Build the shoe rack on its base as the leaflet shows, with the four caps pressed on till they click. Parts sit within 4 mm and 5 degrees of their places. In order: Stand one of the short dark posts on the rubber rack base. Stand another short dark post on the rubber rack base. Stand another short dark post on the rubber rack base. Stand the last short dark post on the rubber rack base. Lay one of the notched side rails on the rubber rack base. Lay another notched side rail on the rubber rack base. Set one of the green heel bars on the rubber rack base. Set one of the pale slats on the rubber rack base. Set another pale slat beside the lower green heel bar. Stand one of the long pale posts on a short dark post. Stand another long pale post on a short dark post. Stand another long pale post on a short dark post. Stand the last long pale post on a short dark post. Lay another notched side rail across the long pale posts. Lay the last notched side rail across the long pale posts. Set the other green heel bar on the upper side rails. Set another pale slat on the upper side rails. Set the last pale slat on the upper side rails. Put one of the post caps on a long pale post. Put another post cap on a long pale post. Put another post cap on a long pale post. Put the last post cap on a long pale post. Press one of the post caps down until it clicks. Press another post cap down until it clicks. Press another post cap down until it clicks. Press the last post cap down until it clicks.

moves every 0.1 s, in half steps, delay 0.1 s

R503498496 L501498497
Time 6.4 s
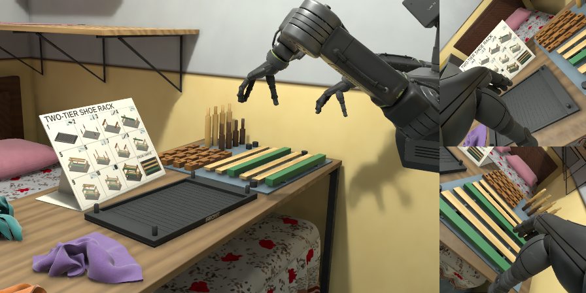C515 R599577675500600500413500550081t513490603i518589604m503590605r489590602l476588586e694542674 L528556595500600500587500450081t513510603i518411604m503410605r489410602l476412586e545504507

hold
Li501500500r500509501l500502501
Lm501500500r500536496l502520506
Li502500500m502500500r502553473l505545497
Lr502542457l506551473
Lr502518463l503530461
Ll501509472
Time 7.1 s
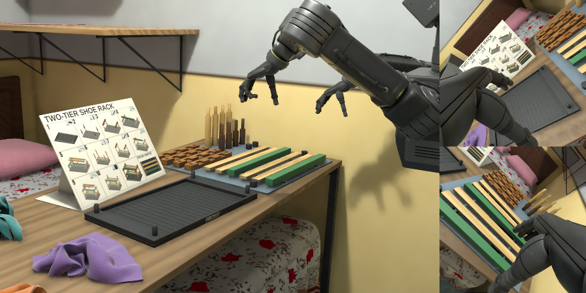C515 R599577675500600500413500550081t513490603i518589604m503590605r489590602l476588586e694542674 L528556595500600500587500450081t513510603i520411604m505410605r491464576l481459581e545504507

Ll501500489
Lr500500496l501500496
Lr500499497l500499497
Ri501500500r500491501l500498501 Lr500500498
Rm501500500r500464495l502480506 Ll500500499
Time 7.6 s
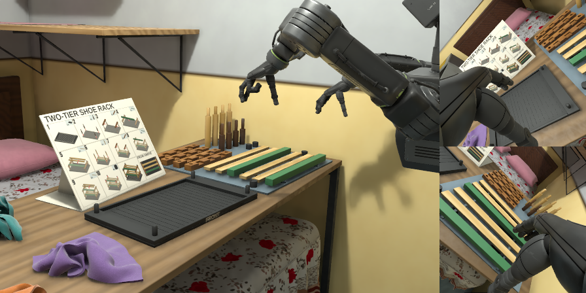C515 R599577675500600500413500550081t513490603i518589604m503590605r489590602l476588586e694542674 L528556595500600500587500450081t513511603i520411604m505410605r491466556l482467551e545504507

Ri502500500m502500500r502447472l505455497
Rr502459456l506450473
Rr502482464l503470461
Rl502491470
Rl500500487
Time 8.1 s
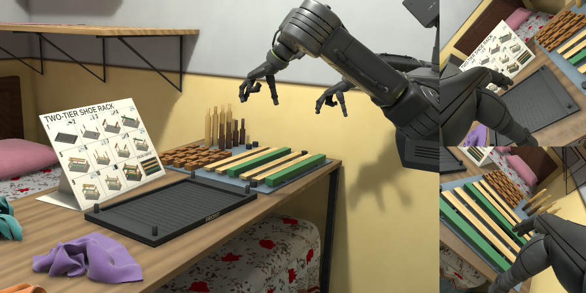C515 R599577675500600500413500550081t513490603i520589604m505590605r491534562l482532564e694542674 L528556595500600500587500450081t513511603i520411604m505410605r492467555l482467550e545504507

Rr500501496
Rr500500498
R502500499r500500498
R503500501498502501500r500500499
R502502504496502502500e502502499
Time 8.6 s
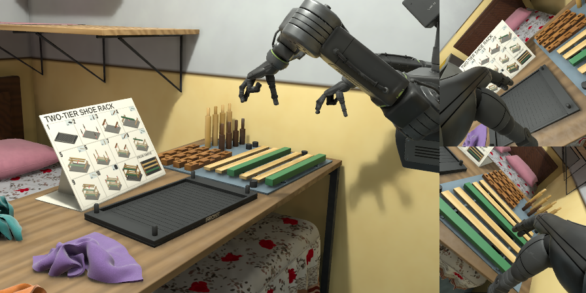C515 R599577675500600500413500550081t513489603i520589604m505590605r492533556l482532551e694542674 L528556595500600500587500450081t513511603i520411604m505410605r492467555l482467550e545504507

R503502505495504503500e502506499
R501504506495504503500e504508500
R498506505494504505500e503512501
R496508506492504506500e499520503
R494508505489504505500e496524502
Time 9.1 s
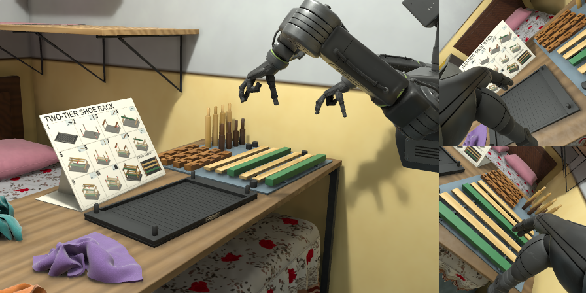C515 R598578676498600496415500552081t513489603i520589604m505590605r492533556l482532551e694543674 L528556595500600500587500450081t513511603i520411604m505410605r492467555l482467550e545504507

R488510504489502505500e495530503
R484510499489500505500e488528506 Le500498500
R479510497489500505500e483528511
R472508494489498505500e476524510 Le501498502
R466508490491496505500e471518513 Le501500502
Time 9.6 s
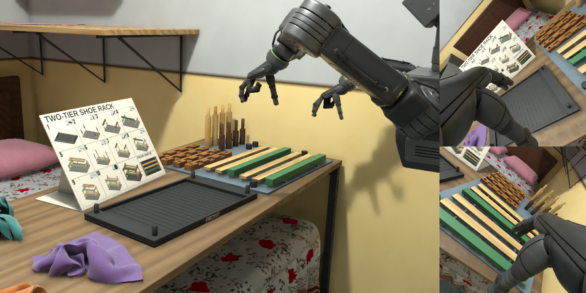C515 R595581677494599489415501553081t513489603i520589604m505590605r492533556l482532551e693548675 L528556595500600500587500450081t513511603i520411604m505410605r492467555l482467550e545504507

R463506490493494504500e467514515
R462502488495494503500e463504515 Le501500502
R461500489498492501500e461498516
R461496490e460488514 Le501498502
R463494494504492498500e462480513 Le501500502
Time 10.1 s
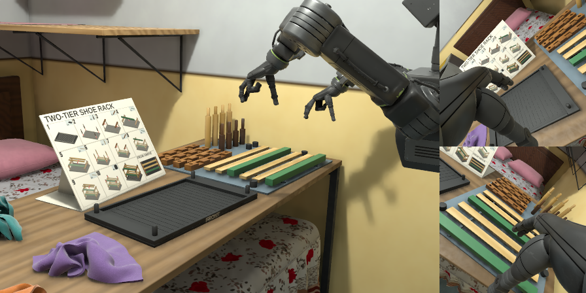C515 R588582675493598483413502550081t513489603i520589604m505590605r492533556l482532551e686550678 L528556595500600500587500450081t513511603i520411604m505410605r492467555l482467550e546504507

R468490498505494497500e464472509 Le501502502
R472488503510496497500e468466507
R479486508512498496500e471460506 Le496508500
R485484514512498496500e479456502
R490482521512500494500e485458501
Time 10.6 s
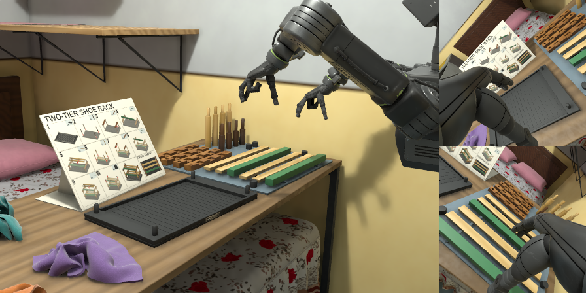C515 R581581676495599487411502547081t513489603i520589604m505590605r492533556l482532551e679545680 L528555595500600500587500450081t513511603i520411604m505410605r492467555l482467550e546503507

R496478522512502494500e484460499
R499480525513504495500e489458497
R504480525512504496500e497458495
R506480524512504496500e497464495
R506482521510506497500e500472496
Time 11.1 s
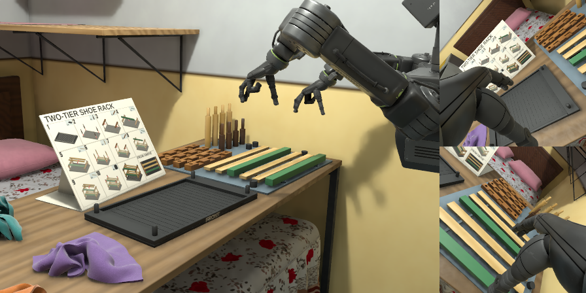C515 R580577681498600495412501547081t513489603i520589604m505590605r492533556l482532551e677536679 L528556595500600500587500450081t513511603i520411604m505410605r492467555l482467550e546504507

R507486519e500478496
R506490512505504497500 L501500497
R504492507
hold
hold
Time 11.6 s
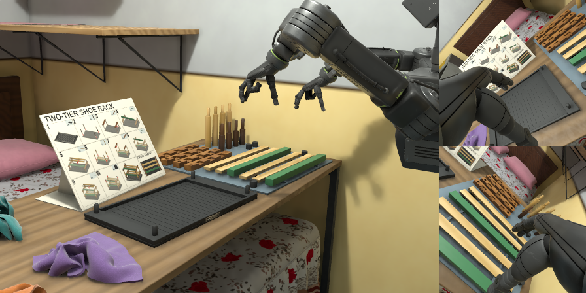C515 R581575685500600499413500550081t513489603i520589604m505590605r492533556l482532551e677532679 L528556595500600500587500450081t513511603i520411604m505410605r492467555l482467550e546504507

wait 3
R502498495
hold
R502496495
hold
R503498496
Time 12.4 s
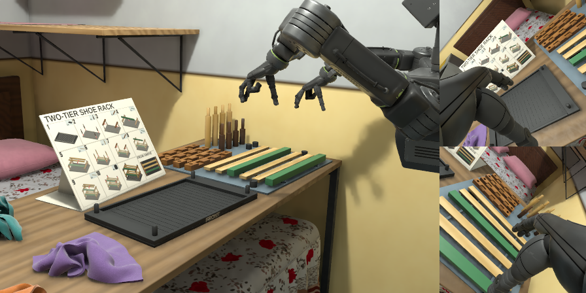C515 R581574685501600500414501550081t513489603i520589604m505590605r492533556l482532551e677532678 L528556595500600500587500450081t513511603i520411604m505410605r492467555l482467550e545504507

hold
hold
R501510497t500505501i500492501m500495500 L485494463500498500500t500495501i500508501m500505500
R501522497t500510501i500487501m500489500 L469488426500496500500t500490501i500513501m500511500
R500520496t500511501i500487500m500488500e496518505 L454482391t500489501i500513500m500512500
Rt500512500i500489500m500488500e497514504 L447480374500494500500t500488500i500511500m500512500
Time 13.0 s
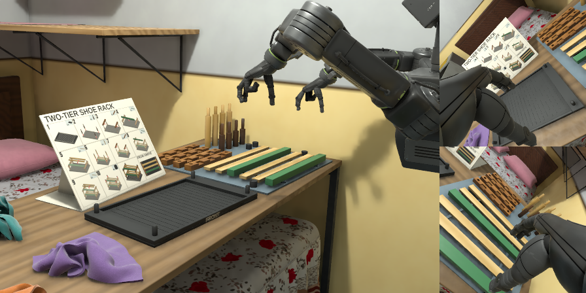C515 R582577685501600500414501550071t513497604i520578605m505582605r492533556l482532551e677533679 L525555589500600500587500451070t513503604i520422605m505418605r492467555l482467550e545506502

Rt500512500i500488500m500488500 L444478369500494500500t500488500i500512500m500512500
R502500499t500512500i500495500m500488500 L444480369500494500500t500488500i500505500m500512500e523542392
Rt500505500i500495500m500495500 L442480368500494500500t500495500i500505500m500505500e527546399
Rt500504500i500496500m500495500 L443480370500494500500t500496500i500504500m500505500
Rt500503500 L446480377498494501500t500497500
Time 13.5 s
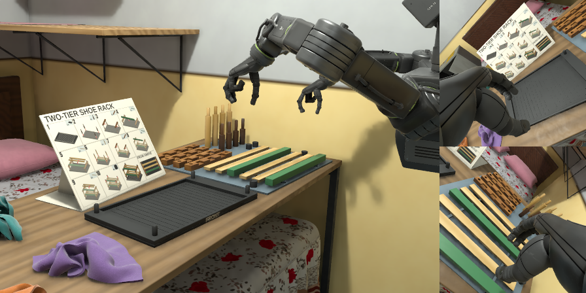C515 R581578685501600500413501550042t513512605i520566605m505566605r492533556l482532551e677534679 L513550563500600501589500454042t513488605i520434605m505434605r492467555l482467550e549514479

Rt499500500i500499500m500499500 L453482389498494501500t499500500i500501500m500501500
Rt500509499i500495499m500495499r500500499l501501499 L468488424t500490499i500505499m500505499r500499499l500500499
Rt500502500i500499500m500499500r500501500 L484494459t500498500i500501500m500501500r500499500l501500500
Rt501508499i500497500m500496499r500500499 Lt501492499i500503500m500504499l500500499
Rt500498500i500502500m500502500r500500501 Lt500503500i500498500m500498500l501500500
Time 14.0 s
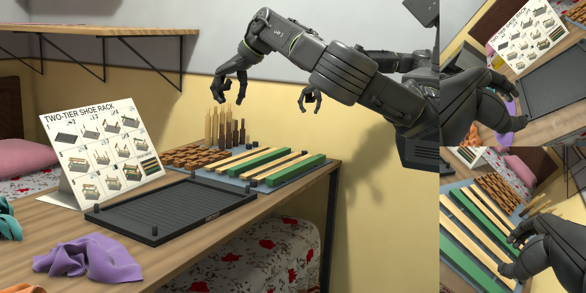C515 R581578685501600500414501550032t513517604i520561605m505562605r492534555l482533550e677534679 L505548546500600501590500457031t513482604i520439605m505438605r492466555l482467550e553522467

Ri500502500 Lt500503500i500498500l500500501
Ll500500501
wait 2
L503496496
Rr500500499
hold
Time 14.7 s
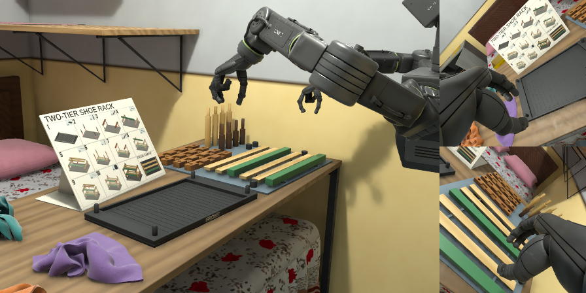C515 R581578685501600500413501550035t512516604i520563605m505563605r492534556l483533550e677534679 L505548546500600500590500457035t513484604i520437605m505437605r492466555l482467551e553523467

hold
hold
B503501503
B511504512
R499500498 B522508525
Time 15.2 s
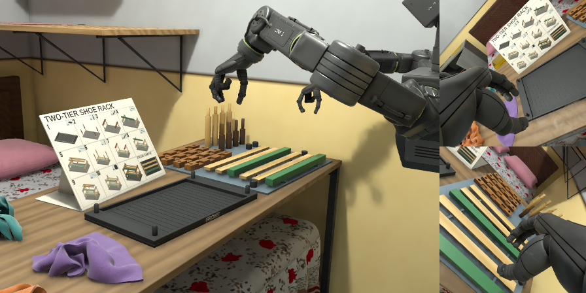C515 R580577684500600500413500550035t512516604i520563605m505563605r492534555l482533550e676534679 L505547545499600500591501458035t513484604i520437605m505437605r492466555l482467551e553523466

B532512538
B541516548
B547519556
B550521560
B551521561
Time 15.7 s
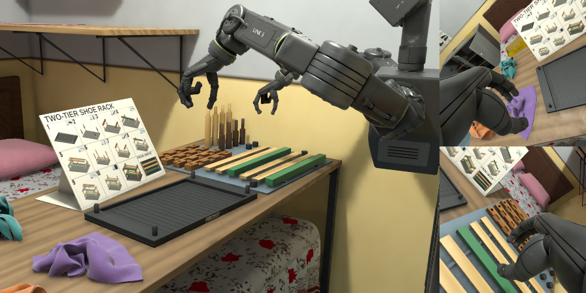C515 R535578673501600500406501534035t512516604i520563605m505563605r492534555l483533550e636534684 L485548523500600500597500474035t513484604i520437605m505437605r492466555l482467551e547523455

B549520558
B545518553
B538515544
B528510534
B517506521
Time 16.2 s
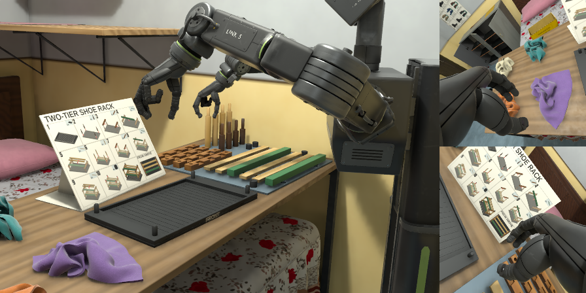C515 R487578650501600500401501515035t512516604i520563605m505563605r492534555l483533550e582534681 L468548492500600500600500493035t513484604i520437605m505437605r492466555l482467551e542523438

hold
hold
hold
hold
hold
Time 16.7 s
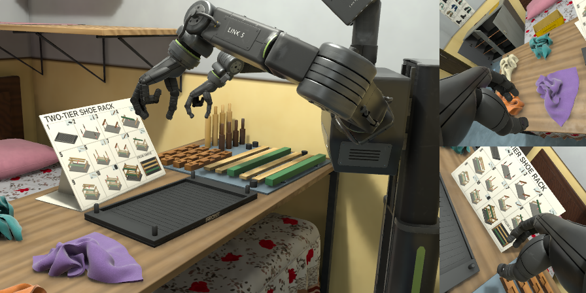C515 R483577647500600500401500512035t512516604i520563605m505563605r492534555l483533550e573534679 L468547489499600500600501496035t513484604i520437605m505437605r492466555l482467551e542523435

hold
hold
hold
hold
hold
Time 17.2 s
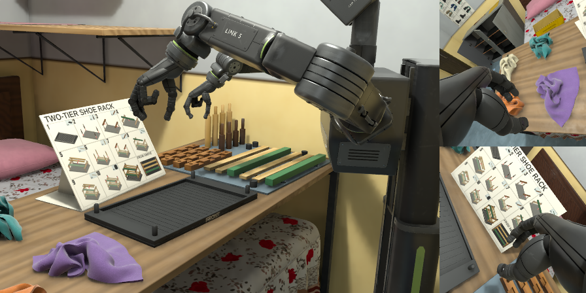C515 R483578647501600500401501512035t512516604i520563605m505563605r492534555l483533550e573534679 L467548489500600500600500496035t513484604i520437605m505437605r492466555l482467551e542523435

hold
R502500499 L502500499
R502510499e497510499 L502510499e498510501
R504524500e497526499 L504524500e498526501
R502538499e497538499 L502538499e498538501
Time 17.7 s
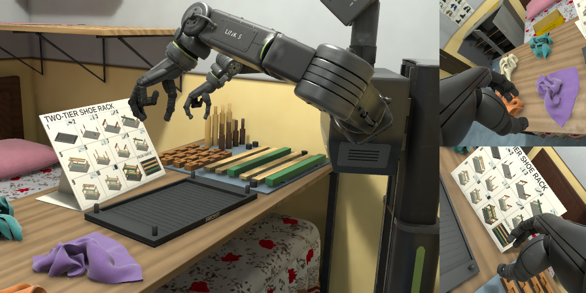C515 R483579647501600500401501512035t512516604i520563605m505563605r492534555l483533550e573535679 L467549489500600500600500496035t513484604i520437605m505437605r492466555l482467551e542523435

R502538499e497540499 L502538499e498540501
R502526499 L502526499e498530501
Le500516500
hold
hold
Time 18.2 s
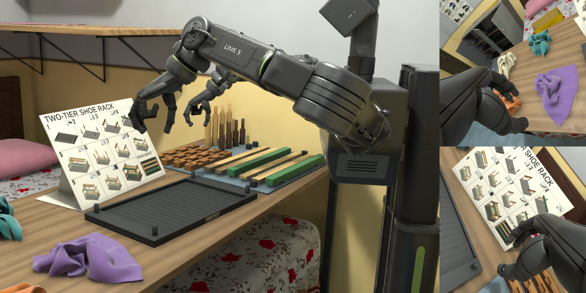C515 R483584647501600500401501512035t512516604i520563605m505563605r492534555l483533550e573541679 L467554489500600500600500496035t513484604i520437605m505437605r492466555l482467551e542530435

hold
hold
R508506538501514502500
R518510579504528503500
R525516611505540506500
R530518624505544506500
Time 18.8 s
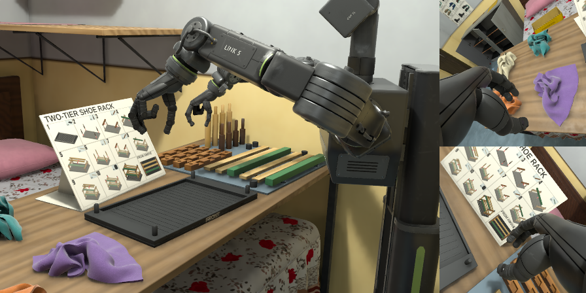C515 R484585654500600501402500521035t512516604i520563605m505563605r492534555l483533550e575543680 L467555489500600500600500496035t513484604i520437605m505437605r492466555l482467551e542530435

R531518630507546505500
R529518631507548505500
R529518631507548505500
R529518631508548507500
R531518632508548507500
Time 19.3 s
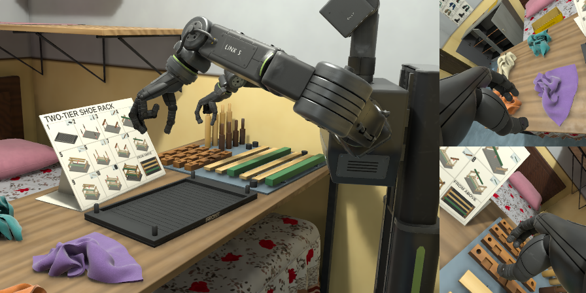C515 R489589680497600505414495551035t512516604i520563605m505563605r492534555l483533550e585551681 L467554489500600500600500496035t513484604i520437605m505437605r492466555l482467551e542530435

R531518632507548505500
R531518632507548505500
R529516631507548505500
R529518631510548506500
R529516631510548506500
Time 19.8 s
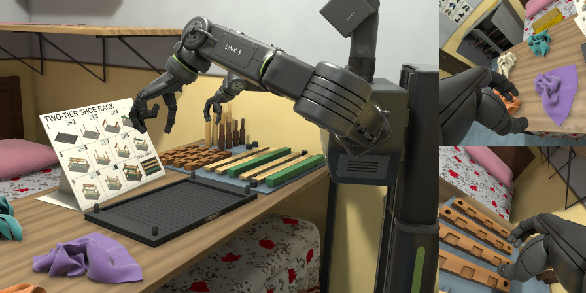C515 R495593707495599510436489576035t512516604i520563605m505563605r492534555l483533550e588554682 L467554489500600500600500496035t513484604i520437605m505437605r492466555l482467551e542530435

R529518631510548506500
R529516631508548507500
R529516631508548507500
R528516629508548507500
R526516626507546505500
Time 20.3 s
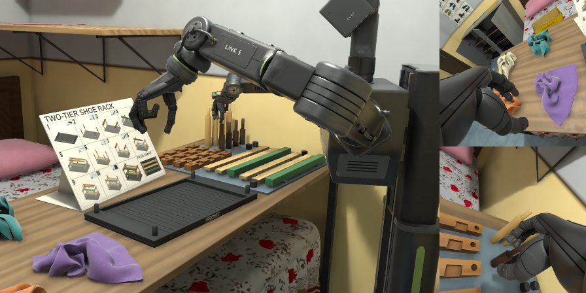C515 R500597734496599516465483592035t512516604i520563605m505563605r492534555l483533550e584553682 L467554489500600500600500496035t513484604i520437605m505437605r492466555l482467551e542530435

R525512615507542505500
R519508580506530504500
R511502544
hold
hold
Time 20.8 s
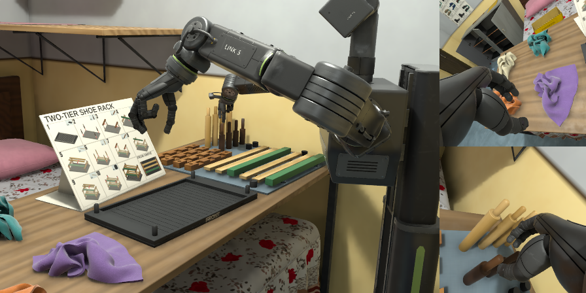C515 R504600753498598520486480597035t512516604i520563605m505563605r492534555l483533550e573552680 L467554489500600500600500496035t513484604i520437605m505437605r492466555l482467551e542530435

R502496499503502501500
hold
hold
hold
R501526497
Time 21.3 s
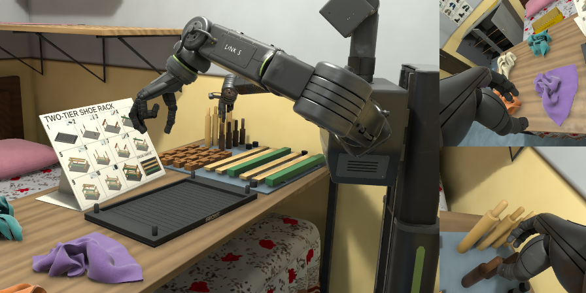C515 R504600753498598521487479597035t512516604i520563605m505563605r492534555l483533550e572552680 L467554489500600500600500496035t513484604i520437605m505437605r492466555l482467551e542530435

R501556497
R501582497500498500500
R501590497
R501580497
R504562498t500502500i500498500m500498500
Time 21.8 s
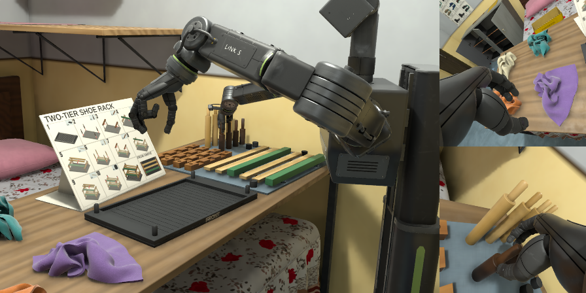C515 R504613753498598521487479597035t512516604i520563605m505563605r492534555l483533550e570554680 L467554489500600500600500496035t513484604i520437605m505437605r492466555l482467551e542530435

R503540496t500505500i500495500m500496500
Rm500496500
R502508499t500504500i500495500m500496500
R502502499t500503500i500495500m500496500
Rt500503500i500495500m500496500
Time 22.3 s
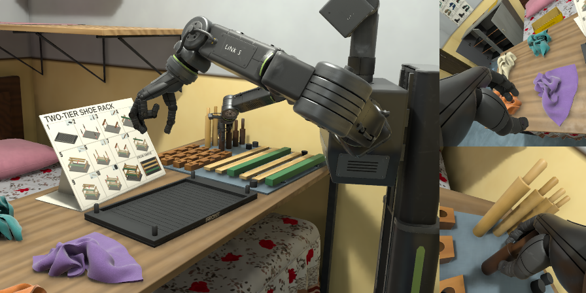C515 R504620753497598521486479597025t513521604i520557605m505558605r492534555l483533550e567557679 L467554489500600500600500496035t513484604i520437605m505437605r492466555l482467551e542530435

Rt500499500i500495500m500496500
Rt500502500i500499500m500499500
Rt501508498i499498499m500499499r500500499l500500499
R500478496t501513497i499497499m500497499r500500497l500500498
R498444492t501512497i499495498m500495498
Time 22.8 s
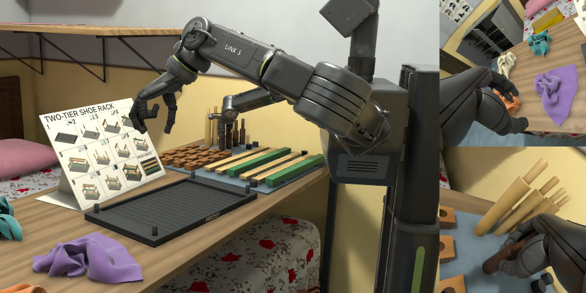C515 R504620753497598521486479597021t513522604i520554605m505557605r492534555l482533549e567557679 L467554489500600500600500496035t513484604i520437605m505437605r492466555l482467551e542530435

R491424473500496500500t501511497i499494498m500494498l500500498e529470508 Le496500502
R479428446500488500500r500500498l500500498
R465448414500478500500m500494498r500500498
R453470389500472500500r500500498l501501498
R445484375500468500500
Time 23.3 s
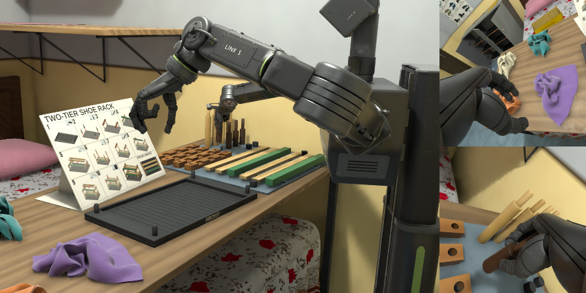C515 R500608744496598521479479596020t513523604i520554605m505556605r492533551l482533546e573553680 L467554489500600500600500496035t513484604i520437605m505437605r492466555l482467551e542530435

R441490366500466500500r500500498l500500498
R442494364500464500500
R441494362500464500500
R441494362500464500500r500501499l500501499e482490496
R441494362498464501500e472484494
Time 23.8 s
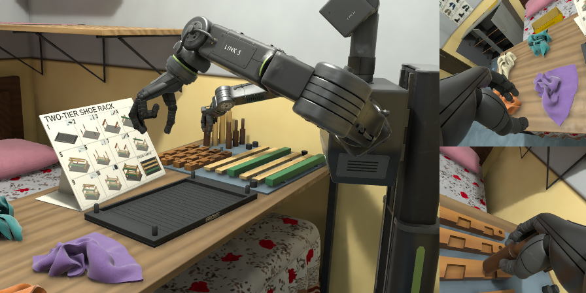C515 R487607717491598520457478588020t513523604i520554605m505556605r492533549l482534544e576553681 L467554489500600500600500496035t513484604i520437605m505437605r492466555l482467551e542530435

R441494362497464499500
R441496362497466499500
R441496362499466498500t500511497r500501499
R441496362500466500500
R442496364500464500500
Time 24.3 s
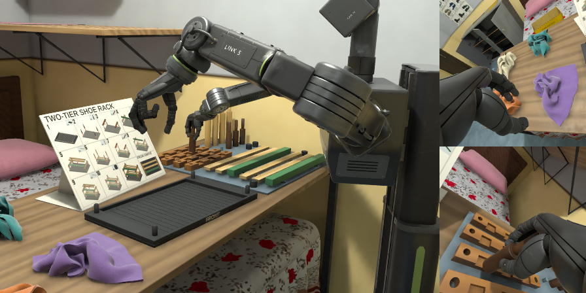C515 R475606690487598518438478575020t513523604i520554605m505556605r492535548l482535543e569550679 L467554489500600500600500496035t513484604i520437605m505437605r492466555l482467551e542530435

R440494365498464501500e437484478
R440494365498464501500r499501499e426482470
R442494364499466498500e427482467
R442494364499466498500e425484462
R441494366500466500500e422488457
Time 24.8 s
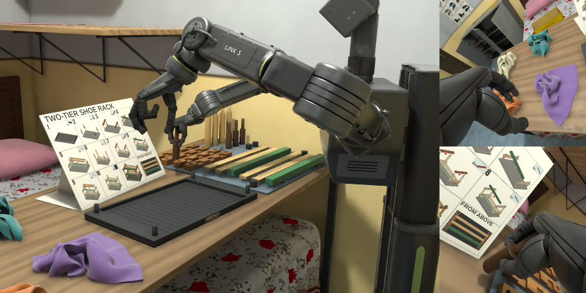C515 R462605662484598514421479558020t512523604i520554605m505556605r491536547l482535543e556548675 L467555489500600500600500496035t513484604i520437605m505437605r492466555l482467551e542530435

R441494366498464501500e425486453
R441494366498464501500
R443494365498464501500
R443494365500466500500
R441494366500466500500e424498431
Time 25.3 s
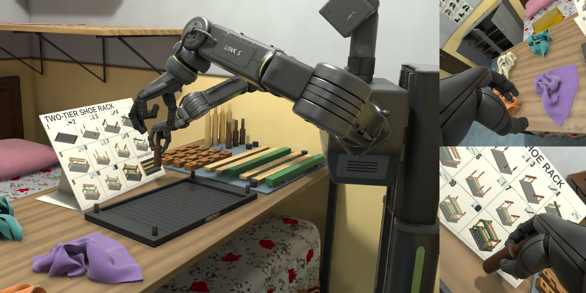C515 R449604635481598510409479537020t512523604i520554605m505556605r491536547l482535543e541545665 L467554489500600500600500496035t513484604i520437605m505437605r492466555l482467551e542530435

R441494366500466500500e425496424
R441494366498466501500e431498421
R441492366498466501500e432504416
R441492366499464503500e438506413
R441492366499464503500e442510408
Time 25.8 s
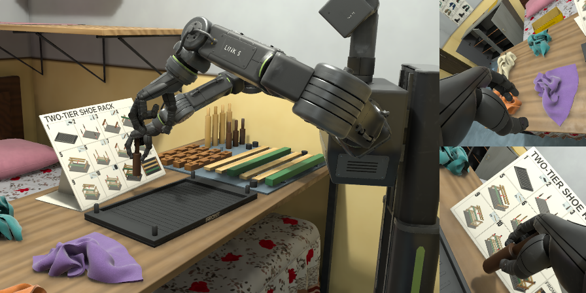C515 R437603607481598505403480514020t512523604i520554605m505556605r491536547l482535543e526545650 L467555489500600500600500496035t513484604i520437605m505437605r492466555l482467551e542530435

R441494366499464503500e446514402
R441492366498466501500e447520392
R441492371500466500500e454524387
R444494376501464502500e461526383
R452504392499468503500
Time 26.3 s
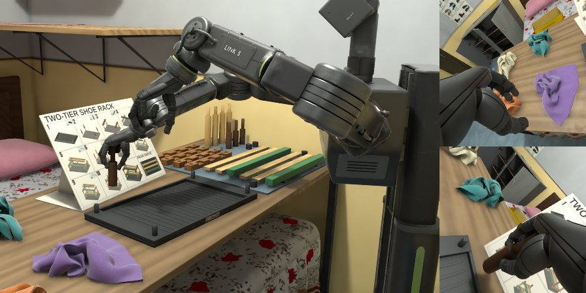C515 R424602580481598500402481490020t512523604i520554605m505556605r491536547l482535543e515547630 L467555489500600500600500496035t513484604i520437605m505437605r492466555l482467551e542530435

R464524417
R477530447499488503500
R487524475
R496512493499498503500
hold
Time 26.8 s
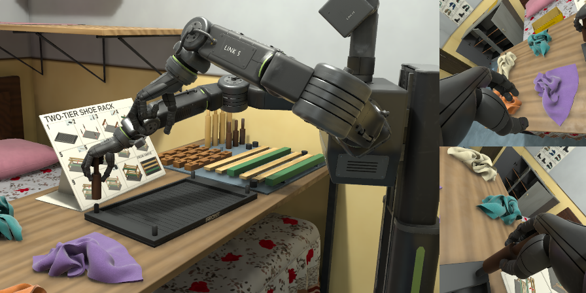C515 R417607566480598498405480478020t512523604i520554605m505556605r491536547l482535543e511554613 L467555489500600500600500496035t513484604i520437605m505437605r492466555l482467551e542530435

hold
hold
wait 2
R503498505
R504498507
hold
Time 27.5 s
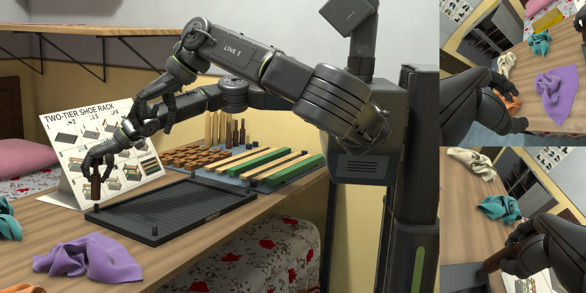C515 R417607566480598498405480478020t512523604i520554605m505556605r491536547l482535543e511554613 L467555489500600500600500496035t513484604i520437605m505437605r492466555l482467551e542530435

hold
hold
hold
R503506501501502497500
R501514502502502495500
R503520501
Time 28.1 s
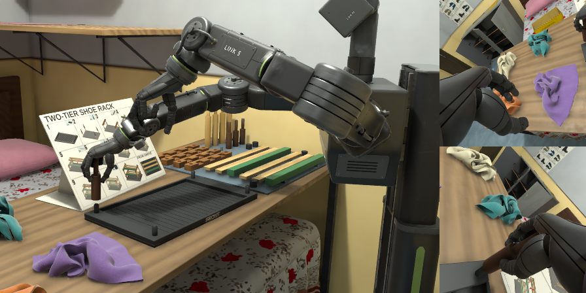C515 R417608566480598498404480478020t512523604i520554605m505556605r491536547l482535543e511554613 L467555489500600500600500496035t513484604i520437605m505437605r492466555l482467551e542530435

R503520501
R503520501
R504520503t502511498i500495499m499493498
hold
hold
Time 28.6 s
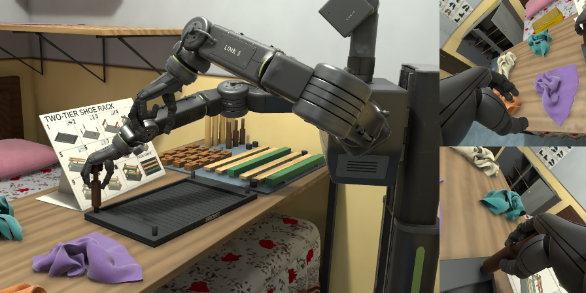C515 R417612566482598498404482478020t513522604i520554605m505556605r491536547l482535543e511557611 L467555489500600500600500496035t513484604i520437605m505437605r492466555l482467551e542530435

R504502503500500500500
hold
hold
Rt500512497i499496499m501495498
R503504501
R503516501
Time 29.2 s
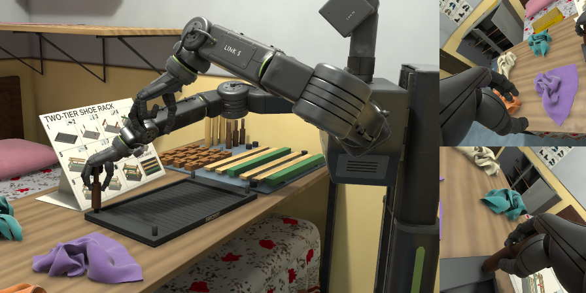C515 R417613566482598499404482478020t514522605i520554605m505555605r491536547l482535543e511558611 L467555489500600500600500496035t513484604i520437605m505437605r492466555l482467551e542530435

R503522501
R504522503
R504516503t500506499i500498500m500497499
R503510501t501500500i500499500m500499500
Rt500499500i500501500m500501500
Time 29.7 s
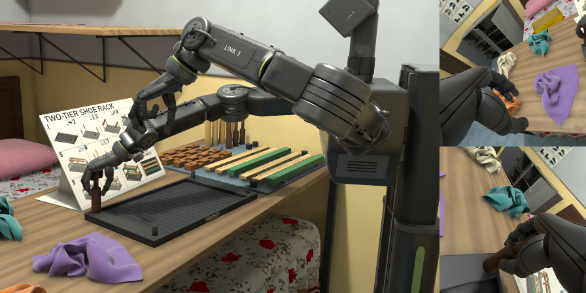C515 R417617566482598499404482478020t513522605i520554605m505556605r491536547l482535543e511560610 L467555489500600500600500496035t513484604i520437605m505437605r492466555l482467551e542530435

R504502500t500498500i500502500m500502500
Rt500498500i500503500m500502500
Rt500497500i500503500m500503500
Rt500495500i500507500m500506500r500499503l500500501
Rt499496500m500504500l500498505
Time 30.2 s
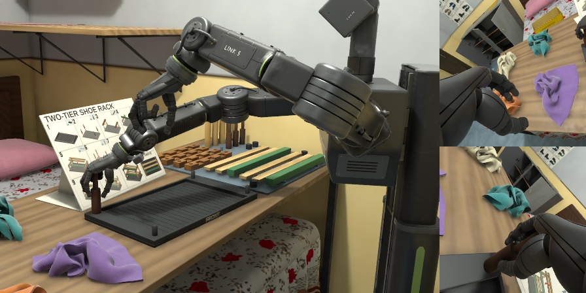C515 R417618566482598499404482478026t513519605i520557606m505559605r491536547l482535543e511561609 L467555489500600500600500496035t513484604i520437605m505437605r492466555l482467551e542530435

Rr500499506l500499503
hold
Rl501500501
R505498502i499500500r500500502l500500502
hold
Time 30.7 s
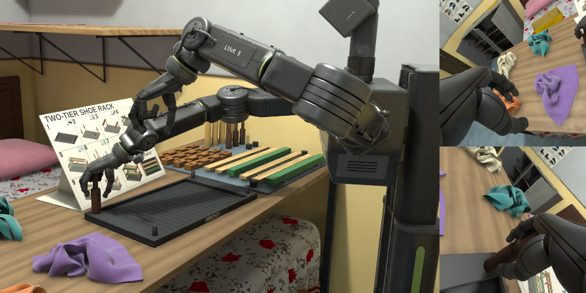C515 R417618566482598499404482478035t513516605i521563606m505563605r491534553l482534547e511561609 L467555489500600500600500496035t513484604i520437605m505437605r492466555l482467551e542530435

Rl500500501
Rr500500501l501500501
hold
Rr500499501
R504492503l500500501
R504460503
R504422503e499454512
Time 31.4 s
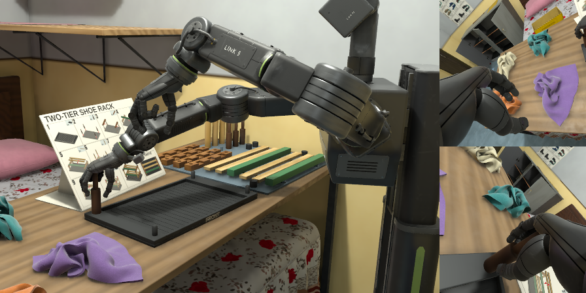C515 R417617566482598499404482478035t513515605i520563606m505563605r491534556l482533549e511561610 L467555489500600500600500496035t513484604i520437605m505437605r492466555l482467551e542530435

R507390510l501499500
R514378524500502500500
R528400551500510500500
R541430580500520500500
R554464605500528500500e530448599
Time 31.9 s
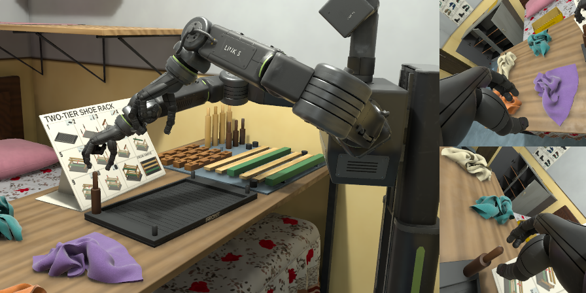C515 R419597571482598499404482481035t513515605i520563606m505563605r491533556l482533550e511549617 L467555489500600500600500496035t513484604i520437605m505437605r492466555l482467551e542530435

R562484621500530500500e538458606
R566494630499532498500e546468607
R568498634499532498500e551478604
R566500635500532500500e554484596
R566502635500532500500e558490592
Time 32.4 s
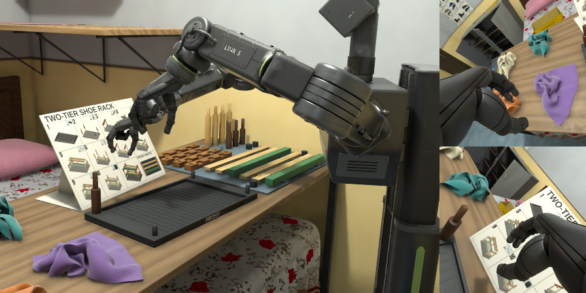C515 R431594595481598503402481502035t513515605i520563606m505563605r491533556l482533550e520540638 L467554489500600500600500496035t513484604i520437605m505437605r492466555l482467551e542530435

R566500635500532500500e562494587
R566500635499534498500e567498583
R566500635499534498500e568500576
R566502635502534499500e569504570
R566502635502532499500e575506567
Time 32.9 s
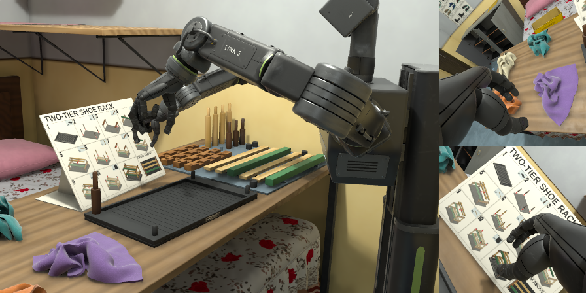C515 R444594622482598506405481524035t513515605i520563606m505563605r491533556l482533550e533539657 L467555489500600500600500496035t513484604i520437605m505437605r492466555l482467551e542530435

R566502635502532499500e577510564
R566500635500532500500e576512558
R566500635500534500500e576514551
R566502635500534500500e578518548
R566500635500534500500e577518541
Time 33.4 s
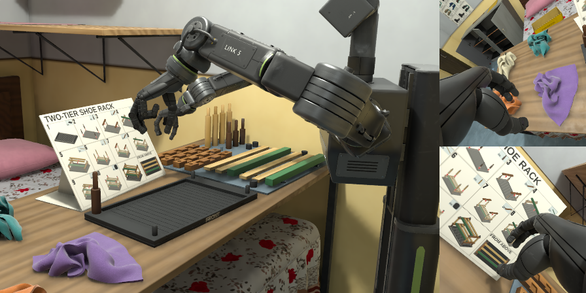C515 R457594649483598510413480545035t513515605i520563606m505563605r491533556l482533550e549541670 L467554489500600500600500496035t513484604i520437605m505437605r492466555l482467551e542530435

R566502635502532499500e575518536
R566500635502532499500
R565500633500532500500
R565500633500534500500
R565500631500534500500
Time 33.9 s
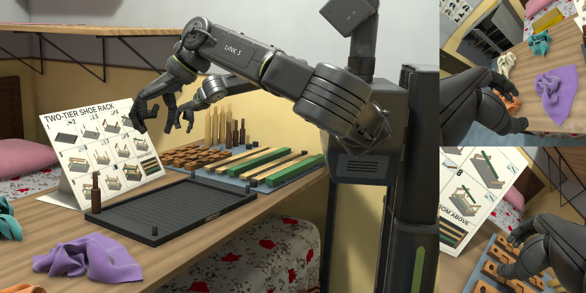C515 R470594677486598514425480563035t513515605i520563606m505563605r491533556l482533550e565545678 L467554489500600500600500496035t513484604i520437605m505437605r492466555l482467551e542530435

R565498633502532499500
R565498631503532501500
R565498633503532501500
R565500631501532502500
R565500631501532502500
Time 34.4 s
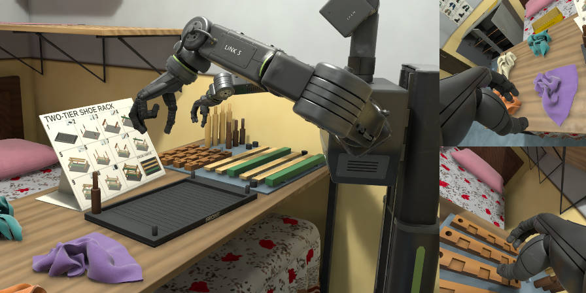C515 R483594704489598517441480579035t513515605i520563606m505563605r491533556l482533550e577550681 L467554489500600500600500496035t513484604i520437605m505437605r492466555l482467551e542530435

R565500631500532500500
R565498631501534502500
R565498631503534501500e504498498
R565498631503534501500e495496498
R565498631503532501500e481490498
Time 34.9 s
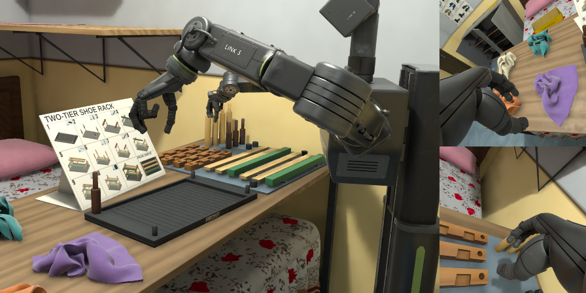C515 R495595731492598519461480590035t513515605i520563606m505563605r491533556l482533550e582552681 L467554489500600500600500496035t513484604i520437605m505437605r492466555l482467551e542530435

R565496631503532501500
R565496631503532501500
R562498626503532501500
R548514599503524501500
R533528564503516501500
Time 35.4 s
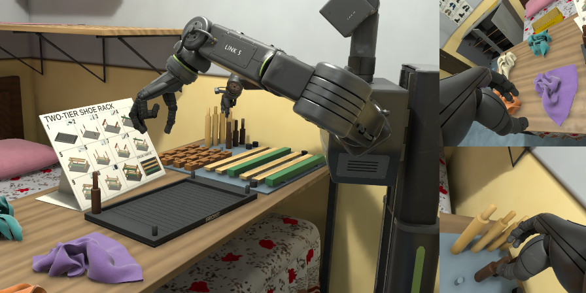C515 R508595758496598519482480596035t513515605i520563606m505563605r491533556l482533550e576550681 L467554489500600500600500496035t513484604i520437605m505437605r492466555l482467551e542530435

R516528532503510501500
hold
hold
hold
R502498499
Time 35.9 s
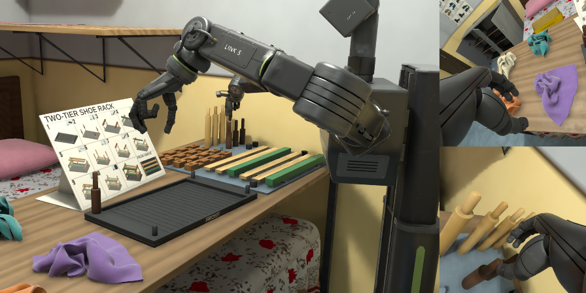C515 R511600764497598521488479597035t513515605i520563606m505563605r491533556l482533550e570552680 L467554489500600500600500496035t513484604i520437605m505437605r492466555l482467551e542530435

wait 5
R499498494
hold
hold
hold
hold
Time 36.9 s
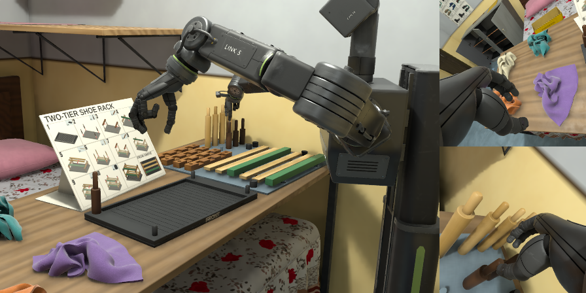C515 R511600763497598521488479597035t513515605i520563606m505563605r491533556l482533550e570552680 L467554489500600500600500496035t513484604i520437605m505437605r492466555l482467551e542530435

R504524495500498500500
R506554495
R509580495
R505590497
R505580497
R503564496t500504500i500496500m500497500
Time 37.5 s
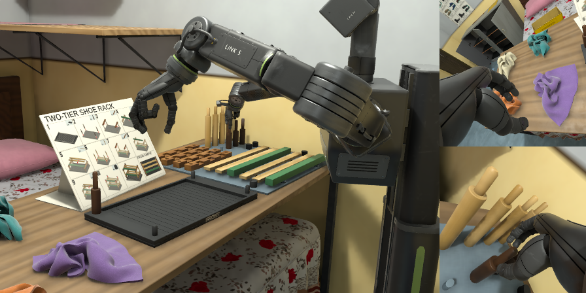C515 R512611763497598521487479597035t513515605i520563606m505563605r491533556l482533550e569555679 L467554489500600500600500496035t513484604i520437605m505437605r492466555l482467551e542530435

R503540496t500506500i500494500m500495500
R503522496i500494500m500495500
Rt500505500i500494500m500495500
Rt500505500i500494500m500495500
Rt500500499m500497500
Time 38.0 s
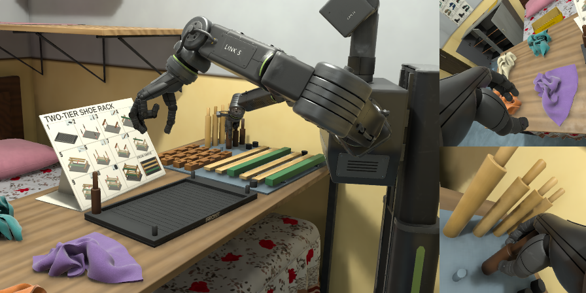C515 R512620763497598521487479597024t513521605i520556606m505557605r491533556l482533550e566559679 L467554489500600500600500496035t513484604i520437605m505437605r492466555l482467551e542530435

Rt500505499i500498499m500498499
Rt501511497i499497498m500497498r500500498l500501499
Rt501515496i499496498m500495498l500500498
R501478497t501513497i499495499r500500497
R499444494i499494499m500494498l501500498
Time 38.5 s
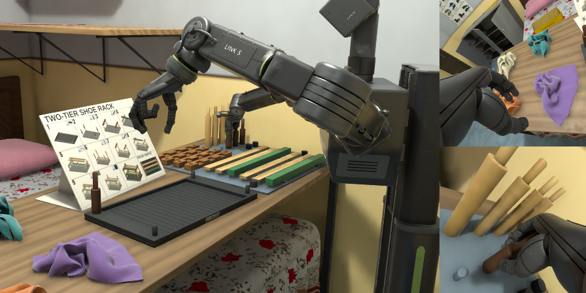C515 R512620763497598521487479597020t513523604i520555605m505556605r491533554l482533549e566559679 L467554489500600500600500496035t513484604i520437605m505437605r492466555l482467551e542530435

R486424473500496500500i499493498r500500498l501501498
R466428441500488500500r500500498
R447448410500480500500r500500498l500500498
R435468390502474499500
R429482379502472499500i500495499m499494498r500500498l500500498
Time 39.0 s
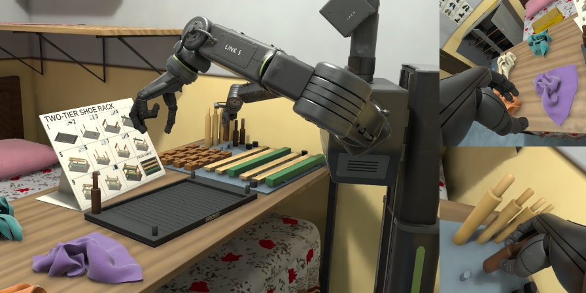C515 R507609756496598520482479596020t513523605i520554605m506556605r492533551l482534546e573554680 L467554489500600500600500496035t513484604i520437605m505437605r492466555l482467551e542530435

R427490375500472500500
R427492371498474501500
R431494369497474499500r500501499l500501499
R435494365499476498500
R441496362499476498500
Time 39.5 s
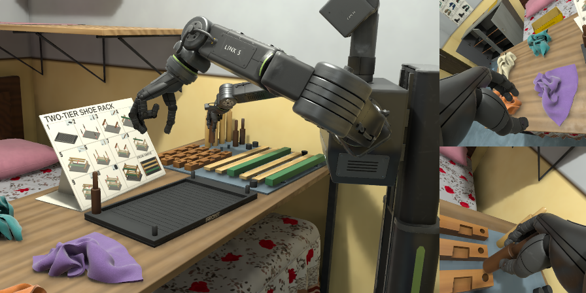C515 R492606731493598520465479591020t513523605i520554605m505556605r492533549l482534544e576553681 L467554489500600500600500496035t513484604i520437605m505437605r492466555l482467551e542530435

R446496359500476500500e477490494
R452496358498474501500r500501499l500501499e475488495
R457496358497474499500
R460496356497476499500
R465498356499478498500
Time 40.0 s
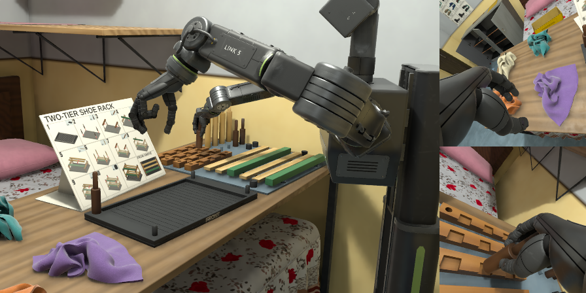C515 R481605704490598519450478584020t513523605i520554605m505556605r492535548l482535543e572552680 L467554489500600500600500496035t513484604i520437605m505437605r492466555l482467551e542530435

R466498354499478498500i499494498r500501499
R467498355499480498500e442488483
R467498355497480499500e435484477
R467498355497480499500e430482473
R467496355500480500500e425482467
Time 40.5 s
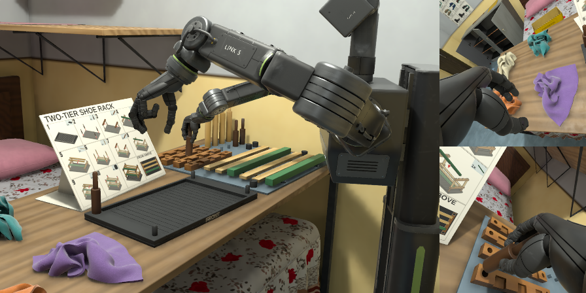C515 R473605675488598517438479575019t513523605i520553605m505556605r492536547l482535542e562550677 L467554489500600500600500496035t513484604i520437605m505437605r492466555l482467551e542530435

R465496356500478500500e422482461
R465496356500480500500e415474451
R468496357499480498500e411460440
R468496357499480498500e412456433
R468494357500480500500e414454423
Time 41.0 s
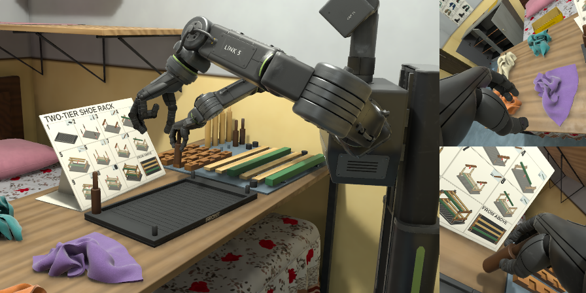C515 R465605645486598516428479566019t513523605i520553605m505556605r492536547l482535542e546545669 L467554489500600500600500496035t513484604i520437605m505437605r492466555l482467551e542530435

R467494360500480500500e416458415
R467494360500480500500e421468410
R468494359499478498500e429462404
R470496358497478499500e434472401
R475494358498476501500e442480404
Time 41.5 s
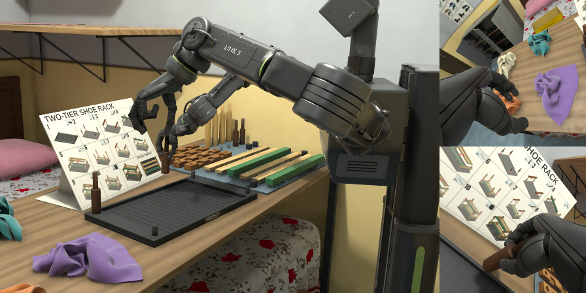C515 R458604617485598514419479555019t513523605i520553605m505556605r492536547l482535542e529537652 L467555489500600500600500496035t513484604i520437605m505437605r492466555l482467551e542530435

R481496357498474501500e447498410
R489494355500476500500e452512415
R496496356500478500500e456518414
R502494355498478501500e462516412
R510496356498478501500e468508406
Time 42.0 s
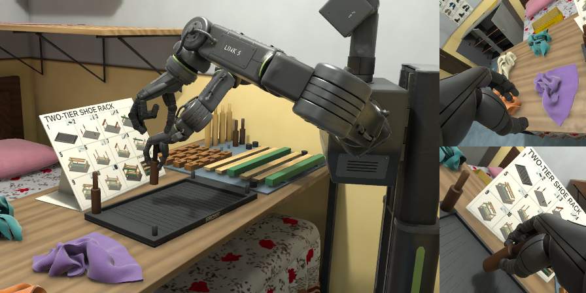C515 R454603587483598511411480541019t513523605i520553605m505556605r492536547l482535542e518535633 L467554489500600500600500496035t513484604i520437605m505437605r492466555l482467551e542530435

R519494356498478501500
R524494358500476500500
R528494358500476500500
R531496358500474500500
R534494359498474501500e489530412
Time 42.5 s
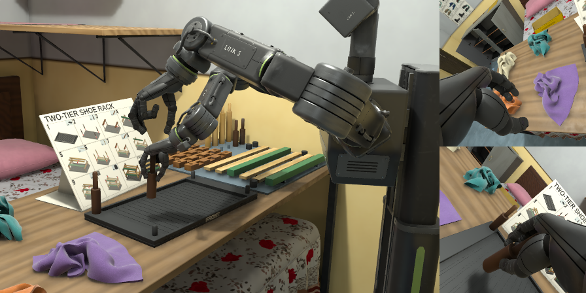C515 R456602557482598509406480526019t513523605i520553605m505556605r492536547l482535542e513537614 L467555489500600500600500496035t513484604i520437605m505437605r492466555l482467551e542530435

R530506375498478501500e490554427
R524524402498482501500e490574445
R516532438e493568465
R509524469
R506512490
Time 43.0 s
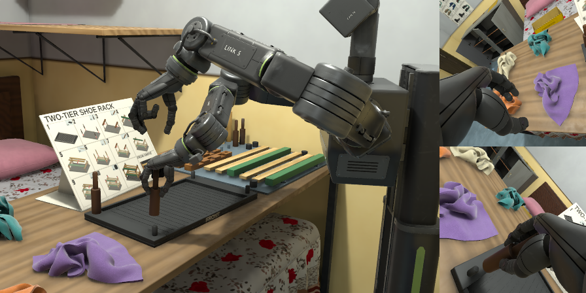C515 R461605533481598506403480513019t513523605i520553605m505556605r492536547l482535542e511547600 L467555489500600500600500496035t513484604i520437605m505437605r492466555l482467551e542530435

hold
hold
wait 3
R502500504
R503500505
hold
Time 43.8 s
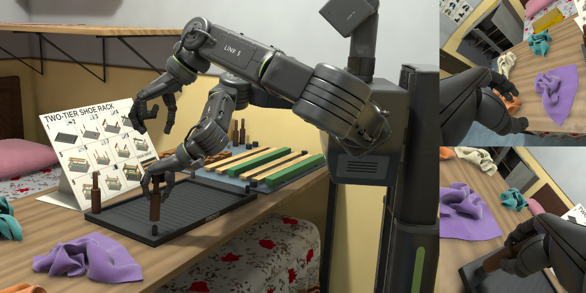C515 R462607532481598505403480512019t513523605i520553605m505556605r492536547l482535542e511550599 L467555489500600500600500496035t513484604i520437605m505437605r492466555l482467551e542530435

hold
hold
R500506500502498495500
R498514496504498491500
R498518496
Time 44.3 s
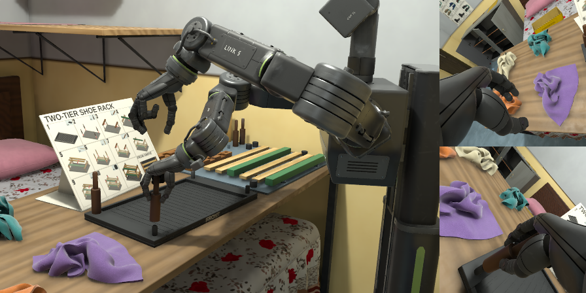C515 R462607532482598506402481511019t513523605i520553605m505556605r492536547l482535542e511550600 L467555489500600500600500496035t513484604i520437605m505437605r492466555l482467551e542530435

R499520498
R501520502e498526496
R504520503
R504514503
hold
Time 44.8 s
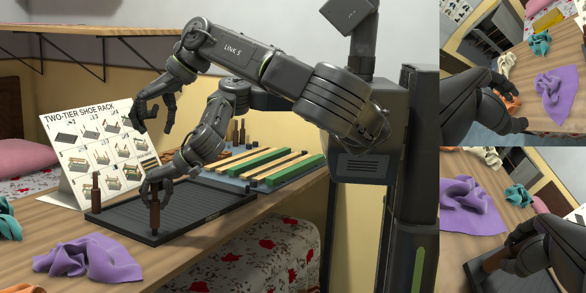C515 R461612532485599507402484511019t513523605i520553605m505556605r492536547l482535542e511553598 L467554489500600500600500496035t513484604i520437605m505437605r492466555l482467551e542529435

hold
hold
hold
R501510502
R503520501e501524497
R503524501e501528497
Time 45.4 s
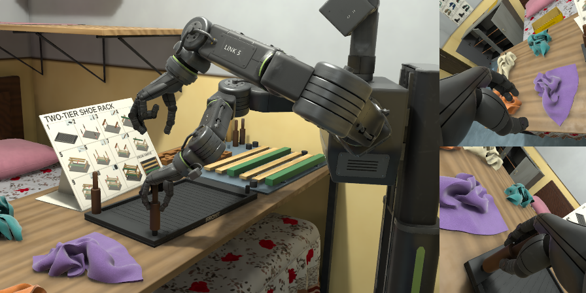C515 R461613532484599507402484511019t513523605i520553605m505556605r492536547l482535542e511555598 L467555489500600500600500496035t513484604i520437605m505437605r492466555l482467551e542529435

R503520501t502509498i498496499m501495498
R501512502t501503500i499499500m500498500
R503508501t500499500i500501500m500501500
R504504503i501501500m499502500
Rt499499500i501502500m500502500
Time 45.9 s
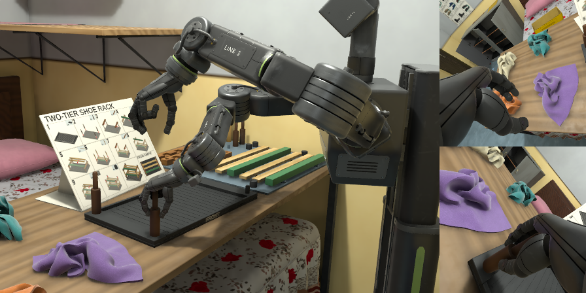C515 R461617532484599507402484511022t513521605i520554605m505556605r492536547l482535542e511558598 L467555489500600500600500496035t513484604i520437605m505437605r492466555l482467551e542530435

Rt500498500i500502500m500502500
Rt500495500i500507500m500505500r500499501l500499501
Rt500495500i500507500m500506500r500498503l501498502
Ri500505500m500504500r500499505l500499503
Rm500501500l500500504
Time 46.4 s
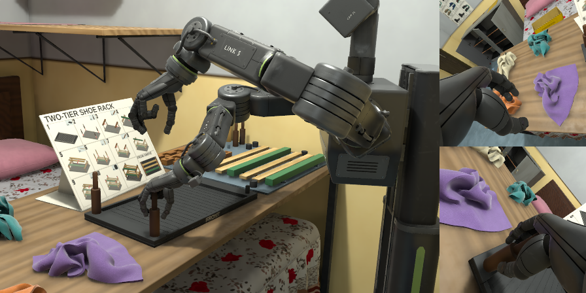C515 R461617532484599507402484511032t513517605i521561605m505562605r492534548l482534543e511559598 L467555489500600500600500496035t513484604i520437605m505437605r492466555l482467551e542530435

R503488501r500500502l500499504
R501454502r500500502l500500503e499462498 Le498500501
R500418504e500430500
R497386515r500500502l500500501e503406510
R490384534500504500500r500500503l501499502e506408526
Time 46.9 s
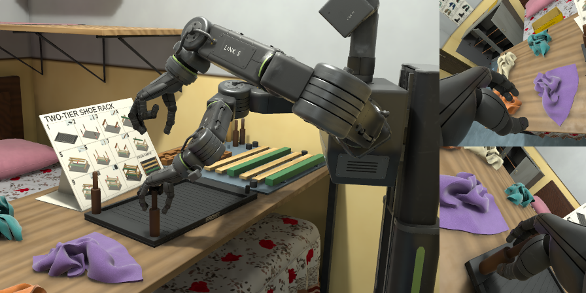C515 R461612532484599507402484511035t513516605i520563605m505563605r492534553l482534548e510554598 L467555489500600500600500496035t513484604i520437605m505437605r492466555l482467551e542530435

R477412570499514498500e507424541
R467450602496524497500e511432553
R459482626496528497500e516432557
R460498637496528497500e518438558
R467504642497528499500e519454569
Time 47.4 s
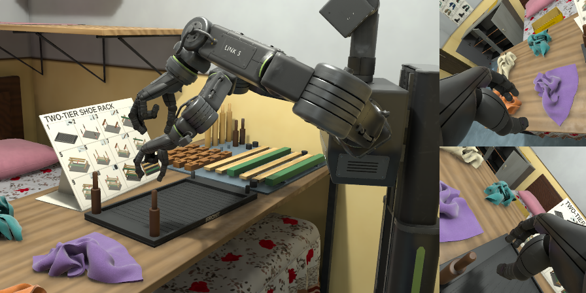C515 R456597546486599507403485521035t513516605i520563605m505563605r492534556l482533550e512537607 L467555489500600500600500496035t513484604i520437605m505437605r492466555l482467551e542530435

R478506646497528499500e519476580
R492508648496526497500e521482586
R504510648498526496500e527478585
R513508648498526496500e533476582
R519508647499526498500e537484586
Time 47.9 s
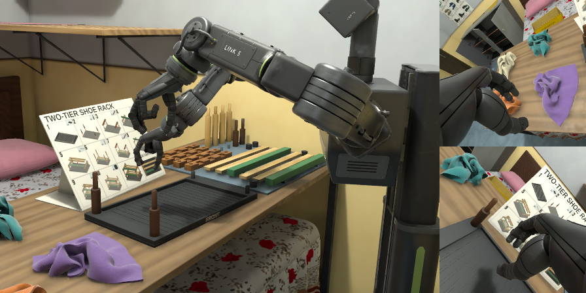C515 R452598575488599507409487539035t513516605i520563605m505563605r492534556l482533550e517530623 L467555489500600500600500496035t513484604i520437605m505437605r492466555l482467551e542530435

R521508647497524499500e541490589
R522508648497524499500
R522508648496522497500
R525510646498524496500
R529510645498524496500
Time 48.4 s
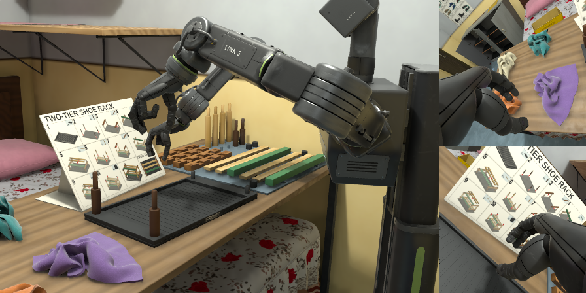C515 R455600605490599507417488554035t513516605i520563605m505563605r492534556l482533550e526528642 L467554489500600500600500496035t513484604i520437605m505437605r492466555l482467551e542530435

R533508645499528498500
R540508644496530497500
R545508641496530497500e565516570
R553510639497526499500e573514568
R560510635499522498500
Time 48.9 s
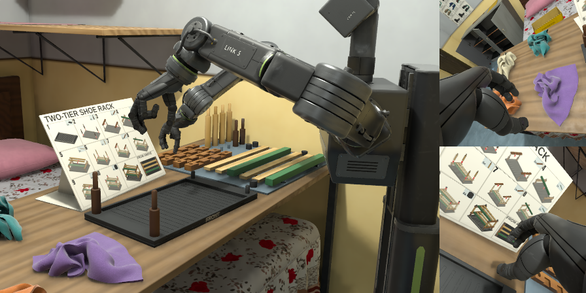C515 R462602634493600506428491569035t513516605i520563605m505563605r492534556l482533550e538532659 L467555489500600500600500496035t513484604i520437605m505437605r492466555l482467551e542530435

R565510633499522498500
R570510628499522498500
R577510625497522499500e596548561
R581510618497522499500
R582510608499520498500
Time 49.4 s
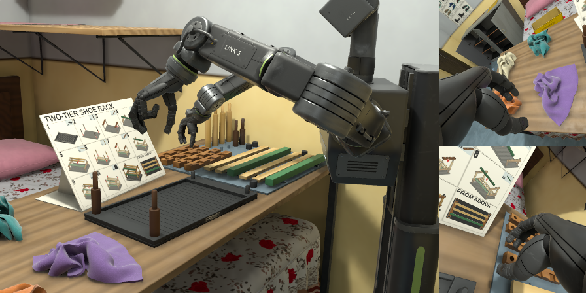C515 R475604661495600505440493579035t513516605i520563605m505563605r492534556l482533550e556537673 L467554489500600500600500496035t513484604i520437605m505437605r492466555l482467551e542530435

R573508591499518498500e584550533
R550506558
R526502529
hold
hold
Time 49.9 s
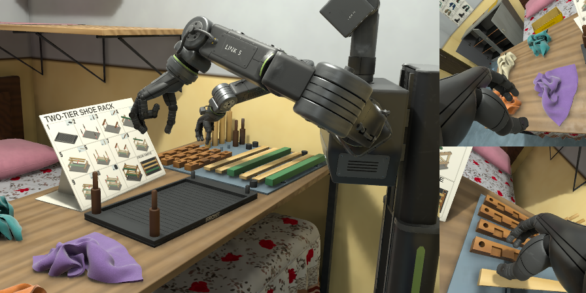C515 R487606678496600504448495585035t513516605i520563605m505563605r492534556l482533550e572546680 L467554489500600500600500496035t513484604i520437605m505437605r492466555l482467551e542530435

hold
hold
hold
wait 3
R504498498 B499499500
B496491500
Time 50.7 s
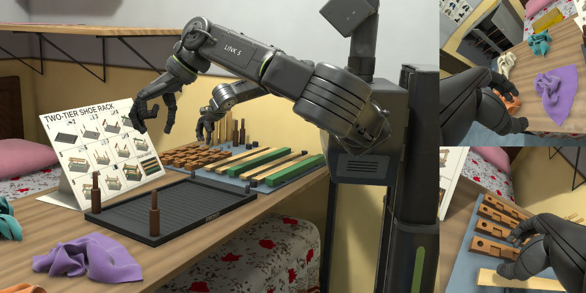C515 R487606678496600504449495586035t513516605i520563605m505563605r492534556l482533550e572546680 L467554489500600500600500496035t513484604i520437605m505437605r492466555l482467551e542530435

B491479500
B485467499
B480457499
B477449499
L504498503 B476446499
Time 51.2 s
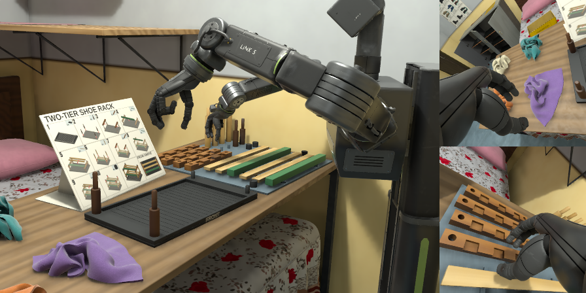C515 R497606693496600504449495586035t513516605i520563605m505563605r492534556l482533550e581546692 L476554505500600500600500495035t513484604i520437605m505437605r492466555l482467551e549530448

B476446499
B478450499
B480457499
R500498496 B484466499
B490477500
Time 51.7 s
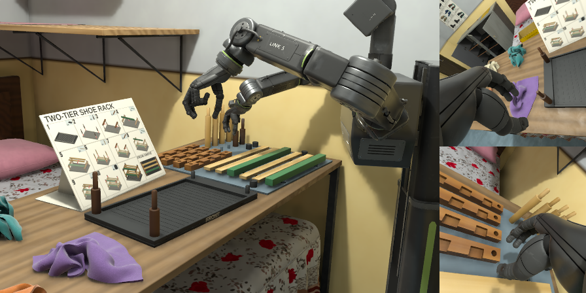C515 R513606719496600504449495586035t513516605i520563605m505563605r492534556l482533550e596546718 L492554531500600500600500495035t513484604i520437605m505437605r492466555l482467551e565530474

B496490500
hold
hold
hold
hold
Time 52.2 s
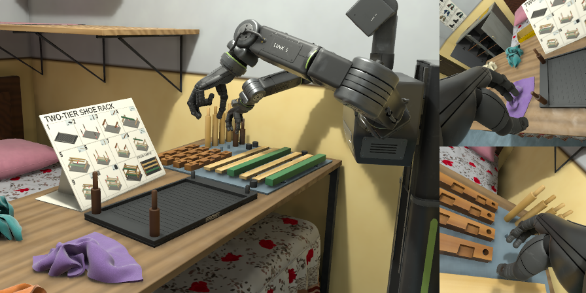C515 R515606722497600504449494586035t513516605i520563605m505563605r492534556l482533550e599546724 L493555533500600500600500495035t513484604i520437605m505437605r492466555l482467551e568530479

hold
hold
hold
hold
hold
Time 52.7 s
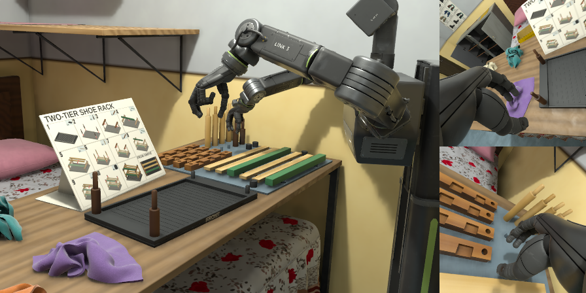C515 R515606722497600504449495586035t513516605i520563605m505563605r492534556l482533550e600546724 L494555534500600500600500495035t513484604i520437605m505437605r492466555l482467551e568530479

hold
R506478520500504500500
R511462544500508500500
R517462581497516499500
R523474612497520499500
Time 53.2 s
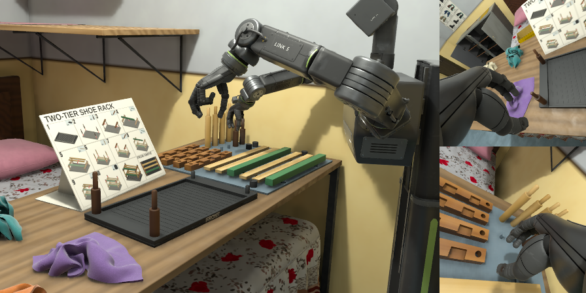C515 R516602727497600504452495587035t513516605i520563605m505563605r492534556l482533550e601546724 L494555534500600500600500495035t513484604i520437605m505437605r492466555l482467551e568530479

R527488632497524499500
R529494640497526499500
R529496645499528498500
R529496645499528498500
R529494645499528498500
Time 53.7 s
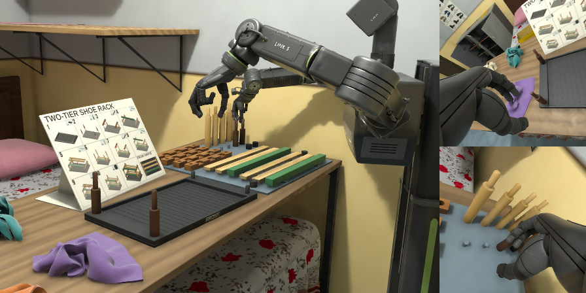C515 R521600753498600501467498594035t513516605i520563605m505563605r492534556l482533550e606549725 L494554534500600500600500495035t513484604i520437605m505437605r492466555l482467551e568530479

R530494642499526498500
R528494634500526500500
R525494620500522500500
R517494581502516499500
R511496544
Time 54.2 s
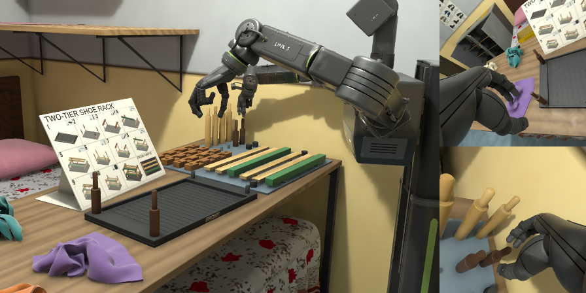C515 R526600781500600499484501599035t513516605i520563605m505563605r492534556l482533550e600548724 L494554534500600500600500495035t513484604i520437605m505437605r492466555l482467551e568530479

R505496515503504501500
hold
R502498499
hold
hold
hold
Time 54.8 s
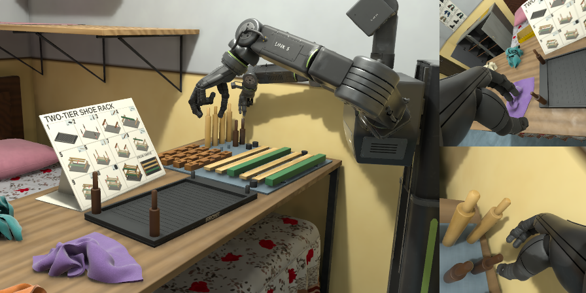C515 R527599784500600500487500599035t513516605i520563605m505563605r492534556l482533550e597548723 L494554534500600500600500495035t513484604i520437605m505437605r492466555l482467551e568530479

R501498497
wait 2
R502528499
R502558499501500497500
R502584499
R502592499
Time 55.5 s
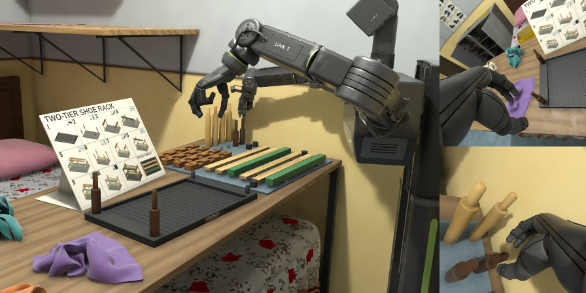C515 R527605784500600500487500599035t513516605i520563605m505563605r492534556l482533550e596549723 L494554534500600500600500495035t513484604i520437605m505437605r492466555l482467551e568530479

R504582498
R504566498t500504500i499497500m500497500
R504542498t500506500i499494500m500495500
R504522498t500506500m500495500
R501508497t500506500i500494500m501495500
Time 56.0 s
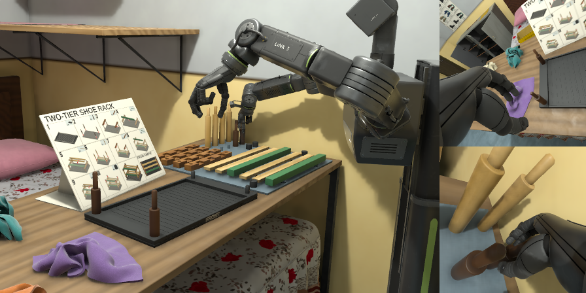C515 R527619784501600500487500599027t513520605i520559606m505560605r492534556l482533550e593554723 L494554534500600500600500495035t513484604i520437605m505437605r492466555l482467551e568530479

Rt500505500i500494500m501495500
Rt500500499i500494500m500494500
Rt500505498i500498499m500498499r500500499
Rt501511497i500498498m500498498r500500498l500500498
Rt501516496i499497498m500497498r500500497
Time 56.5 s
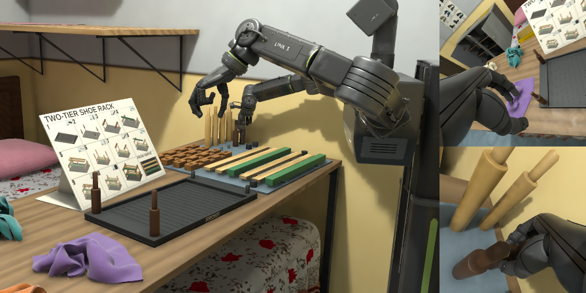C515 R527620784501600500487500599021t513521605i520554605m505556606r492534555l482533550e592554722 L494554534500600500600500495035t513484604i520437605m505437605r492466555l482467551e568530479

R504476498t501514497i499495499m499495498l501500498
R504440498t501511497i499494499m499494498r500500498l501500498
R502400499r500500498
R501372497m500493498r500500498l500500498
R493362481500498500500
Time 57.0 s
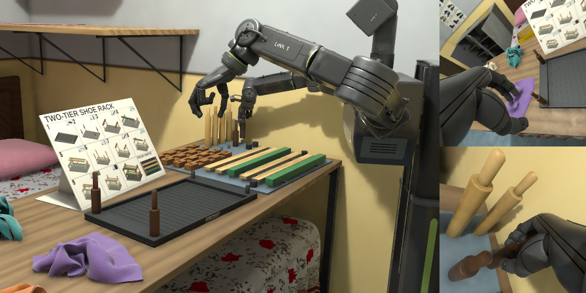C515 R527610784501600500487500599019t513524604i520555605m505557605r492534552l483533547e594552723 L494554534500600500600500495035t513484604i520437605m505437605r492466555l482467551e568530479

R480366461500494500500r499500498l500500498
R461394432500484500500
R445432405500474500500r500500498l500500498
R434468383500468500500
R428494373500468500500
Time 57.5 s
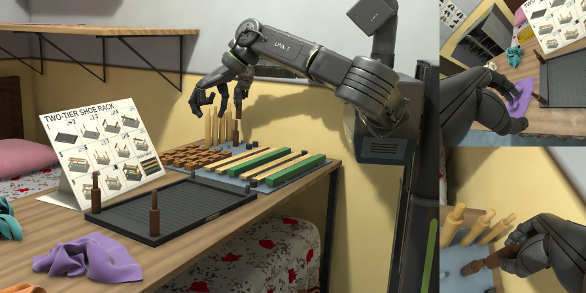C515 R520589773500600501477499597019t513524604i520554605m505556605r492534549l482533544e597547723 L494554534500600500600500495035t513484604i520437605m505437605r492466555l482467551e568530479

R429508365500468500500r500501499l500501499e476486492
R435514363500468500500e473488491
R439516358498468501500e470490490
R443516358498468501500e465492489
R447516356498468501500r499501499l500501500e461490486
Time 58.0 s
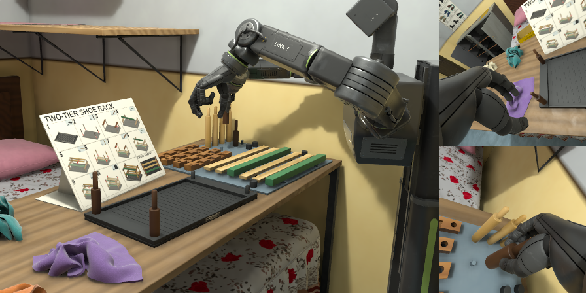C515 R506591747500600502457499590019t513524604i520554605m505556605r492535548l482534543e594545722 L494554534500600500600500495035t513484604i520437605m505437605r492466555l482467551e568530479

R449518355498468501500
R448518354497468499500
R449518355499468498500
R449516355500470500500
R450516357498470501500e432486463
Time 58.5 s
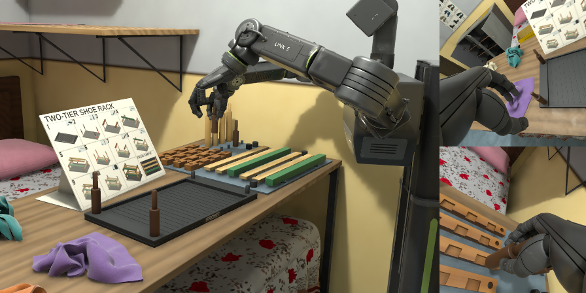C515 R495594718500600502438499578019t513524604i520554605m505556605r491535547l482535543e585543719 L494555534500600500600500495035t513484604i520437605m505437605r492466555l482467551e568530479

R451516356498468501500
R455516355498466501500
R460516355500468500500
R464514354500470500500
R470516354500470500500e430496442
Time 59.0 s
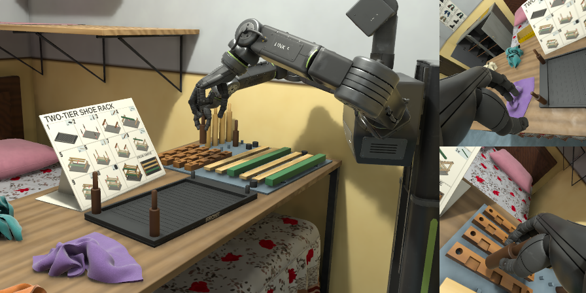C515 R485598689500600502422499563019t513524604i520554605m505556605r491535547l482535543e571541711 L494555534500600500600500495035t513484604i520437605m505437605r492466555l482467551e568530479

R476516353498470501500e437496442
R482516350498470501500e436498436
R486516350498470501500e440502434
R488524367498474501500e445506436
R493540398498478501500e456518448
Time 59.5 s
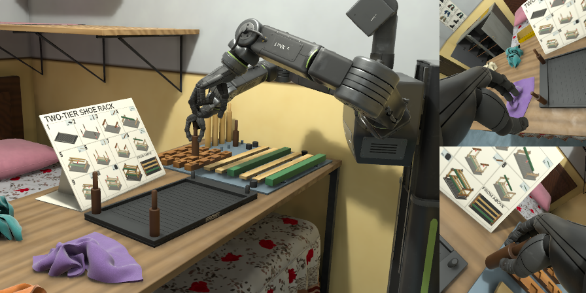C515 R480601658499600502411499546019t513524604i520554605m505556605r491535547l482535543e558541699 L494555534500600500600500495035t513484604i520437605m505437605r492466555l482467551e568530479

R498542434
R501530466
hold
R502504499500498500500
hold
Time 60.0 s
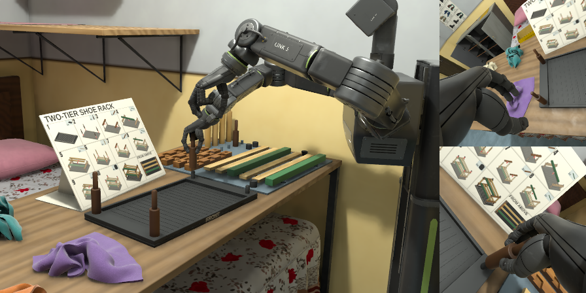C515 R479607647499600501408499539019t513524604i520554605m505556605r491535547l482535543e552544692 L494555534500600500600500495035t513484604i520437605m505437605r492466555l482467551e568530479

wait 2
R503498501
hold
R504498503
R504496503
hold
Rt500511497i499494498r500501500
hold
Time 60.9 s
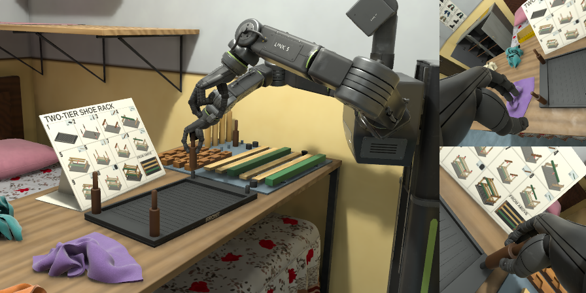C515 R479607647499600501408499538019t513524604i520554605m505556605r491535547l482535543e552544692 L494555534500600500600500495035t513484604i520437605m505437605r492466555l482467551e568530479

hold
R504506500502500504500
R506514499504500507500
R506520499
R504522500
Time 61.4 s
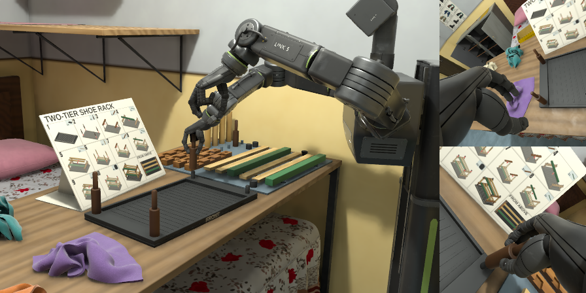C515 R479608647497600503408496538019t513524604i520554605m505556605r491536547l482535543e552544692 L494555534500600500600500495035t513484604i520437605m505437605r492466555l482467551e568530479

R503522501
R503520501
R503514501
hold
hold
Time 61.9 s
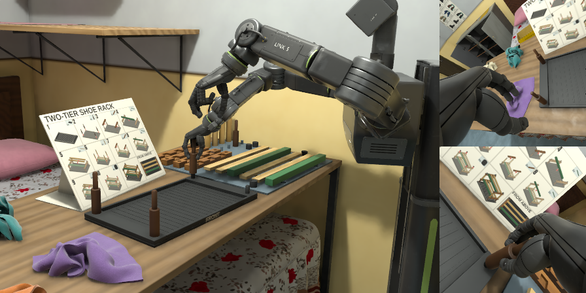C515 R479613647496600503408495538019t513524604i520554605m505556605r491536547l482535543e551546692 L494555534500600500600500495035t513484604i520437605m505437605r492466555l482467551e568530479

hold
hold
R501512502
R501522502
R504524503
R504518503t500508498i499496499m500495498
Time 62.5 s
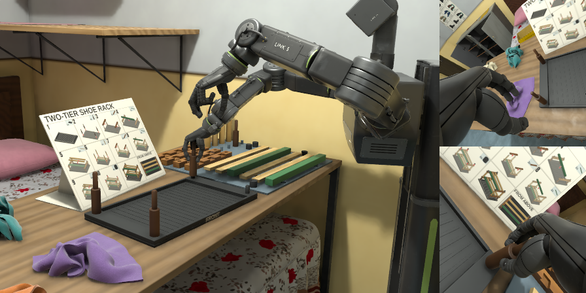C515 R479615647496600503408496538019t513524604i520554605m505556605r491536547l482535543e551548691 L494555534500600500600500495035t513484604i520437605m505437605r492466555l482467551e568530479

R503512501t500503499i500499499m500498499
R503508501t500499500i500501500m500501500
Rt500499500i500501500m500502500
R503502501t500499500i500502500m500502500
Rt500498500i500503500m500502500
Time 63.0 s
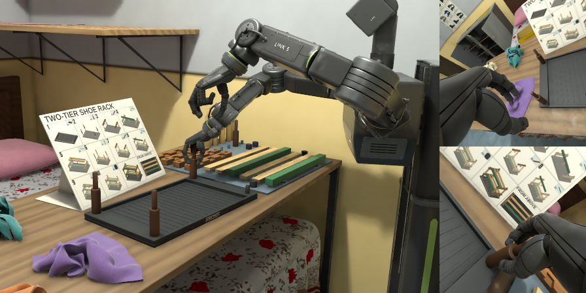C515 R479617647496600503408495538023t512522604i520556605m505558605r491536547l482535543e551549691 L494555534500600500600500495035t513484604i520437605m505437605r492466555l482467551e568530479

Rt500495500i500506500m500505500r500499501l500500501
Rt500494500i500506500r500500503l500499503
Rr500499504
Rl501498503
R502488504l501499503
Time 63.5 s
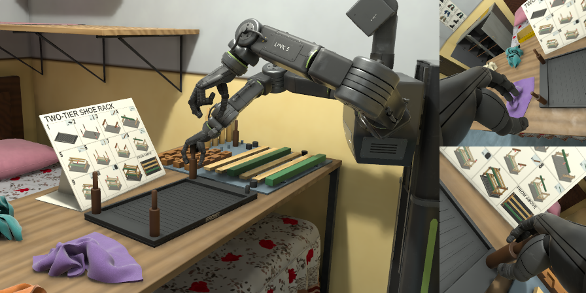C515 R479618647496600503408495538035t512516604i520563605m505563605r491535551l481534546e551549691 L494555534500600500600500495035t513484604i520437605m505437605r492466555l482467551e568530479

R503454505r500499504l501499502e507470505
R505418515r500498503
R513394534r500499503l500500502
R520394557500504500500l500500501
R527414576500514500500l500500501e547452543
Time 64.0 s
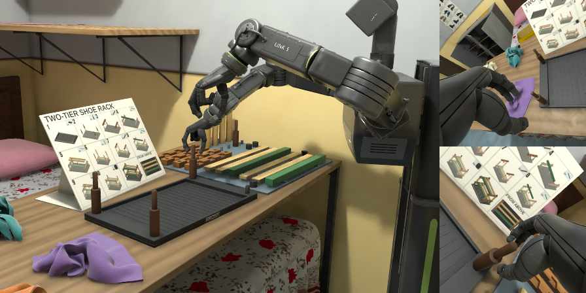C515 R480605651496600503408495538035t512515604i520563605m505563605r491533555l482532549e553544694 L494555534500600500600500495035t513484604i520437605m505437605r492466555l482467551e568530479

R531442592499526498500e547454539
R536468610499534498500e551468543
R540486623499536498500e558488551
R544496635499536498500e565502557
R546502638499536498500e567510556
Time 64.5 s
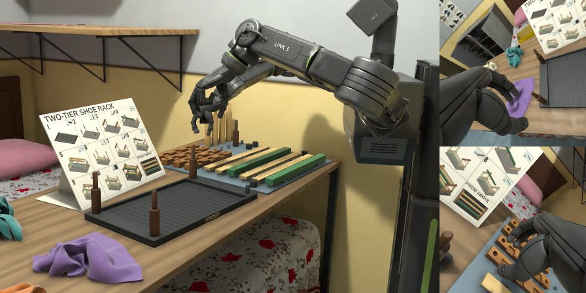C515 R487596671497600503416496555035t512515604i520563605m505563605r491533556l482532550e564536704 L494555534500600500600500495035t513484604i520437605m505437605r492466555l482467551e568530479

R547504640499534498500e567516553
R547504640499534498500e567518549
R547506640500534500500e567518544
R548506639500534500500
R548504637500534500500
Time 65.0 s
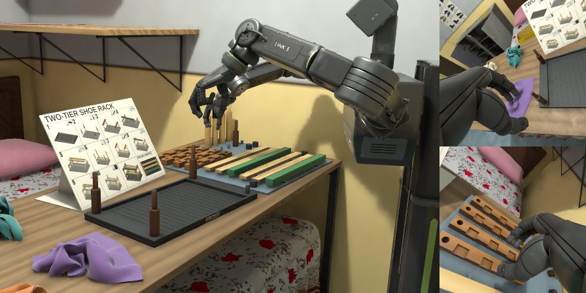C515 R496597699498600502432497573035t512515604i520563605m505563605r491533556l482532550e578539715 L494555534500600500600500495035t513484604i520437605m505437605r492466555l482467551e568530479

R546504638499534498500
R547504640499534498500
R547504640499534498500e546516519
R548504637500532500500e537512515
R546504638500532500500e533516512
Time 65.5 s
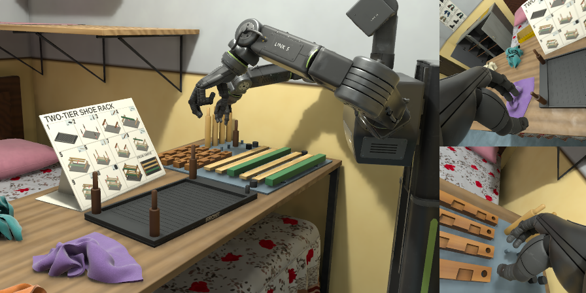C515 R505598728499600501451499587035t512515604i520563605m505563605r491533556l482532550e590544721 L494554534500600500600500495035t513484604i520437605m505437605r492466555l482467551e568530479

R546504638500534500500e525520510
R546504638500534500500e514514506
R546504638502534499500
R547502636502532499500
R544502630502532499500
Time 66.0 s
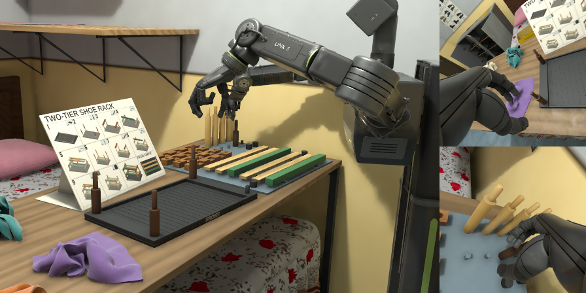C515 R514599756500600500472500596035t512515604i520563605m505563605r491533556l482532550e596546723 L494554534500600500600500495035t513484604i520437605m505437605r492466555l482467551e568530479

R538500615500528500500
R526500577
R515498537503510501500
hold
hold
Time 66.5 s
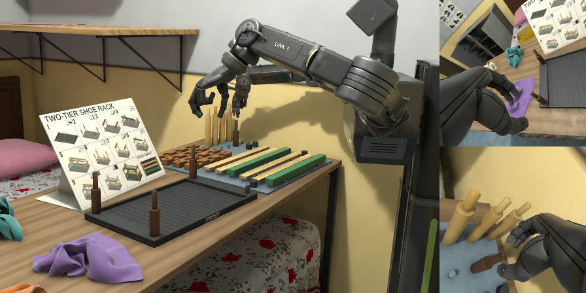C515 R520600774500600500487500599035t512515604i520563605m505563605r491533556l482532550e594548723 L494554534500600500600500495035t513484604i520437605m505437605r492466555l482467551e568530479

R502498499
hold
R499518498
R498546496
R498574496
R501592497500498500500e479520495
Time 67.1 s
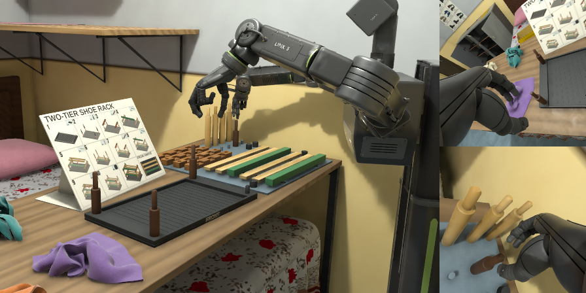C515 R519602774500600501487499599035t512515604i520563605m505563605r491533556l482532550e593549723 L494554534500600500600500495035t513484604i520437605m505437605r492466555l482467551e568530479

R501588497
R501572497t500501500m500499500
R504548498t500505500i500496500m500495500
R504526498
Rt500504500i500496500m500495500
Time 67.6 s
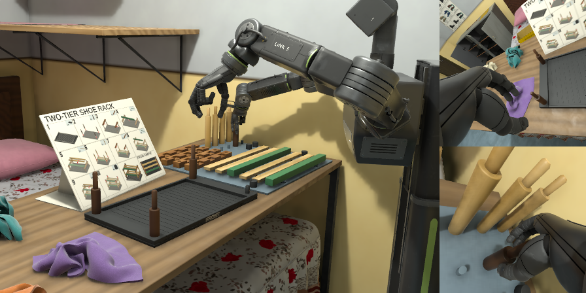C515 R519618774500600501487499599033t512517604i520562605m505562605r491533556l482532550e590552722 L494554534500600500600500495035t513484604i520437605m505437605r492466555l482467551e568530479

Rt500504500i500496500m500495500
R501500497t500504500i500496500m500495500
Rt500504500i500496500m500495500
Rt500499500i500496500m500500499
Ri500496500
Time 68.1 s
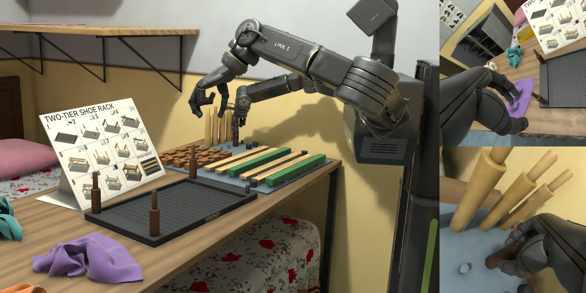C515 R519620774500600501486499599022t512521605i520555605m505556606r491533556l482532550e590553722 L494554534500600500600500495035t513484604i520437605m505437605r492466555l482467551e568530479

Rt500504499i499500500m500497499
R502498499t501511498i499499499m500494499r500501498l500501499
Rr500500497l501500498
R501498497t501510498i500497499l501500498
Rm500494498r500500498l501500498
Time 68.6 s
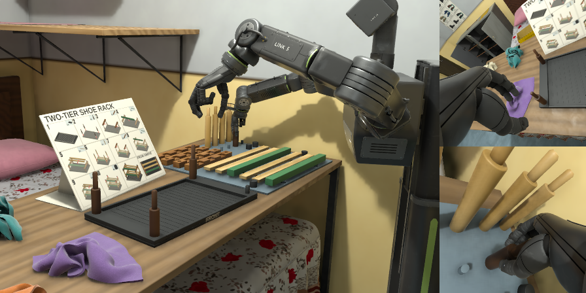C515 R519620774500600501486499599020t513522605i520554605m505555606r491534554l482533549e590553722 L494554534500600500600500495035t513484604i520437605m505437605r492466555l482467551e568530479

Rr500500498l501500498
Rt500509498r500500498
Rr500500498l500500498
hold
R503490496r500500498
R502466490500498500500
R498446479500490500500r500501498l500501499
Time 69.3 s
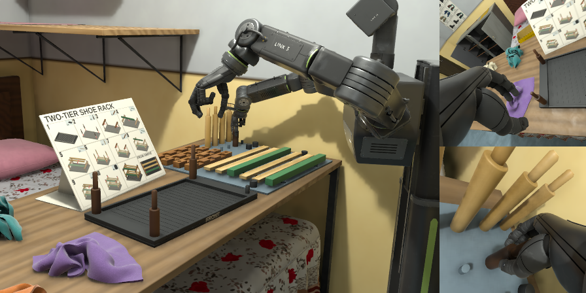C515 R519620773500600501486499599020t513522605i520554605m505555606r492533550l482533545e590553722 L494554534500600500600500495035t513484604i520437605m505437605r492466555l482467551e568530479

R492450450500476500500
R490466424500462500500m500493498
R486480406500454500500t499510497m500493497r500501499l500501499
R484486398500450500500t500512497i499497499m500492497
R484488394498450501500i499496499
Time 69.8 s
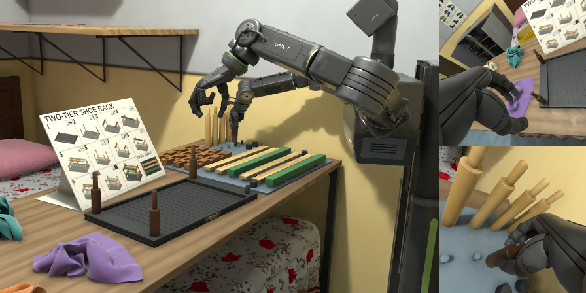C515 R517613763500600501470499595020t513522605i520554605m505555606r492535548l482534544e597551724 L494554534500600500600500495035t513484604i520437605m505437605r492466555l482467551e568530479

R485490387498448501500r500501499
R487490377498448501500
R486490372498448501500m500491497
R491490381500448500500
R495492388500448500500
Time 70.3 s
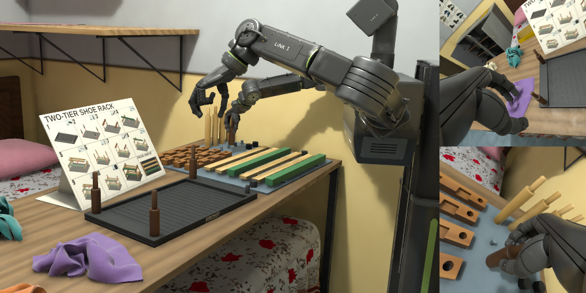C515 R514611740499600501438499579019t513522604i520554605m505555606r492536547l482535543e603552725 L494554534500600500600500495035t513484604i520437605m505437605r492466555l482467551e568530479

R496492387500448500500
R498492382498448501500e504494498
R497492376498448501500e495488498
R498492373498448501500e486492498
R499492370500448500500e480490497
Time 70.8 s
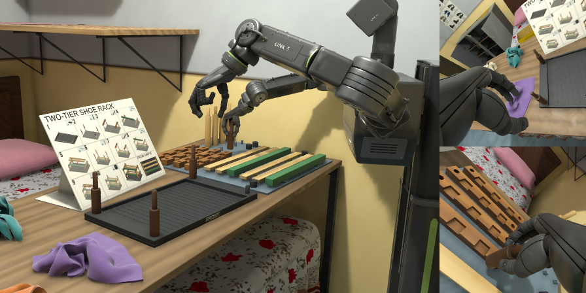C515 R512609717499600502414498552019t513522605i520553605m505555606r492536547l482535543e605552725 L494554534500600500600500495035t513484604i520437605m505437605r492466555l482467551e568530479

R498492369500448500500
R498492369498448501500
R498492369497448499500
R500492368497448499500t499512497i500497500m500491496l500501500
R501492369499448498500
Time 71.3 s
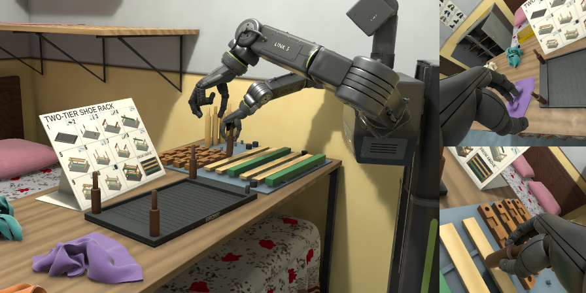C515 R511607691498600501402498518019t513522605i520553605m505555606r492536547l482535543e600550724 L494555534500600500600500495035t513484604i520437605m505437605r492466555l482467551e568530479

R500492372500448500500e442480483
R504492379500448500500e443476480
R505494387498448501500
R510494392498448501500
R514492383498450501500
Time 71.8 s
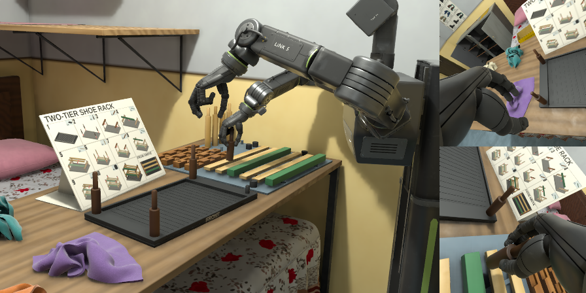C515 R511606666498600501402498482019t512522605i520553605m506555606r492536547l481535543e589546721 L494555534500600500600500495035t513484604i520437605m505437605r492466555l482467551e568530479

R522490372500452500500
R528490367500452500500e427476459
R536492363500450500500e428474456
R540492367498450501500e431474452
R543492373498448501500e431482448
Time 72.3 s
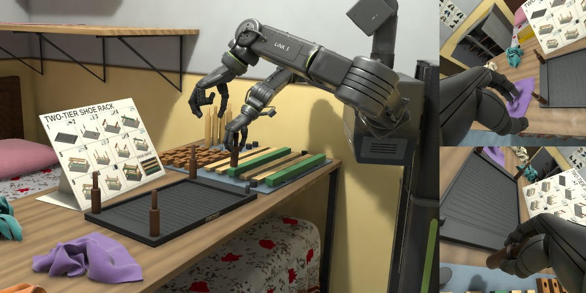C515 R515604641497600501413498450019t512522605i520553605m506555606r492536547l481535543e576542714 L494555534500600500600500495035t513484604i520437605m505437605r492466555l482467551e568530479

R542490380498448501500e434484446
R539498392499452498500e438488444
R532518414499464498500
R523530439499476498500
R514528466498486501500
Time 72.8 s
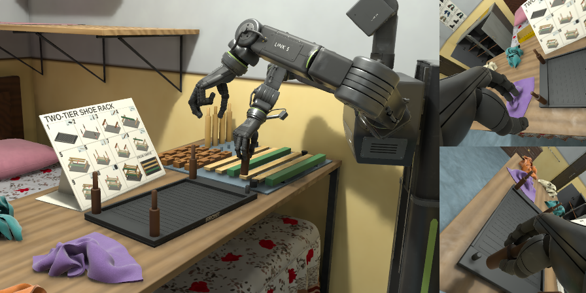C515 R522604617497600500435498424019t512522605i520553605m506555606r492536547l481535543e563539703 L494555534500600500600500495035t513484604i520437605m505437605r492466555l482467551e568530479

hold
hold
R504500500
hold
hold
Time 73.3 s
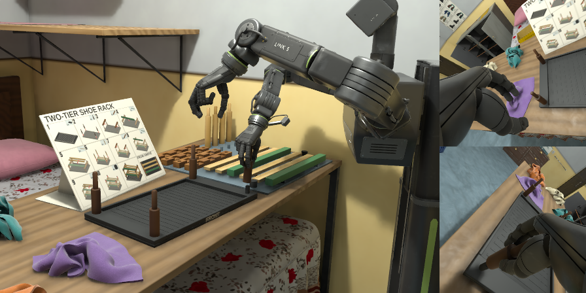C515 R524607613497600499440498420019t512522605i520553605m506555606r492536547l481535543e559541701 L494555534500600500600500495035t513484604i520437605m505437605r492466555l482467551e568530479

hold
Rt501512497m499490496
R502500504
hold
R502500504
hold
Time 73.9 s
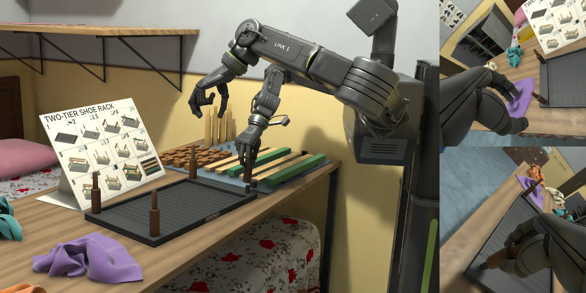C515 R524608613497600499440498420019t513522605i520553605m505555606r492536547l481535543e560541701 L494555534500600500600500495035t513484604i520437605m505437605r492466555l482467551e568530479

hold
R502504504502500495500
R502510504502500490500
R502516504502500490500
R501518502
R503520501
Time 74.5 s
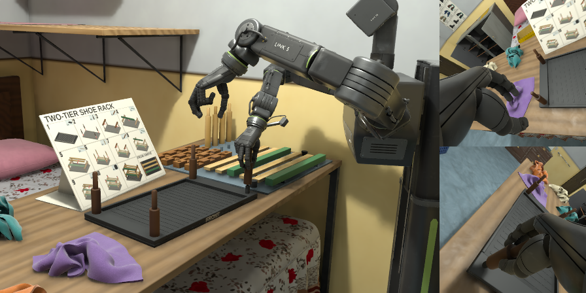C515 R524609614501600500440501420019t513522605i520553605m505555606r492536547l481535543e559541700 L494555534500600500600500495035t513484604i520437605m505437605r492466555l482467551e568530479

R503520501
R503514501
hold
R503502501
hold
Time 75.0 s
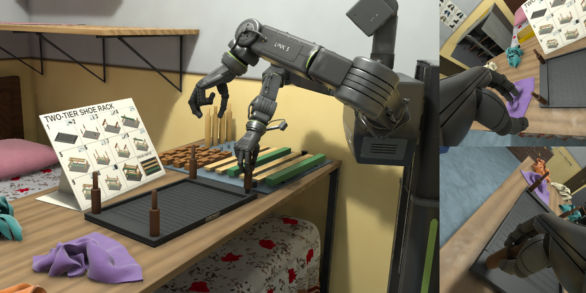C515 R524613614502600500440501420019t513522605i520553605m505555606r492536547l481535543e558543700 L494555534500600500600500495035t513484604i520437605m505437605r492466555l482467551e568530479

hold
R503512501
R503522501t499512497i500498499
R503526501
R503520501t499509498m500493497
R504514503t500503499i500499500m500497499
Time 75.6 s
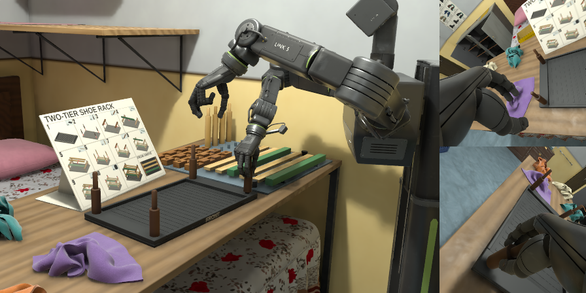C515 R524616614502600500440501420019t513522605i521553605m505555606r492536547l481535543e558545700 L494555534500600500600500495035t513484604i520437605m505437605r492466555l482467551e568530479

R504508503t500499500i500501500m500501500
Rt500499500i500502500m500501500
R501502502t500498500i500502500m500502500
Rt500498500i500503500m500502500
Rt500495500i500507500m500506500r500499501l500499501
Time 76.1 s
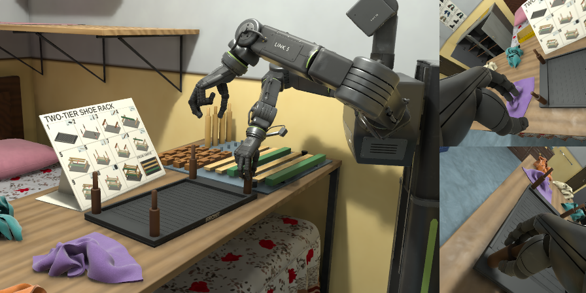C515 R524617614502600500440501420024t513520605i521555605m505557606r492536547l481535543e558547700 L494555534500600500600500495035t513484604i520437605m505437605r492466555l482467551e568530479

Ri499507500r500498503l500500502
Rr500499505l500499503
Rm500501499r500499504l501498505
R503486501e500484496
R503452501r500500502l500500501
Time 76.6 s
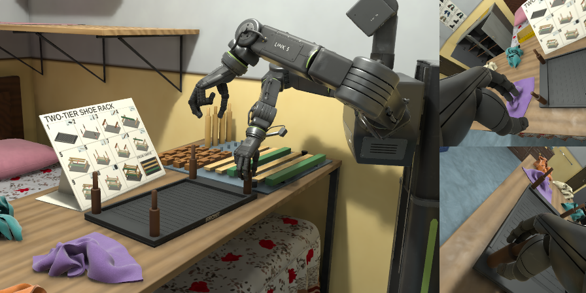C515 R524617614502600500440501420035t513516605i520563605m505563605r492534552l482533548e558547700 L494555534500600500600500495035t513484604i520437605m505437605r492466555l482467551e568530479

R502414504r500500502l500500502
R496386513
R492388529500506500500r500500502l500500501
R482418549500518500500l500500501
R473456570500530500500t500499500i500502500m500502500e545480535
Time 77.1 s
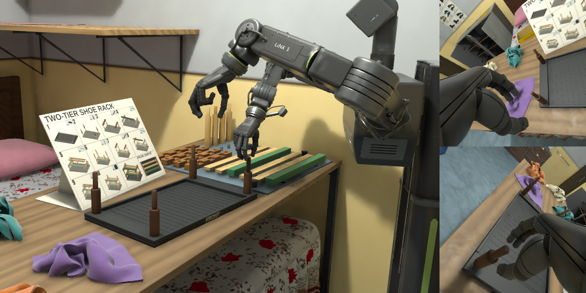C515 R523600616502600500438501422035t513515605i520563605m505563605r492534555l482533550e562537702 L494555534500600500600500495035t513484604i520437605m505437605r492466555l482467551e568530479

R460488592500540500500e548498541
R453506609500546500500e549512543
R449516620500550500500t500499500e552518545
R447518626501550502500
R447518626503550501500
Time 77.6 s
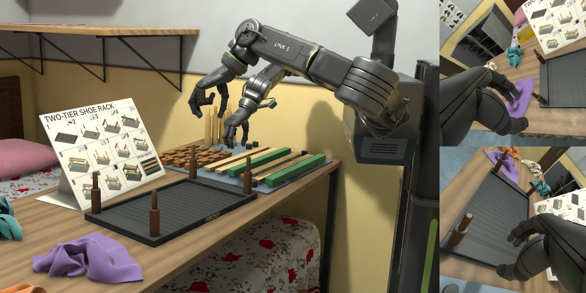C515 R514598636502600499418501443038t513514605i520565605m505565605r492534555l482533550e572536710 L494555534500600500600500495035t513484604i520437605m505437605r492466555l482467551e568530479

R447520626503550501500
R447520626503550501500
R446520627503550501500
R446520627501550502500e517512511
R446520627503550501500
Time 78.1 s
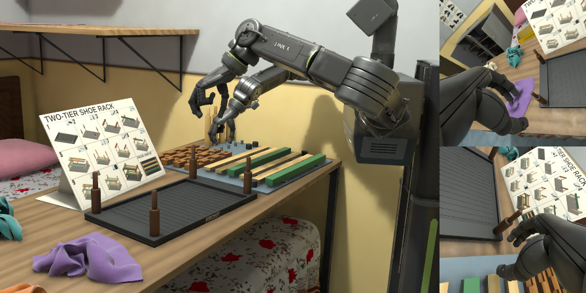C515 R502602661501600499403501474038t513514605i520565605m505565605r492534555l482533550e580541716 L494555534500600500600500495035t513484604i520437605m505437605r492466555l482467551e568530479

R446520627503550501500
R446520627503550501500
R446520627504550503500
R446518627504550503500
R446518624504550503500e473508487
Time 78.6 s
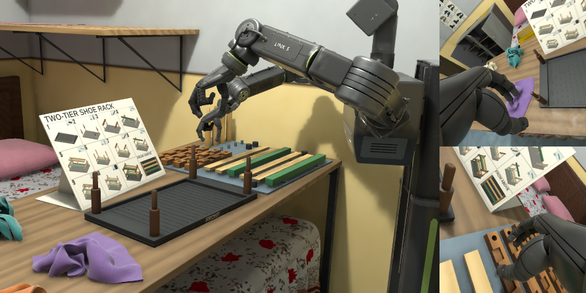C515 R491606687501600499400501509038t513514605i520565605m505565605r492534555l482533550e581543717 L494555534500600500600500495035t513484604i520437605m505437605r492466555l482467551e568530479

R445518625502550504500e466504481
R445518625502550504500
R445518625503550501500
R445518625503550501500
R451524610504546503500
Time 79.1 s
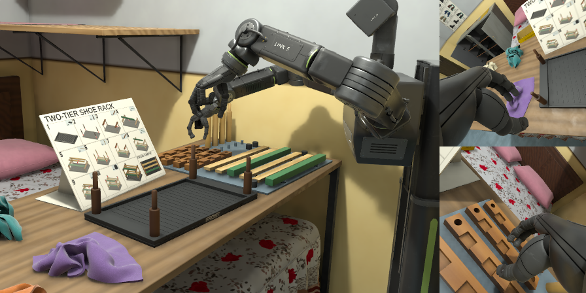C515 R480610713501600499409501542038t513514605i520565605m505565605r492534555l482533550e574545714 L494555534500600500600500495035t513484604i520437605m505437605r492466555l482467551e568530479

R463538582504534503500
R479542551504522503500
R490532525
hold
hold
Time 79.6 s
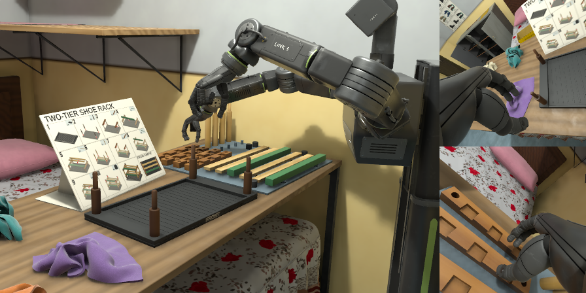C515 R474617726500600500419500559038t513514605i520565605m505565605r492534555l482533550e566551708 L494555534500600500600500495035t513484604i520437605m505437605r492466555l482467551e568530479

hold
hold
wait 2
R503498496
hold
hold
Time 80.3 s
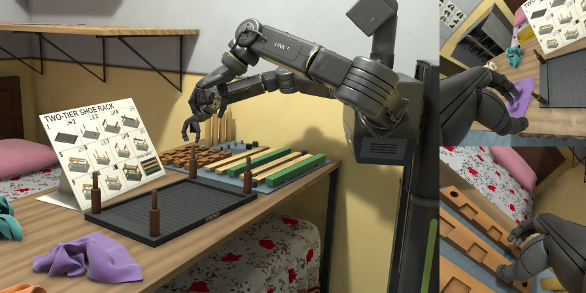C515 R473618726500600501419499559038t513514605i520565605m505565605r492534555l482533550e565552708 L494555534500600500600500495035t513484604i520437605m505437605r492466555l482467551e568530479

hold
R501526497
R503552496
R503566496
R501562497t500503500i500498500m500498500e482526482
R502542499t500505500i500495500m500496500e486520487
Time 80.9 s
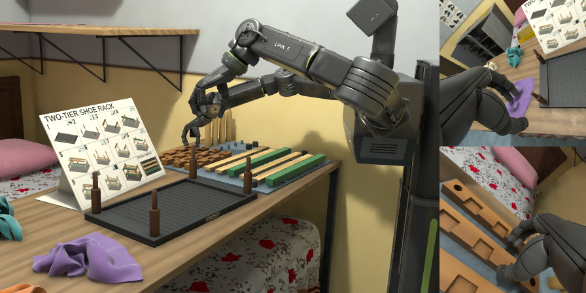C515 R473624726500600501419499559038t513514605i520565605m505565605r492534555l482533550e564555707 L494555534500600500600500495035t513484604i520437605m505437605r492466555l482467551e568530479

R502524499t500505500m500496500e493512490
R504510498t500505500i500495500m500496500e493508495
Rt500502500i500501500m500496500
Rt500504499i500498500m500499500
Rt501513497i499494499m500495499r500500499l501500498
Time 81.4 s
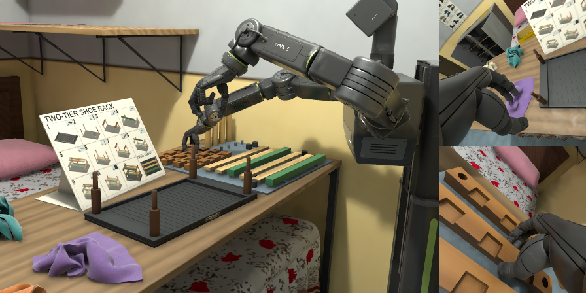C515 R473630726500600501419499559030t513518605i520561605m505560605r492534555l482533550e563557706 L494554534500600500600500495035t513484604i520437605m505437605r492466555l482467551e568530479

Rt502521494i499489498m500491497r500500497
Rt502523493i499488497m500489496l501500498
R503482496t502524493i499487497m500488496r500500498l500500498
R505450493t502524492r500500498l500500498
R510426484500494500500r500500498l500500498
R513416473500484500500r500500498l500500498
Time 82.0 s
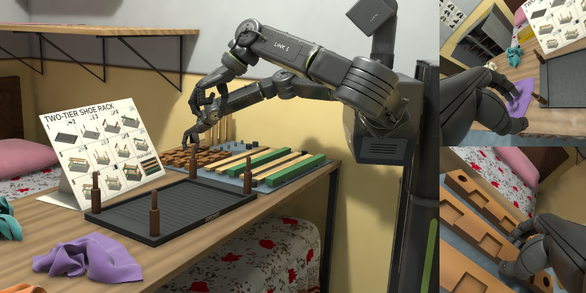C515 R473627725500600501419499559027t513520604i520559605m506560605r492534552l482533547e563556706 L493555534500600500600500495035t513484604i520437605m505437605r492466555l482467551e568530479

R518416457499472498500
R525416443497464499500r500500498l500501498
R527414430497458499500e542458526
R529410425498454501500e541460524
R530408422500454500500r499501499l500501499e539460518
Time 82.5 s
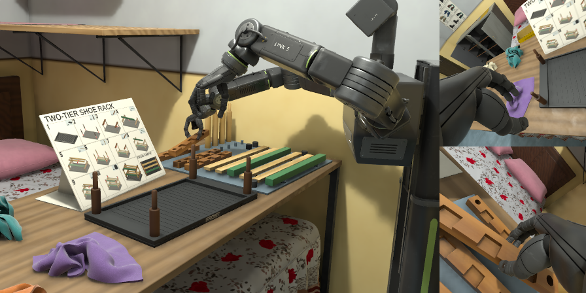C515 R477611717500600500410500544027t513521604i520560606m506560605r492534549l482534544e571547712 L494555534500600500600500495035t513484604i520437605m505437605r492466555l482467551e568530479

R532408423500454500500
R532410423499454498500
R530410422499452498500
R529412425499454498500t503523492m499488496r500501499l500500499
R529416429497456499500
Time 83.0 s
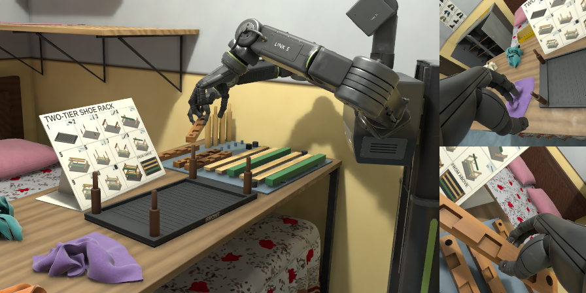C515 R482593701500600501401499513027t513521604i520560606m506560605r491535548l482535543e579541715 L494555534500600500600500495035t513484604i520437605m505437605r492466555l482467551e568530479

R523432443497466499500
R516458465497478499500
hold
hold
hold
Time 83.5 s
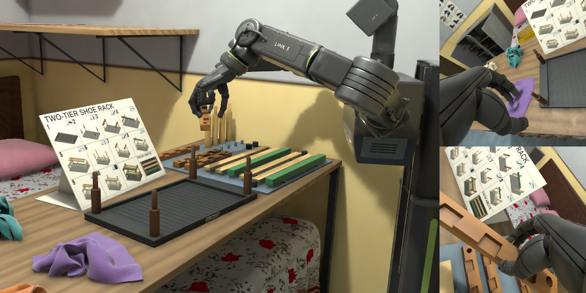C515 R486581691500600500400500492027t513521604i520560606m506560605r491535547l482535543e581538716 L494555534500600500600500495035t513484604i520437605m505437605r492466555l482467551e568530479

hold
B500500501
B501503508
B504509520
B507515534
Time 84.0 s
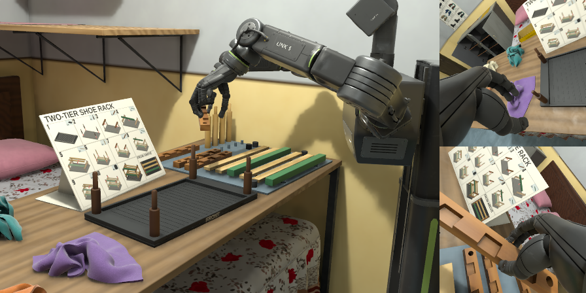C515 R484581689500600499401500489027t513521604i520560606m506560605r491535547l482535543e580538715 L495554532500600500600500497035t513484604i520437605m505437605r492466555l482467551e569530478

B508520547
B509525558
R504496495 B511529565
B512530570
B512531572
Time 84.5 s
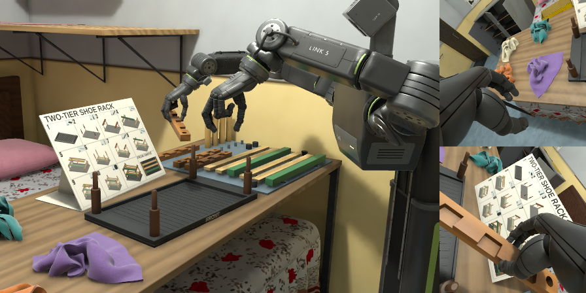C515 R462581644500600500405500469027t513521604i520560606m506560605r491535547l482535543e552538693 L504555493500600500598500517035t513484604i520437605m505437605r492466555l482467551e586530459

B511530570
B511528565
B510525558
B508521548
B506515535
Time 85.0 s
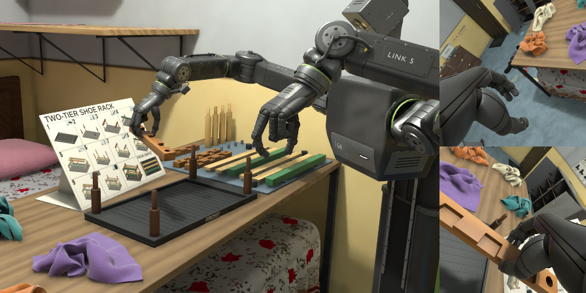C515 R447581587500600500415500447027t513521604i520560606m506560605r491535547l482535543e523538656 L526555451500600500591500541035t513484604i520437605m505437605r492466555l482467551e615530438

B504509521
hold
hold
hold
hold
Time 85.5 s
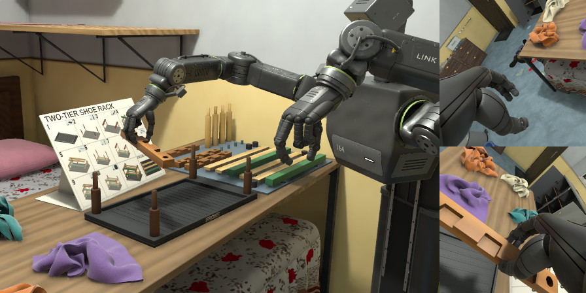C515 R446581576500600500418500442027t513521604i520560606m506560605r491535547l482535543e516538645 L531554444500600500589500546035t513484604i520437605m505437605r492466555l482467551e623530433

hold
hold
hold
hold
R486514476496488497500
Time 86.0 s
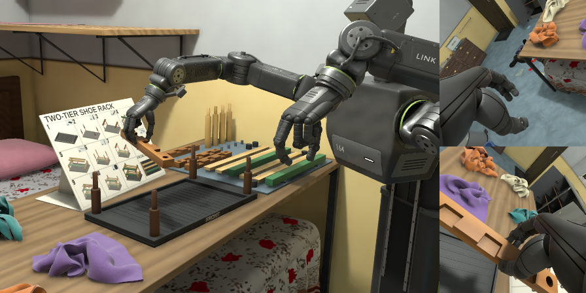C515 R446581576500600500418500442027t513521604i520560606m506560605r491535547l482535543e516538645 L531555443500600500589500546035t513484604i520437605m505437605r492466555l482467551e623530433

R466530447493476495500
R448548421490466494500
R439554407489462492500
R441554411490462494500
R448548421490466494500
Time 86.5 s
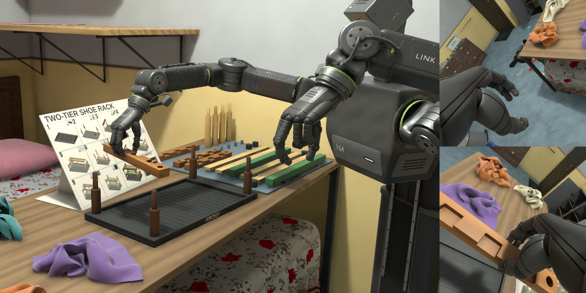C515 R438589563505600496430501428027t513521604i520560606m506560605r491535547l482535543e509542633 L531555443500600500589500546035t513484604i520437605m505437605r492466555l482467551e623530433

R468532447492476497500
R485518471
hold
hold
hold
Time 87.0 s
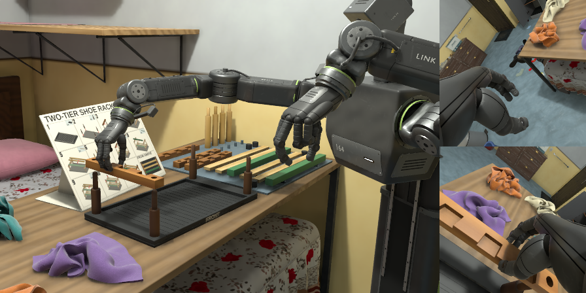C515 R432594554508599493440499420027t513521604i520560606m506560605r491535547l482535543e503549618 L531555443500600500589500546035t513484604i520437605m505437605r492466555l482467551e623530433

hold
R503504501
R504510500
R504516500
R503520501
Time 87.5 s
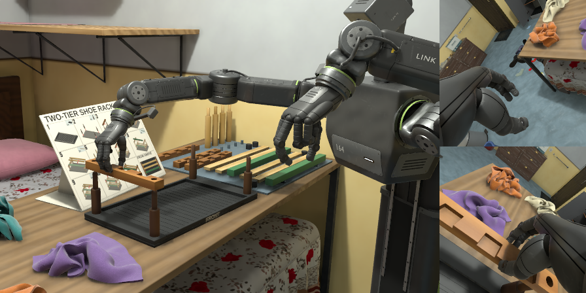C515 R432595554508599493440499420027t513521604i520560606m506560605r491535547l482535543e503550618 L531555443500600500589500546035t513484604i520437605m505437605r492466555l482467551e623530433

R503522501
R503520501
hold
hold
hold
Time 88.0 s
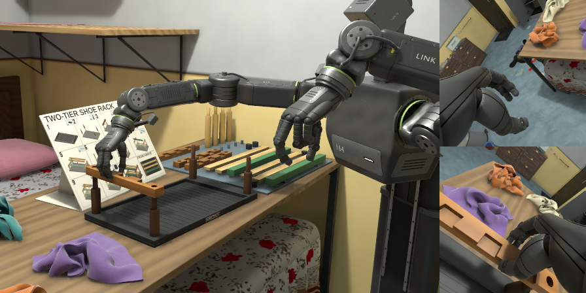C515 R433599554508599493440499420027t513521604i520560606m506560605r491535547l482535543e503552618 L531555443500600500589500546035t513484604i520437605m505437605r492466555l482467551e623530433

hold
R503516501
R501534502e500512491
R501546502
R501546502
R503536501
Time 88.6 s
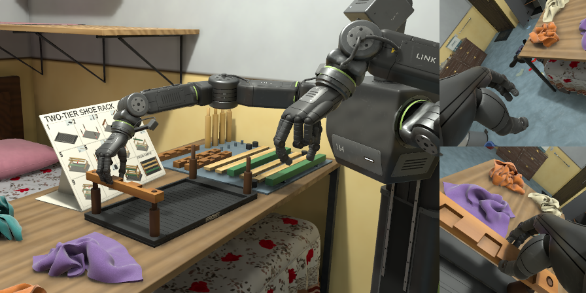C515 R432604554508599493440499420027t513521604i520560606m506559605r491535547l482535543e503553618 L531554443500600500589500546035t513484604i520437605m505437605r492466555l482467551e623530433

R503526501t501517495i499490497m499491497r500501500
R502514499t500506499i500497499m500497499r500501500
R503510501t500499500i500501500m500501500r500499500
R503504501i500502500m500502500r500499500
Rt500499500i500502500m500502500
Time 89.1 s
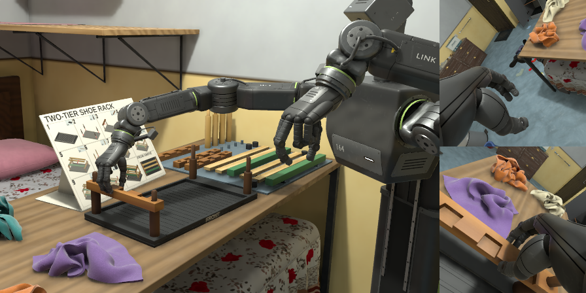C515 R432609554508599493440499420029t513519605i520560605m506560605r492536547l482535543e503556617 L531554443500600500589500546035t513484604i520437605m505437605r492466555l482467551e623530433

Rt500499500i500502500m500502500
Rt500495500i500504500m500504500r500500501l500500501
Rt500495500i500503500m500503500r500498502
Rt500497500r500499505l500499503
R502478504r500499504l501498505
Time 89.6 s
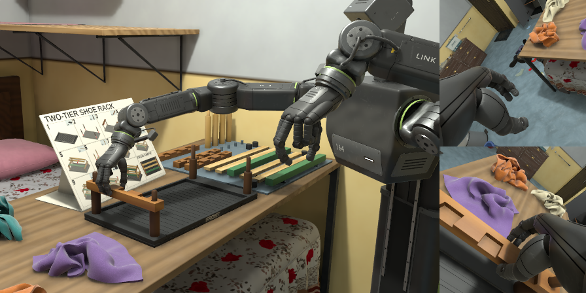C515 R432610554508599493440499420038t513514605i520565605m506565605r492534548l481535543e503556617 L531555443500600500589500546035t513484604i520437605m505437605r492466555l482467551e623530433

R503446505
R504416521500502500500t500501500r500500502l500500503
R508404546499504498500l500500501
R508420568500514500500r500500502l500500501e515456555
R507450580502526499500r500500502
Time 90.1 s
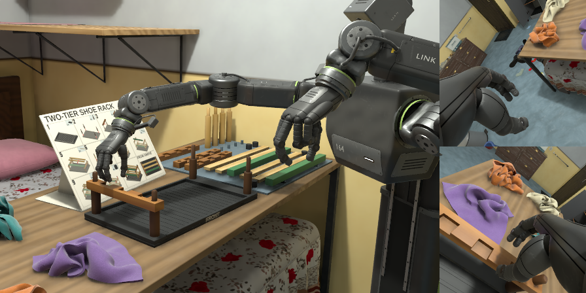C515 R432599557508599493440499420039t513514605i520565605m506565605r492534553l482533549e504552620 L531555443500600500589500546035t513484604i520437605m505437605r492466555l482467551e623530433

R508486590502536499500l500500501
R510516603502542499500
R510534616503544501500
R510544625504544500500
R512548624504544500500e542504573
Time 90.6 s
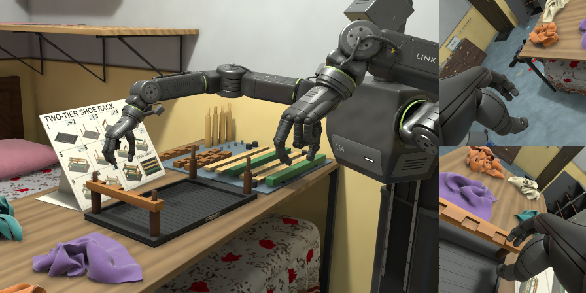C515 R434596576506600492423500437038t513514605i520565605m506565605r492534555l482533550e510547637 L531555443500600500589500546035t513484604i520437605m505437605r492466555l482467551e623530433

R512550620504544500500e539506563
R509552601503538501500e531506547
R508560577502526499500
R505554549
R504536525
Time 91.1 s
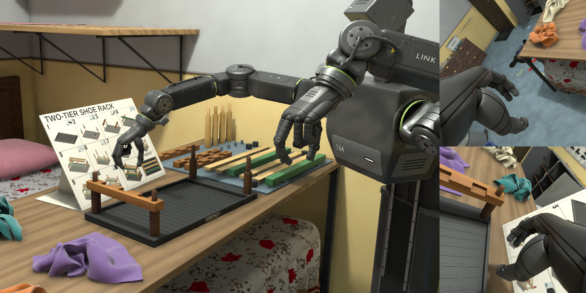C515 R435607598504600493408501461038t513514605i520565605m506565605r492534555l482533550e517549649 L531554444500600500589500546035t513484604i520437605m505437605r492466555l482467551e623530433

hold
hold
hold
hold
B498498500
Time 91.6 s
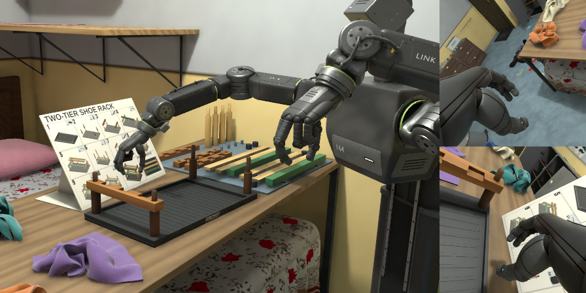C515 R435612601504600493407501463038t513514605i520565605m506565605r492534555l482533550e518550650 L531555444500600500589500546035t513484604i520437605m505437605r492466555l482467551e623530433

B491491500
B481481500
B471473500
B464466501
B459461501
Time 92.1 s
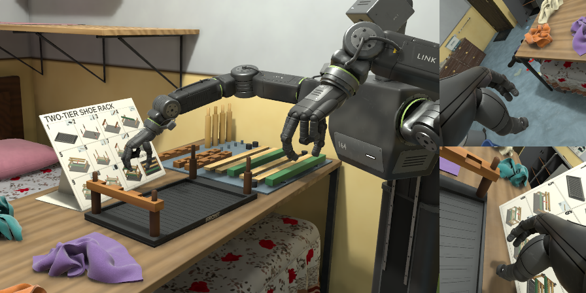C515 R441612613504600494407501463038t513514605i520565605m506565605r492534555l482533550e522550660 L537555455500600500589500546035t513484604i520437605m505437605r492466555l482467551e628530443

B457458500
B457459500
B460462500
B466467500
B473474500
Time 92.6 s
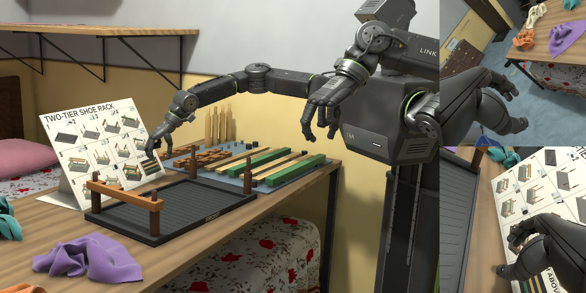C515 R453612642504600493407501462038t513514605i520565605m506565605r492534555l482533550e535550688 L550554485500600499589500546035t513484604i520437605m505437605r492466555l482467551e640530472

B482483500
B492493500
hold
hold
hold
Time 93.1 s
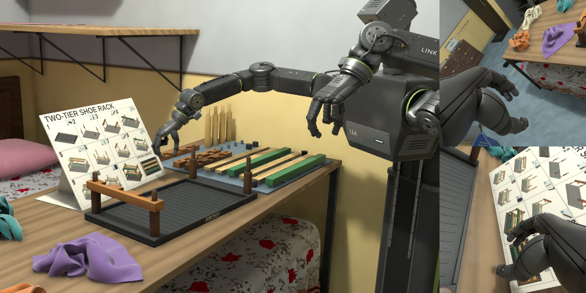C515 R457612649504600493407501462038t513514605i520565605m506565605r492534555l482533550e539550699 L553555492500600500589500546035t513484604i520437605m505437605r492466555l482467551e645530482

hold
hold
hold
hold
hold
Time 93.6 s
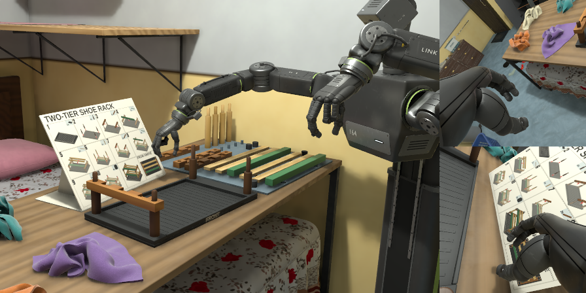C515 R457612650504600493407501462038t513514605i520565605m506565605r492534555l482533550e539550699 L553554492500600500589500546035t513484604i520437605m505437605r492466555l482467551e645530482

hold
hold
R505466513
R505438527500502500500
R507436548500512500500
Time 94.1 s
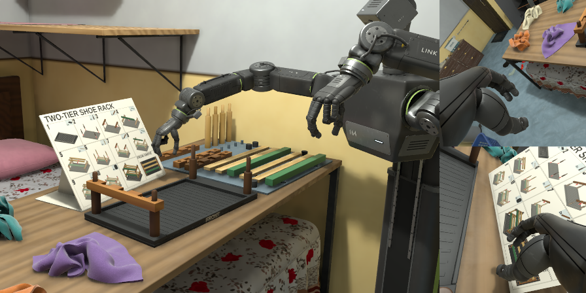C515 R457609651504600493407501463038t513514605i520565605m506565605r492534555l482533550e539550699 L553555492500600500589500546035t513484604i520437605m505437605r492466555l482467551e645530482

R508460568503526501500
R510488594503536501500
R509510614504542500500
R512522629504546500500
R513526635504546500500
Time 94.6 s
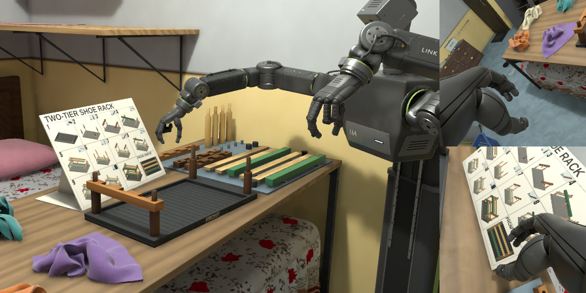C515 R458604667502600494402501482038t513514605i520565605m506565605r492534555l482533550e546549706 L553554492500600500589500546035t513484604i520437605m505437605r492466555l482467551e645530482

R512528638504546500500
R512528638504546500500
R512526638504548500500
R514526637505548502500
R514528639505548502500
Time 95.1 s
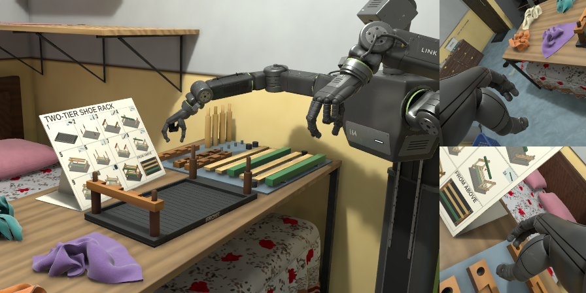C515 R460610695501600496401502515038t513514605i520565605m506565605r492534555l482533550e554553714 L553554492500600500589500546035t513484604i520437605m505437605r492466555l482467551e645530482

R513528639505546502500
R512526638504546500500e504500503 Le498498501
R511526636504546500500
R512524629505544502500
R512522615505540502500
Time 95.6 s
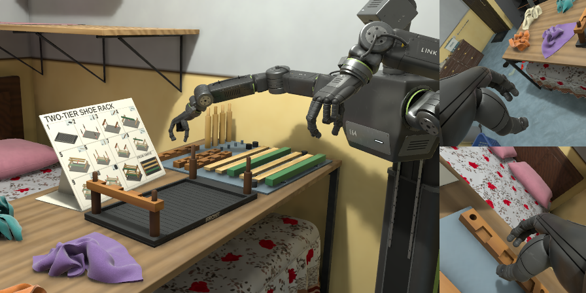C515 R462616723500600498411501546038t513514605i520565605m506565605r492534555l482533550e557555716 L553554492500600500589500546035t513484604i520437605m505437605r492466555l482467551e645530482

R508514581505528502500
hold
hold
R502498504502502499500
hold
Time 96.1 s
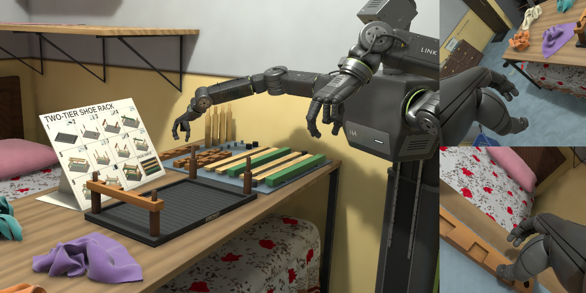C515 R463619736499600500419499559038t513514605i520565605m506565605r492534555l482533550e555555715 L553554492500600500589500546035t513484604i520437605m505437605r492466555l482467551e645530482

hold
hold
R501526497
R502554495
R502568495
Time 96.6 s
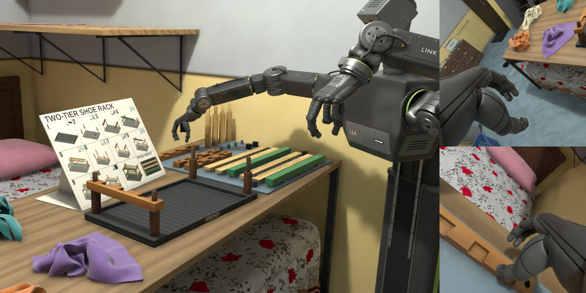C515 R463621736500600501419499559038t513514605i520565605m506565605r492534555l482533550e554555714 L553554492500600500589500546035t513484604i520437605m505437605r492466555l482467551e645530482

R501562497t500503500i500497500m500498500
R502542499t500505500i500495500m500495500
R503524501i500495500
Rt500505500i500495500m500495500
R504502498t500499500i500495500m500495500
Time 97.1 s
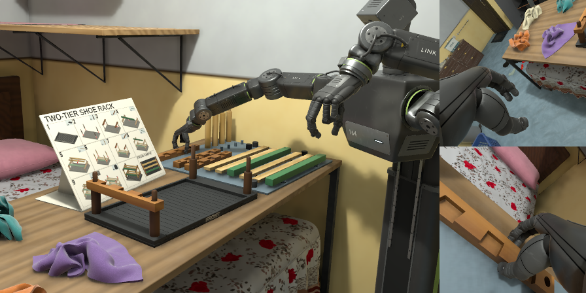C515 R463631736500600501419499559031t513518605i520561605m506561605r492534555l482533550e551558711 L553554492500600500589500546035t513484604i520437605m505437605r492466555l482467551e645530482

Rt500504499i499497499m500498499l501500500
Rt501515496i499494498m499495498r500500498l501500499
Rt502524493i499491497m499493497l501500498
Rt502525492i499490497m499491497r500500497
R502478499i499488497m500490496l500500498
R501442497r500500498l500500498
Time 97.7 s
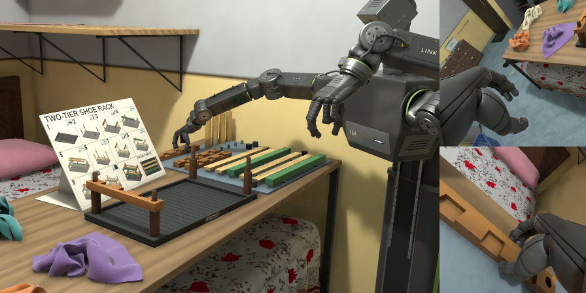C515 R463631736500600501419499559027t513520604i520559605m505559605r492534553l482533548e551558711 L553554492500600500589500546035t513484604i520437605m505437605r492466555l482467551e645530482

R495406491t502523493r500500498
R494378483i498488497r500500498l500500498
R490376476500508500500
R487392475500522500500m499490497r500500498l500501498
R485410471500536500500
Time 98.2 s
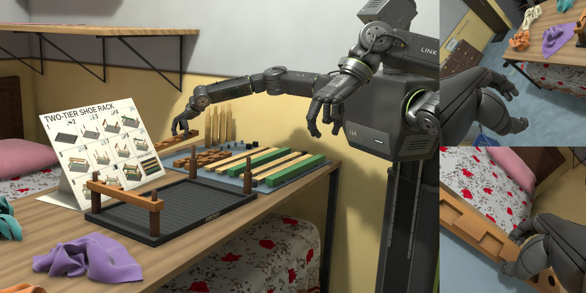C515 R461614734500600501420499560027t513520604i520559605m505559604r492533550l482533545e555555714 L553554493500600500589500546035t513484604i520437605m505437605r492466555l482467551e645530482

R483424471500544500500
R482430469500548500500m500490497r500501499l500501499
R480434465500548500500
R479438463500548500500
R478440462500546500500
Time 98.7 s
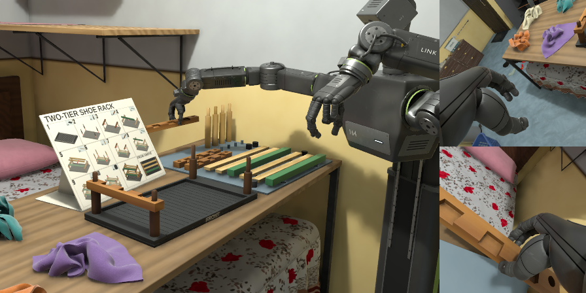C515 R458599728500600500440500580027t513520604i520559605m505559605r492534548l482535543e549550709 L553554492500600500589500546035t513484604i520437605m505437605r492466555l482467551e645530482

R483450466500538500500r500501499
R490468476500524500500
R496484488
hold
R502496499
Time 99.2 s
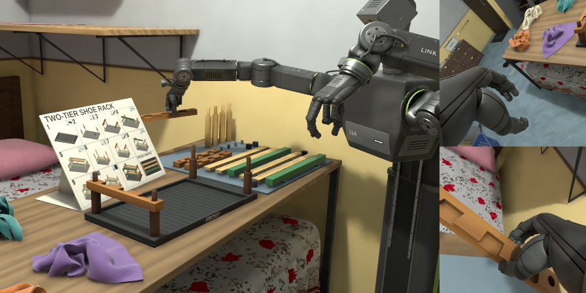C515 R454590723500600500460500592027t513520604i520559605m505559605r492535547l482535543e541547700 L553555492500600500589500546035t513484604i520437605m505437605r492466555l482467551e645530482

hold
hold
B501502499
B503506496
B505510493
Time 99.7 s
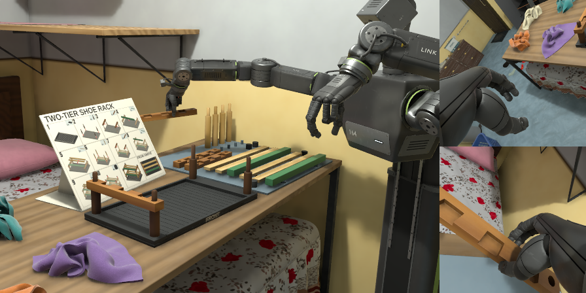C515 R454591723500600500461500592027t513520604i520559605m505559605r492535547l482535543e540546699 L553554492500600500589500546035t513484604i520437605m505437605r492466555l482467551e645530482

B508514490
B510519487
B512523485
B514527482
B517530479
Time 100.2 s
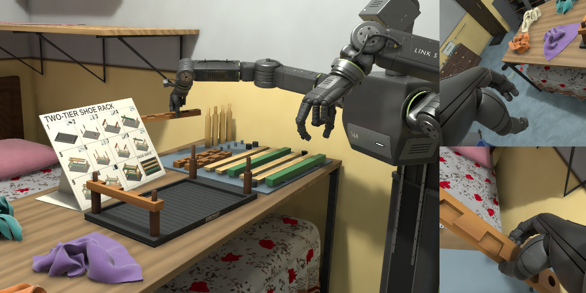C515 R458590720500600500465500594027t513520604i520559605m505559605r492535547l482535543e543546694 L546554485500600500591500541035t513484604i520437605m505437605r492466555l482467551e638530472

B519534477
B521537475
B522541472
B524544470
B526547468
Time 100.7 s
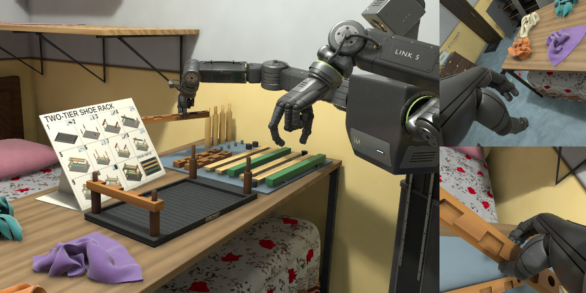C515 R467591714500600500474500597027t513520604i520559605m505559605r492535547l482535543e548546680 L531554471500600500595500532035t513484604i520437605m505437605r492466555l482467551e623530451

B528550466
B529552464
B531554462
B532557461
B533559460
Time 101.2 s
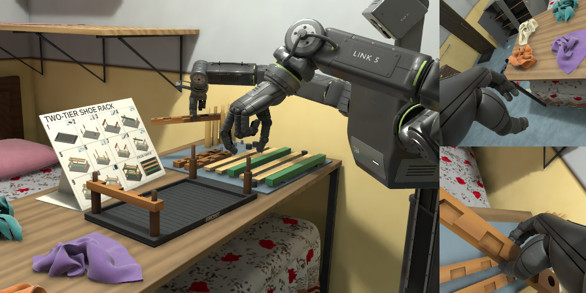C515 R478590704500600500488500599027t513520604i520559605m505559605r492535547l482535543e553546660 L508554455500600500598500519035t513484604i520437605m505437605r492466555l482467551e597530422

B534560459
B535561458
B536562457
B536563456
B536564456
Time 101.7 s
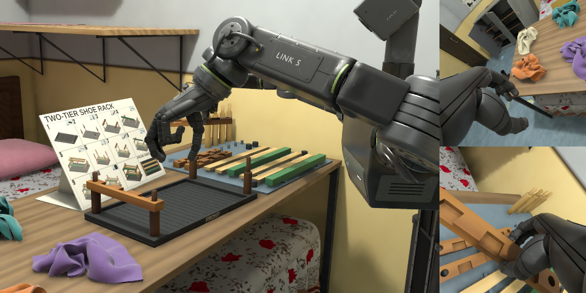C515 R488590690500600500504500600027t513520604i520559605m505559605r492535547l482535543e556546634 L478554439500600500600500503035t513484604i520437605m505437605r492466555l482467551e561530393

B537565456
B537565455
B537564455
B536563456
B536563457
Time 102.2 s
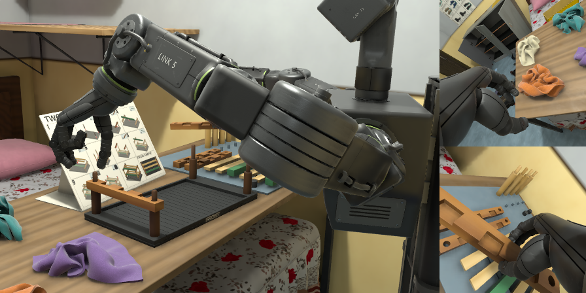C515 R497590673500600500521500598027t513520604i520559605m505559605r492535547l482535543e555546607 L445555428500600500599500486035t513484604i520437605m505437605r492466555l482467551e518530369

B535562458
B534561458
B534559459
B533557460
B531555462
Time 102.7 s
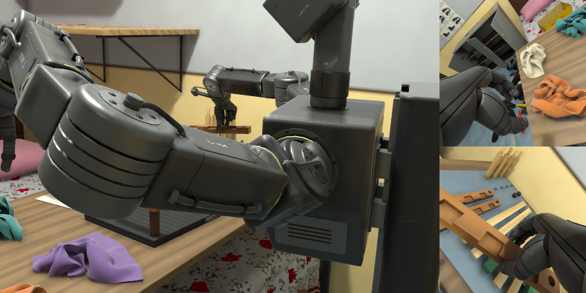C515 R503590657500600500536500593027t513520604i520559605m505559605r492535547l482535543e549546582 L412554423500600500595500470035t513484604i520437605m505437605r492466555l482467551e474530353

B530553464
B528551466
B526548467
B525545469
B524542471
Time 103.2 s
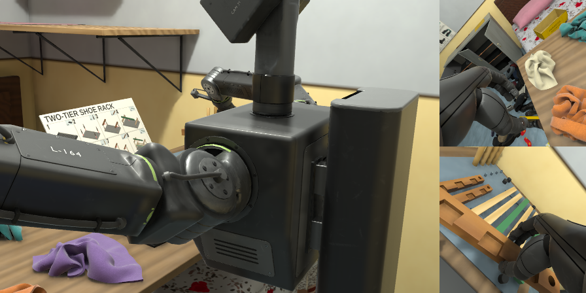C515 R505590642500600500548500588027t513520604i520559605m505559605r492535547l482535543e541546562 L384555423500600500591500458035t513484604i520437605m505437605r492466555l482467551e436530345

B522539473
B519535476
B517531479
B515528481
B513524483
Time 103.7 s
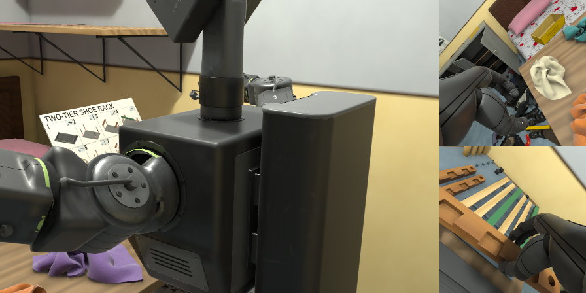C515 R506590632500600500556500583027t513520604i520559605m505559605r492535547l482535543e534546548 L364555426500600500586500449035t513484604i520437605m505437605r492466555l482467551e407530343

B511520486
B508516490
B506512492
B504508495
hold
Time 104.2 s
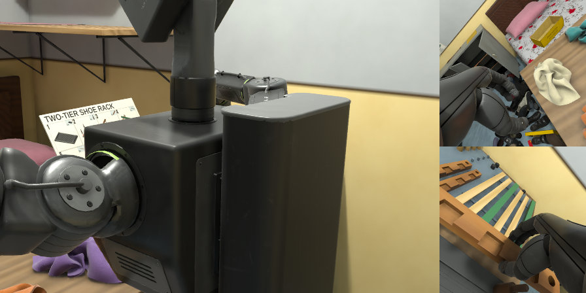C515 R506590628500600500560500580027t513520604i520559605m505559605r492535547l482535543e529546542 L355555427500600500584500446035t513484604i520437605m505437605r492466555l482467551e393530343

hold
hold
hold
hold
hold
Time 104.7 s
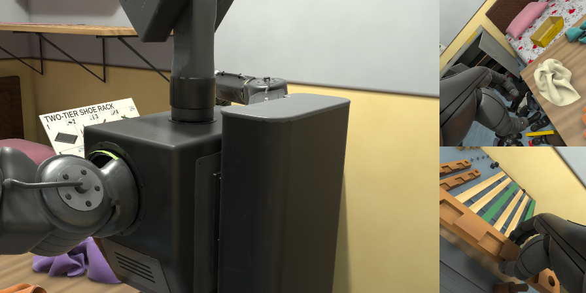C515 R506590628500600500560500580027t513520604i520559605m505559605r492535547l482535543e529546541 L355554428500600500584500446035t513484604i520437605m505437605r492466555l482467551e392530343

hold
hold
R509518491506500508500
R513536486512502514500
R512534485511502512500
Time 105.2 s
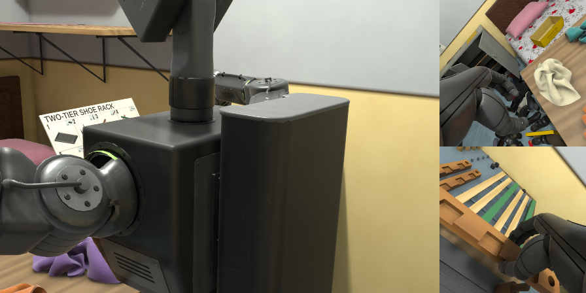C515 R506592627499600501560500580027t513520604i520559605m505559605r492535547l482535543e530547541 L355555428500600500584500445035t513484604i520437605m505437605r492466555l482467551e392530343

R508520489
hold
R500500496501500502500
hold
hold
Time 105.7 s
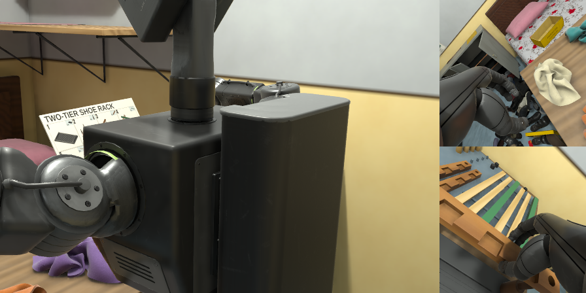C515 R507596626494600505561499579027t513520604i520559605m505559605r492535547l482535543e537549540 L355555428500600500584500446035t513484604i520437605m505437605r492466555l482467551e392530343

hold
hold
R501504497
R501510497
R501516497
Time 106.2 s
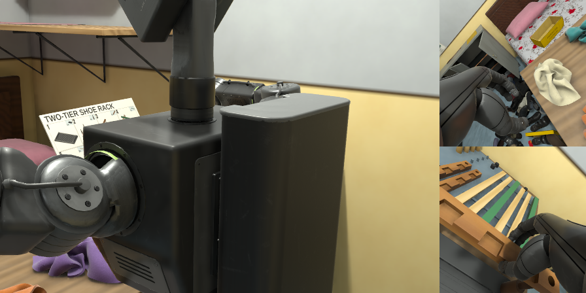C515 R507596626494600505561500579027t513520604i520559605m505559605r492535547l482535543e537549540 L355554427500600500584500446035t513484604i520437605m505437605r492466555l482467551e392530343

R501518497
R501518497
R501518497
R501512497
hold
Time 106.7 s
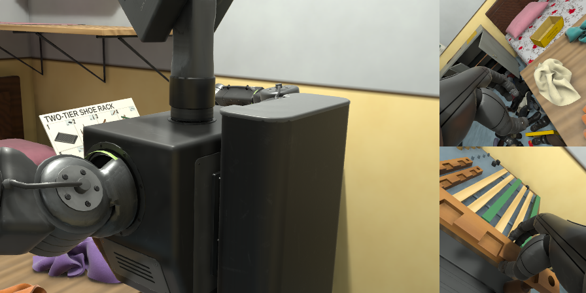C515 R507601626494600505561499580027t513520604i520559605m505559605r492535547l482535543e537550540 L355554428500600500584500446035t513484604i520437605m505437605r492466555l482467551e392530343

R501500497
hold
hold
R501514497
R501532497
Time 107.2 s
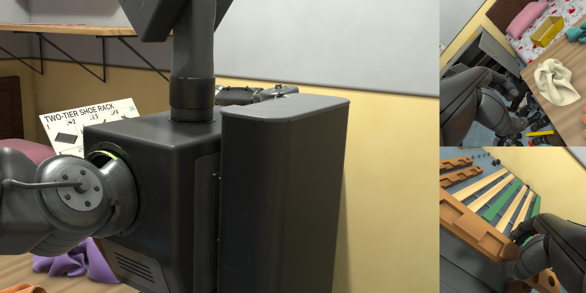C515 R507601626494600505561500580027t513520604i520559605m505559605r492535547l482535543e537551540 L355554427500600500584500446035t513484604i520437605m505437605r492466555l482467551e392530343

R501544497
R501544497
R501536497
R502524499t501518495i499491498m500492498r500501500
R502514499t500506499i500497499m500497499
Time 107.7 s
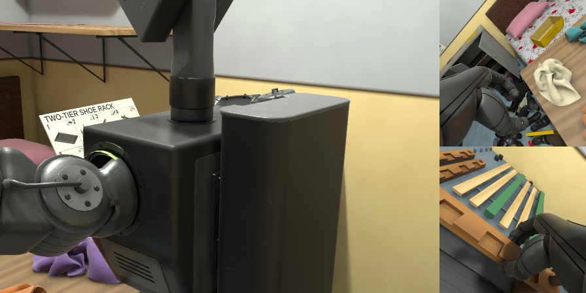C515 R507610626494600505561499580027t513520604i520559605m505559605r492535547l482535543e536553540 L355554428500600500584500446035t513484604i520437605m505437605r492466555l482467551e392530343

R502508499t500499500i500501500m500501500r500499500
Rt500499500i500501500r500499500
R501502497t500499500i500502500m500502500
Rt500498500i500503500m500502500
Rt500496500i500504500m500504500
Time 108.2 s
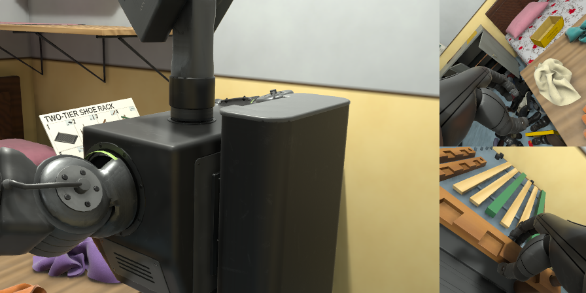C515 R507611626494600505561499580032t512517604i520561605m505561605r492535547l482535543e535554541 L355554427500600500584500446035t513484604i520437605m505437605r492466555l482467551e392530343

Rt500497500i500502500m500502500
Ri500501500m500501500r500500502l500499502
R501480497m500501500r500499505l500499503 L506508517
R501448497r500499504l500499502 L517524554
R492422497502496499500l501498503 L528540589500502500500
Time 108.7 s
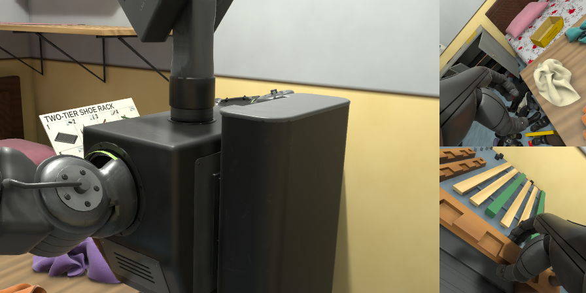C515 R507610626494600506561499580038t512514604i520564605m505564605r492534551l482534545e535554541 L355555429500600500584500446035t513484604i520437605m505437605r492466555l482467551e392530343

R475414495502488499500i500501500r500500502e500470500 L534550615
R452428493501478497500l501499502 L537556625
R432452490501466497500 L539558630502502499500e475464618
R418472484501458497500t500503500i500499500m500499500r499500503l500501502 L539560630502504499500e479472625
R410486478501454497500t501511498i499495499m500496499r499500501l500501501 L542558631e484480632
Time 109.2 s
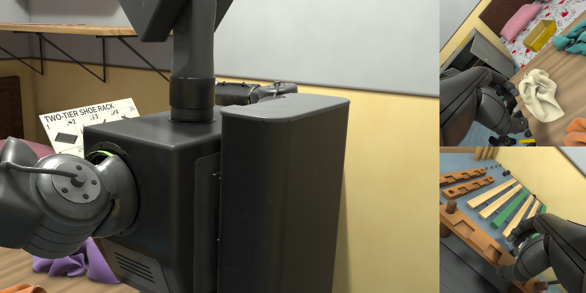C515 R499597626494600505549498587038t512514604i520565605m505565605r492534553l483532548e535549540 L362565453500600499583500445035t513485604i520437605m505437605r492466555l482467551e387523361

R409490470499454498500t500504500i500498500m500499500r500500502l500500501 L542558631e489490636
R409492463499452498500t500498500l500500501 L540558632503502501500e494500638
R410494456499452498500t500495501m500501501 L540560632e501510639
R411494453501452497500i500501500 L539560630503504501500e508520639
R415494451501454497500 L539558626e515526636
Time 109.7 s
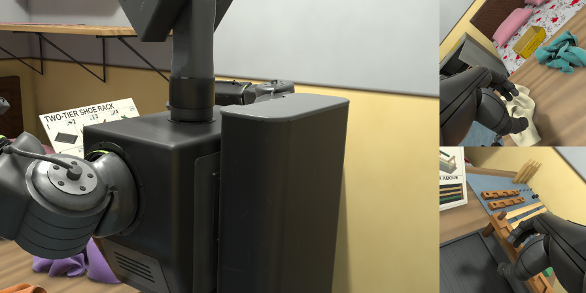C515 R481595619495600503518497598034t513516604i520563605m505563605r492534556l482533550e533548541 L370577480500600499582499443035t513485604i520437605m505437605r492466555l482467551e384520388

R419494451499454498500 L537554620
R423494450499454498500 L531542596
R424494447499454498500 L521524559
R420494440500454500500 L511510526
R414492427500454500500
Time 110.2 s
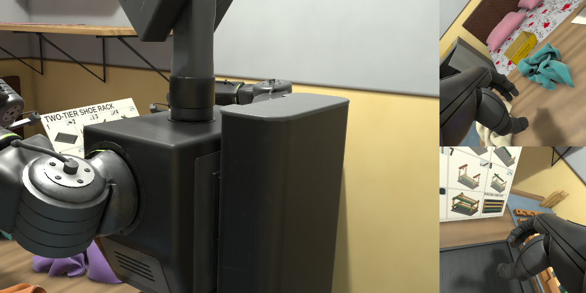C515 R464595610496600502486497599035t513516605i520563605m505563605r492534556l482533550e532547541 L376586500500600499582500442035t513485604i520437605m505437605r492466555l482467551e388525411

R415492422501454497500
R421494424501458497500e479490502
R441496441499466498500
R465496462
hold
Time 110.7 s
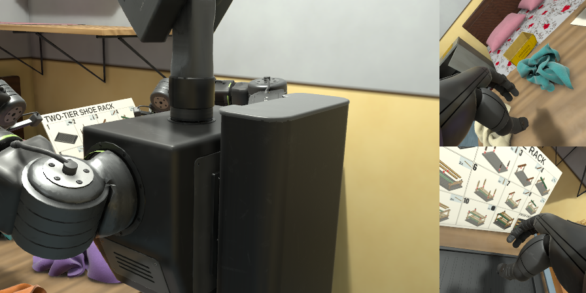C515 R449594597497600502458497591035t513516605i520563605m505563605r492534556l482533550e529546541 L376587500500600500582500442035t513485604i520437605m505437605r492466555l482467551e388526412

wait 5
L500498496
L498498496
hold
hold
L500500496
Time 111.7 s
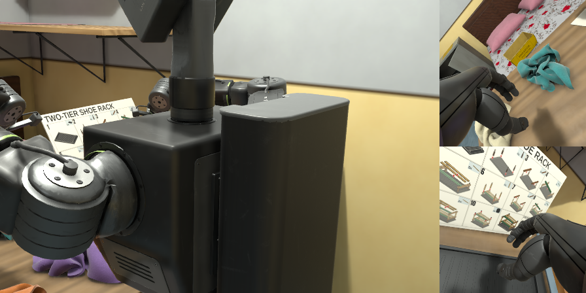C515 R448594595497600501456498590035t513516605i520563605m505563605r492534556l482533550e528546541 L376586500500600500582500442035t513485604i520437605m505437605r492466555l482467551e388526412

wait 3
B500498500
B499493500
B499488500
B498483500
B498478500
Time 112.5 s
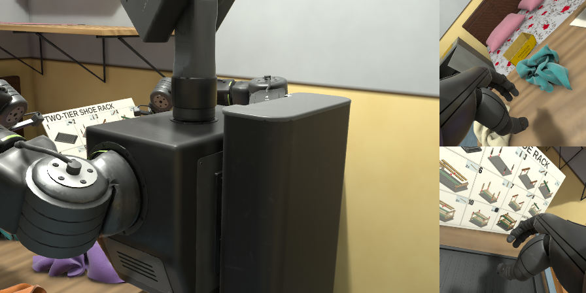C515 R449593597497600501456498590035t513516605i520563605m505563605r492534556l482533550e530546543 L377587502500600500582500442035t513485604i520437605m505437605r492466555l482467551e390526414

B497474500
B497470500
B496465500
B496461500
B495457500
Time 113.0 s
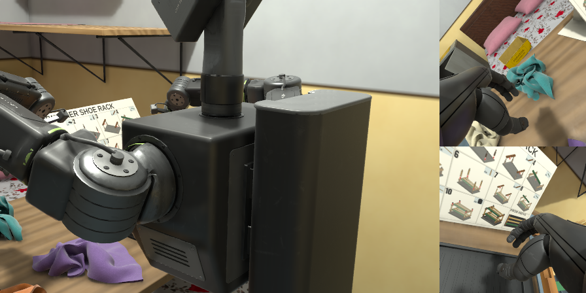C515 R460593608497600501456498590035t513516605i520563605m505563605r492534556l482533550e541546554 L388587513500600500582500442035t513485604i520437605m505437605r492466555l482467551e401526425

B495453500
B495450500
B494447500
B494444500
B494442500
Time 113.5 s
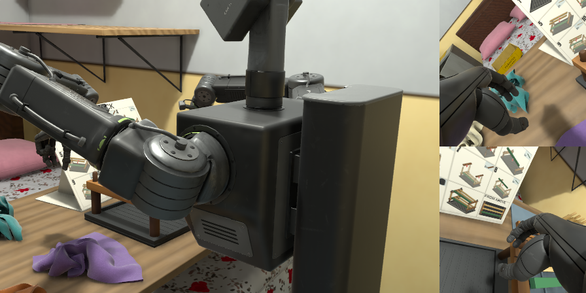C515 R478594628497600501456498590035t513516605i520563605m505563605r492534556l482533550e559546574 L406587532500600500582500442035t513485604i520437605m505437605r492466555l482467551e419526444

B494439500
B493437500
B493436500
B493435500
B493434500
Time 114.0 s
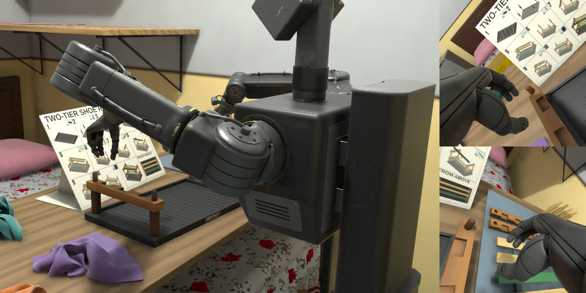C515 R502594652497600501456498590035t513516605i520563605m505563605r492534556l482533550e583546598 L430587557500600500582500442035t513485604i520437605m505437605r492466555l482467551e442526469

B493433500
B493433500
B493434500
B493434500
B493435500
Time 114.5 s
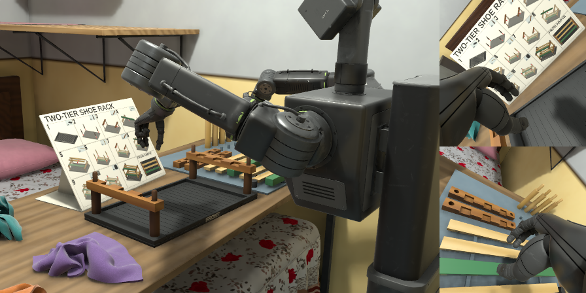C515 R527594679497600501456498590035t513516605i520563605m505563605r492534556l482533550e608546625 L455587584500600500582500442035t513485604i520437605m505437605r492466555l482467551e468526495

B493437500
B493438500
B494440500
B494443500
B494445500
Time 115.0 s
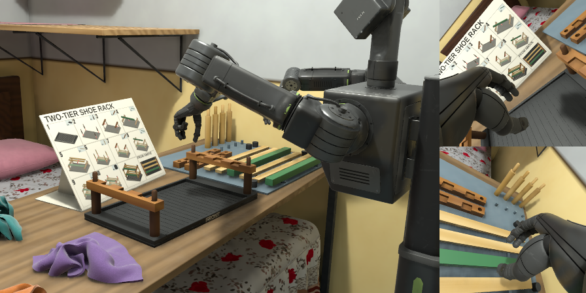C515 R552594704497600501456498590035t513516605i520563605m505563605r492534556l482533550e632546650 L479587609500600500582500442035t513485604i520437605m505437605r492466555l482467551e492526520

B494448500
B495451500
B495455500
B496459500
B496463500
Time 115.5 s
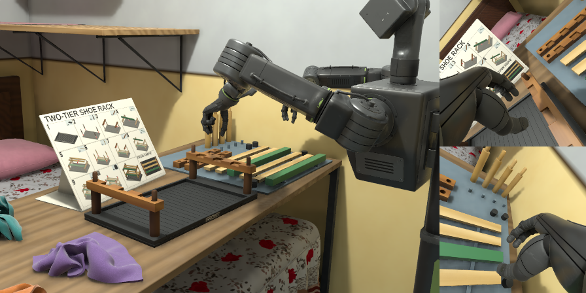C515 R571594725497600501456498590035t513516605i520563605m505563605r492534556l482533550e652546670 L499587629500600500582500442035t513485604i520437605m505437605r492466555l482467551e511526541

B497467500
B497471500
B497476500
B498481500
B499485500
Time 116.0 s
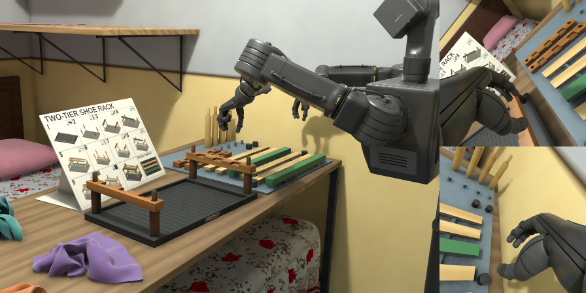C515 R583594737497600501456498590035t513516605i520563605m505563605r492534556l482533550e664546683 L511587642500600500582500442035t513485604i520437605m505437605r492466555l482467551e523526553

B499490500
B499495500
hold
hold
hold
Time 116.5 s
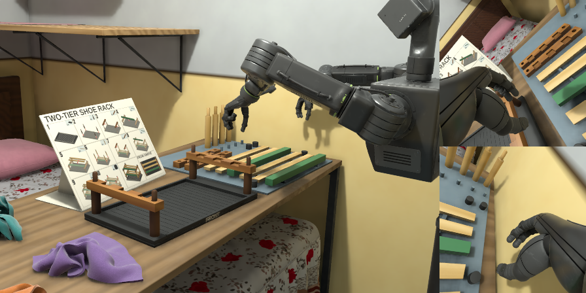C515 R586594741497600501456498590035t513516605i520563605m505563605r492534556l482533550e667546687 L514587645500600500582500442035t513485604i520437605m505437605r492466555l482467551e527526557

hold
R498502496500498500500 L504504503
R477520485500488500500 L508526525
R451540471502474499500 L517552552
R431560461501464497500 L524576578500502500500
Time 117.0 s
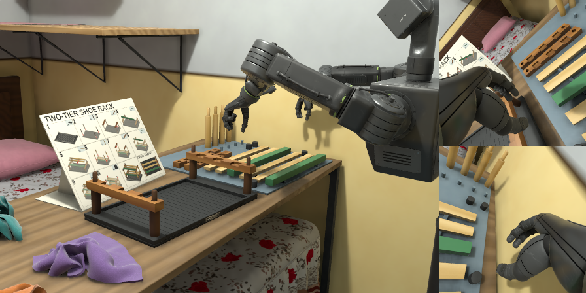C515 R585594740497600501455498589035t513516605i520563605m505563605r492534556l482533550e666546687 L515588646500600500582500442035t513485604i520437605m505437605r492466555l482467551e527527558

R421570455501458497500 L528590594
R416574451499454498500 L531596601e552580606
R416574451500454500500 L534596602503502501500e560596604
R420570453500456500500 L533590595504502503500e564606591
R429562458502462499500 L529580584e561612576
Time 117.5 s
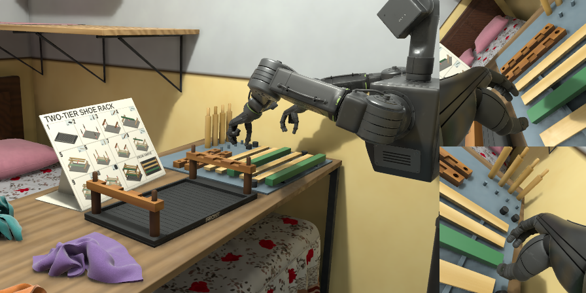C515 R570608732499600500431499573035t513516605i520563605m505563605r492534556l482533550e656550688 L519605665500600499581499442035t513485604i520437605m505437605r492466555l482467551e535541577

R451542469502474499500 L521556554
L511532526
R490504489501494502500
hold
R500498496
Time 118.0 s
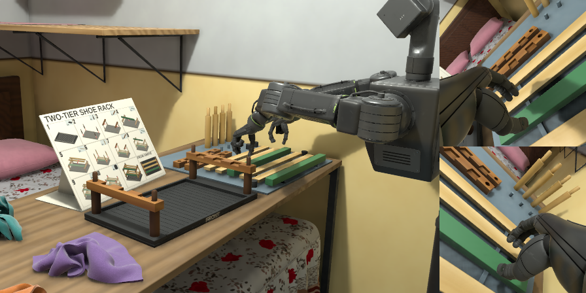C515 R560617727499600501420499560035t513516605i520563605m505563605r492534556l482533550e648554687 L523616676500600500581500441035t513485604i520437605m505437605r492466555l482467551e543555587

hold
R501512497 L501514497500502500500
R501538497 L501538497e505542502
R502556495e481522498 L502556495e506564499
R501560497499500498500 L502562495e510568502
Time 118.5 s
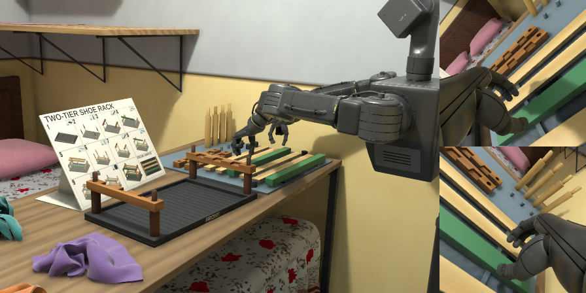C515 R560619727499600501419499559035t513516605i520563605m505563605r492534556l482533550e648555687 L523618676499600500580501440035t513485604i520437605m505437605r492466555l482467551e543557587

R501548497t500505500i500495500m500495500 L500550496t500495500i500505500m500504500e513554498
R501530497 L502534495e511538499
R502514495t500505500i500496500m500495500 Lt500495500i500505500m500504500e507524501
Rt500501500i500501500m500499500 Lt500501500i500499500m500504500
Rt500509498i499496499m500496498r500500499l500500499 Lt500501500i500501500m500499500
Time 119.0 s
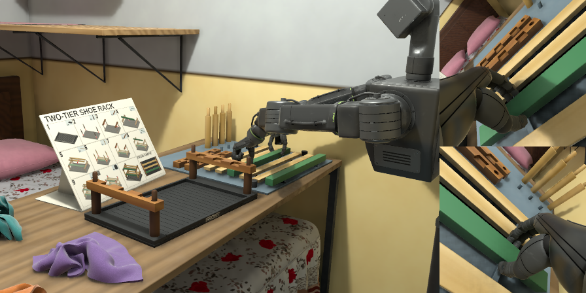C515 R560628727500600500419500559028t513519605i520559605m505559606r492534556l482533550e645558687 L523628676500600500580500440028t513481604i520441605m505440605r492466555l482467551e544567587

Rt501518495i499491498m500492497r500500497l500500498 L501500497t501491498i499505499m500503499r500500499l500500499
Rt502524492i499488497m499488495 Lt502481495i499510498m500507497r500500497l501500498
R501498497r500500497l501500498 Lt502476493i499512497m500511497
R501492497i499488497m499488496l501500498 L500492496l501500498
R500462496r500500498 L499462494i499513497m499510497r500500498l501500498
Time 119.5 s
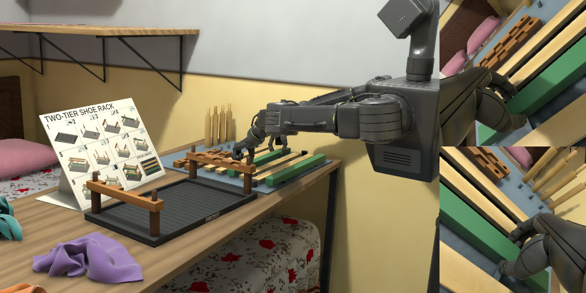C515 R560628727500600500419500559025t513521604i520558605m505559605r492534553l482533548e645558687 L523628676499600500580501440025t513479604i520442605m505442605r492466553l482467549e544567587

R497424490r500500498l500500498 L497426490m499511496r500500498
R493394477 L493394477r500500498l500500498
R484380461r500500498l500500498 L486380460
R475386438e499450498 L474386437502500499500t502477492i498512496m500510496r500500498l500500498
R464400417501500502500e489452497 L463402418
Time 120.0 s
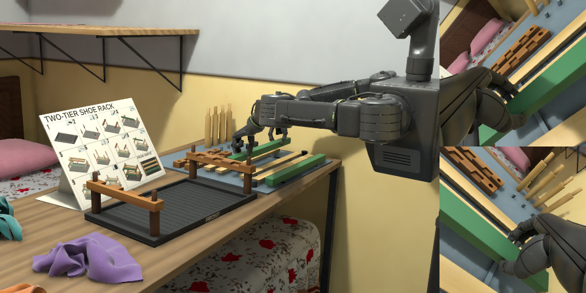C515 R559615724499600500419499559025t513521604i520558605m505558605r492533550l482533545e648553687 L522614674499600500580501440025t513480604i521442606m505442605r492466551l482467546e539560583

R454424397502500504500r499501499l500501499e479460495 L453426398503500501500
R450448384505500504500e474468493 L448448385505502504500r500499498l500499499
R446470377505500506500 L446470377
R444484373r500501499l500501499 L444486373503502505500
R444492373503500505500 L444494373502500504500
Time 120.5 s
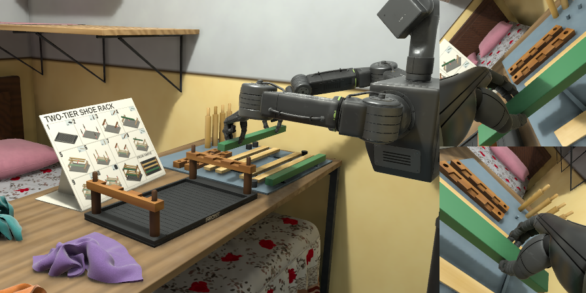C515 R550600705497600503420496559025t513521604i520558605m505558605r491534548l482534544e645545686 L513600655497600503580504440024t513479604i520442605m506442605r492465548l482466544e523551563

R444496373503500505500 L442498373502500504500r499499499l500499499
R444496372503500505500e426492479 L444500372502500504500e470500376
R445498371503500505500e419490474 L444500372502500504500e481500370
R446498373e414490468 L444498372504500503500e488500371
R446498373503500505500e411494462 L444500372504500503500
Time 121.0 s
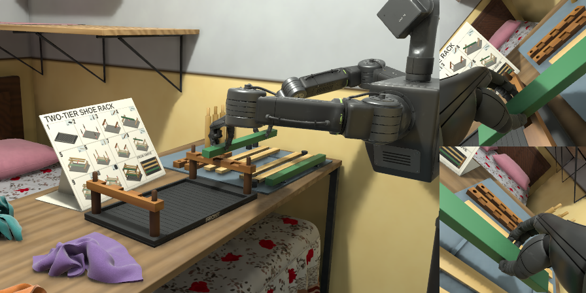C515 R538600680494600505420492560025t513521604i520558605m505558605r492535548l482535543e633543683 L501599630493600505579508440024t513479604i520442605m506442605r491464547l482465543e515551537

R444498373e408496455 L443500374502502504500
R444498373503500505500 L443500374502502504500
R445498375505500504500 L443498374502500504500
R447498374503500505500e406488431 L444498373502500504500
R447498374503500505500e405482418 L445500375503500505500
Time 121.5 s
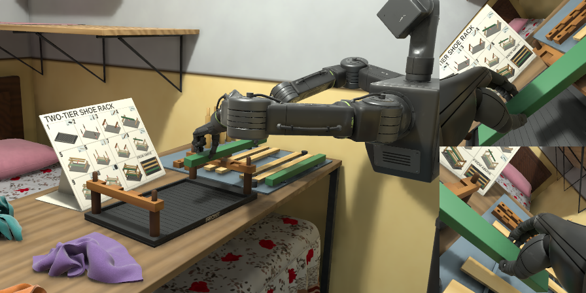C515 R526600654491599507421488560025t513521604i520558605m505558605r492535548l482535543e614542674 L489599604491599508579512440024t513479604i520442605m506442605r491464547l482465543e517553511

R447498374503500505500e407484410 L445498375
R447498374503500505500e414490407 L445498375505500504500
R446498377503500505500e417496399 L446498377
R446496377505500504500e424516400 L446498377503500505500
R446496377504500507500e431544405 L444498378503500505500
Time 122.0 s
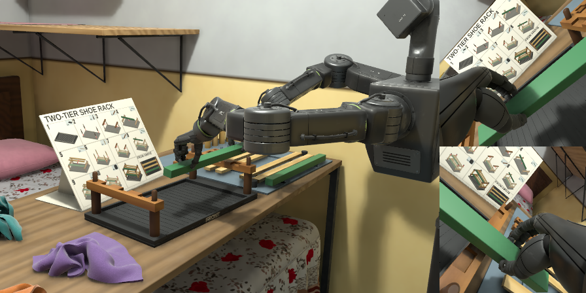C515 R515600629488599510421485560025t513521604i520558605m505558605r492535548l482535543e596539657 L477599579488599510578516440024t513479604i520442605m506442605r491464547l482465543e525554489

R450498380503500505500e436566405 L446498381
R455498390503500505500e445558405 L452496392502500504500
R470500423 L468496424502500504500
R485498458 L485496458
hold
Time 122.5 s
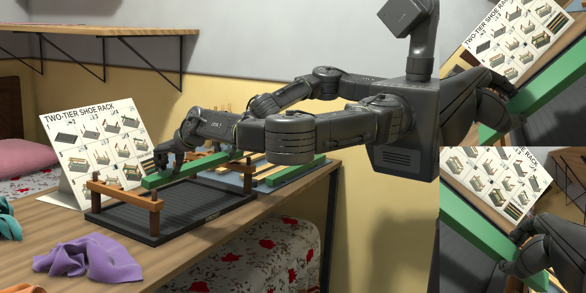C515 R504600606486598512422482560025t513521604i520558605m505558605r492535548l482535543e584548639 L466600556486598512578519440024t513479604i520442605m506442605r491464547l482465543e534555476

hold
hold
L502498499
R504498498
hold
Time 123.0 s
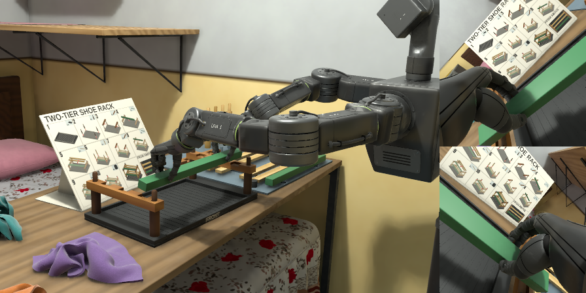C515 R503599604485598512422481559025t513521604i520558605m505558605r492535548l482535543e584549637 L465600555485598512578519440024t513479604i520442605m506442605r491464547l482465543e535555475

R505498502
hold
R505498502
hold
hold
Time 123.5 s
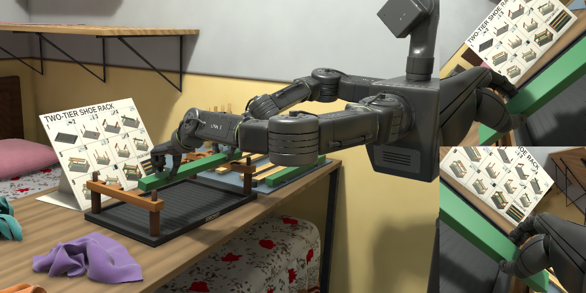C515 R503600604485598512422481559025t513521604i520558605m505558605r492535548l482535543e584549637 L465600555485598512578519440024t513479604i520442605m506442605r491464547l482465543e535555475

R504508503 L503508501
R504516503503502501500 L503518501502500499500
R504520503 L503524501
R503518501 L503520501
R502512499500500500500 L501512497
R500506496 L500506496
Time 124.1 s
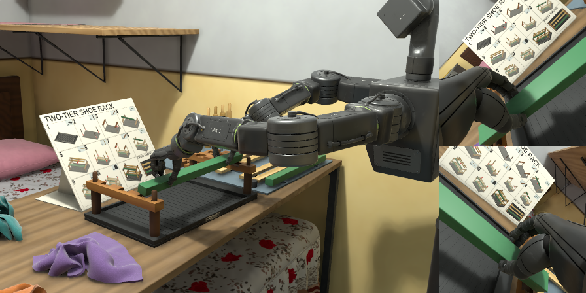C515 R503603604485598513422480560025t513521604i520558605m505558605r492535548l482535543e583550637 L465603555486598513578519440024t513479604i520442605m506442605r491464547l482465543e535555476

R501504497498500501500 L500502496499500503500
R504506498
R508506498 L507500496
R510502497497500499500 L509498495497500499500
R508500498492500493500 L507498496491500491500
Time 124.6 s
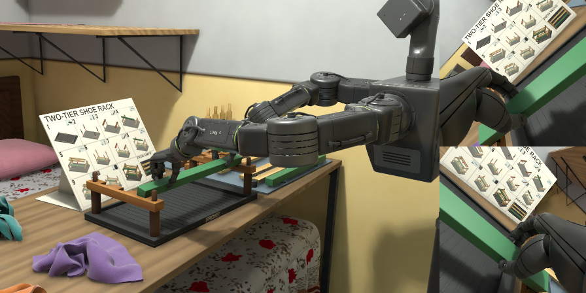C515 R503604604485598512422480560025t513521604i520558605m505558605r492535548l482535543e583552636 L465604554485598513577520440024t513479604i520442605m506442605r491464547l482465543e535556475

R503500501485500483500 L501500502485500483500
R498502505481500476500 L496502505481500476500
R496504506480500474500 L495502507480500474500
R498504505486500480500 L496502506486500480500
R500506504t501517495i498491498m500491497r500501499 L500504504t501483495i499509498m499508497
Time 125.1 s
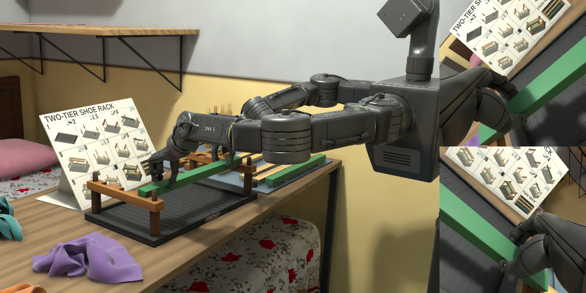C515 R503605604496600504421495561025t513521604i520558605m505558605r492535548l482535543e583553636 L465605554496600504579505439024t513479604i520442605m506442605r491464547l482465543e532555479

R502506504495500496500t500506498i499497499m500497499r500501500 L502504504t500494499i500503499m500503499
R504504503t500499500i500501500m500501500r500499500 L503504501t500501500i500499500m500499500
Rt500499500r500499500 Lt500501500i500499500m500499500
R503502501t500499500i501502500m500502500 Lt500501500i500498500m500498500
Rt500498500i500502500m500502500 Lt500502500i500498500m500498500
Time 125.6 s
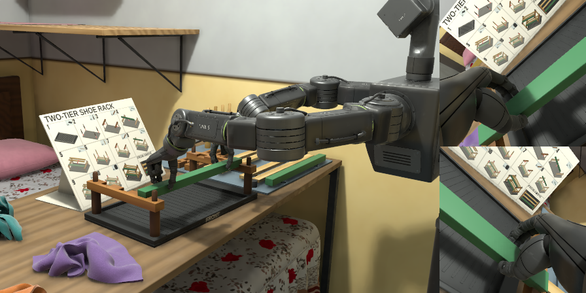C515 R503607604501600499421501561028t513519604i520560605m505560605r492535547l482535543e583554636 L464606554501600500579499439028t513481604i521441605m506440605r491464547l482465543e530555482

Rt500497500i500504500m500504500 Lt500503500i500496500m500496500
Ri500502500m500502500 Li500498500m500498500
Rt500498500r500500502l500500502 Lt500502500r500501502l500501502
Rr500499505l500499503 Lr500501505l500501503
Rr500499504l500498505 Li499500500r500500504
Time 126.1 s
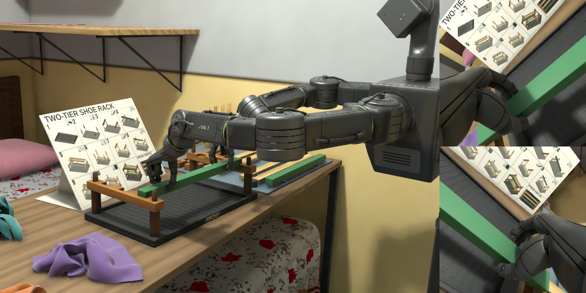C515 R503607604501600499421501561035t513516604i520563605m505563605r492535548l482535543e583554635 L464606554501600500579499439035t513484604i521437605m506437605r491465548l482466544e530555482

R504498503 L506498504r500500502l501501504
Rr500500502l500500502 Lr500500502
Rl501500501 L506496504m499500500l501501503
Rr500500502l501500501 Lr500500502
Rr500500502l500500501 Lr500500502l500500501
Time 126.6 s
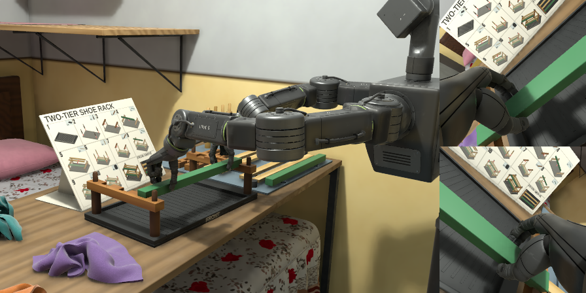C515 R503607604501600499421501561035t513516604i520563605m505563605r492534553l482533548e583554636 L465606555501600500579499439035t513485604i520437605m506437605r491465553l482467549e530555482

Rl500500501
Rl500500501
R504488503r500500501 L504490503r500501501
R507456505 L508462507
R514430520 L514438520
R532426549e524450551 L531434547
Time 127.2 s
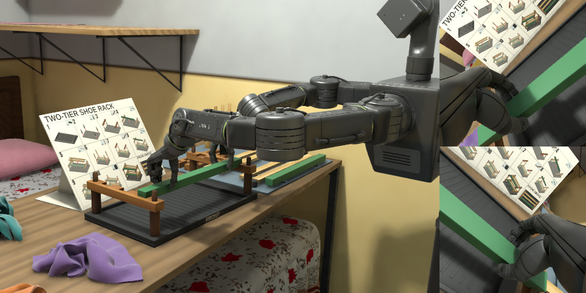C515 R503605605501600500421501561035t513516604i520563605m505563605r492534555l482533550e583553636 L465605555501600500579499439035t513485604i520437605m505437605r491466555l482467550e530555482

R550446580e543440579 L547448575
R563480605e556434593 L558468596
R569510618e563432589 L563484607
R572526620e570450588 L567494609
R575534621e574474588 L570498610
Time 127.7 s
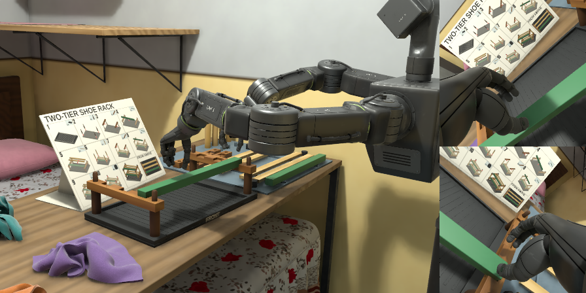C515 R511596620500600500421500561035t513516604i520563605m505563605r492534555l482533550e592542651 L473596569501600500579499439035t513485604i520437605m505437605r491466555l482467550e526552488

R575536621500500500500e579494588 L570498610
R573536622e580504583 L567498609
R573536622 L562498601
R572536620 L552498584
R574536619 L535498552
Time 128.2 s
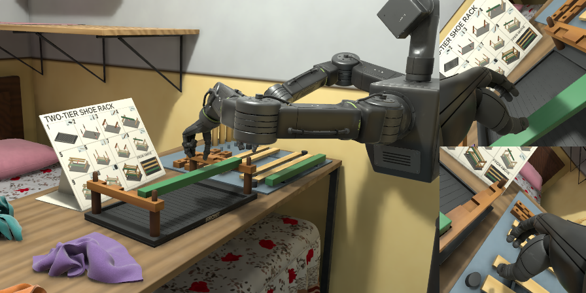C515 R526604645499600500421500561035t513516604i520563605m505563605r492534555l482533550e608539669 L486596592501600500579499439035t513485604i520437605m505437605r491466555l482467550e519551502

R572536620
R572534618502500499500 L509498509
R572536618
R572536620
R572536618
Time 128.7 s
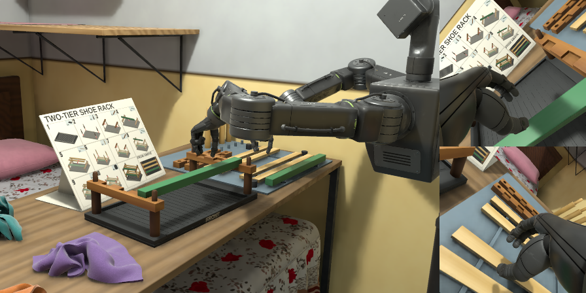C515 R540611669500600500420500561035t513516604i520563605m505563605r492534555l482533550e627544681 L490595598501600500579499439035t513485604i520437605m505437605r491466555l482467550e517551508

R568534611e577518524
R558528596e565514516
R540518565e543508510
Re518506504 L501498497
hold
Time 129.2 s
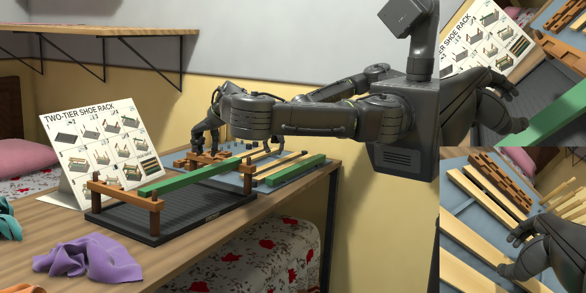C515 R552618690500600500420500561035t513516604i520563605m505563605r492534555l482533550e642548686 L491595599501600500579499439035t513485604i520437605m505437605r491466555l482467550e517551508

hold
hold
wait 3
R501498497 L501500497
hold
hold
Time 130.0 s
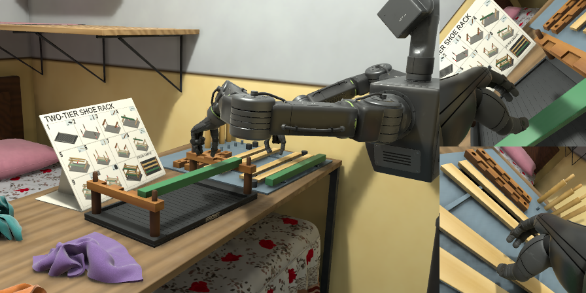C515 R553618692500600500421500561035t513516604i520563605m505563605r492534555l482533550e643548686 L490595598501600500579499439035t513485604i520437605m505437605r491466555l482467550e517551508

R501498497
hold
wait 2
B504501500
B514504500
B526507500
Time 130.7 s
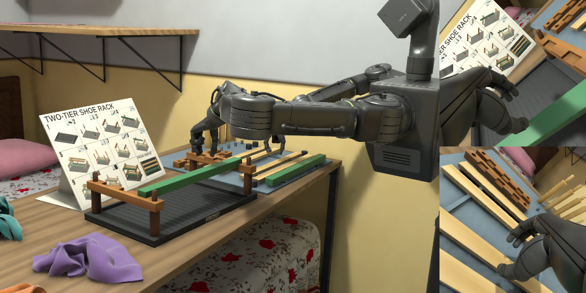C515 R552618692500600500421499561035t513516604i520563605m505563605r492534555l482533550e642548687 L490595598501600500579500439035t513485604i520437605m505437605r491466555l482467550e517551508

R494504501500498500500 B536510501
R494504501 L492504502500498500500 B543512501
L497500499 B546513501
B545513501
B541512501
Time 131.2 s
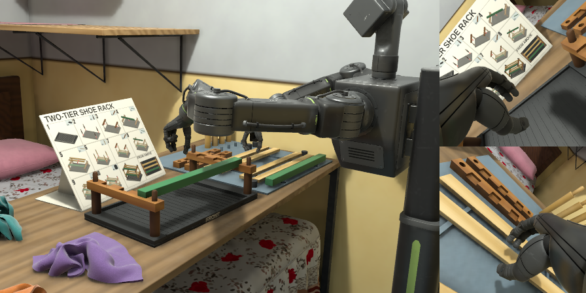C515 R530619700500600500420500560035t513516604i520563605m505563605r492534555l482533550e623548694 L468596607501600500580499439035t513485604i520437605m505437605r491466555l482467550e498551516

B533509500
B522506500
B510503500
hold
hold
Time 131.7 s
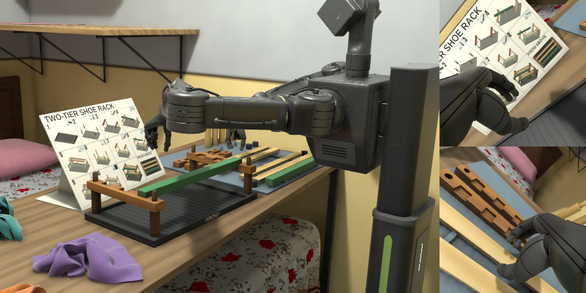C515 R518618705500600500420500560035t513516604i520563605m505563605r492534555l482533550e609548700 L455596612501600500580499440035t513485604i520437605m505437605r491466555l482467550e483551521

hold
hold
hold
hold
hold
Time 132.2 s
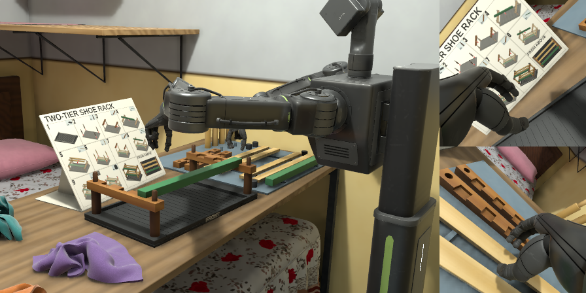C515 R518618705500600500420500560035t513516604i520563605m505563605r492534555l482533550e608548700 L456596612501600500580499440035t513485604i520437605m505437605r491466555l482467550e483551521

hold
hold
hold
R521500532 L523500536
R541498567 L546500573
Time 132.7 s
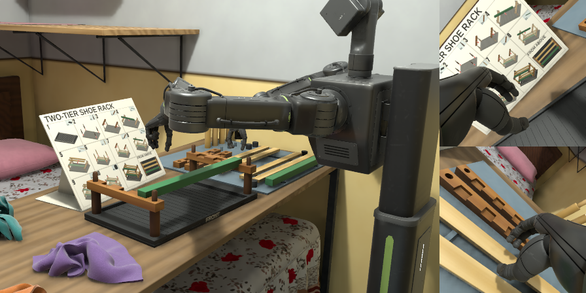C515 R518618705500600500420499560035t513516604i520563605m505563605r492534555l482533550e608548700 L456596612501600500580500440035t513485604i520437605m505437605r491466555l482467550e483551521

R561500601 L565500606
R569500618e559502506 L574500624e489480624
R573500625e555502503 L577500629e497468632
R573498625e547504501 L577500629501498502500e509452641
R570498615e538508501 L578500626e520460640
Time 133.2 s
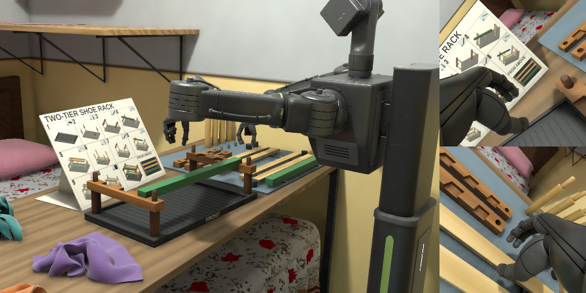C515 R530618726500600500420500560035t513516604i520563605m505563605r492534555l482533550e619549701 L469596634501600500580499440035t513485604i520437605m505437605r491466555l482467550e481549540

R561498601503500501500e527508500 L578500626e532458643
R542498569 L578500626e542472640
L576500627e551484636
L576500627
L576502627504500503500
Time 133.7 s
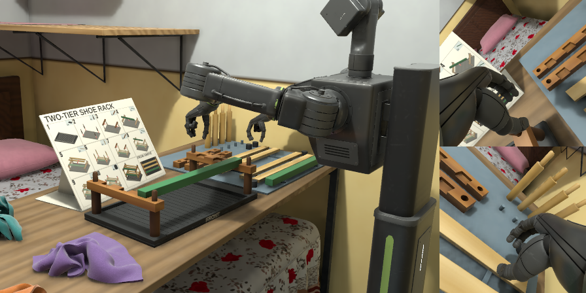C515 R539619742499600500420499559035t513516604i520563605m505563605r492534555l482533550e625550701 L484596660500600499580499441035t513485604i520437605m505437605r491466555l482467550e487541569

L578510626
R501498497 L576526623
L567554609e585572605
Re496502500 L557584590e581596589
L539604559e564604559
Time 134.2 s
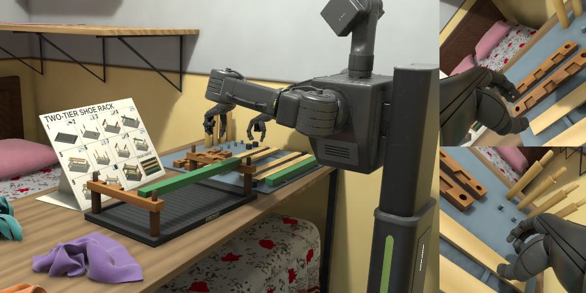C515 R540619742499600501420499560035t513516604i520563605m505563605r492534555l482533550e625551701 L499602686499600500580500441035t513485604i520437605m505437605r491466555l482467550e503547594

L521606532e547598535
L510578511
hold
L501518497
hold
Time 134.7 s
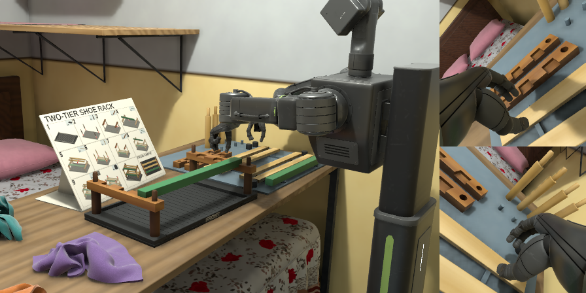C515 R539619742499600501420499560035t513516604i520563605m505563605r492534555l482533550e625550701 L503618692499600500580501440035t513485604i520437605m505437605r491466555l482467550e511563602

hold
hold
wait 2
R500498496 L497498495
R499498494
L497498495
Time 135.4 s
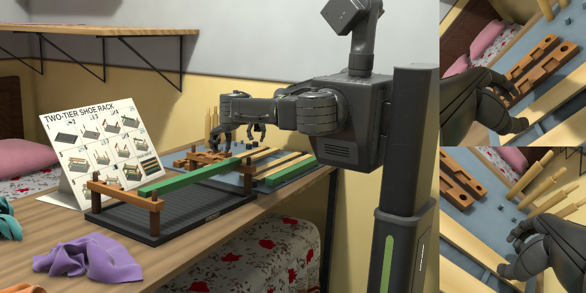C515 R539619742499600501420499560035t513516604i520563605m505563605r492534555l482533550e625550701 L502618692499600501580501440035t513485604i520437605m505437605r491466555l482467550e511564602

hold
L500498496
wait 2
R503524496 L502524495500498500500
R503550496500498500500 L502550495
R503562496 L502564495e518550504
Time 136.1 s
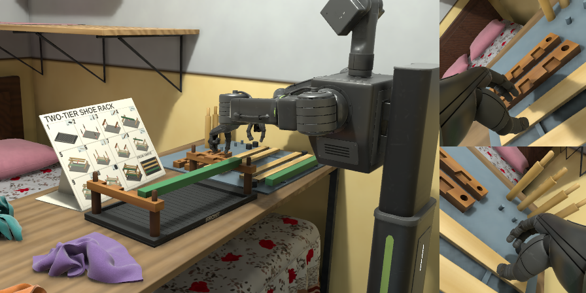C515 R539619742499600501420499560035t513516604i520563605m505563605r492534555l482533550e624550701 L502619692499600501580501441035t513485604i520437605m505437605r491466555l482467550e511564602

R501558497t500502500i500498500m500497500 L503558496500500500500t500497500i500503500m500502500
R500540496t500505500i500495500m500495500 L503540496t500495500i500505500m500505500
R501522497m500495500 L503522496i500505500
R502508495t500504500i500495500m500495500 Lt500496500i500505500m500505500
Rt500501500i499500500m500499500 Li500502500m500501500
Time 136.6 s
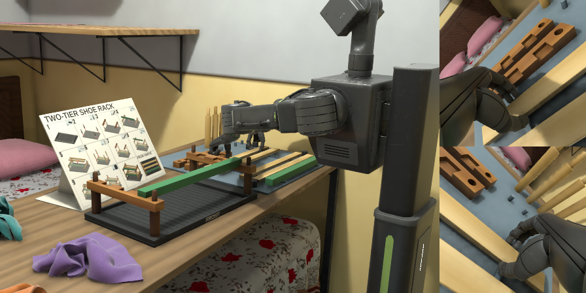C515 R539630742499600501419499559028t513519604i520559605m505559605r492534555l482533550e622555702 L502629691499600500581501441028t513482604i520441605m505441605r491466555l482467550e514571602

Rt500509498i499496499m500496498r500500499l500500499 Lt501487497i499505498m500505498r500500498l500500499
Rt501519495i499492498m500492497r500500497l500500498 Lt502478494i499509497m500508497l501500498
Rt502524492i499489497m500489495l501500498 Lt502476492i499511497m500510496r500500497
Rt502522493m499489496r500500498l501500498 Lt502476492i499512497m500511496l501499498
R501478497t502523493i498488497m499488496r500500498l501500498 L501480497r500500498l501500498
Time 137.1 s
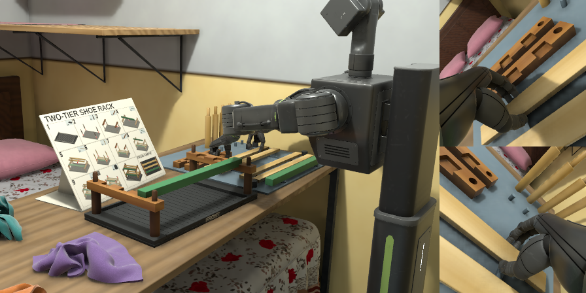C515 R540630742499600501419499559025t513521604i520558605m506558605r492534553l482533548e622555702 L502630691499600500581501441025t513479604i520442605m505442605r491466553l482467548e514572602

R501444497r500500498 L501446497r500500498l500500498
R499408494r500500498l500500498e517462498 L499408494r500500498l500500498
R496380488 L498382487
R491370478r500500498l500500498 L491370478r500499498l500499498e466428481
R484368463 L484370463e458414474
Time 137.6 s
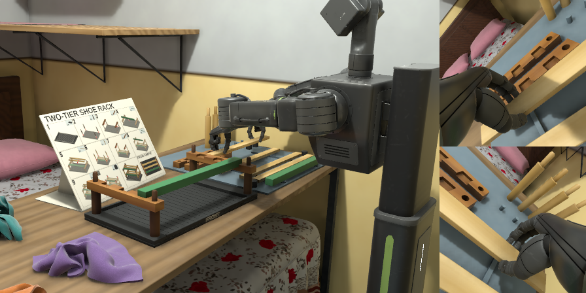C515 R539616741499600501419499559025t512521604i519558605m505558605r492533550l482533545e625550701 L502616691499600500581501441024t513479604i520442605m506442605r492467550l482467545e511566601

R473378447e503470496 L473378447e449408457
R462392425r500501499l500501499e491460496 L462392425500500500500r500499498l500499499e441402438
R450414406501500502500e479460495 L450414406501500502500e438394417
R443436392503500505500e470462495 L442438390502500504500e439396403
R440460382504500507500e460470496 L437462382505500504500e444414394
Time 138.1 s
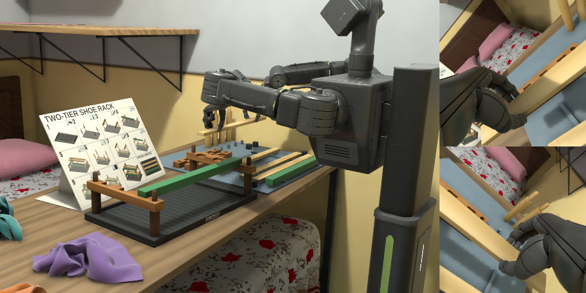C515 R532594729498600501419498559025t512521604i519558605m505558605r492534548l482534544e626542700 L495594679498600502581503441024t513479604i520442605m506442605r492465547l482465543e499547591

R437480377505500506500r499501499l500501499e448476495 L435482376505500504500e445442384
R436494375505500506500e436480494 L434496374e448470381
R434502374e427484493 L434504374502500504500e453488378
R434504374503500505500e418486488 L434506374502500504500e459500375
R434504374503500505500e410486483 L434508374502500504500e467506373
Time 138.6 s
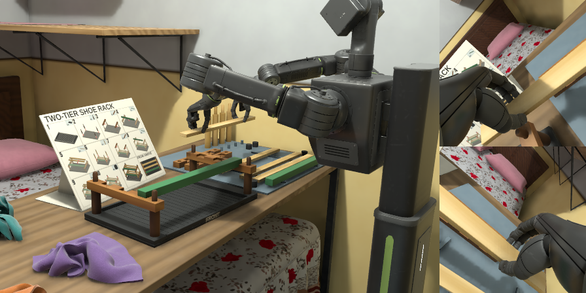C515 R519591705495600505420493559025t512521604i519558605m505558605r491535547l482535543e616537699 L481591655494600505580508441024t513479604i520442605m506442605r492465547l482465543e488535567

R435504376503500505500e406488478 L434508374502500504500e474510370
R436506375503500505500e400490472 L434508374504500503500
R436506375503500505500e397492465 L435508376504500503500
R436506375503500505500e395492457 L434508374502500504500
R435506376503500505500 L435508376503500505500
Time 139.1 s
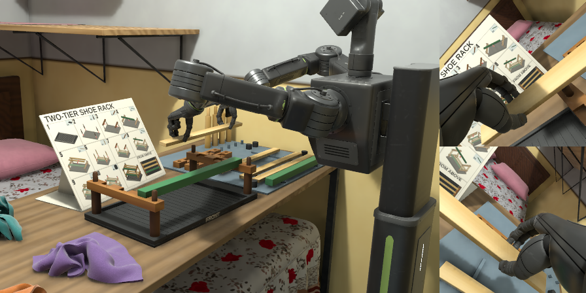C515 R505593680491599507420489559025t512521604i519558605m505558605r491535547l482535543e598534695 L468593630491599508580511441024t513479604i520442605m506442605r492465547l482465543e483537540

R437506377503500505500 L435508376503502505500
R437506377503500505500e394500433 L436508378503500505500
R437506377505500506500e394484415 L436506378503500505500
R437504377e398484406 L436506378503500505500
R437504377505500506500e405492402 L437506377
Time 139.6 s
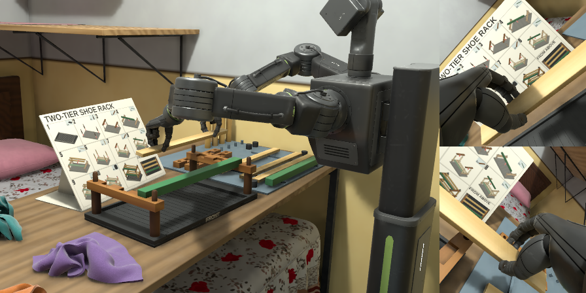C515 R491594655488599510421485559025t512521604i519558605m505558605r491535547l482535543e576532683 L453595605488599510579516441024t513479604i520442605m506442605r492465547l482465543e486543514

R438506379e412508401 L437506377503500505500t503477493m499512496r500499499
R438506379504500507500e416534406 L436506380503500505500
R445516391e429560422 L443516392503500505500
R455532413e444582443 L454534414
R473538442502500504500e460580462 L471538443
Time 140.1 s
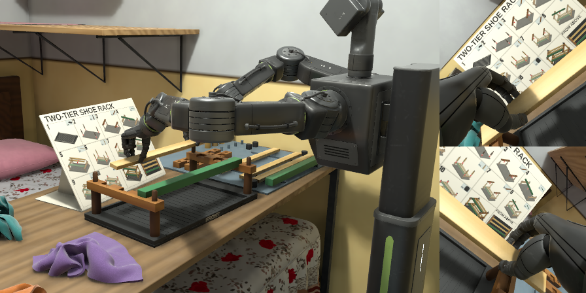C515 R478596631485598513421481559025t512521604i519558605m505558605r491535547l482535543e558535664 L440597581485598512578519441025t513480605i520442605m505442605r492464547l482465543e496550495

R487528471 L486528469
hold
R501504497
hold
hold
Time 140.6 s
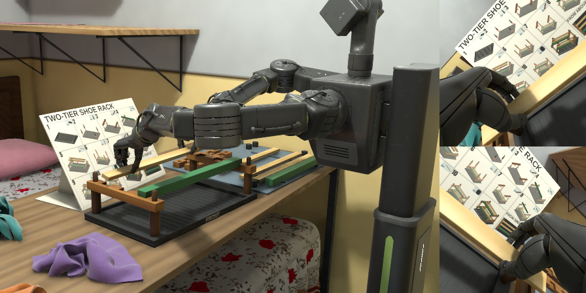C515 R475601626484598513422479559025t512521604i519558605m505558605r491535547l482535543e553545659 L437602576485598512578520441025t514480605i520443605m505442605r492464547l482465543e499552491

hold
hold
R505498502 L504496503
R507498505 L505496506
L505496506503500501500
R505498504
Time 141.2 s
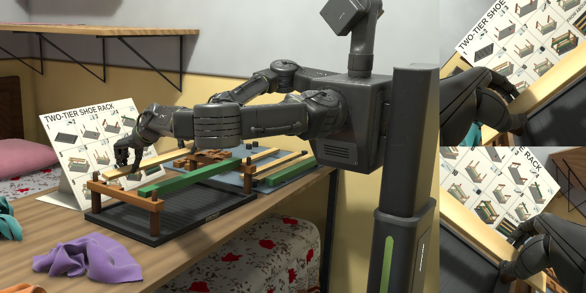C515 R475601626484598513422479559025t512521604i519558605m505558605r491535547l482535543e553545659 L437602576485598512578520441025t513480605i520443605m505442605r492464547l482465543e499552491

hold
hold
R502508499 L502508499
R502518499e494528496 L500518500
R502524499e495536498 L500522500497500499500
R502522499500502500500e498534501 L501518502
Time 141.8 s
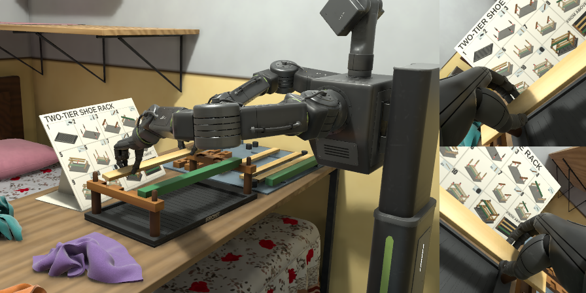C515 R475602626484598513422479559025t512521604i519558605m505558605r491535547l482535543e553546659 L437603576484598513578521441025t513480605i520443605m505442605r492464547l482465543e499553491

R500514500e495526496 L502512499
R500506496 L500506496
R500504496498500501500
R503506496496500502500 L501502497499500503500
R505506497 L505500497
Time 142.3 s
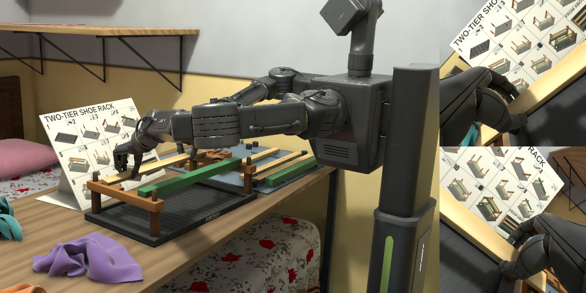C515 R475605626485598513422480559025t512521604i519558605m505558605r491535547l482535543e553551659 L437606576485598513578520441025t513480605i520443605m505442605r492464547l482465543e498553492

R509504495 L509500495498500501500
R507502496492500493500 L507500496493500490500
R504502500486500482500 L502500499486500482500
R500502504480500474500 L499502503481500476500
R498502505479500472500 L498502505478500475500
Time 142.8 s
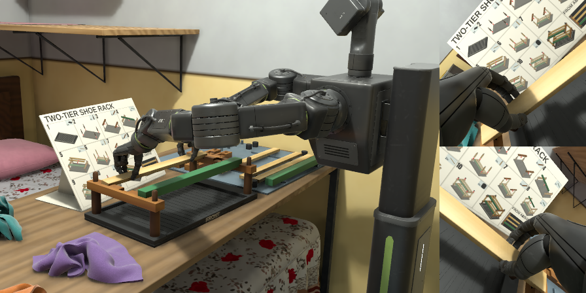C515 R475607625488599509422485560025t512521604i519558605m505558605r491535547l482535543e553552660 L437606575488599509579515440024t513479605i520442605m505442605r492464547l482465543e498552493

R498504505484500481500 L498502505484500481500
R500506504t501517495i500492498m500491497r500501500 L500504504t502482495i499509498m500509497
R502506504t500506498i500497499m500497499 L502504504t500494499i500503499m500503499
R503504501499500498500t500499500i500501500m500501500r500499500 L504504503499500498500t500501500i500499500m500499500
Rt500499500i499502500r500499500 Lt500501500i500499500
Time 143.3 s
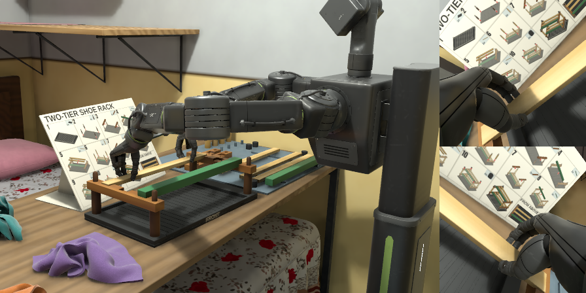C515 R475608625500600499421500561026t512520604i520558605m505558605r491536547l482535543e553554660 L437608576500600499579500439025t513480605i520442605m506442605r492464547l482465543e494550498

R503502501t500499500i499502500m500502500 L503502501t500501500i500498500m500498500
Rt500498500i500502500m500502500 Lt500502500i500498500m500498500
Rt500496500i500503500m500504500 Lt500505500i500496500m500496500r500501501l500500501
Rt500497500i500502500m500503500 Lt500503500i500497500m500497500l500501503
Ri500501500r500500503l500499503 Lr500500504
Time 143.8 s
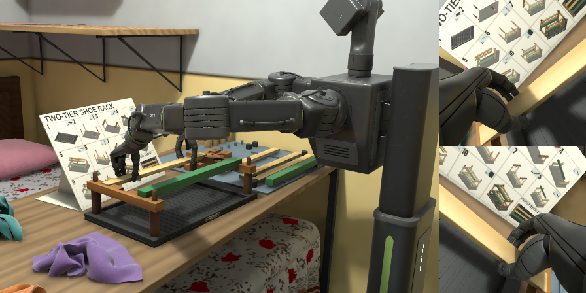C515 R475609625501600499421501561033t512517604i519562605m505562605r492535547l482535543e553554659 L437608576501600499579499439033t513484605i520438605m505438605r492464547l482465543e494550498

R504478503r500499503 L504478503r500501503l501501504
R508444507r500499506l500498505e506466508 L508446507t500499500r500501506l500500503
R521422528l500500503e518448527 L519420524
R542420557i501501500l500500502e537426551 L540414552r500500504l500500501
R561442585t500501500r500500502l501500501e561414572 L558432578r500500502l501501502
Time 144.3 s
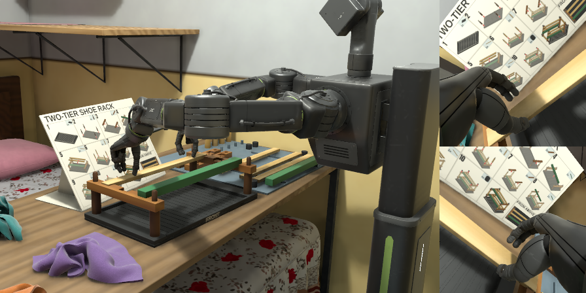C515 R476602627500600499421501561036t512515604i519563605m505563605r492533553l482533548e554550661 L437602577501600500579499439035t513485605i520437605m505437605r492466554l481466548e494549498

R577470607l501500501e576422583 L572460598t499500500
R585494618500500500500l500500501e587452591 L580482609
R587508622l500500501e594476591 L582494613500498500500
R587514622 L583500615
R587516622 L585502614
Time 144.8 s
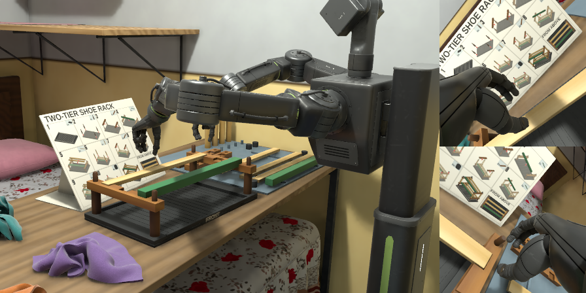C515 R489596647499600500420499561035t512516604i520563605m505563605r492533555l482533549e569537678 L451594596500600499580499440035t512484605i520437605m505437605r492466556l482467550e489543509

R587514622 L586502616e472476604
R589514621502500499500 L586504616e478474615
R588514619 L584502617503500501500e484476618
R588514619 L586502616e491480624
R586514620 L585502614e498486629
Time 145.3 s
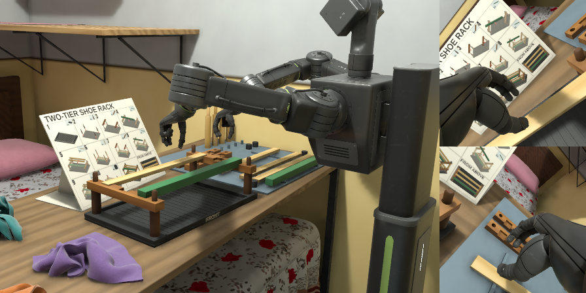C515 R507599672499600500420499560035t512516604i520563605m505563605r492533555l482533549e591539694 L467594619500600499580499440035t512484605i520437605m505437605r492466556l482467550e483538530

R586514620 L585504614e506490631
R586516620500500500500 L583504615e515494631
R585516618 L583502615e525494633
R585514618 L585502614501500502500e540482635
R585512618 L585502614e549482632
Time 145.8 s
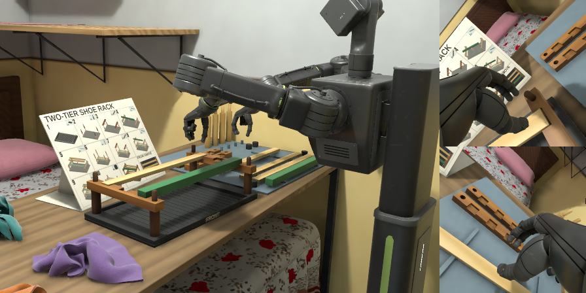C515 R524602696499600500420499560035t512516604i520563605m505563605r492533555l482533549e615543700 L484595643500600499580500440035t512484605i520437605m505437605r492466556l482467550e485535556

R585514618 L584504612e556494628
R585514618503498501500 L582504613e562506621
R581520616 L581512611503500501500e566520617
R580532612 L580524608e571534612
R568550593 L572546598e562568599
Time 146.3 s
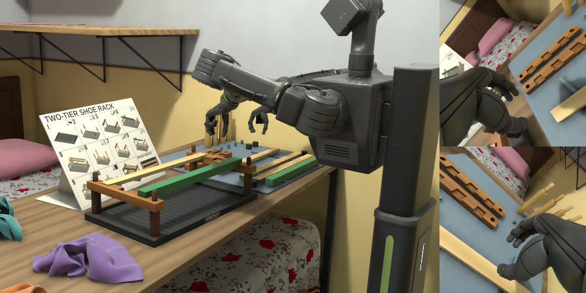C515 R541606721499600500420499559035t512516604i520563605m505563605r492533555l482533549e634547700 L501596667499600499580500440035t512484605i520437605m505437605r492466556l482467550e496534582

R549570565 L561574584503500501500e552606584
R528568537 L544594560e538626561
R513546516 L527604536e527624536
L514588515e518600518
R503506496 L506556504e510566506
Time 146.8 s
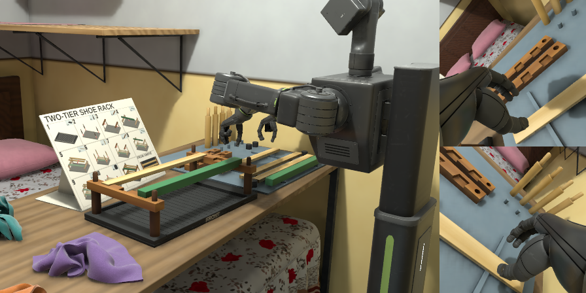C515 R550617735499600500419499559035t512516604i520563605m505563605r492533555l482533549e638551700 L512611684499600499580500441035t512485605i520437605m505437605r492466556l482467550e506552598

L501526497
hold
hold
hold
hold
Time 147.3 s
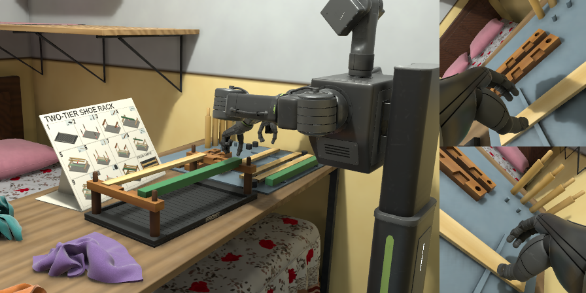C515 R550618735499600501420499559035t512516604i520563605m505563605r492533555l482533549e638552700 L513618684499600500580501441035t512485605i520437605m505437605r492466556l482467550e507560599

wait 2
R497496495 L497500495
L496500493
hold
R500498496 L500498496
hold
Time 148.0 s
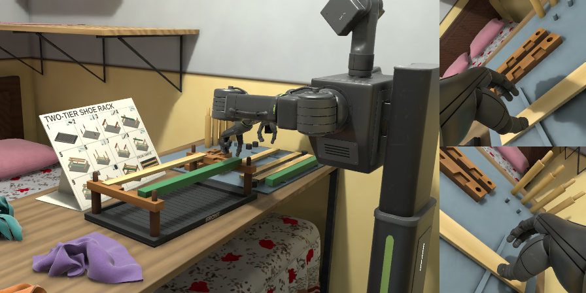C515 R550618734499600501420499559035t512516604i520563605m505563605r492533555l482533549e638551700 L513618684499600500580501441035t512485605i520437605m505437605r492466556l482467550e507560598

hold
R501526497 L501524497e505530502
R503552496 L501550497e510550502
R501566497 L502564499
R501560497t500502500i500497500m500497500 L502558499t500496500i500503500m500503500
R501540497t500505500i500495500m500495500 L503540496t500494500i500505500m500505500e510540497
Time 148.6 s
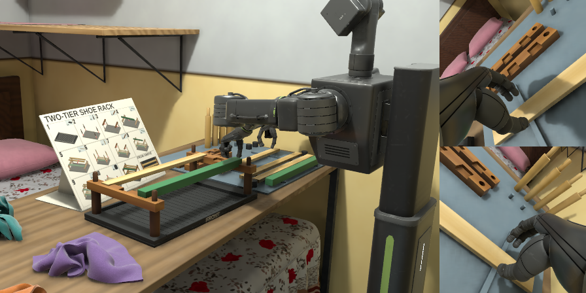C515 R550625734499600501420499559035t512516604i520563605m505563605r492533555l482533549e637553700 L513624684499600500580501441035t512485605i520437605m505437605r492466556l482467550e508566598

R502522495i500495500m500495500 L502524495t500494500i500505500m500505500e506526499
Rt500504500i500495500m500495500 Lt500494500i500505500m500505500
Rt500501500i500499500m500499500 Lt501495499i499502500m500502499
Rt501510498i499496499m500496498r500500499 Lt501485496i499506499m500506498r500500498l500500498
R499500498t502519495i499492498m500492497r500500498l500500498 Lt502477492i498511497m499510496
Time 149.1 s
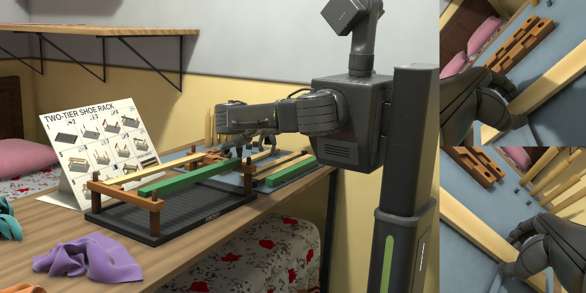C515 R550630734499600501420499559028t512519605i520559605m505559606r492533555l482533549e635555700 L513630684499600500580501441027t513480605i520441606m506441605r492466555l482467550e509570598

Rt502524492i498489497m500489496r500500497l501500498 Lt502476491i499512496m499511495r500500497l501500498
Lt503476491i499514496m499513495l501500498
R501480497i499488497m499488496r500500498l501500498 L499478498r500500498
R499444494r500500498 L498444496i498513497m500512496r500500498l500500498
R494408488r500500498l500500498 L494408488r500500498l500500498
R486384478e513464495 L486384478e469434484
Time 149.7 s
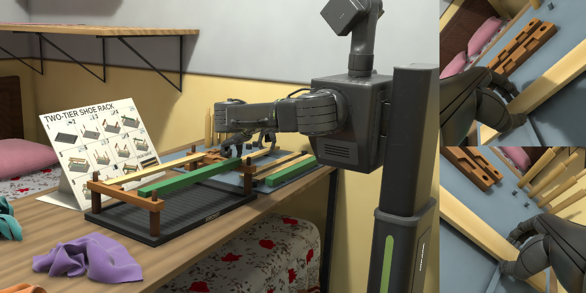C515 R550626734499600501420498559025t512521604i520558605m505558605r492533551l483533546e636554700 L513625684499600500580501441024t513478604i520442606m505441605r492466551l483467546e508569598

R475378464r500500498l500500498 L475378464t502476492r500500498l500499498e460408473
R460382448 L460382448e455390460
R448396432500500500500 L448396432501500502500e450376438
R438414417502500504500r500501499l500501499 L436414418504500503500r500499498l500499499e452374423
R430434406503500505500 L428434407505500504500e452396410
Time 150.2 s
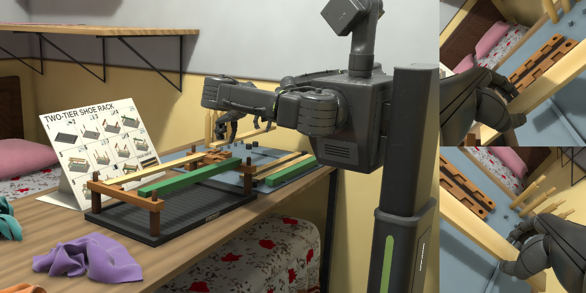C515 R543603726498600501420498560025t512521604i520558605m505558605r492533549l482533544e637547700 L506603675498600501580503440024t512479604i520442606m506441605r492466549l482466544e499551591

R423452398505500506500 L423452398505500504500e451428399
R419466393505500506500 L419466393505500504500e451456390
R418474392505500506500t503523493r500501499l500501499 L417476390i499513496r499499499e453476385
R417480390 L415482391502500504500e459488384
R417480390503500505500 L415482391503500505500e465494379
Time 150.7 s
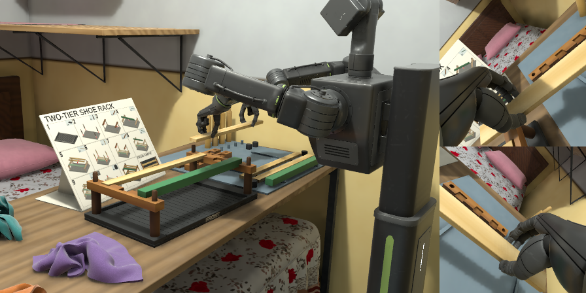C515 R527595705495600505420493560025t512521604i520558605m505558605r492535548l482535543e624541700 L489595655495600505580507441024t512479604i520442606m506442605r492465547l482465543e489536570

R418482392503500505500 L418484392503500505500e473496377
R418482392504500507500t503523492r499501499 L418484392505500504500
R417482390 L418484392505500504500
R417482390505500506500 L415484391
R419482393e391486457 L417484394503500505500e502512385
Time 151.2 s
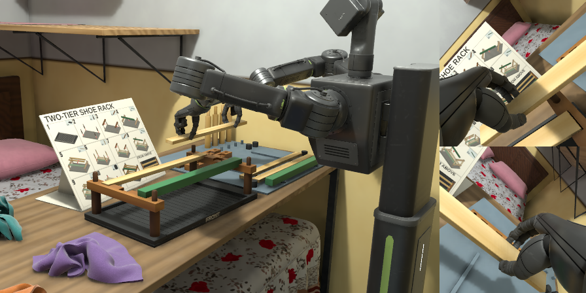C515 R509591684491599507421489560025t512521604i520558605m505558605r491536547l482535542e603537697 L472591634491599508580512441024t512479604i520442605m506442605r491465547l482465543e483536545

R425484401505500504500e397486452 L425486401503502505500e509512394
R442488422503500505500e420490458 L442488422e510510419
R467492452 L467492452
hold
R499496494 L497498495
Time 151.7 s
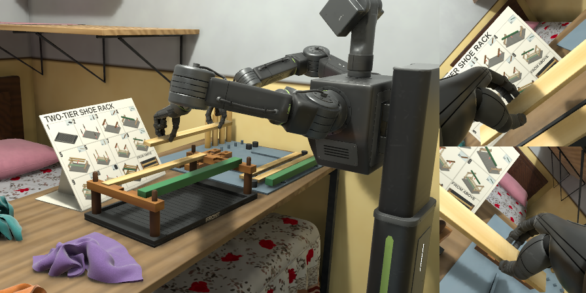C515 R497589668489599510421485560025t512521604i520558605m505558605r491536547l482535542e585534689 L459589618489599510579515441024t512479604i520442605m506442605r491465547l482465543e484538525

R502498499
L502498499
B499500500
B491503500
B477509500
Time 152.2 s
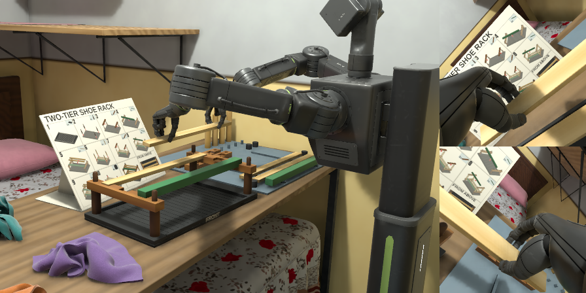C515 R496589667488599509421485560025t512521604i520558605m505558605r491536547l482535542e584534689 L459589617489599509579514441024t512479604i520442605m506442605r491465547l482465543e485538524

B464514499
L510492488503500501500 B455517499
B453517500
L500500500 B459515500
B471511499
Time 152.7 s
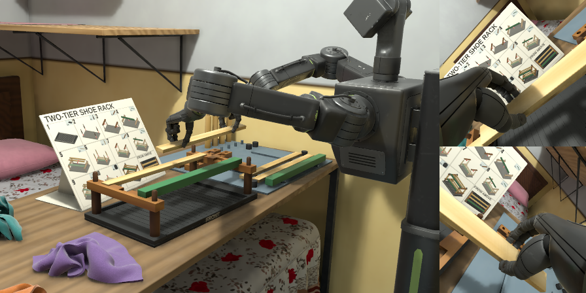C515 R510588647488599510421484560025t512521604i520558605m505558605r491536547l482535542e596534671 L472588597488599510579515441024t512479604i520442605m506442605r491465547l482465543e496538506

B486506499
hold
hold
hold
hold
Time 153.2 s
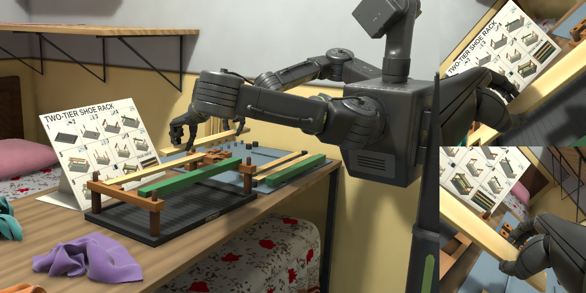C515 R511590644489599509421485560025t512521604i520558605m505558605r491536547l482535542e600535664 L474590594489599510579514440024t512479604i520442605m506442605r491465547l482465543e500538500

Lt504475491r500499500
hold
hold
R481512476501500502500e470500481 L481510476501500502500
R460522448e441492458 L460522448
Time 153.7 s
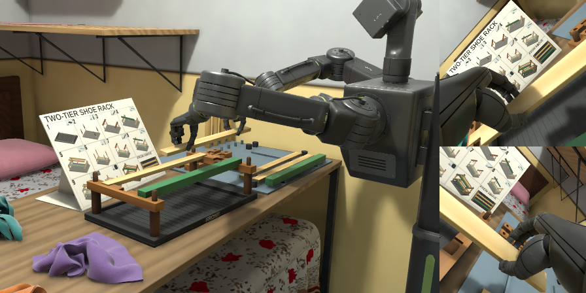C515 R512589643488599510421485560025t512521604i520558605m505558605r491536547l482535542e600534664 L474589593489599510579515440024t513479604i520442605m506442605r491464547l482465543e500538499

R442530422502500504500e418498441 L440532423504500503500
R431534409505500504500e407510428 L431538409505500504500
R427538405505500504500e406524422 L425540406
R428540407503500505500e409534418 L428540407503500505500
R433538413503500505500e422536421 L433536413503500505500
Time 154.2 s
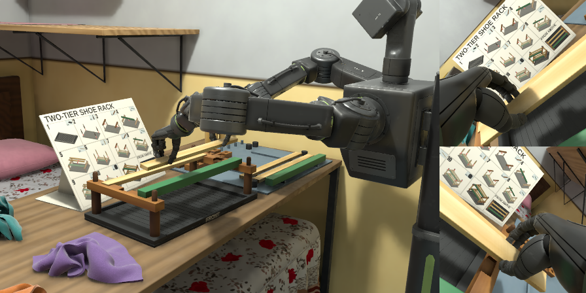C515 R499596628487598512422482560025t512521604i520558605m505558605r491536547l482535542e585535653 L461596578487598512578518441024t513479604i520442605m506442605r491464547l482465543e503544487

R442532422503500505500e433536426 L441532424503500505500
R463520445e455526447 L462522448
L481510472
hold
R502500499499500503500 L502498499
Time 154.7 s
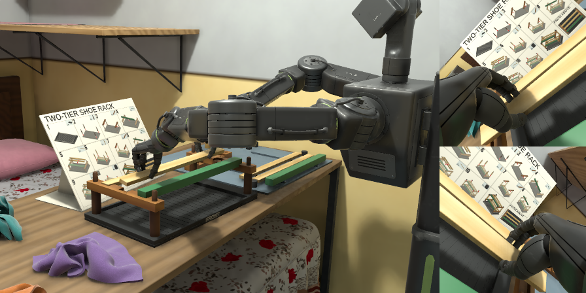C515 R489601615485598513422480559025t513521604i520558605m505558605r491536547l482535542e573540640 L451602566485598514578520441024t513479604i520442605m506442605r491464547l482465543e506548478

hold
hold
hold
hold
hold
R505498504 L506496504
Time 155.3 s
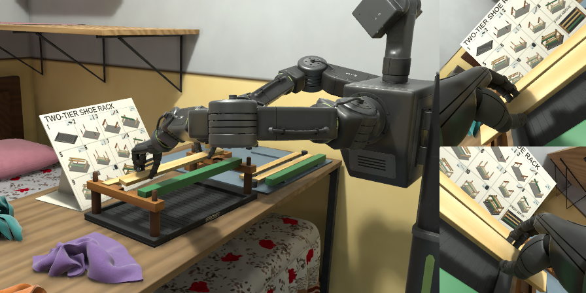C515 R489601615484598513422479559025t513521604i520558605m505558605r491536547l482535542e573541640 L451602566485598513578520441024t513479604i521442605m506442605r491464547l482465543e506549478

L507496505
hold
R505498502
Ri498488496
hold
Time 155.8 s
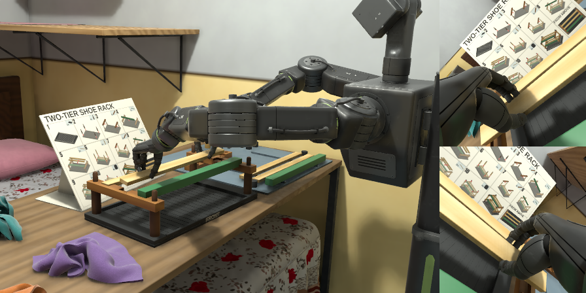C515 R489601616484598513422479559025t512521604i520558605m505558605r491536547l482535542e573541641 L452602566484598513578520441024t513479604i521442605m506442605r491464547l482465543e506549478

Lt502475492
R502500499 L503500501
R501508497 L501508497
R502518495502500499500 L500518496
R502522495 L500522496
R501520497 L501520497
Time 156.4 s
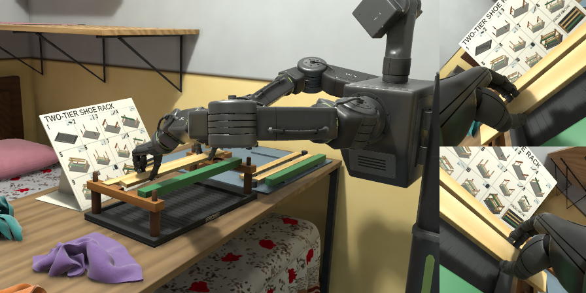C515 R489603615484598513422479559025t512521604i520558605m505558605r491536547l482535542e573541640 L451604566484598513578520441024t512479605i520442605m506442605r491464547l482465543e506549478

R500512496 L501512497
R500506496 L500506496
R500506496498502501500 L500502496
R501506497496502502500
R505506497 L505500497498500501500
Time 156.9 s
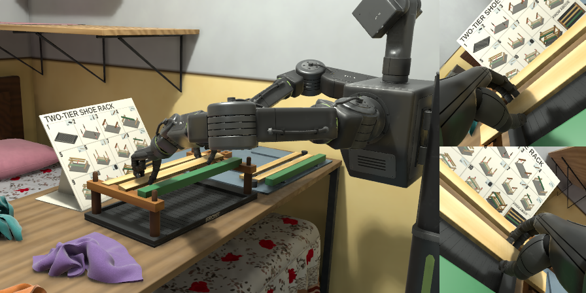C515 R489606615484598513422479560025t512521604i520558605m505558605r491536547l482535542e572543639 L451606565485598513578520441024t512479605i520442605m506442605r491464547l482465543e506550478

R509502495 L509500495497500499500
R507500496492498493500 L507500496492500493500
R504500498486498482500 L504500498486500482500
R499502503480500474500 L499502503481500476500
R497504504479500472500e493508490 L498502505479500472500
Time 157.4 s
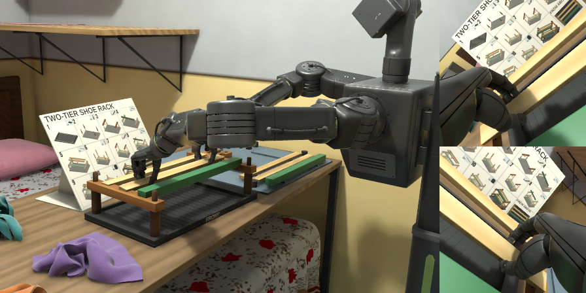C515 R489607614489599508422486560025t512521604i520558605m505558605r491536547l482535542e572544640 L451607564490599508579513440024t513479605i521442605m506442605r491464547l482465543e506549479

R500504504484500481500 L500504504486502480500
R500506504t502517495i499490498m500491497 L500504504492502488500t502481494i498510497m499509497
Rt501506499i500497499m500497499 L502504504t501493498i499503499m500503499
R503504501499500498500t500499500i500501500m500501500 L504504503t500501500i500499500m500499500
R503502501t500499500i500501500m500501500 Lt500501500i501499500m500499500
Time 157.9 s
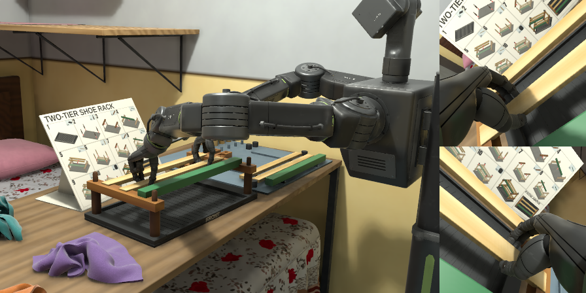C515 R489608614500600500421500561026t512520604i520559605m505559605r491536547l482535542e572546639 L451608565501600500579500439026t512480605i520441605m506441605r491464547l482465543e503547485

R503502501t500499500i500502500m500502500 L503502501t500501500i501498500m500498500
Rt500498500i500502500m500502500 Lt500502500i500498500m500498500
Rt500496500i500504500m500504500 Lt500505500i500496500m500496500r500501501l500500501
Rt500497500i500502500m500502500 Li499498500m500497500r500500503l501502502
Rr500498502l500499501 Lt500502500m500499500r500501503l500501504
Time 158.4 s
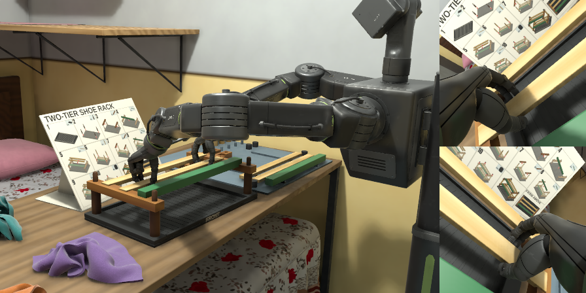C515 R489609615500600500421500561034t512516604i520563605m505563606r491536547l482535542e571546639 L451609565501600500579499439034t512484605i521437605m506437605r492465548l482465544e503547485

R505478502r500499505l501498505 L504478500r500503504l500501503
R508444507r500499504l500499503 L504446500r500502503
R523418524501502502500l500500504 L511410499r500501503l500500501e506472495
R548412550501504502500r500500502l500499503 L517384498l500500501e511464490
R571428574504506503500l501499503 L527372495r500500502l500500501
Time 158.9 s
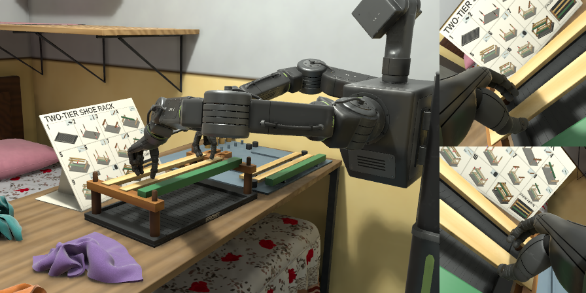C515 R491600617500600500421500562035t512515604i520563605m505563606r491534551l482534547e573543641 L451600565501600501579500439036t512485605i520437605m506437605r492467553l482467547e504545484

R587454592504508503500r500500502l501499502e578448575 L536368495l501500501
R596474604504508503500r500500502e589448574 L546370492498496501500l501500501
R600488608503510501500e594458571 L554374488498494501500r500499501l500500501
R603494609503510501500r500500502e602476572 L566378484500490500500l500500502
R604496611503510501500e607488569 L577384483500490500500
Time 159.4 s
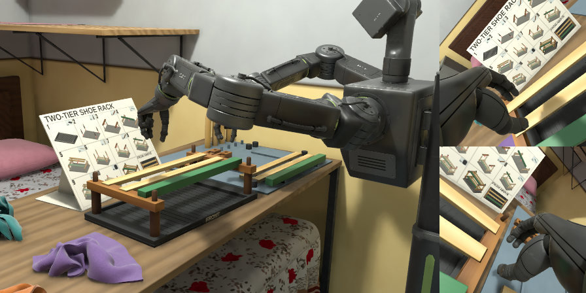C515 R508592636497600503425496566035t512515604i520563605m505563606r491534554l482532550e589532655 L459574563500600500580500441036t512485605i520437605m506437605r492466555l482467549e507538480

R604496611503510501500e611496564 L579396484500490500500
R602496612503510501500e614502556 L578412485498492501500e520462487
R601496610503510501500e618506550 L561434487497494499500e518462491
R602498612503508501500e620512542 L538462492
R603498609504510503500e622520537 L521482496499498498500
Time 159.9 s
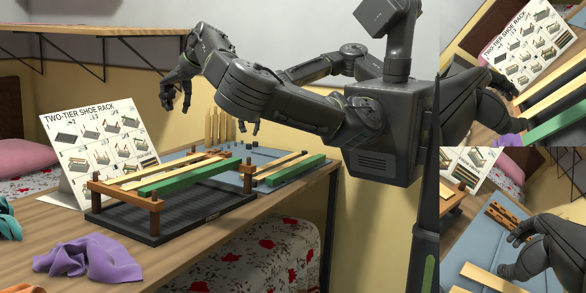C515 R528592658496600505429494570035t512515604i520563605m505563606r491534555l482532550e612531668 L473556560499600501584501445036t512485605i520437605m506437605r492466555l482467550e511532476

R601496610504510503500e625530530
R600496608504510503500
R601496610504510500500
R603496609504510500500
R602496607505510502500
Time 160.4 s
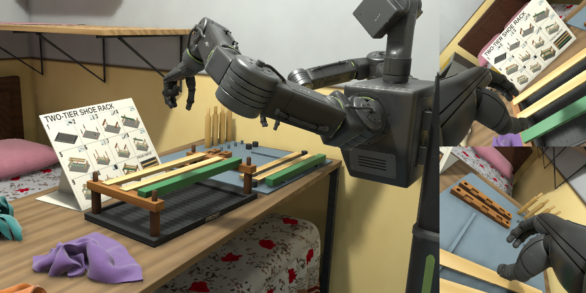C515 R548591681494600507434491575035t512515604i520563605m505563606r491534555l482532550e638536674 L474554560500600501584500446036t512485605i520437605m506437605r492466555l482467550e512531476

R600496608504508503500e603534490
R600496608504508503500
R600496608504510503500
R600496608504510503500
R599496607505510502500
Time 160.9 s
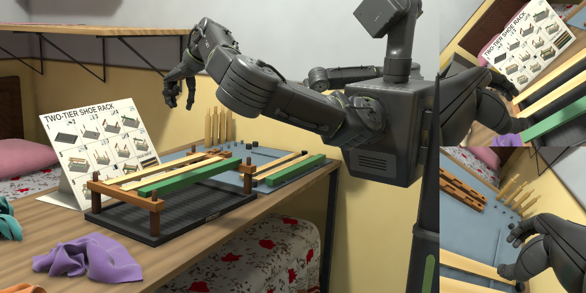C515 R568590703493599510439488578035t512515604i520563605m505563606r491534555l482532550e659544673 L474554560500600500584500446036t512485605i520437605m506437605r492466555l482467550e512531476

R595496602505510502500
R578496582
R550496551
hold
hold
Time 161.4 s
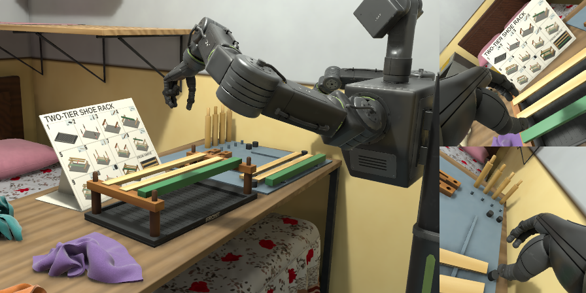C515 R583590721492599512443486581035t512515604i520563605m505563606r491534555l482532550e671550669 L475554560500600500584500446036t512485605i520437605m506437605r492466555l482467550e512531476

hold
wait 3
R498500496 L500500496
hold
hold
hold
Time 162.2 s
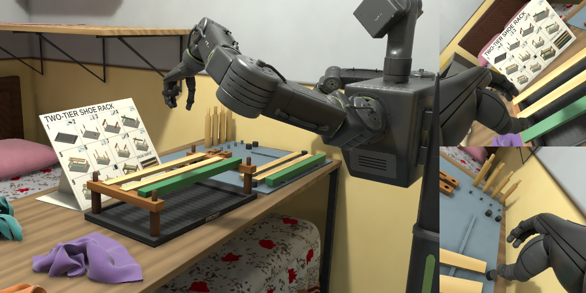C515 R584590721493599513443485581035t512515604i520563605m505563606r491534555l482532550e671550669 L474554560500600500584500446036t512485605i520437605m506437605r492466555l482467550e512531476

R501498497
L501498497
hold
B500500501
B500497506
B501492517
B503487529
B504482540
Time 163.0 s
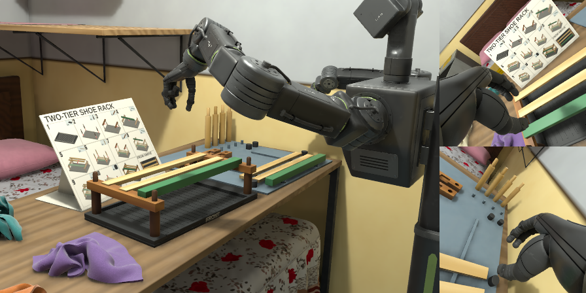C515 R578590721492599513440485579035t512515604i520563605m505563606r491534555l482532550e669550671 L475554556500600501586500449036t512485605i520437605m506437605r492466555l482467550e514531475

B504477551
B505473560
B506470566
B507468571
B507466575
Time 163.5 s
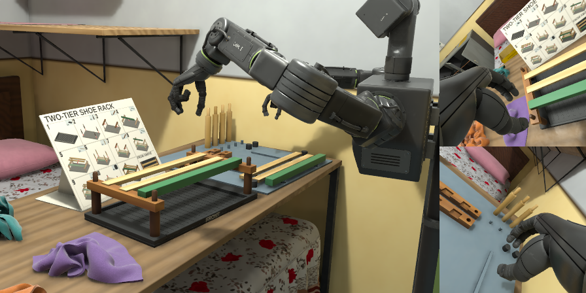C515 R547590722490599510425485564035t512515604i520563605m505563606r491534555l482532550e648550691 L482554539500600500595500469036t512485605i520437605m506437605r492466555l482467550e536531467

B507466576
L502500499 B507467575
B507468572
B507470567
B506473560
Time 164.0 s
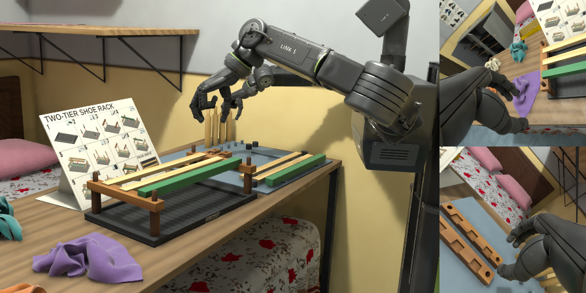C515 R508590712487599507410486540035t512515604i520563605m505563606r491534555l482532550e613550711 L497554518500600500600500497036t512485605i520437605m506437605r492466555l482467550e569531465

B504477552
B503481542
B502486531
B502491519
hold
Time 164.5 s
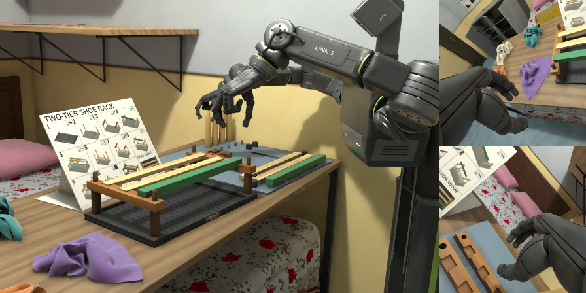C515 R487590702486599505404486525035t512515604i520563605m505563606r491534555l482532550e588550718 L508554508500600500599500513036t512485605i520437605m506437605r492466555l482467550e590531468

hold
hold
hold
hold
hold
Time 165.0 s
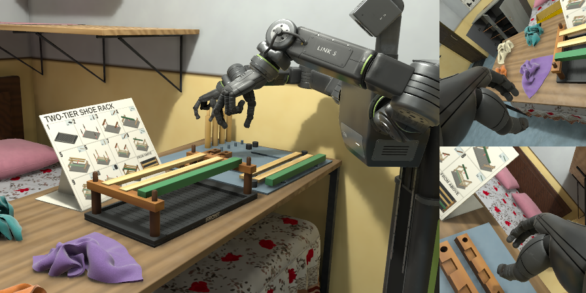C515 R486590701486599505404485525035t512515604i520563605m505563606r491534555l482532550e587550718 L508554508500600500599500514036t512485605i520437605m506437605r492466555l482467550e591531469

hold
hold
R503498505
R505494536501502502500
R506492573501504502500
R507490606500508504500
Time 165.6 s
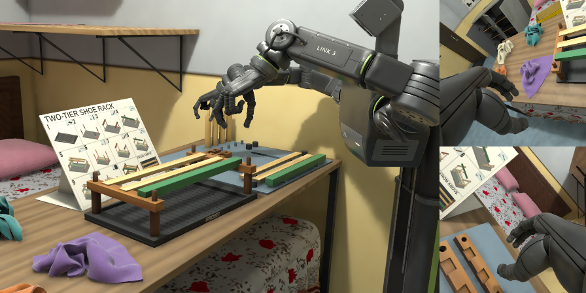C515 R486590703486599505404485525035t512515604i520563605m505563606r491534555l482532550e587551719 L508554508500600500599500514036t512485605i520437605m506437605r492466555l482467550e591531469

R507488624500508504500
R509488632500510504500
R508488635502510504500
R508486635503510505500
R509486637503510505500
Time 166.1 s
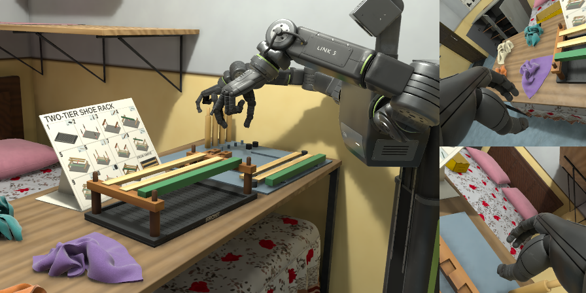C515 R487588726484599505406483530035t512515604i520563605m505563606r491534555l482532550e591553720 L508554508500600500599500513036t512485605i520437605m506437605r492466555l482467550e591531469

R509486637503508505500
R510486634502508504500
R510488625502508504500
R507486611503508505500
R505490576
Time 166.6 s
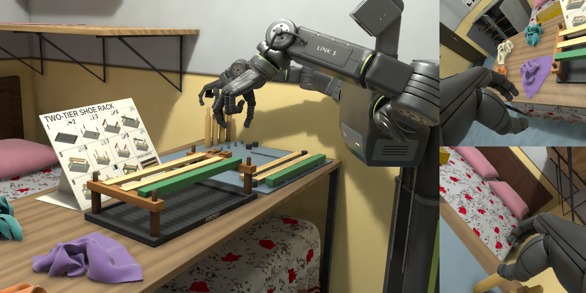C515 R489586754482598506408481535035t512515604i520563605m505563606r491534555l482532550e588552719 L508554508500600500599500514036t512485605i520437605m506437605r492466555l482467550e591531469

hold
hold
hold
R502498499500502500500
R502498499
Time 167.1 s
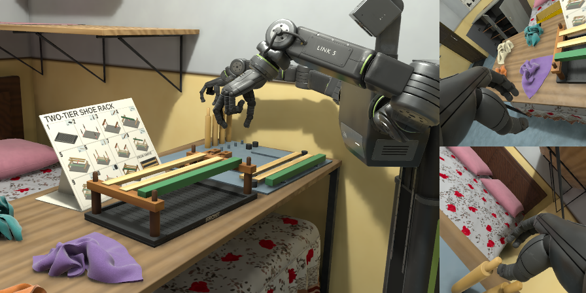C515 R489585764481598508409479537035t512515604i520563605m505563606r491534555l482532550e585551718 L508554508500600500599500514036t512485605i520437605m506437605r492466555l482467550e591531469

hold
hold
R504526498
R504556498
R502582499
R502590499
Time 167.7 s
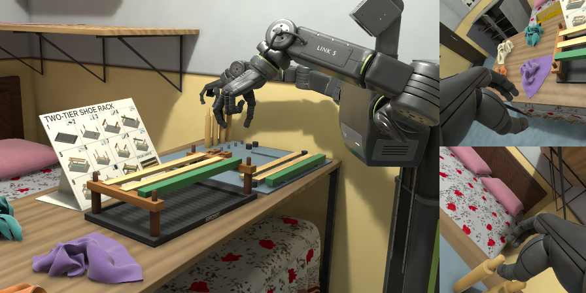C515 R489588764481598508410479538035t512515604i520563605m505563606r491534555l482532550e585552718 L508554508500600500599500514036t512485605i520437605m506437605r492466555l482467550e591531469

R502580499
R504564498t500503500i500498500m500497500
R504540498t500505500i500495500m500494500
R504522498
Rt500504500i500495500m500494500
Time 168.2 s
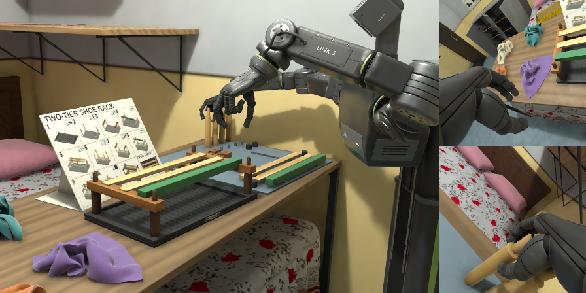C515 R489604764481598508410479538030t512518604i520561605m505560606r491534555l482532550e584555718 L508554508500600500599500514036t512485605i520437605m506437605r492466555l482467550e591531469

Rt500504500i500495500m500494500
Rt500504500i500495500m500494500
Rt500499500i500495500m500499499
Rt501503499i499499499m500497498
Rt501509498i499498499m500496498r500500499l500501499
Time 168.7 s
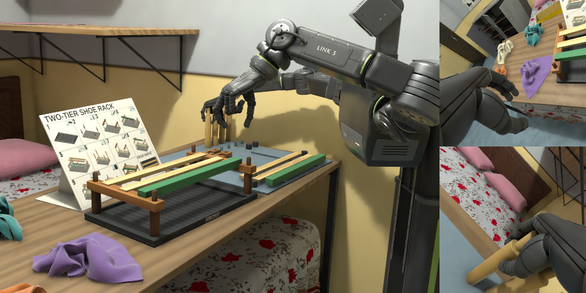C515 R489605764481598508410479538022t512520605i520554606m505554606r491534555l482532550e583555718 L508554508500600500599500514036t512485605i520437605m506437605r492466555l482467550e591531469

R498482492t501514497i499497499m500494498r500500497l500500498
R494454480t501514497i499495499l501500498
R487438453m500493498r500500498l501500498
R475444416500498500500t501512497r500500498l501501498
R462458385r500500498l500500498
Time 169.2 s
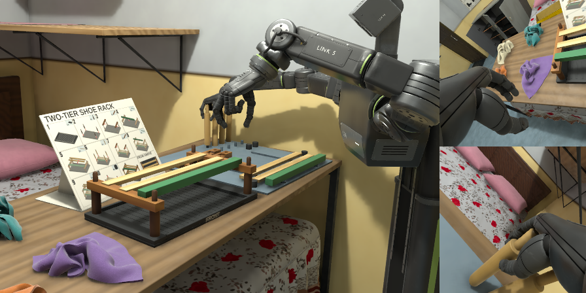C515 R488600761481598508410479538020t513522604i520555605m506554605r491534553l483533548e585554718 L508554508500600500599500514036t512485605i520437605m506437605r492466555l482467550e591531469

R454468366500496500500r500500498l500500498
R452472361
R452474358500496500500t500512497r500500498l500501498e472482489
R453476360e461478486
R453476360e452476482
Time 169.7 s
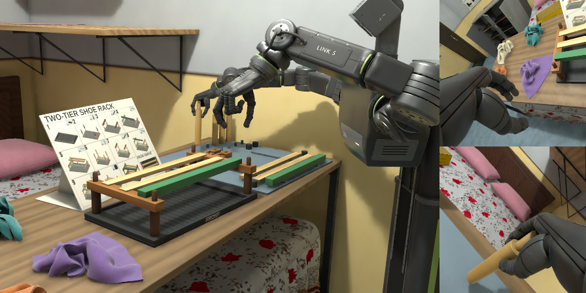C515 R479593736481598508409480536020t513522604i520555605m506554606r492534550l482533545e583552718 L508554508500600500599500514036t512485605i520437605m506437605r492466555l482467550e591531469

R453476360500496500500m499493497r500501498l500501499e443478477
R452474358e438474471
R452474358498496501500
R453474360498496501500
R453474360
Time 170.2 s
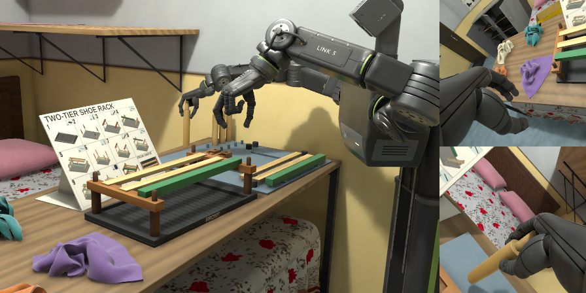C515 R468589708481598507408480534020t512522604i520555605m505554605r492535547l482535543e573547713 L508555508500600500599500514036t512485605i520437605m506437605r492466555l482467550e591531469

R453476360500496500500r500501499
R454478362500496500500e419472438
R455478368
R466480394
R481486436498498501500
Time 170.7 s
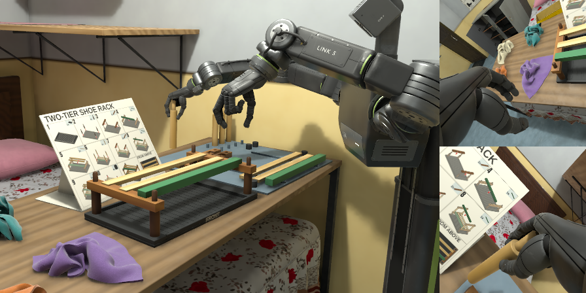C515 R458584680481598507407480532020t512522604i520555605m505554605r492536547l482535543e557542702 L508554508500600500599500514036t512485605i520437605m506437605r492466555l482467550e591531469

R494492470
hold
hold
hold
B501501501
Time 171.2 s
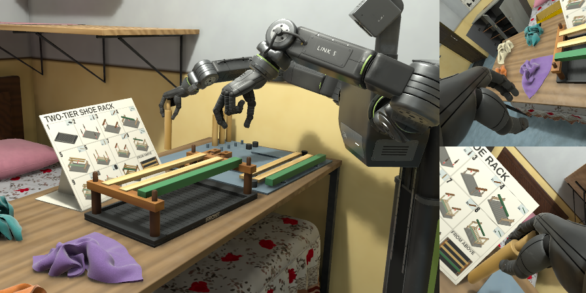C515 R456583671481598506407480531020t512522604i520555605m505554605r492536547l482535543e553541698 L508554508500600500599500513036t512485605i520437605m506437605r492466555l482467550e591531468

B505507505
B513517513
B522528521
B529538527
B533544531
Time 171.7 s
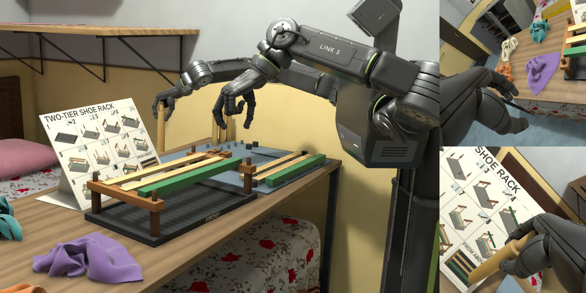C515 R448583659480598504406480528020t512522604i519555605m505554605r492536547l482535543e544541688 L507554498499600500599501517036t512485605i520437605m506437605r492466555l482467550e591531460

B534544533
B531541531
B526534525
Rt499512497i500495498m500494498r500501500 B518524517
B509512509
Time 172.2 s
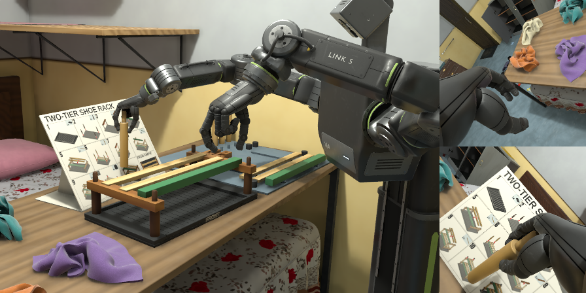C515 R426583613480598503404480517020t512522604i519555605m505554605r492536547l482535543e519541655 L502555459500600501596500528036t512485605i520437605m506437605r492466555l482467550e591531433

hold
hold
R503500505500500500500
hold
hold
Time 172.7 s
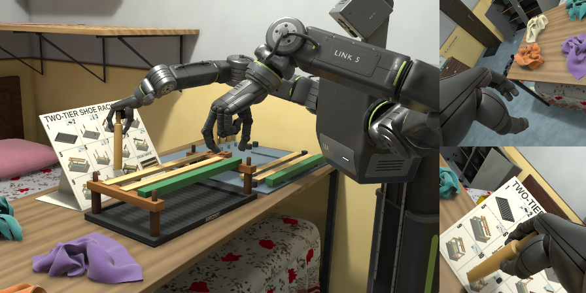C515 R425583608480598502403480516020t511522604i520554605m505554606r492536547l482535543e516541650 L503554456500600500596500530036t512485605i520437605m506437605r492466555l482467550e591531430

R501498497
hold
Rt502512497i499496499
hold
hold
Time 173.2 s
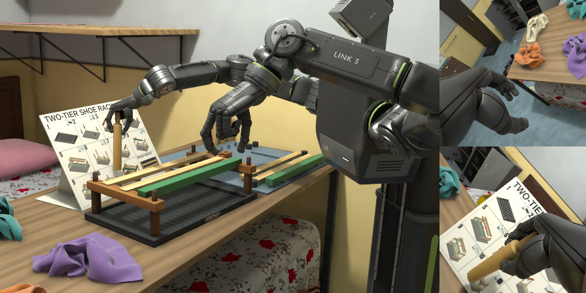C515 R424583607480598503403480516020t511522604i520554605m505554606r492536547l482535543e516541650 L503554455500600500595500530036t512485605i520437605m506437605r492466555l482467550e591531430

hold
hold
hold
R498484470
R491470437500498500500
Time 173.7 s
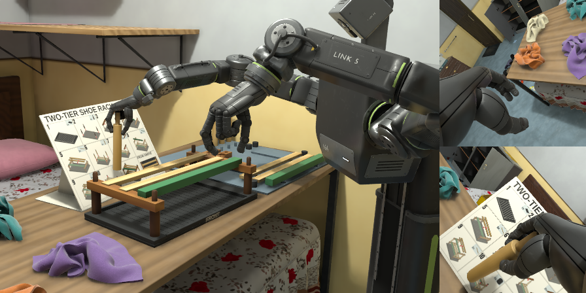C515 R424583607480598503403480516020t512522604i520554605m505554606r492536547l482535543e516541650 L502554455500600500595500530036t512485605i520437605m506437605r492466555l482467550e591531430

R486456406501498497500
R482448390
R483446383501498497500e459470402
R482444381e463470393
R482444381502496499500e471472389
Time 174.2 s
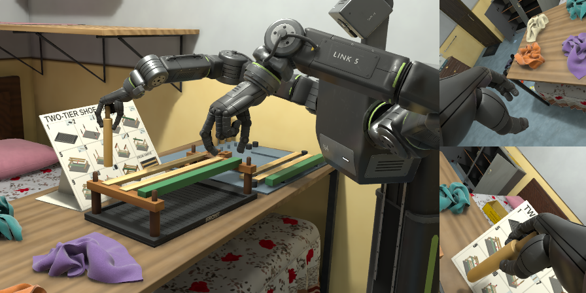C515 R420574588482598503403482514020t512522604i520554605m505554606r492536547l482535543e509537637 L502555455500600500595500530036t512485605i520437605m506437605r492466555l482467550e591531430

R484448385
R489474403
R491500426500498500500
R496512457
R499508480
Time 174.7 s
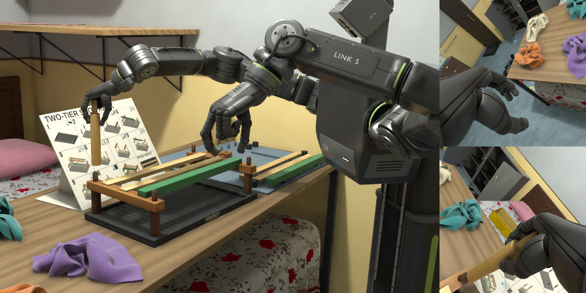C515 R417568568483598504402483513020t512522604i520554605m505554606r492536547l482535543e504533617 L502555454500600500595500530036t512485605i520437605m506437605r492466555l482467550e591531430

hold
hold
hold
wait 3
R501500506
hold
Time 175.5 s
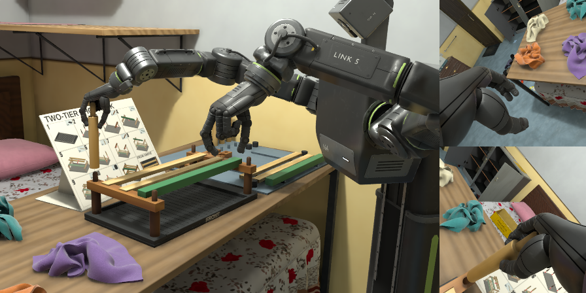C515 R417569566483598503402482512020t512522604i520554605m505554606r492536547l482535543e503534614 L502555454500600500595500530036t512485605i520437605m506437605r492466555l482467550e591531430

hold
hold
R504498503
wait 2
R504502503
R503506501502500499500
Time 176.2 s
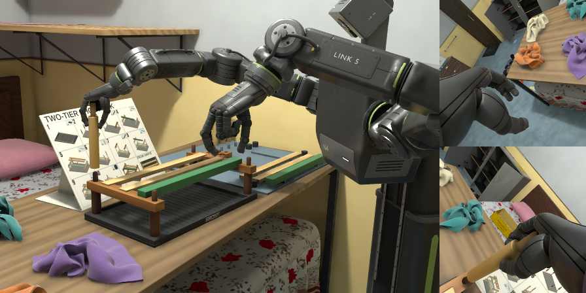C515 R417569566482598503402482512020t512522604i520554605m505554606r492536547l482535543e503534615 L502555455500600500595500530036t512485605i520437605m506437605r492466555l482467550e591531430

R503514501
R503518501
R503520501
R504518503
R504514503
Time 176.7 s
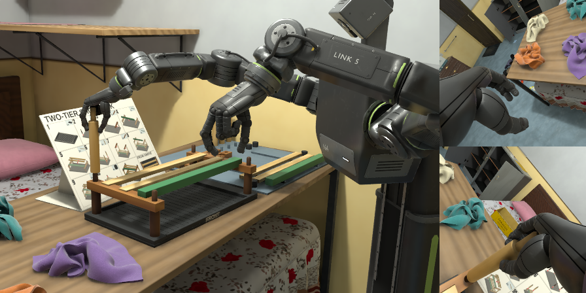C515 R417573566483598504402483512020t512522604i520554605m505554606r492536547l482535543e503535615 L502555455500600500595500530036t512485605i520437605m506437605r492466555l482467550e591531430

hold
hold
hold
hold
R501510502
R501522502t502513497
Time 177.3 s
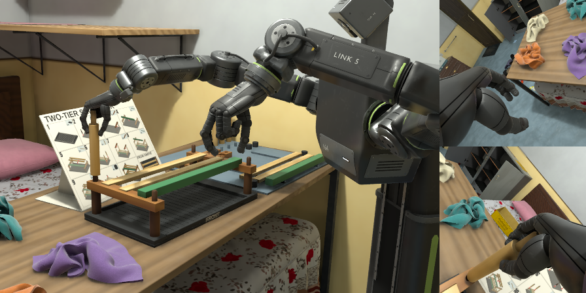C515 R417574566483598504402483512020t512522604i520554605m505554606r492536547l482535543e503536615 L502555455500600500595500530036t512485605i520437605m506437605r492466555l482467550e591531430

R501524502
R501520502t502510497i500497499m500495498
R503512501t500503500i500499500m500498500
R504508503t499499500i499500500m500501500
Rt499499500i500501500m500501500
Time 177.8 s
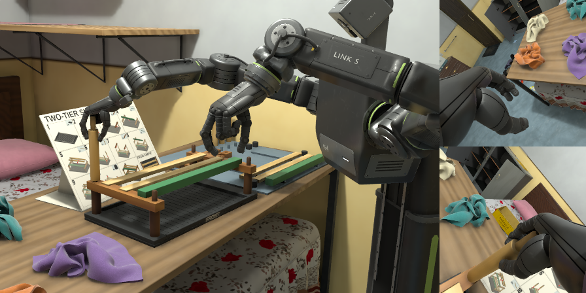C515 R417578566483598504402483512021t513521605i520555605m505554606r492536547l482535543e502538615 L502555455500600500595500530036t512485605i520437605m506437605r492466555l482467550e591531430

Rt499499500i500502500m500502500
Rt500498500i500503500m500503500
Rt500495500i500506500m500507500r500499501l500500501
Rm500507499l500499503
Ri500504500r500498505
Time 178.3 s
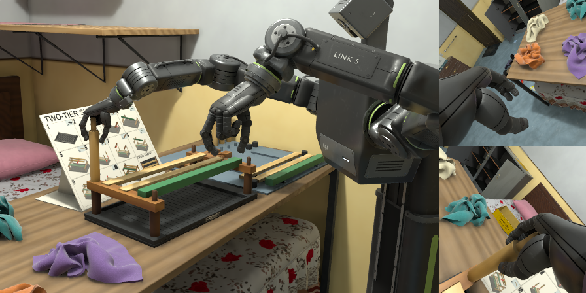C515 R417579566483598504402483512029t512518605i520559605m505559606r492536547l482535543e502539615 L502555455500600500595500530036t512485605i520437605m506437605r492466555l482467550e591531430

Rr500499503l501499504
R503486501t501500500r500499506l500500503
R503454501e503478489
R503430514500502500500l500500501e508464494
R500426545500510500500l501499502
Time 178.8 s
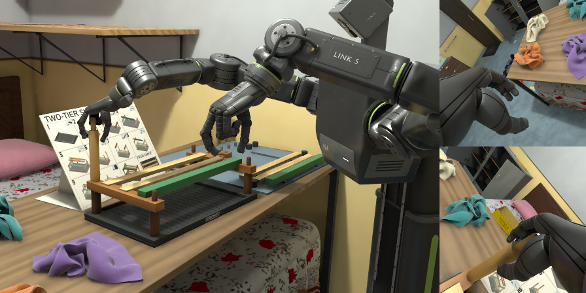C515 R417577566483598504402483512036t512515605i520563605m505564605r492534554l482534548e502538615 L502555455500600500595500530036t512485605i520437605m506437605r492466555l482467550e591531430

R501448578500516500500r500500501
R504484606498522501500
R513514622501524502500
R524532627500526500500
R534538629500526500500e528508589
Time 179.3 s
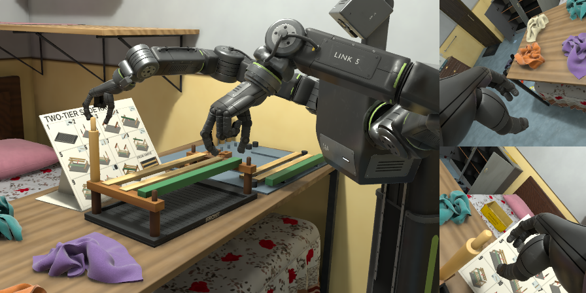C515 R417569581483598506404482522036t513515605i520563605m505564605r492534556l482533550e505533624 L503555454500600500595500530036t512485605i520437605m506437605r492466555l482467550e591531430

R542538627500526500500
R547538624500526500500
R552536624500528500500e544502583
R557538621500528500500e547502579
R563538618502524499500e552508579
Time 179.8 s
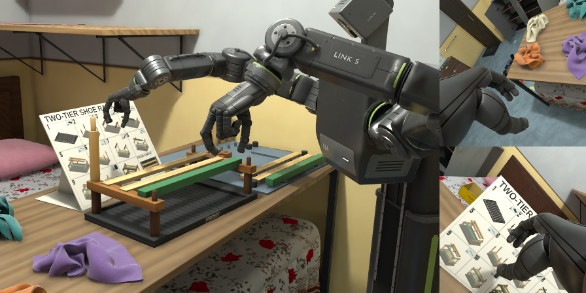C515 R425576606483598509410481540036t513515605i520563605m505564605r492534556l482533550e512535643 L503554455500600500595500530036t512485605i520437605m506437605r492466555l482467550e591531430

R565536610502522499500e552520577
R563530598501518497500e553520569
R552524577499516498500
R535514547
hold
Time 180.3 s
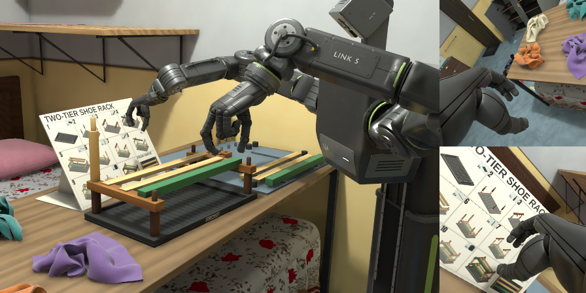C515 R437583628485598511417481553036t513515605i520563605m505564605r492534556l482533550e523538658 L502554455500600500595500530036t512485605i520437605m506437605r492466555l482467550e591531430

hold
hold
hold
hold
hold
hold
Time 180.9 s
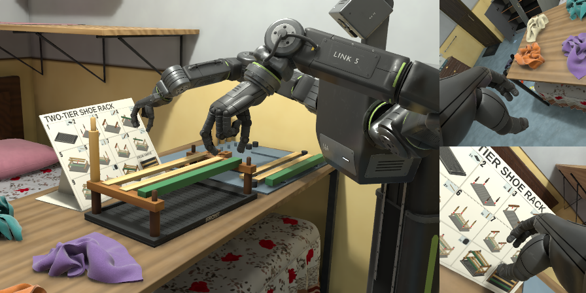C515 R439584630486598511418482554036t513515605i520563605m505564605r492534556l482533550e525539660 L502554455500600500595500530036t512485605i520437605m506437605r492466555l482467550e591531430

R502498499
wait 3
B495495500
B485485500
B474474500
B467467500
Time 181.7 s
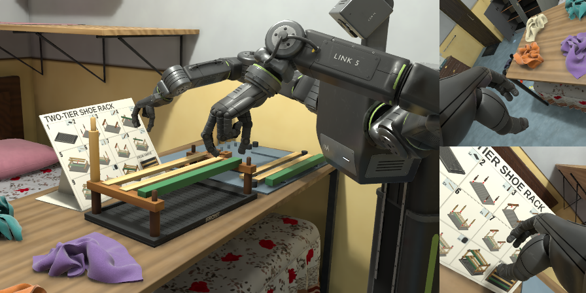C515 R440584632486598512418482554036t513515605i520563605m505564605r492534556l482533550e527539663 L504556456500600501595500530036t512485605i520437605m506437605r492466555l482467550e593531433

B464464500
B466467501
B474474501
B485484500
hold
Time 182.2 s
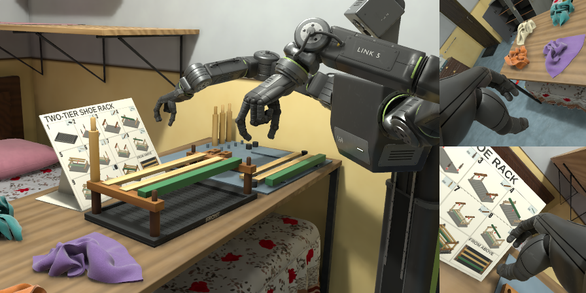C515 R455584655485598511418482554036t513515605i520563605m505564605r492534556l482533550e540539684 L519554480499600500595501530036t512485605i520437605m506437605r492466555l482467550e607531454

hold
hold
hold
hold
hold
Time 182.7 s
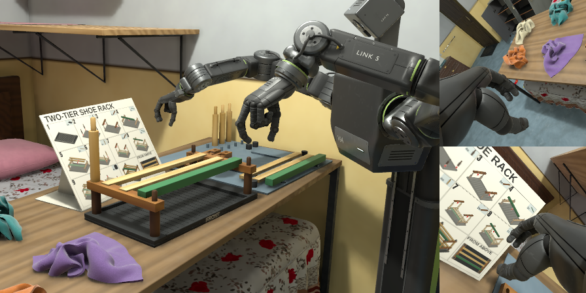C515 R455584655486598512418482554036t513515605i520563605m505564605r492534556l482533550e541539685 L518555480500600500595500530036t512485605i520437605m506437605r492466555l482467550e607531455

hold
hold
hold
hold
hold
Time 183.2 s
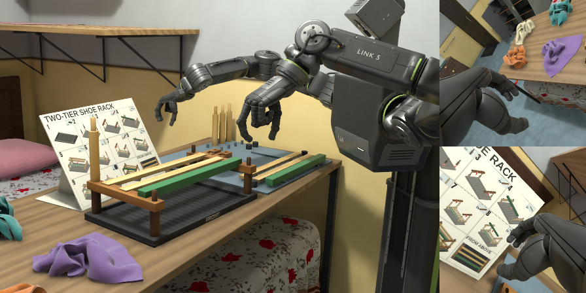C515 R455584656486598511418482554036t513515605i520563605m505564605r492534556l482533550e541539685 L519555480500600500595500530036t512485605i520437605m506437605r492466555l482467550e608531455

R501498542500508500500
R502498582500514500500
R503500620500520500500
R507500638501522502500
R514500646501522502500e541516535
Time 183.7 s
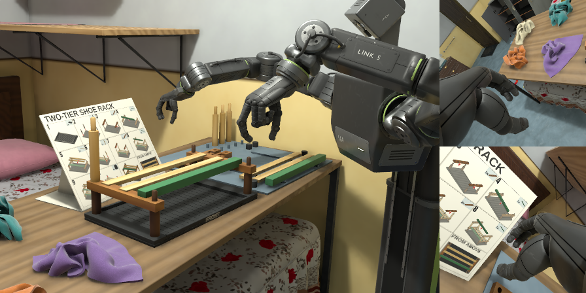C515 R455584666486598512421482559036t513515605i520563605m505564605r492534556l482533550e544541689 L519555480500600500595500530036t512485605i520437605m506437605r492466555l482467550e608531455

R519498647501522502500
R524498645501524502500
R529498645503528501500
R533500645503530501500
R538500645501532502500
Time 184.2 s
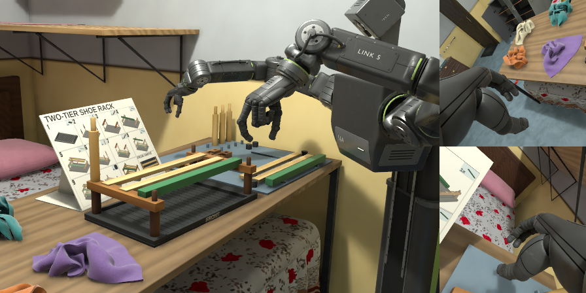C515 R458584695488598514432481571036t513515605i520563605m505564605r492534556l482533550e553545696 L519554480500600500595500530036t512485605i520437605m506437605r492466555l482467550e608531455

R543498642501532502500
R548498639501530502500
R552498637503530501500
R555498638503530501500
R560498635503532501500
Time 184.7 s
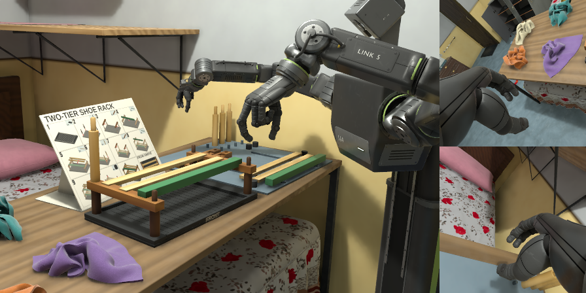C515 R467584725491598516449481584036t513515605i520563605m505564605r492534556l482533550e560549700 L519554480500600500595500530036t512485605i520437605m506437605r492466555l482467550e608531455

R565500633503534501500
R570498628503532501500
R576498627503530501500
R581498625501528502500
R585498618501528502500
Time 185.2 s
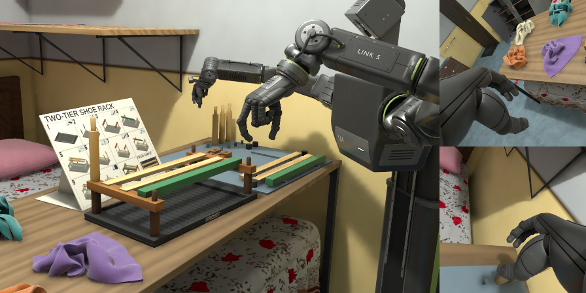C515 R480585752494598519469480593036t513515605i520563605m505564605r492534556l482533550e563551702 L519554480500600500595500530036t512485605i520437605m506437605r492466555l482467550e607531455

R584498608503526501500
R576498592503524501500
R554496562502518499500
hold
R512496510
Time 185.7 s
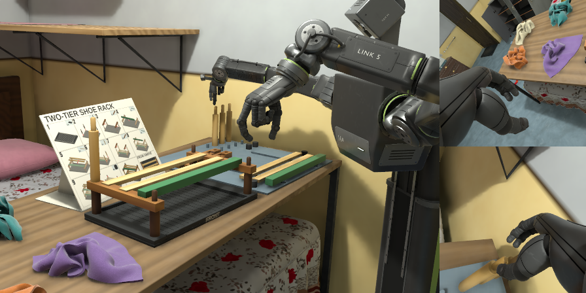C515 R495585773497598519486480597036t513515605i520563605m505564605r492534556l482533550e565552703 L519554481500600500595500530036t512485605i520437605m506437605r492466555l482467550e607531455

hold
hold
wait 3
R503496496
hold
hold
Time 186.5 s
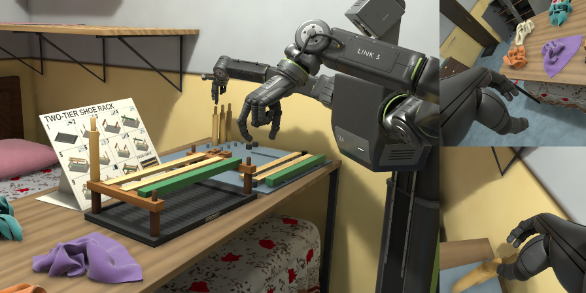C515 R496584774498598520487480597036t513515605i520563605m505564605r492534556l482533550e565552703 L519554481500600500595500530036t512485605i520437605m506437605r492466555l482467550e607531455

hold
R504526498501500502500
R504556498501498502500
R504582498
R504592500
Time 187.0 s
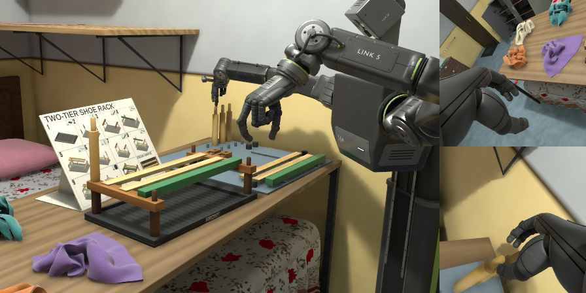C515 R496588774497598520487479597036t513515605i520563605m505564605r492534556l482533550e566553703 L519554480500600500595500530036t512485605i520437605m506437605r492466555l482467550e607531455

R502582499
R502564499t500504500i500498500m500497500
R504540498t500506500i500496500m500495500
R504520498i500496500
R504508498t500505500i500496500m500495500
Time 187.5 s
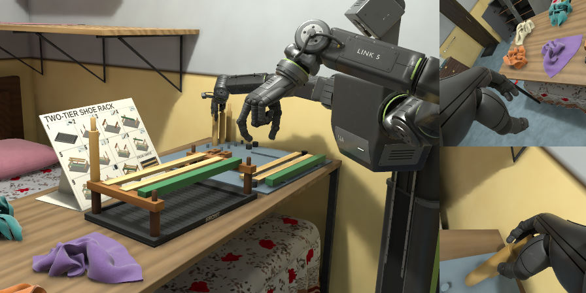C515 R496604774497598521487479597030t513518605i520561605m505561605r492534556l482533550e565556703 L519554481500600500595500530036t512485605i520437605m506437605r492466555l482467550e607531455

Rt500505500i500496500m500495500
Rt500505500i500496500m500495500
Rt500499500i500496500m500501500
Rt500503499i499500500m500499499
Rt500509498i499499500m500496499r500500499l500500499
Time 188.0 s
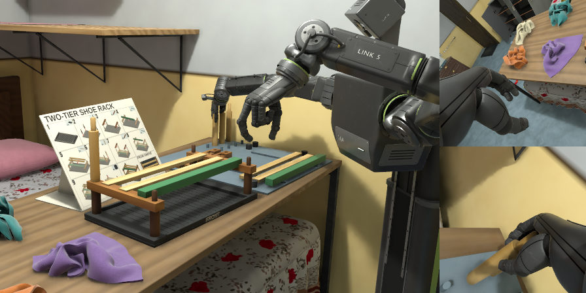C515 R496605774497598520487480597023t513521605i520555605m505558606r492534556l482533550e565556703 L519554480500600500595500530036t512485605i520437605m506437605r492466555l482467550e607531455

R501478497t501510498r500500497l500500498
R499444494t500510498i500496499m500495499
R490422476500496500500m500494498r500500497l501500498
R475422446500488500500l501500498
R456438414501478502500t501510497m500493497r500500498
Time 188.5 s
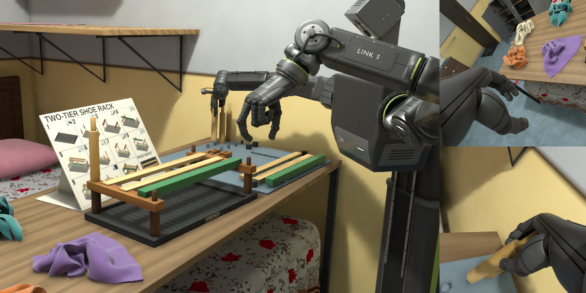C515 R495597772497598520486480597021t513524605i520556605m505557606r492534552l483533547e566555703 L519554481500600500595500530036t512485605i520437605m506437605r492466555l482467550e607531455

R443456392501472502500t501511497i499495499r500500498l500500498
R435468381500470500500t501513496r500500498l500500498
R432476375500468500500r500500498
R434478370500468500500r499501498l500501498
R437480368500470500500m500493498
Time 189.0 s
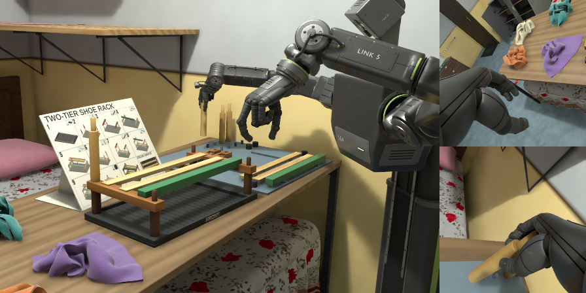C515 R483589751493598520468479592020t513524605i520555605m505557605r492533549l483533545e569555704 L519554481500600500595500530036t512485605i520437605m506437605r492466555l482467550e607531455

R443480365500472500500
R448482363497474499500
R452482361497472499500r500501499l500501499
R458482360497470499500e471482488 Le500500500
R463482357500468500500
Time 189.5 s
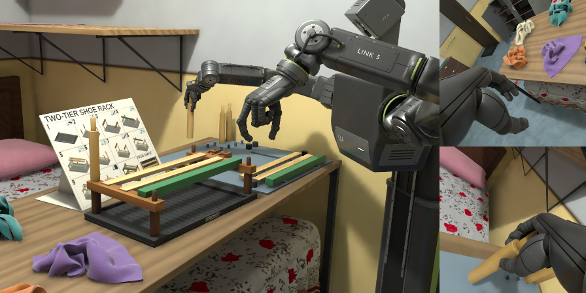C515 R471585724489598518450479584020t513524605i520556605m505557605r491535548l482535543e564553702 L519554480500600500595500530036t512485605i520437605m506437605r492466555l482467550e607531455

R469482356498470501500
R475484354498470501500
R479486353497472499500
R479486353499474498500e458468474
R479486353499474498500r500501499e452458468
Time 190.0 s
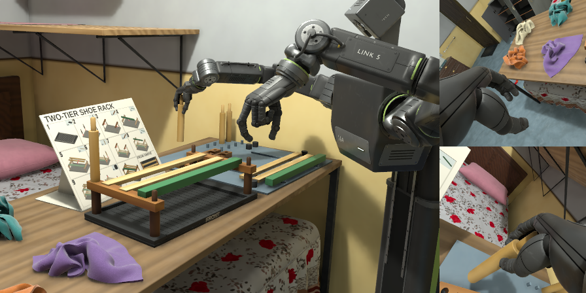C515 R464582695485598515434479572020t513524605i520556605m505557605r492535547l482535543e559550700 L519554480500600500595500530036t512485605i520437605m506437605r492466555l482467550e607531455

R481484353500476500500t500512496e450454463
R482484354500476500500e447456457
R483484356500476500500e444458452
R481484357497474499500e443456446
R481484357497474499500e444450439
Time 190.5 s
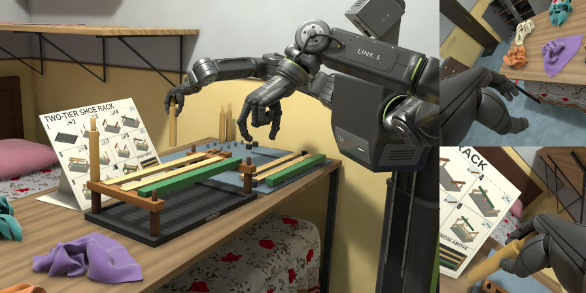C515 R460579665483598513423479560020t513524604i520556605m505557605r492536547l482535543e548541692 L519554480500600500595500530036t512485605i520437605m506437605r492466555l482467550e608531455

R481484357497476499500e441450429
R483484356500476500500e445446423
R481484357500476500500e447450417
R481484357500476500500e449460414
R481484357498476501500e451470413
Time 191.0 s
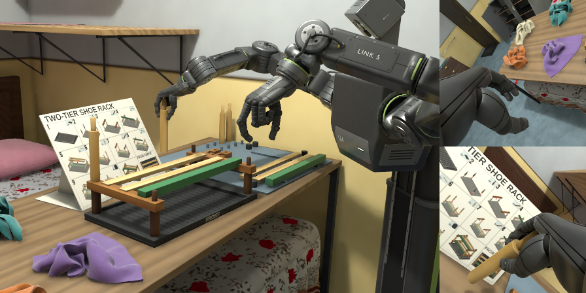C515 R455576636482598510414479546020t513524604i520556605m505557605r492536547l482535543e537531678 L519554480500600500595500530036t512485605i520437605m506437605r492466555l482467550e608531455

R481484357498474501500e454478409
R483484356498474501500e457482407
R485484357498472501500
R490484357498470501500
R494482357498468501500t500511497i500495498
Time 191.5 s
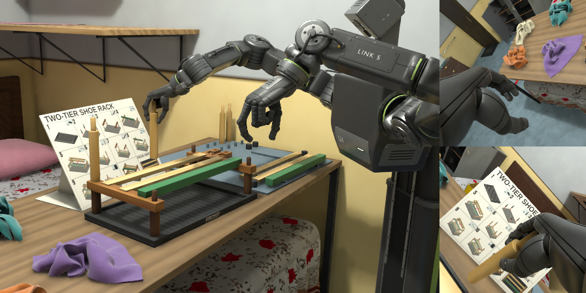C515 R451574606481598506407480530020t513524604i520556605m505557605r492536547l482535543e528526660 L519555480500600500595500530036t512485605i520437605m506437605r492466555l482467550e608531455

R500482359498470501500e475496407
R506482358498472501500e480494403
R512480357499474503500
R519480358499474503500
R525480359498472501500
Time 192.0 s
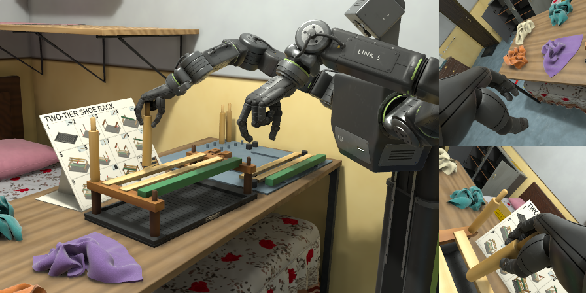C515 R451570577480598502403480511020t513524604i520555605m506557605r492536547l482535543e523525641 L519555480500600500595500530036t512485605i520437605m506437605r492466555l482467550e608531455

R531480363498470501500e497502407
R536480363498470501500
R538480364498468501500
R538480364498468501500
R533492380498472501500
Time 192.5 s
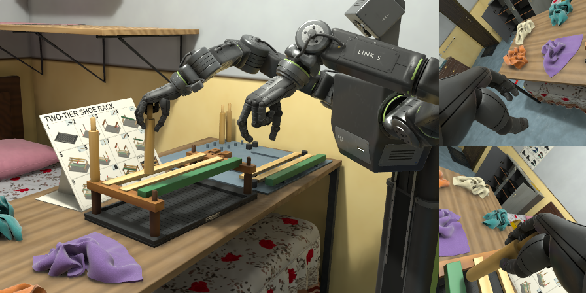C515 R457566548480598498402480491020t513524604i520555605m506557605r492536547l482535543e522525622 L519555480500600500595500530036t512485605i520437605m506437605r492466555l482467550e608531455

R525514409498478501500
R518526444
R511522472499492503500
hold
Rt501508499i499498500m499494498
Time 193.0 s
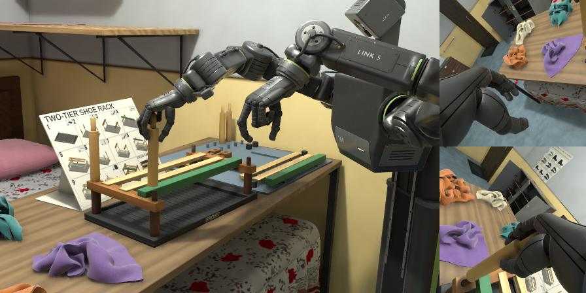C515 R461569532480598495404479479020t513524604i520555605m506557605r492536547l482535543e523529610 L519555480500600500595500530036t512485605i520437605m506437605r492466555l482467550e608531455

hold
hold
Rt500509498r500500501
hold
R501498506
R502498508
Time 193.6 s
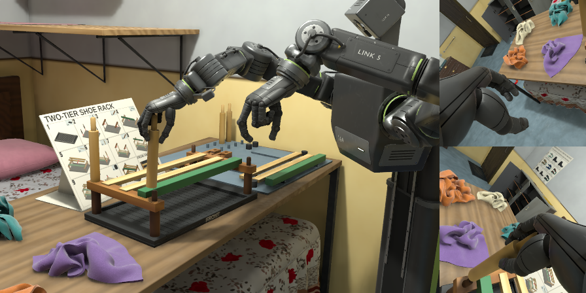C515 R461569532480598495405479478020t513523605i520555605m505557605r492536547l482535543e523530610 L519555480500600500595500530036t512485605i520437605m506437605r492466555l482467550e608531455

hold
hold
hold
R503504501504502494500
R503508501506502490500
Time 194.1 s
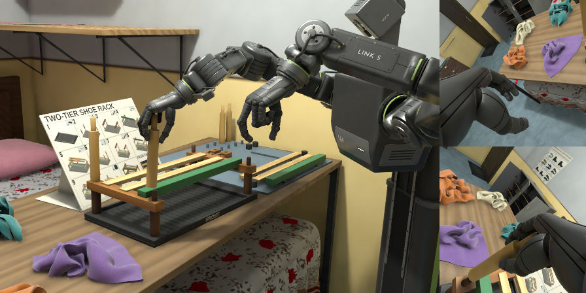C515 R461570533480598495405479478020t513523605i520555605m505557605r492536548l482535543e523529610 L519555480500600500595500530036t512485605i520437605m506437605r492466555l482467550e608531455

R504514500
R503518501502500495500
R504520503
R504520503
R502514504
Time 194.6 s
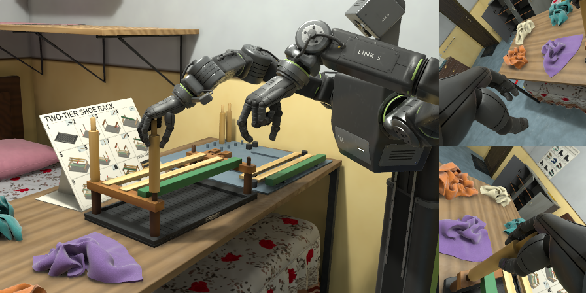C515 R461573532484599498404484479020t513523605i520555605m505557605r492536548l482535543e523531608 L519555480500600500595500530036t512485605i520437605m506437605r492466555l482467550e608531455

Rt499508498i500497499
hold
hold
hold
R504510503
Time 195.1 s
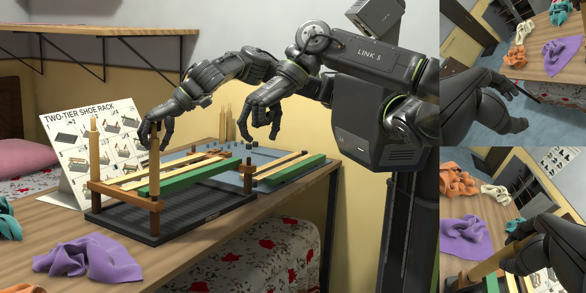C515 R461575532484599497404484478020t513523605i520555605m505557605r492536548l482535543e523532608 L519555480500600500595500530036t512485605i520437605m506437605r492466555l482467550e608531455

R504522503
R504524503
R502520504t500507498m500496498
R502512504t500502500i500499500m500499500
R502508504t500499500i500501500m500501500
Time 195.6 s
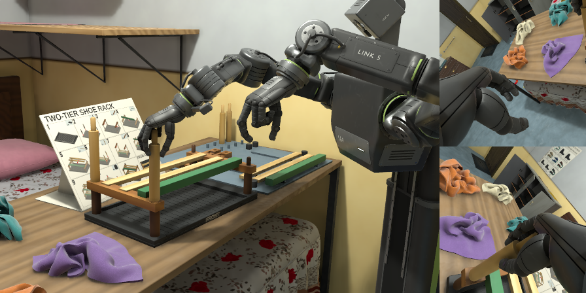C515 R462579532484599497404484478021t513523605i520555605m505557605r492536548l482535543e522534609 L519555480500600500595500530036t512485605i520437605m506437605r492466555l482467550e608531455

Rt500499500i500502500m500501500
Rt500498500i500502500m500502500
Rt500498500i500503500m500502500
Rt500494500i500506500m500505500r500499501l500499501
Rt500494499m500505500r500499504l501498502
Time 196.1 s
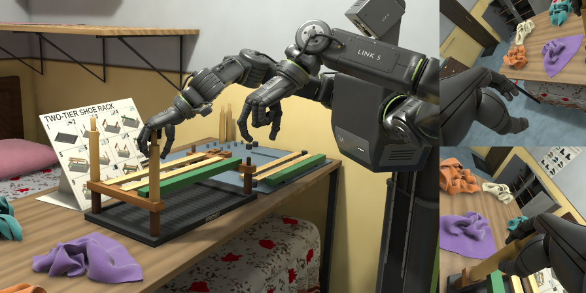C515 R461579532484599498404484478026t513520605i520558605m505560605r492536548l482535543e522535609 L519555480500600500595500530036t512485605i520437605m506437605r492466555l482467550e608531455

Rm500503500r500499503l500499504
Rt500499500l500499503
R502488504m501500500r500498503
R502456504l500500503
R497430513500502500500e512468496
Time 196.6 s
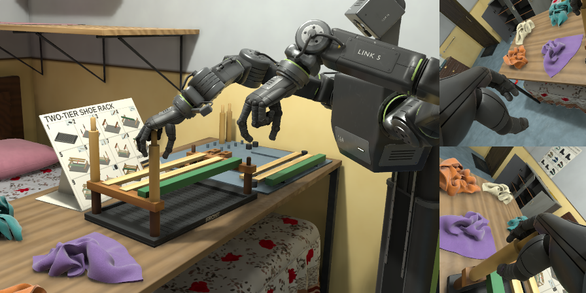C515 R462579532484599497404484478035t512515605i520563605m505564605r492533552l482533547e522534609 L519555480500600500595500530036t512485605i520437605m506437605r492466555l482467550e608531455

R487426540500510500500r500500502
R478446572500518500500l501500501
R474482603500524500500
R474512621501528502500r500501501l500500501
R481530631501530502500e487496590
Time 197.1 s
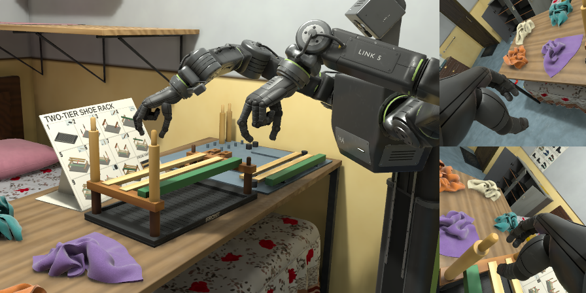C515 R458569544484599499402484488035t512516605i520563605m506564605r492533555l482533549e523529614 L519555480500600500595500530036t512485605i520437605m506437605r492466555l482467550e608531455

R490536635501530502500e493492591
R497538636500530500500e502482589
R503538638502530499500e508480586
R508538639502530499500e511486587
R513538639502530499500e511494588
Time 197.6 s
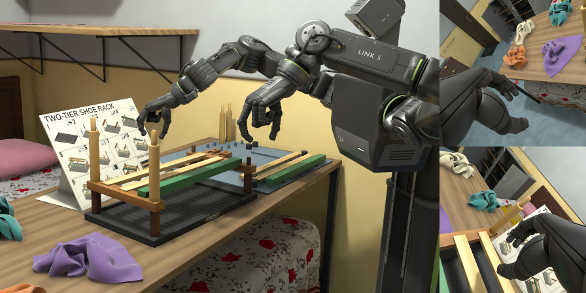C515 R456576570483598503402483508035t512516605i520563605m506564605r492534555l482533550e522526633 L519555480500600500595500530036t512485605i520437605m506437605r492466555l482467550e608531455

R519538638500528500500e516502593
R523536634500524500500e518506592
R528532621502522499500e520508584
R527524596502518499500e518508567
R518516562e511506539
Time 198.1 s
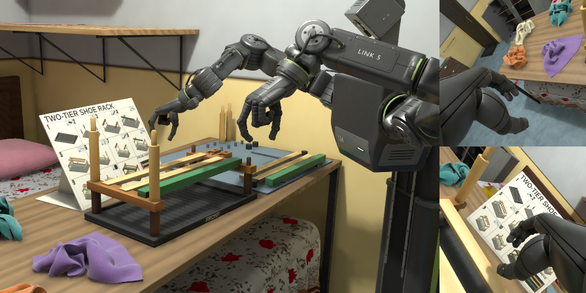C515 R459583597483598506405482526035t512516605i520563605m506564605r492534555l482533550e525526652 L519554480500600500595500530036t512485605i520437605m506437605r492466555l482467550e608531455

hold
hold
hold
hold
hold
B496495495
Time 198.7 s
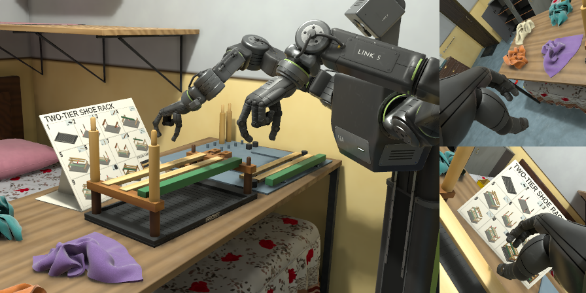C515 R461585602484598507406482529035t512516605i520563605m506564605r492534555l482533550e527526658 L519555480500600500595500530036t512485605i520437605m506437605r492466555l482467550e608531455

B488485483
B478473470
B471464460
B468461456
B469464459
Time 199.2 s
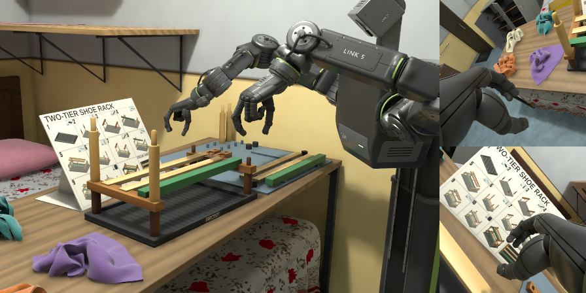C515 R469585627484598508409482536035t512516605i520563605m506564605r492534555l482533550e540526678 L517555500500600501598500522036t512485605i520437605m506437605r492466555l482467550e603531469

B476471468
B486483481
hold
hold
hold
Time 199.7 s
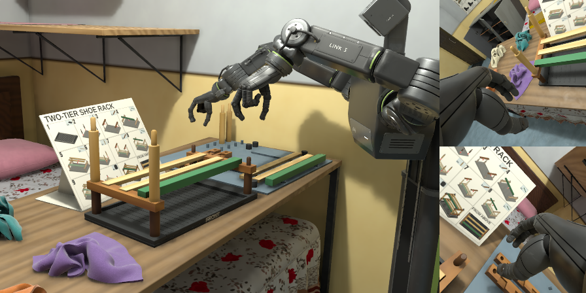C515 R483585658485598509413482545035t512516605i520563605m506564605r492534555l482533550e557526699 L518554527500600500599500512036t512485605i520437605m506437605r492466555l482467550e600531486

hold
hold
hold
hold
hold
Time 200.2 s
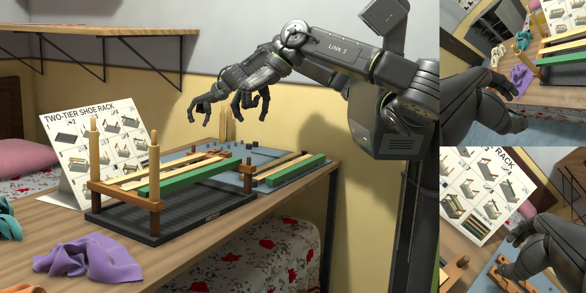C515 R482585657485598510413482545035t512516605i520563605m506564605r492534555l482533550e557526699 L517554526500600500599500512036t512485605i520437605m506437605r492466555l482467550e600531485

hold
hold
hold
R496498540500508500500
R488498578500514500500
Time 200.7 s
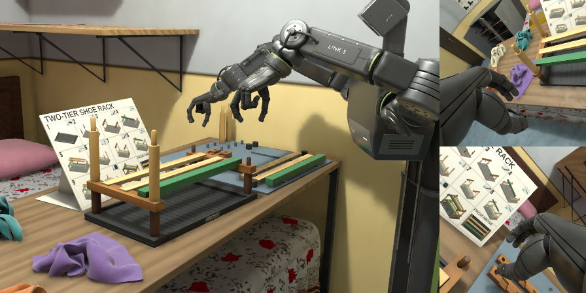C515 R482585656485598510413482545035t512516605i520563605m506564605r492534555l482533550e557526699 L517554526500600500599500512036t512485605i520437605m506437605r492466555l482467550e600531485

R484500614501520502500e524514542
R483500630501522502500e528514546
R487498637501524502500e531514547
R491498641501524502500e533516548
R498498640501524502500e534516545
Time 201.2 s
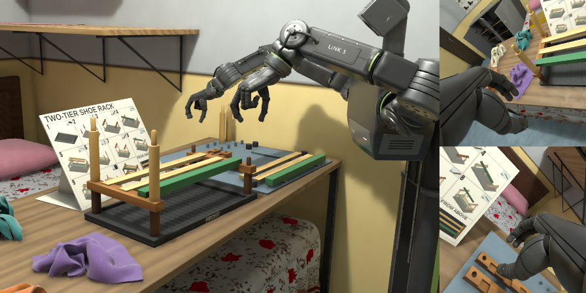C515 R479585677486598512419482556035t512516605i520563605m506564605r492534555l482533550e561528707 L517554526500600500599500512036t512485605i520437605m506437605r492466555l482467550e600531485

R502500640501526502500e533518542
R506498640501530502500e530518536
R511498640501532502500e528516533
R517498639501534502500e529514530
R522498639503532501500
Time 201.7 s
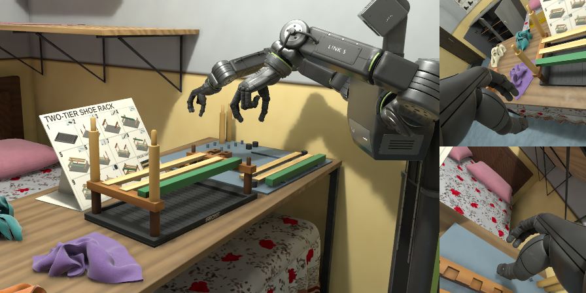C515 R479585706488598514431481570035t512516605i520563605m506564605r492534555l482533550e569532716 L517554526500600500599500512036t512485605i520437605m506437605r492466555l482467550e600531485

R526498639503530501500
R530498638503530501500
R533498636501530502500
R535498635501532502500e521514519
R540498635501534502500e516510514
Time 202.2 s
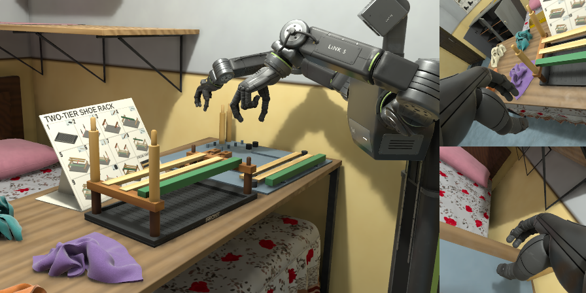C515 R484585734491598517448481583035t512516605i520563605m506564605r492534555l482533550e575536722 L517554526500600500599500512036t512485605i520437605m506437605r492466555l482467550e600531485

R543498633503534501500e511516512
R548498630503532501500e517526516
R555498629503530501500e517524516
R561498628504528503500
R564500625504528503500
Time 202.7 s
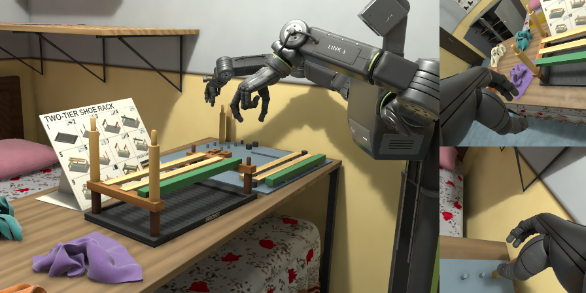C515 R492584761494598519468480593035t512516605i520563605m506564605r492534555l482533550e579540726 L517555526500600500599500512036t512485605i520437605m506437605r492466555l482467550e600531485

R562498612501528502500
R558498596501526502500
R542498564
R524498535503510501500
hold
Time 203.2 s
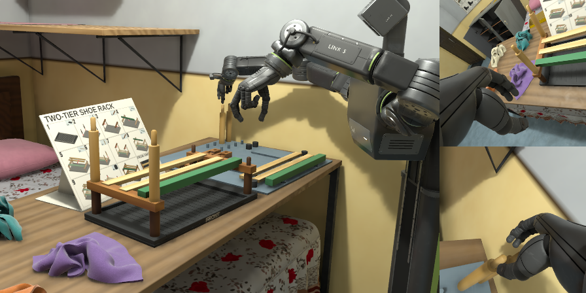C515 R504585783496598520486480597035t512516605i520563605m506564605r492534555l482533550e582543728 L517554526500600500599500512036t512485605i520437605m506437605r492466555l482467550e600531485

hold
hold
hold
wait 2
R502498495
hold
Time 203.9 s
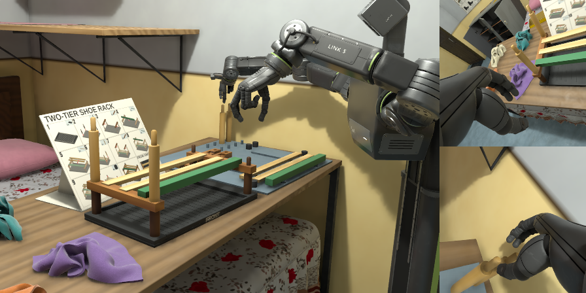C515 R505585785497598521487479597035t512516605i520563605m506564605r492534555l482533550e582543728 L517554526500600500599500512036t512485605i520437605m506437605r492466555l482467550e600531486

R502498495
hold
hold
hold
R503526501499500498500
R501556502
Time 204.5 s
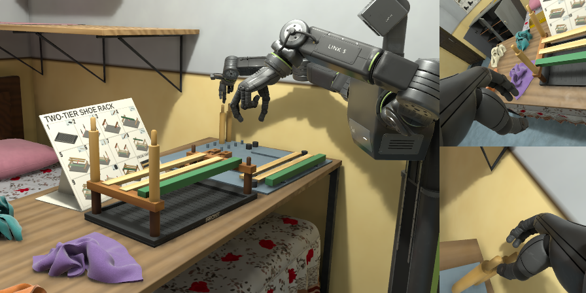C515 R505585784497598521487479597035t512516605i520563605m506564605r492534555l482533550e582543728 L517554526500600500599500512036t512485605i520437605m506437605r492466555l482467550e600531485

R501582502497500499500
R501590502e490540498
R503580501
R504564500t500504500i499498501m500497500
R504540498t500506500i499496501m500494500
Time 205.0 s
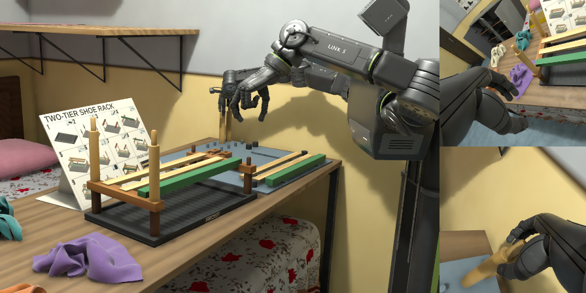C515 R504601785498598520487480597035t512516605i520563605m506563605r492534555l482533550e580549728 L517554526500600500599500512036t512485605i520437605m506437605r492466555l482467550e600531486

R502522499t500506500i500495500
Rt500506500i500493500m500494500
R502502499t500505500i500493500m500494500
Rt500500499i500499500m500497500
Rt501506498i500498499m500498499
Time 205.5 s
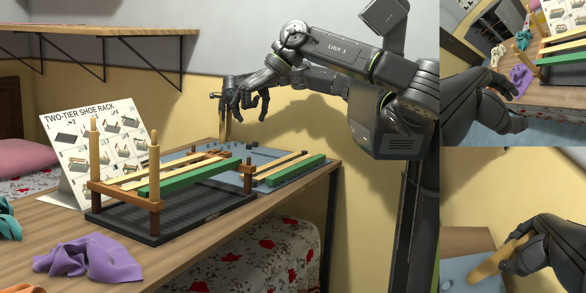C515 R504605785497598520487480597022t512521605i520556606m506556606r492534555l482533550e579551728 L517554526500600500599500512036t512485605i520437605m506437605r492466555l482467550e600531485

Rt501512497i499496498m500497498r500500498l501500498
Rt501513497i499495498
R502482495t501509498r500500497l501500498
R501454488500498500500l500500498
R497438463500490500500r500500498l500500498
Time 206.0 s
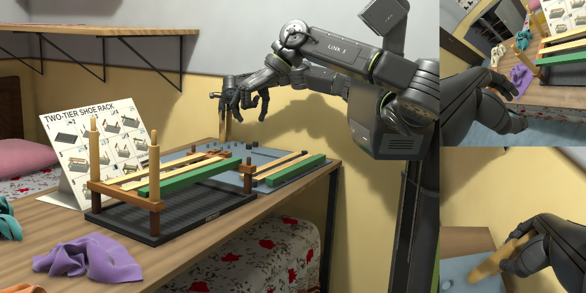C515 R504604785497598520487480597021t512523604i520556605m506556605r492534553l483533548e579551728 L517554526500600500599500512036t512485605i520437605m506437605r492466555l482467550e600531486

R490440427500480500500r500500498l500500498
R484450394500470500500t501510498m499496499r500500498l500500498
R480458373500466500500t501511497i499494499m499495498r500500498
R478462365500464500500t501513497r500500498l500501498
R477464363500462500500r500501498e513486504
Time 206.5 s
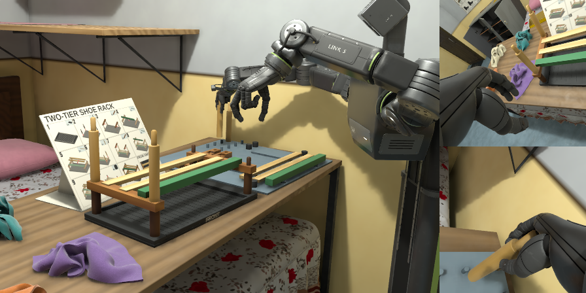C515 R501594768494598519472480594020t512523605i520556605m505555605r492534550l482533545e586548731 L517554526500600500599500512036t512485605i520437605m506437605r492466555l482467550e600531486

R477464362498462501500i499493498
R478464361498462501500l500501499
R478464361498462501500
R479464362497462499500r499501499
R477464362499462498500e475480486
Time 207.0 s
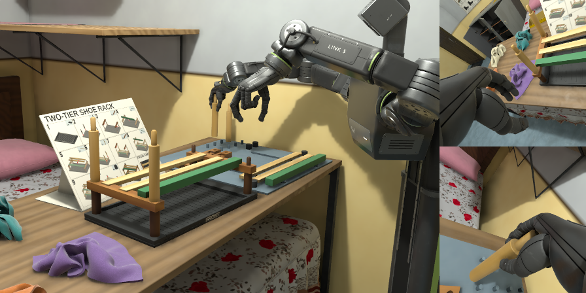C515 R496587740489598518449479583020t512523605i520556605m505555605r492535548l482535543e588546732 L517554526500600500599500512036t512485605i520437605m506437605r492466555l482467550e600531486

R477466362499462498500e470472481
R477466362498460501500e467470479
R479466362498460501500
R479464362498462501500
R479466362499462498500e457456464
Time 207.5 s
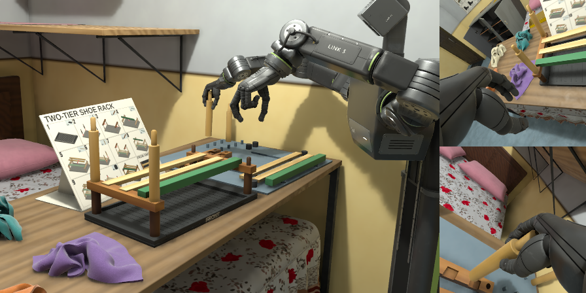C515 R491580713485598514428479567020t512523605i520556605m505555605r491535547l482535543e583541728 L517554526500600500599500512036t512485605i520437605m506437605r492466555l482467550e600531486

R478466361499462498500e454452458
R477464363500462500500e452456455
R477464363498462501500e450462451
R478464365498462501500e452466450
R478466365497462499500e452468446
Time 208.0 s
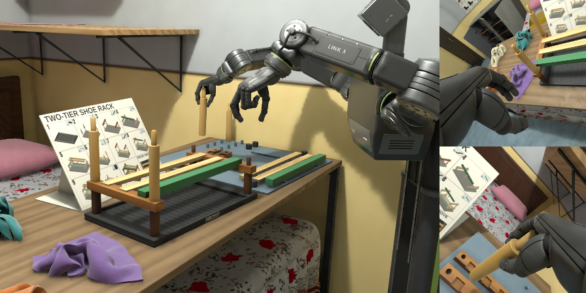C515 R486573685482598510413480546020t512523605i520556605m505555605r491535547l482535543e573533720 L517554526500600500599500512036t512485605i520437605m506437605r492466555l482467550e600531486

R478466365498462501500e450472442
R479464367498462501500e451474440
R478466370498462501500e456476440
R482480386498466501500
R487506412498474501500
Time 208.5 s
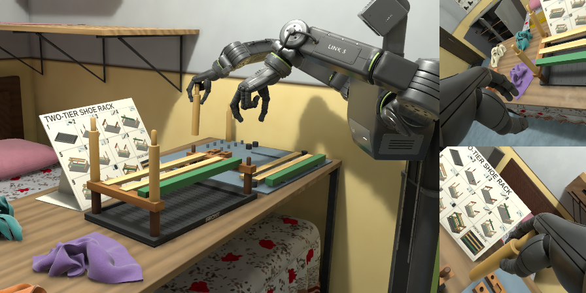C515 R481566657481598504404480522020t512523605i520556605m505555605r491535547l482535543e564527709 L517555526500600500599500512036t512485605i520437605m506437605r492466555l482467550e600531485

R492520444
R497518472
hold
hold
hold
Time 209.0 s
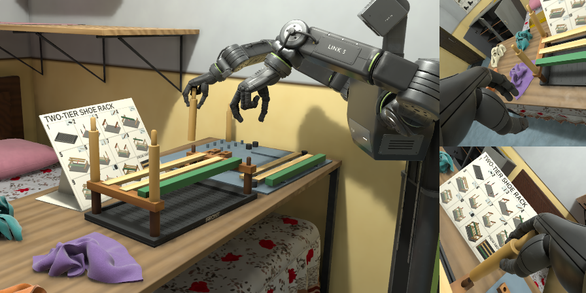C515 R479569648480598502403480513020t512523605i520556605m505555605r491535547l482535543e559527703 L517555526500600500599500512036t512485605i520437605m506437605r492466555l482467550e600531485

R503500501
hold
R505506502497498495500
R508512503495498491500
R506518504
R505520504
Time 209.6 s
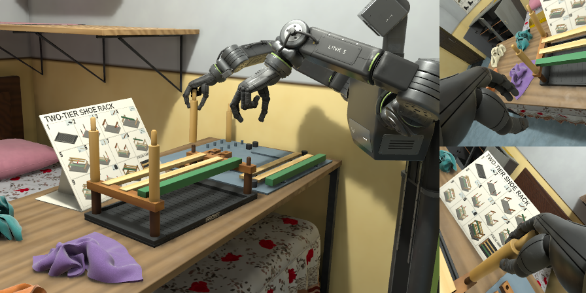C515 R479570648483599500402483513020t512523605i520556605m505555605r491535547l482535543e559527703 L517555526500600500599500512036t512485605i520437605m506437605r492466555l482467550e600531485

R504520503
R503520501
R503514501
hold
hold
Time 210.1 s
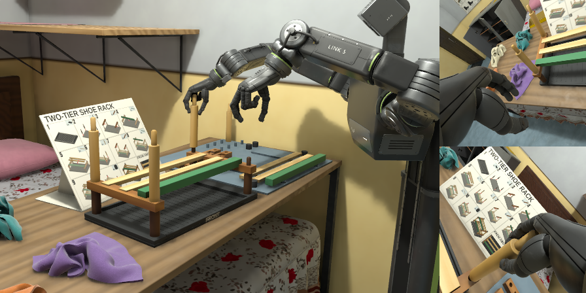C515 R480574648484599500402484513020t512523605i520556605m505555605r491535547l482535543e559529704 L517555526500600500599500512036t512485605i520437605m506437605r492466555l482467550e600531485

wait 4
R504498503
hold
hold
hold
R501500502
hold
hold
R503510501
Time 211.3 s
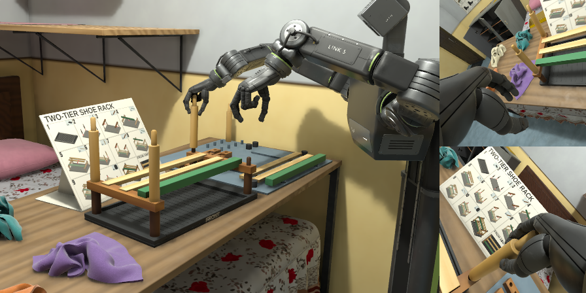C515 R480575648484599500402484513020t512523605i520556605m505555605r491535547l482535543e559529704 L517555526500600500599500512036t512485605i520437605m506437605r492466555l482467550e600531485

R503522501
R503524501
R504520503t501509497i499495498m501497499r500501499
R504512503t500503500i500498500m500499500r500501500
R504508503t500499500i500501500m500501500r500499500
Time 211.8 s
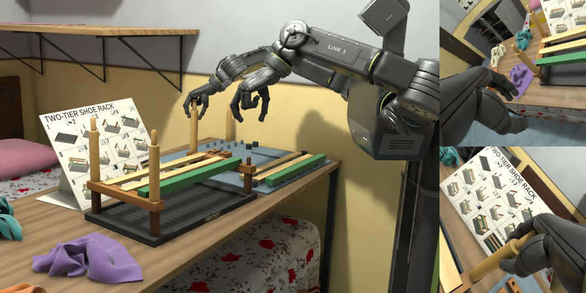C515 R480578648484599500402484513021t512523605i520556605m505556605r491536547l482535543e558531704 L517555526500600500599500512036t512485605i520437605m506437605r492466555l482467550e600531485

Rt500499500i500501500r500499500
Rt500499500i500502500m500502500
Rt500498500i500503500m500503500
Rt500494500i500505500m500506500r500500501l500500501
Ri500505500r500499503l500500502
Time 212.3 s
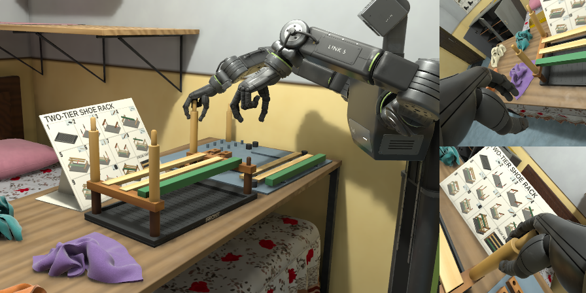C515 R480579648484599500402484513027t512520605i520560605m505559605r491535547l482535543e558531705 L517555526500600500599500512036t512485605i520437605m506437605r492466555l482467550e600531485

Rt501496500i500503500l500499503
Ri500501500r500499505l501498504
R501486502r500500504l500499502e503488496
R502452504r500500503l500500501
R503420514r500500502l500500501
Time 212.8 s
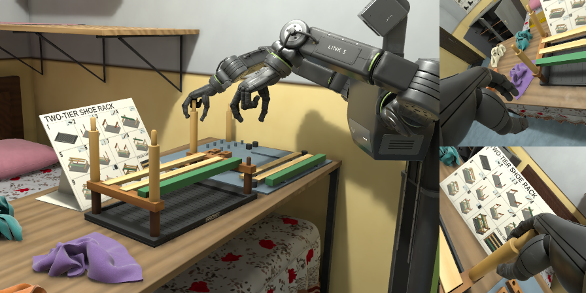C515 R480578648484599500402484513036t513515605i520563605m505563605r492534553l482533547e558531704 L517555526500600500599500512036t512485605i520437605m506437605r492466555l482467550e600531485

R502396535500502500500r500500502
R502402562500508500500l500500501
R502428591500522500500l500500501e532480527
R501460612500532500500e532490531
R500490628503536501500e532504537
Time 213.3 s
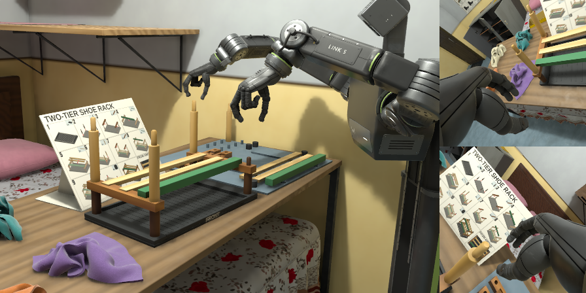C515 R480561659484599501403484519036t513515605i520563605m505563605r492534555l482533549e563526707 L517554526500600500599500512036t512485605i520437605m506437605r492466555l482467550e600531485

R504510635503536501500l501500501e533518544
R508520639503532501500e537524546
R513524639503532501500e540526547
R519524638503534501500e538528544
R523524638503536501500e539528541
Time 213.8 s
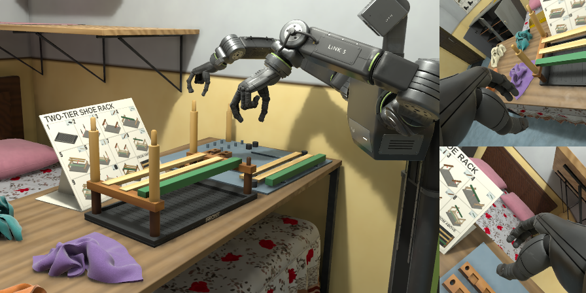C515 R480563686484599506411484542036t513515605i520563605m505563605r492534555l482533550e571528716 L517555526500600500599500512036t512485605i520437605m506437605r492466555l482467550e600531485

R528524638503538501500e540528538
R532524638503536501500e541528537
R534524637503536501500l500499500e540528534
R536524637502534499500e540526531
R537524634502534499500
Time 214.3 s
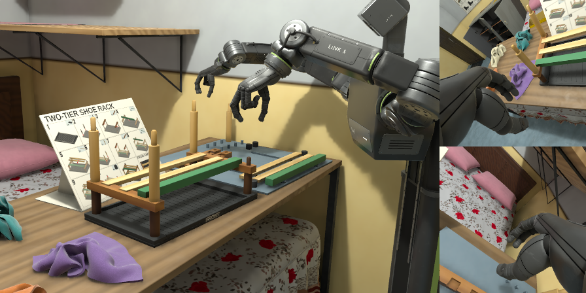C515 R486569715486598510424483563036t513515605i520563605m505563605r492534555l482533550e580534725 L517554526500600500599500512036t512485605i520437605m506437605r492466555l482467550e600531485

R537524634503534501500
R537524634503536501500
R540524635503538501500
R541526634503542501500
R543526633503542501500
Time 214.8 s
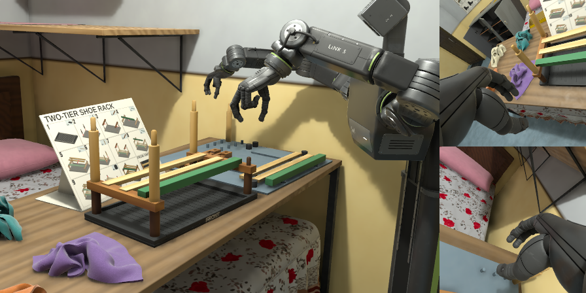C515 R493574742489598514442482579036t513515605i520563605m505563605r492534555l482532550e587540730 L517554526500600500599500512036t512485605i520437605m506437605r492466555l482467550e600531485

R545526632504540500500e510510506
R547524631503536501500
R548524630503532501500
R550524629503532501500
R552524628504532500500
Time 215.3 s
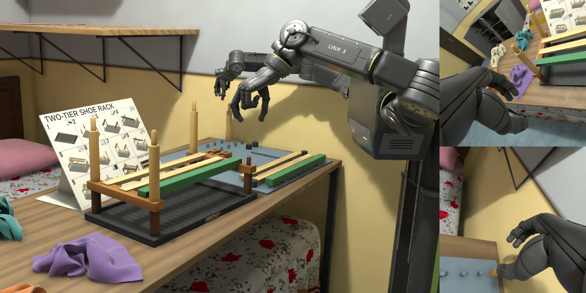C515 R502579770493598517464481591036t513515605i520563605m505563605r492534555l482532550e590543732 L517554526500600500599500512036t512485605i520437605m506437605r492466555l482467550e600531485

R553524626504532500500
R550522616504532503500
R542518595504528503500
R528510560
hold
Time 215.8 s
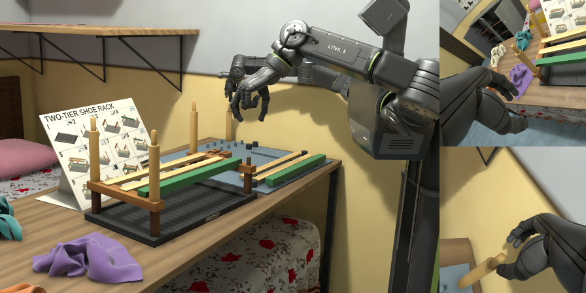C515 R512585793497598520485480597036t513515605i520563605m505563605r492534555l482532550e588546732 L517554526500600500599500512036t512485605i520437605m506437605r492466555l482467550e600531485

hold
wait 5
R503498496
hold
R503498496
hold
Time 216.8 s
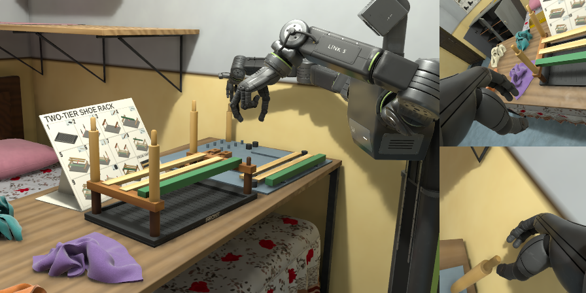C515 R513585795497598521487479597036t513515605i520563605m505563605r492534555l482532550e587546731 L517554526500600500599500512036t512485605i520437605m506437605r492466555l482467550e600531486

hold
R499524498
R496554500499502498500
R496580500
R497588499
R502580499
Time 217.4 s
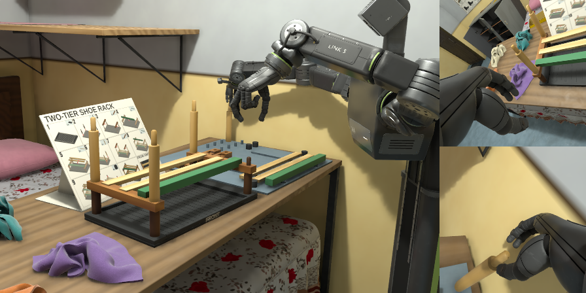C515 R512592795498598520487480597036t513515605i520563605m505563605r492534555l482532550e585548731 L517554526500600500599500512036t512485605i520437605m506437605r492466555l482467550e600531485

R504562498t500504500i500497500m500498500
R504540498t500506500i500495500m500495500
R503522496t500506500i500495500
Rt500506500i500495500m500495500
Rt500506500i500495500m500495500
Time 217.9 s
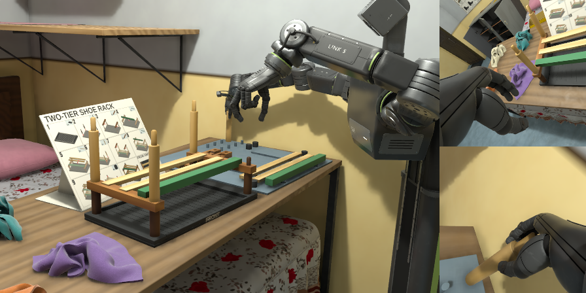C515 R512604795498598520487480597026t513520605i520559605m505559605r492534555l482532550e584552730 L517554526500600500599500512036t512485605i520437605m506437605r492466555l482467550e600531485

R502498499t500500499i500495500m501500500
Rt500503499i500499500m500499500
Rt500508498i499498499m500497499r500500499
Rt501513497i499497499m500495498r500500497l500500498
R504476498t501511498l501500498
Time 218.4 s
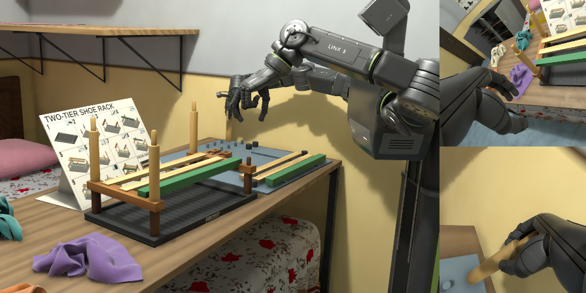C515 R512605795498598520487480597022t513522605i520556606m505557606r492534555l482532550e583552730 L517554526500600500599500512036t512485605i520437605m506437605r492466555l482467550e600531485

R504440498t501509498i500496499l501500498
R504400498r500500498l501501498
R503372496r500500498
R497362486500498500500t500510497m499494498r500500498l500500498e504456495
R490368471500494500500t500511497i499495499r500500498l500500498e499454494
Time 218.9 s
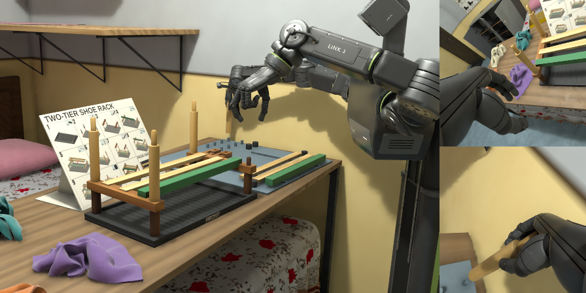C515 R512592795498598520487480597020t513524605i520555605m506557605r492534552l483533546e585549731 L517554526500600500599500512036t512485605i520437605m506437605r492466555l482467550e600531485

R482390455502486499500t500512497m500493498r500500498
R477418447502472499500r500501498l500501498
R474446437502460499500r500501498
R470466428500452500500
R467478418500450500500
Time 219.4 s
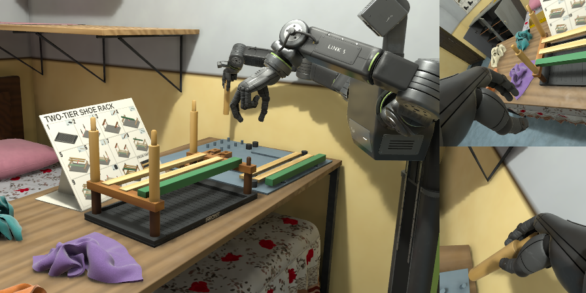C515 R508572787495598520475479594020t513524605i520555605m505557605r492534548l482534544e588543731 L517554526500600500599500512036t512485605i520437605m506437605r492466555l482467550e600531486

R463486406500448500500
R464490395500448500500
R464492381498450501500
R471494378498450501500
R477494379498450501500
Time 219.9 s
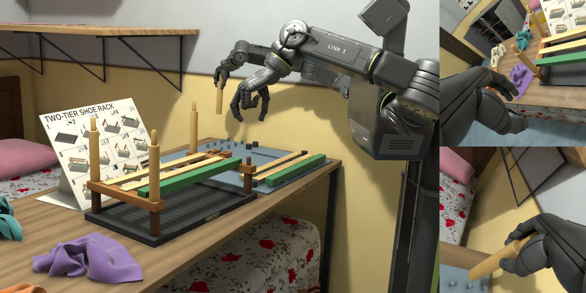C515 R500569768489598518443479580020t513524605i520555605m506557605r492534548l482534543e593544733 L517554526500600500599500512036t512485605i520437605m506437605r492466555l482467550e600531486

R483496378498450501500e516504505
R487496370498450501500e515496503
R491496359498450501500e505498502
R492496352498450501500e499492498
R493496349497450499500e491490496
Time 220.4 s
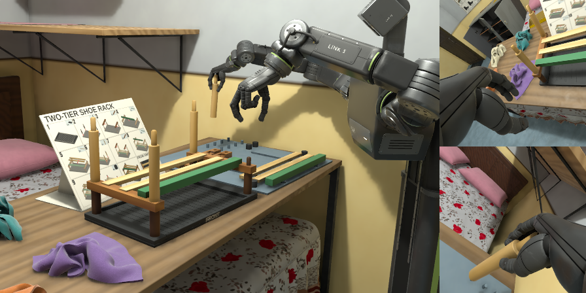C515 R496568743483598513420478556020t513524605i520555605m506557605r492534548l482534543e596545734 L517554526500600500599500512036t512485605i520437605m506437605r492466555l482467550e600531486

R494494348499450498500
R493494346497450499500
R493496349497452499500
R493496349497452499500
R492496347498452501500
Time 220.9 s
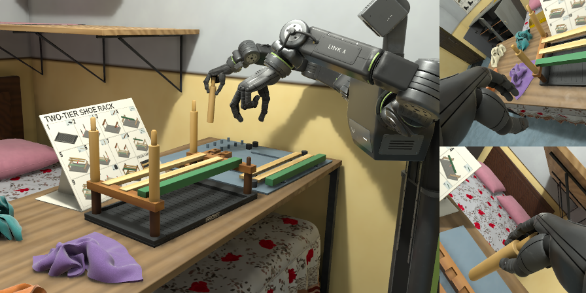C515 R493567712480598507406479526020t513524605i520555605m506557605r492534548l482534543e593543733 L517554526500600500599500512036t512485605i520437605m506437605r492466555l482467550e600531486

R493496346498450501500e454472476
R495496350500450500500e452470473
R500496354497448499500e454470472
R506496362497448499500
R516496368497450499500
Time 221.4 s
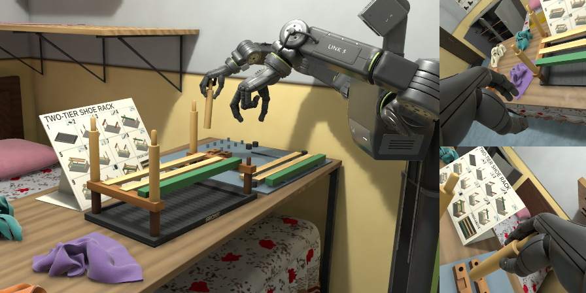C515 R492566682479598500403479492020t513524605i520555605m506557605r492534548l482534543e584537728 L517555526500600500599500512036t512485605i520437605m506437605r492466555l482467550e600531486

R524496371497452499500
R537496369497456499500
R548496365498456501500e464478469
R559496364498458501500e466474468
R571496367499456498500e468474467
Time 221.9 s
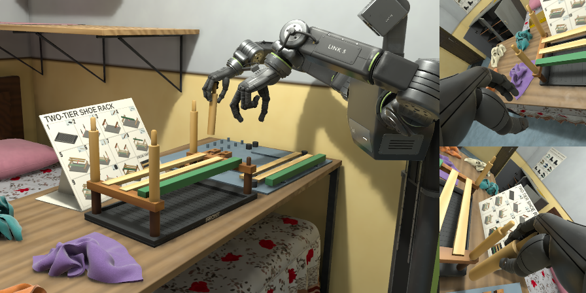C515 R496565655480598493410479461020t513524605i520555605m506557605r492534548l482534543e577533723 L517555526500600500599500512036t512485605i520437605m506437605r492466555l482467550e600531486

R580496371499456498500e468478469
R588496374499454498500t502512496i499495498r500501499l500501499e470478468
R591496379497454499500
R590496382497454499500
R579508399497458499500
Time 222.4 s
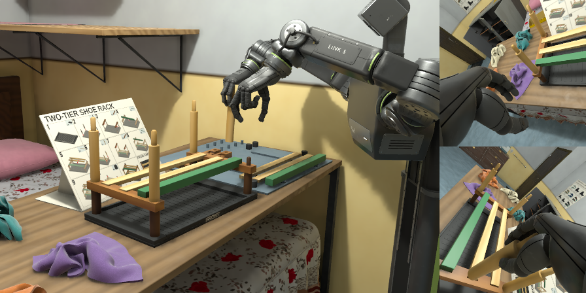C515 R512564629483598488426479436019t514524604i520555605m506557605r492535547l482535543e571528716 L517555526500600500599500512036t512485605i520437605m506437605r492466555l482467550e600531485

R561526422499470498500
R540534450499482498500t500512497r499501500
R523526475
R512512492497496499500
R506504499
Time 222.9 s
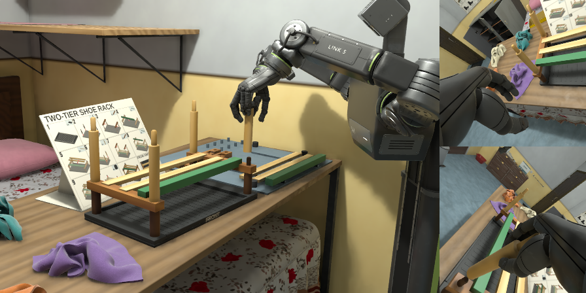C515 R523568614486598485440480423020t514524604i520555605m505557605r491536547l482535542e565527710 L517555526500600500599500512036t512485605i520437605m506437605r492466555l482467550e600531486

hold
hold
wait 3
R502500504
hold
hold
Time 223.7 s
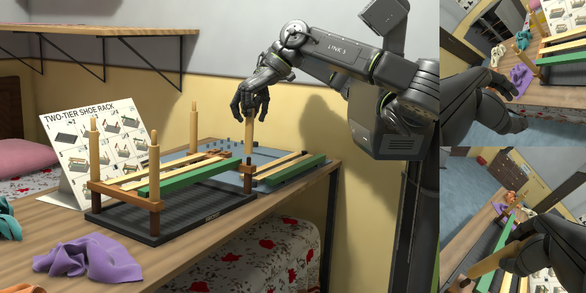C515 R523569613486598484440479422020t514524604i520555605m505557605r491536547l482535542e565528711 L517555526500600500599500512036t512485605i520437605m506437605r492466555l482467550e600531485

hold
R505504502508500498500t499512497
R506510504515500499500e495482485
R508516503515500499500
R505520502
R504522503
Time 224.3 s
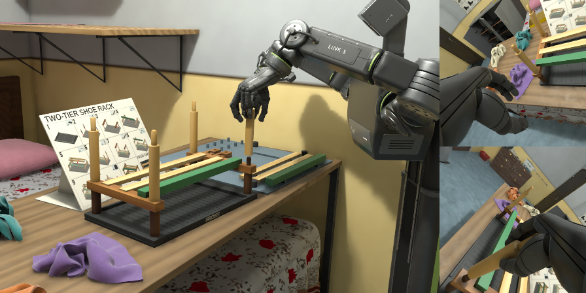C515 R524571614487599490440484421020t513524605i520555605m505557605r491536547l482535542e564526709 L517554526500600500599500512036t512485605i520437605m506437605r492466555l482467550e600531485

R504520503
R504514503
R503508501
hold
hold
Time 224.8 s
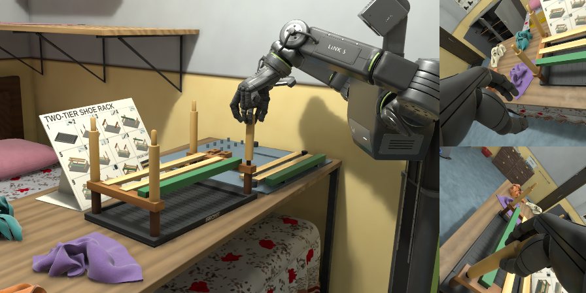C515 R524574614487599492440486421020t513524605i520555605m505557605r491536547l482535542e563527709 L517555526500600500599500512036t512485605i520437605m506437605r492466555l482467550e600531485

hold
R503510501
R504522503
R504524503
R502520504t501509498i500497500m499495498
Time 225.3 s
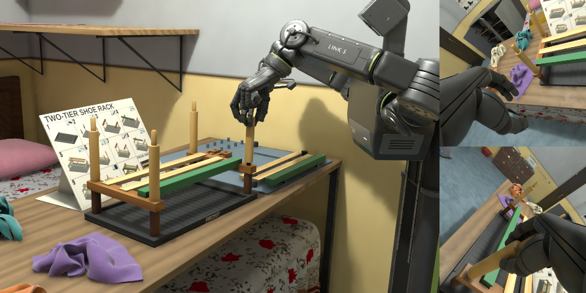C515 R524577614487599492440486421020t513524605i520555605m505557605r491536547l482535542e563528709 L517555526500600500599500512036t512485605i520437605m506437605r492466555l482467550e600531485

R501514502t500503500i500499500m500498500
R503508501t500499500i500501500m500501500
R503504501t500499500
Rt500498500i500502500m500502500
Rt500498500i500503500m500502500
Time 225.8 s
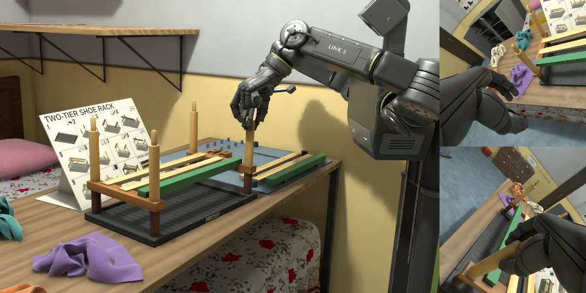C515 R524579614487599492440486421023t513522605i520556605m505558605r491536547l482535542e562530709 L517555526500600500599500512036t512485605i520437605m506437605r492466555l482467550e600531485

Rt500494500i500506500m500505500r500499501l500499501
Rm500505500r500499504l501498502
Ri500504500m500503499r500499503l500499503
Rr500499505l500499503
R503488501l500499505
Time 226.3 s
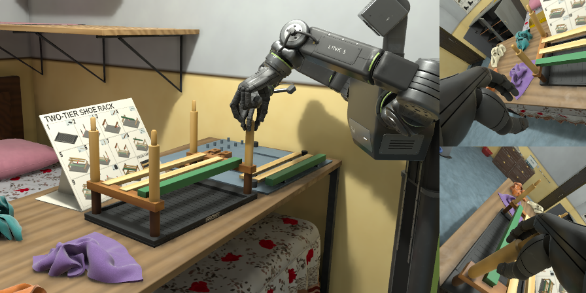C515 R524579614487599492440486421035t513516605i520562605m505564605r491535550l482533545e562530709 L517555526500600500599500512036t512485605i520437605m506437605r492466555l482467550e600531485

R503456501r500499504
R500420504r500500502e519464502
R498392514r500500502e528458506
R494392528500504500500e533464512
R487426545499516498500e532480519
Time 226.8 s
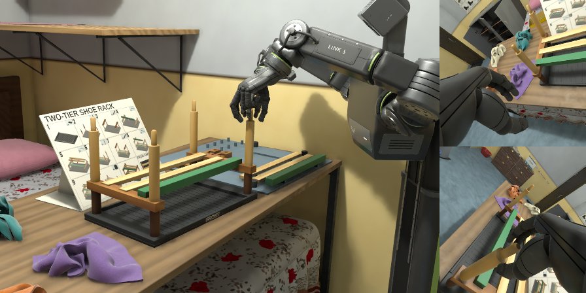C515 R524567615487599492440485421035t513516605i520563605m505564605r491534555l482532549e565525709 L517555526500600500599500512036t512485605i520437605m506437605r492466555l482467550e600531485

R480472562498530496500t500498499i500502500m500501500
R472512582498540496500
R467536598500544496500t500499500m500501501
R463548609500548496500
R462552614500548496500
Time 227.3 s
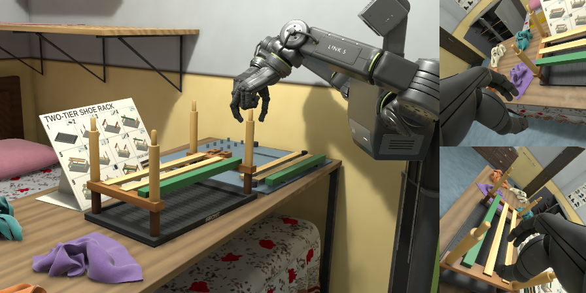C515 R518564630488599494424486437038t513514604i520565605m505565605r491534556l482532550e572525716 L517555526500600500599500512036t512485605i520437605m506437605r492466555l482467550e600531486

R462554614500548496500e536536540
R460554615500548496500
R459554613500548496500
R461554612500550496500
R461554612500550496500
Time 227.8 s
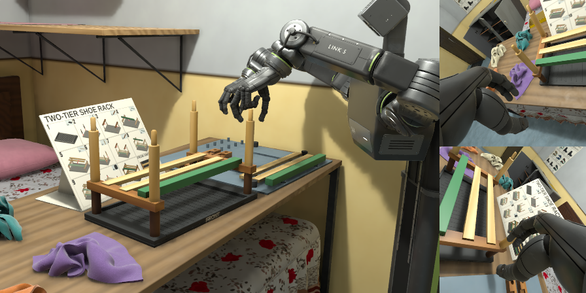C515 R510575653490599496407489466038t513514605i520565605m505565606r491534556l482532550e579534724 L517554526500600500599500512036t512485605i520437605m506437605r492466555l482467550e600531486

R460556615502550495500
R460556615502548495500e517524516
R460556615500548496500e512518510
R460554615500548496500
R459554613500548496500
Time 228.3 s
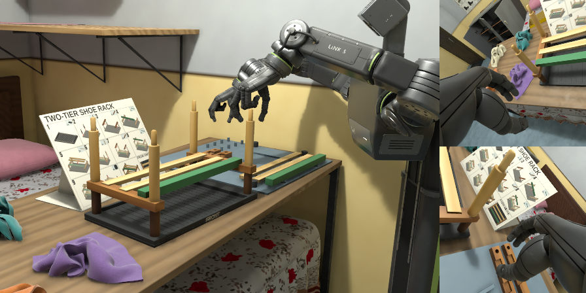C515 R502587676493600498400493499038t513514605i520565605m505565606r491534556l482532550e583540728 L517554526500600500599500512036t512485605i520437605m506437605r492466555l482467550e600531486

R459554613500550496500
R460554615503550496500
R460554615503548496500
R460554615503548496500
R459554613500548496500e470510486
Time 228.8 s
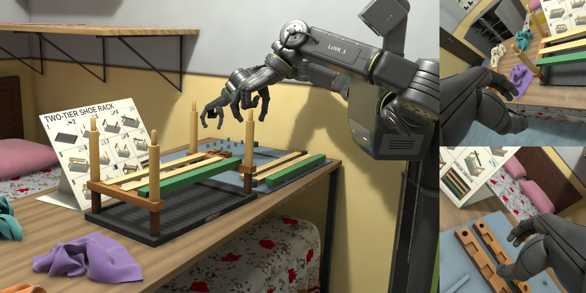C515 R493598699497600500405497532038t513514605i520565605m505565606r491534556l482532550e583544729 L517554526500600500599500512036t512485605i520437605m506437605r492466555l482467550e600531486

R461556608501546497500e463506481
R466562591501540497500
R475568569502530499500
R485576541502518499500e473534487
R495574521
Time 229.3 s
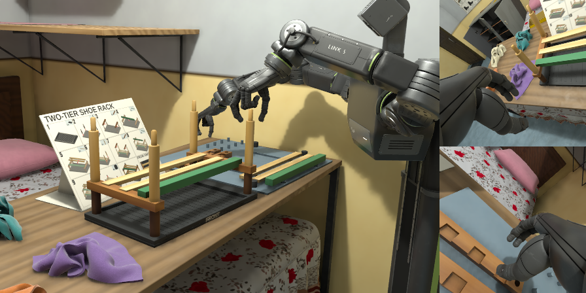C515 R486610718500600500418500557038t513514605i520565605m505565606r491534556l482532550e577546726 L517554526500600500599500512036t512485605i520437605m506437605r492466555l482467550e600531486

R499554507
R501528502501502502500
R502510499
hold
hold
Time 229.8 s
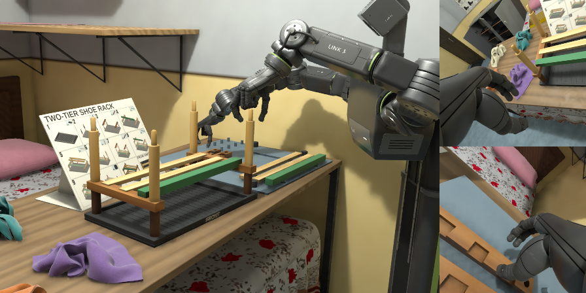C515 R485619720500600500420500560038t513514605i520565605m505565606r491534556l482532550e574551725 L517554526500600500599500512036t512485605i520437605m506437605r492466555l482467550e600531485

hold
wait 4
R502526499
R502552499
R502566499
R502562499t500503500i500498500m500497500
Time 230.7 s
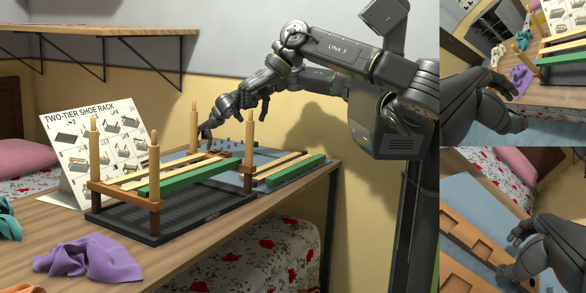C515 R485624719500600501420499560038t513514605i520565605m505565606r491534556l482532550e574552724 L517554526500600500599500512036t512485605i520437605m506437605r492466555l482467550e600531485

R502544499t500505500i500495500m500494500
R502524499t500506500
Rt500505500i500496500m500494500
Rt500500499m500499499
Rt500509498i499496499m500495498r500500499
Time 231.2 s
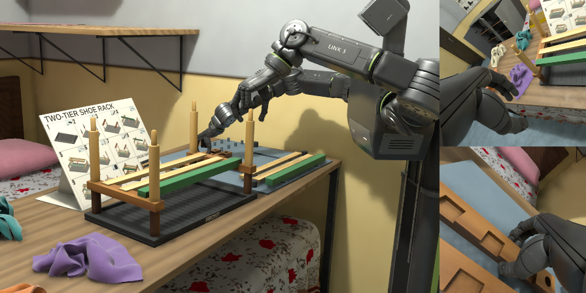C515 R485631719500600500420499560030t513518605i520560605m505560606r491534556l482532550e572555723 L517554526500600500599500512036t512485605i520437605m506437605r492466555l482467550e600531485

Rt501519495i499493499m500492497r500500497l501501498
Rt502525492i498490497m499488496
Rl501501498
R500480500i499489498r500500498l500500498
R497442495i499489498m500487496r500500498l500500498
R487410484500494500500i499488497r500500498e505464502
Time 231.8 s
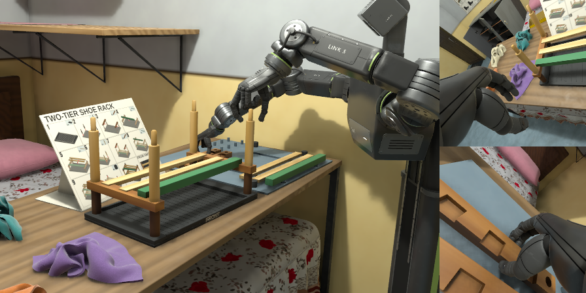C515 R485631719500600501420499559027t513521604i520560605m505560605r491534553l482533547e572555723 L517555526500600500599500512036t512485605i520437605m506437605r492466555l482467550e600531485

R476394470500486500500r500500498l500501498e495462496
R458398454500476500500e480464483
R444410439500464500500r500501498l500501498e468466472
R434418424500456500500
R431420409500454500500
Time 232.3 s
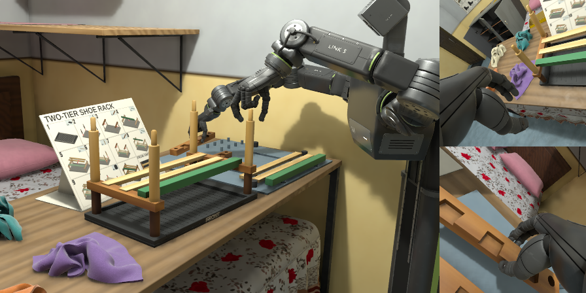C515 R479613713500600501413499550027t513520604i520559605m505559605r492534549l482534544e570549722 L517554526500600500599500512036t512485605i520437605m506437605r492466555l482467550e600531485

R437422402500454500500r500501498
R449426400499454503500
R462432398499452503500
R474434396498452501500
R482432390500450500500e470478459
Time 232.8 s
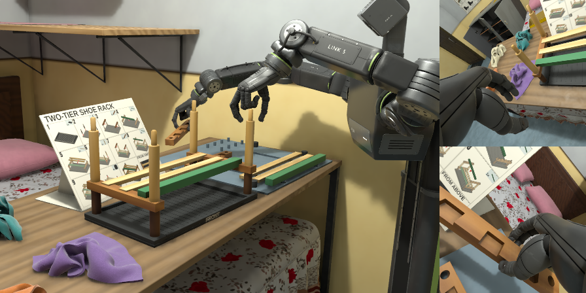C515 R467598694500600501402500519027t513520604i520559605m505559605r492535547l482535543e561544713 L517555526500600500599500512036t512485605i520437605m506437605r492466555l482467550e600531485

R487430383500450500500e468478456
R490426379500450500500e468476451
R493428380498450501500e467480449
R497430385498450501500e469482448
R502434394498450501500e472486449
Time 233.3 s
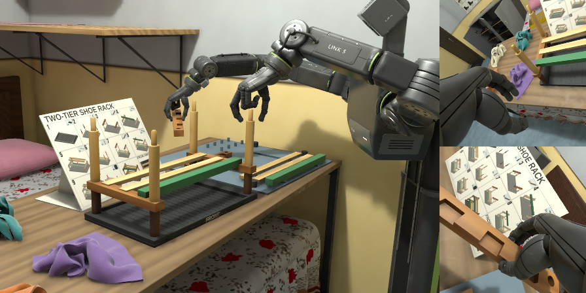C515 R463584670500600501401500484027t513520604i520559605m505559605r492535547l482535543e555539704 L517554526500600500599500512036t512485605i520437605m506437605r492466555l482467550e600531485

R507438400498450501500e475488452
R513440406500452500500
R518438403500454500500
R525432395500454500500
R535426388497454499500
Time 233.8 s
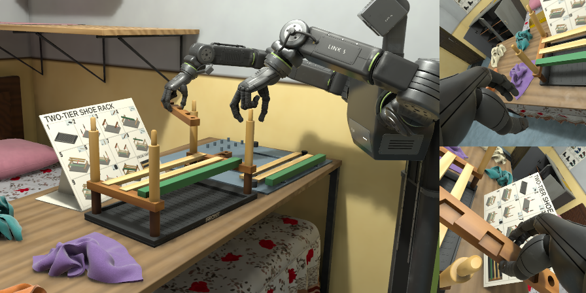C515 R464571650500600501412500452027t513520604i520559605m505559605r492535547l482535543e550536695 L517554526500600500599500512036t512485605i520437605m506437605r492466555l482467550e600531485

R545422385497454499500
R551424389498456501500e487472444
R554430399500458500500e492470445
R546446423500466500500e493476456
R531466455499478498500e496486471
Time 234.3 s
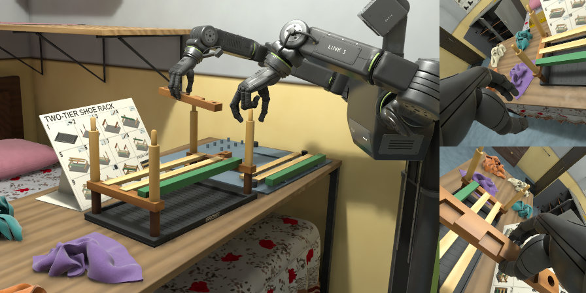C515 R472557627499600501432500427027t513520604i520559605m505559605r492535547l482535543e548531684 L517555526500600500599500512036t512485605i520437605m506437605r492466555l482467550e600531485

hold
hold
hold
hold
hold
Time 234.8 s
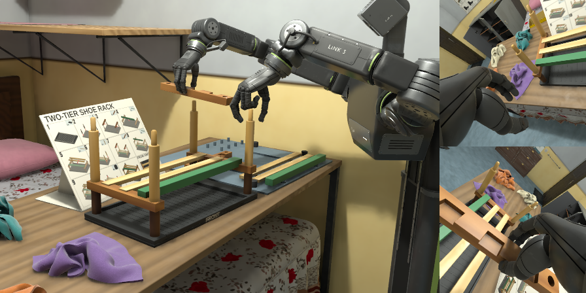C515 R475553621500600500439500421027t513520604i520559605m505559605r492535547l482535543e547529681 L517555526500600500599500512036t512485605i520437605m506437605r492466555l482467550e600531485

hold
R504498503
R505498504
hold
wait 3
B502502500
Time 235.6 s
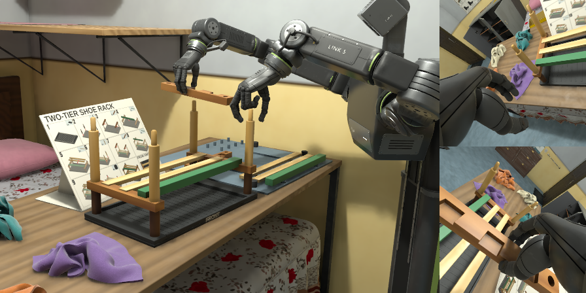C515 R476553621500600500439500421027t513520604i520559605m505559605r492535547l482535543e547529681 L517555526500600500599500512036t512485605i520437605m506437605r492466555l482467550e600531485

B506509500
B512518500
B519527500
B525535500
B530541500
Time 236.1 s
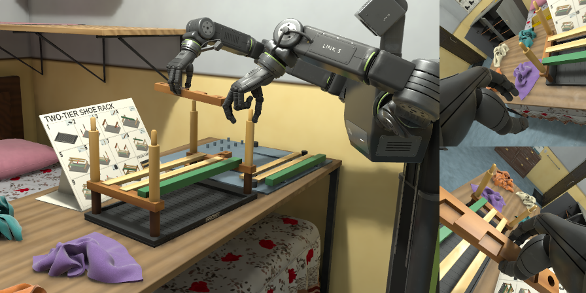C515 R470553613500600500439500421027t513520604i520559605m505559605r492535547l482535543e542529674 L511554517500600500599500512036t512485605i520437605m506437605r492466555l482467550e595531478

B534547500
B536551500
B537553500
B538553500
B537552500
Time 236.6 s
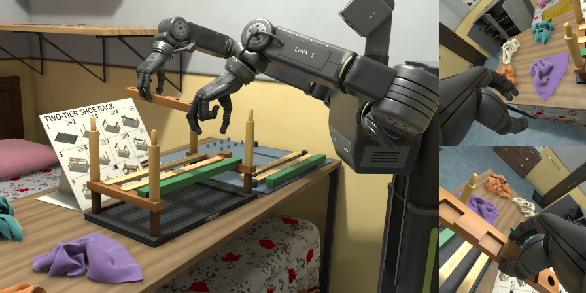C515 R451553584500600500439500421027t513520604i520559605m505559605r492535547l482535543e525529647 L493555489500600500599500512036t512485605i520437605m506437605r492466555l482467550e578531451

B534548501
B531543501
B527538500
B522531500
B515522500
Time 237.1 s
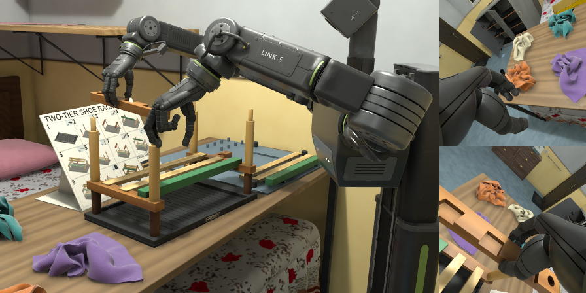C515 R435553559500600500439501421027t513520604i520559605m505559605r492535547l482535543e508529621 L476555463500600501599500512036t512485605i520437605m506437605r492466555l482467550e561531425

B509512500
hold
hold
hold
hold
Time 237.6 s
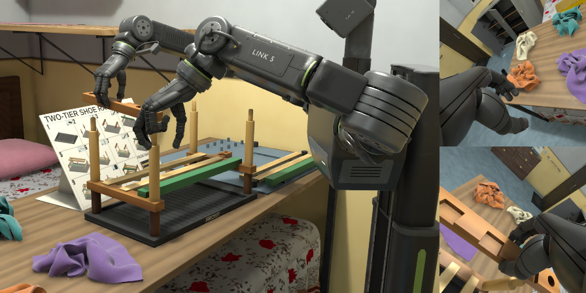C515 R432553555500600500439500421027t513520604i520559605m505559605r492535547l482535543e504529615 L474554460500600500599500512036t512485605i520437605m506437605r492466555l482467550e557531419

hold
hold
hold
hold
hold
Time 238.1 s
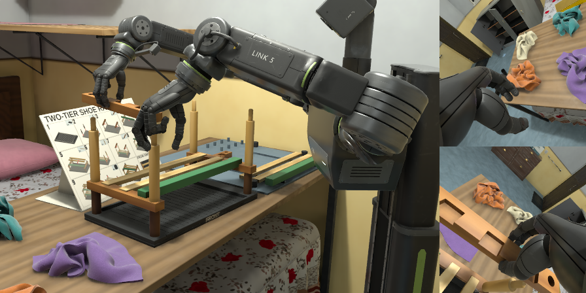C515 R432553555500600500439500421027t513520604i520559605m505559605r492535547l482535543e504529615 L474555459500600500599500512036t512485605i520437605m506437605r492466555l482467550e557531419

hold
hold
R504504500495500494500
R507510501488498490500
R507524501488498490500
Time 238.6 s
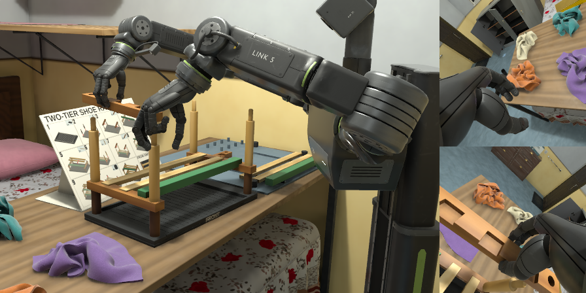C515 R432553554502600499439500421027t513520604i520559605m505559605r492535547l482535543e504529615 L474555459500600500599500512036t512485605i520437605m506437605r492466555l482467550e557531419

R505532502
R504526500
hold
hold
R504500503
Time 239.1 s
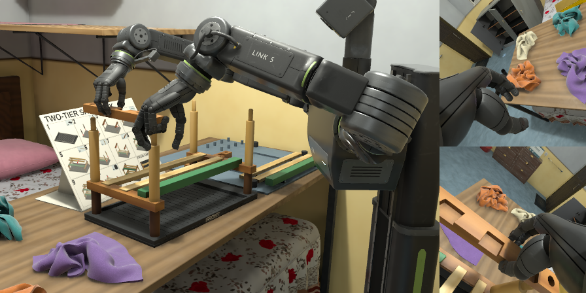C515 R433558554505600495440499420027t513520604i520559605m505559605r492535547l482535543e503533616 L474555459500600500599500512036t512485605i520437605m506437605r492466555l482467550e557531419

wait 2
R504506503502502499500
R504512503
R504518503
R502518504t501522493m499488496r500501500
R502520504
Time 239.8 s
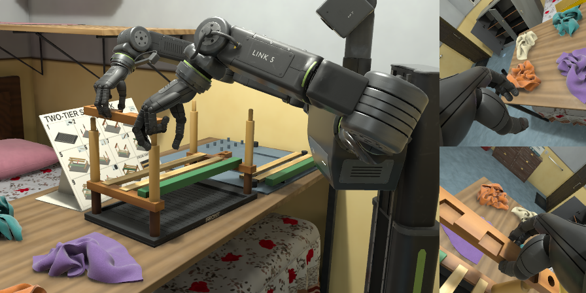C515 R433560554506600496439500421027t513520604i520559605m505559605r492535547l482535543e503534617 L474555459500600500599500512036t512485605i520437605m506437605r492466555l482467550e557531419

R502520504
hold
hold
hold
hold
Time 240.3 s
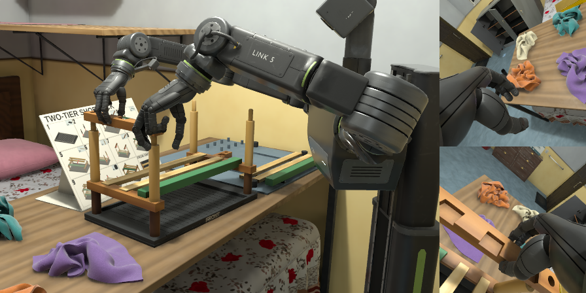C515 R433563555506600496439500421027t512520604i520559605m504559605r492536547l482535543e503535618 L474555459500600500599500512036t512485605i520437605m506437605r492466555l482467550e557531419

R503518501
R503536501
R503540501
R501534502t501517496i500491498m500491498
R501520502t500506499i500497499m500497499
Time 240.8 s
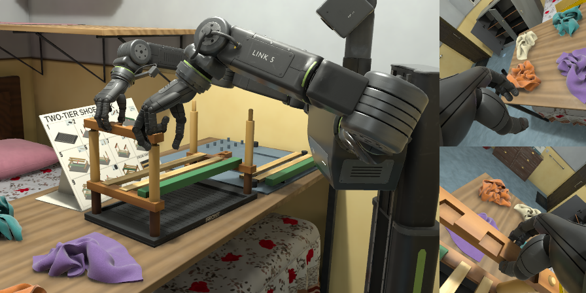C515 R433569554506600496439500421027t512520604i520559605m504559605r492536547l482535543e502538619 L474555459500600500599500512036t512485605i520437605m506437605r492466555l482467550e557531419

R503512501t500499500i500501500m500501500
Ri499502500
Rt500499500i500502500m500502500
Rt500498500i500502500m500502500
Rt500495500i500504500m500504500r500499501l500500501
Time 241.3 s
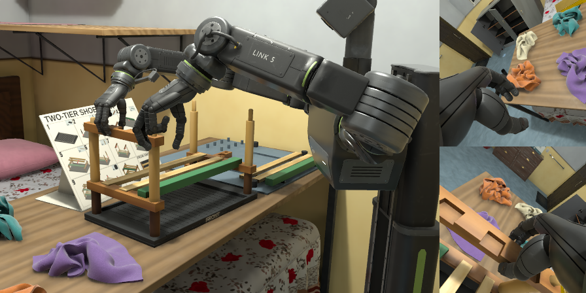C515 R433571554506600496439500421032t512517605i520562605m504562606r492536547l482535543e502539619 L474555459500600500599500512036t512485605i520437605m506437605r492466555l482467550e557531419

Ri500503500r500500503l500499503
Rt501498500m501502500r500498505l500499502
R504478503r500499503l501498503e501486493 L504492503t500501500i500499500m500499500
R502444504r500498503l501499503e503470485 L504482503
R505420513500504500500r500499503l501499502 L504478503i500499500
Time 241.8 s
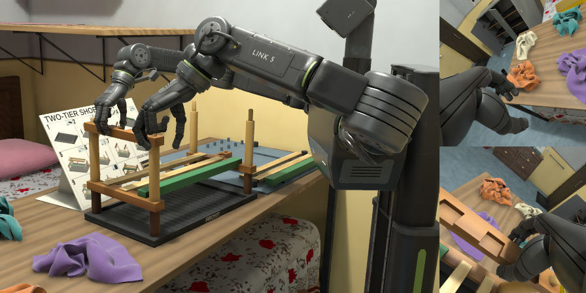C515 R433569554506600496439500421039t512514604i520565605m505565606r492534552l482533547e502539619 L474554459500600500599500512036t512485605i520436605m506436605r492466555l482467550e557531419

R508414529501514502500l500500501 L503482501
R515430555501526502500l500500501
R522456579503536501500r500500501l500500501 L502494504
R530478595503542501500t500503500i500499500m500498499l500500502
R538490602503546501500t501511499i500495500m500495499r500501500l500501500e556478588
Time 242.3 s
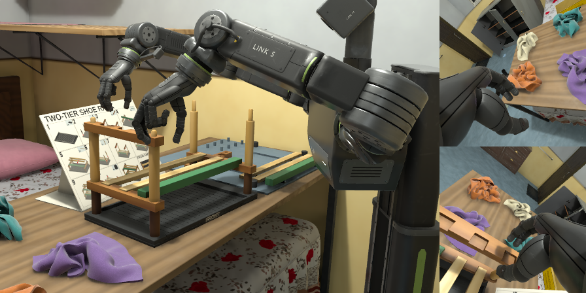C515 R435556563504600496428500430039t513514604i520565605m505565606r492533555l482532549e506531623 L474552459500600500599500512037t512486605i520436605m506436605r492466555l482467550e556530419

R546494604503548501500t500504500i500499500m500498500r500500501l500500501
R556496606504548500500t500498500
R561496606504548500500i500501500m500502500
R563496602504548500500m500501500
R564498600504548500500
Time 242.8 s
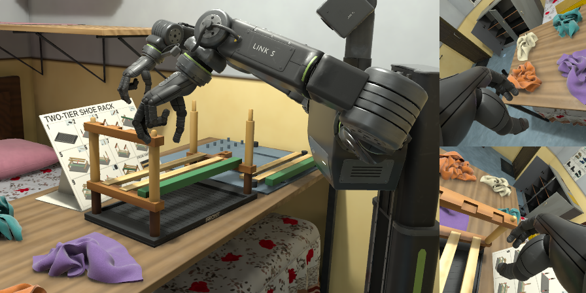C515 R444555584502600497409500458034t513516604i520563605m505563605r492533556l482532550e519528642 L474552459500600500599500512037t512486605i520436605m506436605r492466555l482467550e556530420

R565498597504548500500
R572498598504546500500e577500559
R581496602504544500500e591494559
R587496600504540500500e594494553
R583498588502536499500e588500545
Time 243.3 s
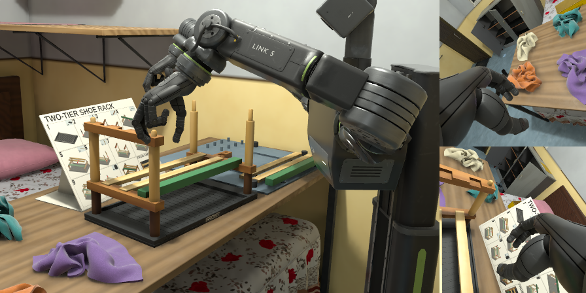C515 R458555605500600499401500490035t513516604i520563605m505563605r492533556l482532550e535528656 L474552459500600500599500512037t512486605i520436605m506436605r492466555l482467550e556530420

R565498566502528499500
R540500538502518499500
hold
hold
hold
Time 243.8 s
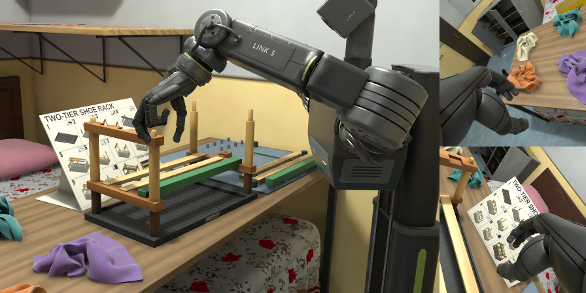C515 R468555615499600500400499505035t513516604i520563605m505563605r492533556l482532550e547530662 L474552460500600500599500512037t512486605i520436605m506436605r492466555l482467550e556530420

hold
hold
hold
R502498499
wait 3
B500500498
B500500493
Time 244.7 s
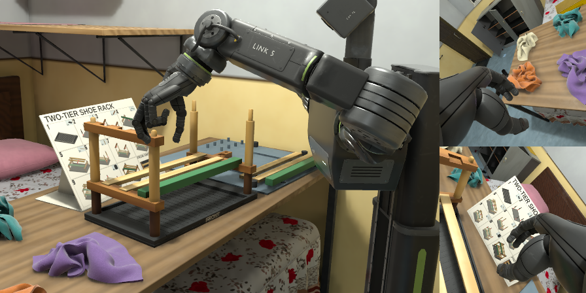C515 R468555615500600500400500506035t513516604i520563605m505563605r492533556l482532550e547529662 L474552459500600500599500512037t512486605i520436605m506436605r492466555l482467550e556530420

B500499484
B500498476
B500498468
B500498460
R503498501 B500497453
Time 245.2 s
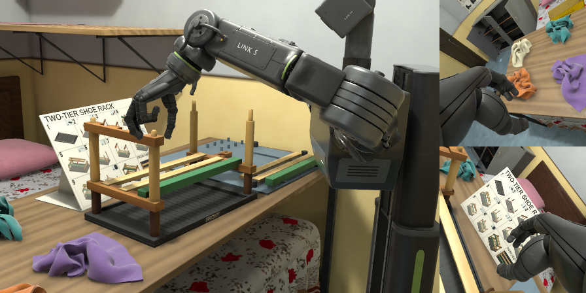C515 R474555624500600500401500513035t513516604i520563605m505563605r492533556l482532550e556529666 L468552469500600500600500505037t512486605i520436605m506436605r492466555l482467550e547530423

B500497446
B500496440
B500496435
B500496430
B499496426
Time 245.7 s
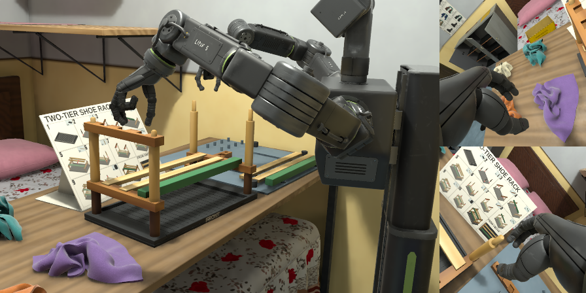C515 R494555649500600500406500533035t513516604i520563605m505563605r492533556l482532550e583529673 L455552499500600500599500484037t512486605i520436605m506436605r492466555l482467550e523530437

B499495423
B500495421
B500495419
B500495418
B500495419
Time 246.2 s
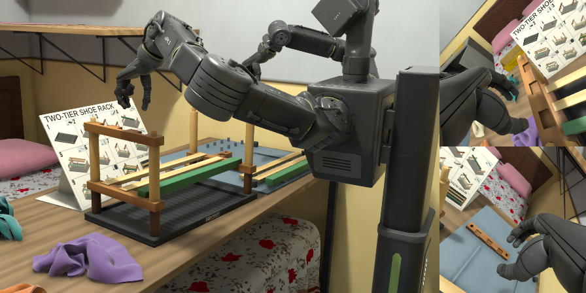C515 R530555676500600500420500560035t513516604i520563605m505563605r492533556l482532550e622529672 L449552544500600500590500456037t512486605i520436605m506436605r492466555l482467550e496530465

B499495420
B499496422
B500496425
B500496428
B500496433
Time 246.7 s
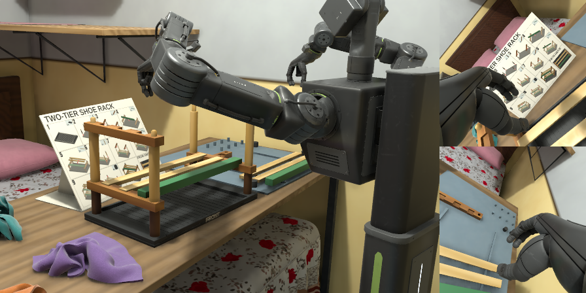C515 R573554692500600500441500581035t513516604i520563605m505563605r492533556l482532550e660529660 L456551589500600500572500431037t512486605i520436605m506436605r492466555l482467550e477530500

B500496438
B500496444
B500497450
B500498457
B500498465
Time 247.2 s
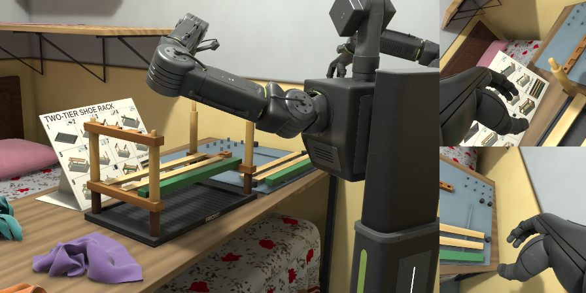C515 R608555694500600500461500592035t513516604i520563605m505563605r492533556l482532550e685529644 L471551621500600500555500416037t512486605i520436605m506436605r492466555l482467550e471530530

B500498473
B500499481
B500499489
hold
hold
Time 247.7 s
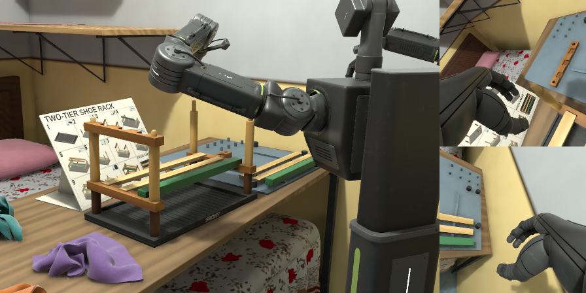C515 R622555693500600500470500595035t513516604i520563605m505563605r492533556l482532550e694529636 L479552633500600500546500411037t512486605i520436605m506436605r492466555l482467550e470530542

hold
L506508533500494500500e510472529
L510518569500486500500e517452561
L514526603501478502500e527442592
L517532622501474502500
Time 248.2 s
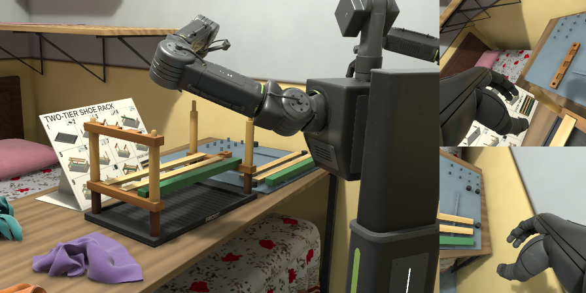C515 R622554693500600500470500595035t513516604i520563605m505563605r492533556l482532550e694529636 L479553638500600500549500413037t512486605i520436605m506436605r492466555l482467550e471527546

L519536630501474502500
L521536633503474501500
L520538631503472501500
L520542631504472503500e565496640
L520552627504470503500e571510639
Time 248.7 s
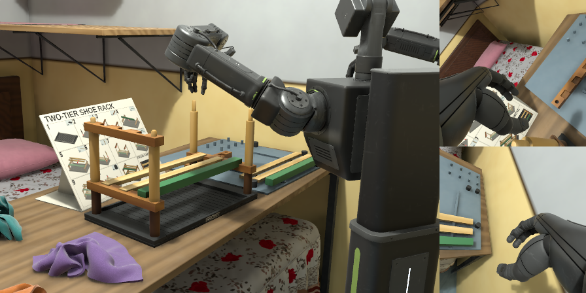C515 R622555693500600500470500595035t513516604i520563605m505563605r492533556l482532550e694529636 L482559663500600499564499423037t512486605i520436605m506436605r492466555l482467550e479519571

L520562622504468503500e575526634
L517578613504470503500e574546628
L515592600504476503500e566564612
L512608581504484503500
L509620563
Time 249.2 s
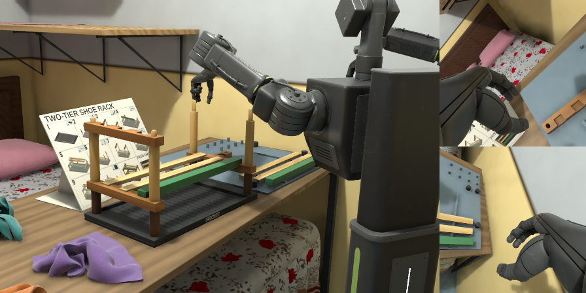C515 R622555693500600500470500595035t513516604i520563605m505563605r492533556l482532550e694529636 L485573688499600500578500438037t512486605i520436605m506436605r492466555l482467550e493524597

L507632544
L504636529
L501640515
L500638504e513574525
L499628498e512568519
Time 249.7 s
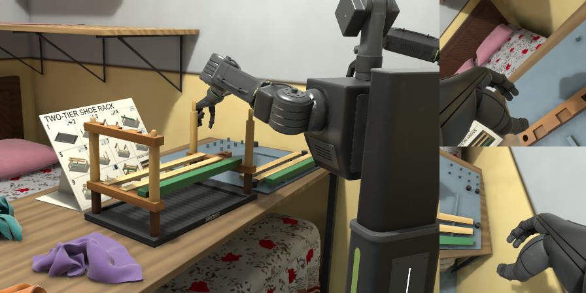C515 R622555693500600500470500595035t513516604i520563605m505563605r492533556l482532550e694529635 L487598698499600500581501441037t512486605i520436605m506436605r492466555l482467550e499540609

L501608497e514558515
L500572496
L500538496
hold
hold
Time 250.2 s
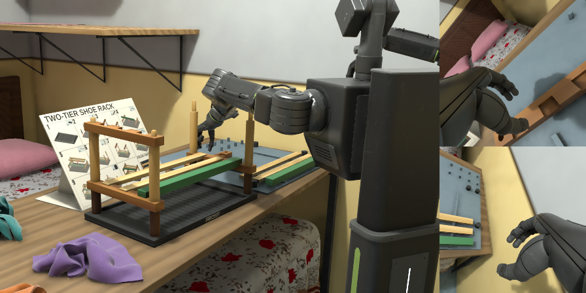C515 R622555693500600500470500595035t513516604i520563605m505563605r492533556l482532550e694529635 L487618698499600500580501441037t512486605i520436605m506436605r492466555l482467550e501550611

hold
hold
L502526499e505530504
L502552499e510548506
L501568497
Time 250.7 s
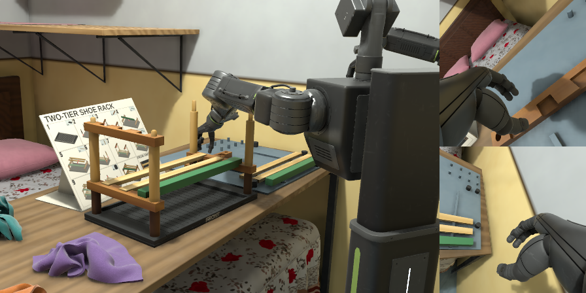C515 R622555693500600500470500595035t513516604i520563605m505563605r492533556l482532550e694529635 L487621698498600501580502441037t512486605i520436605m506436605r492466555l482467550e501551611

L499562498t500496500i500503500m500503500
L498544496t500494500i500505500m500505500
L498524496i500505500m500505500
Lt500495500i500505500m500505500
Lt501495499i500502499m500502499
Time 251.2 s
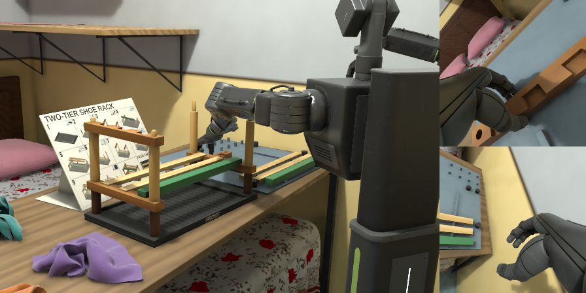C515 R622555693500600500470500595035t513516604i520563605m505563605r492533556l482532550e694529635 L487631698499600501580502441030t512482605i520440606m506440605r492466555l482467550e503560612

L501502497t501486497i499506499m499506498r500500498l500500498
Lt502477493i499510497m499510496
Lt503476492i499511497m499511496r500500497l501500498
Lt503476492i499513497m500512496l501499498
L500480496r500500498
L500444496r500500498l500500498
L499402494r500500498l500500498
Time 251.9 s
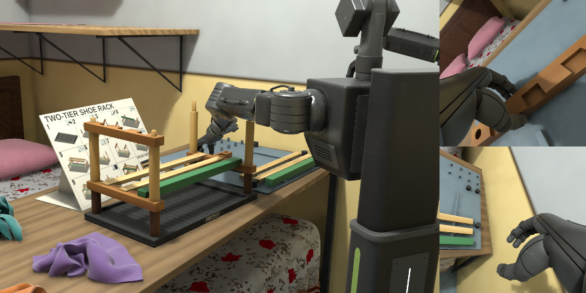C515 R622555693500600500470500595035t513516604i520563605m505563605r492533556l482532550e694529635 L487631698499600501580502441026t512480604i520441605m506440605r492466552l482466547e503560612

L501372488
L503356480r500500498l500500498e470416473
L504352469e469410466
L504358460499502498500e469408457
L506370450499506498500r500499498l500499499
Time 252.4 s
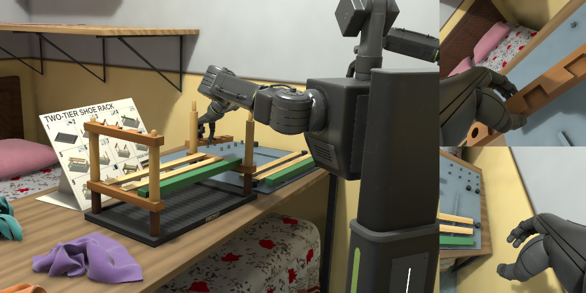C515 R622555693500600500470500595035t513516604i520563605m505563605r492533556l482532550e694529635 L487607696498600501580502441026t512480604i520441605m506441605r492466549l482466544e497545608

L505390448499516498500
L506414450499528498500
L503434453497540499500
L505444457500548500500
L504448455500550500500r499499500
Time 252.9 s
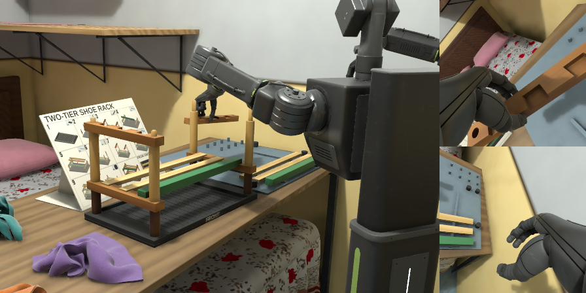C515 R622555693500600500470500595035t513516604i520563605m505563605r492533556l482532550e694529635 L489587687499600501572502431026t512480604i520441605m506441605r492465547l482465543e489532596

L505450453500552500500
L505450448499552498500e463488436
L505448444499552498500
L507448438499550498500
L507448434500550500500
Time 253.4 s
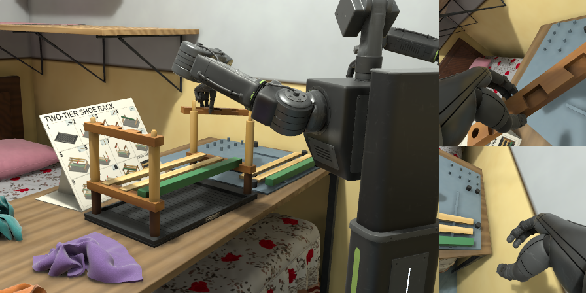C515 R622555693500600500470500595035t513516604i520563605m505563605r492533556l482532550e694530635 L490577678499600501543501410026t512480604i520441605m506441605r491464547l482465543e480529583

L509448430500552500500
L508450428499552498500
L508450428499552498500
L508448428499552498500
L508448428500552500500
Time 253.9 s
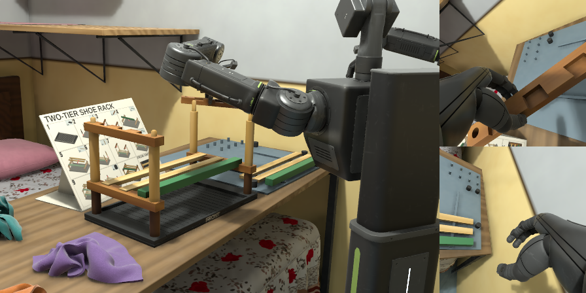C515 R622555693500600500470500595035t513516604i520563605m505563605r492533556l482532550e694530635 L491567665499600501509501400026t512480604i520441605m506441605r491464547l482465543e473530568

L509448426499552498500e485506449
L509448426499552498500
L509448426499552498500
L508452431498552501500
L507458438498552501500
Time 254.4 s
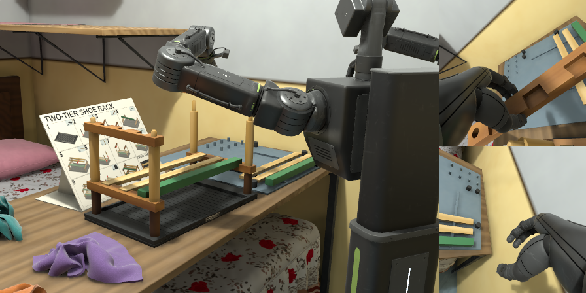C515 R622555693500600500470500595035t513516604i520563605m505563605r492533556l482532550e694529636 L493557650500600501474501404026t512480604i520441605m506441605r491464547l482465543e470532557

L506466445497550499500
L507476452499548498500
L506502454499538498500
L505534457
L504548464
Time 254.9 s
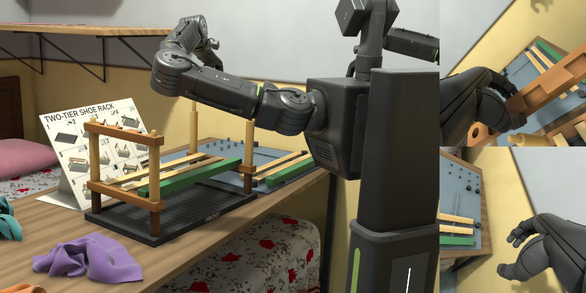C515 R622555693500600500470500595035t513516604i520563605m505563605r492533556l482532550e694529636 L495551639500600501443501418026t512480604i520441605m506441605r491464547l482465543e469534553

L503536476
hold
hold
hold
hold
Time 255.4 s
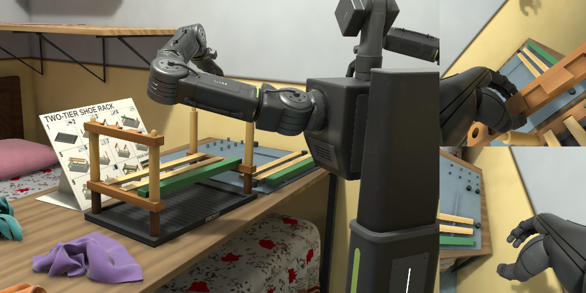C515 R622555693500600500470500595035t513516604i520563605m505563605r492533556l482532550e694529636 L495558635500600501440501420026t512480604i520441606m506441605r491464547l482465543e468538549

L498506501494500492500
L496514505490500485500
L496520505490500485500e501500511
L497520504
L500520500
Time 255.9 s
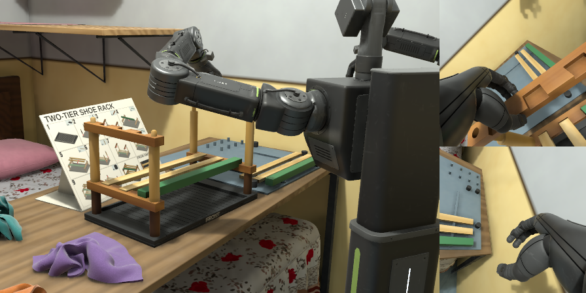C515 R622555693500600500470500595035t513516604i520563605m505563605r492533556l482532550e694529636 L495560636507600496440501420026t512480604i520441606m506441605r491464547l482465543e468538550

L501518497
L503514496
hold
hold
hold
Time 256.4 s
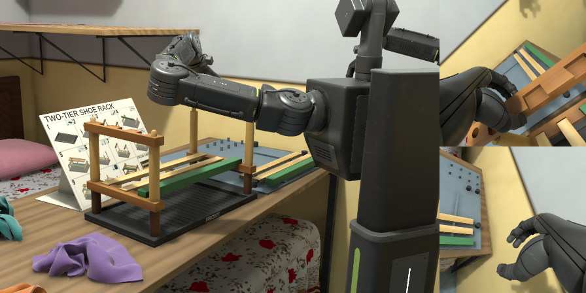C515 R622555693500600500470500595035t513516604i520563605m505563605r492533556l482532550e694529636 L495563636508600496440501420026t512480604i520441606m506441605r491464547l482465543e467539550

L501498497
hold
L501508497
L501526497
L501538497
L500536500
L502526499t502488497i499507498m499506498
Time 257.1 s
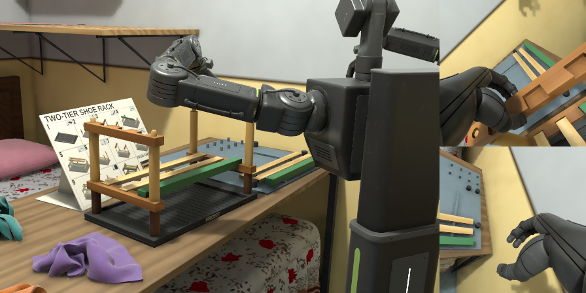C515 R622555693500600500470500595035t513516604i520563605m505563605r492533556l482532550e694529636 L495567636507600496440501420026t512480604i520441606m506441605r491464547l482465543e467540549

L502516499t501500500i500501500m500501500
Lt500501500i500499500m500499500
Lt500501500i500498500m500498500
Lt500501500i500497500m500497500
Lt500502500i500497500m500497500
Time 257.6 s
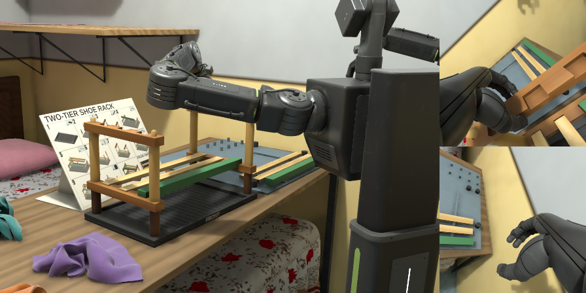C515 R622555693500600500470500595035t513516604i520563605m505563605r492533556l482532550e694529636 L495570636508600496440501420031t513483605i520439606m506439605r491464547l482465543e467542549

Lt500504500i500496500m500496500r500500501l500500501
Li500498500m500498500r500501505l501502503
Lt500502500l501502504
Lr500501502l500501502
Lr500500502l500500501
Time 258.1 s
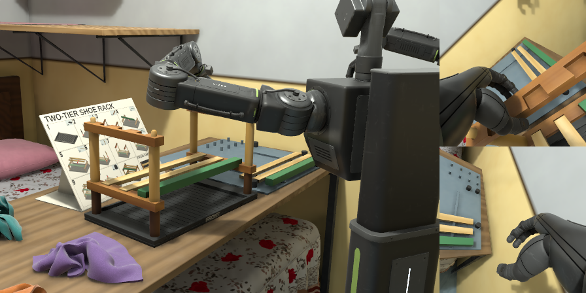C515 R622555693500600500470500595035t513516604i520563605m505563605r492533556l482532550e694529636 L495570636508600495440501420038t512486605i521435606m506435605r491465551l482467546e467542549

L502500499l500500501
Li499500500l501501502
Lr500500502
hold
Ll500500501
Lr500500501
R503504501 L501492497l500499501
R511532517500498500500 L501460497
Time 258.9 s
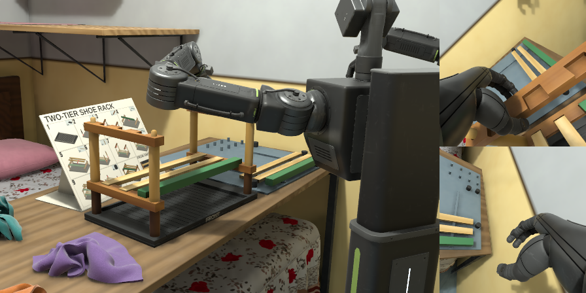C515 R622555693500600500470500595035t513516604i520563605m505563605r492533556l482532550e694529636 L495571636508600495440501420039t512486605i520435606m506435605r491466555l482468550e467542549

R520568535500494500500 L505428504501498502500
R527600549501492502500 L519432533501492502500e510462537
R532618553501490502500 L537460564499482503500t500499500i500501500
R530628550503490501500 L561506581499474503500t501493499i500504499m499503499
R527634545503492501500 L580542583501468502500t500498500i500501500m500502500
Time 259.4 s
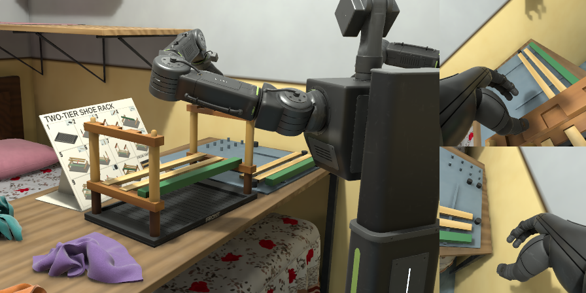C515 R626571701500600500466500594035t513516604i520563605m505563605r492533556l482532550e696536636 L498561642507600496445500417038t513486605i520436606m506435605r491466555l482467550e468537554

R521638537 L597568572502464504500e518482567
R519640528e499548512 L605578556504462503500e520480562
R515642521e495546516 L605576534504464503500e521480554
R513642516 L596566516503470501500e521478545
R506630508 L569546503e514488531
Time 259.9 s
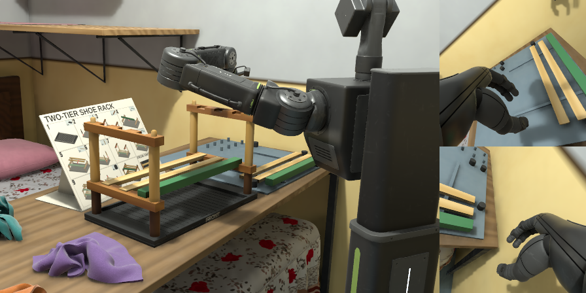C515 R630599709500600501463499593035t513516604i520563605m505563605r492533556l482532550e697545638 L517574655505600497467499406035t513484605i520437606m506437605r491466555l482467550e472532567

R504612503e489534517 L537524497502490499500
R499574498
L503502496
hold
hold
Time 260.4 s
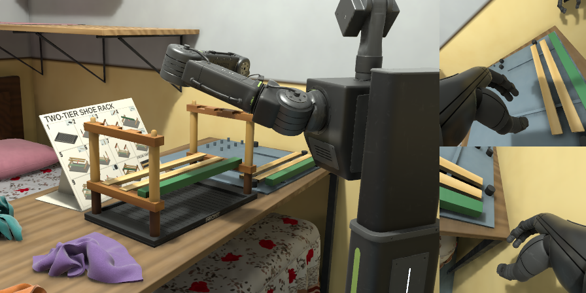C515 R630617710500600501463499593035t513516604i520563605m505563605r492533556l482532550e695551641 L523579656506600498473500404035t513484605i520437606m506437605r491466555l482467550e474530571

R501500497
hold
hold
R499498498
L498500496
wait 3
L499498498
R501490497e497492504 L499490498e501492502
R501476497e497480504 L499478498e501478502
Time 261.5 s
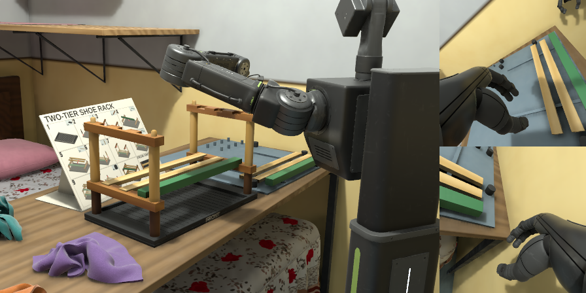C515 R630617710499600501463499593035t513516604i520563605m505563605r492533556l482532550e695551641 L523579656506600498473500404035t513484605i520437606m506437605r491466555l482467550e474531571

R501460497e497462504 L501460497e501462502
R499444498e498450501 L501444497e501450502
R499432498e498444501 L501434497e501444502
R499432498e498442501 L499434498e501442502
R498438496e498442501 L499438498e501442502
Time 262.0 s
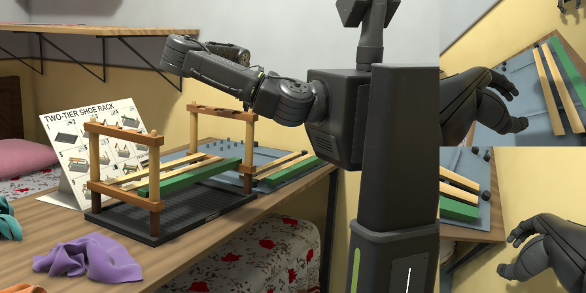C515 R630609710499600501463499593035t513516604i520563605m505563605r492533556l482532550e695544641 L523571656505600498473500404035t513484605i520437606m506437605r491466555l482467550e474523571

R500442496e497444504 L499442498e501444502
R501442497e497444504 L501444497e501446502
R501444497e497446504 L500446496e501448502
R501446497e497448504 L500446496e501448502
R499448498e497448504 L498448496e501448502
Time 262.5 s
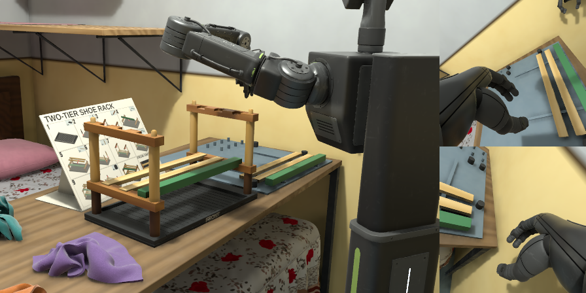C515 R630597710499600501463499593035t513516604i520563605m505563605r492533556l482532550e695533640 L523559656506600498473500404035t513484605i520437606m506437605r491466555l482467550e474512571

R499450498e497448504 L499448498e499450503
R499456498e494448505 L499456498e500450504
R499470498e496460505 L501470497e500462504
hold
hold
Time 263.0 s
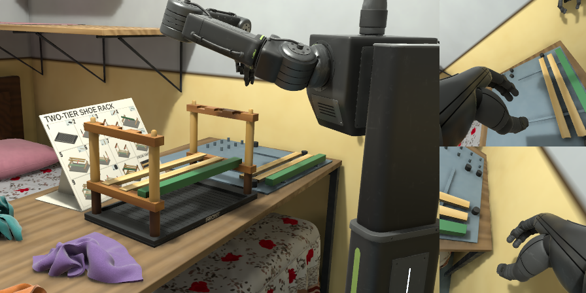C515 R630588710499600501463499593035t513516604i520563605m505563605r492533556l482532550e695522641 L523549656506600498473500404035t513484605i520437606m506437605r491466555l482467550e474502571

hold
hold
R500496496 B499499501
B496496508
B490491522
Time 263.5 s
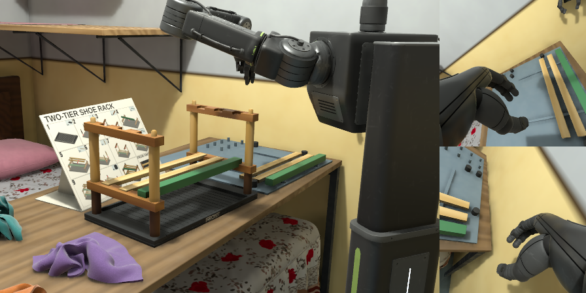C515 R630587710499600501463499593035t513516604i520563605m505563605r492533556l482532550e695521641 L523549655506600498473500404035t513484605i520437606m506437605r491466555l482467550e474501571

R503496496 B483485537
B478479549
B473474559
B470471566
B469469571
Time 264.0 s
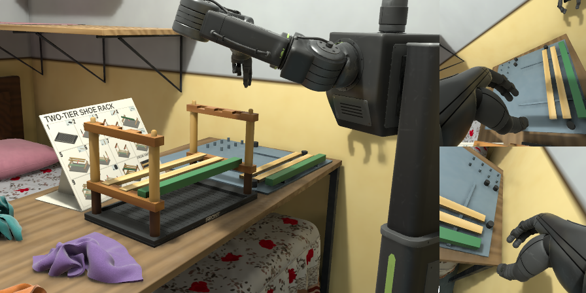C515 R617587707499600501447499585035t513516604i520563605m505563605r492533556l482532550e693521649 L521549635506600499491500400035t513484605i520437606m506437605r491466555l482467550e485500546

B469468572
B469470569
B472473563
B476476555
B480481543
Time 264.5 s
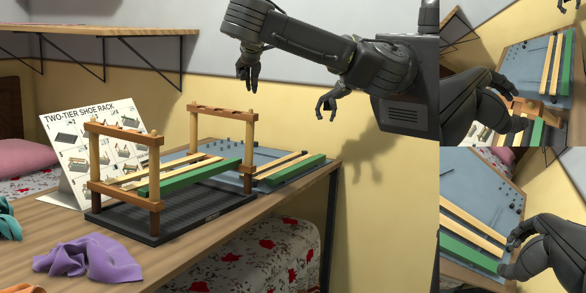C515 R598587699499600501427499569035t513516604i520563605m505563605r492533556l482532550e686521663 L524549605506600501516500401035t513484605i520437606m506437605r491466555l482467550e512501510

B486487530
B493494516
hold
hold
hold
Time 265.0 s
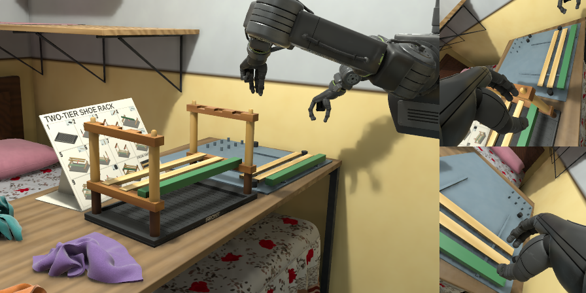C515 R593587696499600501422499563035t513516604i520563605m505563605r492533556l482532550e682521668 L526549597506600501524500403035t513484605i520437606m506437605r491466555l482467550e525501498

hold
hold
hold
hold
hold
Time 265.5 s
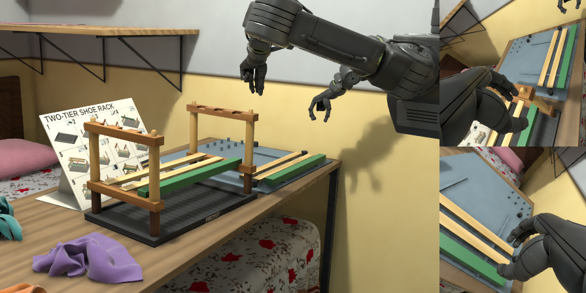C515 R593587696499600501422499563035t513516604i520563605m505563605r492533556l482532550e683521668 L526549596506600501524500403035t513484605i520437606m506437605r491466555l482467550e525501498

R497522513500498500500 L513522525500490500500
R497546529502494499500 L530544554501480502500
R495574539502492499500 L545566580499472503500
R496592540 L551576595499468503500
R497604529 L554582601499466503500
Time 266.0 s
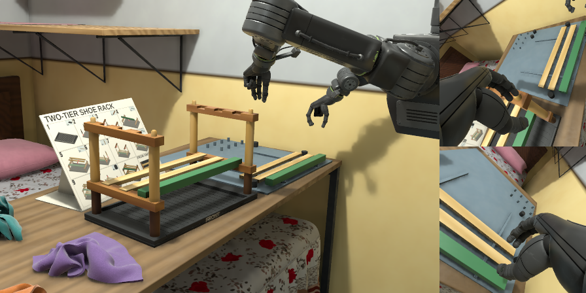C515 R592595700499600501420499560035t513516604i520563605m505563605r492533556l482532550e680523669 L530556605505600501534499406035t513484605i520437606m506437605r491466555l482467550e524500507

R498606514 L554582601502464504500e515514643
R501596502 L554582598502464504500
R503578496 L554582598503464505500
R502550495 L555582600503464505500
R501526497 L555584600502462504500e555558643
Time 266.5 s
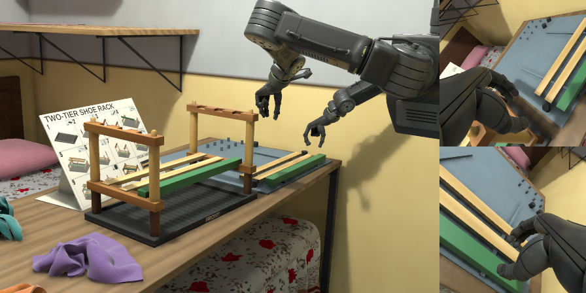C515 R592614704499600501420499560035t513516604i520563605m505563605r492533556l482532550e672530670 L540573626503600500556499417035t513484605i520437606m506437605r491466555l482467550e527503535

L552584597502460504500e565566637
L549584592502460504500
L545588580503462505500e572596607
Re492496502 L540594569503468505500e566624581
R500498496500498500500 L534606557e559646558
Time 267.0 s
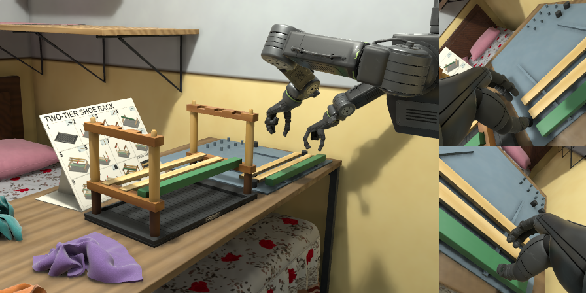C515 R592617704499600501420499560035t513516604i520563605m505563605r492533556l482532550e671531670 L550591645500600501576500435035t513484605i520437606m506437605r491466555l482467550e539516562

R500496496 L524618544501488502500e557648536
L516622528e555642519
L512612514e550624506
L506578504
hold
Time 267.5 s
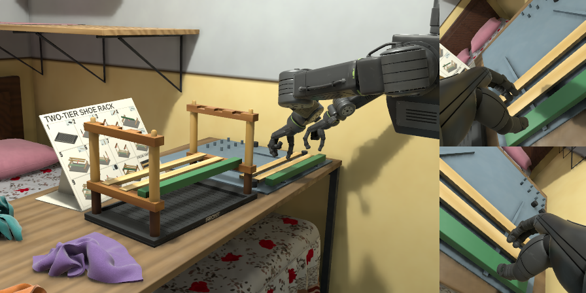C515 R592616704499600501419499559035t513516604i520563605m505563605r492533556l482532550e670530670 L554613653500600500580500441035t513484605i520437606m506437605r491466555l482467550e550544569

hold
hold
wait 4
R498496496 L500498496
hold
hold
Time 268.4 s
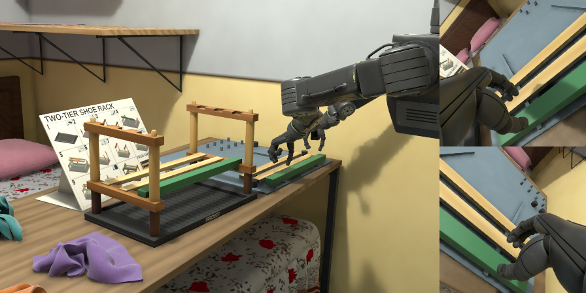C515 R592616704499600501419499559035t513516604i520563605m505563605r492533556l482532550e670530670 L554617653499600501580501441035t513484605i520437606m506437605r491466555l482467550e552549569

R500498496
hold
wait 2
R502526495 L502524495e513532495
R502550495500502500500 L502548495e525554492
R502564495 L502562495e533564490
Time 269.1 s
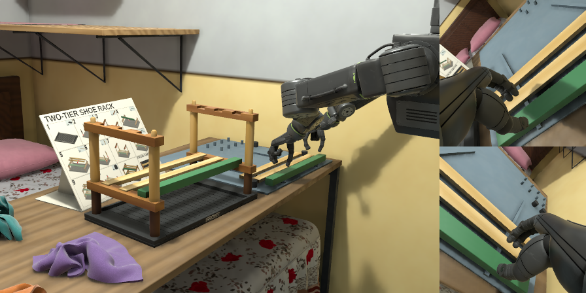C515 R592618703499600501419499559035t513516604i520563605m505563605r492533556l482532550e670531670 L554618653499600501580501441035t513484605i520437606m506437605r491466555l482467550e552550569

R501558497t500503500i500498500m500497500 L502558495t500497500i500503500m500503500e533556490
R501540497t500505500i500496500m500495500 L502542495t500495500i500506500m500505500e526542494
R501522497t500505500i500496500m500495500 L502524495t500495500e518528495
Rt500504500i500496500m500495500 Lt500495500i500506500m500505500e513516498
Rt500499500i500496500m500501500 Lt500495499i500503499m499502499
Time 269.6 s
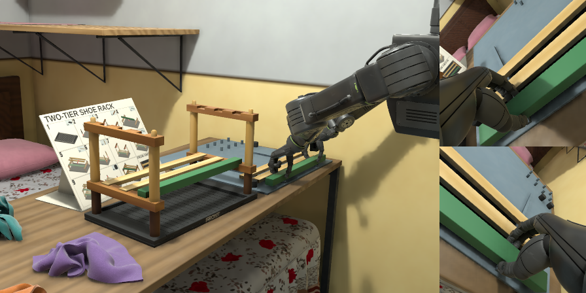C515 R592628703499600501420499560028t513519605i520559605m505559605r492533556l482532550e666537670 L554628653499600501580501441028t513481605i520441606m506441605r491466555l482467550e557561567

Rt500505499i500498500m500498499 Lt501486496i499507498m499506498r500500498l500500498
Rt501515497i499495499m500493498r500500498l500501498 Lt502477493i499510497m499509497l501500498
Rt502523493i499491497m499489496l501500498 Lt502476492i499512497m500511496r500500498l501500498
Rt502524492i499489497m499489496r500500497l501500498 Lt502476492i499513497m500512496r500500498l501500498
R500478496t502524492i499488497m499488496l501500498 L499480498r500500498
R500442496r500500498 L499442498i498513496r500500498l500500498
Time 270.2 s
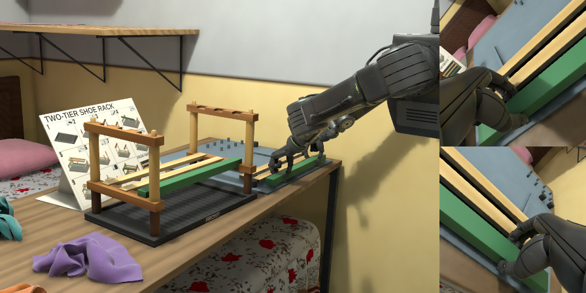C515 R592628703499600501420499560025t513521604i520558605m505558605r492533554l482533548e666537670 L555628653499600501580501441025t513479604i520442605m506442605r491466553l483467548e558562567

R501404497r500500498l500500498 L501404497r500500498l500500498
R502378495r500500498l500500498 L503378496e459448499
R502366495 L502366495m499511496r500500498l500499498e458436501
R502360495r500500498l500501498 L501360497500502500500e459414507
R502360495 L501358497r500499498e463392510
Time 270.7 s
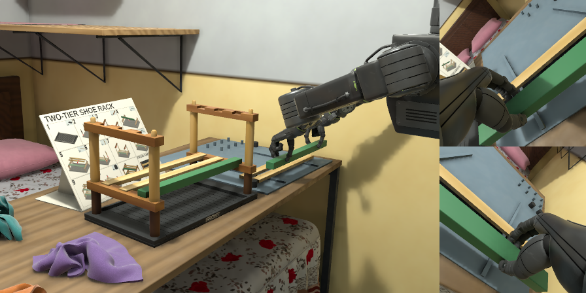C515 R592611703499600502420498560025t513521604i520558605m505558605r492533551l482533545e673528670 L554611653499600501581502441024t513479604i519442605m506442605r492466550l482467545e551554566

R502358495e539468493 L501358497e468374512
R498358492r500501499l500501499 L498358492e475378508
R495358489 L496358488e479382499
R487360480e509474495 L487360480r500499499l500499499e478380489
R475364468r499501499l500501499e493466499 L475366468e478370475
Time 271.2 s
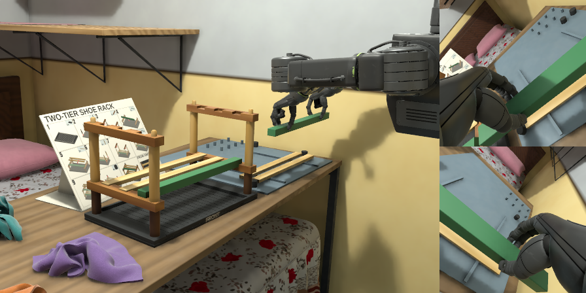C515 R591583703499600501420498560025t513521604i520558605m505558605r492534549l482534543e681521668 L554583653499600501580502440024t513479604i519442605m505442605r492465548l482466544e544532567

R461376450 L459378451500500500500e473368455
R446390433503500501500 L447390435501500502500e470370437
R433412417504500503500 L431410418502500504500e464386417
R423434407505500504500r500501499 L421432408504500503500e455420404
R416454401505500506500 L415456400505500504500e449456396
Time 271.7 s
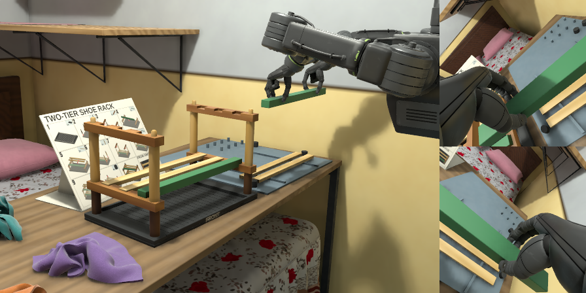C515 R583559694498600502420497560025t513521604i520558605m505558605r491535548l482535543e678514668 L546560643498600502580503440024t512479604i519442605m505442605r492464547l482465543e537506557

R412472397 L412474397e448478389
R410486393503500505500 L408486394503500505500e451492386
R410494393503500505500 L408494394e456500383
R411496391503500505500 L407496392503500505500e462508382
R412498392503500505500 L410498393e470512380
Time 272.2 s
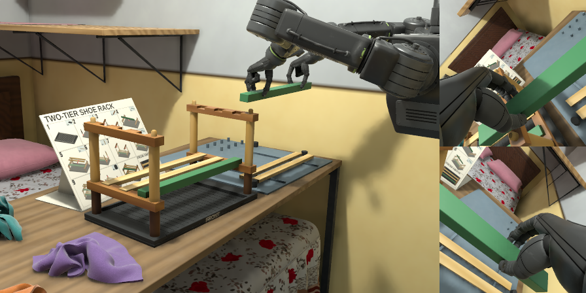C515 R565554674495600505420493560025t513521604i520558605m505558605r491536547l482535542e661507669 L528554624495600505580507440024t512479604i519442605m505442605r492464547l482465543e527500534

R412498392503500505500e386474475 L409498392503500505500e477516379
R412498392503500505500e383476468 L410498393505500504500e485520382
R410498393505500506500e381480460 L408498394e492522383
R410498393e382488453 L408500394503500505500e499524388
R412498394503500505500e384492445 L411498395503500505500e505526392
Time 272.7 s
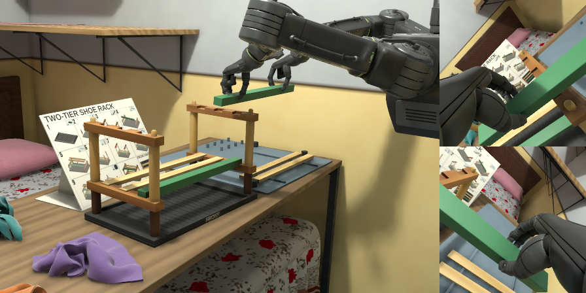C515 R546554652492599507421489560025t513521604i520558605m505558605r491536547l482535542e639501664 L509554603492599508579511440024t512479604i519442605m505442605r492464547l482465543e522503509

R412498394504500507500e388496438 L411498395503500505500e511528398
R412498394e390490426 L411498395503500505500e514530405
R412498394504500507500e393492418 L411498395503500505500e520530411
R413498396e398500410 L412498397503500505500e519530418
R412498397504502507500e404510408 L412498397503500505500e524528427
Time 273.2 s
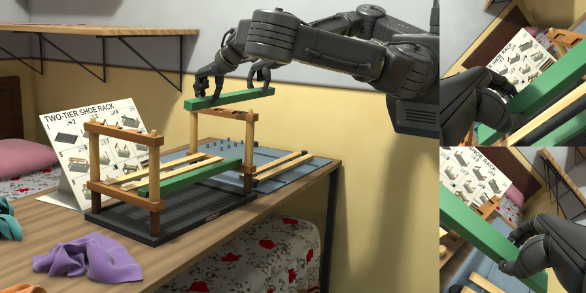C515 R527554631489599510421485560025t513521604i520558605m505558605r491536547l482535542e616499651 L489554582489599510578515440024t512479604i519442605m505442605r492464547l482465543e525509488

R413498396e407516401 L412498397503500505500e524526436
R413496396504500507500e413534400 L412498397503500505500e522524442
R423506407e423556411 L421508408503500505500e518522455
R438526426503500505500e437572429 L438526426503500505500
R459534451e457564450 L459532451
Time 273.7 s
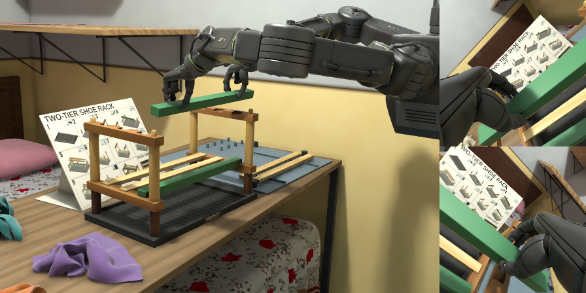C515 R509554610486598512422481560025t513521604i520558605m505558605r491536547l482535542e597503632 L471554561486598512578519440024t512479604i519442605m505442605r492464547l482465543e530514474

R479526477502500504500 L480524474
hold
hold
hold
hold
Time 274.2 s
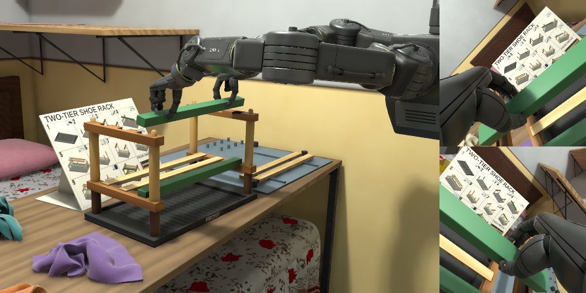C515 R503558604485598513423480560025t513521604i520558605m505558605r491536547l482535542e592511626 L465559555484598513577520440024t512479604i519442605m505442605r492464547l482465543e531517471

hold
hold
R505500502 L504498503
R507500505i498487496m500488496r500501500 L506496504
L506496504
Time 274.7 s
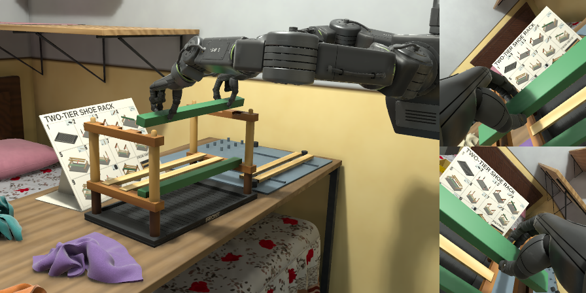C515 R503559604484598514423479560025t513521604i520558605m505558605r491536547l482535542e592511626 L465559554484598513578520440024t512479604i519442605m505442605r492464547l482465543e531517471

hold
hold
hold
R505506502 L505508502502500499500
R505516502e496522502 L505518502
R505520502502500499500e496530502 L505524502
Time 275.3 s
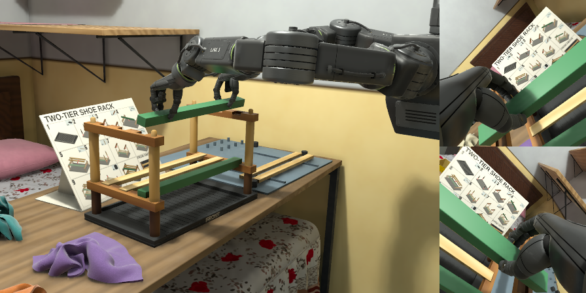C515 R503559604484598514423479560025t513521604i519558605m505558605r492536547l482535542e592511627 L465559555484598513578520440024t512479604i519442605m505442605r492464547l482465543e531517471

R504518500e496530500 L504520500
R502512499 L501514497
R500506496 L500506496
R502504495498500501500
R504506498 L503500496499500503500
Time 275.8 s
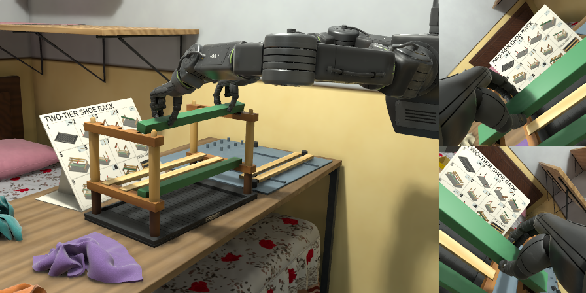C515 R503563604485598514423479560025t513521604i519558605m505558605r492536547l482535542e592516627 L465563555485598514578520440024t512479604i519442605m505442605r492464547l482465543e531518472

R507506496 L507500496
R510504497498500501500 L511500495497500499500
R508502498492500493500 L508500498491500491500
R503500501485500483500 L503500501486500482500
R498502505481500476500 L496500506481500476500
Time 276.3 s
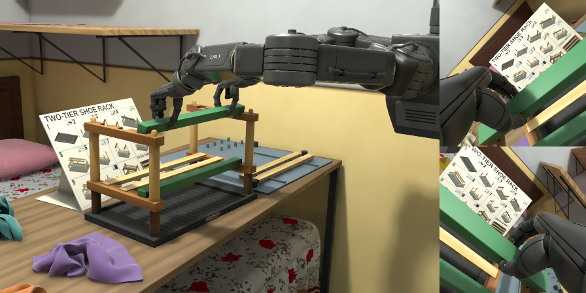C515 R504564603485598512422481560025t513521604i519558605m505558605r492536547l482535542e592517627 L465564554485598512578519440024t512479604i519442605m505442605r492464547l482465543e531518471

R496502506480500474500e490502476 L495502507480500474500
R498504505484500481500 L497502508484500481500
R501504506490500489500t502518495i499491498m500491497 L500502504t501482495i499509498m500509497
R504504503t500506499i500497499m500497499 L504502503t500494499i500503499m500503499
Rt500499500i500501500m500501500 L505502502499500498500t500501500i500499500m500499500
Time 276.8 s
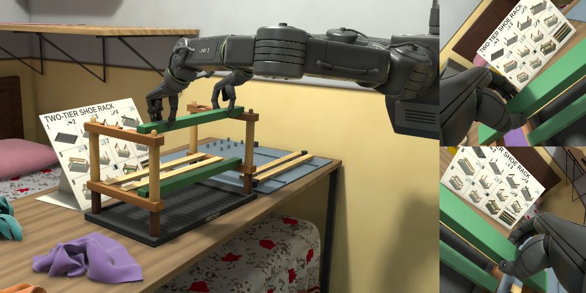C515 R503565604500600501421500561025t513520604i519558605m505558605r492536547l482535542e590517624 L465565555500600501579501439025t512479604i519442605m505442605r492464547l482465543e527515479

R504502500t500499500i500501500m500501500 Lt500501500i500499500m500499500
Rt500499500i500502500m500502500 Lt500501500i500498500m500498500
Rt500498500i500502500m500502500 L503500501t500502500i500498500m500498500
Rt500495500i500504500m500504500r500499501l500499501 Lt500504500i500496500m500496500r500501501l500500501
Rt500497500i500503500r500500503 Li500497500m500497500r500501504l501502502
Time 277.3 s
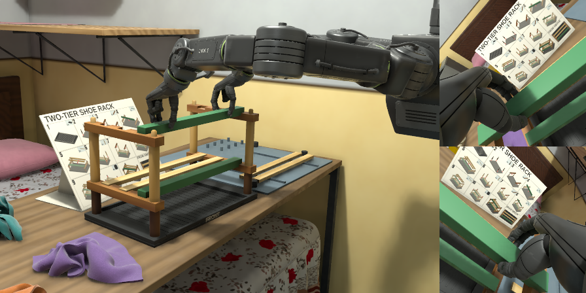C515 R503566604501600500421500561030t513518605i520560605m506560606r492536547l482535542e590518624 L465566555501600500579500439030t512482605i520440605m505440605r492464547l482465543e527515479

Rm500502500r500499504l500498504 Lt500502500r500501503l500502504
Rl500499503 Lr500501505l500501503
R503492501t500501500r500498504l501499505 L504492500t500499500r500501504
R506460504r500499504 L508464507r500500504l500500501
R512426510r500499503l501500503 L515432517r500500502l500500501
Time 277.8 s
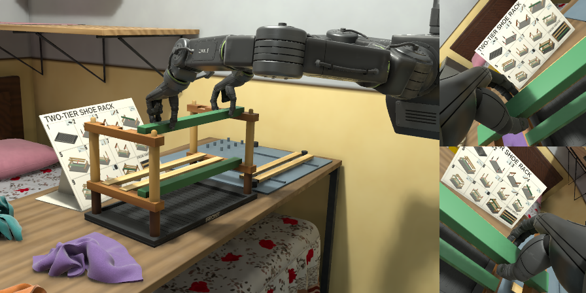C515 R503566604501600500421500561036t513515605i520563605m506564606r492535552l482533547e590518624 L465566555501600500579500439036t512485605i520437605m505437605r492466553l482467547e527515479

R529410535r500500502e523448531 L538424544l500500501e497466521
R549422560l500500501e542434555 L560436573l501500501
R567464587e556444579 L577458598l501500501
R576512600500500500500e568472593 L586478611l500500501
R580548605e570504597 L589490616l500500502
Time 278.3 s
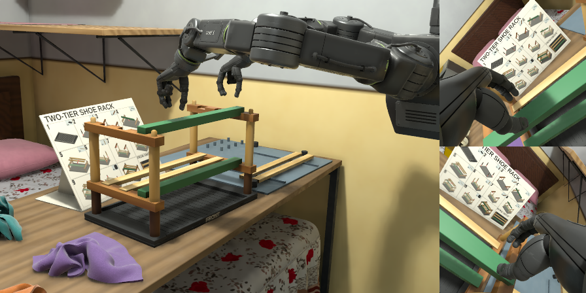C515 R509552612500600501421500561035t513516605i520563605m506564606r492534555l482533550e596508632 L472554564501600500579500439035t512484605i520437605m505437605r492466555l482467548e526509484

R580568605e572520593 L590498616
R580574603 L590498616
R580576600 L592498615501500502500
R580576600500498500500 L592498615
R579578601e581540566 L593500616
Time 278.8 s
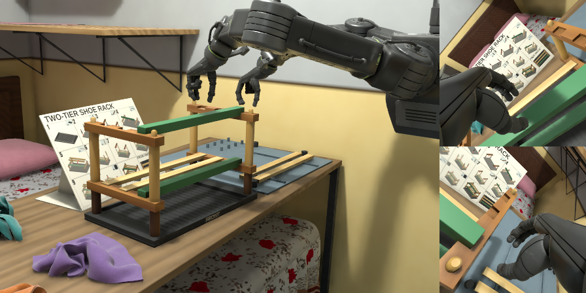C515 R524565633500600501421499561035t513516605i520563605m506564606r492534555l482533550e611510651 L489553588500600500579500439035t512484605i520437605m505437605r492466555l482467550e523503499

R580576603e581534558 L593500616
R580576603 L591500617502498499500e513482617
R579576601 L590500616e521484620
R578576600 L590498616e527488623
R578576600 L592500615e535492621
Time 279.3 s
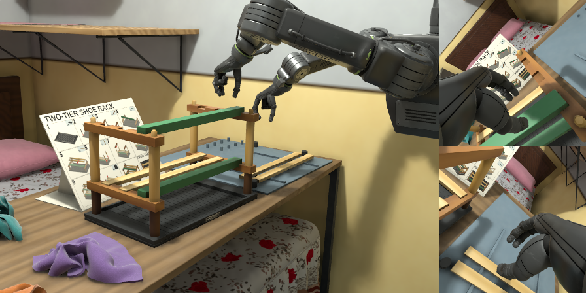C515 R539581654500600501420499560035t513516605i520563605m506564606r492534555l482533550e629518664 L508553612500600500580500440035t512484605i520437605m505437605r492466555l482467550e525500522

R578576600 L591502613
R578576600 L589512612501500502500
R578576600 L588524610
R579576601 L582546604
R578574600e554530509 L575566594e556546606
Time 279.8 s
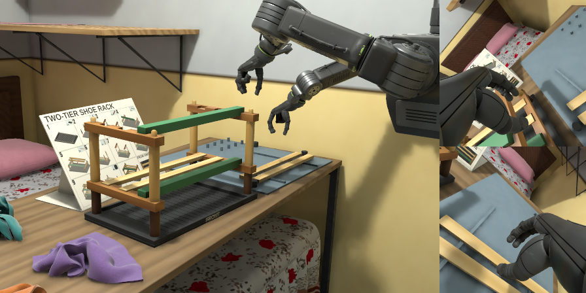C515 R555596675500600500420500560035t513516605i520563605m506564606r492534555l482533550e644525669 L525555636500600500580500440035t512484605i520437605m505437605r492466555l482467550e533500546

R578574600501498502500e546528506 L561592576e551558591
R575574599e535526502 L549612560503500501500e541580576
R573572595 L532628540e523610553
R567566587 L521638523e510630533
R549544560 L509642509e507644519
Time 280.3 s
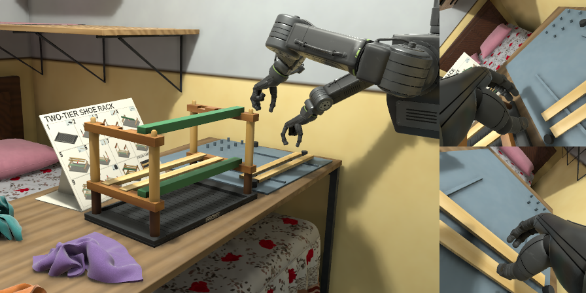C515 R570612696499600500420500559035t513516605i520563605m506564606r492534555l482533550e654531671 L538573652500600500580500440035t512484605i520437605m505437605r492466555l482467550e542513564

R525522532 L503646501e512646505
L499646494e520646499
L498646492e531640495
L498636492e540626495
L498620492e546606497
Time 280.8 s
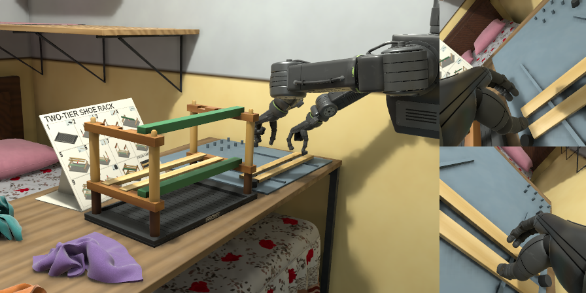C515 R576618704499600500420499560035t513516605i520563605m506564606r492534555l482533550e656533671 L539602654500600500580500440035t512484605i520437605m505437605r492466555l482467550e545541566

L498582492e535572498
hold
hold
hold
hold
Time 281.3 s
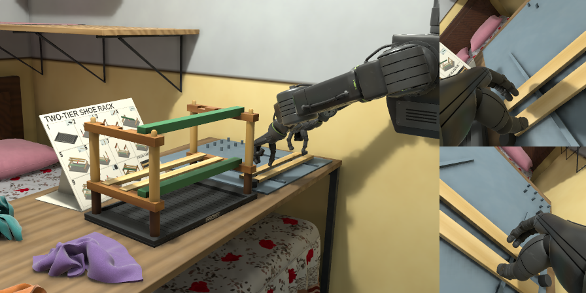C515 R576618704499600500420499560035t513516605i520563605m506564606r492534555l482533550e656533671 L539618654500600501580500440035t512484605i520437605m505437605r492466555l482467550e550554565

hold
hold
L500500496
R501498493 L496500493
R500498491
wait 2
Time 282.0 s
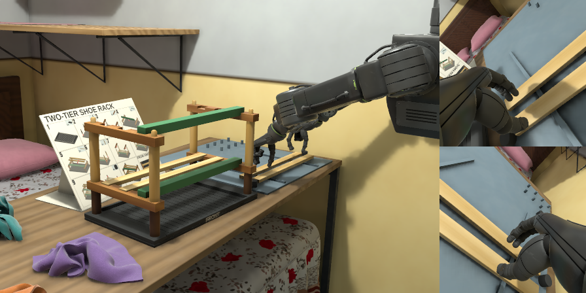C515 R576618704499600500420499560035t513516605i520563605m506564606r492534555l482533550e656533671 L538618653500600501580501440035t512484605i520437605m505437605r492466555l482467550e550555565

hold
hold
B505497500
B515489500
L500500500 B526482500
B530479500
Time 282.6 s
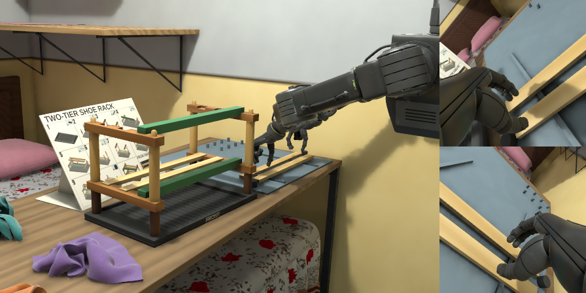C515 R575617705499600501420499560035t513516605i520563605m506564606r492534555l482533550e654534674 L538618655499600501580501440035t512484605i520437605m505437605r492466555l482467550e549555568

B527482499
B516489499
hold
hold
hold
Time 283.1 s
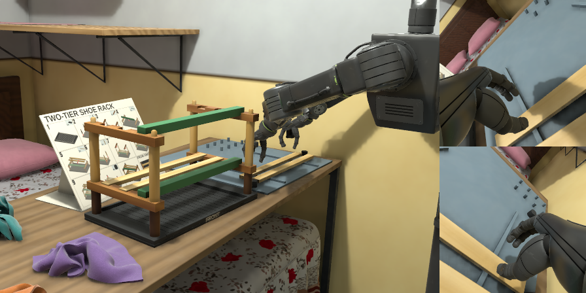C515 R571619721499600500420499560035t513516605i520563605m506564606r492534555l482533550e651533687 L533619671500600500580500440035t512484605i520437605m505437605r492466555l482467550e544555580

hold
hold
hold
hold
hold
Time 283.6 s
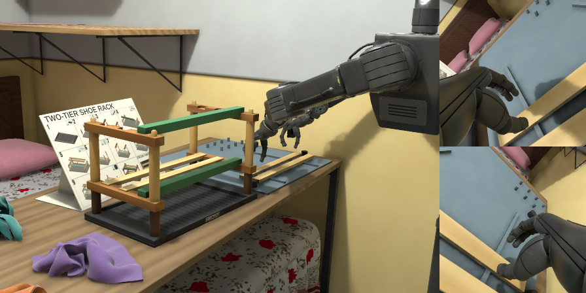C515 R571619720499600500420499560035t513516605i520563605m506564606r492534555l482533550e651534686 L534619669500600500580500440035t512484605i520437605m505437605r492466555l482467550e545555581

hold
hold
hold
R499528498 L501526497
R498554496 L502550495500498500500
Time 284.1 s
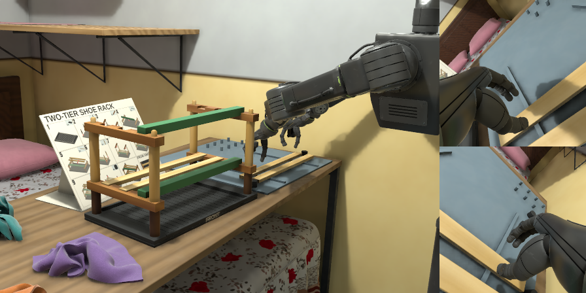C515 R571618719499600500420499560035t513516605i520563605m506564606r492534555l482533550e651534686 L534618669500600501580501440035t512484605i520437605m505437605r492466555l482467550e545555581

R498566496 L502564495
R500562496t500503500i500497500m500496500 L500558496t500496500i500503500m500503500
R501542497t500506500i500495500m500494500 L500542496t500494500i500505500m500505500
R501524497i500495500m500494500 L500522496t500494500i500505500m500505500
Rt500505500i500495500m500494500 Lt500499500i500505500m500505500
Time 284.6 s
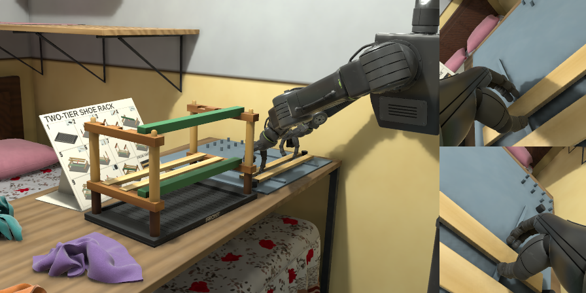C515 R571629719499600500420499560030t513518605i520561605m506560606r492534555l482533550e647540685 L534629669500600500581500441029t512481605i520439605m505439605r492466555l482467550e551560582

Rt500504499i500498500m500497499 Lt501494498i500503499m500502499
Rt501514496i500495498m499494497r500500498l500500498 Lt502485496i499506498m500506498r500500498l500500498
Rt502523492i499491497m499490495 L501500497t502476492i499509497m499509496
Rt503525492i499489497m499488496r500500497l501500498 Lt502475492i499511497m499510496r500500497l501500498
Rm500488496l501500498 Lm499511496l501499498
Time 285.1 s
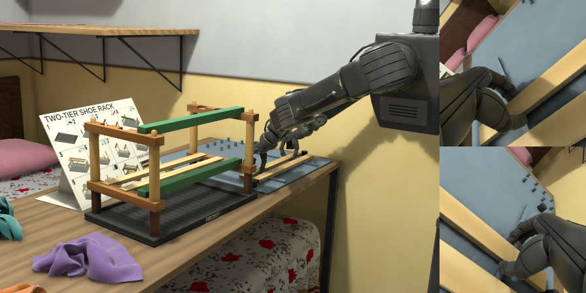C515 R571630719499600500420499560025t513520604i520558605m505558605r492534554l482533549e646541684 L534630669500600501581501441025t512479604i520441605m505441605r492466554l482467549e551560582

R500478496r500500498 L501478497r500500498
R500440496r500500498l500500498 L501440497r500500498l500500498
R500400496r500500498l500500498e527440513 L501400497r500500498l500500498e453454491
R502374495500498500500 L502374495
R504360494r500500498l500500498 L502360495i499512497m500511496r500500498l500500498
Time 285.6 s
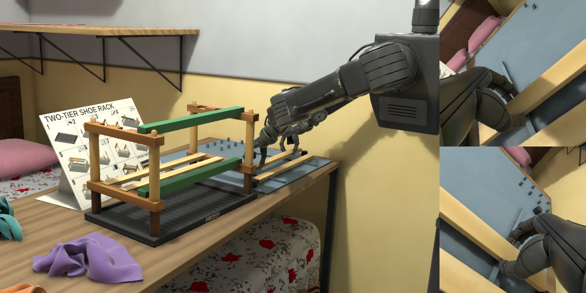C515 R571623719499600501420499560025t513521604i520558605m506558605r492534551l482533546e649537685 L534623669500600501581501441025t512479604i520441605m505441605r492466550l482466546e547557581

R504356494 L502356495
R502356495 L500354496e463420498
R498354492r500501499l500501499 L499352494r500499499l500499499e466398504
R493356486e521442498 L494354488e465376498
R486356476e512444496 L486356476e465366489
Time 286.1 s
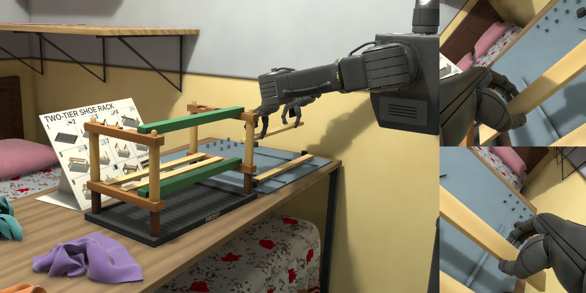C515 R571595719499600501419499559025t513521604i520558605m506558605r492534549l482533544e658523687 L534595669499600501581501441025t512479604i520442605m505441605r492466548l482466544e538543579

R475362459e497446495 L476362461e465362471
R462372443500500500500r499501499l500501499 L463372445498502501500t503477492r499499499e467360454
R448386425503500501500 L448388428501502502500e462380434
R437404411505502504500 L436404414502502504500e462392416
R429424399505502506500 L427424400505500504500e459416402
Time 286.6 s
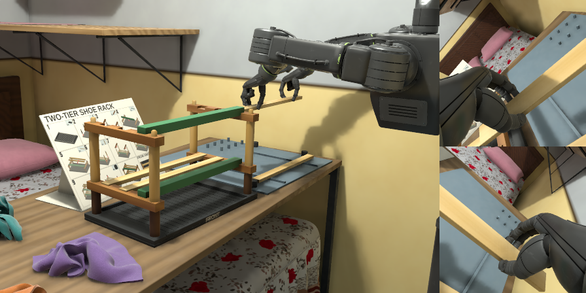C515 R565569712499600501420498559025t513521604i520558605m506558605r491535547l482535543e659513686 L528569661498600501580502440024t512479604i520442605m505441605r491465547l482465543e530516572

R422442391505500506500 L420444392505500504500e458442391
R420458386505500506500 L418460387505500504500e459464384
R416468383504500507500 L415470386503502505500
R416476383504500507500 L414474384504502507500
R416480383503500505500 L414478384
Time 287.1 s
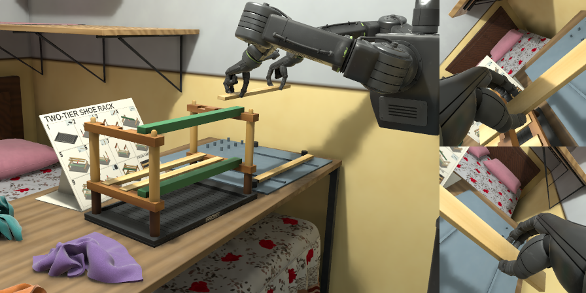C515 R549557691495600505420493560025t513521604i520558605m506558605r491535547l482535542e646505683 L512557641495600505580507440024t512479604i520442605m505441605r491465547l482465543e521504550

R415480382505500506500e396476463 L414480384505500504500
R415480382505502506500e394476455 L414480384505500504500
R420480386505502506500e398478449 L418482387505502506500
R426480394504500507500e406484447 L424482395
R441484415503500505500 L440486418503502505500
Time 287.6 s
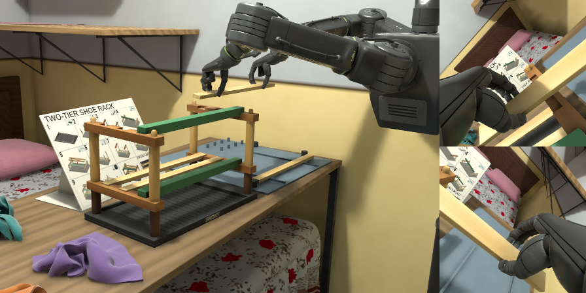C515 R532554668491599508421488561025t513521604i520558605m506558605r491535547l482535542e625501676 L494553618491599508579512440024t512479604i520442605m505441605r491465547l482465543e517505524

R466490447 L466490450
L486494478
hold
R503498501
hold
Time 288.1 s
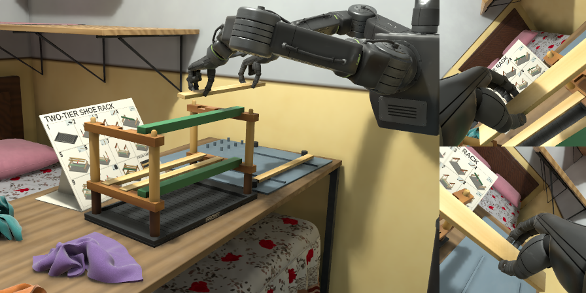C515 R524552657489599510422486560025t513521604i520558605m506558605r491535547l482535542e616499670 L485552608489599509578515439024t512479604i520442605m505441605r491465547l482465543e518507514

B501501500
B507507500
B517517501
B527528501
B533534501
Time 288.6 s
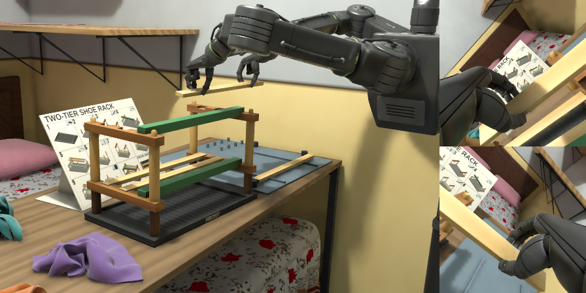C515 R521551657488599509422485560025t513521604i520558605m506558605r491535547l482535542e611499670 L483551607488599509578515440024t512479604i520442605m505441605r491465547l482465543e513507513

B534535501
B530531501
B522522501
B510510501
hold
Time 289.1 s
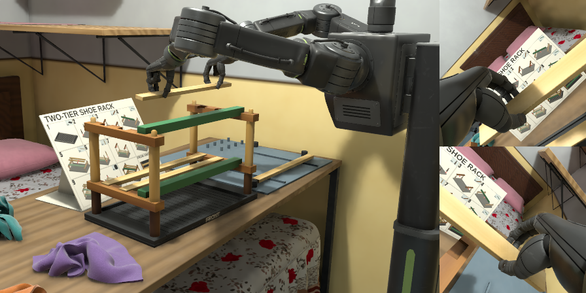C515 R493552652490599510421486560025t513521604i520558605m506558605r491535547l482535542e588499667 L455553603489599509579514440024t512479604i520442605m505441605r491465547l482465543e490507509

hold
hold
hold
hold
hold
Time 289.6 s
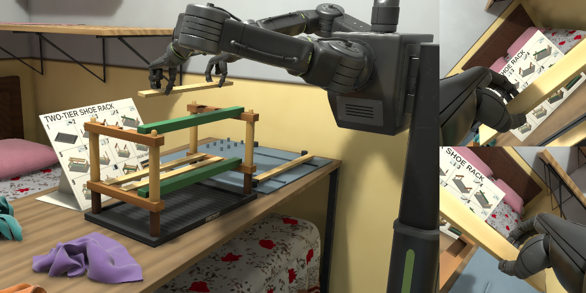C515 R496551653489599509421485560025t513521604i520558605m506558605r491535547l482535542e587499666 L458551603488599509579515440024t512479604i520442605m505441605r491465547l482465543e490507509

hold
hold
hold
hold
hold
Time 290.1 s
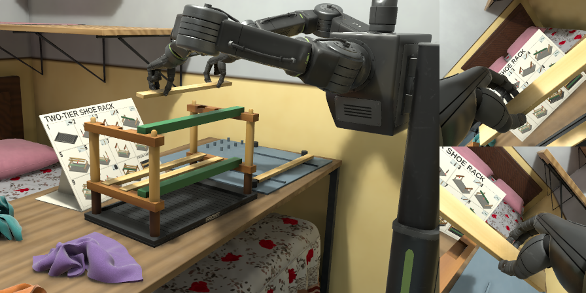C515 R495552653489599509421485560025t513521604i520558605m506558605r491535547l482535542e587499666 L457552603489599509579515440024t512479604i520442605m505441605r491465547l482465543e490507509

hold
hold
R487506475501500502500 L487506475501500502500
R470514450502500504500 L468514451502500504500
R451522426504500503500 L451524426504500503500
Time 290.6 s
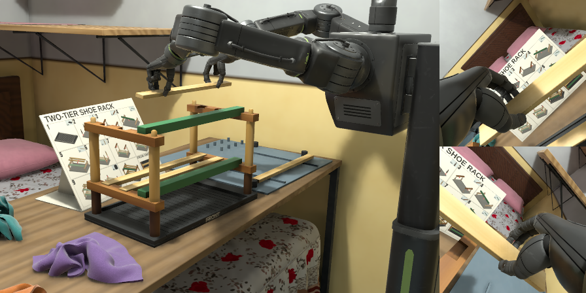C515 R494552652489599509421485560025t513521604i520558605m506558605r491535547l482535542e587499666 L456552602488599509579515440024t512479604i520442605m505441605r491465547l482465543e490507508

R441526411505500504500e422516439 L439530412505500504500
R437528407505500504500e419518429 L437532407505500504500
R439530407505500504500e422522425 L439530407505500504500
R446528415505500504500i498488497r500501500e430526428 L446528415
R454522427503500505500e441522433 L452522428502500504500
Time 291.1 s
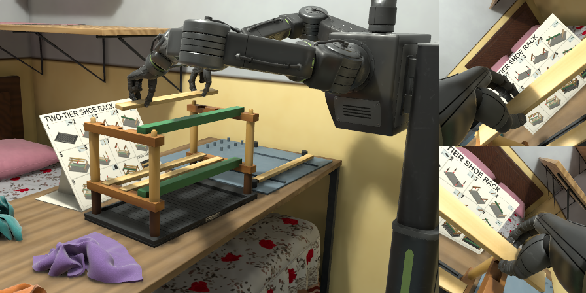C515 R482557636487598512422482560025t513521604i520558605m506558605r491535547l482535542e572502654 L444558586486598512578518440024t512479604i520442605m505441605r491465547l482465543e492514494

R470514450e460518453 L469514453502500504500
R486506473 L485506474
hold
hold
hold
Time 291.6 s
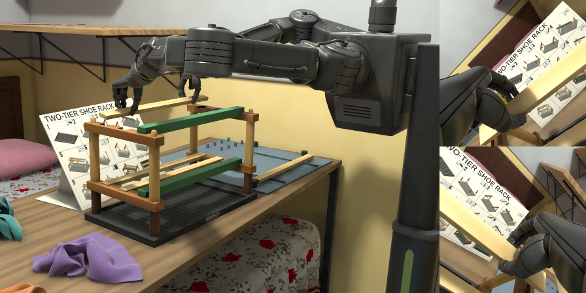C515 R476561626485598513422480560025t513521604i519558605m506558605r491536547l482535542e565505646 L437561576485598514578520440024t512479604i520442605m505441605r491465547l482465543e495517488

hold
hold
hold
R506498504 L506498504
hold
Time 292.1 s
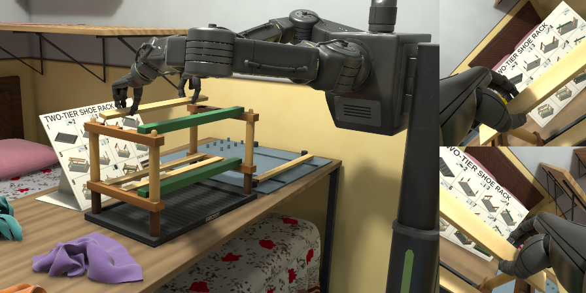C515 R476561626485598513422480559025t513521604i519558605m506558605r491536547l482535542e564505646 L437561576485598514578520440024t512479604i520442605m505441605r491465547l482465543e495517488

Lt504477492i498513496r500499500
hold
hold
R502508499 L502510499
R501518497502502499500 L500520500
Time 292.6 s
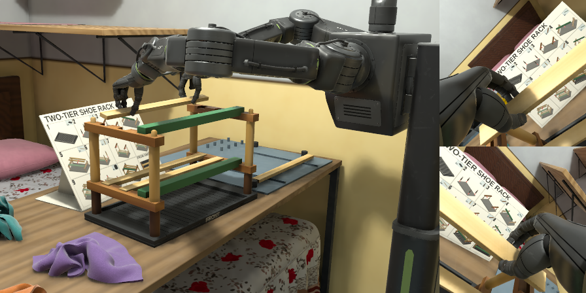C515 R476561626485598513422480559025t513521604i519558605m506558605r491536547l482535542e565505646 L438561577485598513578520440024t513479604i520442605m505441605r491464547l482465543e495517488

R501524497 L500524500502500499500
R501520497 L502520499
R501512497 L501512497
R500506496 L500506496
R500506496498500501500 L500502496498500501500
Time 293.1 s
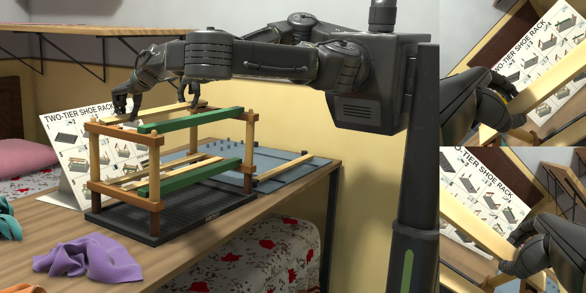C515 R475565626485598514423480560025t513521604i519558605m506558605r491536547l482535542e564507645 L437566576485598514578520440024t513479604i520442605m505441605r491464547l482465543e495518488

R503508496 L503500496
R507506496 L507500496
R510504497498500501500 L510500497498500501500
R508500498492500493500 L508500498492500493500
R504500500485500483500 L504500500485500483500
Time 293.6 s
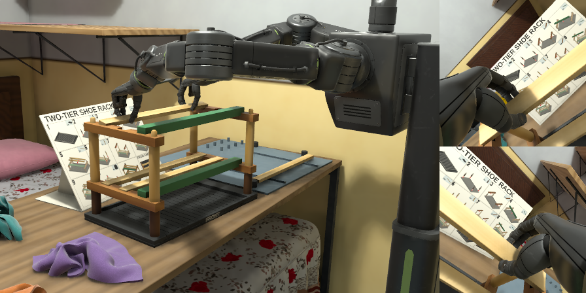C515 R476566625485598513423480560025t513521604i519558605m506558605r491536547l482535542e563508645 L437566575485598513578520440024t513479604i520442605m505442605r491464547l482465543e495518488

R499502503480500474500 L499502503481500476500e483476542
R497504504478500475500 L498502505480500474500t502477492i498512497
R498506505484500481500e490528494 L498502505486500480500
R502506504t502518495i499491498m499492498 L502504504t502482495i499509498m500508498
R504506503t501506498i500497499m500497499 L504504503495500496500t501494499i500503499m500503499
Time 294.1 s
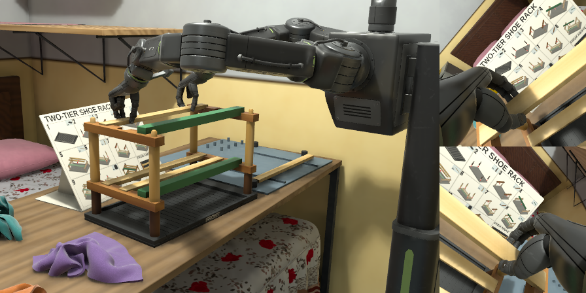C515 R475567625500600501421499561025t513521604i519558605m506558605r491536547l482535542e562511645 L437567576500600502579501439025t512479604i519441605m505441605r491464547l482465543e492515494

Rt500499500i500501500m500501500 L503504501t501501500i501500500m500499500
R503502501t500499500i500501500 Lt501501500i500499500
Rt500499500i500502500m500502500 Lt500501500i500498500m500498500
Rt500498500i500502500m500502500 Lt500502500i500498500m500498500
Rt500495500i500504500m500504500r500499501l500500501 Lt500503500i500497500m500497500
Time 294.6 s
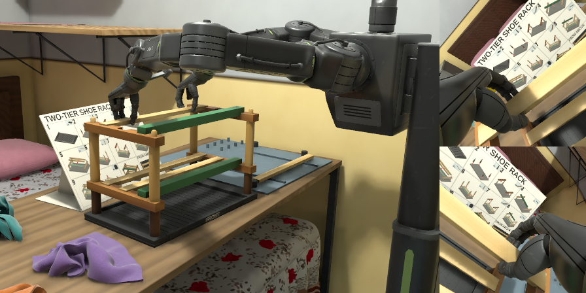C515 R475568625501600500421501561030t513518604i520560605m506560606r491536547l482535542e562513645 L437568576501600500579499439029t513481605i520439605m505439605r491464547l482465543e492515496

Rt500497500i500502500m500503500r500500503l501498502 Li500498500m500498500
Rr500498505l500499503 Lt500503500i500499500r500500501l500501502
R505478502r500499503l501498503 L505476502r500500503l500501503
R508442503r500498503l500499504e505468497 L509440504t500501500r500501503
R521416519r500499503e518444509 L520410517r500502506l501501504
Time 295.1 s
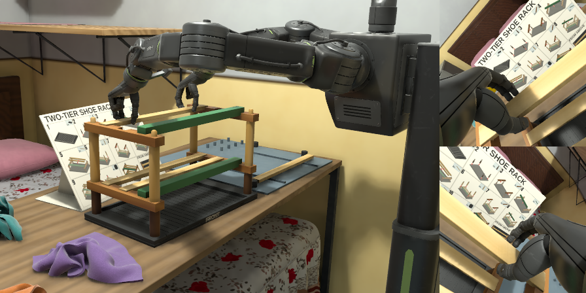C515 R475567626501600500421500561036t513515604i520563605m506564606r491534552l482533546e562513645 L437567576501600500579499439035t513485605i520437605m505437605r491464549l482466545e492515496

R543410541m500499500l500500502e540438534 L539394536
R567440565r500500502l501500501e559454562 L562406560l501500503
R583486583500498500500l501500501e570480581 L582436582r500500502
R590528593l500500501e576504587 L595472598l500500501
R591556595e579520585 L600500604
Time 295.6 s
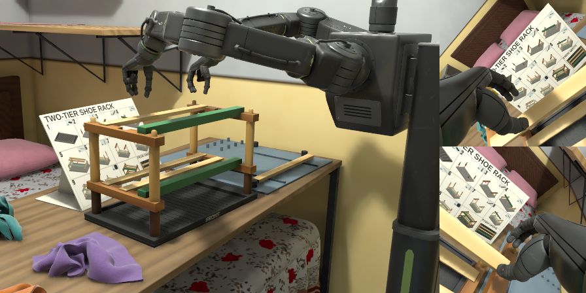C515 R485555636500600501421500561035t513515604i520563605m506563606r492533555l482532549e571503653 L447550586501600500579500439035t513485605i520437605m505437605r492466555l482467549e492508499

R590570593e580528578 L602516603
R589574591e581532571 L604524602
R591574591 L604524602501498502500
R591574591 L606524603e497484605
R592574592500500500500e592550557 L605524606e503486611
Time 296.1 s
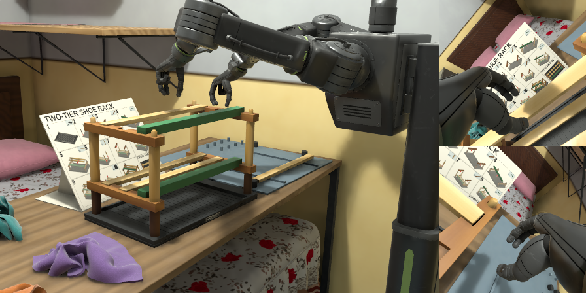C515 R503569655500600501421500561035t513515604i520563605m506563606r491534555l482532550e588508670 L467553607500600500579500439035t513485605i520437605m505437605r492466556l482467550e490503515

R591574591e593550549 L605526606e508490617
R591576591e592548540 L605526604e514496621
R588576590e591542532 L605526604e522500621
R588574590e590540526 L604526602e530506626
R588574590e586538519 L602526603e539510624
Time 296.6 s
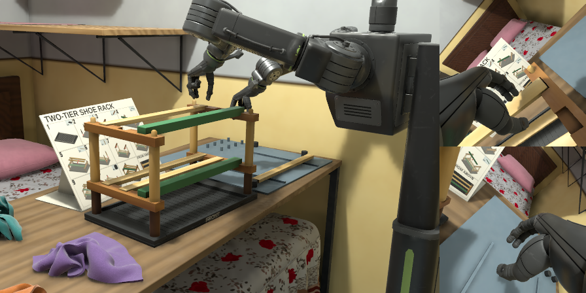C515 R521585674500600500420500561035t513515604i520563605m506563606r491534555l482532550e607517680 L488559629500600500580500440035t513485605i520437605m505437605r492466556l482467550e492501538

R588572590e583536514 L602530603e547514622
R588572590503500501500e579530509 L601534601503500501500
R588572590 L598546596
R588574590 L594560591
R588574590 L584580581
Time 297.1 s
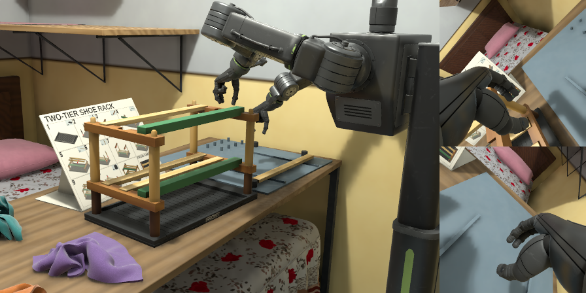C515 R538600693499600501420499560035t513515604i520563605m506563606r491534555l482532550e625524683 L508566650500600500580500440035t513485605i520437605m505437605r492466556l482467550e501504563

R587574588 L572598571e553590585
R587572586 L558614556e543616566
R583568583 L543628541e537640546
R568554567e524522494 L528632524e530646527
R543532541e513516498 L514624511e528640511
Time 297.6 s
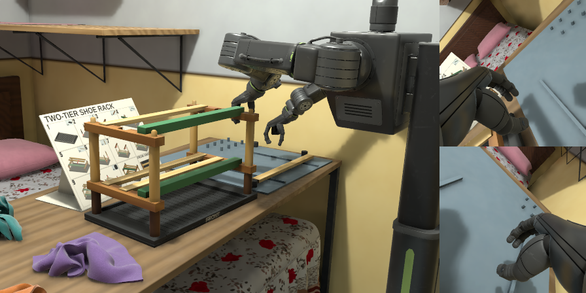C515 R556615711500600501420499560035t513515604i520563605m506563606r491534555l482532550e635529682 L521588664500600500580500440035t513485605i520437605m505437605r492466556l482467550e511522579

L505598502e521606501
L500558496e513564498
L497528495e508534498
R501498497500498500500 Le504514500
hold
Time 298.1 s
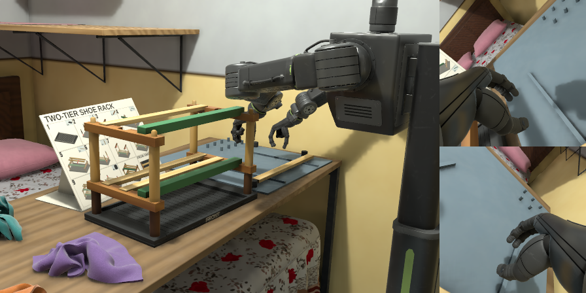C515 R559618715499600501420499560035t513515604i520563605m506563606r491534555l482532550e637531682 L522603665500600500580501440035t513485605i520437605m505437605r492466556l482467550e515541580

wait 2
R500496496
hold
L499498494
L498498492
hold
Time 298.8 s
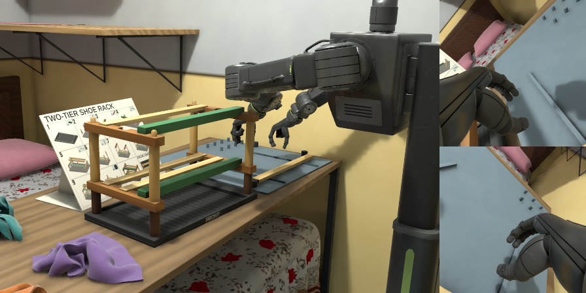C515 R559618715499600501420499560035t513515604i520563605m506563606r491534555l482532550e637531682 L522603665499600501580501440035t513485605i520437605m505437605r492466556l482467550e515542580

hold
hold
hold
B498499500
B488493500
L501498497 B474485500
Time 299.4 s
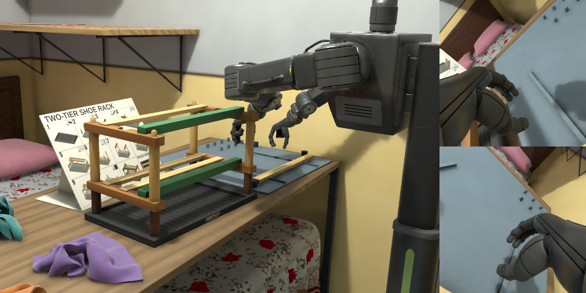C515 R560618715500600501420499560035t513515604i520563605m506563606r491534555l482532550e638531682 L522603664500600501580501440035t513485605i520437605m505437605r492466556l482467550e515542579

B464480500
B461478500
B466480500
B477487500
L486506498499498498500
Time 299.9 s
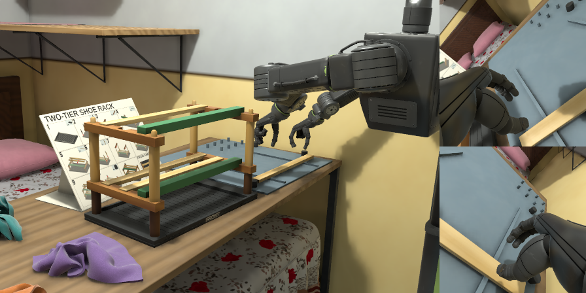C515 R581617712499600501420498560035t513515604i520563605m506563606r491534555l482532550e658531679 L544602661499600501580502440035t513485605i520437605m505437605r492466556l482467550e535542577

hold
L490502498
hold
hold
hold
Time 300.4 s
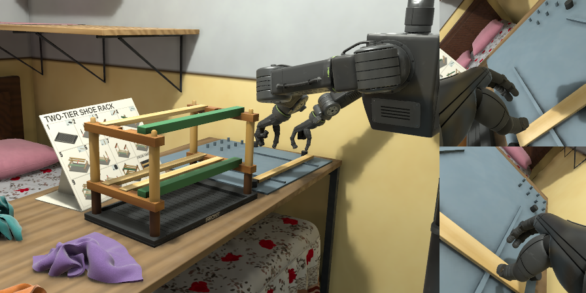C515 R581618712500600501420499560035t513515604i520563605m506563606r491534555l482532550e659531679 L543604661500600500580500440035t513485605i520437605m505437605r492466556l482467550e537542577

hold
hold
hold
hold
hold
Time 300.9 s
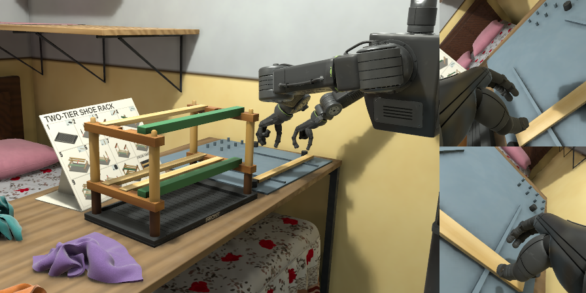C515 R582618712500600501420499560035t513515604i520563605m506563606r491534555l482532550e660531679 L544603661500600500580501440035t513485605i520437605m505437605r492466556l482467550e537542577

L504530494e510534497
L503560492e519564493
L501582493e529580492
L500580496e532574493
L502558495
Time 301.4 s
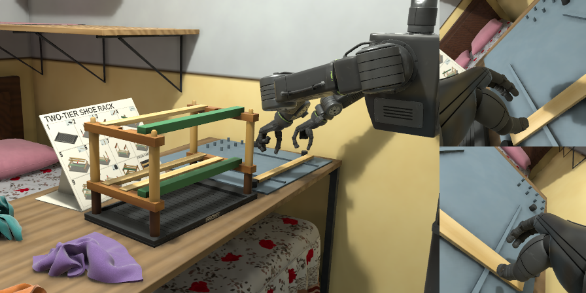C515 R582618712499600501420499560035t513515604i520563605m506563606r491534555l482532550e660531679 L544611661500600500580500440035t513485605i520437605m505437605r492466556l482467550e539549576

hold
hold
hold
L498500496
hold
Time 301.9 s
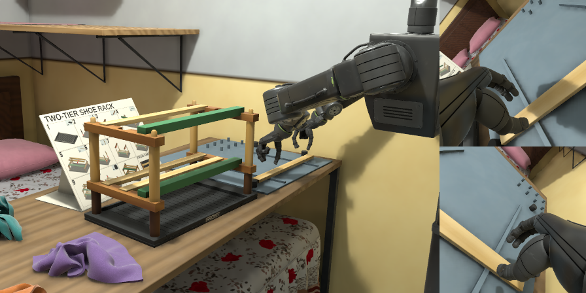C515 R582618712499600501420499560035t513515604i520563605m506563606r491534555l482532550e660531679 L545618661499600500580501440035t513485605i520437605m505437605r492466556l482467550e542555575

R498514496 L499514498501500502500
R496540493 L497540499e525530501
R496560493 L497560499501498502500e538544501
R497566495 L498564496
R499554494t500505500i500495500m500494500 L500552496t500495500i500505500m500505500
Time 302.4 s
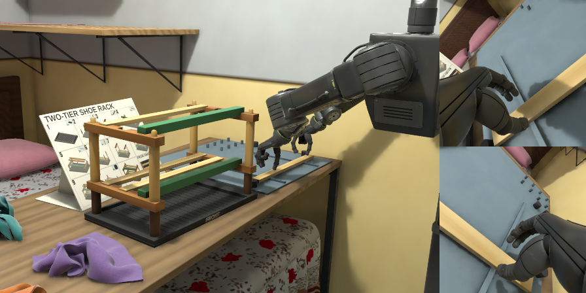C515 R581624711500600501420499560035t513515604i520563605m506563606r491534555l482532550e657534679 L544625661499600500581501441035t513485605i520437605m505437605r492466556l482467550e545559575

R500532496 L500532496
R502516495t500505500i500495500m500494500 L501516497t500495500i500505500m500505500
R501504497t500499500i500495500m500499499 Lt500500499i500505500m500505500
Rt500504500i500498500m500497499 Lt500495499i500502499m500502499
Rt501514497i499495499m499493498r500500499l501501499 Lt501485497i499505499m500505498r500500498l500500498
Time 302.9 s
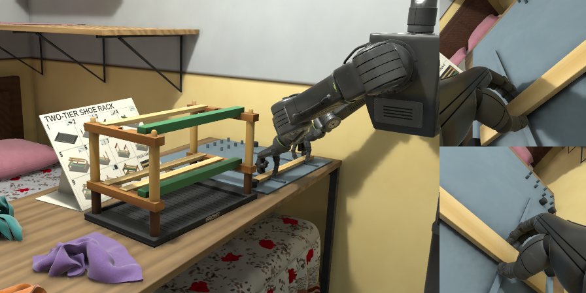C515 R581630711499600501420499560028t513517605i520557606m506558605r491534555l482532550e655538678 L544630661499600501581502441027t512482604i520443606m505442606r492466556l482467550e549563575

Rt502523493i499492497m499490496r500500497l501500498 Lt502476493i499508497m499508496
Rt502525492i499489497m499488496l501500498 Lt503476492i499510497m499510496r500500497l501500498
Rt502525492i499488496m500487495l500500498 Lt503476493i499512497m499512496l501499498
Rr500500498l500500498 Lt503477493m500512496r500500498
R500498496r500500498 Lr500500498l500500498
R497498495r500500498l501501498 Lr500500498l500500498
hold
Rr500500498l500501498 Lr500500498l500500498
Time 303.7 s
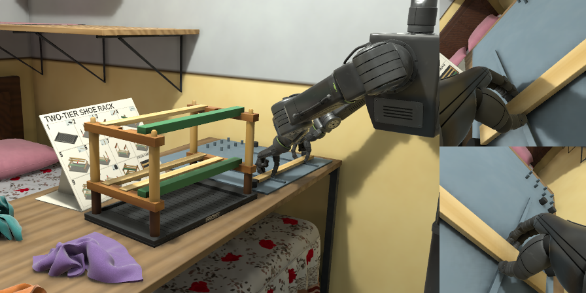C515 R581630711500600501420499560025t513520605i520557605m506557605r492533550l482533545e655538678 L544630661499600501581501441025t513479604i520442605m505442605r492466550l482466545e549563575

hold
hold
R499460494t503525492r500501499l500501499 L501462497r500499498l500499499
R499422494 L501422497
R500386496 L501384497e453452492
R501370493 L503368496e454442499
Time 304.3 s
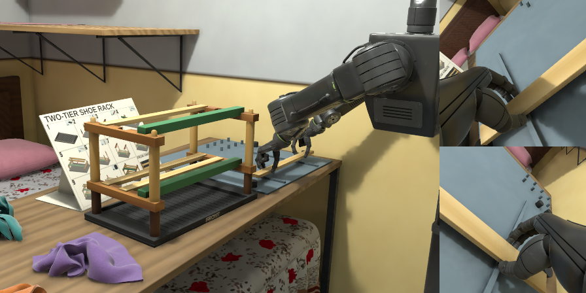C515 R581624711499600501420499560025t513520605i520557605m506557605r492534548l482535543e657536679 L544624661498600501581502441025t512479604i520442605m505442605r492465547l482466543e546562574

R502362495r500501499 L503360496e455426505
R502360495 L501358497e458404510
R500358496 L501356497r500499500l500499500e462382513
R499358494 L500356496e470378511
R496358488e532472493 L498356492e473372505
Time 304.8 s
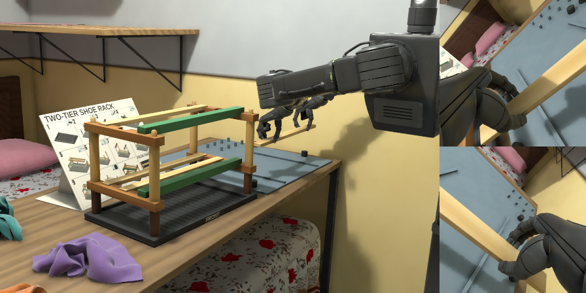C515 R581596711499600502420498560025t513520605i520557605m506557605r492535547l482535543e666524678 L544596661498600501581502441024t513479604i520442605m505442605r492465547l482465543e537546575

R489360483e521478494 L492358484e474376498
R478364471e507474496 L480364474e475374481
R466370459e485464501 L467370461e474366466
R449384443501498502500 L449384445501502502500e470362446
R436402427 L435400430e467370427
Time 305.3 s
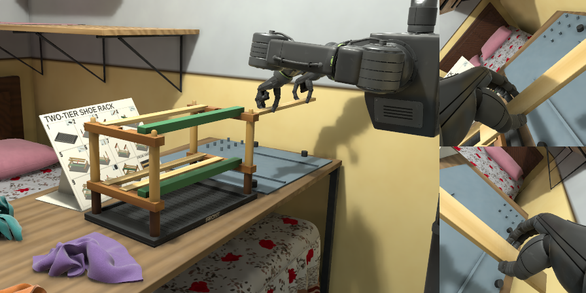C515 R577569707499600501420499560025t513520605i520557605m506557605r492535547l482535543e670518677 L540570657498600501581502441024t512479604i520442605m505442605r492464547l482465543e530520573

R421424412502500504500 L423424416504500503500e459402411
R412444403505500504500 L414444407504500503500e451438399
R408466399505500506500 L409466401505500504500e447470392
R404480396505500506500 L406482400505500504500e448488389
R404490396 L405490398505500504500e454500387
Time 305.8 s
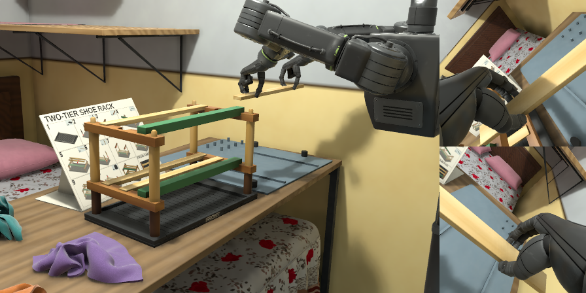C515 R561557690497600504420495560025t513519605i520557605m506557605r492535547l482535543e659510678 L523557640495600504580506441024t512479604i520442605m505442605r492464547l482465543e521502555

R404494396503500505500 L405494398e459504384
R405496393503500505500 L404498396502500504500e467508382
R405498393504500507500 L404498396503500505500e473514381
R405498393504500507500e381478469 L404498396505500504500e481518384
R403498394505500506500e381480460 L405498398505502504500e487520386
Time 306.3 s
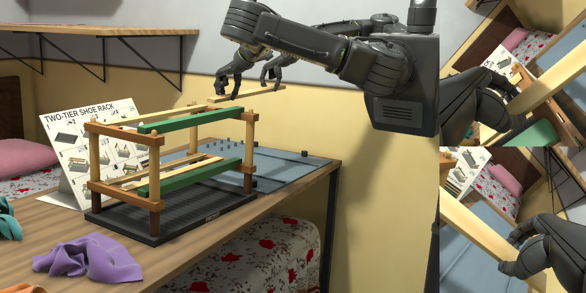C515 R541556670493600506421491560025t513519605i520556605m506557605r492535547l482535543e638505676 L503557620492599507580510441024t512479604i520442605m505442605r492464547l482465543e513502531

R406498395e379484452 L405498398505502504500e495520388
R406498395505500504500e382492445 L405498398
R406498395503500505500e385496437 L405498398503500505500
R404498396504498507500e389502431 L408498399503500505500
R405496398504498507500t504525491m499488496r499501499e392506425 L406498400505500506500
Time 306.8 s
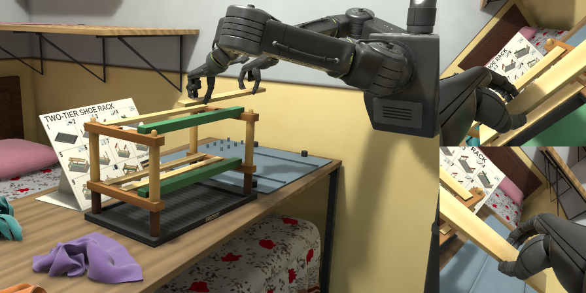C515 R521556649491599509421487560025t513519605i520557605m506557605r492535547l482535543e614502666 L483557600490599509579514441024t512479604i520442605m505442605r492464547l482465543e512507508

R407496397504500507500e397508418 L406498400
R407498397504500507500e400514410 L406498400505500504500
R407498397504500507500e404518401 L408498399503500505500
R407498397505500506500e409536396 L406496400504500507500
R411500400e416558397 L411500404504500507500
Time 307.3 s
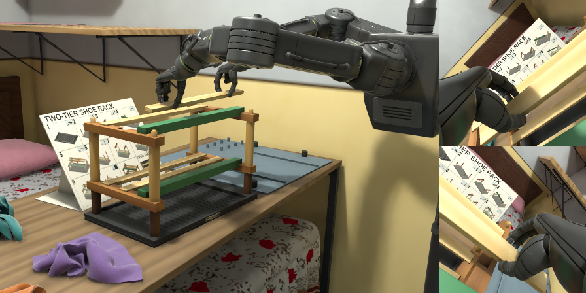C515 R501556629488598512422483560025t513520604i520557605m506557606r491536547l482535543e593503650 L464557579487598512579517441024t512479604i520442605m505442605r492464547l482465543e515512491

R426518416503500505500e431576414 L425516419
R444534439e448574430 L444532439503502505500
R468532464e471552456 L468528464t505477492i499512496
R486520482 L487516484
L500504496501500502500
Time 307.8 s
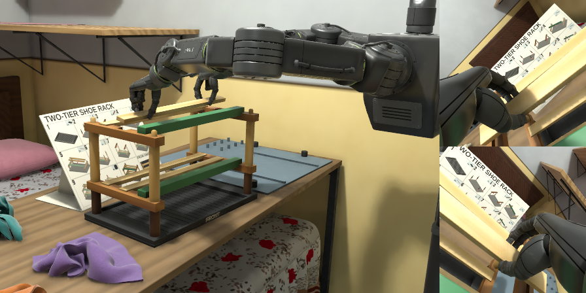C515 R488560615486598514422480560025t513520604i520557605m506557606r491536547l482535543e580514634 L450562565485598514578521441024t512479604i520443605m505442605r492464547l482465543e518516484

hold
R503498501
hold
R504504503501498502500 L506502504
R508516507 L511510508
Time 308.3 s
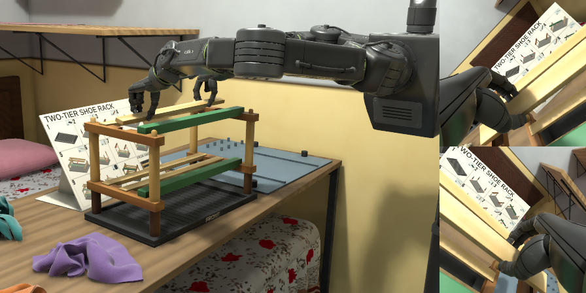C515 R488561614485598514422480560025t513520604i520557605m506557606r491536547l482535543e579516633 L450562565484598514578521441024t513479604i520443605m505442605r492464547l482465543e518516483

R511522508 L513516509501500502500
R508522507 L513518507
R505516504e499528503 L508514503
R502510499e496528497 L504508498
R501506497498500501500 L502502499498500501500
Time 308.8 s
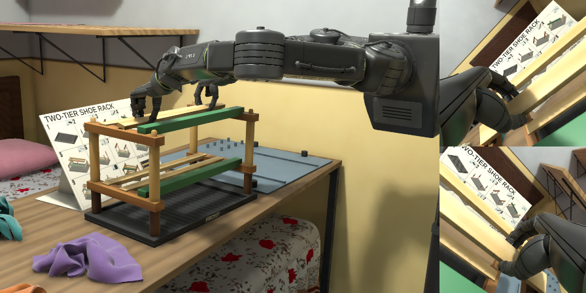C515 R489564615484598514422479559025t513520604i520557605m506557606r491536547l482535543e580518634 L451566566484598514578522441024t513479604i520443605m505442605r492464547l482465543e518517483

R501508497 L503500501
R504506500497500504500 L505498502499500503500
R508504498 L511498499
R508502498495498496500 L511498499496500497500
R506502499488498486500 L507500501489500488500
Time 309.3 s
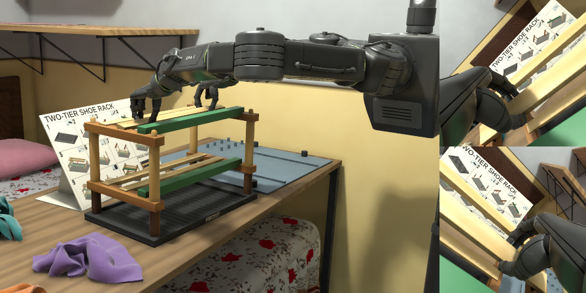C515 R489566614483598513422479559025t513520604i520557605m506557606r491536547l482535543e580521635 L451566565483598513578522441024t513479604i520443605m505442605r492464547l482465543e518518483

R501504502482500478500 L502500504482500478500
R498506505479500472500e490494471 L499502507479500472500
R498506505481500476500 L500502509483500475500
R498504505 L502502508
R502504504t502513497i499494499m499494498 L505502504495500494500t502488497i499506498m500506498
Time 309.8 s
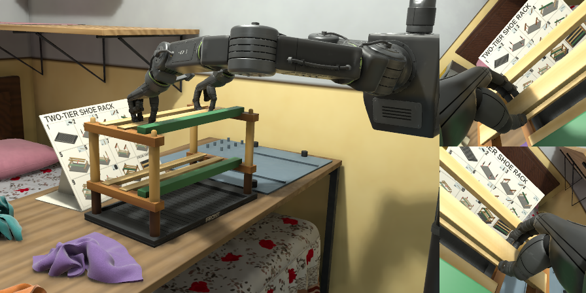C515 R489568614498600502421497561025t513520604i520557605m506557606r491536547l482535543e579521632 L451568565497600502580503440024t513479604i520443605m505442605r492464547l482465543e516515489

R504504503t501500500i500500501m500499500 L505502504t501500500i500500501m500501500
R504504503t500499500i500501500m500501500 Lt500501500i500499500m500499500
Rt501499500i500501500m500502500 L504502503t500501500i500499500m500498500
Rt500499500i500502500m500502500 Lt501501500i500498500m500498500
Rt500498500i500503500m500503500 Lt501502500i500497500m500497500
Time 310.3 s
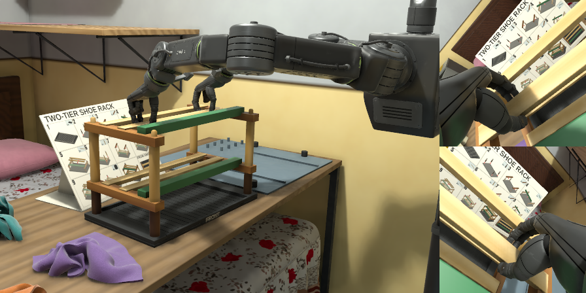C515 R488568615500600500420500561029t513517604i520559606m506559606r491536547l482535543e578521631 L451568565499600500580501440029t512482604i520441605m505440605r492464547l482465543e515515491

Rt500496500i500505500m500505500r500499503l500499502 Lt501503500i500496500m500497500
Rt500498500i500503500l501498503 Lt500503500i500499500
Rm500502500r500499506l500499503 Li500499500r500501504l500500502
Rt500501500 Lr500501503l500502504
R505498502m500499499l500500501 L505498502t499500500r500502503l501502505
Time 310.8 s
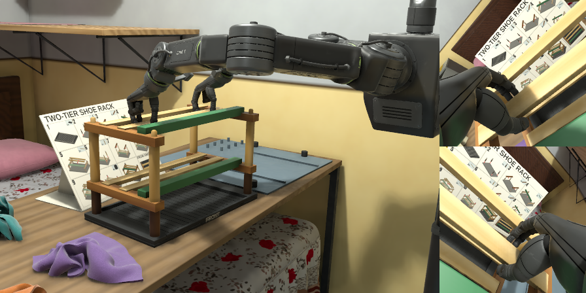C515 R488569615500600500420500561037t513514604i520563606m506564606r491534552l482533546e578521631 L451568565499600500580501440035t513485604i520437605m506437605r492465550l481465544e515515491

R508498503r500500502l500500501 L509496504r500501504l500501503
R509498504l500500501 Lt500499500
Rl500500501 Lr500499503l500500501
Rr500500501l501500501 Lr500500502l501501502
Rl501500501
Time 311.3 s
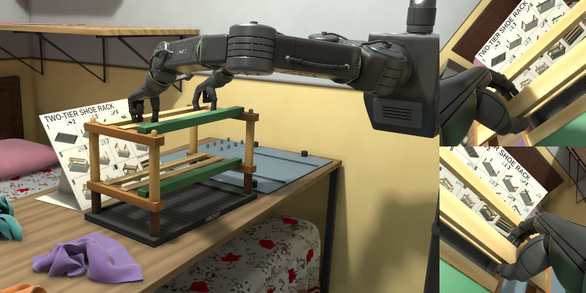C515 R489569615500600500420500561035t513515604i520563606m506563605r491534554l481533548e579521632 L451568566499600500580501440035t513485604i520437605m506437605r492466554l482467548e515515491

Rl501500501
Rl500500501
R505476502l500500501 L504478500
R508442503 L509446500
R524414512e514452520 L520414499
R548404525t500501500e532430544 L538394499
R576430540e552420570 L558388500500498500500e517464480
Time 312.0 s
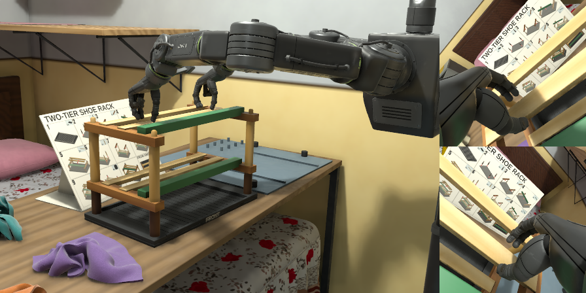C515 R490562616500600500420500561035t513515604i520563606m506563605r491534555l482533549e579517633 L452562566499600500580501440035t513485604i520437605m506437605r492467555l482467550e515513490

R599470553e570418584 L578396499499494498500
R612514562e577438589 L593404497499494498500
R617544566501500497500e579466590 L602412497499492498500
R613564564e577504589 L606416496
R606576558 L607418495499494498500
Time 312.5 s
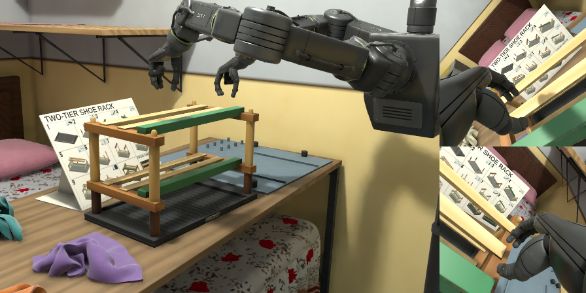C515 R507556626498600501420498560034t513516604i520563606m506563605r491534555l482533549e593503650 L467541565499600501582501442035t513485604i520437605m506437605r492467555l482467550e520507484

R594590553 L603424495499494498500e520468483
R584602547 L593430497499494498500e521458489
R571616538 L571448498e518460495
R555624528 L542470499
R539632518 L520486499
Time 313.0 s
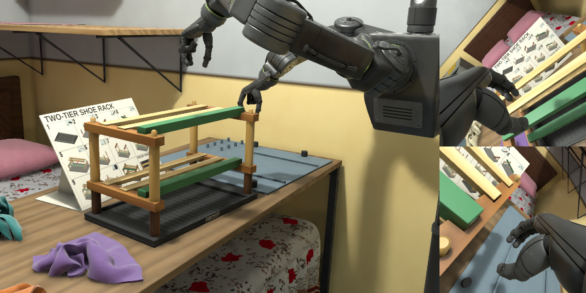C515 R526575637499600501420499560034t513516604i520563606m506563605r491534555l482533549e605510664 L486527565499600501584501446035t513485604i520437605m506437605r492467555l482467550e524501480

R523636511
R514638506e487582496 Le499498503
R508638503e479580486
R504630500
R504616500
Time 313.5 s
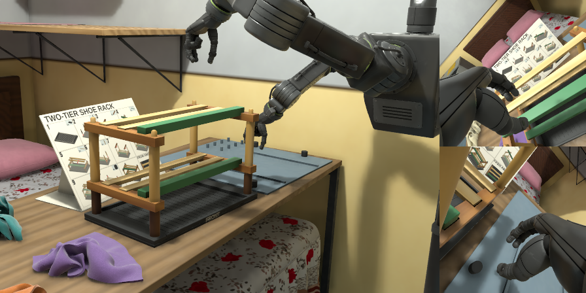C515 R530602639500600501420500560034t513516604i520563606m506563605r491534555l482533549e605526665 L488525564500600500584500446035t513485604i520437605m506437605r492467555l482467550e525500480

R504586500
R504550500
hold
hold
hold
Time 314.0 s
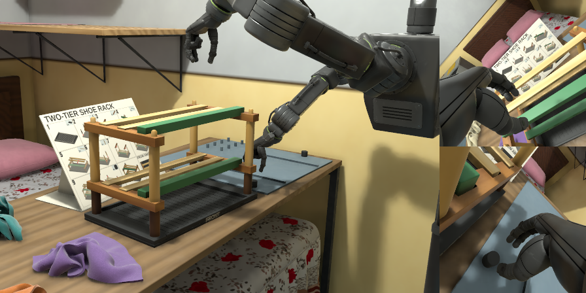C515 R531619639500600501420500560034t513516604i520563606m506563605r491534555l482533549e603537663 L488525564500600500584500446035t513485604i520437605m506437605r492467555l482467550e525500480

hold
hold
hold
R500498500
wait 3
R499528498500502500500
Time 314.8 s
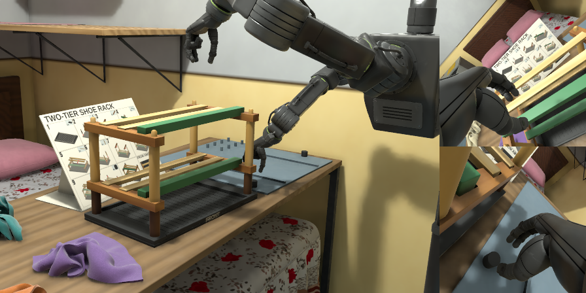C515 R530619639500600501420499560034t513516604i520563606m506563605r491534555l482533549e603537663 L488525564500600500584500446035t513485604i520437605m506437605r492467555l482467550e525500480

R498554496e488534481
R498568496e486542476
R501560497t500503500i500496500m500498500l501499501e486538478
R502542499t500505500i500494500m500496500
R504524500i500494499m500496500
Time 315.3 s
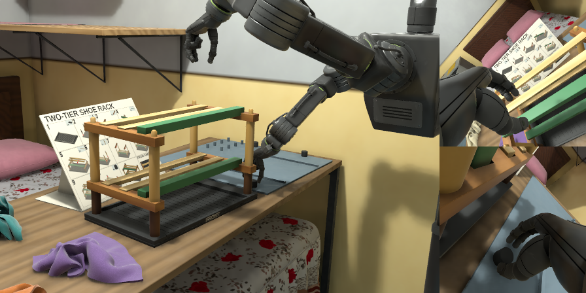C515 R529629639500600501421500561031t513517604i520561606m506562605r491534555l482533550e601543660 L487525564500600500584500446035t513485604i520437605m506437605r492467555l482467550e525500480

R503510501t500504500i500494499m500496500
Rt500504500i500495500m500496500
Rt500504500m500496500
Rt500499500i500502500m500495500
Rt500502499i500498499m500499499
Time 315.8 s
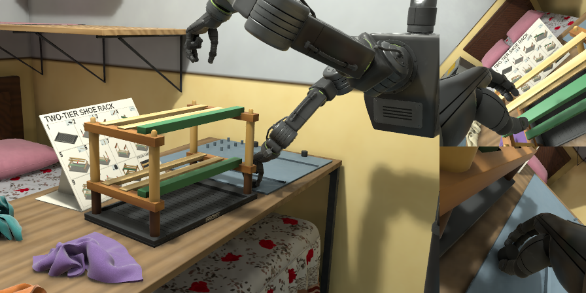C515 R529631639500600501421499561021t513522605i520555606m506556605r491534555l482532550e601545659 L488525564500600500584500446035t513485604i520437605m506437605r492467555l482467550e525500480

Rt500508498i499495499m500498499r500500499l500500499
Rt501511498r500500497l500500498
R503492501t501509498
R502460504m499497499l501500498
R501422506i499495498r500500498l501501498
R497392517500496500500m500496498r500500498e515426530
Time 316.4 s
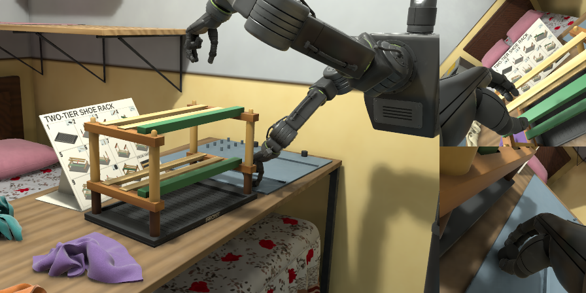C515 R530630639500600501421499561020t513523604i520554606m505556605r491534553l482533548e601544659 L488525564500600500584500446035t513485604i520437605m506437605r492467555l482467550e525500480

R495380525500488500500t500509498i499494498m500495498r500500498l500500498e518416531
R491388531500474500500t500511497r500500498l500500498e524418530
R490402534500462500500r500500498e534424532
R488404542499454498500r500501498l500501498
R485400550500450500500t501511497r500501498
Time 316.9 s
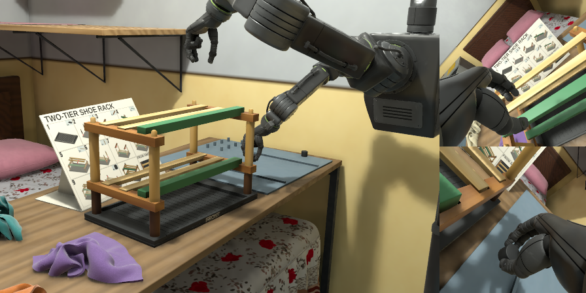C515 R528609643500600501414499552019t513523604i520554605m505555605r492534550l482533545e606529666 L488525564500600500584500446035t513485604i520437605m506437605r492467555l482467550e525500480

R483392554498448501500
R482390556498448501500 L504498500
R483388558498450501500e531434509
R481388559499450503500
R481388559499448503500
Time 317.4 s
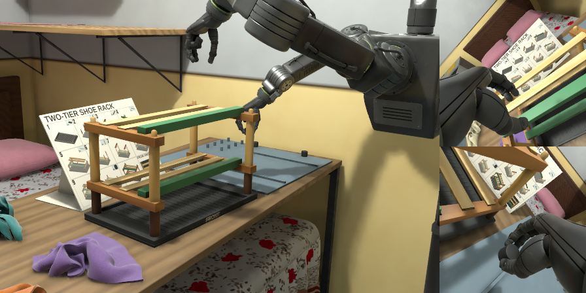C515 R524588654501600500402501518019t513523604i520554605m505556605r492535548l482534543e614514670 L488525564500600500584500446035t513485604i520437605m506437605r492467555l482467550e525500480

R480388557501448502500
R482390556500448500500
R483390556498448501500
R484394553498448501500
R486404548499452503500
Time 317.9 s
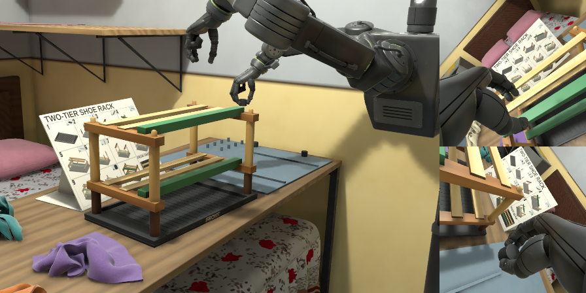C515 R520566666500600501401500484019t513523604i520554605m505556605r492535548l482534543e616512671 L488525565500600500584501446035t513485604i520437605m506437605r492467555l482467550e525500480

R491432531499466503500
hold
R501484506500492500500
hold
hold
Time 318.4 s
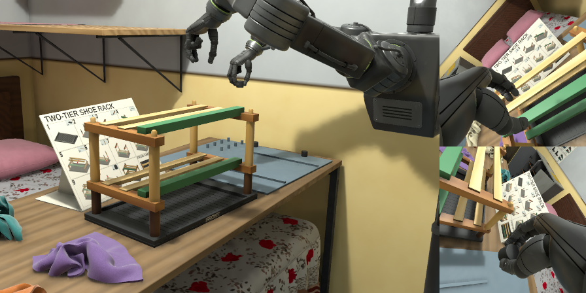C515 R517553673499600499407499462019t513523604i520554605m505556605r492535548l482534543e611513668 L488525564500600500584500446035t513485604i520437605m506437605r492467555l482467550e525500480

hold
hold
B502502503
B507509513
B514520528
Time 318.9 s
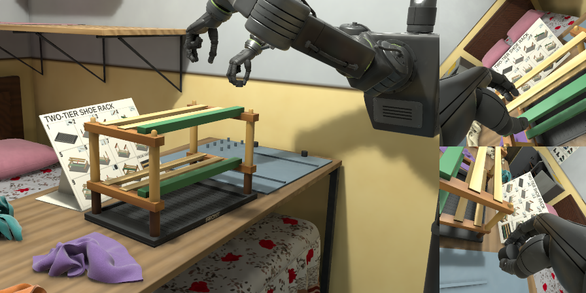C515 R516553672500600500408499461019t513523604i520554605m505556605r492535548l482534543e610513668 L487525563499600500585501447035t513485604i520437605m506437605r492467555l482467550e524500479

B521530541
R487502488502500499500 B526539553
B530546562
B533550568
B534552571
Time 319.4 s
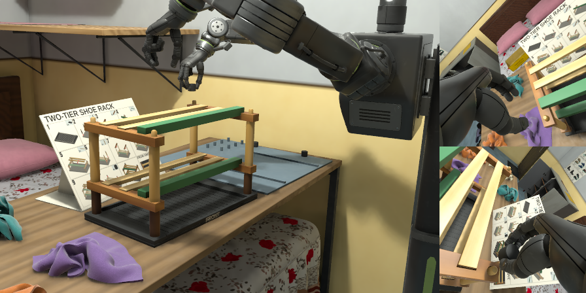C515 R472553639500600500417500444019t513523604i520554605m505556605r492535548l482534543e570513655 L464526527500600500593500464035t513485604i520437605m506437605r492467555l482467550e518500455

B534552571
B533550568
B530545562
Rt500510497i499493498r500501499l500501499 B526539553
B520530542
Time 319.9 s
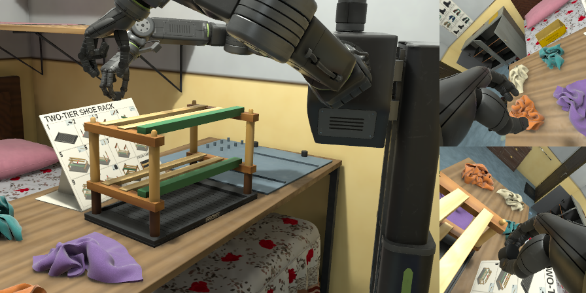C515 R425553583500600500433500425019t513523604i520554605m505556605r492535548l482534543e516513623 L446526472500600501599500488035t513485604i520437605m506437605r492467555l482467550e517500416

R511496508 B514520529
B507510514
hold
hold
hold
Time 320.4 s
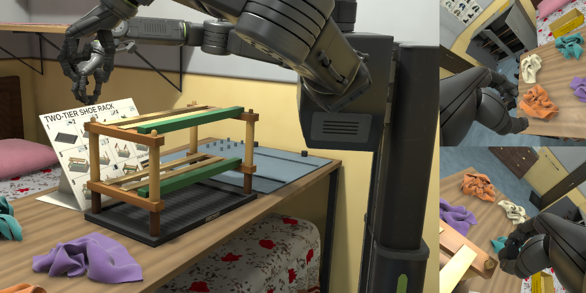C515 R415553566500600500439499421019t512523604i520553605m505555605r492536547l482535543e499513609 L444525457499600500600501495035t513485604i520437605m506437605r492467555l482467550e518500402

hold
hold
hold
hold
hold
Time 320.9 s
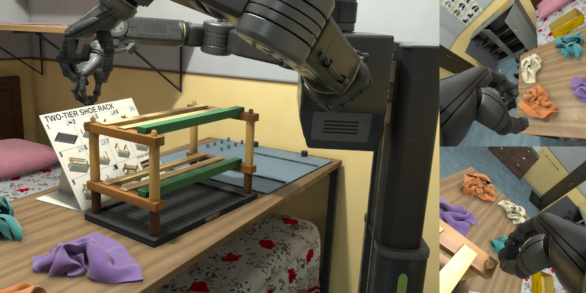C515 R415553565500600500439500421019t512523604i520553605m505555605r492536547l482535543e498513608 L444525457500600500600500495035t513485604i520437605m506437605r492467555l482467550e518500402

R513512507
R515524508
R514524506
hold
hold
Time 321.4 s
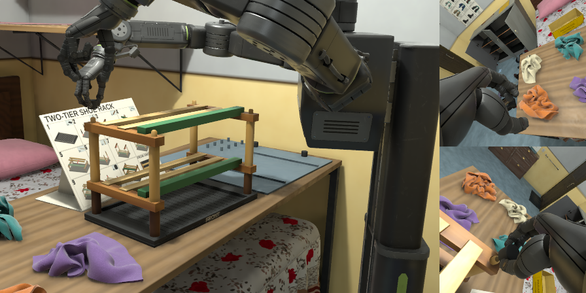C515 R417556566500600500439499421019t512523604i520553605m505555605r492536547l482535543e500515611 L444525457500600500600500495035t513485604i520437605m506437605r492467555l482467550e518500402

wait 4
R504498500
hold
hold
hold
R503506501
R502514499
R502518499502500499500
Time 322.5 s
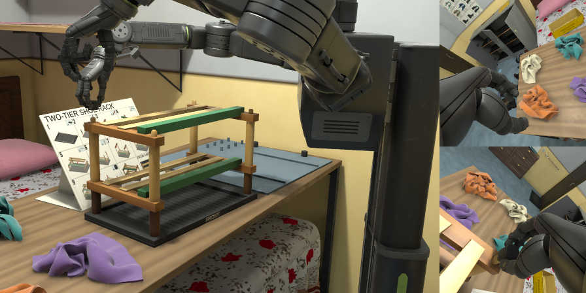C515 R417556566500600500439499421019t512523604i520553605m505555605r492536547l482535543e500515611 L444525457500600500600500495035t513485604i520437605m505437605r492467555l482467550e518500402

R502520499
R502520499
R502522499
R503522501
R503520501
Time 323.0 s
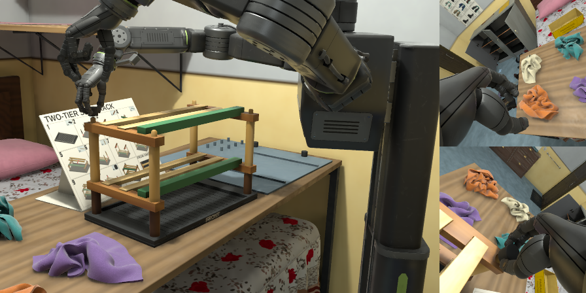C515 R417561566500600500439500421019t512523604i520553605m505555605r492536547l482535543e499517611 L444525457500600500600500495035t513485604i520437605m506437605r492467555l482467550e518500402

R503514501
hold
hold
hold
hold
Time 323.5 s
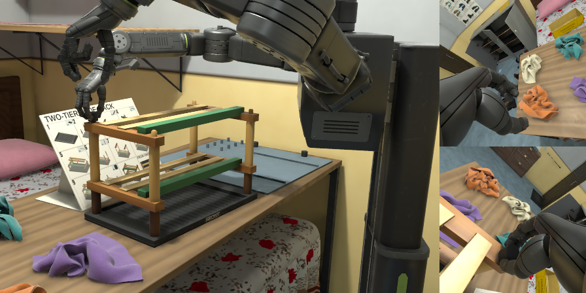C515 R417564566500600500439500421019t512523604i520553605m505555605r492536547l482535543e499518611 L444525457500600500600500495035t513485604i520437605m506437605r492467555l482467550e518500402

R503502501
R503504501t501508498i499495498m500497499
R503506501t500503500i500498500m500499500
R503506501t500499500i500501500m500501500
Rt500499500i500501500
Rt500499500i500502500m500502500
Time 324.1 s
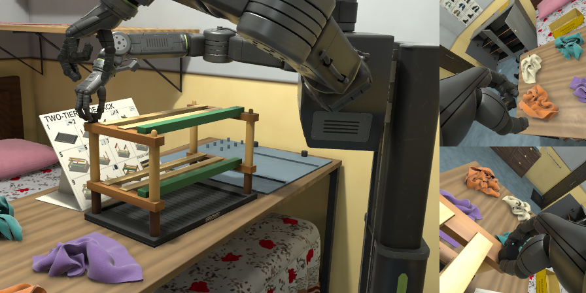C515 R417565566500600500439500421021t512522604i520554605m505556605r492536547l482535543e499519611 L444525457500600500600500495035t513485604i520437605m506437605r492467555l482467550e518500402

Rt500498500i500503500m500503500
Rt500495500i500507500m500505500r500499501l500500501
Rr500498503
Rt501497500r500499505l500499503
R505482502i500502500r500499504l501498505
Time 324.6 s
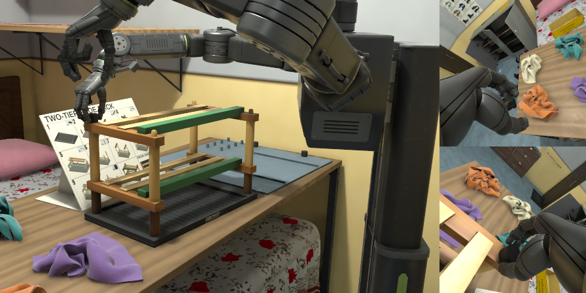C515 R417565566500600500439500421031t512517604i520560605m505561605r492535548l481535543e499519611 L444525457500600500600500495035t513485604i520437605m505437605r492467555l482467550e518500402

R504450503m500501500
R501430511500504500500r500500502l500500503e501462493
R493432530500512500500r500500502l500500501
R488460556500524500500l500500501
R483500581500534500500r500500502l500500501
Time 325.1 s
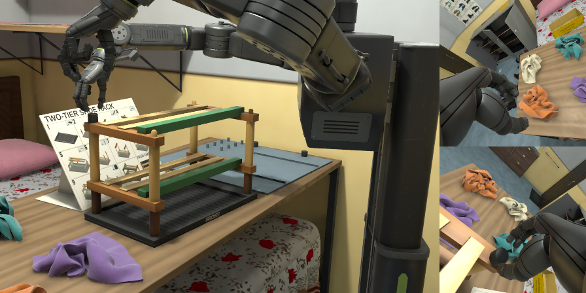C515 R416557568500600500437500422034t513516604i520562605m505563605r492534553l482533549e500515611 L444525457500600500600500495035t513485604i520437605m506437605r492467555l482467550e518500402

R486532597500540500500
R494550602500544500500
R503556599501546502500
R512558599501546502500e535510547
R520556596501546502500l501499501
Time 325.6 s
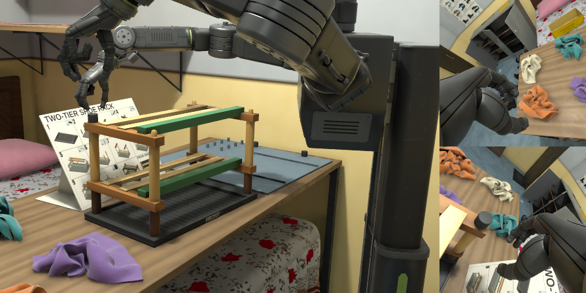C515 R414561586501600500419501442034t513516604i520562605m505563605r492534555l482533549e504516617 L444525457500600500600500495035t513485604i520437605m506437605r492467555l482467550e518500402

R521552590500546500500
R527554587500546500500
R536558592500544500500
R543560593500542500500
R547556588500538500500e544504538
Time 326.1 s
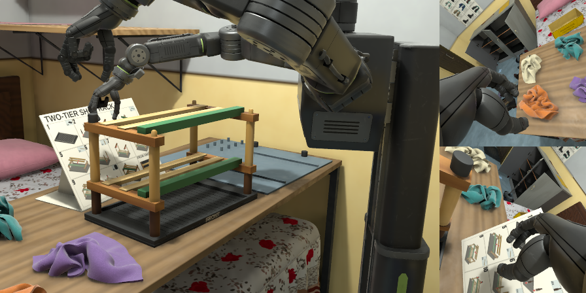C515 R418573604500600500404500471034t513516604i520562605m505563605r492534555l482532550e512517627 L444525457500600500600500495035t513485604i520437605m506437605r492467555l482467550e518500402

R542544569500530500500
R528526542500520500500
hold
R507504505
hold
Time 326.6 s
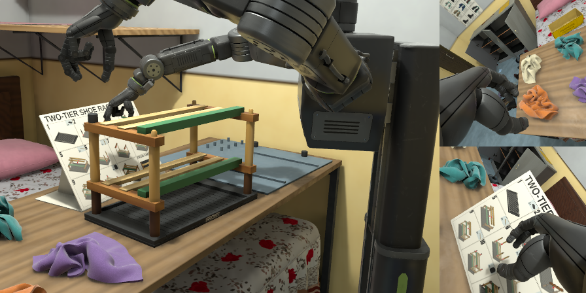C515 R424581617500600500400500490034t513516604i520562605m505563605r492534555l482532550e519518632 L444525458500600500600500495035t513485604i520437605m506437605r492467555l482467550e518500402

hold
hold
B498495500
B494486500
B488475500
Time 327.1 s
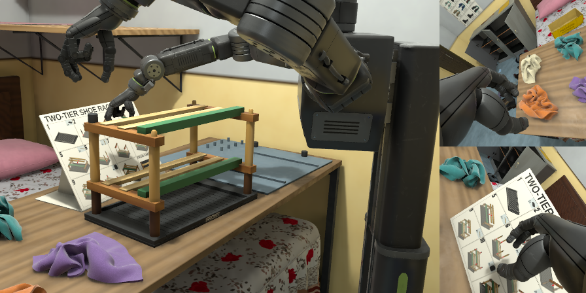C515 R425582618501600501400501491034t513516604i520562605m505563605r492534555l482532550e519518633 L444526458500600500600500495035t513485604i520437605m506437605r492467555l482467550e519500403

B484464500
B480456500
B477449500
B475445500
B474442500
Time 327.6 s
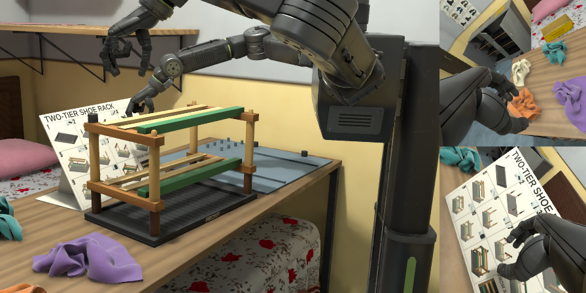C515 R439582640500600500400500491034t513516604i520562605m505563605r492534555l482532550e532518653 L458525480499600500600501495035t513485604i520437605m506437605r492467555l482467550e531500422

B474442500
B475444500
B477448500
B480454500
B483462500
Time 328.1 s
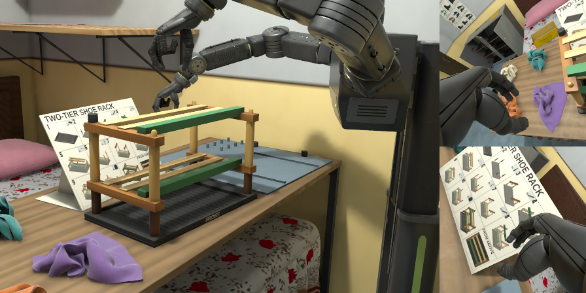C515 R456582669500600500400500491034t513516604i520562605m505563605r492534555l482532550e549518681 L476525509499600500600501495035t513485604i520437605m506437605r492467555l482467550e548500451

B487472500
B492482501
hold
hold
hold
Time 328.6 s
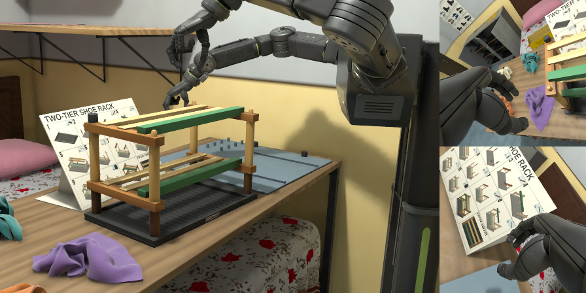C515 R462582678500600500400500491034t513516604i520562605m505563605r492534555l482532550e556518693 L482525519499600500600501496035t513485604i520437605m505437605r492467555l482467550e556500463

hold
hold
hold
hold
hold
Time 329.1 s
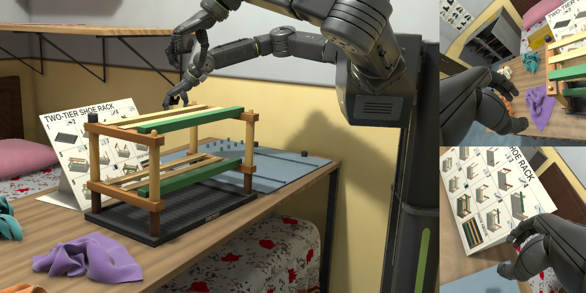C515 R462582678500600500400500491034t513516604i520562605m505563605r492534555l482532550e556518693 L482525518499600500600501496035t513485604i520437605m506437605r492467555l482467550e556500463

hold
R528512528500516500500
R552524559500530500500
R574534584500542500500
R580538592500546500500
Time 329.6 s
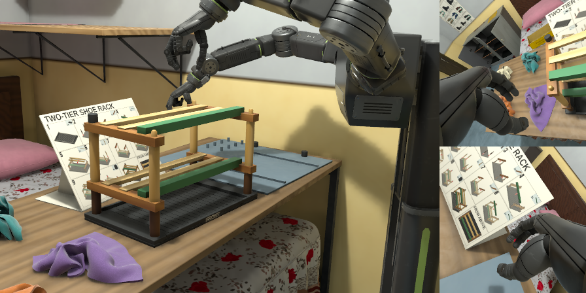C515 R466584683501600500400501500034t513516604i520562605m505563605r492534555l482532550e559518696 L481525518500600500600500496035t513485604i520437605m505437605r492467555l482467550e556500463

R584540594500550500500e572520540
R582540595500550500500
R582542595502550499500
R582540595502550499500
R584540594502550499500
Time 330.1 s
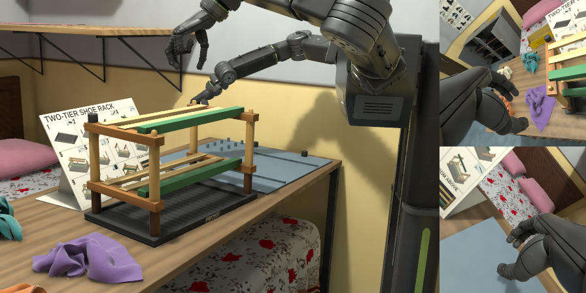C515 R483592703500600500406500534034t513516604i520562605m505563605r492534555l482532550e574521704 L481525518500600500600500496035t513485604i520437605m506437605r492467555l482467550e556500463

R584540594501550502500
R582540595501550502500
R583542597502550499500
R583540597502550499500
R582542595502550499500
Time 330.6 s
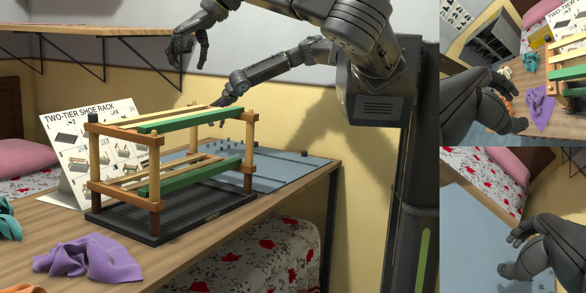C515 R499601722500600500424500565034t513516604i520562605m505563605r492534555l482532550e586526707 L482525518500600500600500496035t513485604i520437605m506437605r492467555l482467550e556500463

R584540594502550499500
R584540594502550499500
R584540594502550499500
R582540595501550502500
R582540595501550502500
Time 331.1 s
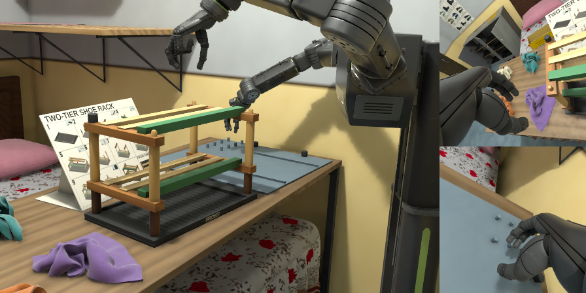C515 R516610742501600500451500587034t513516604i520562605m505563605r492534555l482532550e592529709 L482525518500600500600500496035t513485604i520437605m506437605r492467555l482467550e556500463

R582540595502550499500
R583538592502550499500
R577536584502546499500
R555524560502532499500
hold
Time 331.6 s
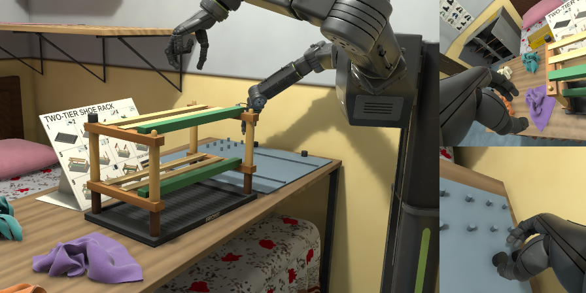C515 R532618761501600500483500599034t513516604i520562605m505563605r492534555l482532550e592532708 L482525518500600500600500496035t513485604i520437605m506437605r492467555l482467550e556500463

hold
hold
hold
R502498499
R500514500501500502500
R498540501
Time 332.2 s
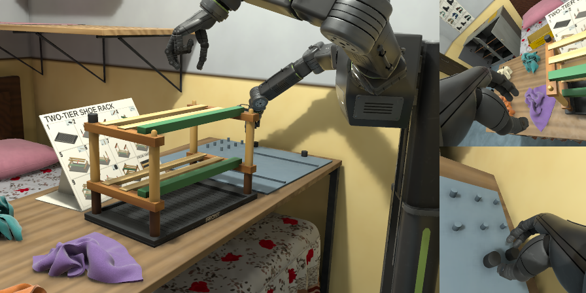C515 R534619763501600500488500599034t513516604i520562605m505563605r492534555l482532550e591533708 L482525518500600500600500496035t513485604i520437605m506437605r492467555l482467550e556500463

R498560501
R500564500
R500552500t500505500i500496500m500496500
R501532497
R501516497i500496500m500496500
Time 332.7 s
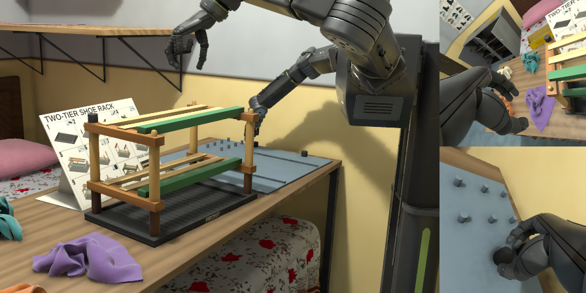C515 R534629764500600500488500599032t513517604i520561605m505562605r492534555l482532550e585538706 L481525518500600500600500496035t513485604i520437605m506437605r492467555l482467550e556500463

Rt500504500i500496500m500496500
Rt500504500i500496500m500496500
Rt500504500i500496500m500496500
Rt500499500i500499500m500501500
Rt500504499i499499500m500499500l500500499
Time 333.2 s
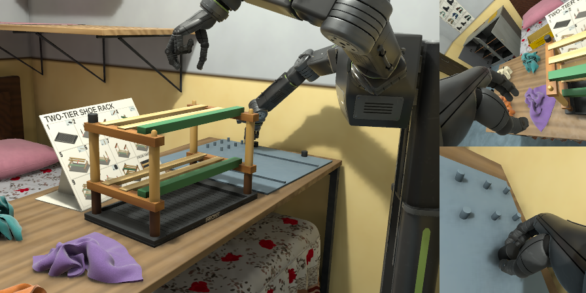C515 R533632764500600501488499599021t513522605i520556605m505556605r492534555l482532550e583539706 L482525518499600500600501496035t513485604i520437605m505437605r492467555l482467550e556500463

Rt501509498i499497499m500497499r500500498l500500498
Rt501512496i499495498m500495498
Rt501509498i500496499r500500497l501500498
R501498497t500507498i500496499l501500498
Rt500507499m500496499r500500498
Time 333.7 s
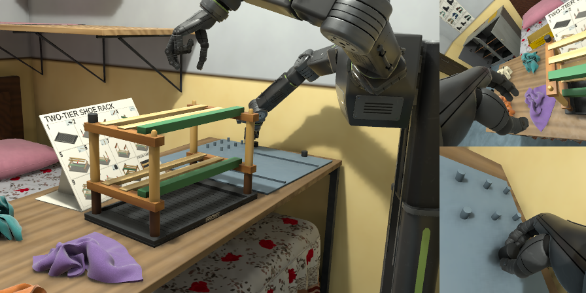C515 R533632764500600501488499599019t513524604i520555605m505556605r492534553l482532548e583539706 L482525518500600500600500496035t513485604i520437605m506437605r492467555l482467550e556500463

Rr500500498l500500498
Rr500500498l500500498
hold
Rr500501498l500501498
R502494495500498500500
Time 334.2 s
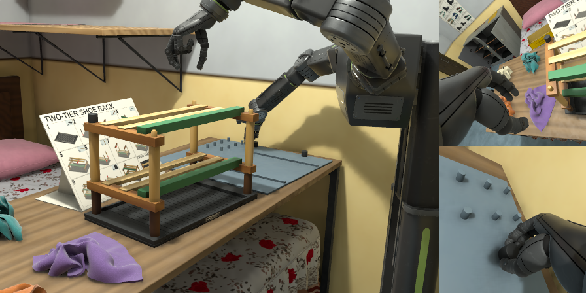C515 R533632763500600501488499599019t512524604i520555605m505556605r492534550l483533545e583539706 L482525518500600500600500496035t513485604i520437605m506437605r492467555l482467550e556500463

R495474482500494500500
R487450462500488500500
R474432432500478500500r499501499l500501499
R463426406500470500500t501509497i499496499m500495498
R456422388498464501500t501510497i499495499
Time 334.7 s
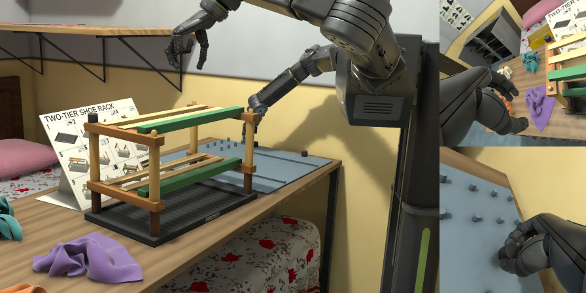C515 R531624757501600501480499598019t512524604i520555605m505556605r492535548l482534543e588535707 L482525518500600500600500496035t513485604i520437605m506437605r492467555l482467550e556500463

R453422381498460501500t501511497i499494499m500494498r500501499
R452422379498458501500l500501500
R452422379498458501500
R451422377500458500500
R451422377500460500500
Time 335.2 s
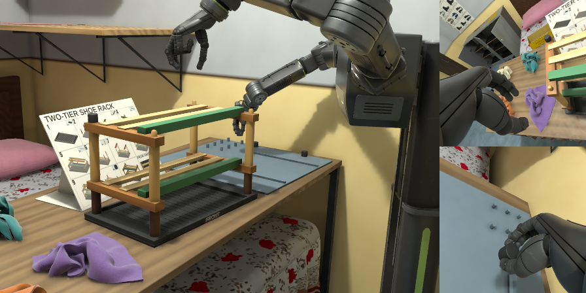C515 R521609733500600501454499589019t513524604i520554605m505556605r491536547l482535543e598530709 L482525518500600500600500496035t513485604i520437605m506437605r492467555l482467550e556500463

R451422377500460500500
R451422377498458501500
R453422376497458499500
R453424376497458499500e468484498
R453422376497458499500e456482498
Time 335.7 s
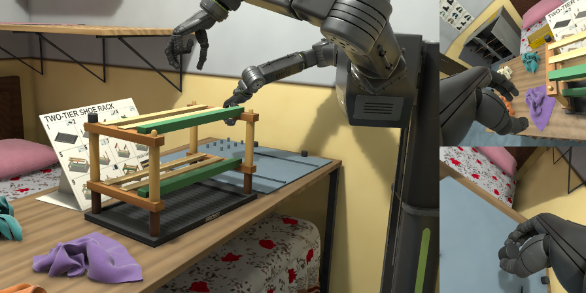C515 R510593709499600501431499572019t513524604i520554605m505556605r491536547l482535543e598528709 L482525518500600500600500496035t513485604i520437605m506437605r492467555l482467550e556500463

R451424377500460500500e449480497
R452424379500460500500e443478493 Le499500503
R452424379500460500500
R453422378500458500500
R453422378498458501500
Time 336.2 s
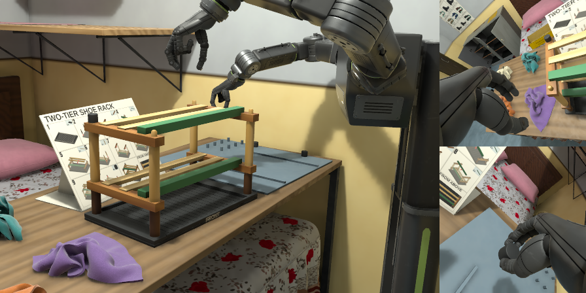C515 R500578684499600501413499550019t513524604i520554605m505556605r491536547l482535543e588524708 L481525518500600500600500496035t513485604i520437605m506437605r492467555l482467550e556500463

R453422378497460499500
R452422379498460501500
R453424378500460500500e419458465
R453424378500460500500
R453424378500460500500
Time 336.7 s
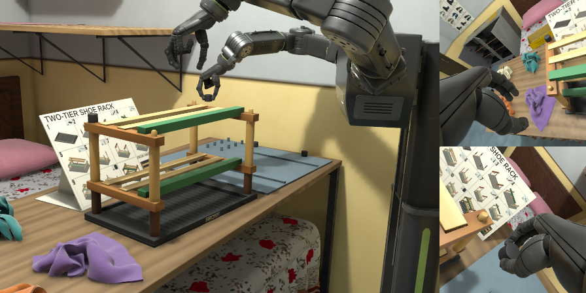C515 R490563659500600501403499524019t513524604i520554605m505556605r491536547l482535543e573518703 L481525518500600500600500496035t513485604i520437605m506437605r492467555l482467550e556500463

R455426381498460501500
R457436389498458501500
R463456402498460501500
R473500424498472501500
R482538446e464508473
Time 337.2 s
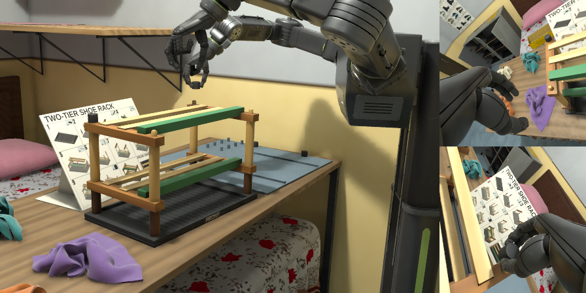C515 R480550637500600500400500496019t513524604i520554605m505556605r491536547l482535543e558511693 L481525518500600500600500496035t513485604i520437605m505437605r492467555l482467550e556500463

R489544470
hold
hold
hold
hold
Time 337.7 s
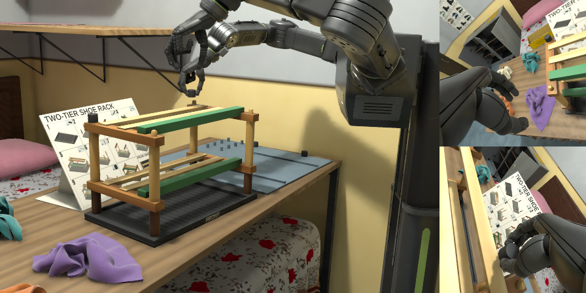C515 R478556631500600500400500492019t513524604i520554605m505556605r491536547l482535543e553512690 L481525518500600500600500496035t513485604i520437605m506437605r492467555l482467550e556500463

R503500501
hold
hold
R504500503
hold
R504500503
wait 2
Rt502511497 B499503505
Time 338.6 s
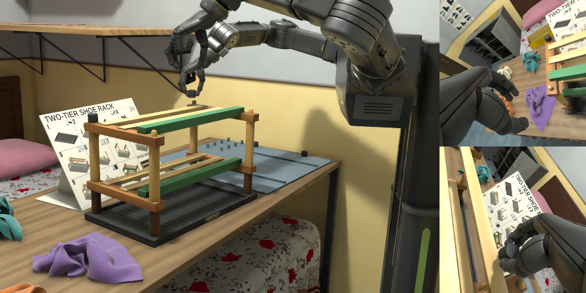C515 R478557631499600500400499492019t513524604i520554605m505556605r491536547l482535543e553512690 L482525518500600500600500496035t513485604i520437605m506437605r492467555l482467550e556500463

B497512519
B494523536
B492530547
B492531548
R504496494 B493525540
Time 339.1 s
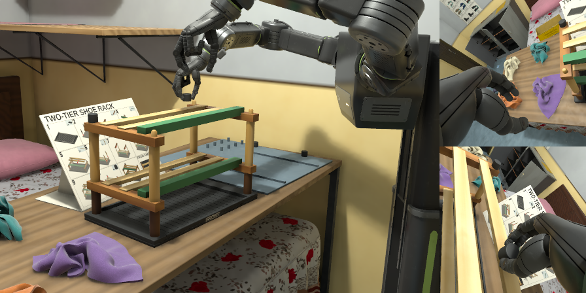C515 R475557611500600499402499482019t513524604i520554605m505555605r491536547l482535543e544512675 L489525498500600500600500505035t513485604i520437605m506437605r492467555l482467550e569500449

B496514523
hold
hold
hold
hold
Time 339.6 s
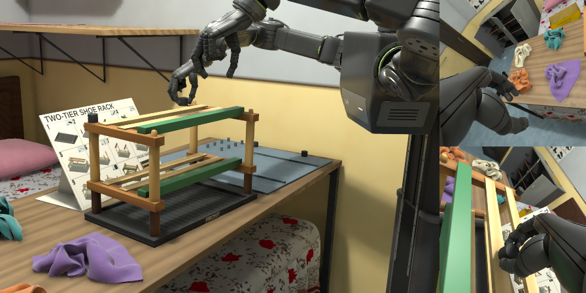C515 R474557593500600499403499475019t513524604i520554605m505555605r491536547l482535543e538512663 L497525482499600500599501513035t513485604i520437605m505437605r492467555l482467550e579499440

hold
hold
hold
hold
hold
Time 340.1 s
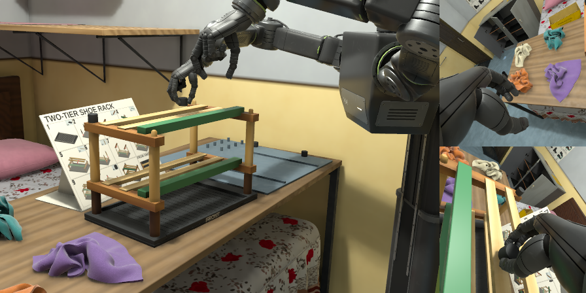C515 R474556591499600500403499475019t513524604i520554605m505555605r491536547l482535543e538512662 L497525480499600500599501513035t513485604i520437605m505437605r492467555l482467550e580500439

hold
hold
R503498492500498500500
R496496466500490500500
R489496434500478500500
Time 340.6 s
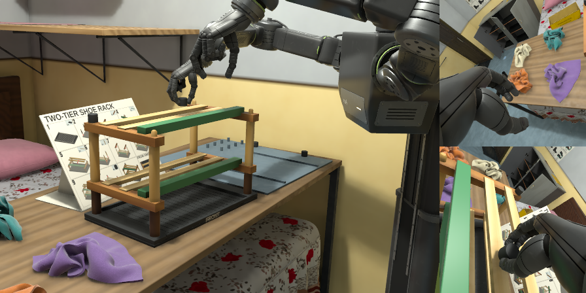C515 R474557592500600500403499475019t513524604i520554605m505555605r491536547l482535543e538512662 L497525481500600500599500513035t513485604i520437605m505437605r492467555l482467550e580500439

R480496404500468500500
R477498384501462502500
R476498373501460502500e447500406
R478500368499460503500e451502399
R478498368498458501500
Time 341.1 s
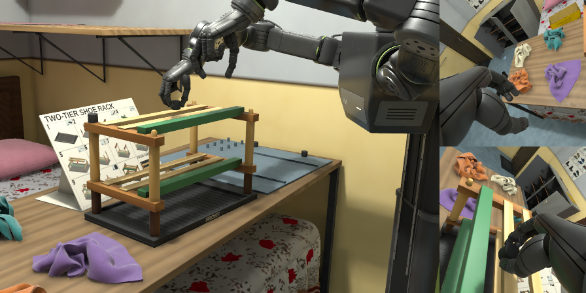C515 R470557573500600501411500455019t513524604i520554605m505555605r491536547l482535543e529512649 L496525481500600500599500513035t513485604i520437605m505437605r492467555l482467550e579500439

R478498368498458501500
R477498370498458501500
R477498370499458503500
R478498379499462503500
R483498392499466503500t500511497i499494498m500495499
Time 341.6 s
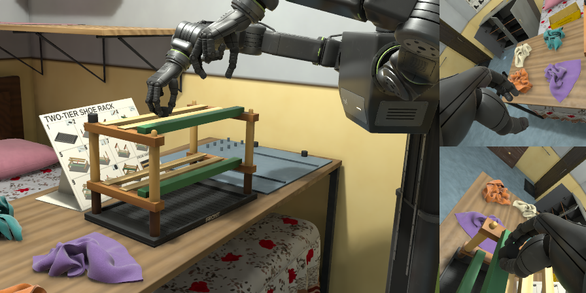C515 R464556547501600501427501431019t513524604i520554605m505555605r491536547l482535543e521515626 L497525481500600500599500513035t513485604i520437605m505437605r492467555l482467550e580500439

R490500427498476501500
hold
hold
Rt501509498i499496499m500495498
R504498503499500503500t501507499m500496499
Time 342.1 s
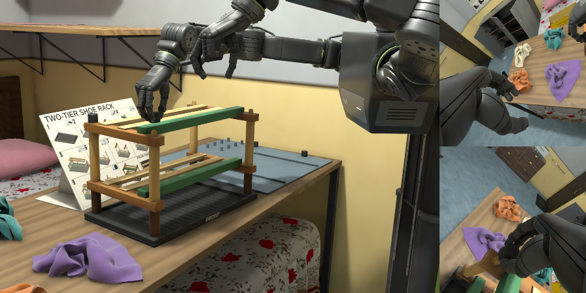C515 R462556532500600501439501421019t512524604i520554605m505556605r491536547l482535543e520518611 L497525480500600500599500513035t513485604i520437605m505437605r492467555l482467550e580500439

Ri500496499
R503498501
Rt501508498
hold
hold
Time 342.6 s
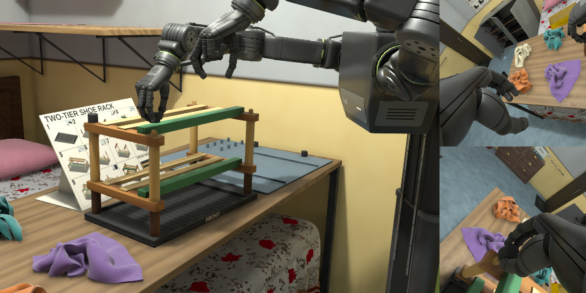C515 R462556532499600500439500421019t512523605i521554605m505556606r491536547l482535543e520518611 L497525480500600500599500513035t513485604i520437605m505437605r492467555l482467550e580500439

R503496505
hold
hold
hold
R502506504e500498496
R501514506
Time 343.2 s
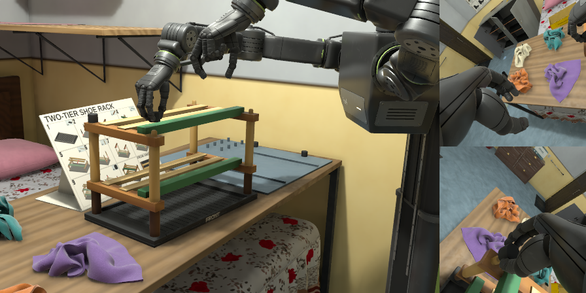C515 R462556532499600500439500421019t512524605i521554605m505556606r491536547l482535543e520518611 L497525480500600500599500513035t513485604i520437605m505437605r492467555l482467550e580500439

R501518506499500498500
R501520506
R502522504
R502522504t502508498i499497499m499496498
R504522503
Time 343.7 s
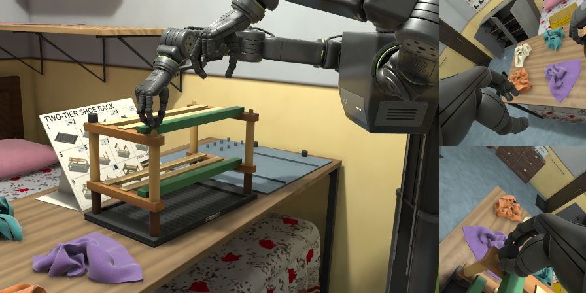C515 R461560533500600500439500421019t512524605i521554605m505556606r491536547l482535543e520519612 L497525480500600500599500513035t513485604i520437605m505437605r492467555l482467550e580500439

R504520503
R504514503
hold
hold
hold
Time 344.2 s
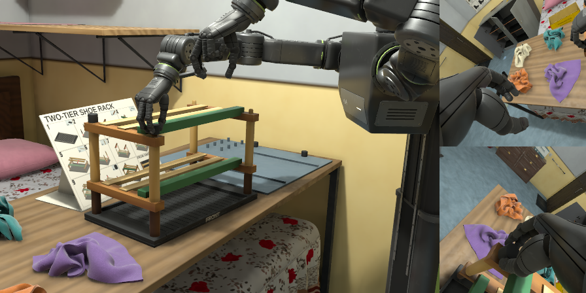C515 R461564533500600500439500421019t514524605i520555605m504555605r491536547l482535543e519521612 L497525480500600500599500513035t513485604i520437605m505437605r492467555l482467550e580500439

hold
R502500504
R502504504t500505498m500498499
R502506504t500502500i500499500m500499500
R504506503t500499500i500501500m500501500
Rt500499500i500502500m500501500
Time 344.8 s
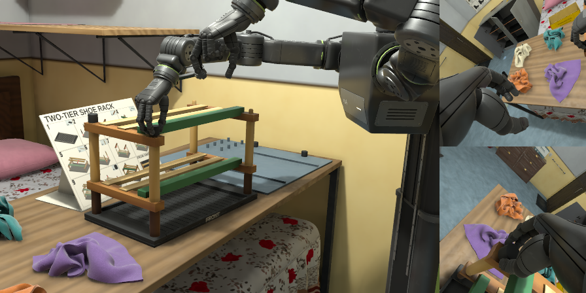C515 R461565533500600500439500421020t513523605i520555605m504556605r491536547l482535543e519521612 L497525480500600500599500513035t513485604i520437605m505437605r492467555l482467550e580500439

Rt500498500i500502500m500502500
Rt500498500i500503500m500503500
Rt500494500i500505500m500506500r500499501l500499501
Ri500505500m500504500r500499504l500500502
Rr500499503l500499503
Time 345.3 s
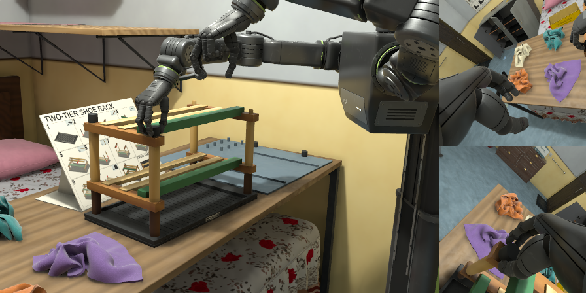C515 R461565533500600500439500421030t513518605i520560605m504561605r492535548l482535544e519521612 L497525480500600500599500513035t513485604i520437605m505437605r492467555l482467550e580500439

Rm501501500r500499505l501497503
R502484504t499500500r500499504l501498504
R502448504r500499504
R504420512500504500500r500500502l500500502
R507414535500510500500
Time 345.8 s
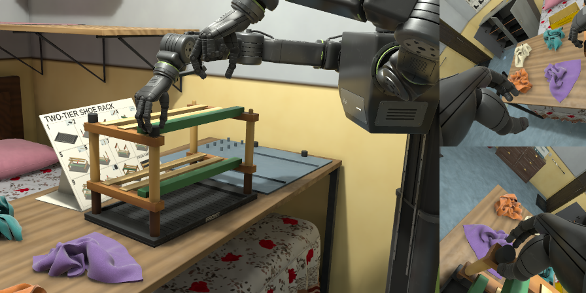C515 R461561533500600500439500421034t512516605i520562605m505563605r492534555l482533549e519520612 L497525480500600500599500513035t513485604i520437605m505437605r492467555l482467550e580500439

R510432569500520500500l500500501e506456560
R513462605500532500500e511464596
R514486632500540500500e520472618
R515502647500544500500e528480625
R515508652500546500500e535488621
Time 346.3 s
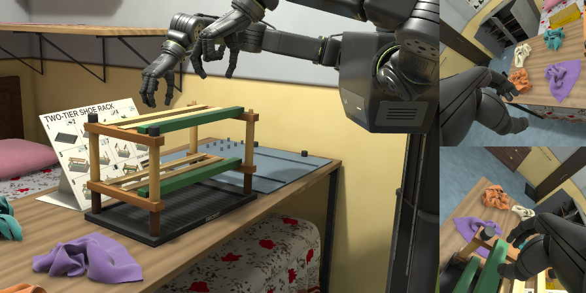C515 R463551550499600500426500433034t512516605i520562605m505563605r492534555l482533550e521512626 L497525481500600500599500513035t513485604i520437605m505437605r492467555l482467550e580500439

R517512653499548498500e541492616
R517512653499548498500
R517512653501548497500
R516512656502548499500
R516512654502548499500e556506588
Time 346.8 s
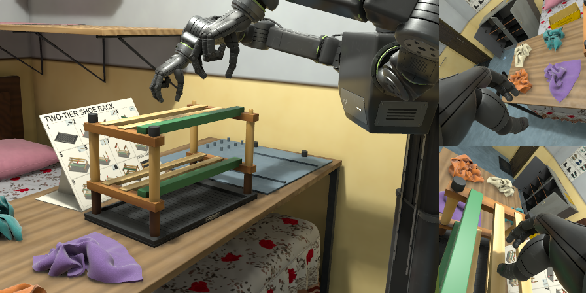C515 R465553580499600499408499461034t512516605i520562605m505563605r492534555l482533550e530511650 L497525481500600500599500513035t513485604i520437605m505437605r492467555l482467550e580500439

R516512654502548499500e561506584
R516512654502548499500e561508576
R516512654500548500500e563512571
R516512654499548498500e565512566
R516512654499548498500
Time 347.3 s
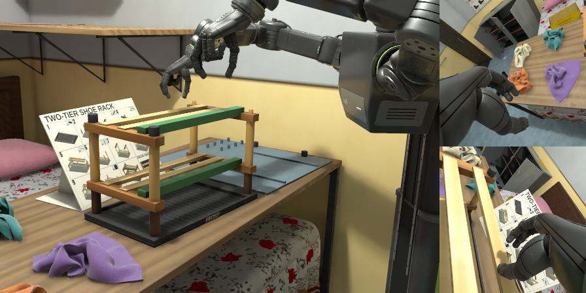C515 R468555611499600500400499494034t512516605i520562605m505563605r492534555l482533550e542512667 L497525481500600500599500513035t513485604i520437605m505437605r492467555l482467550e580500439

R516512654502548499500
R517512653502548499500
R517512653502548499500
R516512651502548499500
R515512652502548499500e549512529
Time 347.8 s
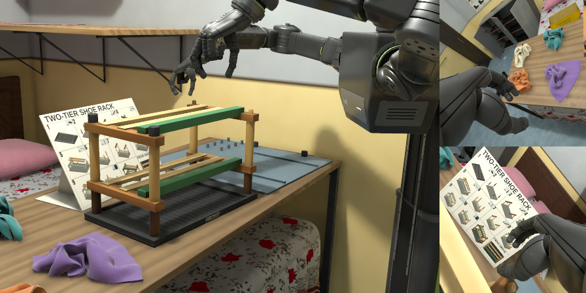C515 R471558642499600499404500527034t512516605i520562605m505563605r492534555l482533550e555516679 L497525481500600500599500513035t513485604i520437605m505437605r492467555l482467550e580500439

R515512645502546499500e538508521
R514516630502544499500
R512536606502538499500
R509570579503526501500
R507602553
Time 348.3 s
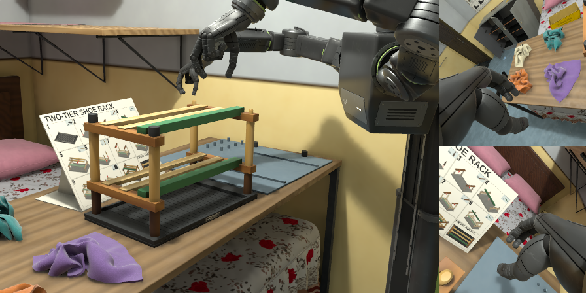C515 R473562668500600499416500554034t512516605i520562605m505563605r492534555l482533550e564518684 L497525481500600500599500513035t513485604i520437605m505437605r492467555l482467550e579500439

R504612529
R505598513
R504562503
R504530500
hold
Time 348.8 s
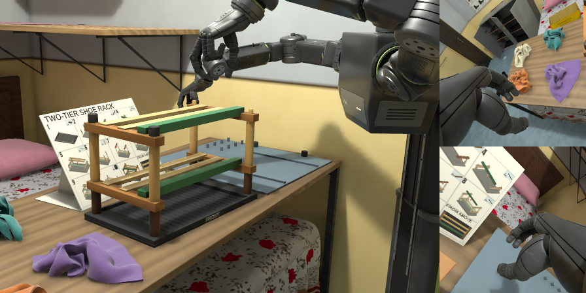C515 R473581673500600501418500557034t512516605i520562605m505563605r492534555l482533550e564524684 L497525481500600500599500513035t513485604i520437605m505437605r492467555l482467550e579500439

hold
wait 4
R503498496
hold
hold
R501498497
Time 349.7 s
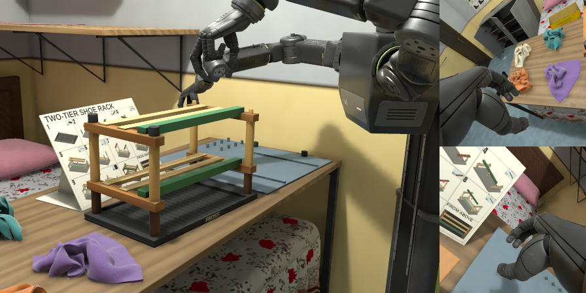C515 R474581673500600501418499557034t512516605i520562605m505563605r492534555l482533550e564524684 L497525481500600500599500513035t513485604i520437605m505437605r492467555l482467550e579500439

hold
hold
hold
B499493492
B498480478
B496466463
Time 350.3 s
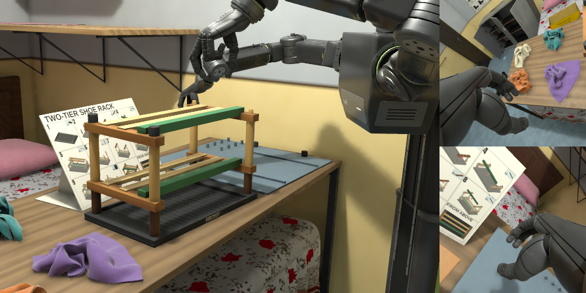C515 R474581674500600501419499558034t512516605i520562605m505563605r492534555l482533550e565524685 L496525482500600500599500512035t513485604i520437605m505437605r492467555l482467550e578500441

B495457454
B495456453
R505500504498500501500 B496464461
B498479476
hold
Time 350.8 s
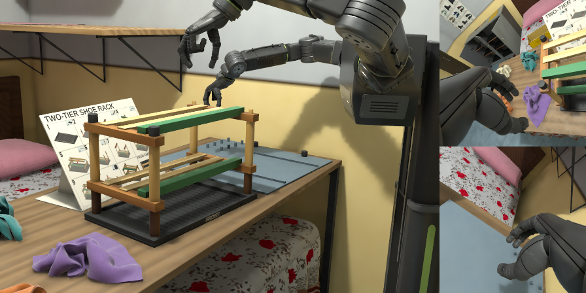C515 R496583719500600500429500570034t512516605i520562605m505563605r492534555l482533550e587524712 L488524526499600499600500496035t513485604i520437605m505437605r492467555l482467550e563500469

hold
hold
hold
hold
hold
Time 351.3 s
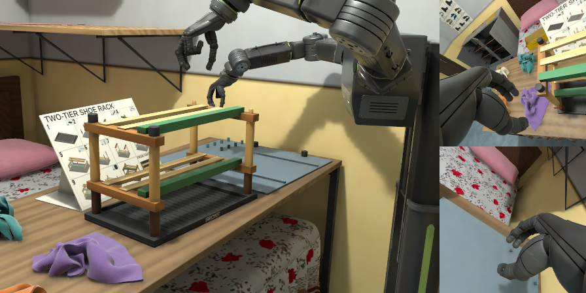C515 R498581718500600501429499571034t512516605i520562605m505563605r492534555l482533550e589524714 L487526524500600501600500495035t513485604i520437605m505437605r492467555l482467550e561500471

hold
hold
hold
hold
hold
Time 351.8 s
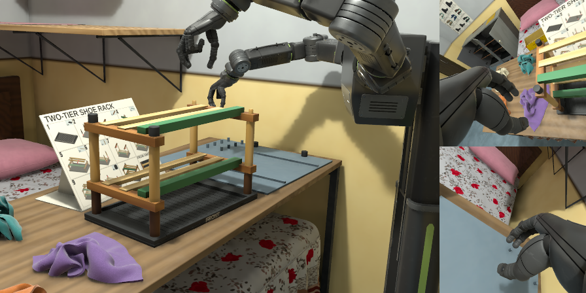C515 R498581719500600500430499571034t512516605i520562605m505563605r492534555l482533550e589524714 L487525526500600500600500495035t513485604i520437605m505437605r492467555l482467550e561500471

hold
R525518528500510500500
R546538555500520500500
R568554580500528500500
R577562593500532500500
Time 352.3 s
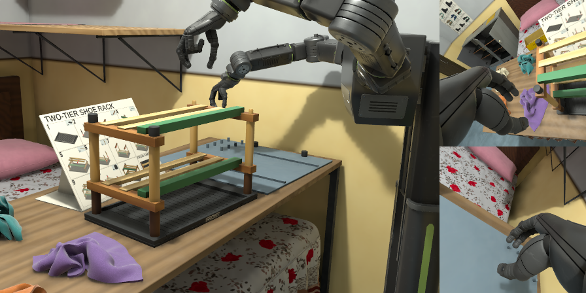C515 R501584723500600500433500574034t512516605i520562605m505563605r492534555l482533550e591525715 L487525526500600500600500495035t513485604i520437605m505437605r492467555l482467550e561500471

R581566598500534500500
R582568600500534500500
R582568600502534499500
R582566600502534499500
R581566598502534499500
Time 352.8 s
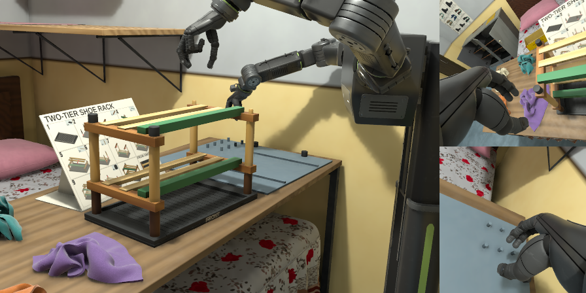C515 R516597742500600500451500587034t512516605i520562605m505563605r492534555l482533550e600528716 L487525526500600500600500495035t513485604i520437605m505437605r492467555l482467550e561500471

R582566600500534500500
R582566600501534502500
R581564598503534501500
R577562593503534501500e476516497
R570556584502530499500
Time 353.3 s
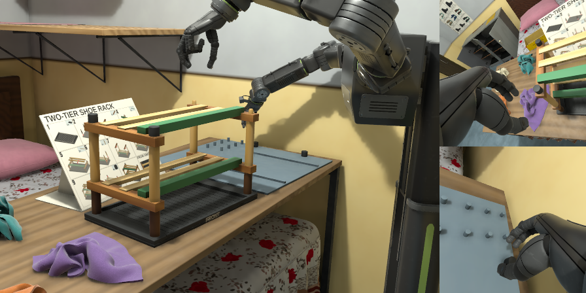C515 R532612763500600500473500596034t512516605i520562605m505563605r492534555l482533550e602531716 L487525526499600500600501495035t513485604i520437605m505437605r492467555l482467550e561500471

R547536557502520499500
R527516531
hold
hold
hold
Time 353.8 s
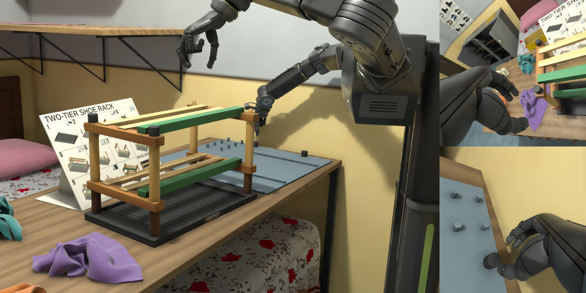C515 R542619774500600500487500599034t512516605i520562605m505563605r492534555l482533550e598534716 L487525526500600500600500495035t513485604i520437605m505437605r492467555l482467550e561500471

hold
R498528496
R497554495501502502500
R497568495
R499560498t500503500i500497500m500497500
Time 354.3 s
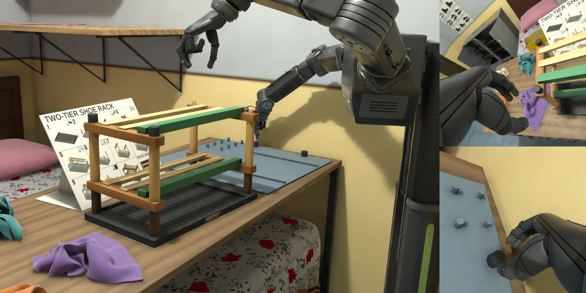C515 R541624774500600500487500599034t512516605i520562605m505563605r492534555l482533550e595535715 L487525526499600500600501495035t513485604i520437605m505437605r492467555l482467550e561500471

R501542497t500505500i500495500m500495500
R504524498t500505500i500495500m500495500
Rt500505500i500495500m500495500
Rt500505500i500495500m500495500
Rt500504500i500495500m500495500
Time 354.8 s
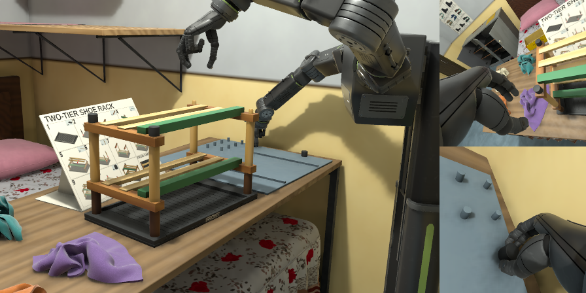C515 R541632774499600501488499599022t513522605i520556605m505557605r492534555l482533550e591541713 L487525526499600500600500495035t513485604i520437605m505437605r492467555l482467550e561500471

Rt500501500i499498500m500499500
Rt501506498i499498499m500498498
Rt501511497i499497499m500496498r500500498l500500498
R498488492500496500500t501513496i499495498m500494498l501500498
R493468481500490500500r500500497
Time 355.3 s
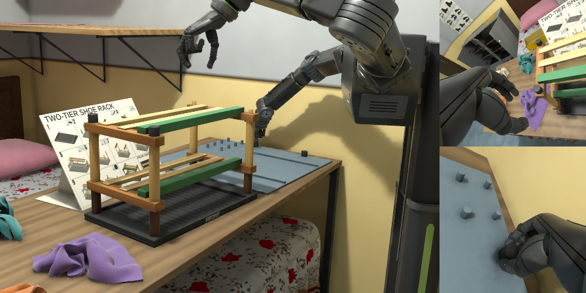C515 R541632774500600501488499599019t513523604i520554605m506556605r492534554l482533549e590541713 L487525526500600500600500495035t513485604i520437605m505437605r492467555l482467550e561500471

R483450462500480500500i499494498m499493498l501501498
R473442438500468500500r500500498
R465440419500458500500r500500498l500500498
R460440408500452500500
R456440406500450500500r500500498l500500498
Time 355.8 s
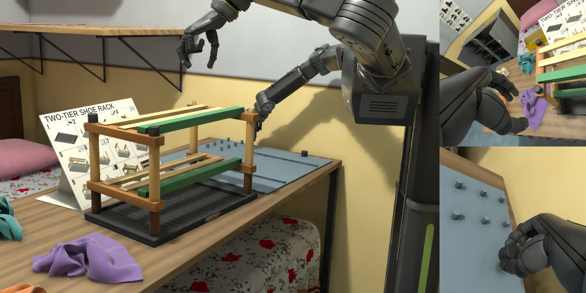C515 R536622764500600501469499595018t513524604i520554605m505555605r492534551l482533546e598534716 L487525526500600500600500495035t513485604i520437605m505437605r492467555l482467550e561500471

R456440406498450501500
R455440404498448501500r500500498l500501498
R457442403498448501500
R457442403500448500500
R456442406500450500500r500501499l500501499
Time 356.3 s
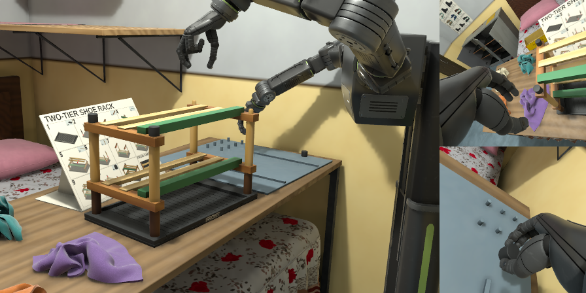C515 R527611745500600501438499579018t513524604i520554605m505555605r492534548l482534543e607530717 L487525526500600500600500495035t513485604i520437605m505437605r492467555l482467550e561500471

R455442404498450501500
R455442404498448501500
R457442403497448499500
R456440406500448500500t500511497r499501499
R456440406500448500500
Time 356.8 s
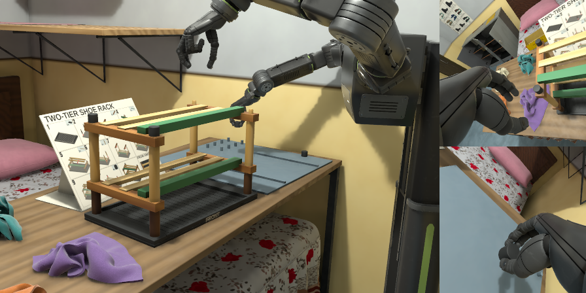C515 R518599726499600501415499553018t513524604i520554605m505555605r492535548l482535543e609529717 L487525526500600500600500495035t513485604i520437605m505437605r492467555l482467550e561500471

R456442406498450501500
R456442406498450501500
R458442405497450499500e463486498 Le500500500
R458442405500448500500
R456440406500448500500
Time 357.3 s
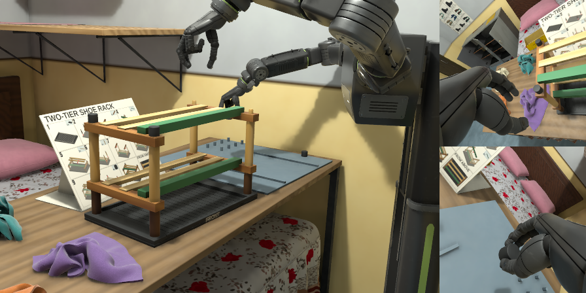C515 R509588707499600500402499520018t512524604i520554605m505555605r491535547l482535543e605527717 L487525526500600500600500495035t513485604i520437605m505437605r492467555l482467550e561500471

R456442406500450500500
R456442406500450500500
R456442406498450501500
R457442407498450501500
R457442407498450501500
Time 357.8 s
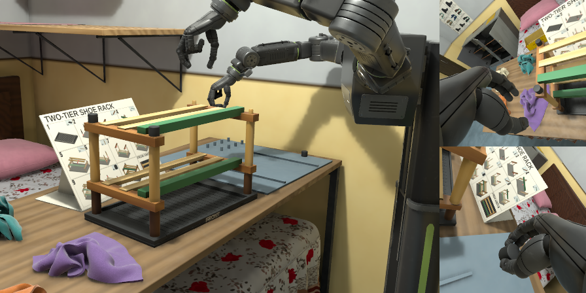C515 R499576688499600500401500484018t512524604i520554605m505555605r491535547l482535543e595524715 L487525526500600500600500495035t513485604i520437605m505437605r492467555l482467550e561500471

R459442406500450500500
R456440406500450500500e424476474
R456442406500450500500e424472469
R456442406498450501500
R459442406498450501500
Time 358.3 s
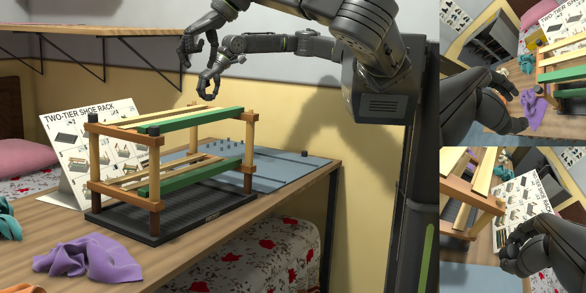C515 R490565669500600500413500451018t512524604i520554605m505555605r491535547l482535543e580520711 L487525526499600500600501495035t513485604i520437605m505437605r492467555l482467550e561499471

R458442409498450501500
R461446414500450500500
R466464425500456500500
R474492439500468500500
R483508457498480501500
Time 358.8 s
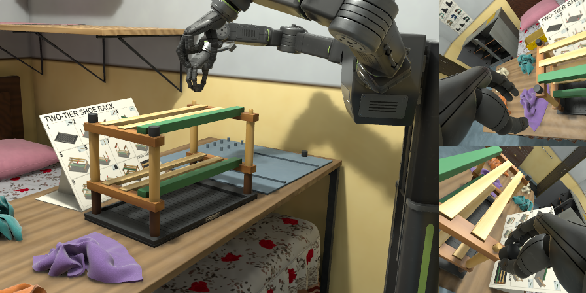C515 R481555652500600500434500425018t512524604i520554605m505555605r491535547l482535543e564516702 L487525526500600500600500495035t513485604i520437605m505437605r492467555l482467550e561500471

R492512475
hold
hold
R503500501501500502500
hold
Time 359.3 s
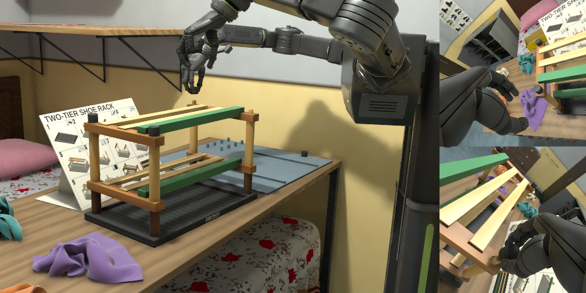C515 R479556648500600499439499421018t512524604i520554605m505555605r491535547l482535543e559518699 L487525526500600500600500495035t513485604i520437605m505437605r492467555l482467550e561500471

Rm500493497r500501500
R503500501
R503512501
R503524501e500506500
R504528503e497508499
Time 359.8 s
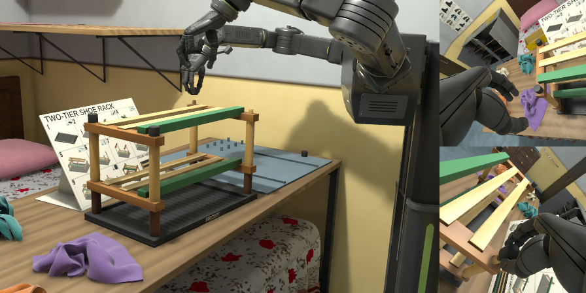C515 R479557648499600500439500421018t512524604i520554605m505555605r491536547l482535543e559518699 L487525526500600500600500495035t513485604i520437605m505437605r492467555l482467550e561500471

R503526501e500506500
R503524501
R503522501
hold
R503506501
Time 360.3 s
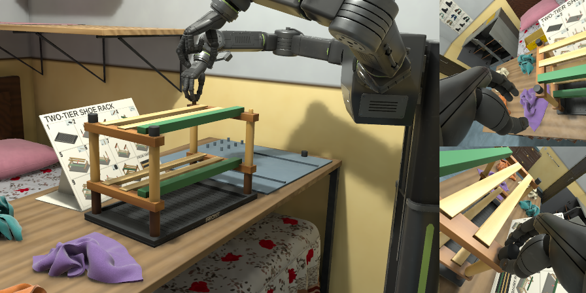C515 R479563648500600500439500421018t512524604i520554605m505555605r491536547l482535543e560519699 L487525526500600500600500495035t513485604i520437605m505437605r492467555l482467550e561500471

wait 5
R503500501
hold
hold
R505502502
R505504502t500508498i500496499m500494498
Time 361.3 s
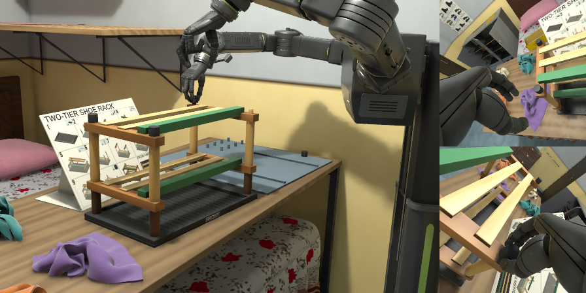C515 R479564648499600500439500421018t512524604i520554605m505555605r491536547l482535543e560520699 L487525526500600500600500495035t513485604i520437605m505437605r492467555l482467550e561500471

R503506501t500503500i500499500m500498500
R503506501t500499500i500501500m500501500
Rt500499500i500501500m500501500
Rt500499500i500502500m500502500
Rt500498500i500503500m500502500
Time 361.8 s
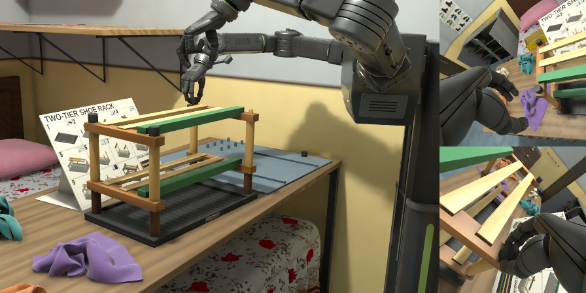C515 R480565648499600500439500421022t512522604i520555605m505557606r491536547l482535543e560520699 L487525526500600500600500495035t513485604i520437605m505437605r492467555l482467550e561500471

Rt500495500i500506500m500506500r500499501l500500501
Rt501495500r500500503
Ri500504500r500499503l500498504
Rr500497504l500499503
R503488501r500499505l501499504
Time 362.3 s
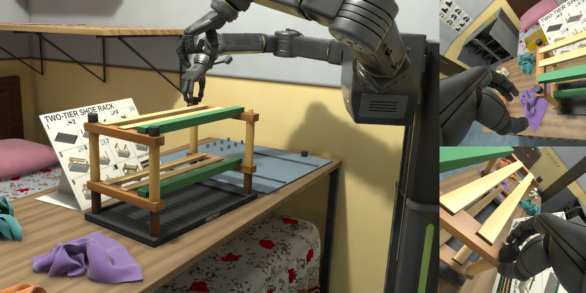C515 R480565648499600500439500421033t512517604i520562605m505563606r491535550l481534545e560520699 L487525526500600500600500495035t513485604i520437605m505437605r492467555l482467550e561500471

R503454501r500500504l501499503
R503420505
R504404516500506500500r500500502l500500501
R506416533500514500500l500500501
R508462552500528500500e527480518
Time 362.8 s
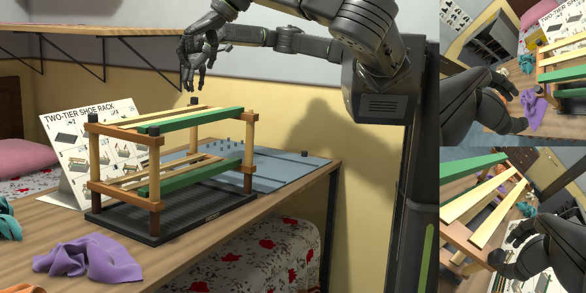C515 R480553650499600500438499422034t513516604i520562605m505563606r491534555l482533549e560517699 L487525526500600500600500495035t513485604i520437605m505437605r492467555l482467550e561500471

R510512569502540499500e539496527
R513558583502546499500e549514535
R517582590500548500500e552522536
R522588587500548500500
R527586583501548502500
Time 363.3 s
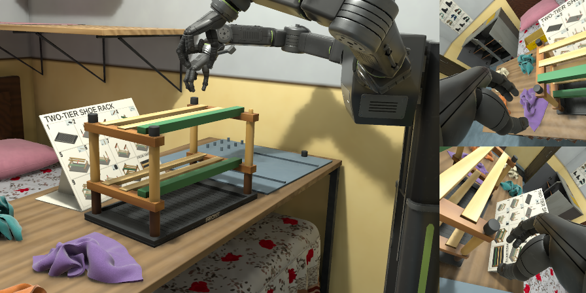C515 R482559665500600500418500442034t513516604i520562605m505563606r491534556l482533550e568516705 L487525526500600500600500495035t513485604i520437605m505437605r492467555l482467550e561500471

R533586582501548502500
R538588584500548500500
R541590585500550500500
R542592586500550500500
R543590584500550500500
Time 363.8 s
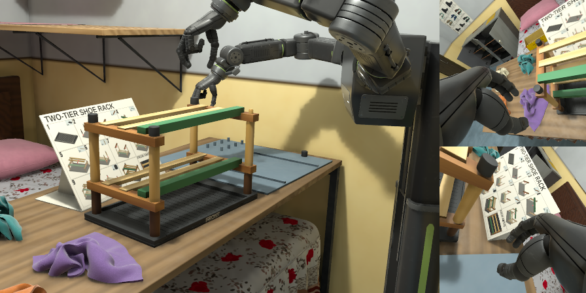C515 R488577682500600500404500474034t513516604i520562605m505563606r491534556l482533550e580522711 L487525526500600500600500495035t513485604i520437605m505437605r492467555l482467550e561500471

R542586577500550500500
R541580571502550499500
R540576569503550501500
R545580571503548501500
R552588575501546502500
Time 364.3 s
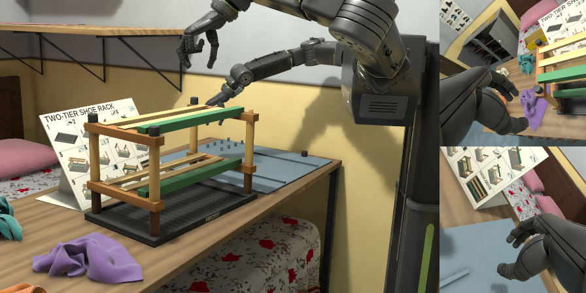C515 R496595698500600501400500509034t513516604i520562605m505563606r491534556l482533550e588527714 L487525526500600500600500495035t513485604i520437605m505437605r492467555l482467550e561500471

R558596578500544500500e522520504
R562598578500544500500
R561592575502544499500
R554578562503540501500
R536550540
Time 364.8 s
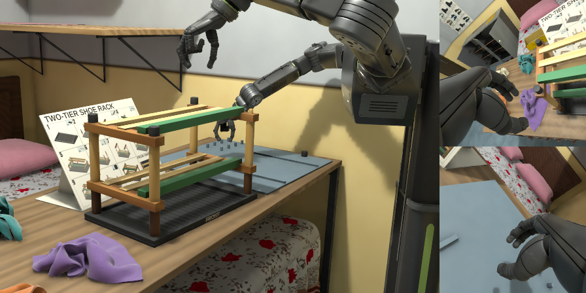C515 R507614713501600500408500539034t513516604i520562605m505563606r491534556l482533550e593532715 L487525526500600500600500495035t513485604i520437605m505437605r492467555l482467550e561500471

R521526519501514502500
hold
R504500500500502500500
R502498499
hold
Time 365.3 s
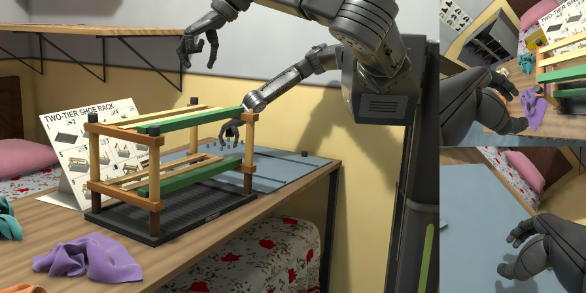C515 R511619717500600501412499547034t513516604i520562605m505563606r491534556l482533550e594534715 L487525526500600500600500495035t513485604i520437605m505437605r492467555l482467550e561500471

hold
B498503494
B495511480
B490520464
B487528450
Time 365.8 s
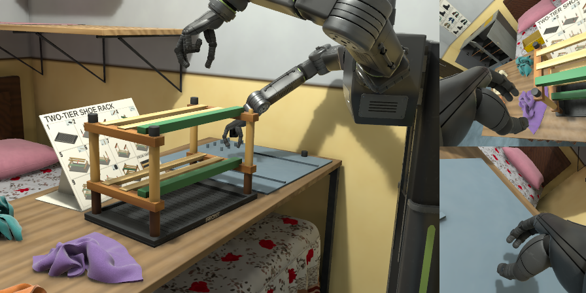C515 R517620719500600501414500551034t513516604i520562605m505563606r491534556l482533550e598534713 L485525530500600500600500491035t513485604i520437605m505437605r492467555l482467550e559500470

B485533440
B484535435
B484534437
B485531444
B488524455
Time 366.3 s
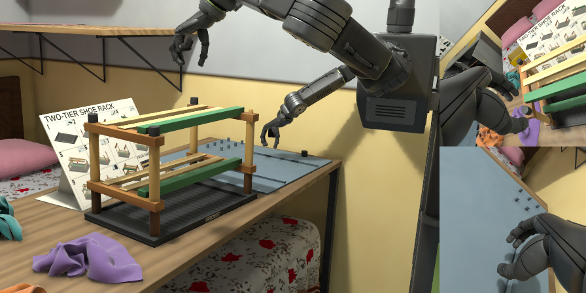C515 R555619718500600501428500569034t513516604i520562605m505563606r491534556l482533550e632534696 L481525540500600500595501469035t513485604i520437605m505437605r492467555l482467550e540500468

B492516470
hold
hold
hold
hold
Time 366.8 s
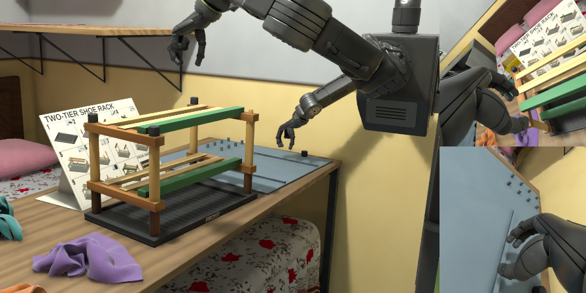C515 R566619716500600501433500574034t513516604i520562605m505563606r491534556l482533550e644534687 L480525545500600500592500462035t513485604i520437605m505437605r492467555l482467550e531500468

hold
hold
hold
hold
hold
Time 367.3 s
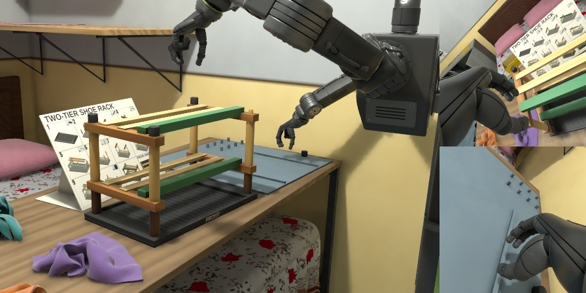C515 R566619716500600501433500574034t513516604i520562605m505563606r491534556l482533550e644534687 L480525545500600500592501462035t513485604i520437605m505437605r492467555l482467550e532500468

hold
hold
hold
R519498515500514500500
R538498535500528500500
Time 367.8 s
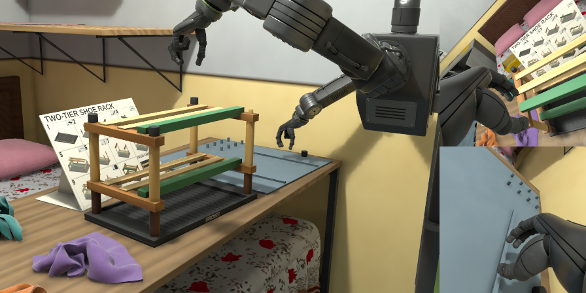C515 R566619717500600501433500574034t513516604i520562605m505563606r491534556l482533550e644534687 L480525545500600500592500462035t513485604i520437605m505437605r492467555l482467550e532500468

R552500550500538500500
R559500555500542500500
R559498555500542500500
R559498555500544500500
R561498554500544500500
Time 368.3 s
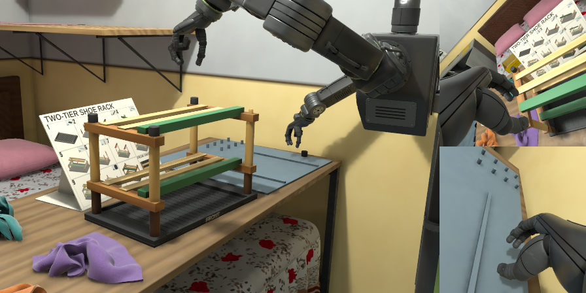C515 R577619727500600500454500589034t513516604i520562605m505563606r491534556l482533550e648534686 L480525545500600500592500462035t513485604i520437605m505437605r492467555l482467550e532500468

R562498556502544499500
R559498555502542499500
R554498549502540499500
R538498535500528500500
hold
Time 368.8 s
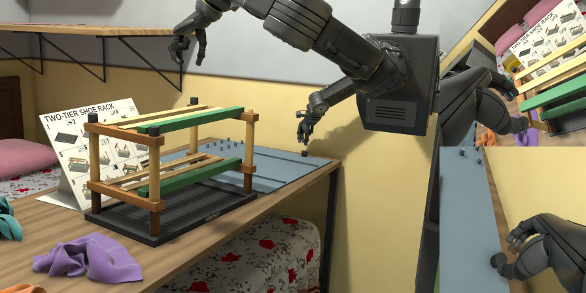C515 R588619738501600500483500599034t513516604i520562605m505563606r491534556l482533550e649534686 L480525545500600500592500462035t513485604i520437605m505437605r492467555l482467550e532500468

hold
R504498500
hold
hold
R502526499
R500554500503500501500
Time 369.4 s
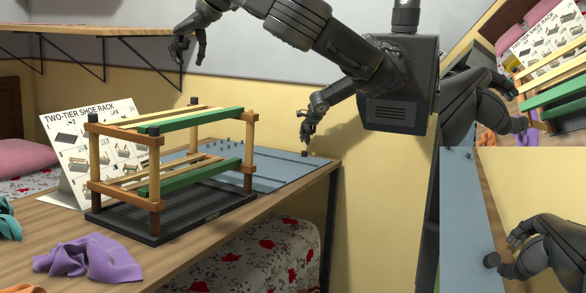C515 R590619739501600500487500599034t513516604i520562605m505563606r491534556l482533550e649534686 L480525545500600500592500462035t513485604i520437605m505437605r492467555l482467550e532500468

R499568498
R501562497t500503500i500498500m500496500e462526504
R501542497t500505500i500495500m500494500e468514503
R501522497t500505500m500494500e479506502
Rt500504500i500495500m500494499e489504501
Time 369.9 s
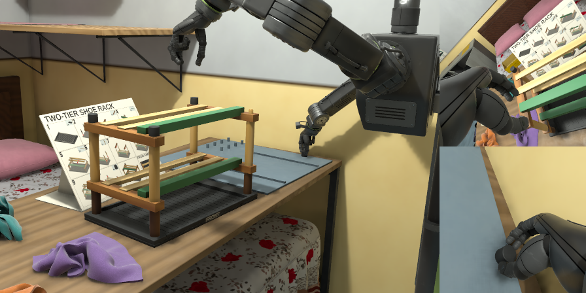C515 R590631740500600501487499599027t513520604i520559605m505558606r491534556l482533550e644538686 L480525545500600500592500462035t513485604i520437605m505437605r492467555l482467550e532500468

Rt500504500i500496500m500494499
R502500499t500504500i500495500m500497500
Rt500499500i500495500m500501500
Rt500502500i499500500m500499500
Rt500507498i499499499m500496498r500500499
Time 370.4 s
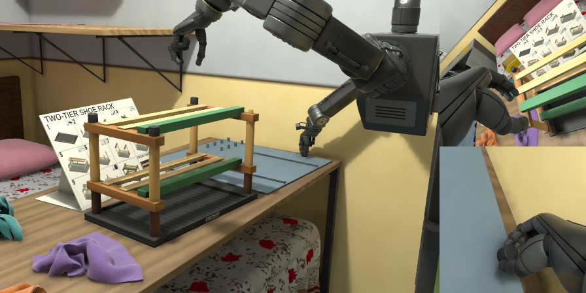C515 R590631739500600501487499599021t513521605i520554606m505555606r491534556l482533550e643538686 L480525545500600500592500462035t513485604i520437605m505437605r492467555l482467550e532500468

Rt501513497i499497499m500494498r500500497l501500498
R501496497t501510497m500495498
R495478487500496500500l501500498
R489458474500488500500t500509498i500496499r500500498l501500498
R475446450500474500500r500500498
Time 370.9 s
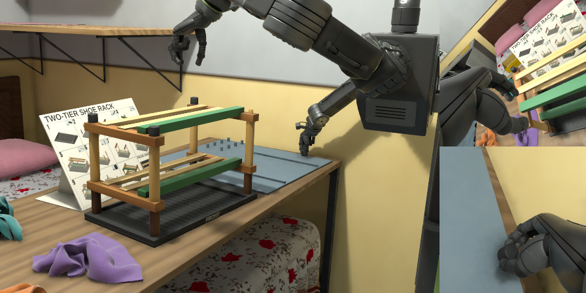C515 R589630739500600501486499599019t513523604i520554605m505555605r492534553l483533547e643538686 L480525545500600500592500462035t513485604i520437605m505437605r492467555l482467550e532500468

R464440429500462500500t500510498i499495499r500500498l500500498
R456440414498454501500t500511497m500494498r500500498l500500498
R453442407498450501500t501512497r500500498
R452442406498450501500i499495498r500500498l500501498
R451442404500450500500r500501498
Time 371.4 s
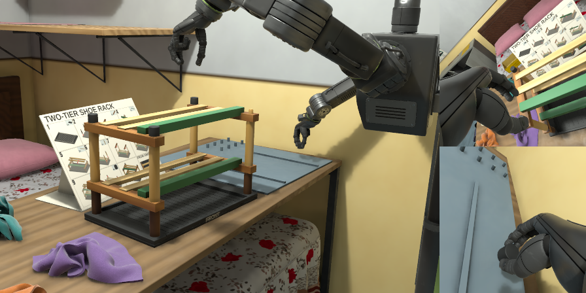C515 R582618724500600501459499591019t513523604i520554606m505555605r492534550l482533545e651533685 L480525545500600500592500462035t513485604i520437605m505437605r492467555l482467550e532500468

R452442406500450500500
R451442404500448500500
R452442406498448501500
R451442404498448501500r500501499l500501500
R453442403498448501500
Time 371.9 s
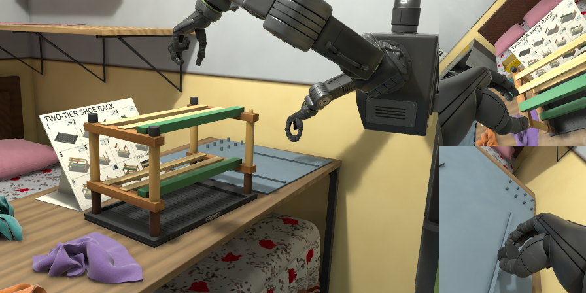C515 R571607705500600501430499572019t513523604i520554605m505555605r492535548l482534543e656530684 L480525545500600500592500462035t513485604i520437605m505437605r492467555l482467550e532500468

R451442404498450501500
R451440404498450501500
R451442404500450500500
R451442404500448500500
R452442406499448498500
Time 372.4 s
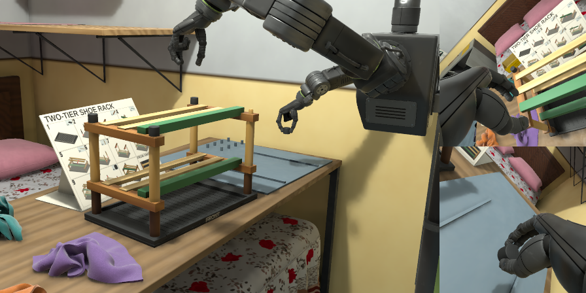C515 R561595686499600501410499543019t513523604i520554605m505555605r492535547l482535543e655529685 L480525545500600500592500462035t513485604i520437605m505437605r492467555l482467550e532500468

R454442405497448499500e457488513
R454440405498448501500e452484511
R454442405498450501500
R454442405500450500500
R452442406500450500500
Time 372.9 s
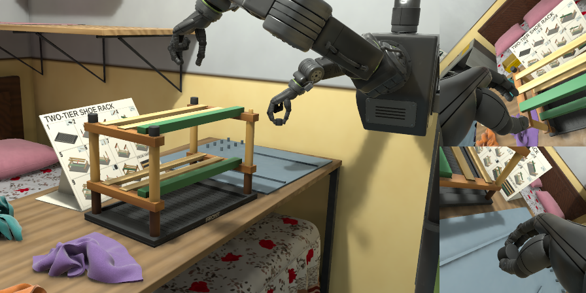C515 R551584667500600501400499509019t513523604i520554605m505555605r492535547l482535543e647527687 L480525545500600500592500462035t513485604i520437605m505437605r492467555l482467550e532500468

R452442406498450501500
R452442406498450501500
R454442405498450501500
R454442405500450500500e410472494
R454442405500450500500e410468492
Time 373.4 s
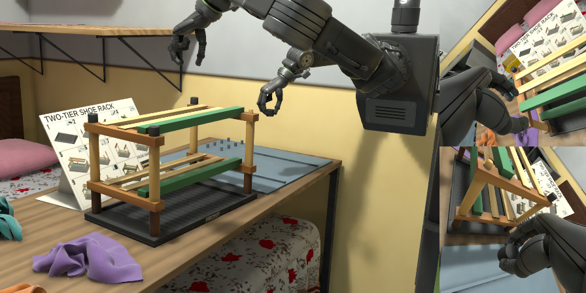C515 R541572648499600501403500474019t513523604i520554605m505555605r492535547l482535543e632524688 L480525545500600500592500462035t513485604i520437605m505437605r492467555l482467550e532500468

R454442405498450501500
R455442406498450501500
R455442406498450501500
R455442406498450501500
R456444410498450501500
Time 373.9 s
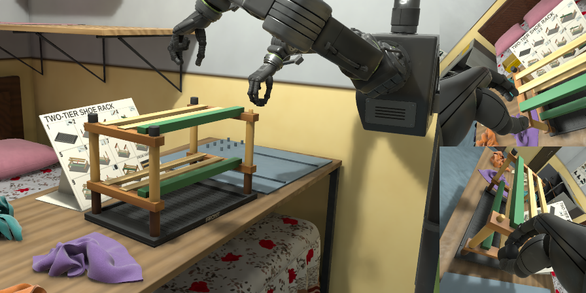C515 R531561629500600500419500442019t513523604i520554605m505555605r492535547l482535543e613518685 L480525545500600500592500462035t513485604i520437605m505437605r492467555l482467550e532500468

R460452417498452501500
R467476431500462500500e425490464
R475502447500474500500
R486512469501486502500
hold
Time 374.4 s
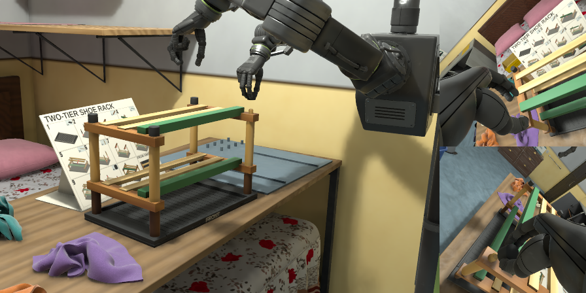C515 R523555614500600500438500422019t513523604i520554605m505555605r492535547l482535543e596516678 L480525544500600500592500462035t513485604i520437605m505437605r492467555l482467550e532500468

R500504496499498503500
hold
hold
hold
R505506502
R508512503
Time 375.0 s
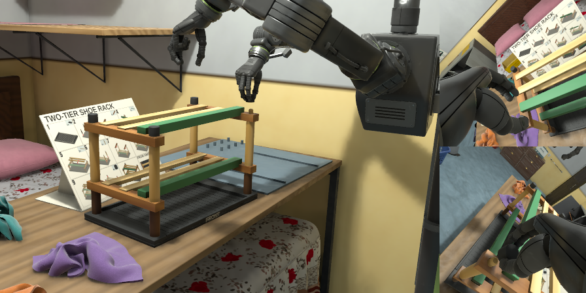C515 R522556613499600500439499421019t513523604i520554605m505555605r492535547l482535543e595516677 L480525545500600500592500462035t513485604i520437605m505437605r492467555l482467550e532500468

R509518504
R509520504499500498500
R509522504t500511497i500496499m499493497r499501499l500501499
R505522502
R504522500
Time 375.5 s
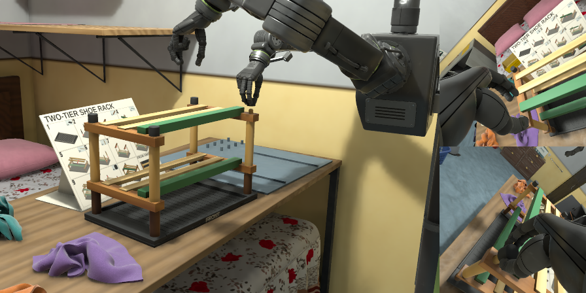C515 R524559614500600500439499421019t513523604i520554605m505554605r492536547l482535543e596518678 L480525545500600500592500462035t513485604i520437605m505437605r492467555l482467550e532500468

R503520501
R503514501
R503508501
hold
hold
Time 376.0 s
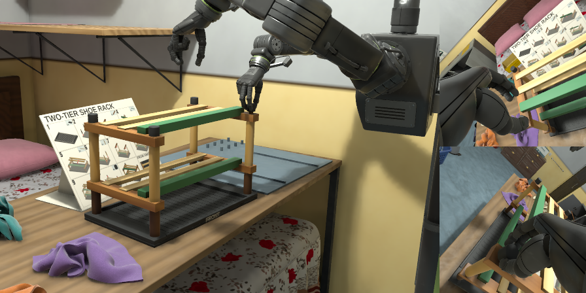C515 R524563614500600499439500421018t513523604i520554605m504554605r491536547l481536542e596520678 L480525545500600500592500462035t513485604i520437605m505437605r492467555l482467550e532500468

hold
R504502500
R503504501t500509498i500497499m500495498
R503506501t500503500i500499500m500498500
Rt500499500i500501500m500501500
Rt500499500i500502500m500501500
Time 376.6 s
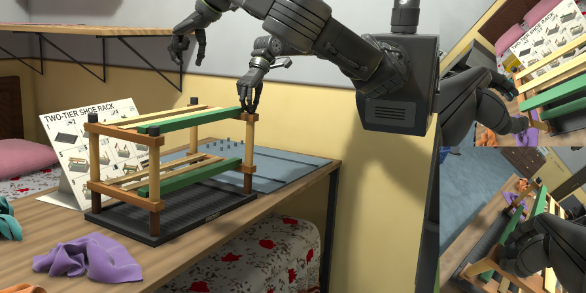C515 R524564614500600499439500421019t513523605i521554605m504555605r491536547l481536542e596521678 L480525545500600500592500462035t513485604i520437605m505437605r492467555l482467550e532500468

R504502500t500498500i500502500m500502500
Rt500498500i500503500m500502500
Rt500495500i500506500m500506500r500499501l500499501
Rl500498502
Ri500504500r500498505l501498505
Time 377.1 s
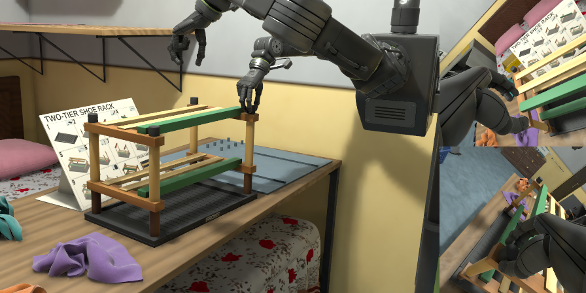C515 R524565614500600500439500421027t512519605i521558605m505559605r491536547l481535543e596521678 L480525545500600500592500462035t513485604i520437605m505437605r492467555l482467550e532500468

Rm501502500r500499504l501499503
R502488499r500499506l501498503 L498506496501504502500
R502460499l501499502 L484524486503516505500
R503440501501504502500i499500500 L467546474506530508500
R503444501498516505500r500500502l500500501 L455560465507540510500
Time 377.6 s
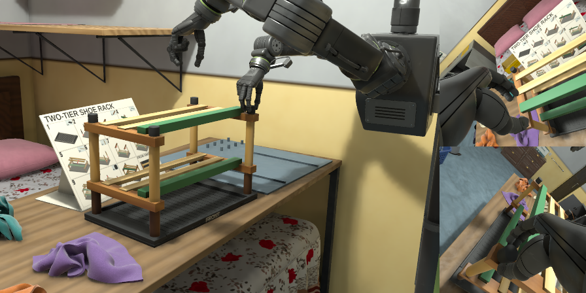C515 R524563614500600499439500421034t512516605i521562605m505563605r491534554l482532548e596520678 L479526544499600501591501459035t513485604i520437605m505437605r492467555l482467550e532501467

R504464500496528506500l500500501e516474505 L448568459508544512500
R504482500495538507500e522474509 L447570457509544513500
R505490502495544507500 L448570459510544515500
R505494502494546510500l500501501 L451566462512544514500
R507494501494546510500 L459564467509542513500
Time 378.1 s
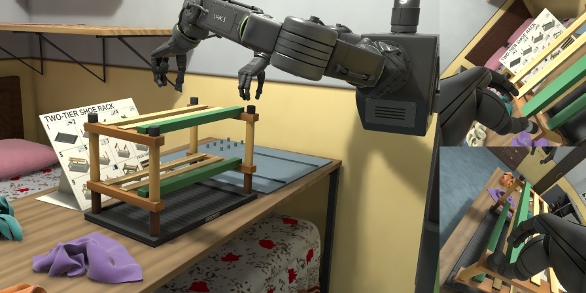C515 R524556614496600498425496434034t512516605i520562605m506563605r491534556l482532549e599515679 L468540537493599508575510435035t513485604i520437605m505437605r492467555l482467550e535513460

R506494499494546510500 L467568474507530510500
R505496502494546510500 L477566481
R504496500494546510500 L488546490
R504496500494546510500
R506496499494546510500 L502506499
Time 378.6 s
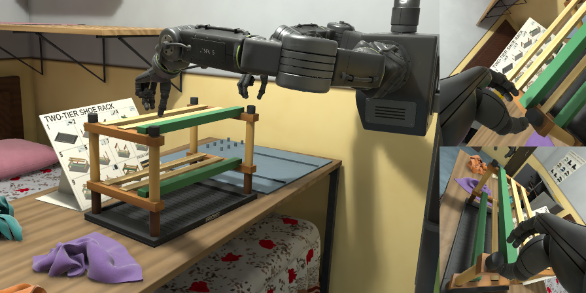C515 R524555614488599497408488462034t512516605i520562605m506563605r491534556l482533550e601513680 L461553532490598514560517422035t513485604i520437605m505437605r492467555l482467550e536518459

R504494500496542509500e487496493
R504496500496530506500
hold
hold
hold
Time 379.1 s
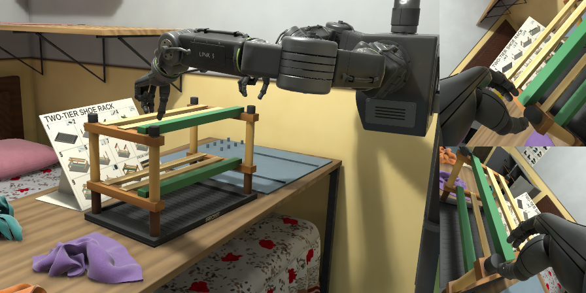C515 R524554614483598497403482486034t512516605i520562605m506563605r491534556l482533550e600512680 L461554531489598514560518422035t513485604i520437605m505437605r492467555l482467550e536519459

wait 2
R503498501
Lt501500500i500499500
Lt517491500i501487500m500494501r500500502
Lt537474492i502470495m500475502r499497520l500500508
Lt542457478i502457486m499458496r496469543l496490529
Lt524447465i501462481m498447482r494425532l487458535
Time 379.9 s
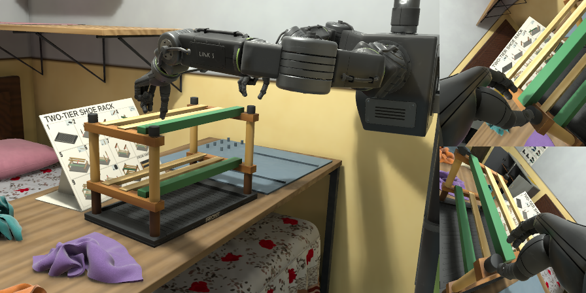C515 R524554614482598497402482487034t512516605i520562605m506563605r491534556l482533550e600512680 L461554532489598514560518422038t532475604i521422605m506427607r492467562l482468552e536519459

Lt501453465m498460478r495421506l484436516
Lt488470477i500490492m499479484r498446483l486445494
Lt492488491i500495496m500497497r500488492l494476490
Lt496502503i496509508m500512510r500501500l499493494
Lt496514510i492536521m499551519r501525512l502508505
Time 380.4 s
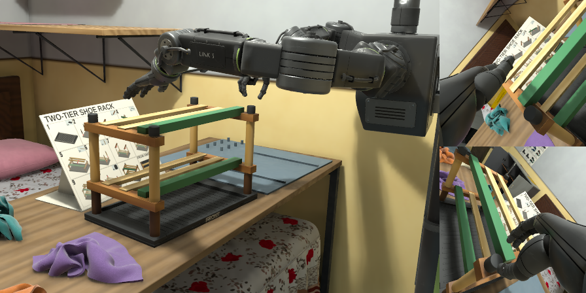C515 R524554614482598497402482487034t512516605i520562605m506563605r491534556l482533550e600512680 L461554532489598514560518422025t551415562i522383585m504373587r486384587l465403578e536519459

Lt487526512i493563520m500580495r503563504l508540509
Lt478534504i497562509m502571465r505574472l514561489
Lt474534497i500538500m503536461r505550457l512549469
Li500515498l511521468
Lt490511496i500503499m500502494
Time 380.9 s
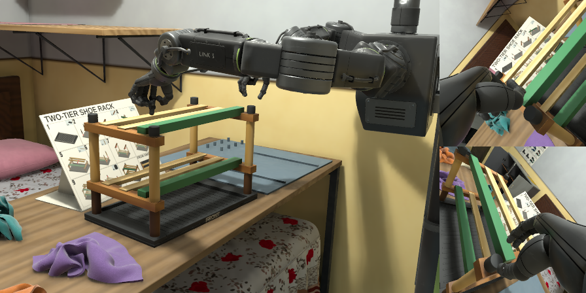C515 R524554614482598497402482487034t512516605i520562605m506563605r491534556l482533550e600512680 L461554532489598514560518422000t529450573i514453607m505462571r491465569l478464569e536519459

Lt496504496i500503499m500500496r500500496
Rt501500500i500502500 Lt498502497i500504499m500500497l500500496
Rt518505500i501513500m500506501r500500502
Rt537525492i502530496m500525502r500501517l500499507
Rt542543478i502544486m499542496r497527542l496510529
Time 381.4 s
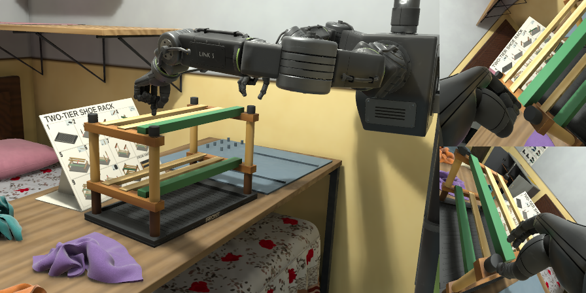C515 R524554614482598497402482487036t518517605i520566605m506564606r491534556l482533550e600512680 L461554532489598514560518422000t518463568i514459605m505463563r492466556l481467551e536519459

Rt524554466i501539481m498552482r494571534l488543535
Rt495550464i501524483m498534484r494584504l483566514
Rt487531477i501512489m499517489l488557492
Rt495510492i500502498m500507494r500514492l495524489
Rt499498502i496490510m500494504r501499501l499506494
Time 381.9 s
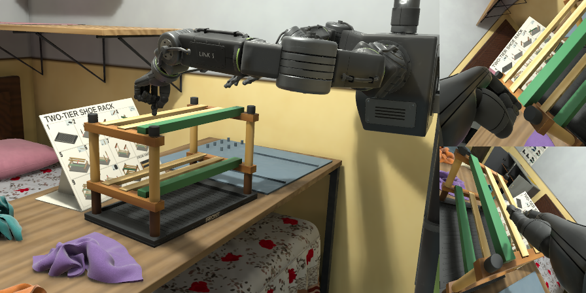C515 R524554614482598497402482487024t551583565i522617585m504622592r485615588l466594580e600512679 L461554532489598514560518422000t518463567i514460605m505463563r492466556l481467550e536519459

Rt496485510i492462522m499457516r502472514l501492505
Rt487474510i493437520m500422498r504435503l507460510
Rt478465503i497439509m501429469r505427475l514437491
Rt476467495i500462499m502460458r504452455l513449470
Ri500485497l511478466
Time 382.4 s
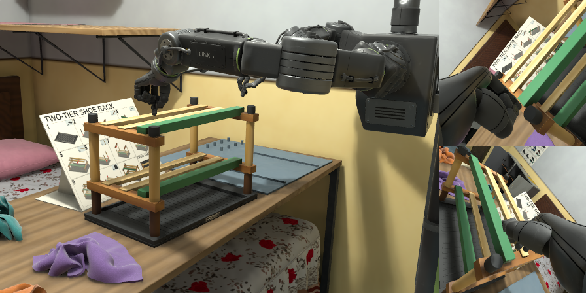C515 R524554614482598497402482487000t536561574i514559608m504548589r489550590l470555585e600512679 L461554532489598514560518422000t518463567i514460605m505463563r492466556l481467550e536519459

Ri500496499l504496482
Ri500499500l501499494
R503506501t498499499i500498499l500500498 L503504501
R502524504t499499499 L504522503
R502540504t498499498 L502538504
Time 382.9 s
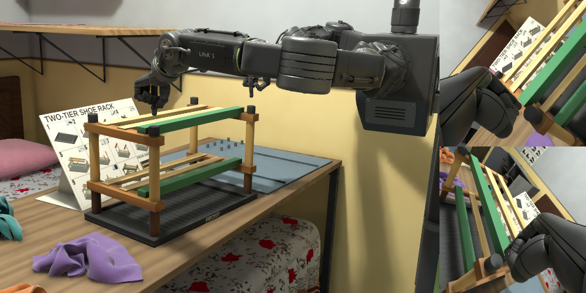C515 R524554614482598497402482487000t520538569i514541605m505537563r491534555l481532551e600512680 L461554532489598514560518422000t518463567i514460605m505463563r492466556l481467550e536519459

R502542504i500499500 L502542504
R504538503i500498500 L502538504498500501500
R503534501i500499500 L503532501
R503530501i500501500 L504528500
R503528501502500499500
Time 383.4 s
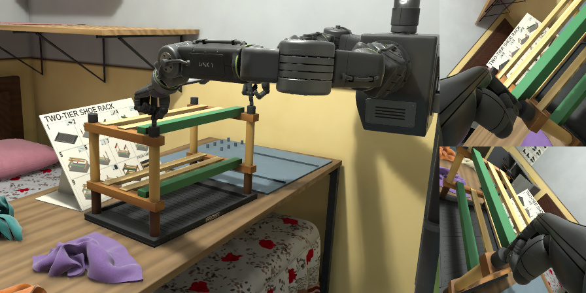C515 R524561614482598497403482487000t518537567i515539604m505537563r491534555l481533550e599517680 L461561532489598514560518422000t518463567i514460605m505463563r492466556l481467550e535520459

Ri500501500
R496526502i500501500
hold
hold
R495494503e498484496 L496492500
R490464507500502496500i500501500 L491464505
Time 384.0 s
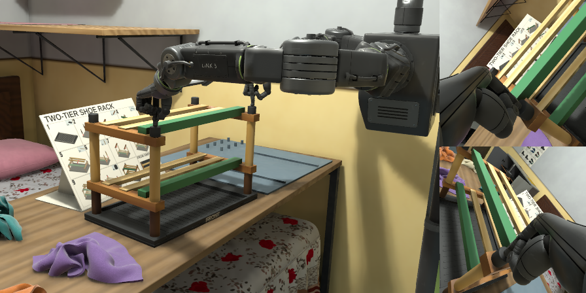C515 R525561614480598498403480487000t518537567i515540604m505537563r491534555l481533550e599518680 L462561532488598515560519422000t518463567i514459605m505463563r492466556l481467550e535520459

R467450524501510497500 L473448518498490496500i500502499
R446444543500520500500i500501500 L459444534500478500500i500501500
R428460561500528500500i500501500 L444458549500466500500i500499500
R412478574500534500500i500501500e468486481 L429478563500458500500
R400492580501536502500i499500500 L415490570498454501500
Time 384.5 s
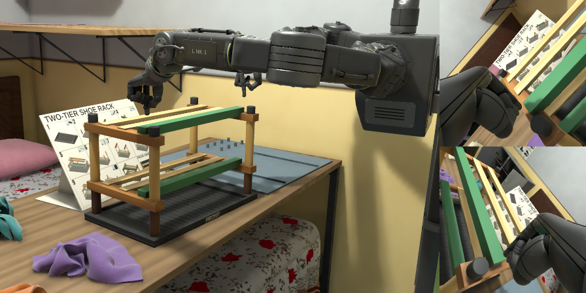C515 R516554620482598499402482495000t518537567i515538604m505537563r491534555l481533550e598513679 L455554536489599513567517428000t518463567i515460604m505463563r492466556l481467550e531516463

R394498583501538502500i499500500 L408498576499454503500i500501500e435452605
R394500583501538502500i500501501 L408500574499452503500i500502500
R396498582501538502500i500502501 L410496575500452504500i500501500
R400498582501538502500 L412494574500452504500i500499500
R405502578501536502500e440508452 L414496573500452504500
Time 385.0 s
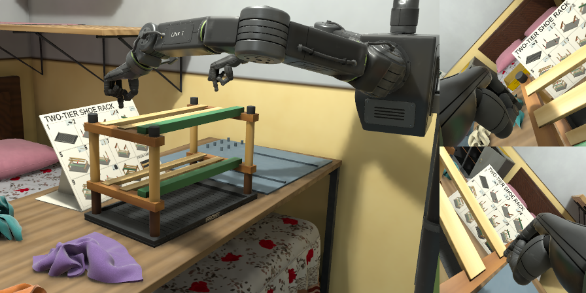C515 R495553636483599503404483520000t518537567i515539604m505537563r491534555l481533550e589513673 L437553550486599508587516453000t518463567i515461604m505463563r492466556l481467550e518507484

R425520561501528502500e450512458 L413498571500452504500
R449538542502518504500 L418502569499454503500
R474546524502510504500 L440520553499464503500i500499500
R492546511 L464538539
R500538504 L483546520502488504500i500499500
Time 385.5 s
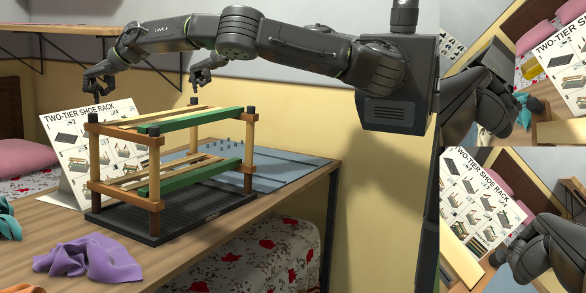C515 R480558648484599506409483537000t518537567i515540605m505537563r491534555l481533550e580515666 L419554564484599503597516482000t518463567i515462604m505463563r492466556l481467550e510508513

R504532498 L495544507i500499500
R504530498 L500538500
L500536500i500499500
hold
Ri500499500 L497526504497500499500
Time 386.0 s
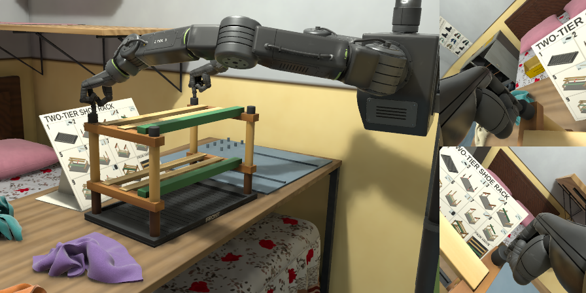C515 R480561648482598507409481538000t518537567i515541605m505537563r491534555l481533550e579518666 L417561566482598503598518487000t518464568i515463603m505463563r492466556l481467550e509513519

hold
Li499498501
Ri500499500 Li499497501
hold
Ri500498499 Li499496501
R497510504i500497499 L496504500e502492504
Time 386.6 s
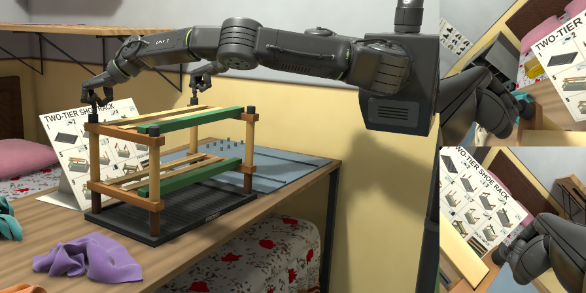C515 R481561648481598507409480538000t518537567i514542605m505537563r491534555l481533550e579518666 L417561566482598503597519487000t518464568i515463604m505463563r492466556l481467550e508514519

R501478506i500496499 L496466500e504478503
R515446517i500497499 L497424495e508458498
R543416532i500497499 L504378487
R573396541i500501500 L520352469i500499500
R588392549e569450543 L530348453
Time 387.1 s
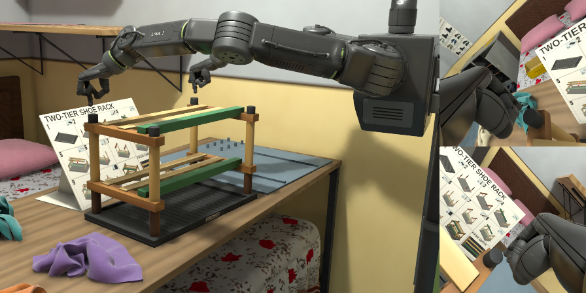C515 R481556651483598507409482538000t518537567i515539604m505537563r491534555l481533550e582515668 L415553566483599502598517487000t518463568i515462604m505463563r492466556l481467550e510509519

R582400550 L531364442i500499500
R569414548 L525388434i500499500
R549438538i500501500 L518420444i500499500
R530462523 L512454462i500499500
Ri499502501 L509478482i499500500
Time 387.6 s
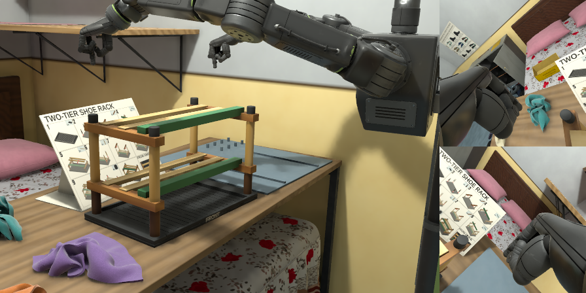C515 R496537660483598507409482538000t518537567i515538604m505537563r491534555l481533550e596507676 L420527555483598502598518487000t518463568i515463604m505463563r492466556l481467550e513498509

Li499500500
R505498502i500501501 Li500499501
Ri500501501 Li500498501
Li500497501
hold
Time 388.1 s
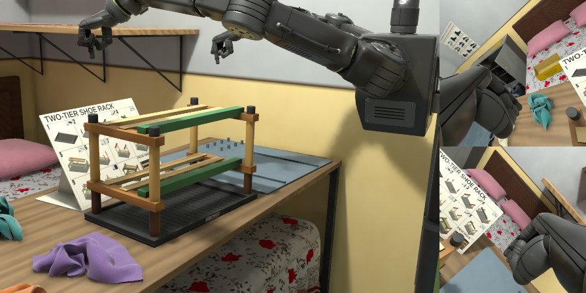C515 R498534661483598507409482538000t518537567i515540604m505537563r491534555l481533550e597506677 L421524553483598502598517487000t518463567i515461604m505463563r492466556l481467550e514497507

hold
L504500498
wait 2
Lt500500502i499496501
Lt499500512i499484503m500499509r500501504l501501501
Lt497514531i498467504m499492527r499499521l501502512
Lt496538534i501461501m498468539r498477542l499491532
Lt496545521i503466497m499450530r498454540l495464538
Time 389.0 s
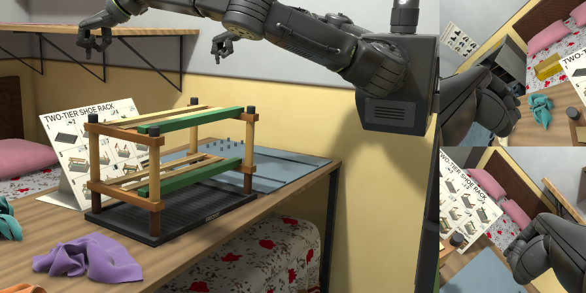C515 R498534661483598507409482538000t518537567i515539604m505537563r491534555l481533550e597506677 L421524553483598502598517487000t517465583i514447608m505463575r491468564l482469554e514497507

Li504478496m500457513r499448521l494447522
Lt499515498m500479501r500471505l496456503
Lm500492499r500486498l500479495
Lm500497500r500493499l501494497
Rt500500501i499503501 Ll500497498
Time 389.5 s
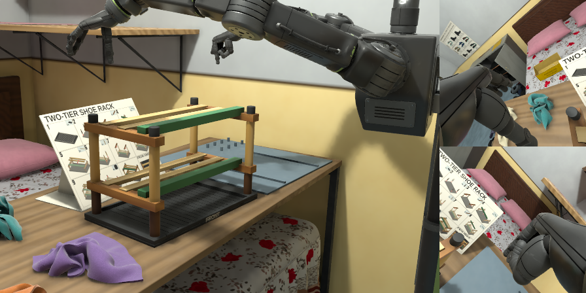C515 R498534661483598507409482538000t518537567i515539604m505537563r491534555l481533550e597506677 L421524553483598502598517487081t513510603i518411604m503412605r490415603l476415588e514497507

Rt499500510i499514503m500500507r500499503
Rt498488530i499530504m499506524r500499518l501498510 Ll500499500
Rt496465535i502541500m499529538r498519541l499507531
Rt496456523i503538497m498546532r498549542l496533539 Ll501500500
Rt498468507i504523496m500541516r499550525l494552524 Ll500499500
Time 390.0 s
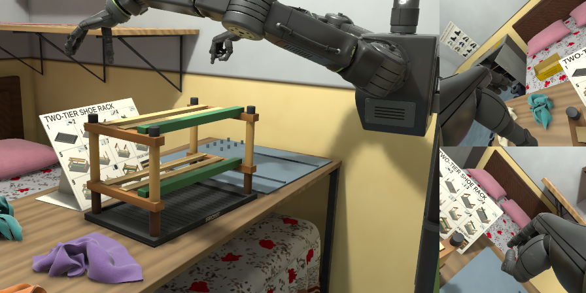C515 R498534661483598507409482538018t515525597i514566608m504544590r491534578l482530565e597506677 L421524553483598502598517487081t513510603i518411604m503410605r490410602l476413586e514497507

Rt499483499m500526503r500533505l496545504
Rt500493499i501504499m500512500r500516498l500520496
Rl500509495
hold
hold
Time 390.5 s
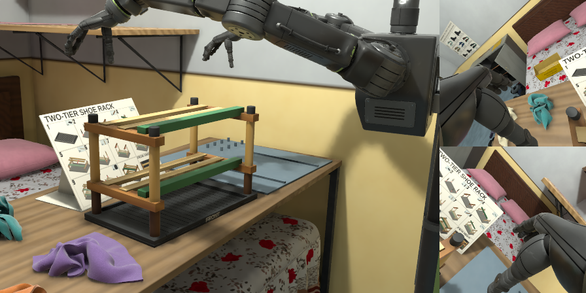C515 R498534661483598507409482538081t513490603i518589604m503589606r489588602l477584588e597506677 L421524553483598502598517487081t513510603i518411604m503410605r490410602l476412586e514497507

hold
Rl500503498
hold
hold
hold
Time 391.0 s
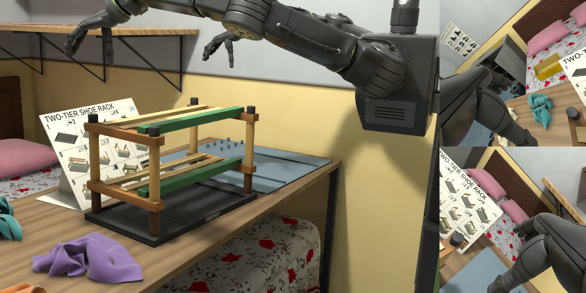C515 R498534661483598507409482538081t513490603i518589604m503590606r489590602l477585587e597506677 L421524553483598502598517487081t513510603i518411604m503410605r490410602l476412586e514497507

hold
hold
hold
hold
hold
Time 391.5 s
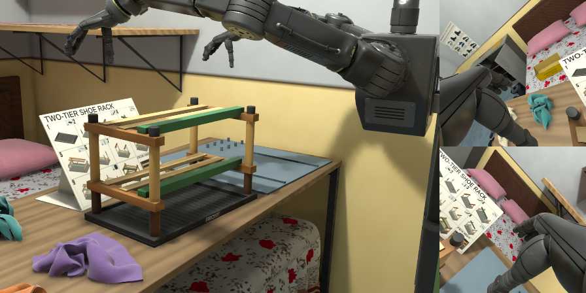C515 R498534661483598507409482538081t513490603i518589604m503590606r489590602l477585587e597506677 L421524553483598502598517487081t513510603i518411604m503410605r490410602l476412586e514497507

done
